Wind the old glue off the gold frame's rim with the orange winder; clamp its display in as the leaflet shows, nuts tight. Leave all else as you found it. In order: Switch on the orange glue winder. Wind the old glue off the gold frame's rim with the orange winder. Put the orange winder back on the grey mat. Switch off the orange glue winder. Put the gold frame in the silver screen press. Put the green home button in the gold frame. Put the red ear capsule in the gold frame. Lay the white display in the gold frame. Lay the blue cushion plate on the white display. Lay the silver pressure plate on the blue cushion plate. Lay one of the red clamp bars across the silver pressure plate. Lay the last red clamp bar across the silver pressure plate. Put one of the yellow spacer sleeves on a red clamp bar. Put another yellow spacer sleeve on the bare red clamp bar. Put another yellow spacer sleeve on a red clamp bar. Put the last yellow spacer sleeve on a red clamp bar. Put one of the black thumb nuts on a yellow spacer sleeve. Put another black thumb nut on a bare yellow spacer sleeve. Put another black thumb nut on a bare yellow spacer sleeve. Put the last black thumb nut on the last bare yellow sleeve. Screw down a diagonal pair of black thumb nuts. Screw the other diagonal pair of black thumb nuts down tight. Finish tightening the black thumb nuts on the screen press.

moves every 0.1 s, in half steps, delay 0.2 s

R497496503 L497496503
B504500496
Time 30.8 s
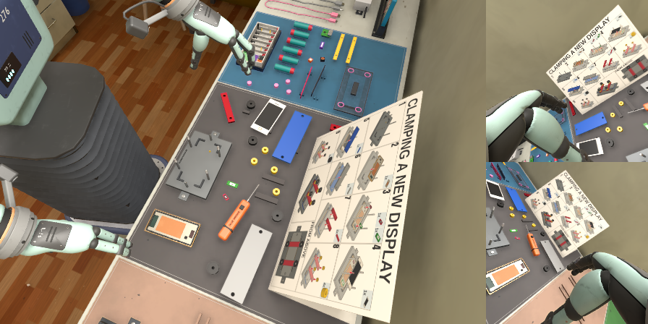C563 R435621275500600500599500488081t513490603i518589604m503590605e349595241 L486597348500600500401500511081t513510603i518411604m503411605e445565424

B515501485
L501500501 B529502471
B542502460
B550502452
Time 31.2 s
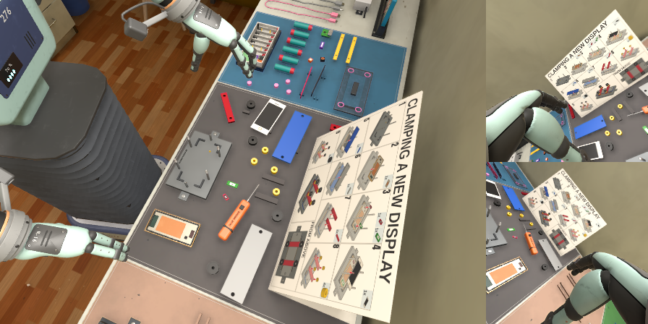C563 R435620271501600500599499484081t513490603i518589604m503590605e350594240 L489596342501600500401500516081t513510603i518411604m503411605e454566418

B553501448
B551501450
B545502456
B535502466
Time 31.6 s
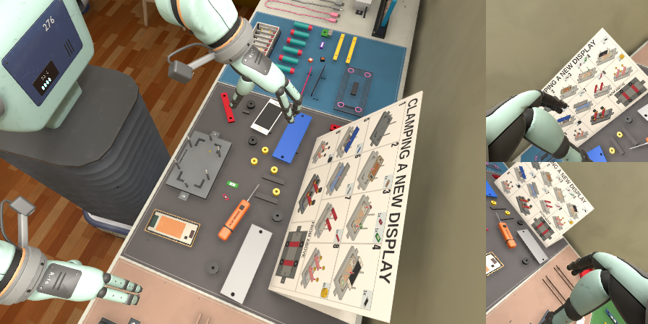C563 R443622256499600500595501469081t513490603i518589604m503590605e351595239 L508598318499600501405499531081t513510603i518411604m503411605e481565399

B521501479
hold
hold
hold
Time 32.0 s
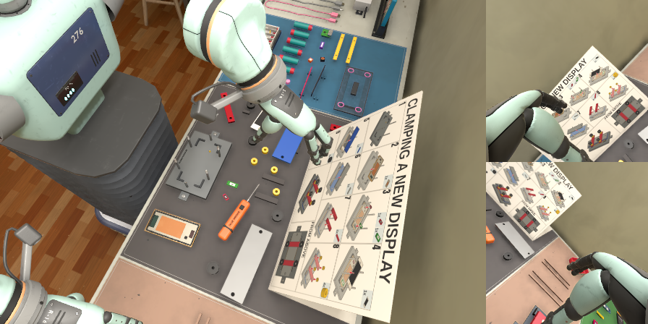C563 R444622249500600500593500463081t513490603i518589604m503590605e351595239 L513597306500600501407499537081t513510603i518411604m503411605e492565390

hold
hold
hold
hold
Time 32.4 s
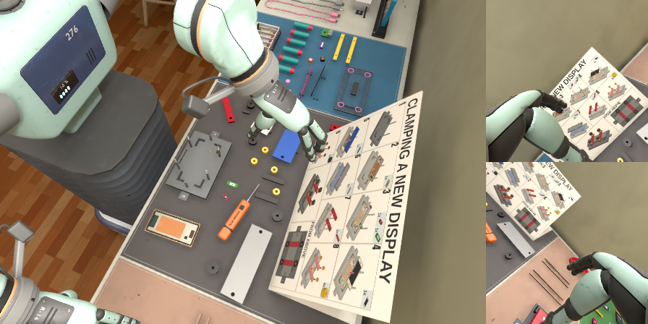C563 R443621249500600500593500463081t513490603i518589604m503590605e351595239 L512597307500600500407500537081t513510603i518411604m503411605e492565390

hold
hold
hold
R499494501 L500494503
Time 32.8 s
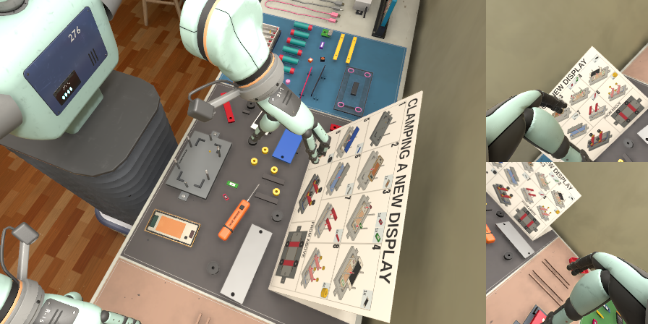C563 R443621249500600500593500463081t513490603i518589604m503590605e351595239 L512597307500600500407500537081t513510603i518411604m503411605e492565390

R499480501e494462503 L497482503e493482499
R497462503499500499500e489428506 L496462504499500499500e486458500
R495450506e489420506 L495446506e480448501
R495448506e495422506 L495446506e481452496
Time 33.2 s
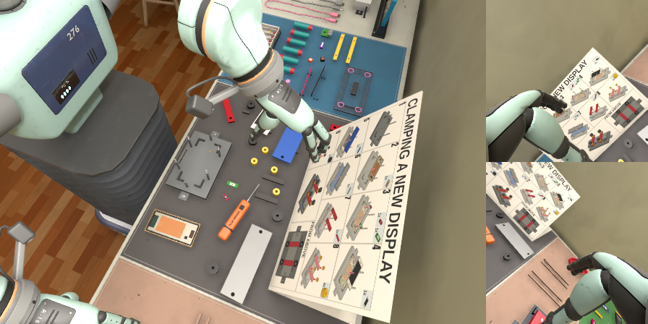C563 R443617249500600500593500463081t513490603i518589604m503590605e350587239 L512593306500600500407500537081t513510603i518411604m503411605e491560390

R497458503e499432504 L499460504e486464495
R501470501e499436504 L503474500e489472495
R503480500501500501500e499440504 L506484500501500501500e491478495
R501494501 L503496503
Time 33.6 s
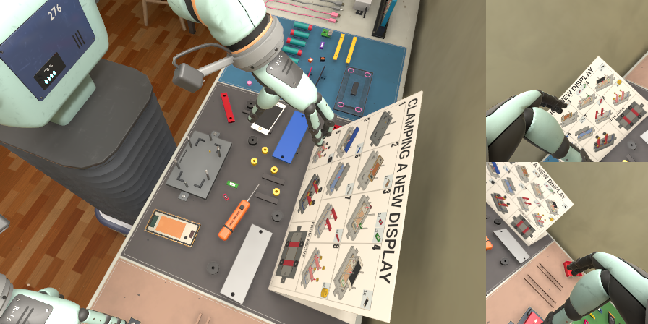C563 R443608249501600500593499463081t513490603i518589604m503590605e349572240 L511583307501600500407501537081t513510603i518411604m503411605e487551390

L500500503
hold
hold
hold
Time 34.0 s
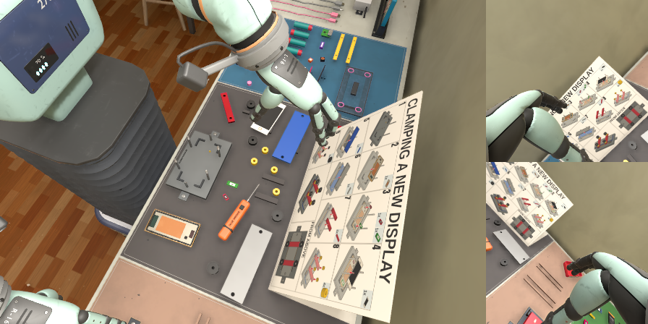C563 R443608249500600500593500463081t513490603i518589604m503590605e349568241 L512584306500600501407500537081t513510603i518411604m503411605e487550390

R496496502
R497500494500504500500
R495510482501510499500e497526497
R493524469503518497500e494560495
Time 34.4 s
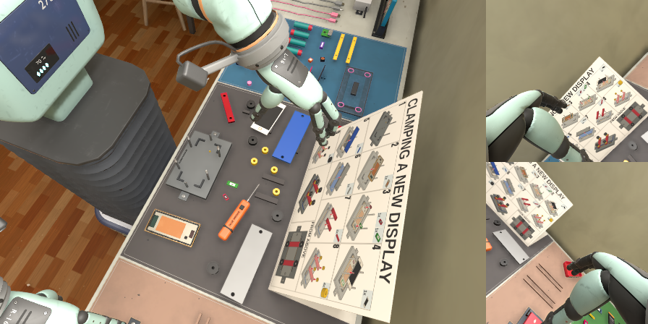C563 R443608249500600501593500462081t513490603i518589604m503590605e349568241 L512584306500600501407500537081t513510603i518411604m503411605e487550390

R494540459506524497500e498580496 Le500502497
R499558460510528498500e508596500
R508576471513528501500e526618505
R524590492513526504500e546632513
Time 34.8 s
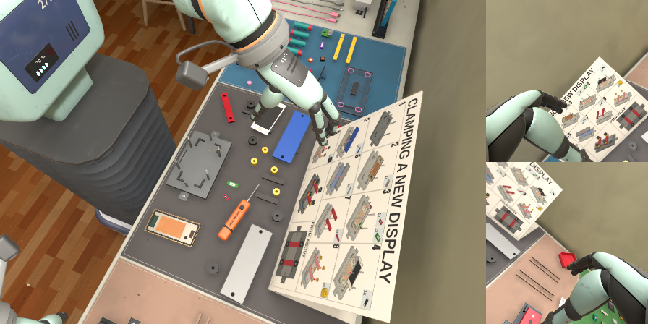C563 R442618240502600506584501447081t513490603i518589604m503590605e348585240 L512584306500600501407500537081t513510603i518411604m503411605e487550390

R545602520511524505500e569638523
R567602552510518507500e595636537
R586594586509510508500e616626554
R601574617503502508500e632608569
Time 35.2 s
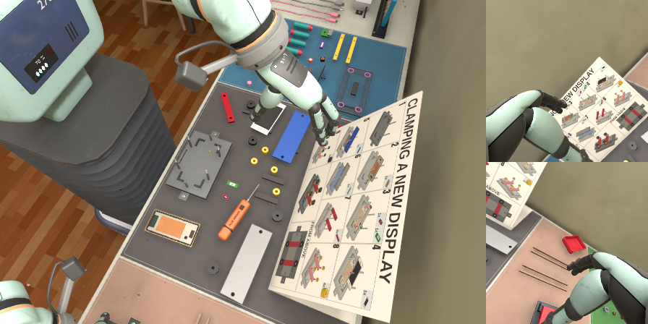C563 R449637241501599515575509434081t513490603i518589604m503590605e357607243 L512583306500600501407500537081t513510603i518411604m503411605e487550390

R607548641497494506500e640586582
R603522657492490503500e639564589
R594496660487486499500e629540591
R580476652484486493500e612520588
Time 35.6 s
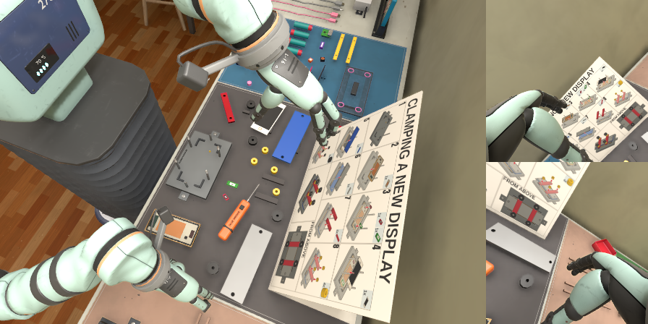C563 R472652268494598516574515434081t513490603i518589604m503590605e385631257 L512584306500600501407500537081t513510603i518411604m503411605e487550390

R560466635484486491500e592506580
R542464610487488491500e570498566
R527470580490492493500e548494548
R513480548494494495500
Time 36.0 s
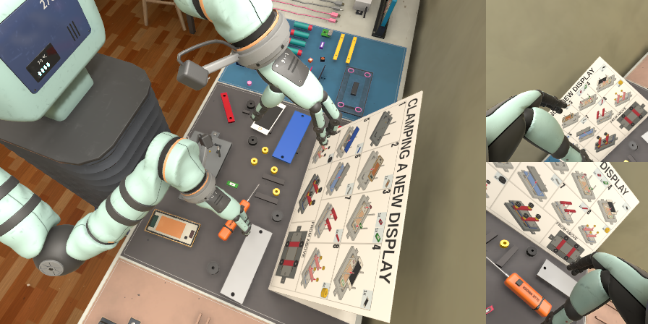C563 R488648298497600504581505441081t513490603i518589604m503590605e410637276 L512583307500600501407500537081t513510603i518411604m503411605e487550390

R503490520
hold
hold
hold
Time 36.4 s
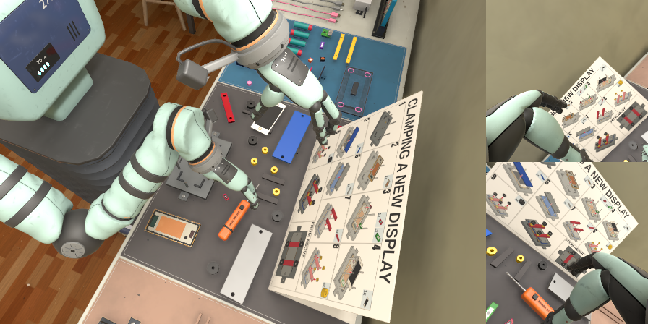C563 R491645307500600500583500444081t513490603i518589604m503590605e417636284 L512583307500600501407500537081t513510603i518411604m503411605e487550390

hold
R499496501
R499494501
R497492503
hold
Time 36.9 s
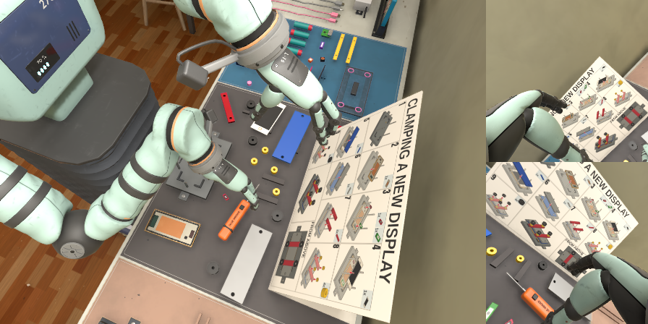C563 R491644307500600500583500444081t513490603i518589604m503590605e417636284 L512583307500600501407500537081t513510603i518411604m503411605e487550390

hold
R500506500t500501501i500499501m500498500 L496504510500504500500
R501518499t500505501i500495501m500495500 L492512520500508500500
R504534498t500504501i500495501m500495500 L488526533500514500500
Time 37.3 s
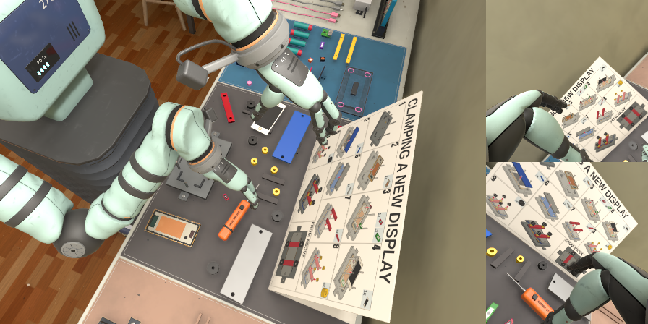C563 R491645307500600500583500444081t513490603i518589604m503589605e417636284 L512584307500600501408500538081t513510603i518411604m503411605e487550391

R507548498t500508501i500497500m500495500 L485540546500522500500
R508556500i500500499m500495500 L482550560499528501500
R508556500t500505500i500502499m500495500e492496482 L478560570499532501500
R506540497t500504500m500495500 L477564574500534500500
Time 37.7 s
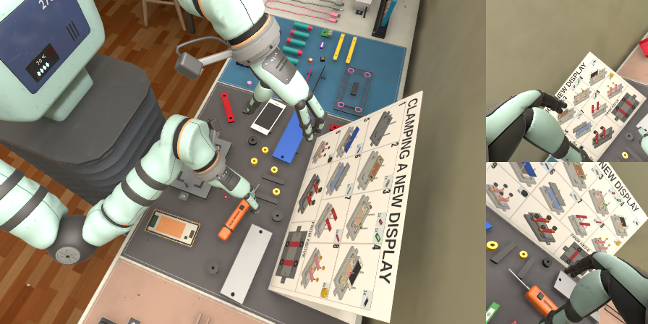C563 R493655306500600500583500444071t513498605i517580607m503583605e415636280 L509593316500600500415500552081t513510603i518411604m503411605e493556404

R501522499t500504500i500503498m500495500 L477564574501536501500
R500508500t500504500i500505498m500495500 L476564573501536501500
Rt500504500i500508498m500495500 L476564573501534501500
R497498500t500504500m500495500 L476564573501534501500
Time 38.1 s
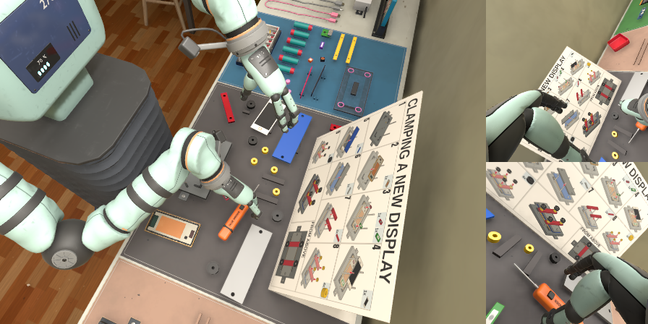C563 R494662306500600500583500444063t513502605i517579607m504577605e414636279 L505606330500600500429500570081t513510603i518411604m503411605e497565419

Rt500504500m500495500 L475566570501534501500
Rt500504500m500495500 L471566566501534501500
Rt500504500m500495500 L465566563501534501500
Rt500504500m500495500 L458568557500532500500
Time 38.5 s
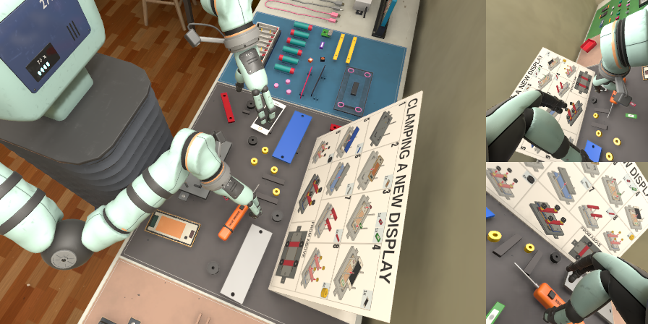C563 R494662306500600500583500444059t513507605i517587605m504570605e413636279 L499623348500600500453500588081t513510603i518411604m503411605e494579443

Rm500495500 L451568550500530500500
Rt500503500m500495500 L439566536501528501500
Rt500503500m500495500 L429564524501524501500
Rt500503500m500495500 L422558507501520501500
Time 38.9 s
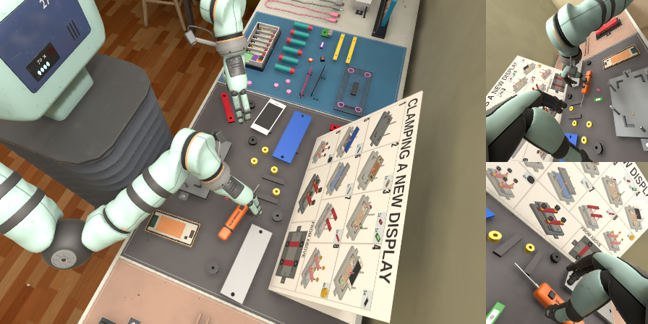C563 R494662306500600500583500444053t513510605i517587605m504565605e414636279 L490636358501600500472500596081t513510603i518411604m503411605e489585453

Rt500503500m500495500 L418548491500514500500
Rt500503500m500495500 L424536481500508500500
Rt500503500m500495500 L437524477
Rt500503500m500495500 L454514482
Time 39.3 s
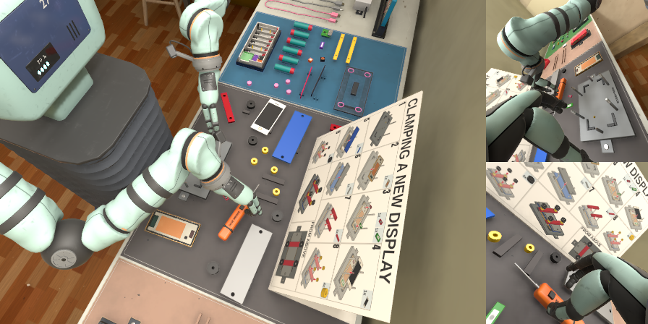C563 R494662306500600500583500444046t513514605i517587605m504558605e414636279 L472649358500600500485500599081t513510603i518411604m503411605e486599453

Rt500503500m500495500 L471506487
Rt500503500m500495500 L486502495
Rt500504500m500495500
Rm500495500
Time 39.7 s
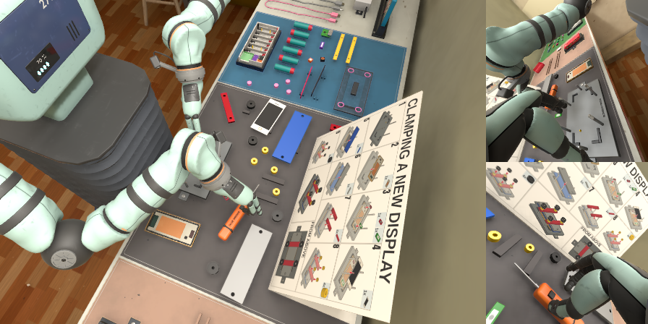C563 R494662306500600500583500444040t513517605i517587605m504553605e414636279 L465652355500600500485500599081t513510603i518411604m503411605e486604448

Rt500504500
Rt500504500
Rt499504500
Rt499504500 L496496499
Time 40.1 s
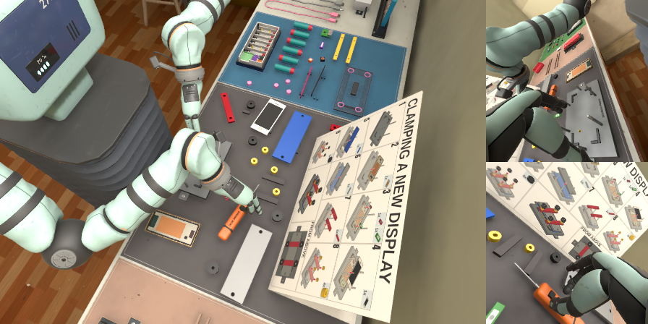C563 R494662306500600500583500444033t513521605i517587605m504547605e414636279 L465652355500600500485500599081t513510603i518411604m503411605e486604448

Rt500504500
Rt500504500
Rt500504500
Rt500504500
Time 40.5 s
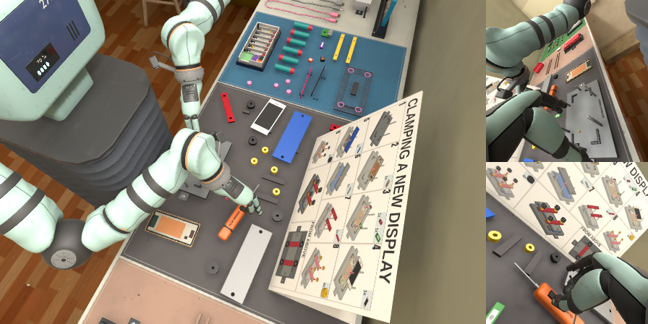C563 R494662306500600500583500444028t513526605i517587605m504547605e414636279 L465652355500600500485500599081t513510603i518411604m503411605e486604448

Rt500503499i500498501m500499500
Rt501514495i500489503m500495498
Rt500502500i500496500m499500500
Ri500499499m500502500
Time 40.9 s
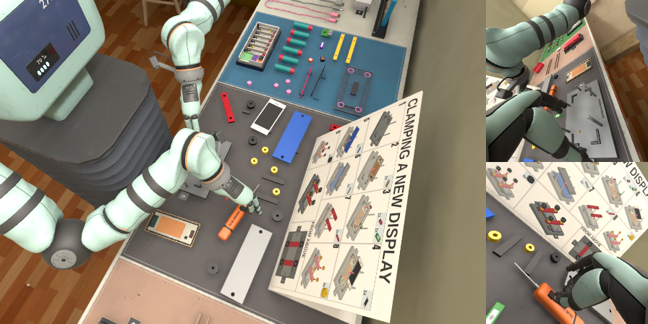C563 R494662306500600500583500444023t513531604i517585605m504546605e414636279 L465652355500600500485500599081t513510603i518411604m503411605e486604448

Ri500503498
Ri500503498
Ri500503498
Ri500503498
Rt500502499i500505499
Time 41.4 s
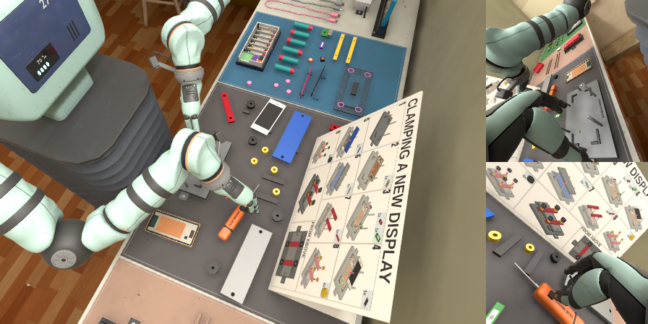C563 R494662306500600500583500444018t513532605i517579607m504547605e414636279 L465652355500600500485500599081t513510603i518411604m503411605e486604448

Rt502515494i500497500m500495498
R499498499t500501500i501506498m500499500
R499502499t499499501i501502498m500496500
R497504500i500501499m500497501
R497506500t500500501i500497499
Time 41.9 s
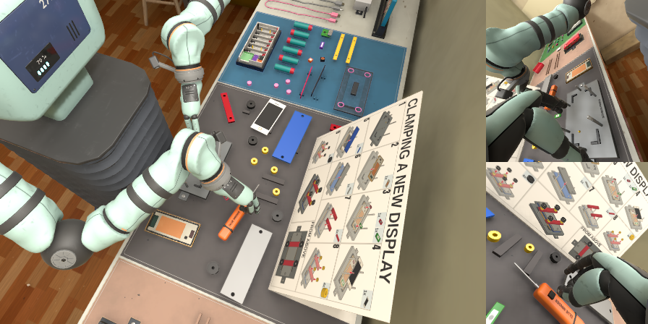C563 R494663306500600500583500444014t513537603i518582606m504545605e413636278 L465652355500600500485500599081t513510603i518411604m503411605e486604448

R496506499i500495500m500498500
R496506499i500495500
R499506499i500494500
R499506499500502500500i500495500
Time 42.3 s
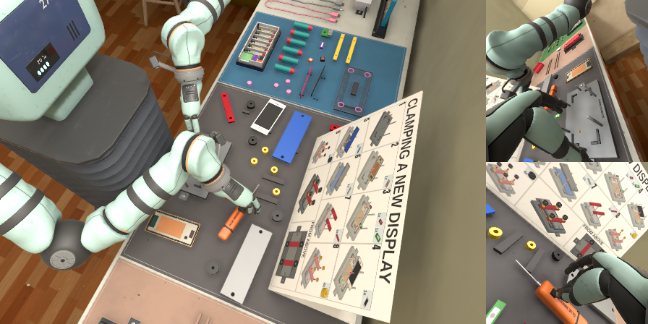C563 R494665306500600500583500444011t513536604i518577605m504543605e413636278 L465652355500600500485500599081t513510603i518411604m503411605e486604448

R497508500i500495500
R499512501i500495500
R499512501i500495500
R500514503t500499500i500495500
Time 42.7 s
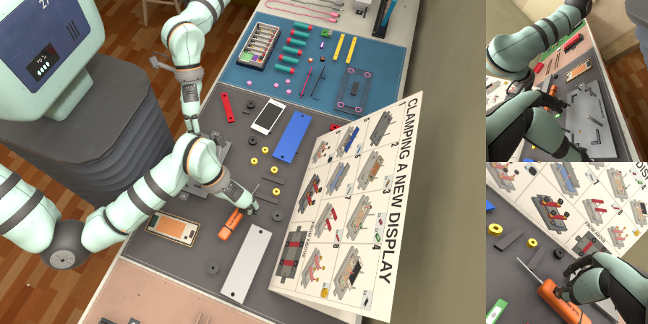C563 R494666306500600500582500443008t512536604i518570605m504543605e412636279 L465652355500600500485500599081t513510603i518411604m503411605e486604448

R504516504i500495500
R506516505i500495500
R506514508t501497501i500495500
R506512508i500495500
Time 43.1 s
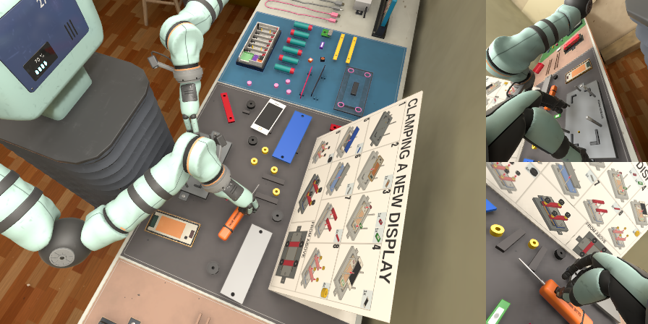C563 R494667306500600500582500443004t512537604i518565605m504542605e413636279 L464652355500600500485500599081t513510603i518411604m503411605e486604448

R503508506i500495500
R502504504i500495500
R500500503506500497500t502488501i500494500m500510500
R499498501510500493500t502480500i500501500m500518500
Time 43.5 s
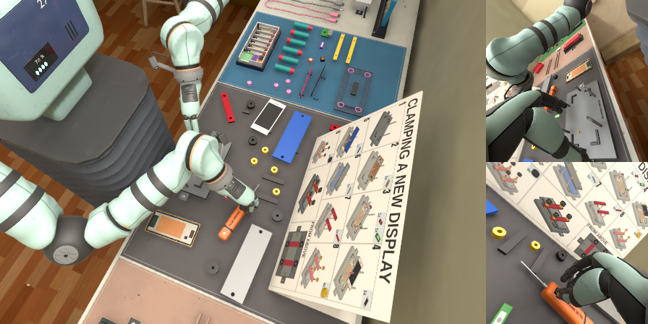C563 R495666307500600500582500443002t511536604i518559605m503542605e414636280 L464652355500600500485500599081t513510603i518411604m503411605e486604448

R496496499517500488500t502474499i500506500m500524500e478498474
R493492496524500484500t501483499m500517500
R490490493526500481500t499495500m500506500
R491492492525500482500t499502501i500501500m500499500
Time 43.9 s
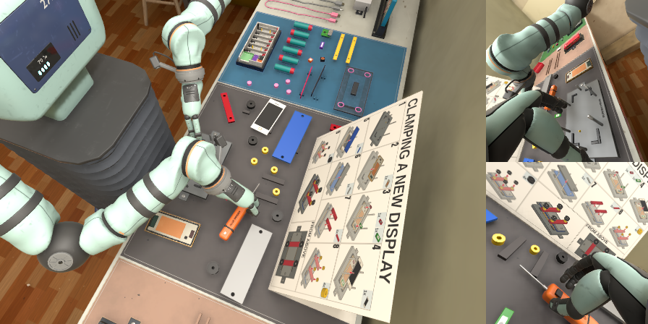C563 R496666307506599510582500443032t514516604i518560605m503562605e412636277 L465652355500600500485500599081t513510603i518411604m503411605e486604448

R493494493521500487500t499504501
R496496496514500491500m500498500
R497496497508500494500
hold
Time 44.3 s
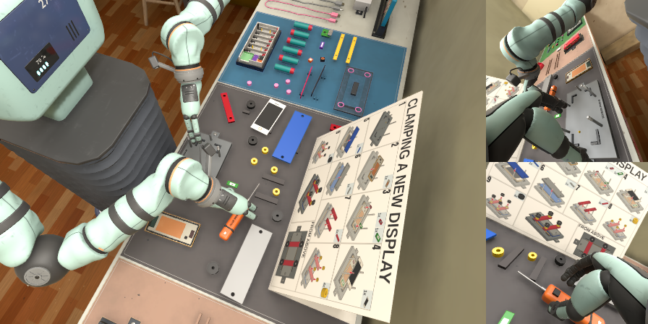C563 R494665306518595527582500443034t513516605i518562605m503563605e403637271 L465652355500600500485500599081t513510603i518411604m503411605e486604448

hold
hold
hold
hold
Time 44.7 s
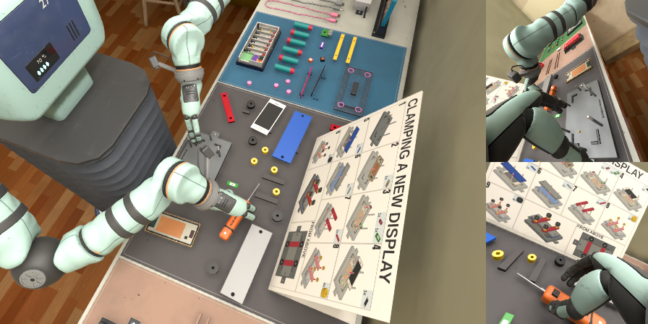C563 R494665306519594528582500443033t513516605i518562605m503562605e402637271 L465652355500600500485500599081t513510603i518411604m503411605e486604448

hold
hold
hold
hold
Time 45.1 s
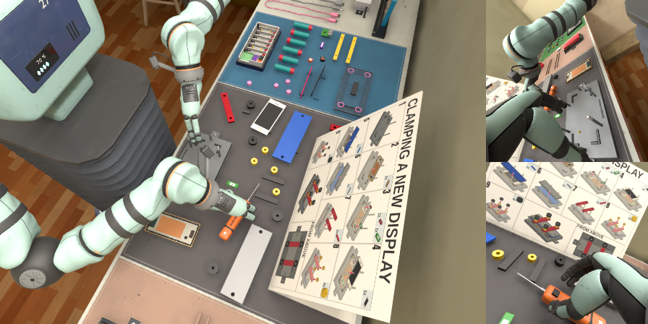C563 R494665306519594528582500443033t513516605i518562605m503562605e402637271 L465652355500600500485500599081t513510603i518411604m503411605e486604448

hold
hold
R501506501500498500500
R501514501500496500500
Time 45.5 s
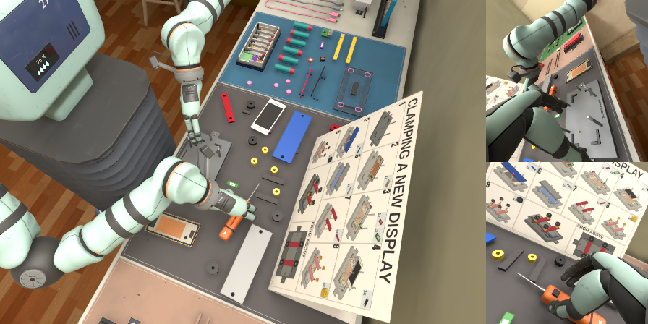C563 R494665306519594528582500443033t513516605i518562605m503562605e402637271 L465652355500600500485500599081t513510603i518411604m503411605e486604448

R500520500
R499522499
R499520501
R499516501
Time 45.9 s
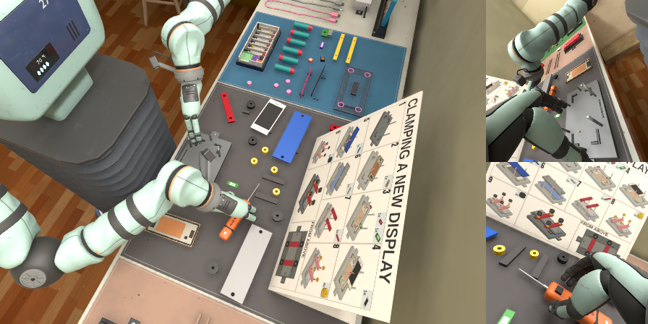C563 R495669306519594529583500445033t513516605i518562605m503562605e402637271 L465652355500600500485500599081t513510603i518411604m503411605e486604448

hold
hold
Rt500503500i500497500m500498501
Rt500505500i500495500m500496501
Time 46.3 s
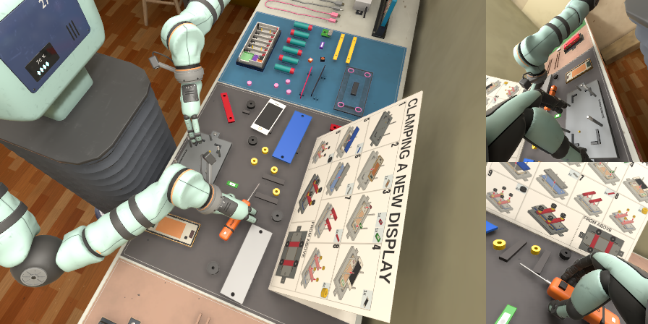C563 R495672306519594529583500445033t513516605i518562605m504562605e401638272 L465652355500600500485500599081t513510603i518411604m503411605e486604448

Rt500505500i500495500
R497500500t500505500i500495500m500495500
Rt500505500i500495500m500494500
Rt500505500i500494500
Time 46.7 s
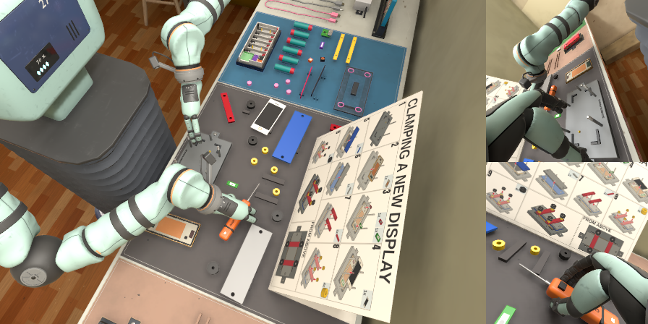C563 R495672306519594528583500445025t513521605i518557605m504561606e401638272 L465652355500600500485500599081t513510603i518411604m503411605e486604448

Rt500500499i500500499m500493499
Ri500500499m500493499
Rm500494499
Rt500503500i500498500m500499500
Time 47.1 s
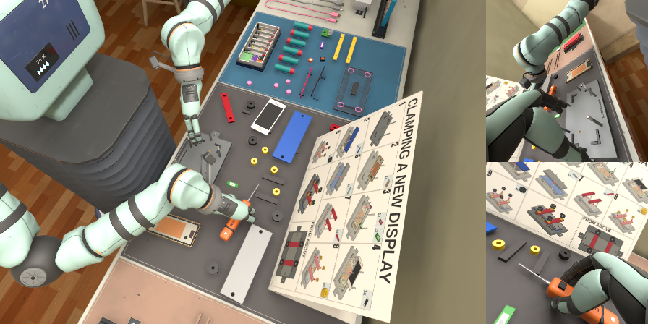C563 R495672306519594528583500445022t513522605i518556606m504557606e401638272 L465652355500600500485500599081t513510603i518411604m503411605e486604448

Rt501509498i500494499m500498499
Rt501514497i500492498m500496498
Rt501515496i500491497m500495498
hold
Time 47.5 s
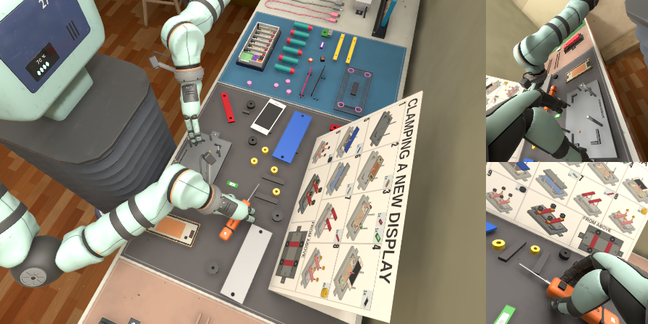C563 R495672306519594528583500445020t513523604i518555605m504556605e401638272 L465652355500600500485500599081t513510603i518411604m503411605e486604448

hold
hold
hold
hold
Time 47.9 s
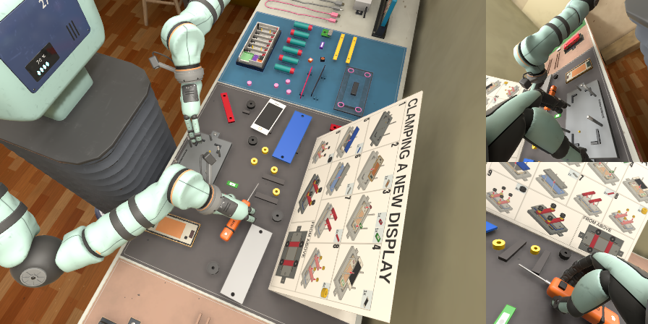C563 R495672306519594528583500445019t513523604i518555605m504556605e401638272 L465652355500600500485500599081t513510603i518411604m503411605e486604448

hold
hold
hold
hold
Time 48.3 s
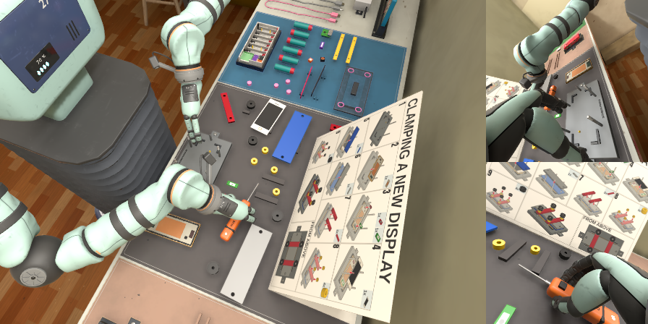C563 R495672306519594528583500445019t512523604i518555605m504556605e401638272 L465652355500600500485500599081t513510603i518411604m503411605e486604448

hold
hold
hold
hold
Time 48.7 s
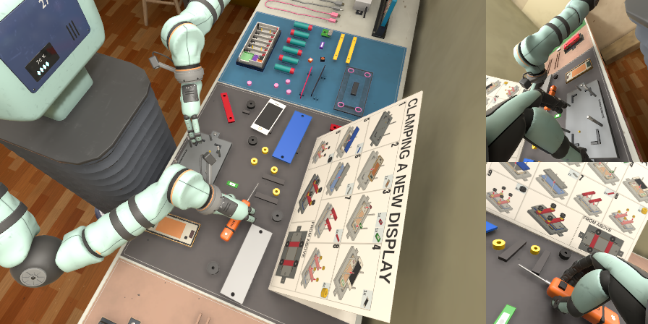C563 R495672306519594528583500445019t512523604i518555605m504556605e401638272 L465652355500600500485500599081t513510603i518411604m503411605e486604448

hold
hold
hold
Rt503513497
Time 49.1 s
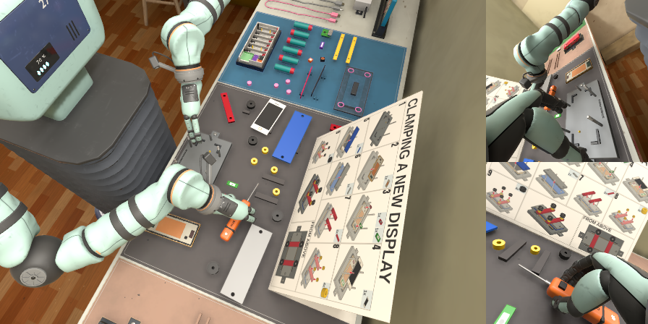C563 R495672306519594528583500445019t512523604i518555605m504556605e401638272 L465652355500600500485500599081t513510603i518411604m503411605e486604448

hold
hold
hold
hold
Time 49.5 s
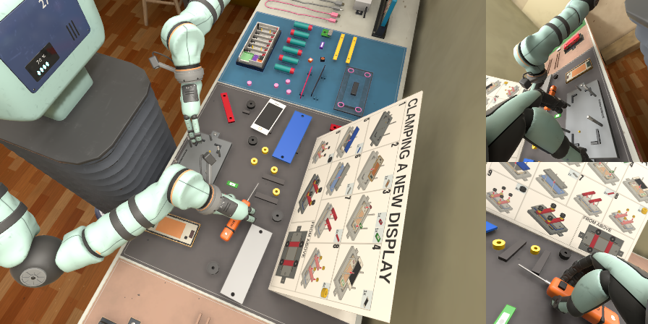C563 R495672306519594528583500445019t513523604i518555605m504556605e401638272 L465652355500600500485500599081t513510603i518411604m503411605e486604448

hold
hold
hold
hold
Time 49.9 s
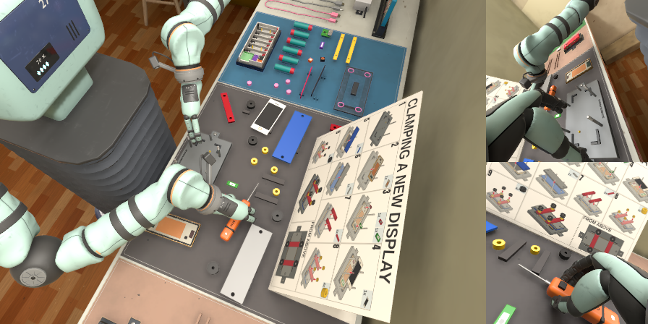C563 R495672306519594528583500445019t513523604i518555605m504556605e401638272 L465652355500600500485500599081t513510603i518411604m503411605e486604448

hold
hold
hold
hold
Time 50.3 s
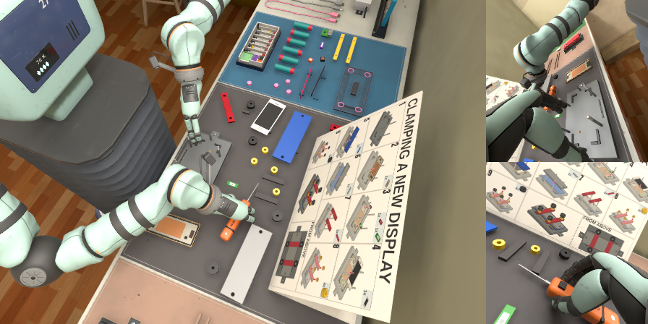C563 R495672306519594528583500445019t513523604i518555605m504556605e401638272 L465652355500600500485500599081t513510603i518411604m503411605e486604448

hold
hold
hold
hold
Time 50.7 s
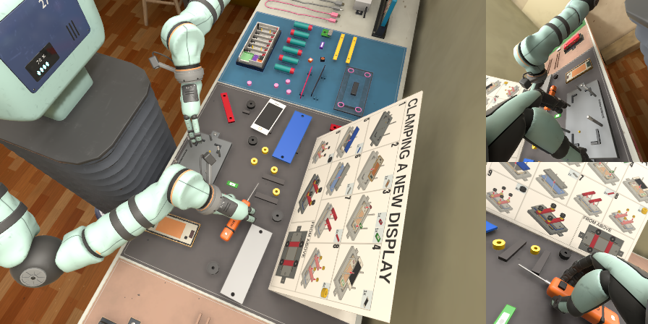C563 R495672306519594528583500445019t513523604i518555605m504556605e401638272 L465652355500600500485500599081t513510603i518411604m503411605e486604448

hold
hold
hold
hold
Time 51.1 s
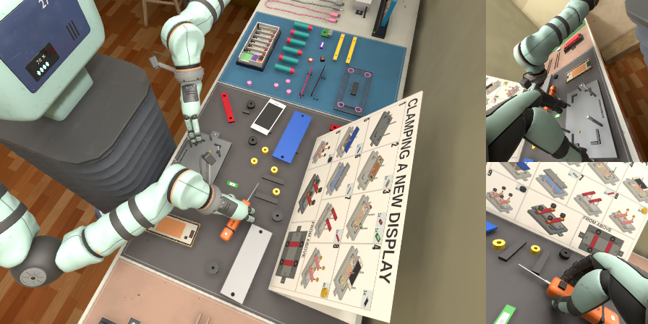C563 R495672306519594528583500445019t513523604i518555605m504556605e401638272 L465652355500600500485500599081t513510603i518411604m503411605e486604448

hold
hold
hold
hold
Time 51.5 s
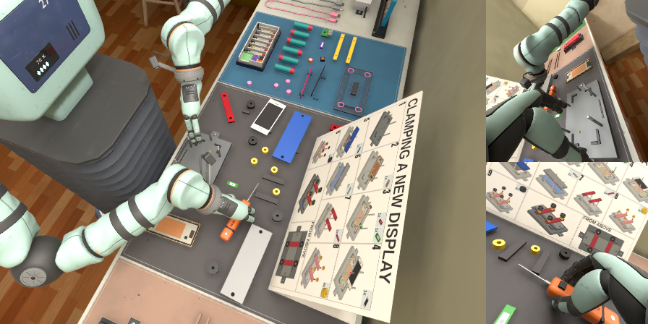C563 R495672306519594528583500445019t513523604i518555605m504556605e401638272 L465652355500600500485500599081t513510603i518411604m503411605e486604448

hold
hold
hold
hold
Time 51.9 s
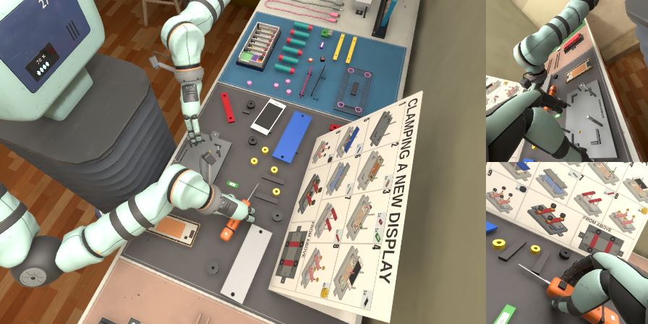C563 R495672306519594528583500445019t513523604i518555605m504556605e401638272 L465652355500600500485500599081t513510603i518411604m503411605e486604448

hold
hold
hold
hold
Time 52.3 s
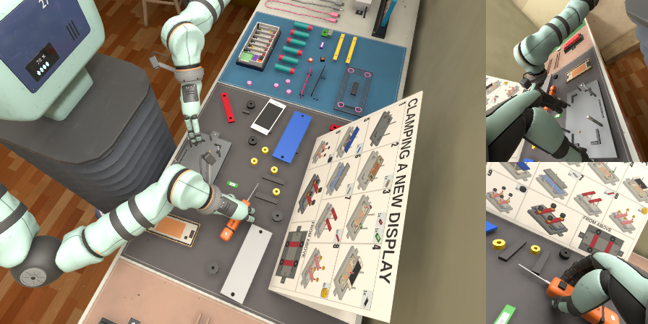C563 R495672306519594528583500445019t513523604i518555605m504556605e401638272 L465652355500600500485500599081t513510603i518411604m503411605e486604448

hold
hold
hold
hold
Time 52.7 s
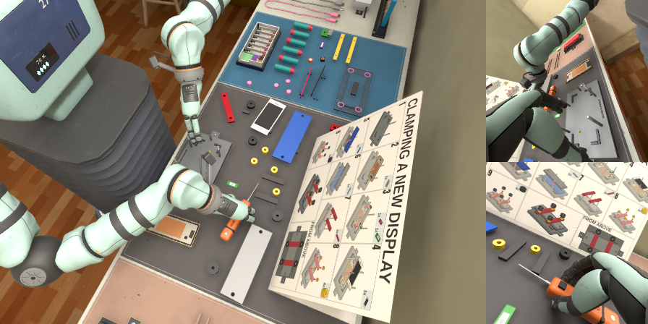C563 R495672306519594528583500445019t513523604i518555605m504556605e401638272 L465652355500600500485500599081t513510603i518411604m503411605e486604448

hold
hold
hold
Ri499491497m500496499
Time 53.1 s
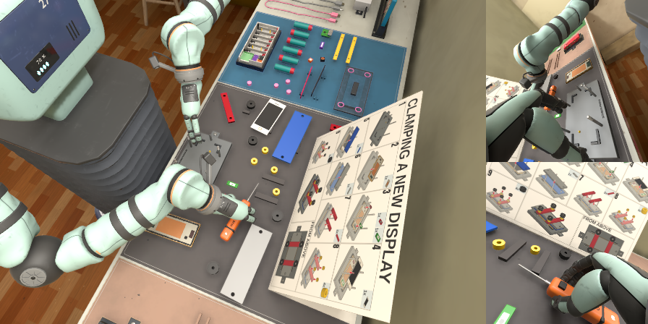C563 R495672306519594528583500445019t513523604i518555605m504556605e401638272 L465652355500600500485500599081t513510603i518411604m503411605e486604448

hold
hold
hold
hold
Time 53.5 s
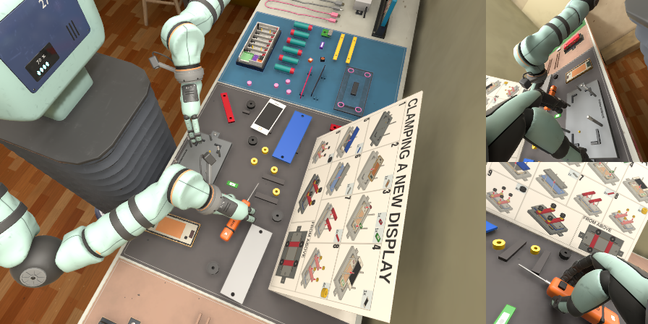C563 R495672306519594528583500445019t513523604i518555605m504556605e401638272 L465652355500600500485500599081t513510603i518411604m503411605e486604448

hold
hold
hold
hold
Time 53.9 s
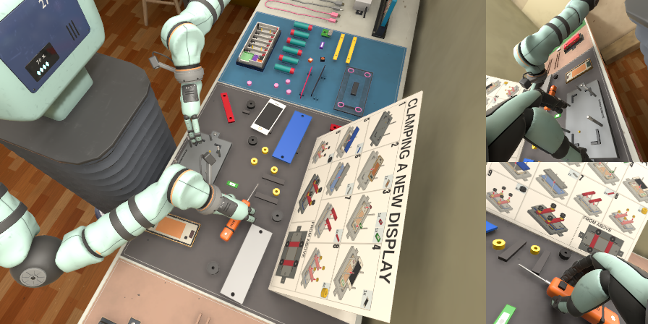C563 R495672306519594528583500445019t513523604i518555605m504556605e401638272 L465652355500600500485500599081t513510603i518411604m503411605e486604448

hold
hold
hold
hold
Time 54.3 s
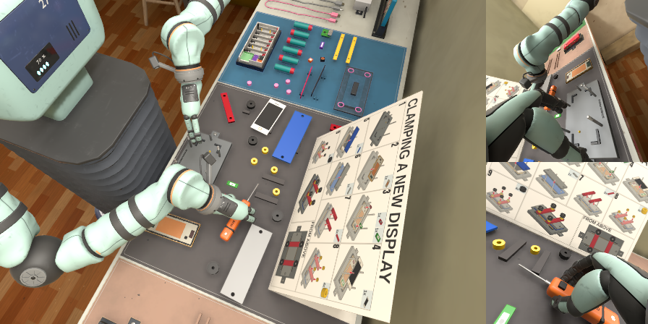C563 R495672306519594528583500445019t513523604i518555605m504556605e401638272 L465652355500600500485500599081t513510603i518411604m503411605e486604448

hold
hold
hold
hold
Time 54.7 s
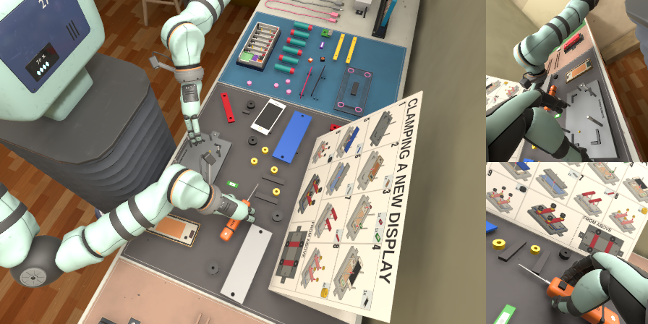C563 R495672306519594528583500445019t513523604i518555605m504556605e401638272 L465652355500600500485500599081t513510603i518411604m503411605e486604448

hold
hold
hold
hold
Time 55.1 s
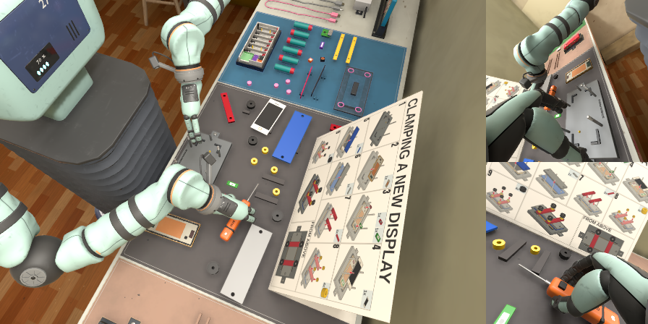C563 R495672306519594528583500445019t513523604i518555605m504556605e401638272 L465652355500600500485500599081t513510603i518411604m503411605e486604448

hold
hold
hold
hold
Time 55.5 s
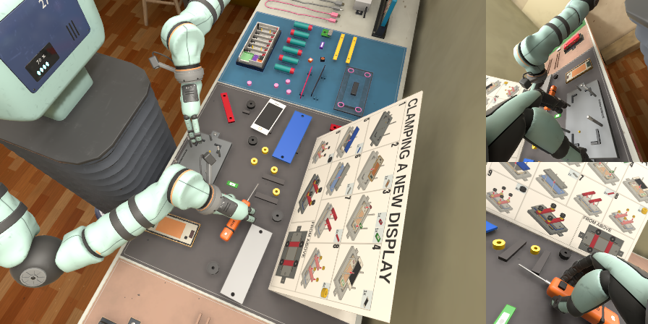C563 R495672306519594528583500445019t513523604i518555605m504556605e401638272 L465652355500600500485500599081t513510603i518411604m503411605e486604448

hold
hold
hold
hold
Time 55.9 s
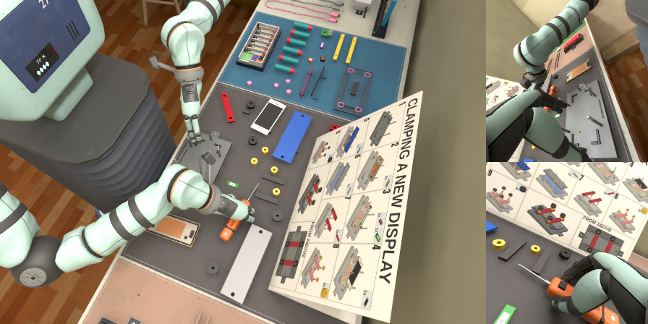C563 R495672306519594528583500445019t513523604i518555605m504556605e401638272 L465652355500600500485500599081t513510603i518411604m503411605e486604448

hold
R499492501e504494493
R499480501
R499460501t502511497i499492498m500497500
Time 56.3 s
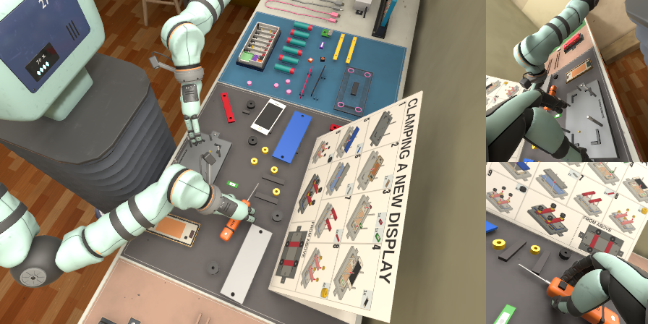C563 R495672306519594529583500445019t513523604i518555605m504556605e401638271 L465652355500600500485500599081t513510603i518411604m503411605e486604448

R499442501t502509498i499493499m500498500
R497428500t501510497i499493498
R497422500499498499500t501512497i500491497m500497499
R493422499493494499500t501513497i500490497e522478485
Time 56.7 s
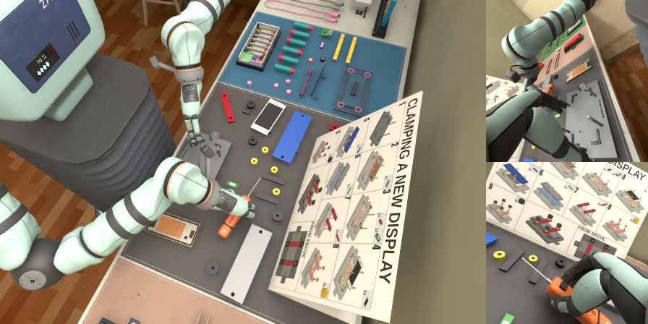C563 R495663306519594529583500445020t514523605i517555605m504556606e403636270 L465652355500600500485500599081t513510603i518411604m503411605e486604448

R489424498487492499500t501513496e522474482
R483438492480486498500
R476456491474480498500
R471474490472478498500
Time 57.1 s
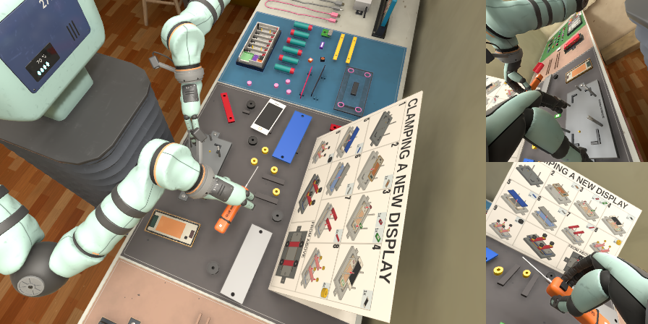C563 R493645305518596521587494451019t514523604i518555605m504556606e407631266 L465652355500600500485500599081t513510603i518411604m503411605e486604448

R470484491470478497500
R470490491467476497500
R470496488469476498500
R470500488470478497500
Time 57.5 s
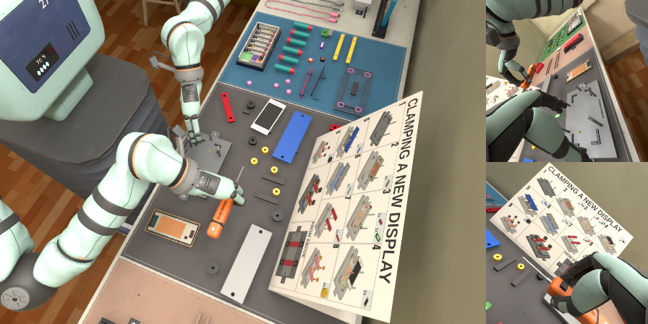C563 R487642302519598501594482469019t514523604i518555605m504555606e404627261 L465652355500600500485500599081t513510603i518411604m503411605e486604448

R471500490470478497500
R470502491470478497500
R470504491470478497500
R470504488469478498500
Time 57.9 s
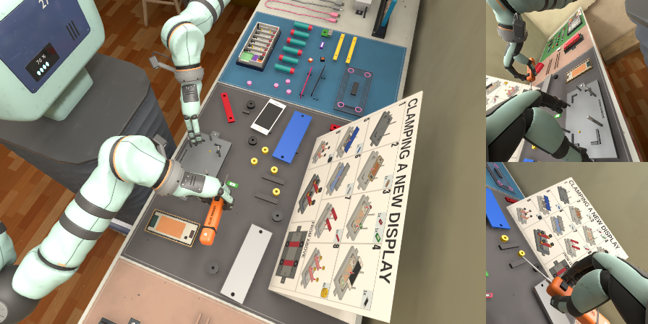C563 R481642299522596485596476488019t514523604i518555605m504555606e401625257 L465652355500600500485500599081t513510603i518411604m503411605e486604448

R470504488469478498500
R470506491470478497500e478474474
R470506491470478497500t500513497
R469504490470478497500
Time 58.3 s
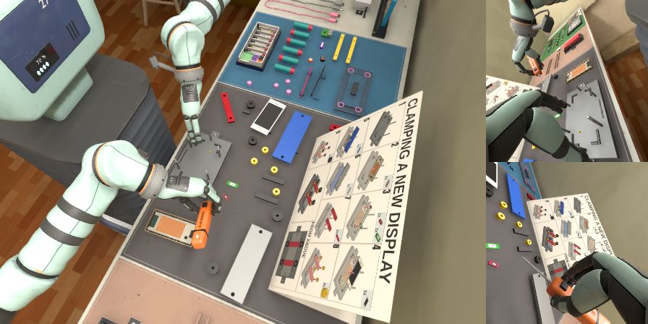C563 R474644296529589465596474513019t514523604i518555605m504555606e394620250 L465652355500600500485500599081t513510603i518411604m503411605e486604448

R469506490470476497500
R467506491470476497500t500511497i499491497
R466506490470478497500t500509498i499493498
R464506491470478497500
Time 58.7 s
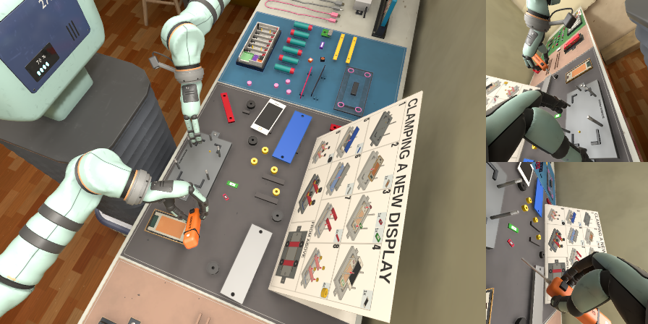C563 R468645293539578451590477536019t513523605i517555605m504555606e387614245 L465652355500600500485500599081t513510603i518411604m503411605e486604448

R464506491470478497500i500493498m500498499
R463508493470478497500
R463508493469478495500
R465506497474480495500e453496497
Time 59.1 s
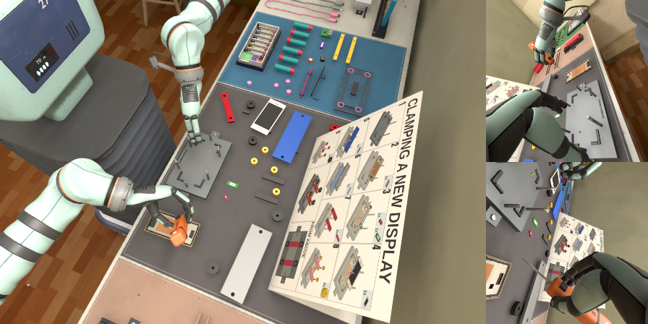C563 R462647291549566443583484553020t513523605i517555605m504555606e382610242 L465652355500600500485500599081t513510603i518411604m503411605e486604448

R467506500479482496500e406546524
R465508503480482495500e365582560
R455508501477482492500t500510497i500492498e340590594
R446508502476482491500t500512497m500497499e345564604
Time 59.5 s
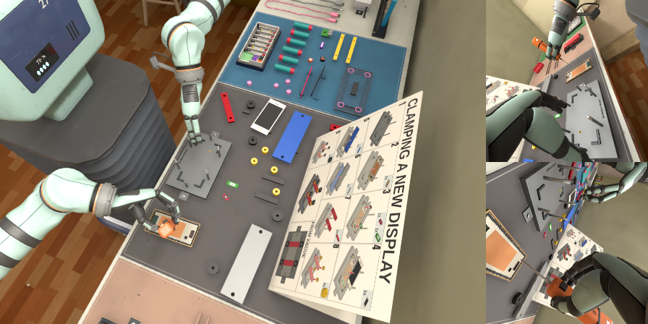C563 R455649290560554441573493567020t513523605i517555605m504555606e369612243 L465652355500600500485500599081t513510603i518411604m503411605e486604448

R438512511480484489500t500513496i500490497m500496499e358534608
R430514522485486486500t500512497i500491497m500497499e374504599
R440514523490488488500t500509498i499493498e409486571
R461512515493492493500t501510498i499492498
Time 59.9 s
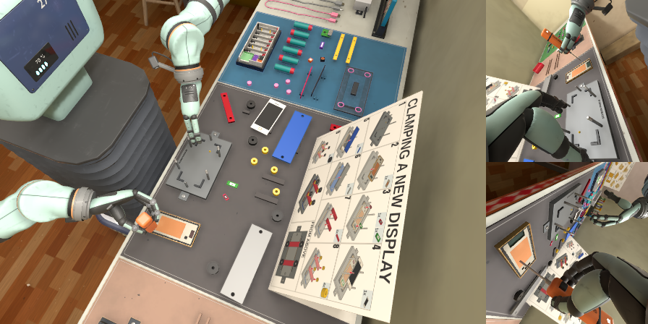C563 R443651292571540442564499577019t512523604i518555605m504556606e336626264 L465652355500600500485500599081t513510603i518411604m503411605e486604448

R482506508497496497500t501509498i499493498
R494500503m500498499
hold
L499496501
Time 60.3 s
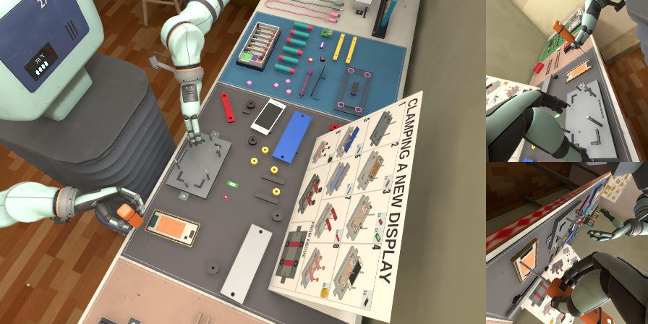C563 R436653295576534444559499580020t512522605i517554605m504555606e322623275 L465652355500600500485500599081t513510603i518411604m503411605e486604448

hold
hold
hold
R497496503
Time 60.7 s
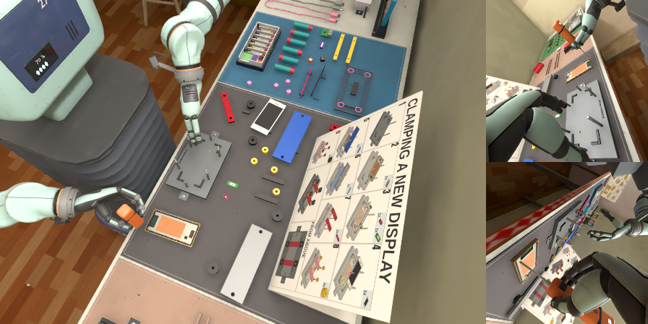C563 R436653295576534444560499580020t512522605i517554605m504555605e322623275 L465652355500600500485500599081t513510603i518411604m503411605e486604448

hold
hold
hold
hold
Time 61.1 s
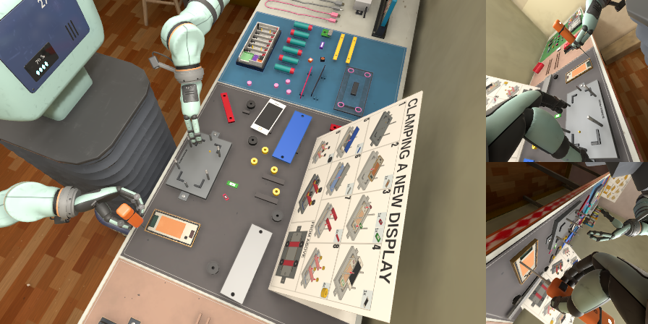C563 R436653295576534444560499580020t512522605i517554605m504555605e322623275 L465652355500600500485500599081t513510603i518411604m503411605e486604448

hold
hold
hold
hold
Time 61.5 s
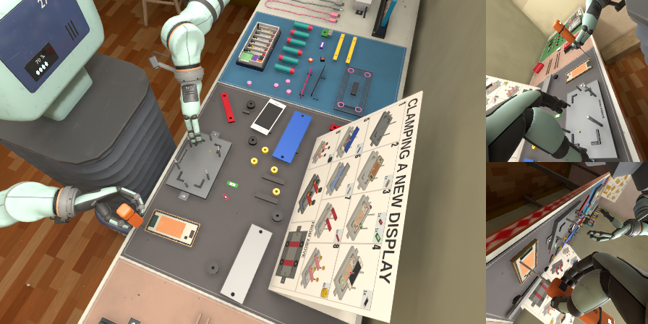C563 R436653295576534444560499580020t512522605i517554605m504555605e322623275 L465652355500600500485500599081t513510603i518411604m503411605e486604448

hold
hold
hold
hold
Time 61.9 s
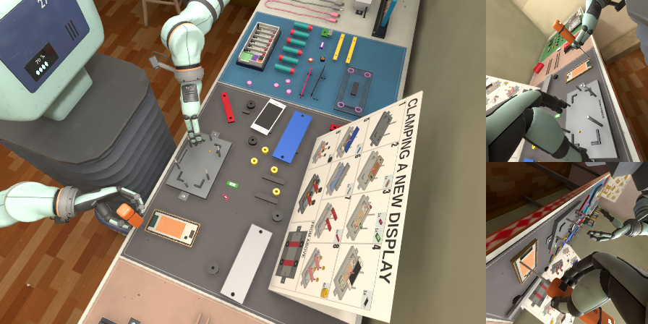C563 R436653295576534444560499580020t512522605i517554605m504555605e322623275 L465652355500600500485500599081t513510603i518411604m503411605e486604448

hold
hold
hold
hold
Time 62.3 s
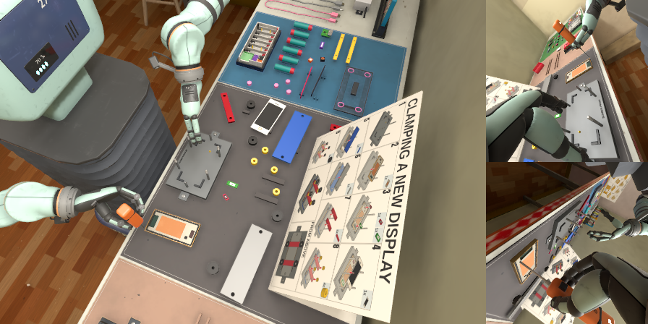C563 R436653295576534444560499580020t512522605i517554605m504555605e322623275 L465652355500600500485500599081t513510603i518411604m503411605e486604448

hold
hold
hold
hold
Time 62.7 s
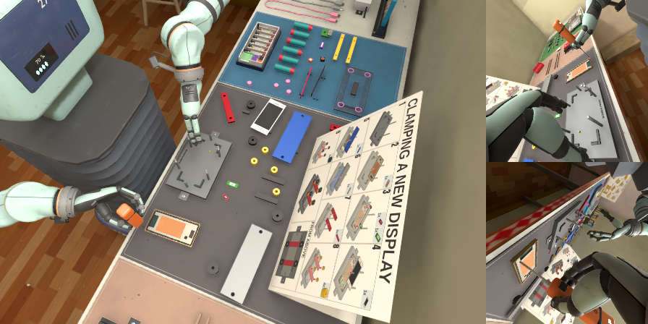C563 R436653295576534444560499580020t512522605i517554605m504555605e322623275 L465652355500600500485500599081t513510603i518411604m503411605e486604448

hold
hold
hold
hold
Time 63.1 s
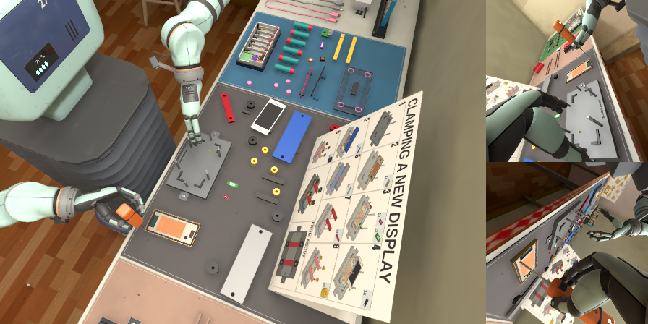C563 R436653295576534444560499580020t512522605i517554605m504555605e322623275 L465652355500600500485500599081t513510603i518411604m503411605e486604448

R499498501497500497500
R499500504497500494500
R499502504495500490500
R497504506493500488500
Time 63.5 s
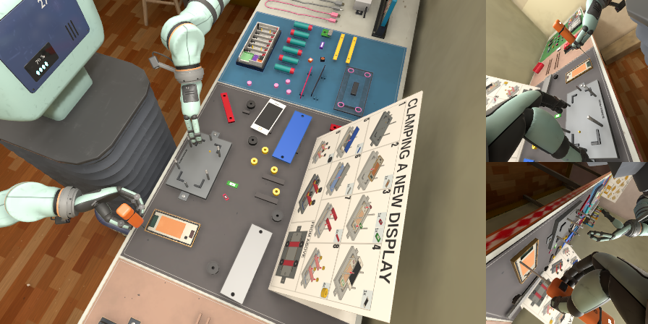C563 R436653295576532444560499580020t512522605i517554605m504555605e321624277 L465652355500600500485500599081t513510603i518411604m503411605e486604448

R496504504493500490500
R497502503496500493500
R497504503
R499506501
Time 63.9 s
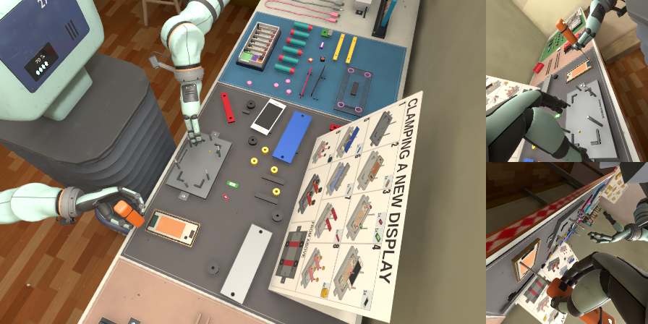C563 R436654296578524443559498580020t512522605i517554605m504555605e318627288 L465652355500600500485500599081t513510603i518411604m503411605e486604448

hold
hold
R497498500
Rt502510498i500493498m500499500
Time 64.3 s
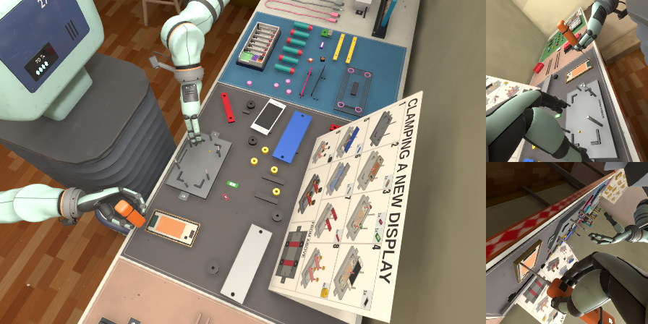C563 R436655296578524443559498580020t512522605i517554605m504556605e318628289 L465652355500600500485500599081t513510603i518411604m503411605e486604448

hold
hold
hold
hold
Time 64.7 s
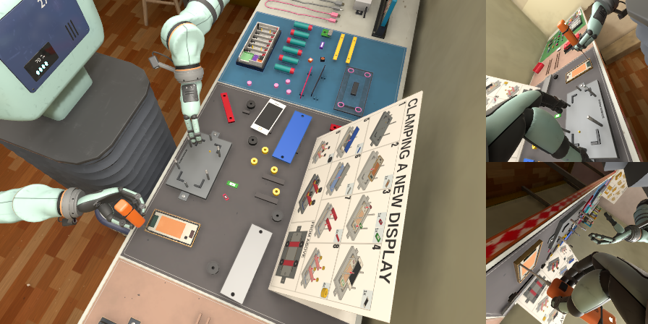C563 R436655296578524443559498580020t512523605i517554605m504556606e318627290 L465652355500600500485500599081t513510603i518411604m503411605e486604448

hold
hold
hold
R500496500
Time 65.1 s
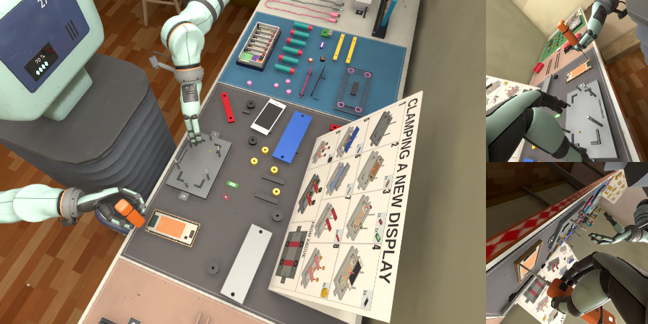C563 R436655296578524443559498580020t512523605i517554605m504556606e318627290 L465652355500600500485500599081t513510603i518411604m503411605e486604448

R506492497
R513490495
R511496494
R507504496
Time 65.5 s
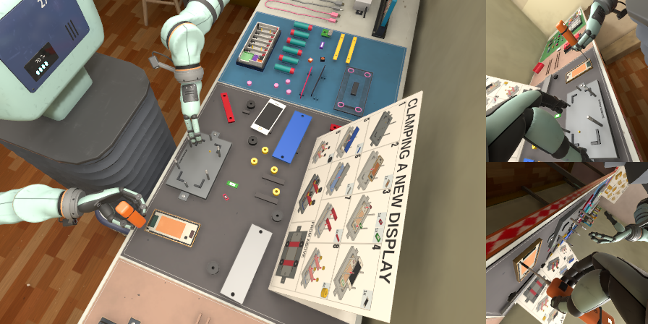C563 R437654295578524443559498580020t513523605i517555605m504556606e319628287 L465652355500600500485500599081t513510603i518411604m503411605e486604448

hold
Rt503512496i500492497m499497499
R499498501t503513496i500491497
Ri500490497
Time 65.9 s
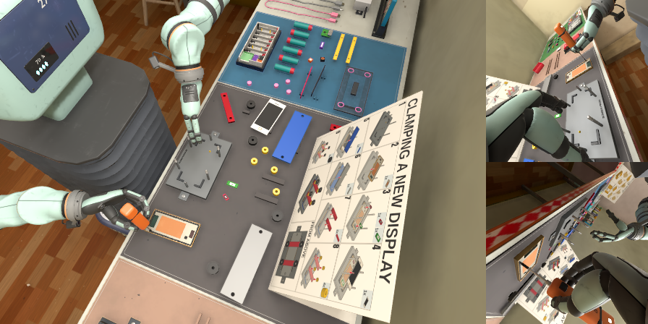C563 R438655294578524443559498580020t512523605i517555605m504556606e320629286 L465652355500600500485500599081t513510603i518411604m503411605e486604448

hold
hold
hold
hold
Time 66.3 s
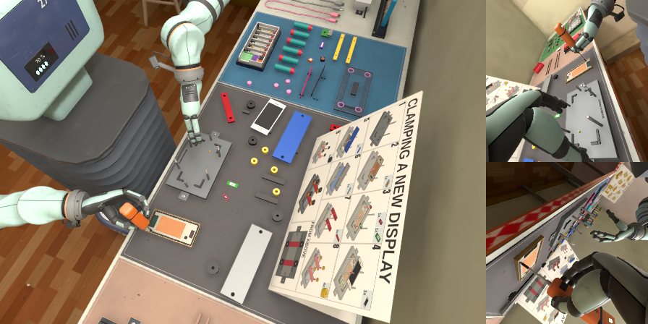C563 R438655294578524443559498580019t512523604i518555605m503556605e320629286 L465652355500600500485500599081t513510603i518411604m503411605e486604448

hold
hold
hold
R500498500
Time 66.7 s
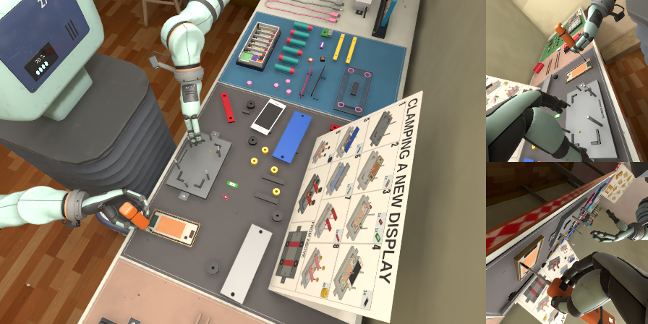C563 R438655295578524443559498580019t512523604i518555605m503556605e320629286 L465652355500600500485500599081t513510603i518411604m503411605e486604448

R507492498
R513490495
R511496497
R507502498
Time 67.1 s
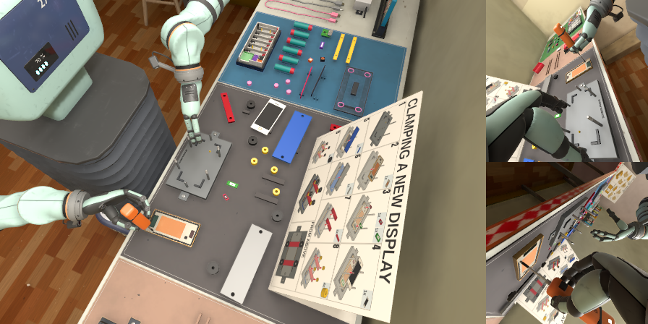C563 R439655294578524443559498580019t513523604i518555605m503556605e321629285 L465652355500600500485500599081t513510603i518411604m503411605e486604448

hold
R499500501
hold
hold
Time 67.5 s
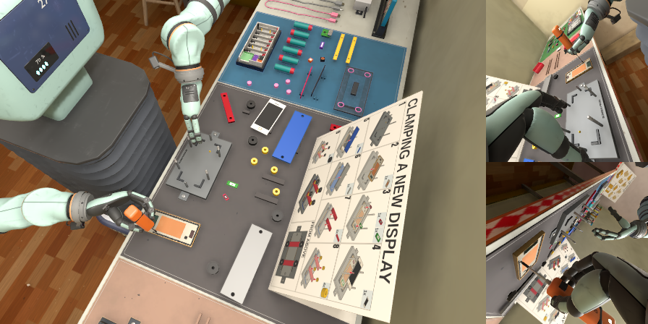C563 R441655294578524443559498580019t513523604i518555605m503556605e323630283 L465652355500600500485500599081t513510603i518411604m503411605e486604448

hold
hold
hold
hold
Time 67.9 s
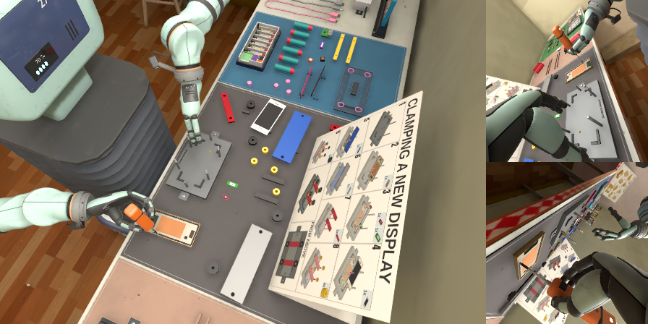C563 R441655294578523443559498580019t512523604i518555605m503556605e323630283 L465652355500600500485500599081t513510603i518411604m503411605e486604448

hold
hold
hold
R500496500
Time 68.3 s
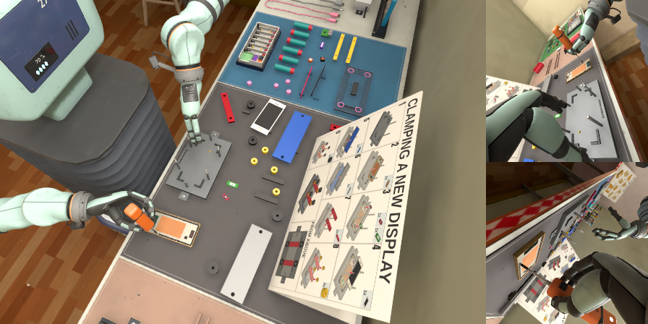C563 R441655294578523443559498580019t512523604i518554605m503556605e323630283 L465652355500600500485500599081t513510603i518411604m503411605e486604448

R506492497
R513490495
R511496497
R507504498
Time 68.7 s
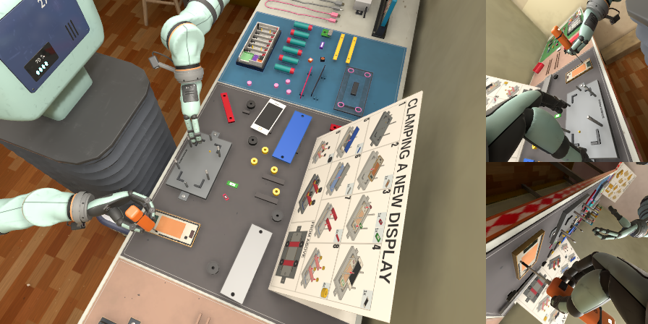C563 R443654293578524443559498580019t513523604i518555605m503556605e325630281 L465652355500600500485500599081t513510603i518411604m503411605e486604448

Rt500513496m501497499
hold
hold
hold
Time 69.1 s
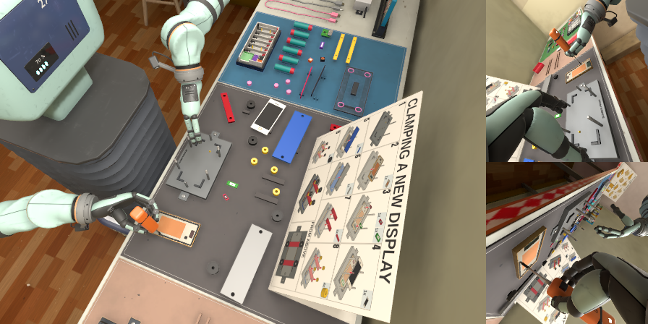C563 R444655293578524443559498580019t512523604i518555605m503556605e326631281 L465652355500600500485500599081t513510603i518411604m503411605e486604448

hold
hold
hold
Rt503513497
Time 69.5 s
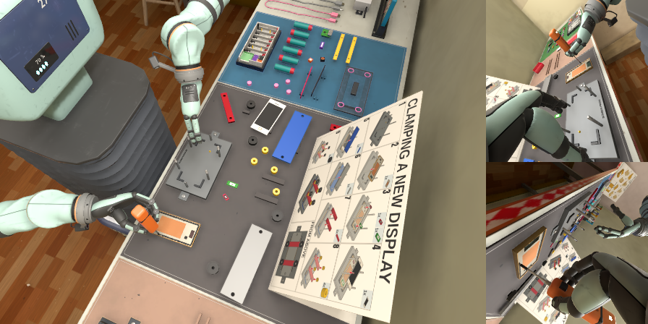C563 R444655293578524443559498580019t512523604i518554605m504556606e326631281 L465652355500600500485500599081t513510603i518411604m503411605e486604448

hold
hold
hold
hold
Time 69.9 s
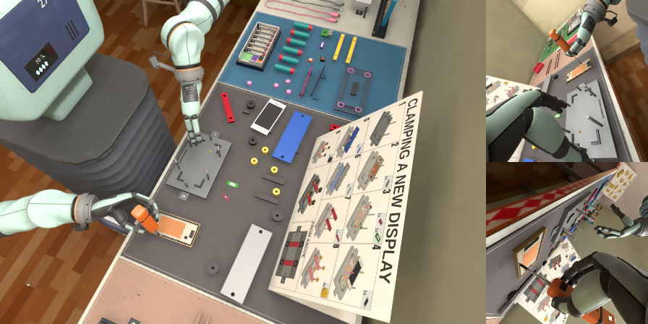C563 R444655293578524443559498580019t512523604i518554605m504556606e326631281 L465652355500600500485500599081t513510603i518411604m503411605e486604448

R506492497
R513490495
R511496497
R507502498
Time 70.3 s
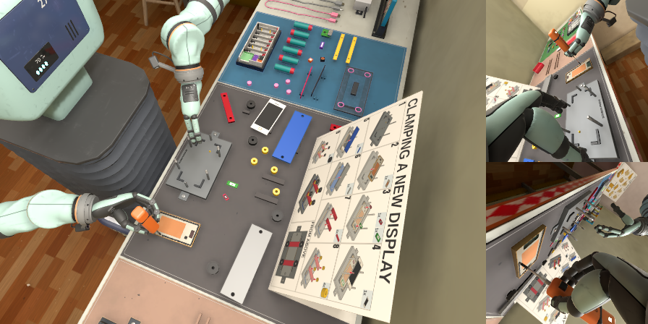C563 R445654292578524443559498580019t513523604i518554605m504556605e328631279 L465652355500600500485500599081t513510603i518411604m503411605e486604448

R501502501
hold
hold
hold
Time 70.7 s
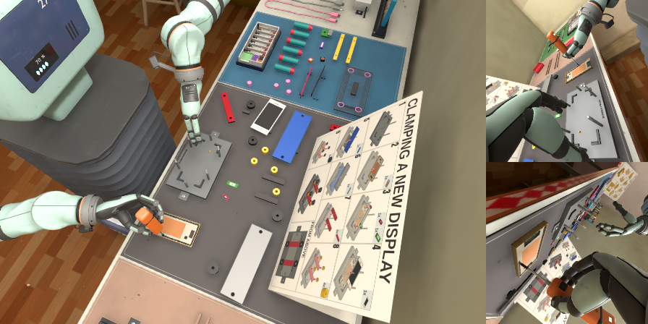C563 R446655292578524443559498580019t512523604i518554605m504556605e329632279 L465652355500600500485500599081t513510603i518411604m503411605e486604448

hold
hold
hold
hold
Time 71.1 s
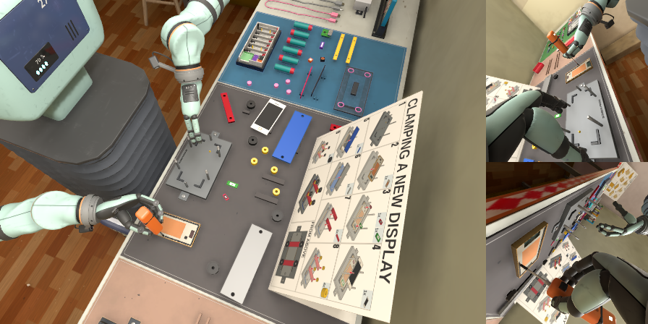C563 R446655292578524443559498580019t512523604i518554605m504556605e329632278 L465652355500600500485500599081t513510603i518411604m503411605e486604448

hold
hold
R507492498
R513490495
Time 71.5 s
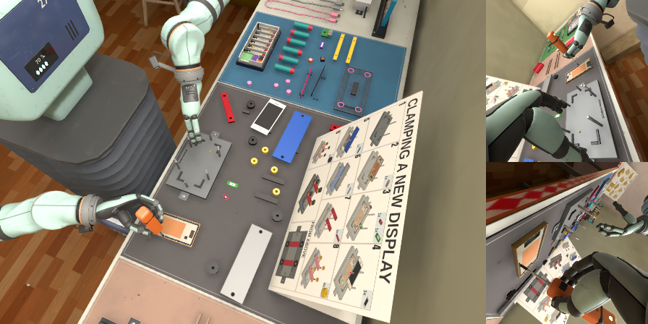C563 R446655292578524443559498580019t512523604i518554605m504556605e329632278 L465652355500600500485500599081t513510603i518411604m503411605e486604448

R513496495
R507502498
R501502501
hold
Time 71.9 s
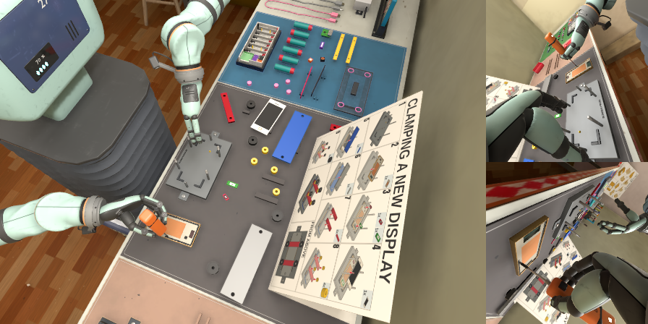C563 R449655291578524443559498580019t513523604i518554605m504556605e332632276 L465652355500600500485500599081t513510603i518411604m503411605e486604448

hold
R499498499t504513496
hold
hold
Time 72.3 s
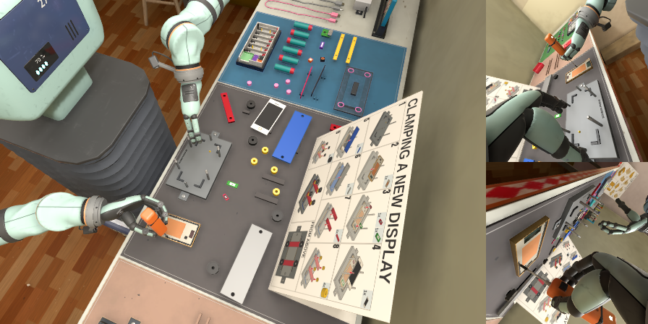C563 R449655291578524443559498580019t512523604i518554605m504556605e332633277 L465652355500600500485500599081t513510603i518411604m503411605e486604448

hold
hold
hold
hold
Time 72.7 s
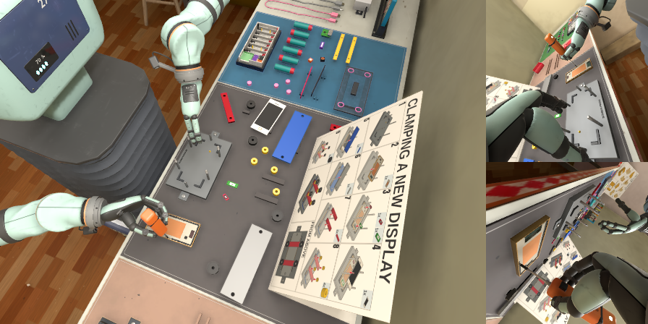C563 R449655291578524443559498580019t512523604i518554605m504556605e332633276 L465652355500600500485500599081t513510603i518411604m503411605e486604448

hold
R500498500
R507492498
R513490495
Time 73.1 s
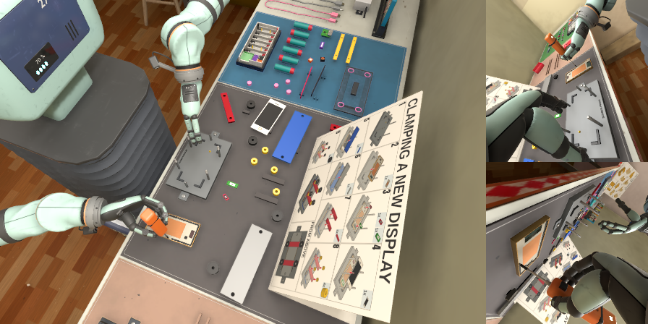C563 R449655291578524443559498580019t512523604i518554605m504556605e332633276 L465652355500600500485500599081t513510603i518411604m503411605e486604448

R511496497
R507502498
R501502501
hold
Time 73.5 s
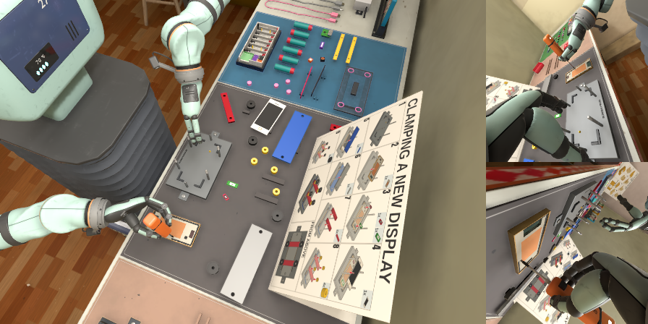C563 R451655290578524443559498580019t514523604i518554605m504555605e335633274 L465652355500600500485500599081t513510603i518411604m503411605e486604448

hold
hold
Rt501513497
hold
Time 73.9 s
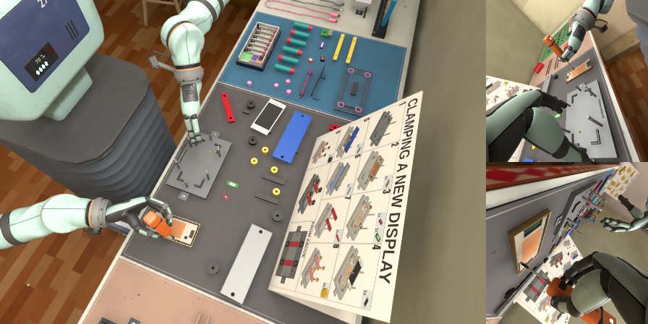C563 R451655290578523443559498580019t514523604i518554605m504555605e335633275 L465652355500600500485500599081t513510603i518411604m503411605e486604448

hold
hold
hold
hold
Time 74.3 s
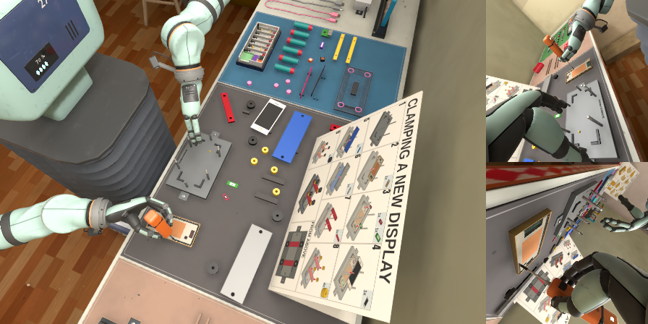C563 R452655290578524443559498580019t512523604i518554605m504556605e335633275 L465652355500600500485500599081t513510603i518411604m503411605e486604448

hold
R500496500
R506492497
R513490495
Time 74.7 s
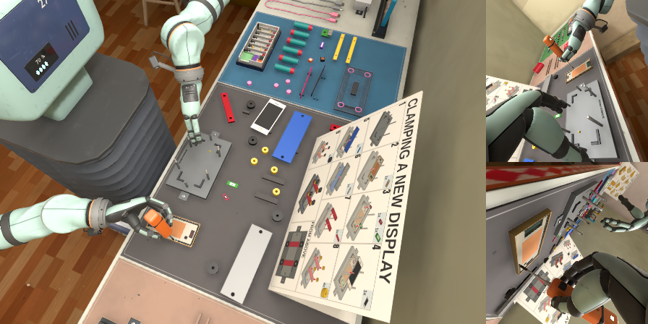C563 R451655290578524443559498580019t512523604i518554605m504556605e335633275 L465652355500600500485500599081t513510603i518411604m503411605e486604448

R511496497
R506504500
R501502501
hold
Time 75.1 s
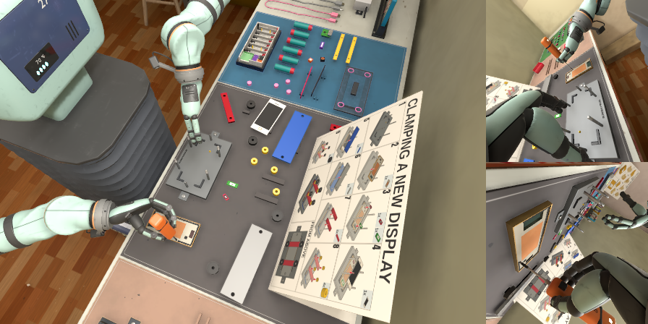C563 R454655289578524443559498580019t513523604i518554605m504556605e337634273 L465652355500600500485500599081t513510603i518411604m503411605e486604448

hold
R500498500
hold
hold
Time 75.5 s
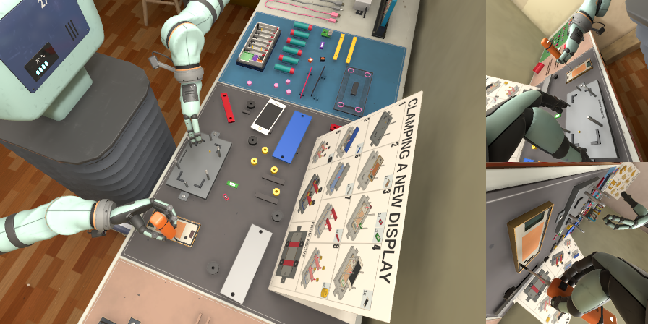C563 R454655289578524443559498580019t512523604i518554605m504556605e337634273 L465652355500600500485500599081t513510603i518411604m503411605e486604448

hold
hold
hold
hold
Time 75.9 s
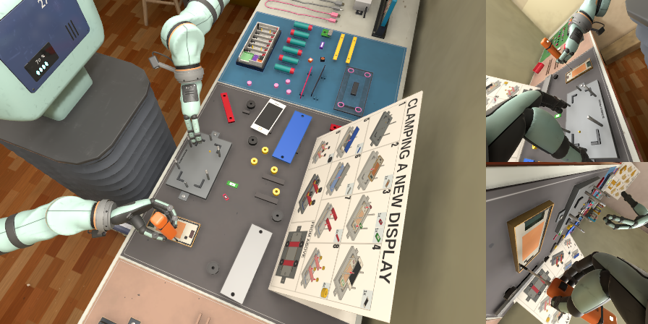C563 R454655289578524443559498580019t512523604i518554605m504556605e337634273 L465652355500600500485500599081t513510603i518411604m503411605e486604448

hold
hold
R507492498
R513490495
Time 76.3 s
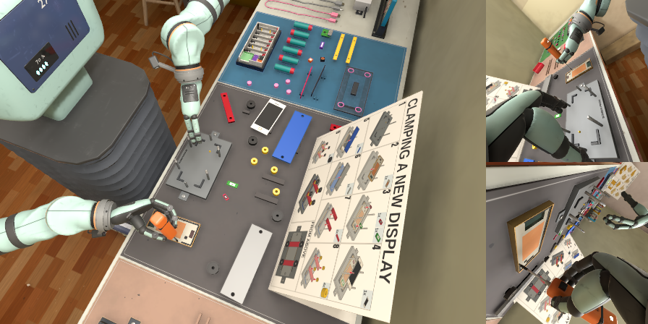C563 R454655289578524443559498580019t512523604i518554605m504556605e337634273 L465652355500600500485500599081t513510603i518411604m503411605e486604448

R511496497
R507504498
hold
hold
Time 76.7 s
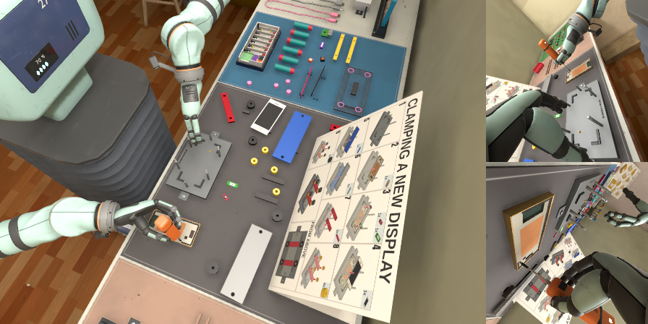C563 R457655288578524443559498580019t513523604i518554605m504556605e340634271 L465652355500600500485500599081t513510603i518411604m503411605e486604448

hold
hold
hold
hold
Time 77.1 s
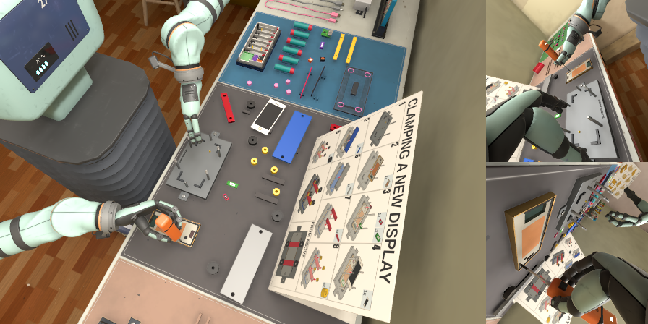C563 R457655288578524443559498580019t512523604i518554605m504556605e340635271 L465652355500600500485500599081t513510603i518411604m503411605e486604448

hold
hold
hold
Rt504513497
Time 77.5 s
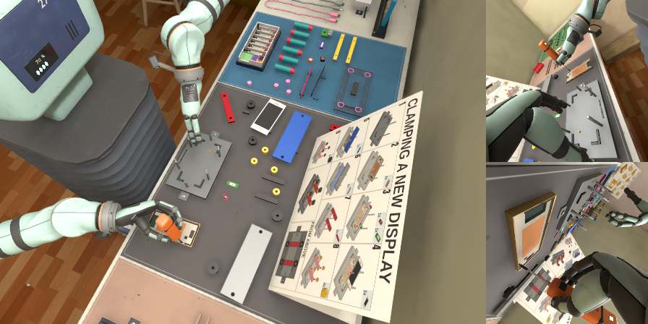C563 R457655288578524443559498580019t512523604i518554605m504556605e340635271 L465652355500600500485500599081t513510603i518411604m503411605e486604448

hold
R500498500
R507494498
R513490495
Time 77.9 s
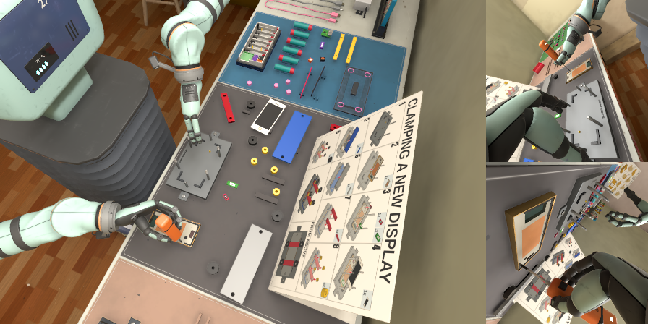C563 R457655288578524443559498580019t513523605i518554605m504556605e340635271 L465652355500600500485500599081t513510603i518411604m503411605e486604448

R513494495
R507502498
R501502501t500513497m500498500
R499500501
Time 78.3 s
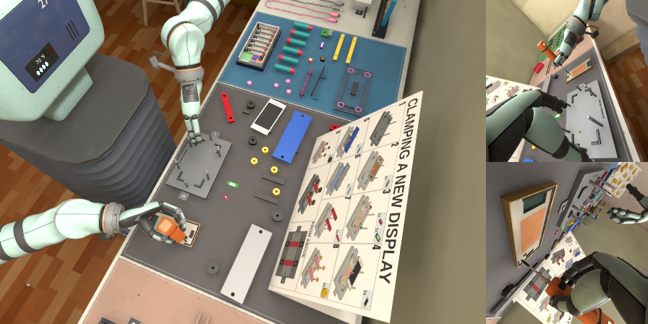C563 R459655287578524443559498580019t515523605i518554605m504555605e343635270 L465652355500600500485500599081t513510603i518411604m503411605e486604448

hold
hold
hold
hold
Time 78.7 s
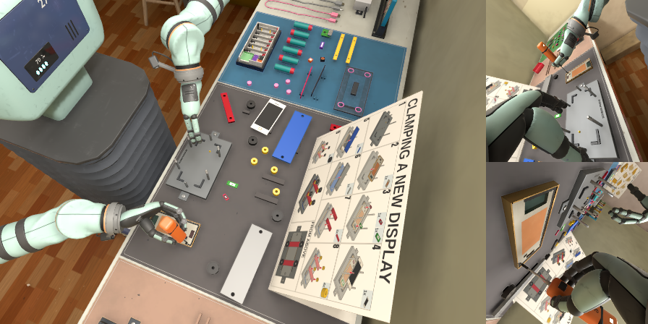C563 R459655287578523443559498580020t513523605i518554605m504555606e343635270 L465652355500600500485500599081t513510603i518411604m503411605e486604448

hold
hold
hold
hold
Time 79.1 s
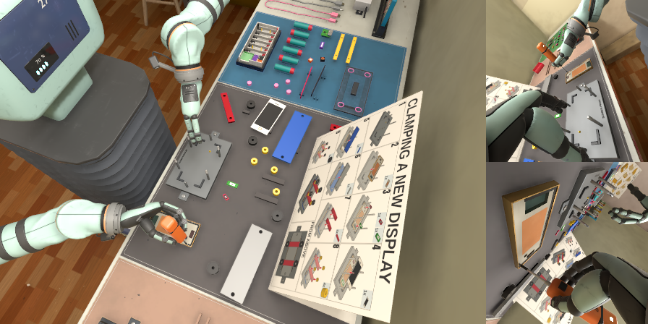C563 R459655287578524443559498580020t512523605i518554605m504556606e343635270 L465652355500600500485500599081t513510603i518411604m503411605e486604448

hold
hold
hold
hold
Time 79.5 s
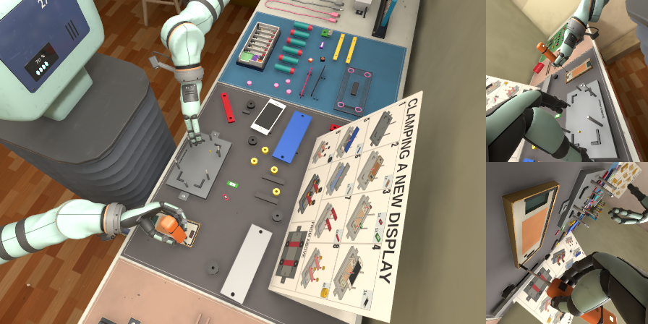C563 R459655287578524443559498580020t512523605i518554605m504556606e343635270 L465652355500600500485500599081t513510603i518411604m503411605e486604448

hold
hold
hold
hold
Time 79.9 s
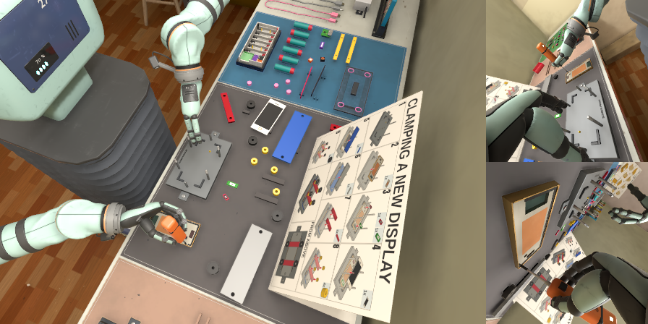C563 R459655287578524443559498580020t512523605i518554605m504556606e343635270 L465652355500600500485500599081t513510603i518411604m503411605e486604448

hold
Rt504513496i499490497m500497499
hold
hold
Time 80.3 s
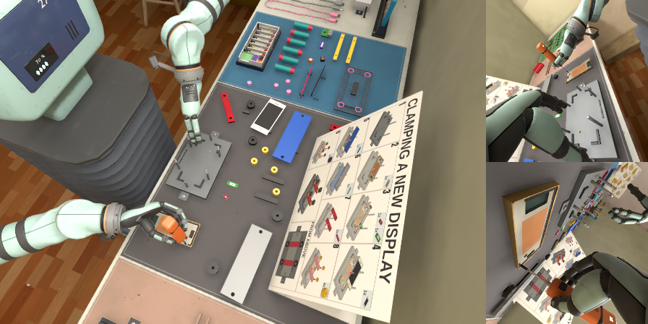C563 R459655287578524443559498580020t512523605i518554605m504556606e343635270 L465652355500600500485500599081t513510603i518411604m503411605e486604448

hold
hold
hold
hold
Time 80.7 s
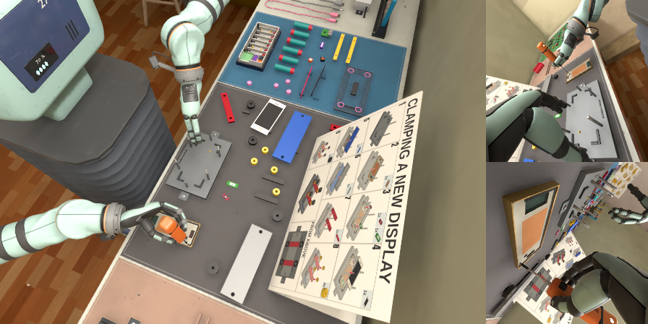C563 R459655287578524443559498580019t513523604i517554605m504555606e343635270 L465652355500600500485500599081t513510603i518411604m503411605e486604448

hold
hold
hold
hold
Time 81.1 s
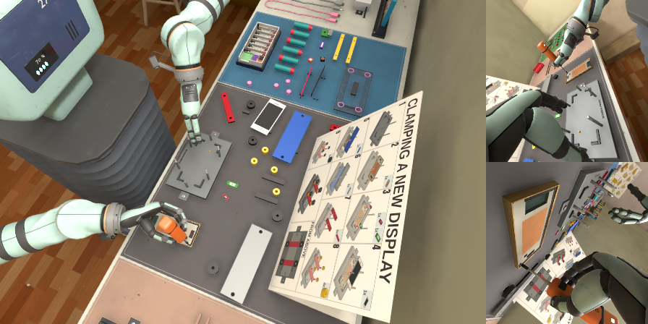C563 R459655287578524443559498580019t513523604i517554605m504555606e343635270 L465652355500600500485500599081t513510603i518411604m503411605e486604448

Rt502513497
hold
hold
hold
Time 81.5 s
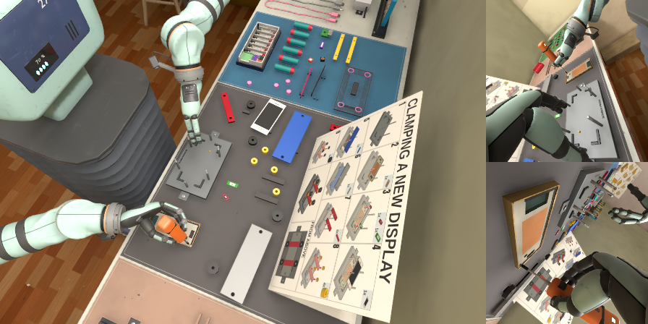C563 R459655287578524443559498580019t513523605i517554605m504555606e343635270 L465652355500600500485500599081t513510603i518411604m503411605e486604448

hold
hold
hold
hold
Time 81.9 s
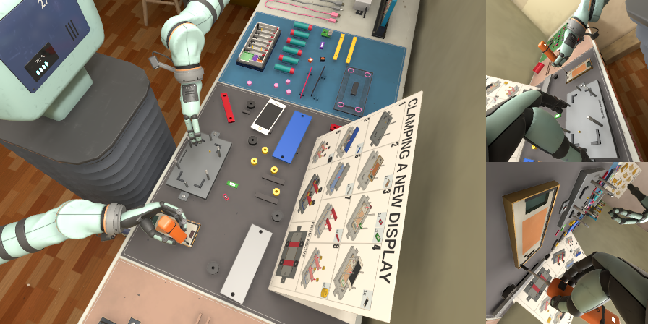C563 R459655287578524443559498580019t513523605i517554605m504555606e343635270 L465652355500600500485500599081t513510603i518411604m503411605e486604448

hold
hold
Rt501513497
hold
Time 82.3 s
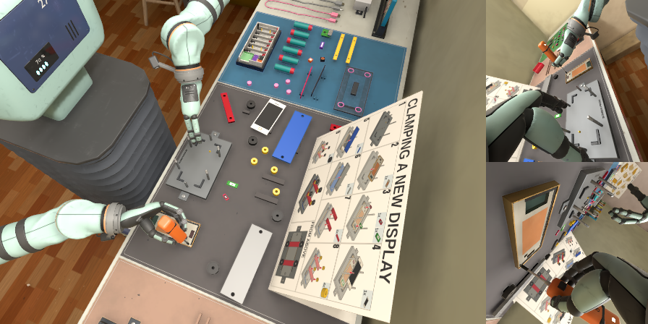C563 R459655287578524443559498580019t513523605i517554605m504555606e343635270 L465652355500600500485500599081t513510603i518411604m503411605e486604448

hold
hold
hold
hold
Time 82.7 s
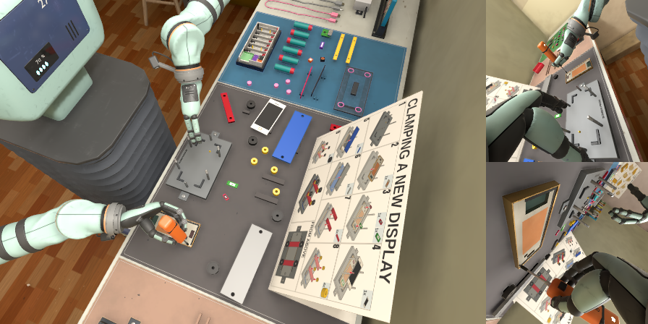C563 R459655287578524443559498580019t512523605i517554605m504555606e343635270 L465652355500600500485500599081t513510603i518411604m503411605e486604448

hold
hold
hold
hold
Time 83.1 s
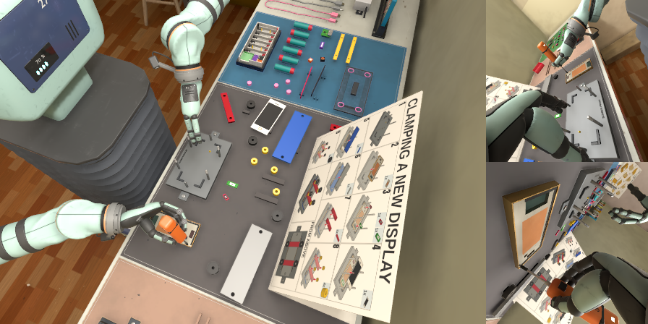C563 R459655287578524443559498580019t512523605i517554605m504555606e343635270 L465652355500600500485500599081t513510603i518411604m503411605e486604448

hold
hold
hold
hold
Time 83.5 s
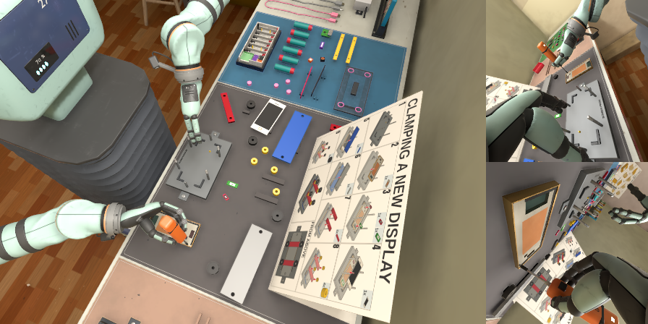C563 R459655287578524443559498580019t512523605i517554605m504555606e343635270 L465652355500600500485500599081t513510603i518411604m503411605e486604448

hold
hold
hold
hold
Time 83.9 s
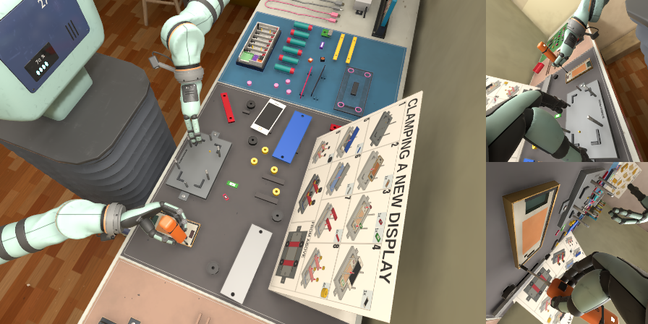C563 R459655287578524443559498580019t512523605i517554605m504555606e343635270 L465652355500600500485500599081t513510603i518411604m503411605e486604448

hold
R499494501
R499492501
R499490501
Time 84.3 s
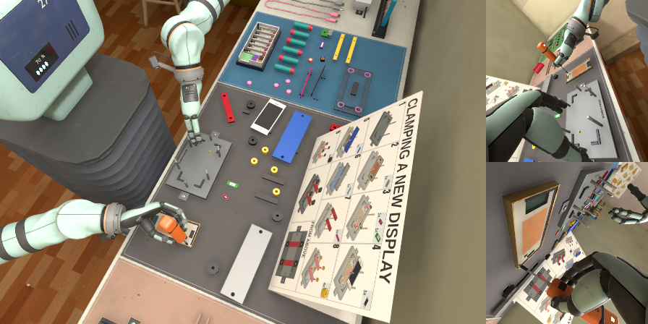C563 R459655287578524443559498580019t512523605i517554605m504555606e343635270 L465652355500600500485500599081t513510603i518411604m503411605e486604448

R499490501
hold
hold
hold
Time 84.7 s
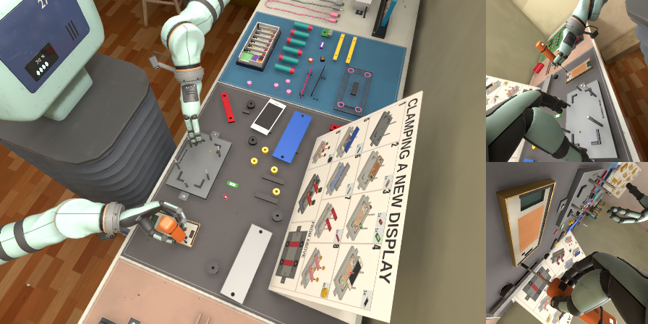C563 R459654287578524443559498580020t513523605i517554605m504555606e343634269 L465652355500600500485500599081t513510603i518411604m503411605e486604448

hold
hold
R497496500
hold
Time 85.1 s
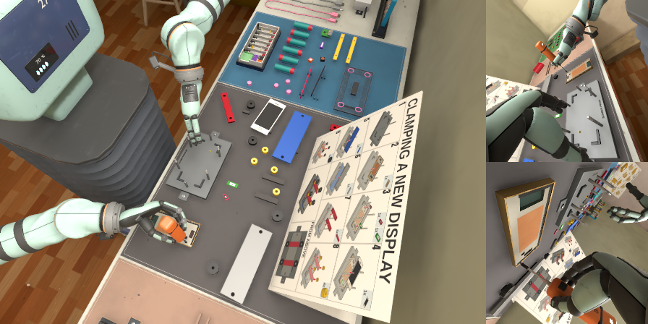C563 R459654287578524443559498580020t513523605i517554605m504555606e343634269 L465652355500600500485500599081t513510603i518411604m503411605e486604448

hold
hold
hold
hold
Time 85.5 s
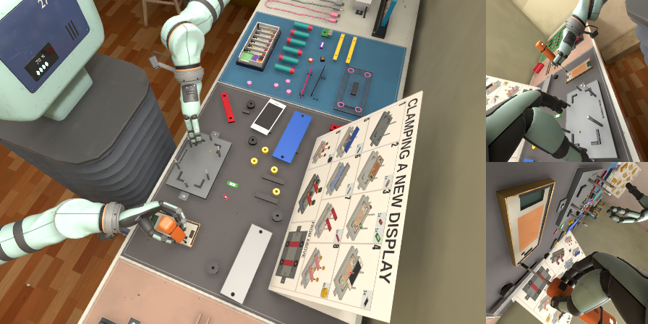C563 R459654287578524443559498580020t513523605i517554605m504555606e343634269 L465652355500600500485500599081t513510603i518411604m503411605e486604448

hold
hold
hold
hold
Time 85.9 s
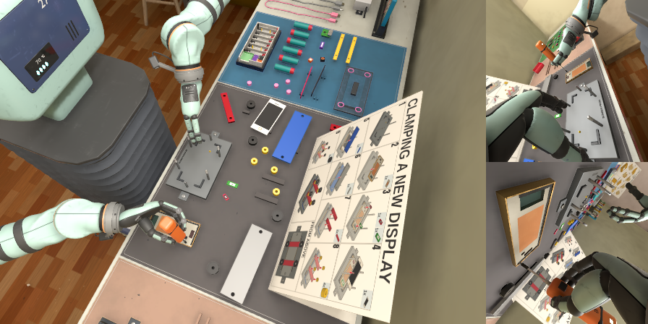C563 R459654287578524443559498580020t513523605i517554605m504555606e343634269 L465652355500600500485500599081t513510603i518411604m503411605e486604448

hold
hold
hold
hold
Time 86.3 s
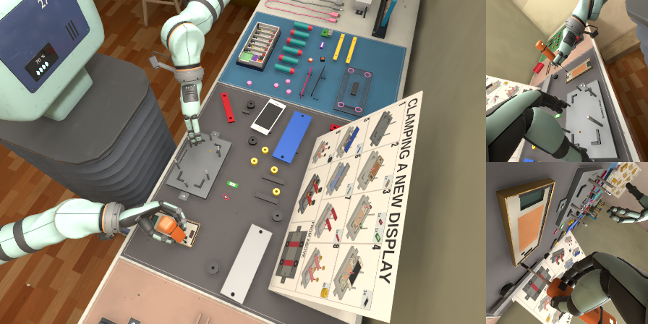C563 R459654287578524443559498580020t513523605i517554605m504555606e343634269 L465652355500600500485500599081t513510603i518411604m503411605e486604448

hold
hold
hold
hold
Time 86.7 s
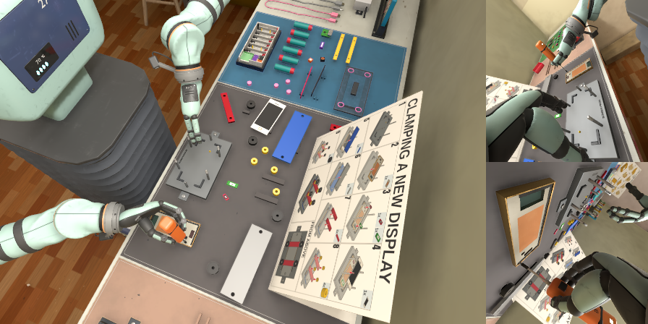C563 R459654287578524443559498580020t513523605i517554605m504555606e343634269 L465652355500600500485500599081t513510603i518411604m503411605e486604448

hold
hold
hold
hold
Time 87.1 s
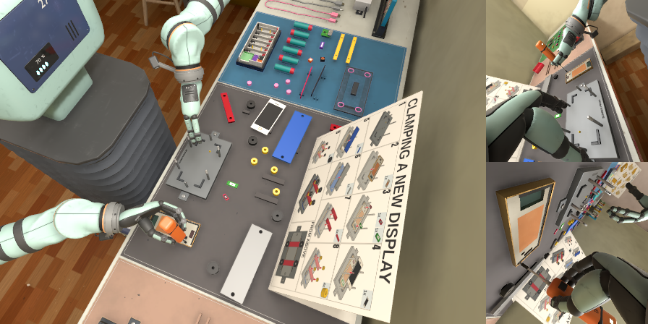C563 R459654287578524443559498580020t513523605i517554605m504555606e343634269 L465652355500600500485500599081t513510603i518411604m503411605e486604448

hold
hold
hold
hold
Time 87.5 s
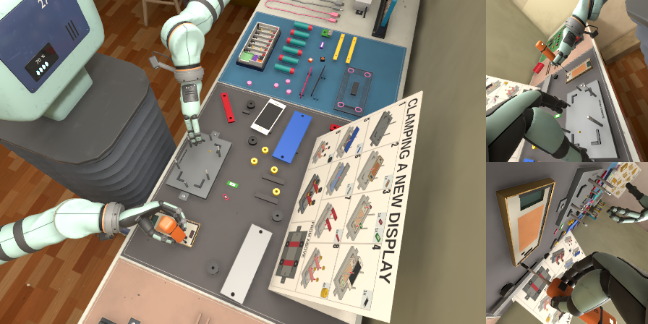C563 R459654287578524443559498580020t513523605i517554605m504555606e343634269 L465652355500600500485500599081t513510603i518411604m503411605e486604448

hold
R506498500501500501500
R510498498502500504500
R510498498503500506500
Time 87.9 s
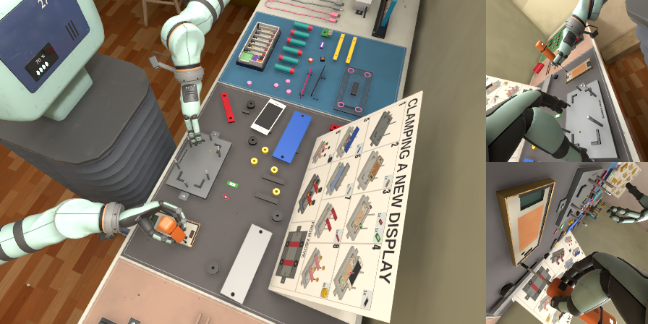C563 R460654287578524443559498580020t513523605i517554605m504555606e344634268 L465652355500600500485500599081t513510603i518411604m503411605e486604448

R510498498504500504500
R506502500
R501506501
Rt500513496
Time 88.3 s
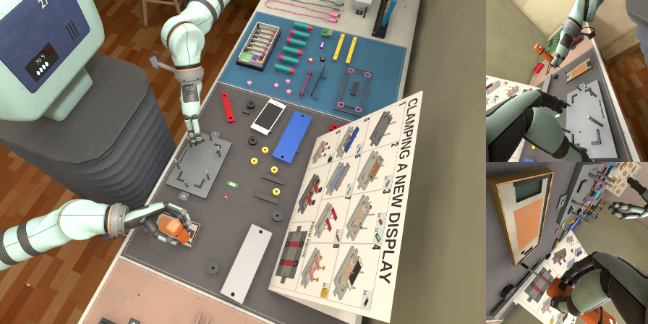C563 R462654286577528443560498580020t513523605i517554605m504555606e347634266 L465652355500600500485500599081t513510603i518411604m503411605e486604448

hold
hold
hold
hold
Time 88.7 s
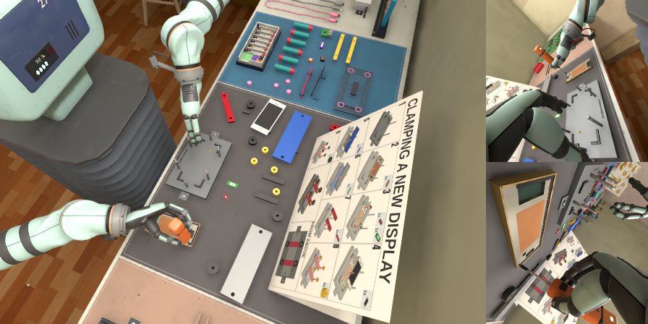C563 R462655286578528443560498580019t511523604i517554605m504556606e347634266 L465652355500600500485500599081t513510603i518411604m503411605e486604448

Rt503513497i500491497m500496499
hold
hold
hold
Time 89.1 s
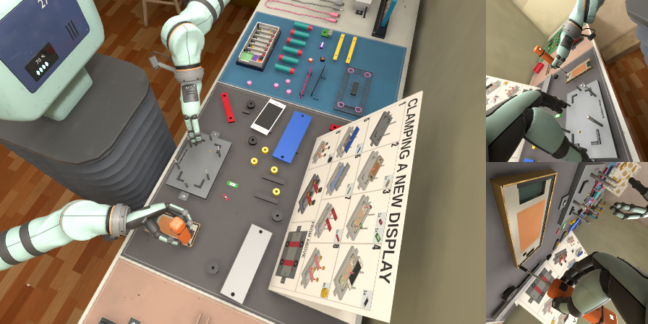C563 R462655286578528443560498580019t511523604i517554605m503556606e347634266 L465652355500600500485500599081t513510603i518411604m503411605e486604448

hold
hold
hold
R502492510t504513497
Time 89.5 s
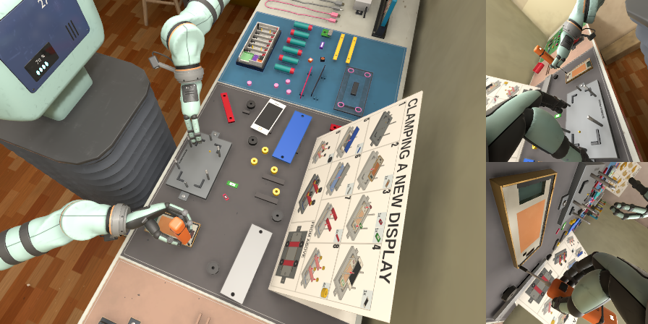C563 R462655286578528443560498580019t511523605i517554605m503556606e347634266 L465652355500600500485500599081t513510603i518411604m503411605e486604448

R505490515
R505496513
R502504510
hold
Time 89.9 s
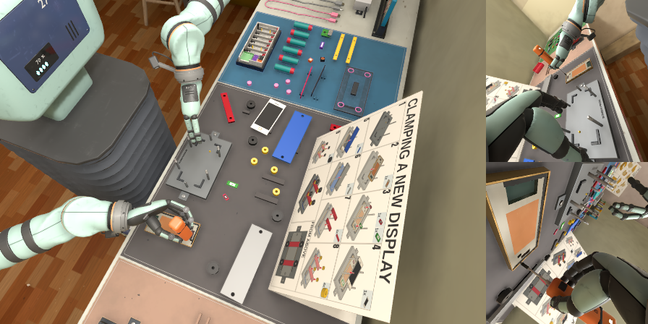C563 R463654288577528443560498580019t513522605i518554605m503555606e348635266 L465652355500600500485500599081t513510603i518411604m503411605e486604448

hold
hold
hold
hold
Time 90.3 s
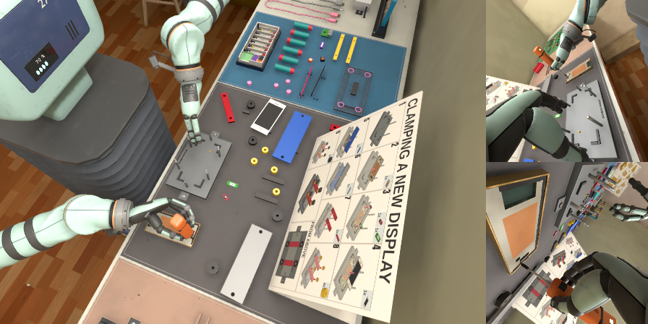C563 R463655289578528443560498580019t513522605i517554605m503555606e349636267 L465652355500600500485500599081t513510603i518411604m503411605e486604448

hold
hold
hold
hold
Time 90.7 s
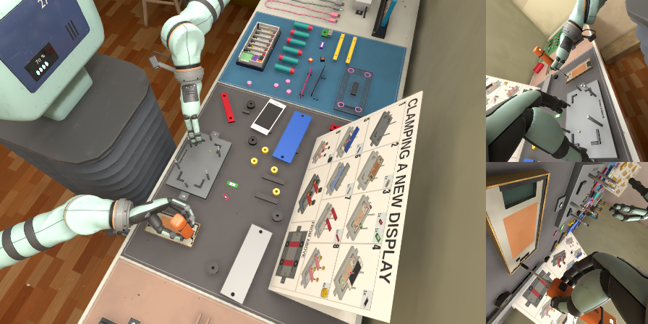C563 R463655289578528443560498580019t513522605i517554605m503555606e349636267 L465652355500600500485500599081t513510603i518411604m503411605e486604448

hold
hold
R500498503
R503494508
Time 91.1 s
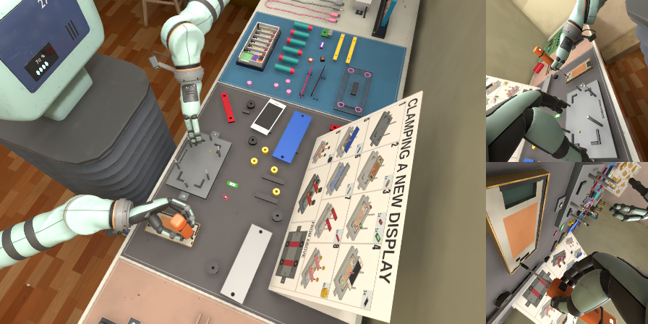C563 R463655289578528443560498580019t513522605i517554605m503555606e349636267 L465652355500600500485500599081t513510603i518411604m503411605e486604448

R503490514
R502494513
R502502510
R500504506
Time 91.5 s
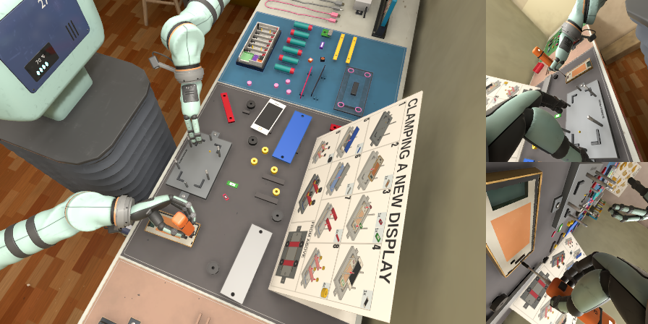C563 R464655291577528443560498580019t513522605i518554605m503555606e350637268 L465652355500600500485500599081t513510603i518411604m503411605e486604448

hold
hold
hold
hold
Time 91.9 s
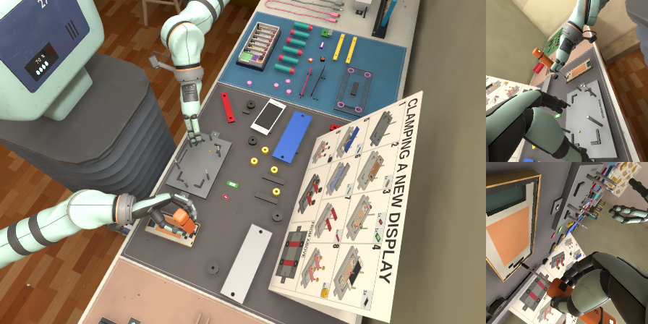C563 R464655292578527443560498580019t513522605i517554605m503555606e350637269 L465652355500600500485500599081t513510603i518411604m503411605e486604448

hold
hold
hold
hold
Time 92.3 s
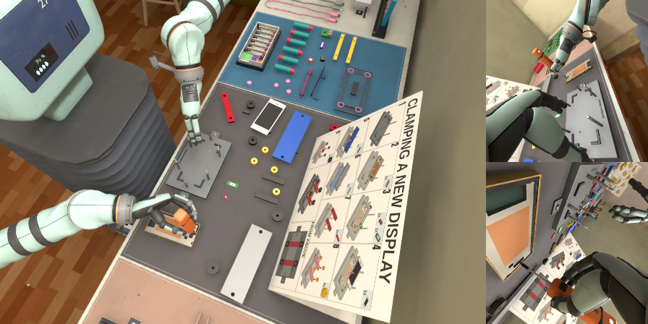C563 R464655292578528443560498580019t512522605i517554605m503555606e350637269 L465652355500600500485500599081t513510603i518411604m503411605e486604448

hold
hold
R499498501
R500494508
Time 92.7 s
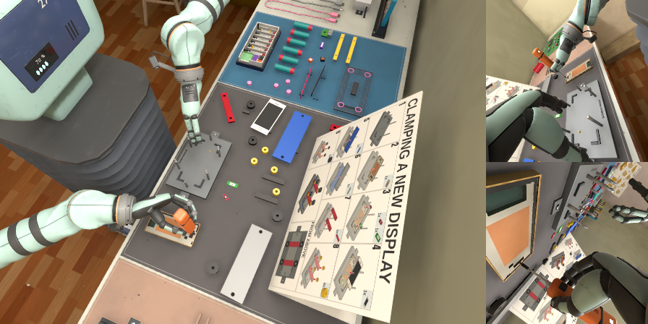C563 R464655292578528443560498580019t512522605i517554605m503555606e350637269 L465652355500600500485500599081t513510603i518411604m503411605e486604448

R503490514
R503496511t501513496
R500502508
R500502506
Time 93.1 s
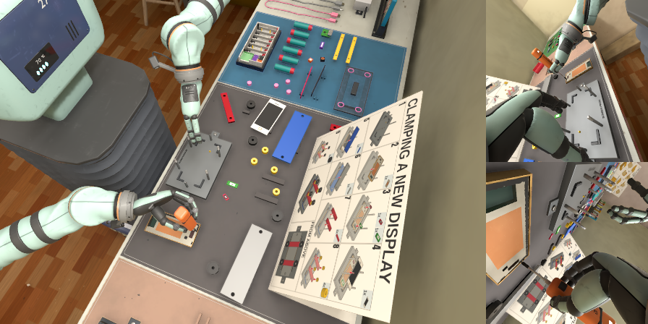C563 R465654294577528443560498580019t513522605i518554605m503555606e351638269 L465652355500600500485500599081t513510603i518411604m503411605e486604448

hold
hold
hold
hold
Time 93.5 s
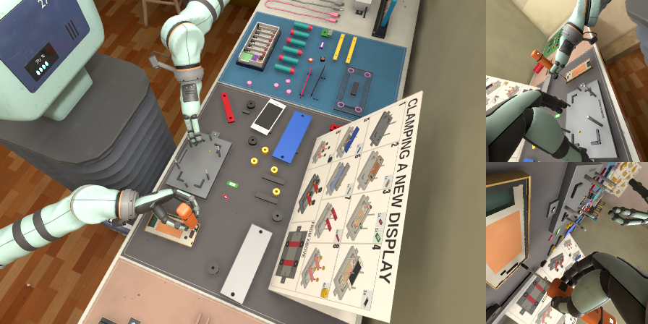C563 R465655294578528443560498580019t512523604i517554605m503555606e352639270 L465652355500600500485500599081t513510603i518411604m503411605e486604448

hold
hold
hold
hold
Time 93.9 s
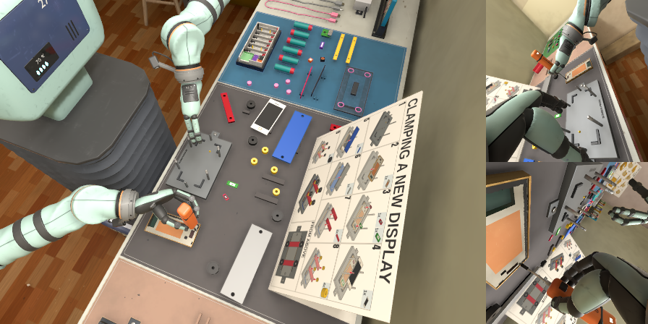C563 R465655294578528443560498580019t512523604i517554605m503555606e352639270 L465652355500600500485500599081t513510603i518411604m503411605e486604448

hold
hold
R497498503
R499494510e508498494
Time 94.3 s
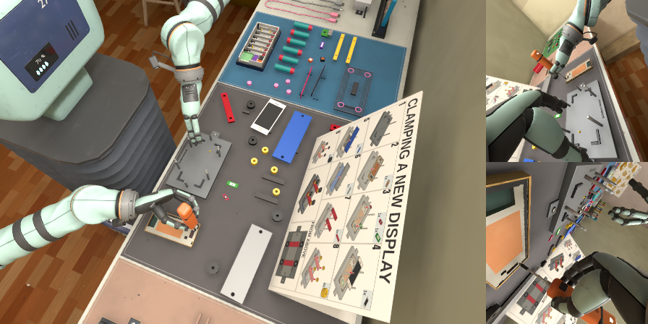C563 R465655294578528443560498580019t512523604i517554605m503555606e352639270 L465652355500600500485500599081t513510603i518411604m503411605e486604448

R502490516e513502495
R502494513e509506503
R500502508e503506508
R500502506e500504506
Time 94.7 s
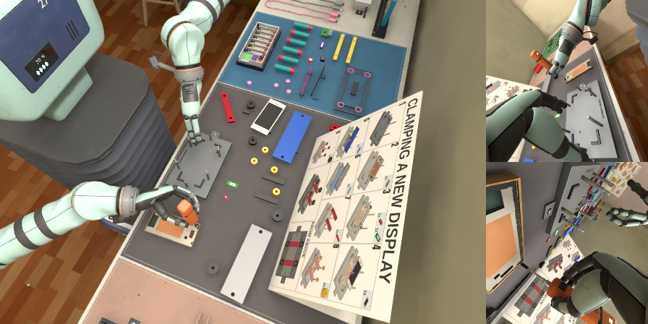C563 R466655297577528443560498580019t512523604i518554605m503555606e353639270 L465652355500600500485500599081t513510603i518411604m503411605e486604448

R497500503e501502501
Re501500499
hold
hold
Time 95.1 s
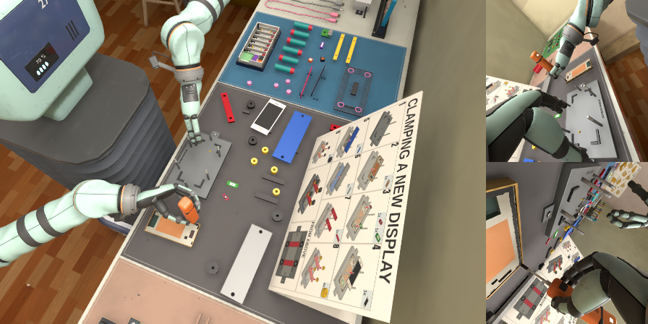C563 R466655297578528443560498580019t512523604i517554605m503555606e353640271 L465652355500600500485500599081t513510603i518411604m503411605e486604448

hold
hold
hold
Rt503513497m501496498
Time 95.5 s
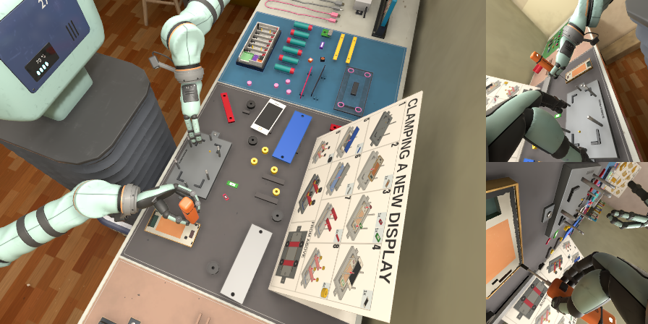C563 R466655297578528443560498580019t512523604i517554605m503555606e353640270 L465652355500600500485500599081t513510603i518411604m503411605e486604448

hold
hold
hold
R492492503
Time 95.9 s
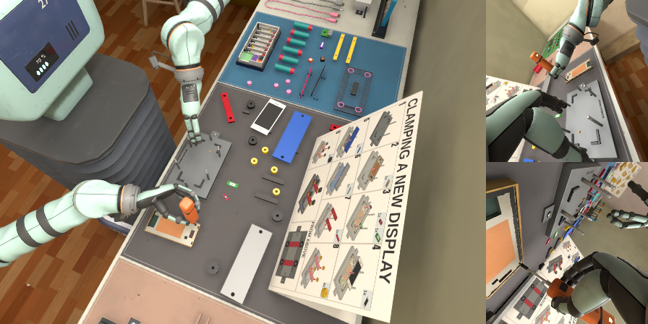C563 R466655297578528443560498580019t512522604i517554605m504555606e353640270 L465652355500600500485500599081t513510603i518411604m503411605e486604448

R486490506
R486496506
R490502505
R494502503
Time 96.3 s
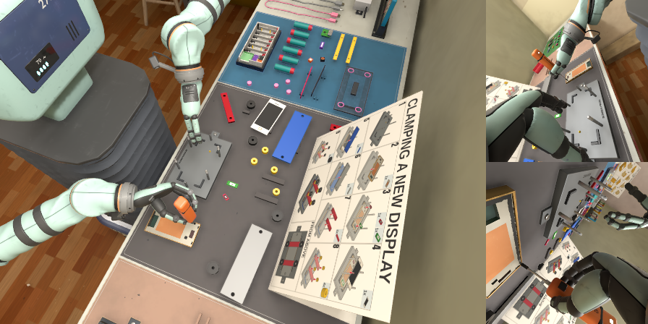C563 R464655298577528443560498580019t513522605i518554605m504555605e352639271 L465652355500600500485500599081t513510603i518411604m503411605e486604448

hold
hold
hold
hold
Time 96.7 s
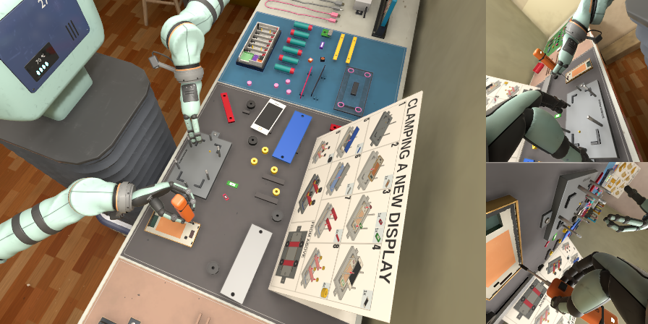C563 R463655298578528443560498580019t512522605i518554605m504555605e351640272 L465652355500600500485500599081t513510603i518411604m503411605e486604448

hold
hold
hold
hold
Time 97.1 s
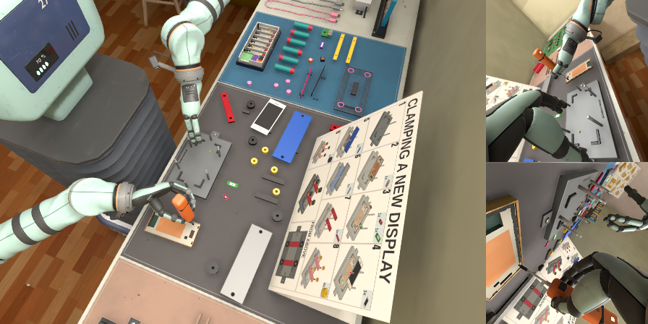C563 R463655298578528443560498580019t512522605i518554605m504555605e351640271 L465652355500600500485500599081t513510603i518411604m503411605e486604448

hold
hold
R497498500
R492494503
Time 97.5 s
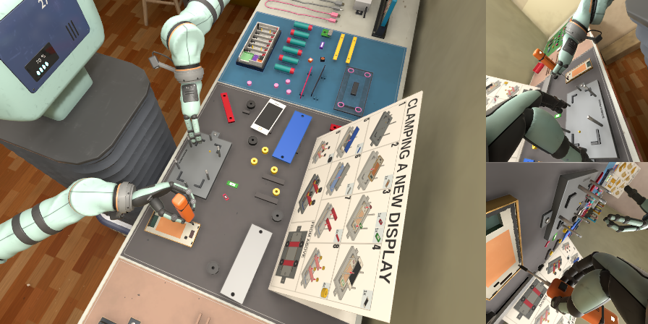C563 R463655298577528443560498580019t512522605i518554605m504555605e351640271 L465652355500600500485500599081t513510603i518411604m503411605e486604448

R485490505
R486494506
R490502505
R494504503
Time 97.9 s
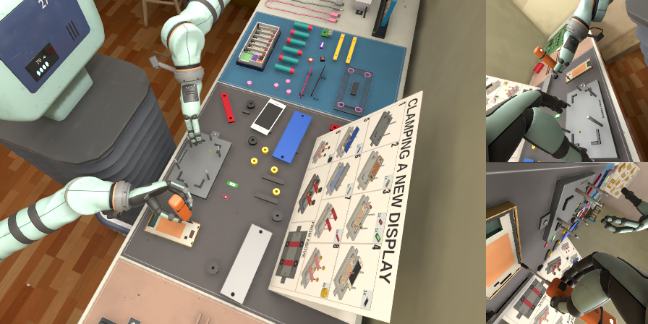C563 R461654299577528443560498580019t513522605i518554605m504555605e349639272 L465652355500600500485500599081t513510603i518411604m503411605e486604448

hold
hold
hold
Rt504513496m499497499
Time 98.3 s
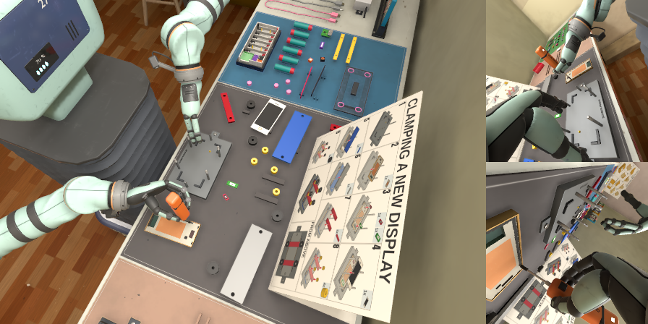C563 R461655299577528443560498580019t512522605i517554605m504555605e348639273 L465652355500600500485500599081t513510603i518411604m503411605e486604448

hold
hold
hold
hold
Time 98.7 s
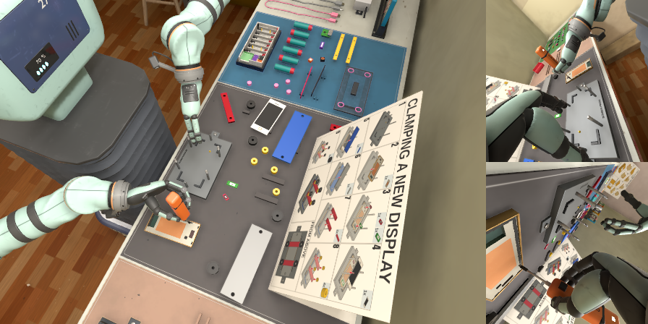C563 R461655299577528443560498580019t513522604i517554605m503555605e348639273 L465652355500600500485500599081t513510603i518411604m503411605e486604448

hold
hold
R497498500
R492494503
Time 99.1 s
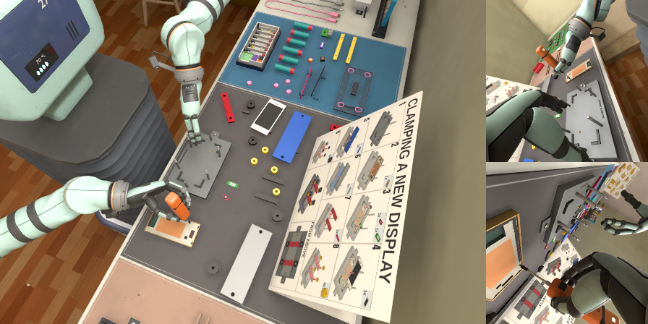C563 R461655299577528443560498580019t513522604i517554605m503555605e348639273 L465652355500600500485500599081t513510603i518411604m503411605e486604448

R485490505
R486494506
R490504505t501513497
hold
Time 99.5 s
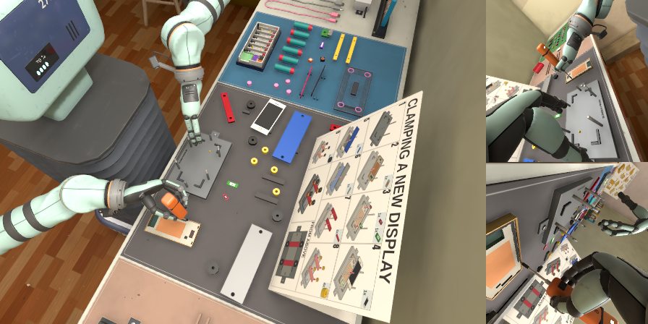C563 R458654300577528443560498580019t514522604i518554605m503555605e346639273 L465652355500600500485500599081t513510603i518411604m503411605e486604448

hold
hold
hold
hold
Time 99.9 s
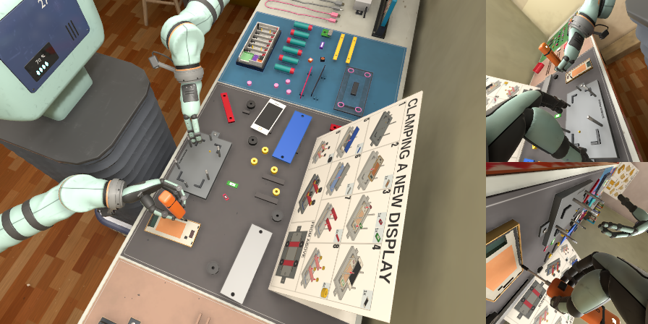C563 R458655300578528443560498580019t513522604i517554605m503555605e345639274 L465652355500600500485500599081t513510603i518411604m503411605e486604448

hold
hold
hold
hold
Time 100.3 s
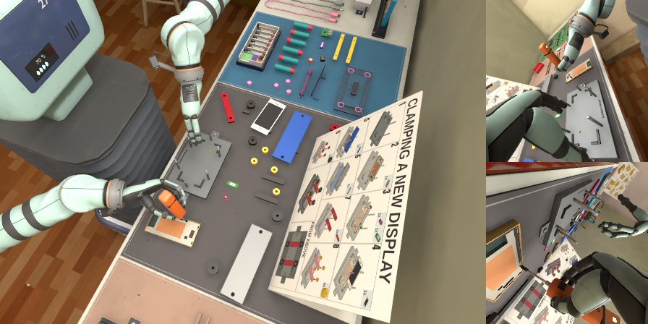C563 R458655300578528443560498580019t513522604i517554605m503555605e345639274 L465652355500600500485500599081t513510603i518411604m503411605e486604448

hold
hold
R497498500
R490494502
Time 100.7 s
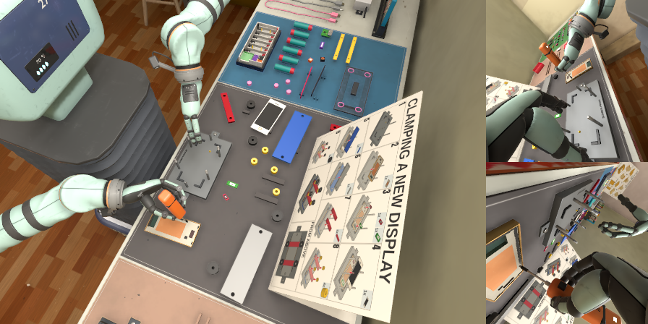C563 R458655300578528443560498580019t513522604i517554605m503555605e345639274 L465652355500600500485500599081t513510603i518411604m503411605e486604448

R485490505
R486494506
R490502505t500513497
R494504503
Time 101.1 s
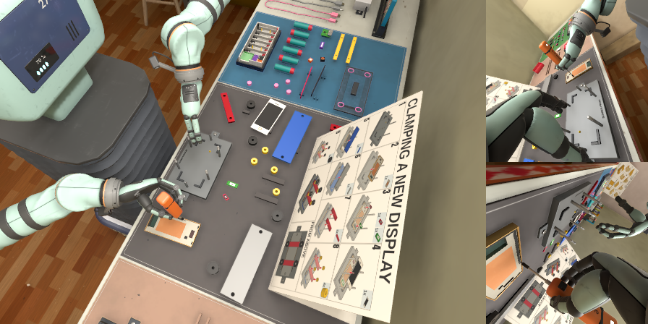C563 R456654301577528443560498580019t514522604i517554605m503555605e344638274 L465652355500600500485500599081t513510603i518411604m503411605e486604448

hold
hold
hold
hold
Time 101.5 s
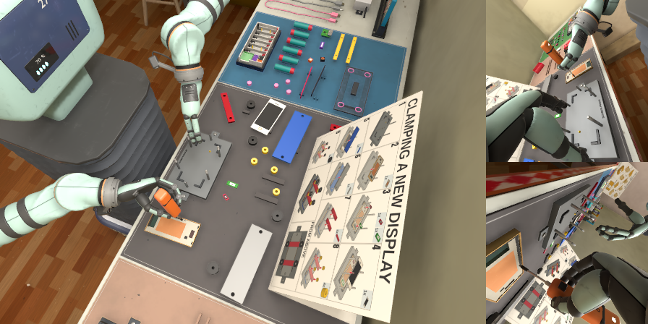C563 R455655301578528443560498580019t512522605i517554605m503555605e343638275 L465652355500600500485500599081t513510603i518411604m503411605e486604448

hold
hold
hold
hold
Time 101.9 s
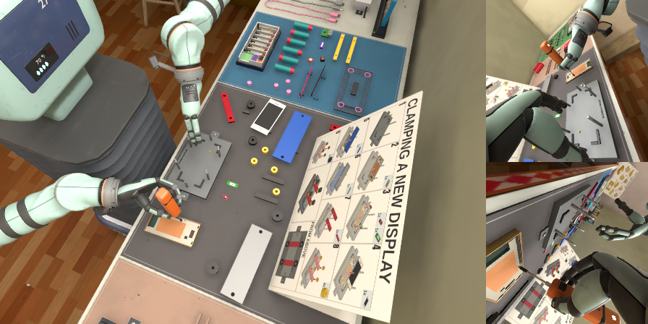C563 R455655301578528443560498580020t511522605i517554605m503555605e343638275 L465652355500600500485500599081t513510603i518411604m503411605e486604448

hold
hold
R497496500
R492492503
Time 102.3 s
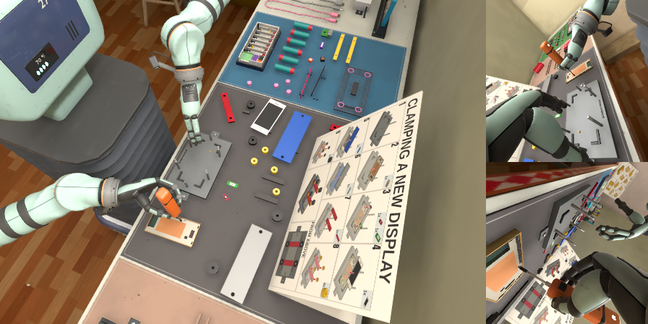C563 R455655301578528443560498580020t511522604i517554605m503555605e343638275 L465652355500600500485500599081t513510603i518411604m503411605e486604448

R486490506t503513497
R486496506
R489502503
R493504502
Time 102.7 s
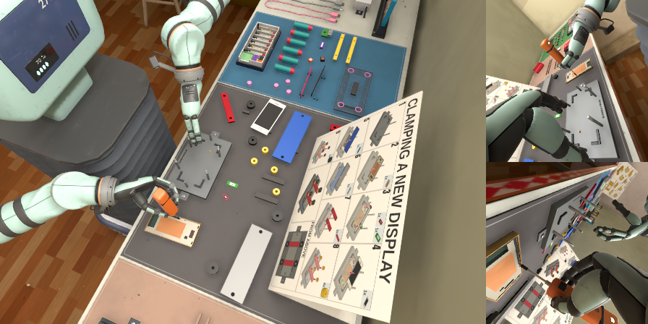C563 R454654302577528443560498580020t513522605i517554605m503555605e341638275 L465652355500600500485500599081t513510603i518411604m503411605e486604448

R499500501
hold
hold
hold
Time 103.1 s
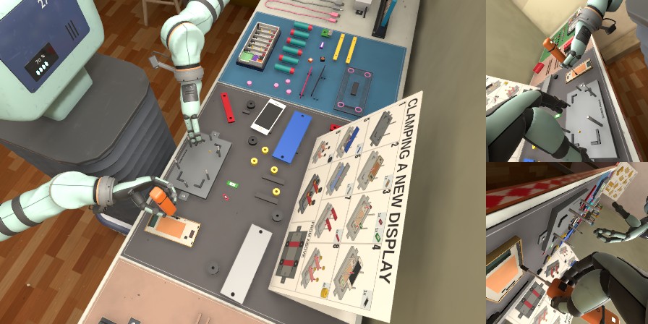C563 R453655302578528443560498580019t512522605i517554605m503555605e340638276 L465652355500600500485500599081t513510603i518411604m503411605e486604448

hold
hold
hold
hold
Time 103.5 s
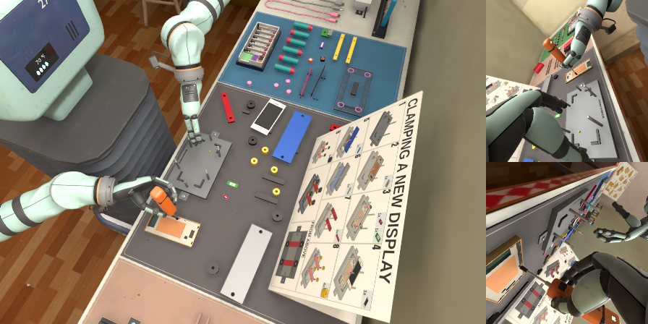C563 R453655302577528443560498580019t512522605i517554605m503555605e340638276 L465652355500600500485500599081t513510603i518411604m503411605e486604448

hold
hold
hold
hold
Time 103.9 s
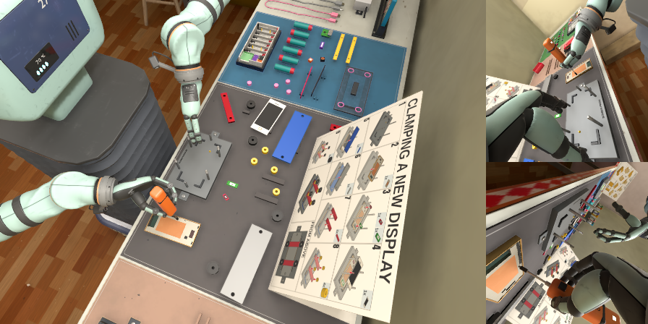C563 R453655302577528443560498580019t512522605i517554605m503555605e340638276 L465652355500600500485500599081t513510603i518411604m503411605e486604448

hold
hold
hold
hold
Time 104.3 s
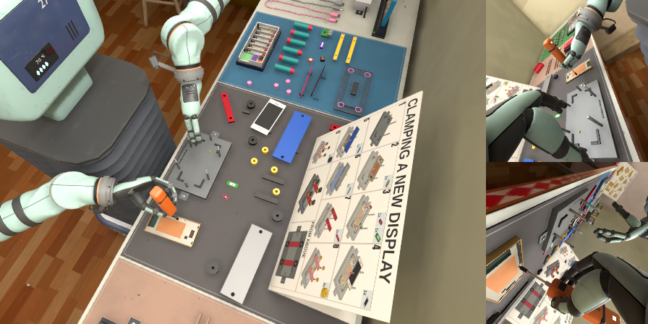C563 R453655302578528443560498580019t512522605i517554605m503555605e340638276 L465652355500600500485500599081t513510603i518411604m503411605e486604448

hold
hold
hold
hold
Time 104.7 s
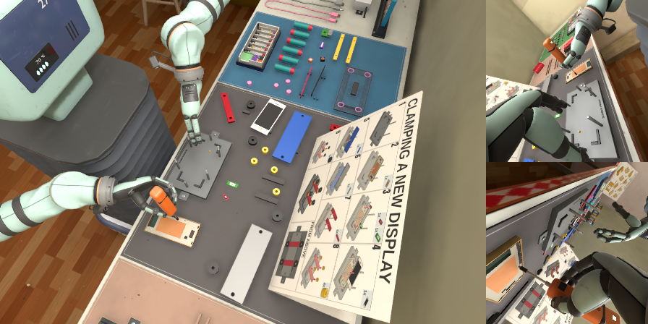C563 R453655302578528443560498580019t512522605i517554605m503555605e340638276 L465652355500600500485500599081t513510603i518411604m503411605e486604448

hold
hold
hold
hold
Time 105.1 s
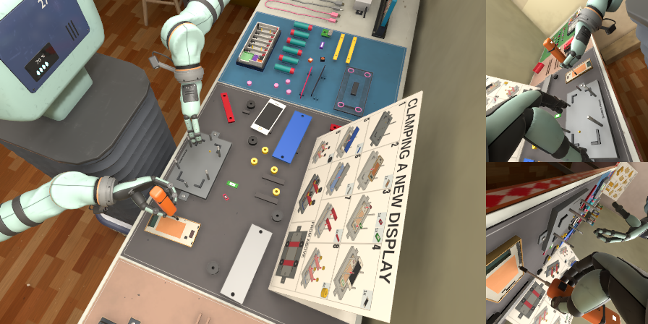C563 R453655302578528443560498580019t512522605i517554605m503555605e340638276 L465652355500600500485500599081t513510603i518411604m503411605e486604448

hold
hold
hold
hold
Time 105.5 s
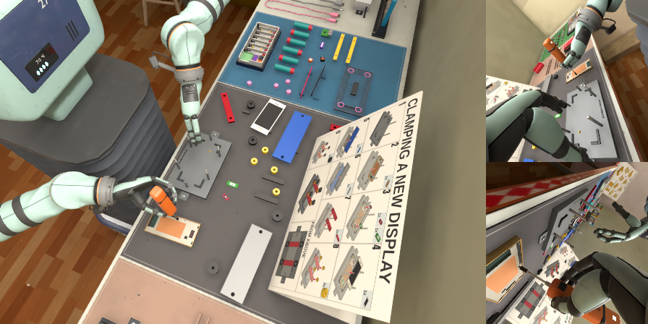C563 R453655302578528443560498580019t512522605i517554605m503555605e340638276 L465652355500600500485500599081t513510603i518411604m503411605e486604448

Rt504513496
hold
hold
hold
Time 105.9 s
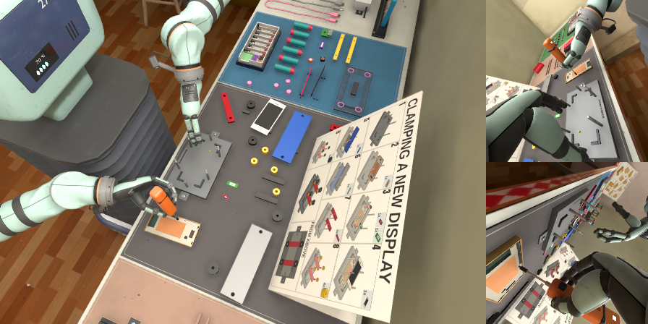C563 R453655302578528443560498580019t512523604i517554605m503555605e340638276 L465652355500600500485500599081t513510603i518411604m503411605e486604448

hold
hold
hold
hold
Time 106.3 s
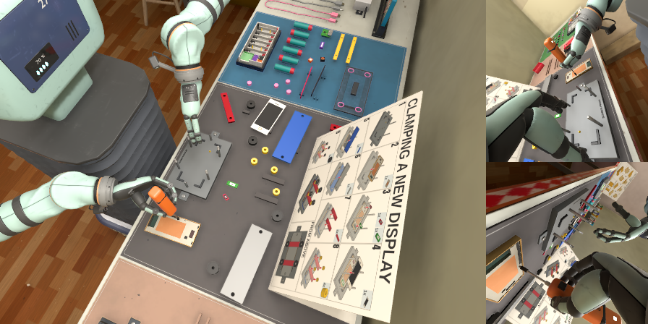C563 R453655302578528443560498580019t513522604i517554605m503555605e340638276 L465652355500600500485500599081t513510603i518411604m503411605e486604448

hold
hold
hold
hold
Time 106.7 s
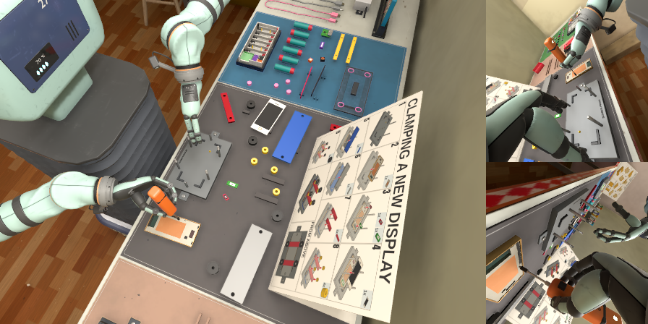C563 R453655302578528443560498580019t513522604i517554605m503555605e340638276 L465652355500600500485500599081t513510603i518411604m503411605e486604448

hold
hold
hold
hold
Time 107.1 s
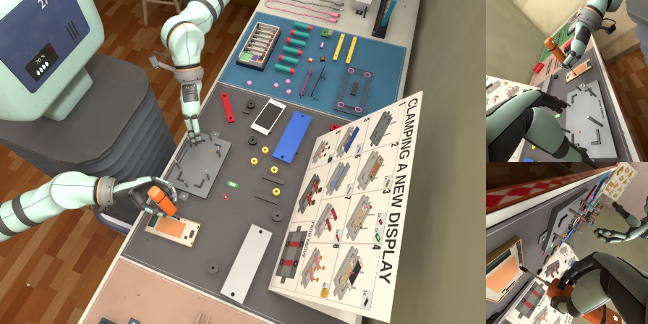C563 R453655302578528443560498580019t513522604i517554605m503555605e340638276 L465652355500600500485500599081t513510603i518411604m503411605e486604448

Rt502513497
hold
hold
hold
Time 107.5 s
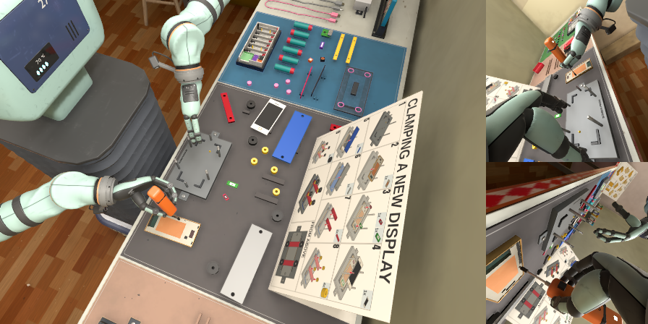C563 R453655302578528443560498580019t513522604i517554605m503555605e340638276 L465652355500600500485500599081t513510603i518411604m503411605e486604448

hold
hold
hold
hold
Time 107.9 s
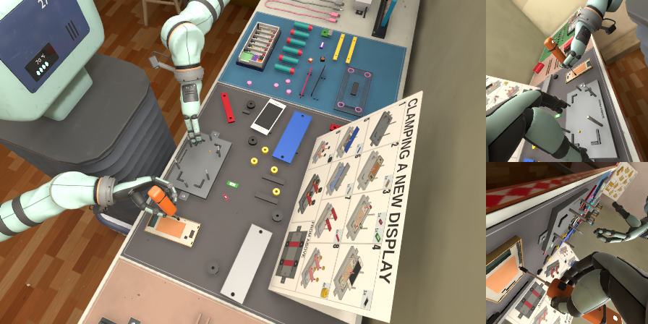C563 R453655302578528443560498580019t513522604i517554605m503555605e340638276 L465652355500600500485500599081t513510603i518411604m503411605e486604448

hold
hold
R497496500
R497492500
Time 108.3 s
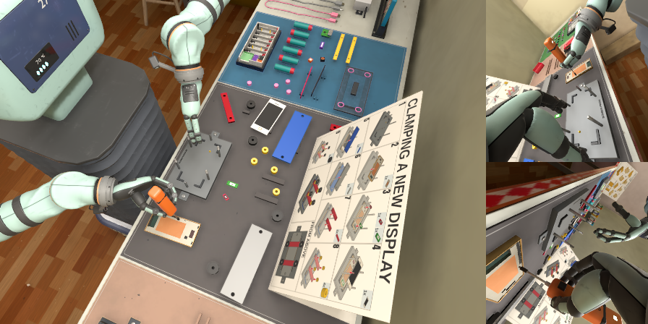C563 R453655302578528443560498580019t513522604i517554605m503555605e340638276 L465652355500600500485500599081t513510603i518411604m503411605e486604448

R500490500
R500490500
hold
hold
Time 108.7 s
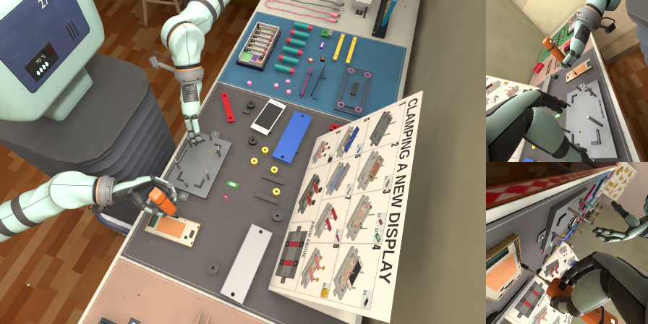C563 R453654302578528443559498580019t513522605i517554605m503555605e340637276 L465652355500600500485500599081t513510603i518411604m503411605e486604448

hold
Rt500513497m501498500
hold
hold
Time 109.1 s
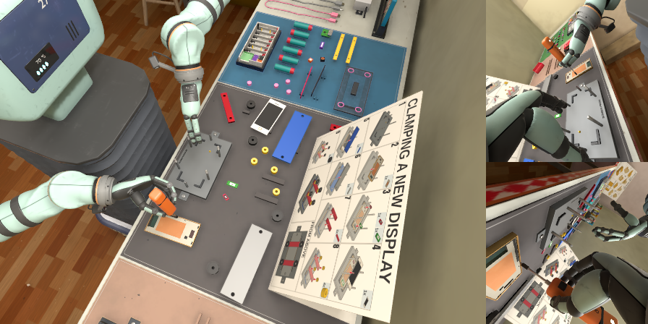C563 R453654302578528443560498580020t513522605i518554605m504555605e340637275 L465652355500600500485500599081t513510603i518411604m503411605e486604448

hold
hold
hold
hold
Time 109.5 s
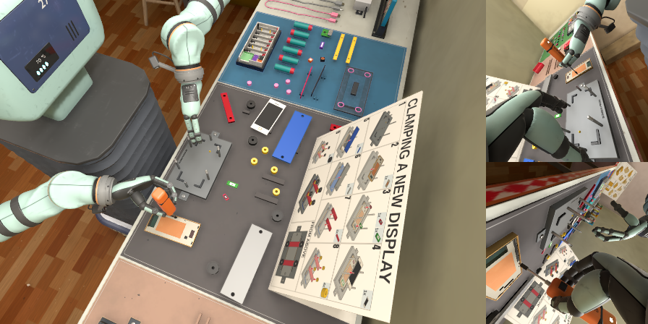C563 R453654302577528443560498580020t512523605i518554605m504556606e340637275 L465652355500600500485500599081t513510603i518411604m503411605e486604448

hold
hold
hold
hold
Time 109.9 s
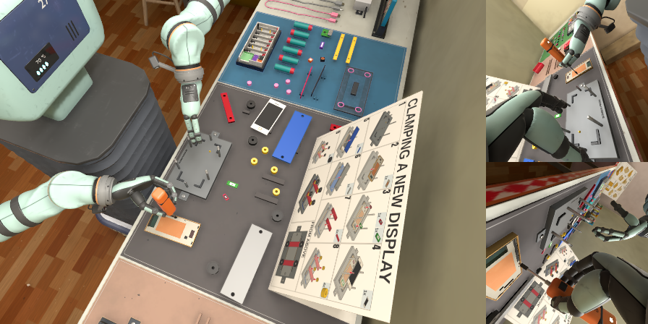C563 R453654302577528443560498580020t512523605i518554605m504556606e340637275 L465652355500600500485500599081t513510603i518411604m503411605e486604448

hold
hold
hold
hold
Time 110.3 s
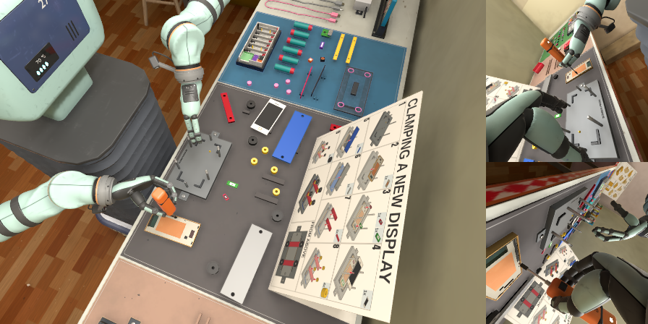C563 R453654302577528443560498580020t512523605i518554605m504556606e340637275 L465652355500600500485500599081t513510603i518411604m503411605e486604448

hold
hold
hold
hold
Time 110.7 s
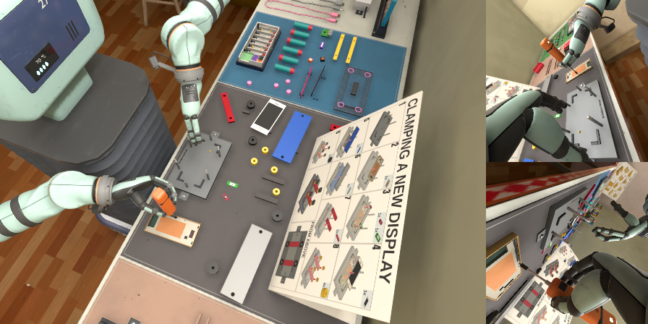C563 R453654302577528443560498580020t512523605i518554605m504556606e340637275 L465652355500600500485500599081t513510603i518411604m503411605e486604448

hold
Rt502513496
hold
hold
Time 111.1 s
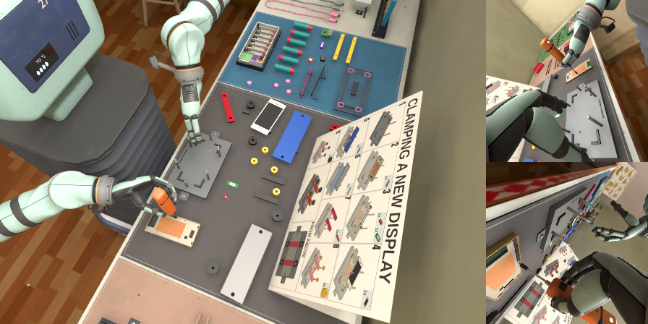C563 R453654302577528443560498580020t512523605i518554605m504556606e340637275 L465652355500600500485500599081t513510603i518411604m503411605e486604448

hold
hold
hold
hold
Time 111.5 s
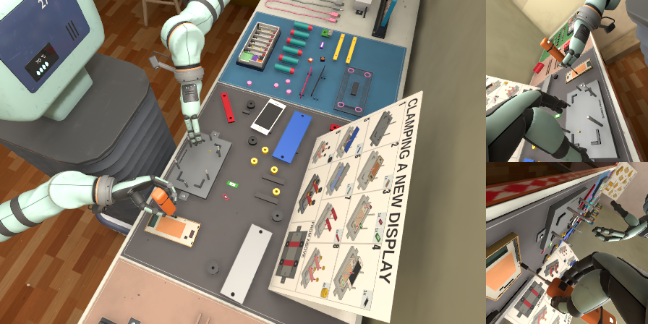C563 R453654302577528443560498580019t513523604i518554605m504556606e340637275 L465652355500600500485500599081t513510603i518411604m503411605e486604448

hold
hold
hold
hold
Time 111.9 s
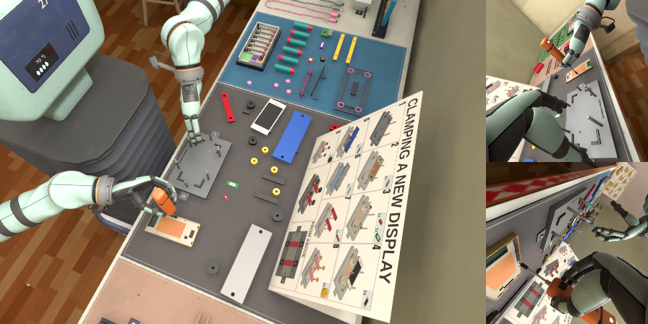C563 R453654302577528443560498580019t513523604i518554605m504556606e340637275 L465652355500600500485500599081t513510603i518411604m503411605e486604448

R494498503m499496498
R489498506
R486498506
R489498506
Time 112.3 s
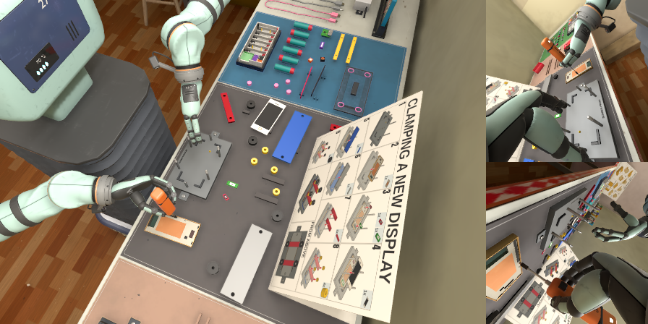C563 R452654302577528443560498580019t513523604i518554605m504555605e339637276 L465652355500600500485500599081t513510603i518411604m503411605e486604448

R493502504
R496506502
hold
hold
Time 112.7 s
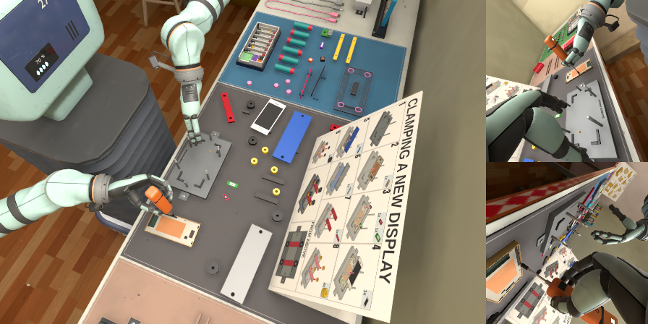C563 R450655303578528443560498580019t513523604i518554605m503555605e337637278 L465652355500600500485500599081t513510603i518411604m503411605e486604448

hold
hold
hold
hold
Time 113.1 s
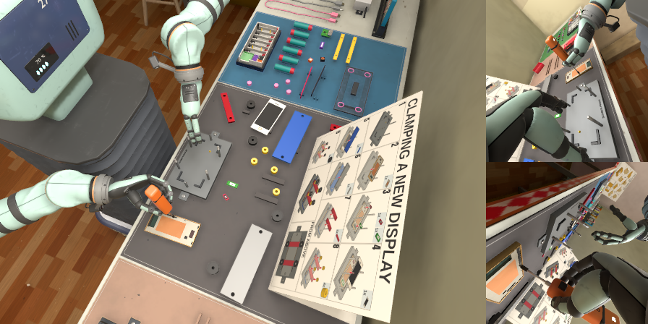C563 R450655303578528443560498580019t512523604i517554605m503555605e337637278 L465652355500600500485500599081t513510603i518411604m503411605e486604448

hold
hold
hold
hold
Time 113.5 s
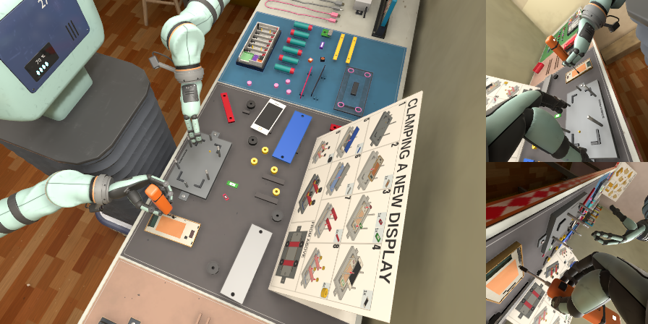C563 R450655303577528443560498580019t512523604i517554605m503555605e337637278 L465652355500600500485500599081t513510603i518411604m503411605e486604448

R499498501
hold
R492492503
R485488505
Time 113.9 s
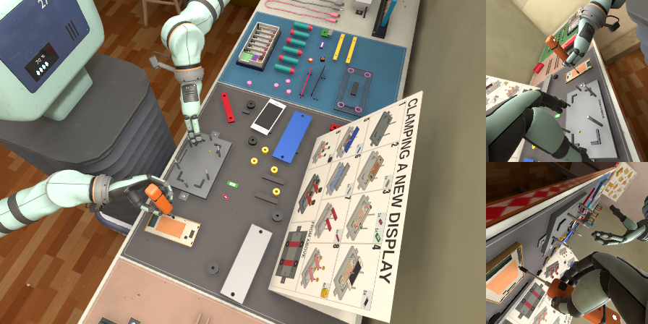C563 R450655303578528443560498580019t512523604i517554605m503555605e337637278 L465652355500600500485500599081t513510603i518411604m503411605e486604448

R485496505
R490504505
R494502503
hold
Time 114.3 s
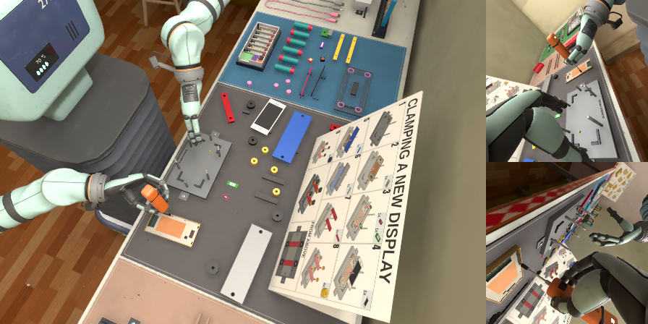C563 R448655304577528443560498580019t513523604i517554605m503555605e335636279 L465652355500600500485500599081t513510603i518411604m503411605e486604448

hold
hold
hold
hold
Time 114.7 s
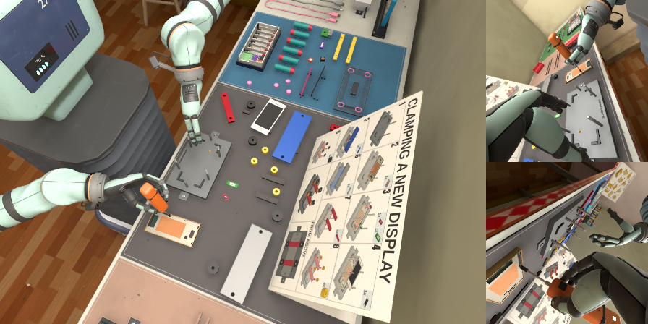C563 R448655304577528443560498580019t512523604i517554605m503555605e334636279 L465652355500600500485500599081t513510603i518411604m503411605e486604448

hold
hold
hold
hold
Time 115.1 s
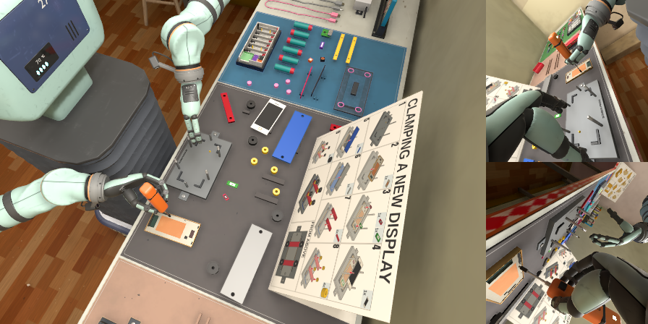C563 R448655304577528443560498580019t512523604i517554605m503555605e334636279 L465652355500600500485500599081t513510603i518411604m503411605e486604448

hold
hold
R492494503
R485490505
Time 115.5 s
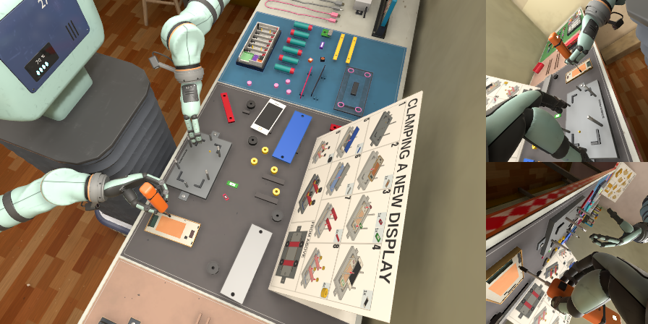C563 R448655304577528443560498580019t512523604i517554605m503555605e334636279 L465652355500600500485500599081t513510603i518411604m503411605e486604448

R485494505
R490502505
R494504503
hold
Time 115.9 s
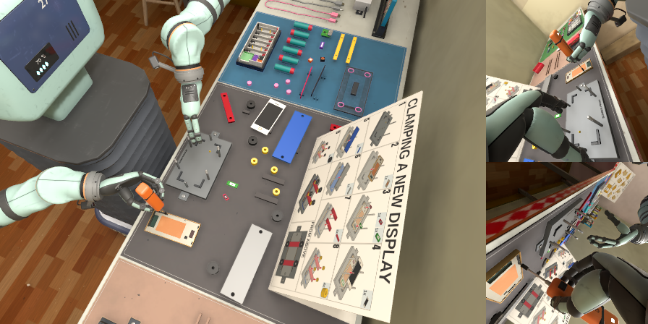C563 R445655305578528443560498580019t513523604i517554605m503555605e332635281 L465652355500600500485500599081t513510603i518411604m503411605e486604448

hold
hold
hold
hold
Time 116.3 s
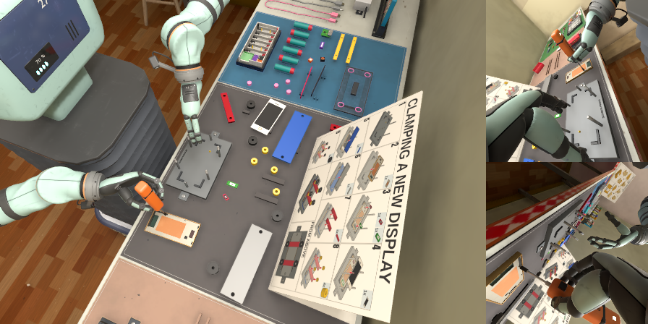C563 R445655305577528443560498580019t512523604i517554605m503555605e331635281 L465652355500600500485500599081t513510603i518411604m503411605e486604448

hold
hold
hold
hold
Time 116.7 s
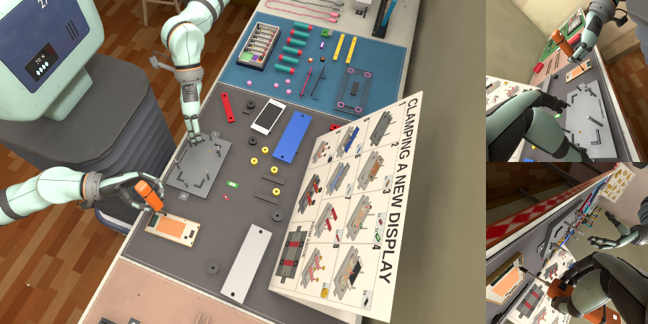C563 R445655305577528443560498580019t512523604i517554605m503555605e331635281 L465652355500600500485500599081t513510603i518411604m503411605e486604448

hold
hold
R492492503
R485488505
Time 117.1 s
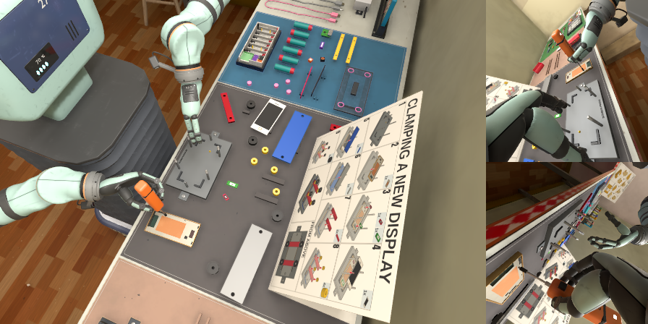C563 R445655305577528443560498580019t512523604i517554605m503555605e331635281 L465652355500600500485500599081t513510603i518411604m503411605e486604448

R485496505t502513497i500490497m501497500
R490504505
R494502503
hold
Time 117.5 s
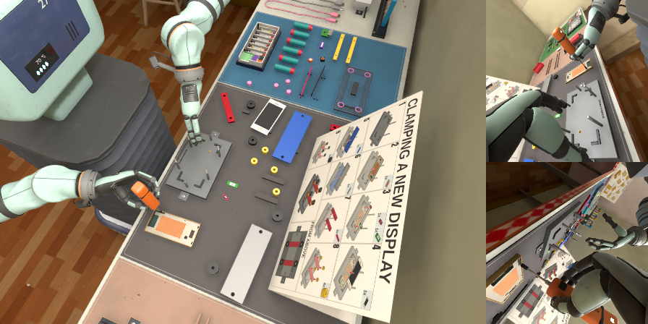C563 R443655306578528443560498580020t513522604i518554605m504555606e329634282 L465652355500600500485500599081t513510603i518411604m503411605e486604448

hold
hold
hold
hold
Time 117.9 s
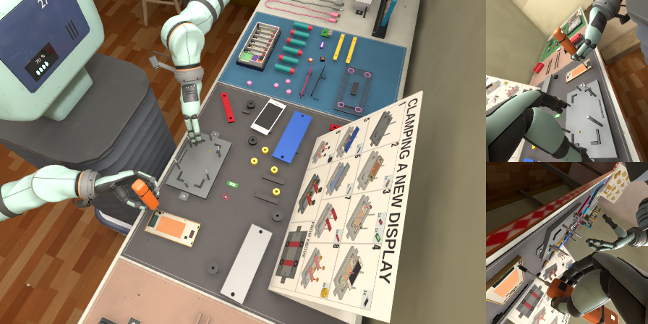C563 R442655306578528443560498580019t512522604i518554605m504555606e329634283 L465652355500600500485500599081t513510603i518411604m503411605e486604448

hold
hold
Rt504513497i499491497
hold
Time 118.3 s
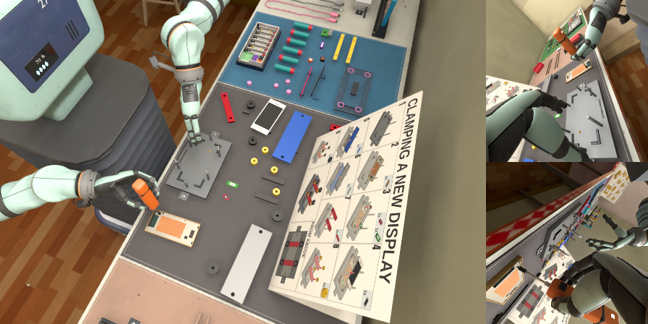C563 R442655306578528443560498580019t512522604i518554605m504555606e329634283 L465652355500600500485500599081t513510603i518411604m503411605e486604448

hold
hold
R492494503
R485490505
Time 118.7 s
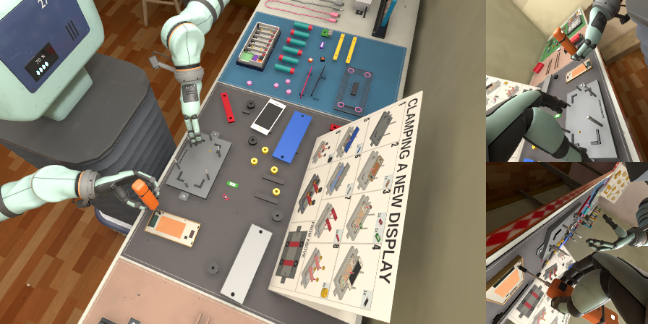C563 R442655306577528443560498580020t512522605i518554605m504555606e329634283 L465652355500600500485500599081t513510603i518411604m503411605e486604448

R485494505
R489502503
R494504503
hold
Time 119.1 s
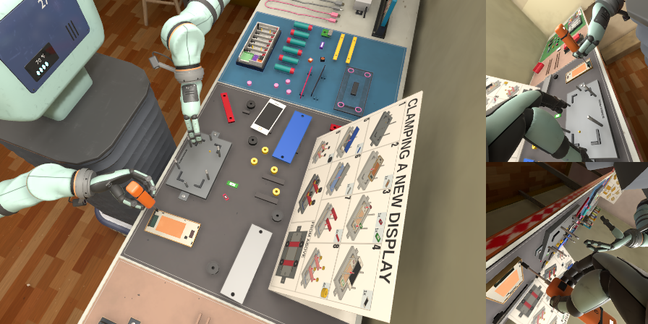C563 R440655307578528443560498580019t514522605i517554605m504555606e326632284 L465652355500600500485500599081t513510603i518411604m503411605e486604448

hold
hold
hold
hold
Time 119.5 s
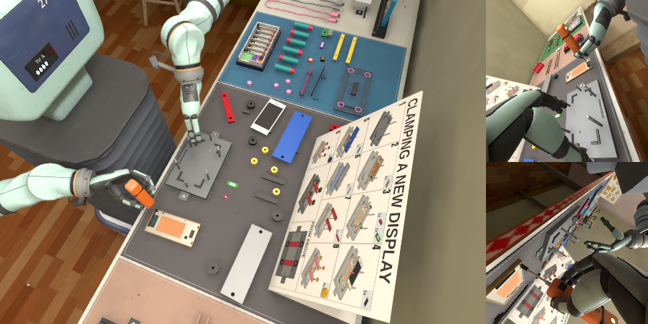C563 R440655307578528443560498580019t513522605i517554605m504555606e325633285 L465652355500600500485500599081t513510603i518411604m503411605e486604448

hold
hold
hold
hold
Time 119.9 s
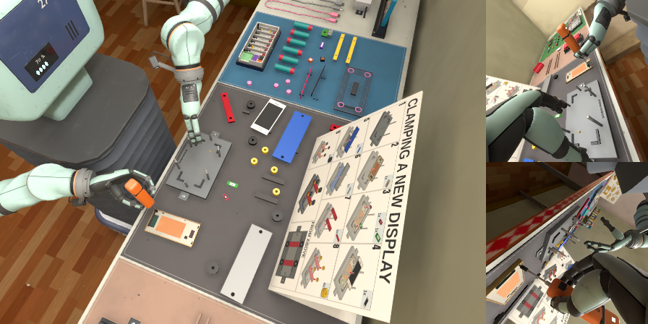C563 R440655307578528443560498580019t513522605i517554605m504555606e325633285 L465652355500600500485500599081t513510603i518411604m503411605e486604448

R494494492
R490490485
R493494488
R496502493
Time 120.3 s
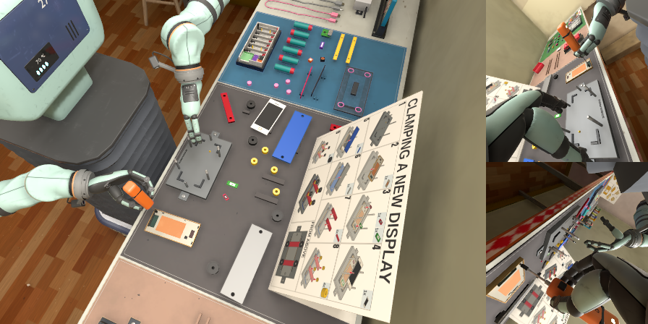C563 R439654305577528443560498580019t514522605i517554605m504555606e324631284 L465652355500600500485500599081t513510603i518411604m503411605e486604448

R497504497
hold
hold
hold
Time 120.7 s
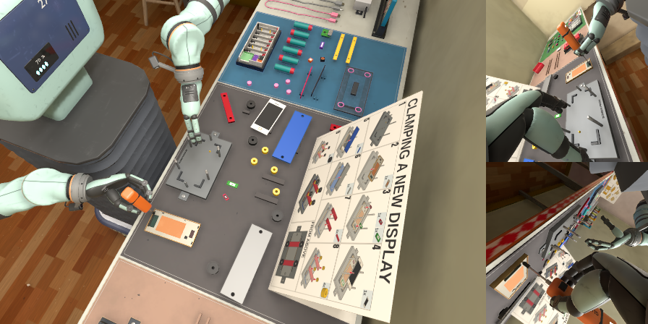C563 R438655304578528443559498580019t514522605i517554605m504555606e324630284 L465652355500600500485500599081t513510603i518411604m503411605e486604448

hold
hold
hold
hold
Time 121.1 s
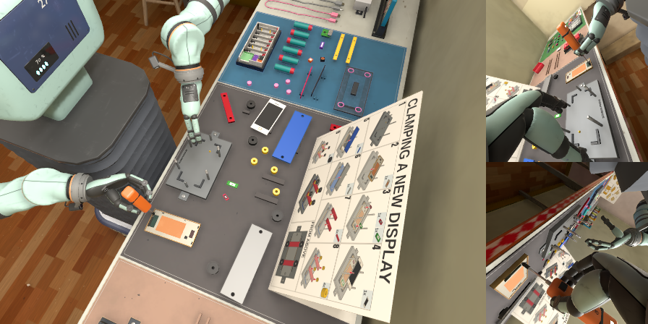C563 R438655304578528443560498580019t513522605i517554605m504555606e324630284 L465652355500600500485500599081t513510603i518411604m503411605e486604448

hold
hold
hold
R499498499
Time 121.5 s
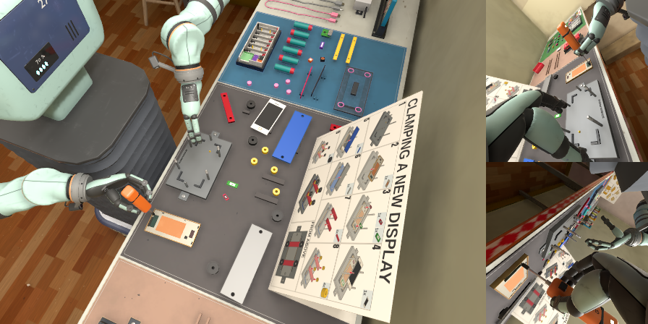C563 R438655304578528443560498580019t513522605i517554605m504555606e324630284 L465652355500600500485500599081t513510603i518411604m503411605e486604448

R496490493t500513496m500497498
R494488489
R494496489
R496504493
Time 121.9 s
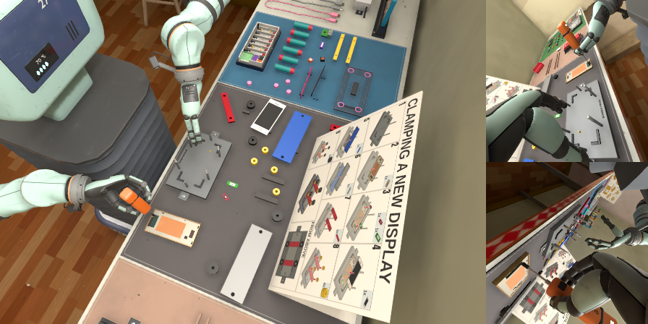C563 R438654302578528443559498580019t513522604i517554605m504555605e323629283 L465652355500600500485500599081t513510603i518411604m503411605e486604448

hold
R497498500
hold
hold
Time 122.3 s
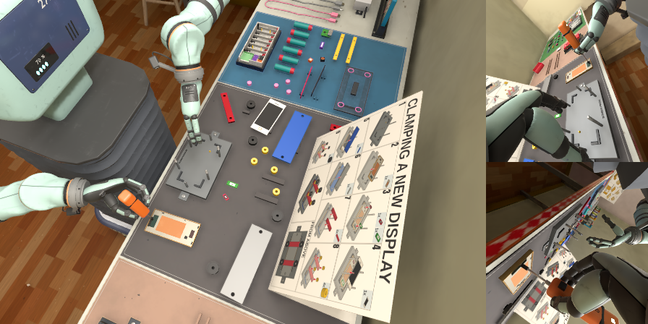C563 R437655301578528443560498580019t513522604i517554605m504555605e322629283 L465652355500600500485500599081t513510603i518411604m503411605e486604448

hold
hold
hold
hold
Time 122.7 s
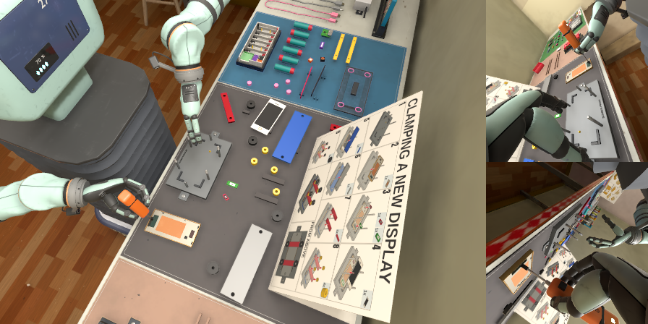C563 R437655301577528443560498580019t513522604i517554605m504555605e322629283 L465652355500600500485500599081t513510603i518411604m503411605e486604448

hold
hold
hold
R499496499
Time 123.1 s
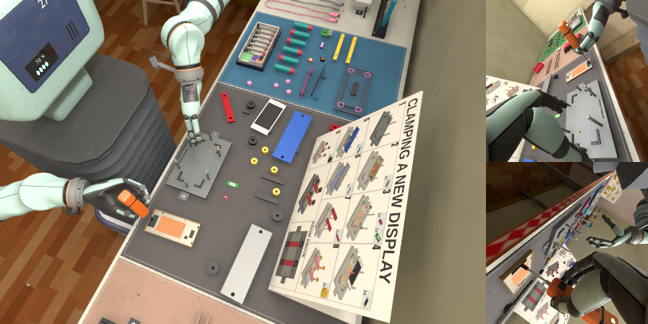C563 R437655301577528443560498580019t513522604i517554605m504555605e322629283 L465652355500600500485500599081t513510603i518411604m503411605e486604448

R496492493
R494488489
R494496489
R497504492500500500500
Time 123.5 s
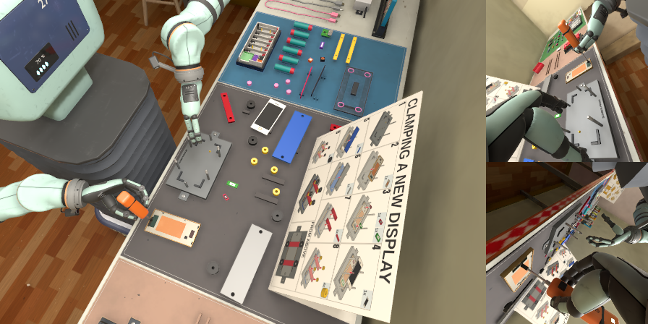C563 R437655300578528443560498580019t513522604i517554605m504555605e322628283 L465652355500600500485500599081t513510603i518411604m503411605e486604448

R497504497
hold
hold
hold
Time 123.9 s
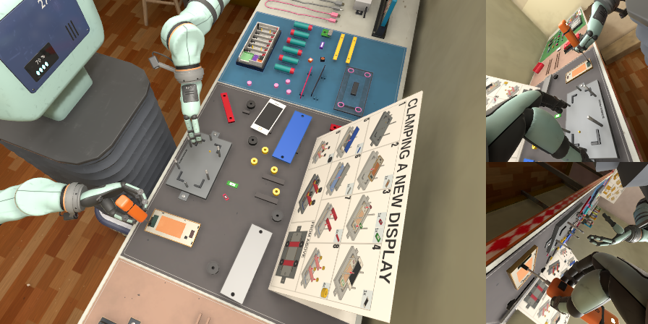C563 R436655299578528443559498580019t513522604i517554605m504555605e321627282 L465652355500600500485500599081t513510603i518411604m503411605e486604448

hold
hold
hold
hold
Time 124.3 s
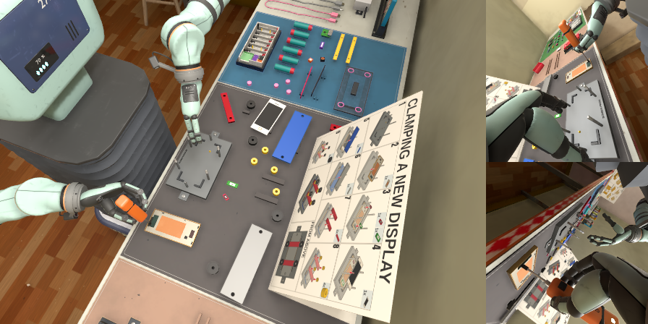C563 R436655299578528443559498580019t513522604i517554605m504555605e321627282 L465652355500600500485500599081t513510603i518411604m503411605e486604448

hold
hold
hold
hold
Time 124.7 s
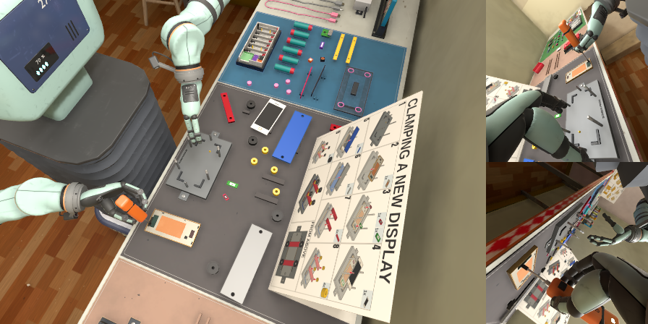C563 R436655299578528443559498580019t513522604i517554605m504555605e321627282 L465652355500600500485500599081t513510603i518411604m503411605e486604448

R499492501
R499486501
R499484501
R499486501
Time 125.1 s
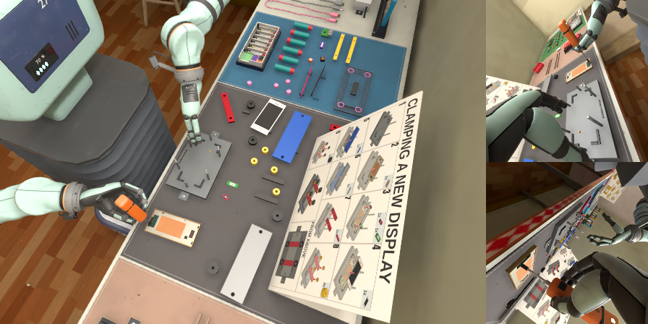C563 R436655299577528443559498580019t513522604i517554605m504555605e321627282 L465652355500600500485500599081t513510603i518411604m503411605e486604448

R499490501
hold
hold
hold
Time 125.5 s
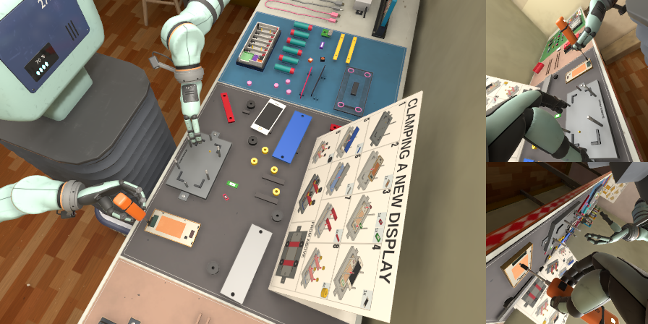C563 R436653299577528443559498580019t513522604i517554605m504555605e322626280 L465652355500600500485500599081t513510603i518411604m503411605e486604448

hold
hold
hold
hold
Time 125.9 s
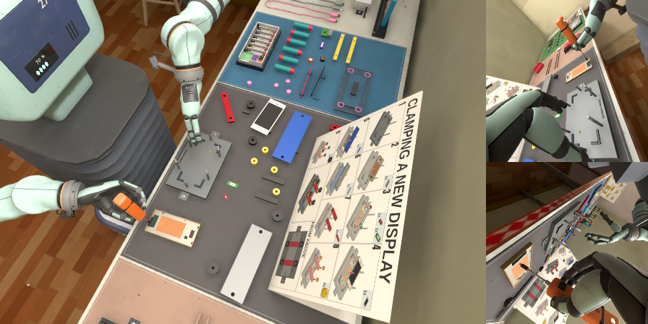C563 R436653299578528443559498580019t513522604i517554605m504555605e322626280 L465652355500600500485500599081t513510603i518411604m503411605e486604448

hold
Rt500513497m499498499
hold
hold
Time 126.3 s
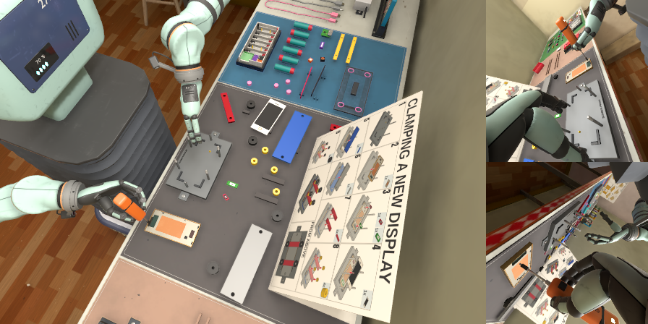C563 R436653299578528443559498580019t513522604i517554605m504555605e322626280 L465652355500600500485500599081t513510603i518411604m503411605e486604448

hold
hold
hold
hold
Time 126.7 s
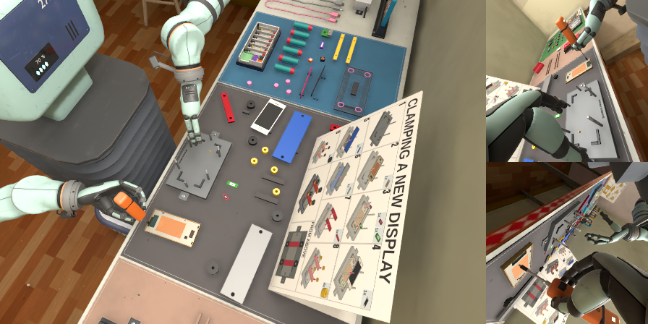C563 R436653299578528443559498580020t512522605i517554605m503555605e322626280 L465652355500600500485500599081t513510603i518411604m503411605e486604448

hold
hold
hold
hold
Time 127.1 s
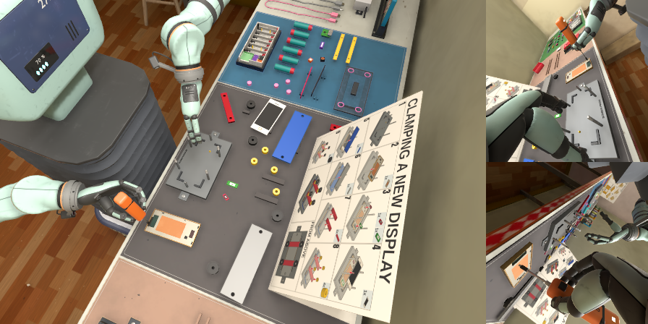C563 R436653299578528443559498580020t512522605i517554605m503555605e322626280 L465652355500600500485500599081t513510603i518411604m503411605e486604448

hold
hold
hold
hold
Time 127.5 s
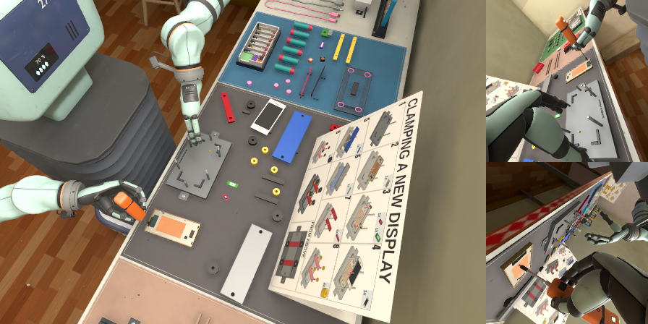C563 R436653299578528443559498580020t512522605i517554605m503555605e322626280 L465652355500600500485500599081t513510603i518411604m503411605e486604448

hold
hold
hold
hold
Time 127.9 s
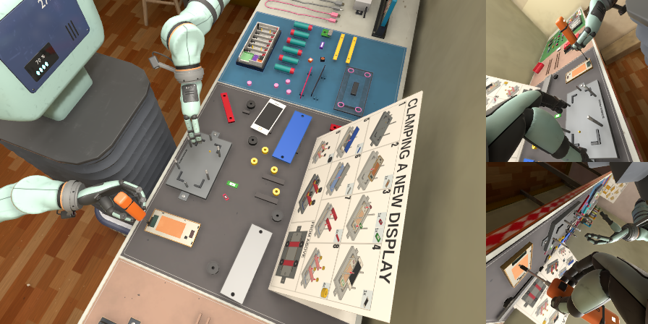C563 R436653299578528443559498580020t512522605i517554605m503555605e322626280 L465652355500600500485500599081t513510603i518411604m503411605e486604448

hold
hold
hold
hold
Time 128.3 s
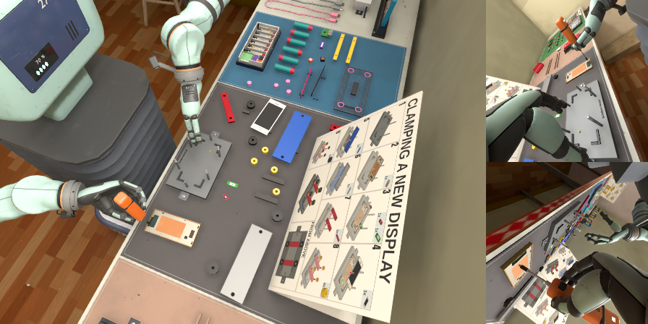C563 R436653299578528443559498580020t512522605i517554605m503555605e322626280 L465652355500600500485500599081t513510603i518411604m503411605e486604448

hold
hold
hold
hold
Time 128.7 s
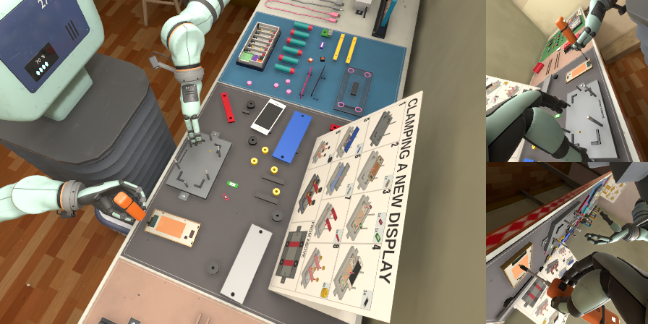C563 R436653299578528443559498580020t512522605i517554605m503555605e322626280 L465652355500600500485500599081t513510603i518411604m503411605e486604448

hold
hold
hold
hold
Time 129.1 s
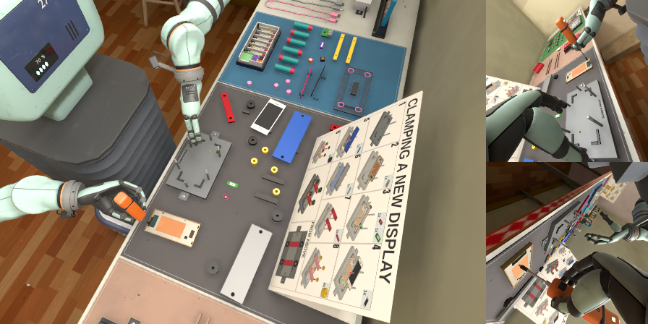C563 R436653299578528443559498580020t512522605i517554605m503555605e322626280 L465652355500600500485500599081t513510603i518411604m503411605e486604448

hold
hold
hold
hold
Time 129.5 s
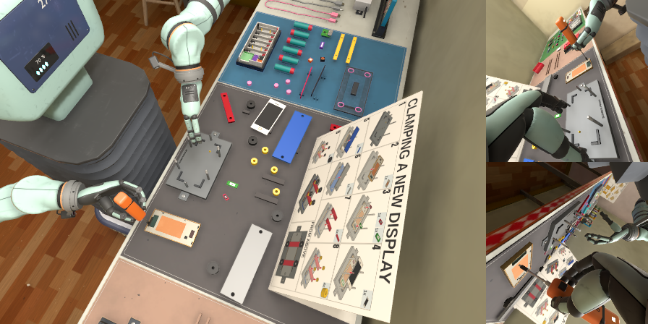C563 R436653299578528443559498580020t512522605i517554605m503555605e322626280 L465652355500600500485500599081t513510603i518411604m503411605e486604448

hold
hold
R499498501500500503500
R499502501503500506500
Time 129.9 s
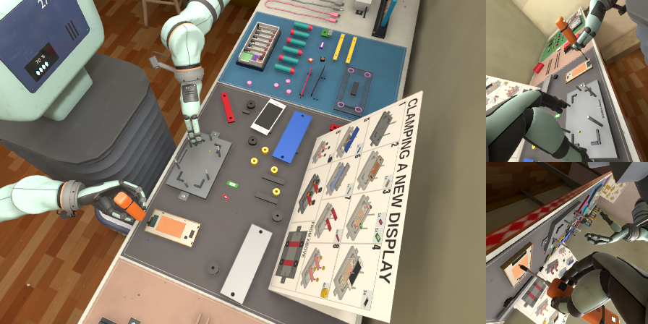C563 R436653299578528443559498580020t512522605i517554605m503555605e322626280 L465652355500600500485500599081t513510603i518411604m503411605e486604448

R500504503504500507500
R500504503503500506500
R500504503
R499506501
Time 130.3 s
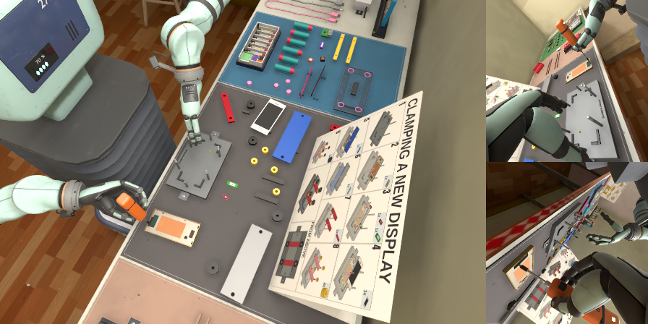C563 R437654299576532444560499580020t512522605i517554605m503555605e323626277 L465652355500600500485500599081t513510603i518411604m503411605e486604448

hold
hold
hold
hold
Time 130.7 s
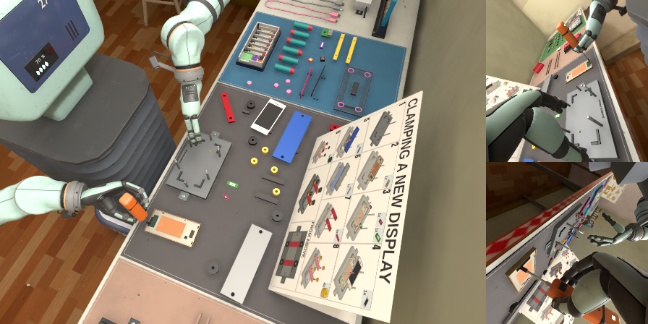C563 R437655299576533444560499580020t511523604i517554605m503556605e324626277 L465652355500600500485500599081t513510603i518411604m503411605e486604448

R499498501t504513497
hold
hold
hold
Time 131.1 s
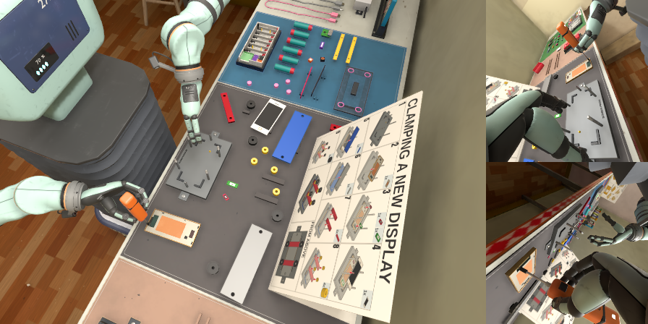C563 R437655299576533444560499580020t511523604i517554605m503556605e324626278 L465652355500600500485500599081t513510603i518411604m503411605e486604448

hold
hold
hold
hold
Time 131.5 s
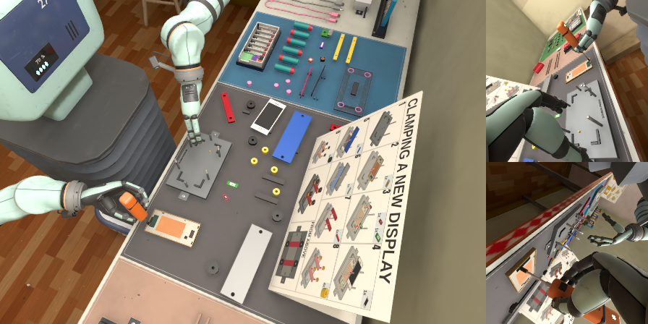C563 R437655299576533444560499580020t511523604i517554605m503556605e324626278 L465652355500600500485500599081t513510603i518411604m503411605e486604448

hold
hold
R500492508
R505490515
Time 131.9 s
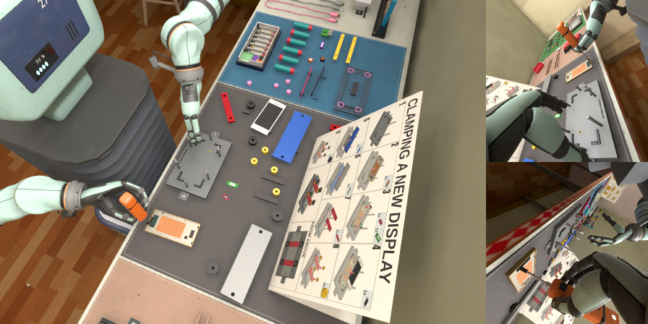C563 R437655299576533444560499580020t511523604i517554605m503556605e324626278 L465652355500600500485500599081t513510603i518411604m503411605e486604448

R506496514
R502504510
hold
hold
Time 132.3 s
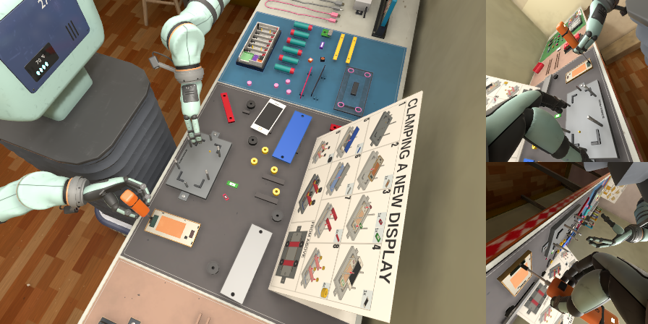C563 R438655302576533444560499580020t513522605i517554605m503555605e325628278 L465652355500600500485500599081t513510603i518411604m503411605e486604448

R499498501
hold
hold
hold
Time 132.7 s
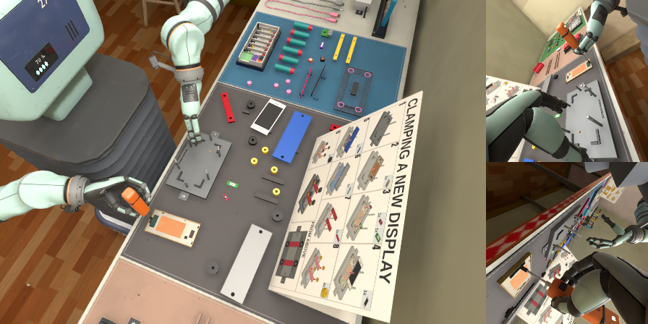C563 R438655302576533444560499580020t512523605i517554605m503555605e325628279 L465652355500600500485500599081t513510603i518411604m503411605e486604448

hold
hold
hold
hold
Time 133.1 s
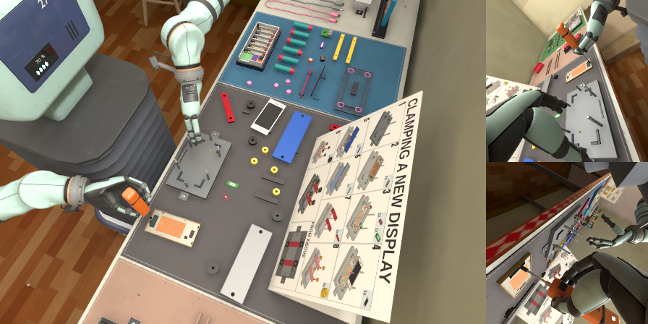C563 R438655302576533444559499580020t512523605i517554605m503555605e325628279 L465652355500600500485500599081t513510603i518411604m503411605e486604448

hold
hold
hold
hold
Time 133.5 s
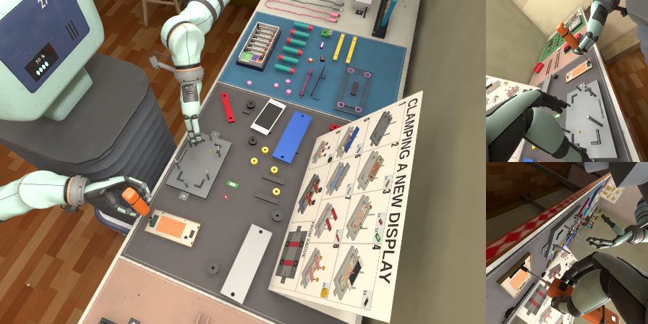C563 R438655302576533444559499580020t512523605i517554605m503555605e325628279 L465652355500600500485500599081t513510603i518411604m503411605e486604448

R500492500
R503488503
R516490509
R527494515
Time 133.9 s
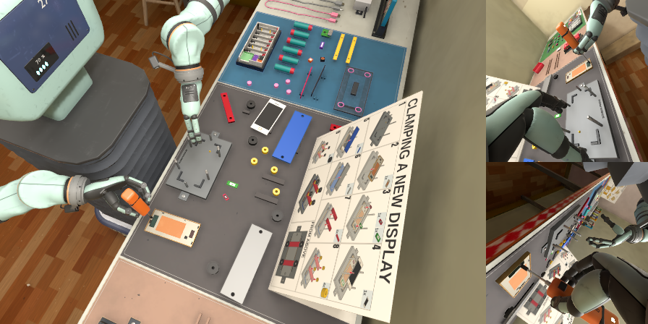C563 R438654302576533444560499580020t513522605i517554605m503555605e326629278 L465652355500600500485500599081t513510603i518411604m503411605e486604448

R527496515m500498500
R519498512
R509502505
R499506501
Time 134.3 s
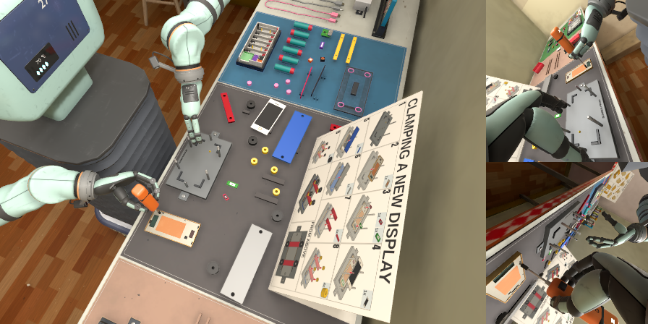C563 R443654305576533444560499580020t513522605i517554605m503555605e331633277 L465652355500600500485500599081t513510603i518411604m503411605e486604448

R497504500
hold
hold
hold
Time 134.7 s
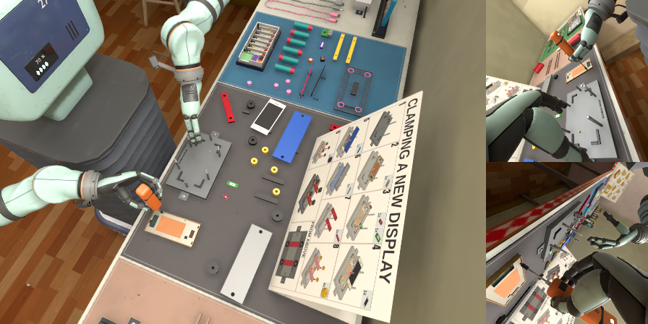C563 R444655305576533444559499580020t513523605i517554605m503555606e332634278 L465652355500600500485500599081t513510603i518411604m503411605e486604448

hold
hold
hold
hold
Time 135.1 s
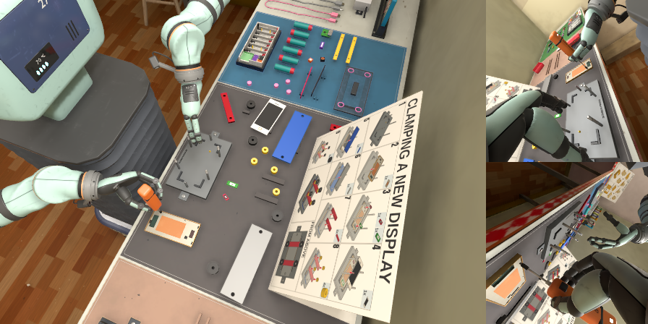C563 R444655305576533444559499580020t512523605i517554605m503556606e332634278 L465652355500600500485500599081t513510603i518411604m503411605e486604448

hold
hold
hold
hold
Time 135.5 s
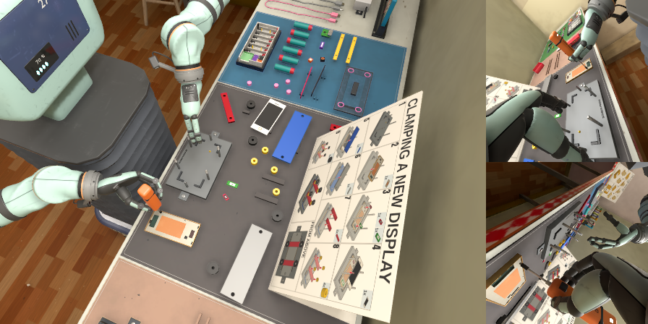C563 R444655305576533444559499580020t512523605i517554605m503556606e332634278 L465652355500600500485500599081t513510603i518411604m503411605e486604448

hold
hold
R503494500
R508488497
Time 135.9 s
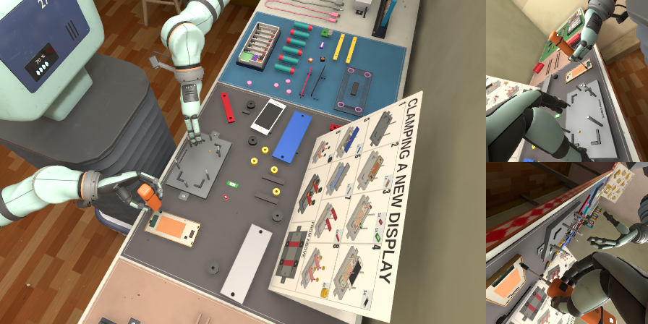C563 R444655305576533444559499580020t512523605i517554605m503556606e332634278 L465652355500600500485500599081t513510603i518411604m503411605e486604448

R524488492
R536494487
R543496486
R543496486
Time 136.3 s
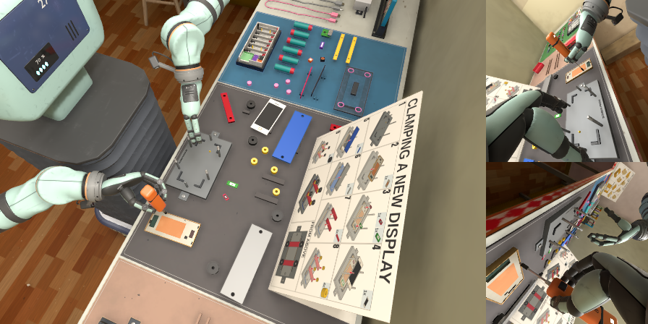C563 R449654303576533444560499580020t513522605i517554605m503555606e338636275 L465652355500600500485500599081t513510603i518411604m503411605e486604448

R536496487
R525496491
R511502497
R500508500
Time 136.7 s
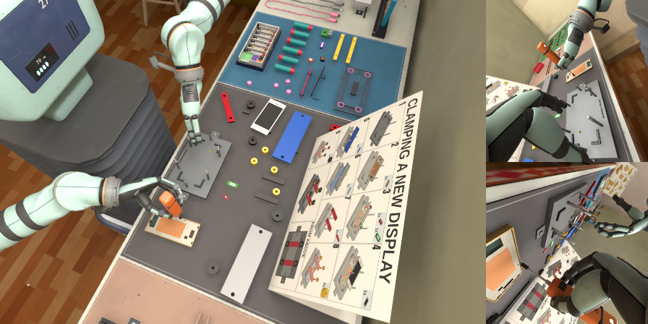C563 R458654300576533444560499580020t513522605i517554605m503555606e347638271 L465652355500600500485500599081t513510603i518411604m503411605e486604448

hold
hold
hold
hold
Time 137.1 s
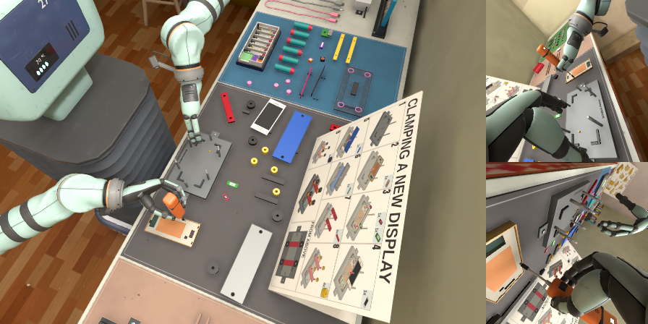C563 R458655300576533444559499580020t513523605i517554605m503555606e347638272 L465652355500600500485500599081t513510603i518411604m503411605e486604448

hold
hold
hold
hold
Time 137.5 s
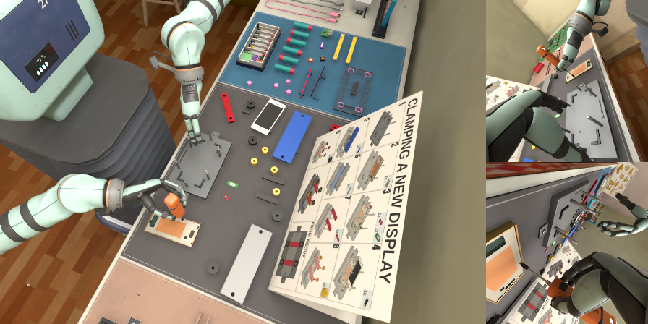C563 R458655300576533444559499580020t512523605i517554605m503555606e347638272 L465652355500600500485500599081t513510603i518411604m503411605e486604448

hold
Rt501513496m501497499
hold
hold
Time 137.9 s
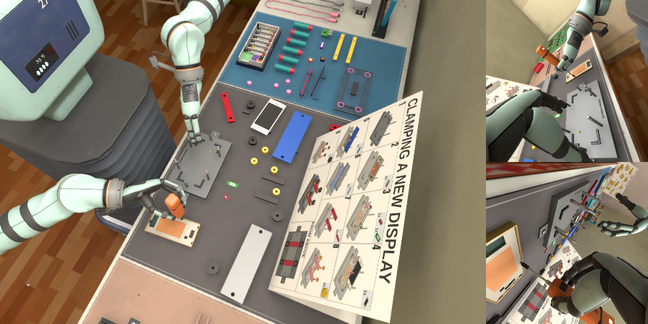C563 R458655300576533444559499580020t512523605i517554605m503555606e347638272 L465652355500600500485500599081t513510603i518411604m503411605e486604448

hold
R503492500
R508486497
R524488489e532496478
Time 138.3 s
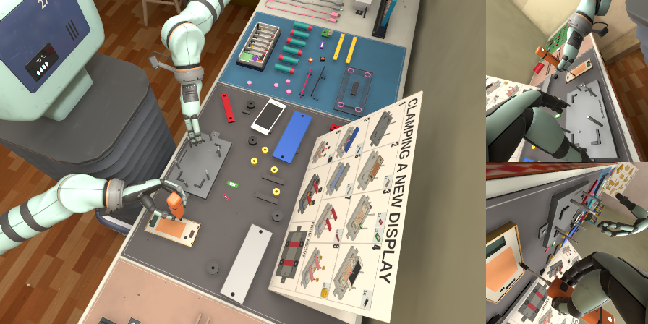C563 R458655300576533444560499580019t512523604i517554605m504556606e347638271 L465652355500600500485500599081t513510603i518411604m503411605e486604448

R535494483500500500500
R533496485
R524496489t503513497
R513502495
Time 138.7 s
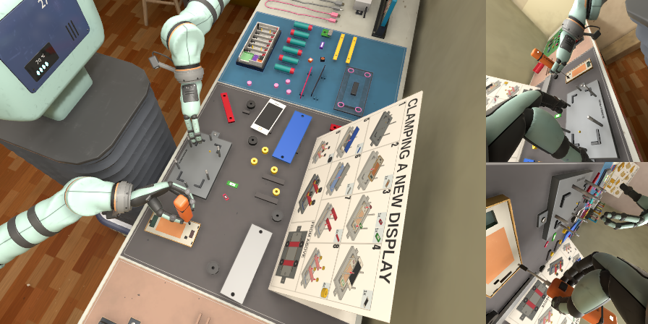C563 R464654297576533444560499580019t512523604i517554605m504556606e353638268 L465652355500600500485500599081t513510603i518411604m503411605e486604448

R500508500
hold
hold
R500500500
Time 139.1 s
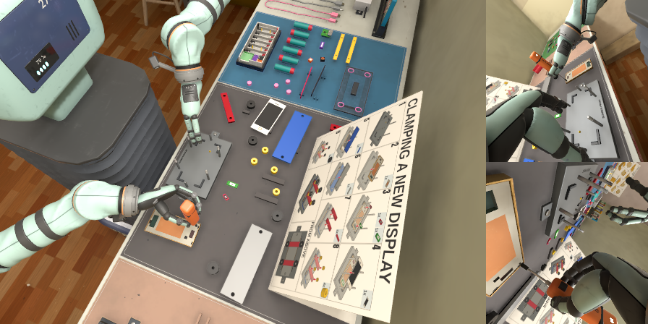C563 R466655296576533444560499580020t513522604i517554605m504555606e355638267 L465652355500600500485500599081t513510603i518411604m503411605e486604448

hold
hold
hold
hold
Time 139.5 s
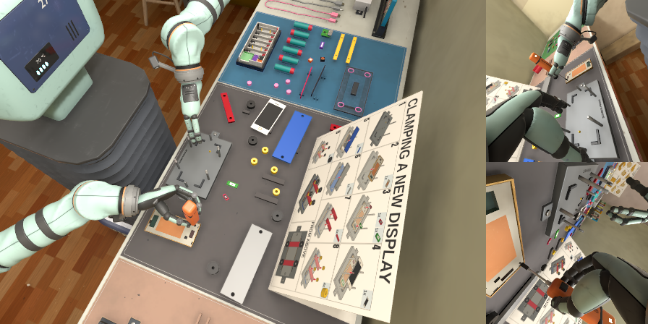C563 R466655296576533444560499580020t512523604i517554605m504555606e356638267 L465652355500600500485500599081t513510603i518411604m503411605e486604448

hold
hold
hold
hold
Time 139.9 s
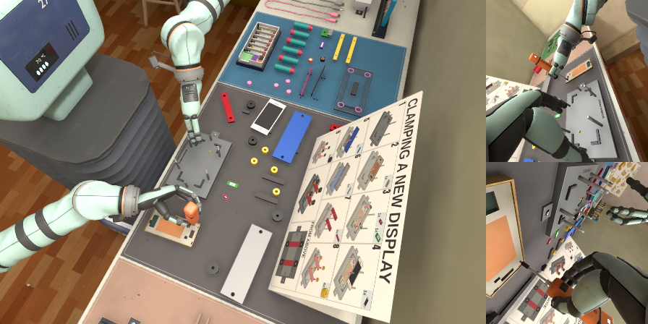C563 R466655296576533444560499580020t512523604i517554605m504555606e356638267 L465652355500600500485500599081t513510603i518411604m503411605e486604448

hold
hold
R499496501
R497492500
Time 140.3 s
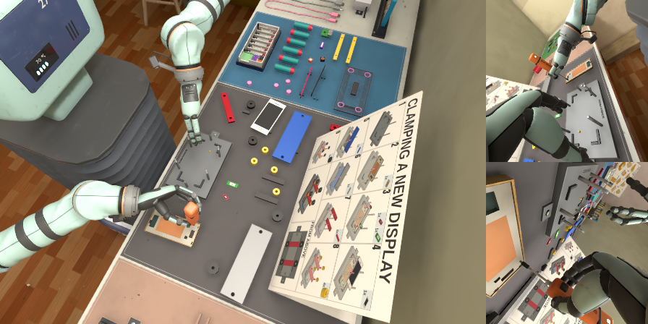C563 R466655296576533444560499580020t512523604i517554605m504555606e356638267 L465652355500600500485500599081t513510603i518411604m503411605e486604448

R497488497
R494488486
R489494473
R486496468
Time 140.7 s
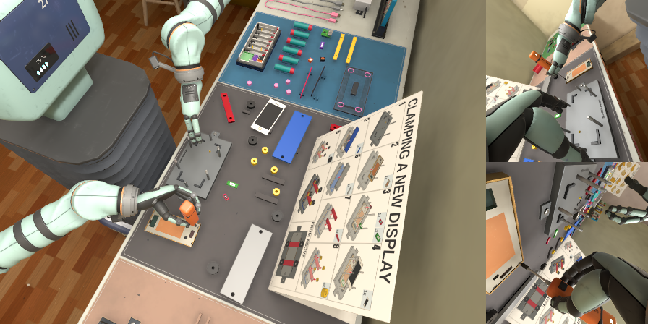C563 R466654295576533444560499580020t513522605i517554605m504555606e355637266 L465652355500600500485500599081t513510603i518411604m503411605e486604448

R488496466
R489498473
R492498482
R496502493
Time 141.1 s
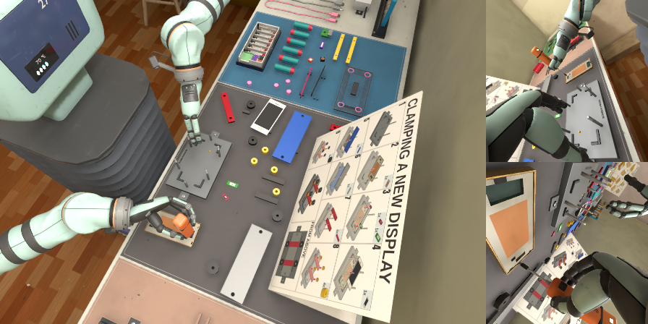C563 R464654288576533444559499580020t513522605i517554605m504555606e352633263 L465652355500600500485500599081t513510603i518411604m503411605e486604448

R497506500
R499504501
R499500501
hold
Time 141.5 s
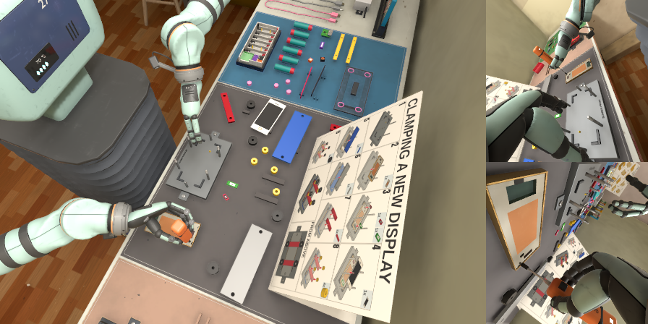C563 R463655287576533444559499580020t513522604i517554605m504555606e350632262 L465652355500600500485500599081t513510603i518411604m503411605e486604448

hold
hold
hold
hold
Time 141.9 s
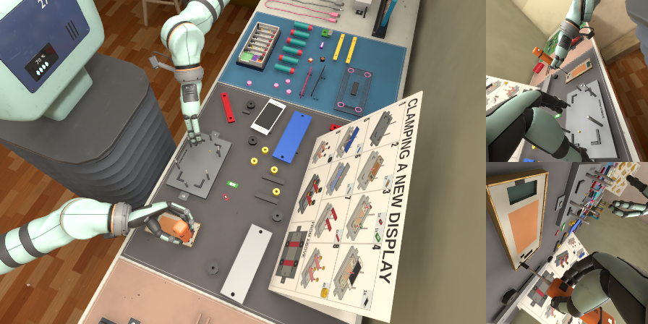C563 R463655287576533444559499580019t512523604i517554605m504555606e350632263 L465652355500600500485500599081t513510603i518411604m503411605e486604448

hold
hold
hold
hold
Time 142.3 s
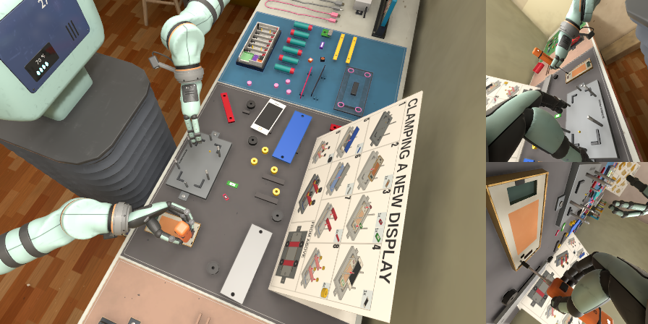C563 R463655287576533444560499580020t512523604i517554605m504555606e350632263 L465652355500600500485500599081t513510603i518411604m503411605e486604448

hold
hold
hold
R499492501
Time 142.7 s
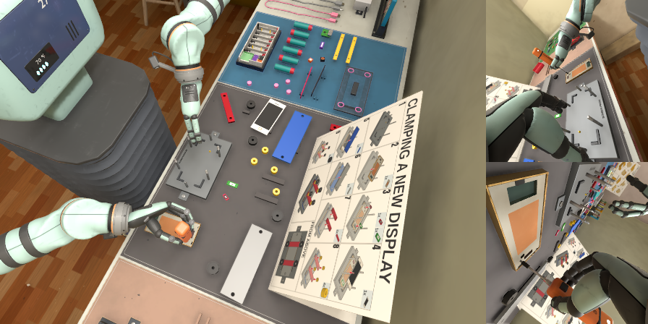C563 R463655287576533444560499580020t512523604i517554605m504555606e350632263 L465652355500600500485500599081t513510603i518411604m503411605e486604448

R499488501
R500484500
R500484500
hold
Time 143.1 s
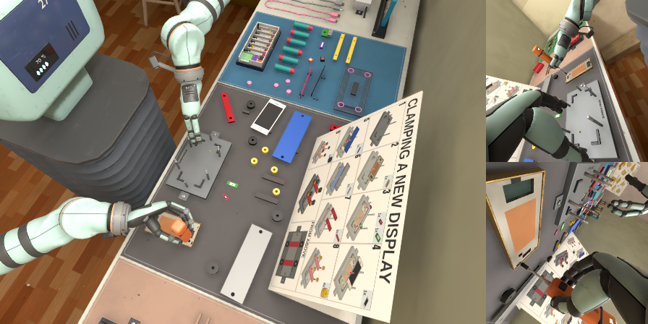C563 R463654287576533444560499580020t513522605i517554605m504555606e351632262 L465652355500600500485500599081t513510603i518411604m503411605e486604448

hold
hold
hold
hold
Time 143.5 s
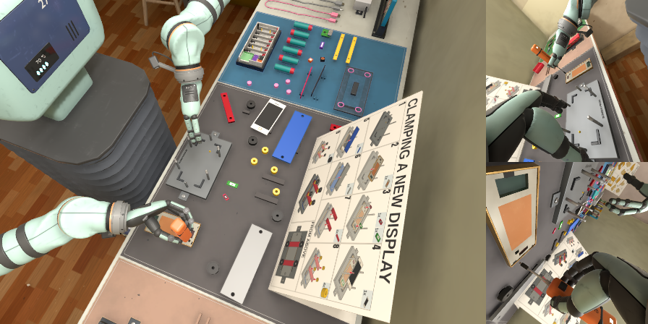C563 R463653287576533444560499580020t513522605i517554605m504555606e351631261 L465652355500600500485500599081t513510603i518411604m503411605e486604448

hold
hold
hold
hold
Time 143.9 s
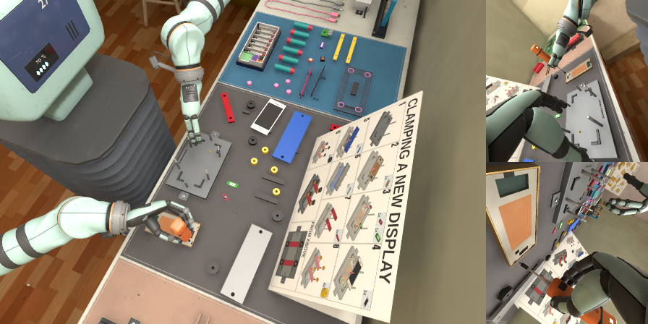C563 R463653287576533444560499580020t513522605i517554605m504555606e351631261 L465652355500600500485500599081t513510603i518411604m503411605e486604448

hold
hold
hold
hold
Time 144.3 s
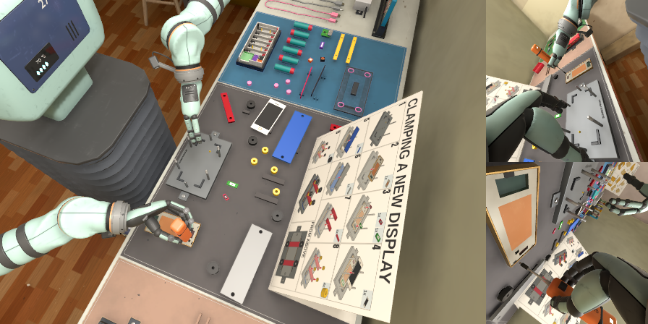C563 R463653287576533444560499580020t513522605i517554605m504555606e351631261 L465652355500600500485500599081t513510603i518411604m503411605e486604448

hold
hold
hold
hold
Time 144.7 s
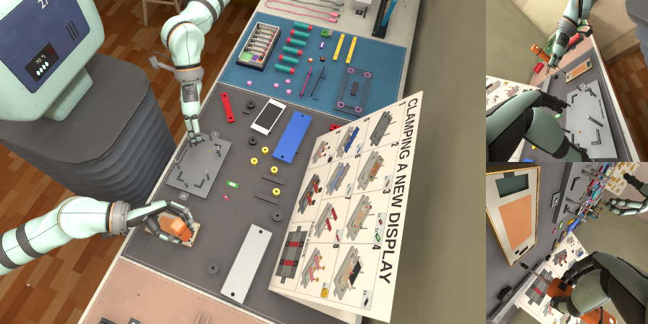C563 R463653287576533444560499580020t513522605i517554605m504555606e351631261 L465652355500600500485500599081t513510603i518411604m503411605e486604448

hold
hold
hold
hold
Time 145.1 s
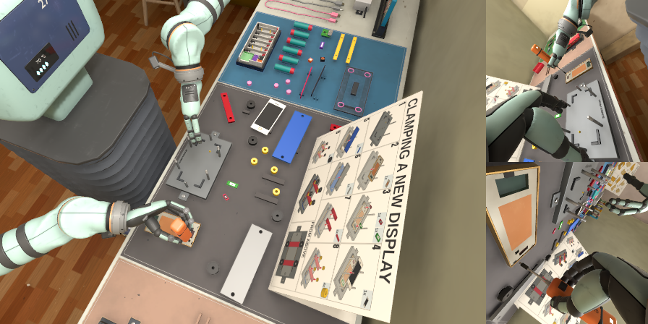C563 R463653287576533444560499580020t513522605i517554605m504555606e351631261 L465652355500600500485500599081t513510603i518411604m503411605e486604448

hold
hold
hold
hold
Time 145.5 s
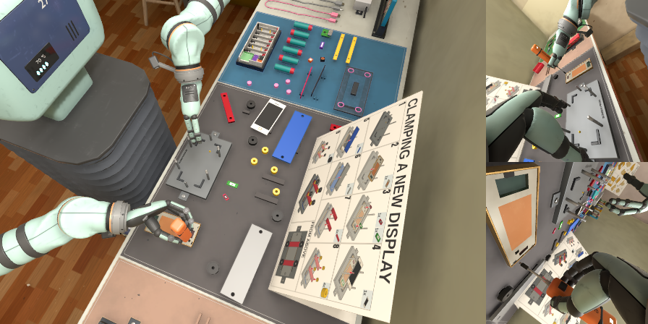C563 R463653287576533444560499580020t513522605i517554605m504555606e351631261 L465652355500600500485500599081t513510603i518411604m503411605e486604448

hold
hold
hold
hold
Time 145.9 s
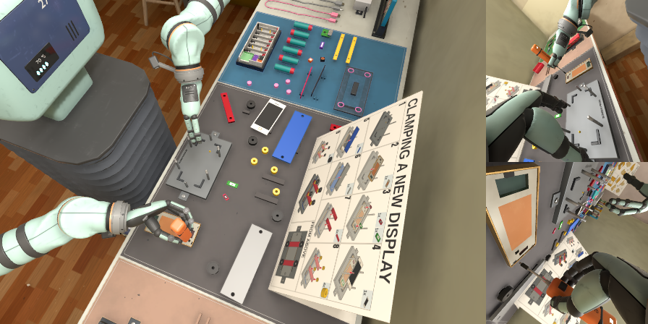C563 R463653287576533444560499580020t513522605i517554605m504555606e351631261 L465652355500600500485500599081t513510603i518411604m503411605e486604448

hold
hold
hold
hold
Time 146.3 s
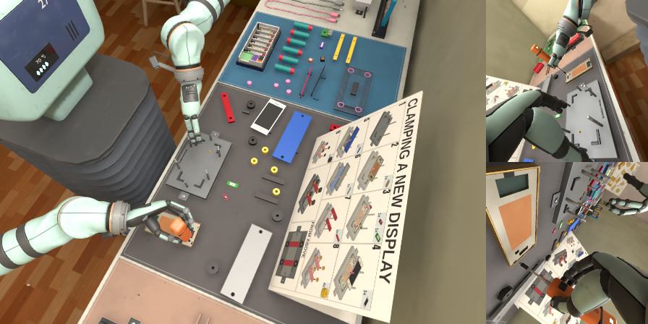C563 R463653287576533444560499580020t513522605i517554605m504555606e351631261 L465652355500600500485500599081t513510603i518411604m503411605e486604448

hold
hold
hold
hold
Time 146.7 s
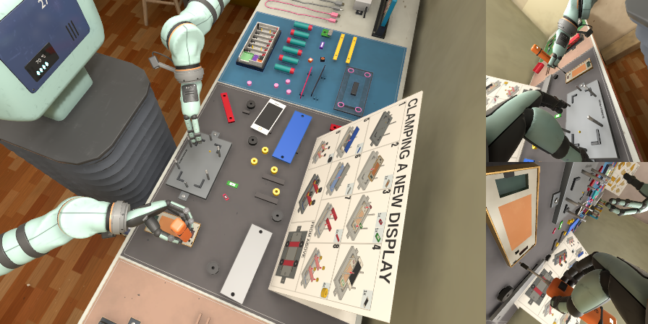C563 R463653287576533444560499580020t513522605i517554605m504555606e351631261 L465652355500600500485500599081t513510603i518411604m503411605e486604448

hold
hold
hold
hold
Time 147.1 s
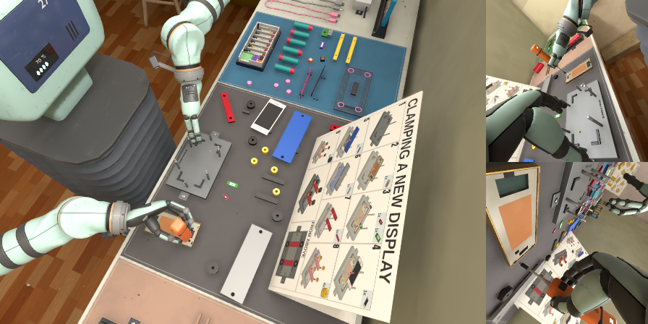C563 R463653287576533444560499580020t513522605i517554605m504555606e351631261 L465652355500600500485500599081t513510603i518411604m503411605e486604448

hold
hold
hold
hold
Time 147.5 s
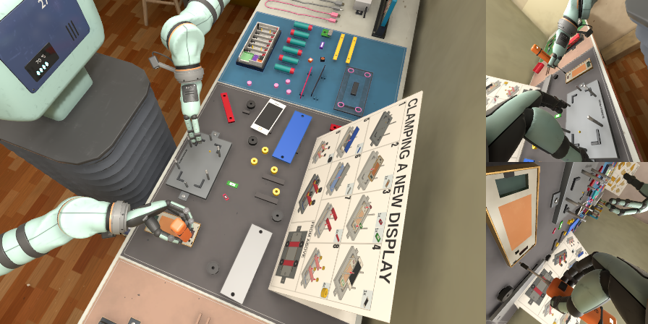C563 R463653287576533444560499580020t513522605i517554605m504555606e351631261 L465652355500600500485500599081t513510603i518411604m503411605e486604448

hold
hold
hold
Rt500513497
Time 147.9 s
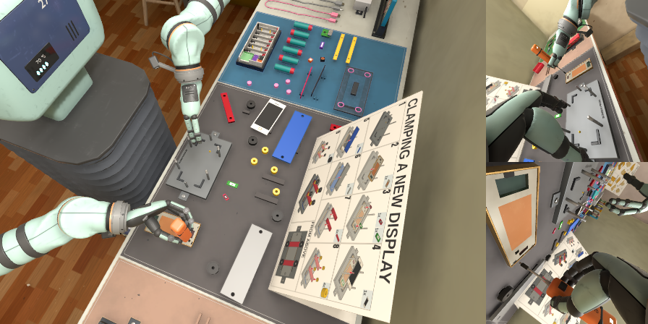C563 R463653287576533444560499580020t513522605i517554605m504555606e351631261 L465652355500600500485500599081t513510603i518411604m503411605e486604448

hold
hold
R497498503499500499500
R497502503498500496500
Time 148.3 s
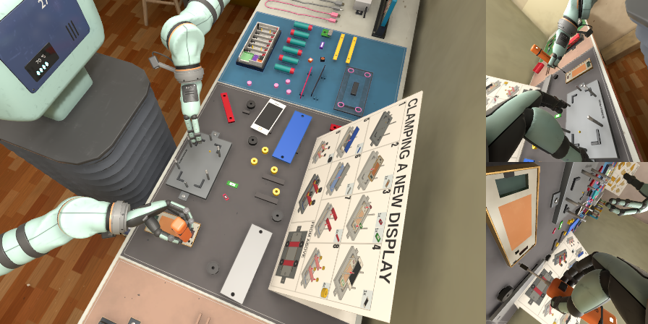C563 R463653287576533444560499580020t512522605i517554605m504555606e351631261 L465652355500600500485500599081t513510603i518411604m503411605e486604448

R497504500497500494500
R497504500496500493500
R497508503
R499508501
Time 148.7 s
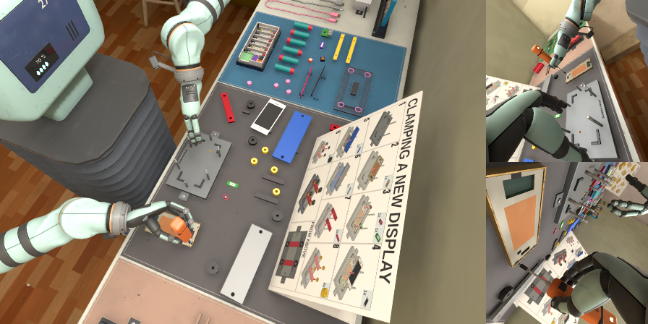C563 R463654287577529443559498580020t512522605i517554605m504555606e349633264 L465652355500600500485500599081t513510603i518411604m503411605e486604448

R499506501
hold
Rt503513497m499496499
hold
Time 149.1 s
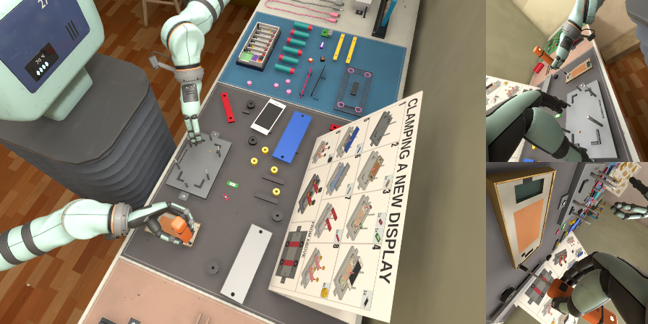C563 R463655287577528443559498580020t511523605i517554605m504556606e348634266 L465652355500600500485500599081t513510603i518411604m503411605e486604448

hold
Rt505513496i500492497m500496498
hold
hold
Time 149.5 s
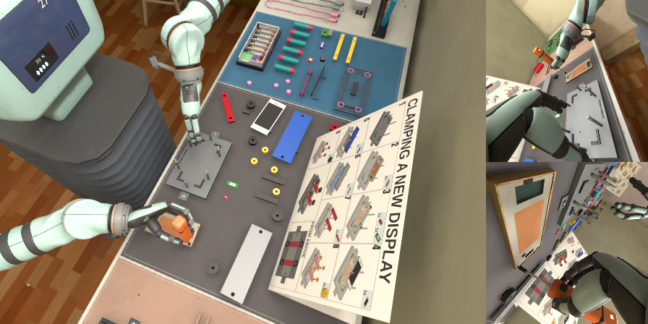C563 R463655287577528443559498580020t510522605i517554605m503556606e348634266 L465652355500600500485500599081t513510603i518411604m503411605e486604448

hold
hold
hold
hold
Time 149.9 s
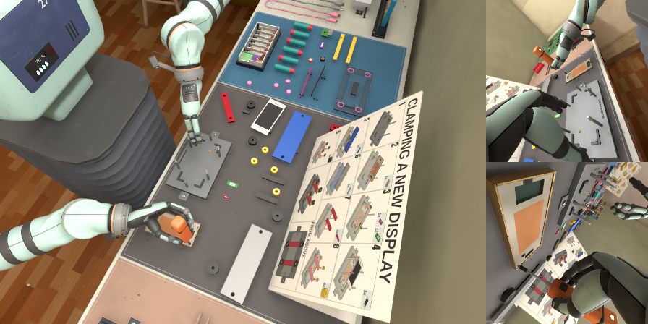C563 R463655287577528443559498580019t511523604i518554604m503555605e348634266 L465652355500600500485500599081t513510603i518411604m503411605e486604448

hold
hold
R499494501
R499490501
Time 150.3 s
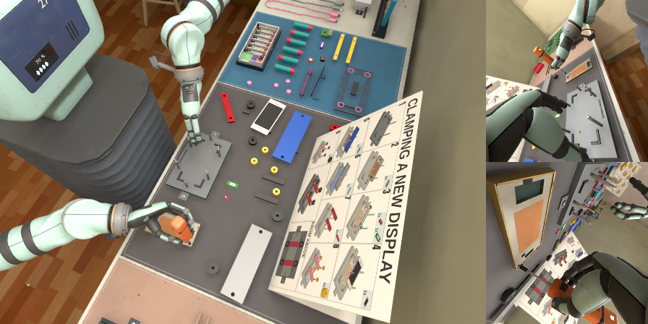C563 R463655287577528443559498580019t511523604i518554604m503555605e348634266 L465652355500600500485500599081t513510603i518411604m503411605e486604448

R503490511
R508492527
R510494534
R510496536
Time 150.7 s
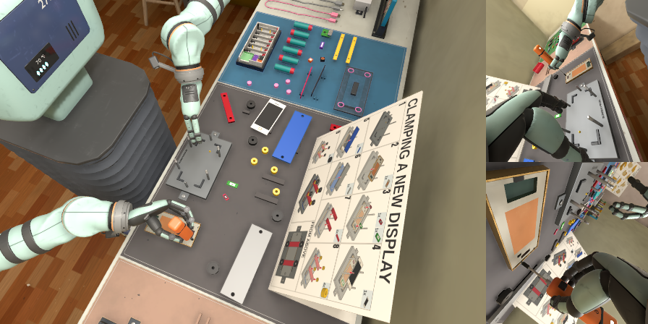C563 R464654289577528443559498580019t514523604i518554605m503555605e349634265 L465652355500600500485500599081t513510603i518411604m503411605e486604448

R510496531
R506496522
R502502513
R499508504
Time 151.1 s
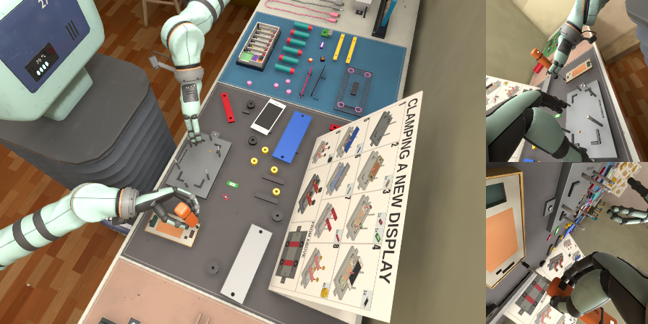C563 R466654295577528443560498580019t514523604i518554605m503555605e353639269 L465652355500600500485500599081t513510603i518411604m503411605e486604448

R497506500t500513497
hold
hold
R500500500
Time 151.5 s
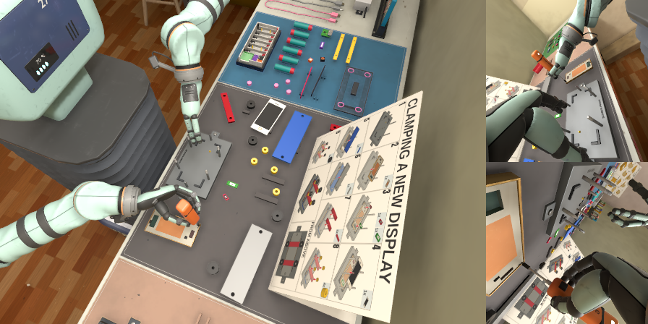C563 R466655296577528443559498580019t513523604i518554604m503555605e353640271 L465652355500600500485500599081t513510603i518411604m503411605e486604448

hold
hold
hold
hold
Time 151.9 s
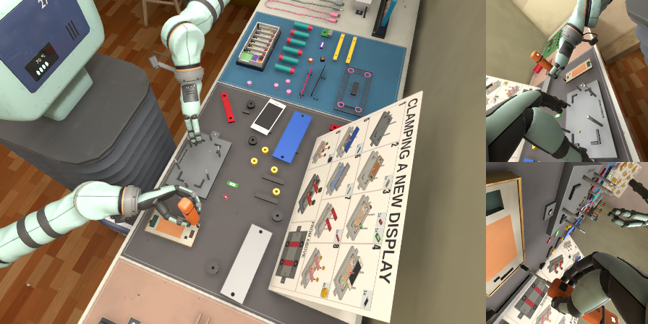C563 R466655296577528443559498580019t512523604i518554604m503555605e354640271 L465652355500600500485500599081t513510603i518411604m503411605e486604448

hold
hold
hold
hold
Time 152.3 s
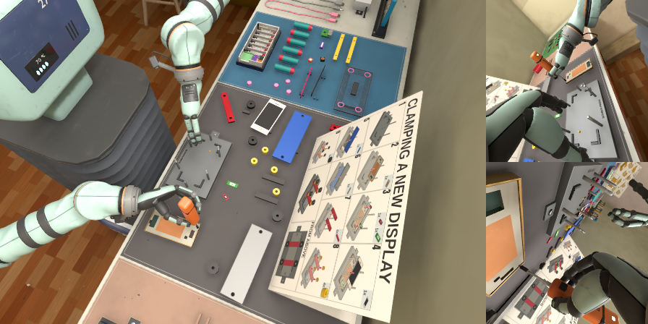C563 R466655296577528443559498580019t511523604i518554604m503555605e354640271 L465652355500600500485500599081t513510603i518411604m503411605e486604448

hold
hold
R494494500t504513497
R492490500
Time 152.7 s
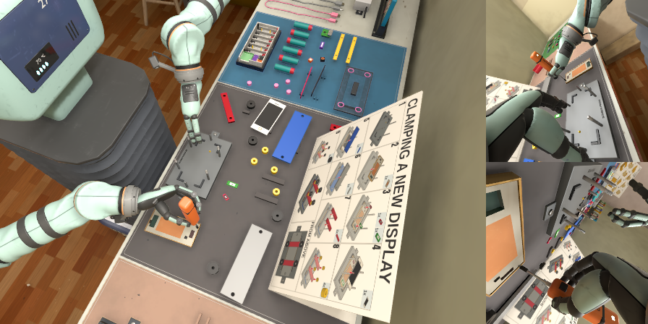C563 R466655296577528443559498580020t511523604i518554604m503555605e354640271 L465652355500600500485500599081t513510603i518411604m503411605e486604448

R480490503
R465492505
R453494506
R451496506
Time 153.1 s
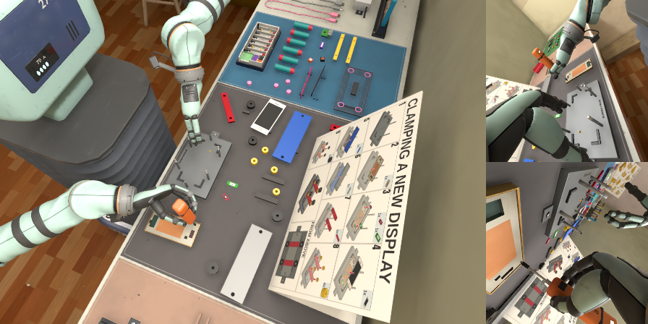C563 R462654297577528443559499580019t514523605i518554604m503555605e349639271 L465652355500600500485500599081t513510603i518411604m503411605e486604448

R452498507
R452498507
R452498507t500513497m501497500
R452498507
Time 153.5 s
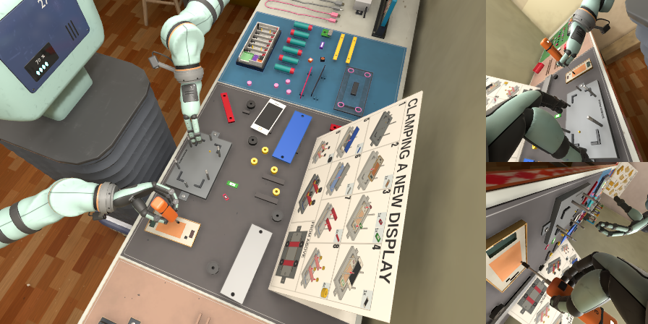C563 R452654298577528443559498580019t514523605i518554604m503555605e338635274 L465652355500600500485500599081t513510603i518411604m503411605e486604448

R452496507
R452498507
R459498506e458478521
R470498505
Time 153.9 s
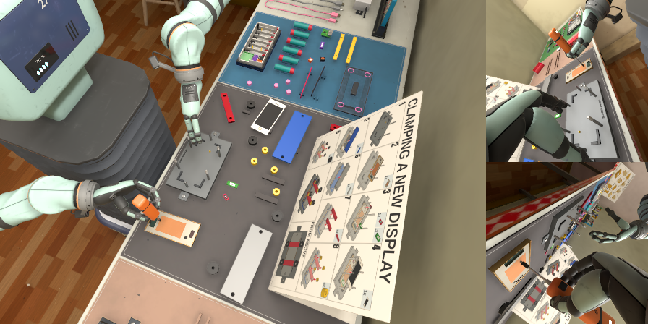C563 R442654300577528443559498580019t513523605i518554604m504555606e329632278 L465652355500600500485500599081t513510603i518411604m503411605e486604448

R483502503
R493506502
R497506500
hold
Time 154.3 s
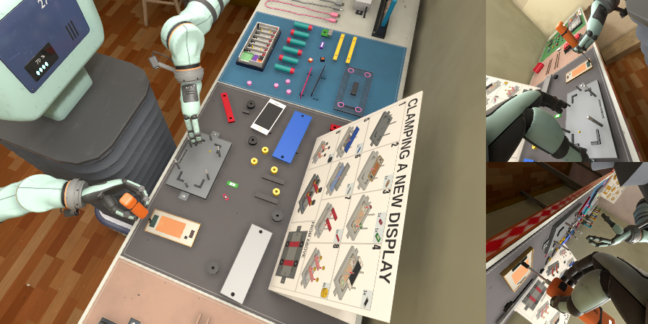C563 R437655300577528443559498580019t513523605i518554604m504555606e322628282 L465652355500600500485500599081t513510603i518411604m503411605e486604448

hold
hold
hold
hold
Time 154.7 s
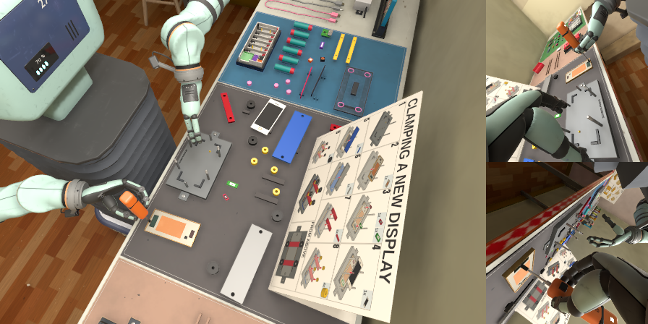C563 R437655300577528443559498580019t511523605i518554604m504555606e322628283 L465652355500600500485500599081t513510603i518411604m503411605e486604448

hold
hold
hold
Rt504513496i500492498m500496498
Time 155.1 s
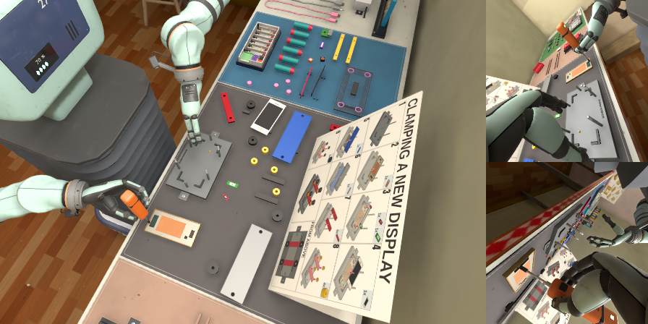C563 R437655300577528443559498580020t511523605i518554604m504556606e322628283 L465652355500600500485500599081t513510603i518411604m503411605e486604448

hold
hold
hold
hold
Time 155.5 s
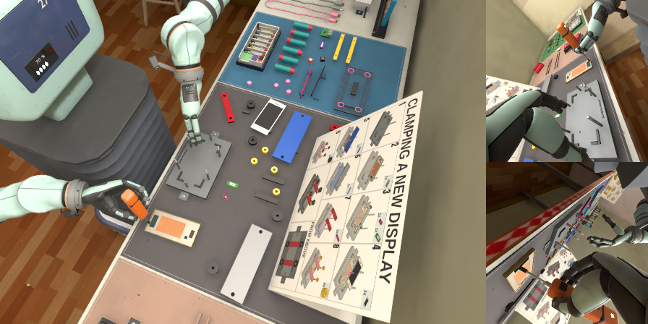C563 R437655300577528443559498580019t511523604i518554605m504556606e322628283 L465652355500600500485500599081t513510603i518411604m503411605e486604448

R500496500
R500490500t505513497
R500486500
R499484501
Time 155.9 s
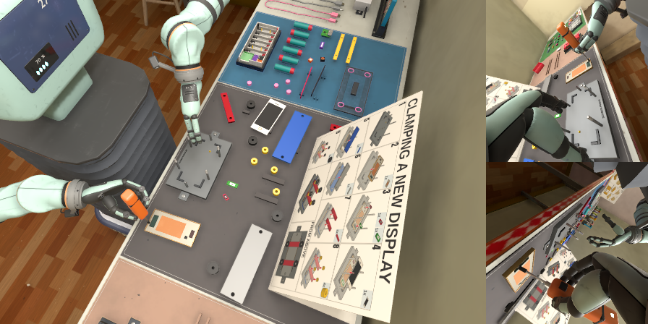C563 R437655300577528443559498580020t512523604i518554605m504556605e322628283 L465652355500600500485500599081t513510603i518411604m503411605e486604448

R499488501
R499492501
hold
Rt500513497
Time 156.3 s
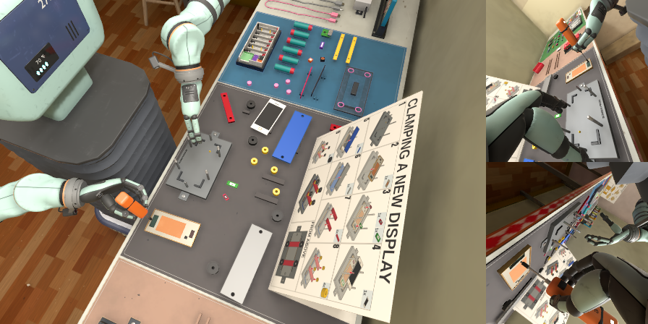C563 R437653300577528443559498580019t515523605i518555605m504555605e322627281 L465652355500600500485500599081t513510603i518411604m503411605e486604448

hold
hold
hold
hold
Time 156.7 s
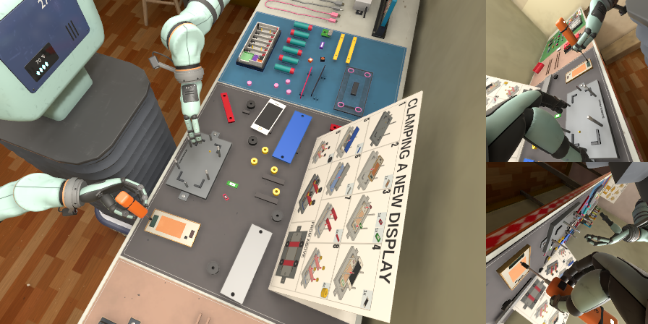C563 R437653300577528443559498580019t514523605i518555605m504555605e322627281 L465652355500600500485500599081t513510603i518411604m503411605e486604448

hold
hold
hold
hold
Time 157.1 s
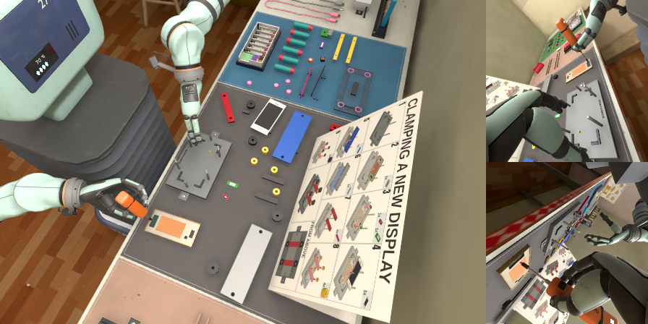C563 R437653300577528443559498580019t514523605i518555605m504555605e322627281 L465652355500600500485500599081t513510603i518411604m503411605e486604448

hold
hold
Rt499513496
hold
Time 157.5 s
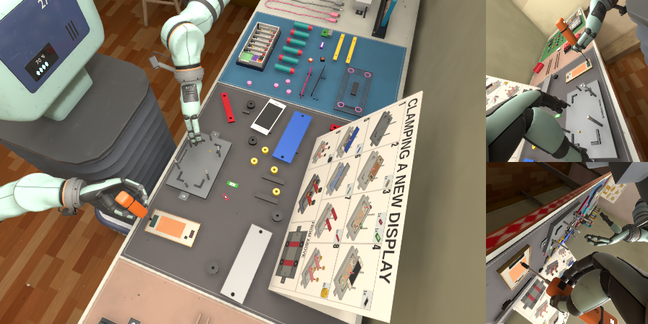C563 R437653300577528443559498580019t514523605i518555605m504555605e322627281 L465652355500600500485500599081t513510603i518411604m503411605e486604448

hold
hold
hold
hold
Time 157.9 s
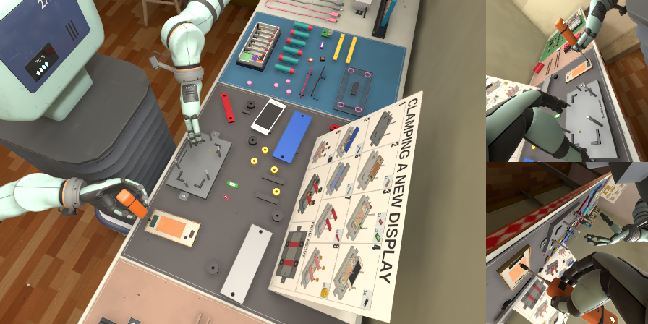C563 R437653300577528443559498580019t513523604i518555605m504555605e322627281 L465652355500600500485500599081t513510603i518411604m503411605e486604448

hold
hold
hold
hold
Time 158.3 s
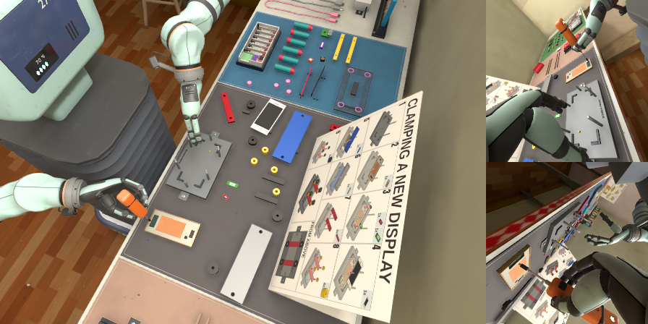C563 R437653300577528443559498580019t513523604i518555605m504555605e322627281 L465652355500600500485500599081t513510603i518411604m503411605e486604448

hold
hold
hold
hold
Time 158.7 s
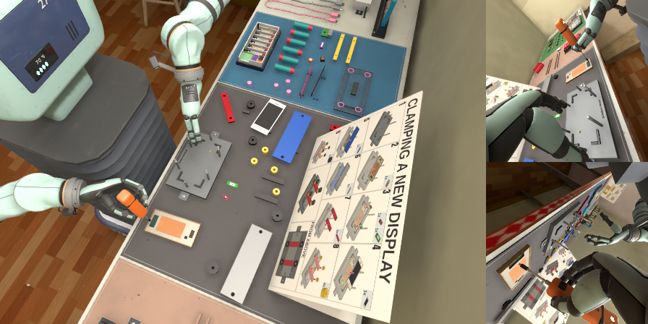C563 R437653300577528443559498580019t513523604i518555605m504555605e322627281 L465652355500600500485500599081t513510603i518411604m503411605e486604448

hold
hold
hold
hold
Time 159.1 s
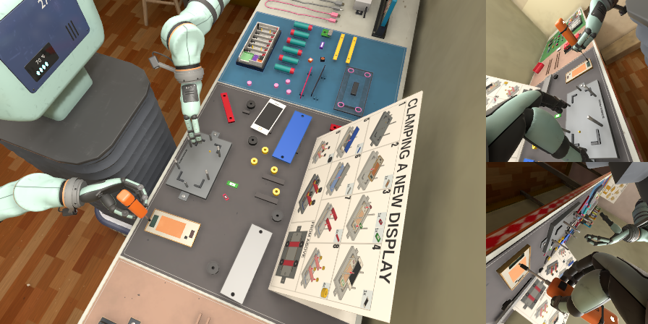C563 R437653300577528443559498580019t513523604i518555605m504555605e322627281 L465652355500600500485500599081t513510603i518411604m503411605e486604448

hold
hold
hold
hold
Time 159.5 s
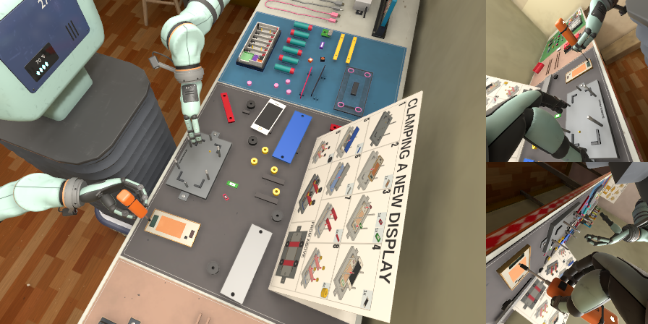C563 R437653300577528443559498580019t513523604i518555605m504555605e322627281 L465652355500600500485500599081t513510603i518411604m503411605e486604448

hold
hold
hold
Rt502513496i499491497
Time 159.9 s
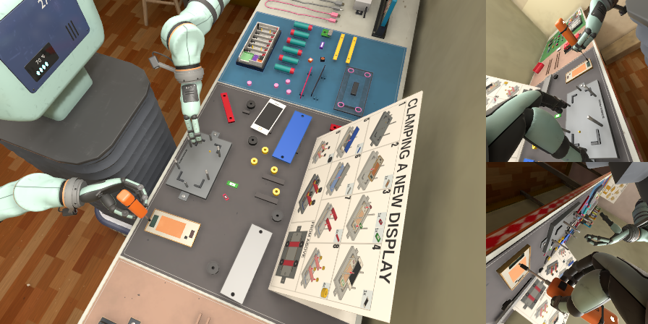C563 R437653300577528443559498580019t513523604i518555605m504555605e322627281 L465652355500600500485500599081t513510603i518411604m503411605e486604448

hold
hold
hold
hold
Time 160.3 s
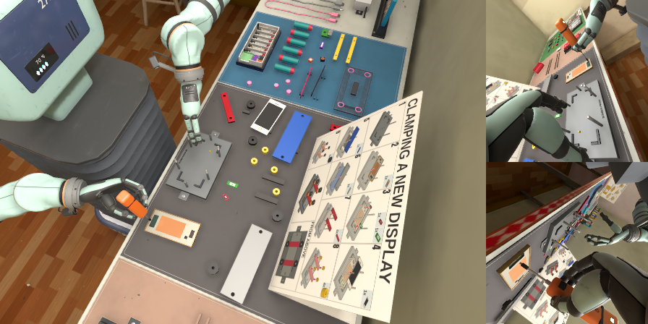C563 R437653300577528443559498580019t513523604i518555605m504555605e322627281 L465652355500600500485500599081t513510603i518411604m503411605e486604448

hold
hold
hold
hold
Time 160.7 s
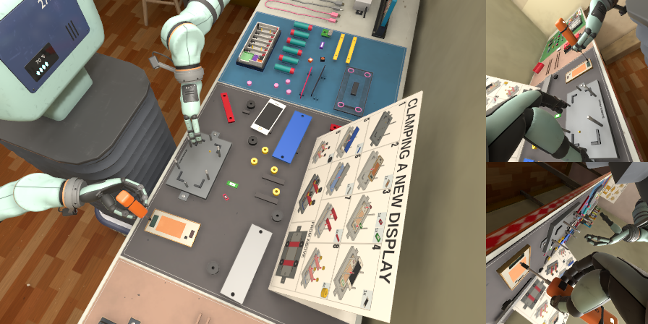C563 R437653300577528443559498580019t514523604i518555605m504555605e322627281 L465652355500600500485500599081t513510603i518411604m503411605e486604448

hold
hold
Rt500513496
hold
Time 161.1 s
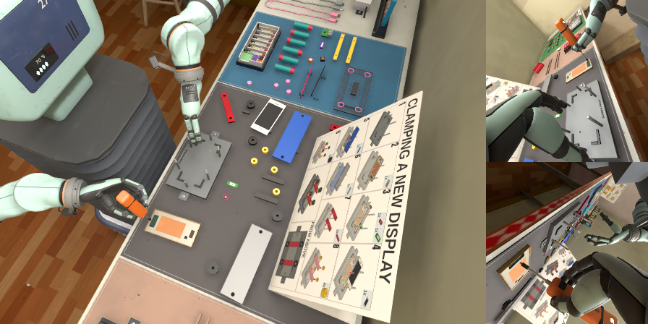C563 R437653300577528443559498580019t514523604i518555605m504555605e322627281 L465652355500600500485500599081t513510603i518411604m503411605e486604448

hold
hold
hold
hold
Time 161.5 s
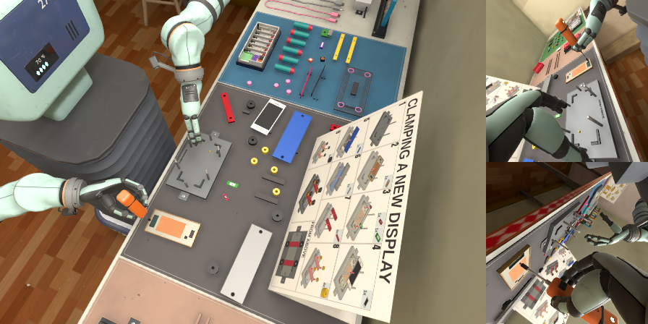C563 R437653300577528443559498580019t513523604i518554605m504555605e322627281 L465652355500600500485500599081t513510603i518411604m503411605e486604448

hold
hold
hold
hold
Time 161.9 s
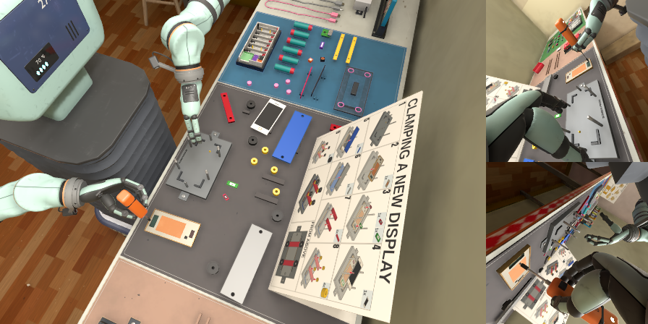C563 R437653300577528443559498580019t513523604i518554605m504555605e322627281 L465652355500600500485500599081t513510603i518411604m503411605e486604448

hold
hold
hold
hold
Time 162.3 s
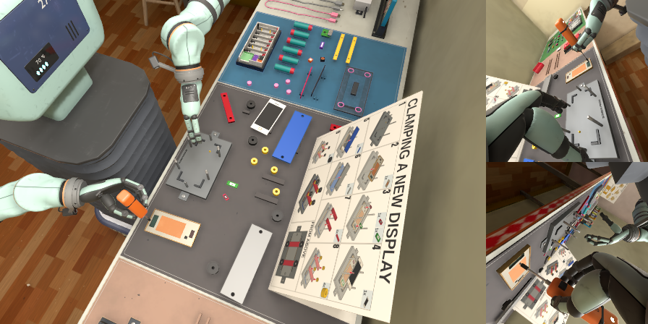C563 R437653300577528443559498580019t513523604i518554605m504555605e322627281 L465652355500600500485500599081t513510603i518411604m503411605e486604448

hold
hold
hold
hold
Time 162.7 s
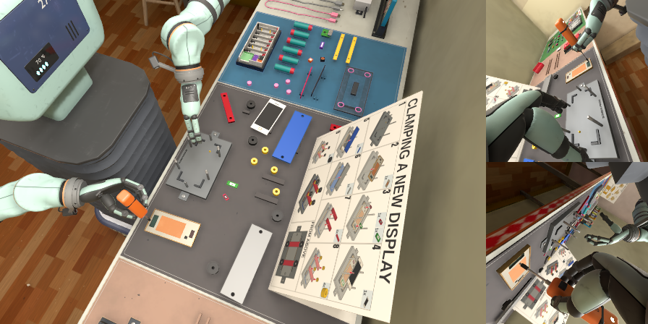C563 R437653300577528443559498580019t513523604i518554605m504555605e322627281 L465652355500600500485500599081t513510603i518411604m503411605e486604448

hold
hold
hold
hold
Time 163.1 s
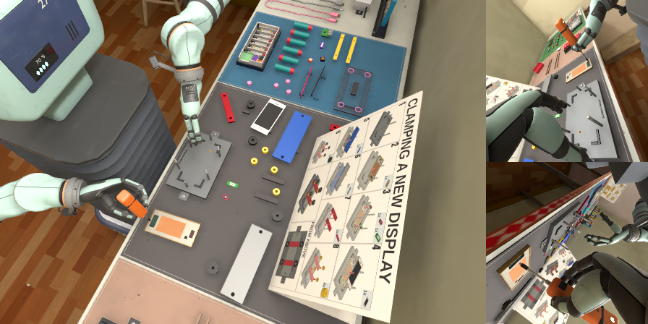C563 R437653300577528443559498580019t513523604i518554605m504555605e322627281 L465652355500600500485500599081t513510603i518411604m503411605e486604448

hold
hold
hold
hold
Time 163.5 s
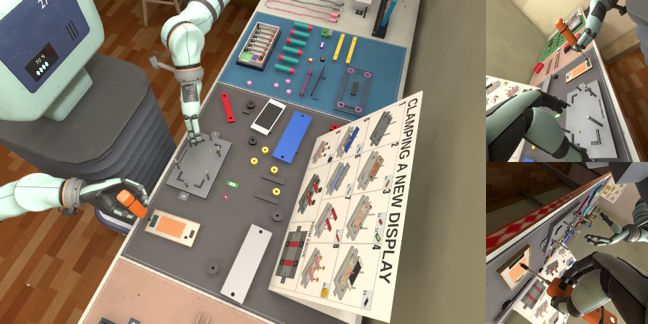C563 R437653300577528443559498580019t513523604i518554605m504555605e322627281 L465652355500600500485500599081t513510603i518411604m503411605e486604448

hold
hold
hold
hold
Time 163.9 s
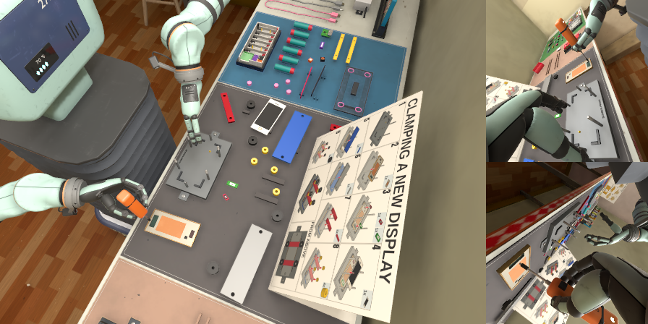C563 R437653300577528443559498580019t513523604i518554605m504555605e322627281 L465652355500600500485500599081t513510603i518411604m503411605e486604448

hold
hold
Re504498490
Re520488458
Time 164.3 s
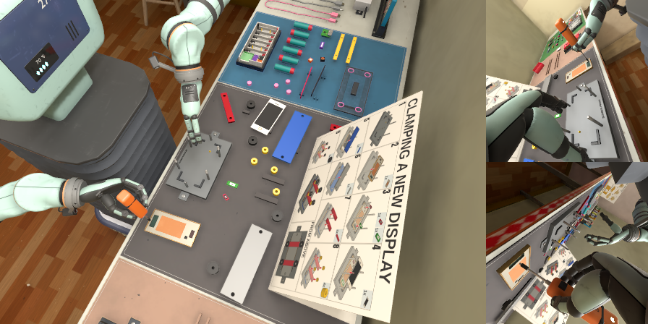C563 R437653300577528443559498580019t513523604i518554605m504555605e322627281 L465652355500600500485500599081t513510603i518411604m503411605e486604448

R499498501e540478425
Re555472412
Re565470410
Re575468417
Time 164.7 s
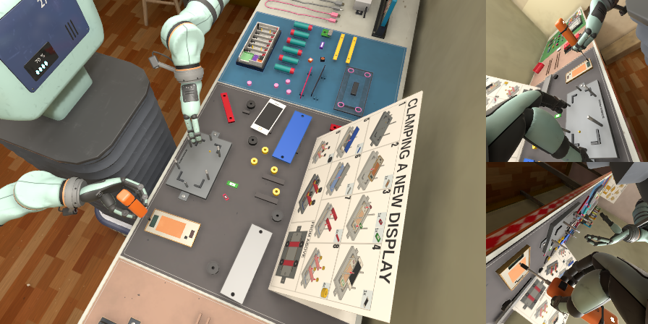C563 R437653300577528443560498580019t513523604i518554605m504555605e327625272 L465652355500600500485500599081t513510603i518411604m503411605e486604448

R499496501e581468425
Re583468435
Re583470446
Re585472456
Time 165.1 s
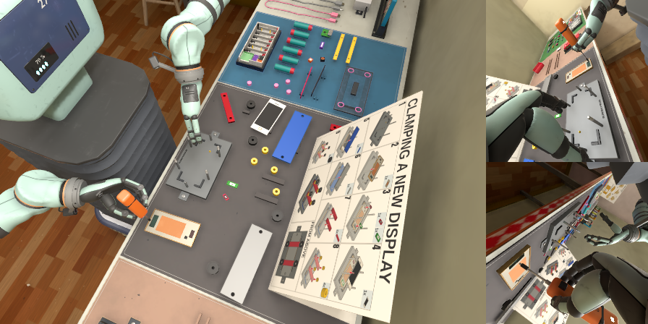C563 R437653300577528443560498580019t513523604i518554605m504555605e342618254 L465652355500600500485500599081t513510603i518411604m503411605e486604448

Re587474463
Re588476470
Re588476479
Re570480486
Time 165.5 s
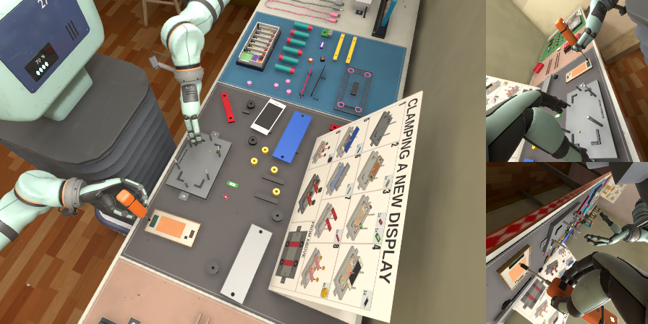C563 R437653300577528443559498580019t513523604i518554605m504555605e366611243 L465652355500600500485500599081t513510603i518411604m503411605e486604448

R499498501
R499498501500500500500
hold
hold
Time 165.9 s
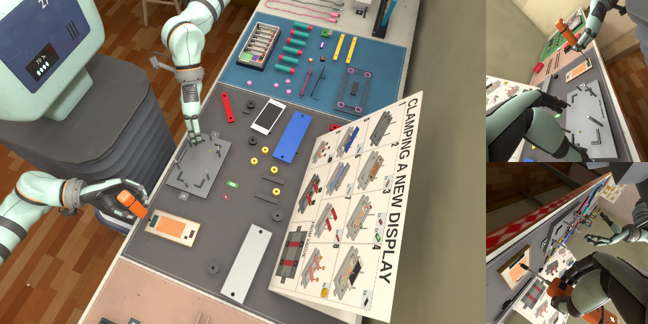C563 R437653300577528443559498580019t513523604i518554605m504555605e374608241 L465652355500600500485500599081t513510603i518411604m503411605e486604448

hold
R509492503501502501500
R520486505503504503500e521502501
R544482508504506504500e569496502
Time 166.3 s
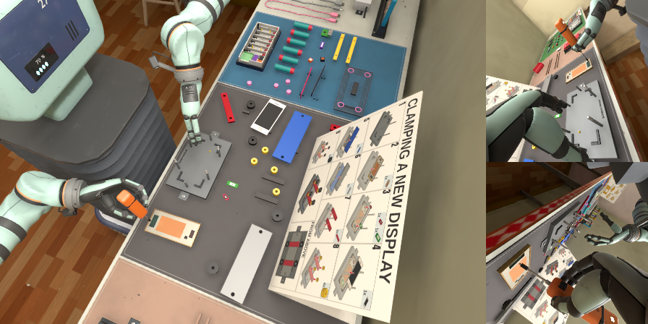C563 R437653300577528443560498580019t513523604i518554605m504555605e374608241 L465652355500600500485500599081t513510603i518411604m503411605e486604448

R567480511506510508500e609486506
R581476513512514511500e600490514
R584474513519518512500e571500517
R570476510523522511500e549510518
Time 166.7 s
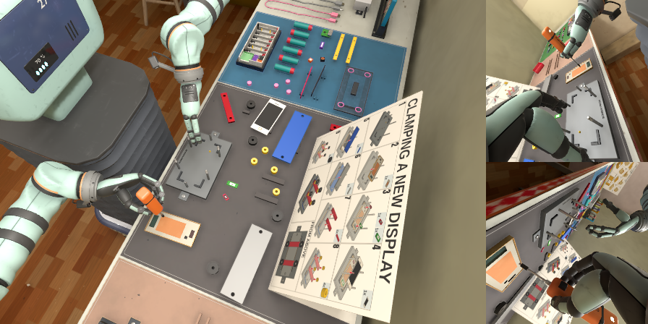C563 R449650301572534440565498576019t513523604i518554605m504555605e388607242 L465652355500600500485500599081t513510603i518411604m503411605e486604448

R553480508527522506500
R540484507530522506500
R536486506530522506500
R534486505530522503500
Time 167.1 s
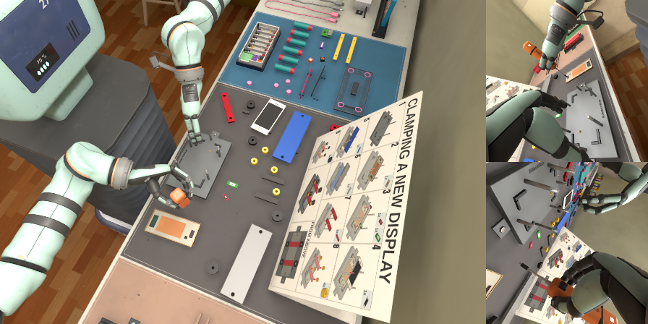C563 R464646303557553438578488562019t513523604i518554605m504555605e401610247 L465652355500600500485500599081t513510603i518411604m503411605e486604448

R531488502530522503500
R527488503530520503500e515510511
R524488503530520503500e516508512
R524488503530520503500
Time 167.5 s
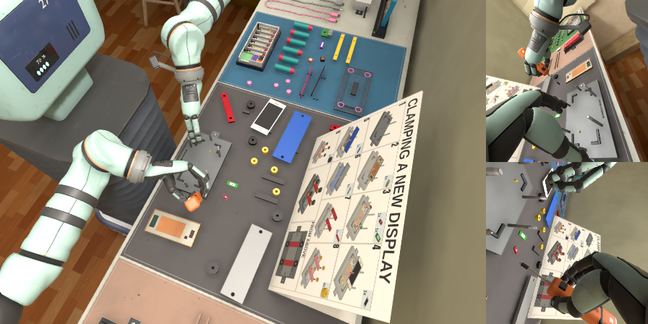C563 R471645304546567442586480546019t513523604i518554605m504555605e403613249 L465652355500600500485500599081t513510603i518411604m503411605e486604448

R523488502530522503500
R521490501530522503500
R520490499528520502500
R520490499528520502500
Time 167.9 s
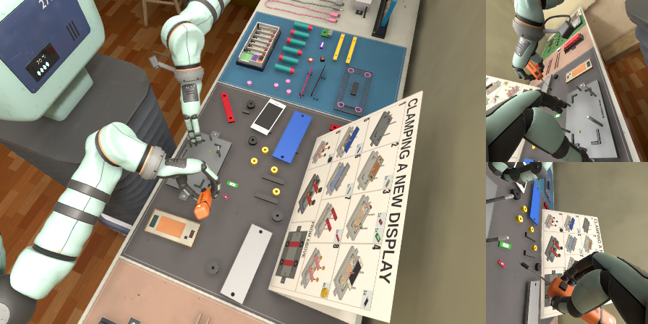C563 R476643305535581453593474526019t513523604i518554605m504555605e406616252 L465652355500600500485500599081t513510603i518411604m503411605e486604448

R518490501530522503500
R518492501530522503500e510508512
R518492501528522502500
R518490501528520502500
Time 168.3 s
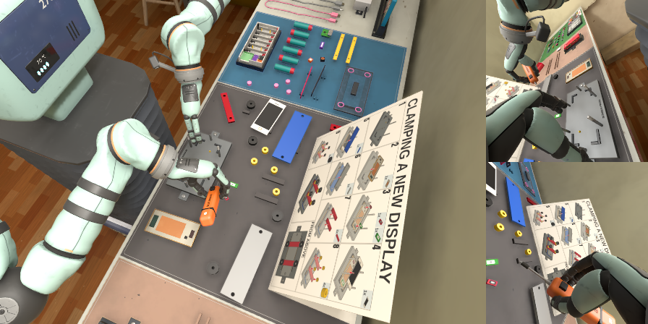C563 R480642305527591467596473504019t513523604i518554605m504555605e407619255 L465652355500600500485500599081t513510603i518411604m503411605e486604448

R517490499528520502500
R517492499530522500500
R518492498531522502500
R518492498530520503500
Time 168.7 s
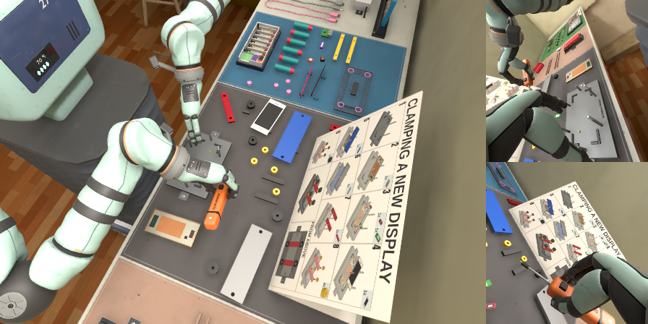C563 R485641306520597487595477480019t513523604i518554605m504555605e409622259 L465652355500600500485500599081t513510603i518411604m503411605e486604448

R517494499528520502500
R517498499528522502500
R517500499530522503500e506506511
R516506501528520502500e505506510
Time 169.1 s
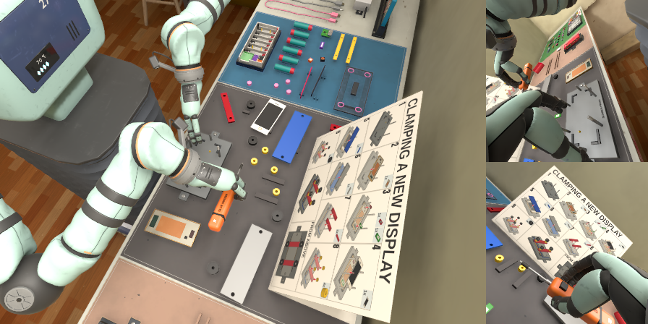C563 R490641306518598507591487460019t513523604i518554605m504556605e410625262 L465652355500600500485500599081t513510603i518411604m503411605e486604448

R514512500526518502500
R510522498518514501500
R506528500511510500500
R501532501506504500500t502512497
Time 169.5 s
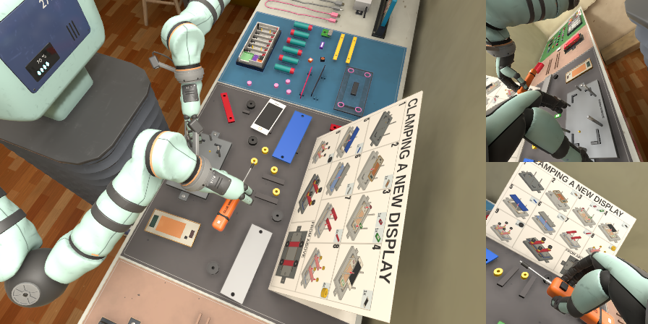C563 R493643306518596522585497448019t512523604i518554605m504556605e410626263 L465652355500600500485500599081t513510603i518411604m503411605e486604448

R499532501
R497530500500500500500
R497530500
R497532500
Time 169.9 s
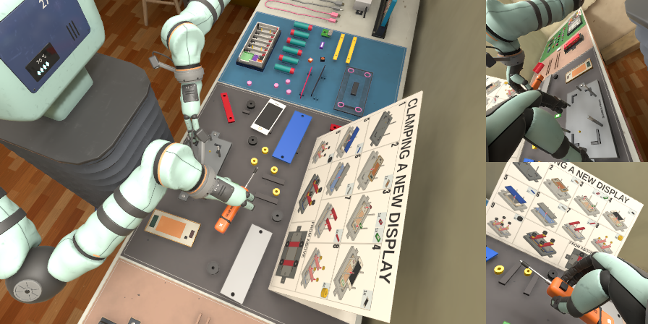C563 R494652306518595526583499445020t513523604i518554605m504555605e407630265 L465652355500600500485500599081t513510603i518411604m503411605e486604448

R497532500
R497532500
R499530501t501508498i500493498m500498499
R499530501
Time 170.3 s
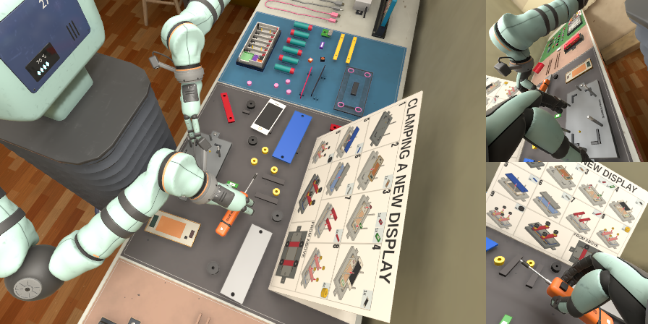C563 R494660306518595526583499445020t513523604i518554605m504555605e405632266 L465652355500600500485500599081t513510603i518411604m503411605e486604448

R499530499
R499526499
R497520500e499500499
R497510500
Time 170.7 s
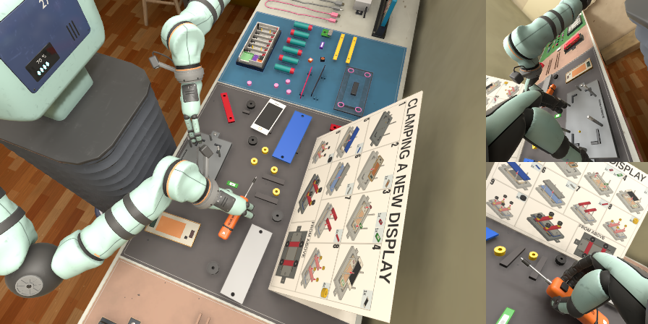C563 R494666306518595526583499445020t513522604i518554605m504556605e404634267 L465652355500600500485500599081t513510603i518411604m503411605e486604448

Rt501510498i499493498m500497499
Rt501512497i499492498
Rt501513497i499491498m500496499
hold
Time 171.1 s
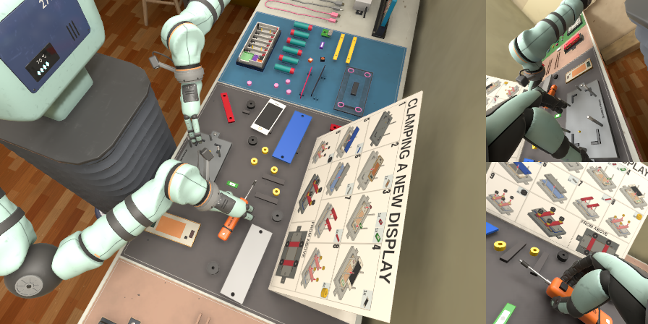C563 R494669306518595526583499445020t513522604i518554605m504555605e403634267 L465652355500600500485500599081t513510603i518411604m503411605e486604448

hold
Rm500497499
hold
hold
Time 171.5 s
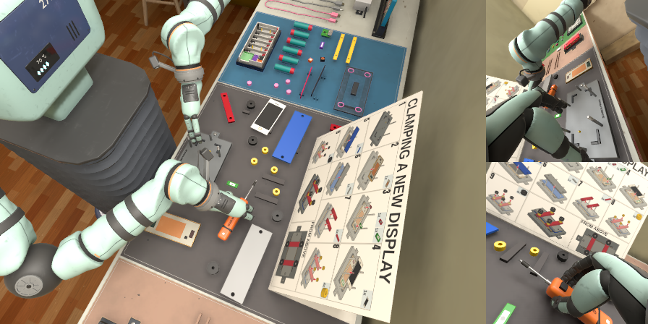C563 R494669306518595526583499445020t513522604i518554605m504555605e403634267 L465652355500600500485500599081t513510603i518411604m503411605e486604448

hold
hold
hold
hold
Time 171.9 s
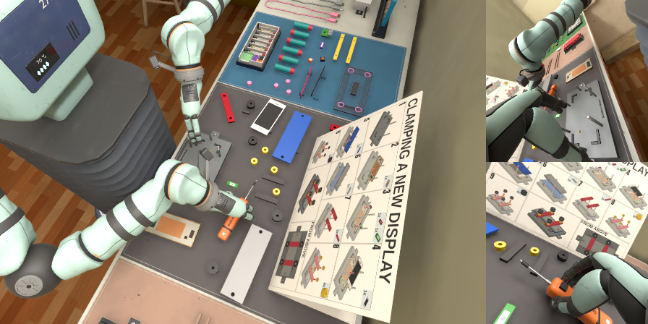C563 R494669306518595526583499445020t513523604i518554605m504555605e403634267 L465652355500600500485500599081t513510603i518411604m503411605e486604448

hold
hold
hold
hold
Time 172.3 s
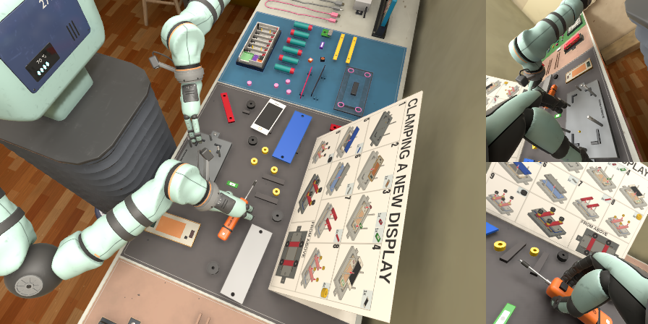C563 R494669306518595526583499445020t513523604i518554605m504555605e403634267 L465652355500600500485500599081t513510603i518411604m503411605e486604448

hold
hold
hold
hold
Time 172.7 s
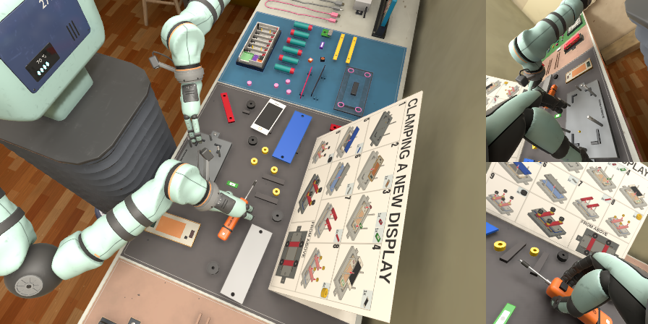C563 R494669306518595526583499445020t513523604i518554605m504555605e403634267 L465652355500600500485500599081t513510603i518411604m503411605e486604448

hold
hold
hold
hold
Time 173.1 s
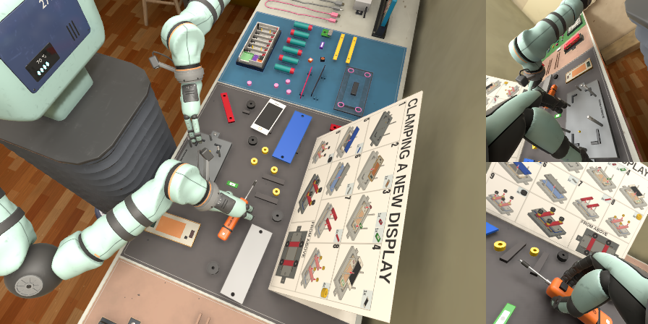C563 R494669306518595526583499445020t513523604i518554605m504555605e403634267 L465652355500600500485500599081t513510603i518411604m503411605e486604448

hold
hold
hold
hold
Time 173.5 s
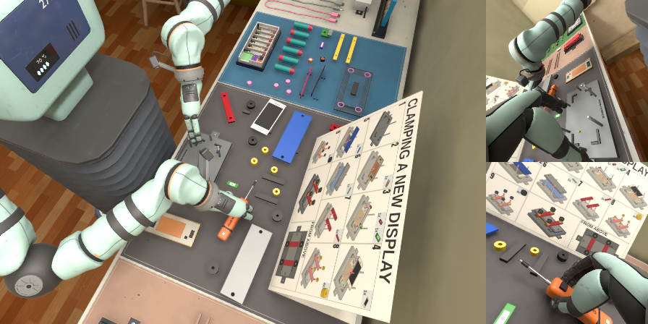C563 R494669306518595526583499445020t513523604i518554605m504555605e403634267 L465652355500600500485500599081t513510603i518411604m503411605e486604448

hold
hold
hold
R499498501497500500500
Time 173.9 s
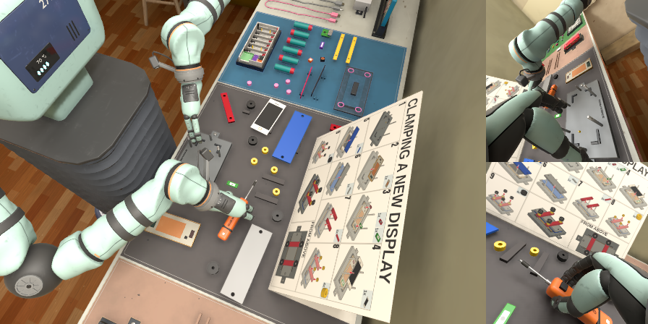C563 R494669306518595526583499445020t513523604i518554605m504555605e403634267 L465652355500600500485500599081t513510603i518411604m503411605e486604448

R497500503494502503500
R497500503490502505500
R499502504487502502500
R499504504487502502500
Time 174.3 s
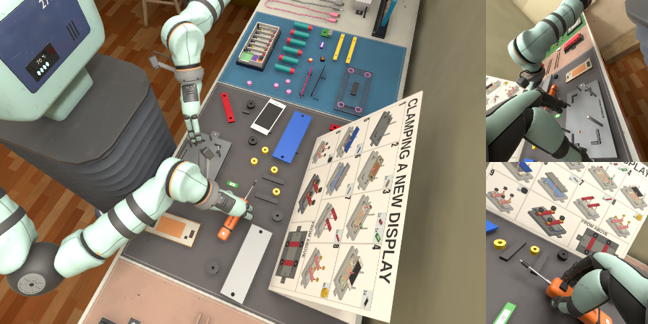C563 R493669306516596522583498444020t513523604i518554605m504555605e404634268 L465652355500600500485500599081t513510603i518411604m503411605e486604448

R497504503490500502500
R497504500496500502500
R497506500
hold
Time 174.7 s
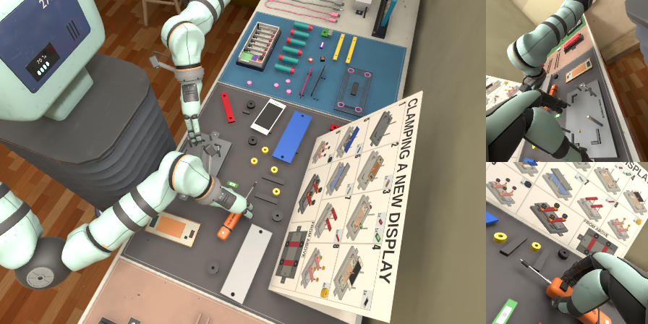C563 R494671307515598515583495444020t513523604i518554605m504555605e406635270 L465652355500600500485500599081t513510603i518411604m503411605e486604448

Rt501510498i500493498m500498500
Rt500503499i500497499m500499500
Rt500499500i500501500m500501500
Rt500499500i500501500
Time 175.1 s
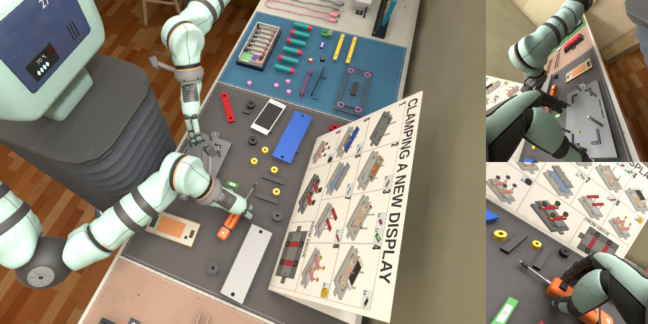C563 R493672307515598515583496444020t513522605i518555605m504556606e406635270 L465652355500600500485500599081t513510603i518411604m503411605e486604448

Rt500498500i500502500m500502500
Rt500498500i500502500m500503500
Rt500496500i500504500m500504500
Rt500497500i500504500
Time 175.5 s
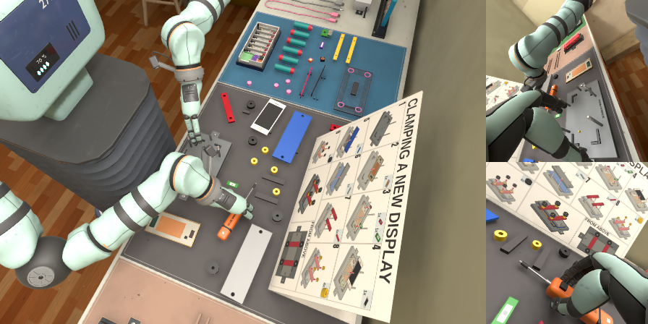C563 R493672307515598515583496444025t513520605i518557605m504558606e405635271 L465652355500600500485500599081t513510603i518411604m503411605e486604448

hold
hold
hold
hold
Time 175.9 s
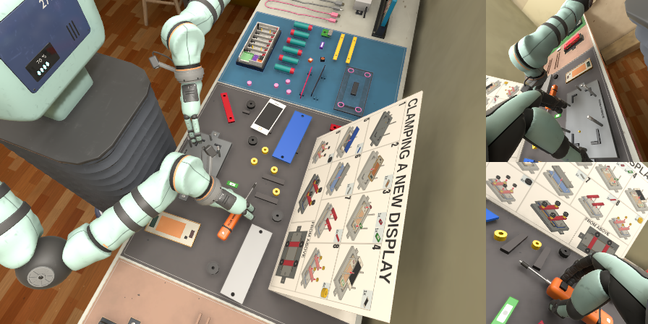C563 R493672307515598515583496444031t512517605i518561605m504561606e405635271 L465652355500600500485500599081t513510603i518411604m503411605e486604448

hold
R499494501499500501500
R499490501496500504500
R500482503489500509500
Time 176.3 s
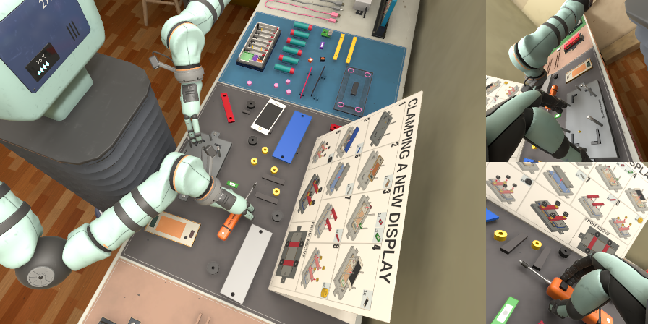C563 R493671307515598515583496444031t512517605i518561605m504561606e406635271 L465652355500600500485500599081t513510603i518411604m503411605e486604448

R503474503485498513500
R503472503486498515500
R502474504486500515500t500504500i500497500m500496500
R500478503488500510500t500506500i500495500m500494500
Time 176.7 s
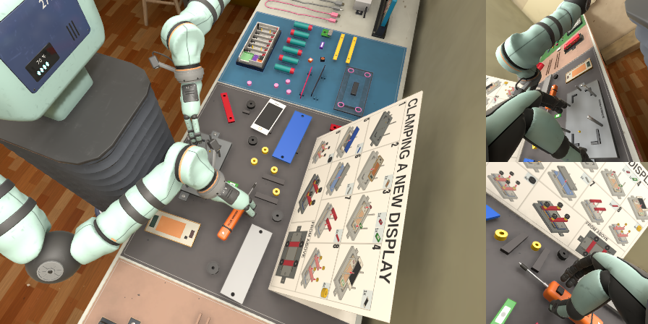C563 R494667307506600506583498445031t512517605i518561605m504561606e411634274 L465652355500600500485500599081t513510603i518411604m503411605e486604448

R499486501492500506500t500506500i500495500m500494500
R499492501497500503500t500505500i500495500m500494500
Rt500504500i500495500m500494500
R499496499t500504500i500494500m500494500
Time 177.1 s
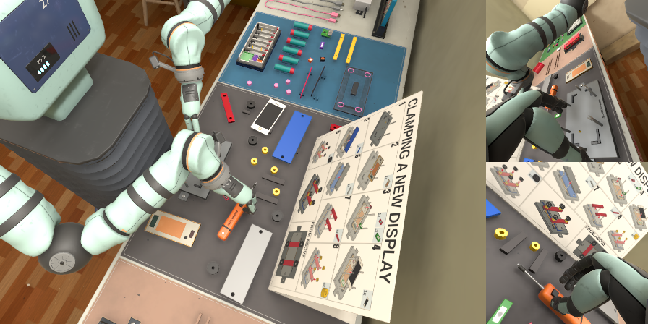C563 R494665307500600500583500445020t513523605i518556605m504555606e414634276 L465652355500600500485500599081t513510603i518411604m503411605e486604448

Rt500504500i500494500m500495500
Rt500505500i500495500
Rt500503500i500498500
Rt500505499i500496499m500498499
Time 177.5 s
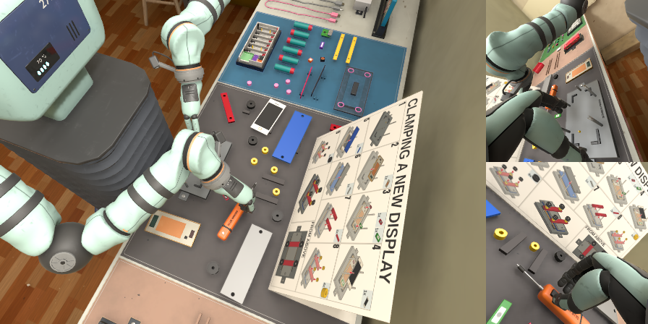C563 R494664307500600500583500445009t513527605i518549606m504548606e414634276 L465652355500600500485500599081t513510603i518411604m503411605e486604448

Rt500502500i500499500m500500499
hold
Ri500501500
hold
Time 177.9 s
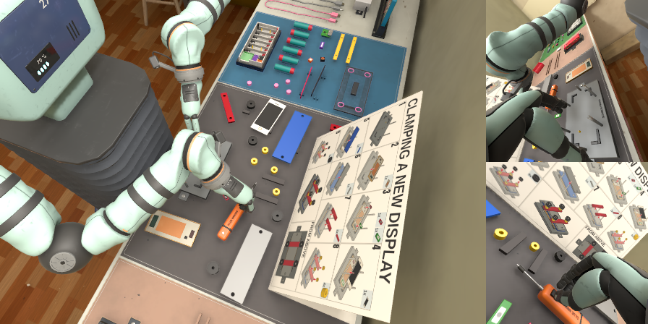C563 R494664307500600500583500445003t513531604i518547606m504547605e414634276 L465652355500600500485500599081t513510603i518411604m503411605e486604448

hold
hold
hold
hold
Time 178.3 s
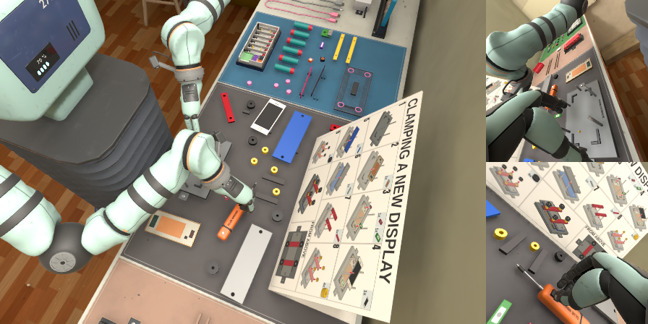C563 R494664307500600500583500445003t513531605i518547605m504547605e414634276 L465652355500600500485500599081t513510603i518411604m503411605e486604448

R496502502500498500500t500505500i500495500m499496500e503494491
R496508502500494500500e501494490
R497512500t500505500i500495500m500496500e498498496
R497514500t500504499i500497499m500499500e497500500
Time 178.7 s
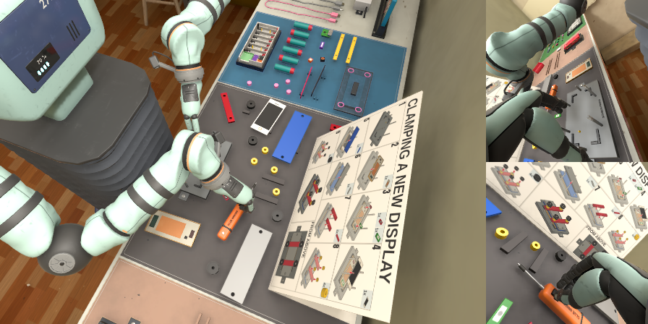C563 R494665307500600500584500446000t513533605i518545606m503546605e415633276 L465652355500600500485500599081t513510603i518411604m503411605e486604448

R496514499t501510497i499493498m500497499e497500500
R494516497t502516494i499490496m500496498
R494518495t502519491i498487494m501495497
R493516490t502518492
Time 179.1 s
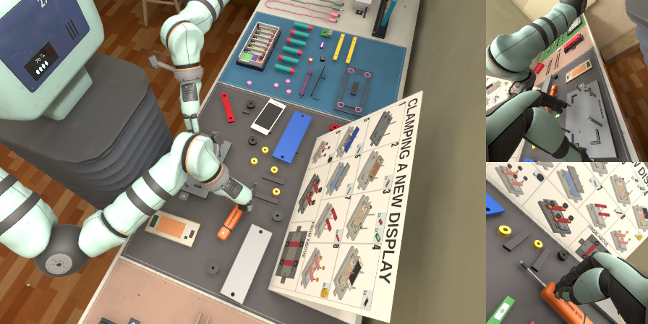C563 R494666307501600500585499447000t512536605i518543606m503543605e414633275 L464652356500600500485500599081t513510603i518411604m503411605e486604448

R493516488
R491516486
R493510490
R494504492m500497499
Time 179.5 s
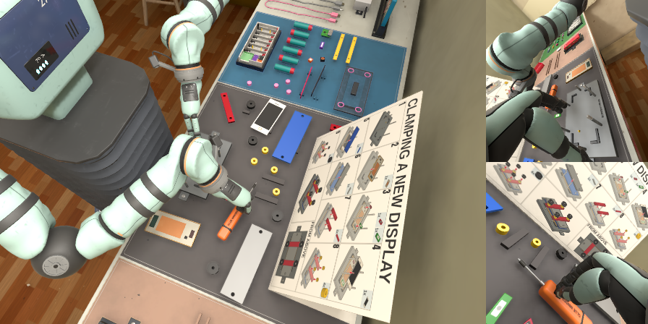C563 R493666306501600500585499447000t512537604i517543606m504541604e413633274 L465652356500600500485500599081t513510603i518411604m503411605e486604448

R494496492t502509496i500494498m500503501
R494486495t501493500i501510501m499510501
R496478496t500480501i501517500m499520502
R497476500t500480501i501516500m500516501
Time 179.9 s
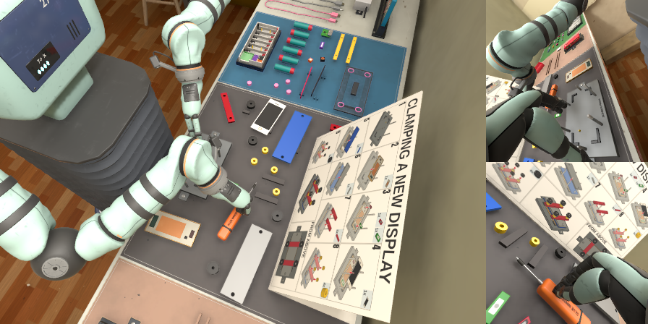C563 R492665305500600500585500447000t512537604i517545606m504544604e412633273 L465652355500600500486500599081t513510603i518411604m503411605e486604448

R497484503i500512499m500511500
hold
hold
Rm500501500
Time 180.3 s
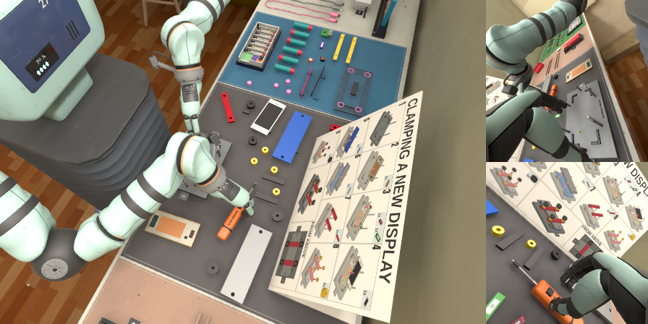C563 R492663305500600500585500447031t512518605i517561605m503561605e413633274 L465652355500600500486500599081t513510603i518411604m503411605e486604448

R499496499 L497498497t500498501i500502501m500503500
R498496496500496500500 L495498490500502500500t500495501i500505501m500505500
R498494493500492500500 L492500479500506500500t500496501m500505500
R501490487500484500500 L489502457500510500500t500494500i500505500m500505500
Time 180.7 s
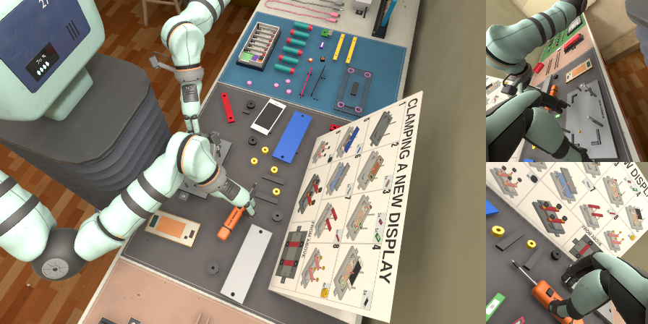C563 R492662305500600500585500447033t512517605i517562605m503562605e413633274 L465652355500600500486500599081t513509604i518412605m503412605e486604448

R502488480500476500500 L485504437500514500500t500495500i500505500m500505500
R502486474500470500500e491468454 L482506417500518500500t500496501i500502501m500501500
R503484470500466500500 L479506406500522500500t500484501i500510501m500506500
R502484469501464499500 L477506402499522499500t500495500i500503500m500502500
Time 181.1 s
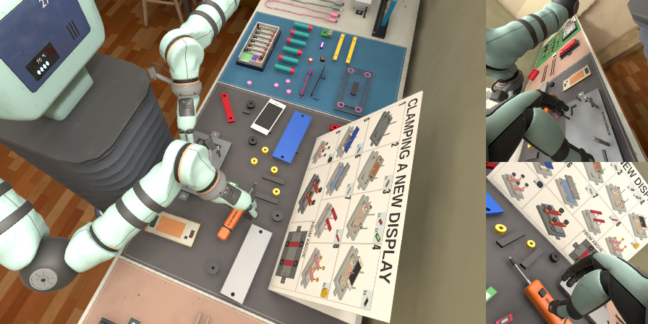C563 R493661302500600500592500460033t512517605i517562605m503562605e412630269 L462653344500600500495500600071t513502604i518419605m504418605e489607438

R502484469501464499500 L478506403499522499500t500486500i500509500m500505500
R503482470500464500500 L476506403499522499500t500508499i500495499m500499500
R505482472500464500500 L477506402497522500500
R505482472501464501500 L480508404497522500500
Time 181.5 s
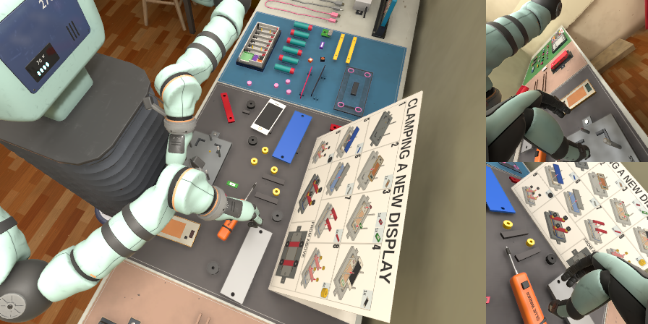C563 R494658294500600500600500490033t512517605i517562605m503562605e408621257 L457656320500600501514499599055t513491605i518426606m504422605e489608410

R503482470500464500500 L480512410497522500500
R502482472500464500500 L482520423499518499500
R503482473500464500500 L485526440499514499500
R505482477500468500500 L492524465497508500500
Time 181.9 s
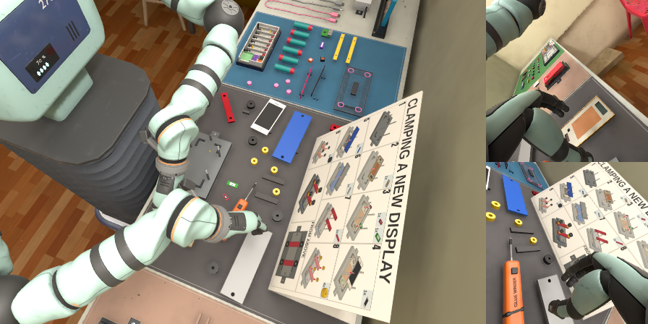C563 R495655288500600500599500514033t512517605i517562605m503562605e406616252 L453658302500600501528499596068t513501605i518420605m504421605e485608395

R504486481500474500500 L498518490
R502488489500482500500 L499510501
R500492494500488500500
R499496499
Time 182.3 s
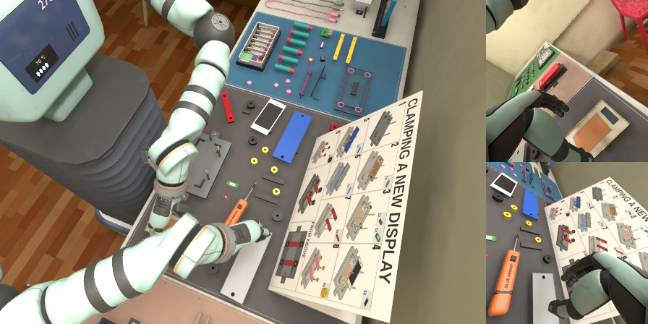C563 R496652282500600500593500537033t512517605i517562605m503562605e406610249 L452664295500600500533500594068t513501605i518420605m504420605e480610386

hold
hold
hold
hold
hold
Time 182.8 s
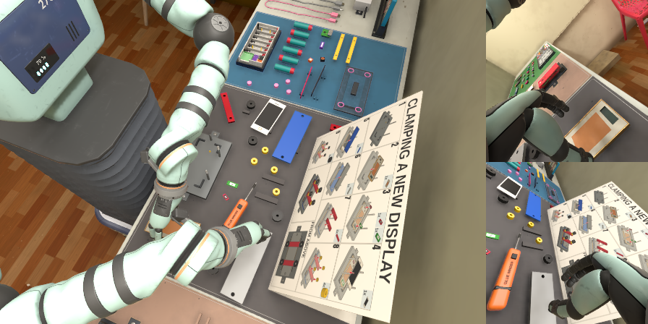C563 R496652282500600500592500539033t512517605i517562605m503562605e406610249 L452664295500600500533500595068t513501605i518420605m504420605e480610386

L500496503
R499496504 L500496506
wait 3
L499506501
L500518503
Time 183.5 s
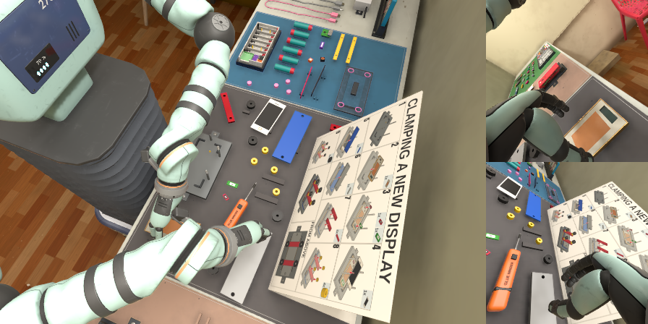C563 R496652282500600500592500539033t512517605i517562605m503562605e406610249 L452664295500600500533500595068t513501605i518420605m504420605e480610387

L499528504
L499534504
L500530503
L499518501
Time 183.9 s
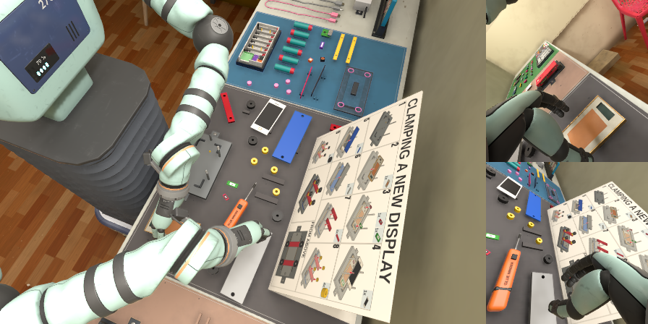C563 R496652282500600500592500539033t512517605i517562605m503562605e406610249 L452669295500600500533500595068t513501605i518420605m504420605e478614387

hold
hold
hold
Lt500495500i500505500m500505500
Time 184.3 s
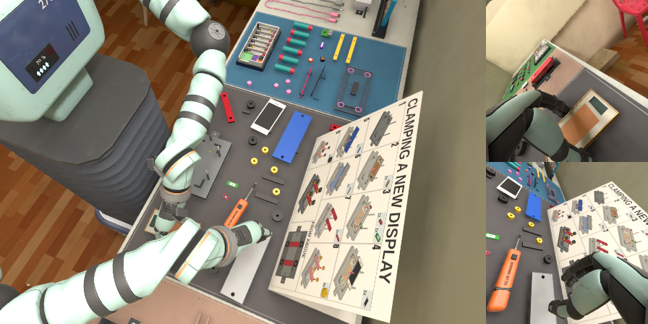C563 R496652282500600500592500539033t512517605i517562605m503562605e406610249 L452673295500600500533500595068t513501605i518420605m503421605e477615387

hold
Lt500495500i500505500m500505500
Lt500495500i500505500m500505500
Lt500495500i500505500m500505500
Lt500495500i500505500m500505500
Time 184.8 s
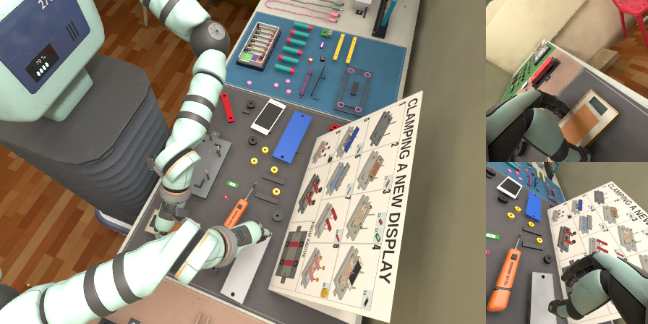C563 R496652282500600500592500539033t512517605i517562605m503562605e406610249 L452673295500600500533500595059t513496605i518426605m503424605e477615387

Lt499500500i500499500m500505500
Lt500501500i500499500m500505500
Lt500497500i500502500m500501500
Lt500492500i500505500
hold
Lm500502500
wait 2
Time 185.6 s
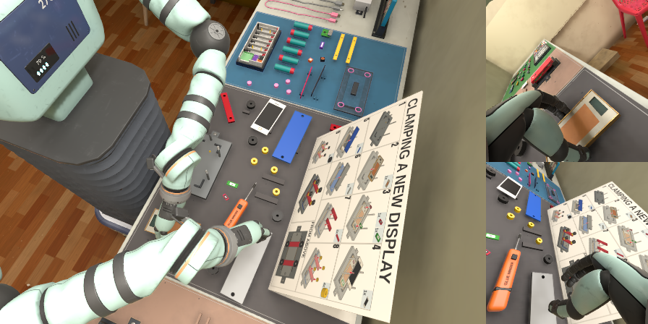C563 R496652282500600500592500539033t512517605i517562605m503562605e406610249 L452673295500600500533500595055t513495604i518428605m503427605e477615387

L500492503
L500482503
L499462501
L499446504
L502438513500490500500
L505438524500480500500
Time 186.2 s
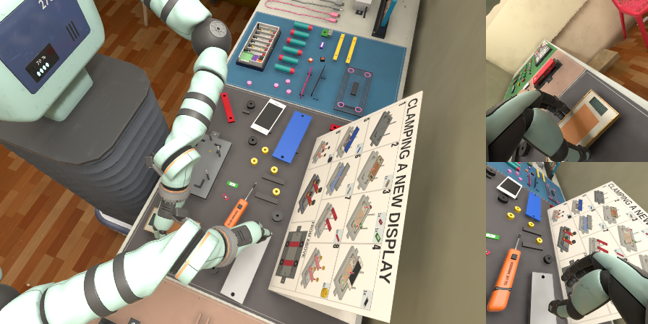C563 R496652282500600500592500539033t512517605i517562605m503562605e406610249 L452667295500600500533500595055t513495604i518428605m503427605e480612387

L508452532500470500500
L510470536500464500500
L511482538500464500500
L511486538500464500500
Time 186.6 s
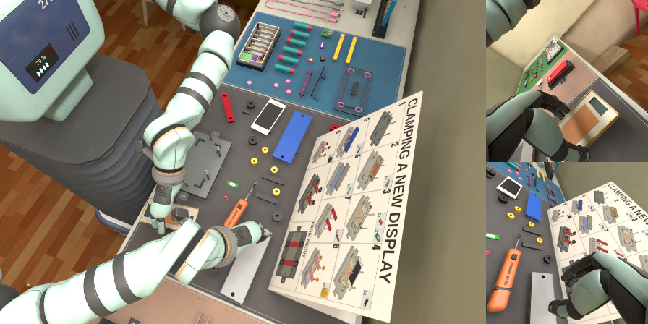C563 R496652282500600500592500539033t512517605i517562605m503562605e406610249 L453657299500600500519500598055t513495604i518428605m503427605e484608391

L510486539500464500500
L510488539500462500500
L511488538501462501500
L511486538501464501500t501494500
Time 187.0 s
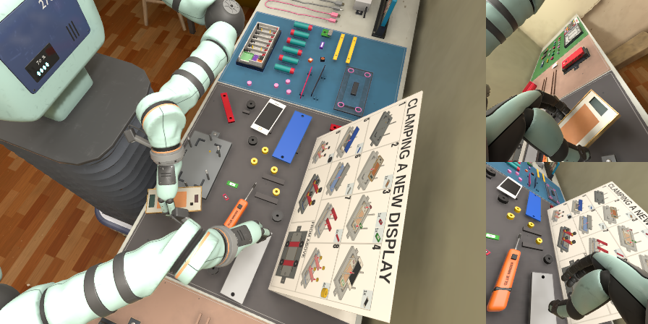C563 R496652282500600500592500539033t512517605i517562605m503562605e406610249 L456654308500600499487501599055t513495604i518428605m503427605e486610400

L510486539501464499500
L511488538501462499500
L510488536500464500500
L508488538500464500500
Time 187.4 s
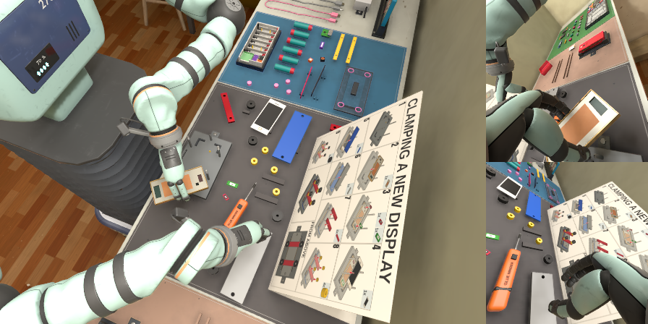C563 R496652282500600500592500539033t512517605i517562605m503562605e406610249 L459652315500600500463500593055t513495604i518428605m503427605e486612403

L510486539501462499500
L511486538501462499500
L511488538500464500500
L511488538500464500500
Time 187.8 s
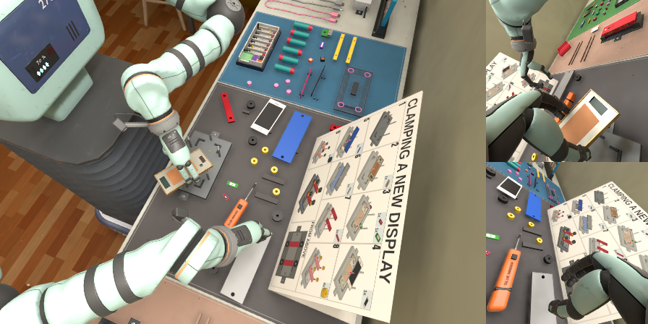C563 R496652282500600500592500539033t512517605i517562605m503562605e406610249 L461650323500600500438500579055t513495604i518428605m503427605e486614406

L508488538501464499500
L508490538503464500500
L508500535501464501500
L508510532500468500500
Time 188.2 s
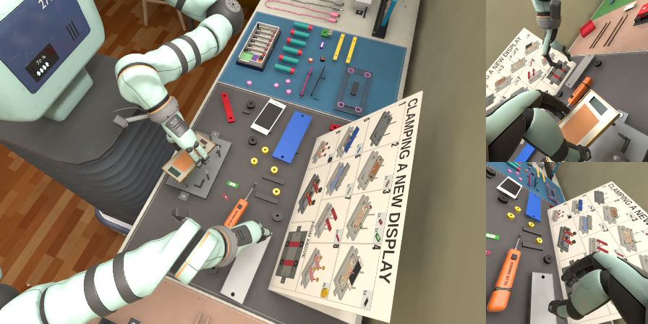C563 R496652282500600500592500539033t512517605i517562605m503562605e406610249 L464647332501600500417501556055t513495604i518428605m503427605e485616408

L505528524500476500500
L502542516501486499500
L500546508
L499546504
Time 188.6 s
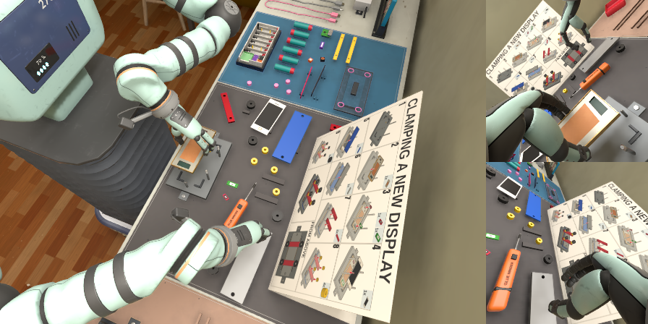C563 R496652282500600500592500539033t512517605i517562605m503562605e406610249 L466652338500600500407500537055t513495604i518428605m503427605e483620410

L499544501
L499542501
L499534501499500501500
L499524501
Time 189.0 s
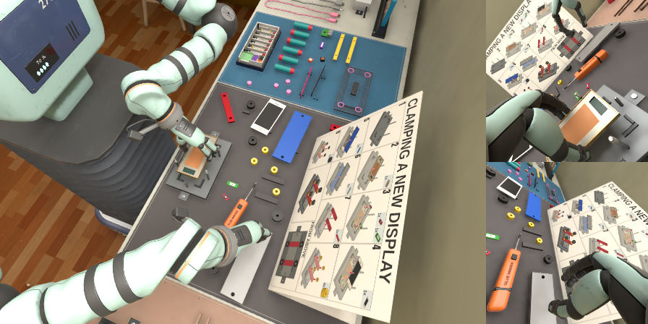C563 R496652282500600500592500539033t512517605i517562605m503562605e406610249 L467663339501600500407501536055t513495604i518428605m503427605e480623412

L497512503
hold
hold
hold
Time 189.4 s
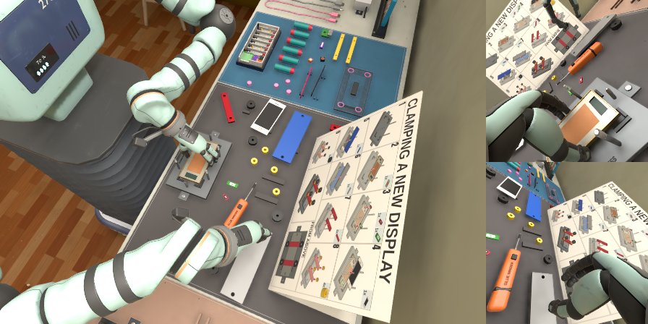C563 R496652282500600500592500539033t512517605i517562605m503562605e406610249 L466668339500600500407500536055t513495604i518428605m503427605e480624413

L499498501501500499500
L500502500
L499506501503502500500
L499506501
L499502501500500500500
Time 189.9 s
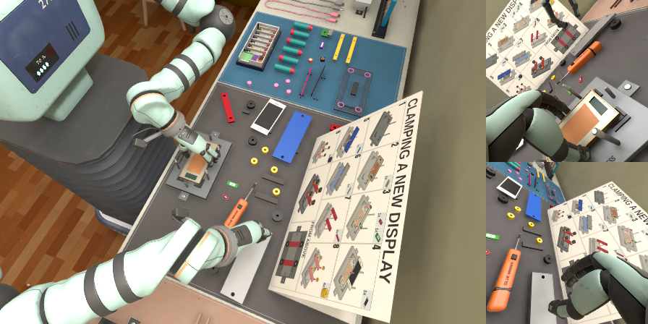C563 R496652282500600500592500539033t512517605i517562605m503562605e406610249 L466668338501600501407501537055t513495604i518428605m503427605e480625413

hold
hold
hold
Lt500495500i500503500m500501500
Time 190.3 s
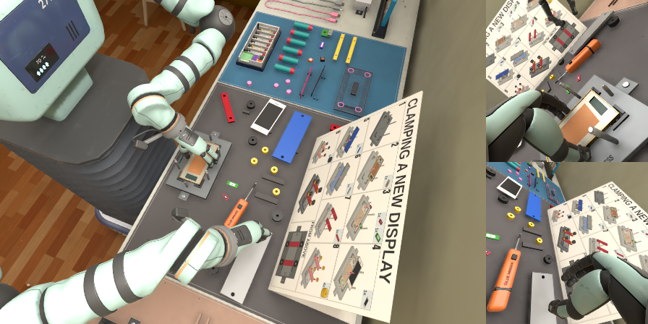C563 R496652282500600500592500539033t512517605i517562605m503562605e406610249 L466669339501600502407500537055t513495604i518428605m503427605e479625413

Lt500498500i500501500
Lt500501500i500499500m500499500
Lt500501500i500499500
Lt500502500i500498500m500498500
Lt500503500i500497500m500497500
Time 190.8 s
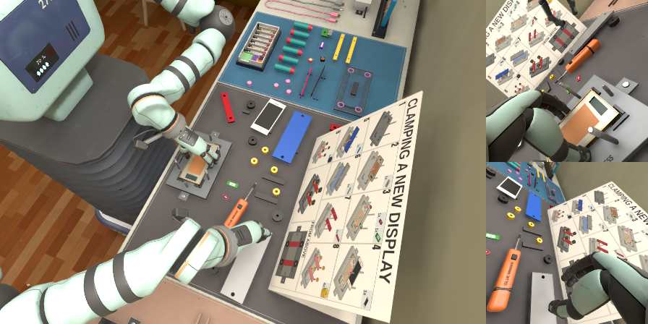C563 R496652282500600500592500539033t512517605i517562605m503562605e406610249 L466669338501600502407500537057t513496604i518427605m503426605e479625413

Lt500504500i500496500m500495500
Li500496500
Lm500498500
hold
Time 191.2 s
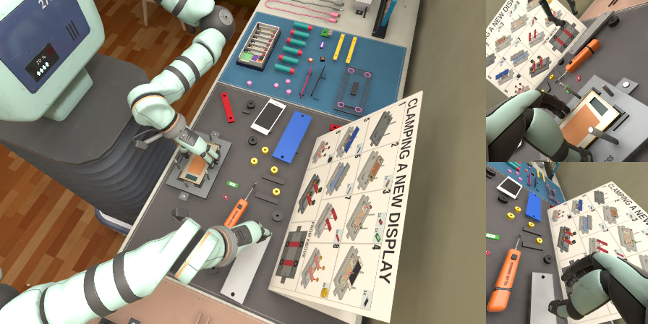C563 R496652282500600500592500539033t512517605i517562605m503562605e406610249 L466669338501600502407500537064t513499604i518423605m503423605e480625413

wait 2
L499488501
L503474500
L514458491e514480491
L529448481e522468485
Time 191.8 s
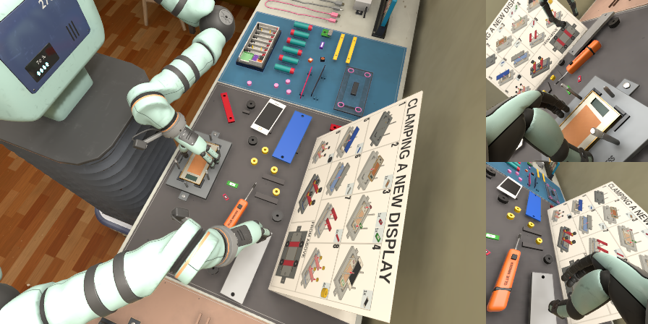C563 R496652282500600500592500539033t512517605i517562605m503562605e406610249 L467667338501600501407500537066t513500604i518422605m503422605e480624413

L550448467499500501500
L569456455
L573466451497502500500
L568480454
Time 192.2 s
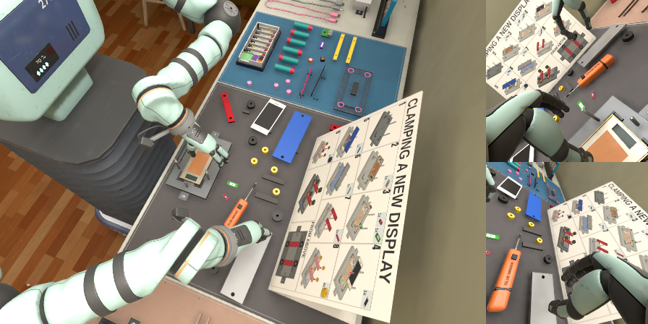C563 R496652282500600500592500539033t512517605i517562605m503562605e406610249 L478657331500600501407499537066t513500604i518422605m503422605e485616408

L546508472
L522534488
L507546498
L499544501e493514502
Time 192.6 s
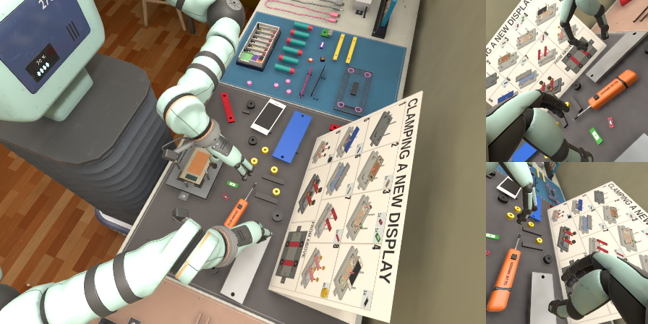C563 R496652282500600500592500539033t512517605i517562605m503562605e406610249 L488657324500600501407500538066t513500604i518421605m503422605e486613405

L497536503e494508500
L499524501
L499512501
hold
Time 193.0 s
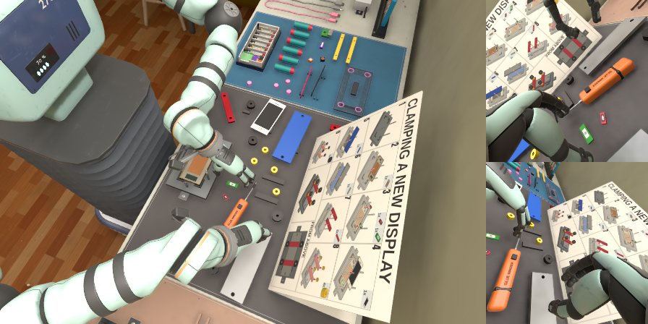C563 R496652282500600500592500539033t512517605i517562605m503562605e406610249 L488667323500600500407500538066t513500604i518421605m503422605e484617405

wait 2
Lm500501500
Lt500502500i499497500m500510499
Lt500506500i497493500m501532484
Lt500509499i496491499m501538468
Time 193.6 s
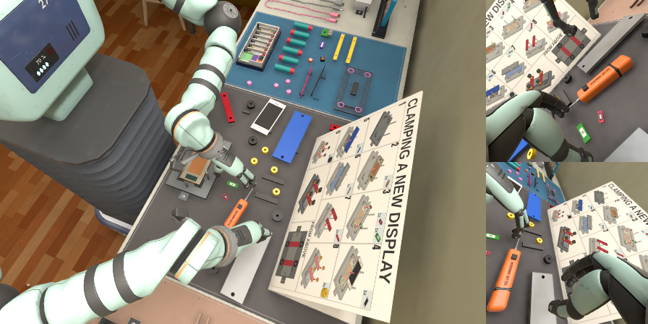C563 R496652282500600500592500539033t512517605i517562605m503562605e406610249 L488668323500600500407500538066t513500604i518421605m503422605e484617405

Lt500508499i496494499m501526464
Li498497499m501511476
Lm501503491
Lm501501494
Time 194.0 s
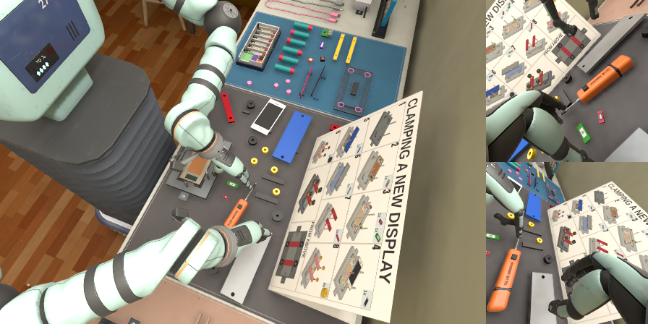C563 R496652282500600500592500539033t512517605i517562605m503562605e406610249 L488668323500600500407500538060t513510603i513412604m505462568e484617405

Lm500501496
Lt500491500i499506501
Lt500487496i499511497
Lt500485490i500511494
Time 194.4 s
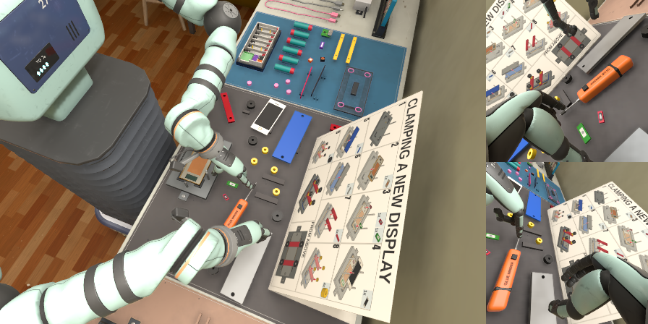C563 R496652282500600500592500539033t512517605i517562605m503562605e406610249 L488668323500600500407500538061t513510603i513411604m505463563e484617405

Lt500487487i500511487
Lt500489490i500511489
Lt500490495i500510493
Lt499500500i500501500
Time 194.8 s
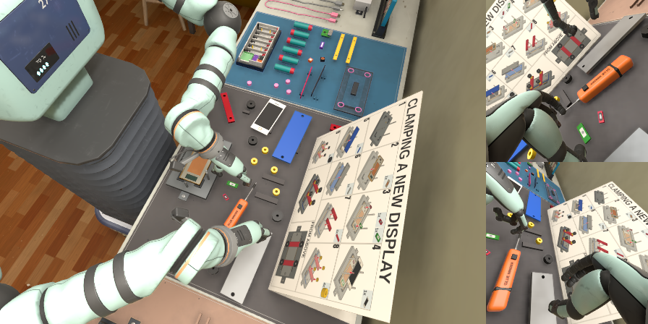C563 R496652282500600500592500539033t512517605i517562605m503562605e406610249 L488668323500600500407500538031t513490592i513430593m505464563e484617405

Lt500495499i500505499m500500498
Lt501497500i501504500m500499500
Lt501497499i501504498m500500499
Lt500501500i500501500m500500501
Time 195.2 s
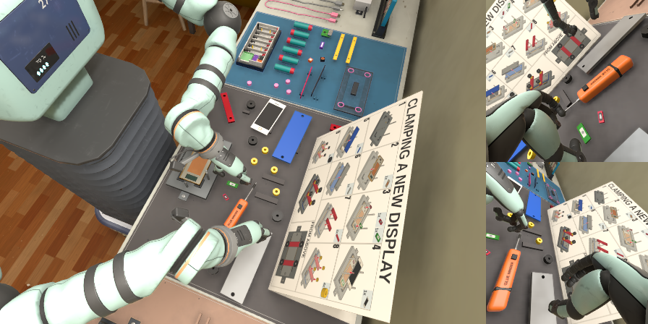C563 R496652282500600500592500539033t512517605i517562605m503562605e406610249 L488668323500600500407500538023t513485591i513435592m505464562e484617405

Li500502500
Lt500497499i501506499m500500498
Lt500501500i500501500m501500500
Lt501499500i500498500m500500501
hold
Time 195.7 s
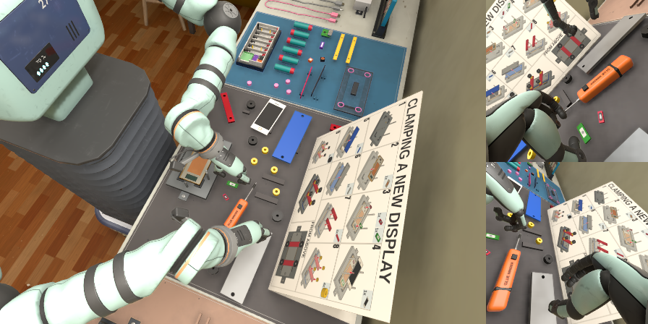C563 R496652282500600500592500539033t512517605i517562605m503562605e406610249 L488668323500600500407500538018t513483590i514441591m505463561e484617405

hold
L499506501
L497516500
L497526500
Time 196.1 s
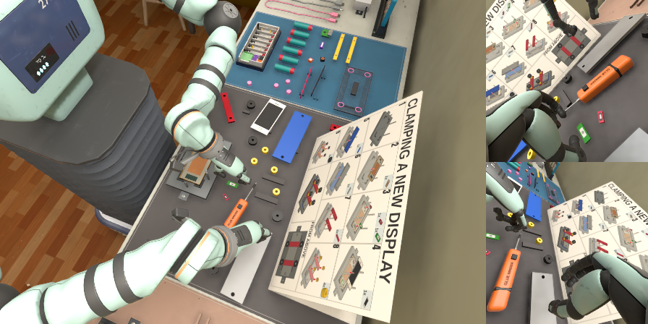C563 R496652282500600500592500539033t512517605i517562605m503562605e406610249 L488669323500600500407500538020t514483590i514438591m505464563e483617405

L499532501
L500528503
L497516503
L497506503
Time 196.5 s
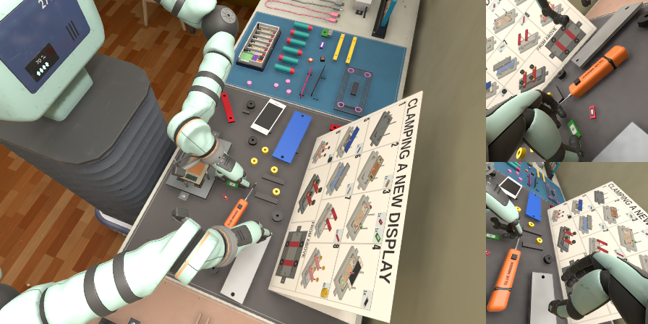C563 R496652282500600500592500539033t512517605i517562605m503562605e406610249 L488675323500600500407500538020t514483590i514438591m505463563e482619405

Lt499501500
Lt499502500
Lt500498500i500502500
Lt500496501i500504501
Li500504501
Lt500497500i500504501
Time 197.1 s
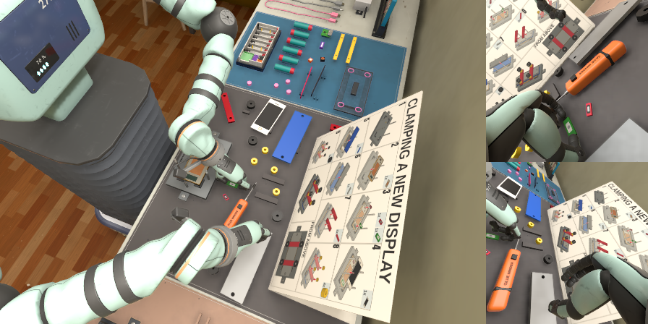C563 R496652282500600500592500539033t512517605i517562605m503562605e406610249 L488676323500600500407500538018t514481590i514439591m505463563e481620405

Lt500502500i500501500
Lt500500499i501503499m500500498
Lt500498498i501504498m500500497
Lt500496499
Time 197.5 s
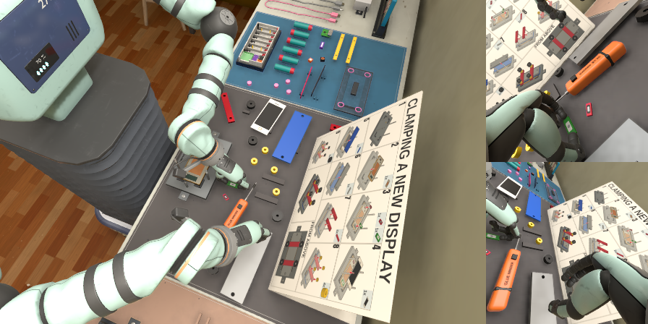C563 R496652282500600500592500539033t512517605i517562605m503562605e406610249 L488676323500600500407500538015t514480591i514441592m505463563e481620405

Li500504499m500500497
hold
Lm500500497
L499496501
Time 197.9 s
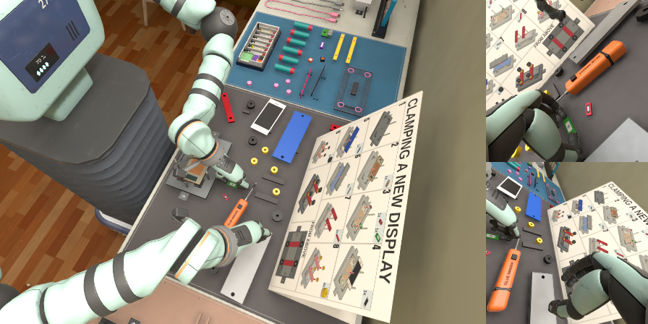C563 R496652282500600500592500539033t512517605i517562605m503562605e406610249 L488676323500600500407500538015t514480590i514441591m505463559e481620405

L499492501
L499486501m500500498
L499478501
L499468501
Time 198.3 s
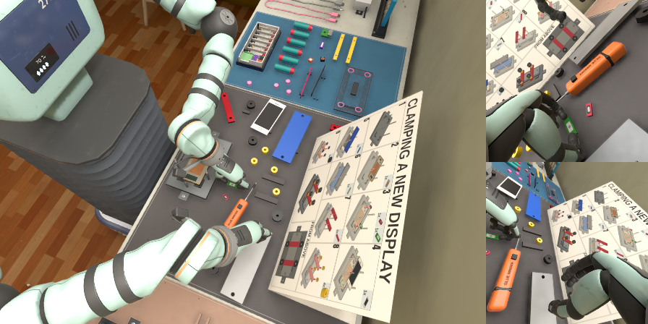C563 R496652282500600500592500539033t512517605i517562605m503562605e406610249 L488675323500600500407500538015t514480591i514442591m505463556e481620405

L500450503m500499499e516480501
L494436503e517474499
L478428506e513478495
L456428509
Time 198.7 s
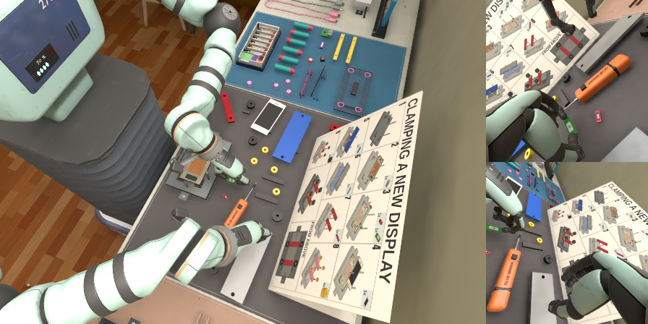C563 R496652282500600500592500539033t512517605i517562605m503562605e406610249 L488665323500600500407500538015t514480591i514442591m505463555e484616405

L435436511503500500500
L420448513504500498500
L415470511504500498500
L418494511504500498500e481512468
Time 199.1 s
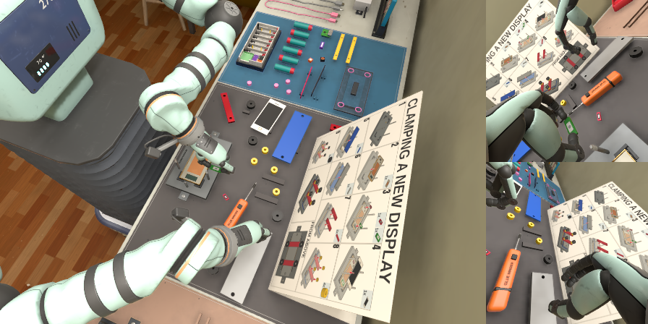C563 R496652282500600500592500539033t512517605i517562605m503562605e406610249 L475652325501600501407500538015t514480591i514442591m505462554e484616402

L441522510
L466542507
L485548505501500501500
L494548503
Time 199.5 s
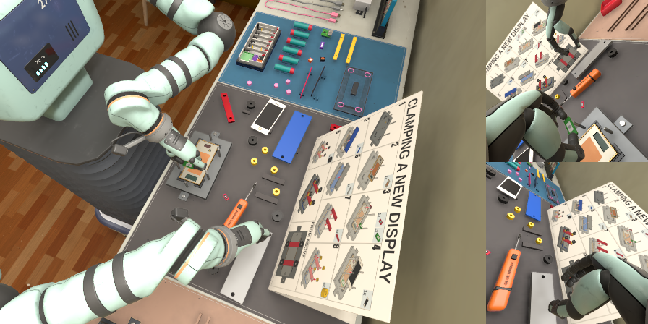C563 R496652282500600500592500539033t512517605i517562605m503562605e406610249 L462656327502600503407501538015t514480591i514442591m505462554e479620398

L497546503
L497542503
L499534501
L499524501
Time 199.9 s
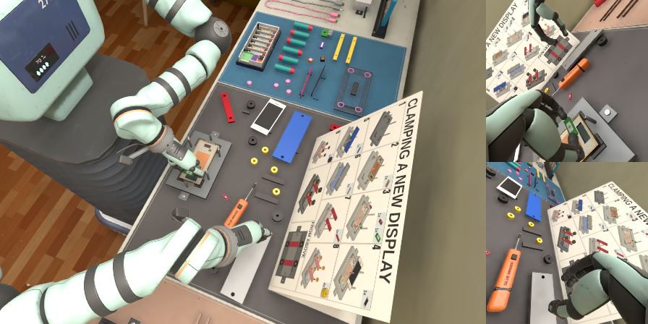C563 R496652282500600500592500539033t512517605i517562605m503562605e406610249 L462667327501600503407500538015t514480591i514442591m505462554e477623399

L499512504
hold
hold
L499496501
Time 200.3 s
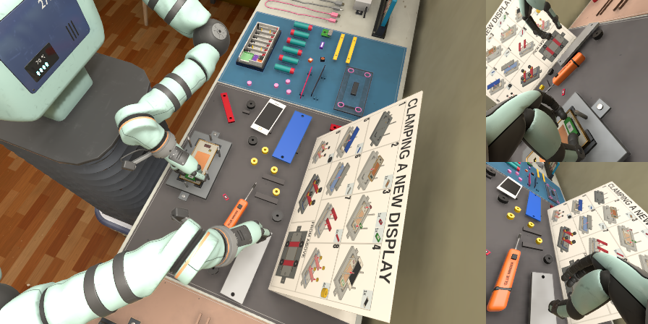C563 R496652282500600500592500539033t512517605i517562605m503562605e406610249 L462671327501600503407500538015t514480591i514442591m505462554e476624400

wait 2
L500500503
L500502503
L499504501
L499504501t501496498
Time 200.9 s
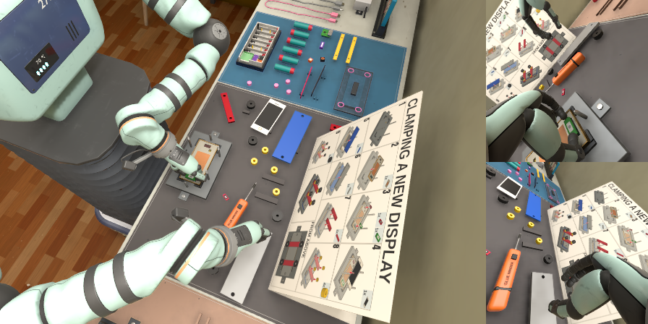C563 R496652282500600500592500539033t512517605i517562605m503562605e406610249 L462671327501600503407500538015t514480591i514442591m505462554e477624400

hold
hold
Lt501497499i500503499
Lt500499500i500501500
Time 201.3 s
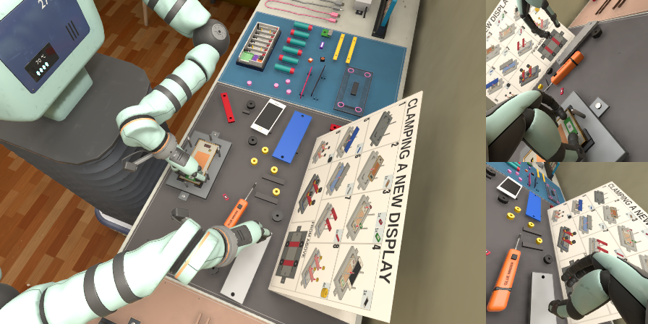C563 R496652282500600500592500539033t512517605i517562605m503562605e406610249 L462672327501600503407500538015t514480590i514442591m505462554e476624400

Lt500501500i500499500
hold
Lt499503500i499497500
hold
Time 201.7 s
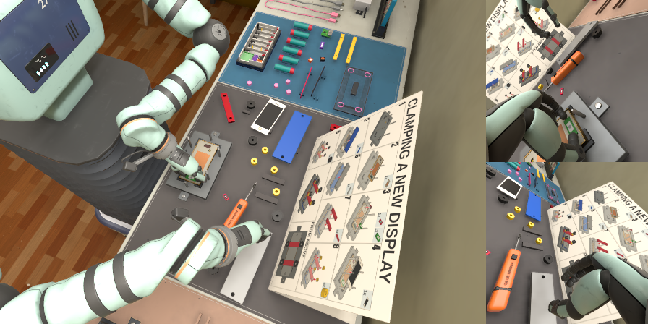C563 R496652282500600500592500539033t512517605i517562605m503562605e406610249 L462672327501600503407500538016t514481591i514441591m505462554e476624400

hold
Li500498500
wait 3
Rt500497500i500504501m500497499
Rt500489501i498512502m500486490
Rt501480500i497521500m501476473
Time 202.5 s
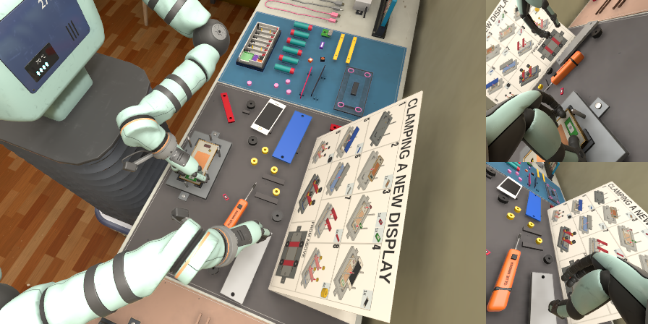C563 R496652282500600500592500539033t512517605i517563605m503562605e406610249 L462672327501600503407500538020t513483591i514438591m505462554e476624400

Rt501477498i496520498m502480465
Rt500483498i497514497m501490470
hold
Rm500500493
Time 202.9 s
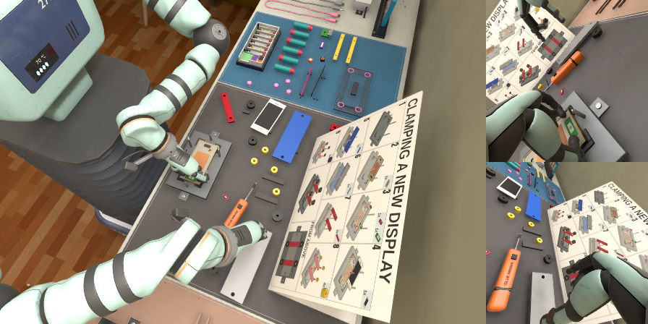C563 R496652282500600500592500539053t513496605i514585605m505537574e406610249 L462672327501600503407500538020t513483591i514438591m505462554e476624400

Li499500501
Rt500506501i500497501 L500496503
R496500510t500510499i500492501 L500486503t501501500
R492504520500496500500t500513494i500489496 L499472501e508490497
R484510537500492500500t500513487i500488490 L497452503t500500499i500501500m500501503e510486493
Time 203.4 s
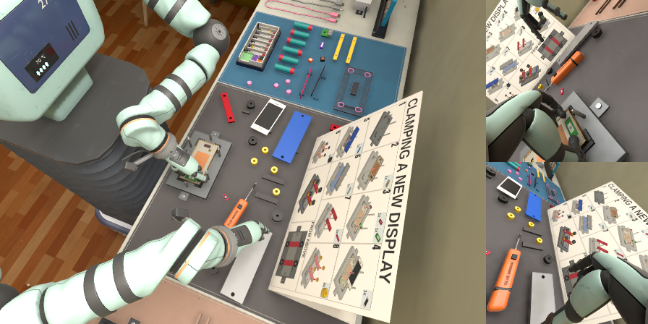C563 R496652282500600500592500539056t513493604i513587605m505537562e406610249 L462671327501600503407500538020t513483591i514438592m505462554e477624400

R478516553499490499500t500510488i500489487 L499434504t500499500m500500505e511486494
R474520569499488499500t500510492i500490491 L505426510i500500499m500501506e514482500
R470526582500486500500t501510497i501490496 L516430518500502500500
R469530583501484501500t501510499i501491499 L540460540500504500500m500500503
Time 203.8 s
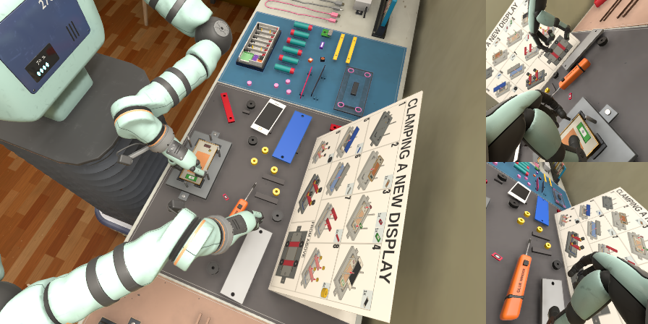C563 R493655291501600500590500544032t513509592i513570594m505537562e406614251 L462660327501600503408500538020t514483590i514439592m505463558e479621399

R469530580500484500500t501511500i501489500 L562490563500506500500
R473530570500488500500t501508500i501494500 L573508574499506501500
R479528554500490500500i501494500 L576514577499506501500
R487524534t501503499i501496499 L575514575499506499500
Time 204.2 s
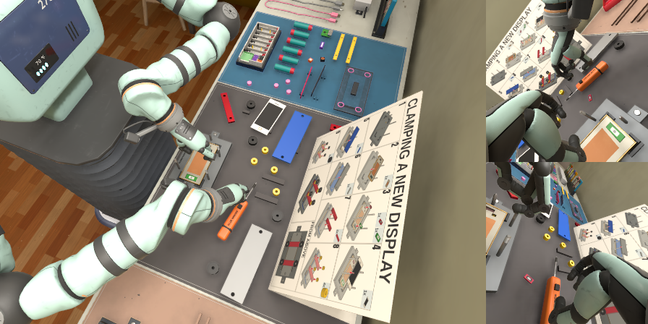C563 R487661306501600500585500553016t514520591i514559592m505537562e406619254 L470654335501600503409500541019t514483591i514438591m505463562e484617409

R492518514t499495499 L573516574499506499500
R496508504t500499498i501494497m500500498 L573516574500506500500e500458599
Rt500501500i500499500m500499500 L575514573499506501500e496454592
Rm500500501 L575514573499506501500e489458585
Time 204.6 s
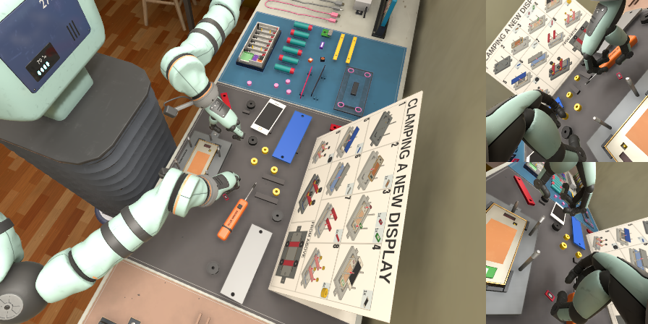C563 R484667315500600500582500557008t514524590i515553591m505537562e406623258 L487657352501600501411500545019t514483591i514438591m505463562e487612434

Rt500500501i499501501m500500501 L572516573499508501500e485462574
Rt500503499i500496499m500500499 L566514564499506499500e485466560
Rt500501500i500500501m501500500 L554510553499504499500
Rt500503499i500498499m501500500 L538504538
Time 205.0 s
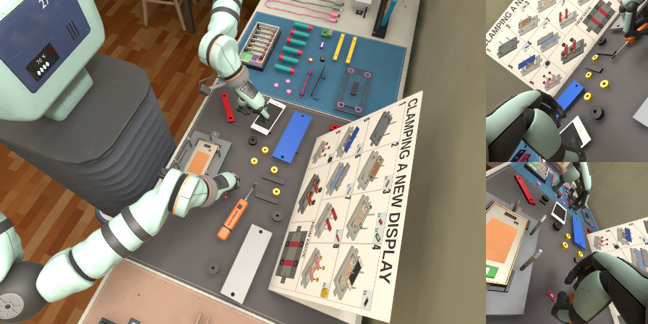C563 R484668315500600500582500557007t514525590i515552591m505536562e406624258 L504661368500600501413499550019t514483591i514438591m505463562e485602453

Rt500500501i499502501m500500501 L522502523499502501500
Ri500502500 L509500511
hold
hold
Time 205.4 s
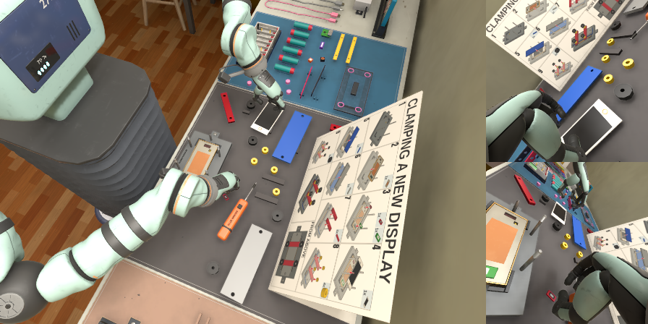C563 R484668315500600500582500557004t514527590i515551591m506536562e406624258 L514664377500600500415500552019t514483591i514438591m505463562e483598460

hold
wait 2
R497498497 L496498496
hold
hold
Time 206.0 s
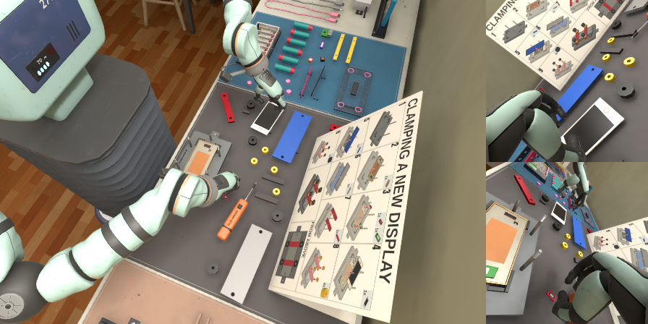C563 R484668315500600500582500557006t514526591i515553591m505536562e406624258 L514664377500600500415500552019t514483591i514438591m505463562e482598460

hold
Lt500501501i500499502m500500501
Lt500505507i500493509m500500510
Lt501514512i501483513m499488529
Lt501523511i504478510m499469539
Lt501523506i506482504m501451531
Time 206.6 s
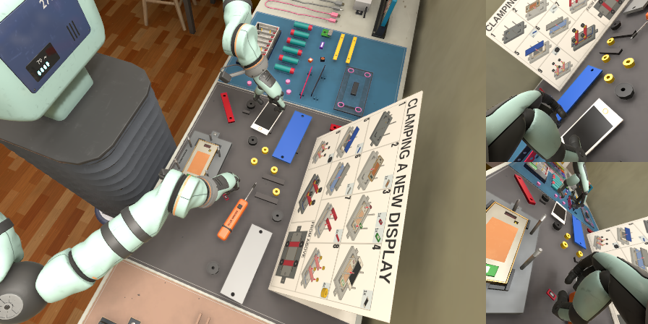C563 R484668314500600500582500557006t514526591i515553591m505536562e406624258 L514664376500600500415500552025t514486595i513433598m505464569e483598460

Lt498514501m501462514
Lm501477501
Li501499500m501490499
Lt499501500
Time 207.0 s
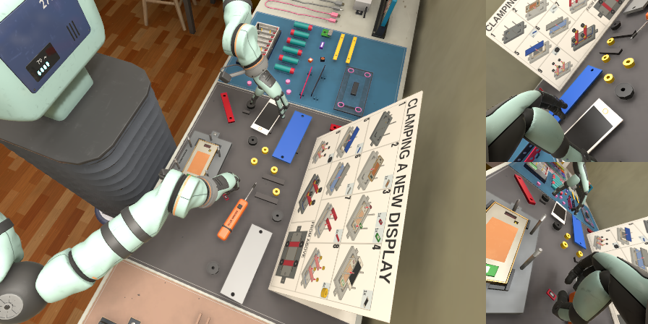C563 R484668314500600500582500557006t514526591i515553591m505536562e406624258 L514664376499600500415500552081t514509604i519411604m505418606e483598460

Lm500497500
hold
R499500499t500498500i499502500 Lt500495501i500505501m500505500
R499510499 Lt500490501i500510501
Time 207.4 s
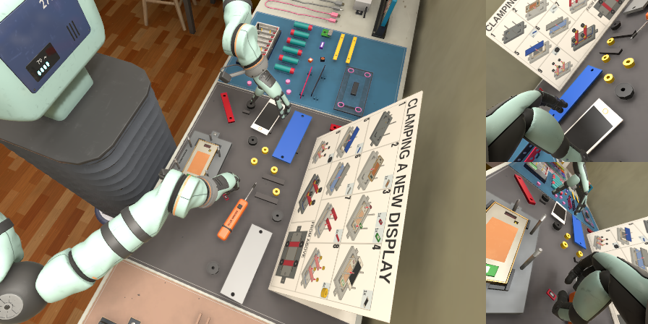C563 R484668314500600500582500557006t514526591i515553591m505536562e406624258 L514664376499600500415500552081t513510603i520411604m505411605e483598460

R499520501i500501500 Lt500492501i501505500m500506500
R499530501 Lt500495500m500506500
R497530500 Lt500499500i500499499m500501500
R496522502 Lt500495500i500502500m500502500
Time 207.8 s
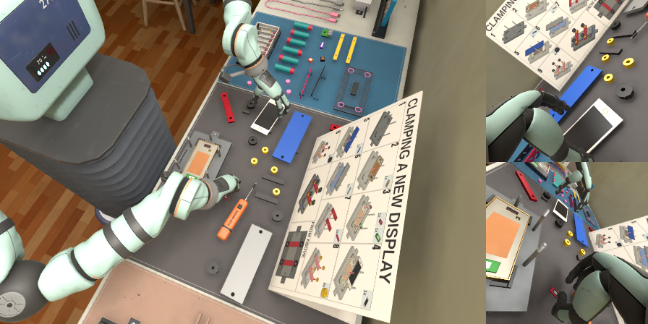C563 R484673314500600500582500557008t514525591i515554592m505536562e405625259 L514664376499600500415500552070t513501605i520419605m505418605e483598460

R497512500 Lt500499500m500502500
Lt500497500i500502500
Lt500502500
Rt500502500i500498500
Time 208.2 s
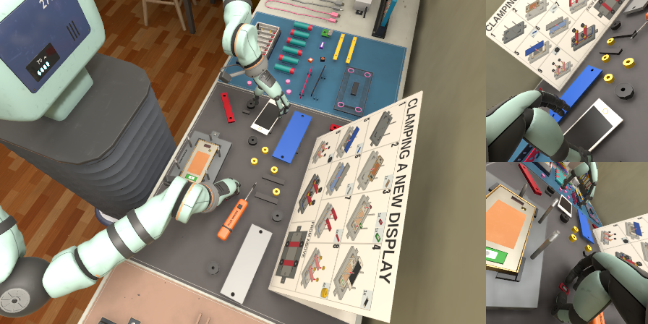C563 R484676314500600500582500557008t514525591i515554591m505536562e404627260 L514664376499600500415500552066t513499605i520421605m505420605e483598460

Rt500505500i500495500
hold
Ri500495500
Ri500495500
Rt500502500i500495500
Rt500503500i501495500
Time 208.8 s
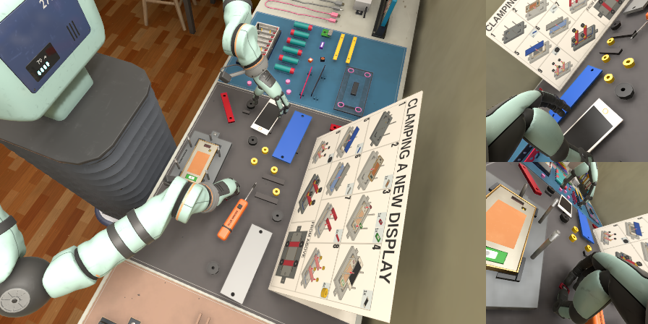C563 R484676314500600500582500557001t514529591i515549592m505536562e404627260 L514664376499600500415500552067t513501605i520421605m505420605e483598460

Rt500500499i500499499
Rt501502498i501497498m500500499
R497500500t501503497i501497497m500500497
Rt501504498i501496498
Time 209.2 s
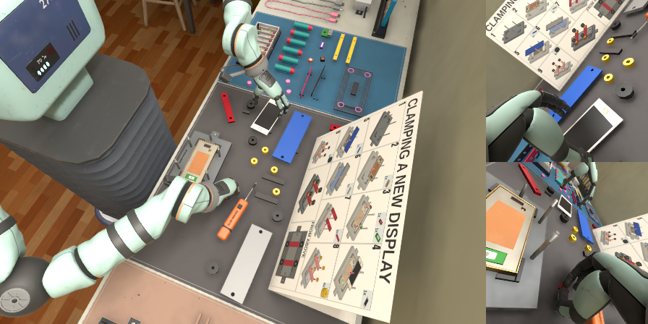C563 R484676314500600500582500557000t514530591i516546592m505536562e404627260 L514664376500600500415500552067t513501605i520421605m505420605e483598460

Rm500500497
Rm500500497
hold
hold
R497492500m500500497
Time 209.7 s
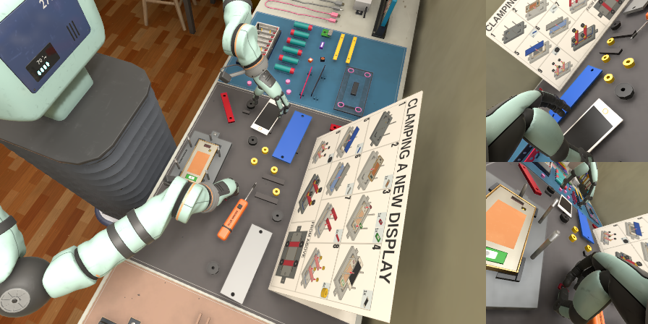C563 R484676314500600500582500557000t515530590i516546591m505536558e404627260 L514664376499600500415500552067t513501605i520421605m505420605e483598460

R497486500
R500478500
R499470499
R493458490500498500500
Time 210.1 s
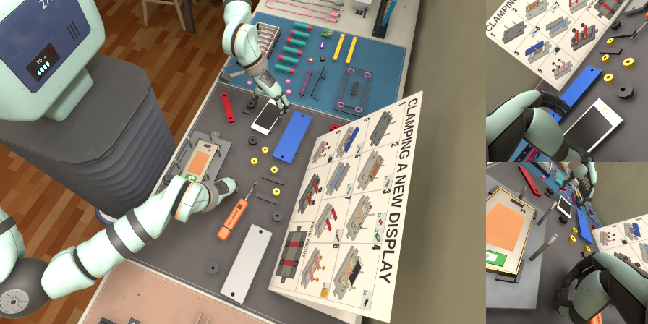C563 R484674314500600500582500557000t515530590i516546592m505536555e405626259 L514664376499600500415500552067t513501605i520421605m505420605e483598460

R484448479
R467458453500496500500
R451476429499492499500
R442488418499490499500
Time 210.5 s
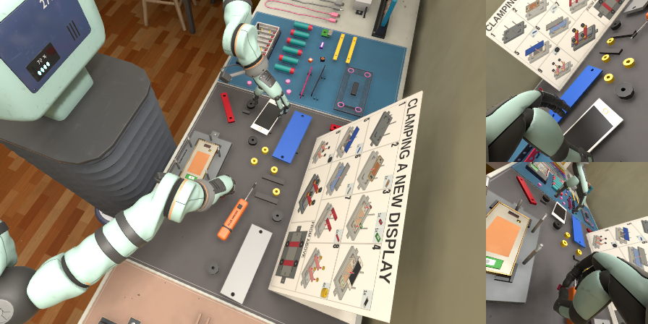C563 R480665309501600500581500559000t515530590i516546592m505536555e401620253 L514664377499600500415500552067t513501605i520421605m505420605e483598460

R441496417497490500500
R444504420497490500500
R449510425499492499500e436474478
R457524441499494499500
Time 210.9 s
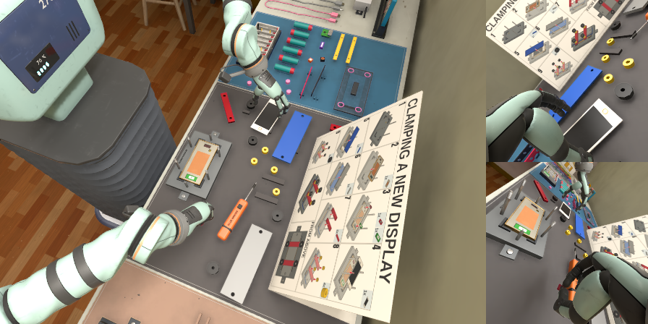C563 R469664293502600498577500564000t515530590i516546592m505536555e390614245 L513664376500600500415500552067t513501605i520421605m505420605e483598460

R469538457499494499500
R484534476
R493524493499500501500
R499512501
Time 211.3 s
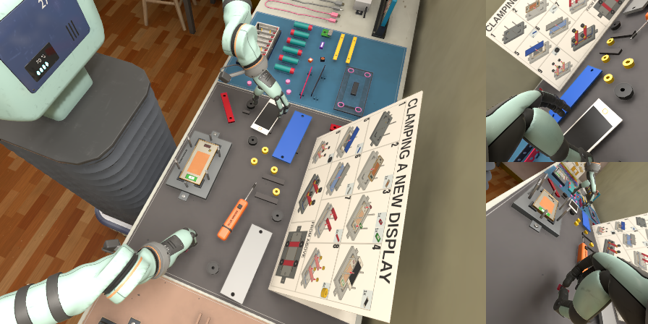C563 R461671281503600498574499568000t515530590i516546592m505536555e377611242 L513664376500600500415500552067t513501605i520421605m505420605e483598460

hold
hold
hold
hold
R499500501
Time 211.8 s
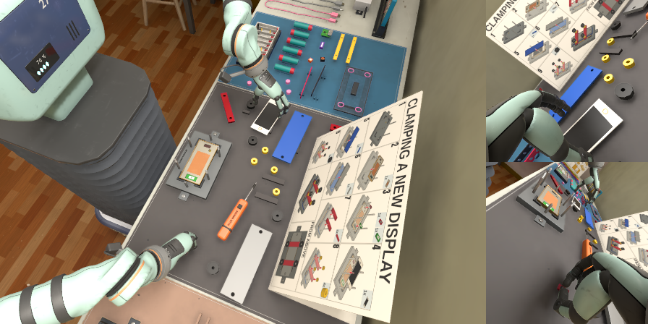C563 R461673281502600497574500567000t515530590i516546592m505536555e377612243 L514664376500600500415500552067t513501605i520421605m505420605e483598460

R499504501
R499506501
R499506501
R497506500
R497506500
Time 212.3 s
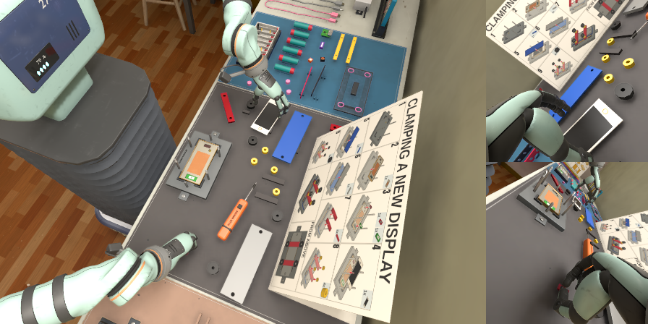C563 R461675281502600497574500567000t515530590i516546592m505536555e377613243 L514664376500600500415500552067t513501605i520421605m505420605e483598460

hold
Rt501503499i500497498m500501500
Rt500501500i500499500
Rt500499500i500501500m500499500
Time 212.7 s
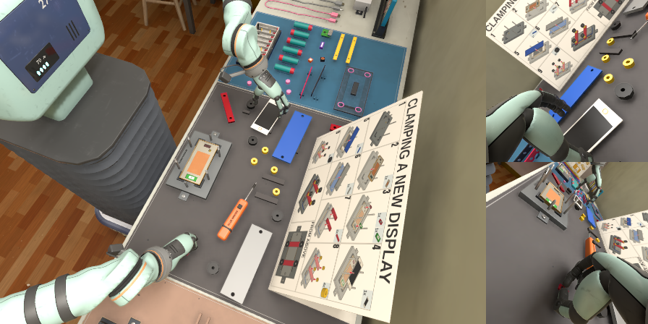C563 R461676281502600497574500567000t515530590i516546592m505536555e377613243 L514664376500600500415500552067t513501605i520421605m505420605e483598460

Ri500502500m500499500
Rt500497500i500503500
Rt499494500i499508500m500500503
Rt500495500m500500505
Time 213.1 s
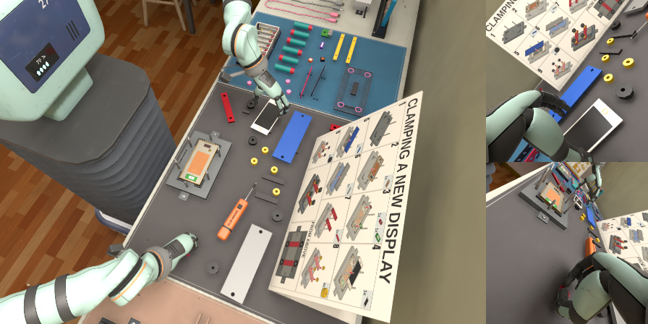C563 R461676281502600497574500567000t515529590i516547592m505536555e377613243 L514664376500600500415500552067t513501605i520421605m505420605e483598460

Rt500497500m500500505
Rm500501504
Rm500501503
hold
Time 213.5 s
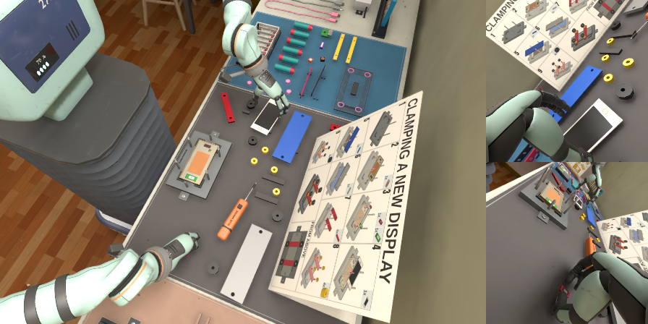C563 R461676281502600497574500567009t515524590i515554592m505536560e377613243 L514664376500600500415500552067t513501605i520421605m505420605e483598460

hold
R499486501m500500501
R499474501500502500500
R499462501500512500500
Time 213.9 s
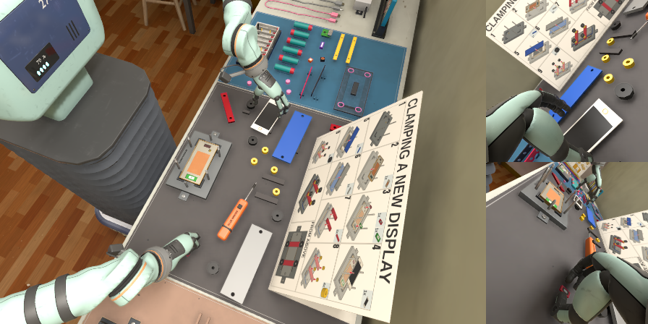C563 R461675281502600497574500567009t515524590i515555592m505537562e377613243 L514664376500600500415500552067t513501605i520421605m505420605e483598460

R499456501501524499500
R499464501501532499500
R497474500501536501500t499497500i499503500
R497480500501536501500t499496500i499504500
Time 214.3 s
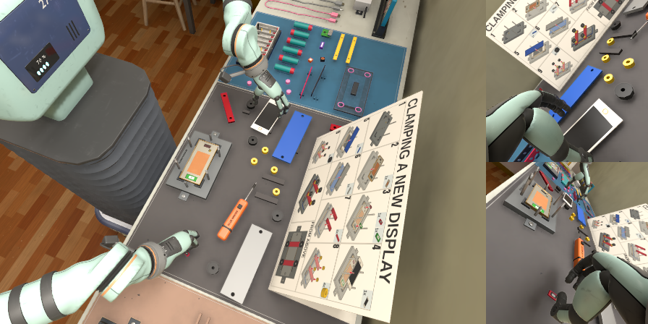C563 R461667281502600497584499555009t515524590i515555592m505537562e375609242 L514664376500600500415500552067t513501605i520421605m505420605e483598460

R499486501501538499500
R499490501501538499500
R499492501500538500500
R499492501500538500500
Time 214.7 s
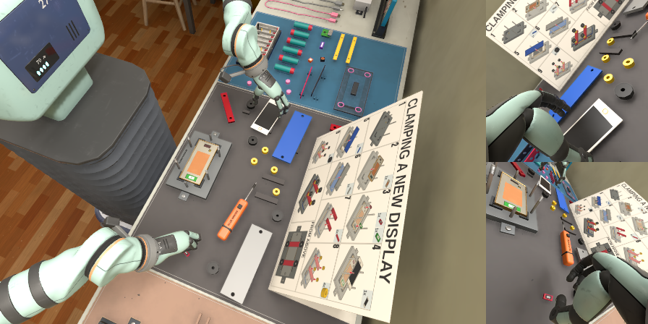C563 R461665281501600498596499529015t514520590i514558592m505537562e372612243 L514664376499600500415500552067t513501605i520421605m505420605e483598460

R499494501500538500500
R499496501501538499500
R499498501501538499500
R497498500500538500500
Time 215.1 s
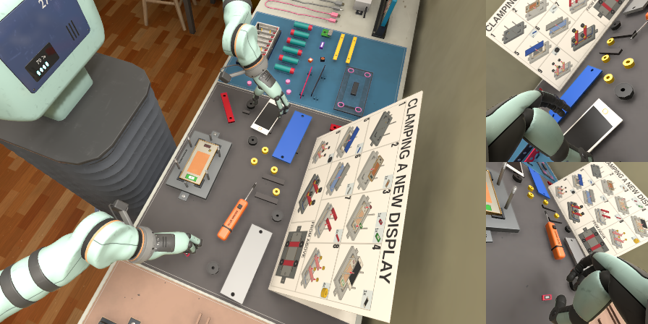C563 R461664281501600498600499500015t514520590i514559592m505537562e372618246 L514664376500600500415500552067t513501605i520421605m505420605e483598460

R497498500500538500500
R499498501500538500500
R497498503500538500500
R496500502500538500500
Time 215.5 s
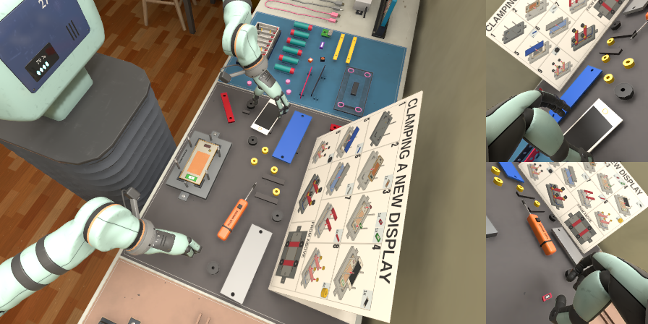C563 R461664281501600499597499475015t514520590i514559592m505537562e373623250 L514664376500600500415500552067t513501605i520421605m505420605e483598460

R497500500501538501500
R500502500500538500500
R499504501500536500500
R497504503500532500500
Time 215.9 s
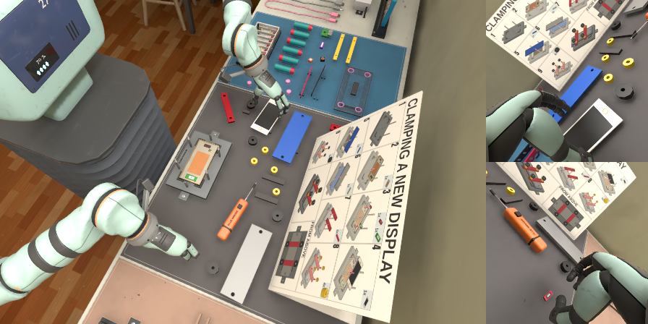C563 R461665281500600500583500445015t514520590i514559592m505537562e376633258 L514664376500600500415500552067t513501605i520421605m505420605e483598460

R499506501500528500500
R497508500500520500500
R497510500500510500500
R497506500500504500500
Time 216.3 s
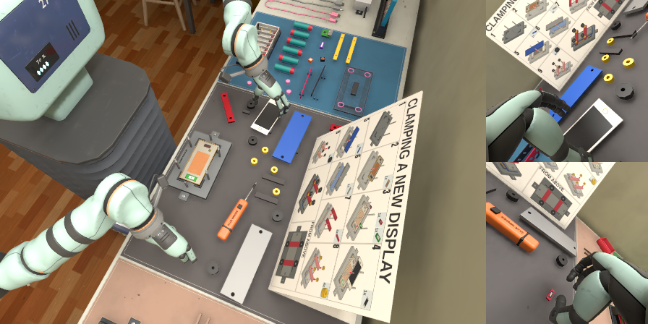C563 R461667281500600500570500428015t514520590i514559592m505537562e378640266 L514664376499600500415500552067t513501605i520421605m505420605e483598460

hold
hold
R500506497499498499500
R501516496499494499500
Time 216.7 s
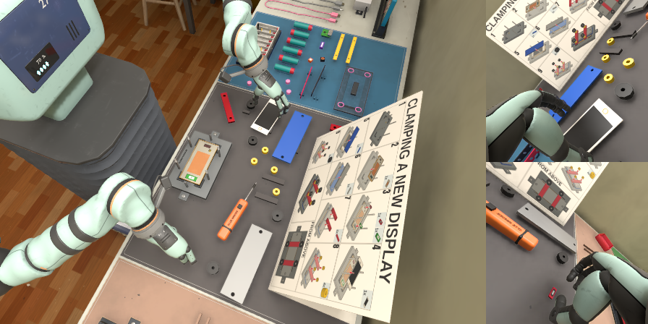C563 R460668281500600500569500427015t514520590i514559592m505537562e378640267 L514664376500600500415500552067t513501605i520421605m505420605e483598460

R500526497500494500500
R498532496500496500500
R499528499
R499516501
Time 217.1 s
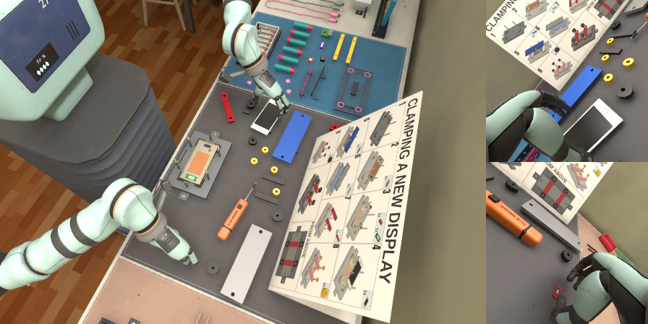C563 R461672280500600500571500429015t514520590i514559592m505537562e377639265 L514664376500600500415500552067t513501605i520421605m505420605e483598460

R497506500
R497500500
hold
Rt500503500i500497500
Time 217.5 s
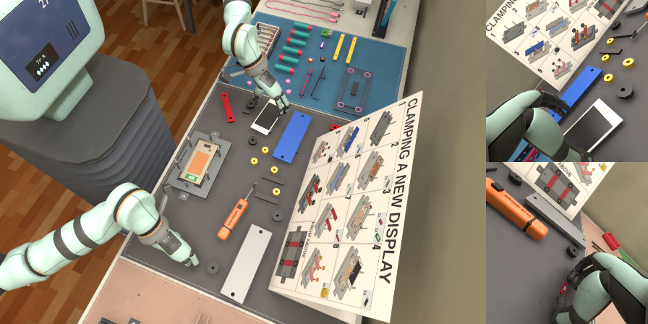C563 R461676280500600500571500430015t514520590i514559592m505537562e376639265 L514664376500600500415500552067t513501605i520421605m505420605e483598460

Rt501505500i501495500
hold
Ri501495500
Rt500502500i500495500
Ri500495500
Rt500498500i500499500
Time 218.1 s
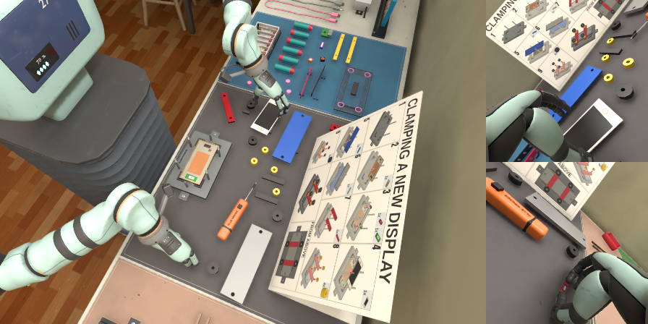C563 R461676280500600500571500430008t515524590i515554592m505537562e376639265 L514664376499600500415500552067t513501605i520421605m505420605e483598460

Rt500501499i500498499m500500499
Rt500502499i500497498m500500497
Rt501504498i501496498
Rm500500497
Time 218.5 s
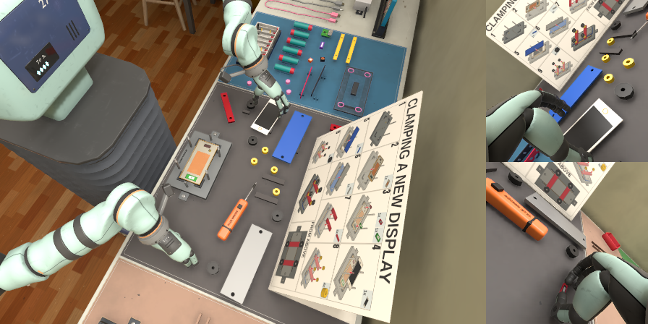C563 R461676280500600500571500430007t514524590i515551592m505537562e376639265 L514664376499600500415500552067t513501605i520421605m505420605e483598460

Rt500504499m500500497
Rt500503499
Rm500500497
R500492500
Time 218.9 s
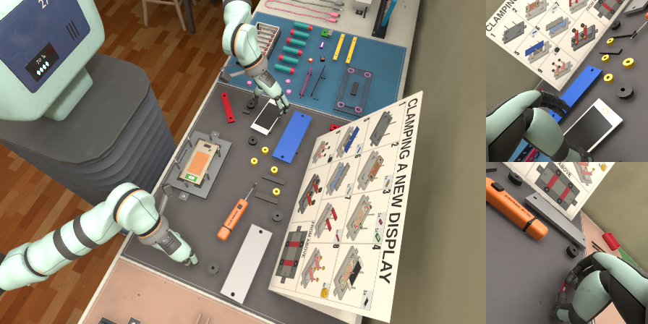C563 R461676280500600500571500430007t515525590i515551592m505537558e376639265 L514664376500600500415500552067t513501605i520421605m505420605e483598460

R500484500
R497476500m500501498
R497468503e507496496
R500454514500498500500
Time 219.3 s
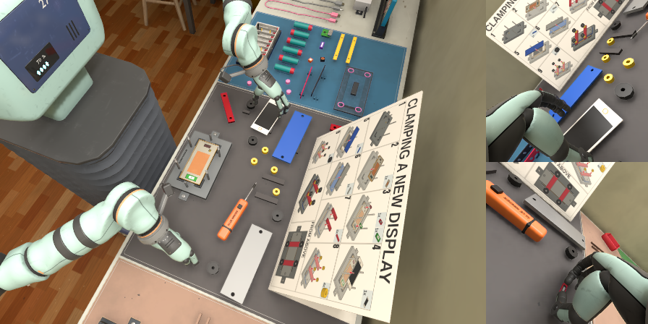C563 R461674280500600500571500430007t515525590i515551592m505537555e376639265 L514664376499600500415500552067t513501605i520421605m505420605e483598460

R504442528500496500500
R506446558500490500500
R510456583499486501500
R512464596499486501500e554530562
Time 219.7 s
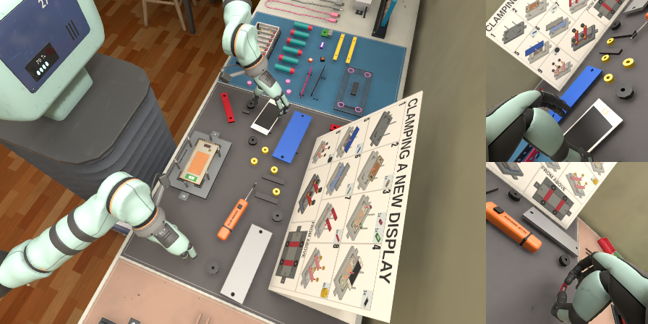C563 R461666283500600500572500431007t515525590i515551592m505538554e379640266 L514664376500600500415500552067t513501605i520421605m505420605e483598460

R513468600499484501500e555526568
R513470603499484501500e551524578
R512470601499484501500e548518583
R512472601500484500500e545512583
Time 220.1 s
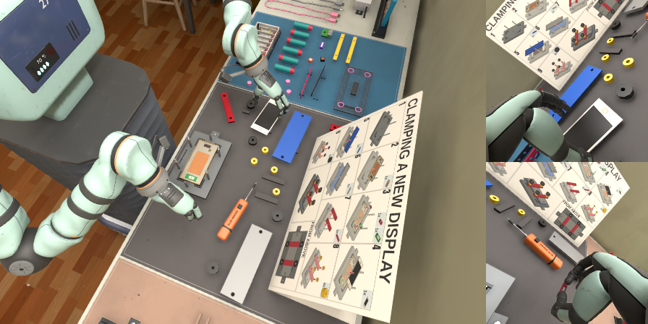C563 R465657306499600499581500441007t515525590i515551592m505538554e393647284 L514664376499600500415500552067t513501605i520421605m505420605e483598460

R512472601500484500500e542506584
R512472599500484500500e541500582
R512474596500484500500e538492574
R511490590500486500500e537486545
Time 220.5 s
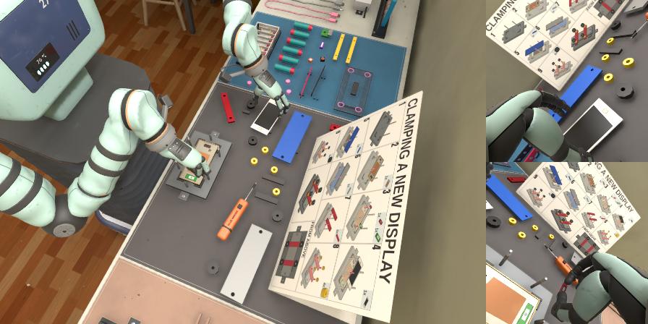C563 R467652325499600498586500449007t515525590i515551592m505538554e400649299 L514664377499600500415500552067t513501605i520421605m505420605e483598460

R508510579500488500500e538482509
R505532554500490500500e533484479
R501548528e521488463
R499552510503498500500
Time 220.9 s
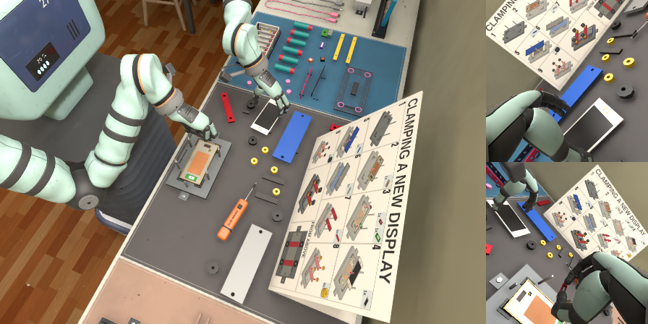C563 R471651347499600496592499460007t515525590i515551592m505538554e410646308 L514664377499600500415500552067t513501605i520421605m505420605e483598460

R499548501
R499546499
R499544499
R497536497
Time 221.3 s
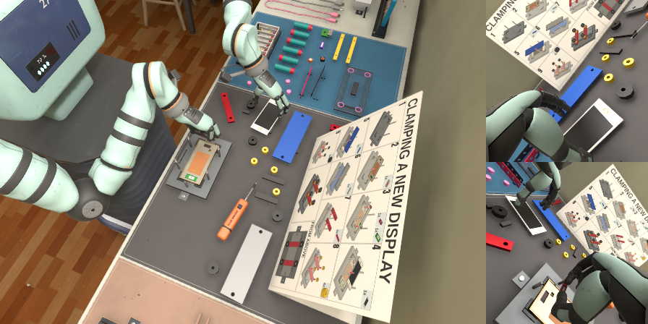C563 R471661350499600496592500461007t515525590i515551592m505538554e411645302 L514664376499600500415500552067t513501605i520421605m505420605e483598460

R497524497e506492481
R497512497
hold
hold
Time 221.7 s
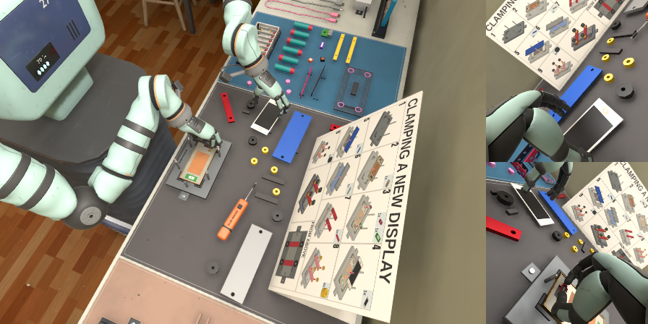C563 R471670350499600497592500461007t515525590i515551592m505538554e412643298 L514664377500600500415500552067t513501605i520421605m505420605e483598460

hold
R500500500 L497506497t500499500m500501500
R500502500 L497516497
R499502499 L496526499501502499500
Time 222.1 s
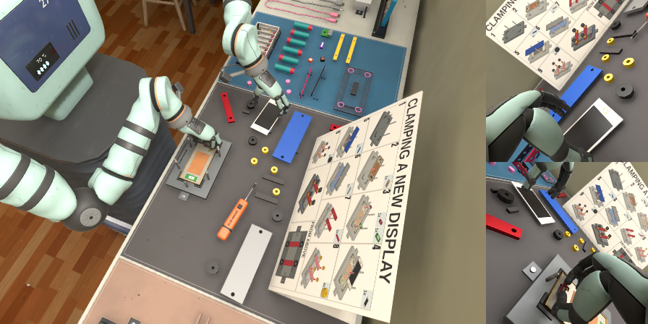C563 R471670350499600497592500461007t515525590i515551592m505538554e412643297 L514665376499600500415500552067t513501605i520421605m505421605e483599459

R499504499 L497532500
L499526499
L497516497
L497506500
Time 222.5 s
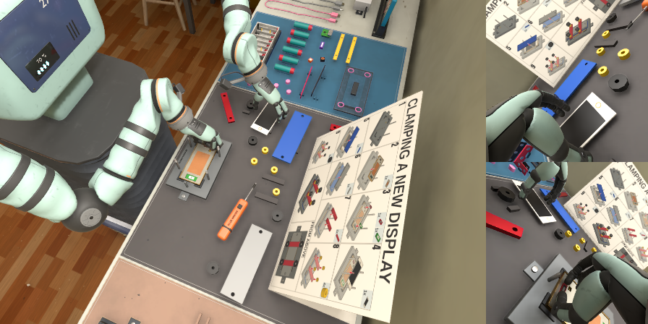C563 R471672350499600497592500461007t515525590i515551592m505538554e412643297 L513671376500600500415500553066t513500605i520421605m505421605e482603458

L497500500
hold
hold
Rt500502499i500498499 Lt500495500i500506500m500505500
Rt499500500i500499500
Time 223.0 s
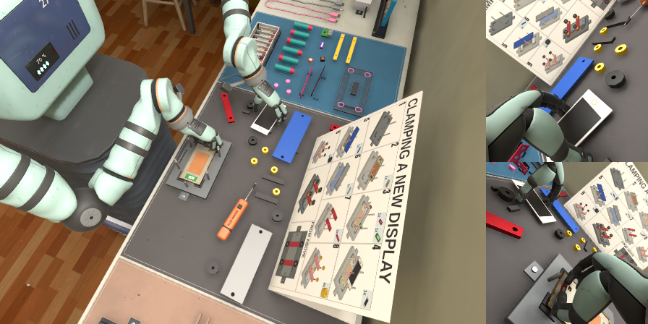C563 R471672350499600497592500461007t515525590i515551592m505538554e412643297 L513673376500600500415500553066t513500605i520421605m505421605e481604458

Rt500499500i500501500 Lt500495500i500505500m500505500
Rt500498500i500502500 Lt500496500i500500501m500505500
Rt500497500i500503500 Lt500496500i500499500m500505500
Rt500498500i499504500m500499504 Lt500496500m500505500
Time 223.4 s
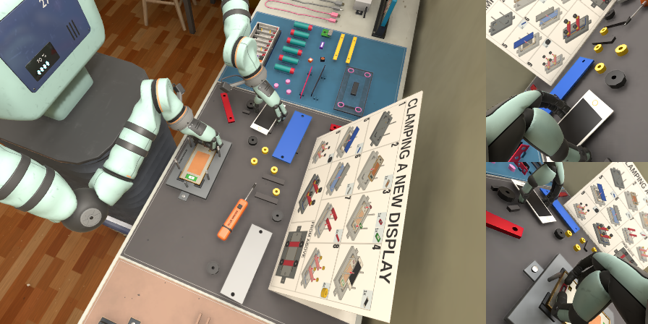C563 R471672350499600497592500461008t515524591i515551592m505538554e412643297 L514673376500600500415500553057t513495605i520425605m505426605e481604458

Rm500499506 Lt500496500i500499500m500499500
Rm500499506 Lt500499500i500501500m500501500
Rt500501500i500501500m500500504 Lt500497500i500502500m500503500
Rm500500503 Lt500498500
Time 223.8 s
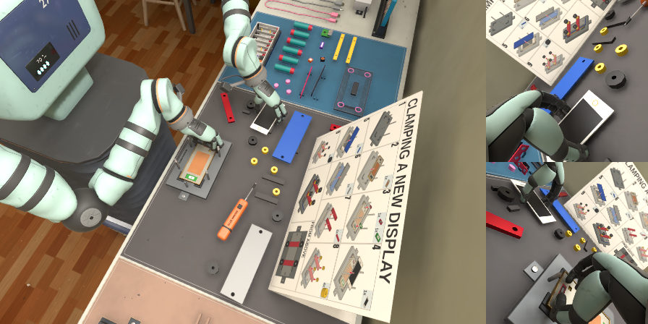C563 R471672350499600497592500461011t515522590i514555592m505537557e412643297 L513673376500600500415500553054t513492605i520424605m505428605e481604458

Lt500497500i500502500m500504500
hold
hold
R497486500
R497472500
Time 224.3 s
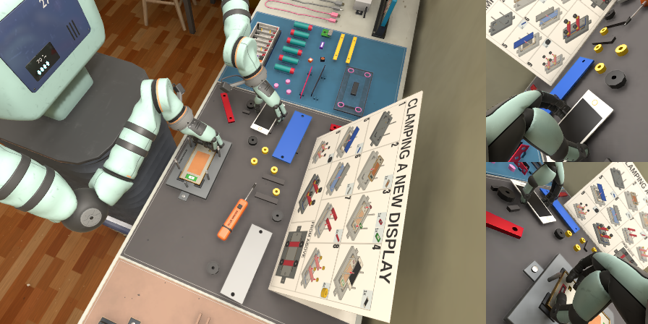C563 R471672350499600497592500461011t514523591i514556592m505537562e412643297 L514673376500600500415500553052t513491605i520425605m505428606e481604458

R497452500
R497434497e500506530
R498426493e500506535 L497490500
R502424486e500504538 L496480499
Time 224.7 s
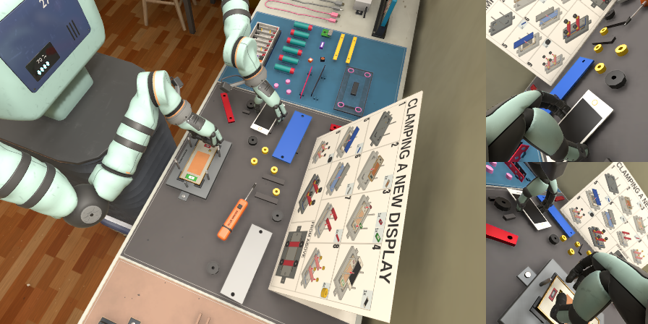C563 R471662350499600497592500461011t514523591i514556592m505537562e411644301 L513673376500600500415500553052t513491605i520425605m505428606e481604458

R511434461e503500517 L493464496
R519454436500502500500e506494481 L485452489500498500500
R524482416e509486437 L464450469500496500500
R529506404499502499500e508476404 L440454450500496500500
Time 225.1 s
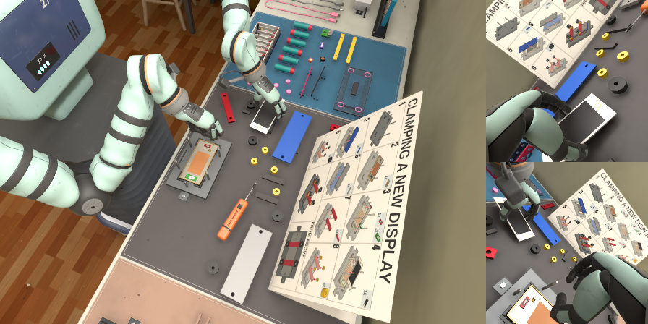C563 R474649342498600498592501461011t514523591i514556592m505537562e412645304 L512666376500600500415500552052t513491605i520426605m505428606e482601459

R532518398501504499500e502470392 L427460440500494500500
R531520397e495464397 L422464437500494500500
R531520400e488464407 L420466439500494500500
R531518403500502497500e485464420 L420466439500494500500
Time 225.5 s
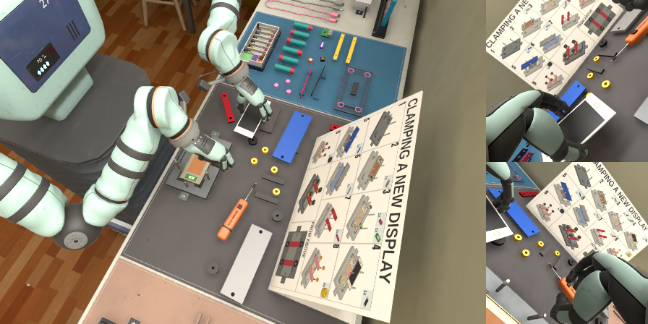C563 R481652320498600498591501459011t514523591i514556592m505537562e412639282 L498658363500600500413500549052t513491605i520426605m505428606e486604449

R529520401 L420468439501494501500
R531520400501502499500 L423468439501494501500e511520401
R531520400 L423474439500494500500e504516397
R531520403501502499500 L427486443500494500500
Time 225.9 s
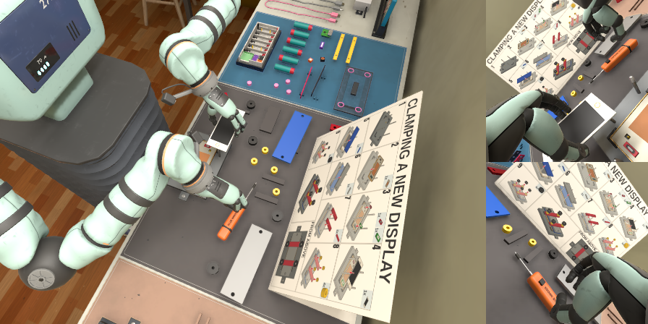C563 R489657298499600499591500458011t514523590i514556592m505537562e408631267 L480651350500600500410500544052t513491605i520426605m505428606e489610429

R528516414501502499500 L441508455500496500500
R523514428501502499500 L455532469
R515508451 L474544484500498500500
R508504471 L489548495
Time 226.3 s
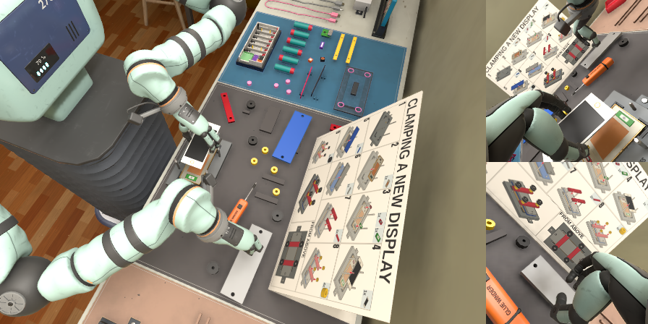C563 R495662278500600500590501457011t514523590i514556592m505537562e405626260 L467653339500600500409500542052t513491605i520426605m505428606e486616412

R502500489 L496546502
L497544503
L499534501
R499498501 L499522501
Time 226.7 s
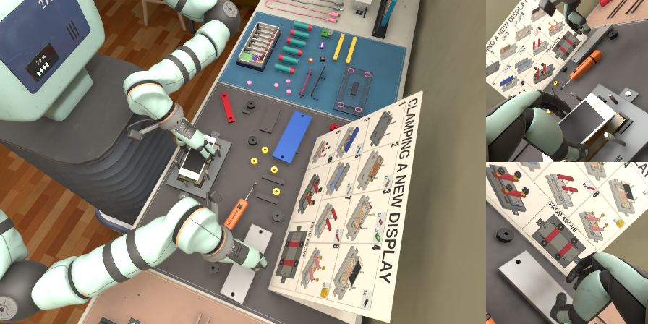C563 R496663274500600500590500457011t514523590i514556592m505537562e405625259 L466663338500600500409500541052t513491605i520426605m505428606e483620412

L499512501
hold
hold
hold
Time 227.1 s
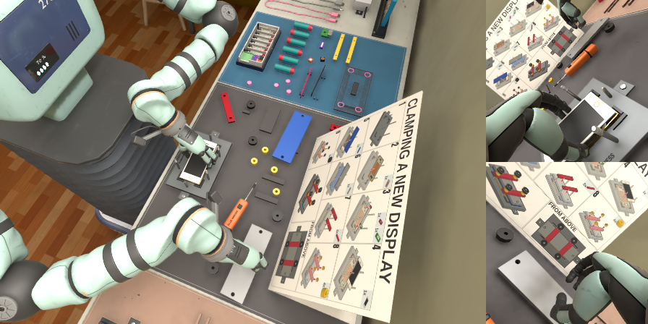C563 R496663274500600500590500457011t514523590i514556592m505537562e405625259 L466668338500600500409500541052t513491605i520426605m505428606e482622413

hold
hold
R499496504 L499496504e506492500
hold
L500496503
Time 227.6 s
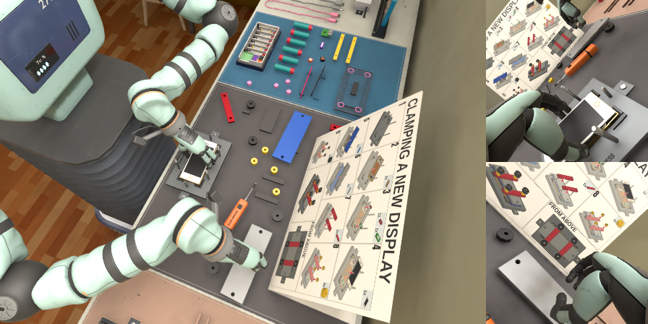C563 R496663274500600500590500457011t514523590i514556592m505537562e405625259 L466668338500600500409500541052t513491605i520426605m505428606e482621413

hold
hold
hold
Rt500498504i500504505m500500504
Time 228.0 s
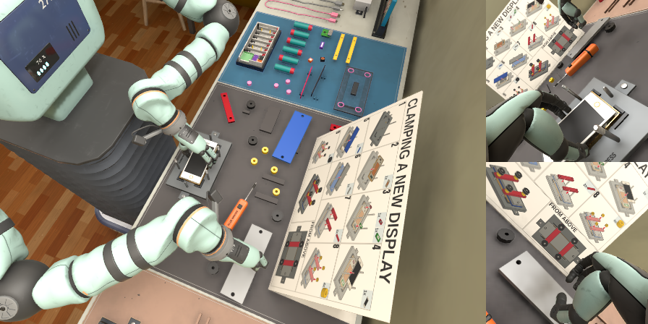C563 R496663275500600500590500457011t514523590i514556592m505537562e405625259 L466667339500600500409500541052t513491605i520426605m505428606e482621413

Rt500489511i500514512m499504519
Rt500477514i501525513m499524537
Rt500473509i503527506m498544536
Rt499478502i505515501m500544522
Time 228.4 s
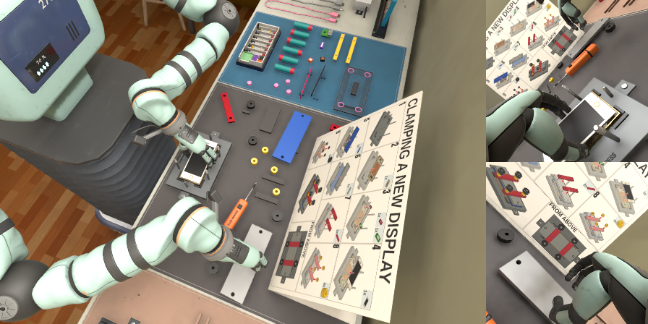C563 R496663275500600500590500457032t515512602i514572604m504541583e405625259 L466667339500600500409500541052t513491605i520426605m505428606e482621413

Rt498488498i505507498m502532506
Rm502516500
hold
Lt499497500i500501500m500504499
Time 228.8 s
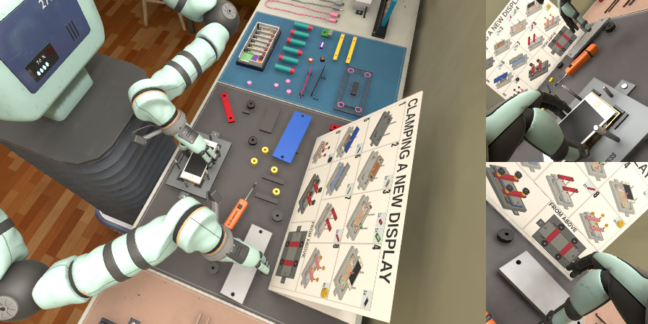C563 R496663275500600500590500457081t513491604i519586605m505587605e405625259 L466667339500600500409500541052t513491605i520426605m505428606e482621413

hold
hold
hold
hold
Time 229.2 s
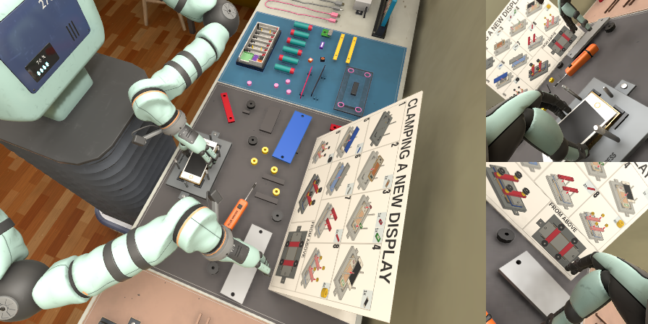C563 R496663275500600500590500457081t513490603i520586605m505590605e405625259 L466667339500600500409500541052t513492605i520427605m505429605e482621413

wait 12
Rt500501501i500501500m500499501
Rt500509501i500497500m500494500 L499498501497500500500
Rm500495500 L499498501492500500500
Rt500505501i500497500m500496500 L499498504489500500500
Ri500497500m500495500 L500500506486500500500
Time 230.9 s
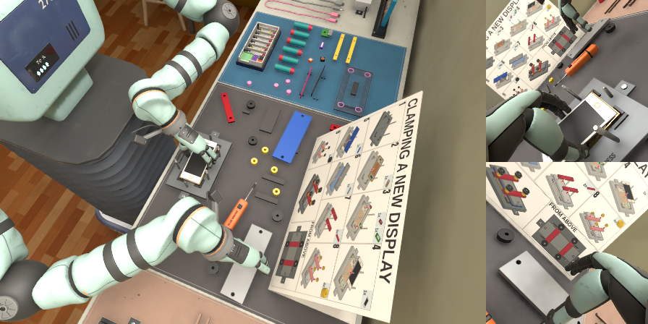C563 R496663275500600500590500457079t512493604i520584606m505586605e405625259 L466668338500600499409500541052t513492605i520427605m505429605e482621413

Rt500501500 L499502504487500502500
L499502501493500502500
Rt500500499i500501500m500499500
Rt500502500i500498500m500497500 L499498501
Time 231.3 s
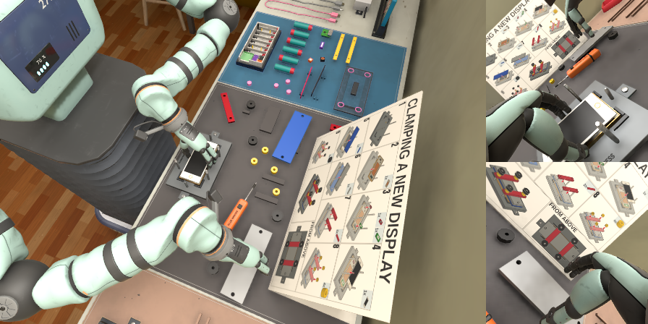C563 R496663275500600500590500457070t513498605i520580606m505581605e405625259 L466668339499599490409503541052t512492605i520427605m505429605e483621417

Rt500501500i501500500m500499500
hold
Rt500499500i500501500m500501500 Lm500502500
Rt500499500 Lt500499500m500501500
Lt500501500i500499500m500499500
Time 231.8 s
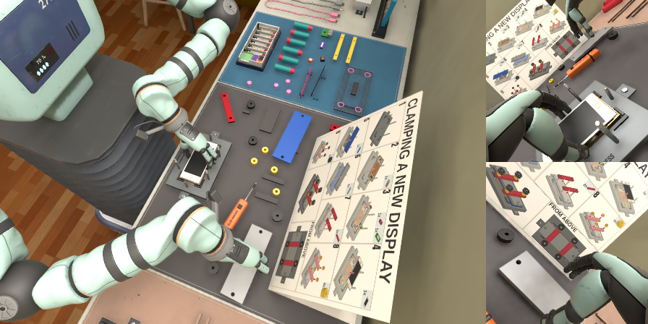C563 R496663275500600500590500457068t513499605i520580606m505579605e405625259 L466668339498599489409503541052t512492605i520427605m505429605e483621418

Lt500502500i500498500m500499500
Lt500502500i500497500m500498500
Lt500503500i500497500m500497500
Lt500503500m500497500
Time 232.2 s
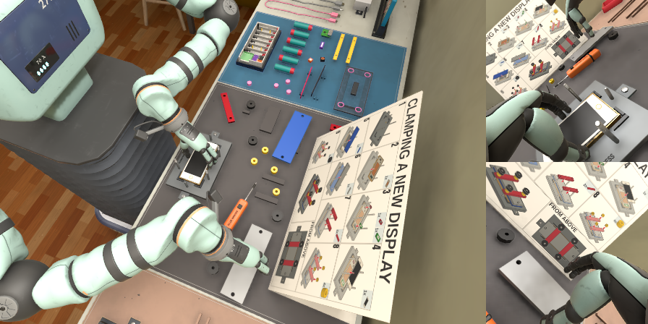C563 R496663275500600500590500457069t513498605i520580606m505580605e405625259 L466668339498599489409503541055t512494605i520425605m505427605e483621418

Lt500503500m500497500
hold
hold
Lt500501500
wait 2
L499486501
L500472503
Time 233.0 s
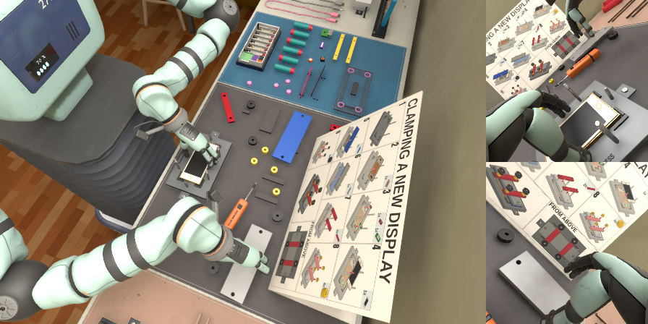C563 R496663275500600500590500457069t513498605i520580606m505580605e405625259 L466668339498599489409503541062t512498605i520423605m505424605e483621418

L504454504
L514440505t500504500i500497500m500497500e520472502
L539442514501500499500i500496500m500496500e529456516
L564456522e529448536
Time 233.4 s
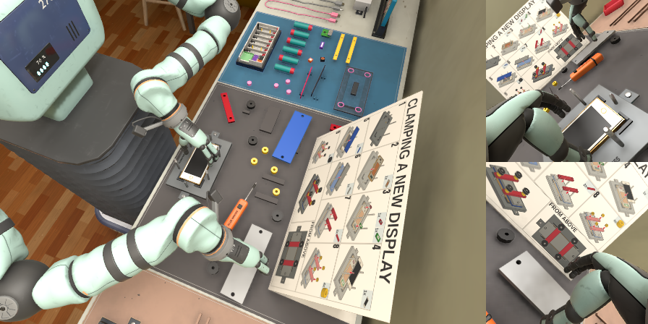C563 R496663275500600500590500457069t513498605i520580606m505580605e405625259 L467661339498599489409503541062t512498605i520423605m505423605e485618418

L582480527504502498500
L592500531506502500500
L594510534506502500500
L596514532504502498500
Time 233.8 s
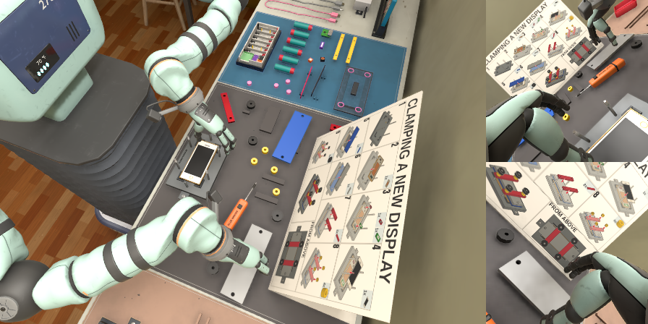C563 R496663275500600500590500457069t513498605i520580606m505580605e405625259 L480654343499600491409503542070t512502605i520420605m505420605e489610425

L596516532504502498500
L596516532504502498500
L596514532504502498500e504474523
L593514532504502498500
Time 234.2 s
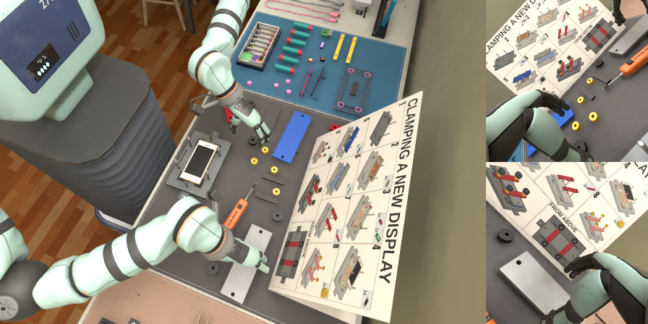C563 R496663275500600500590500457069t513498605i520580606m505580605e405625259 L504659351499600496410501543070t512502605i520419605m505420605e491602437

L584512530504502498500
L570508525
L550504517501502499500
L529502510
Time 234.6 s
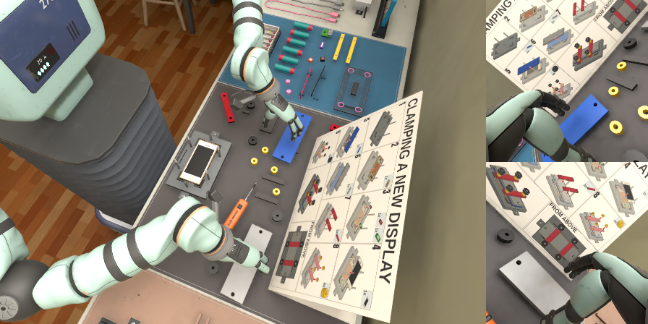C563 R496663275500600500590500457069t513498605i520580606m505580605e405625259 L522662356499600499411500545070t512502605i520419605m505420605e491599440

L511500505501500499500
hold
hold
hold
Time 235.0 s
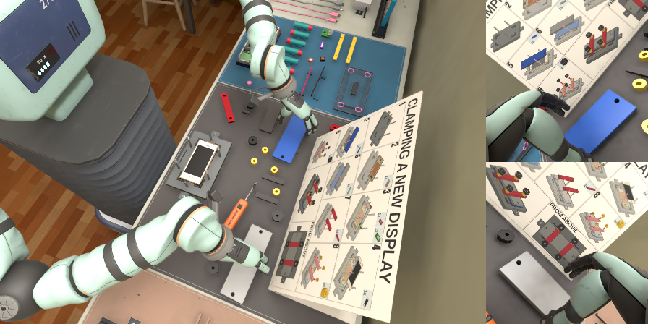C563 R496663275500600500590500457069t513498605i520580606m505580605e405625259 L530663359499600500411500546070t512502605i520419605m505420605e491598440

hold
L497498500
L496498499
hold
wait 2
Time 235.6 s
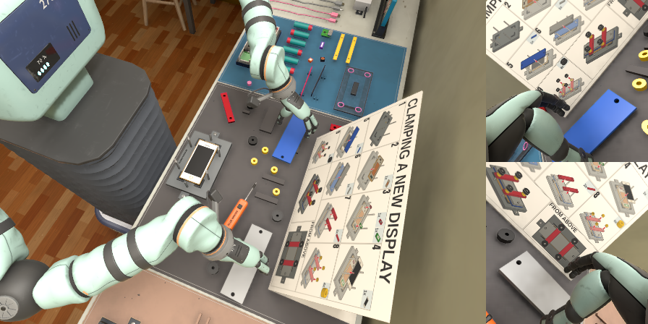C563 R496663275500600500590500457069t513498605i520580606m505580605e405625259 L530663359500600500411500545070t512502605i520419605m505420605e491599440

L497506500i500501500
L497518500
L497528500
L497532500
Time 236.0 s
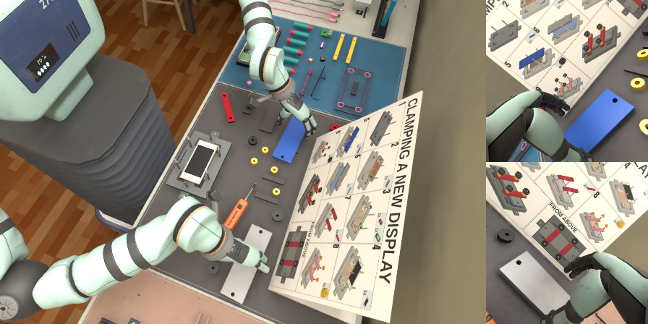C563 R496663275500600500590500457069t513498605i520580606m505580605e405625259 L530665359500600500411500545069t512502605i520420605m505420605e491599439

L499528501
L499518501
hold
hold
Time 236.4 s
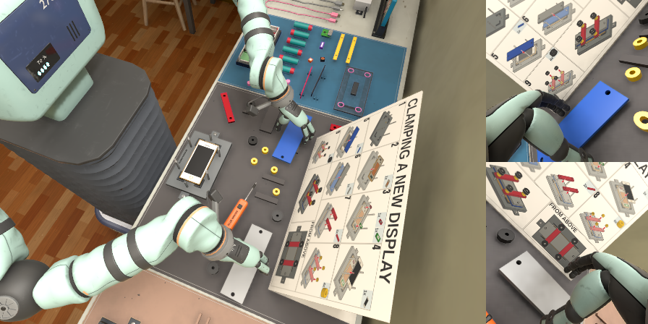C563 R496663275500600500590500457069t513498605i520580606m505580605e405625259 L530671359500600500411500545069t512502605i520420605m505420605e490603438

hold
L497498500t500496500i500505500m500505500
hold
Lt500496500i500505500m500505500
Lt500496500i500499500m500505500
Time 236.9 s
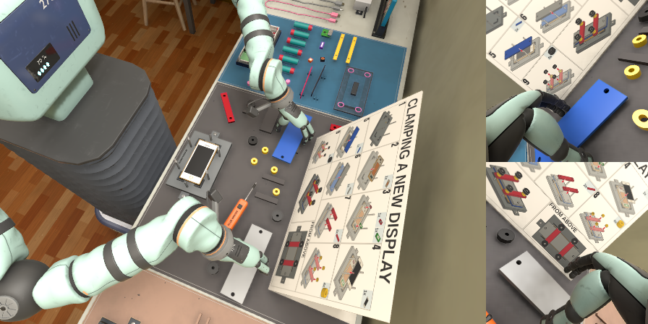C563 R496663275500600500590500457069t513498605i520580606m505580605e405625259 L530672359500600500411500545065t512500605i520422605m505422605e490604438

Lt500496500m500501500
Lt500496500m500499500
Lt500497500
Lt500496500
hold
Lt500497500
Lt500497500
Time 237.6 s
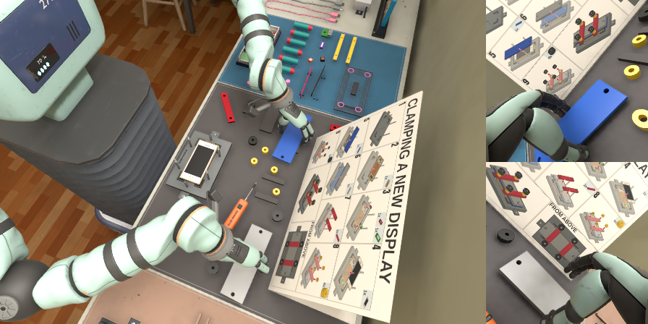C563 R496663275500600500590500457069t513498605i520580606m505580605e405625259 L530672359500600500411500545056t513491605i520422605m505423605e490604438

Lt500497500
Lt500497500
Lt500497500
Lt500497500
Lt500502500
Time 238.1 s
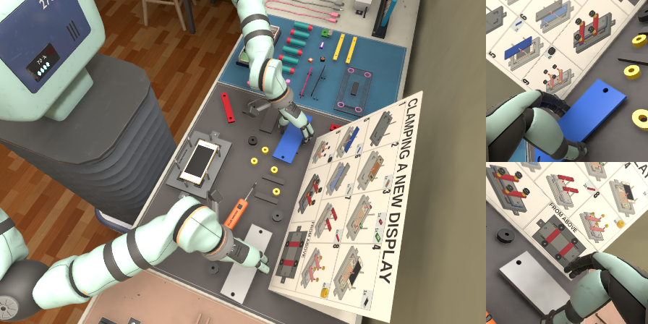C563 R496663275500600500590500457069t513498605i520580606m505580605e405625259 L530672359500600500411500545054t513489605i520422605m505423605e490604438

Lt500498499i500503500m500503500
Lt500496499
hold
Lt500496500i500503501m500504500
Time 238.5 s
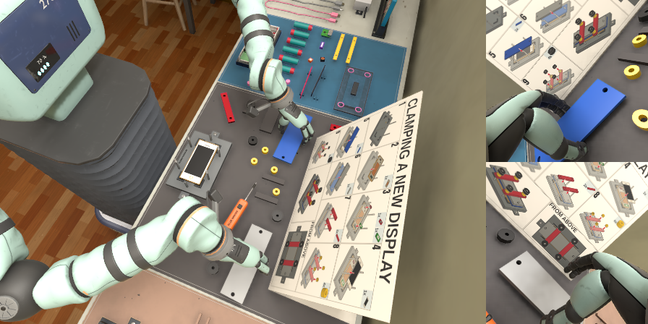C563 R496663275500600500590500457069t513498605i520580606m505580605e405625259 L530672359500600500411500545052t513488604i520423605m505424605e490604438

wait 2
L497490500i500503500
L496480502
L492466500
L483456495e507476504
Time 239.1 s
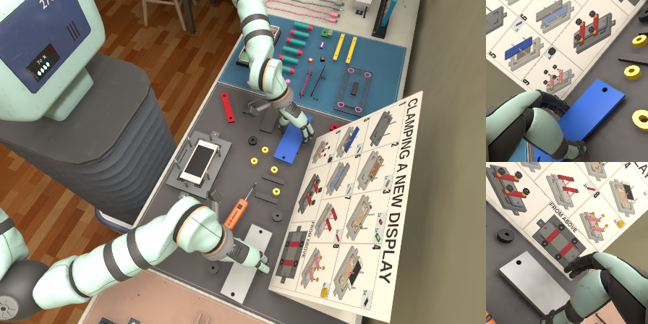C563 R496663275500600500590500457069t513498605i520580606m505580605e405625259 L529671359500600500411500545051t513488605i520424606m505424605e490603438

L457454487e507478501
L429458480500498500500
L414462475500496500500
L407468471
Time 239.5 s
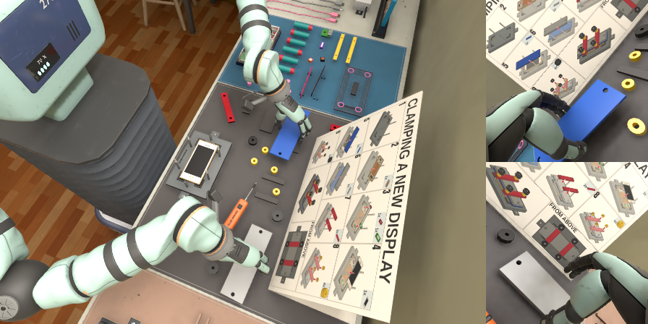C563 R496663275500600500590500457069t513498605i520580606m505580605e405625259 L525664357500600500411500545051t513488605i520424606m505424605e491600439

L404470471500498500500
L406470472500496500500
L406470472e505506450
L404472471501498501500
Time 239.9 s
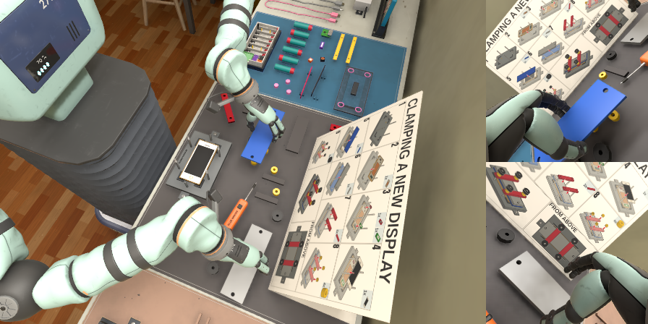C563 R496663275500600500590500457069t513498605i520580606m505580605e405625259 L503656351500600499410501543051t513488605i520424606m505424605e492602434

L404472471501496501500
L406472472
L410482473500498500500
L419498476
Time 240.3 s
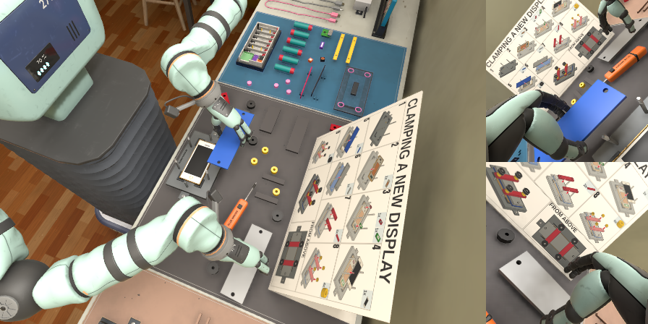C563 R496663275500600500590500457069t513498605i520580606m505580605e405625259 L482650344500600500409500541051t513488605i520424606m505424605e492604420

L437522482500498500500
L459540489
L477546495
L489544500
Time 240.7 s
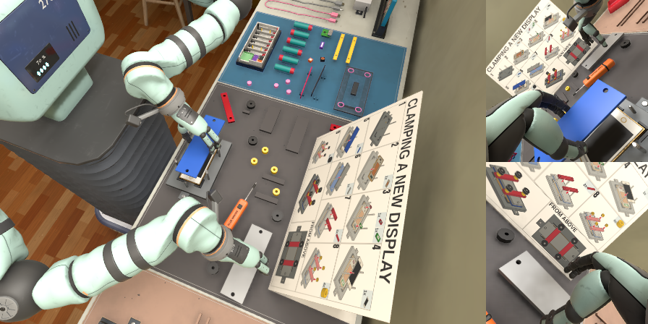C563 R496663274500600500590500457069t513498605i520580606m505580605e405625259 L467653339501600500408501539051t513488605i520424606m505424605e488610408

L496536502
L499524501
L499510501
hold
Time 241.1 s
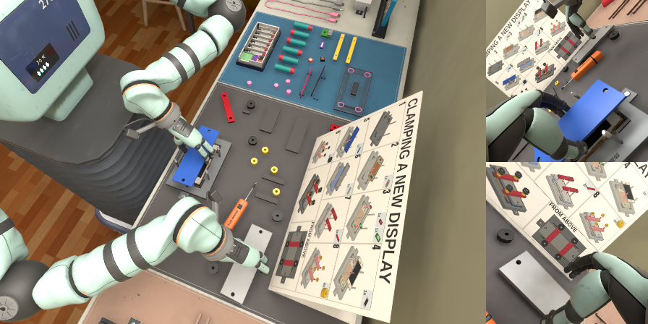C563 R496663275500600500590500457069t513498605i520580606m505580605e405625259 L465661339501600500408501539051t513488605i520424606m505424605e486614409

hold
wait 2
L499496504
hold
hold
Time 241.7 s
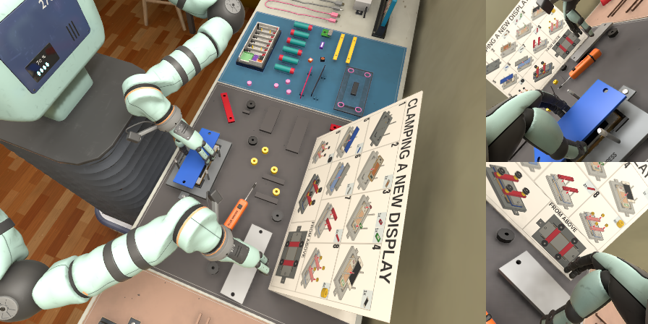C563 R496663275500600500590500457069t513498605i520580606m505580605e405625259 L465663339500600500408501539051t513488605i520424606m505424605e486615409

hold
R499506501t500502500m500499500 L501500501499498501500
R499516501500502500500t500504500i500499500m500498500 L501504501
R497526503t500501500i500501500m500499500 L499512501497500500500
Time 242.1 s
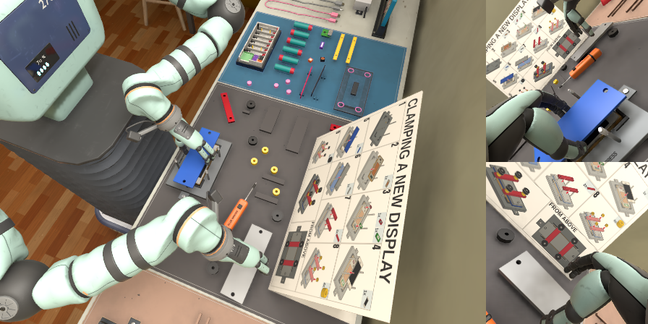C563 R496663275500600500590500457069t513498605i520580606m505580605e405625259 L465663339500600500408500539051t513488605i520424606m505424605e486615409

R497532503t500499500i500499500m500501500 L499518501
R499528501m500501500 L499518501
R499516501 L499514501
R499506501 L499506501
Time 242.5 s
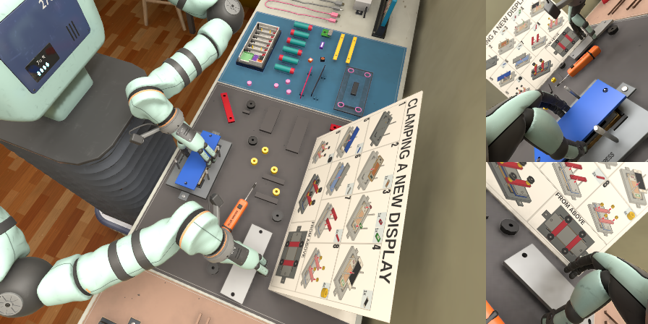C563 R496670275500600500590500456067t513500605i520580606m505579605e404627260 L465667339500600498408501539051t513488605i520424606m505424605e485616410

L499500501
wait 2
Rt500504500i500497500m500495500 Lt500498500i500501500m500501500
Lt499500500i500501500m500501500
Rt500504500i500497500m500495500 Lt500501500i500499500m500499500
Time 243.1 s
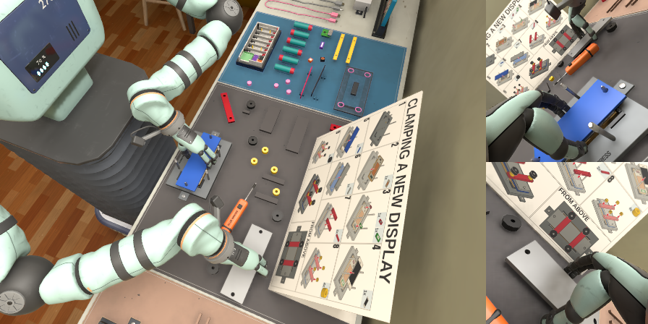C563 R496672275500600500590500456068t513499605i520579606m505579605e404628261 L465668339500600498408501539051t513488605i520424606m505424605e485617411

Rt500504500i500497500m500495500 Lt500502500i500498500m500498500
Rt500504500i500497500m500495500 Lt500502500i500497500m500497500
Rt500504500i500497500m500501500 Lt500503500i500497500m500497500
Rt500504500i500497500m500501500
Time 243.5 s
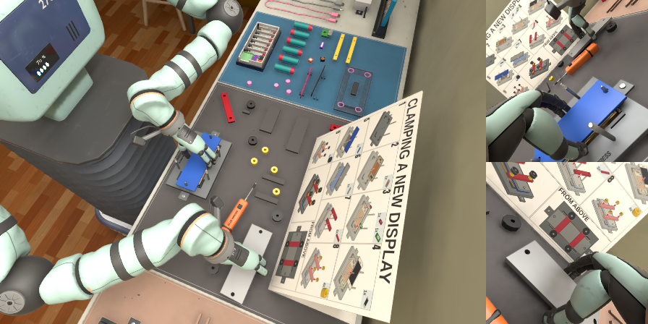C563 R496672275500600500590500456057t513504605i520575606m505574605e404628261 L465668339500600498408500539055t513490605i520423606m505423605e485617411

Rt500504500i500496500 Lt500507500i499500500m500501500
Rt500504500i500501500 Li500502500m500502500
Rt500499500 Lt500505500i500503500
Rt500503500i500498500m500498500 Li500502500
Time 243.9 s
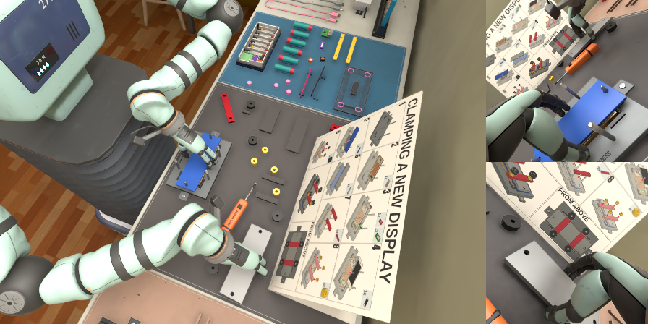C563 R496672275500600500590500456053t513509605i520573606m505575605e404628261 L465668339500600498408500539062t512496605i520421606m505422605e485617411

Rt500507500i500496500m500495500
Rt501510499i500494500m500494499
hold
Rt501510499i500493500m500494499
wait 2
R497490503t500510499 L497488503e506490497
R497480503 L499474504
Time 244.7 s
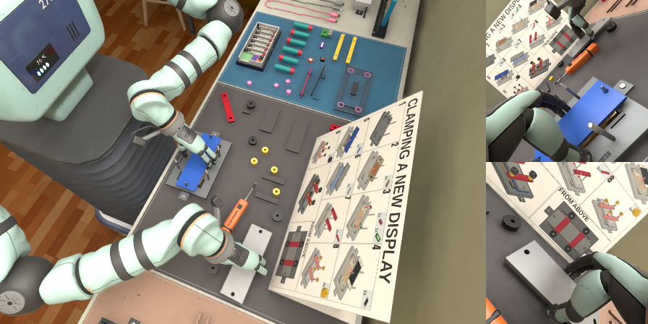C563 R496672274500600500590500456050t513511605i520573606m505573605e404628261 L465668339500600498408500539063t512498605i520423606m505423605e485617411

R495464509 L502456507500498500500
R489454520 L503442514500494500500t500499500i500502500m500502500
R479452546500498500500 L511444535500486500500t500493500i500507500m500508500
R467458570e500508508 L520456557501478499500t500489500i500511500m500512500e518474536
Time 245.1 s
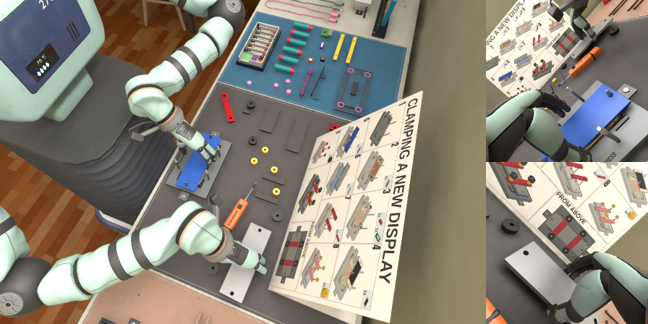C563 R496667276500600500590500456050t513510605i520572606m506573605e404627260 L466662339500600498407500538062t512498605i520423606m505423605e487613411

R459464585500498500500e502514516 L528482578503472500500t500490500i500511500m500512500e516478553
R456468591500496500500 L533504588501468501500t500490500i500509500m500505500
R456470593 L536518591501464501500t500497500m500505500
R455472592500498500500 L537522592503464500500t500497500e487506584
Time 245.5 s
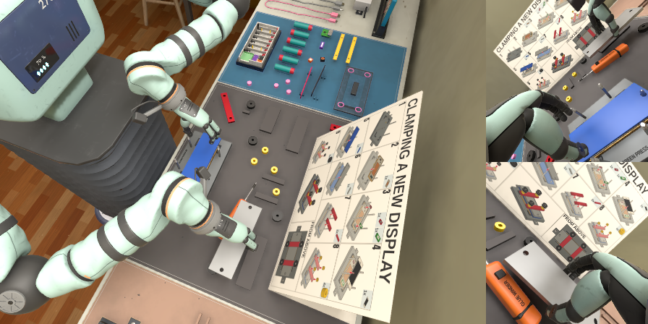C563 R488659291500600500590500457050t513510605i520572606m506573605e404630263 L471655353500600498402500521040t512488605i520435606m505435606e490609423

R455472592500498500500 L534522592503464500500i500502499m500502499e468530593
R455470592500496500500 L533522588501466499500t501494499i500504499m500504499e458536592
R454470594 L528520578501470499500t500498500i501500500m500501500e463520578
R455472592501498501500 L523516566501476499500i500499501e471504558
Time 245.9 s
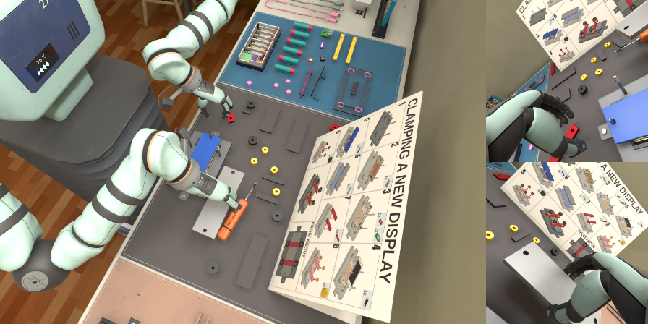C563 R479653310501600500591499459050t512510605i520572606m506573605e406638274 L479660373499600499400499494033t512484605i520439605m505438605e484614442

R456482588501496501500 L517510543501482499500
R460492581 L509506525501490499500
R468514563t502510499i499494500 L503502511501496499500
R476536543500498500500
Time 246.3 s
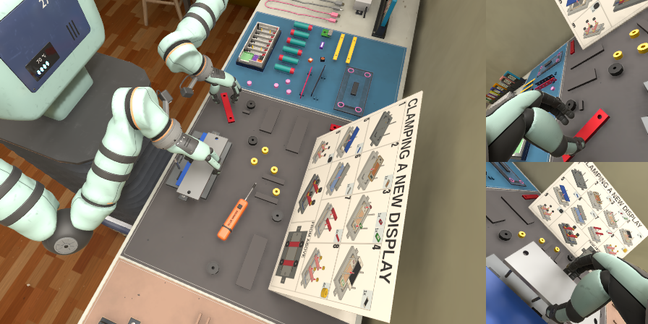C563 R471649328501600501592499461050t512510605i520572606m506573605e407644288 L484663384500600499402499479031t513482605i520439606m505439605e480614451

R484546523e499494475
R492546509e503490465
R496536502e503490473
R497524500
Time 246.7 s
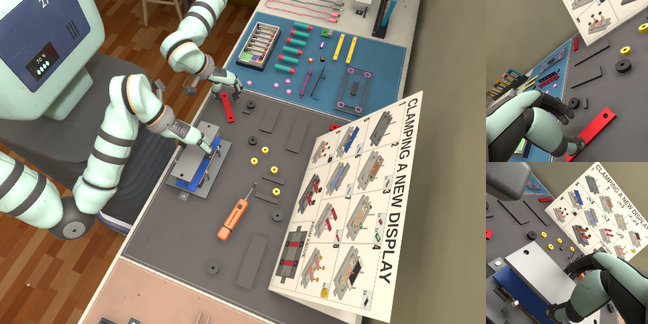C563 R465657339501600500593499462050t514510605i520572606m506573605e405645291 L484664386500600500403500477031t513482605i520439606m505439605e480614452

R499510499
hold
hold
Rt499510499
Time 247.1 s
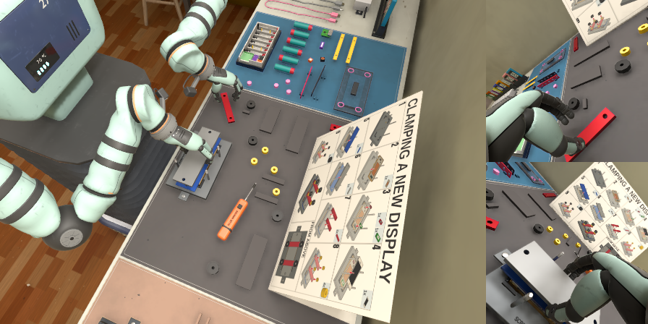C563 R465662339501600500593499462050t514510605i520572606m505572605e405644288 L484664386500600500403500477031t513482605i520439606m505439605e480614452

hold
hold
L497496497
R496496499
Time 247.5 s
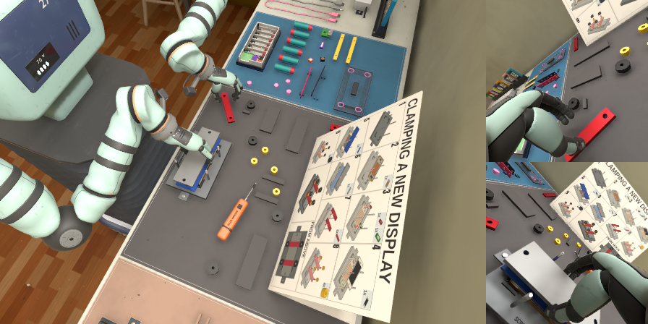C563 R466662339501600500593499462050t513510605i520572606m505573605e405644288 L484664386500600500403500477031t513482605i520439606m505439605e480614452

hold
hold
hold
R499498499501500499500 L497506497
R501500499504502498500 L497518497e490518499
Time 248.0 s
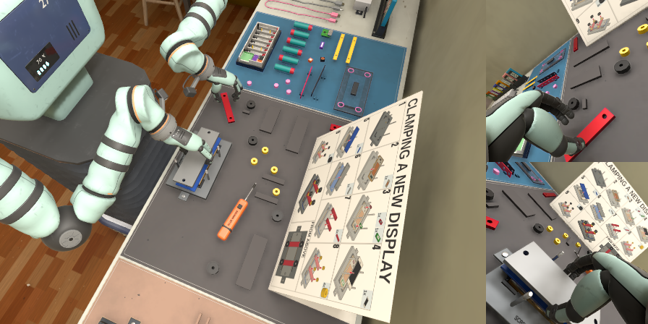C563 R465662339501600500593499462050t513510605i520572606m505573605e405645288 L484664386500600500403500477031t513482605i520439606m505439605e480614452

R500506497 L497528497e479530502
R499512499 L496534499t500497500i500504500m500503500e475534504
R497514500 L496528499500500500500t500495499i500504499m500502499e477528504
R497514500 L497516500t500497500m500502500e483518503
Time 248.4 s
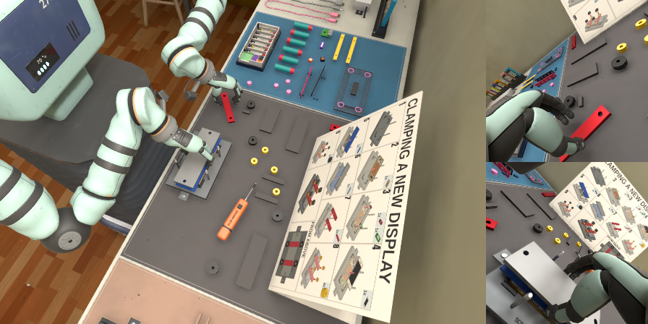C563 R466664338501600502592500461050t513510605i520572606m505573605e405644286 L484669385500600500403500477030t513482605i520439606m505439605e476619452

L497506500t500499500i500501500m500501500
hold
hold
hold
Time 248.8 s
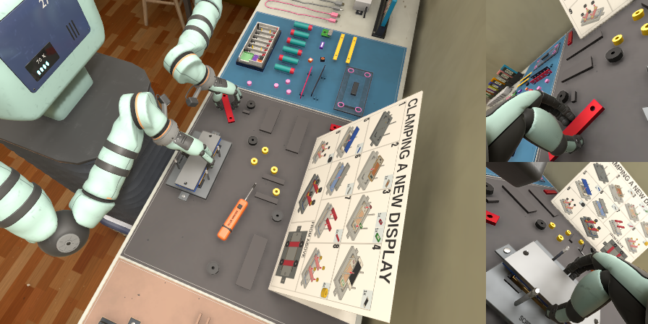C563 R466667338502600502592499461050t513510605i520572606m505573605e405643285 L484673385500600500403500477024t512479604i520443605m505442605e474622453

R499498501t500505500i500497500m500497500 Lt500495500i500505500m500505500
Rt500499500i500499500m500499500
Ri500501500m500501500 Li500506500m500505500
Rt500499500i500502500m500502500 Lt500499500i500507499m500501500
Rt500499500i500503500m500503500 Li500508499
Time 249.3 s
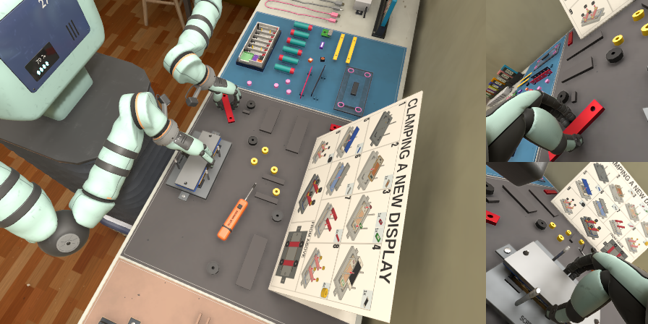C563 R466667339501600502592499461051t512509605i520572606m506573605e405644285 L484673385500600500403500477019t512476605i520444606m505445605e474622453

Rt500498500i500503500m500503500
Rt500493500i500504500m500504500 Lt501493499i499505499m500503499
Rm500502500 Lt501488497i499506498m500505498
Ri500501500 Lt501485495i499508497m500507497
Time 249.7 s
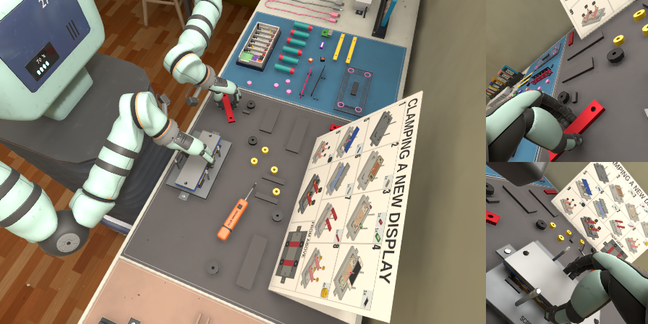C563 R466667339501600502592500461056t512507605i520575606m506576605e405644286 L484672385500600500403500477018t512477605i521447606m505446605e474622453

hold
Lt501487496i498510497
hold
hold
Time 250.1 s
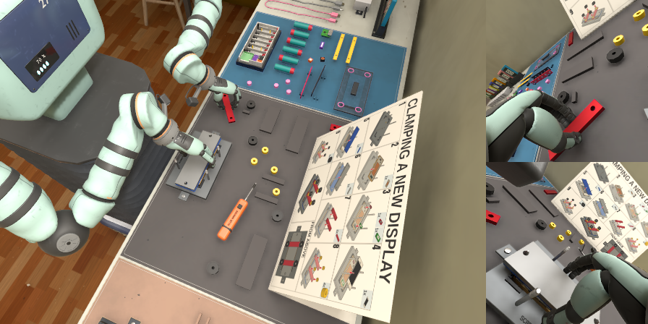C563 R466667339501600502592500461064t512501605i520578606m506578605e405644286 L484673385500600500403500477015t513474604i521446606m506446605e474622453

R499486499 L496494499e494506500
R499472499 L496484499e489512503
R497450497 L497462500e480520503
R496436493 L497446497500502500500e476526502
R493438469 L493444490500512500500e490514496
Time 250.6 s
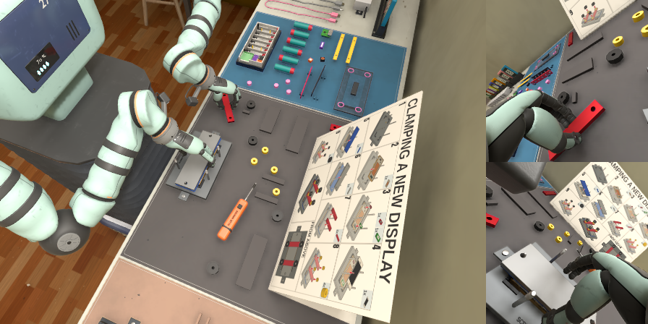C563 R466664338501600502592500461064t512501605i520578606m506578605e405644287 L484671385500600500403500477015t512475605i520447606m506447605e472623453

R492452438 L489446479501522499500e511494491
R490474411497500500500 L489458471500530497500e521482489
R488490396 L486472465499536499500
R488498393499500501500 L485480467500538500500
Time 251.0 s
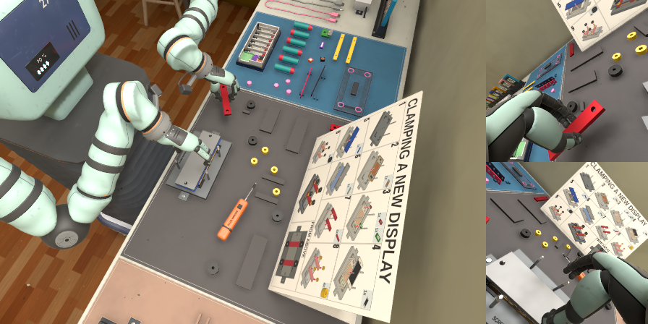C563 R465651329501600502592500462064t512501605i520578606m506578605e401644283 L483659382500600500401500489015t512475605i520447606m506447605e472624452

R488498396e454456405 L486482468500536500500
R488496407497500500500e456454418 L485486469500536500500
R490496420496502502500e458460439 L485488469497538500500
R492498444 L485488469497538500500
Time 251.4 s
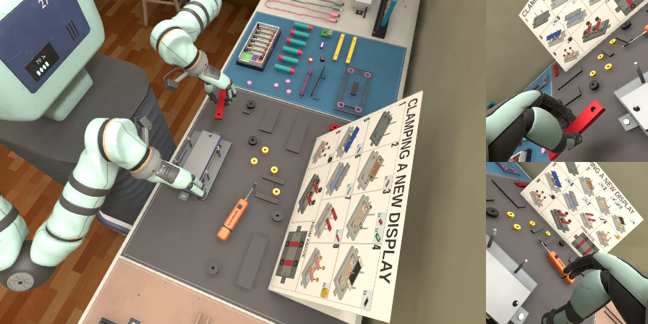C563 R462651306501600501592500462064t512501605i520578606m506578605e391635263 L480655375500600500401500516015t512475605i520447606m506447605e476621451

R495498468 L488488469500536500500
R497498486 L488490469500536500500
L488490469497536500500
L486490471497536500500
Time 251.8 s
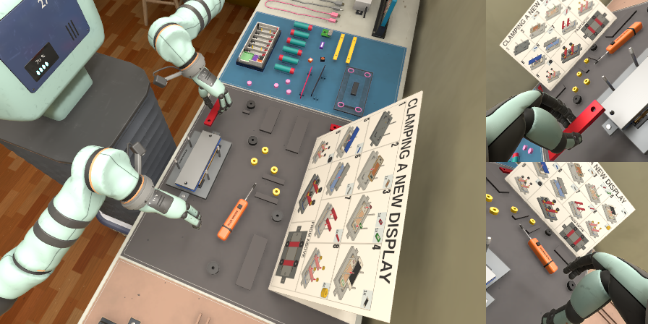C563 R461651295500600500592500461064t512501605i520578606m506578605e386631257 L477654368500600500410500544015t512475605i520447606m506447605e479616449

L485490469499536501500
L485490469499536501500
L486490468499536499500
L486488468499538499500
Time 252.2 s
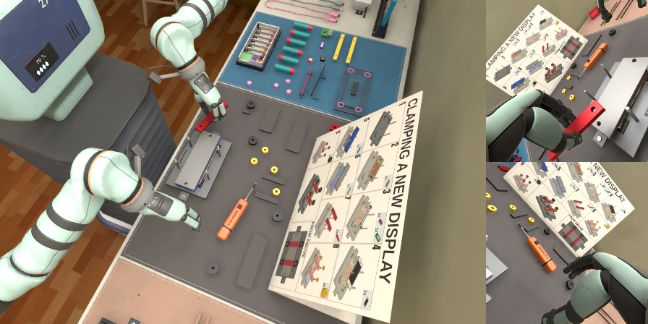C563 R461651294500600500592500461064t512501605i520578606m506578605e386631257 L475652362500600499423501564015t512475605i520447606m506447605e481614448

L486488468499538501500
L486490471499536501500e516478485
L486490471499536499500
L485490469499536499500
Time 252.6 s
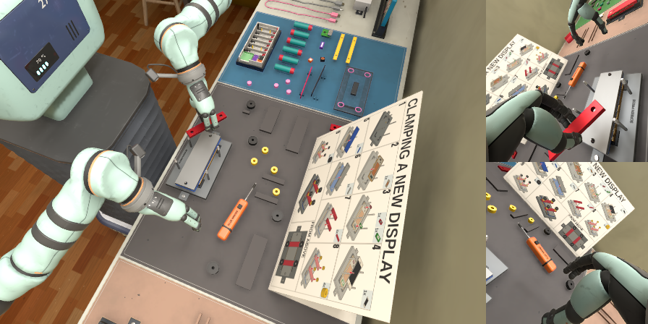C563 R461651294500600500592500461064t512501605i520578606m506578605e386631257 L472650353499600498448501585015t512475605i520447606m506447605e485609444

L488490469499536501500
L488488469499536501500
L486488468499536499500t503486496i499508498m499507498
L485492469499536499500
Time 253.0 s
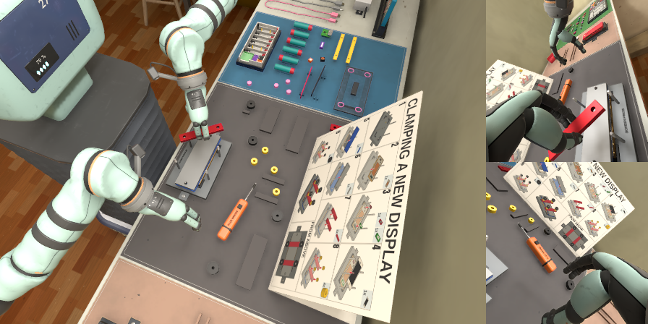C563 R461651294500600500592500461064t512501605i520578606m506578605e386631257 L469649347499600498470502595015t512475605i520447606m506447605e488607441

L486492471499538501500
L486492471499538501500
L486496468499536499500
L486502468499536499500
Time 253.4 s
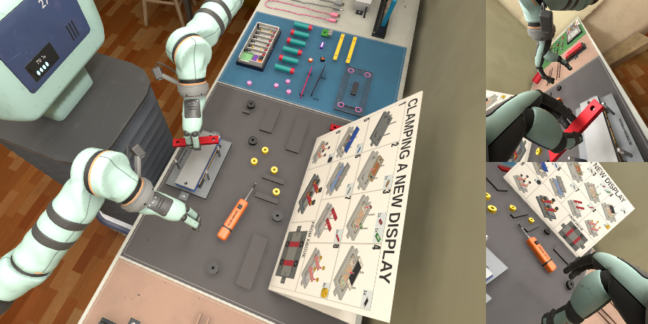C563 R461651294500600500592500461064t512501605i520578606m506578605e386631257 L467648340499600498498502600015t514475605i520447606m505447605e491603434

L486506471500536500500
L488516475500532500500
L489526479497526500500t500486496m500506498
L494526489497514500500
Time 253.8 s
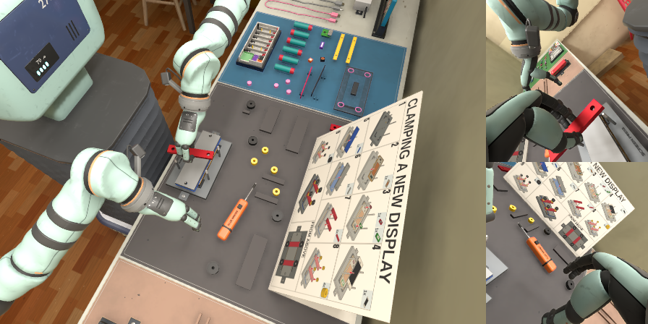C563 R461651294500600500592500461064t512501605i520578606m506578605e386631257 L464649333498600498525503597015t514475605i520447606m505447605e493601426

L497522497500506500500
L499512501
hold
hold
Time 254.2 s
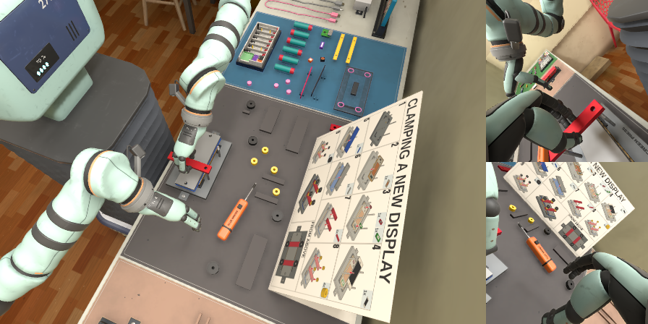C563 R461651294500600500592500461064t512501605i520578606m506578605e386631257 L463655330497600497538503593015t513475605i520447606m505447606e492604422

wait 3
R500498503
L499496504
hold
hold
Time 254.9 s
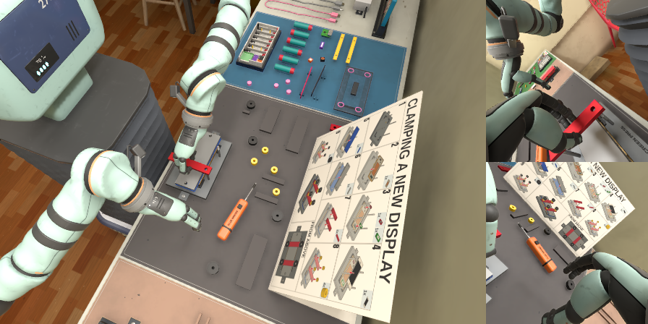C563 R461651295500600500592500461064t512501605i520578606m506578605e386631257 L463655330497600497538503593015t512475605i520447606m505447606e492604422

hold
L497500500500498497500
L497500500498498496500
L497504503
L497508503499500499500
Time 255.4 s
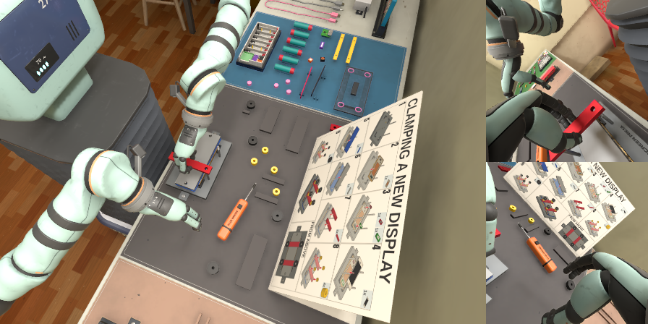C563 R461651295500600500592500461064t512501605i520578606m506578605e386631257 L463655330498600497537503593015t512475605i520447606m505447606e492605422

L499514501
L499520501
L499524501
L499524501
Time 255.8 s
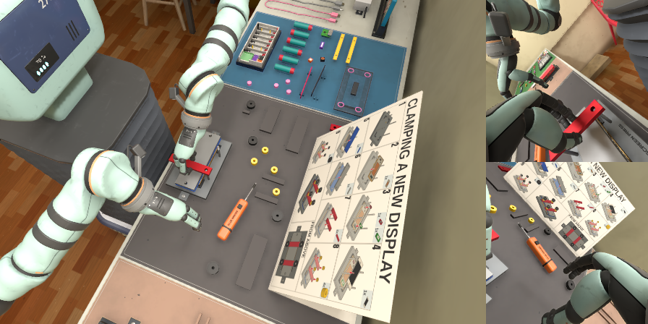C563 R461651295500600500592500461064t512501605i520578606m506578605e386631257 L463658330500600496537503593015t512475605i520447606m505447606e491606423

L499518501
L499512501
hold
hold
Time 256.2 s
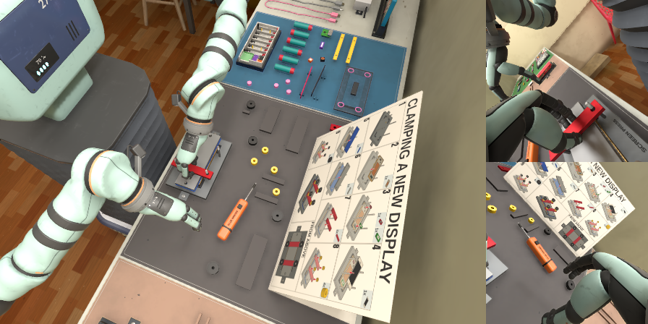C563 R461651295500600500592500461064t512501605i520578606m506578605e386631257 L463664330499600496537503593015t512475605i520447606m505447606e489610423

hold
Lt501493499i500504499m500503499
Lt499500500i500501500m500501500
Lt500501500i500499500m500499500
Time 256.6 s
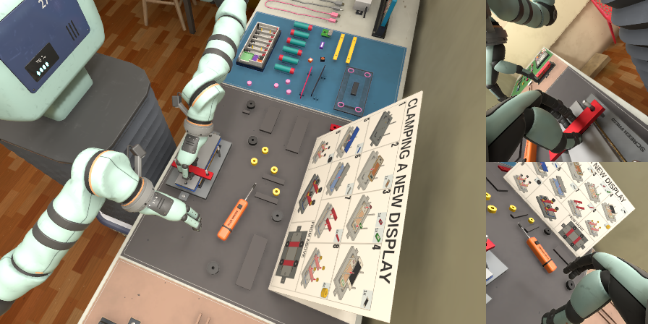C563 R461651295500600500592500461064t512501605i520578606m506578605e386631257 L463664330500600496537503593015t512475605i520447606m505447606e489610423

Lt500501500i499498500m500498500
L497498503t500501500i500497500m500497500
Lt500502500i500497500m500497500
L499498501t500506499i500493499m500495499
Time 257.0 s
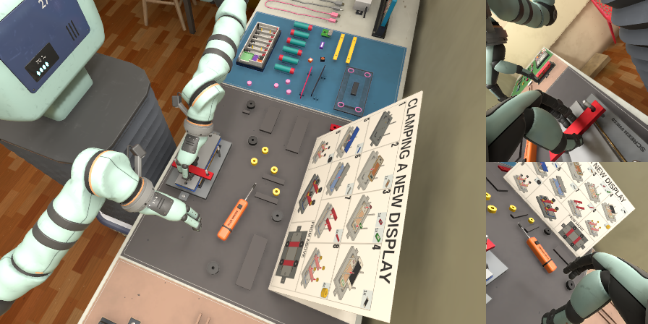C563 R461651295500600500592500461064t512501605i520578606m506578605e386631257 L463664330500600496537503593020t512477605i520445606m506445606e489610423

Li500495499
Lt501505499
Lt501501500m500499500
Lt500499500
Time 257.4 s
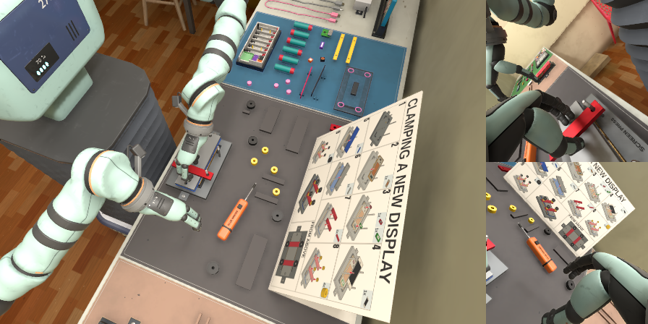C563 R461651295500600500592500461064t512501605i520578606m506578605e386631257 L463664330500600496537503593030t512482604i520440605m506440605e489610423

Li500501500
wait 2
L499486501
L499476501
L499464501
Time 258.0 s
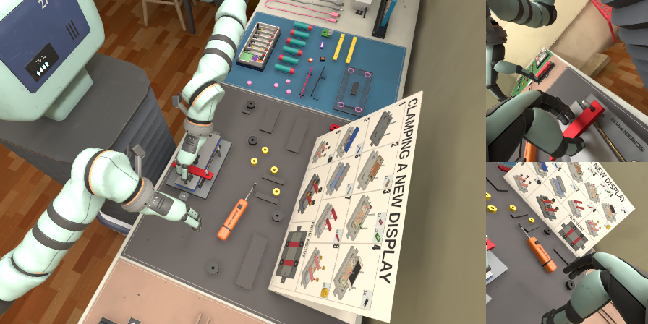C563 R461651295500600500592500461064t512501605i520578606m506578605e386631257 L463663330500600496537503593029t512482604i520440605m506440605e489610423

L499456501
L499452501
L499454501
L497462500
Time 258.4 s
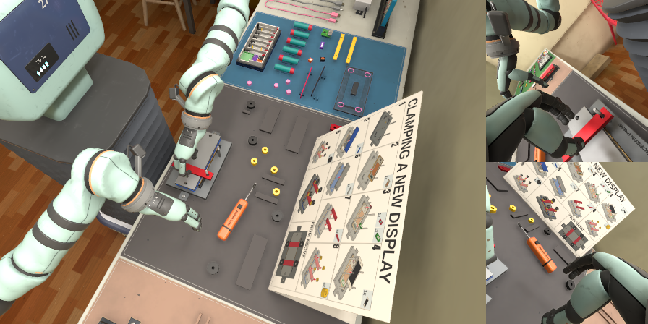C563 R461651295500600500592500461064t512501605i520578606m506578605e386631257 L463656330500600496537503593029t512482604i520440605m506440605e491606423

L499472501
L499484501
hold
L497496503
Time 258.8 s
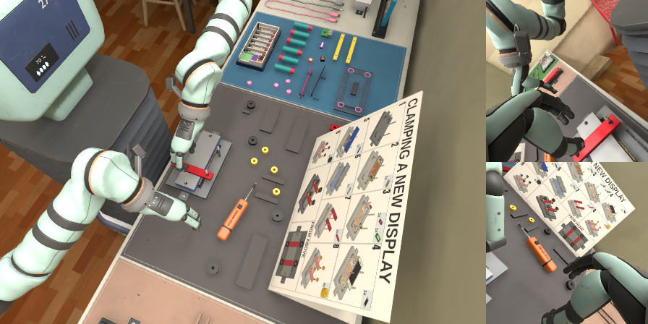C563 R461651295500600500592500461064t512501605i520578606m506578605e386631258 L463649330500600496537503593029t512482604i520440605m506440605e493601423

hold
B500500499
B501504491
B502512477
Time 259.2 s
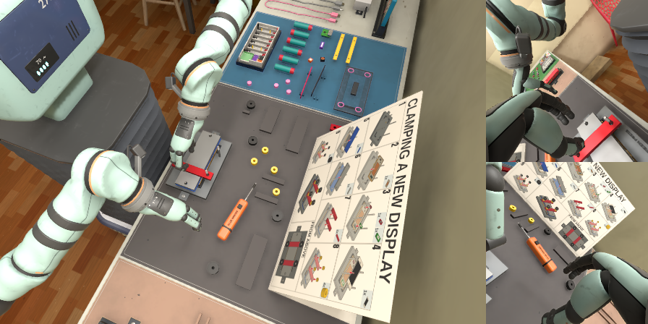C563 R461651294500600500592500461064t512501605i520578606m506578605e386631257 L463649330500600496537503593029t512482604i520440605m506440605e493600423

B503521462
B503528449
B504532439
B506535433
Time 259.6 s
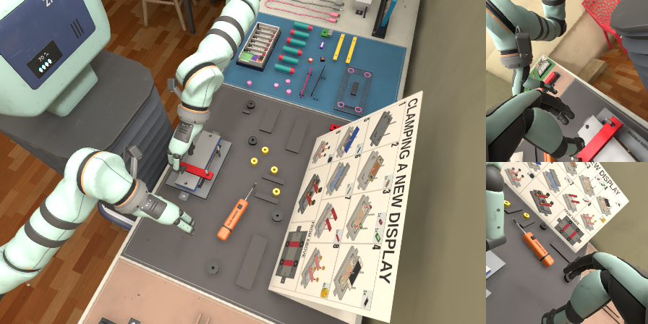C563 R457651293500600500588500453064t512501605i520578606m506578605e381631262 L462649329499600497545503589029t512482604i520440605m506440605e499600420

B506536431
B505534434
B505530442
B504525453
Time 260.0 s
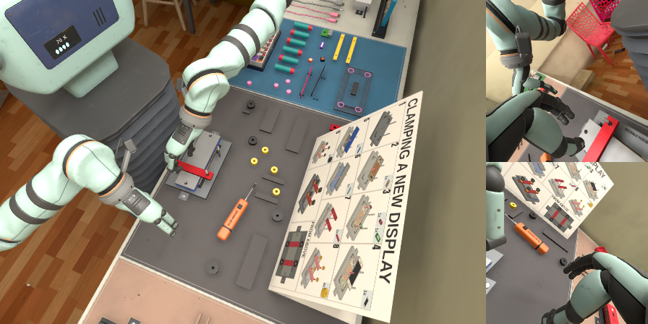C563 R448651294500600500575500434064t512501605i520578606m506578605e365631282 L461649328498600497564504577029t512482604i520440605m506440605e518600406

B502517467
B501509483
hold
hold
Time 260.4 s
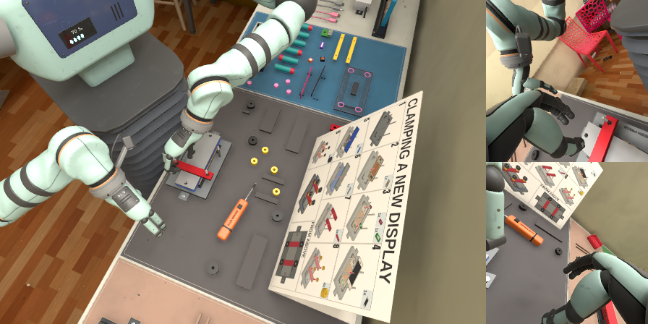C563 R444651295500600500568500427064t512501605i520578606m506578605e360631291 L460649328498600497572504570029t512482604i520440605m506440605e524600399

hold
hold
hold
L504490507
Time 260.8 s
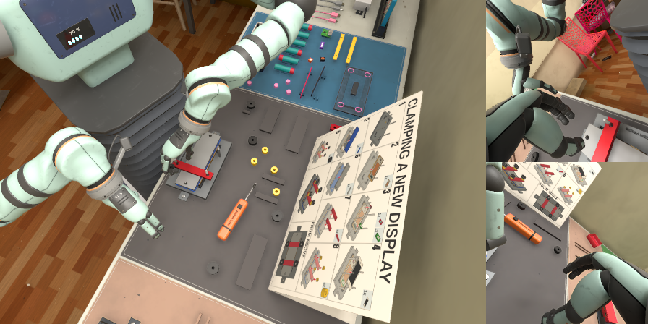C563 R443651295500600500568500427064t512501605i520578606m506578605e360631292 L459649327498600497572503570029t512482604i520440605m506440605e525600399

L510482512500498500500t500501500i500499500m500499500
L528482526500494500500
L545488542500492500500
L561494557500490500500
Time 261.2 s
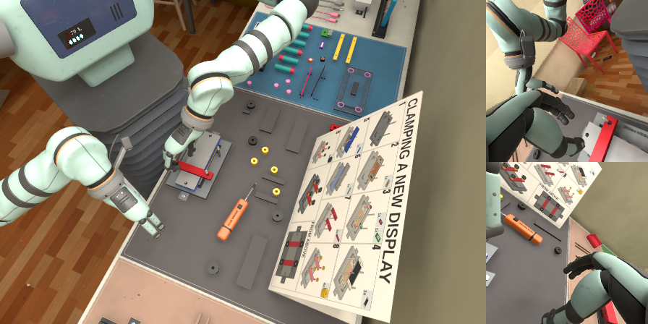C563 R444651295500600500568500427064t512501605i520578606m506578605e360631292 L463646330498600497570503571031t512482604i520439605m506439605e527598403

L573500566501488499500
L576502568501488499500
L576502568503488500500
L574504567503488500500
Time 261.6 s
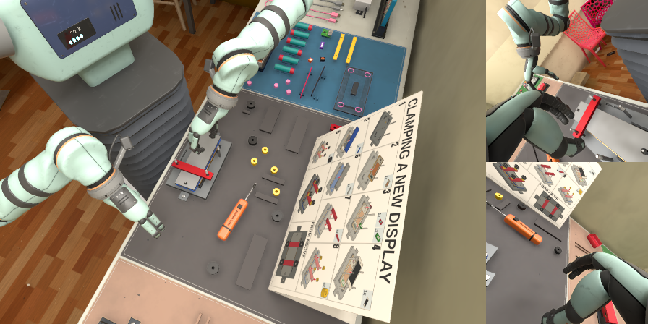C563 R444651295500600500568500427064t512501605i520578606m506578605e360631292 L478646343499600497564503577031t512483604i520439605m506439605e532594423

L574504567501488499500
L574502567501488499500
L574502567503488500500
L574504567503488500500
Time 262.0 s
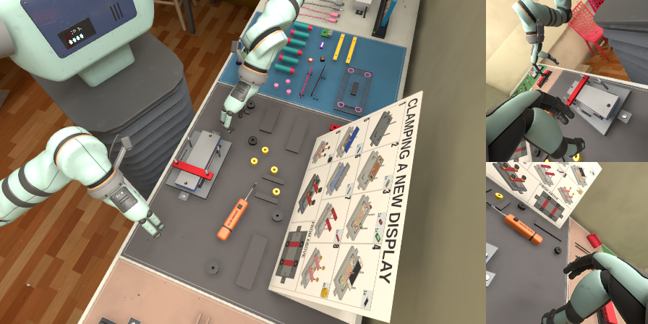C563 R444651295500600500568500427064t512501605i520578606m506578605e360631292 L495648358499600498556502583031t512483604i520439605m506439605e532586444

L574504567501486499500
L576502565501486499500
L576502565503488500500
L580502561501488499500
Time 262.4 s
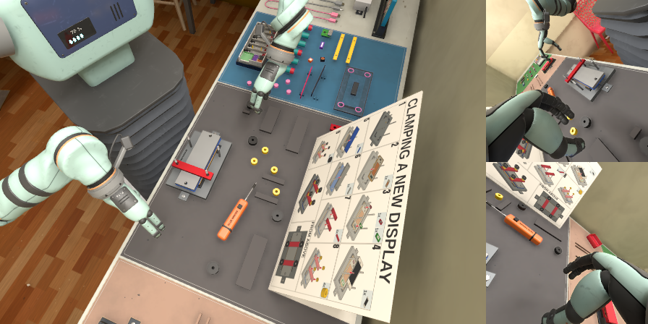C563 R444651295500600500568500427064t512501605i520578606m506578605e360631292 L510649371500600498549502587031t512483604i520439605m506439605e528579456

L582504555501488499500
L586504548501488499500
L590502538501488499500
L593502518501490499500
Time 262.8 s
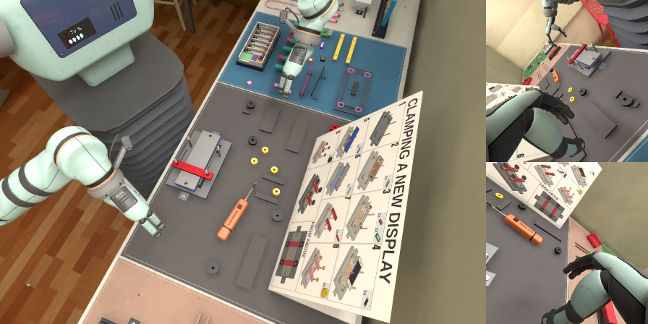C563 R444651295500600500568500427064t512501605i520578606m506578605e360631292 L528650383499600499540501591031t512483604i520439605m506439605e523573466

L595502495501492499500
L590502469501494499500
L579500445501496499500
L570500431e533542418
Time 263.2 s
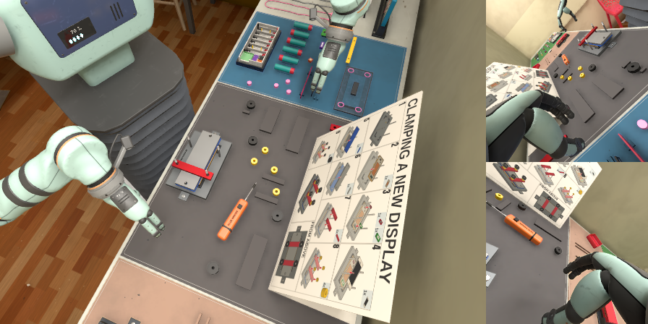C563 R444651295500600500568500427064t512501605i520578606m506578605e360631292 L552651384499600500534501594031t512483604i520439605m506439605e526579461

L563502424
L553512429
L545528441
L528540458
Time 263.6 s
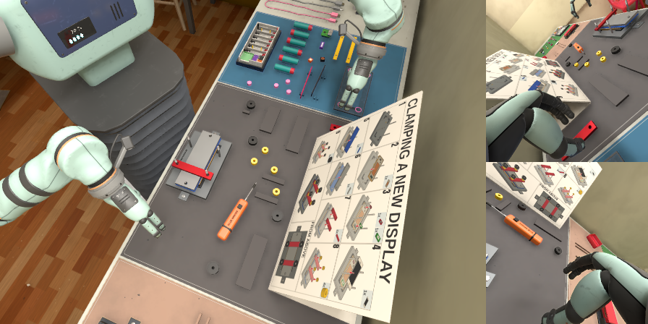C563 R444651295500600500568500427064t512501605i520578606m506578605e360631292 L566653370499600500533500594031t512483604i520439605m506439605e531588443

L513546474
L504538487
L498524496
L497510500
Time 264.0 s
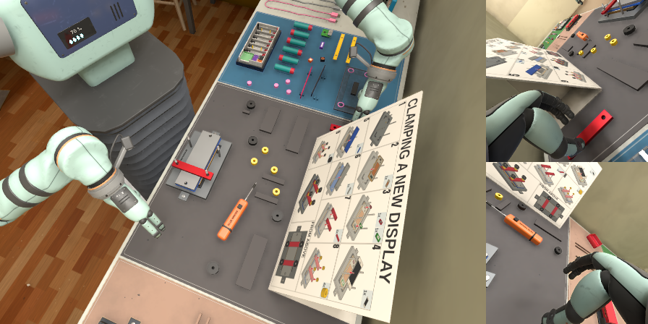C563 R444651295500600500568500427064t512501605i520578606m506578605e360631292 L571663363499600500533500595031t512483604i520439605m506439605e532596432

hold
hold
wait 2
L496496499
L494496497
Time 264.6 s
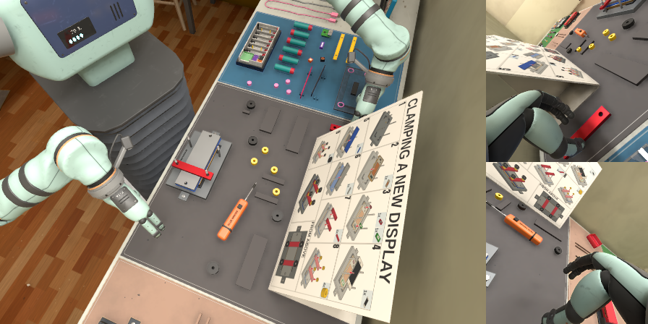C563 R444651295500600500568500427064t512501605i520578606m506578605e360631292 L571664363500600500533500595031t512483604i520439605m506439605e531597431

hold
hold
hold
L499504499
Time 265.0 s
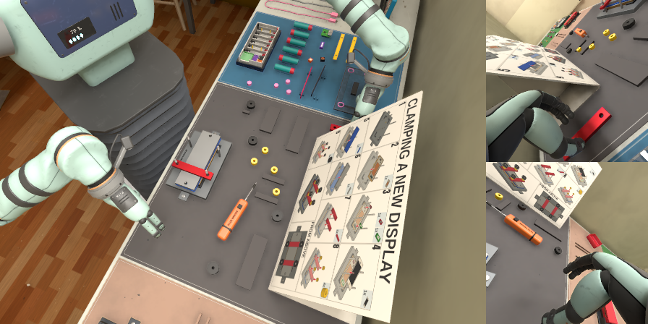C563 R444651295500600500568500427064t512501605i520578606m506578605e360631292 L571664363500600500533500595031t512483604i520439605m506439605e531597431

L498516496
L498528496
L500532497t500498500i500503500m500502500
L499526499t501497500i500502500m500501500
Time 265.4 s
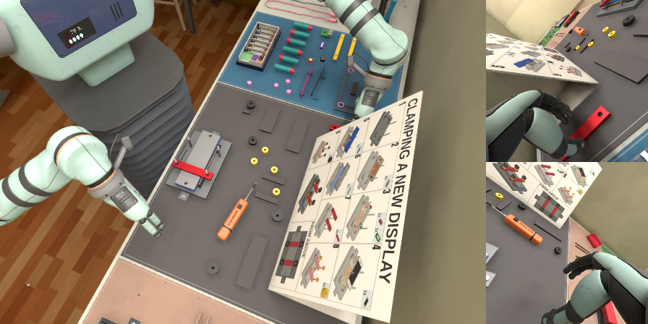C563 R444651295500600500568500427064t512501605i520578606m506578605e360631292 L571668362500600500533500594031t512483604i520439605m506439605e531600429

L497516500t501493499i499503499m500503499
L497506500t500500501i500501500m499500500
Lt500497500i500502500m500502500
Lt500493498i500504499m500504499
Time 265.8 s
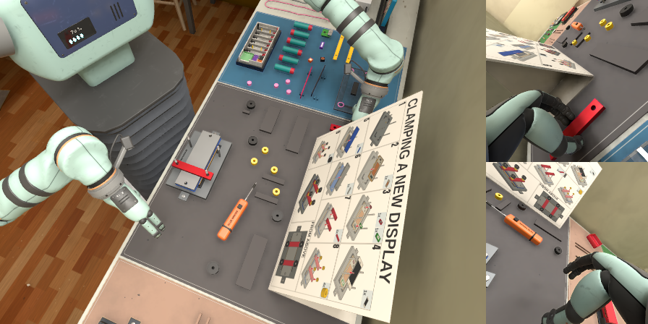C563 R444651295500600500568500427064t512501605i520578606m506578605e360631292 L571673362500600500533500595025t513479604i520442605m505441605e530603426

Lt500493498i500505499
Lt501490498i499506499m500505499
hold
Li499505499m500504499
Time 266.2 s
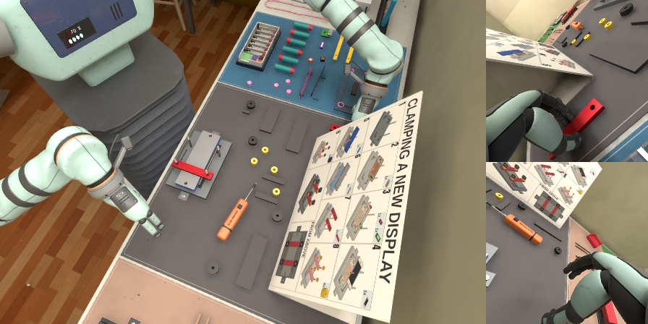C563 R444651295500600500568500427064t512501605i520578606m506578605e360631292 L571673362500600500533500594017t513474603i520445605m505444604e530603426

Lt501492498i499506499m500505499
hold
Lt501491498
L499496501i500506499
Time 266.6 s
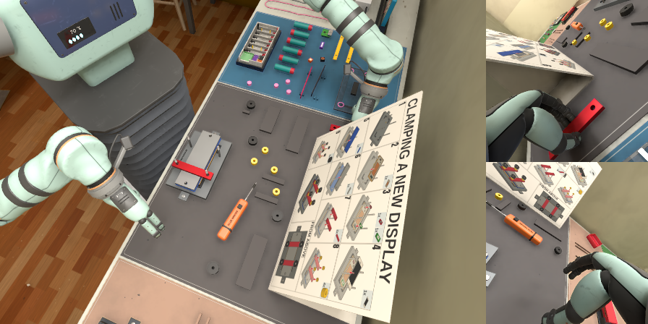C563 R444651295500600500568500427064t512501605i520578606m506578605e360631292 L571673362500600500533500595016t513474604i520446605m506446604e530603426

L499490501
L499482501
L496464504e509476517
L486450512e511464535
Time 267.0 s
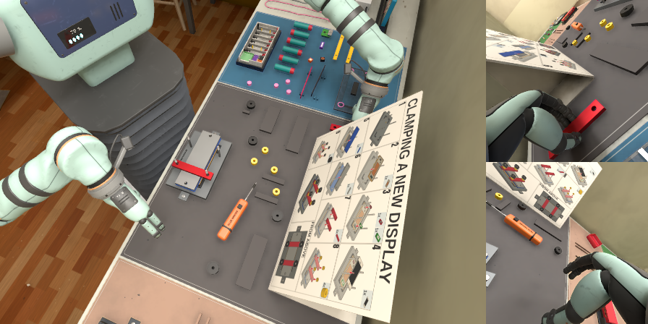C563 R444651295500600500568500427064t512501605i520578606m506578605e360631292 L571672362500600500533500594016t513474604i520446605m506446605e530602427

L464456535
L441470557
L421480561
L410486550
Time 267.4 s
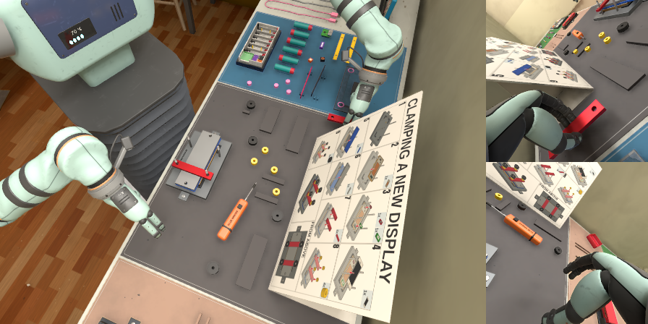C563 R444651295500600500568500427064t512501605i520578606m506578605e360631292 L564664369501600500533499595016t513474604i520446605m506446605e531594442

L403486524
L397486502500502503500e493466531
L396486485e498470514
L396484477
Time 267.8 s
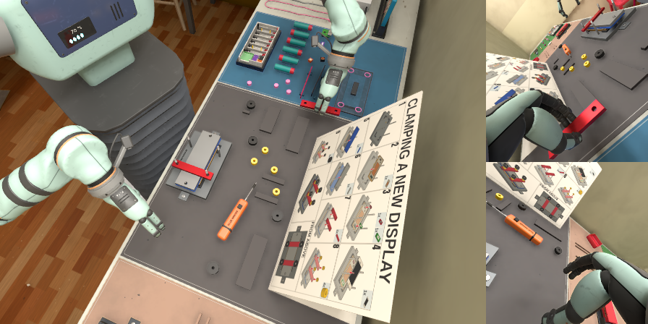C563 R444651295500600500568500427064t512501605i520578606m506578605e360631292 L544661375501600500533500594016t513475604i520446605m506446605e528585456

L397484469499502501500
L401484465499504501500
L401484462
L402484461t501490497i499506498m499505499
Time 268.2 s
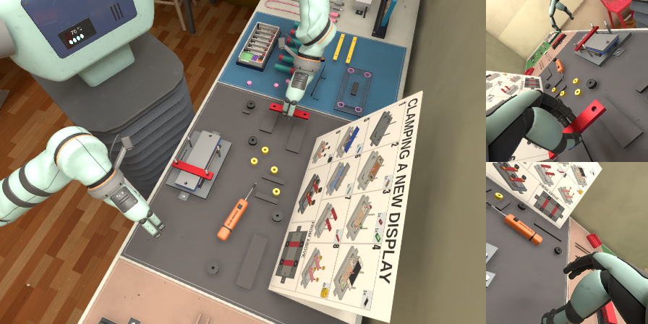C563 R444651295500600500568500427064t512501605i520578606m506578605e360631292 L522658369500600500534500594016t513475604i520446605m506446605e529582455

L401484459500502503500
L401484459
L402486461499502501500
L404484462
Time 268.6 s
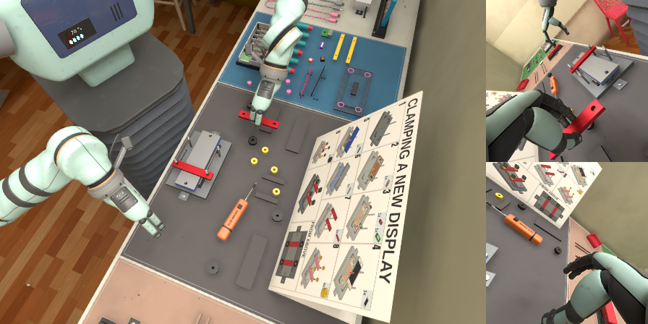C563 R444651295500600500568500427064t512501605i520578606m506578605e360631292 L501655360499600500535500594016t513475604i520447605m505446605e531587447

L404484462
L407486462499502501500
L415492465
L430500473
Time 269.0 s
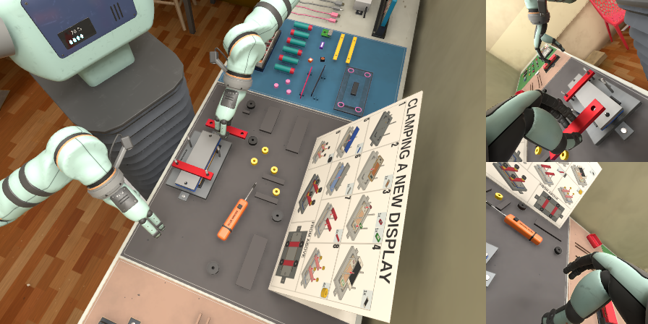C563 R444651295500600500568500427064t512501605i520578606m506578605e360631292 L480653351499600499537501593016t513475604i520447605m505446605e531598432

L456508483
L480514495
L493510502
hold
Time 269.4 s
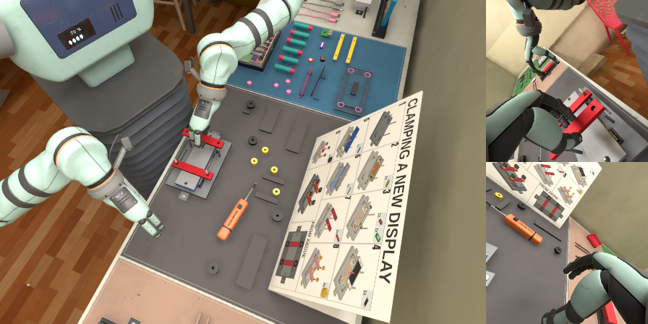C563 R444651295500600500568500427064t512501605i520578606m506578605e360631292 L470655347499600499537501593016t513475604i520447605m505446605e529605423

hold
hold
hold
hold
L500498503
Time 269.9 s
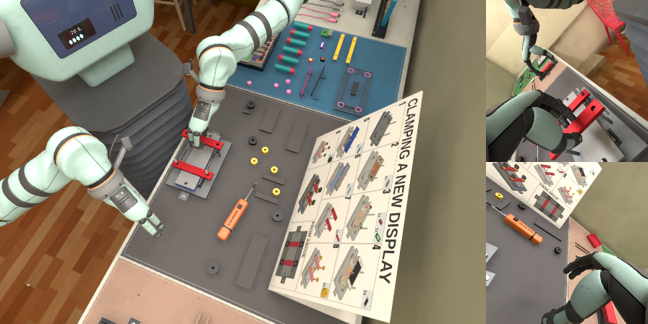C563 R444651295500600500568500427064t512501605i520578606m506578605e360631292 L470655347499600499537501593016t513475604i520447605m505446605e529606423

hold
L500498503
hold
hold
hold
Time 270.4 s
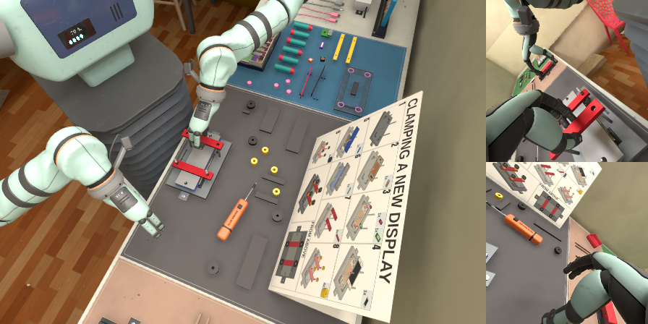C563 R444651295500600500568500427064t512501605i520578606m506578605e360631292 L470656347499600499537501593016t513475604i520447605m505446605e529606424

B500499501
R497498503500502500500 L499498501500502500500 B500498503
R494498503 L499498499 B500497505
R493496502500502500500 L499496499500504500500 B500496507
R493496502500504500500 L500496500500504500500 B499495509
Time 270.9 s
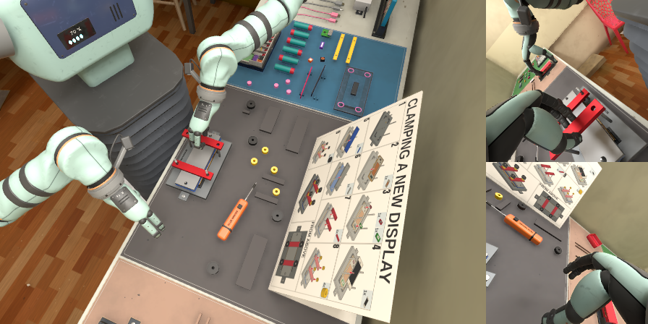C563 R444651295500600500568500427064t512501605i520578606m506578605e360632291 L470656347499600499537501593016t513475604i520447605m505446605e528606424

R493498502500506500500 L501498499500504500500 B499494511
R492498503500506500500 L501498499500506500500 B499493513
R489496503500506500500 L500496497500506500500 B499492514
R489496503500506500500 L501496496500506500500 B499491516
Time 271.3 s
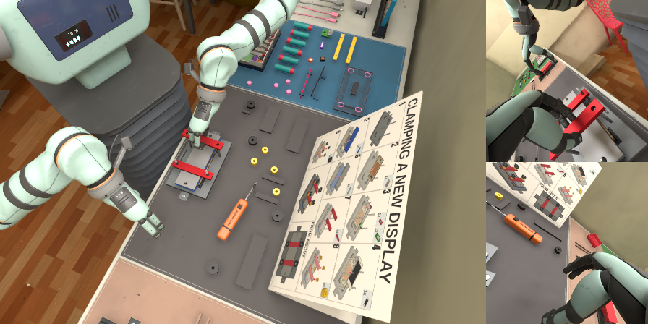C563 R444651295500600500568500427064t512501605i520578606m506578605e361632289 L470656347498600499538501593016t513475604i520447605m505446605e525604426

R489498503499508499500 L501496496500508500500 B500490518
R489498503500508500500 L501498496500508500500 B500489519
R487498505500508500500 L503498497500508500500 B499489520
R487498505500508500500 L503496497500508500500 B499488521
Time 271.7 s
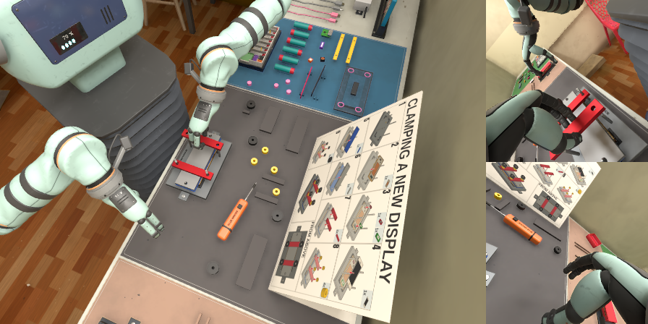C563 R443651295500600500568500426064t512501605i520578606m506578605e363634285 L470656347498600499538501593016t513475604i520447605m505446605e521603428

R486496506500508500500 L501496499500508500500 B499487522
R485496505500510500500 L501498496500510500500 B499487523
R485498505500510500500 L503498494500510500500 B499487523
R486498503499510501500 L503496494499510499500 B499487523
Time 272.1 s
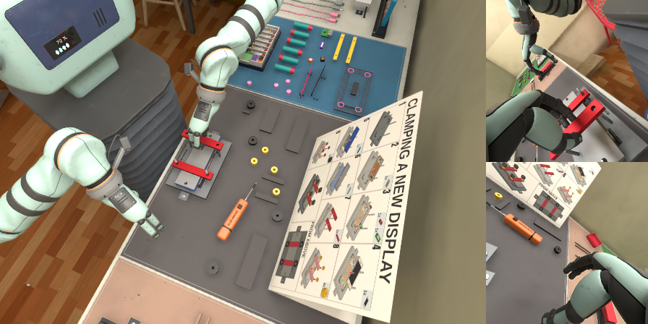C563 R443651295500600500568500426064t512501605i520578606m506578605e365636282 L470656347498600499538501593016t513475604i520447605m505446605e515601431

R486498503499510501500 L503496497499510499500 B499487524
R486498506500508500500 L503498497500508500500t502490497m500505497 B499487524
R486496506500508500500 L501498496500508500500 B499487523
R485496505500510500500 L501496496500510500500 B499487523
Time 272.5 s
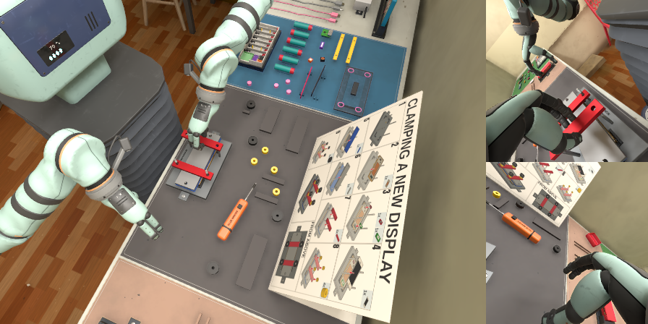C563 R443651294500600500568500427064t512501605i520578606m506578605e368639279 L470656346498600499538501593016t513475604i520447605m505446605e508599434

R485498505500510500500 L503496497500510500500 B499487522
R487498505500508500500 L503498497500508500500 B499488521
R487498505500508500500 L501498496500508500500 B499488521
R489498506500508500500 L503496497500508500500 B499489520
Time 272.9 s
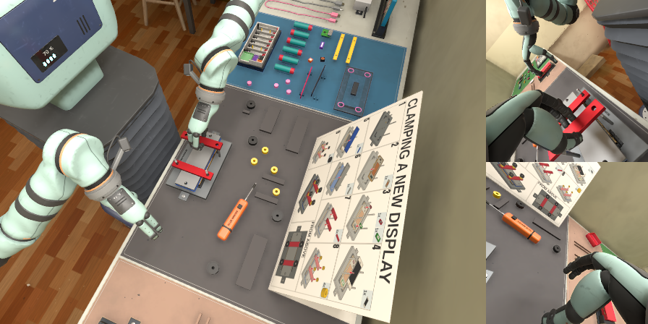C563 R443651294500600500568500426064t512501605i520578606m506578605e370642277 L469656346498600499538501593016t514475604i520447605m505447604e502598436

R489498506500508500500 L503496497500508500500 B499490518
R490498505500508500500 L503498497500506500500 B499491517
R492496503497506500500 L501498499500506500500 B500491515
R492496503497504500500e491520541 L500496497 B500492513
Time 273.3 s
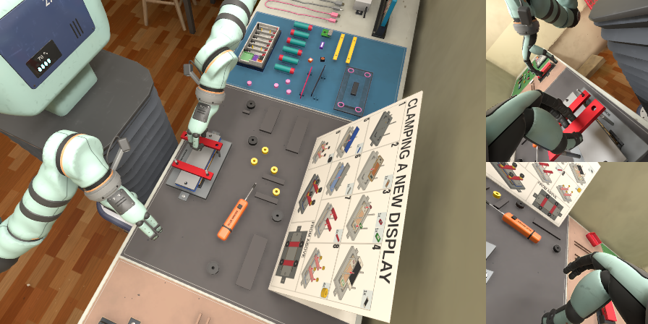C563 R443651294500600501567500426064t512501605i520578606m506578605e372645278 L469656346498600499538501593016t514475604i520447605m505447604e496597437

R492498503500504500500e485532571 L500496497500504500500 B499493512
R492498503500504500500e486532585 L500496500501504499500 B499494510
R493496504500504500500e489526582 L499496501500504500500 B500495508
R494496503e492518570 B500497506
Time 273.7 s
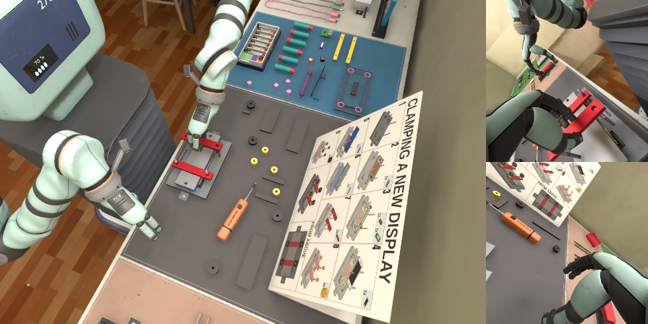C563 R443651294500600500568500427064t512501605i520578606m506578605e371651288 L469656346498600500537501593016t514475604i520447605m505447604e493597437

Re495512553 Lt500489497i498506498m500504499 B500498504
Re498506531 L500498500
hold
hold
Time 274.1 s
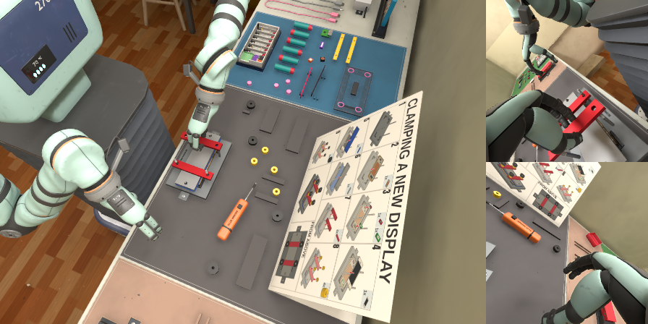C563 R443651294500600500568501427064t512501605i520578606m506578605e370654299 L469656346498600499537501593016t513475604i519447605m505446604e492597437

hold
hold
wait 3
R507500504500498500500t500503500i500498500m500496500 L499488504
R520502508500496500500t500509500i500492500m500490500 L500482508
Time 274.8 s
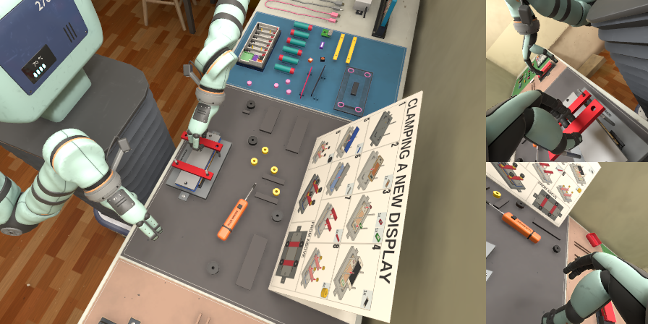C563 R443651294500600500568500427064t512501605i520578606m506578605e370654299 L469656346498600499537501593016t513475604i519447605m505446605e492597437

R542504514500492500500t500511500i500490500m500488500 L500494508
R561508519500488500500t500511500i500490500m500488500 L502508507
R577510526500486500500t500510500i500489500m500495500
R590512530501484499500t500503500i500495500m500495500e572484466
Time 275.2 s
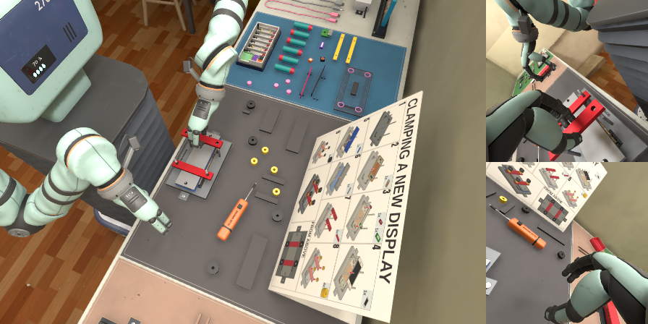C563 R450652296499600500571500430046t513510605i520569606m506567605e375654298 L469654347498600499537501593016t513475604i519447605m505446605e492595438

R594514531501482499500t500503500i500495500e576476459
R594514531500482497500t500501500m500499500e577472465
R593512532500482497500t500506499i500495499m500497499e577468471 L497498500
R594512531501482499500t500501500i500499500m500499500
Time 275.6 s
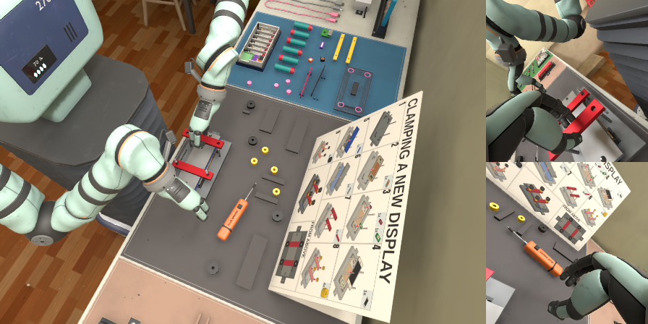C563 R473657303499600500580501440032t513516605i520561606m506561605e395649291 L470655347498600499537501593016t513475604i519447605m505446605e491596439

R596512532501482499500t500501500
R596514532501482499500
R594514531503480497500i500501500e579444478
R592512531501482496500e579434478
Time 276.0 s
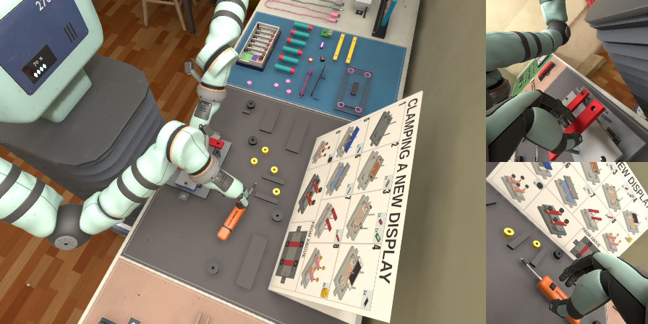C563 R494660310498600499587501451029t513518605i520560606m506560605e412641289 L470655347498600499537501593016t513475604i519447605m505446605e491596439

R583510526500484497500e569442496
R570508522501486499500
R547504514503490497500
R527500509503494497500
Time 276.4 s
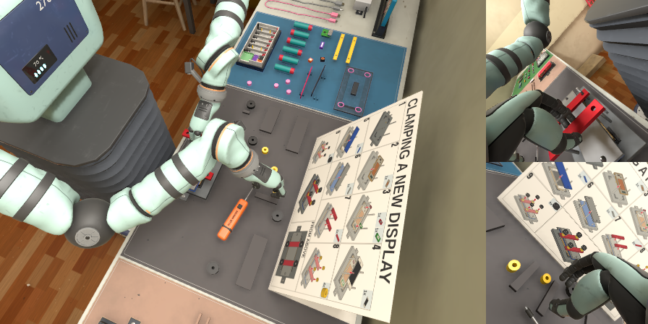C563 R513664316499600499593501462029t513518605i520560606m506560605e427629288 L470656347498600499537501593016t513475604i519447605m505446605e491596439

R510498504
hold
hold
hold
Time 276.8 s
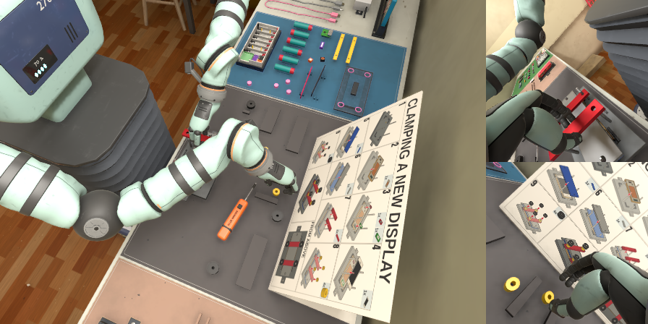C563 R517664317500600500594500465029t512518605i520560606m506560605e429627289 L470655347498600499537501593016t513475604i519447605m505446605e491596439

hold
L499496499
L497496497
hold
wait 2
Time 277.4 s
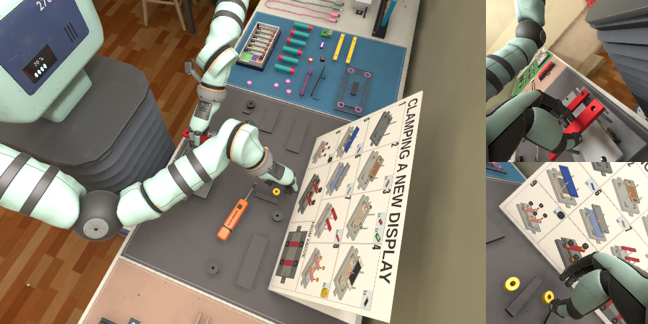C563 R517664317500600500594500465029t512518605i520560606m506560605e429627289 L470655347498600499537501593016t513475604i519447605m505446605e491596438

R496506499 L497502500
R497518497 L497508497
R497528497 L497512497
R496532499t500503500i500496500m500497500 L497518500
R496526499i500497500m500499500 L497524500t500490497i500506498
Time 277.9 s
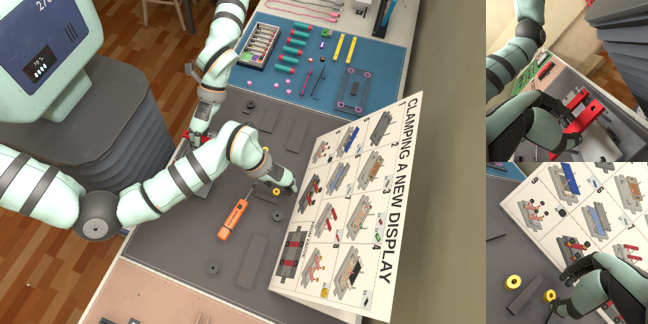C563 R516666317500600500594500465029t512518605i520560606m506560605e429627289 L470656347498600499537501593016t513475604i519447605m505446605e491597438

R497516500t501508499i499495499m500497499 L497526500
Rt500501500i500498500m500499500 L497520500
Rt500505499i500497499m500497499 L497514500
R499498499t500499500i500501500m500499500 L497506500
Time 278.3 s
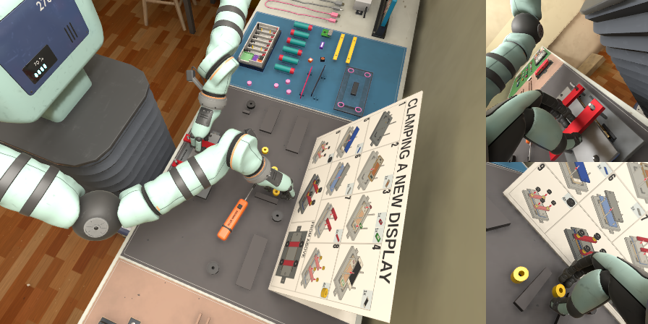C563 R516673317500600500594500465022t513523604i520556605m506558605e428628290 L470662347498600499537501593016t513475604i520447605m505446605e490601438

hold
Rm500500501
R497498500
Rt499501500i500498500m500498500 Lt500492498i500504499m500503499
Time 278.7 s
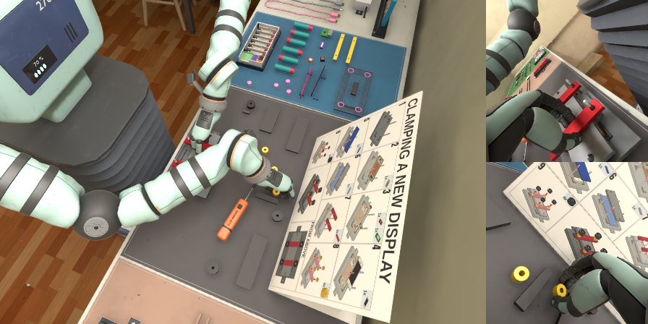C563 R516673317500600500594500465020t513523604i520556605m506557605e428628290 L470664347498600499537501593016t513475604i520447605m505446605e490602438

Rt500504500i500496500m500495500 Lt500497500i500501500m500501500
Lt500501500i500499500m500499500
Rt500504500i500496500m500495500 Lt500501500i500499500m500499500
Rt500504500i500496500m500495500 Lt500502500i500498500m500498500
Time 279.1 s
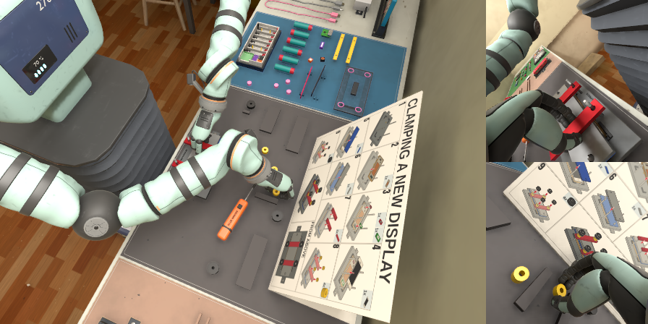C563 R516673317500600500594500465017t513524604i520554605m506554605e428628290 L470664347498600499537501593017t513476604i520446605m506446605e490602438

Rt500505500i500496500m500495500 L499498499t500502500i500498500m500497500
Rt500501500i501500500m500497500 Lt500503500i500496500m500496500
Rt500505498i500499499m500499499 Lt500503500
Rt501510497i499497499m500497498 Lt500503500i500497500m500498500
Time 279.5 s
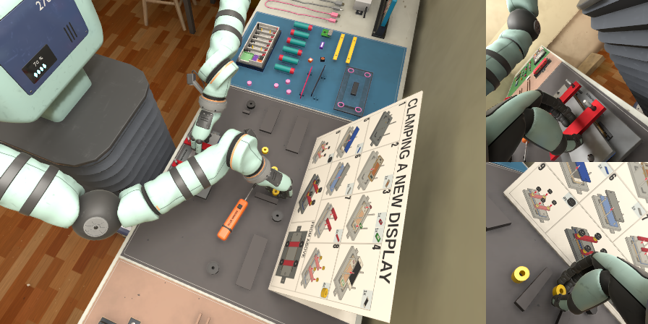C563 R516672317500600500594500465012t513525605i520550606m506549606e428628290 L470664347498600499537501593023t512478604i520443605m506442605e490602438

Rt501513496i499495498m499496497
Lm500499500
Rm500495498
hold
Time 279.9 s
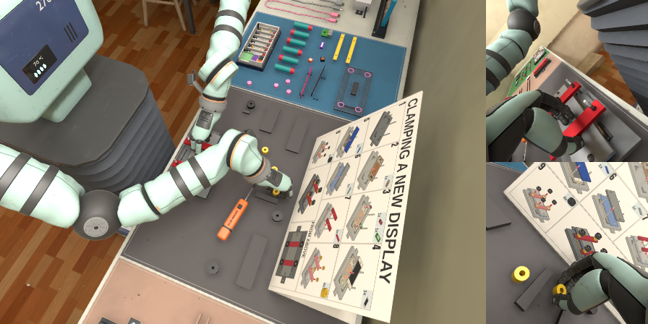C563 R516673317500600500594500465010t513527604i520550605m505549605e428628290 L470664347498600499537501593028t512481604i520440605m506440605e490602438

Ri499495499m500496499
hold
L497496500
L497488500
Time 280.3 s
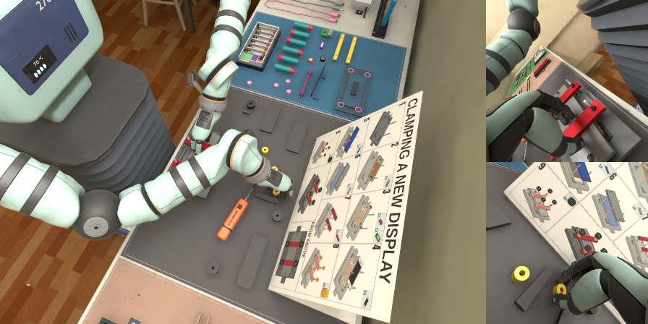C563 R516673317500600500594500465010t513527604i520550605m505549605e428628290 L470664347498600499537501593028t512481604i520440605m506440605e490602438

L501474501
R499490499 L510458507
R497480500 L523448516
R493460502 L545464531501500499500
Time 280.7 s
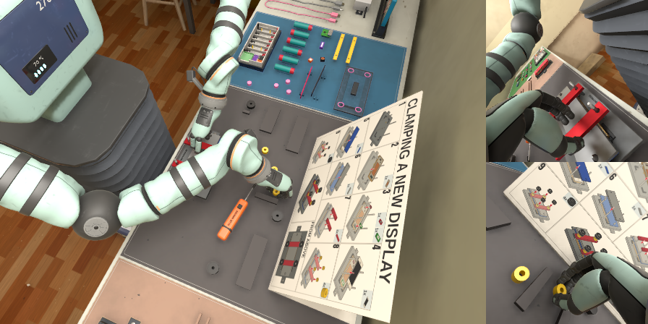C563 R516673317500600500594500465010t513527604i520550605m505549605e428628290 L470661347498600499537501593028t512481604i520440605m506440605e490600438

R482446502 L568490542
R449450510e481508477 L582510538
R417460518497502500500e461526474 L587522524
R399466520e450540489 L589524498500500497500
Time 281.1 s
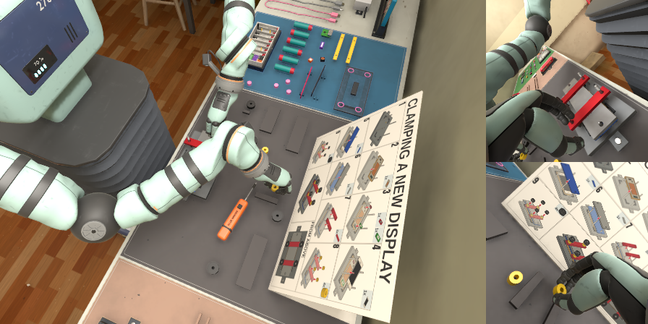C563 R513664317500600500594500465010t513527604i520550605m505549605e427629289 L483656354499600500537501593028t512481604i520440605m506440605e490593445

R395468519e443546502 L587524474
R395468519499502501500e444542510 L577520465
R397472522e449538513 L561516464
R406478521499502501500e451536520 L540510475
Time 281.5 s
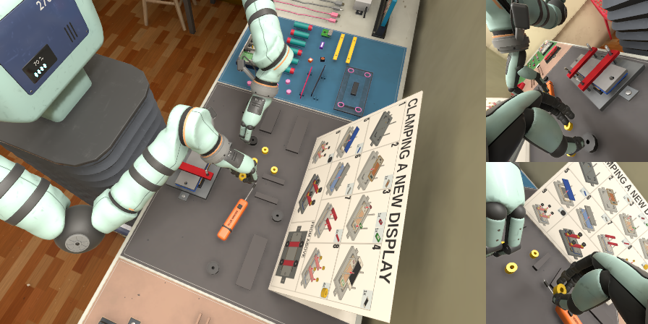C563 R489656322501600499593499464010t513527604i520550605m505549605e413639286 L504662352499600500538501593028t512481604i520440605m506440605e491598438

R421486517e454532526 L524506484
R451502512e469518512
R478516506e486506498 L500498497
R493514502 L499498499
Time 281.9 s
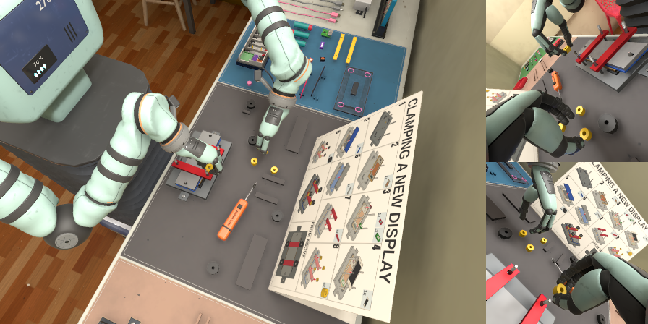C563 R473654326501600498593498463010t513527604i520550605m505549605e404645289 L511664348499600500538501593028t512481604i520440605m506440605e492600432

hold
Rt500510497
hold
L497498500
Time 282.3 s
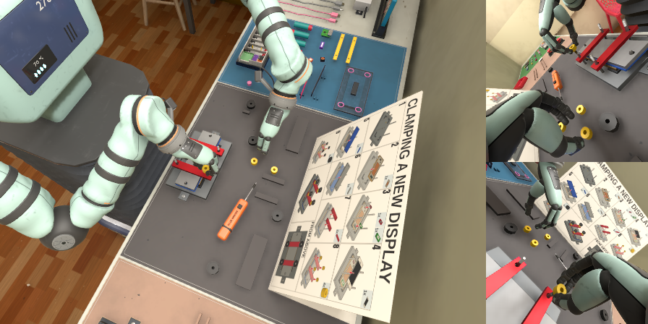C563 R473656326500600498593499463010t513527604i520550605m505549605e403645289 L511664348499600500537501593028t512481604i520440605m506440605e492600432

R497496500500500497500 L496506499
R496498499503500494500 L496516499
R497504497503500494500 L497528497
R499510499 L497534497501500499500t500497500i500503500m500502500
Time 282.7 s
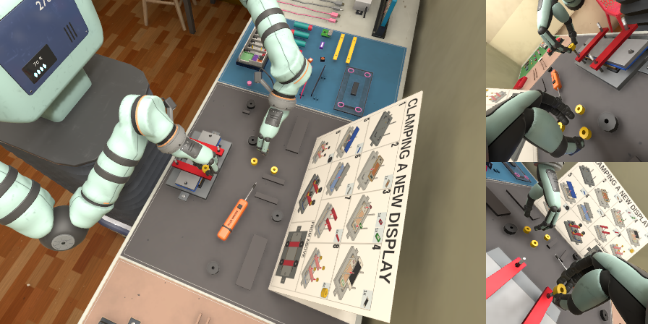C563 R473656326502600498593498463010t512527604i520550605m505549605e403645289 L511665348499600500537501593028t512481604i520440605m506440605e492600432

R499516499 L497526500i500501500m500501500
R497522500 L499516501t501493498i500503499m500503499
R497522500 L497506500t501500500i500501500m499500500
R497516500 L497500500t500497500i500502500m500502500
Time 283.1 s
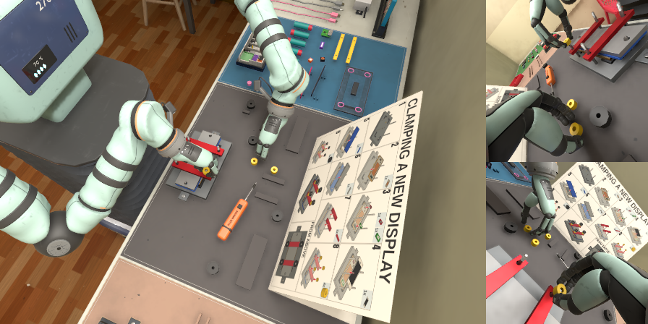C563 R473660326503600499593496463010t512527604i520550605m505549605e401645285 L511672348500600500538500593023t513477604i520442605m506441605e490605430

Lt500494499i499503499m500503499
R497500500 Lt500501500i500500501m500500501
Lt500503501i500499501m500500501
hold
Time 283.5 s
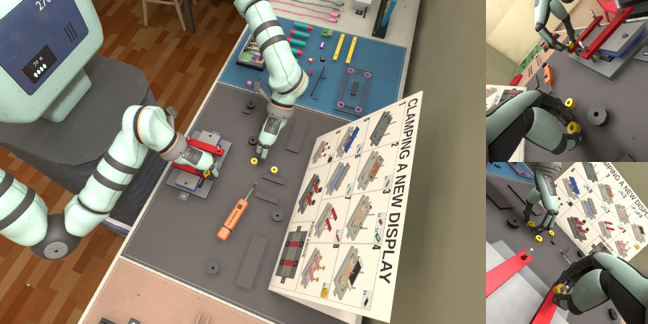C563 R473662326504600499593496463010t512527604i520550605m505549605e400645284 L510673348500600500538500593017t513474603i520445605m505444604e490605429

Rt500507498i499496498m500496498 Lt500500501i500502500m500503500
Rt500502499i500499499m500499499 Lt500495500i500506500m500505500
Rt500499500i500501500m500501500 Lt500494500m500506500
R499498499t500499500i500501500m500501500 Lt500494500i500506500m500505500
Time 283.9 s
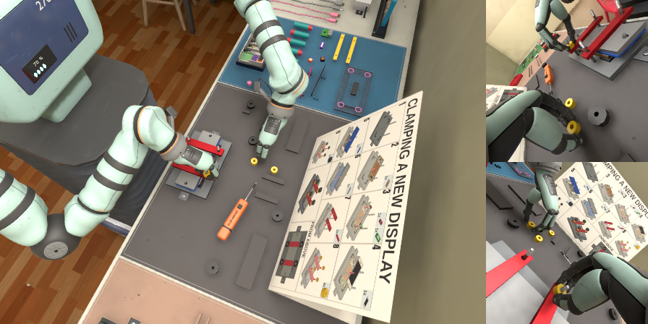C563 R473662326503600499593497463011t512527604i520550605m505549605e400645284 L511673348500600500537500593019t513477605i520446606m505445605e490605430

Rt500498500i500502500m500502500 Lt500494500i500506500m500506500
Rt500498500i500503500m500503500 Lt500498499i500501499m500506499
Rt500494500i500507500m500508500 Lt500494498i500503499m500502499
Rt500492500m500508500 Lt501489497i499504498m500502498
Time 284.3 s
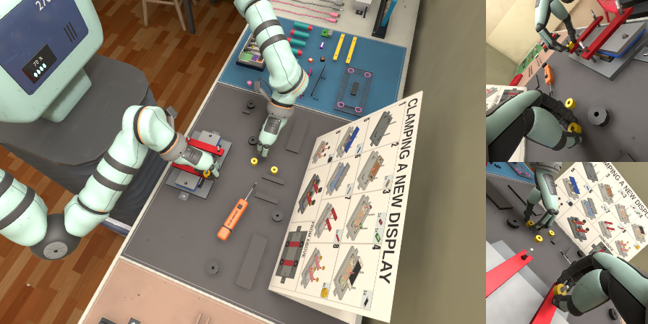C563 R473662326503600499593497463015t512525604i521553605m505552605e400645284 L510673348500600500537500593012t513475606i520450606m505451606e490605429

Rt500491500m500505500 Lt501484496i499506498m500503498
Rt501493500 Li499506498m500504498
Rt501495500 Lt501486496m499505498
Rt501497501 Li499507498
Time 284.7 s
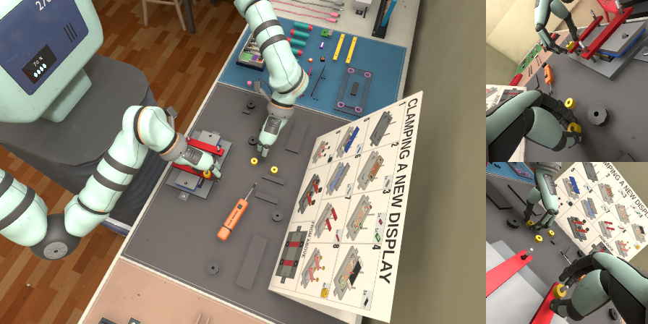C563 R473662326503600499593497463029t512517604i521559605m505559605e400645284 L511673348500600500537500593011t513474605i520450606m506450605e490605429

hold
Rt500499501
Rt500500501
R497498500
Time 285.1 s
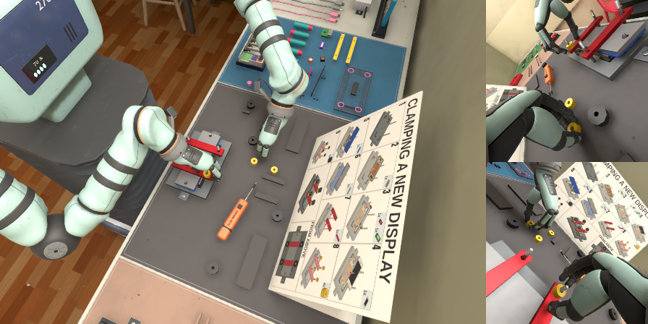C563 R473662326503600499593497463031t513516605i521559605m505559605e400645284 L511673348500600500537500593011t513474605i521451606m505450605e490605429

R497492500t500501500 L497490500
R496482496e506496497 L496480499
R492470485500500500500t500503499 L492464500
R489462473500500503500 L480450501
R485460467i499500500 L449444502
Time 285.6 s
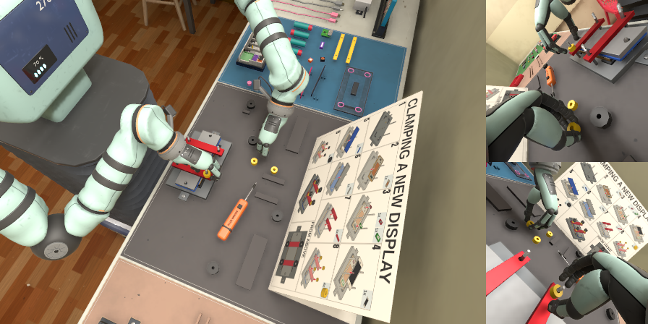C563 R472659324503600500593497463029t513517605i521559605m505559605e400644284 L510669348500600500537500593009t513472605i521451606m505450605e491603431

R483464465500500503500t499501500 L421448503
R488476472500500503500 L405454505
R492486482500500503500 L398460506
R494492492 L398462506
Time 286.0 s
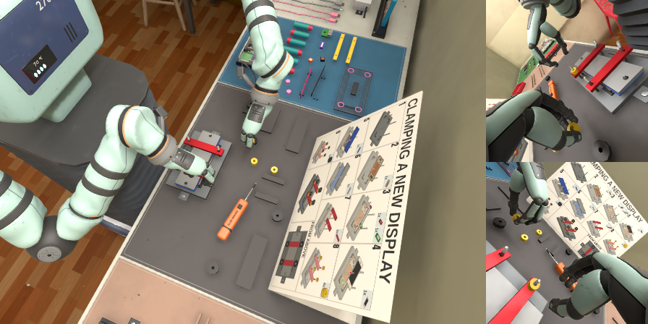C563 R469652317501600500593499463027t513519604i520559605m505559605e398645283 L495658349501600500537500593009t513472605i521451606m505450605e492595438

L397462505
L398464503
L403474505
L417498504500500503500i497507497
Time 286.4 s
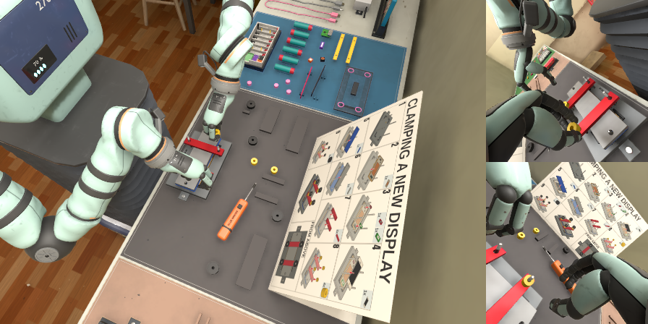C563 R469651316500600500593500463027t512519604i520559605m505559605e398645283 L473650350501600500537500593009t513472605i521451606m505450605e492591441

L436520504
L463528501
L486524500
L497514500
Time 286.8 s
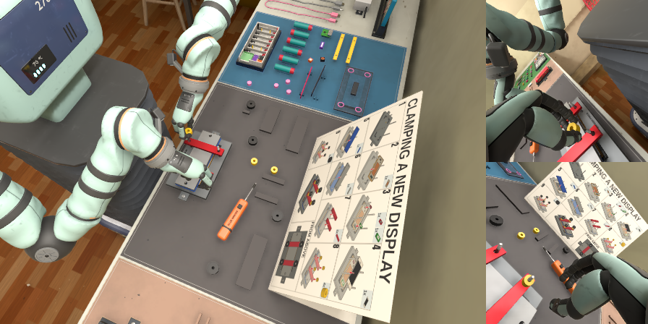C563 R469651316500600500593500463027t512519604i520559605m505559605e398645283 L460653351500600500537500593009t513472605i520451605m505450606e491596440

Li499506498m501507497
hold
hold
L496498502499500499500
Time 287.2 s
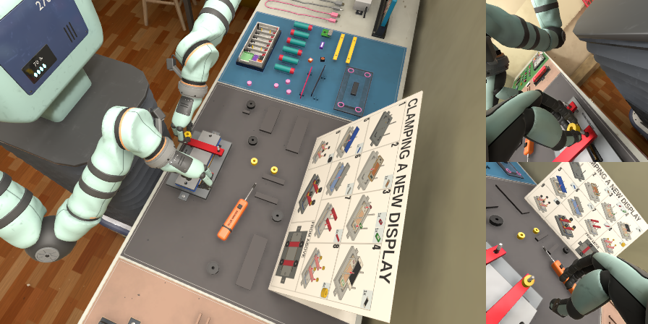C563 R469651316500600500593500463027t512519604i520559605m505559605e398645283 L460655351499600500537500593009t513472605i520452605m505449606e491597440

L496498502497500494500
L497500503496500493500
L496502504496500493500
L496506502496500496500
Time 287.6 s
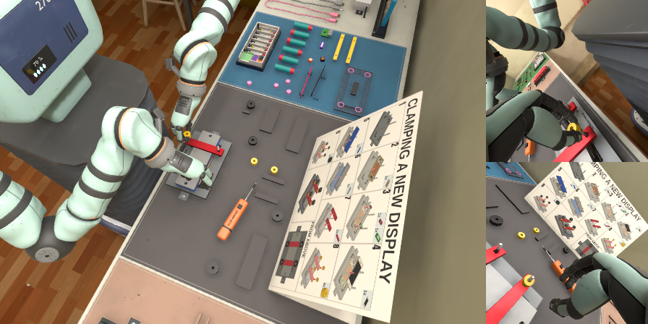C563 R469651316500600500593500463027t512519604i520559605m505559605e398645283 L459656351502600498537501593010t513472605i520451605m506449606e490598441

L497510500
L497518500
L497524500
L497520500
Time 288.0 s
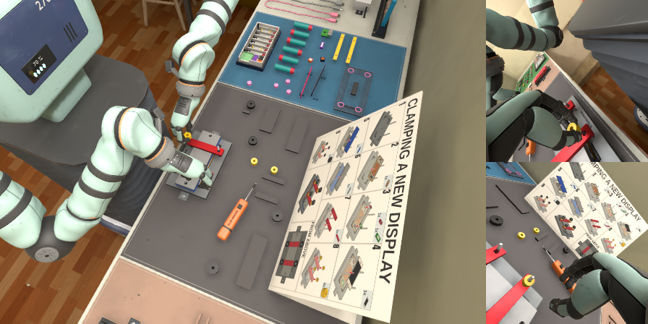C563 R469651316500600500593500463027t512519604i520559605m505559605e398645283 L459659351504600496537502593010t513472605i520451605m506449606e489601442

L499512501
L499504501
L499500499
hold
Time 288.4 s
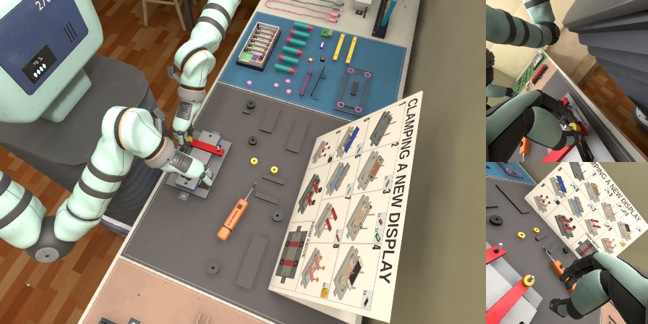C563 R469651316500600500593500463027t512519604i520559605m505559605e398645283 L459662351504600496537502593010t513472605i520451605m506449606e488603442

hold
hold
Lt500493498i499503499m499504498
Lt500499500i500501500m500501500
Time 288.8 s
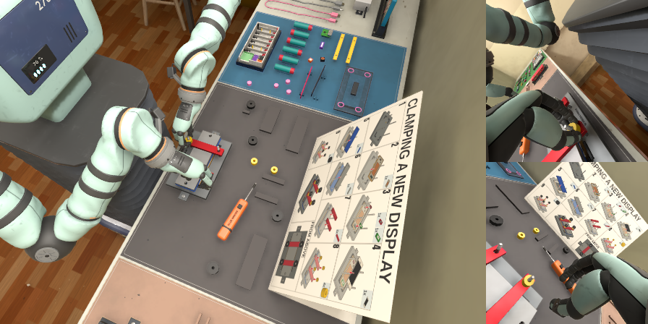C563 R469651316500600500593500463027t512519604i520559605m505559605e398645283 L459662351504600496537502593010t513472605i520451605m506449606e488603442

Lt500501500i500499500m500499500
Lt500501500i500498500m501498500
Lt500502500i500498500m500498500
Lt500502500i500497500m500497500
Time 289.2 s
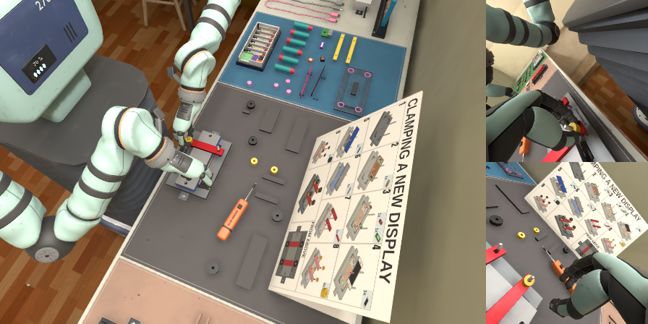C563 R469651316500600500593500463027t512519604i520559605m505559605e398645283 L459662351504600496537502593012t513474605i520450606m506448606e488603442

Lt500507499i500492499m500492499
Li500492500m500494499
Lt500504499
Lt500501500
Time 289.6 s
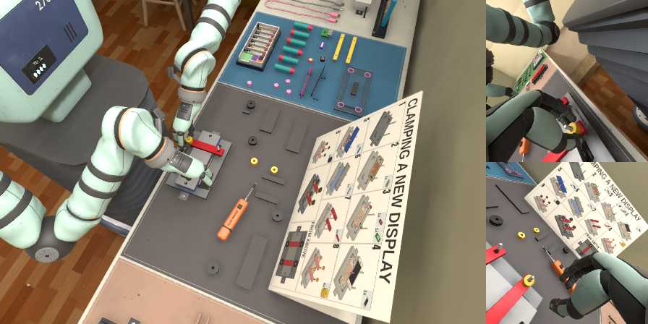C563 R469651316500600500593500463027t512519604i520559605m505559605e398645283 L459662351504600496537502593025t513480605i520443605m506441605e488603442

hold
hold
R507500504500498500500t500499500i500501500m500501500
R519502506
R536508512500494500500m500501500e534482488
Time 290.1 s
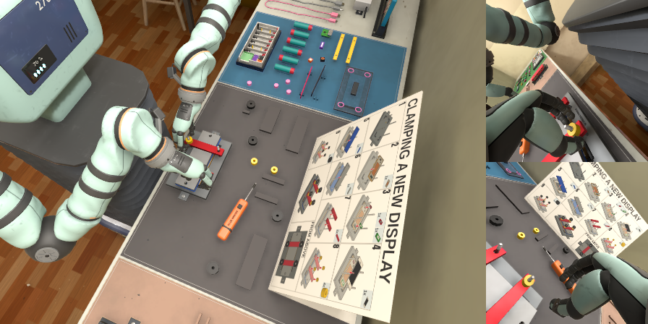C563 R469651317500600500593500463027t512519604i520559605m505559605e398645283 L459662351504600496537502593028t513481605i520441605m506441605e488603442

R553512519500490500500e546472486 L499496501
R570516525500488500500e556468492 L499488501
R582516530501486499500e564464499 L499474501
R586520531501484499500e564462505 L500456506
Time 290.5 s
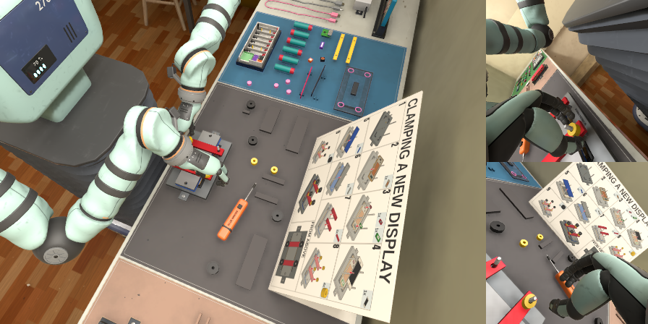C563 R481655321499600500595501469029t512518604i520560605m505560605e408640282 L459661351504600496537502593028t513481605i520441605m506441605e488603442

R587520532501484499500e563460512 L503442514
R587518532500484497500e561458519 L511446535503500503500
R584518530500484497500 L520460557504500504500
R573516527501486499500 L526484566504500504500
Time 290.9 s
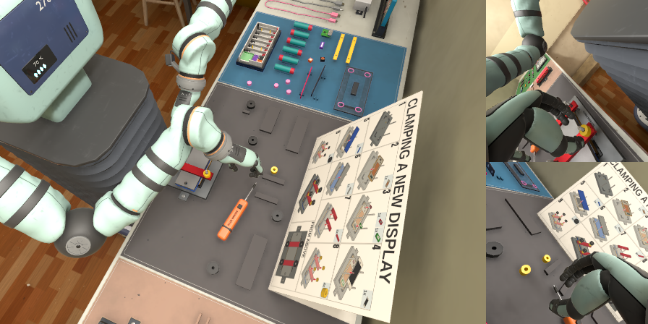C563 R501660327499600499598501480029t512518604i520560605m505560605e422631285 L461651355504600497537501593028t513481605i520441605m506441605e489594446

R560512523501488499500 L525506561504500504500
R543508516 L516510545
R524504506501496496500 L509506525503500503500
R510500501 L502502510
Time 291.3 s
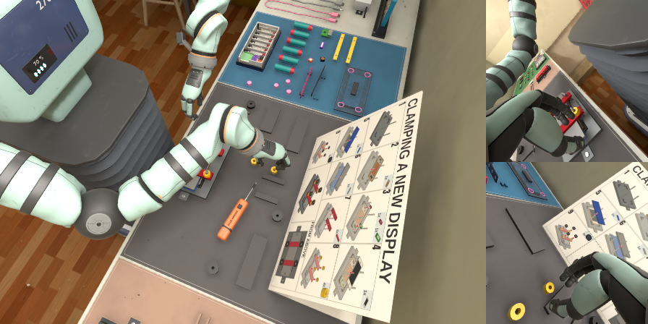C563 R514664333499600500599501488029t512518604i520560605m505560605e431625291 L466651368501600499537500593028t513481605i520441605m506441605e485586458

L499498501
R497496500500500500500
hold
hold
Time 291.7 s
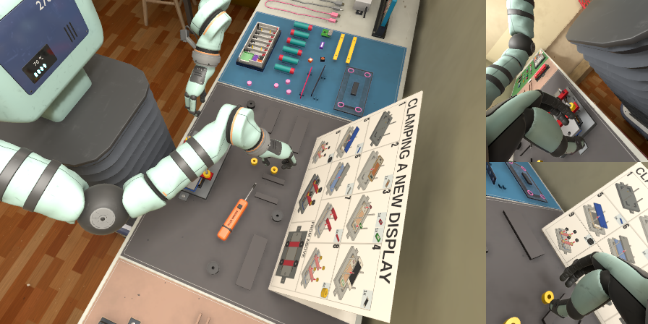C563 R516664333500600500599500490029t512518604i520560605m505560605e432624291 L467651370500600500537500593028t513481605i520441605m506441605e484585459

R497506497
R496516496
R496528496
R497532497t500503500i500498500m500497500
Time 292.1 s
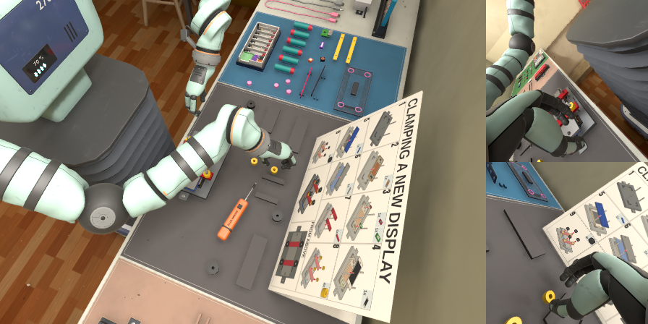C563 R516665333500600500599500490029t512518604i520560605m505560605e432624292 L467651370500600500537500593028t513481605i520441605m506441605e484585459

R499526499i500499500m500499500
R497516500t501507499i500497500m500497499
R496506499t501500500i500501500m500499500
Rt500503500i500498500m500497500
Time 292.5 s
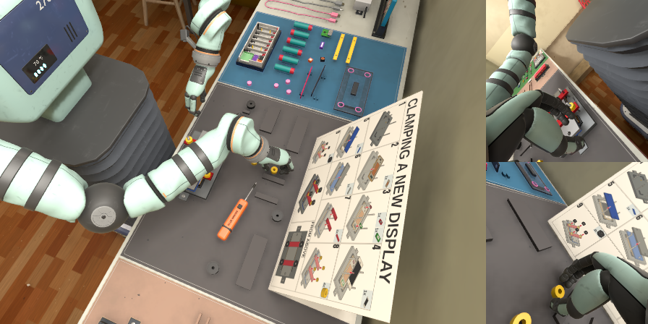C563 R516672333500600500599500489024t513522604i520558605m505558605e431626293 L467651370500600500537500593028t513481605i520441605m506441605e484585459

Rt500507498i500496499m500496499
R499498499t500510498i500495499m500495499
Ri500495499m500496499
Rm500497499
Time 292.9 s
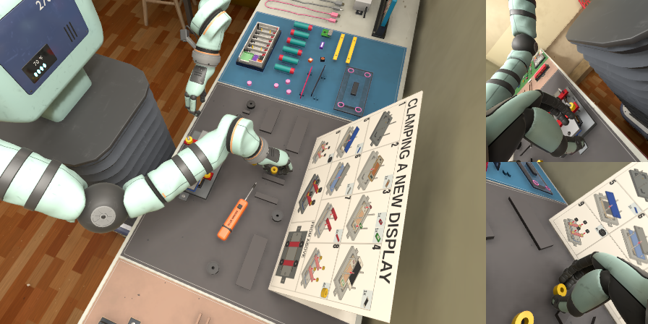C563 R516673332500600500599500489016t513526603i520556605m505555604e431626293 L467651370500600500537500593028t513481605i520441605m506441605e484585459

Rt500505499i499497500m500496499
Ri499497500
Rt501506498i499496499m500496499
Rt501507498i500496499m500495499
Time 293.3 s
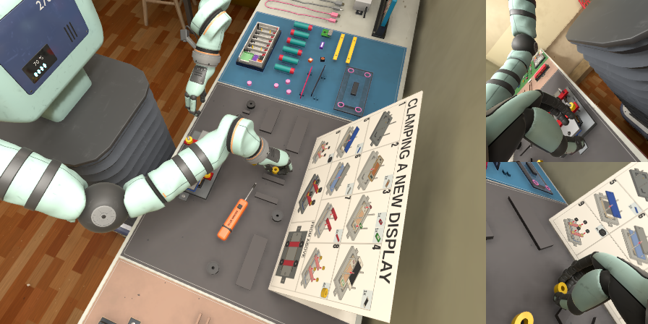C563 R516673333500600500599500489012t513529603i519554605m505553604e431626293 L467651370500600500537500593028t513481605i520441605m506441605e484585459

hold
hold
R497490500
R496480499i499496499
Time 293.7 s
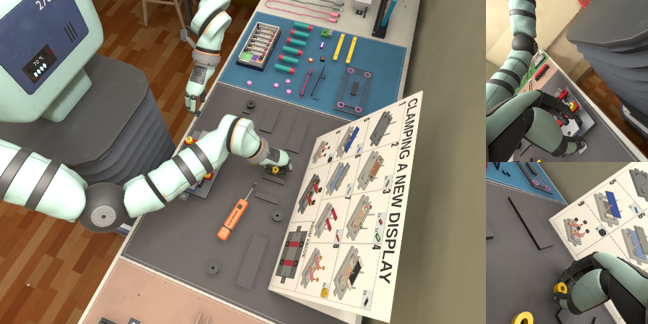C563 R516673332500600500599500489011t513529603i520553605m505552605e431626293 L467651370500600500537500593028t513481605i520441605m506441605e484585459

R492462500500496500500
R480448503500492500500e501492479
R454442511501484499500e487500464
R428442518501474499500
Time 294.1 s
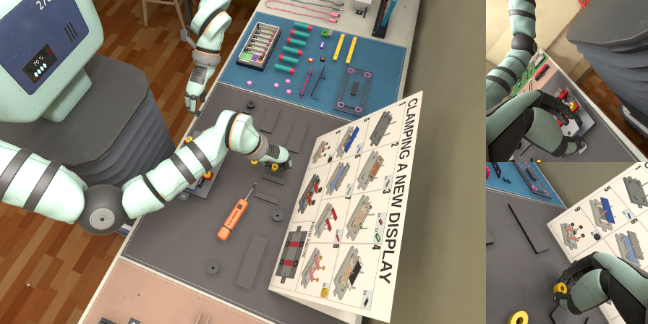C563 R514666333500600500600500492011t513529603i520553605m505552605e431625290 L467651370500600500537500593028t513481605i520441605m506441605e484585459

R412444521500466500500
R405448523500464500500
R406454524500464500500
R409464524500464500500
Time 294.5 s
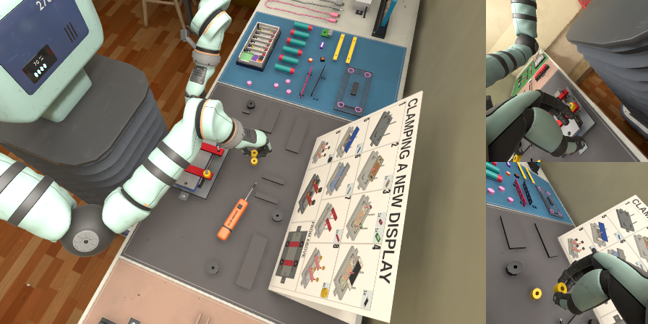C563 R497654338502600500599498515011t513529603i520553605m505552605e424628280 L467651370500600500537500593028t513481605i520441605m506441605e484585459

R421492520501470501500
R440518515500478503500
R466526510499486501500
R487524502
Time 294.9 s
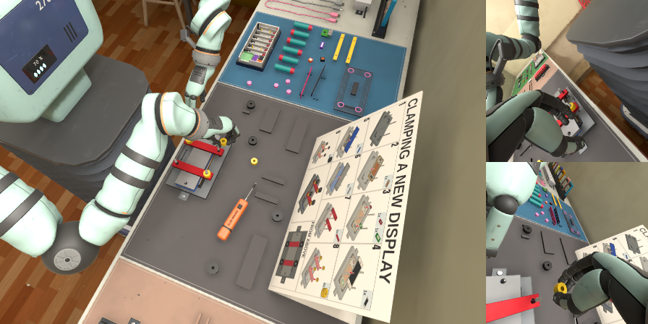C563 R480652342502600500593498537011t513529603i520553605m505552605e417630275 L467651370500600500537500593028t513481605i520441605m506441605e484585459

R494514500
R497502500
hold
hold
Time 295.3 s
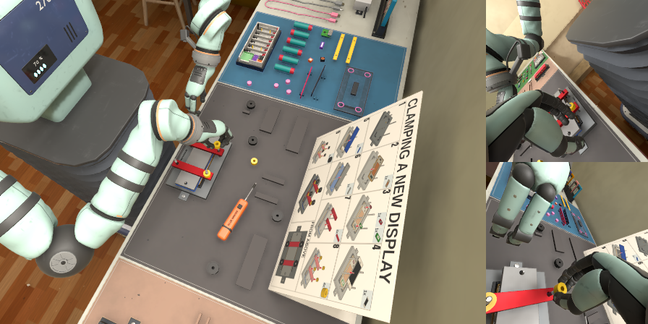C563 R479656343502600500592498539011t513529603i520553605m505552605e415632275 L467651370500600500537500593028t513481605i520441605m506441605e484585459

R499498499501500499500
R500500497500500497500
R499506499
R499512499
R499518499
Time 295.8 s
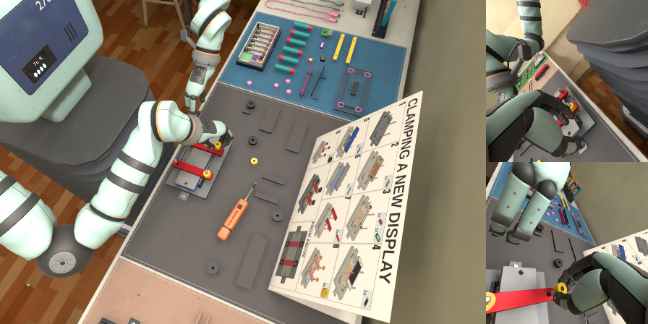C563 R479656342503600500592497539011t513529603i520553605m505552605e415632275 L467651370500600500537500593028t513481605i520441605m506441605e484585459

R497522500
R497518500
R497510500
R497504500
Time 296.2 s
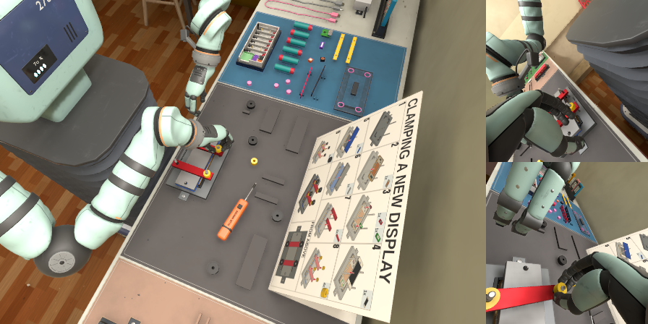C563 R479661342503600500592498539011t513529603i520553605m505552605e413633275 L467651370500600500537500593028t513481605i520441605m506441605e484585459

R499500499
hold
hold
Rt500506499i500497500m500497499
Rt500502500i500499500m500499500
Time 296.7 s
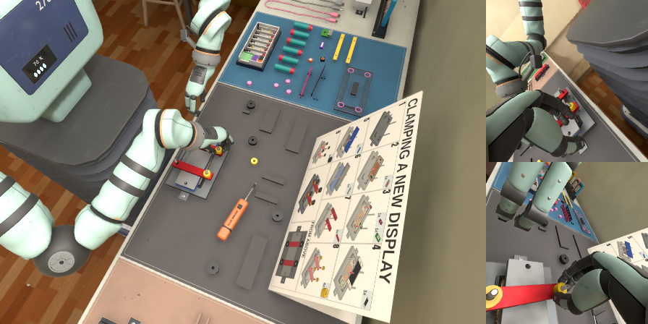C563 R479662342503600500592498539011t513529603i520553605m505552605e412634275 L467651370500600500537500593028t513481605i520441605m506441605e484585459

Rt500499500i500501500m500501500
Rm500501500
Rt500498500i500502500m500502500
Rt500498500i500503500m500502500
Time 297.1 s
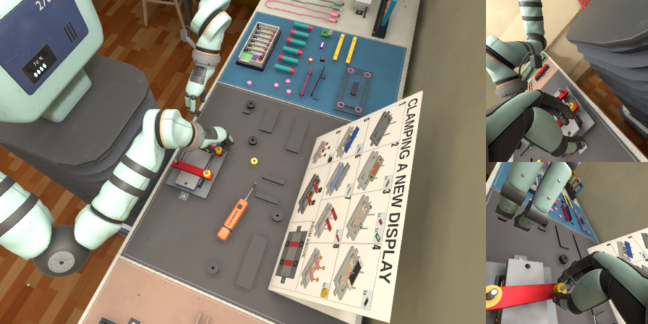C563 R479662342503600500592497539013t513528604i520553605m506553605e412634275 L467651370500600500537500593028t513481605i520441605m506441605e484585459

Rt500496500i500504500m500504500
Rt500496500m500504500
Rt500496500
Rt500496500i500501500m500502500
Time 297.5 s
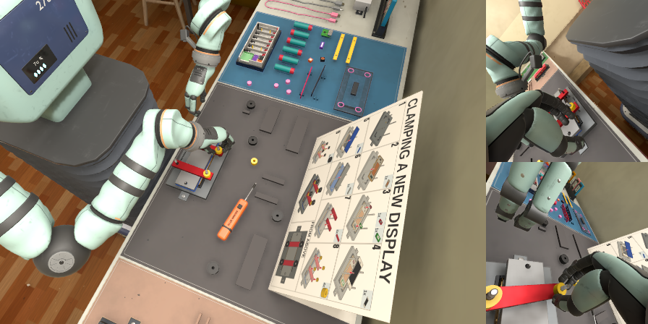C563 R479662342503600500592497539020t513525604i520557605m506556605e412634275 L467651370500600500537500593028t513481605i520441605m506441605e484585459

hold
Rt500498501
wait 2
R500488497 L504500493t500501500i500499500m500499500
R507480490500498500500t500498500i500503500m500503500 L512504487500498500500
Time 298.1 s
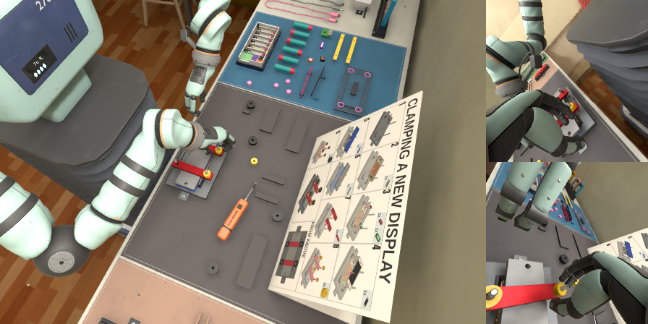C563 R479662342503600500592497539026t513520605i520559605m506559605e412634275 L467651370500600500537500593028t513481605i520441605m506441605e484585459

R525480471500492500500t500495500i500505500m500505500 L525508477500494500500
R541486451500488500500i500505500 L538510465500490500500
R557496433501484501500 L555514453500488500500
R565504424500482503500 L562518446499486499500
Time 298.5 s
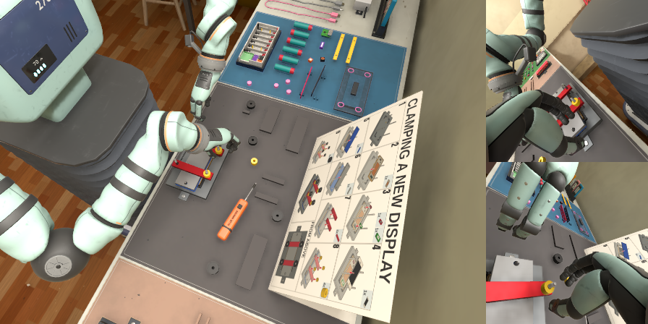C563 R483659338503600500590498543033t513517605i520562605m506562605e414631273 L471653366500600500534500594029t513481605i520440605m506440605e486587457

R568506421500480500500 L565520443499486499500e519518447
R567506423500480500500 L567520443500486497500
R565506421500482500500 L569520444500484497500
R565508424500482500500 L565520446499484499500
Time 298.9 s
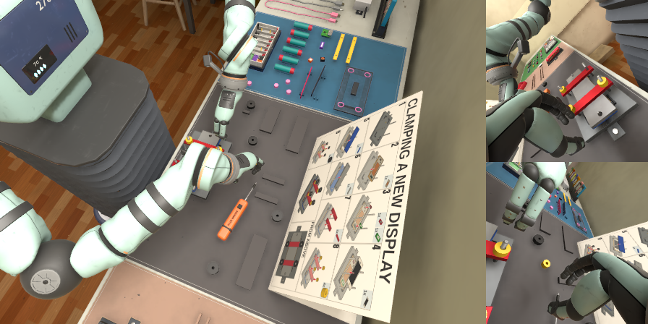C563 R498661321501600500583499555036t512515605i520564605m506564605e418622266 L486658354499600500525500597029t513481605i520440605m506440605e490591447

R560506433500482500500 L555518453499488499500
R549504442497484500500 L545514463500490497500
R533502459497490500500 L532508475500492497500
R519500477499494499500 L516504485
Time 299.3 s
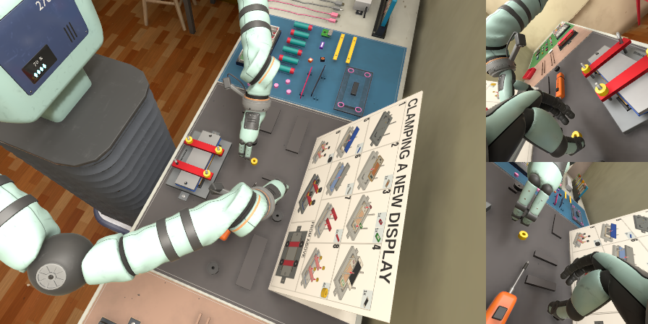C563 R513663304500600501574500567036t512515605i520564605m506564605e427615269 L500663342499600500514500599029t513481605i520440605m506440605e493596432

R507498490 L505500494499498499500
hold
hold
hold
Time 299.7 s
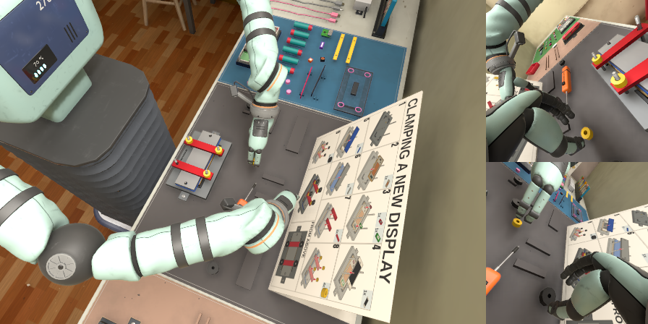C563 R516664301500600500572500569036t512515605i520564605m506564605e429613271 L503664340500600500512500599029t513481605i520440605m506440605e493597430

L497506500
L496518499
L496528499
L496532499t500497500i500504500m500503500
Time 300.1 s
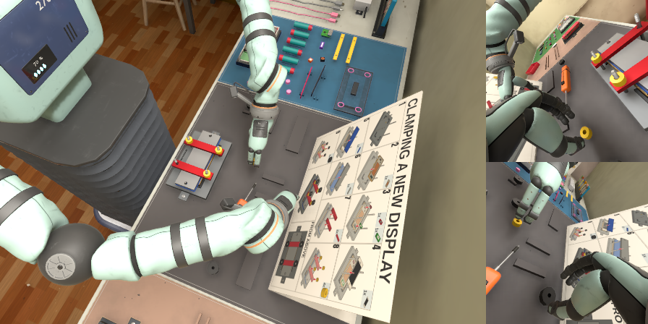C563 R516664301500600500572500569036t512515605i520564605m506564605e429613271 L503665340500600500512500599029t513481605i520440605m506440605e493598430

L497526500i499502500m500501500
L497516500t500492498i499504499m499503499
L497506500t500499500i500501500m500501500
Lt500496499i500503499m500502499
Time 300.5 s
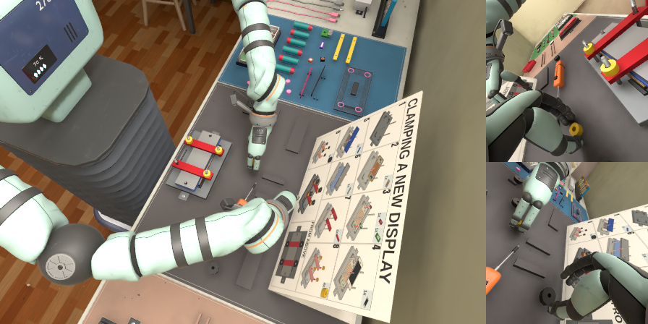C563 R516664301500600500572500569036t512515605i520564605m506564605e429613270 L503672339500600500512500599023t513478604i520443605m506441605e491603429

Lt500502501i500500501m500501501
Lt500499500i500501500m500501500
Lt500495499i500502499m500502499
Lt500497500i500505500m500504500
Lt500497501
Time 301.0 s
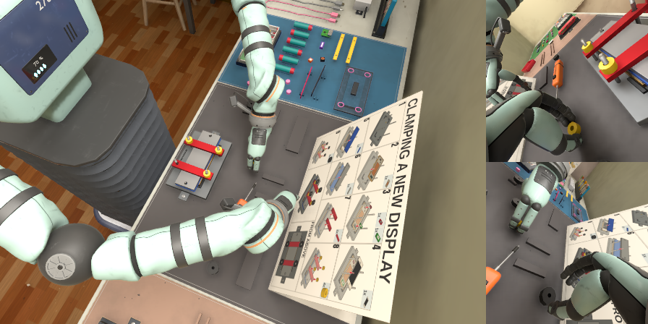C563 R516664301500600500572500569036t512515605i520564605m506564605e429613270 L503673339500600500512500599019t513475604i520445605m505444605e491603429

Lm500503501
Lt500502500i500498500m500504500
Lm500505500
Lt500497499i500502499m500500499
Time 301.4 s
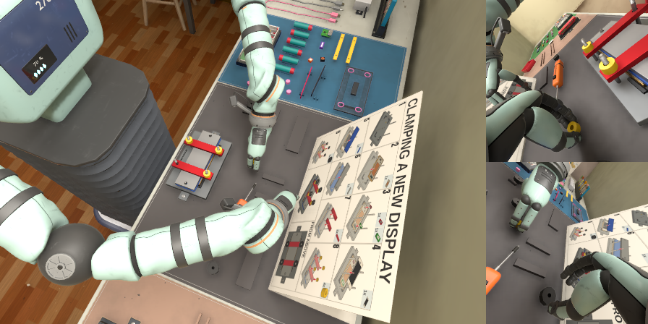C563 R516664301500600500572500569036t512515605i520564605m506564605e429613270 L503673339500600500512500599014t513474605i520448606m505447605e491603429

Lt500491498i500505499m500500499
Lt501490498i500506499
Lt500494499i499504500m500502500
Lt501494499i499504499m500503499
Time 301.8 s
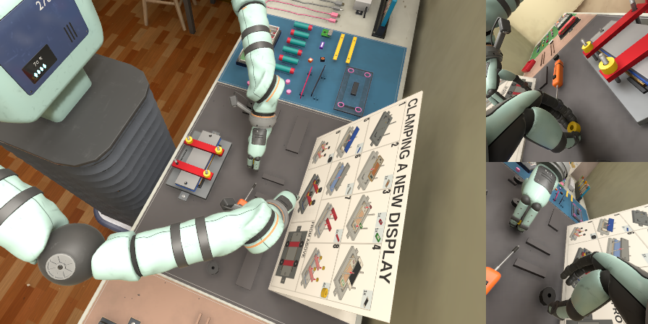C563 R516664301500600500572500569036t512515605i520564605m506564605e429613271 L503673339500600500512500599012t513473604i520448605m506448605e491603429

Lt501493498m500504498
Lt501492498
Li499504499m499503499
hold
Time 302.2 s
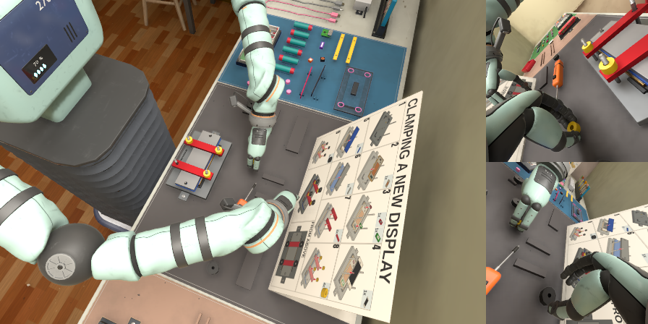C563 R516664301500600500572500569036t512515605i520564605m506564605e429613271 L503673339500600500512500599012t513472604i520449605m506448605e491603429

L499490501i499505499
L499482501
L497466500t501492498
L493450499i499505498
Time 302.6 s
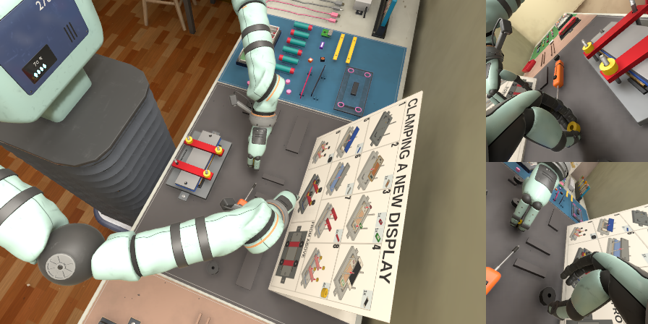C563 R516664301500600500572500569036t512515605i520564605m506564605e429613271 L503671339500600500512500599012t513472604i520448606m505448605e491602429

L480440498500494500500
L465436497500488500500t501491497m500504499
L439444495500484500500t501490497i499506498
L418458491501478501500m500504498
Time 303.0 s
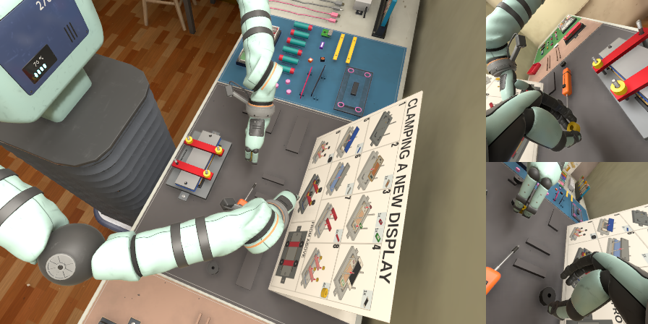C563 R516664301500600500572500569036t512515605i520564605m506564605e429613270 L499659339500600500507500600011t513472604i520449605m505448605e493594432

L406468492500474503500t501490497
L402472490500472503500
L402474490499470501500
L403474489499470501500
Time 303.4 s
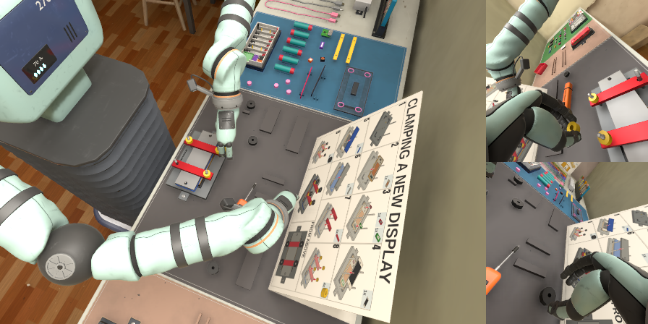C563 R516664301500600500572500569036t512515605i520564605m506564605e429613271 L480652337500600500489500599011t513472604i520449605m505448605e494594431

L405480490499472501500
L411490490500474500500
L430512492501478501500
L452532496501484501500
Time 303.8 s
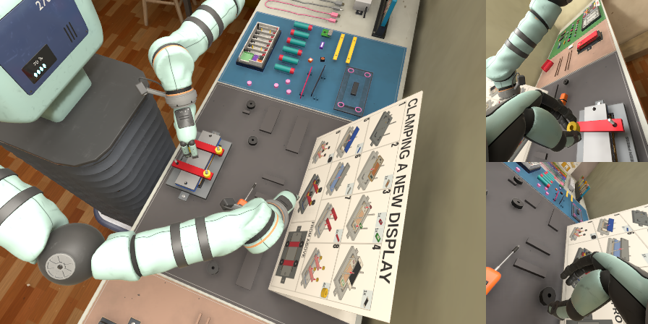C563 R516664301500600500572500569036t512515605i520564605m506564605e429613271 L462648335500600499470501595011t513472604i520449605m505448605e493599424

L473534499500492500500
L490524502
hold
L499502501
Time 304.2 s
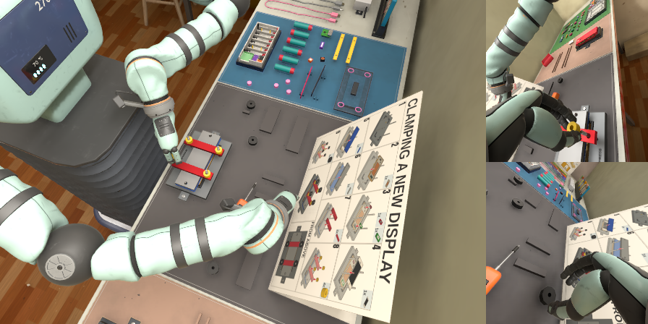C563 R516664301500600500572500569036t512515605i520564605m506564605e429613271 L453654334500600499461501592011t513472604i520449605m505448605e489609416

hold
hold
R497506500 L499498501497500503500
R497516500 L499500501497500506500
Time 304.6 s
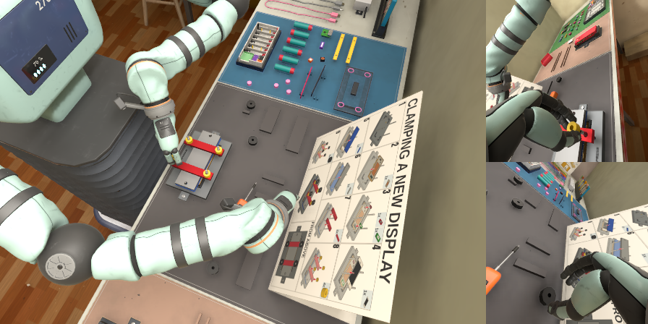C563 R516664301500600500572500569036t512515605i520564605m506564605e429613271 L453655334500600499461501592011t513472604i520449605m505448605e489610416

R497526503 L497504503
R497534503t500503500i500498500m500497500 L499510501
R497526500t500505499i500499500m500498499 L497518500
R497514500t501509499i500497500m500497499 L497524500
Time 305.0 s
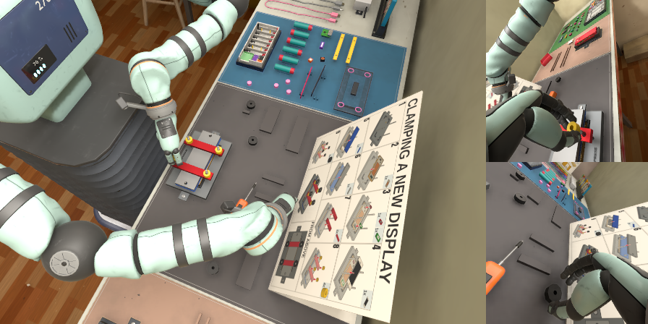C563 R516670301500600500572500569035t513515605i520564605m506563605e429616273 L453657334497600498461501592011t513472604i520449605m505448605e488611418

R497506500t500501500i499500500m499500500 L499520501
Rt500503500i500498500m500498500 L499514501
Rt500497500m500500501 L499508501
hold
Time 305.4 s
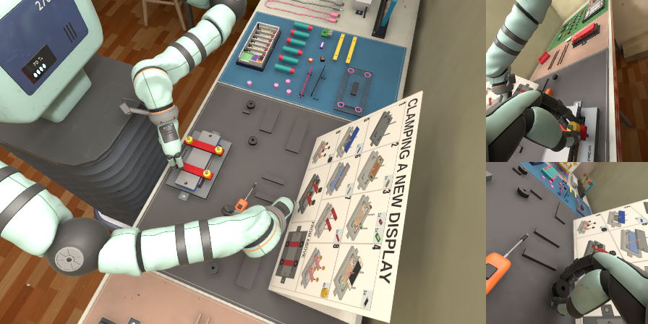C563 R516672301500600500572500569028t513521604i520562605m505561605e429617274 L453661334497600498461501592011t513472604i520449605m505448605e487613419

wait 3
R499496501
hold
hold
Rt500502500i500498500m500497499 Lt500492498m500502500
Rt500504500i500496500m500494499 Lt500497500i500502500m500501500
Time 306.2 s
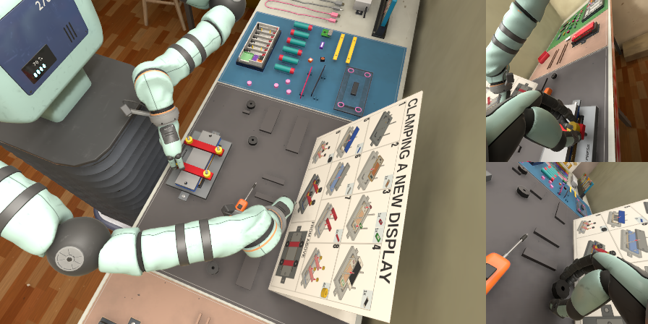C563 R516672301500600500572500569030t513518604i520561605m505561605e429616274 L453662334497600498461501592011t513472604i520449605m505448605e487614419

Ri500496500m500495500 Lt500501500i500499500m500499500
Rt500504500i500496500m500496500 Lt500501500i500498500
Rt500499500i500495500m500496500 Lt500502500i500498500m500498500
Rt499500500i499500500m500499500 Lt500502500i500497500m500497500
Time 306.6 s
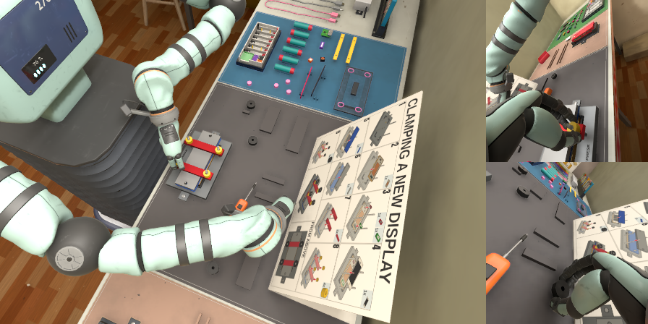C563 R516672301500600500572500569024t513521604i520558605m505557605e429616274 L453662334497600498461501592013t512473605i520448606m505448605e487614419

Rt500506499i499499499m500498499 Lt501506500i500495500m500494500
Rt501513497i499497499m500497499 Li500495500
Rt501514496i500495498m500495498 Lm500497500
Rt501512497i500494499
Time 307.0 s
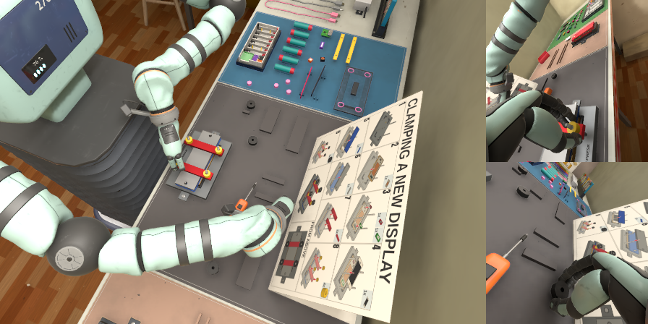C563 R516672301500600500572500569022t513520604i520556605m505555605e429616274 L453662334497600498461501592019t512476605i520444606m505444605e487614419

Rt501512497i499493498m500493497
hold
Rm499494498
hold
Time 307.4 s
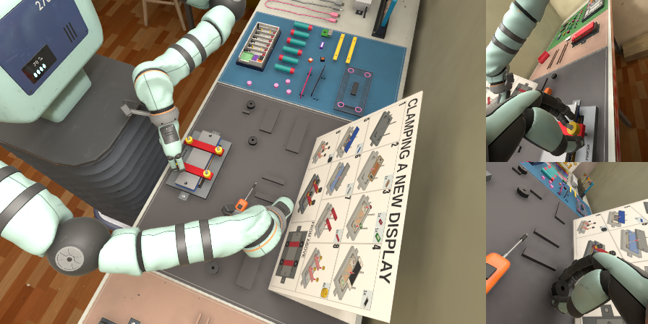C563 R516672301500600500572500569020t513523604i520556605m506555605e429616274 L453662334497600498461501592026t513480605i520441606m505441605e487614419

hold
R497488503 L499486501e508488497
R497478503 L499474501e511482497
R492464503 L502458504500498500500e513474498
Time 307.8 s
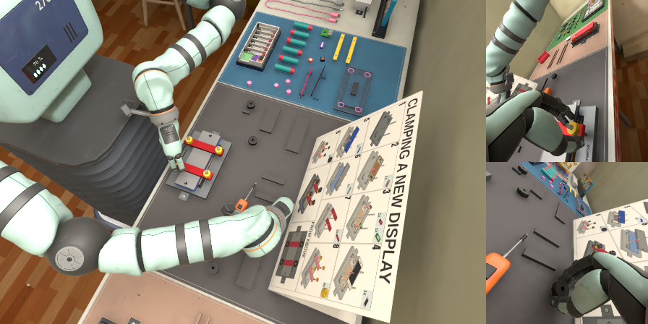C563 R516672301500600500572500569020t513523604i520556605m505554605e429616274 L453662334497600498461501592026t513480605i520441606m505441605e487613419

R482450510 L506442511500496500500t500502500i500499500m500499500e517464502
R458448524500502500500 L521444528500490500500t500506500i500495500m500495500e518462522
R432452538500504500500 L538456544500482500500e514464546
R418456547501506501500 L551480559501474499500e505474568
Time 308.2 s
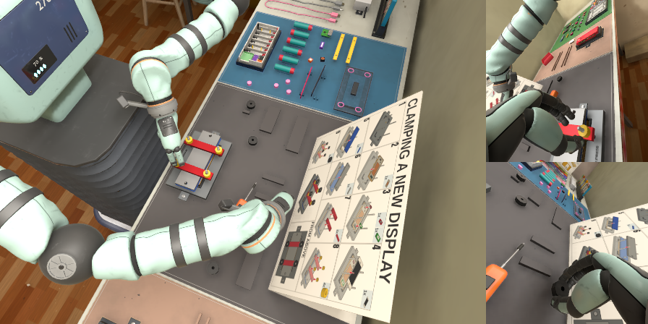C563 R513664302500600500573500569020t513523604i519556605m505554605e426615267 L454652336497600497459501591028t513481605i520440606m505440605e490607421

R414458551501506501500 L560504567501472499500e494484579
R412460550501506501500 L563518570501470499500e487488584
R412462550503504503500 L565524571503470500500
R414466551503504503500 L565522571503470500500
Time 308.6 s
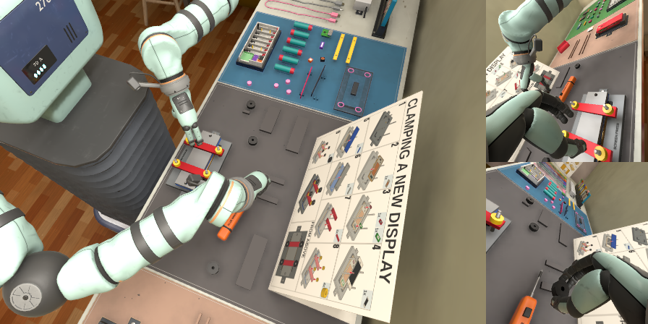C563 R496655312501600500576499565020t513523604i519556605m505554605e416615258 L467650349498600497442501581037t513485605i520436606m505436605e490602437

R417476548500506503500 L563522570503470497500
R431498539500504503500 L563522570503470497500
R447520530501502501500e478530506 L563524570501470499500
R469528518 L563524570501470499500
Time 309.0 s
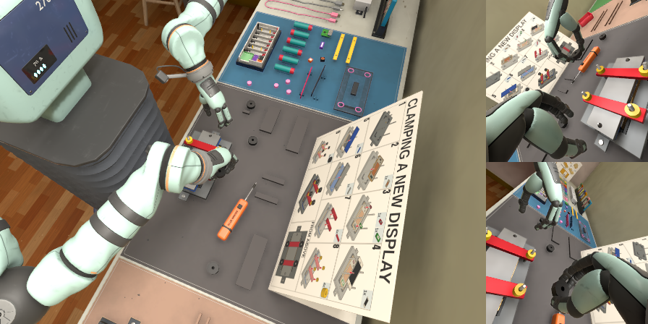C563 R478649323500600500578500562020t513523604i519556605m505554605e410616254 L481656365499600498425500566037t513486605i520436606m505436605e484599454

R488524507501500501500 L563522567501472499500
R496514502 L556518560501474499500e484478532
L544514549503478497500
L529508533501486499500
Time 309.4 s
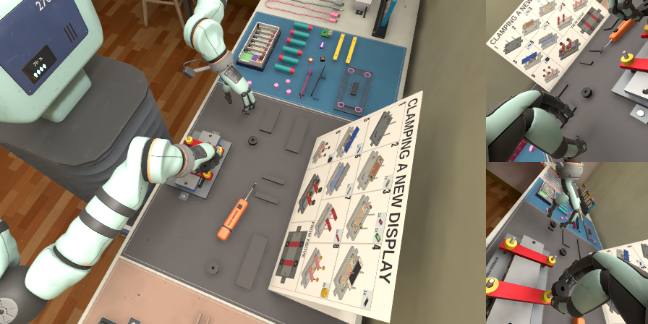C563 R473654326500600501579500562020t513523604i519556605m505554605e407620256 L494661378499600499414500550037t513486605i520436606m505436605e480596463

Rt500512497 L516504521501492499500
L506500511
L500498503500498500500
hold
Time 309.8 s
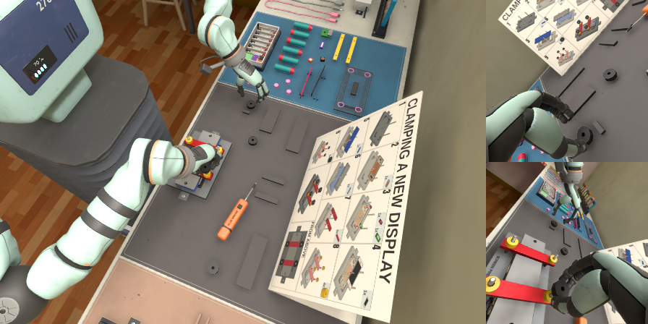C563 R473655326499600501579500562020t513523604i519556605m505554605e407621256 L502664387500600500408500539037t513486605i520436606m505436605e478593466

hold
hold
hold
R499498499499500499500 L497506497
R499500499497500497500 L497516497
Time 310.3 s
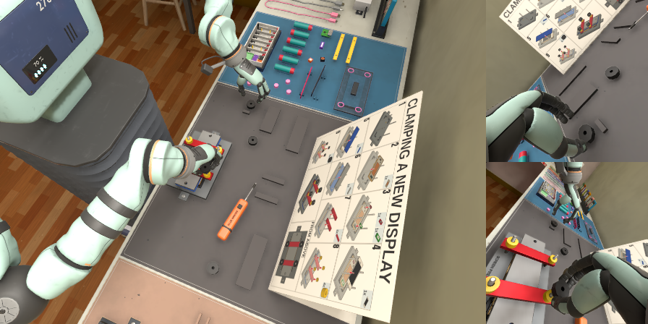C563 R473655326499600501579500562020t512523604i519556605m505554605e407621256 L502664387500600500408500539037t513486605i520436606m505436605e478593466

R497504500 L499528499
R499508501 L497534500t500496500i500503500m500503500
R499508501 L497528500t500495500m500501500
R497508500 L499516499t500490498i500505499m500503499
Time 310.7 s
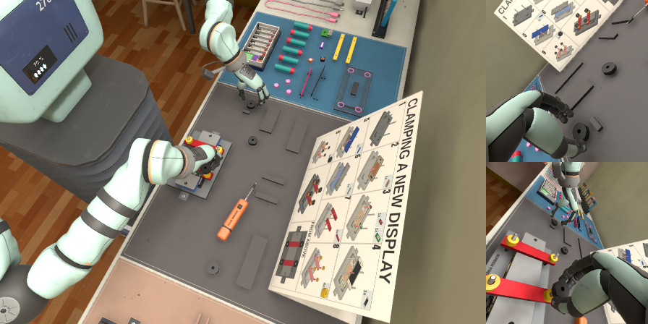C563 R473656326500600500579500562020t512523604i519556605m505554605e407621256 L502669387500600500408500539037t513485605i520436606m505436605e478596466

R497508500 Lt500498500i500502500m500501500
R499506499 L497498500t500502500
Li500499500
R497498500 Lt500502500
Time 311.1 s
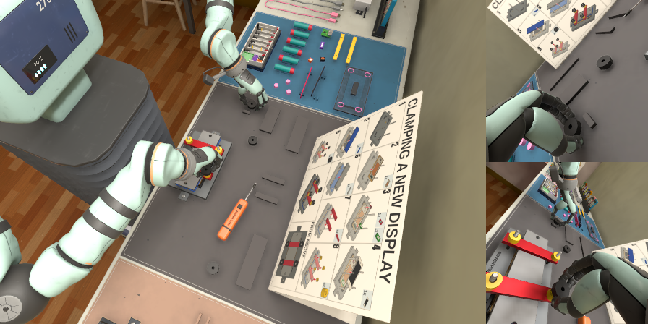C563 R473659326500600500579500562020t512523604i519556605m505554605e406622257 L502672387500600500408500539028t513480604i520440605m505439605e477599465

hold
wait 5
R499500499t500506498i500497499m500497499 Lt500495500i500505500m500505500
Rt500501500i500499500m500499500
Rt500499500i500501500m500501500 Lt500495500i500505500m500505500
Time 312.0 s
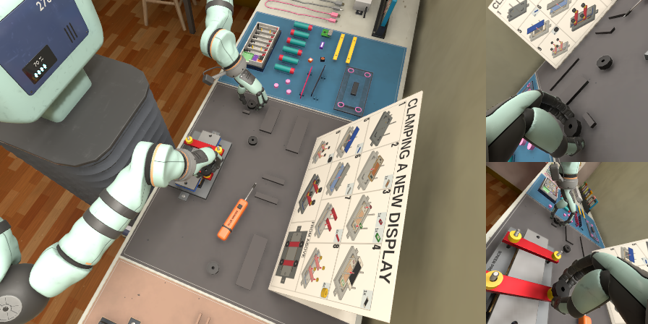C563 R473659326500600500579500562020t512523604i519556605m505554605e406623257 L502672387500600500408500539030t513482604i520440605m505439605e477599465

Rt500498500i500502500m500502500 L499498499t500501500i500501500m501505500
R497498500t500498500i500502500m500503500 Lt500499500m501500500
Rt500497500i500503500m500503500 Lt501493498i500503499m500501499
Rt500497500i500504500m500505500 Lt501487497i499505499m499503498
Rt500497500i500503500 Lt501490498
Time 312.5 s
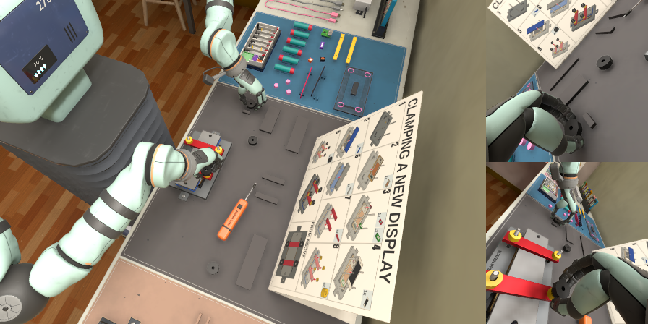C563 R473659326500600500579500562025t512520604i520558605m505557605e406623257 L502672386500600500408500539023t513479605i520444605m506444605e477599465

Lm500504499
Rt501499500 Li499506499
hold
Rm501501500
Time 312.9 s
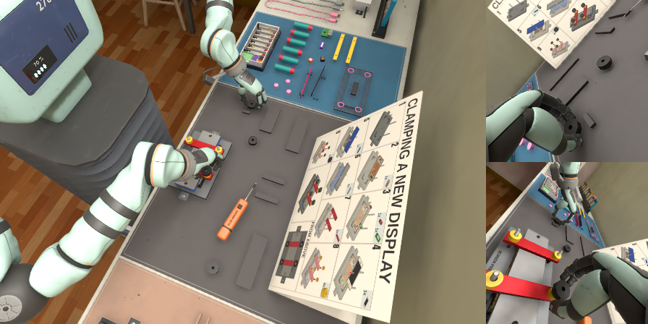C563 R473659326500600500579500562031t512517604i520561605m505561605e406623257 L502672387500600500408500539021t513477604i520444605m505444605e477599465

hold
hold
R499486499 L497490500
R499472499 L497480500
R498454496 L494464497
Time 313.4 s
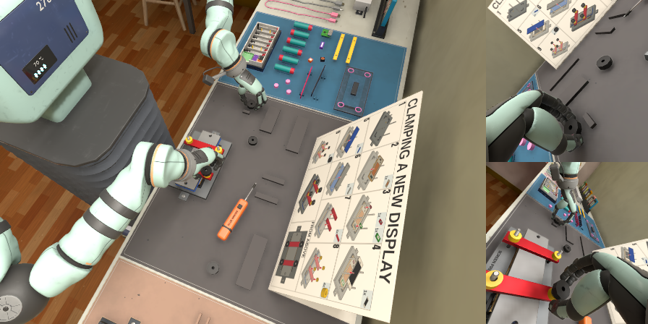C563 R473659326500600500579500562032t513517604i520562605m506562605e406622256 L502672387500600500408500539021t513477604i520444606m505444605e477599465

R498442487500502500500t500497500i500503500m500502500 L485452489
R503460456500508500500 L461454469e516496480
R503488423500512500500 L437462447e523520458
R504512405501512501500 L424470435e525542441
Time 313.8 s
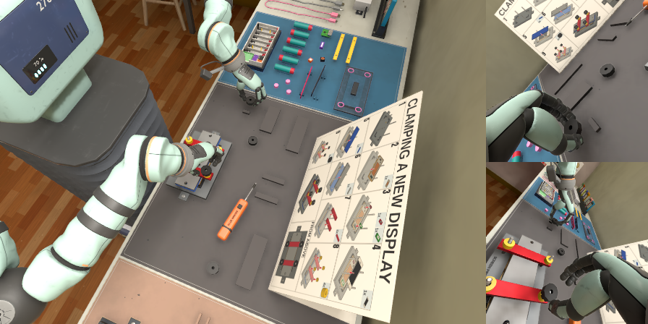C563 R473649323501600500580500561035t513516604i520563605m506563605e407616252 L500664385500600499408500539021t513477604i520445606m505444605e479596464

R507526399500514500500 L419472432e523552428
R508532401500514500500 L420474433500498500500e520558417
R508530401500514500500 L421474435t501489497i500505498m500505498e514558406
R508532401499514499500 L421476435t501488497i500506498e508558398
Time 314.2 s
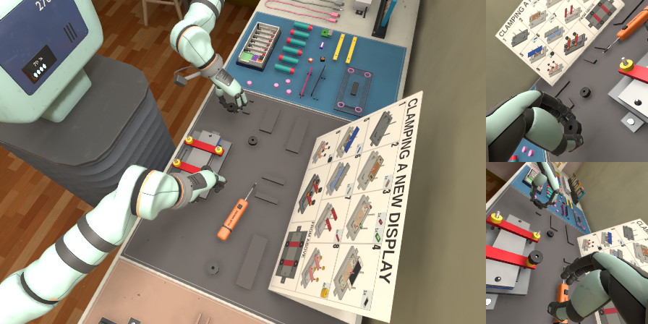C563 R475652305500600500585500553037t513514604i520564605m506564605e398614247 L485659373500600500408500539021t513477604i520445606m505444605e483604454

R507530405499514499500 L423476436t501487496m500506498e499556392
R506526415499514501500 L430482443e490550400
R505522428499512501500 L442490454499500499500e483540418
R503514450499508499500 L464502471
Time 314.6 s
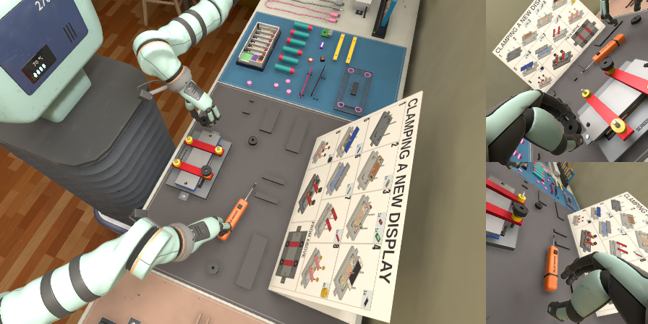C563 R477659284500600501590500544037t513514604i520564605m506564605e389612244 L468654358500600499407500538020t513477604i521445605m506444605e484616432

R502506472 L483510489
R501500490 L493508499
R500498500
hold
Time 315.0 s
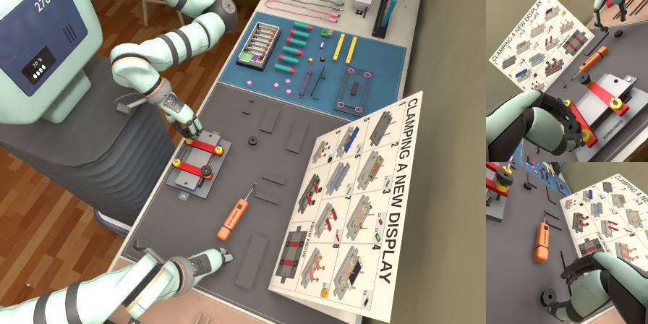C563 R478663271500600500592500539037t513514604i520564605m506564605e386612243 L460654351501600499407501538020t513477604i521445605m506444605e481623420

hold
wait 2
R500496506 L500496506
hold
hold
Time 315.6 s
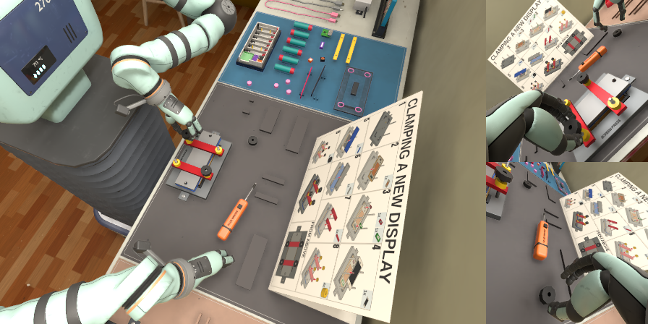C563 R478664271500600500592500539037t513514604i520564605m506564605e386612243 L459655350500600499407501538020t513477604i521445605m506444605e481623420

hold
R499506501 L497500503
R497516503500502500500 L496502502501498499500
R497526503 L496504502
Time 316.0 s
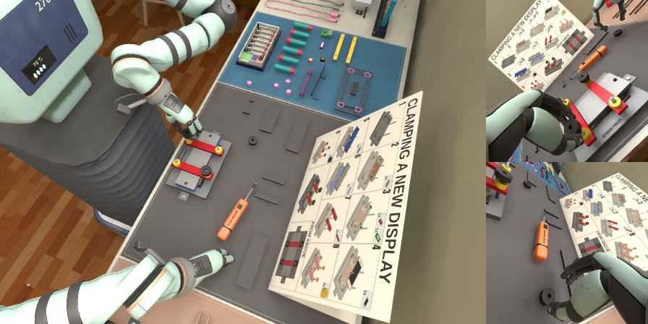C563 R478664271500600500592500539037t513514604i520564605m506564605e387612243 L460655351500600499407501538020t513477604i521445605m506444605e481623420

R499532501t500503500i500498500m500497500 L499506501499500499500
R499526501t500502500i500500501m500499500 L500508503
R499516501t500507499i500498500m499497499 L500508503
R499506501t500502500i500497500m500498500 L497506503
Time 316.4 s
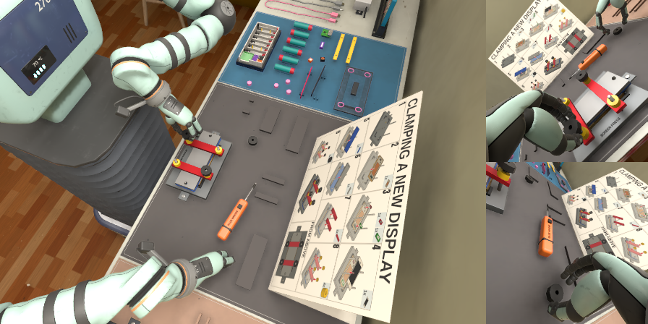C563 R478670271500600500592500538036t513515604i520564605m506564605e387615244 L459657351501600499407501537020t513477604i521445605m506444605e480624420

Rt500503500m500498500 L497504503
Rt500499501 L499502501
Rt500502500i500499500m500499500
Rt500499500m500500501
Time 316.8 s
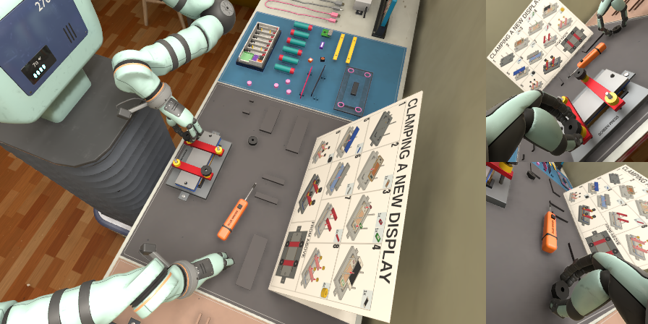C563 R478672271500600500593500538029t513519604i520561605m506561605e387616245 L459659351501600499407502537020t513477604i521445605m506444605e480624421

Rt500499500
R500498503t500501500i500498500m500498500 Lt501491498i499505499m499505499
Rt500504500i500496500m500494499 Lt500497500i500502500m500502500
Ri500496500 Lt500501500i500499500m500499500
Rt500504500i500496500m500495500 Lt500501500i500498500m500498500
Rt500499500i500495500m500501500 Lt500501500i500498500m500498500
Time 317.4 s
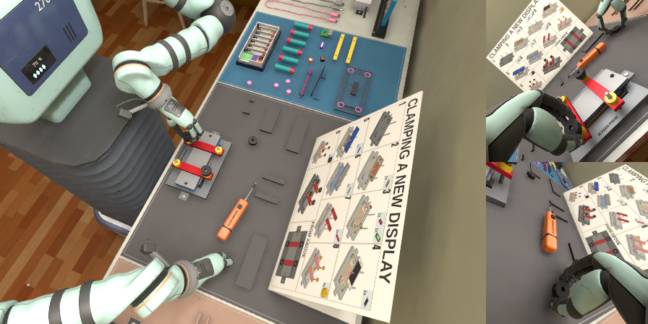C563 R478672271500600500593500538024t513521604i520558605m506557605e387616245 L459659351501600499407502537022t513478605i521445605m505444605e480624421

Rt500502500i500499500m500499500 Lt500502500i500497500m500497500
Rt500508498i500498499m500497498 Lt500504500i500495500m500496500
Rt501513497i499497499m500495498
Rt501509498m500496499 Li499497500
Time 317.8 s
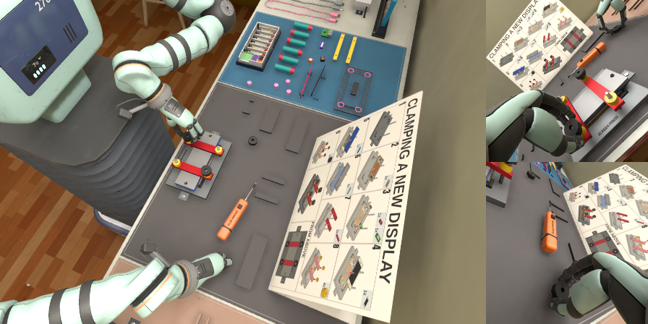C563 R478672271500600500593500538022t513521604i520556605m506556605e387616245 L459659351501600499407502537028t513481604i521441605m505440605e480624421

Rt501509498i499495499m499496499 Lm500499500
Rm499495499
hold
hold
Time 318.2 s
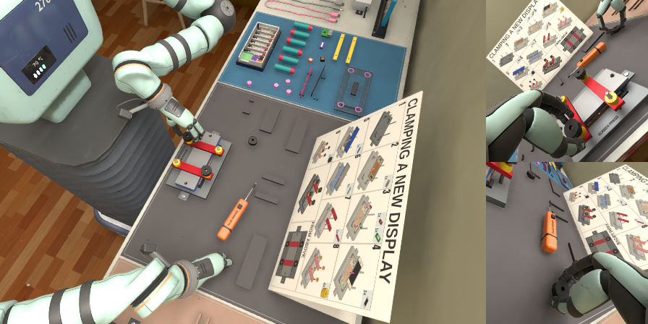C563 R478672271500600500593500538020t513523604i520556605m505555605e387616245 L459659351501600499407502537033t513483604i520438605m505438605e480624421

R499488501t500510498 L499486501
R497480503 L499472501
R496464510i500494498 L502454504e510486490
R492452520t501511497 L513442504t500502500i500498500m500498500e525464488
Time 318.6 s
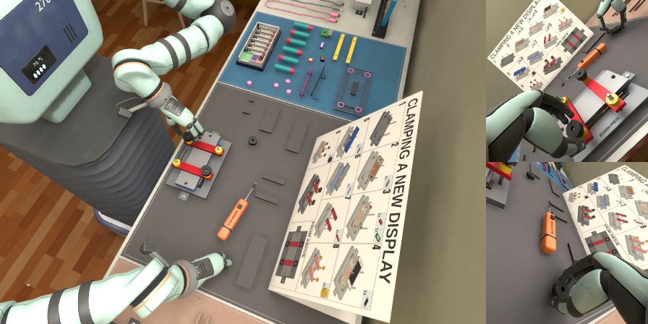C563 R478671271500600500593500538020t513523604i520556605m505555605e386615245 L459656351501600499407502537033t513483604i520438605m505438605e480624420

R480454547m500495498 L544464506500498500500e519470518
R469466577t501512497 L575498510501496501500t500502500
R463474595i499494499m500494498 L591522514501496501500
R462476599501498501500e502524513 L594532514500496500500
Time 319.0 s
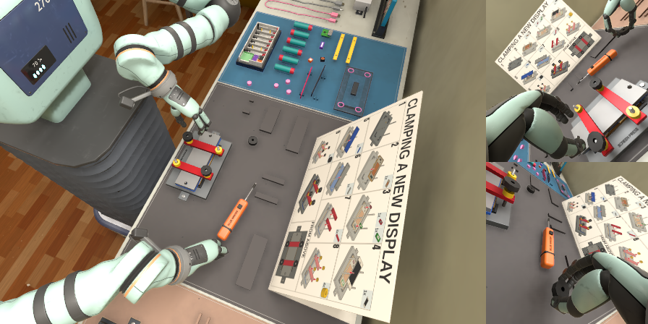C563 R475663278500600500593500538020t513523604i520556605m505555605e386613243 L466649351501600499407501536036t513484604i520436605m506436605e483619421

R461478598503498500500 L595538512499494499500
R459478596 L595538512
R459478596 L585534511500496500500
R461478598 L571528509500496500500e506484514
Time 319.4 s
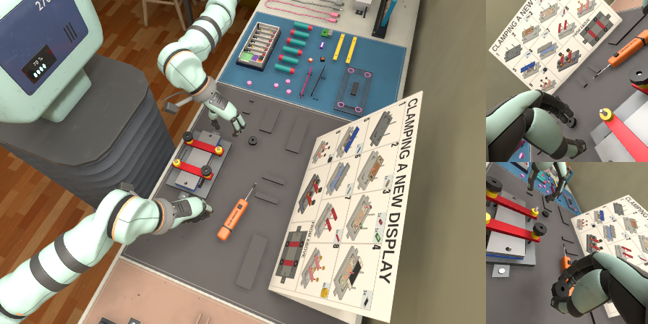C563 R465658302501600501592499538020t513523604i520556605m505555605e386618247 L490658354500600500406500533037t512485604i520436605m506436605e485614435

R461478598 L550518508
R461480595501498501500 L530510506
R465486585 L513504504
R470492570503500500500
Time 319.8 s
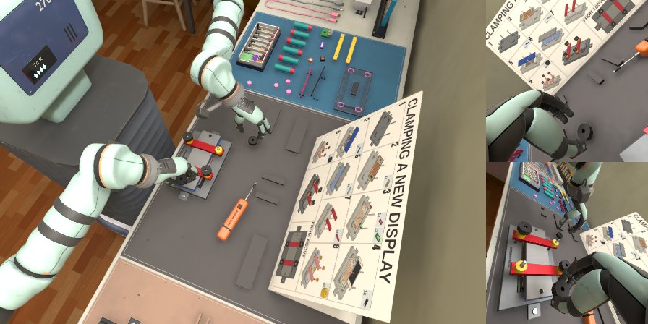C563 R458654321501600501592499538020t513523604i520556605m505555605e392624252 L502663356500600500405500531037t512485604i520436605m506436605e485612438

R480504545
R491512522
R496510507
hold
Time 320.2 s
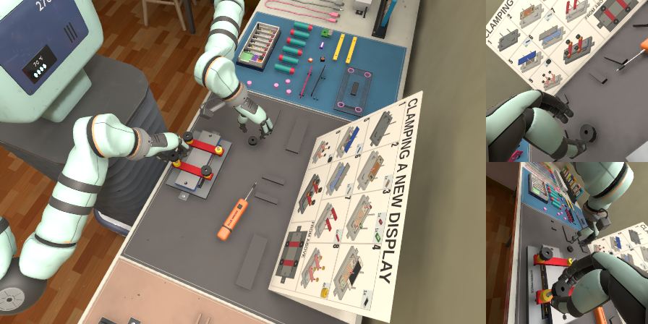C563 R453654334500600502592499539020t513523604i520556605m505555605e398631261 L503663356500600500405500531037t512485604i520436605m506436605e485612438

hold
hold
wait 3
R497498497 L497498497500498500500
Ri499493498
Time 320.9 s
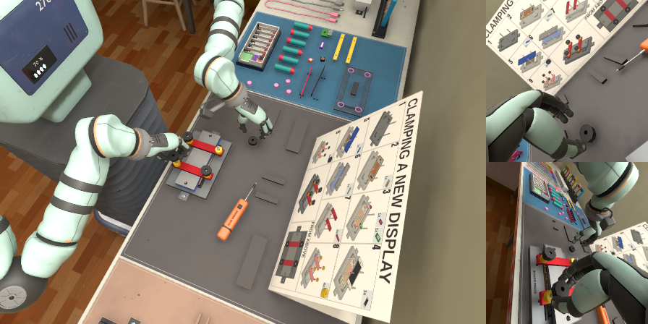C563 R453655334500600502592499539020t513523604i520556605m505555605e397632261 L503663356500600500405500531037t512485604i520436605m506436605e485612438

hold
L499496501
hold
R499498501 L499502501
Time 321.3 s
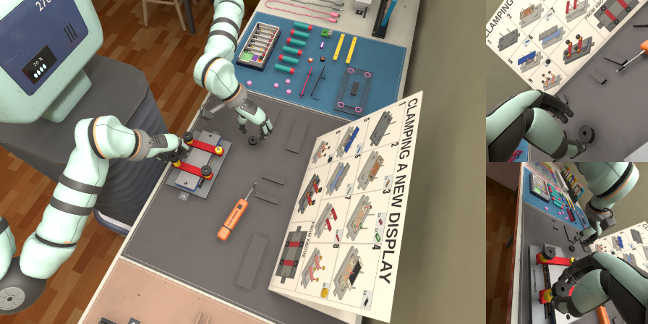C563 R453655334500600502592499539020t513523604i520556605m505555605e397632261 L502663355500600500405500530037t512485604i520436605m506436605e485612437

R500500500499500499500 L497512500
R500504500 L496522499
R499506501499500499500 L497530497
R497506500 L499530499t500498500i500501500m500501500
R497508500 L497522500t501494499i500503499m500503499
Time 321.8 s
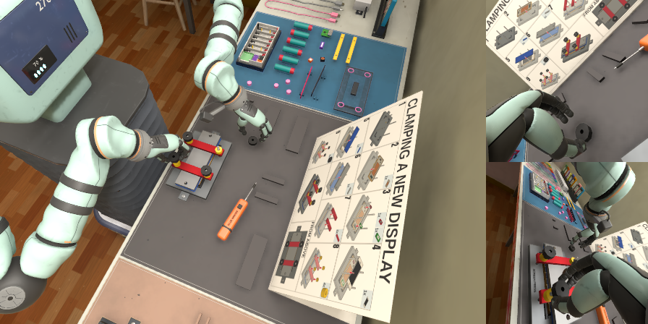C563 R453656334501600502592499539020t513523604i520556605m505555605e396632261 L502667355500600500405500530037t512485604i520436605m506436605e485614437

R499508501 L499512501t500498500i500502500m500503500
R499506501 Lt500497500m500502500
R497504500 L497498500t500493499i500503500m500503499
Lt500499500i500501500m500501500
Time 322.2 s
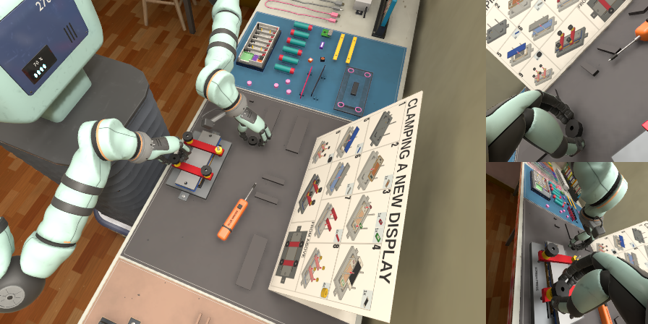C563 R453658334501600501592499539020t513523604i520556605m505555605e395633262 L502672355500600500405500530031t513482604i520438605m505438605e483617437

Lt500502500i500501500
hold
hold
Rt500506498i499496499m500497499 Lt500497500i500505500m500505500
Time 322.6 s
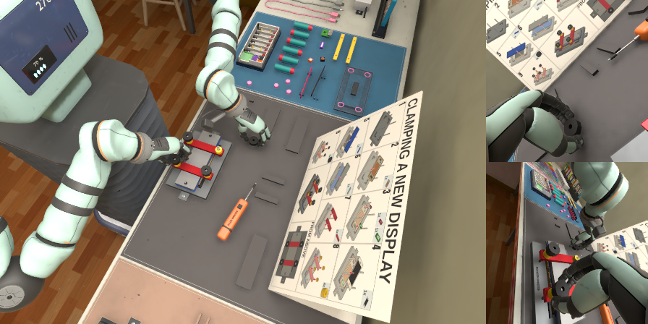C563 R453659334501600501592498539020t513523604i520556605m505554605e395633262 L502672355500600500405500530027t513480604i520439605m505440605e483617437

Rt500499500i500499500m500499500
Ri500501500m500501500 Li500505500m500505500
Rt500499500i500502500m500502500 Lt500499500i500505500m500505500
Rt500498500i500502500m500502500 Li500501500m500501500
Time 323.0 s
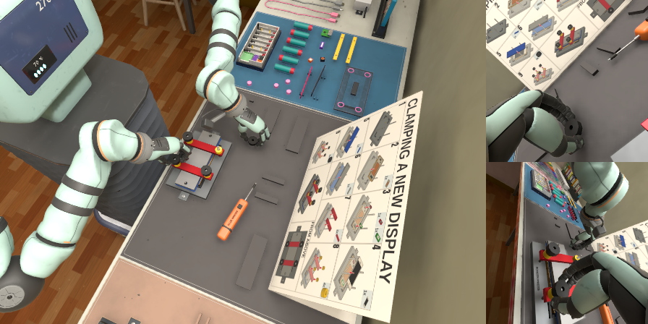C563 R453659334501600501592499539022t513521604i520556605m505555605e395633262 L502672355500600500405500530023t513479604i520443605m505444605e483617437

Rt500497500i500503500m500503500 Lt500493499i499502499m500502499
Rt500496500i500504500m500505500 Lt501487497i499504498m500504498
L499498501t501486496i499505498m500505497
Rm500503500 Li499507498m499507497
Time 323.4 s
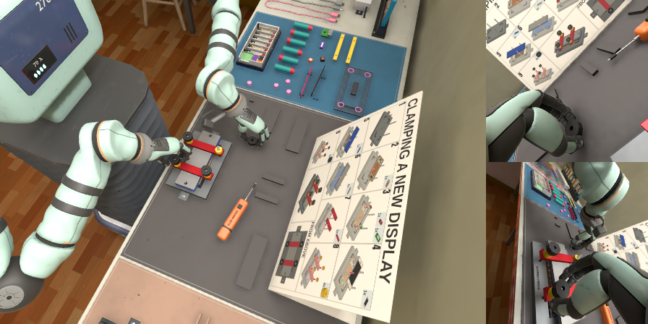C563 R453659334501600501592499539028t513519604i520560605m505559605e395633262 L502672355500600500405500530021t513478604i520444605m506445605e483617437

Lt501488497
hold
Lm500506498
hold
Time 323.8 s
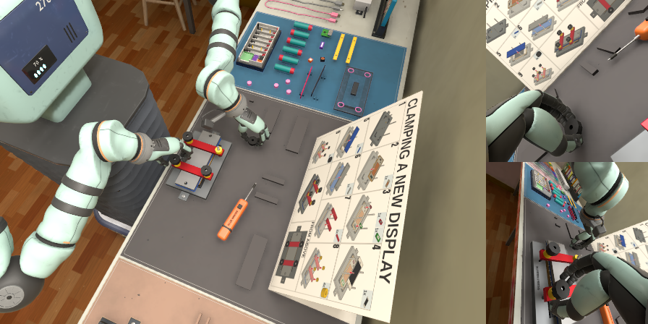C563 R453659334501600501592499539032t513517604i520562605m505562605e395633262 L502672355500600500405500530020t513478604i520445605m505446605e483617437

hold
L497490500
L497482500
L497468500500502500500
L493456496500504500500e513476501
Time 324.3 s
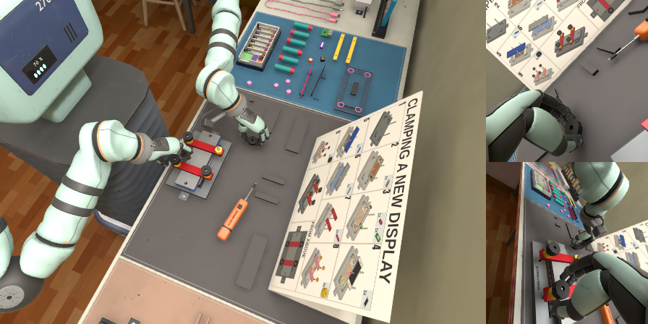C563 R453659334501600501592499539032t513517604i520562605m505562605e395633262 L502672355500600500405500530020t513478604i520445605m505446605e483617437

L478450488500514500500
L464448483500526500500
L458452480500532500500
L455456477499534501500
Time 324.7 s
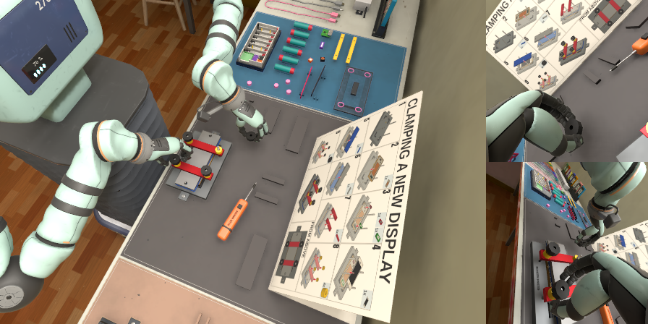C563 R453659334501600501592499539032t513517604i520562605m505562605e395633262 L499662353500600500407500538020t513478604i520445605m505446605e486611437

L455458475499534501500
L455462475499534501500
L454470476499534501500
L455478477499532501500
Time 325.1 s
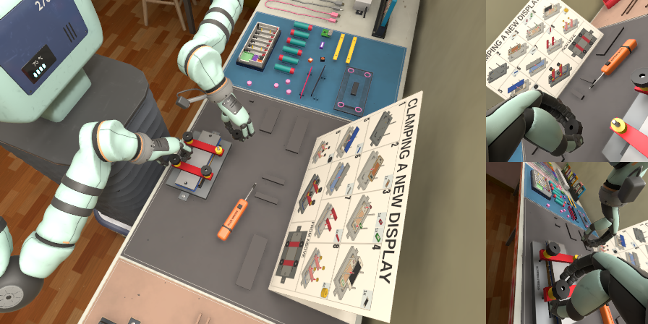C563 R453659334501600501592499539032t513517604i520562605m505562605e395633262 L491654349500600499418500558020t513478604i520445605m505446605e488608436

L463498481499528501500
L471516487500522500500
L484522493500512500500t500487497
L494520497
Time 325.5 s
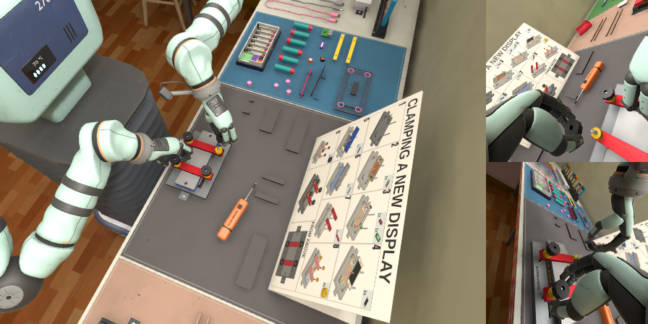C563 R453659334501600501592498539032t513517604i520562605m505562605e395633262 L482651344499600499434500575020t513478604i520445605m505446605e489607434

L497510500
hold
hold
L497500500501500501500
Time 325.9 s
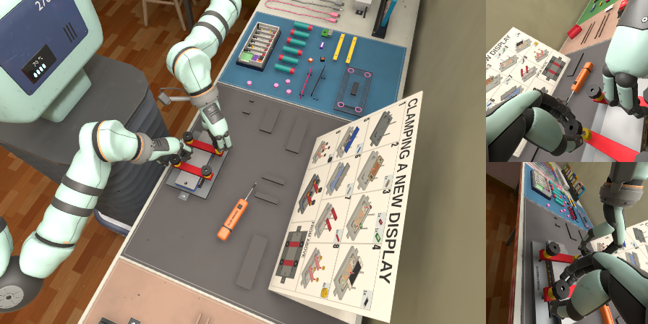C563 R453659334501600501592499539032t513517604i520562605m505562605e395633262 L480655343499600499439500579020t512478604i520445605m505446605e488609434

L496502502503500500500
L497504503
L499506501
L499508501
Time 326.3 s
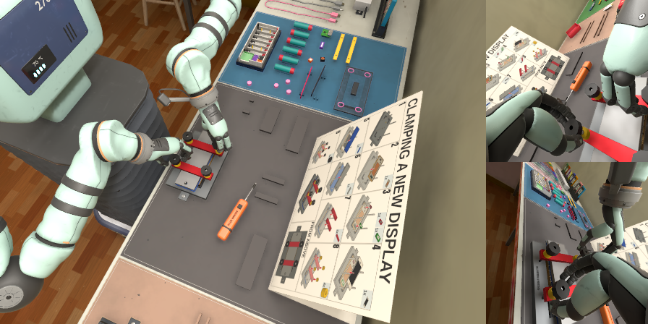C563 R453659334501600501592499539032t513517604i520562605m505562605e395633262 L479656343498600500439499579020t512477604i520445605m505446605e488610433

L499508501
L499508501
L497506500
hold
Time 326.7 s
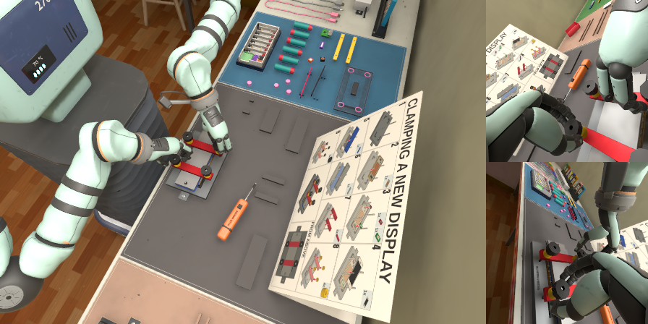C563 R453659334501600501592498539032t513517604i520562605m505562605e395633262 L480658343498600500438499579020t512477604i520445605m505446605e487611433

hold
Lt501491498i500505499m500504499
Lt500497500i500502500m500502500
Lt500501500i500499500m500499500
Lt500501500
Lt500502500i500498500m500498500
Lt500502500i500498500m500498500
L499498501t500504500i500495500m500494500
Lt501504500i500496500
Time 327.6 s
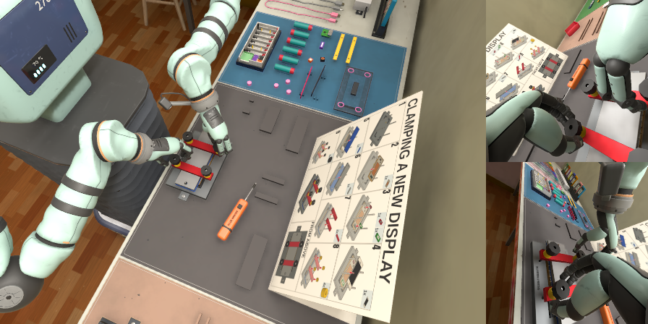C563 R453659334501600501592499539032t513517604i520562605m505562605e395633262 L479659343499600500438499579025t512480604i520442605m505443605e487612433

Li500498500
hold
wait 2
R499498501497460500500t500501500i500499500m500499500 Lt500499500i500501500m500501500
R499498501497418500500e528436447
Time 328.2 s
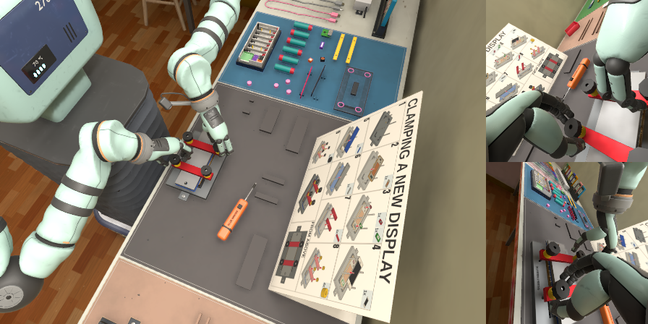C563 R453659334501600501592499539032t513517604i520562605m505562605e395633262 L479659343499600500439499579033t513483604i520438605m505438605e487612433

R500496500500406500500
R500496500501406501500 Lm500501500
R500496500500404500500e550442484
R499496501501404499500
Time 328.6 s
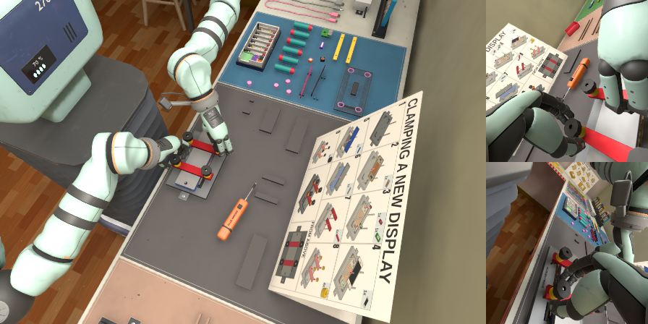C563 R453659334501600500557500582031t513518604i520561605m505561605e403619252 L480659343499600500438499579031t513482604i520439605m505439605e487612433

R497496503501404501500
R500494503500406500500t500502500i500497500m500497500e566478529 L497498500t500497500i500503500m500503500
R500494503500404500500t500504500i500494500m500495500 Lt500495500i500505500m500505500
R499496501500404500500t500504500m500495500 Li500505500m500505500
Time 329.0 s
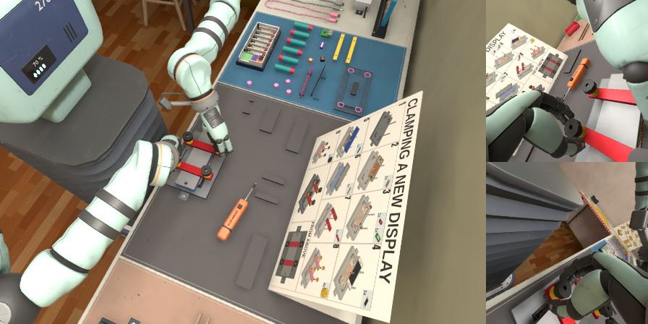C563 R453659334501600500489500599030t513518604i520561605m505561605e415611255 L479659343499600500438499579031t513482604i520439605m505439605e487612433

R499496501499406501500t500504500i500496500m500498500 Lt500498500i500502500m500502500
R499496501497420500500t500501500i499498499 L497496500500506500500t500495499i500502499m500502499
R499498501499490499500t500506498i499495498m500496498 L497496500500544500500t501488497i499506498m500505498
R499498499500564500500t501513496i499491497m500493497 L496498502499584501500t502482494i499509497m500508496e521438528
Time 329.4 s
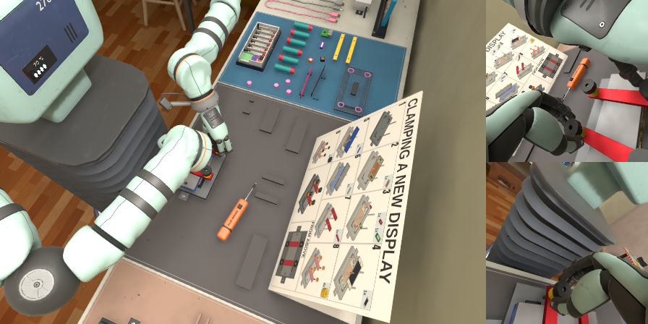C563 R453659334501600501426500568023t513522604i521557606m505557606e429607265 L479659343499600500439499579023t513479605i520443606m505444605e487611433

R497498497501598501500t502517495i499490497m500492497 L494498500499600501500t501484495m500508497
R497498497501604501500e426524450 L497496500499604501500t501484495i499511497m500509497
R497496497501604499500i498489497m500492497 L500496500499602501500
R496496499501604499500 L500496500497600500500
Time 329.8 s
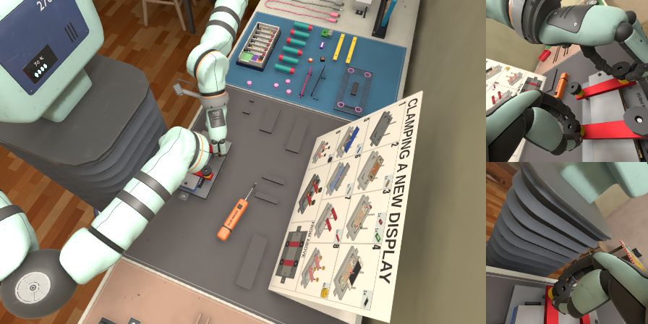C563 R453659334501600500454500589019t512524604i521556605m505555605e421609258 L479659343498600501486498599019t513475604i520444605m505444605e490601437

R497496500503606500500e436530481 L499494499497604500500
R497496500503606500500 L497494500496606502500
R497498500503604500500e448560517 L497496500497604503500
R499496501501604499500 L494496500499604501500
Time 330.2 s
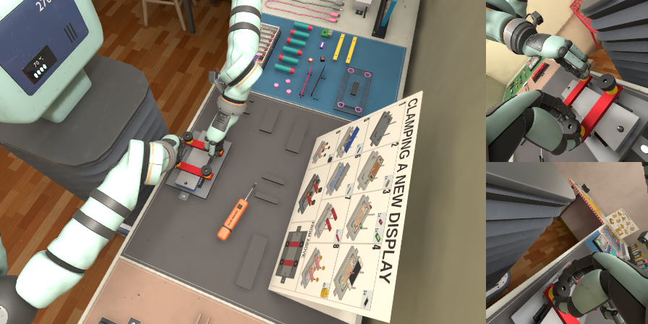C563 R453659334500600500539500592019t512524604i521556605m505555605e404617251 L480659343499600501567500574019t513476604i521444605m505445605e494595426

R499496501501606499500 L494494500499604499500
R499496501501606499500t503512496i498492498m499494498e472590583 L496496502499604499500t501488496i498507498m500506497
R499496501501606499500t501504499i499498500m500499500 L496496502499604499500t500495499i499502500m500502500
R499496501501592499500t499500500i500501500m500501500 L496494502500588500500t500499500i500499500m500499500
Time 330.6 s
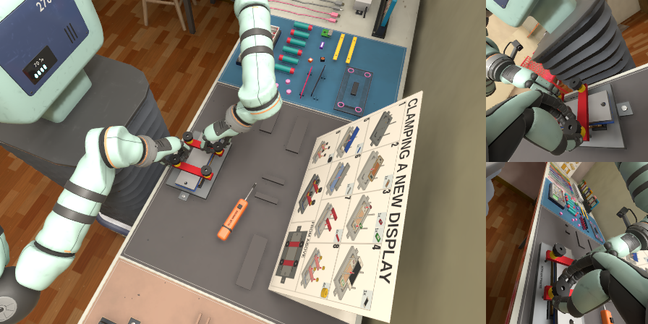C563 R453659334500600500588500547019t512524604i521556605m506554604e398629258 L480659343498600500599502515019t513476604i521445605m505445605e494597412

R500496503499518499500t499500500i500502500m500502500 L497496503500516500500t500501500i501498500m500498500
R500496503497442497500t500499500i500502500m500503500 L497498503501440499500i501498500m500497500
R500498500499406499500t501499500i500503500m500503500 L499498501504404498500t499501499i500497500m500497500
R500498500500398500500t500498500m500503500 L499498501503396500500t500501499m500497500
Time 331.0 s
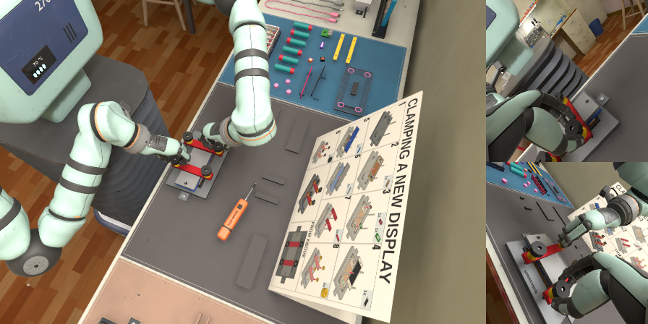C563 R453659334501600501600499505023t512521604i520557605m505556605e395638268 L479659343498600500596502472024t513480605i521443605m505444605e493596404

R499496501500396500500 L500498503500396500500e506502590
R497494503501396499500t500498500 L499498504501396499500m500498500
R499494501503398500500i500501500m500501500 L497498503501396499500t500501501i500499500
R500496500501398501500e555436491 L497498503500396500500t500501501
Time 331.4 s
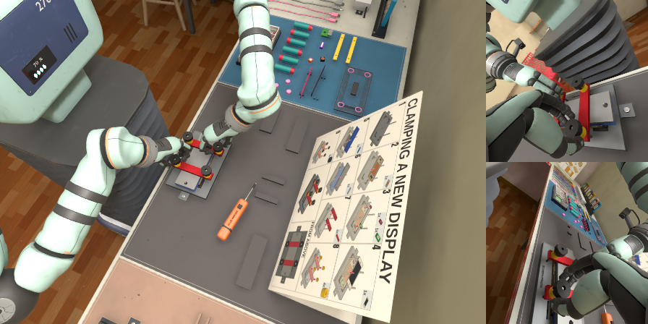C563 R453659334501600499568500573027t512520604i520560605m505559605e403618252 L480659343499600501589501546028t513481604i521441605m505441605e494596422

R501496501500400500500t500499500 L499498501500398500500i499499500
R500494503500402500500t500502500i500497500m500499500 L496496502500400500500t500498500i499502500m500502500e494496538
R499496501501400501500t501505500i500495500m500496500 L493496502500402500500t500495500i499504500m500504500
R499496501501398501500i500495500 L494496500499400499500t500495500i500504500m500504500
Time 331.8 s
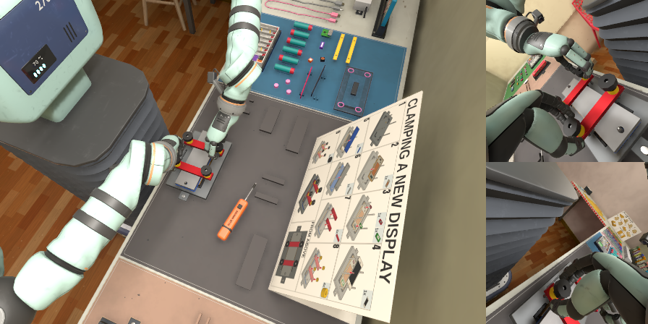C563 R453659334501600500508500600029t512519604i520561605m505560605e412609251 L480659343499600502540498592030t513482604i521440605m505440605e494592432

R499496501500398500500i499500500m500496501 L497494500499396499500t500496500i500502500m501500500
R499498501499406499500t500501500i499498499m501500500 L499494499499404499500t500497499m500501499
R497496500499476499500t500507498i499495498m500497498 L499496499499474499500t501490497i499504499m500505498
R497498500499556501500t501514496i499491498m500494497 L497498500499556499500t502483495i499508498m500508497
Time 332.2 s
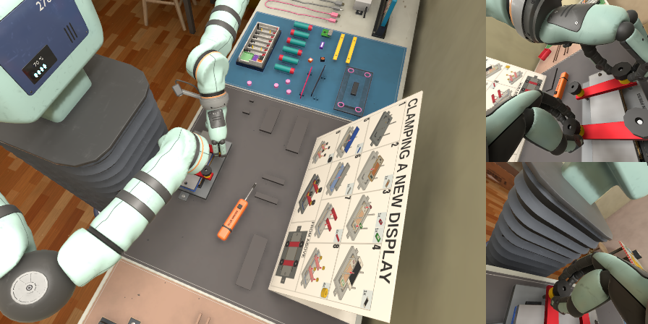C563 R453659334501600501430500571022t513523604i520558606m505557606e429604263 L479659343497600501457498590023t512477605i520442605m505441605e489605434

R497498497501594501500t501512497i499493499m499495498 L496498499499594499500t502484495
R497496497501600501500m500495499 L496496499499600499500t501484495i499510498m500508498
R499496499500598500500t502512497i499493499e435516458 L497496500499598501500e520442475
R497498500501596499500t502513496i499491498m500493498 L500496500499594501500m500509498
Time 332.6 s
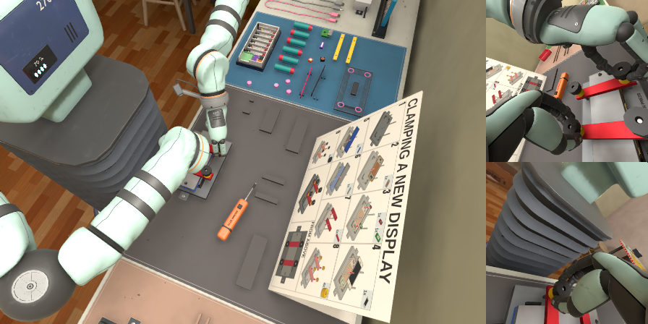C563 R453659334501600501453500588020t512524604i520556605m505556604e423606257 L479659343498600501485499599020t513475604i520444605m505443604e491598436

R497498500501598499500t502515495i499490497 L499496499497596500500m500509497
R499498501503600500500t502516495i498490497m500492497 L497496500497602500500
R499498501503600500500e449560507 L497496500499604501500
R499498501500602500500 L497496500499604501500
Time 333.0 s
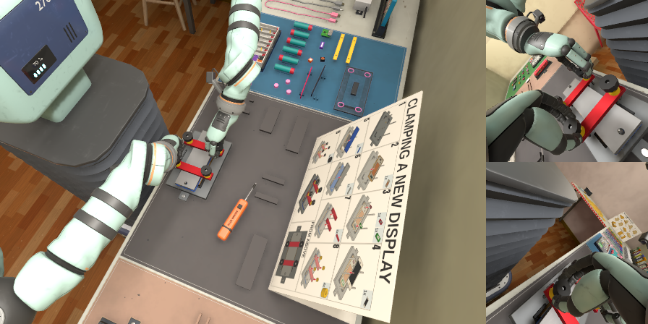C563 R453659334501600500534500594019t512525604i521556605m505556605e407611250 L480659343499600501562500578019t513476604i520444605m505444605e494593427

R499498501500604500500 L496496502497604500500
R499496501501604499500t502516495m499494498e474592572 L496496502497604500500i499508497m500507497
R500496503500606500500t501508498i499496499m500497499 L496496502500604500500t501492498i499504499m500504499
R501498501500604500500t499500500i500501500m500501500 L496496502499604499500t500499500i500499500m500499500
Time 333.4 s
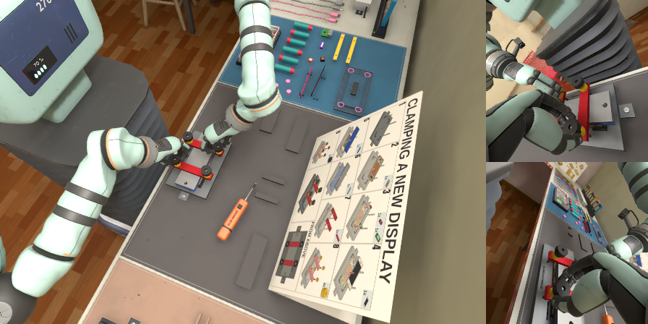C563 R453659334500600501590499543019t513524604i521556605m506555604e399629259 L480659343498600500599502511019t513476604i520445605m505444605e494596409

R501496501499550499500t500499500 L496496502501550499500t500501500i500498500
R499498501496464499500i500502500m500503500 L497496503503466497500t500501500i500498500m500498500e505498521
R499500501496412499500t501500500i500502500m500503500 L499498501501414499500t499501499i500497500m500497500
R500498500499398499500t500498500i500504500m500504500 L499500501503398500500t500501499i500496500m500496500
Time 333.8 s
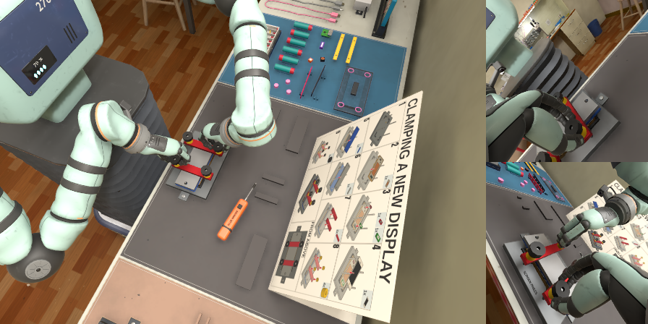C563 R453659334501600502600499491023t512521605i521557605m505556605e396642274 L479659343498600500592502460023t514479605i520444605m505443605e492595399

R499498501500394500500i500503500m500502500 L499500504503396500500t500502500m500498500e507504589
R499496501500394500500 L499498504501394499500m500499500
R499496501500396500500t500498500e544412465 L499496504500394500500
R500496500501396501500m500501501 L499496504500396500500
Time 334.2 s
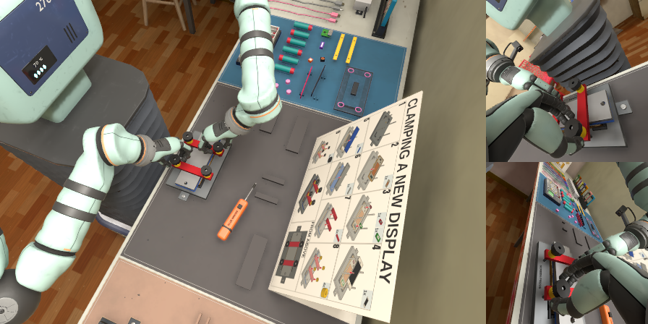C563 R453660334501600500575499567028t513520605i521561605m505560605e404616251 L479659343499600501592501538029t513481604i520439605m505440605e494595420

R500496500501400501500e558444505 L499498504501400499500m500499500
R501494501500406500500 L497498503500404500500
R499496501500406500500t500505500i499495500m500496500 L492498500499408501500t500495500i500504500m500504500e488518536
R499496501500402500500i499494500m500495500 L492496500500406500500i500505500e476570535
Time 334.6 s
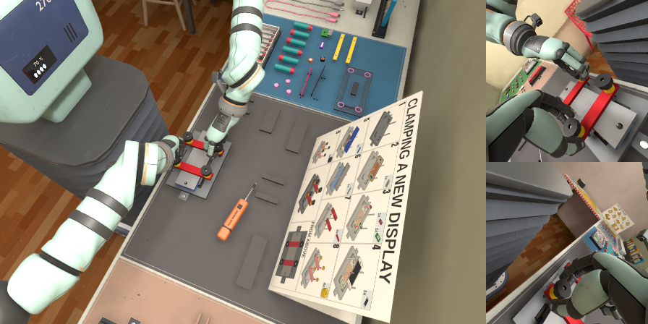C563 R453659334501600500517500599030t513518605i521561605m505561605e412605249 L480659343499600502548499588030t513482604i520439605m505440605e495591430

R499496501499398501500t500505500m500494500 L497496500501398499500t500495500i500505500m500505500
R499496501499396501500t500503499i500498499m500498499 L501496501500394497500t500499500i499500500m500501500
R500496500500412500500t500509498i500496499m500496498 L503496500498410496500t501493498i499502499m500504498
R500498500500454500500t501516495i499493498m500494497 L500496500500452497500t501487496i499506498m500507497
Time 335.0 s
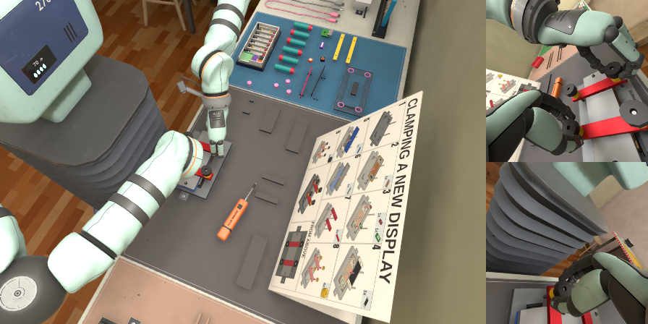C563 R453659334501600501438500578022t513522605i520557606m505557606e429601262 L479659343497600502468498595023t512478605i521443605m505442606e490604435

R499496501499488499500t501516495i499492498m500492497 Lt502483495i499509498m500508497
R497496500t500517494i499489497m499490497 Lt502485495i499507498m500505498
Lt502488497i499506499m499504499
R497496500500492500500 L497496500500492500500
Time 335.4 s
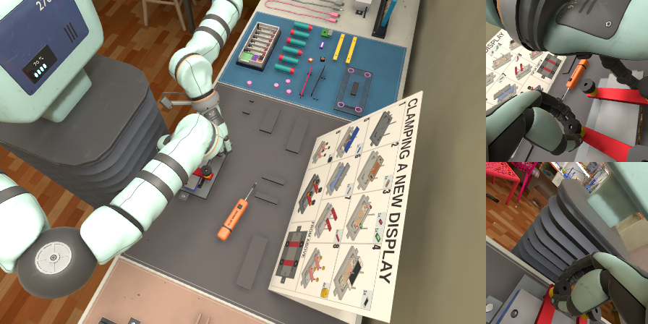C563 R453659334501600501417500556020t514525604i520557605m506557605e433600266 L479659343498600500440499580020t512476604i520444605m506444604e488608433

R497496500500474500500 L499496499500474500500
R499496501500486500500 L499496499500484500500
R499496501500542500500 L497498500500540500500t502486496i499507498m500505499
R497496500500590500500 L497498500500590500500t502487496
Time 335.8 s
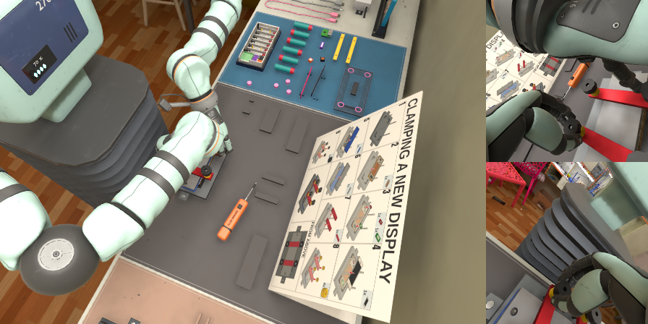C563 R453659334501600501412500547019t514524604i521555605m505556605e434600267 L479659343498600500432498573020t512476604i520444605m505444605e488610431

R497496500500606500500 L497498500500608500500i499506498
R499496501500608500500i498492498m500492497 L497498500497608500500t502486495i499507498m501506498
R500496500503602500500 L499496501496602502500t502484495i499508498m501507498
R500496500503598500500 L500496500497598500500t503483495
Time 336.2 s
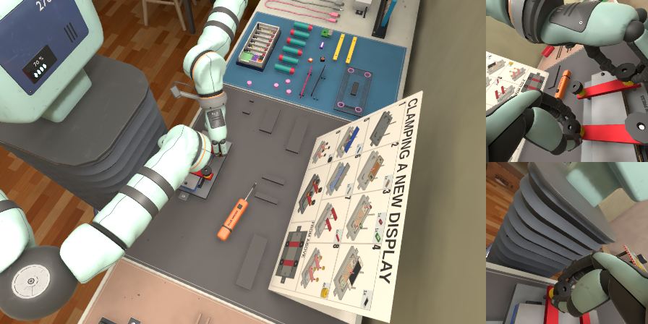C563 R453659334501600500449500586019t513524604i521555605m505556605e425602258 L479659343498600502480498598019t512476604i520444605m504444605e491600436

R500496500500602500500e447520472 L500496500497600500500
R499498501500606500500t500516495 L497496500499608501500m500507497
R499498501501608499500 L496496499499612501500
R500498500501610499500 L494496500497612503500
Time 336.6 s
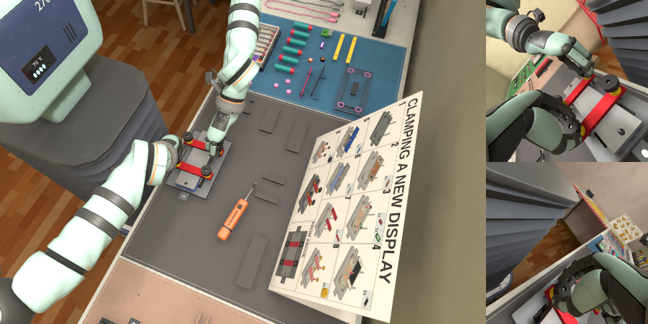C563 R453659334500600500524500597019t513524604i521556605m505557605e412604249 L480659343499600501553500585019t513475604i521444605m505444605e494591430

R501496501501612499500 L494496500499610501500
R503496500501612499500t500512497i499494498m500494498e477602574 L494496500499610499500t501487496i498507498m500506498
R501496499501610499500t500504499i500498499m500498499 L494496503499612499500t500495499i499502500m500502500
R501496499500596500500t500501500i500501500m500501500 L496496502500596500500t501500500i500499500m500499500
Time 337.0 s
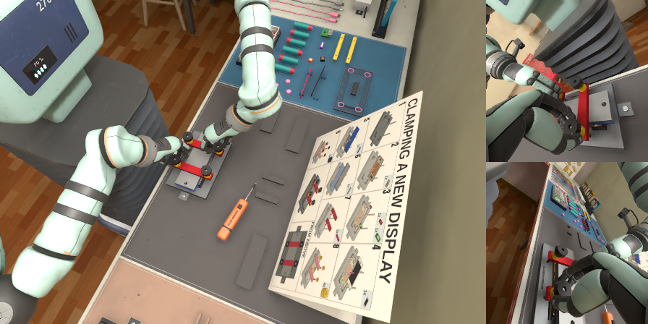C563 R453659334500600500588500548019t513524604i520555605m505556605e403621254 L480659343498600500598502517019t513476604i521444605m505444605e494596413

R500496500499522499500t500500499i500502500m500502500 L496496502501522499500t501500500i501498500m500498500
R499498504496444499500t500500499i500503500m500504500 L497496503501444499500t500501500i501498500m500497500
R500500503497408500500t500499499i500503500m500504500 L500498503503410500500t499501499i500497500m500497500e514504570
R500498500500398500500t500498500i500504500m500504500 L500500503503400500500t500501499i500496500m500497500
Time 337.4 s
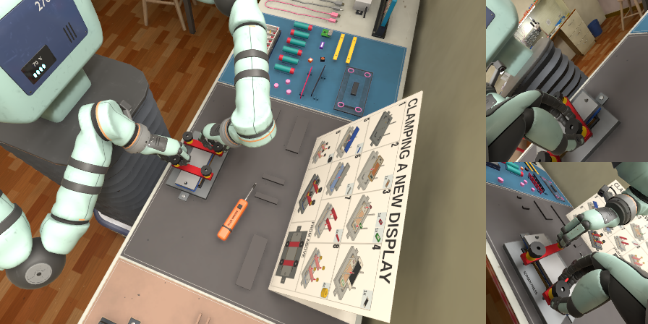C563 R453659334501600502600499495023t513521605i521557605m505556605e400637269 L479659343498600500593502463023t514479605i521443605m505443605e492595400

R497496500500398500500t500498500 L497498503501400499500m500499500
R496496502500398500500m500501500 L497496503501400499500t500502500i500499500
R499496501500398500500 L497498503500398500500m500499500e500488576
R501494499500400500500i499500500 L499498504500400500500i499500500
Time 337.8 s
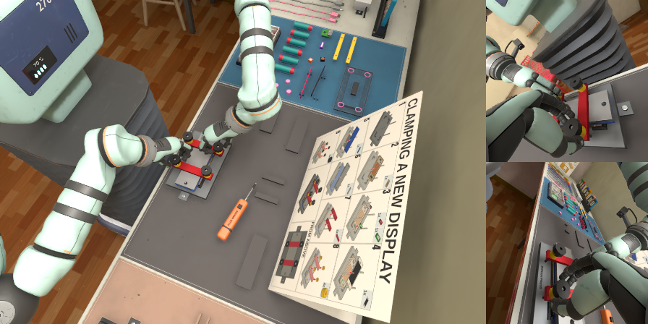C563 R453659334501600500572500569029t513519604i521561605m505561605e407612250 L480659343499600501591501542028t513480604i521439605m505440605e494595421

R503494497501404501500e557438509 L499498504500404500500
R503496500501408501500i499498500m500499500 L496498502500408500500t500499500i499502500m500501500e500476533
R501494501501408501500t500503500i500495500m500495500 L493496502500410500500t500496500i500505500m500505500e490522534
R500494500500406500500 L493496502500408500500i500505500
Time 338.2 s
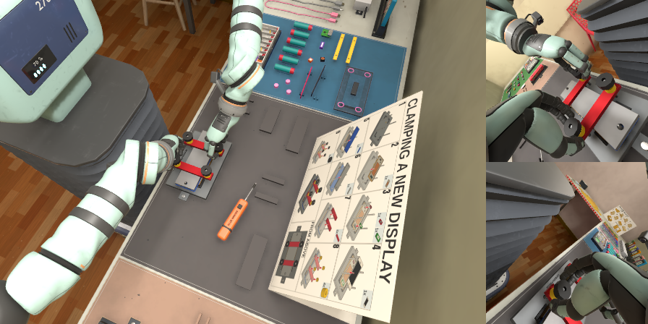C563 R453659334501600500515500599030t513519604i520561605m505561605e415600249 L480659343499600502546499589030t513481604i520439605m505439605e495590430

R499496501500404500500i500495500m500495500 L497496500500402500500t500496500i500505500m500505500
R500496503500404500500t500503501i499500500m500501500 L500496500500402497500t500501501i500501500m500501500
R499496501500462500500t500500501i500501500 L503496500500460497500t500495499i499503499m500504498
R499496499500542500500t500504499i500497499m500497499 L500498500499540499500t501488497i499507498m500507497
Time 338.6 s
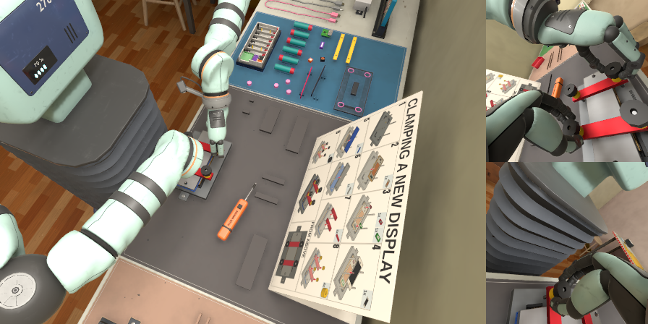C563 R453659334501600501439500579023t513521604i520557606m505557605e430598261 L479659343497600501469498595023t513478604i520444606m505442606e491602435

R497498497500586500500t501511497i499492498m500492498 L497498500500586500500t502483494i499509497m500509496
R497498497500596500500t502517494i499490497m500490496 L499498501500596500500t501484495i499509497
R497496500500596500500m500492497 L500496500497594500500t501484495i498510497m499509497e517446473
R497496500501594501500t503516495i499489497m500491497 L501496501497590500500
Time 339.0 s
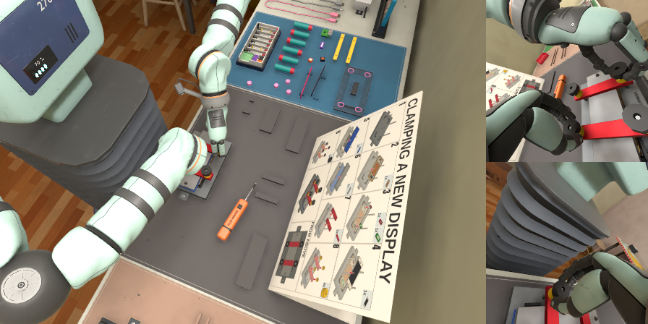C563 R453659334501600501457500590021t512523604i520556605m505556605e425598256 L479659343498600501489499599020t513476604i520445605m506443605e492596435

R497496500503594500500 L500496500497592500500
R496498502503596500500e450542486 L499496499499598501500t500484495
R496498502501598501500 L499496499499600501500
R496496502501602499500 L499496499499600501500
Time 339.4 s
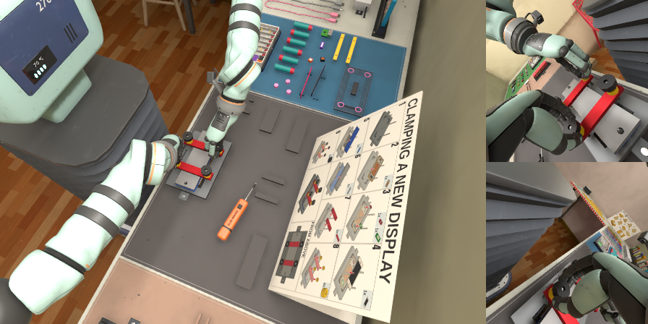C563 R453659334501600500535500594019t512524604i521555605m506555605e412602248 L479659343499600501563500577019t514476604i520444605m505444605e495592426

R499496501501602499500 L497494500499602501500
R499496501501602499500 L496494499497602500500
R499496501501602499500t502510498i499495499m499496499 L496496499497602500500t499491498i500506499m500505499
R497496503501602499500t500501500i500499500m499500500e479612601 L497496500500602500500t500499500i500501500m500501500e484488411
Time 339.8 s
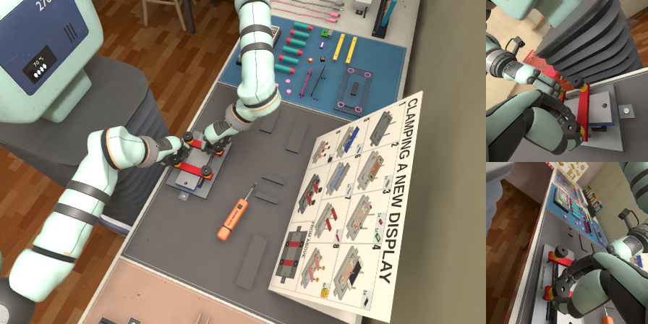C563 R453659334500600500585500553019t512523604i521555605m506555605e407615252 L480659343498600500597501522019t514476604i520445605m505444605e494595414

R497496503500564497500t499500500i500501500m500501500 L497494500500564500500t500500499i500499500m500499500
R499496501497484497500t500499500i500502500m501502500 L497496500501484499500t500501500i500498500m500498500
R500498503499424499500t500498500i500502500m501502500 L497498500503424500500t499501500i500497500m500497500
R500498503500404500500t500498500i500503500m500503500 L499498501501404501500t499501500i500497500m500496500
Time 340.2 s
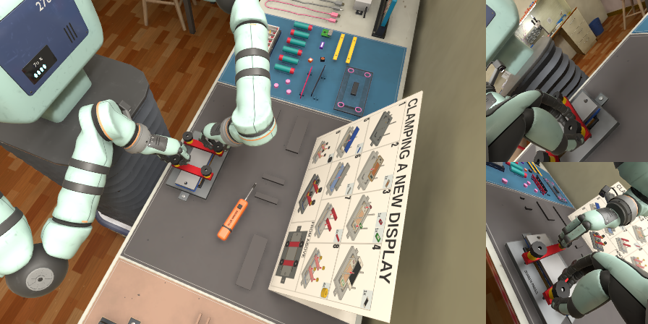C563 R453659334500600501600500491022t511522604i521556605m505556605e403635268 L480659343498600500591502459022t515478604i520444605m505444605e492593399

R499496501500400500500t500497500i500503500m500503500e516394427 L499498504500400500500t500501500m500498500e508502585
R497496500501398499500i500502500 L497496503500400500500
R497496500501398499500t501499500 L497496503500400500500i500499500
R500496500500400500500t501499500i499501500m500501500 L499498501500400500500t500501500
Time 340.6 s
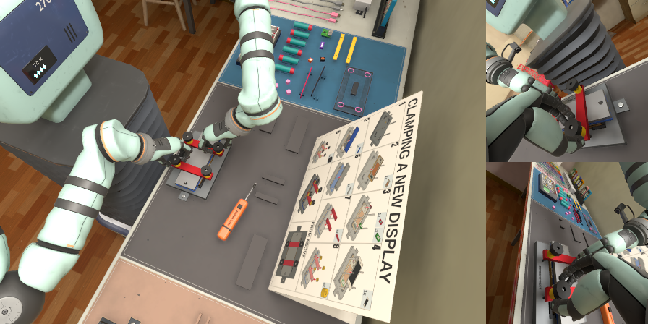C563 R453660334500600500585500553027t511520604i521559605m506559605e407615252 L479659343499600501597501523027t514480604i520441605m505440605e494594414

R503494500500404500500 L500498503500404500500t499502500i500499500m500499500
R503494500503410500500e550450517 L500498503500408500500m501499500
R501494501501412501500t501503500i500496500m499497500 L496498502501412501500t499497500i500504500m501503500e501478525
R499496501500412500500t501505500i500495500m499495500 L492496500501414501500t499495500i500505500m501505500e490530529
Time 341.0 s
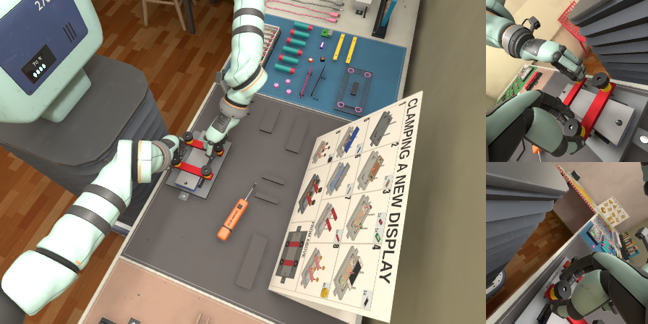C563 R453659334501600499525500597030t512518604i520561605m506560605e417595249 L480659343499600501556500583028t514481604i520440605m505440605e495591429

R497496503500410500500i500495500 L494496500500410500500i500505500m500505500
R497496503500406500500t500504500i499500500m500496500 L500498500500404497500t500499500i500501500m500501500
R499496501500412500500t500503499i499497499m500498499 L503496500500410497500t501493498i499503499m499504498
R497498500500476500500t501510497i499494498m500496498 L503496500499476499500t502486496i499506498m499507497
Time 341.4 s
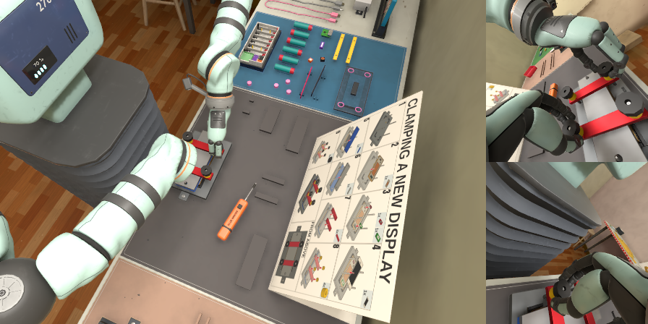C563 R453659334501600501451500587023t513522604i520558606m505557605e429594259 L479659343497600501483498599022t512478604i520444606m506442606e492598435

R497498500497554500500t501514496i499492498m500494497 L499498501500552500500t502483494i499508497m499509496
R499498499500588500500t500511497i500494498m500496498 L497498500500588500500t501485495m500507497
R497496500503592500500t501512497i499493499m500495499 L499496499499592499500t500484495i499510497m500509497
R497496500500590500500t501513496i499492498m500495498 L500496500497590500500
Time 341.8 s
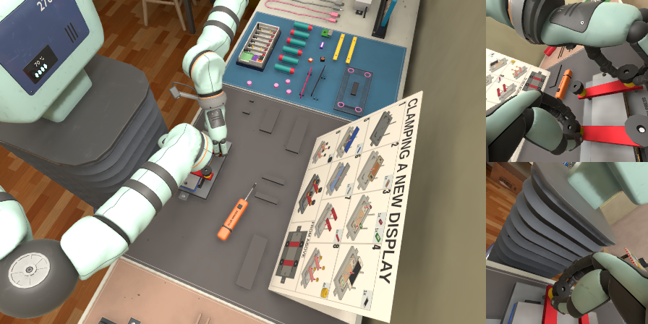C563 R453659334501600500452500588020t513523604i520556605m505555604e426594256 L479660343498600501484498599019t514475604i520444605m504443605e493594435

R497498500500588500500t501514496m500494498 L503496500497586500500
R497498500501588501500t502516495i499491497m500492497 L501496499497588500500
R496498502501592501500 L499496499497596500500
R499498501500598500500t503516495 L499496499497600500500
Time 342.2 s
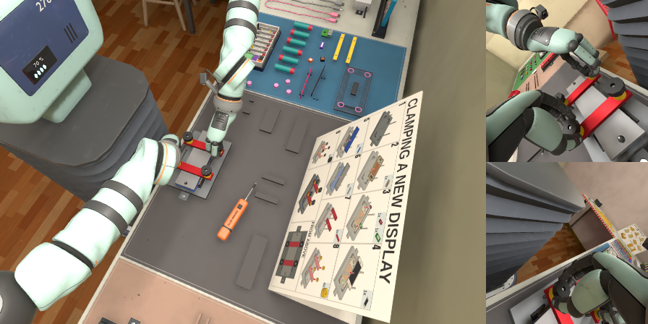C563 R453659334501600500510500599019t512524604i520556605m505555605e420592250 L479660343499600501541500591019t513476604i521445605m505444605e495587430

R499496501501600499500i498492498 L497496500499600501500
R499496501501602499500 L497494500500602500500
R500498500501602499500e479602552 L496496499499602499500
R500496500499602499500t502510498i499495499m500496499 L496496499499600499500t499490498i499505499m500504499
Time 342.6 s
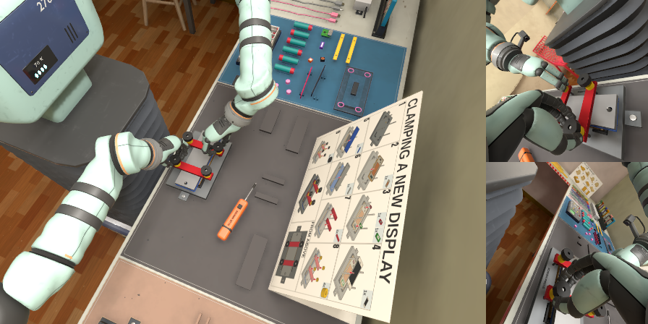C563 R453659334500600501579500561019t511524604i521555605m505555605e410611251 L480660343498600500595502531019t514476604i521445605m505444605e495594414

R499496501499602499500t500501500i500499500m500499500 L496496502499600499500t500499500i500501500m500499500
R499496501499580499500t499500500i500501500m500501500 L496496502500582500500t499500500i500499500
R500496500496540499500t500499500i500502500m500502500 L497496500501544499500t500500499i500498500m500498500
R499498501496512499500t501499500i500502500m500503500 Lt499501499i500497500m500497500
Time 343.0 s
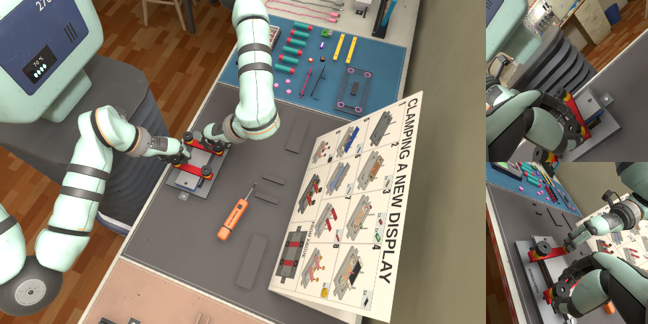C563 R453659334500600502600500498021t511522604i520556605m505555605e407628263 L479659343498600499594502467020t514478605i521445605m504444605e492594400

R499498501t501498500i500503500m500503500 Lt499501499i500497500m500496500
Ri500502500m500503500 Lt499501500m500498500
Lt499501500
hold
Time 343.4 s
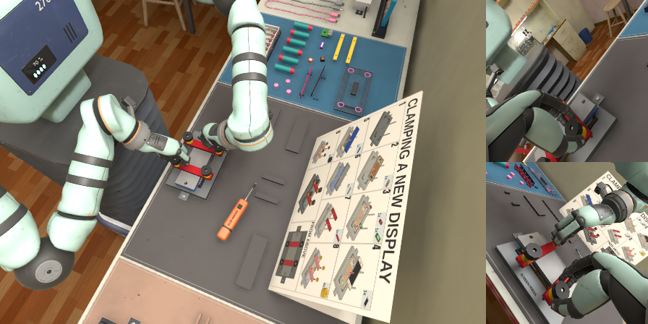C563 R453659334501600501598499479025t511520604i520558605m505558605e405635270 L479659343498600500586502449026t515480604i521442605m505441605e491593396

Rt501499500i500501500 L500498503t499501500i500499500
Rm500501500 Lm500499500
Rt501499500 Li499499500m501499500
Rt501499500 Lt499501500i499499500
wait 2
Re485514510
Re465534525
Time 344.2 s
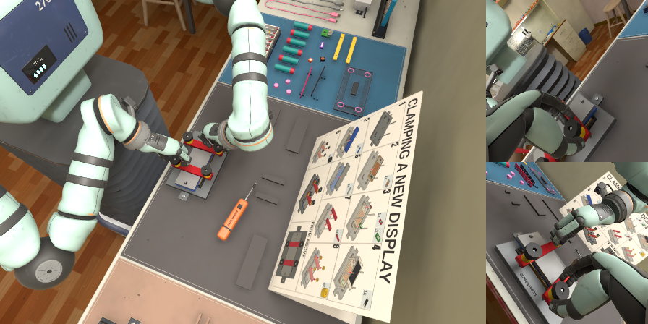C563 R453659334501600501598499480030t513518604i520560605m505561605e405635270 L480659343498600500586502449030t513482604i520440605m505439605e491593396

Re456542535
R497498503500500500500e459536535
Re477518522
hold
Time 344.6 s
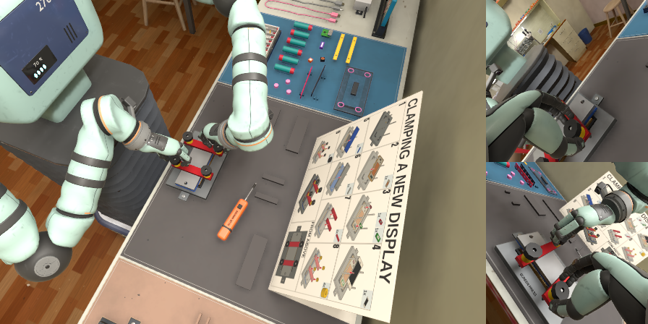C563 R453659334501600501598499480030t513518604i520560605m505561605e399641275 L479659343498600500586502449030t513482604i520440605m505439605e491593396

hold
R500498500500454500500 L499498501500454500500e510498531
R499498501499408499500 L499496501500408500500
R499496499499390499500 L500496503501392501500
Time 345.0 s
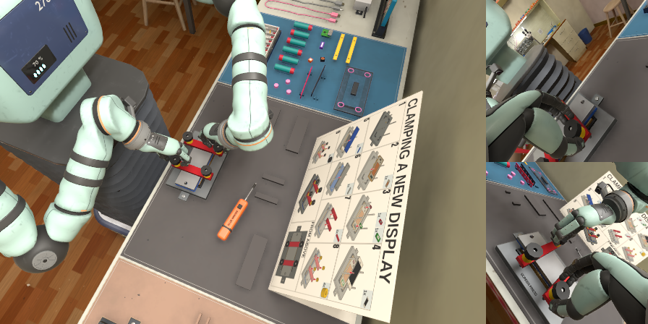C563 R453659334501600501599499485030t513518604i520560605m505561605e398639272 L479659343498600500588502453030t513482604i520440605m505439605e492593399

R497496500500388500500 L500498503501390501500
R496496502501388501500i500501500 L497498503501388499500e506496593
R497496500501388501500e541402459 L497496503501388499500
R501494499500390500500 L500496503500388500500
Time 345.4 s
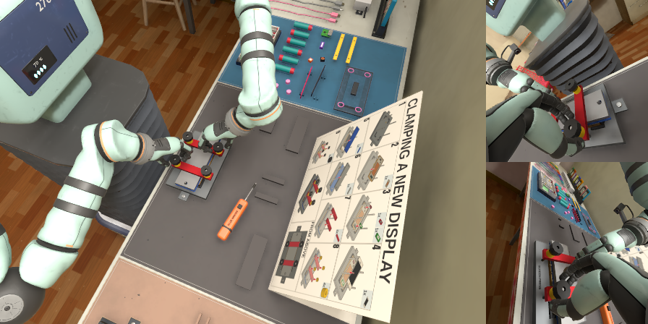C563 R453660334501600500579500562030t513518604i520560605m505561605e405615251 L480660343499600501595501532030t513482604i520440605m505439605e495593418

R503494500500394500500 L500500503500390500500
R503494500501402501500e556462519 L499498501500400500500
R500494500501410501500 L493494502499412501500e494502530
R497496500500410500500t500505500i500495500m500495500 L492494500499414501500t500496500i500499500m500504500e480564539
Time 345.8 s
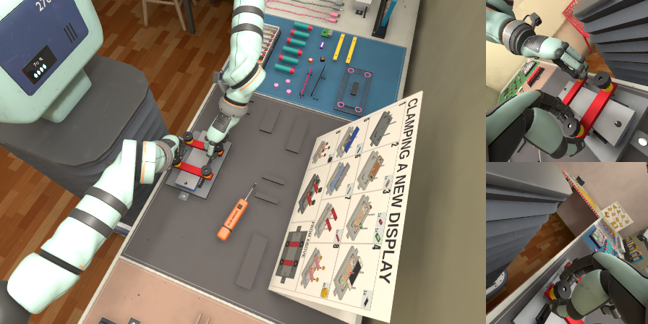C563 R453660334501600499519501598030t513518604i520561605m505561605e414602249 L480660343499600502549498587030t513482604i520439605m505439605e495588429

R497498503500404500500 L497498500500404500500
R499496504500396500500i499495500m500495500 L500498500500394497500m500505500
R499496501499392499500t500501500i499499500m500499500 L500496500500390497500t500497500m500499500
R500496500499426499500t500509498i499497499m500497499 L501494499500424497500t500501500m500501499
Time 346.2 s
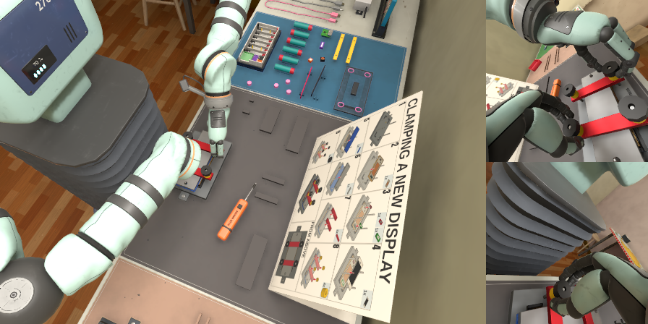C563 R453659334501600501442500581023t513521604i520557605m505557605e429600261 L479660343497600502472498596027t513479604i520439605m506441605e491600435

R499496499499512501500t501516496i499493498m500495498 L499496499500510497500t500495499i500503500m500504499
R496498499499580501500t501517495i499491498m500493497 L494500500501580499500t501488497i499507499m499507498
R496498499500606500500t501517494i499489497m499491497 L494500500500608500500t502483495i499509498m499509497
R497498500500606500500t502518494 L496496499499608501500e528404491
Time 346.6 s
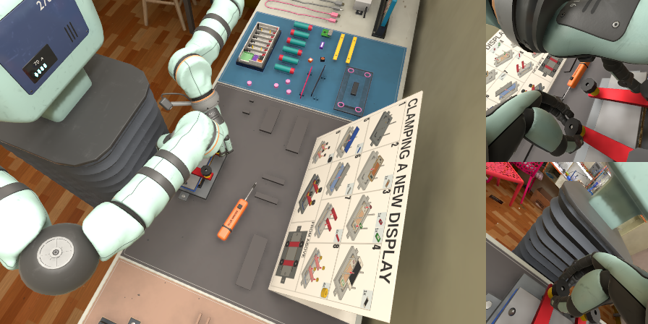C563 R453659334501600501425500566020t512524604i520557605m505556605e430600262 L479659343498600501451498587023t513477604i520440605m506443605e491602435

R497496500503596500500 L497496500496594502500i500507499m500510497
R497496500503586500500m500492497 L500496500497582500500t502485496e513458468
R497498500501590499500 L501496499499588499500e502520474
R496498502500600500500 L499496501499602501500t501485495m501509497
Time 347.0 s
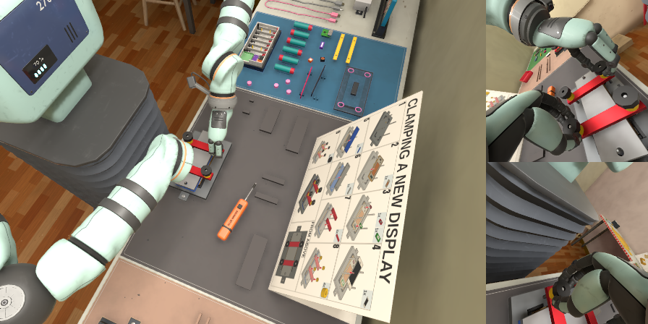C563 R453659334501600500483500599019t512524604i521556605m505555605e420601253 L479660343498600501516499599019t513475603i520443605m504443605e495587432

R497498503501606501500 L496496502497610503500
R499498501501610501500e450586516 L494496500497610503500
R499498501501610499500t504517494 L494496500499610501500
R499498501500612497500t504516495m500493497 L494496503497612500500t500486495
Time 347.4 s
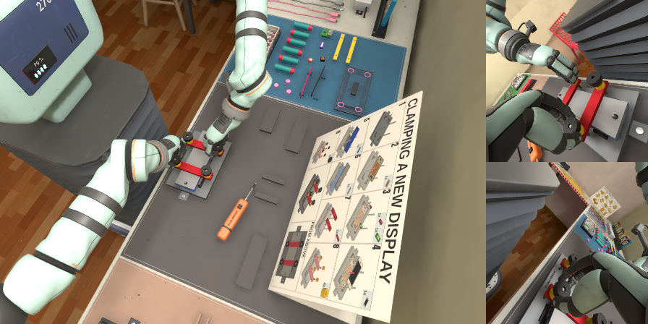C563 R453660334500600500562500579019t511524604i521556605m505555605e407612250 L480660343499600501584501554019t513475604i520443605m505444605e495594420

R499496501499612499500t501508498i499496499m500497499 L494496503499612499500t500493498i499502499m500504498
R500496503500610500500t499500500i500501500m500501500 L496496504499610499500t501499500i500499500m500499500
R500496503499552499500t499500500 L497496503500552500500t501500500i500498500m500498500
R497498503496462499500t500500499i500502500m500502500 L497496503503462497500t501500500i500497500m500497500e506496522
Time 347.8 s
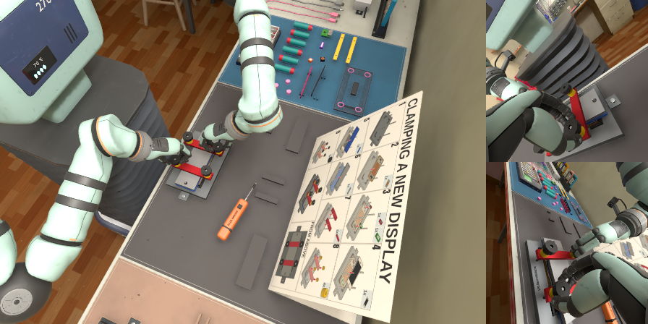C563 R453659334500600502600500506020t512523604i521556605m505554605e402635267 L480659343498600500596502473020t512477604i520444605m505444605e492594400

R499500501496408499500t501499500i500502500m500502500 L499498504503408497500t500500499i500497500m500497500
R500498500497392500500t500497500i500503500m500504500 L502500504503392500500t500500499i500496500m500497500
R499498501499388501500 L499498504503388500500i500499500
R497498503500386500500t500498500 L499498504501388499500t501500500e503492593
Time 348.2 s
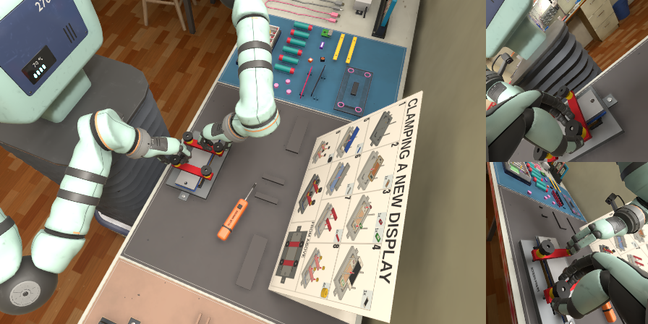C563 R453660334501600500594499535024t512521604i521558605m505557605e405620254 L479659343499600500600501503026t513479604i520440605m505441605e494595411

R499496501500388500500 L499498504500388500500t500502500
R501494499500390500500t501499500i499501500m500501500 L500498503500388500500
R503496497500396500500 L499498501501394499500t500502500
R503494500501404501500 L494496500500404500500t500502501e498482531
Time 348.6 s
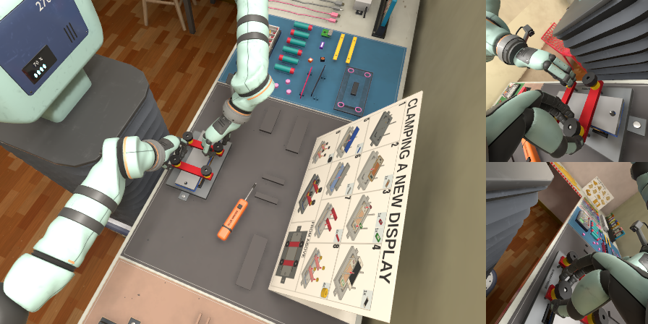C563 R452660334501600499545500589029t512519604i521560605m505560605e412603248 L480660343499600501572500569028t513480604i520440605m505440605e495593425

R500494503501408501500t501503500i500497500m501497500 L492496500499410501500t500499501i500499500m500503500e484542537
R497496503500404500500t500504500i500495500m501496500 L494496500500406500500t500497500m500504500
R497496503500398500500t500504500i500495500m500496500 L499496501500398497500t500495500m500504500
R499496501499394501500t500504500i500496500m500501500 L500496500500392497500t500496500m500499500
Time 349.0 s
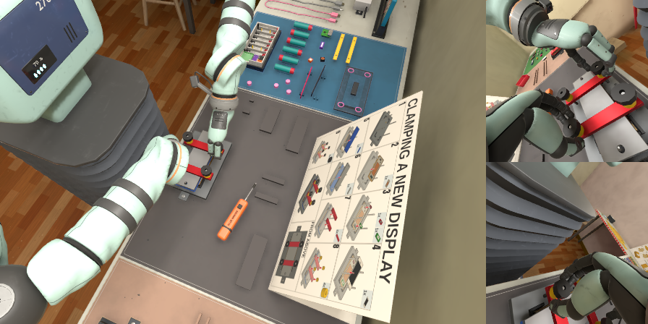C563 R453660334501600500464500593027t513520604i520559605m505559605e426595256 L479660343498600502497498600029t513481604i520439605m505441605e492596435

R499498501497406500500t500503499i500499499m500499499 L499496499499404499500t500501500m500501500
R499498501499482499500t501510497i499495498m500496498 L497496500499480499500t500496499i500503500m500503499
R497498500500566500500t501516495i499492498m500492498 L496498502500564497500t501489497i499506499m500507498
R496498499500604500500t501516495i499491498 L494498500500604500500t502482495i499509499m500509497
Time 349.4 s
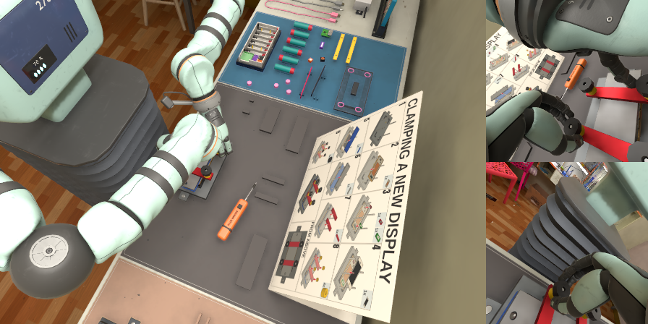C563 R453660334501600501414500550022t513522604i520557605m506558604e435595266 L479660343497600500435498576026t513479604i520439605m505442605e489606432

R497496500500608500500t502516495i499490497m499493498 L496498499499610501500i499507498
R497496500501598501500t503517495 L497496500497600500500i499507498m500510496e527410474
R499498499503590500500 L500494500497588500500t502485495e519442465
R499498499501590499500i498491498m500494498 L500496500499588501500m500510497
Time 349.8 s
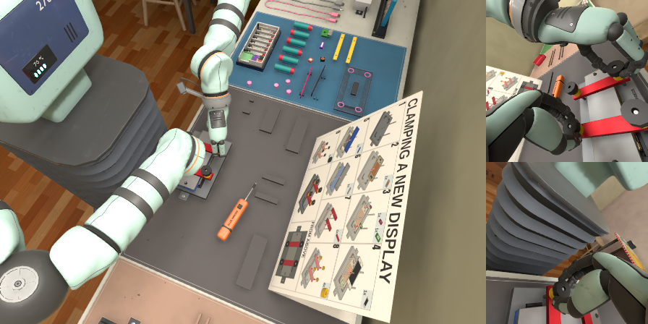C563 R453660334501600500470501595019t512524604i521556605m505555604e423596253 L479660343498600502503499600019t512475604i520443605m505444605e494589433

R496498502500598500500 L497496500497600500500
R496498502501606501500 L496496502496608502500
R497498503503610500500 L494496500497610503500
R499498501501610499500 L494494500499610501500
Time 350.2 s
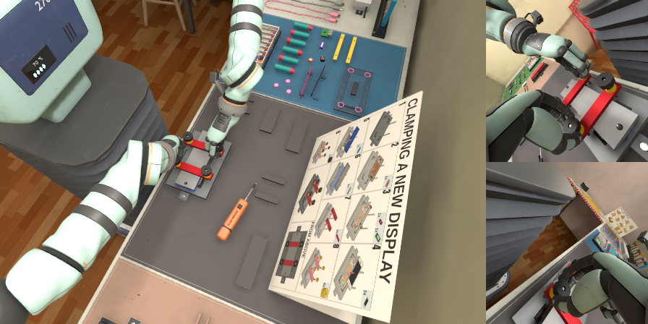C563 R453660334500600500541500591019t512524604i521556605m505555604e413600248 L480660343499600501568500573019t514474604i520442605m505444605e495592425

R499498501500612500500 L494494503497612500500
R500498503499612499500t501509498i499495499m500496499 L494496503499612499500t500491497i500504499m500505498
R500498503499612499500t500501500i500499500m500499500 L496496504499610499500t500499500i500499500m500501500e486488404
R500496503499570499500t500499500i500501500m500501500 L496494504500568500500t501500500i500498500m500498500
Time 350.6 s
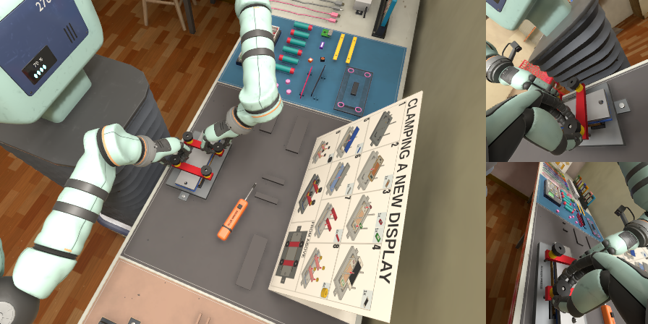C563 R453660334499600502591500541019t513524604i521556605m505555604e407617253 L480660343498600500600502509019t513475604i520443604m504445605e494595411

R500498503496482499500t500499500i500502500m500502500 L497496503501480499500t501500500i500497500m500497500
R500500503496414499500t500499500i500502500m500503500 L499498504503414497500t500500499i500497500
R500498500497392500500t500498500i500503500m500503500 L500498503503392500500m500497500
R497498500497388500500t500498500i500503500m500503500 L500498503503390500500i500500501e510500592
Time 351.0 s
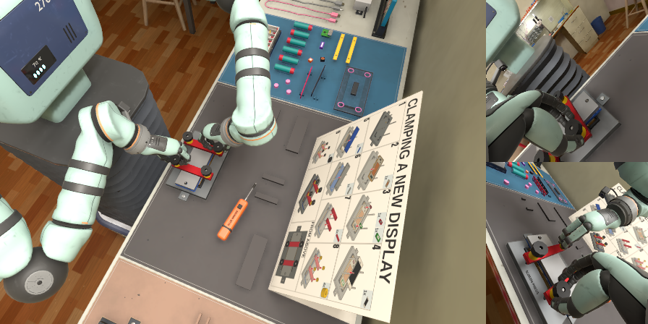C563 R453660334501600501600499502023t512522604i521557606m505556605e406629263 L479659343498600500595502470024t513479604i520441604m504443605e493593401

R497498500500386500500t500498499m500501500 L499498504501388499500i500502500
R500496500500388500500t500498500m500501500 L497498503500388500500t500501500m500499500
R501494499500392500500i499501500 L499498501500390500500t500502501i500501500
R504496498500398500500 L500498503501396499500
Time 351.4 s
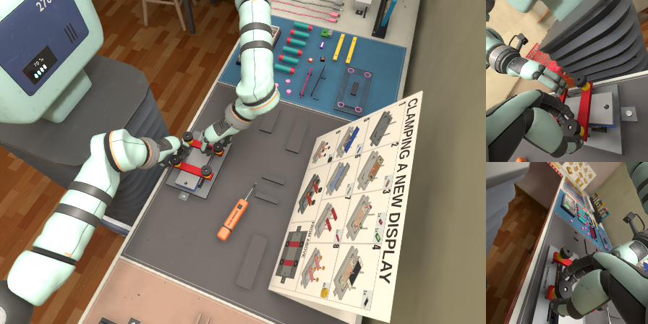C563 R452660334500600500566500575028t512519604i521560606m505560605e411605249 L480660343499600501587500549026t513478603i520440605m504440605e495593420

R504496498501408499500 L497494503500406500500
R501494501501412501500t501501500i500498500 L492494500499414501500i500499500m501501500e490520534
R497496503500408500500t501505500i500494500m501496501 L492496500499410501500t500496500m501505500
R497496503500400500500 L499498501499400499500
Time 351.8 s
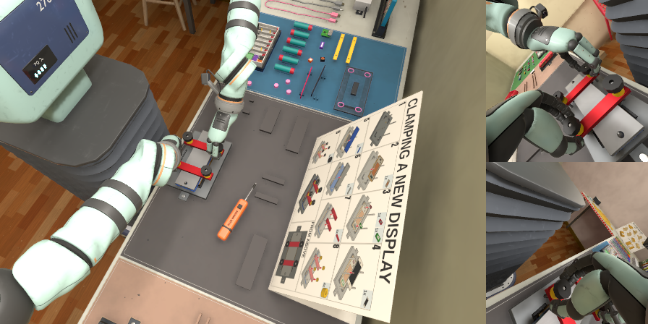C563 R453660334502600500496500600030t512518604i520561606m505560605e423589251 L480660344499600502528498596028t513480604i520440605m504440605e495586430

R499496501497394500500t500505500i500495500m500496500 L500496500500394497500t500499500i500501500m500501500
R499498501497392500500t500501499i499498499m500499499 L500496500500390497500t500494498i500504499m500503498
R499498501499420499500t500508498i499495498m500497498 L499496499500418497500t501488496i499507499m500506497
R499498499499464499500t501515495i499492497m500494497 L499496499500464497500t502484495i499508498m500507497
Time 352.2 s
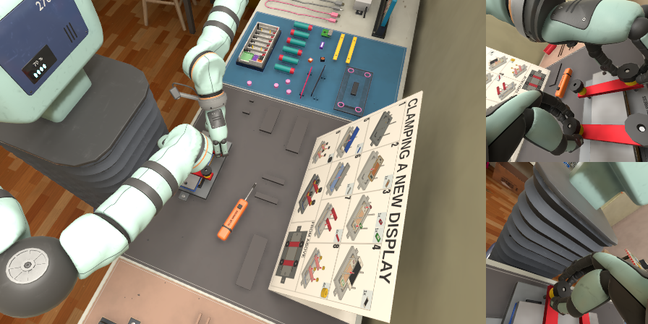C563 R453660334501600501422500563022t513522605i520557606m505557606e436592267 L480660343497600501448498585025t513478604i520440605m505442606e490605432

Rm500495498
R499496499t500511497i499493498 Lt503483495i499507498m500506498
Rt500512497i499492498m500495499 Li499507499
R497496500t501514496m500494498e496510499
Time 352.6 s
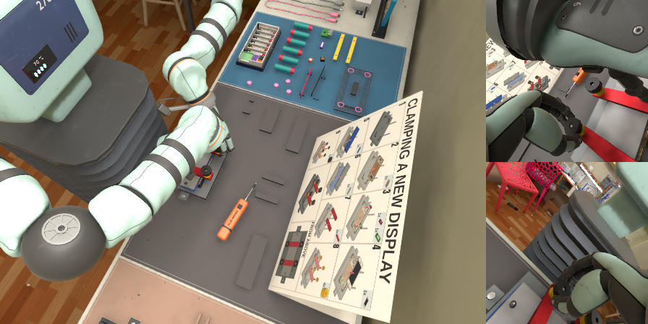C563 R453660334501600501408501540020t513524604i520556605m505556604e439591270 L480660343498600500427499568019t512476604i520443604m505445604e489609430

Ri498491498m500493498e487534496
Rt501515496i498490498e481550496
Re483548498
Rt501517495m499493498
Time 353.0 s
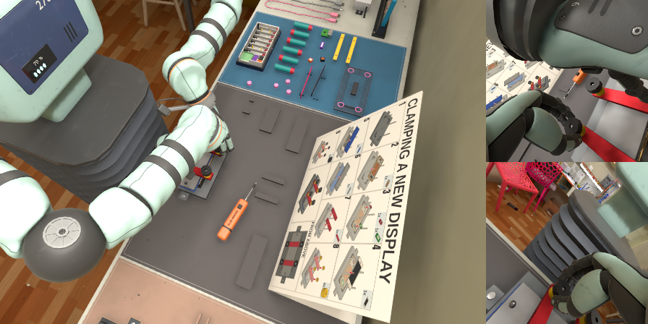C563 R453660334501600501409501541019t513524604i520556605m506556605e436598269 L480660343499600500427499568019t512476604i520443605m506445604e489608430

hold
hold
Rt501515495m500494498 Le493512502
Rt501514496i499491497m500495498 L496496499e475544506
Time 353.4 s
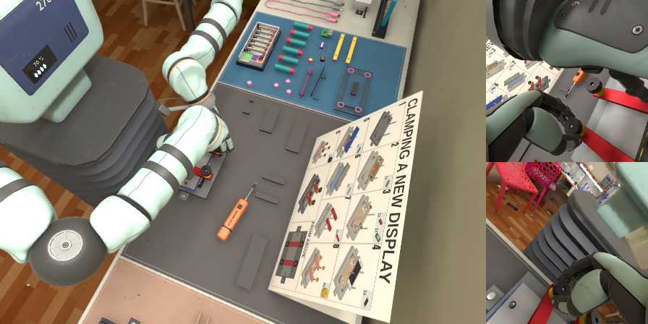C563 R453660334501600500409501541019t513524604i520555606m505555605e435601269 L480660343499600500427499568019t512476604i520443605m506445604e489609430

Rt501513496 Le458570510
Ri499492497 Lt505483495i499507498m499505499e446580507
Le441580502
Rt501515495i498491497 Le433578495
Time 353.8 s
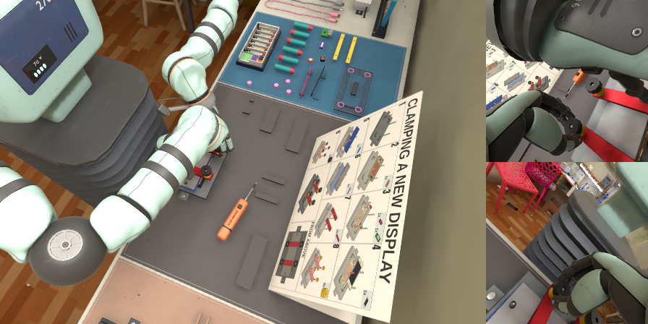C563 R453660334501600501409501541019t513524604i521555605m505555605e435601269 L480660343498600500427499568019t512476604i520443605m506445604e484617431

Rt501517495i498490498m500494498 Le445560492
Ri498490497
Rm500493498 L497498497
Rt501516495m500494498
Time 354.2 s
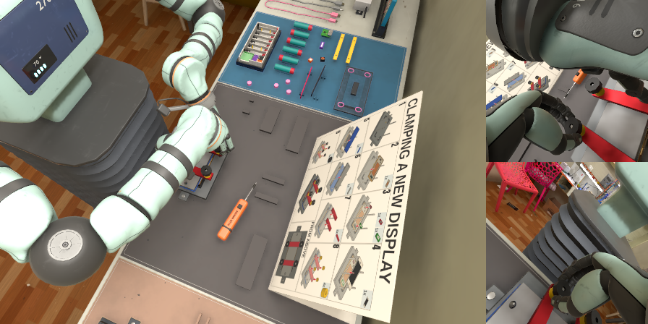C563 R453660334501600501409501541019t513524604i520555605m505555605e435601269 L480660343498600500427499568019t512476604i520443605m505445605e471633432

hold
R499498499500502500500 L499498499501502501500
R499498499500534500500 L497498497501532501500
R497498500501572501500t500515495i498491497 L496498499500572500500
R497498500503592500500m500495498 L496498499499594501500
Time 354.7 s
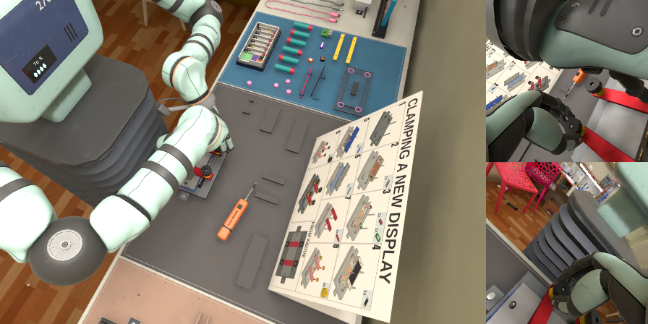C563 R453660334501600500410501544019t513524604i520555605m505555605e434601267 L480660343498600500429499571019t513476604i520443605m505446605e472631433

R499498499501596499500t501515495 L496498499499598501500t503485495m500504499
R499496499500596500500t502516495 L496496499499596501500t502484495e536448509
R497496500501596501500t502517495i498489497m500493498e439514457 L497496500499596501500t503483494i499509498m500505498
R499498501503596500500 L496498502497598503500
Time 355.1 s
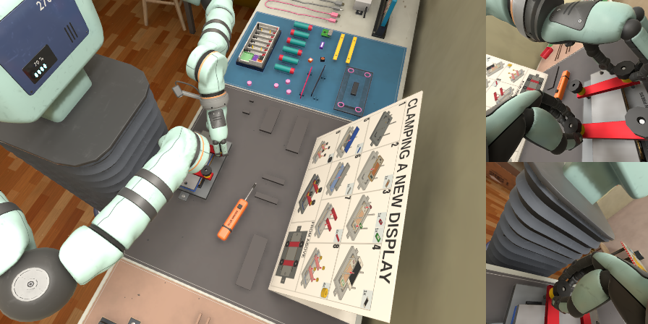C563 R453660334501600500451501587019t512524604i520556605m505555605e424604258 L480660343499600501481499598019t513475604i519443605m505445605e480621439

R499498501503596500500 L494498500499598501500e521482454
R497498500501596499500e447536486 L494496500497598500500
R499498501500596500500 L494496500499598501500
R499498501500596500500t502515495i499490497m500494498 L494496503500598500500
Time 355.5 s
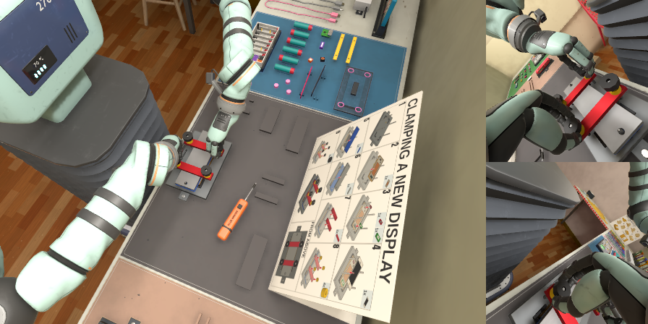C563 R453660334501600500530500595019t512524604i520556605m505555605e408609249 L480660343499600501559500580019t513475604i519442605m504445605e486613430

R499498501501598499500t502513496i499492498m500495498e462580538 L494496503500598500500t503486496i500508498m501505499
R499498501501598499500t501506499i499497499m500498499 L494496503500598500500t501494498i500503499m500502499
R499496501500592500500t499500500i499500500m500501500 L495496506499594499500t501500500i500499500m500499500
R500496503499532499500t500499500i499501500m500501500 L496498504500532500500t500501500
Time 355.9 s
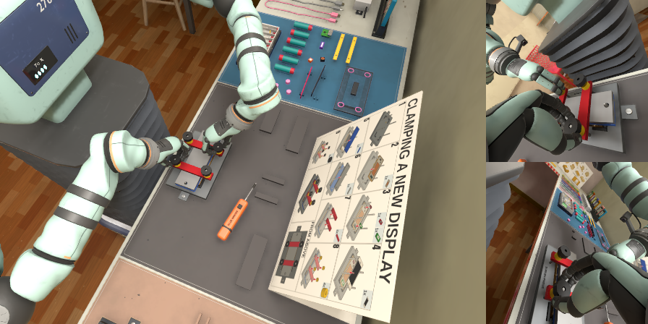C563 R453660334501600501586499550019t512524604i521555605m505555605e400625257 L480660343498600500598502520019t512475604i520443605m505445605e489608413

R500498503499454499500t500498500i500501500m500502500 L497498503503454500500i500497500m500498500
R499498501497412500500t500498500i500502500m500502500 L499498504503414497500t500500499i500497500m500497500
R500498500500402500500t500497500i500504500m500504500 L499500504503404497500t501501499i500497500m500497500
R500496500500400500500m500503500 L499498504503402500500i500499500
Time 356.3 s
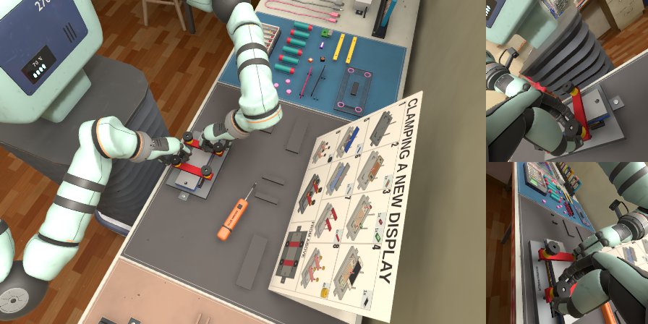C563 R453660334501600500588499548024t512521604i520557606m505558605e402621254 L479659343498600500598502517025t511479604i519441605m504443605e489609416

R500494500500400500500e552420483 L499498504500400500500
R501494501500402500500 L497498503501400499500t500502501m500499500
R501496501501402501500t501502500i500497500m500498500 L497498503501402499500t500501501i501501500m501501500e478518556
R501496501501402501500t501505500i500494500m500495500e558480529 L499498501500402500500t500497501i501504500m501504500
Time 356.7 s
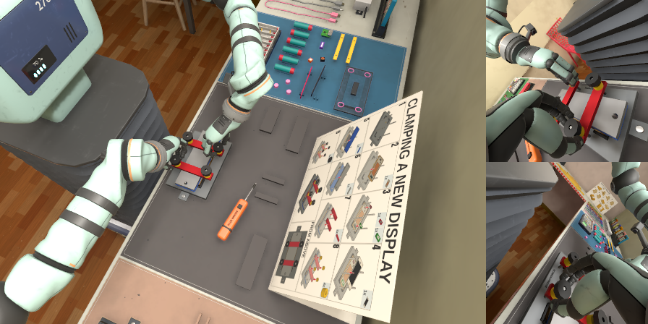C563 R453660334501600499532500595029t512519604i520561606m505561605e412605249 L480660343499600501561500579028t512480603i519439605m504441605e486612433

R500494503500402500500i500494500 L497498500500402500500i500504500
R499494501500402500500t500502500i500498500m500499500 L497498500500404500500t500496500i500505500m500504500e469544507
R499494501500406500500t500508498i499496498m500497498 L497496500501408499500i500501500m500501500
R499496501500468500500t501515495i499492497m500494497 L499496501500468497500t501491497i499503499m500505498
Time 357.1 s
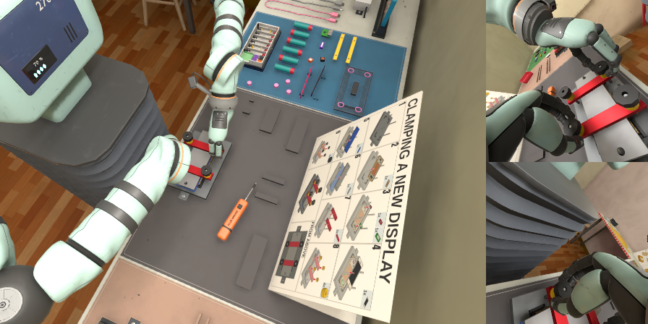C563 R453660334501600500459501591023t513522605i520557606m505557606e425602257 L479660343498600501491499600024t512478605i520442605m505442605e481619439

R499496501501548501500t501518494i499491497m500492496 L499498501499546499500t502484495i499506498m500508497
R499496501501588501500i499492498m500493498 L499498501499586499500t502483494i499508497m499509496
R499496501500596500500m500493498 L497496500499596499500t501483495i499509498m499510497e531456488
R499496501500598500500 L499496501497598500500m500509497
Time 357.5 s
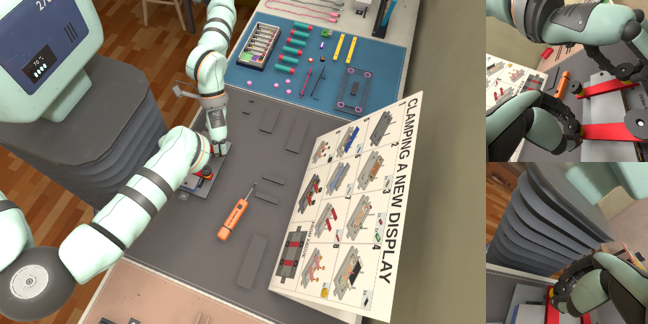C563 R453660334501600500457500590019t514524604i520555605m505556604e422602255 L479660343498600501488499599020t513475604i520443605m505444605e483616439

R499496501503596500500i498491498e448514471 L500496500499598501500
R499496501503596500500 L500496500499596501500
R499496501501596499500 L497496500497598500500
R499496501500596500500e455574516 L496496502497598500500
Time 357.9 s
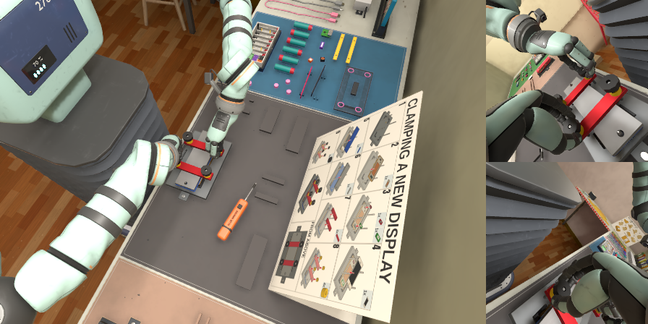C563 R453660334501600500520500598019t514524604i520555605m505556605e414603249 L480660343498600501550500586019t513475604i520444605m505444605e487611434

R500496503500598500500 L496496502500596500500
R500496503500598500500 L496496502500596500500
R500496500501598499500t501515496i499493498m500494498 L496496502499598499500t501486495i499506498m500508497
R501496501499598499500t500506498i500497499m500497499 L496496502499598499500t500494498i500502499m500503499
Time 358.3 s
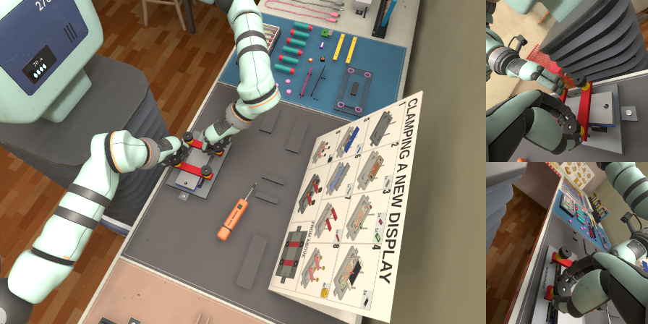C563 R453660334500600501580500560019t513524604i520555605m505556605e404617252 L480660343498600500595502530019t513476604i520444605m505444605e490608418

R501496501497592500500t500500499i500501500m500501500 L497496503499592499500t500499500i500499500m500499500
R500496500499532499500t500499500 L497496503500530500500t500501500i500498500m500498500
R499496501496454499500i499502500m500503500 L497496503501452499500i500498500m500498500
R499498501496412499500t500499500i500503500m500503500 L499498501501414499500t500501500i500497500m500497500
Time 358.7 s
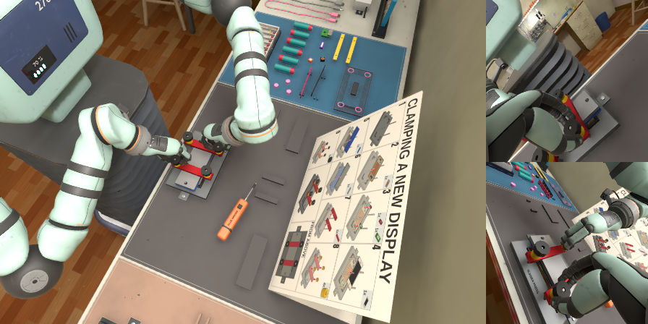C563 R453660334501600502599500489022t512522604i520556605m505556605e400637270 L479660343498600500590502457022t513478604i520444605m505443605e489603401

R500500500497402500500t500497500i500504500m500504500 L500500503503404500500t501502500i500496500m500496500
R500498500499402501500i500503500m500502500 L499498504503402500500i500498500m500497500
R499496501500402500500i500502500 L497498503501402499500
R497496500500400500500 L499498501500402500500t500502500e486524583
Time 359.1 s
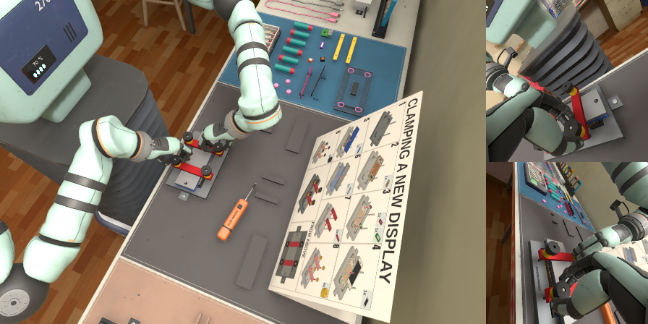C563 R453660334501600500591499541027t513520604i520559605m505560605e404622256 L480660343498600501600501509027t512480605i520441605m505440605e490606412

R499498499500400500500 L499498501500400500500
R503496500500402500500e558430505 L500498503500402500500
R504496498500404500500t500501501i500498500m500499501 L499496501500402500500t500498500m500502500
R503496500501404501500t500504501i500494500m500496501 L496496502500402500500t500495500i500504500m500505500e479518543
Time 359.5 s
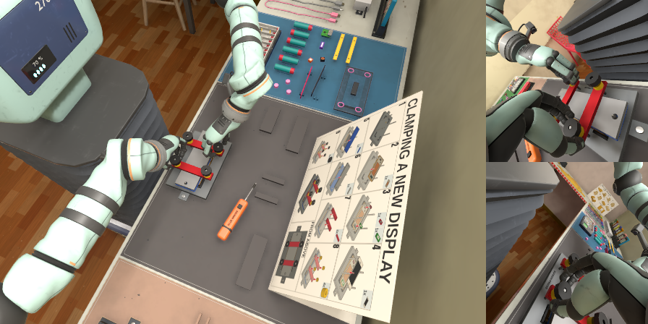C563 R452660334501600500531500595030t513518604i520561605m505560605e415600249 L480660343499600502560500580030t513482605i520440605m505439605e487610433

R499496501500402500500t500505500m500495500 L496498502499404499500t500495500
R499496501500402500500t500503499i500498499m500498499 L496498502500404500500t500496500i500504500m500505500
R499496501499408501500t501507498i499497499m500498498 L497496500500410500500i499500500m500501499e470554491
R499496501499470501500t501513496i499494498m500495497 L500496500500468497500t501493498i499502499m500504498
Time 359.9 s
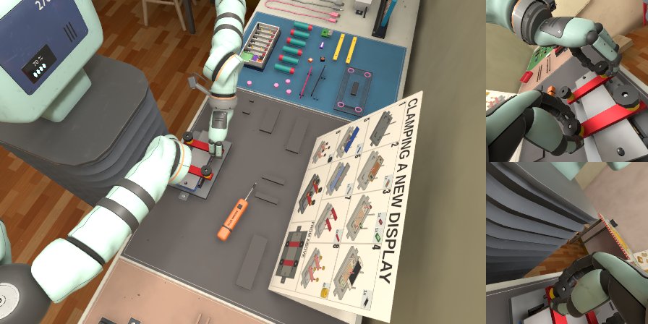C563 R453660334502600501459500591023t513521605i520556606m505557606e426597257 L479660343498600501491499600023t513478605i521442605m505442606e482616439

R499496501500548500500t500519494i499492498m500492497 L499498501500546497500t502486496i499506499m500507497
R499496501500586500500t500518495m500493498 L497498500500586500500t501482494i499508498m500509497
R499496501500596500500t499513497i499495499m500495499 L500496500499596501500t500484495
R499498501500598500500t500511497m500496499 L500496500497598500500t500483494i499508498m500509497e525468471
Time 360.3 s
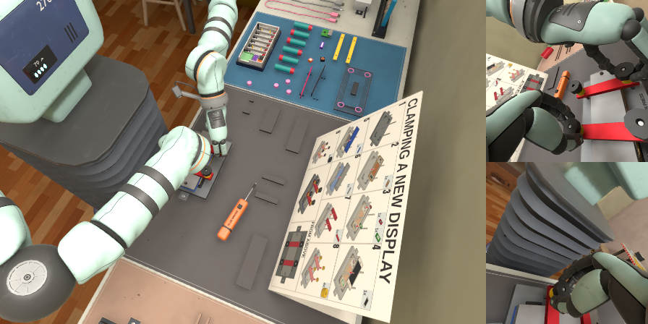C563 R453660334501600501449500586020t514523604i520555605m505556604e427597258 L479660343498600501480499598021t514476604i520443605m505443605e482617439

R499498501503596500500t500513496i499494498m500494498e452512469 L500496500497598500500
R499498501503596500500t500515495i499493498m500493498 L499496501499598501500
R499498501500596500500t501517494i499493498m500492497 L497496500499596501500
R501496501500596500500 L497496500499596501500
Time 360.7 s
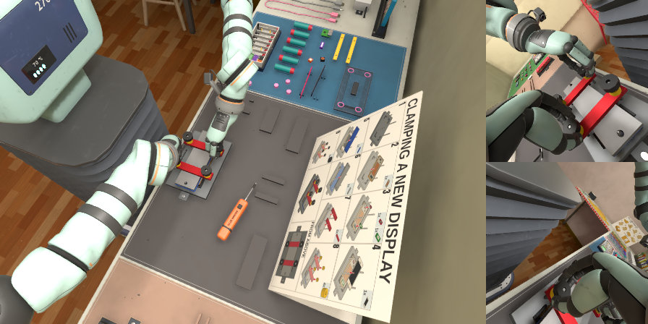C563 R453660334501600500520500598020t513523604i520555605m505556604e416597249 L480660343499600501550500586019t514475604i520444605m505443605e488609434

R501496501501598499500t502517495e461592527 L497496500497598500500
R500498500501598499500 L497496500499598499500
R500496500500600500500t502515496i499494499m499493498 L496496502500598500500t500485495i499506498m500508497
R500496500499598499500t500506498i499498499m500497499 L496496502500596500500t500494498i500502499m500503499
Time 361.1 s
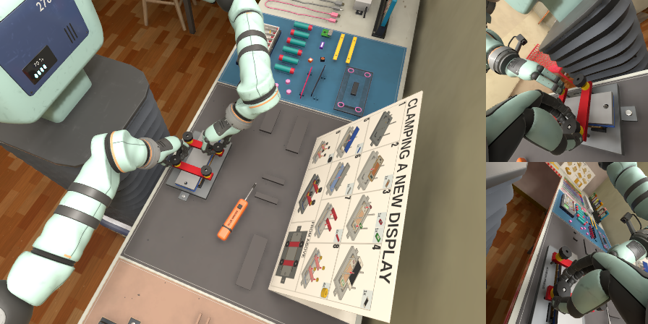C563 R453660334500600501580499560019t512523604i520555605m506556604e407613251 L480660343498600500595502530019t513476604i520444605m505444605e490607418

R500498500499594499500t499500500i500500499m500501500 L496496502499594499500t500499500i500499500m500499500
R500496500499564499500t499499500i500501500 L497494503500564497500t501500500i500498500m500498500
R499496501499526499500t500499500i500502500m500502500 L499496501501526499500t500501500i500497500m500497500
Rt500499499i500503500m500503500 Li500497500m500497500
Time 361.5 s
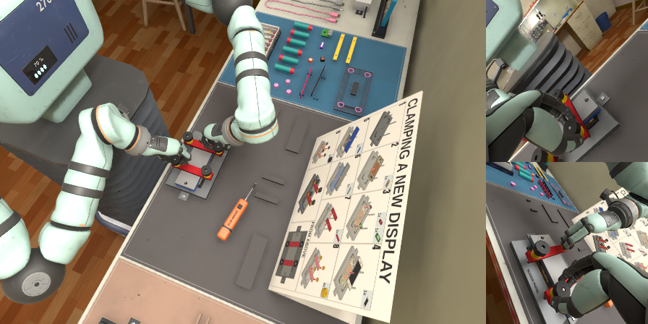C563 R453660334501600502600500491021t513522604i520555605m506556605e403635268 L480660343498600500591502459021t513478604i520444605m505444605e490603401

Rt500498499m500503500 Lt499501499m500497500
R499498501499496501500m500501500 L499498501500496497500
R499498501499464501500 L496496502501464499500t499501500
R499498501499422499500i500501500m500501500 L496496502500422500500
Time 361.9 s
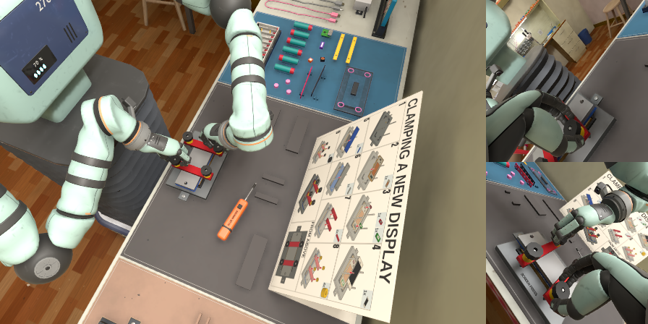C563 R453660334501600501598499480027t512519604i520558605m506560605e402639273 L480660343498600500586502449027t514480604i520441605m505440605e489602398

R497498500500400500500t501499501i500502501 L500498503500400500500
R497496500500394500500 L500498503503394500500
R499496501500392500500m500501501e522386436 L499498501501394501500t500501500
R499496501500392500500t500501500i499498500m500499501 L500498503500396500500t500499500m500501500
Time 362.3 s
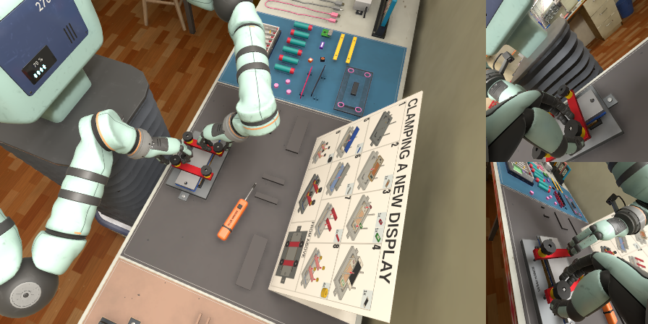C563 R453660334500600500593500537030t512518604i521560605m506560605e406618253 L479660343499600501600501505028t513481604i520441605m505439605e491606413

R499494499501394501500t500505500i499494500m500496500 L500498503500396500500t500496500i500503500m500505500
R501494499501396501500i500494500m500495500 L499498501500394500500
R504494498501396499500t500504500m500495500e560438521 L499498501501394499500t500496500m500505500
R503494500501400499500t500501500i500498500m500499500 L497498503500400500500t500499500i500498501m500501500e483512550
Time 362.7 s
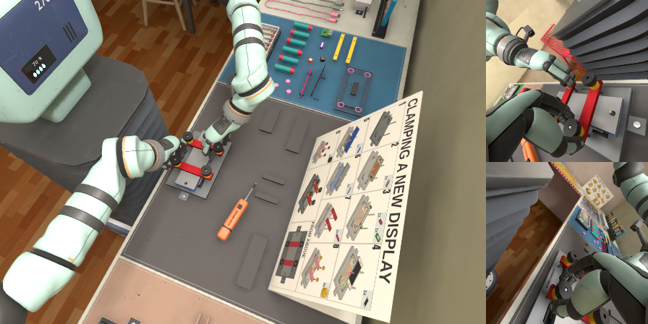C563 R452660334500600499538501593025t513520604i520557606m506559605e417595249 L480660343498600501566500575024t513479604i520442605m505442605e489608432

R500494500501466501500t501506498i499495498m499497498 L497496500497466500500t500495499i499501500m500503499
R499496499501550501500t501513496i499491497m499494497 L497496500497550500500t501489497i499506499m500506498
R496498499501592501500t502517495i498490497m499493497e461514474 L497498500499592499500t502485495i499508498m500509496
R494496500503600500500 L499496499497600500500t501485495i499509498m500510496
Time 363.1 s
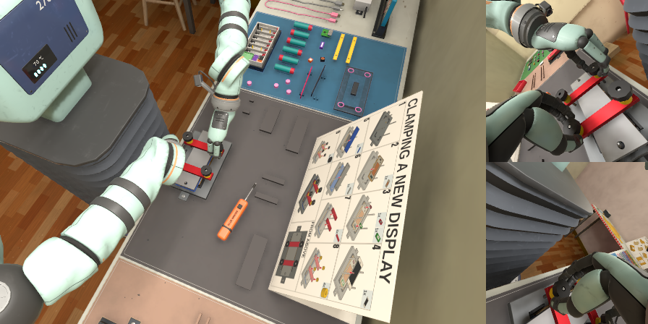C563 R453660334501600499498501600021t513523604i520556606m505556605e421591251 L480660343498600501531500595022t513476604i520441605m505442606e488608435

R496496502501602499500t503516495i498489497m500493498 L497496500497602500500
R497496503501606499500 L494496500497604500500
R500494503501608499500i499488497 L496494502500606500500
R500494503501608499500t503514496i499490497 L496496502500606500500t501486496i499507498m499507497
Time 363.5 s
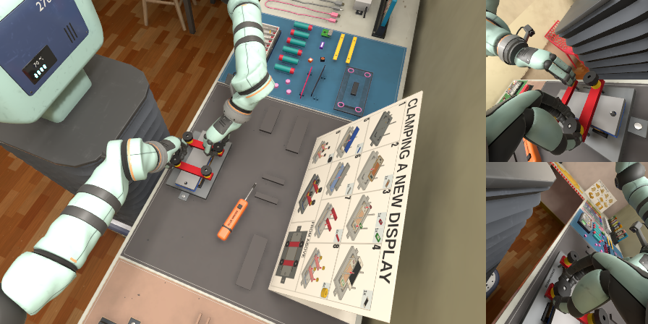C563 R453660334500600500566501575019t511524604i520556605m505555604e411606249 L480660343498600500588501548020t513475604i520443605m506444605e491606420

R499494501500608497500t501507498i499496499m500497499 L496496502499604499500t501493498i500503499m500503499
R499494501500604497500t500501500i499501500m500501500 L497494503499602499500t500499500i500499500m500499500
R500494503500544497500t500499500i499502500m500502500 L497496503500542500500t500501500i500498500m501498500
R500496503500458497500t500499500i500502500m500502500 L497496503501456499500t500501500i500497500m500498500
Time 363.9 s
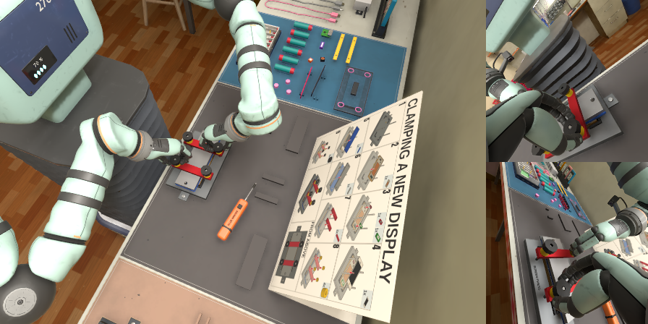C563 R453660334500600501600500504020t511523604i521556606m505555605e407629264 L480660343498600500596502470021t513477604i520443605m505444605e490602401

R500498503499410499500t501499500i500503500m500503500 L497498503501408499500t500501499i500497500m500497500
R500496503499396499500t500498500i500503500 L500498503503396500500i500498500
R499496501499394499500e518390443 L500498503503394500500
R497496500500394500500t501499500i500498499m500500501 L497498503501392499500t500501500
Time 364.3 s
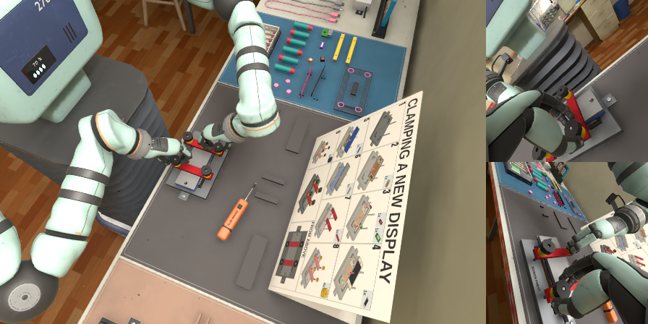C563 R453660334500600500594500535025t512521604i520559606m505558605e409614253 L479660343498600500600501502027t513480604i520440605m505441605e491605413

R497496500501396501500i500494499m500496500 L497498503500396500500t500502501m500499500
R500494500501400501500i500495500 L499498501500400500500
R504494498500404500500m501500500e563420526 L499496501499402499500
R504496498500408500500t501504499i499500500m500498499 L499496501499402499500t500501500
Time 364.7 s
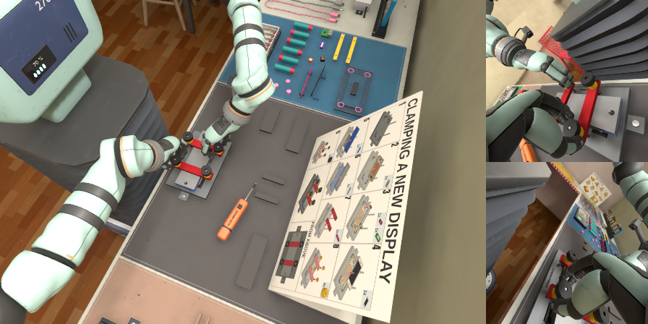C563 R452660334500600499540500591025t512520604i520557605m505558605e419590249 L480660343499600502569500572029t513481604i520440605m505440605e489607431

R499494501503434500500t501511498i499496499m500495498 L497496500497434500500
R497496500503506500500t502517495i499492497m500492497 L496496499497508500500
R499498499500566500500t501517495 L496496499499566501500
R496496502501584501500t502517495i499492498m500492497e465522476 L497496497499586501500
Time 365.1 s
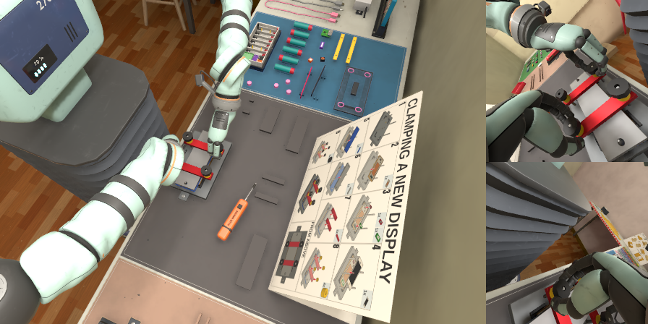C563 R453660334501600500490500599021t513523604i520557605m505556605e425586252 L480660344499600500523500597030t513482604i520439605m505439605e488606437

R494496503503586500500m499491497 L499496499497588500500
R496498502501594499500 L499496499499592499500
R497496503500602500500 L497496500499600499500
R499496501501606499500 L496496502499604501500
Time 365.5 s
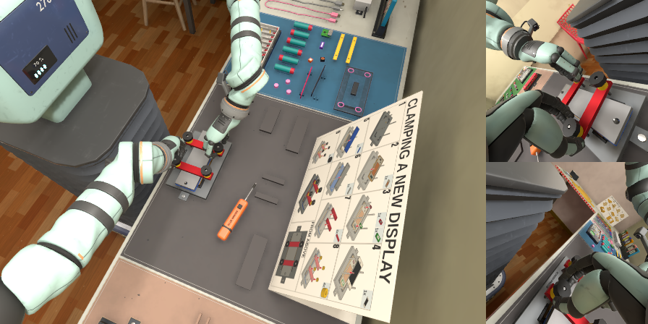C563 R453660334500600500550500587019t511524604i520556605m505556605e415597248 L480660343498600500576501565030t513482604i520439605m505439605e491605425

R500496503501606499500t504515496m500492498 L499496501500604500500
R500496503501606499500t502508498i499496499m500496499 L499496501499604499500
R500496503500606497500t499500500i500501500m500501500 L499498501499604499500
R499496501499578499500t499500500m500502500 L499498501501578499500
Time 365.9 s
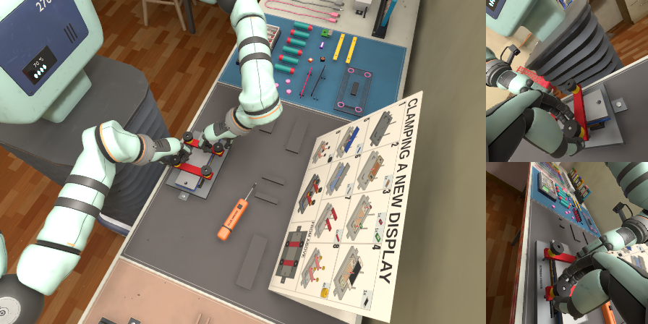C563 R453660334500600501597500525019t512523604i520556605m505555605e411620258 L479660343498600500600502492030t513482604i520439605m505439605e491602406

R499496501499534499500t500499500i500502500m500503500 L499498501501534499500
Ri500502500m500503500
Rt501498500i500503500m500503500
Rt501498499i500502500
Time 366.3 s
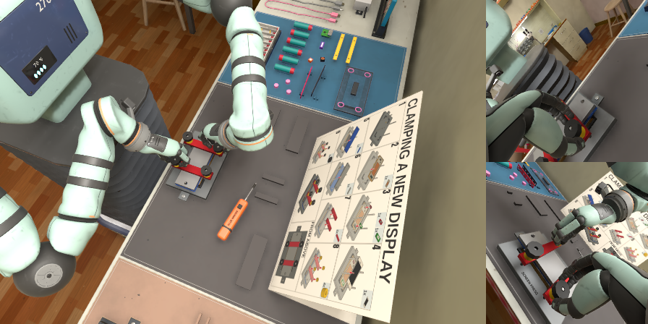C563 R453660334501600502598499480024t511521604i520558605m505557605e408632268 L479660343498600500586502449030t513482604i520439605m505439605e490600398

R499492501 L499492501
R499482501t500499500 L497482503
R501466501t501499501 L494464503500498500500
R507448498500494500500t501498501i500501500m501502500 L490448505500494500500t500501500i500499500m500499500
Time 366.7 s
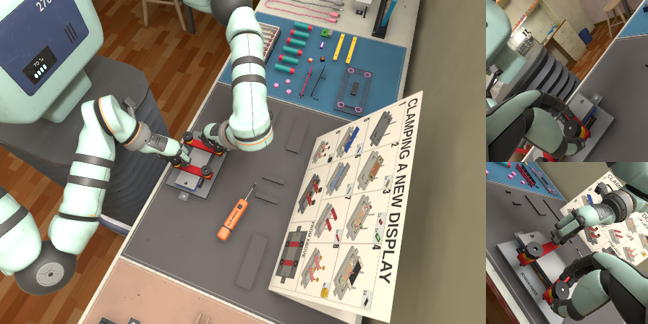C563 R453659334501600501598499480028t511520603i520560605m505560605e408632268 L480660343498600500586502449030t513482604i520439605m505439605e490600398

R515444495499484501500i500502500 L480444509501486499500t500502500
R527450489497474500500t501498500 L471450514501476499500m500499500
R534464488500470500500 L464464515500468500500i500499500
R536478487500468500500m500501500 L461478515500466500500
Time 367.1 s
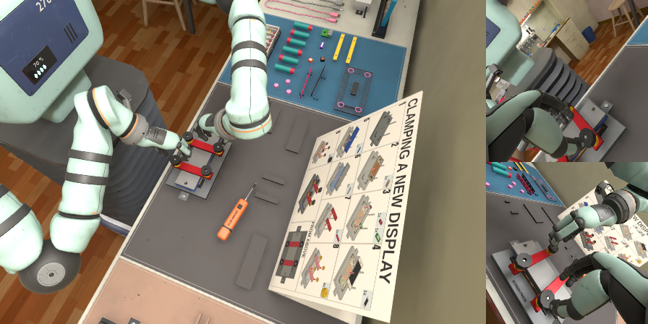C563 R456649333500600501599500489031t512518604i520561605m505561605e413627266 L477649344499600500590501456032t513483604i520439605m505439605e493593403

R538490486500466500500 L460492517500466500500
R536498485500464500500 L460500517500466500500
R535506486500466500500 L461508515500466500500
R534516488500470500500 L461516515500468500500
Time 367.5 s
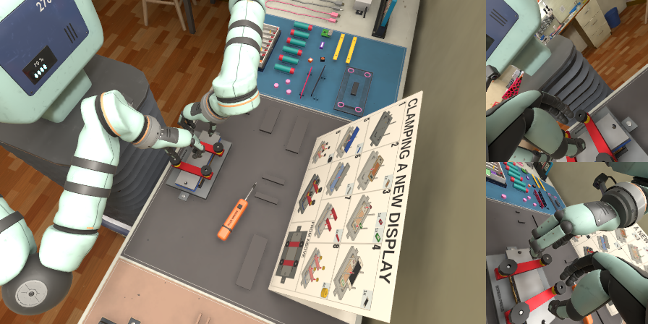C563 R463645330500600500599500511033t513516604i520562605m506562605e414620260 L469645347500600500597500477033t513484604i520438605m505438605e494593410

R528526488500474500500 L468526514499474501500
R520534491499480499500 L476534511499480501500
R513536495499488499500 L485536508500488500500
R504532498500494500500 L490532505500494500500
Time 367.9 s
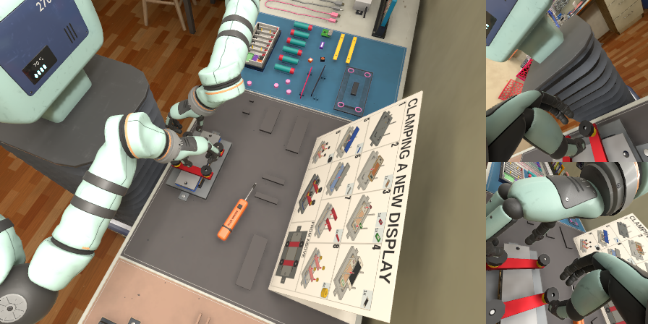C563 R471650327499600500594501535033t513516604i520562605m505562605e411618256 L461650350500600500600500503033t513484604i520438605m505438605e493600420

R500526500 L496526502
R500520500501498499500 L499520501
R499512501 L499512501
R497504500 L499504501
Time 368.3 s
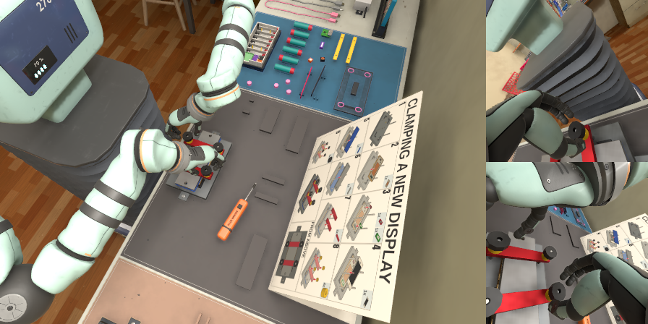C563 R473657326499600500592501539033t513516604i520562605m505562605e409620257 L460657351500600500600500507033t513484604i520438605m505438605e492604421

hold
hold
R499498501500494500500 L497498500500492500500
R499498501499456501500t500502500i499499500m500499500 L497498500500454500500t500498500m500501500
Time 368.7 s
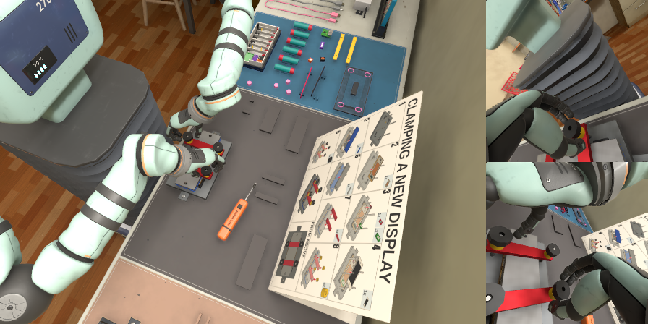C563 R473659326500600500592500540033t513516604i520562605m505562605e408621257 L460659351500600500600500507033t513484604i520438605m505438605e491605421

R497498503499416501500t500508499i499496499m500496499 L499498501500416500500t501492499i500503500m500504499
R499496501500398500500t500502500i500499500m500499500 L500498503500400500500t500497500i500501500m500501500
R500494500501396499500t500499500 L500496503500396500500t500492498i500504499m500504499
R501494499503396500500e546474518 L499496501500394500500t499503501i500500501m500499501e471518566
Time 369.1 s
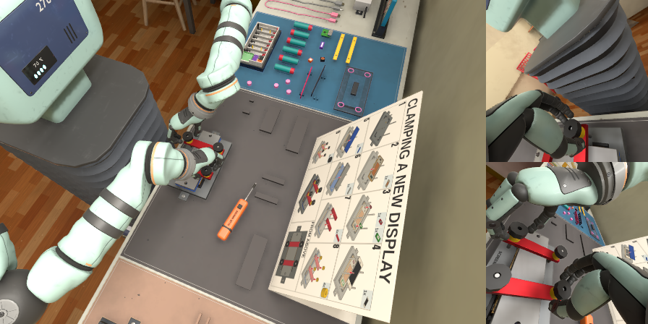C563 R472659326499600499567501574027t513520604i520560605m505560605e412612253 L460659351500600501588499548027t513480604i520439605m505440605e489607433

R500496500501394501500 L497496500499394499500i500499501
R497496503501394501500 L496498502499396499500t500505501e457552537
R497496503501394501500t500502500i500498500m500498500 L497498500497396500500t500498500i500504500m500503500
R499496501500394500500t500504500i500495500m500496500 L499496499499394499500t500495500i500506500m500506500
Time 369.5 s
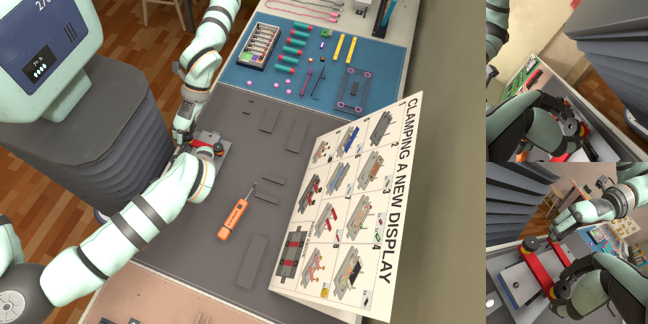C563 R473659326500600499494501600030t513518604i520561605m506561605e423607259 L460659351500600501527499596029t512481605i520439606m505440605e482614444

R500496500500396500500m500496500 L499496499499394499500t500497499i500503499m500502499
R500496500500396500500t500503500i500496500m500496500 L499496499500394497500t501492498i500504498m500503498e423602447
R499496501497408500500t500503500i500499500m500497500 L497496500500408497500t502486496i499507498m500505497
R497496500497482500500t500505499i499497499m500498499 L497496500500482497500t503482495i499508498m500507498
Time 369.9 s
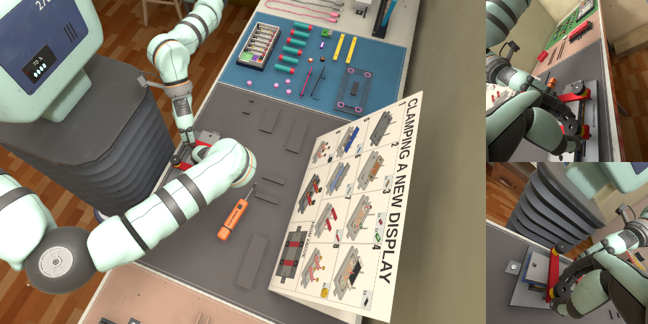C563 R473659326500600501431499573024t513521604i520557605m505558605e433605269 L460659351499600500459499591023t512478604i520443606m505443605e473627442

R499496499497564500500t501512497i499493498m500496498 L497498500500562497500
R499498499499598499500t502518494i499491497m499493497 L499498499501598499500t503486496
R497498497499606499500t503517495 L499496499500606500500t502484495i498509497m500508497
R496498499500608500500t503517495i498490498m500493498 L496496499500608500500m500507498
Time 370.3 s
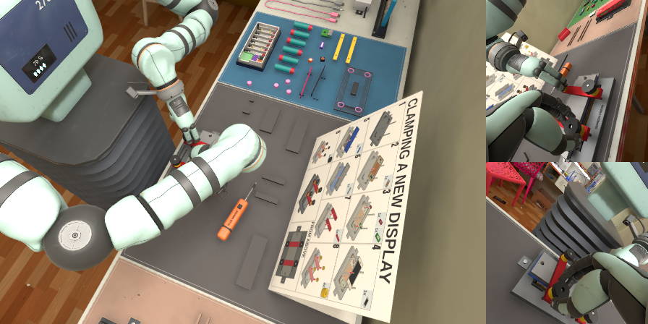C563 R473659326499600500421500562021t512522604i520556605m505555604e436603272 L460659351500600500446500584020t512476604i520443605m505444604e470631440

R496498499501608499500m500493498 L497496500500606500500
R496498499501608499500 L497496500499604501500i499509498
R496498499501608499500i499490497 L497496500499604501500e538452453
R497498500501608499500e454512473 L497496500500606500500
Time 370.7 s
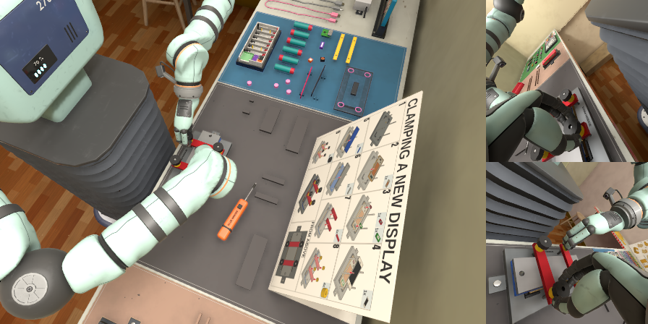C563 R473659326500600499500501600019t512524604i520556605m505555604e419607255 L460659351501600501533499594020t512476604i520444605m505444605e486607442

R496498502500606500500 L497496500500608500500
R496498502500606500500 L497496500501606501500
R497498503500606497500t503512497i499492498m500495498e480564528 L496496502501606501500t503488496i499507498m500506498
R497498503500608497500t501504499i499498499m500498499 L496496502500606500500t501496499i500502499m500502499
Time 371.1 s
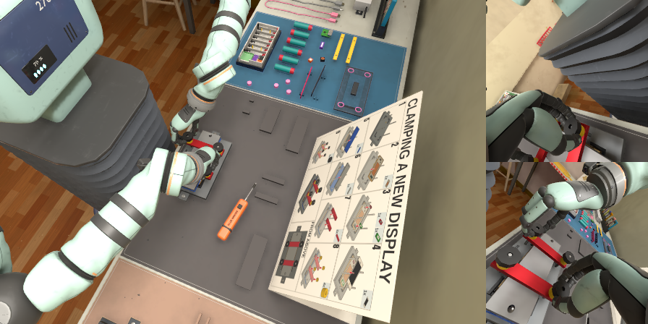C563 R473659326499600499564502577019t512524604i520556605m505555604e412610252 L460659351501600500586500551019t512476604i520444605m505444605e491603431

R499496501500594497500t500499500i500501500m500501500 L496496502500590500500t500501500i500499500m500499500
R499496501500518497500t500499500i500501500m500501500 L497496503500516500500i500498500m500498500
R499498504500438497500t500499500i500502500m500502500 L497496503501436499500t500501500i500498500m500497500
R499498504500402500500t500498500i500502500m500503500 L499498504500400500500t500501500i500497500m500497500
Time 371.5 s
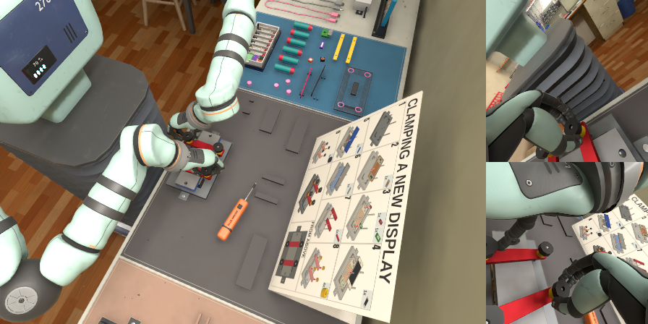C563 R473659326499600500599501511022t511522604i520557605m505556604e410622259 L459659351499600500597500476023t512478604i521443605m505443605e492601413

R499496501500396500500t500497500i500503500m500504500 L499498504499394499500t500502500
R500494500503394500500e528438479 L499498501499392499500
R501494499503394500500m500501500 L499498501499394501500t500502500e481512578
R501496499503394500500t501499500 L499498501499394501500t501502500m500499500
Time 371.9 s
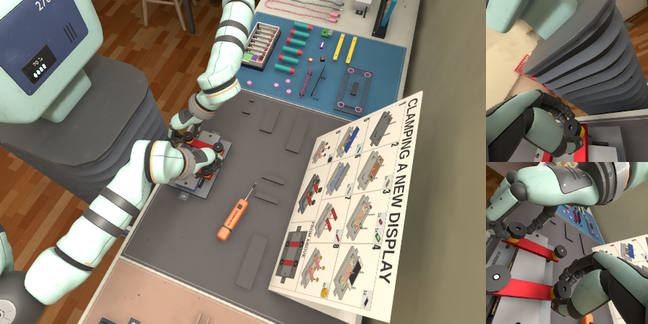C563 R472659326499600499568502573027t511520604i521560605m505559605e413608252 L460659351501600501588499547027t511480604i521440605m505440605e491603432

R501494501501394501500t501499500m500501500 L497496500497392500500e468532555
R499494504501394501500m500501501 L494496500497394500500
R497496503503394500500t501502501i499497500m500499501 L496496502499394499500t501498500i499502500m500502500
R499496501500394500500t501504501i499495500m500496501 L497496500499392499500t501496500i499504500m500504500
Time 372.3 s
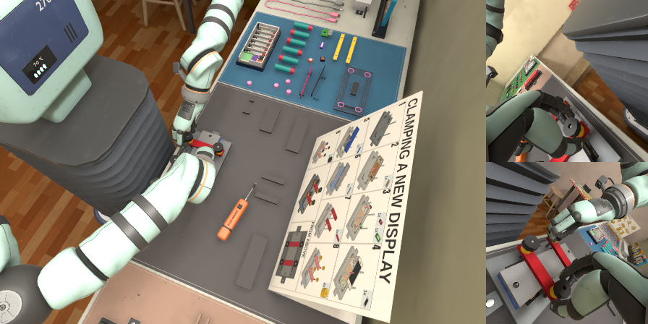C563 R473659326500600499495501600029t512519604i521561605m505560605e424604258 L460659351500600501528499596030t512482604i521440605m505439605e485610443

R499496501500394500500t500505500i500495500m500495500 L499496499499392499500i500504500m500504500e443598474
R499498501500394500500t500502500i500499500m500499500 L499496499497392497500t500496500i500499500m500504500
R499496501499410499500t500506498i500497499m500498499 L499494499497406497500t500500501i500501500m501500500
R497496500497484500500t501513496i499494498m500495497 L497494500499482499500t501493498i499504499m500503499
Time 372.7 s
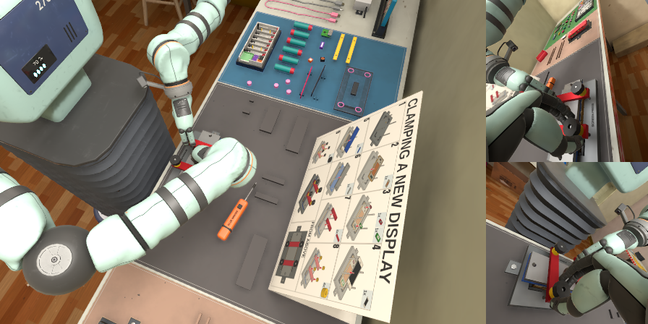C563 R473659326500600501424499566023t513522605i520557606m505557606e437602272 L460659351499600501451498587024t513478604i520442605m505442605e472630439

R497498500497562500500t501519494i499491497m500492497 L497496500500562497500t502486496i499508498m500506498
R499498499499598499500t502518494 L499498499499598499500t501483495i499509498m499508497
R496496499500606500500i499491498m500493498 L499496499500604500500t500485495
R496496499500606500500t503515496i498492498m500494498 L497496500500606500500t500484495i499510498m500508497
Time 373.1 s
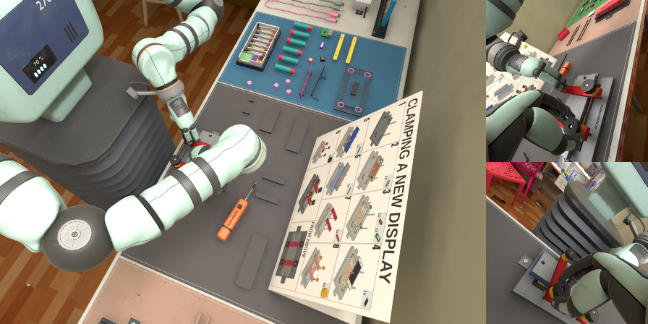C563 R473659326500600500422500562020t512523604i520556605m505556604e436602272 L460659351500600501447499585021t514476604i520443605m505443605e473628439

R497498500500606500500t504517495i498491498m499493498 L497496500499606501500
R497498500501606499500 L497494500497606503500
R497496500501606499500 L500494500499606501500
R497498500501606499500i499490497 L500496500500604500500e525474438
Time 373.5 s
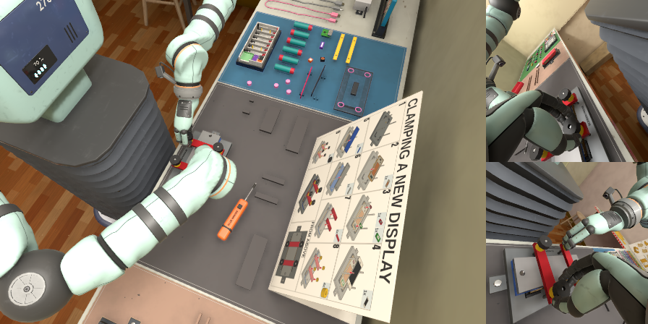C563 R473659326499600499500501600019t512524604i520556605m505555604e420605255 L460659351501600501533499594019t512476604i520444605m505444605e488603441

R496498502500606500500e464524488 L497496500500606500500
R497498503500606500500 L497494500500606503500
R497498503500608497500t502513496i499492498m500495498 L497496500500606503500t502488497i499507498m500507498
R497496503500608497500t501505499i499498500m500498500 L496496502500606500500t501496499i499502499m500502499
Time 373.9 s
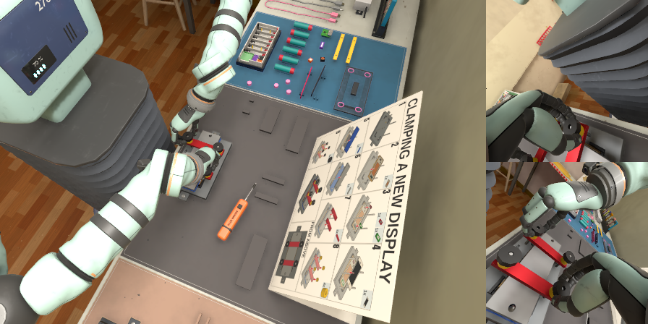C563 R473659326499600499564501577019t513524604i520556605m504555605e414606251 L460659351501600500586499551019t512476604i521444605m505444605e492600430

R500496503500592497500t501500500i500501500m500501500 L496494502500592500500t500501500i500499500m500499500
R500496503499518499500t501499500i500502500m500501500 L497496503500516500500i500498500m500498500
R500498503497438500500t501499500i500503500m500502500 L497496503501436499500t499501500i500498500m500498500
R499498504497402500500t500499500i500503500m500503500 L499498504501402499500t499501500i500497500m500497500
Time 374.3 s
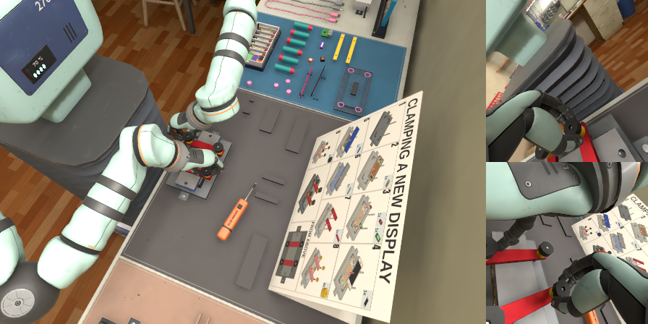C563 R473659326499600501599501511021t512522604i520557605m504556605e412620259 L460659351499600500597501477022t513478604i520444605m505443605e493598412

R499498501500394500500t500497500i500503500m500504500 L500498503499394499500t500502500i500497500
R499496499503394500500 L499498501499392499500m500499500
R501494499503394500500i500501500m500501500e535454500 L499498501499392501500t501502500i500498500
R503496500501394499500 L497498503499394501500i500499500m500499500
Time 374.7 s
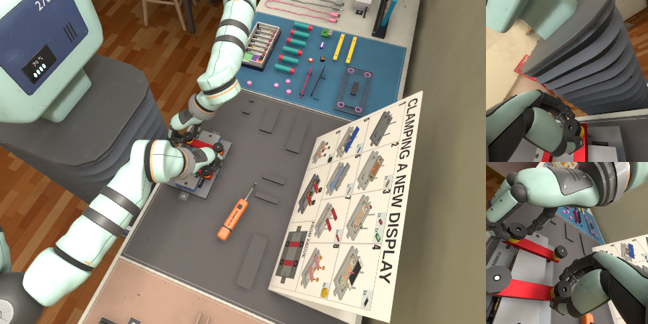C563 R472660326499600499568502573027t513520604i520561605m504560605e415604251 L460659351501600501589499546027t511480604i521440605m505440605e492599431

R501496501501394501500t500499500m501500500 L496496502499394499500
R499496501501394501500 L494496500499394499500t501501500
R497496503501394501500t500503500i500497500m501498500 L494496500497394500500t500497500i499503500m500502500e456582524
R497496503500392500500t500505500i500494500m500496500 L497496500496392499500t500495500i499505500m500504500
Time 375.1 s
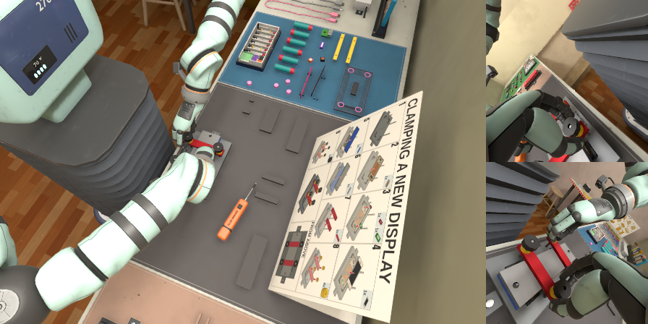C563 R473659326500600499495501600029t513519604i520561605m505560605e425602257 L460659351501600502528498596030t512481604i521439605m505439605e487605442

R499496501500392500500t500505500m500495500 L500496500497392497500i500505500m500504500
R497498500499394501500t500501500i500499500m500499500 L499496499499392499500t500499500i500502500m500499500
R497498500497402500500t500507498i499497499m500498499 L499496499499400499500t501496499i500503499m500501499
R499496501497438500500t501514496i499493498m500495498 L499496499500438497500t502488497i499505498m500505498
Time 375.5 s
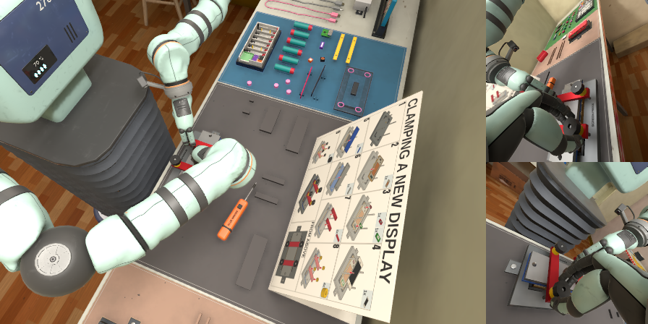C563 R473659326500600501425499566022t513522605i520557606m505557605e437600272 L460659351499600501450499587023t512478604i520442606m505442605e476626438

R497496500497478500500t501519494i499491497m500493497 L497496500500478497500t503482494i499508497m500508497
R497498500499496499500t500517494
Rt500519494i499491497m499493497 Lt503482494i499509498m500506498
Rt500515495i499492498m499494498 Li498509498
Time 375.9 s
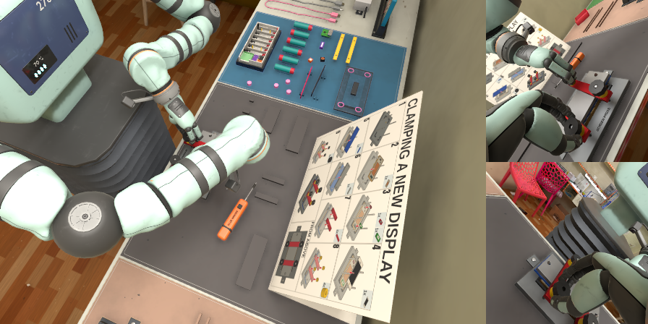C563 R473659326500600501406499534020t514523604i520556605m506556604e441599278 L460659351499600500422500562019t512476604i520443605m505445604e468635433

Rt499512497i499494499m500496499 Lt503483495
R497496500500496500500 L497496497500496500500
R497494500500498500500 L497496497500498500500
R497496500500538500500 L499496499500538500500
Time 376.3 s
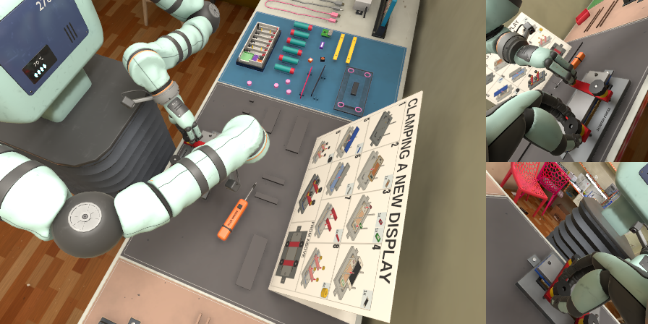C563 R473659326500600500406500533020t513523604i520556605m505556604e441599278 L460659351500600500422500562019t512476604i520444605m506445604e468635433

R497496500500584500500 L499496499500584500500
R497496500500604500500 L499496499500604500500
R497496500500606500500 L496496499500608500500
R497496500500606500500e440506433 L494496500500610500500
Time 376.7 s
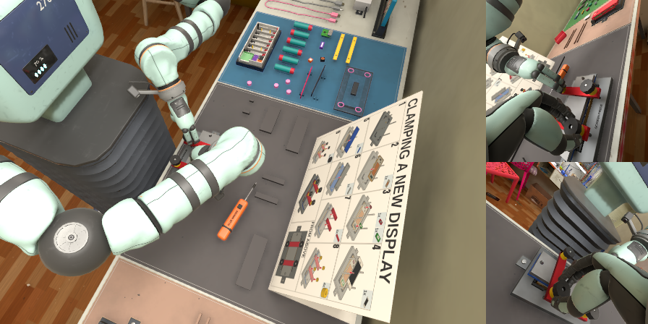C563 R473659326500600500433500575020t512523604i521556605m506556605e434601268 L460659351500600501460499592019t512476604i520444605m505446604e480620441

R497496500501606499500 L496496502499608501500
R497496500501608499500t502515496i498493498m499494498 L497496500499606501500
R499496501501608499500t502517495i498492498m499493498 L499496499499606501500e535438448
R499498501500606500500t503518494i498491497m499492497 L500496500500606500500
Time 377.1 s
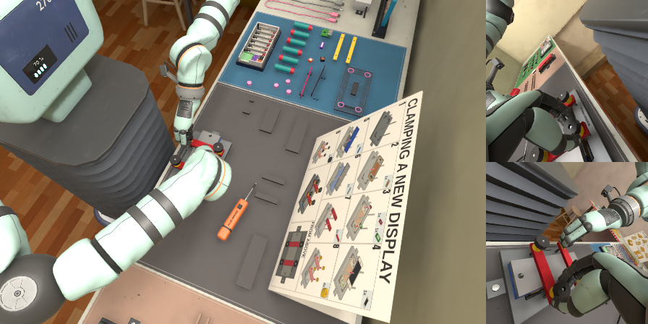C563 R473659326500600499509501600020t512523604i520556605m505556605e421601254 L460659351501600501540499591019t511476604i520444605m505445604e490599439

R497498503500606500500m500492497e470518485 L497496500500608500500
R499498501500606500500 L496494502500608503500
R500496500500608497500t502514496i499493498m500494498 L496494502500608503500t502487496i499508498m500505498
R501496501500608497500t500504499i500498499m500498499 L494496503500608500500t501496499i500503499m500502499
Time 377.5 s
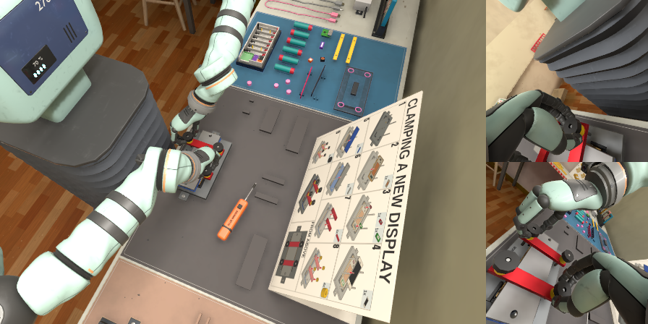C563 R472659326498600500578501563019t512524604i520556605m505556605e414605251 L460659351500600500594500534019t513475604i520443605m505445604e494595425

R501496501500594497500t499499500i500501500m499500500 L496496504501592499500t500501500i500499500m500499500
R500496500499518499500t499499500i500502500m500501500 L497496503501516499500t500501500i500498500
R499498501497438500500t500499500i500502500m500502500 L499496504500436500500t500501500i500497500m500498500
R500498503499400501500t500498500i500502500m500503500 L499496504500400500500t500501500i500497500m500497500
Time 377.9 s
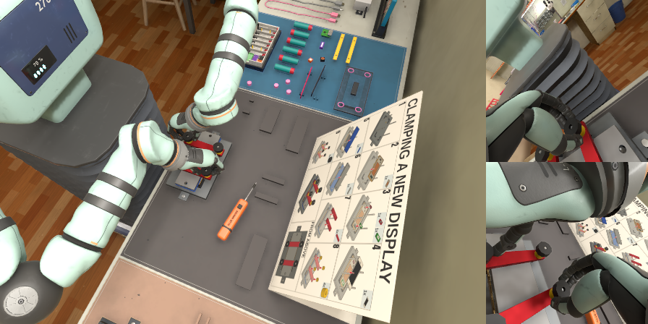C563 R473659326500600501599500515023t512522605i520557605m505557605e414615256 L460659351500600500598500482023t513478604i520442605m505444604e494595412

R499498501500392500500t500497500i500503500m500503500 L499498504500392500500t501502500m500497500
R500496500503392500500 L499498501499390499500i500499500
R501496499501392501500t500498500e537452507 L499498501499390499500
R504494498501394499500 L497498503499392501500t500502500
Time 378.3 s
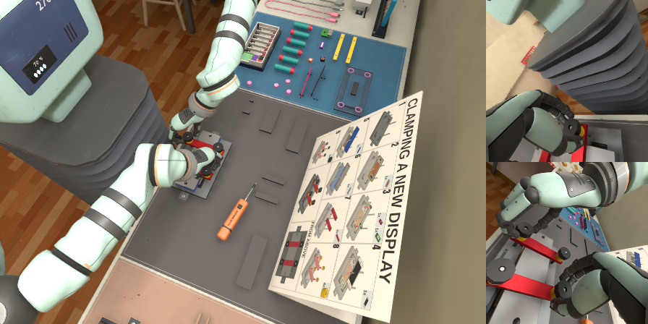C563 R472660326499600499567502574028t512520604i520560605m505560605e415604251 L460659351501600501588499548027t513480604i520439605m505441604e494596426

R501494501503392500500 L496496502499394501500m500500501
R500494503501392501500 L494496500497392500500
R500494503501392501500t501503500i500498500m501498500 L496496499496390499500t500497500i500502500m500501501
R499496501501392501500t501505500i500496500m501496500 L497494500496390499500t500495500i500505500m500504500
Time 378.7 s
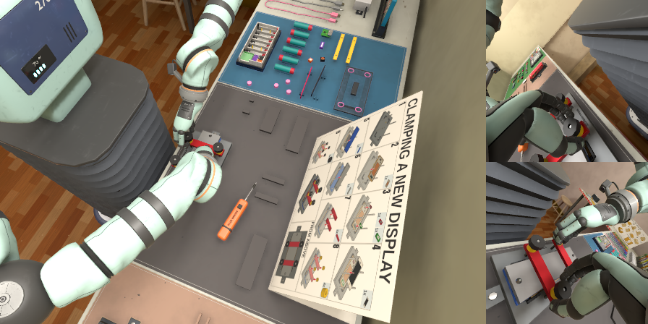C563 R473659326500600499493501600030t512518604i520561605m505561605e423599255 L460660351500600503527498596029t513481604i520439605m505440605e491597439

R499496501500394500500t501505500i500496500m500496500 L499494499497390497500t500495500m500505500
R500496500500394500500t500499500i500496500m500496500 L497496497497390497500i500505500
R500496500499408501500t500503499i499500500m499500500 L496494499497406497500t500496499i499501499m500501499
R499496501497482500500t500510498i499498500m500497499 L497494500499482499500t502488497i499504499m500504498
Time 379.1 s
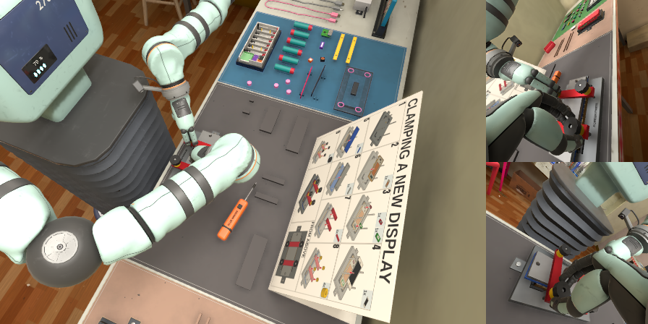C563 R473659326500600501416499555023t513521605i520557605m505557605e438598273 L460660351499600501439499579023t512478605i520443605m505444606e478623436

R497498500497564500500t501517495i499494498m500494497 L497496500499562499500t503482494i499507498m500507497
R499498499499600499500t501519494i499492498m500493497e455508431 L499496499499598499500i499508498
R499498499499608499500t502519494i499492498m500492497 L499496499500608500500t501483494i499510497m500509497
R497496500500610500500 L496496499499608501500
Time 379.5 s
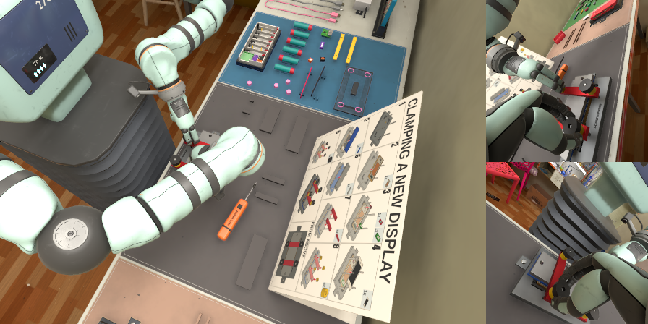C563 R473659326500600499433500574020t512523604i520556605m505556604e435599268 L460660351500600501461499592019t514475604i520443605m505444605e482616440

R497496500501608499500 L496494499499608501500
R497498500501606499500t503518494 L497494500499608501500i498508498
R496498499501606499500 L500494500499604501500
R497498500500606500500 L500494500499602501500
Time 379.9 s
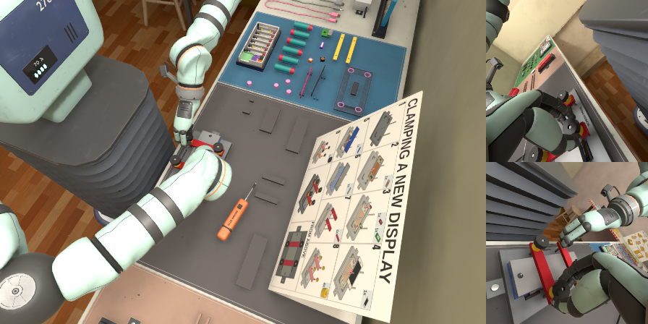C563 R473659326500600499498501600019t512524604i520556605m506555604e426599257 L460660351501600501532498595019t512476604i520444605m505444605e490599440

R496498502500602500500 L497494500499604501500
R497498503500602500500 L496494502500606500500
R497498503501606499500t503514496i499493498m499493498 L496494502500608500500t500487496i499508498m500507497
R499498501500608497500t502506499i500497499m500497499 L496494502500608500500t500495499i500503499m500503499
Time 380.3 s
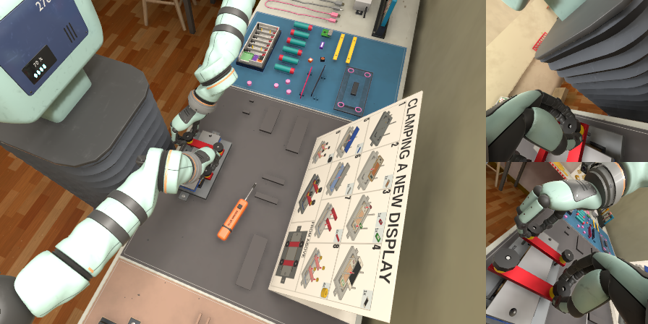C563 R473659326498600499576502565019t511524604i520556605m506556604e416600250 L460660351501600500593499536019t514475604i520443605m505444605e495591424

R500496503497600497500t501500500i500501500m500501500 L496494502500596500500t500501500i500499500m500499500
R500496503497528497500t500499500i500501500 L497494503500524500500i500498500
R500498503497444500500t500499500i499502500m500502500 L497496503501442499500t500501500i500498500m500498500
R499500501499402501500t500498500i500503500m500502500 L499498504501402499500t500501500i500497500m500497500
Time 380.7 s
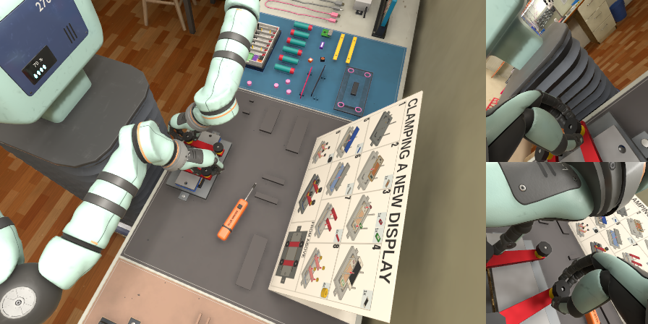C563 R473659326500600501599500514023t512522604i520557605m505557605e416612256 L460659351500600500598500481023t514478604i520442605m505443605e495592411

R499500501499392501500i500503500m500503500 L499498504500394500500t500502500m500497500e500494585
R500498500500392500500 L499498501499394501500t501501499i500499500
R503496497500396500500t500498500e536444506 L499498501497394500500t500502500
R506494497500400500500t500498500 L497498503499396499500t500502500
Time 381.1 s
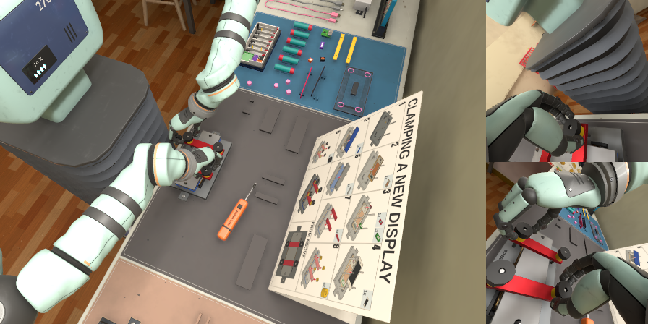C563 R472660326499600499561501579027t512521604i520560605m505560605e418596250 L460659351501600501584499554027t513479604i520439605m505440605e495590427

R501494501501398501500 L493496502499398501500m500499500e477544560
R500496503503394503500t501498500 L492496500497398503500t499502500
R499496504501392501500t501501500i500499500 L497498503497394500500t499500500i500501500m500501500
R497496503501392501500t501505500i500495500m500496500 L499498501499390499500t500496500i500505500m500505500
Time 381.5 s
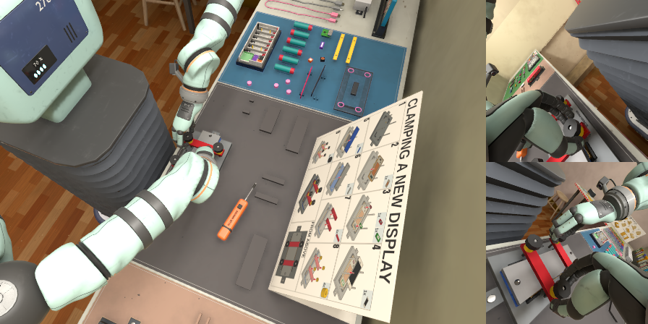C563 R473659326500600499499501600029t512519604i520561605m505561605e424594254 L459660351500600502532498595029t513481604i520439605m505439605e493593436

R499498501500392500500t500504500 L499496499497390497500
R499498501500392500500t500504500i500495500m500496500 L500496497497392497500i500505500m501500500
R497498500497396500500t500501500i500499500m500501500 L499496499500394497500t500497501i500499500m500498500
R497498500497458500500t500508498i499496499m500498499 L497496500500456497500t501495499i499502499m500503499
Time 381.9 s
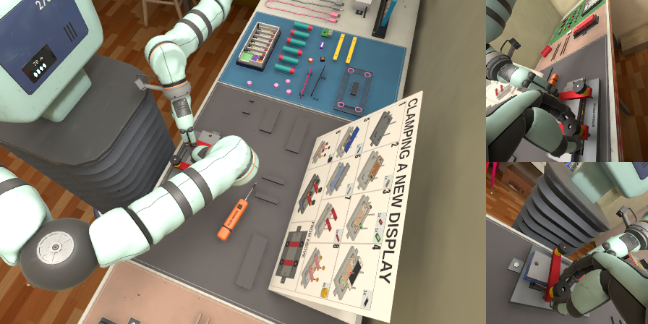C563 R473659326500600501420499560023t513521604i520557605m505557605e438597272 L460660351499600500444499583023t513479604i520443605m505443605e481620437

R497496500497544500500t501515496i499494498m500495498e486500474 L497496500500544497500t501488497i499506499m499508498
R499498499497592500500t501518494i499492497m500493497 L497498500501594499500t501483494i499510497m499510496
R499498499500606500500m500494498 L497498500500606500500m500508497
R497496500500608500500t502518494i499491497m500493498 L497496500499608501500t500483494i499510497m500508497
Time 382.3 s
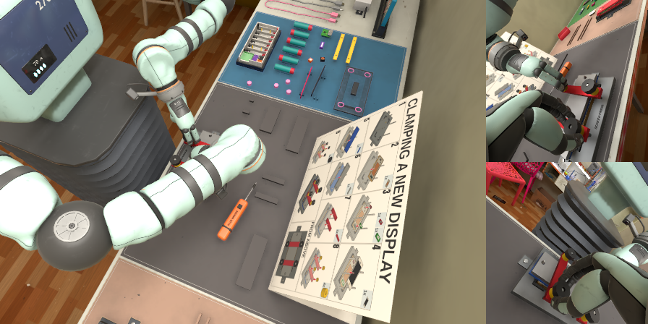C563 R473659326500600500422500562020t512523604i520555605m505556604e439596273 L460660351500600501446499584020t514477604i520444605m505445605e480622436

R497496500500606500500t502515496i498492498m500494499e444492434 L496496502499610501500t500483495m500508498
R497496500500604497500t503517495i498491498m499493498 L496496502499606501500
R497498500499600499500 L499494501499600501500
R497498500500596500500 L503496500500594500500
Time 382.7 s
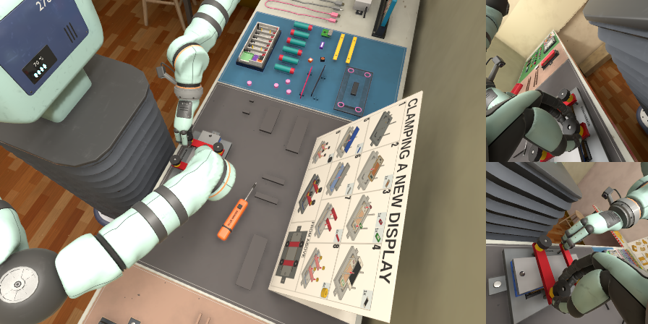C563 R473659326499600499492501600019t512524604i520556605m506556604e428596258 L459660351501600501525499597019t512476604i521445605m505444605e490599440

R497498503501594499500e472506480 L500496500500594500500
R497498503501594499500e464552488 L497496500500596500500
R497498503500600500500 L497496500501602501500
R499498501499606499500t502511497i499494499m500495499 L497496500501606501500t501490497i498506499m500506498
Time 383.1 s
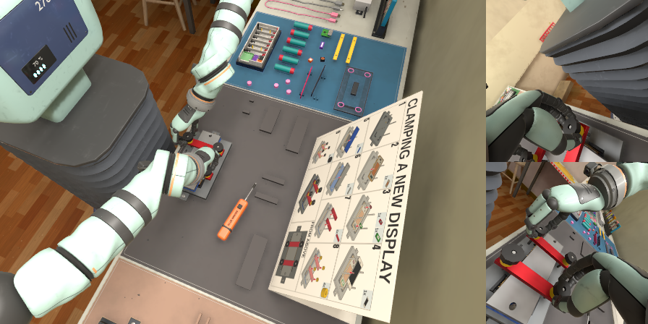C563 R472659326499600500567501574019t512524604i520556605m504556604e418596250 L460660351501600500588499548019t513476604i521445605m505445605e496588425

R501498501500608497500t501503500i500498500m500499500 L496496502500608500500t500498500i500501500m500501500
R501496501500596497500t500499500i500501500m500501500 L497494503500594500500t500501500i500499500m500499500
R500496500499554499500t500499500i500502500m500502500 L499496501500554500500t499501500m500498500
R499498501497518500500t500499500i500502500m500503500 Lt499501500i500498500m500498500
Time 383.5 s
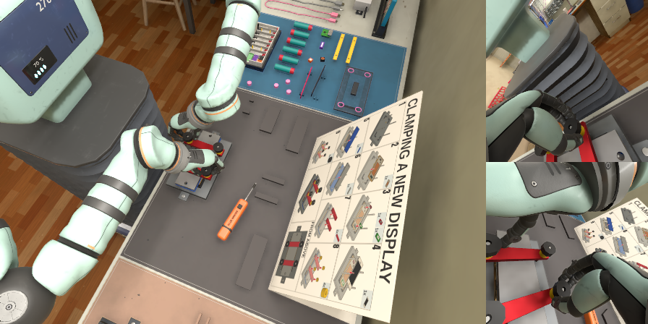C563 R473659326500600501600500506021t512522605i521556606m504556605e417612256 L460659351500600500596500474022t513478605i521444605m504444606e495590408

R500498503t501499500i500502500m500503500 Lt499502500i500497500m500497500
Rt501498500i500503500m500502500 Lt500503500i500497500m500496500
Ri500502500 Lm500497500
Rt501498499
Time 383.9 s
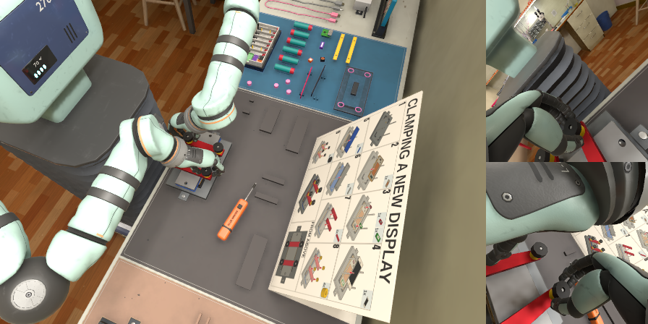C563 R473659326500600501600500498026t512521605i520559606m504559605e418613258 L460659351500600500594500467026t512479605i521441605m504441606e495590406

Lt500501500i499499500m501500500
Rt500499500 Lt500501500
Rm501501501 Le497514503
Le493540513
Rm501501500 L497498503e486560517
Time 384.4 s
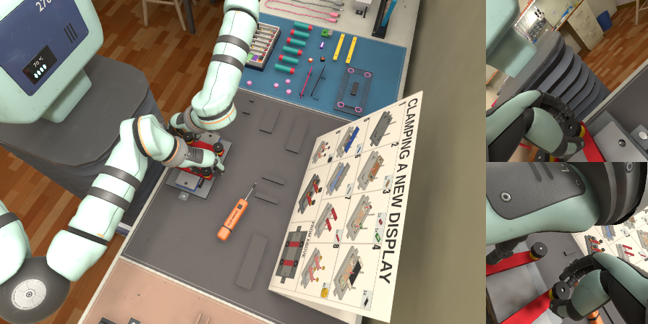C563 R473659326500600500600500499029t512518604i521560606m505560605e418613258 L460659351500600500594500467030t513482604i520439605m505439606e494591407

Le482566516
Le482556510
Rt500499500
hold
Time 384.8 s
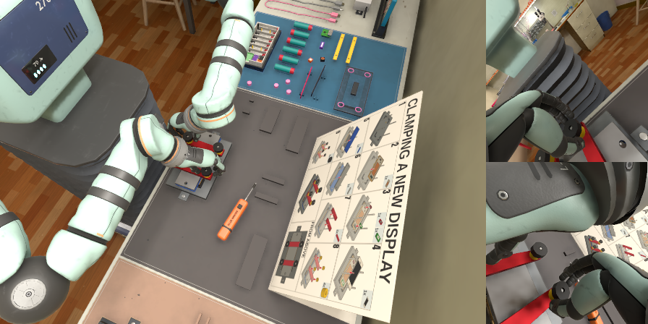C563 R473659326500600500600500499029t512518604i521560606m505560605e418613258 L460659351500600500594500467030t513482604i520439605m505439606e492601410

hold
R497498500500454500500 L499498501500456500500
R496498502500408500500 L499498501500410500500e493526578
R497498503500392500500 L499496501500394500500
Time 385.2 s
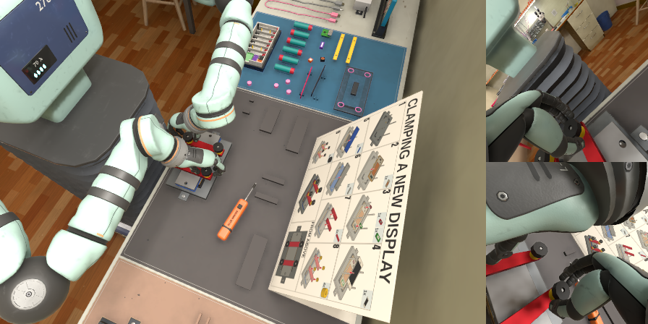C563 R473660326499600500599501512030t512518604i521560606m506561605e417611256 L460660351500600500598500479030t513482604i520439605m505439606e491605414

R499496501500392500500 L500496503500394500500
R500496500501396501500 L500498503499396499500
R503496497501402501500e536444509 L499498501499400499500
R504494498503400500500 L499498501497398500500
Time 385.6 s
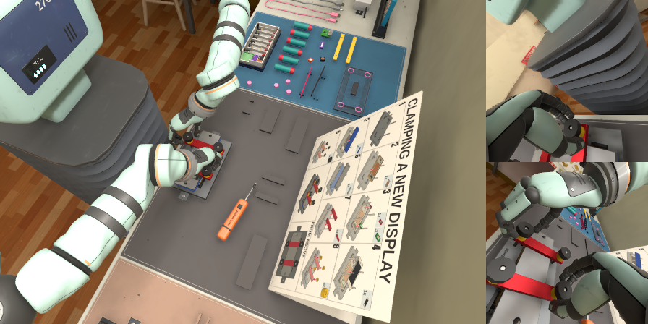C563 R472660326499600498567502574030t512517604i521560606m506561605e418598250 L460659351500600501588499547030t513482604i520439605m505439606e489609429

R500494500503394500500 L497498500497394500500e464534556
R497494503503392500500 L494496500499394501500
R497496503501392501500t500502500i499497500m500499500 L497496500500394500500t500498500i500502500m500502500e448568517
R499496501500392500500t500505500i499494500m500496500 L499498499499392499500t500495500i500505500m500506500
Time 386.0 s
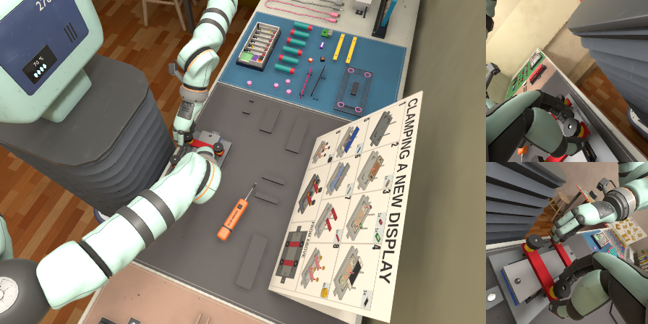C563 R473659326500600500486500599030t512517604i521560606m506561605e427595257 L459660351500600501519499598030t513482604i520439605m505439606e481616445

R499496501500392500500i500495500 L499498499499392499500t500495500i500505500
R497498500499392501500t500504500m500495500 L497496500500392497500t500499500i500501500m500501500
R499498499497398500500i500497499m500499500 L497496500500398497500t501493498i499503499m500503498
R499498499497466500500t501509498i499494498m500497499 L499496499500464497500t502486496i499507498m500507497
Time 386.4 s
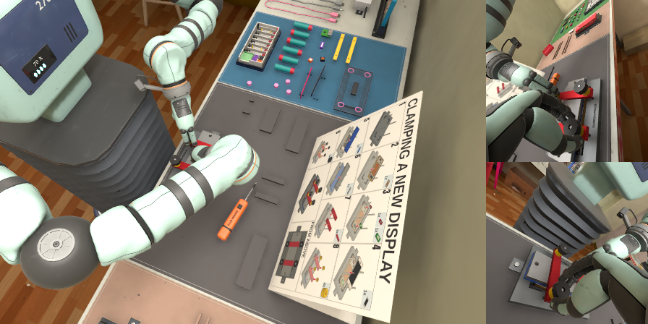C563 R473659326500600501425499566023t513521604i520556606m506557605e436596268 L460660351499600500451499587023t512479605i520443606m505443606e471629443

R499498499497552500500t501515495i498491497m500495497e482500467 L496496499500550497500t502481494i499509497m500509496
R499498499499596499500t502516495m500494497 L499498499501596499500t502485496i499508498m500507498
R499498499499606499500t502517495i499491498 L499496499501608499500t502484495i499509498m499507497
R499496499500608500500t502515495i499490497 L497496500500610500500
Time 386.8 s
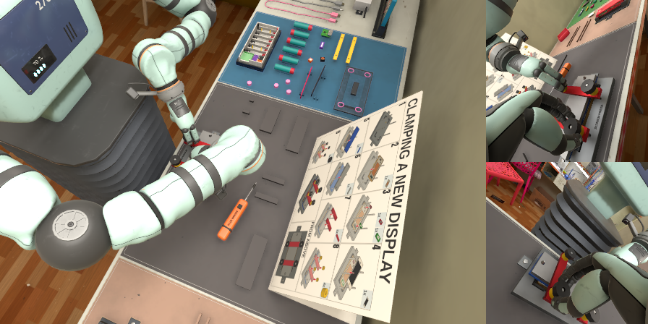C563 R473659326500600500430500571019t512523604i520556605m506555604e437595269 L460660351500600500456499590019t513476604i520444605m506445604e471630442

R497496500501608499500e444492434 L497496500499608501500e558414502
R497498500501608499500m499494498 L497496500499608501500
R499498499499608499500 L499496501500606500500e544444459
R499498499499600499500 L500496500500600500500
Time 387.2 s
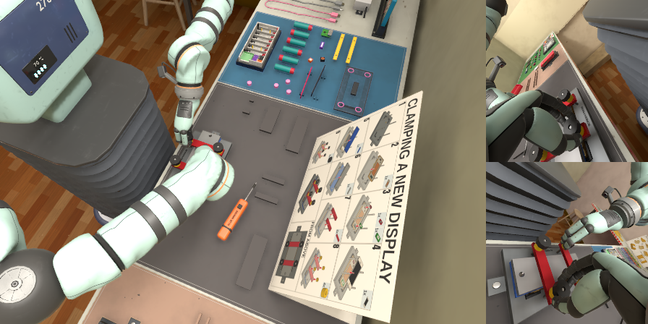C563 R473660326500600499494501600019t512524604i521555605m506555604e428595257 L460660351500600501527499596019t513476604i520444605m504445604e482615445

R496498502501592499500e470514480 L499496499499594501500
R496498502501592499500e461564489 L497496500500594500500
R499498501500600500500 L497496500500602500500
R499496501499606499500t502508498i499495499m500497499 L496496502500606500500t500491498i499505499m501504499
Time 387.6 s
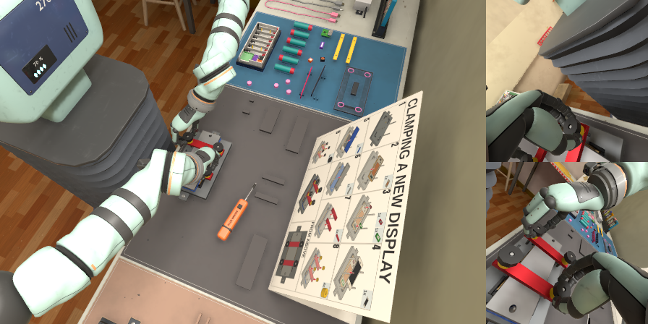C563 R473660326499600499563501577019t511524603i521555605m505555604e421591250 L460660351500600500585500553019t513476604i520444605m504445604e489606434

R500496500500610497500t500501500i500499500m500499500 L496494502500606500500t500499500i500501500m500501500
R500496500500568497500t500499500i500501500m500501500 L497496503500566500500t500501500i500499500m500499500
R499496501499482499500t500499500i500502500m500502500 L497496503501480499500t500501500i500498500m500498500
R497500503497418500500t500499500i500502500m500503500 L497496503501416499500t500501500i500498500m500498500
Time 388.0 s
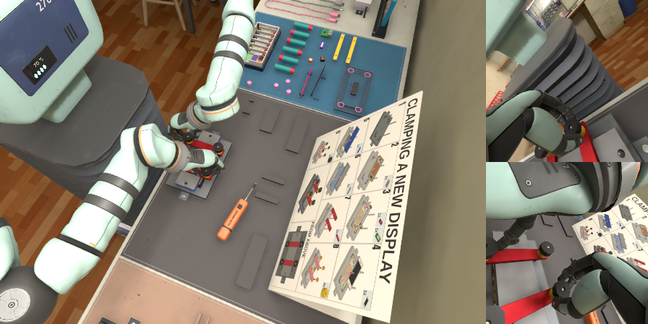C563 R473659326499600501599501513021t511522604i521555605m505556604e418607254 L460660351500600499598500479021t513477604i521443606m504444605e492603415

R497500503497394500500t500498500i500502500m500503500 L500498503500396500500t500502500i500497500m500497500
R499498501500394500500i500502500m500502500 L500498503499396501500m500498500
R500494500501402501500t500498500i500502500e538410503 L499498501499402501500
R503494497500408500500e537448516 L497498500500406500500t500502500m500499500
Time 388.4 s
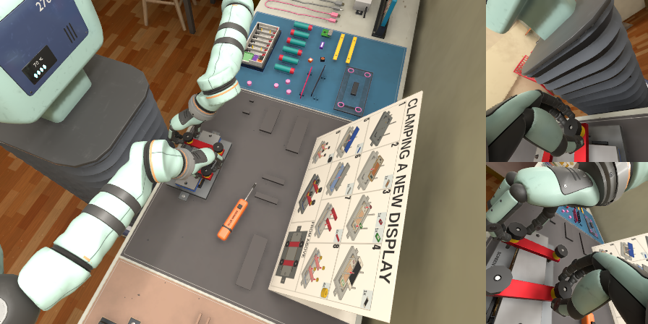C563 R472660326499600499569501572026t511520604i521559605m505559604e419595250 L460660351500600501589500545027t513480604i521440606m504441605e490605430

R506496497501404499500t501499500i499501500 L499498501499400499500m501499500e475520562
R501496501503396500500i499501500 L496498502499396499500m501499500
R497494503503392500500t501499501m501501501 L496496502497394500500t500501500m501499500e457558537
R497496503501390501500t501502501i499497500m501499501 L497496500497392500500t500497500i499504500m500502500
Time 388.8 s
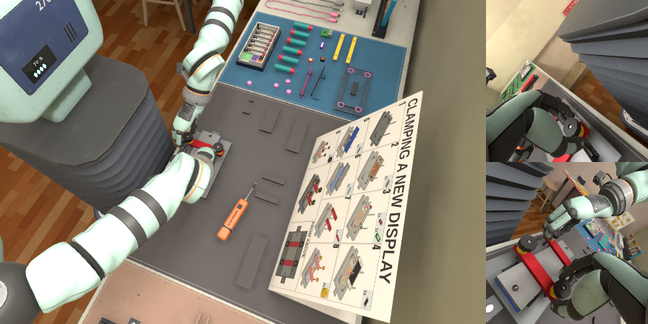C563 R473660326500600499513501599028t512519604i521560605m505560604e424590253 L460660351500600501544499590029t513481604i521440606m505440605e487607440

R497498503499390501500t501504501i499495500m501496501 L497496500499392499500t500495500i499506500m500504500
R499496501500392500500t500505500i500495500m500495500 L499496499499392499500m500504500e434598468
R497496500500392500500t500503499i500499499m500499499 L499496499499390499500t500499500i500502499m500502500
R499496499497408500500t500510498i500496499m499497499 L497496500500406497500t501494499i500504499
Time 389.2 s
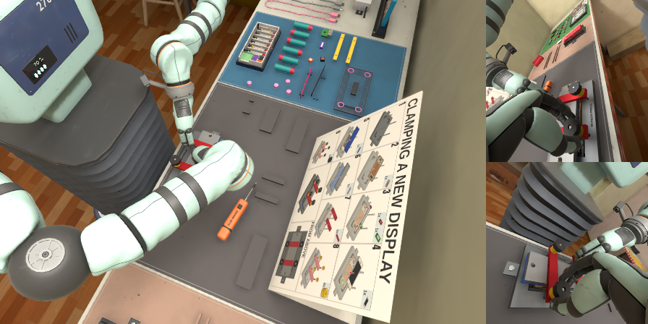C563 R473660326500600501429499570023t513521605i520557606m506557606e437595269 L460660351499600501456499590023t512478604i520443606m505443605e473627441

R499498499496484499500t501517495i499492498m499494497 L497496500500482497500t502486496i499507498m500504498
R497498500497564500500t501519494i499490498m500492497e477500460 L497498500500562497500t503482494i499509497m500507497
R497498500497600500500 L500498500500600497500
R497498500499606499500t502519494m500493498 L500496500500608500500t502483494i499510497m500508497
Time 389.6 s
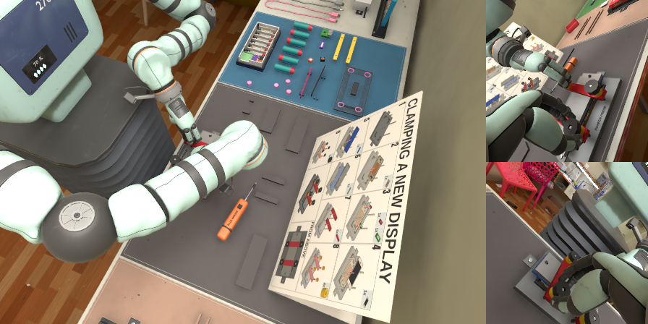C563 R473659326500600500414500552020t512523604i520556605m505555604e441594275 L459660351499600500435500576020t513476604i520444605m505443605e465637436

R497498500501606499500i498490497 L497496500500608500500t501483495
R499498499501608499500e447488437 L497496500500610500500
R499498499500608500500t502517494i498491497 L500496500499608501500
R499498499499606499500t502516495i498492498 L500496500499604501500e538446456
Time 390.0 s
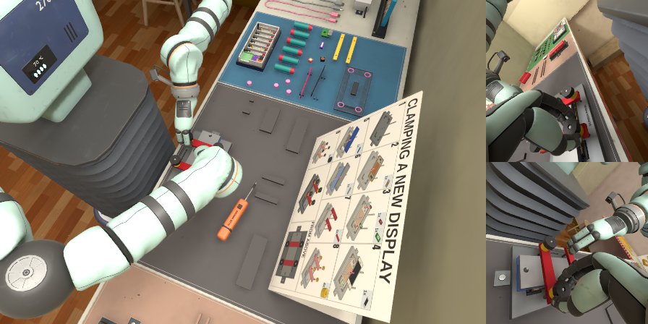C563 R473660326500600499488501599019t512524604i521555605m505555605e428593257 L459660351501600501521499598019t512476604i521445605m505444604e485609443

R499498499500598497500t502515496m500494498e481468477 L500494500499598501500
R497498503501588499500t502514496e473522483 L500496500500590500500
R497500503501590501500 L497496500500592500500
R499500501500600500500t503513496i498493498 L497496500500600500500
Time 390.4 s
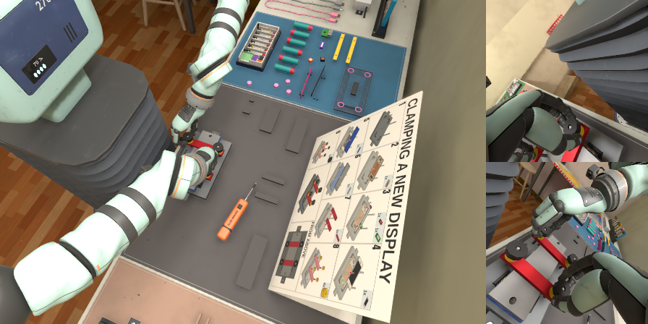C563 R473660326499600499558501581019t512524604i521555605m505556605e421589250 L460660351500600500581500558019t513476604i521445605m505444604e491602433

R500498500500606497500t502507498i499496499m500497499 L497496500500606500500t501491498i499505499m500504499
R500498500498608496500t500499500i500499500m500499500 L496496502501608499500t499500500i500500501m500500501
R500498500i500501500m500501500 L496496502501560499500t500501500i500499500m500499500
R500498500499474499500t500499500i500501500m500502500 L499496501501474499500t500501500i500498500m500498500
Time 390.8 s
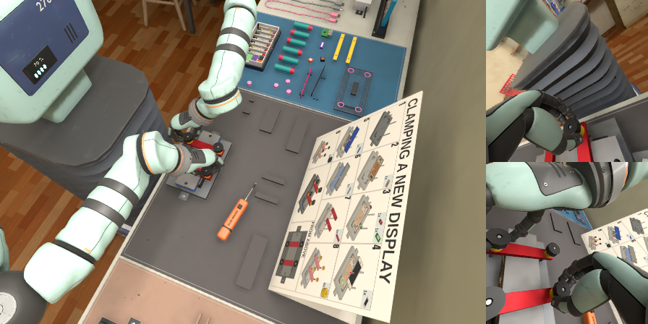C563 R473660326499600501596501527020t512523604i520556605m505556605e418602252 L460660351500600500600500494020t513476604i521444605m505444605e493601419

R499500501499412501500t500499500i500502500m500503500 L497498503500414500500t500501499i500498499m500498499
R497498503499392501500t500498500i500503500m500503500 L499498504500396500500t500502500i500497500m500497500
R499496501500396500500t500497500i500504500m500504500 L499498504500398500500m500498500
R500496500501408499500t500497500i500502500e541410509 L497498503499408499500t500502500i500498500m500499500
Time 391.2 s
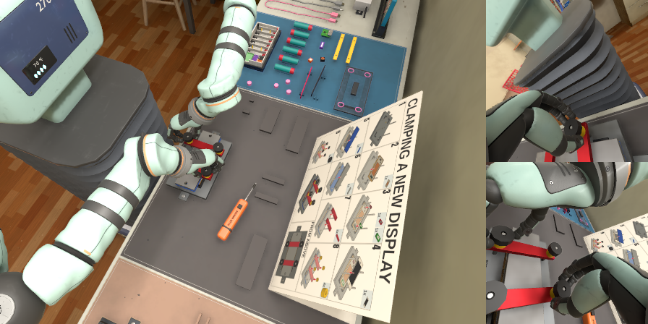C563 R472660326499600500581501559025t512521605i521559606m505559605e419597250 L460660351500600501596500529026t513479604i521442605m505441605e492601425

R503496497500414500500t500497500m500501500e537448519 L499498501499414499500i499499500
R506496497499408499500 L499498501499408501500t500502500i499499500
R501494501503398500500t501499500 L496498502500400500500m500499500e472534550
R497496503503394503500 L494498500500396500500
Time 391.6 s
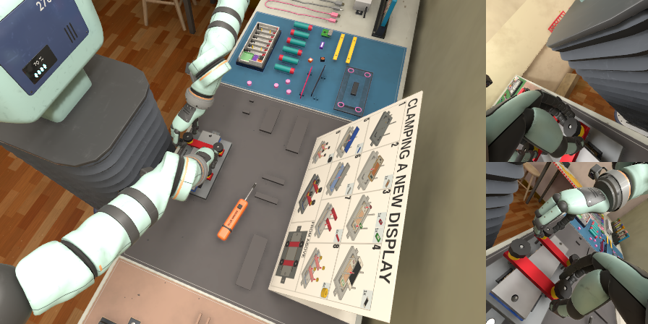C563 R473660326500600498533502594031t512518605i521561606m505561605e424586252 L460660351501600501562499579029t513481604i521440605m505440605e491601436

R497496503501392501500t501503500i499496500m500498500 L496498499499394499500t500498500i500503500m500501501
R500496503500392500500t500506500i499494500m500496500 L499498499499392499500t500495500i500505500m500504501
R499496501500392500500m500496500 L500498500499390499500i500506500
R497498500500392500500t500504500i500499500m500496501e555494582 L499498501500390497500t500496500m500505500
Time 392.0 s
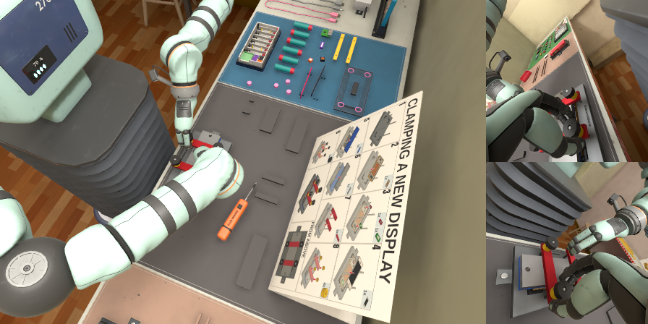C563 R473660326500600500455500589028t513519605i520559606m505560605e431593261 L459660351499600501488499599028t513481604i520441605m505440605e483612444

R497498500499396499500t500503499i500497499m500499500 L497496500500396497500t501496499i499503499m500502499
R499496501499432499500t500511497i499494498m500497498 L499496499501434496500t502489497i498506498m500505497
Rt501517495i499490497m500494497 L497496500503476497500t502482494i498508497m500507496
R499498499496496499500t500516495 Lt502485496i499507498m500505498
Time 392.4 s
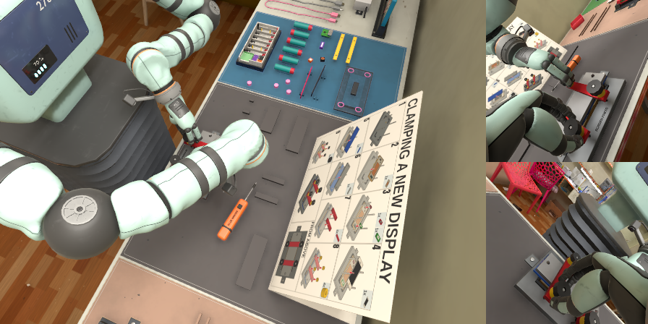C563 R473660326499600501405499531021t514522604i520556605m505556605e443593278 L460660351499600499420500560021t512478604i520445605m505444605e465637433

Rt500516495 Lt502485496i499508498m500506498
Rt500511497i499493498m500497499
R497496500500500500500
hold
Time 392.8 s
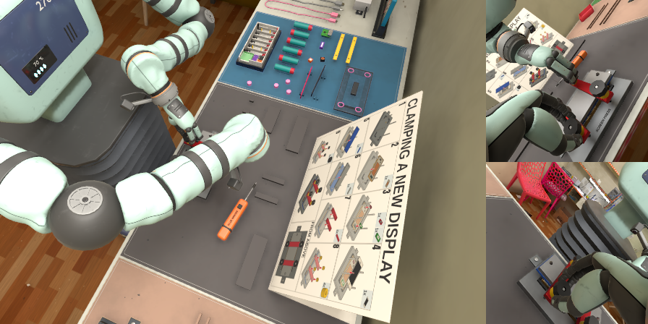C563 R473660326500600500404500529020t513523604i520555605m505556604e444592279 L460660351500600500419500559020t513477604i520445605m506445604e464638432

Lt502484495i498509497m499507498
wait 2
Lt502483495
Lt502482494i499509497
hold
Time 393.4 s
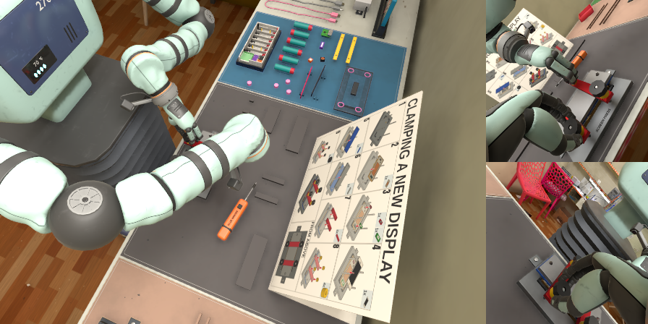C563 R473660326500600500404500529020t513523604i520555605m505556604e444592279 L459660351500600500419500559019t513476604i521445605m505445605e464638432

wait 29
Rt499512496m500498499e494518500
Re487542499
Re484554502
Rt501513496i498492498m500496499e483554506
Rt502515495i498491497m500495499e485550510
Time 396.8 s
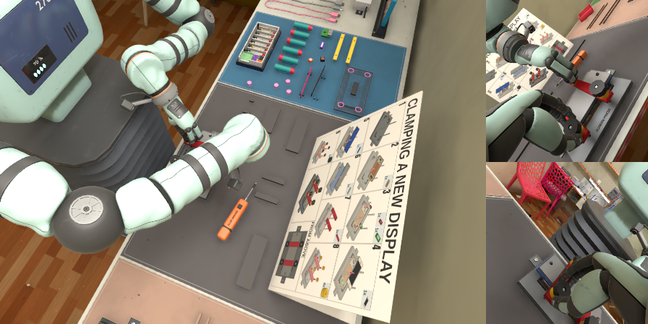C563 R473660326500600500404499529020t512524604i520555605m505557604e441600279 L459660351500600500419500559019t513476604i521445605m505445605e464638432

Rt502517495i498490497m500494499
hold
Rt502513496i499492498m500497499 Li498510497m501506498
Rt501511497i499493498
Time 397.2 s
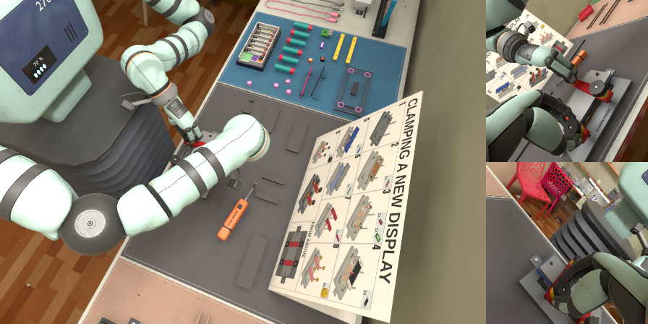C563 R473660326500600500404500529020t512524604i520555605m505556605e439606280 L460660351500600500419500559019t513476604i521445605m505445605e464638432

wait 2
R499496501500494500500 L500496500500494500500
R499496501500498500500 L500496500500496500500
R497496500499538499500e482518481 L499496499500538500500
R497496500499584499500 L499496499500584500500t502483494i498509497m500505498
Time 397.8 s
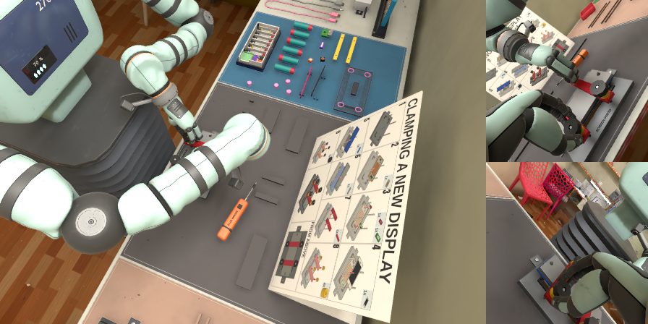C563 R473660326499600500404499528020t512523604i520555605m505556605e439606280 L460660351500600500418499557019t513477604i521445605m506445605e464639432

R499496501500606500500m500498499 L499496501500606500500
R497496500501608499500 L497496500500610500500
R497496500501608499500t502512496 L497496500499612501500
R499496501501608499500t502513496m500497499 L499496501500612503500
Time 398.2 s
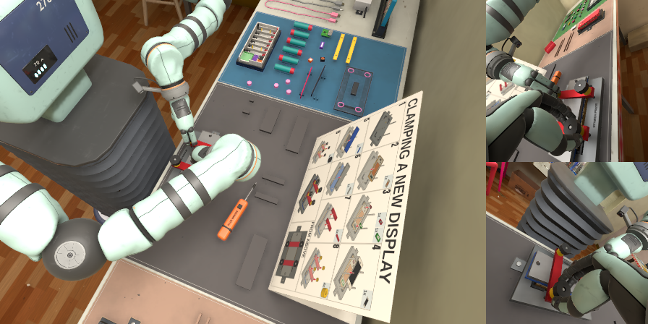C563 R473660326500600499438501579020t512523604i520555605m505556605e432611272 L460660351500600501466499594019t513476604i520445605m506445605e478623440

R499496501501610499500t503514496i499491498m500496499 L499496501499610501500
R499496501501608499500t502516495i498490497m500495499e434528468 L500494500499606501500i498510497m499507498e537436455
R499496501501608499500t502517495 L500494500500606503500
R499496501500608500500t502518494i498488496m500493498e452534496 L499494499500610503500
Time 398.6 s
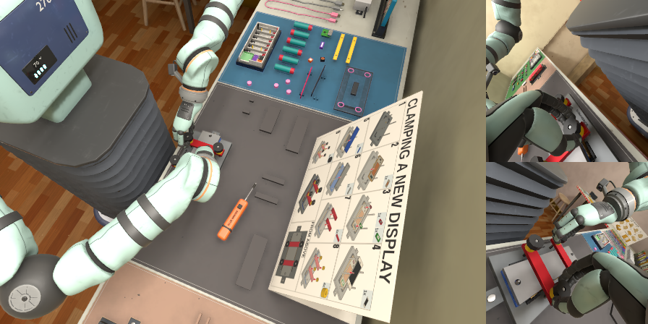C563 R473660326500600499516501599019t512524604i520556605m505556605e416618260 L460660351501600501547499588019t513476604i520444605m506444605e489601440

R499496501500610500500i498488497 L497496500499612501500
R501496501500610500500t502514496i499491498m500495499e474554539 L497494500500610500500t501487496i499508498m500505498
R501496501499610499500t501505499i499497500m500499500 L497494500501610499500t500496499i500503499m500502499
R500496500499594499500t501500500i500501500m500501500 L496496502501596499500t500501500i500499500m500499500
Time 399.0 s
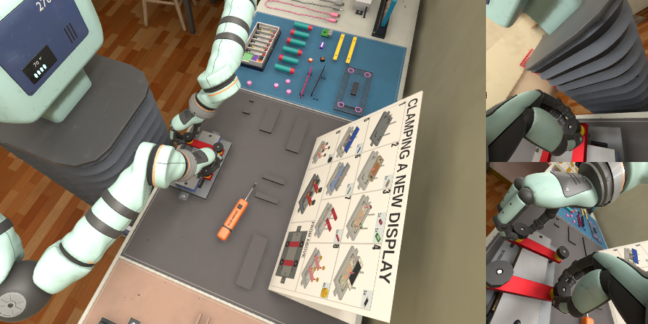C563 R473660326499600500589501546019t512524604i520555606m505556605e404629261 L460660351500600500599500515019t514476604i520444605m505445605e494597421

R500496500499518499500t500499500i500502500m500502500 L497496503500518500500i500499500m500498500
R499498501497436500500t500499500i500502500m500502500 L499496501501436499500t499501500i500498500m500498500
R499500501497398500500t500499500i499503500m500503500 L500498503501398499500t499501500i500497500m500497500
R500498500500390500500t500498500i499503500m500503500e525434450 L500498503500392500500t500502500i500497500m500497500
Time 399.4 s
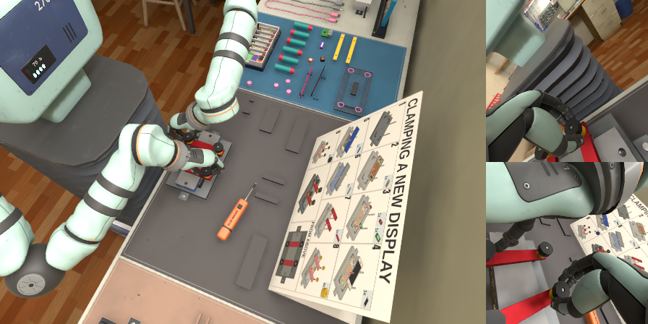C563 R473659326500600500597500523023t512521604i520557606m505557605e403634267 L460660351500600500600500491023t514478604i520443605m504443605e494596413

R501496499501388501500t500498499 L497498503499390501500t500502500i500499500
R501496499501390501500e548456493 L497498503500390500500t500502500i500499500
R500496500501390501500t500498500 L497498503500392500500t500502500m501499500
R499496501501390501500i501501500 L496498502497392500500e472542553
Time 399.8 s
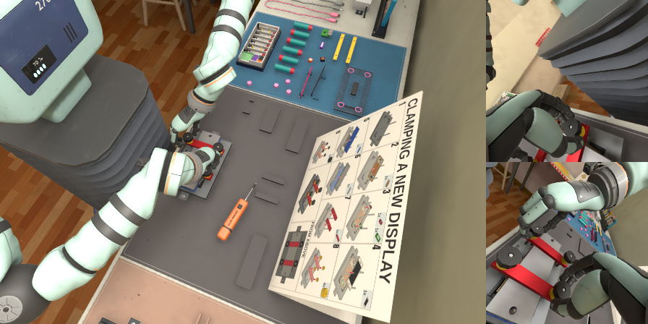C563 R473660326500600499541501591028t512519604i519560606m505561605e411618257 L460660351501600501568499574028t513480604i520440605m505440605e492596434

R499496501501390501500 L494498500497392500500
R499496501501388501500t501502501i500495500m500497500 L497498500499390499500t500498500i500503500m500503500
R499496501501388501500t501504501i500494500m500495500 L499496499499388499500t500496500i500505500m500505500
R500496500500388500500t501505500m500495500 L499496499499388499500m500505500
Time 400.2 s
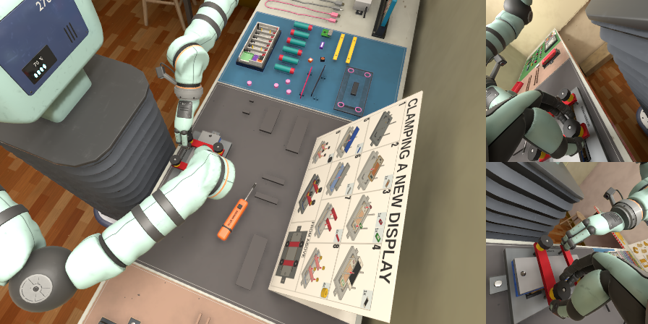C563 R473660326500600499470501595030t512518604i520561606m505561605e421614262 L459660351499600502503499600030t513482604i520440605m505439605e488605442

R500496500500390500500i500497499m500499499 L499496499498388496500t500497500i500504500m500504500
R500496500500404500500t500510497i499494498m500497498 L499496499498404496500t500501501i499501500m500501500
R499494499500482500500t501516495i499490497m500494497 L497496500500480497500t501494499i499503499m500504498
R497494500500564500500t501518494i498488496m500492497 L497496500500562497500t502486496i499506498m500506497
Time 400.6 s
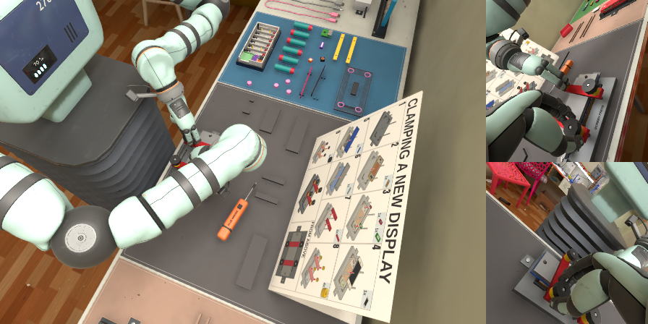C563 R473660326500600500407500536021t513522604i520556606m505556605e438606278 L460660351499600500424499565023t513479604i521444605m505444606e472632433

R497496500500600500500t501514496i499490497m500494498 L499498499500602497500t501483494i499509497m500509496
R497496500500608500500t502515495i498490497m500494498 L497496500500610500500
R497496500500610500500e429536442 L496496502500612500500t500483495i498509498m499509497
R497496500500610500500t503517495i498489497m500493498 L496496502500612500500
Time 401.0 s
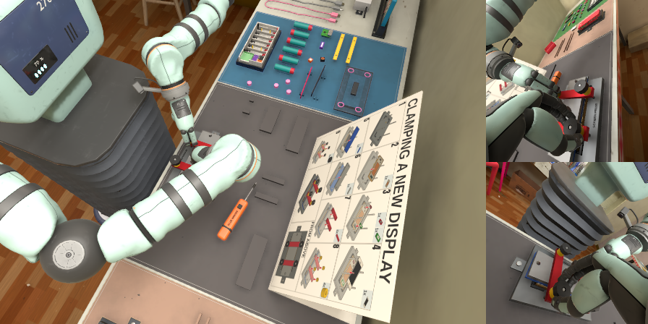C563 R473660326500600500446500584019t512523604i521555605m505555604e429611267 L460660351500600501476499597019t513477604i520445605m505445605e483614441

R499496499500610500500 L499496501499610501500
R499496501501608499500 L501496501499608501500
R497496500500608497500t503516495e443524476 L503496500500606500500e523464437
R497496500500608500500t503515496i497490497m499494498 L500496500500608500500
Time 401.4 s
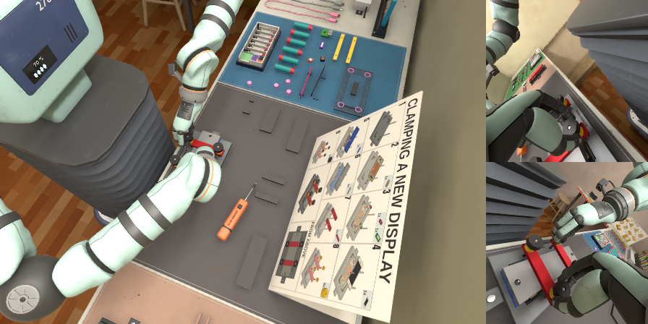C563 R473660326499600499516501599019t512524604i521555606m506555604e417615259 L459660351500600501547499588019t512476604i519445605m504445605e491597439

R499496501500608500500t503513496i498491497e464544513 L497494500500612500500
R499498501499610499500t502509498i498493498m500496499 L497496500500612500500t500489497i499508498m501507498
R499496501499610499500t500504499i500498499m501499499 L497496500500610500500t500496499i500503499m500502499
R499496501499594499500t499500500i500501500m501501500 L497494500500596500500t500501500i500499500m500499500
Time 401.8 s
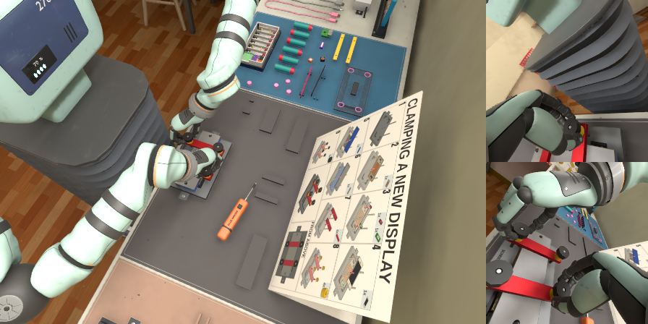C563 R473660326499600500583501556019t512523604i521555606m505555605e406622257 L460660351500600500597500526019t513476604i520444606m504445605e495593424

R499496501499518499500t500499500i500501500m500502500 L499496501501520499500i500498500
R499498501497436500500t501499500i500502500m500502500 L499496501501436499500t499501500i500498500m500498500
R499498501497398500500t501498500i500502500m500503500 L497498503501398499500t499502500i500498500m500497500
R499498501500390500500t500496500i500504500m500504500e523434455 L499500504500392500500t500503500i499497500m500497500e499494586
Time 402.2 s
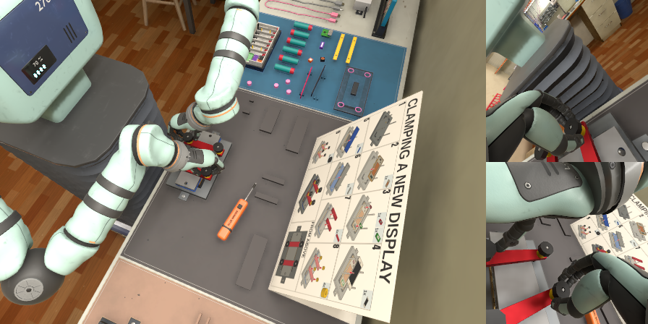C563 R473660326500600500595500532023t512521604i521557606m505557605e405627261 L460660351500600500600500500023t513478604i520442606m504443605e495593416

R500498500501390501500m500503500 L500498503500390500500
R501498499501390501500t500498500i500503500m500501500e547456497 L499498501500390500500i500498500m500499500
R500496500500390500500 L496498502499392499500t500501500m501499500e488506560
R499496501500392500500i499501500 L493498502497396500500i501500500
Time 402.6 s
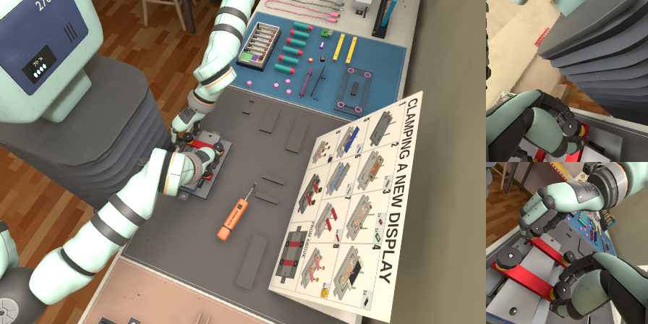C563 R473660326500600499541501591030t512518604i521561606m506561605e412615255 L460660351501600502568498574029t513481604i519439606m504440605e494590432

R499496501501392501500i499500500 L494496500497396500500m501499500
R499498501501390501500t501503500i499496499m500499500 L497498500499392499500t500498500i500503500m500502500
R499496501500390500500t501505500i500494500m500496501 L500496500497388497500t500496500i500506500m500505500
R499496501499390501500 L500496500497388497500i500506500m500505500
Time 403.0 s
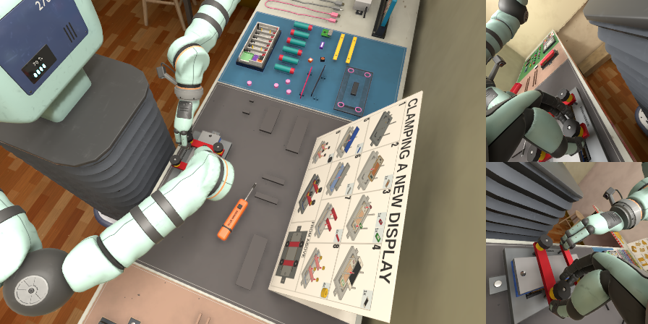C563 R473660326500600500472500596031t512518604i520561606m506561605e422612261 L459660351499600502505498600030t513481604i520439606m505440605e490599440

R497496500499388501500t500504500i500496500m500495500 L499496499497388497500t499496501i500502500m500504500
R497496500500398500500t500506499m500498499 L499496499498398496500t500498500i500503499m500502499
R499496501500472500500t501513497i499494498m500496498 L499494499500472497500t501491497i499506498m500505498
R499498501497558500500t501518494i499491497m499493497 L496496499500558497500t502484494i499509497m500507497e549430530
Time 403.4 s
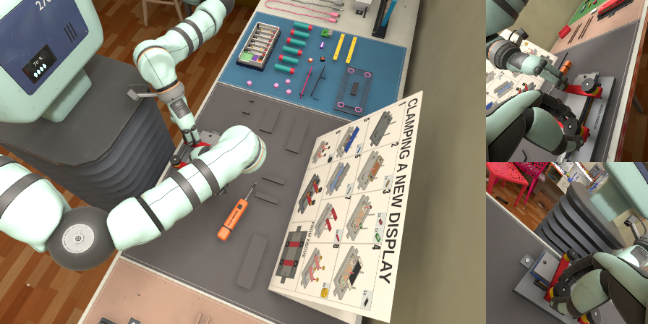C563 R473660326500600501407500537022t513522605i520556606m505556605e439605278 L460660351499600500424499565023t512479605i520443606m505444606e475628433

R497498500497600500500 L499496499500598497500t502483494i498509497
R497496500500608500500t501519494i498490497m500492497 L497496500500608500500m500507497
R497496500501608499500i498490497 L497496500499612501500
R497496500501608499500 L496494502499612501500
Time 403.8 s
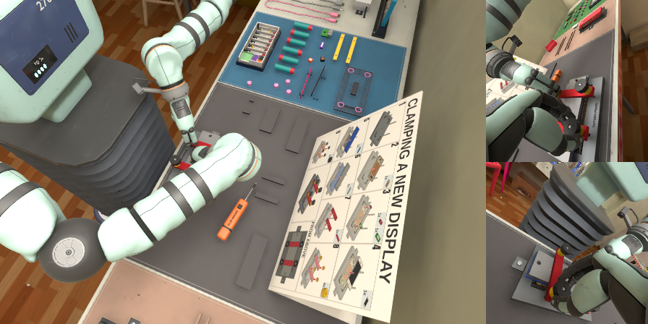C563 R473660326500600499436500577019t513524604i521555605m505555605e433607271 L460660351500600501464499593019t514476604i520444605m505445605e483616438

R499496501501604499500t502518494 L497494500499604501500i499509498
R499498501501598499500e441520464 L499494501499596501500
R497496500500598500500 L500494500500598500500
R499496501500604500500 L500494500500604500500t501486496
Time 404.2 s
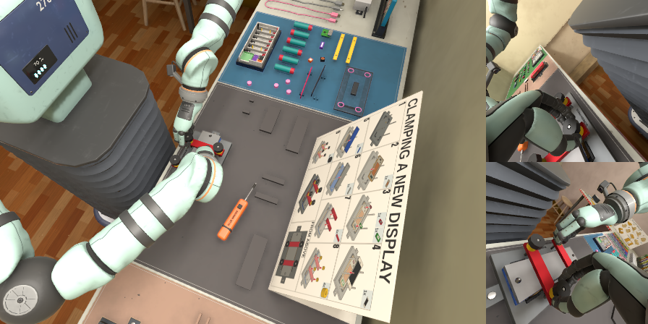C563 R473660326500600499511501599019t512524604i521555605m506555605e419612258 L460660351500600501543499590019t513476604i520444605m505444605e493593437

R499498501500608500500t503517495m499493498e462540503 L497494500499610501500t500493498i499505499m500503499
R499498501500608500500t503516496i498491498 L496494502499612501500t499500500i500501500m500499500
R500498503499610499500t502508498i499496499m500497499 L496494502500610500500t499501500i500499500
R500498503499610499500t500500499i500501500m501500500e497574568 L496494502500608500500t499502500i500499500m500498500
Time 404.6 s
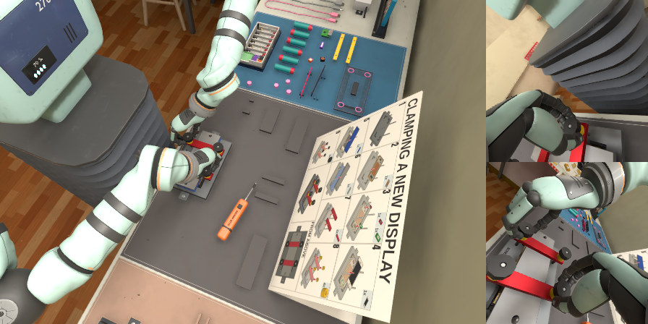C563 R472660326499600500578501562019t512524604i521555605m505556605e409618255 L460660351500600500594500533020t514476604i520443606m505444605e496587423

R500496500499582499500t500499500m501501500 L497496500500580500500t499502500i500498500m500498500
R500496500497538497500t501499500i500502500m500502500 L499498501501536499500t499502500i500497500m500497500
Rt501499500i500502500m500502500 L497498503501508499500m500498500
Rt501498500i500504500m500504500 Lt500502500
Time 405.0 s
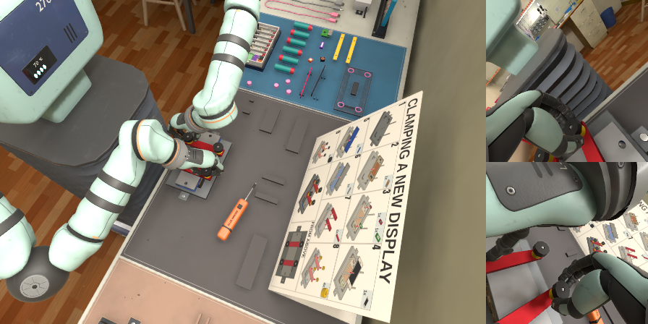C563 R473660326500600501600500499023t511521604i521557605m506557605e407632267 L460660351500600500594500467026t513479604i520441606m505441605e495589406

Rt501498500m500502500 L499498501
Rt501498500 Lt500502500m500499500
hold
R497498503m500501500
hold
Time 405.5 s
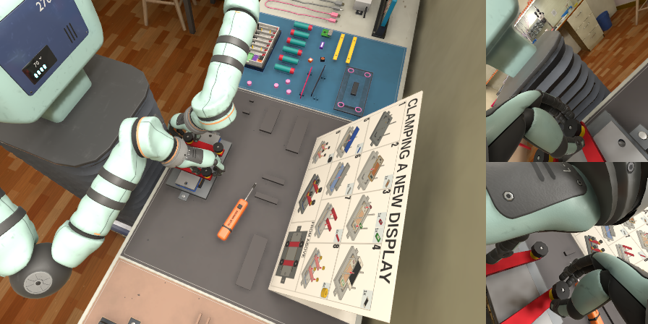C563 R473660326500600500600500499029t512519604i521560605m506560605e407632267 L460660351500600500594500467030t513481604i520439606m505439605e495589405

Ri499500500
Rt501500500
hold
R499498501501490501500 L499498501500492500500
R499498501501454501500 L499498501500454500500
R497498500500418500500 L499498501500418500500
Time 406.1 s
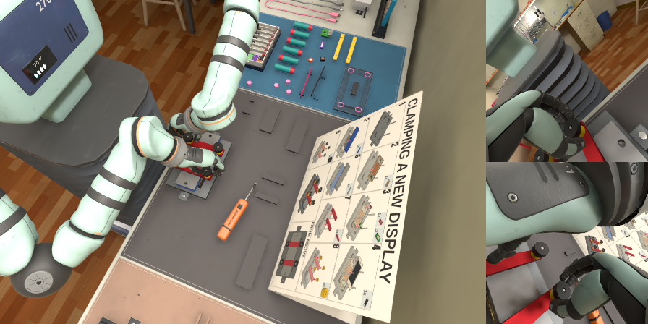C563 R473660326500600500600500499030t513518604i520561605m506561605e407632267 L460660351500600500594500467030t513482604i520439606m505439605e495589405

R499496499500402500500 L499498501500402500500e504496581
R500496500500398500500t500503500i500497500m500497500 L499496501499400499500t500498500i500505499m500503500
R500496500500400500500t500505500i500495500m500495500e529440475 L500496503499400499500t500496500i500506499m500505500
R500496500503402500500i500495500 L500498503500400500500
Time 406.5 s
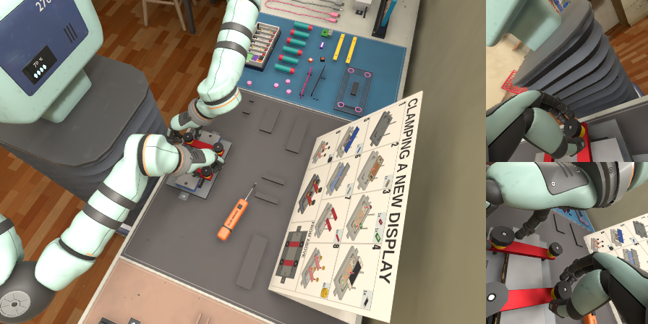C563 R473660326499600499582501557030t513518604i520561605m506561605e409617255 L460660351501600501596499527030t513482604i520439606m505439605e496588422

R500494500503406500500t499500500i500499500m499500500 L499498501499406501500t500497500i500499500m500504500
R500494500501414501500t500507498i500497499m499497499 L496496502497416500500t500497500m501500500e489522550
R500496500501474501500t501514496i499494498m499494497 L496496502497476500500t499500500i499501500m500501499
R500496503500548500500t501518495i499491498m500492497e478508488 L501498501499548499500t500495499i499504499m500503499e506486476
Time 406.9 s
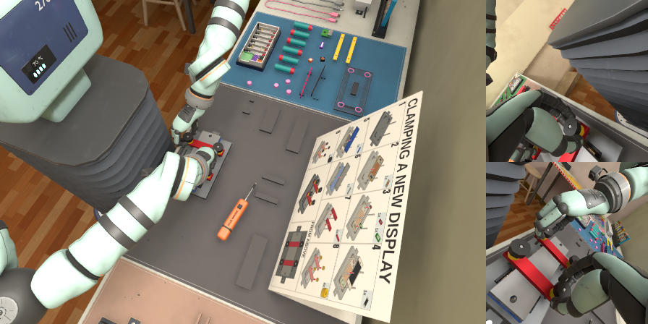C563 R473660326500600499532500595023t513521605i520556605m506557605e415611254 L460660351500600501560499580023t513478604i521443605m505443605e496584430

R497496500500586500500i499492498 L499498499500586500500t500498500i500502500m500502500
R497496500500598500500t502518494m500494498e464528494 L497496497500598500500t500501500i501500500m500501500
R497496503500600500500t503517495i498491498m500492498 L497496500499602501500t500503500i500499500m500499500
R500496503500602497500t503515496i498492498m500492498 L499496501499602501500t499503500i500497500m500498500
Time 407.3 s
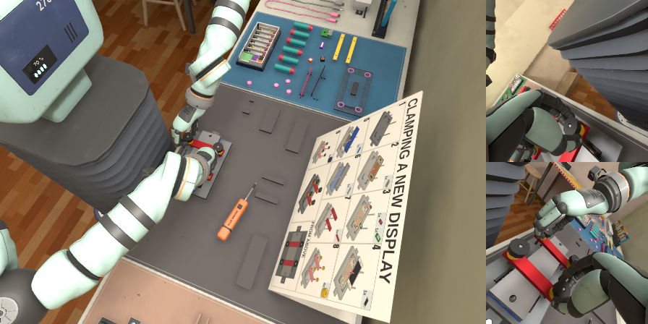C563 R473660326499600500556501583019t512524604i520556605m505556604e411613253 L460660351501600501580499560022t513478604i520442605m505443605e496586425

R500496503500602497500t502507498i499496499m500496499 L497496500500600500500m500497500
R499496501499600499500t501500500i501501500m500501500 L497498500501598499500t500501500
R499496501499572499500t501500500i501502500m500502500 L499498501501570499500t500501500m500498500
R499496501499532499500t501499500i500503500m500502500 L499498501501530499500t500501500
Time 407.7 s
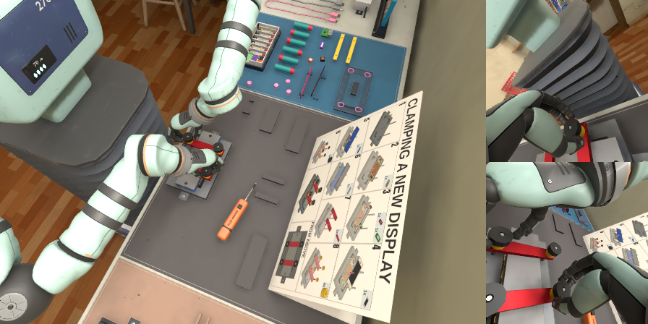C563 R473660326499600500598501522020t511522604i520555605m505556605e409625261 L460660351500600499599500488028t513481604i520440605m505441605e495589409

Rt501499500i500503500m500502500
Rt500498500i500503500m500502500 Lt500501500
hold
R499498501500488500500 L499496501500490500500
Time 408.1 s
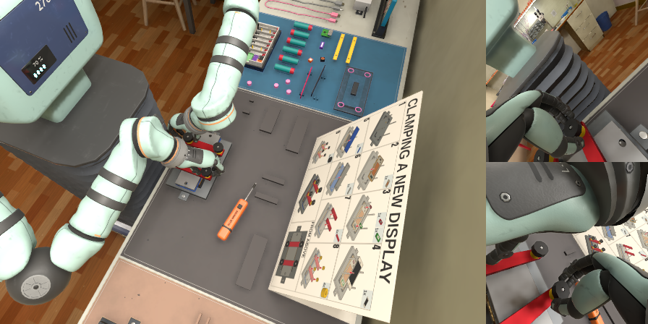C563 R473660326500600500600500499026t511520604i521559605m506558605e409628265 L460660351500600500594500466029t513481604i520439605m505439605e495589405

R499498501500448500500t501499500m500501500 L499496501500450500500e507494542
R497498500500410500500i499501500 L499498501500408500500
R497498500500392500500t501499500m500501500e505430445 L499498501500392500500
R499496501501390501500t501499500m500501500 L500498503499390499500
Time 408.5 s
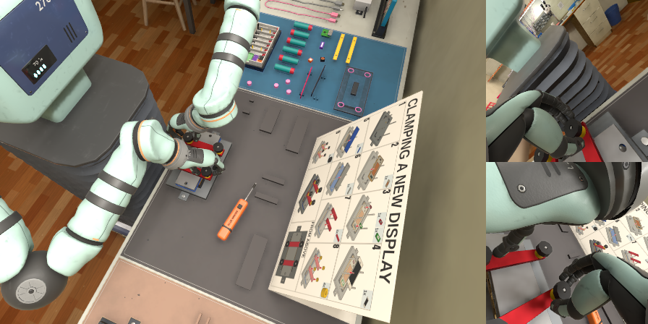C563 R473660326499600500599501516028t511519604i521560605m506559605e409625261 L460660351500600500598500482030t513482604i520439605m505439605e495588409

R501494501503392500500 L500498503499392499500
R501494499503396500500e538460503 L500498503499394499500
R501494499503402500500 L496496502499402501500e494494547
R500494500503408500500 L492494500497410503500e481554561
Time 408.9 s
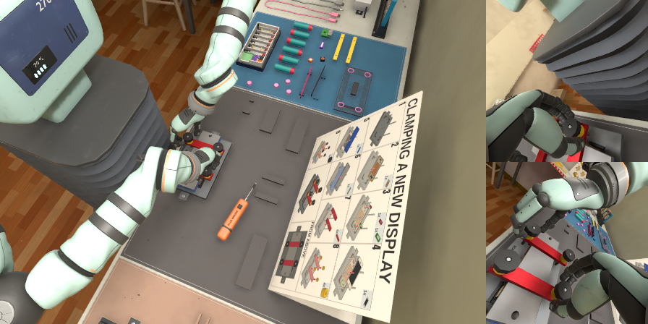C563 R473660326500600499548501588030t512518604i520561605m506561605e415609253 L460660351501600502574498567030t513482604i520439605m505439605e496584428

R499496501500406500500 L494498500499408501500
R499496504500398500500 L499498501499398499500
R499498501500392500500t500505500i500494500m500495500 L500498500499390499500t500495500i500505500m500505500
R499498501500390500500i500490500m500490500 L501496499497388497500t500490500
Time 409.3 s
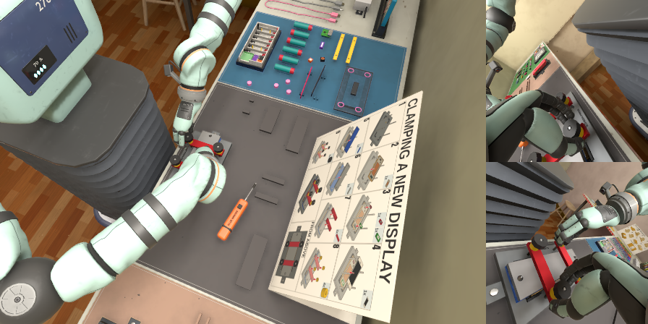C563 R473660326500600500487500599030t512518604i520561605m506561605e422607258 L459660351499600502522498598030t513482604i520439605m505439605e492594437

R497496500499390501500t500505500i500495500m500495500 L500496500498388496500t500496500i500505500m500506500
R497496500497390500500t500499500i500499500m500495500 L499496499500388497500t500502500i500506500m500501500
R499498499499440499500t500507499i499495499m500498499 L499496499500438497500t502494499i499505499m500503499
R499498499499528499500t501519494i499490497m499492496 L496498499500528497500t503480494i498509497m500509496
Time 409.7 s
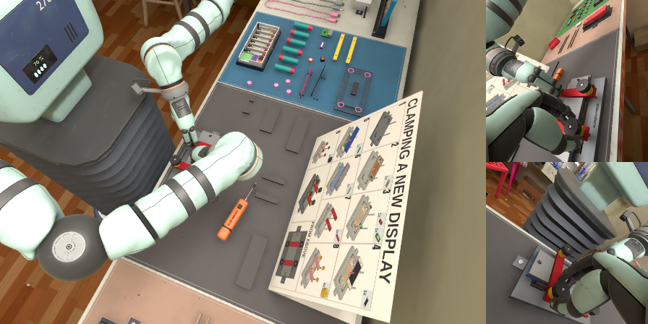C563 R473660326500600501413499549022t513521605i520556606m505555606e439602277 L460660351499600500434499575022t512478605i521443606m505444606e479624432

R497498497497588500500t503529488i498484494m499487493 L496500499501588499500t504470488i497512495m499513494
R498498496500608500500t505532486i497483494m499485493 L497498500501608499500t504469487i498515495m499513494e555384546
R497496497500612500500t507532486i497482493 L496496499501612499500t504469486i498516494
R496496499500612500500t509530487 L494496500501612501500t503470486
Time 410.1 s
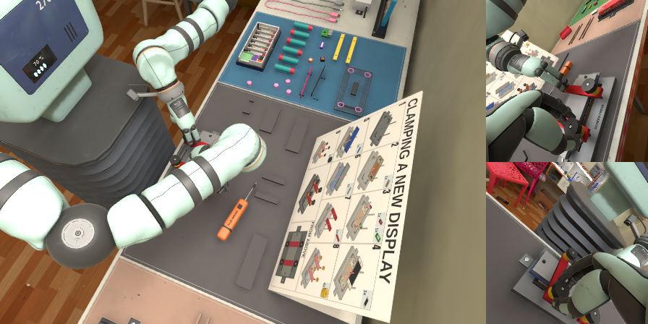C563 R473660327500600500421500561018t510523604i521554605m505553604e436604273 L460660351500600500445500584019t513476604i520444605m505446605e483616436

R496496499501606499500m500486494 L494496500500602503500t503473488i498515494m500511495
R496496499501592499500t511530486 L494496500499588501500t502478491i498513495m501510496e536388444
R496496499501584499500 L494496500500580500500t502479492i498513496m501509496
R496496499501586499500t513530486i495482493 L499496501501580499500t502477491i498514496m501510496e514448439
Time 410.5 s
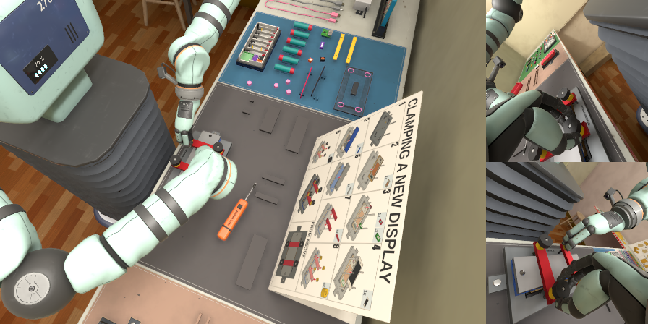C563 R473660326499600499497501600015t507525603i522553605m505552605e420608256 L460660351500600501531499595018t513475604i520444605m504446604e495586434

R494496500501590499500 L497496500501584499500t502474489i498516495m500512495
R494498503500594500500t514529487m499485493 L496496502500594503500t500477491i498516495m500510496
R494498503500602500500t515528488 L494496503500604503500t499479492i498515496
R494496503501602499500e478564526 L494496503500602500500t499476490i498517495m500511496
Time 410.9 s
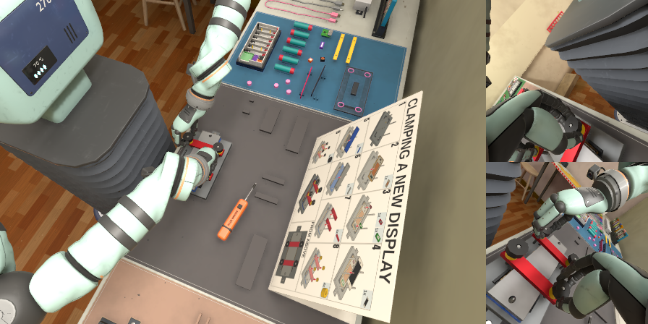C563 R473660326499600499557501582015t506526603i523553605m505553605e413609252 L460660351501600500581499559018t515475604i520443605m505446604e496583423

R497496503501592496500t517527489i494483493m499486494 L494496503500590500500t499473488i498518494m500512495
R496496504500576497500t516526489 L496496504500574500500t499471487i499519493
R496494504501562499500t517526489m500488494 L497496506501562499500
R499496504501546499500t511517495i497489496m501493497 L497496506501544499500t497481493i499511496m500507497e494492459
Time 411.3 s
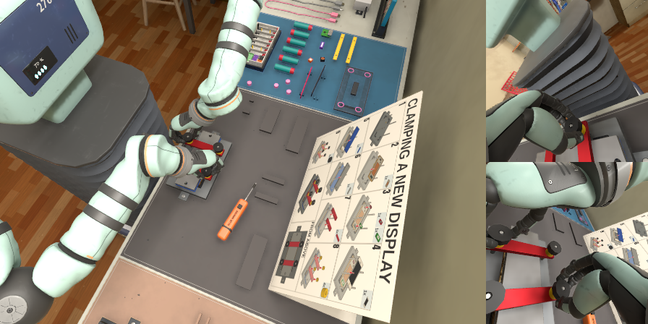C563 R473660326499600500594501533015t507525603i523553605m505552605e410619256 L460660350500600500600500500018t516475604i519443606m505447604e496586412

R499496504500520497500t500504499i500497499m501498499 L497496506501518499500t499497499i499501500m500501500
R499496501499502499500t495501499i501500500m500499500 L499496507501502499500t499501500i499498500m500499500
Rt497500499i501501500m499500500 Lt498501500i499498500m501498500
Rt498499499i500502500m499501499 Lt498501500i499497500m501498500
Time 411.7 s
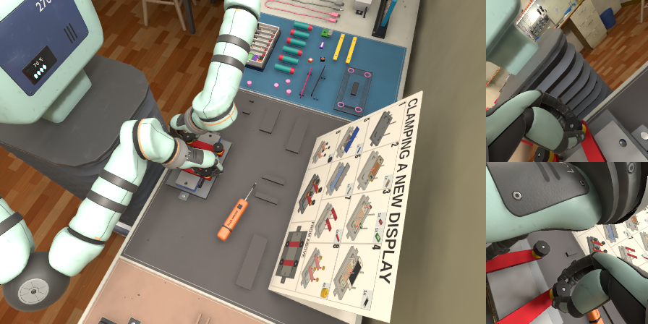C563 R473660326500600500600500502019t510523604i522554605m505554605e410625262 L460660350499600500595501470018t518476604i520443605m504447605e495586404

R499496501t499499500i500503500m500502500 Lt499502500i499497501m501498500
Rt501494500i500507500m500507500 Lt498506500i500495500m500494500
Rt503494501i499506500m501507500 L499498501499498499500t497506500i500498500m500493500
Rt504496501i498504500m501505500 Lt497504500i501499500
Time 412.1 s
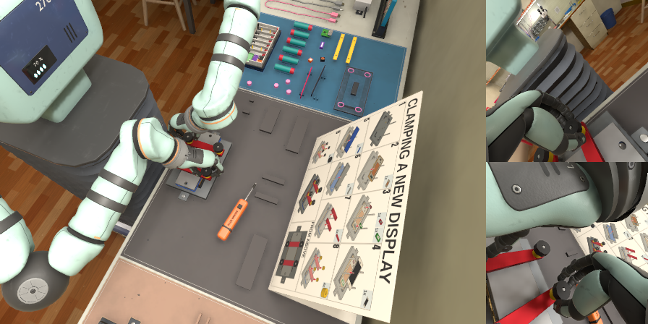C563 R473660326500600499600500503022t507521603i522557605m504556605e411625262 L460660351499600500595501470025t517479604i519440606m505444605e495585405

R499496501i498501500 Li501500500m501498500
Rt503500500
R499496501 Lt499500500
hold
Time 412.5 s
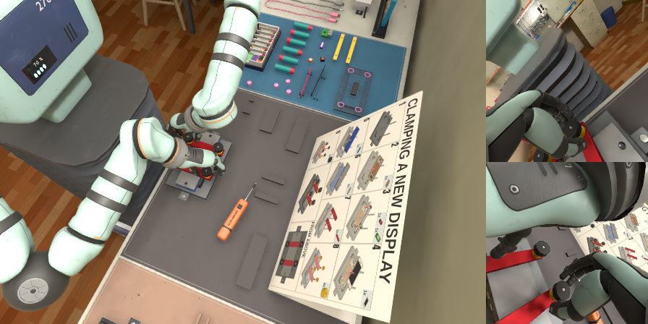C563 R473660326500600500600500503034t511516605i521562606m505562605e411625262 L460660351500600500596500471034t514484604i520438606m505437605e495586405

hold
R499486501 L499488501
R497470500500498500500 L499474501
R491450497500496500500 L504456498500496500500
R484438493500492500500 L510444495500490500500
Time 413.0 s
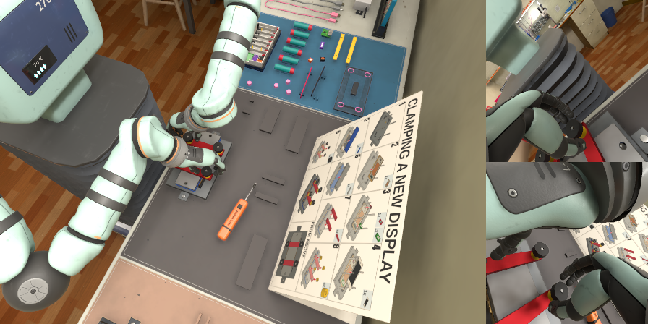C563 R473658326500600500600500503033t513516604i520562606m505562605e411625262 L460658351500600500596500471034t513484604i520438606m506437605e495585405

R467442486500480500500 L521446492500480500500
R450458478500470500500 L531456488500472500500
R443478482500466500500 L536470485500466500500
R445492495501464501500 L539484485500464500500
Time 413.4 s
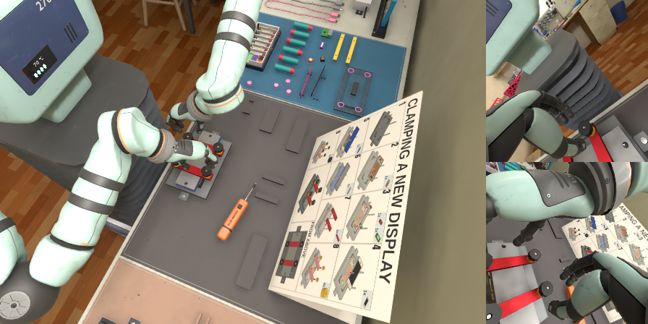C563 R466646323500600500598500517033t513516604i520562606m505562605e409617254 L465647349500600500599500485034t513484604i520438606m506437605e496577409

R454498517500462503500 L541496486500466500500
R464500538499462501500 L539506487500466500500e500502508
R473510549500466500500 L535516489500468500500
R479522549500472500500 L531524490500472500500
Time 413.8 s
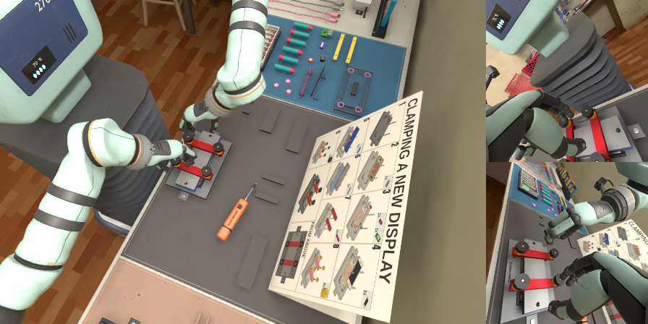C563 R456645326500600500590500544033t513516604i520562606m505562605e403615250 L473646345500600500599500511034t513484604i520438606m506437605e497576413

R484534537501480501500 L522532491499478499500
R489538523501488501500 L514536494499486499500
R495538511500494500500 L507536498500492500500
R497534506 L503530500
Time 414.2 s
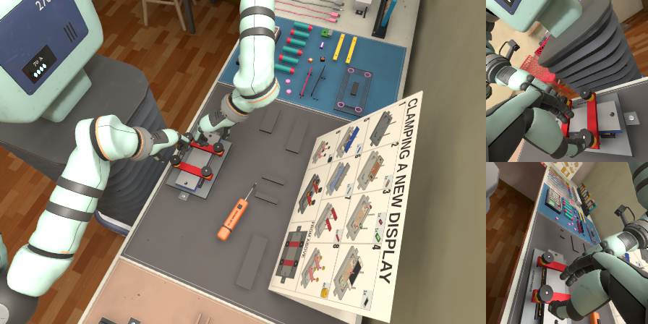C563 R453651333500600500582500557033t513516604i520562606m505562605e404619253 L479652343500600500596500527034t513484604i520438606m506437605e497580413

R497528503 L500524500
R499520501 L497518500
R499510501 L497508500
L499500501
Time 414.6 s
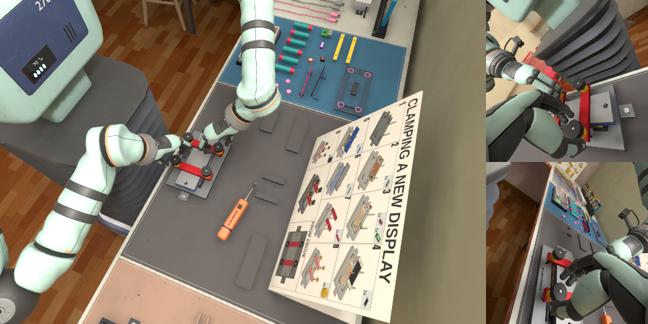C563 R453659334500600500581500559033t513516604i520562606m505562605e401624255 L480659343499600500596501529034t513484604i520438606m506437605e496585413

R497498500
hold
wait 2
Le499512504
Le495538514
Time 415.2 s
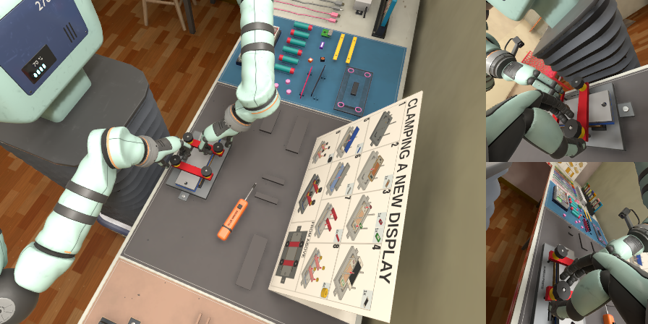C563 R453660334500600500581500559033t513516604i520562606m505562605e400624255 L479660343499600500596500529034t513484604i520438606m506437605e496586412

Le489562520
Le484570518
Le479572513
L497498500e473572508
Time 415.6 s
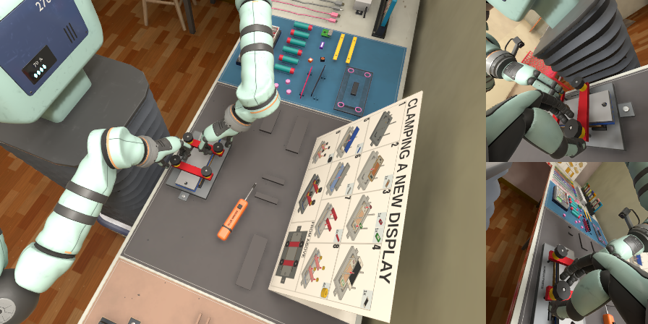C563 R453660334500600500581500559033t513516604i520562606m505562605e400625255 L479660343499600500596500529034t513484604i520438606m506437605e495593415

Le470570502
Le479548499
hold
hold
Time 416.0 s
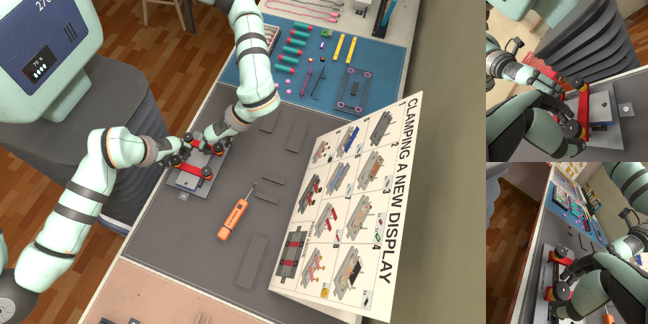C563 R453660334500600500581500559033t513516604i520562606m505562605e400624255 L480660343499600500596501529034t513484604i520438606m506437605e489609417

hold
hold
R499498501500452500500i500499500 L499498501500452500500t500499500i500501500
R499498501500406500500t500506499i499496499m500497499 L499498501501406499500t500494499i500504499m500503499
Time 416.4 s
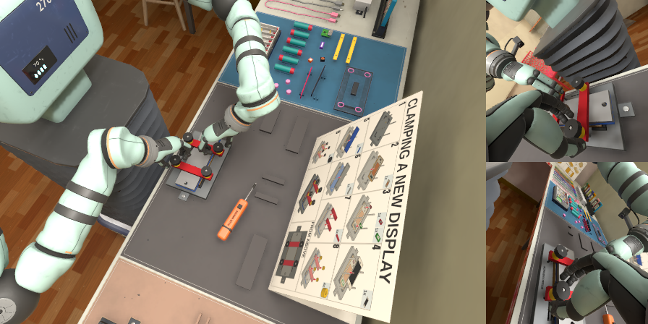C563 R453660334500600500581500559033t513516604i520562606m505562605e400625255 L479660343499600500596500529034t513484604i520438606m506437605e488611417

R501496501500392500500t500502500i500499500m500499500e555422480 L499498504499392499500t500499500i500501500m500502500
R501496501501390501500t500506499i500496499m500497499 L500498503497390500500t500494499i500504499m499503499e473522576
R501494501501390501500t500499500i500501500m500500501e566462520 L497498503497390500500t500501500i500499500m500500501
R500494500501390501500t500500501i500498500m500498500 L496496502499390499500t500500501i500502500m500502500e469534539
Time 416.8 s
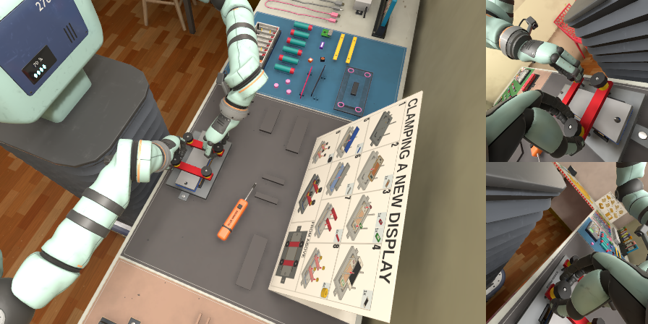C563 R453660334500600499528501596029t513519604i520560605m505561605e407613251 L480660343501600501558499582029t513481604i520440605m506439605e486614430

R499496501501388501500t500497501i500497501m500493501 L496496499500390500500t499495501i500504501m500507501
R499496501501388501500i500494500m500495500 L496498499497390500500i500507500m500505500
R499496501500388500500t500499500i500495500m500495500 L497496500499390499500t500495500m500505500e449570469
R499496501500404500500t500502500i500499500m500499500 L497496500499404499500t501494498m500504498
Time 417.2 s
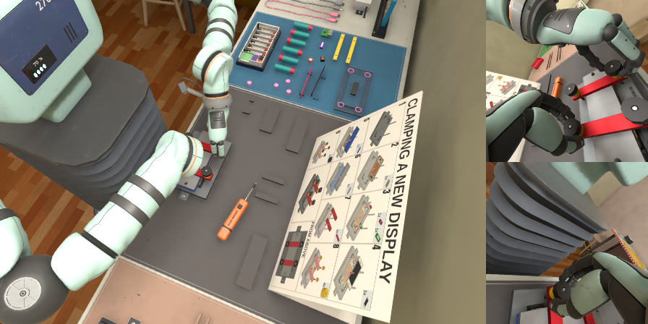C563 R453660334500600500448500585026t513519605i520557606m505557606e422607257 L480660343499600501478499598023t513478605i520443606m505443606e479621439

R499496501500482500500t501510498i499496499m500495498 L499496499500480497500t503482494i498509497m499510496
R499496499499566501500t502521494i498490497m500490496 L496498499501564499500t505471487i497515494m499514493
R499498499500602500500t503530488i498485494m500485493 L496498499500602500500t505471487i497516494
R499498499500608500500t505530487i498483494m499485493 L497496500500610500500t504469486i497517494m500514494
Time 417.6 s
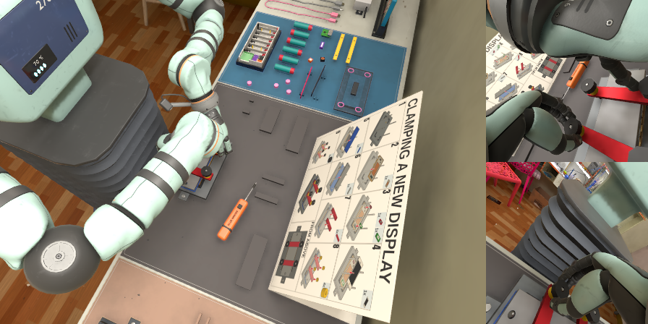C563 R453660335500600500421500561021t513521604i520556606m505554605e432604267 L480660343500600501445499584019t512476604i520444606m505446605e472631434

R499496499500610500500t506530487i497482493m499484492 L497494500500610500500
R497496500500610497500i496483494e431514454 L497496500499608501500t502470486i498518494e534458472
R496496499500610497500t509529488 L497496500499608501500
R496496499501608499500t510530487e441538484 L494496500500608500500
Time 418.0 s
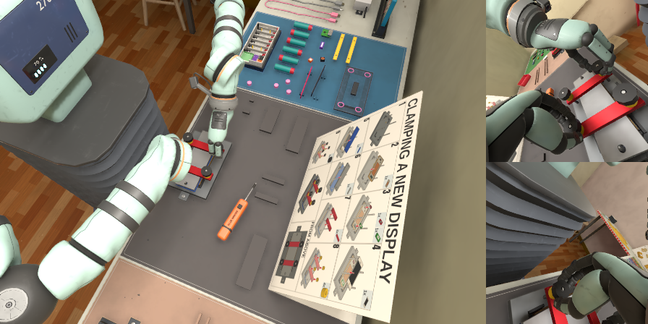C563 R453660334500600499501501600017t508524603i521554605m506553605e415607252 L480660343500600501533499594018t515475604i520443605m505446605e485614436

R496498502501608499500 L494496500500610500500
R496498502500610500500 L494494500500610500500
R496496502501610499500t511530487e465586549 L494496503500610500500
R496496502500608497500 L494496503500606500500
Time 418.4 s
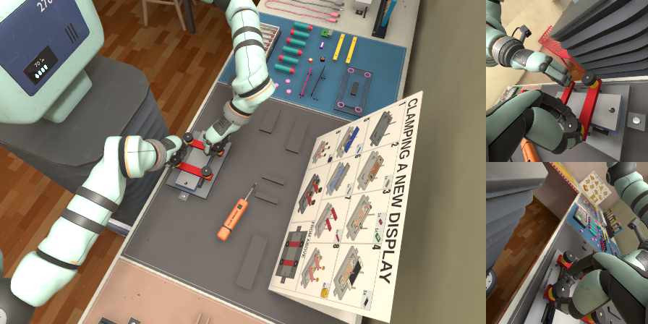C563 R453660334499600499573501568017t508524604i519554605m507553605e404619252 L480660343500600500592500540018t515475604i521444605m505446605e489610420

R497496503499596499500t512530486 L496494504500592500500
R496496504499580499500 L496494504501578499500t499470486m500513494
R497496506499564499500 L497496506500564497500
R497496506499550499500t510524492i499487496m498487495 L497496506499550499500t498476491i498513496m500509496
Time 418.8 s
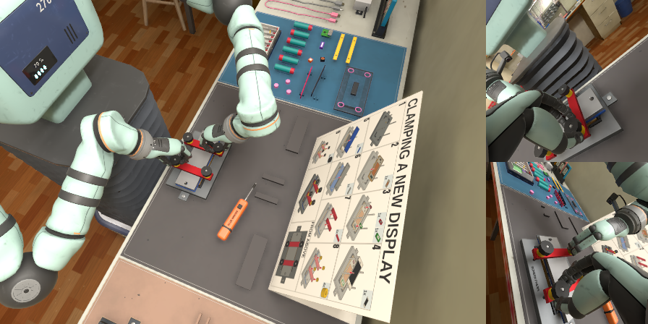C563 R453660334499600501599501511017t509524604i519554605m507553605e400633264 L480660342499600500597501478017t515475604i520444605m505447605e490606406

Rt504508499i500496499m499495499 Lt499492498i499505499m500503499
R499496504497504500500t501499500i499501500m500500499 L497496506501502499500t499500500i500499500m500499500
Rt502499500i499502500m500501499 Lt499501500i500499500m500498500
Rt502498500i499502500m500501499 L500496506t499501500i500498500m500497500
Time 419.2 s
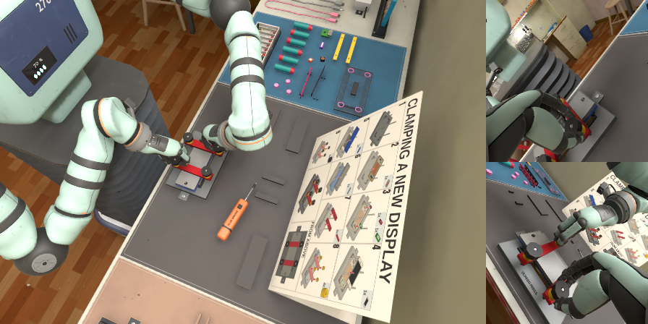C563 R453660334500600501598500483018t507523604i521554605m507554606e396644277 L479660342499600499587500451019t517477605i520444606m504447605e489603399

Rt502498500i500502500m500502500 Lt499501500i500497500m500497500
R497496503500498500500t502495500i500506500m500505500 Lt499505499i500494500m501495500
Rt504494500i500506500m499507500 Lt498507499i500496500m501493500
Rt504496501i500504500m499505500 Lt498505500m501496500
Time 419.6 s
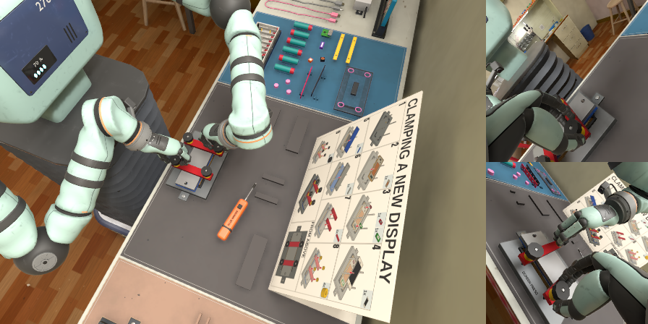C563 R453660334500600500599500484026t508519604i520558605m507558605e396643277 L480660343500600500588500453026t515480605i520440606m504442605e489603399

R500496500t503499501m499502500 Lt498502500m500498500
R500486500m499500500 L499494507500496500500t499506500i500494499m500494500
R499474499 L502490516500492500500t499511500i500489500m500488500
R504454493 L505482530500484500500t499512500i500488500m500488500
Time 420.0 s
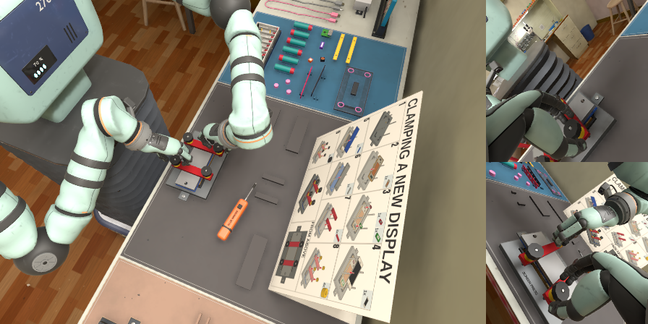C563 R453659334500600500599500484034t512516605i520562605m506563605e397643278 L480660343500600500589500454037t513485604i520436605m505436605e489603400

R512438481t500498500i500502500m500502500e516502518 L509474544500478500500
R526444458t500493500i500508500m500507500e520486491 L513468556500472500500
R538458437t500487500i500513500m500513500e518472460 L516466562500466500500
R547476421 L516464565500464500500
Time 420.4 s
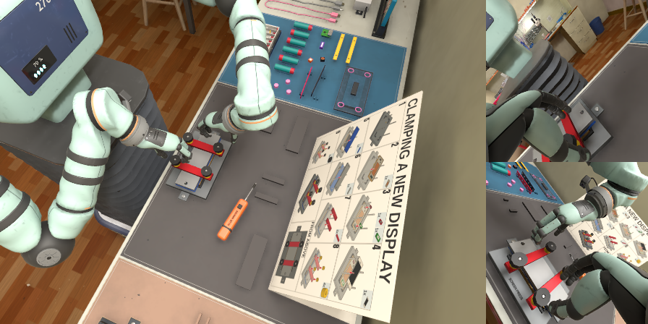C563 R455649331500600501599500484035t512515605i520563606m506564605e398644281 L481656350500600500594500465059t512496604i520425606m505425605e492602408

R552490412 L515464563501466501500
R552494409 L513468556501470501500
R551496411 L511474546500476500500
R547496421 L507480534500484500500
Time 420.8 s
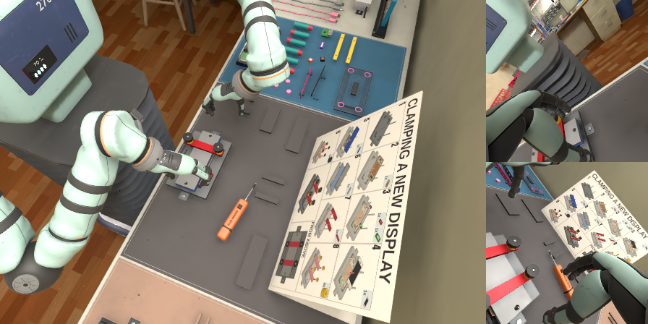C563 R468645310499600500599501484059t512503605i520575606m506575605e399635265 L486648366500600500600500494060t512497604i520425605m505425605e493596431

R539496432 L503486520501490501500
R527498451 L500492508501494501500
R516498471
R507496487
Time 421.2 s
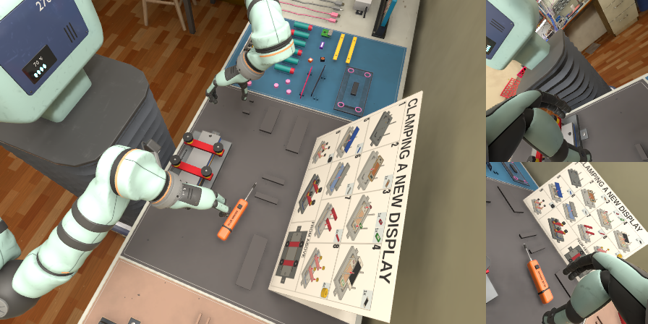C563 R476645296499600500599501484060t512503605i520575606m506576605e398630259 L487645371500600500600500503060t512497604i520425605m505425605e492594437

L499498501
hold
hold
hold
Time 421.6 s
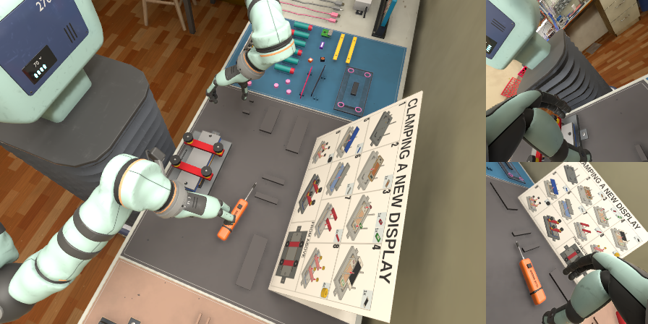C563 R478645293500600500599500484060t512503605i520575606m506576605e398629258 L487645371500600500600500503060t512497604i520425605m505425605e492594438

hold
hold
L497496497
hold
L497498500
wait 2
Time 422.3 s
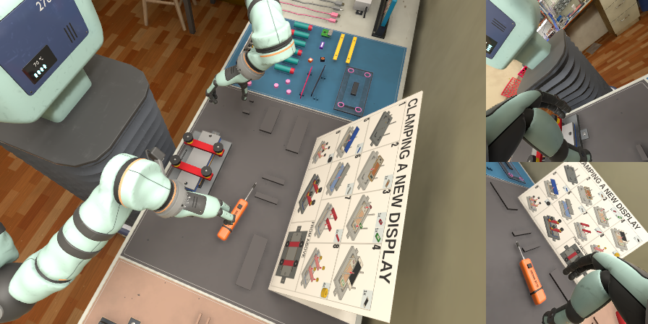C563 R478645294500600500599500484060t512503605i520575606m506576605e398629258 L487645370500600500600500503060t512497604i520425605m505425605e492594437

hold
hold
hold
hold
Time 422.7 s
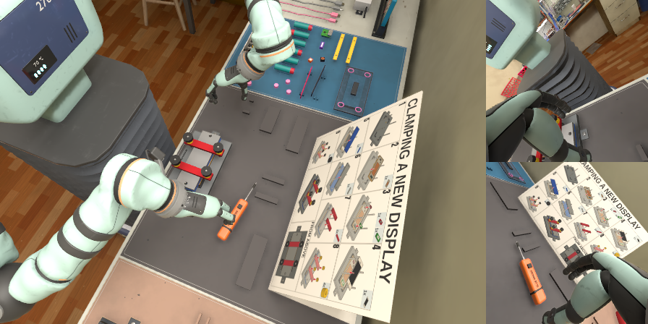C563 R478645294500600500599500484060t512503605i520575606m506576605e398629258 L487645370500600500600500503060t512497604i520425605m505425605e492594437

hold
hold
hold
hold
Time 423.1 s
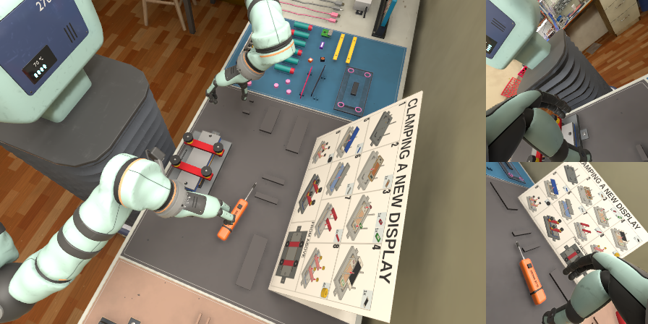C563 R478645294500600500599500484060t512503605i520575606m506576605e398629258 L487645370500600500600500503060t512497604i520425605m505425605e492594437

done
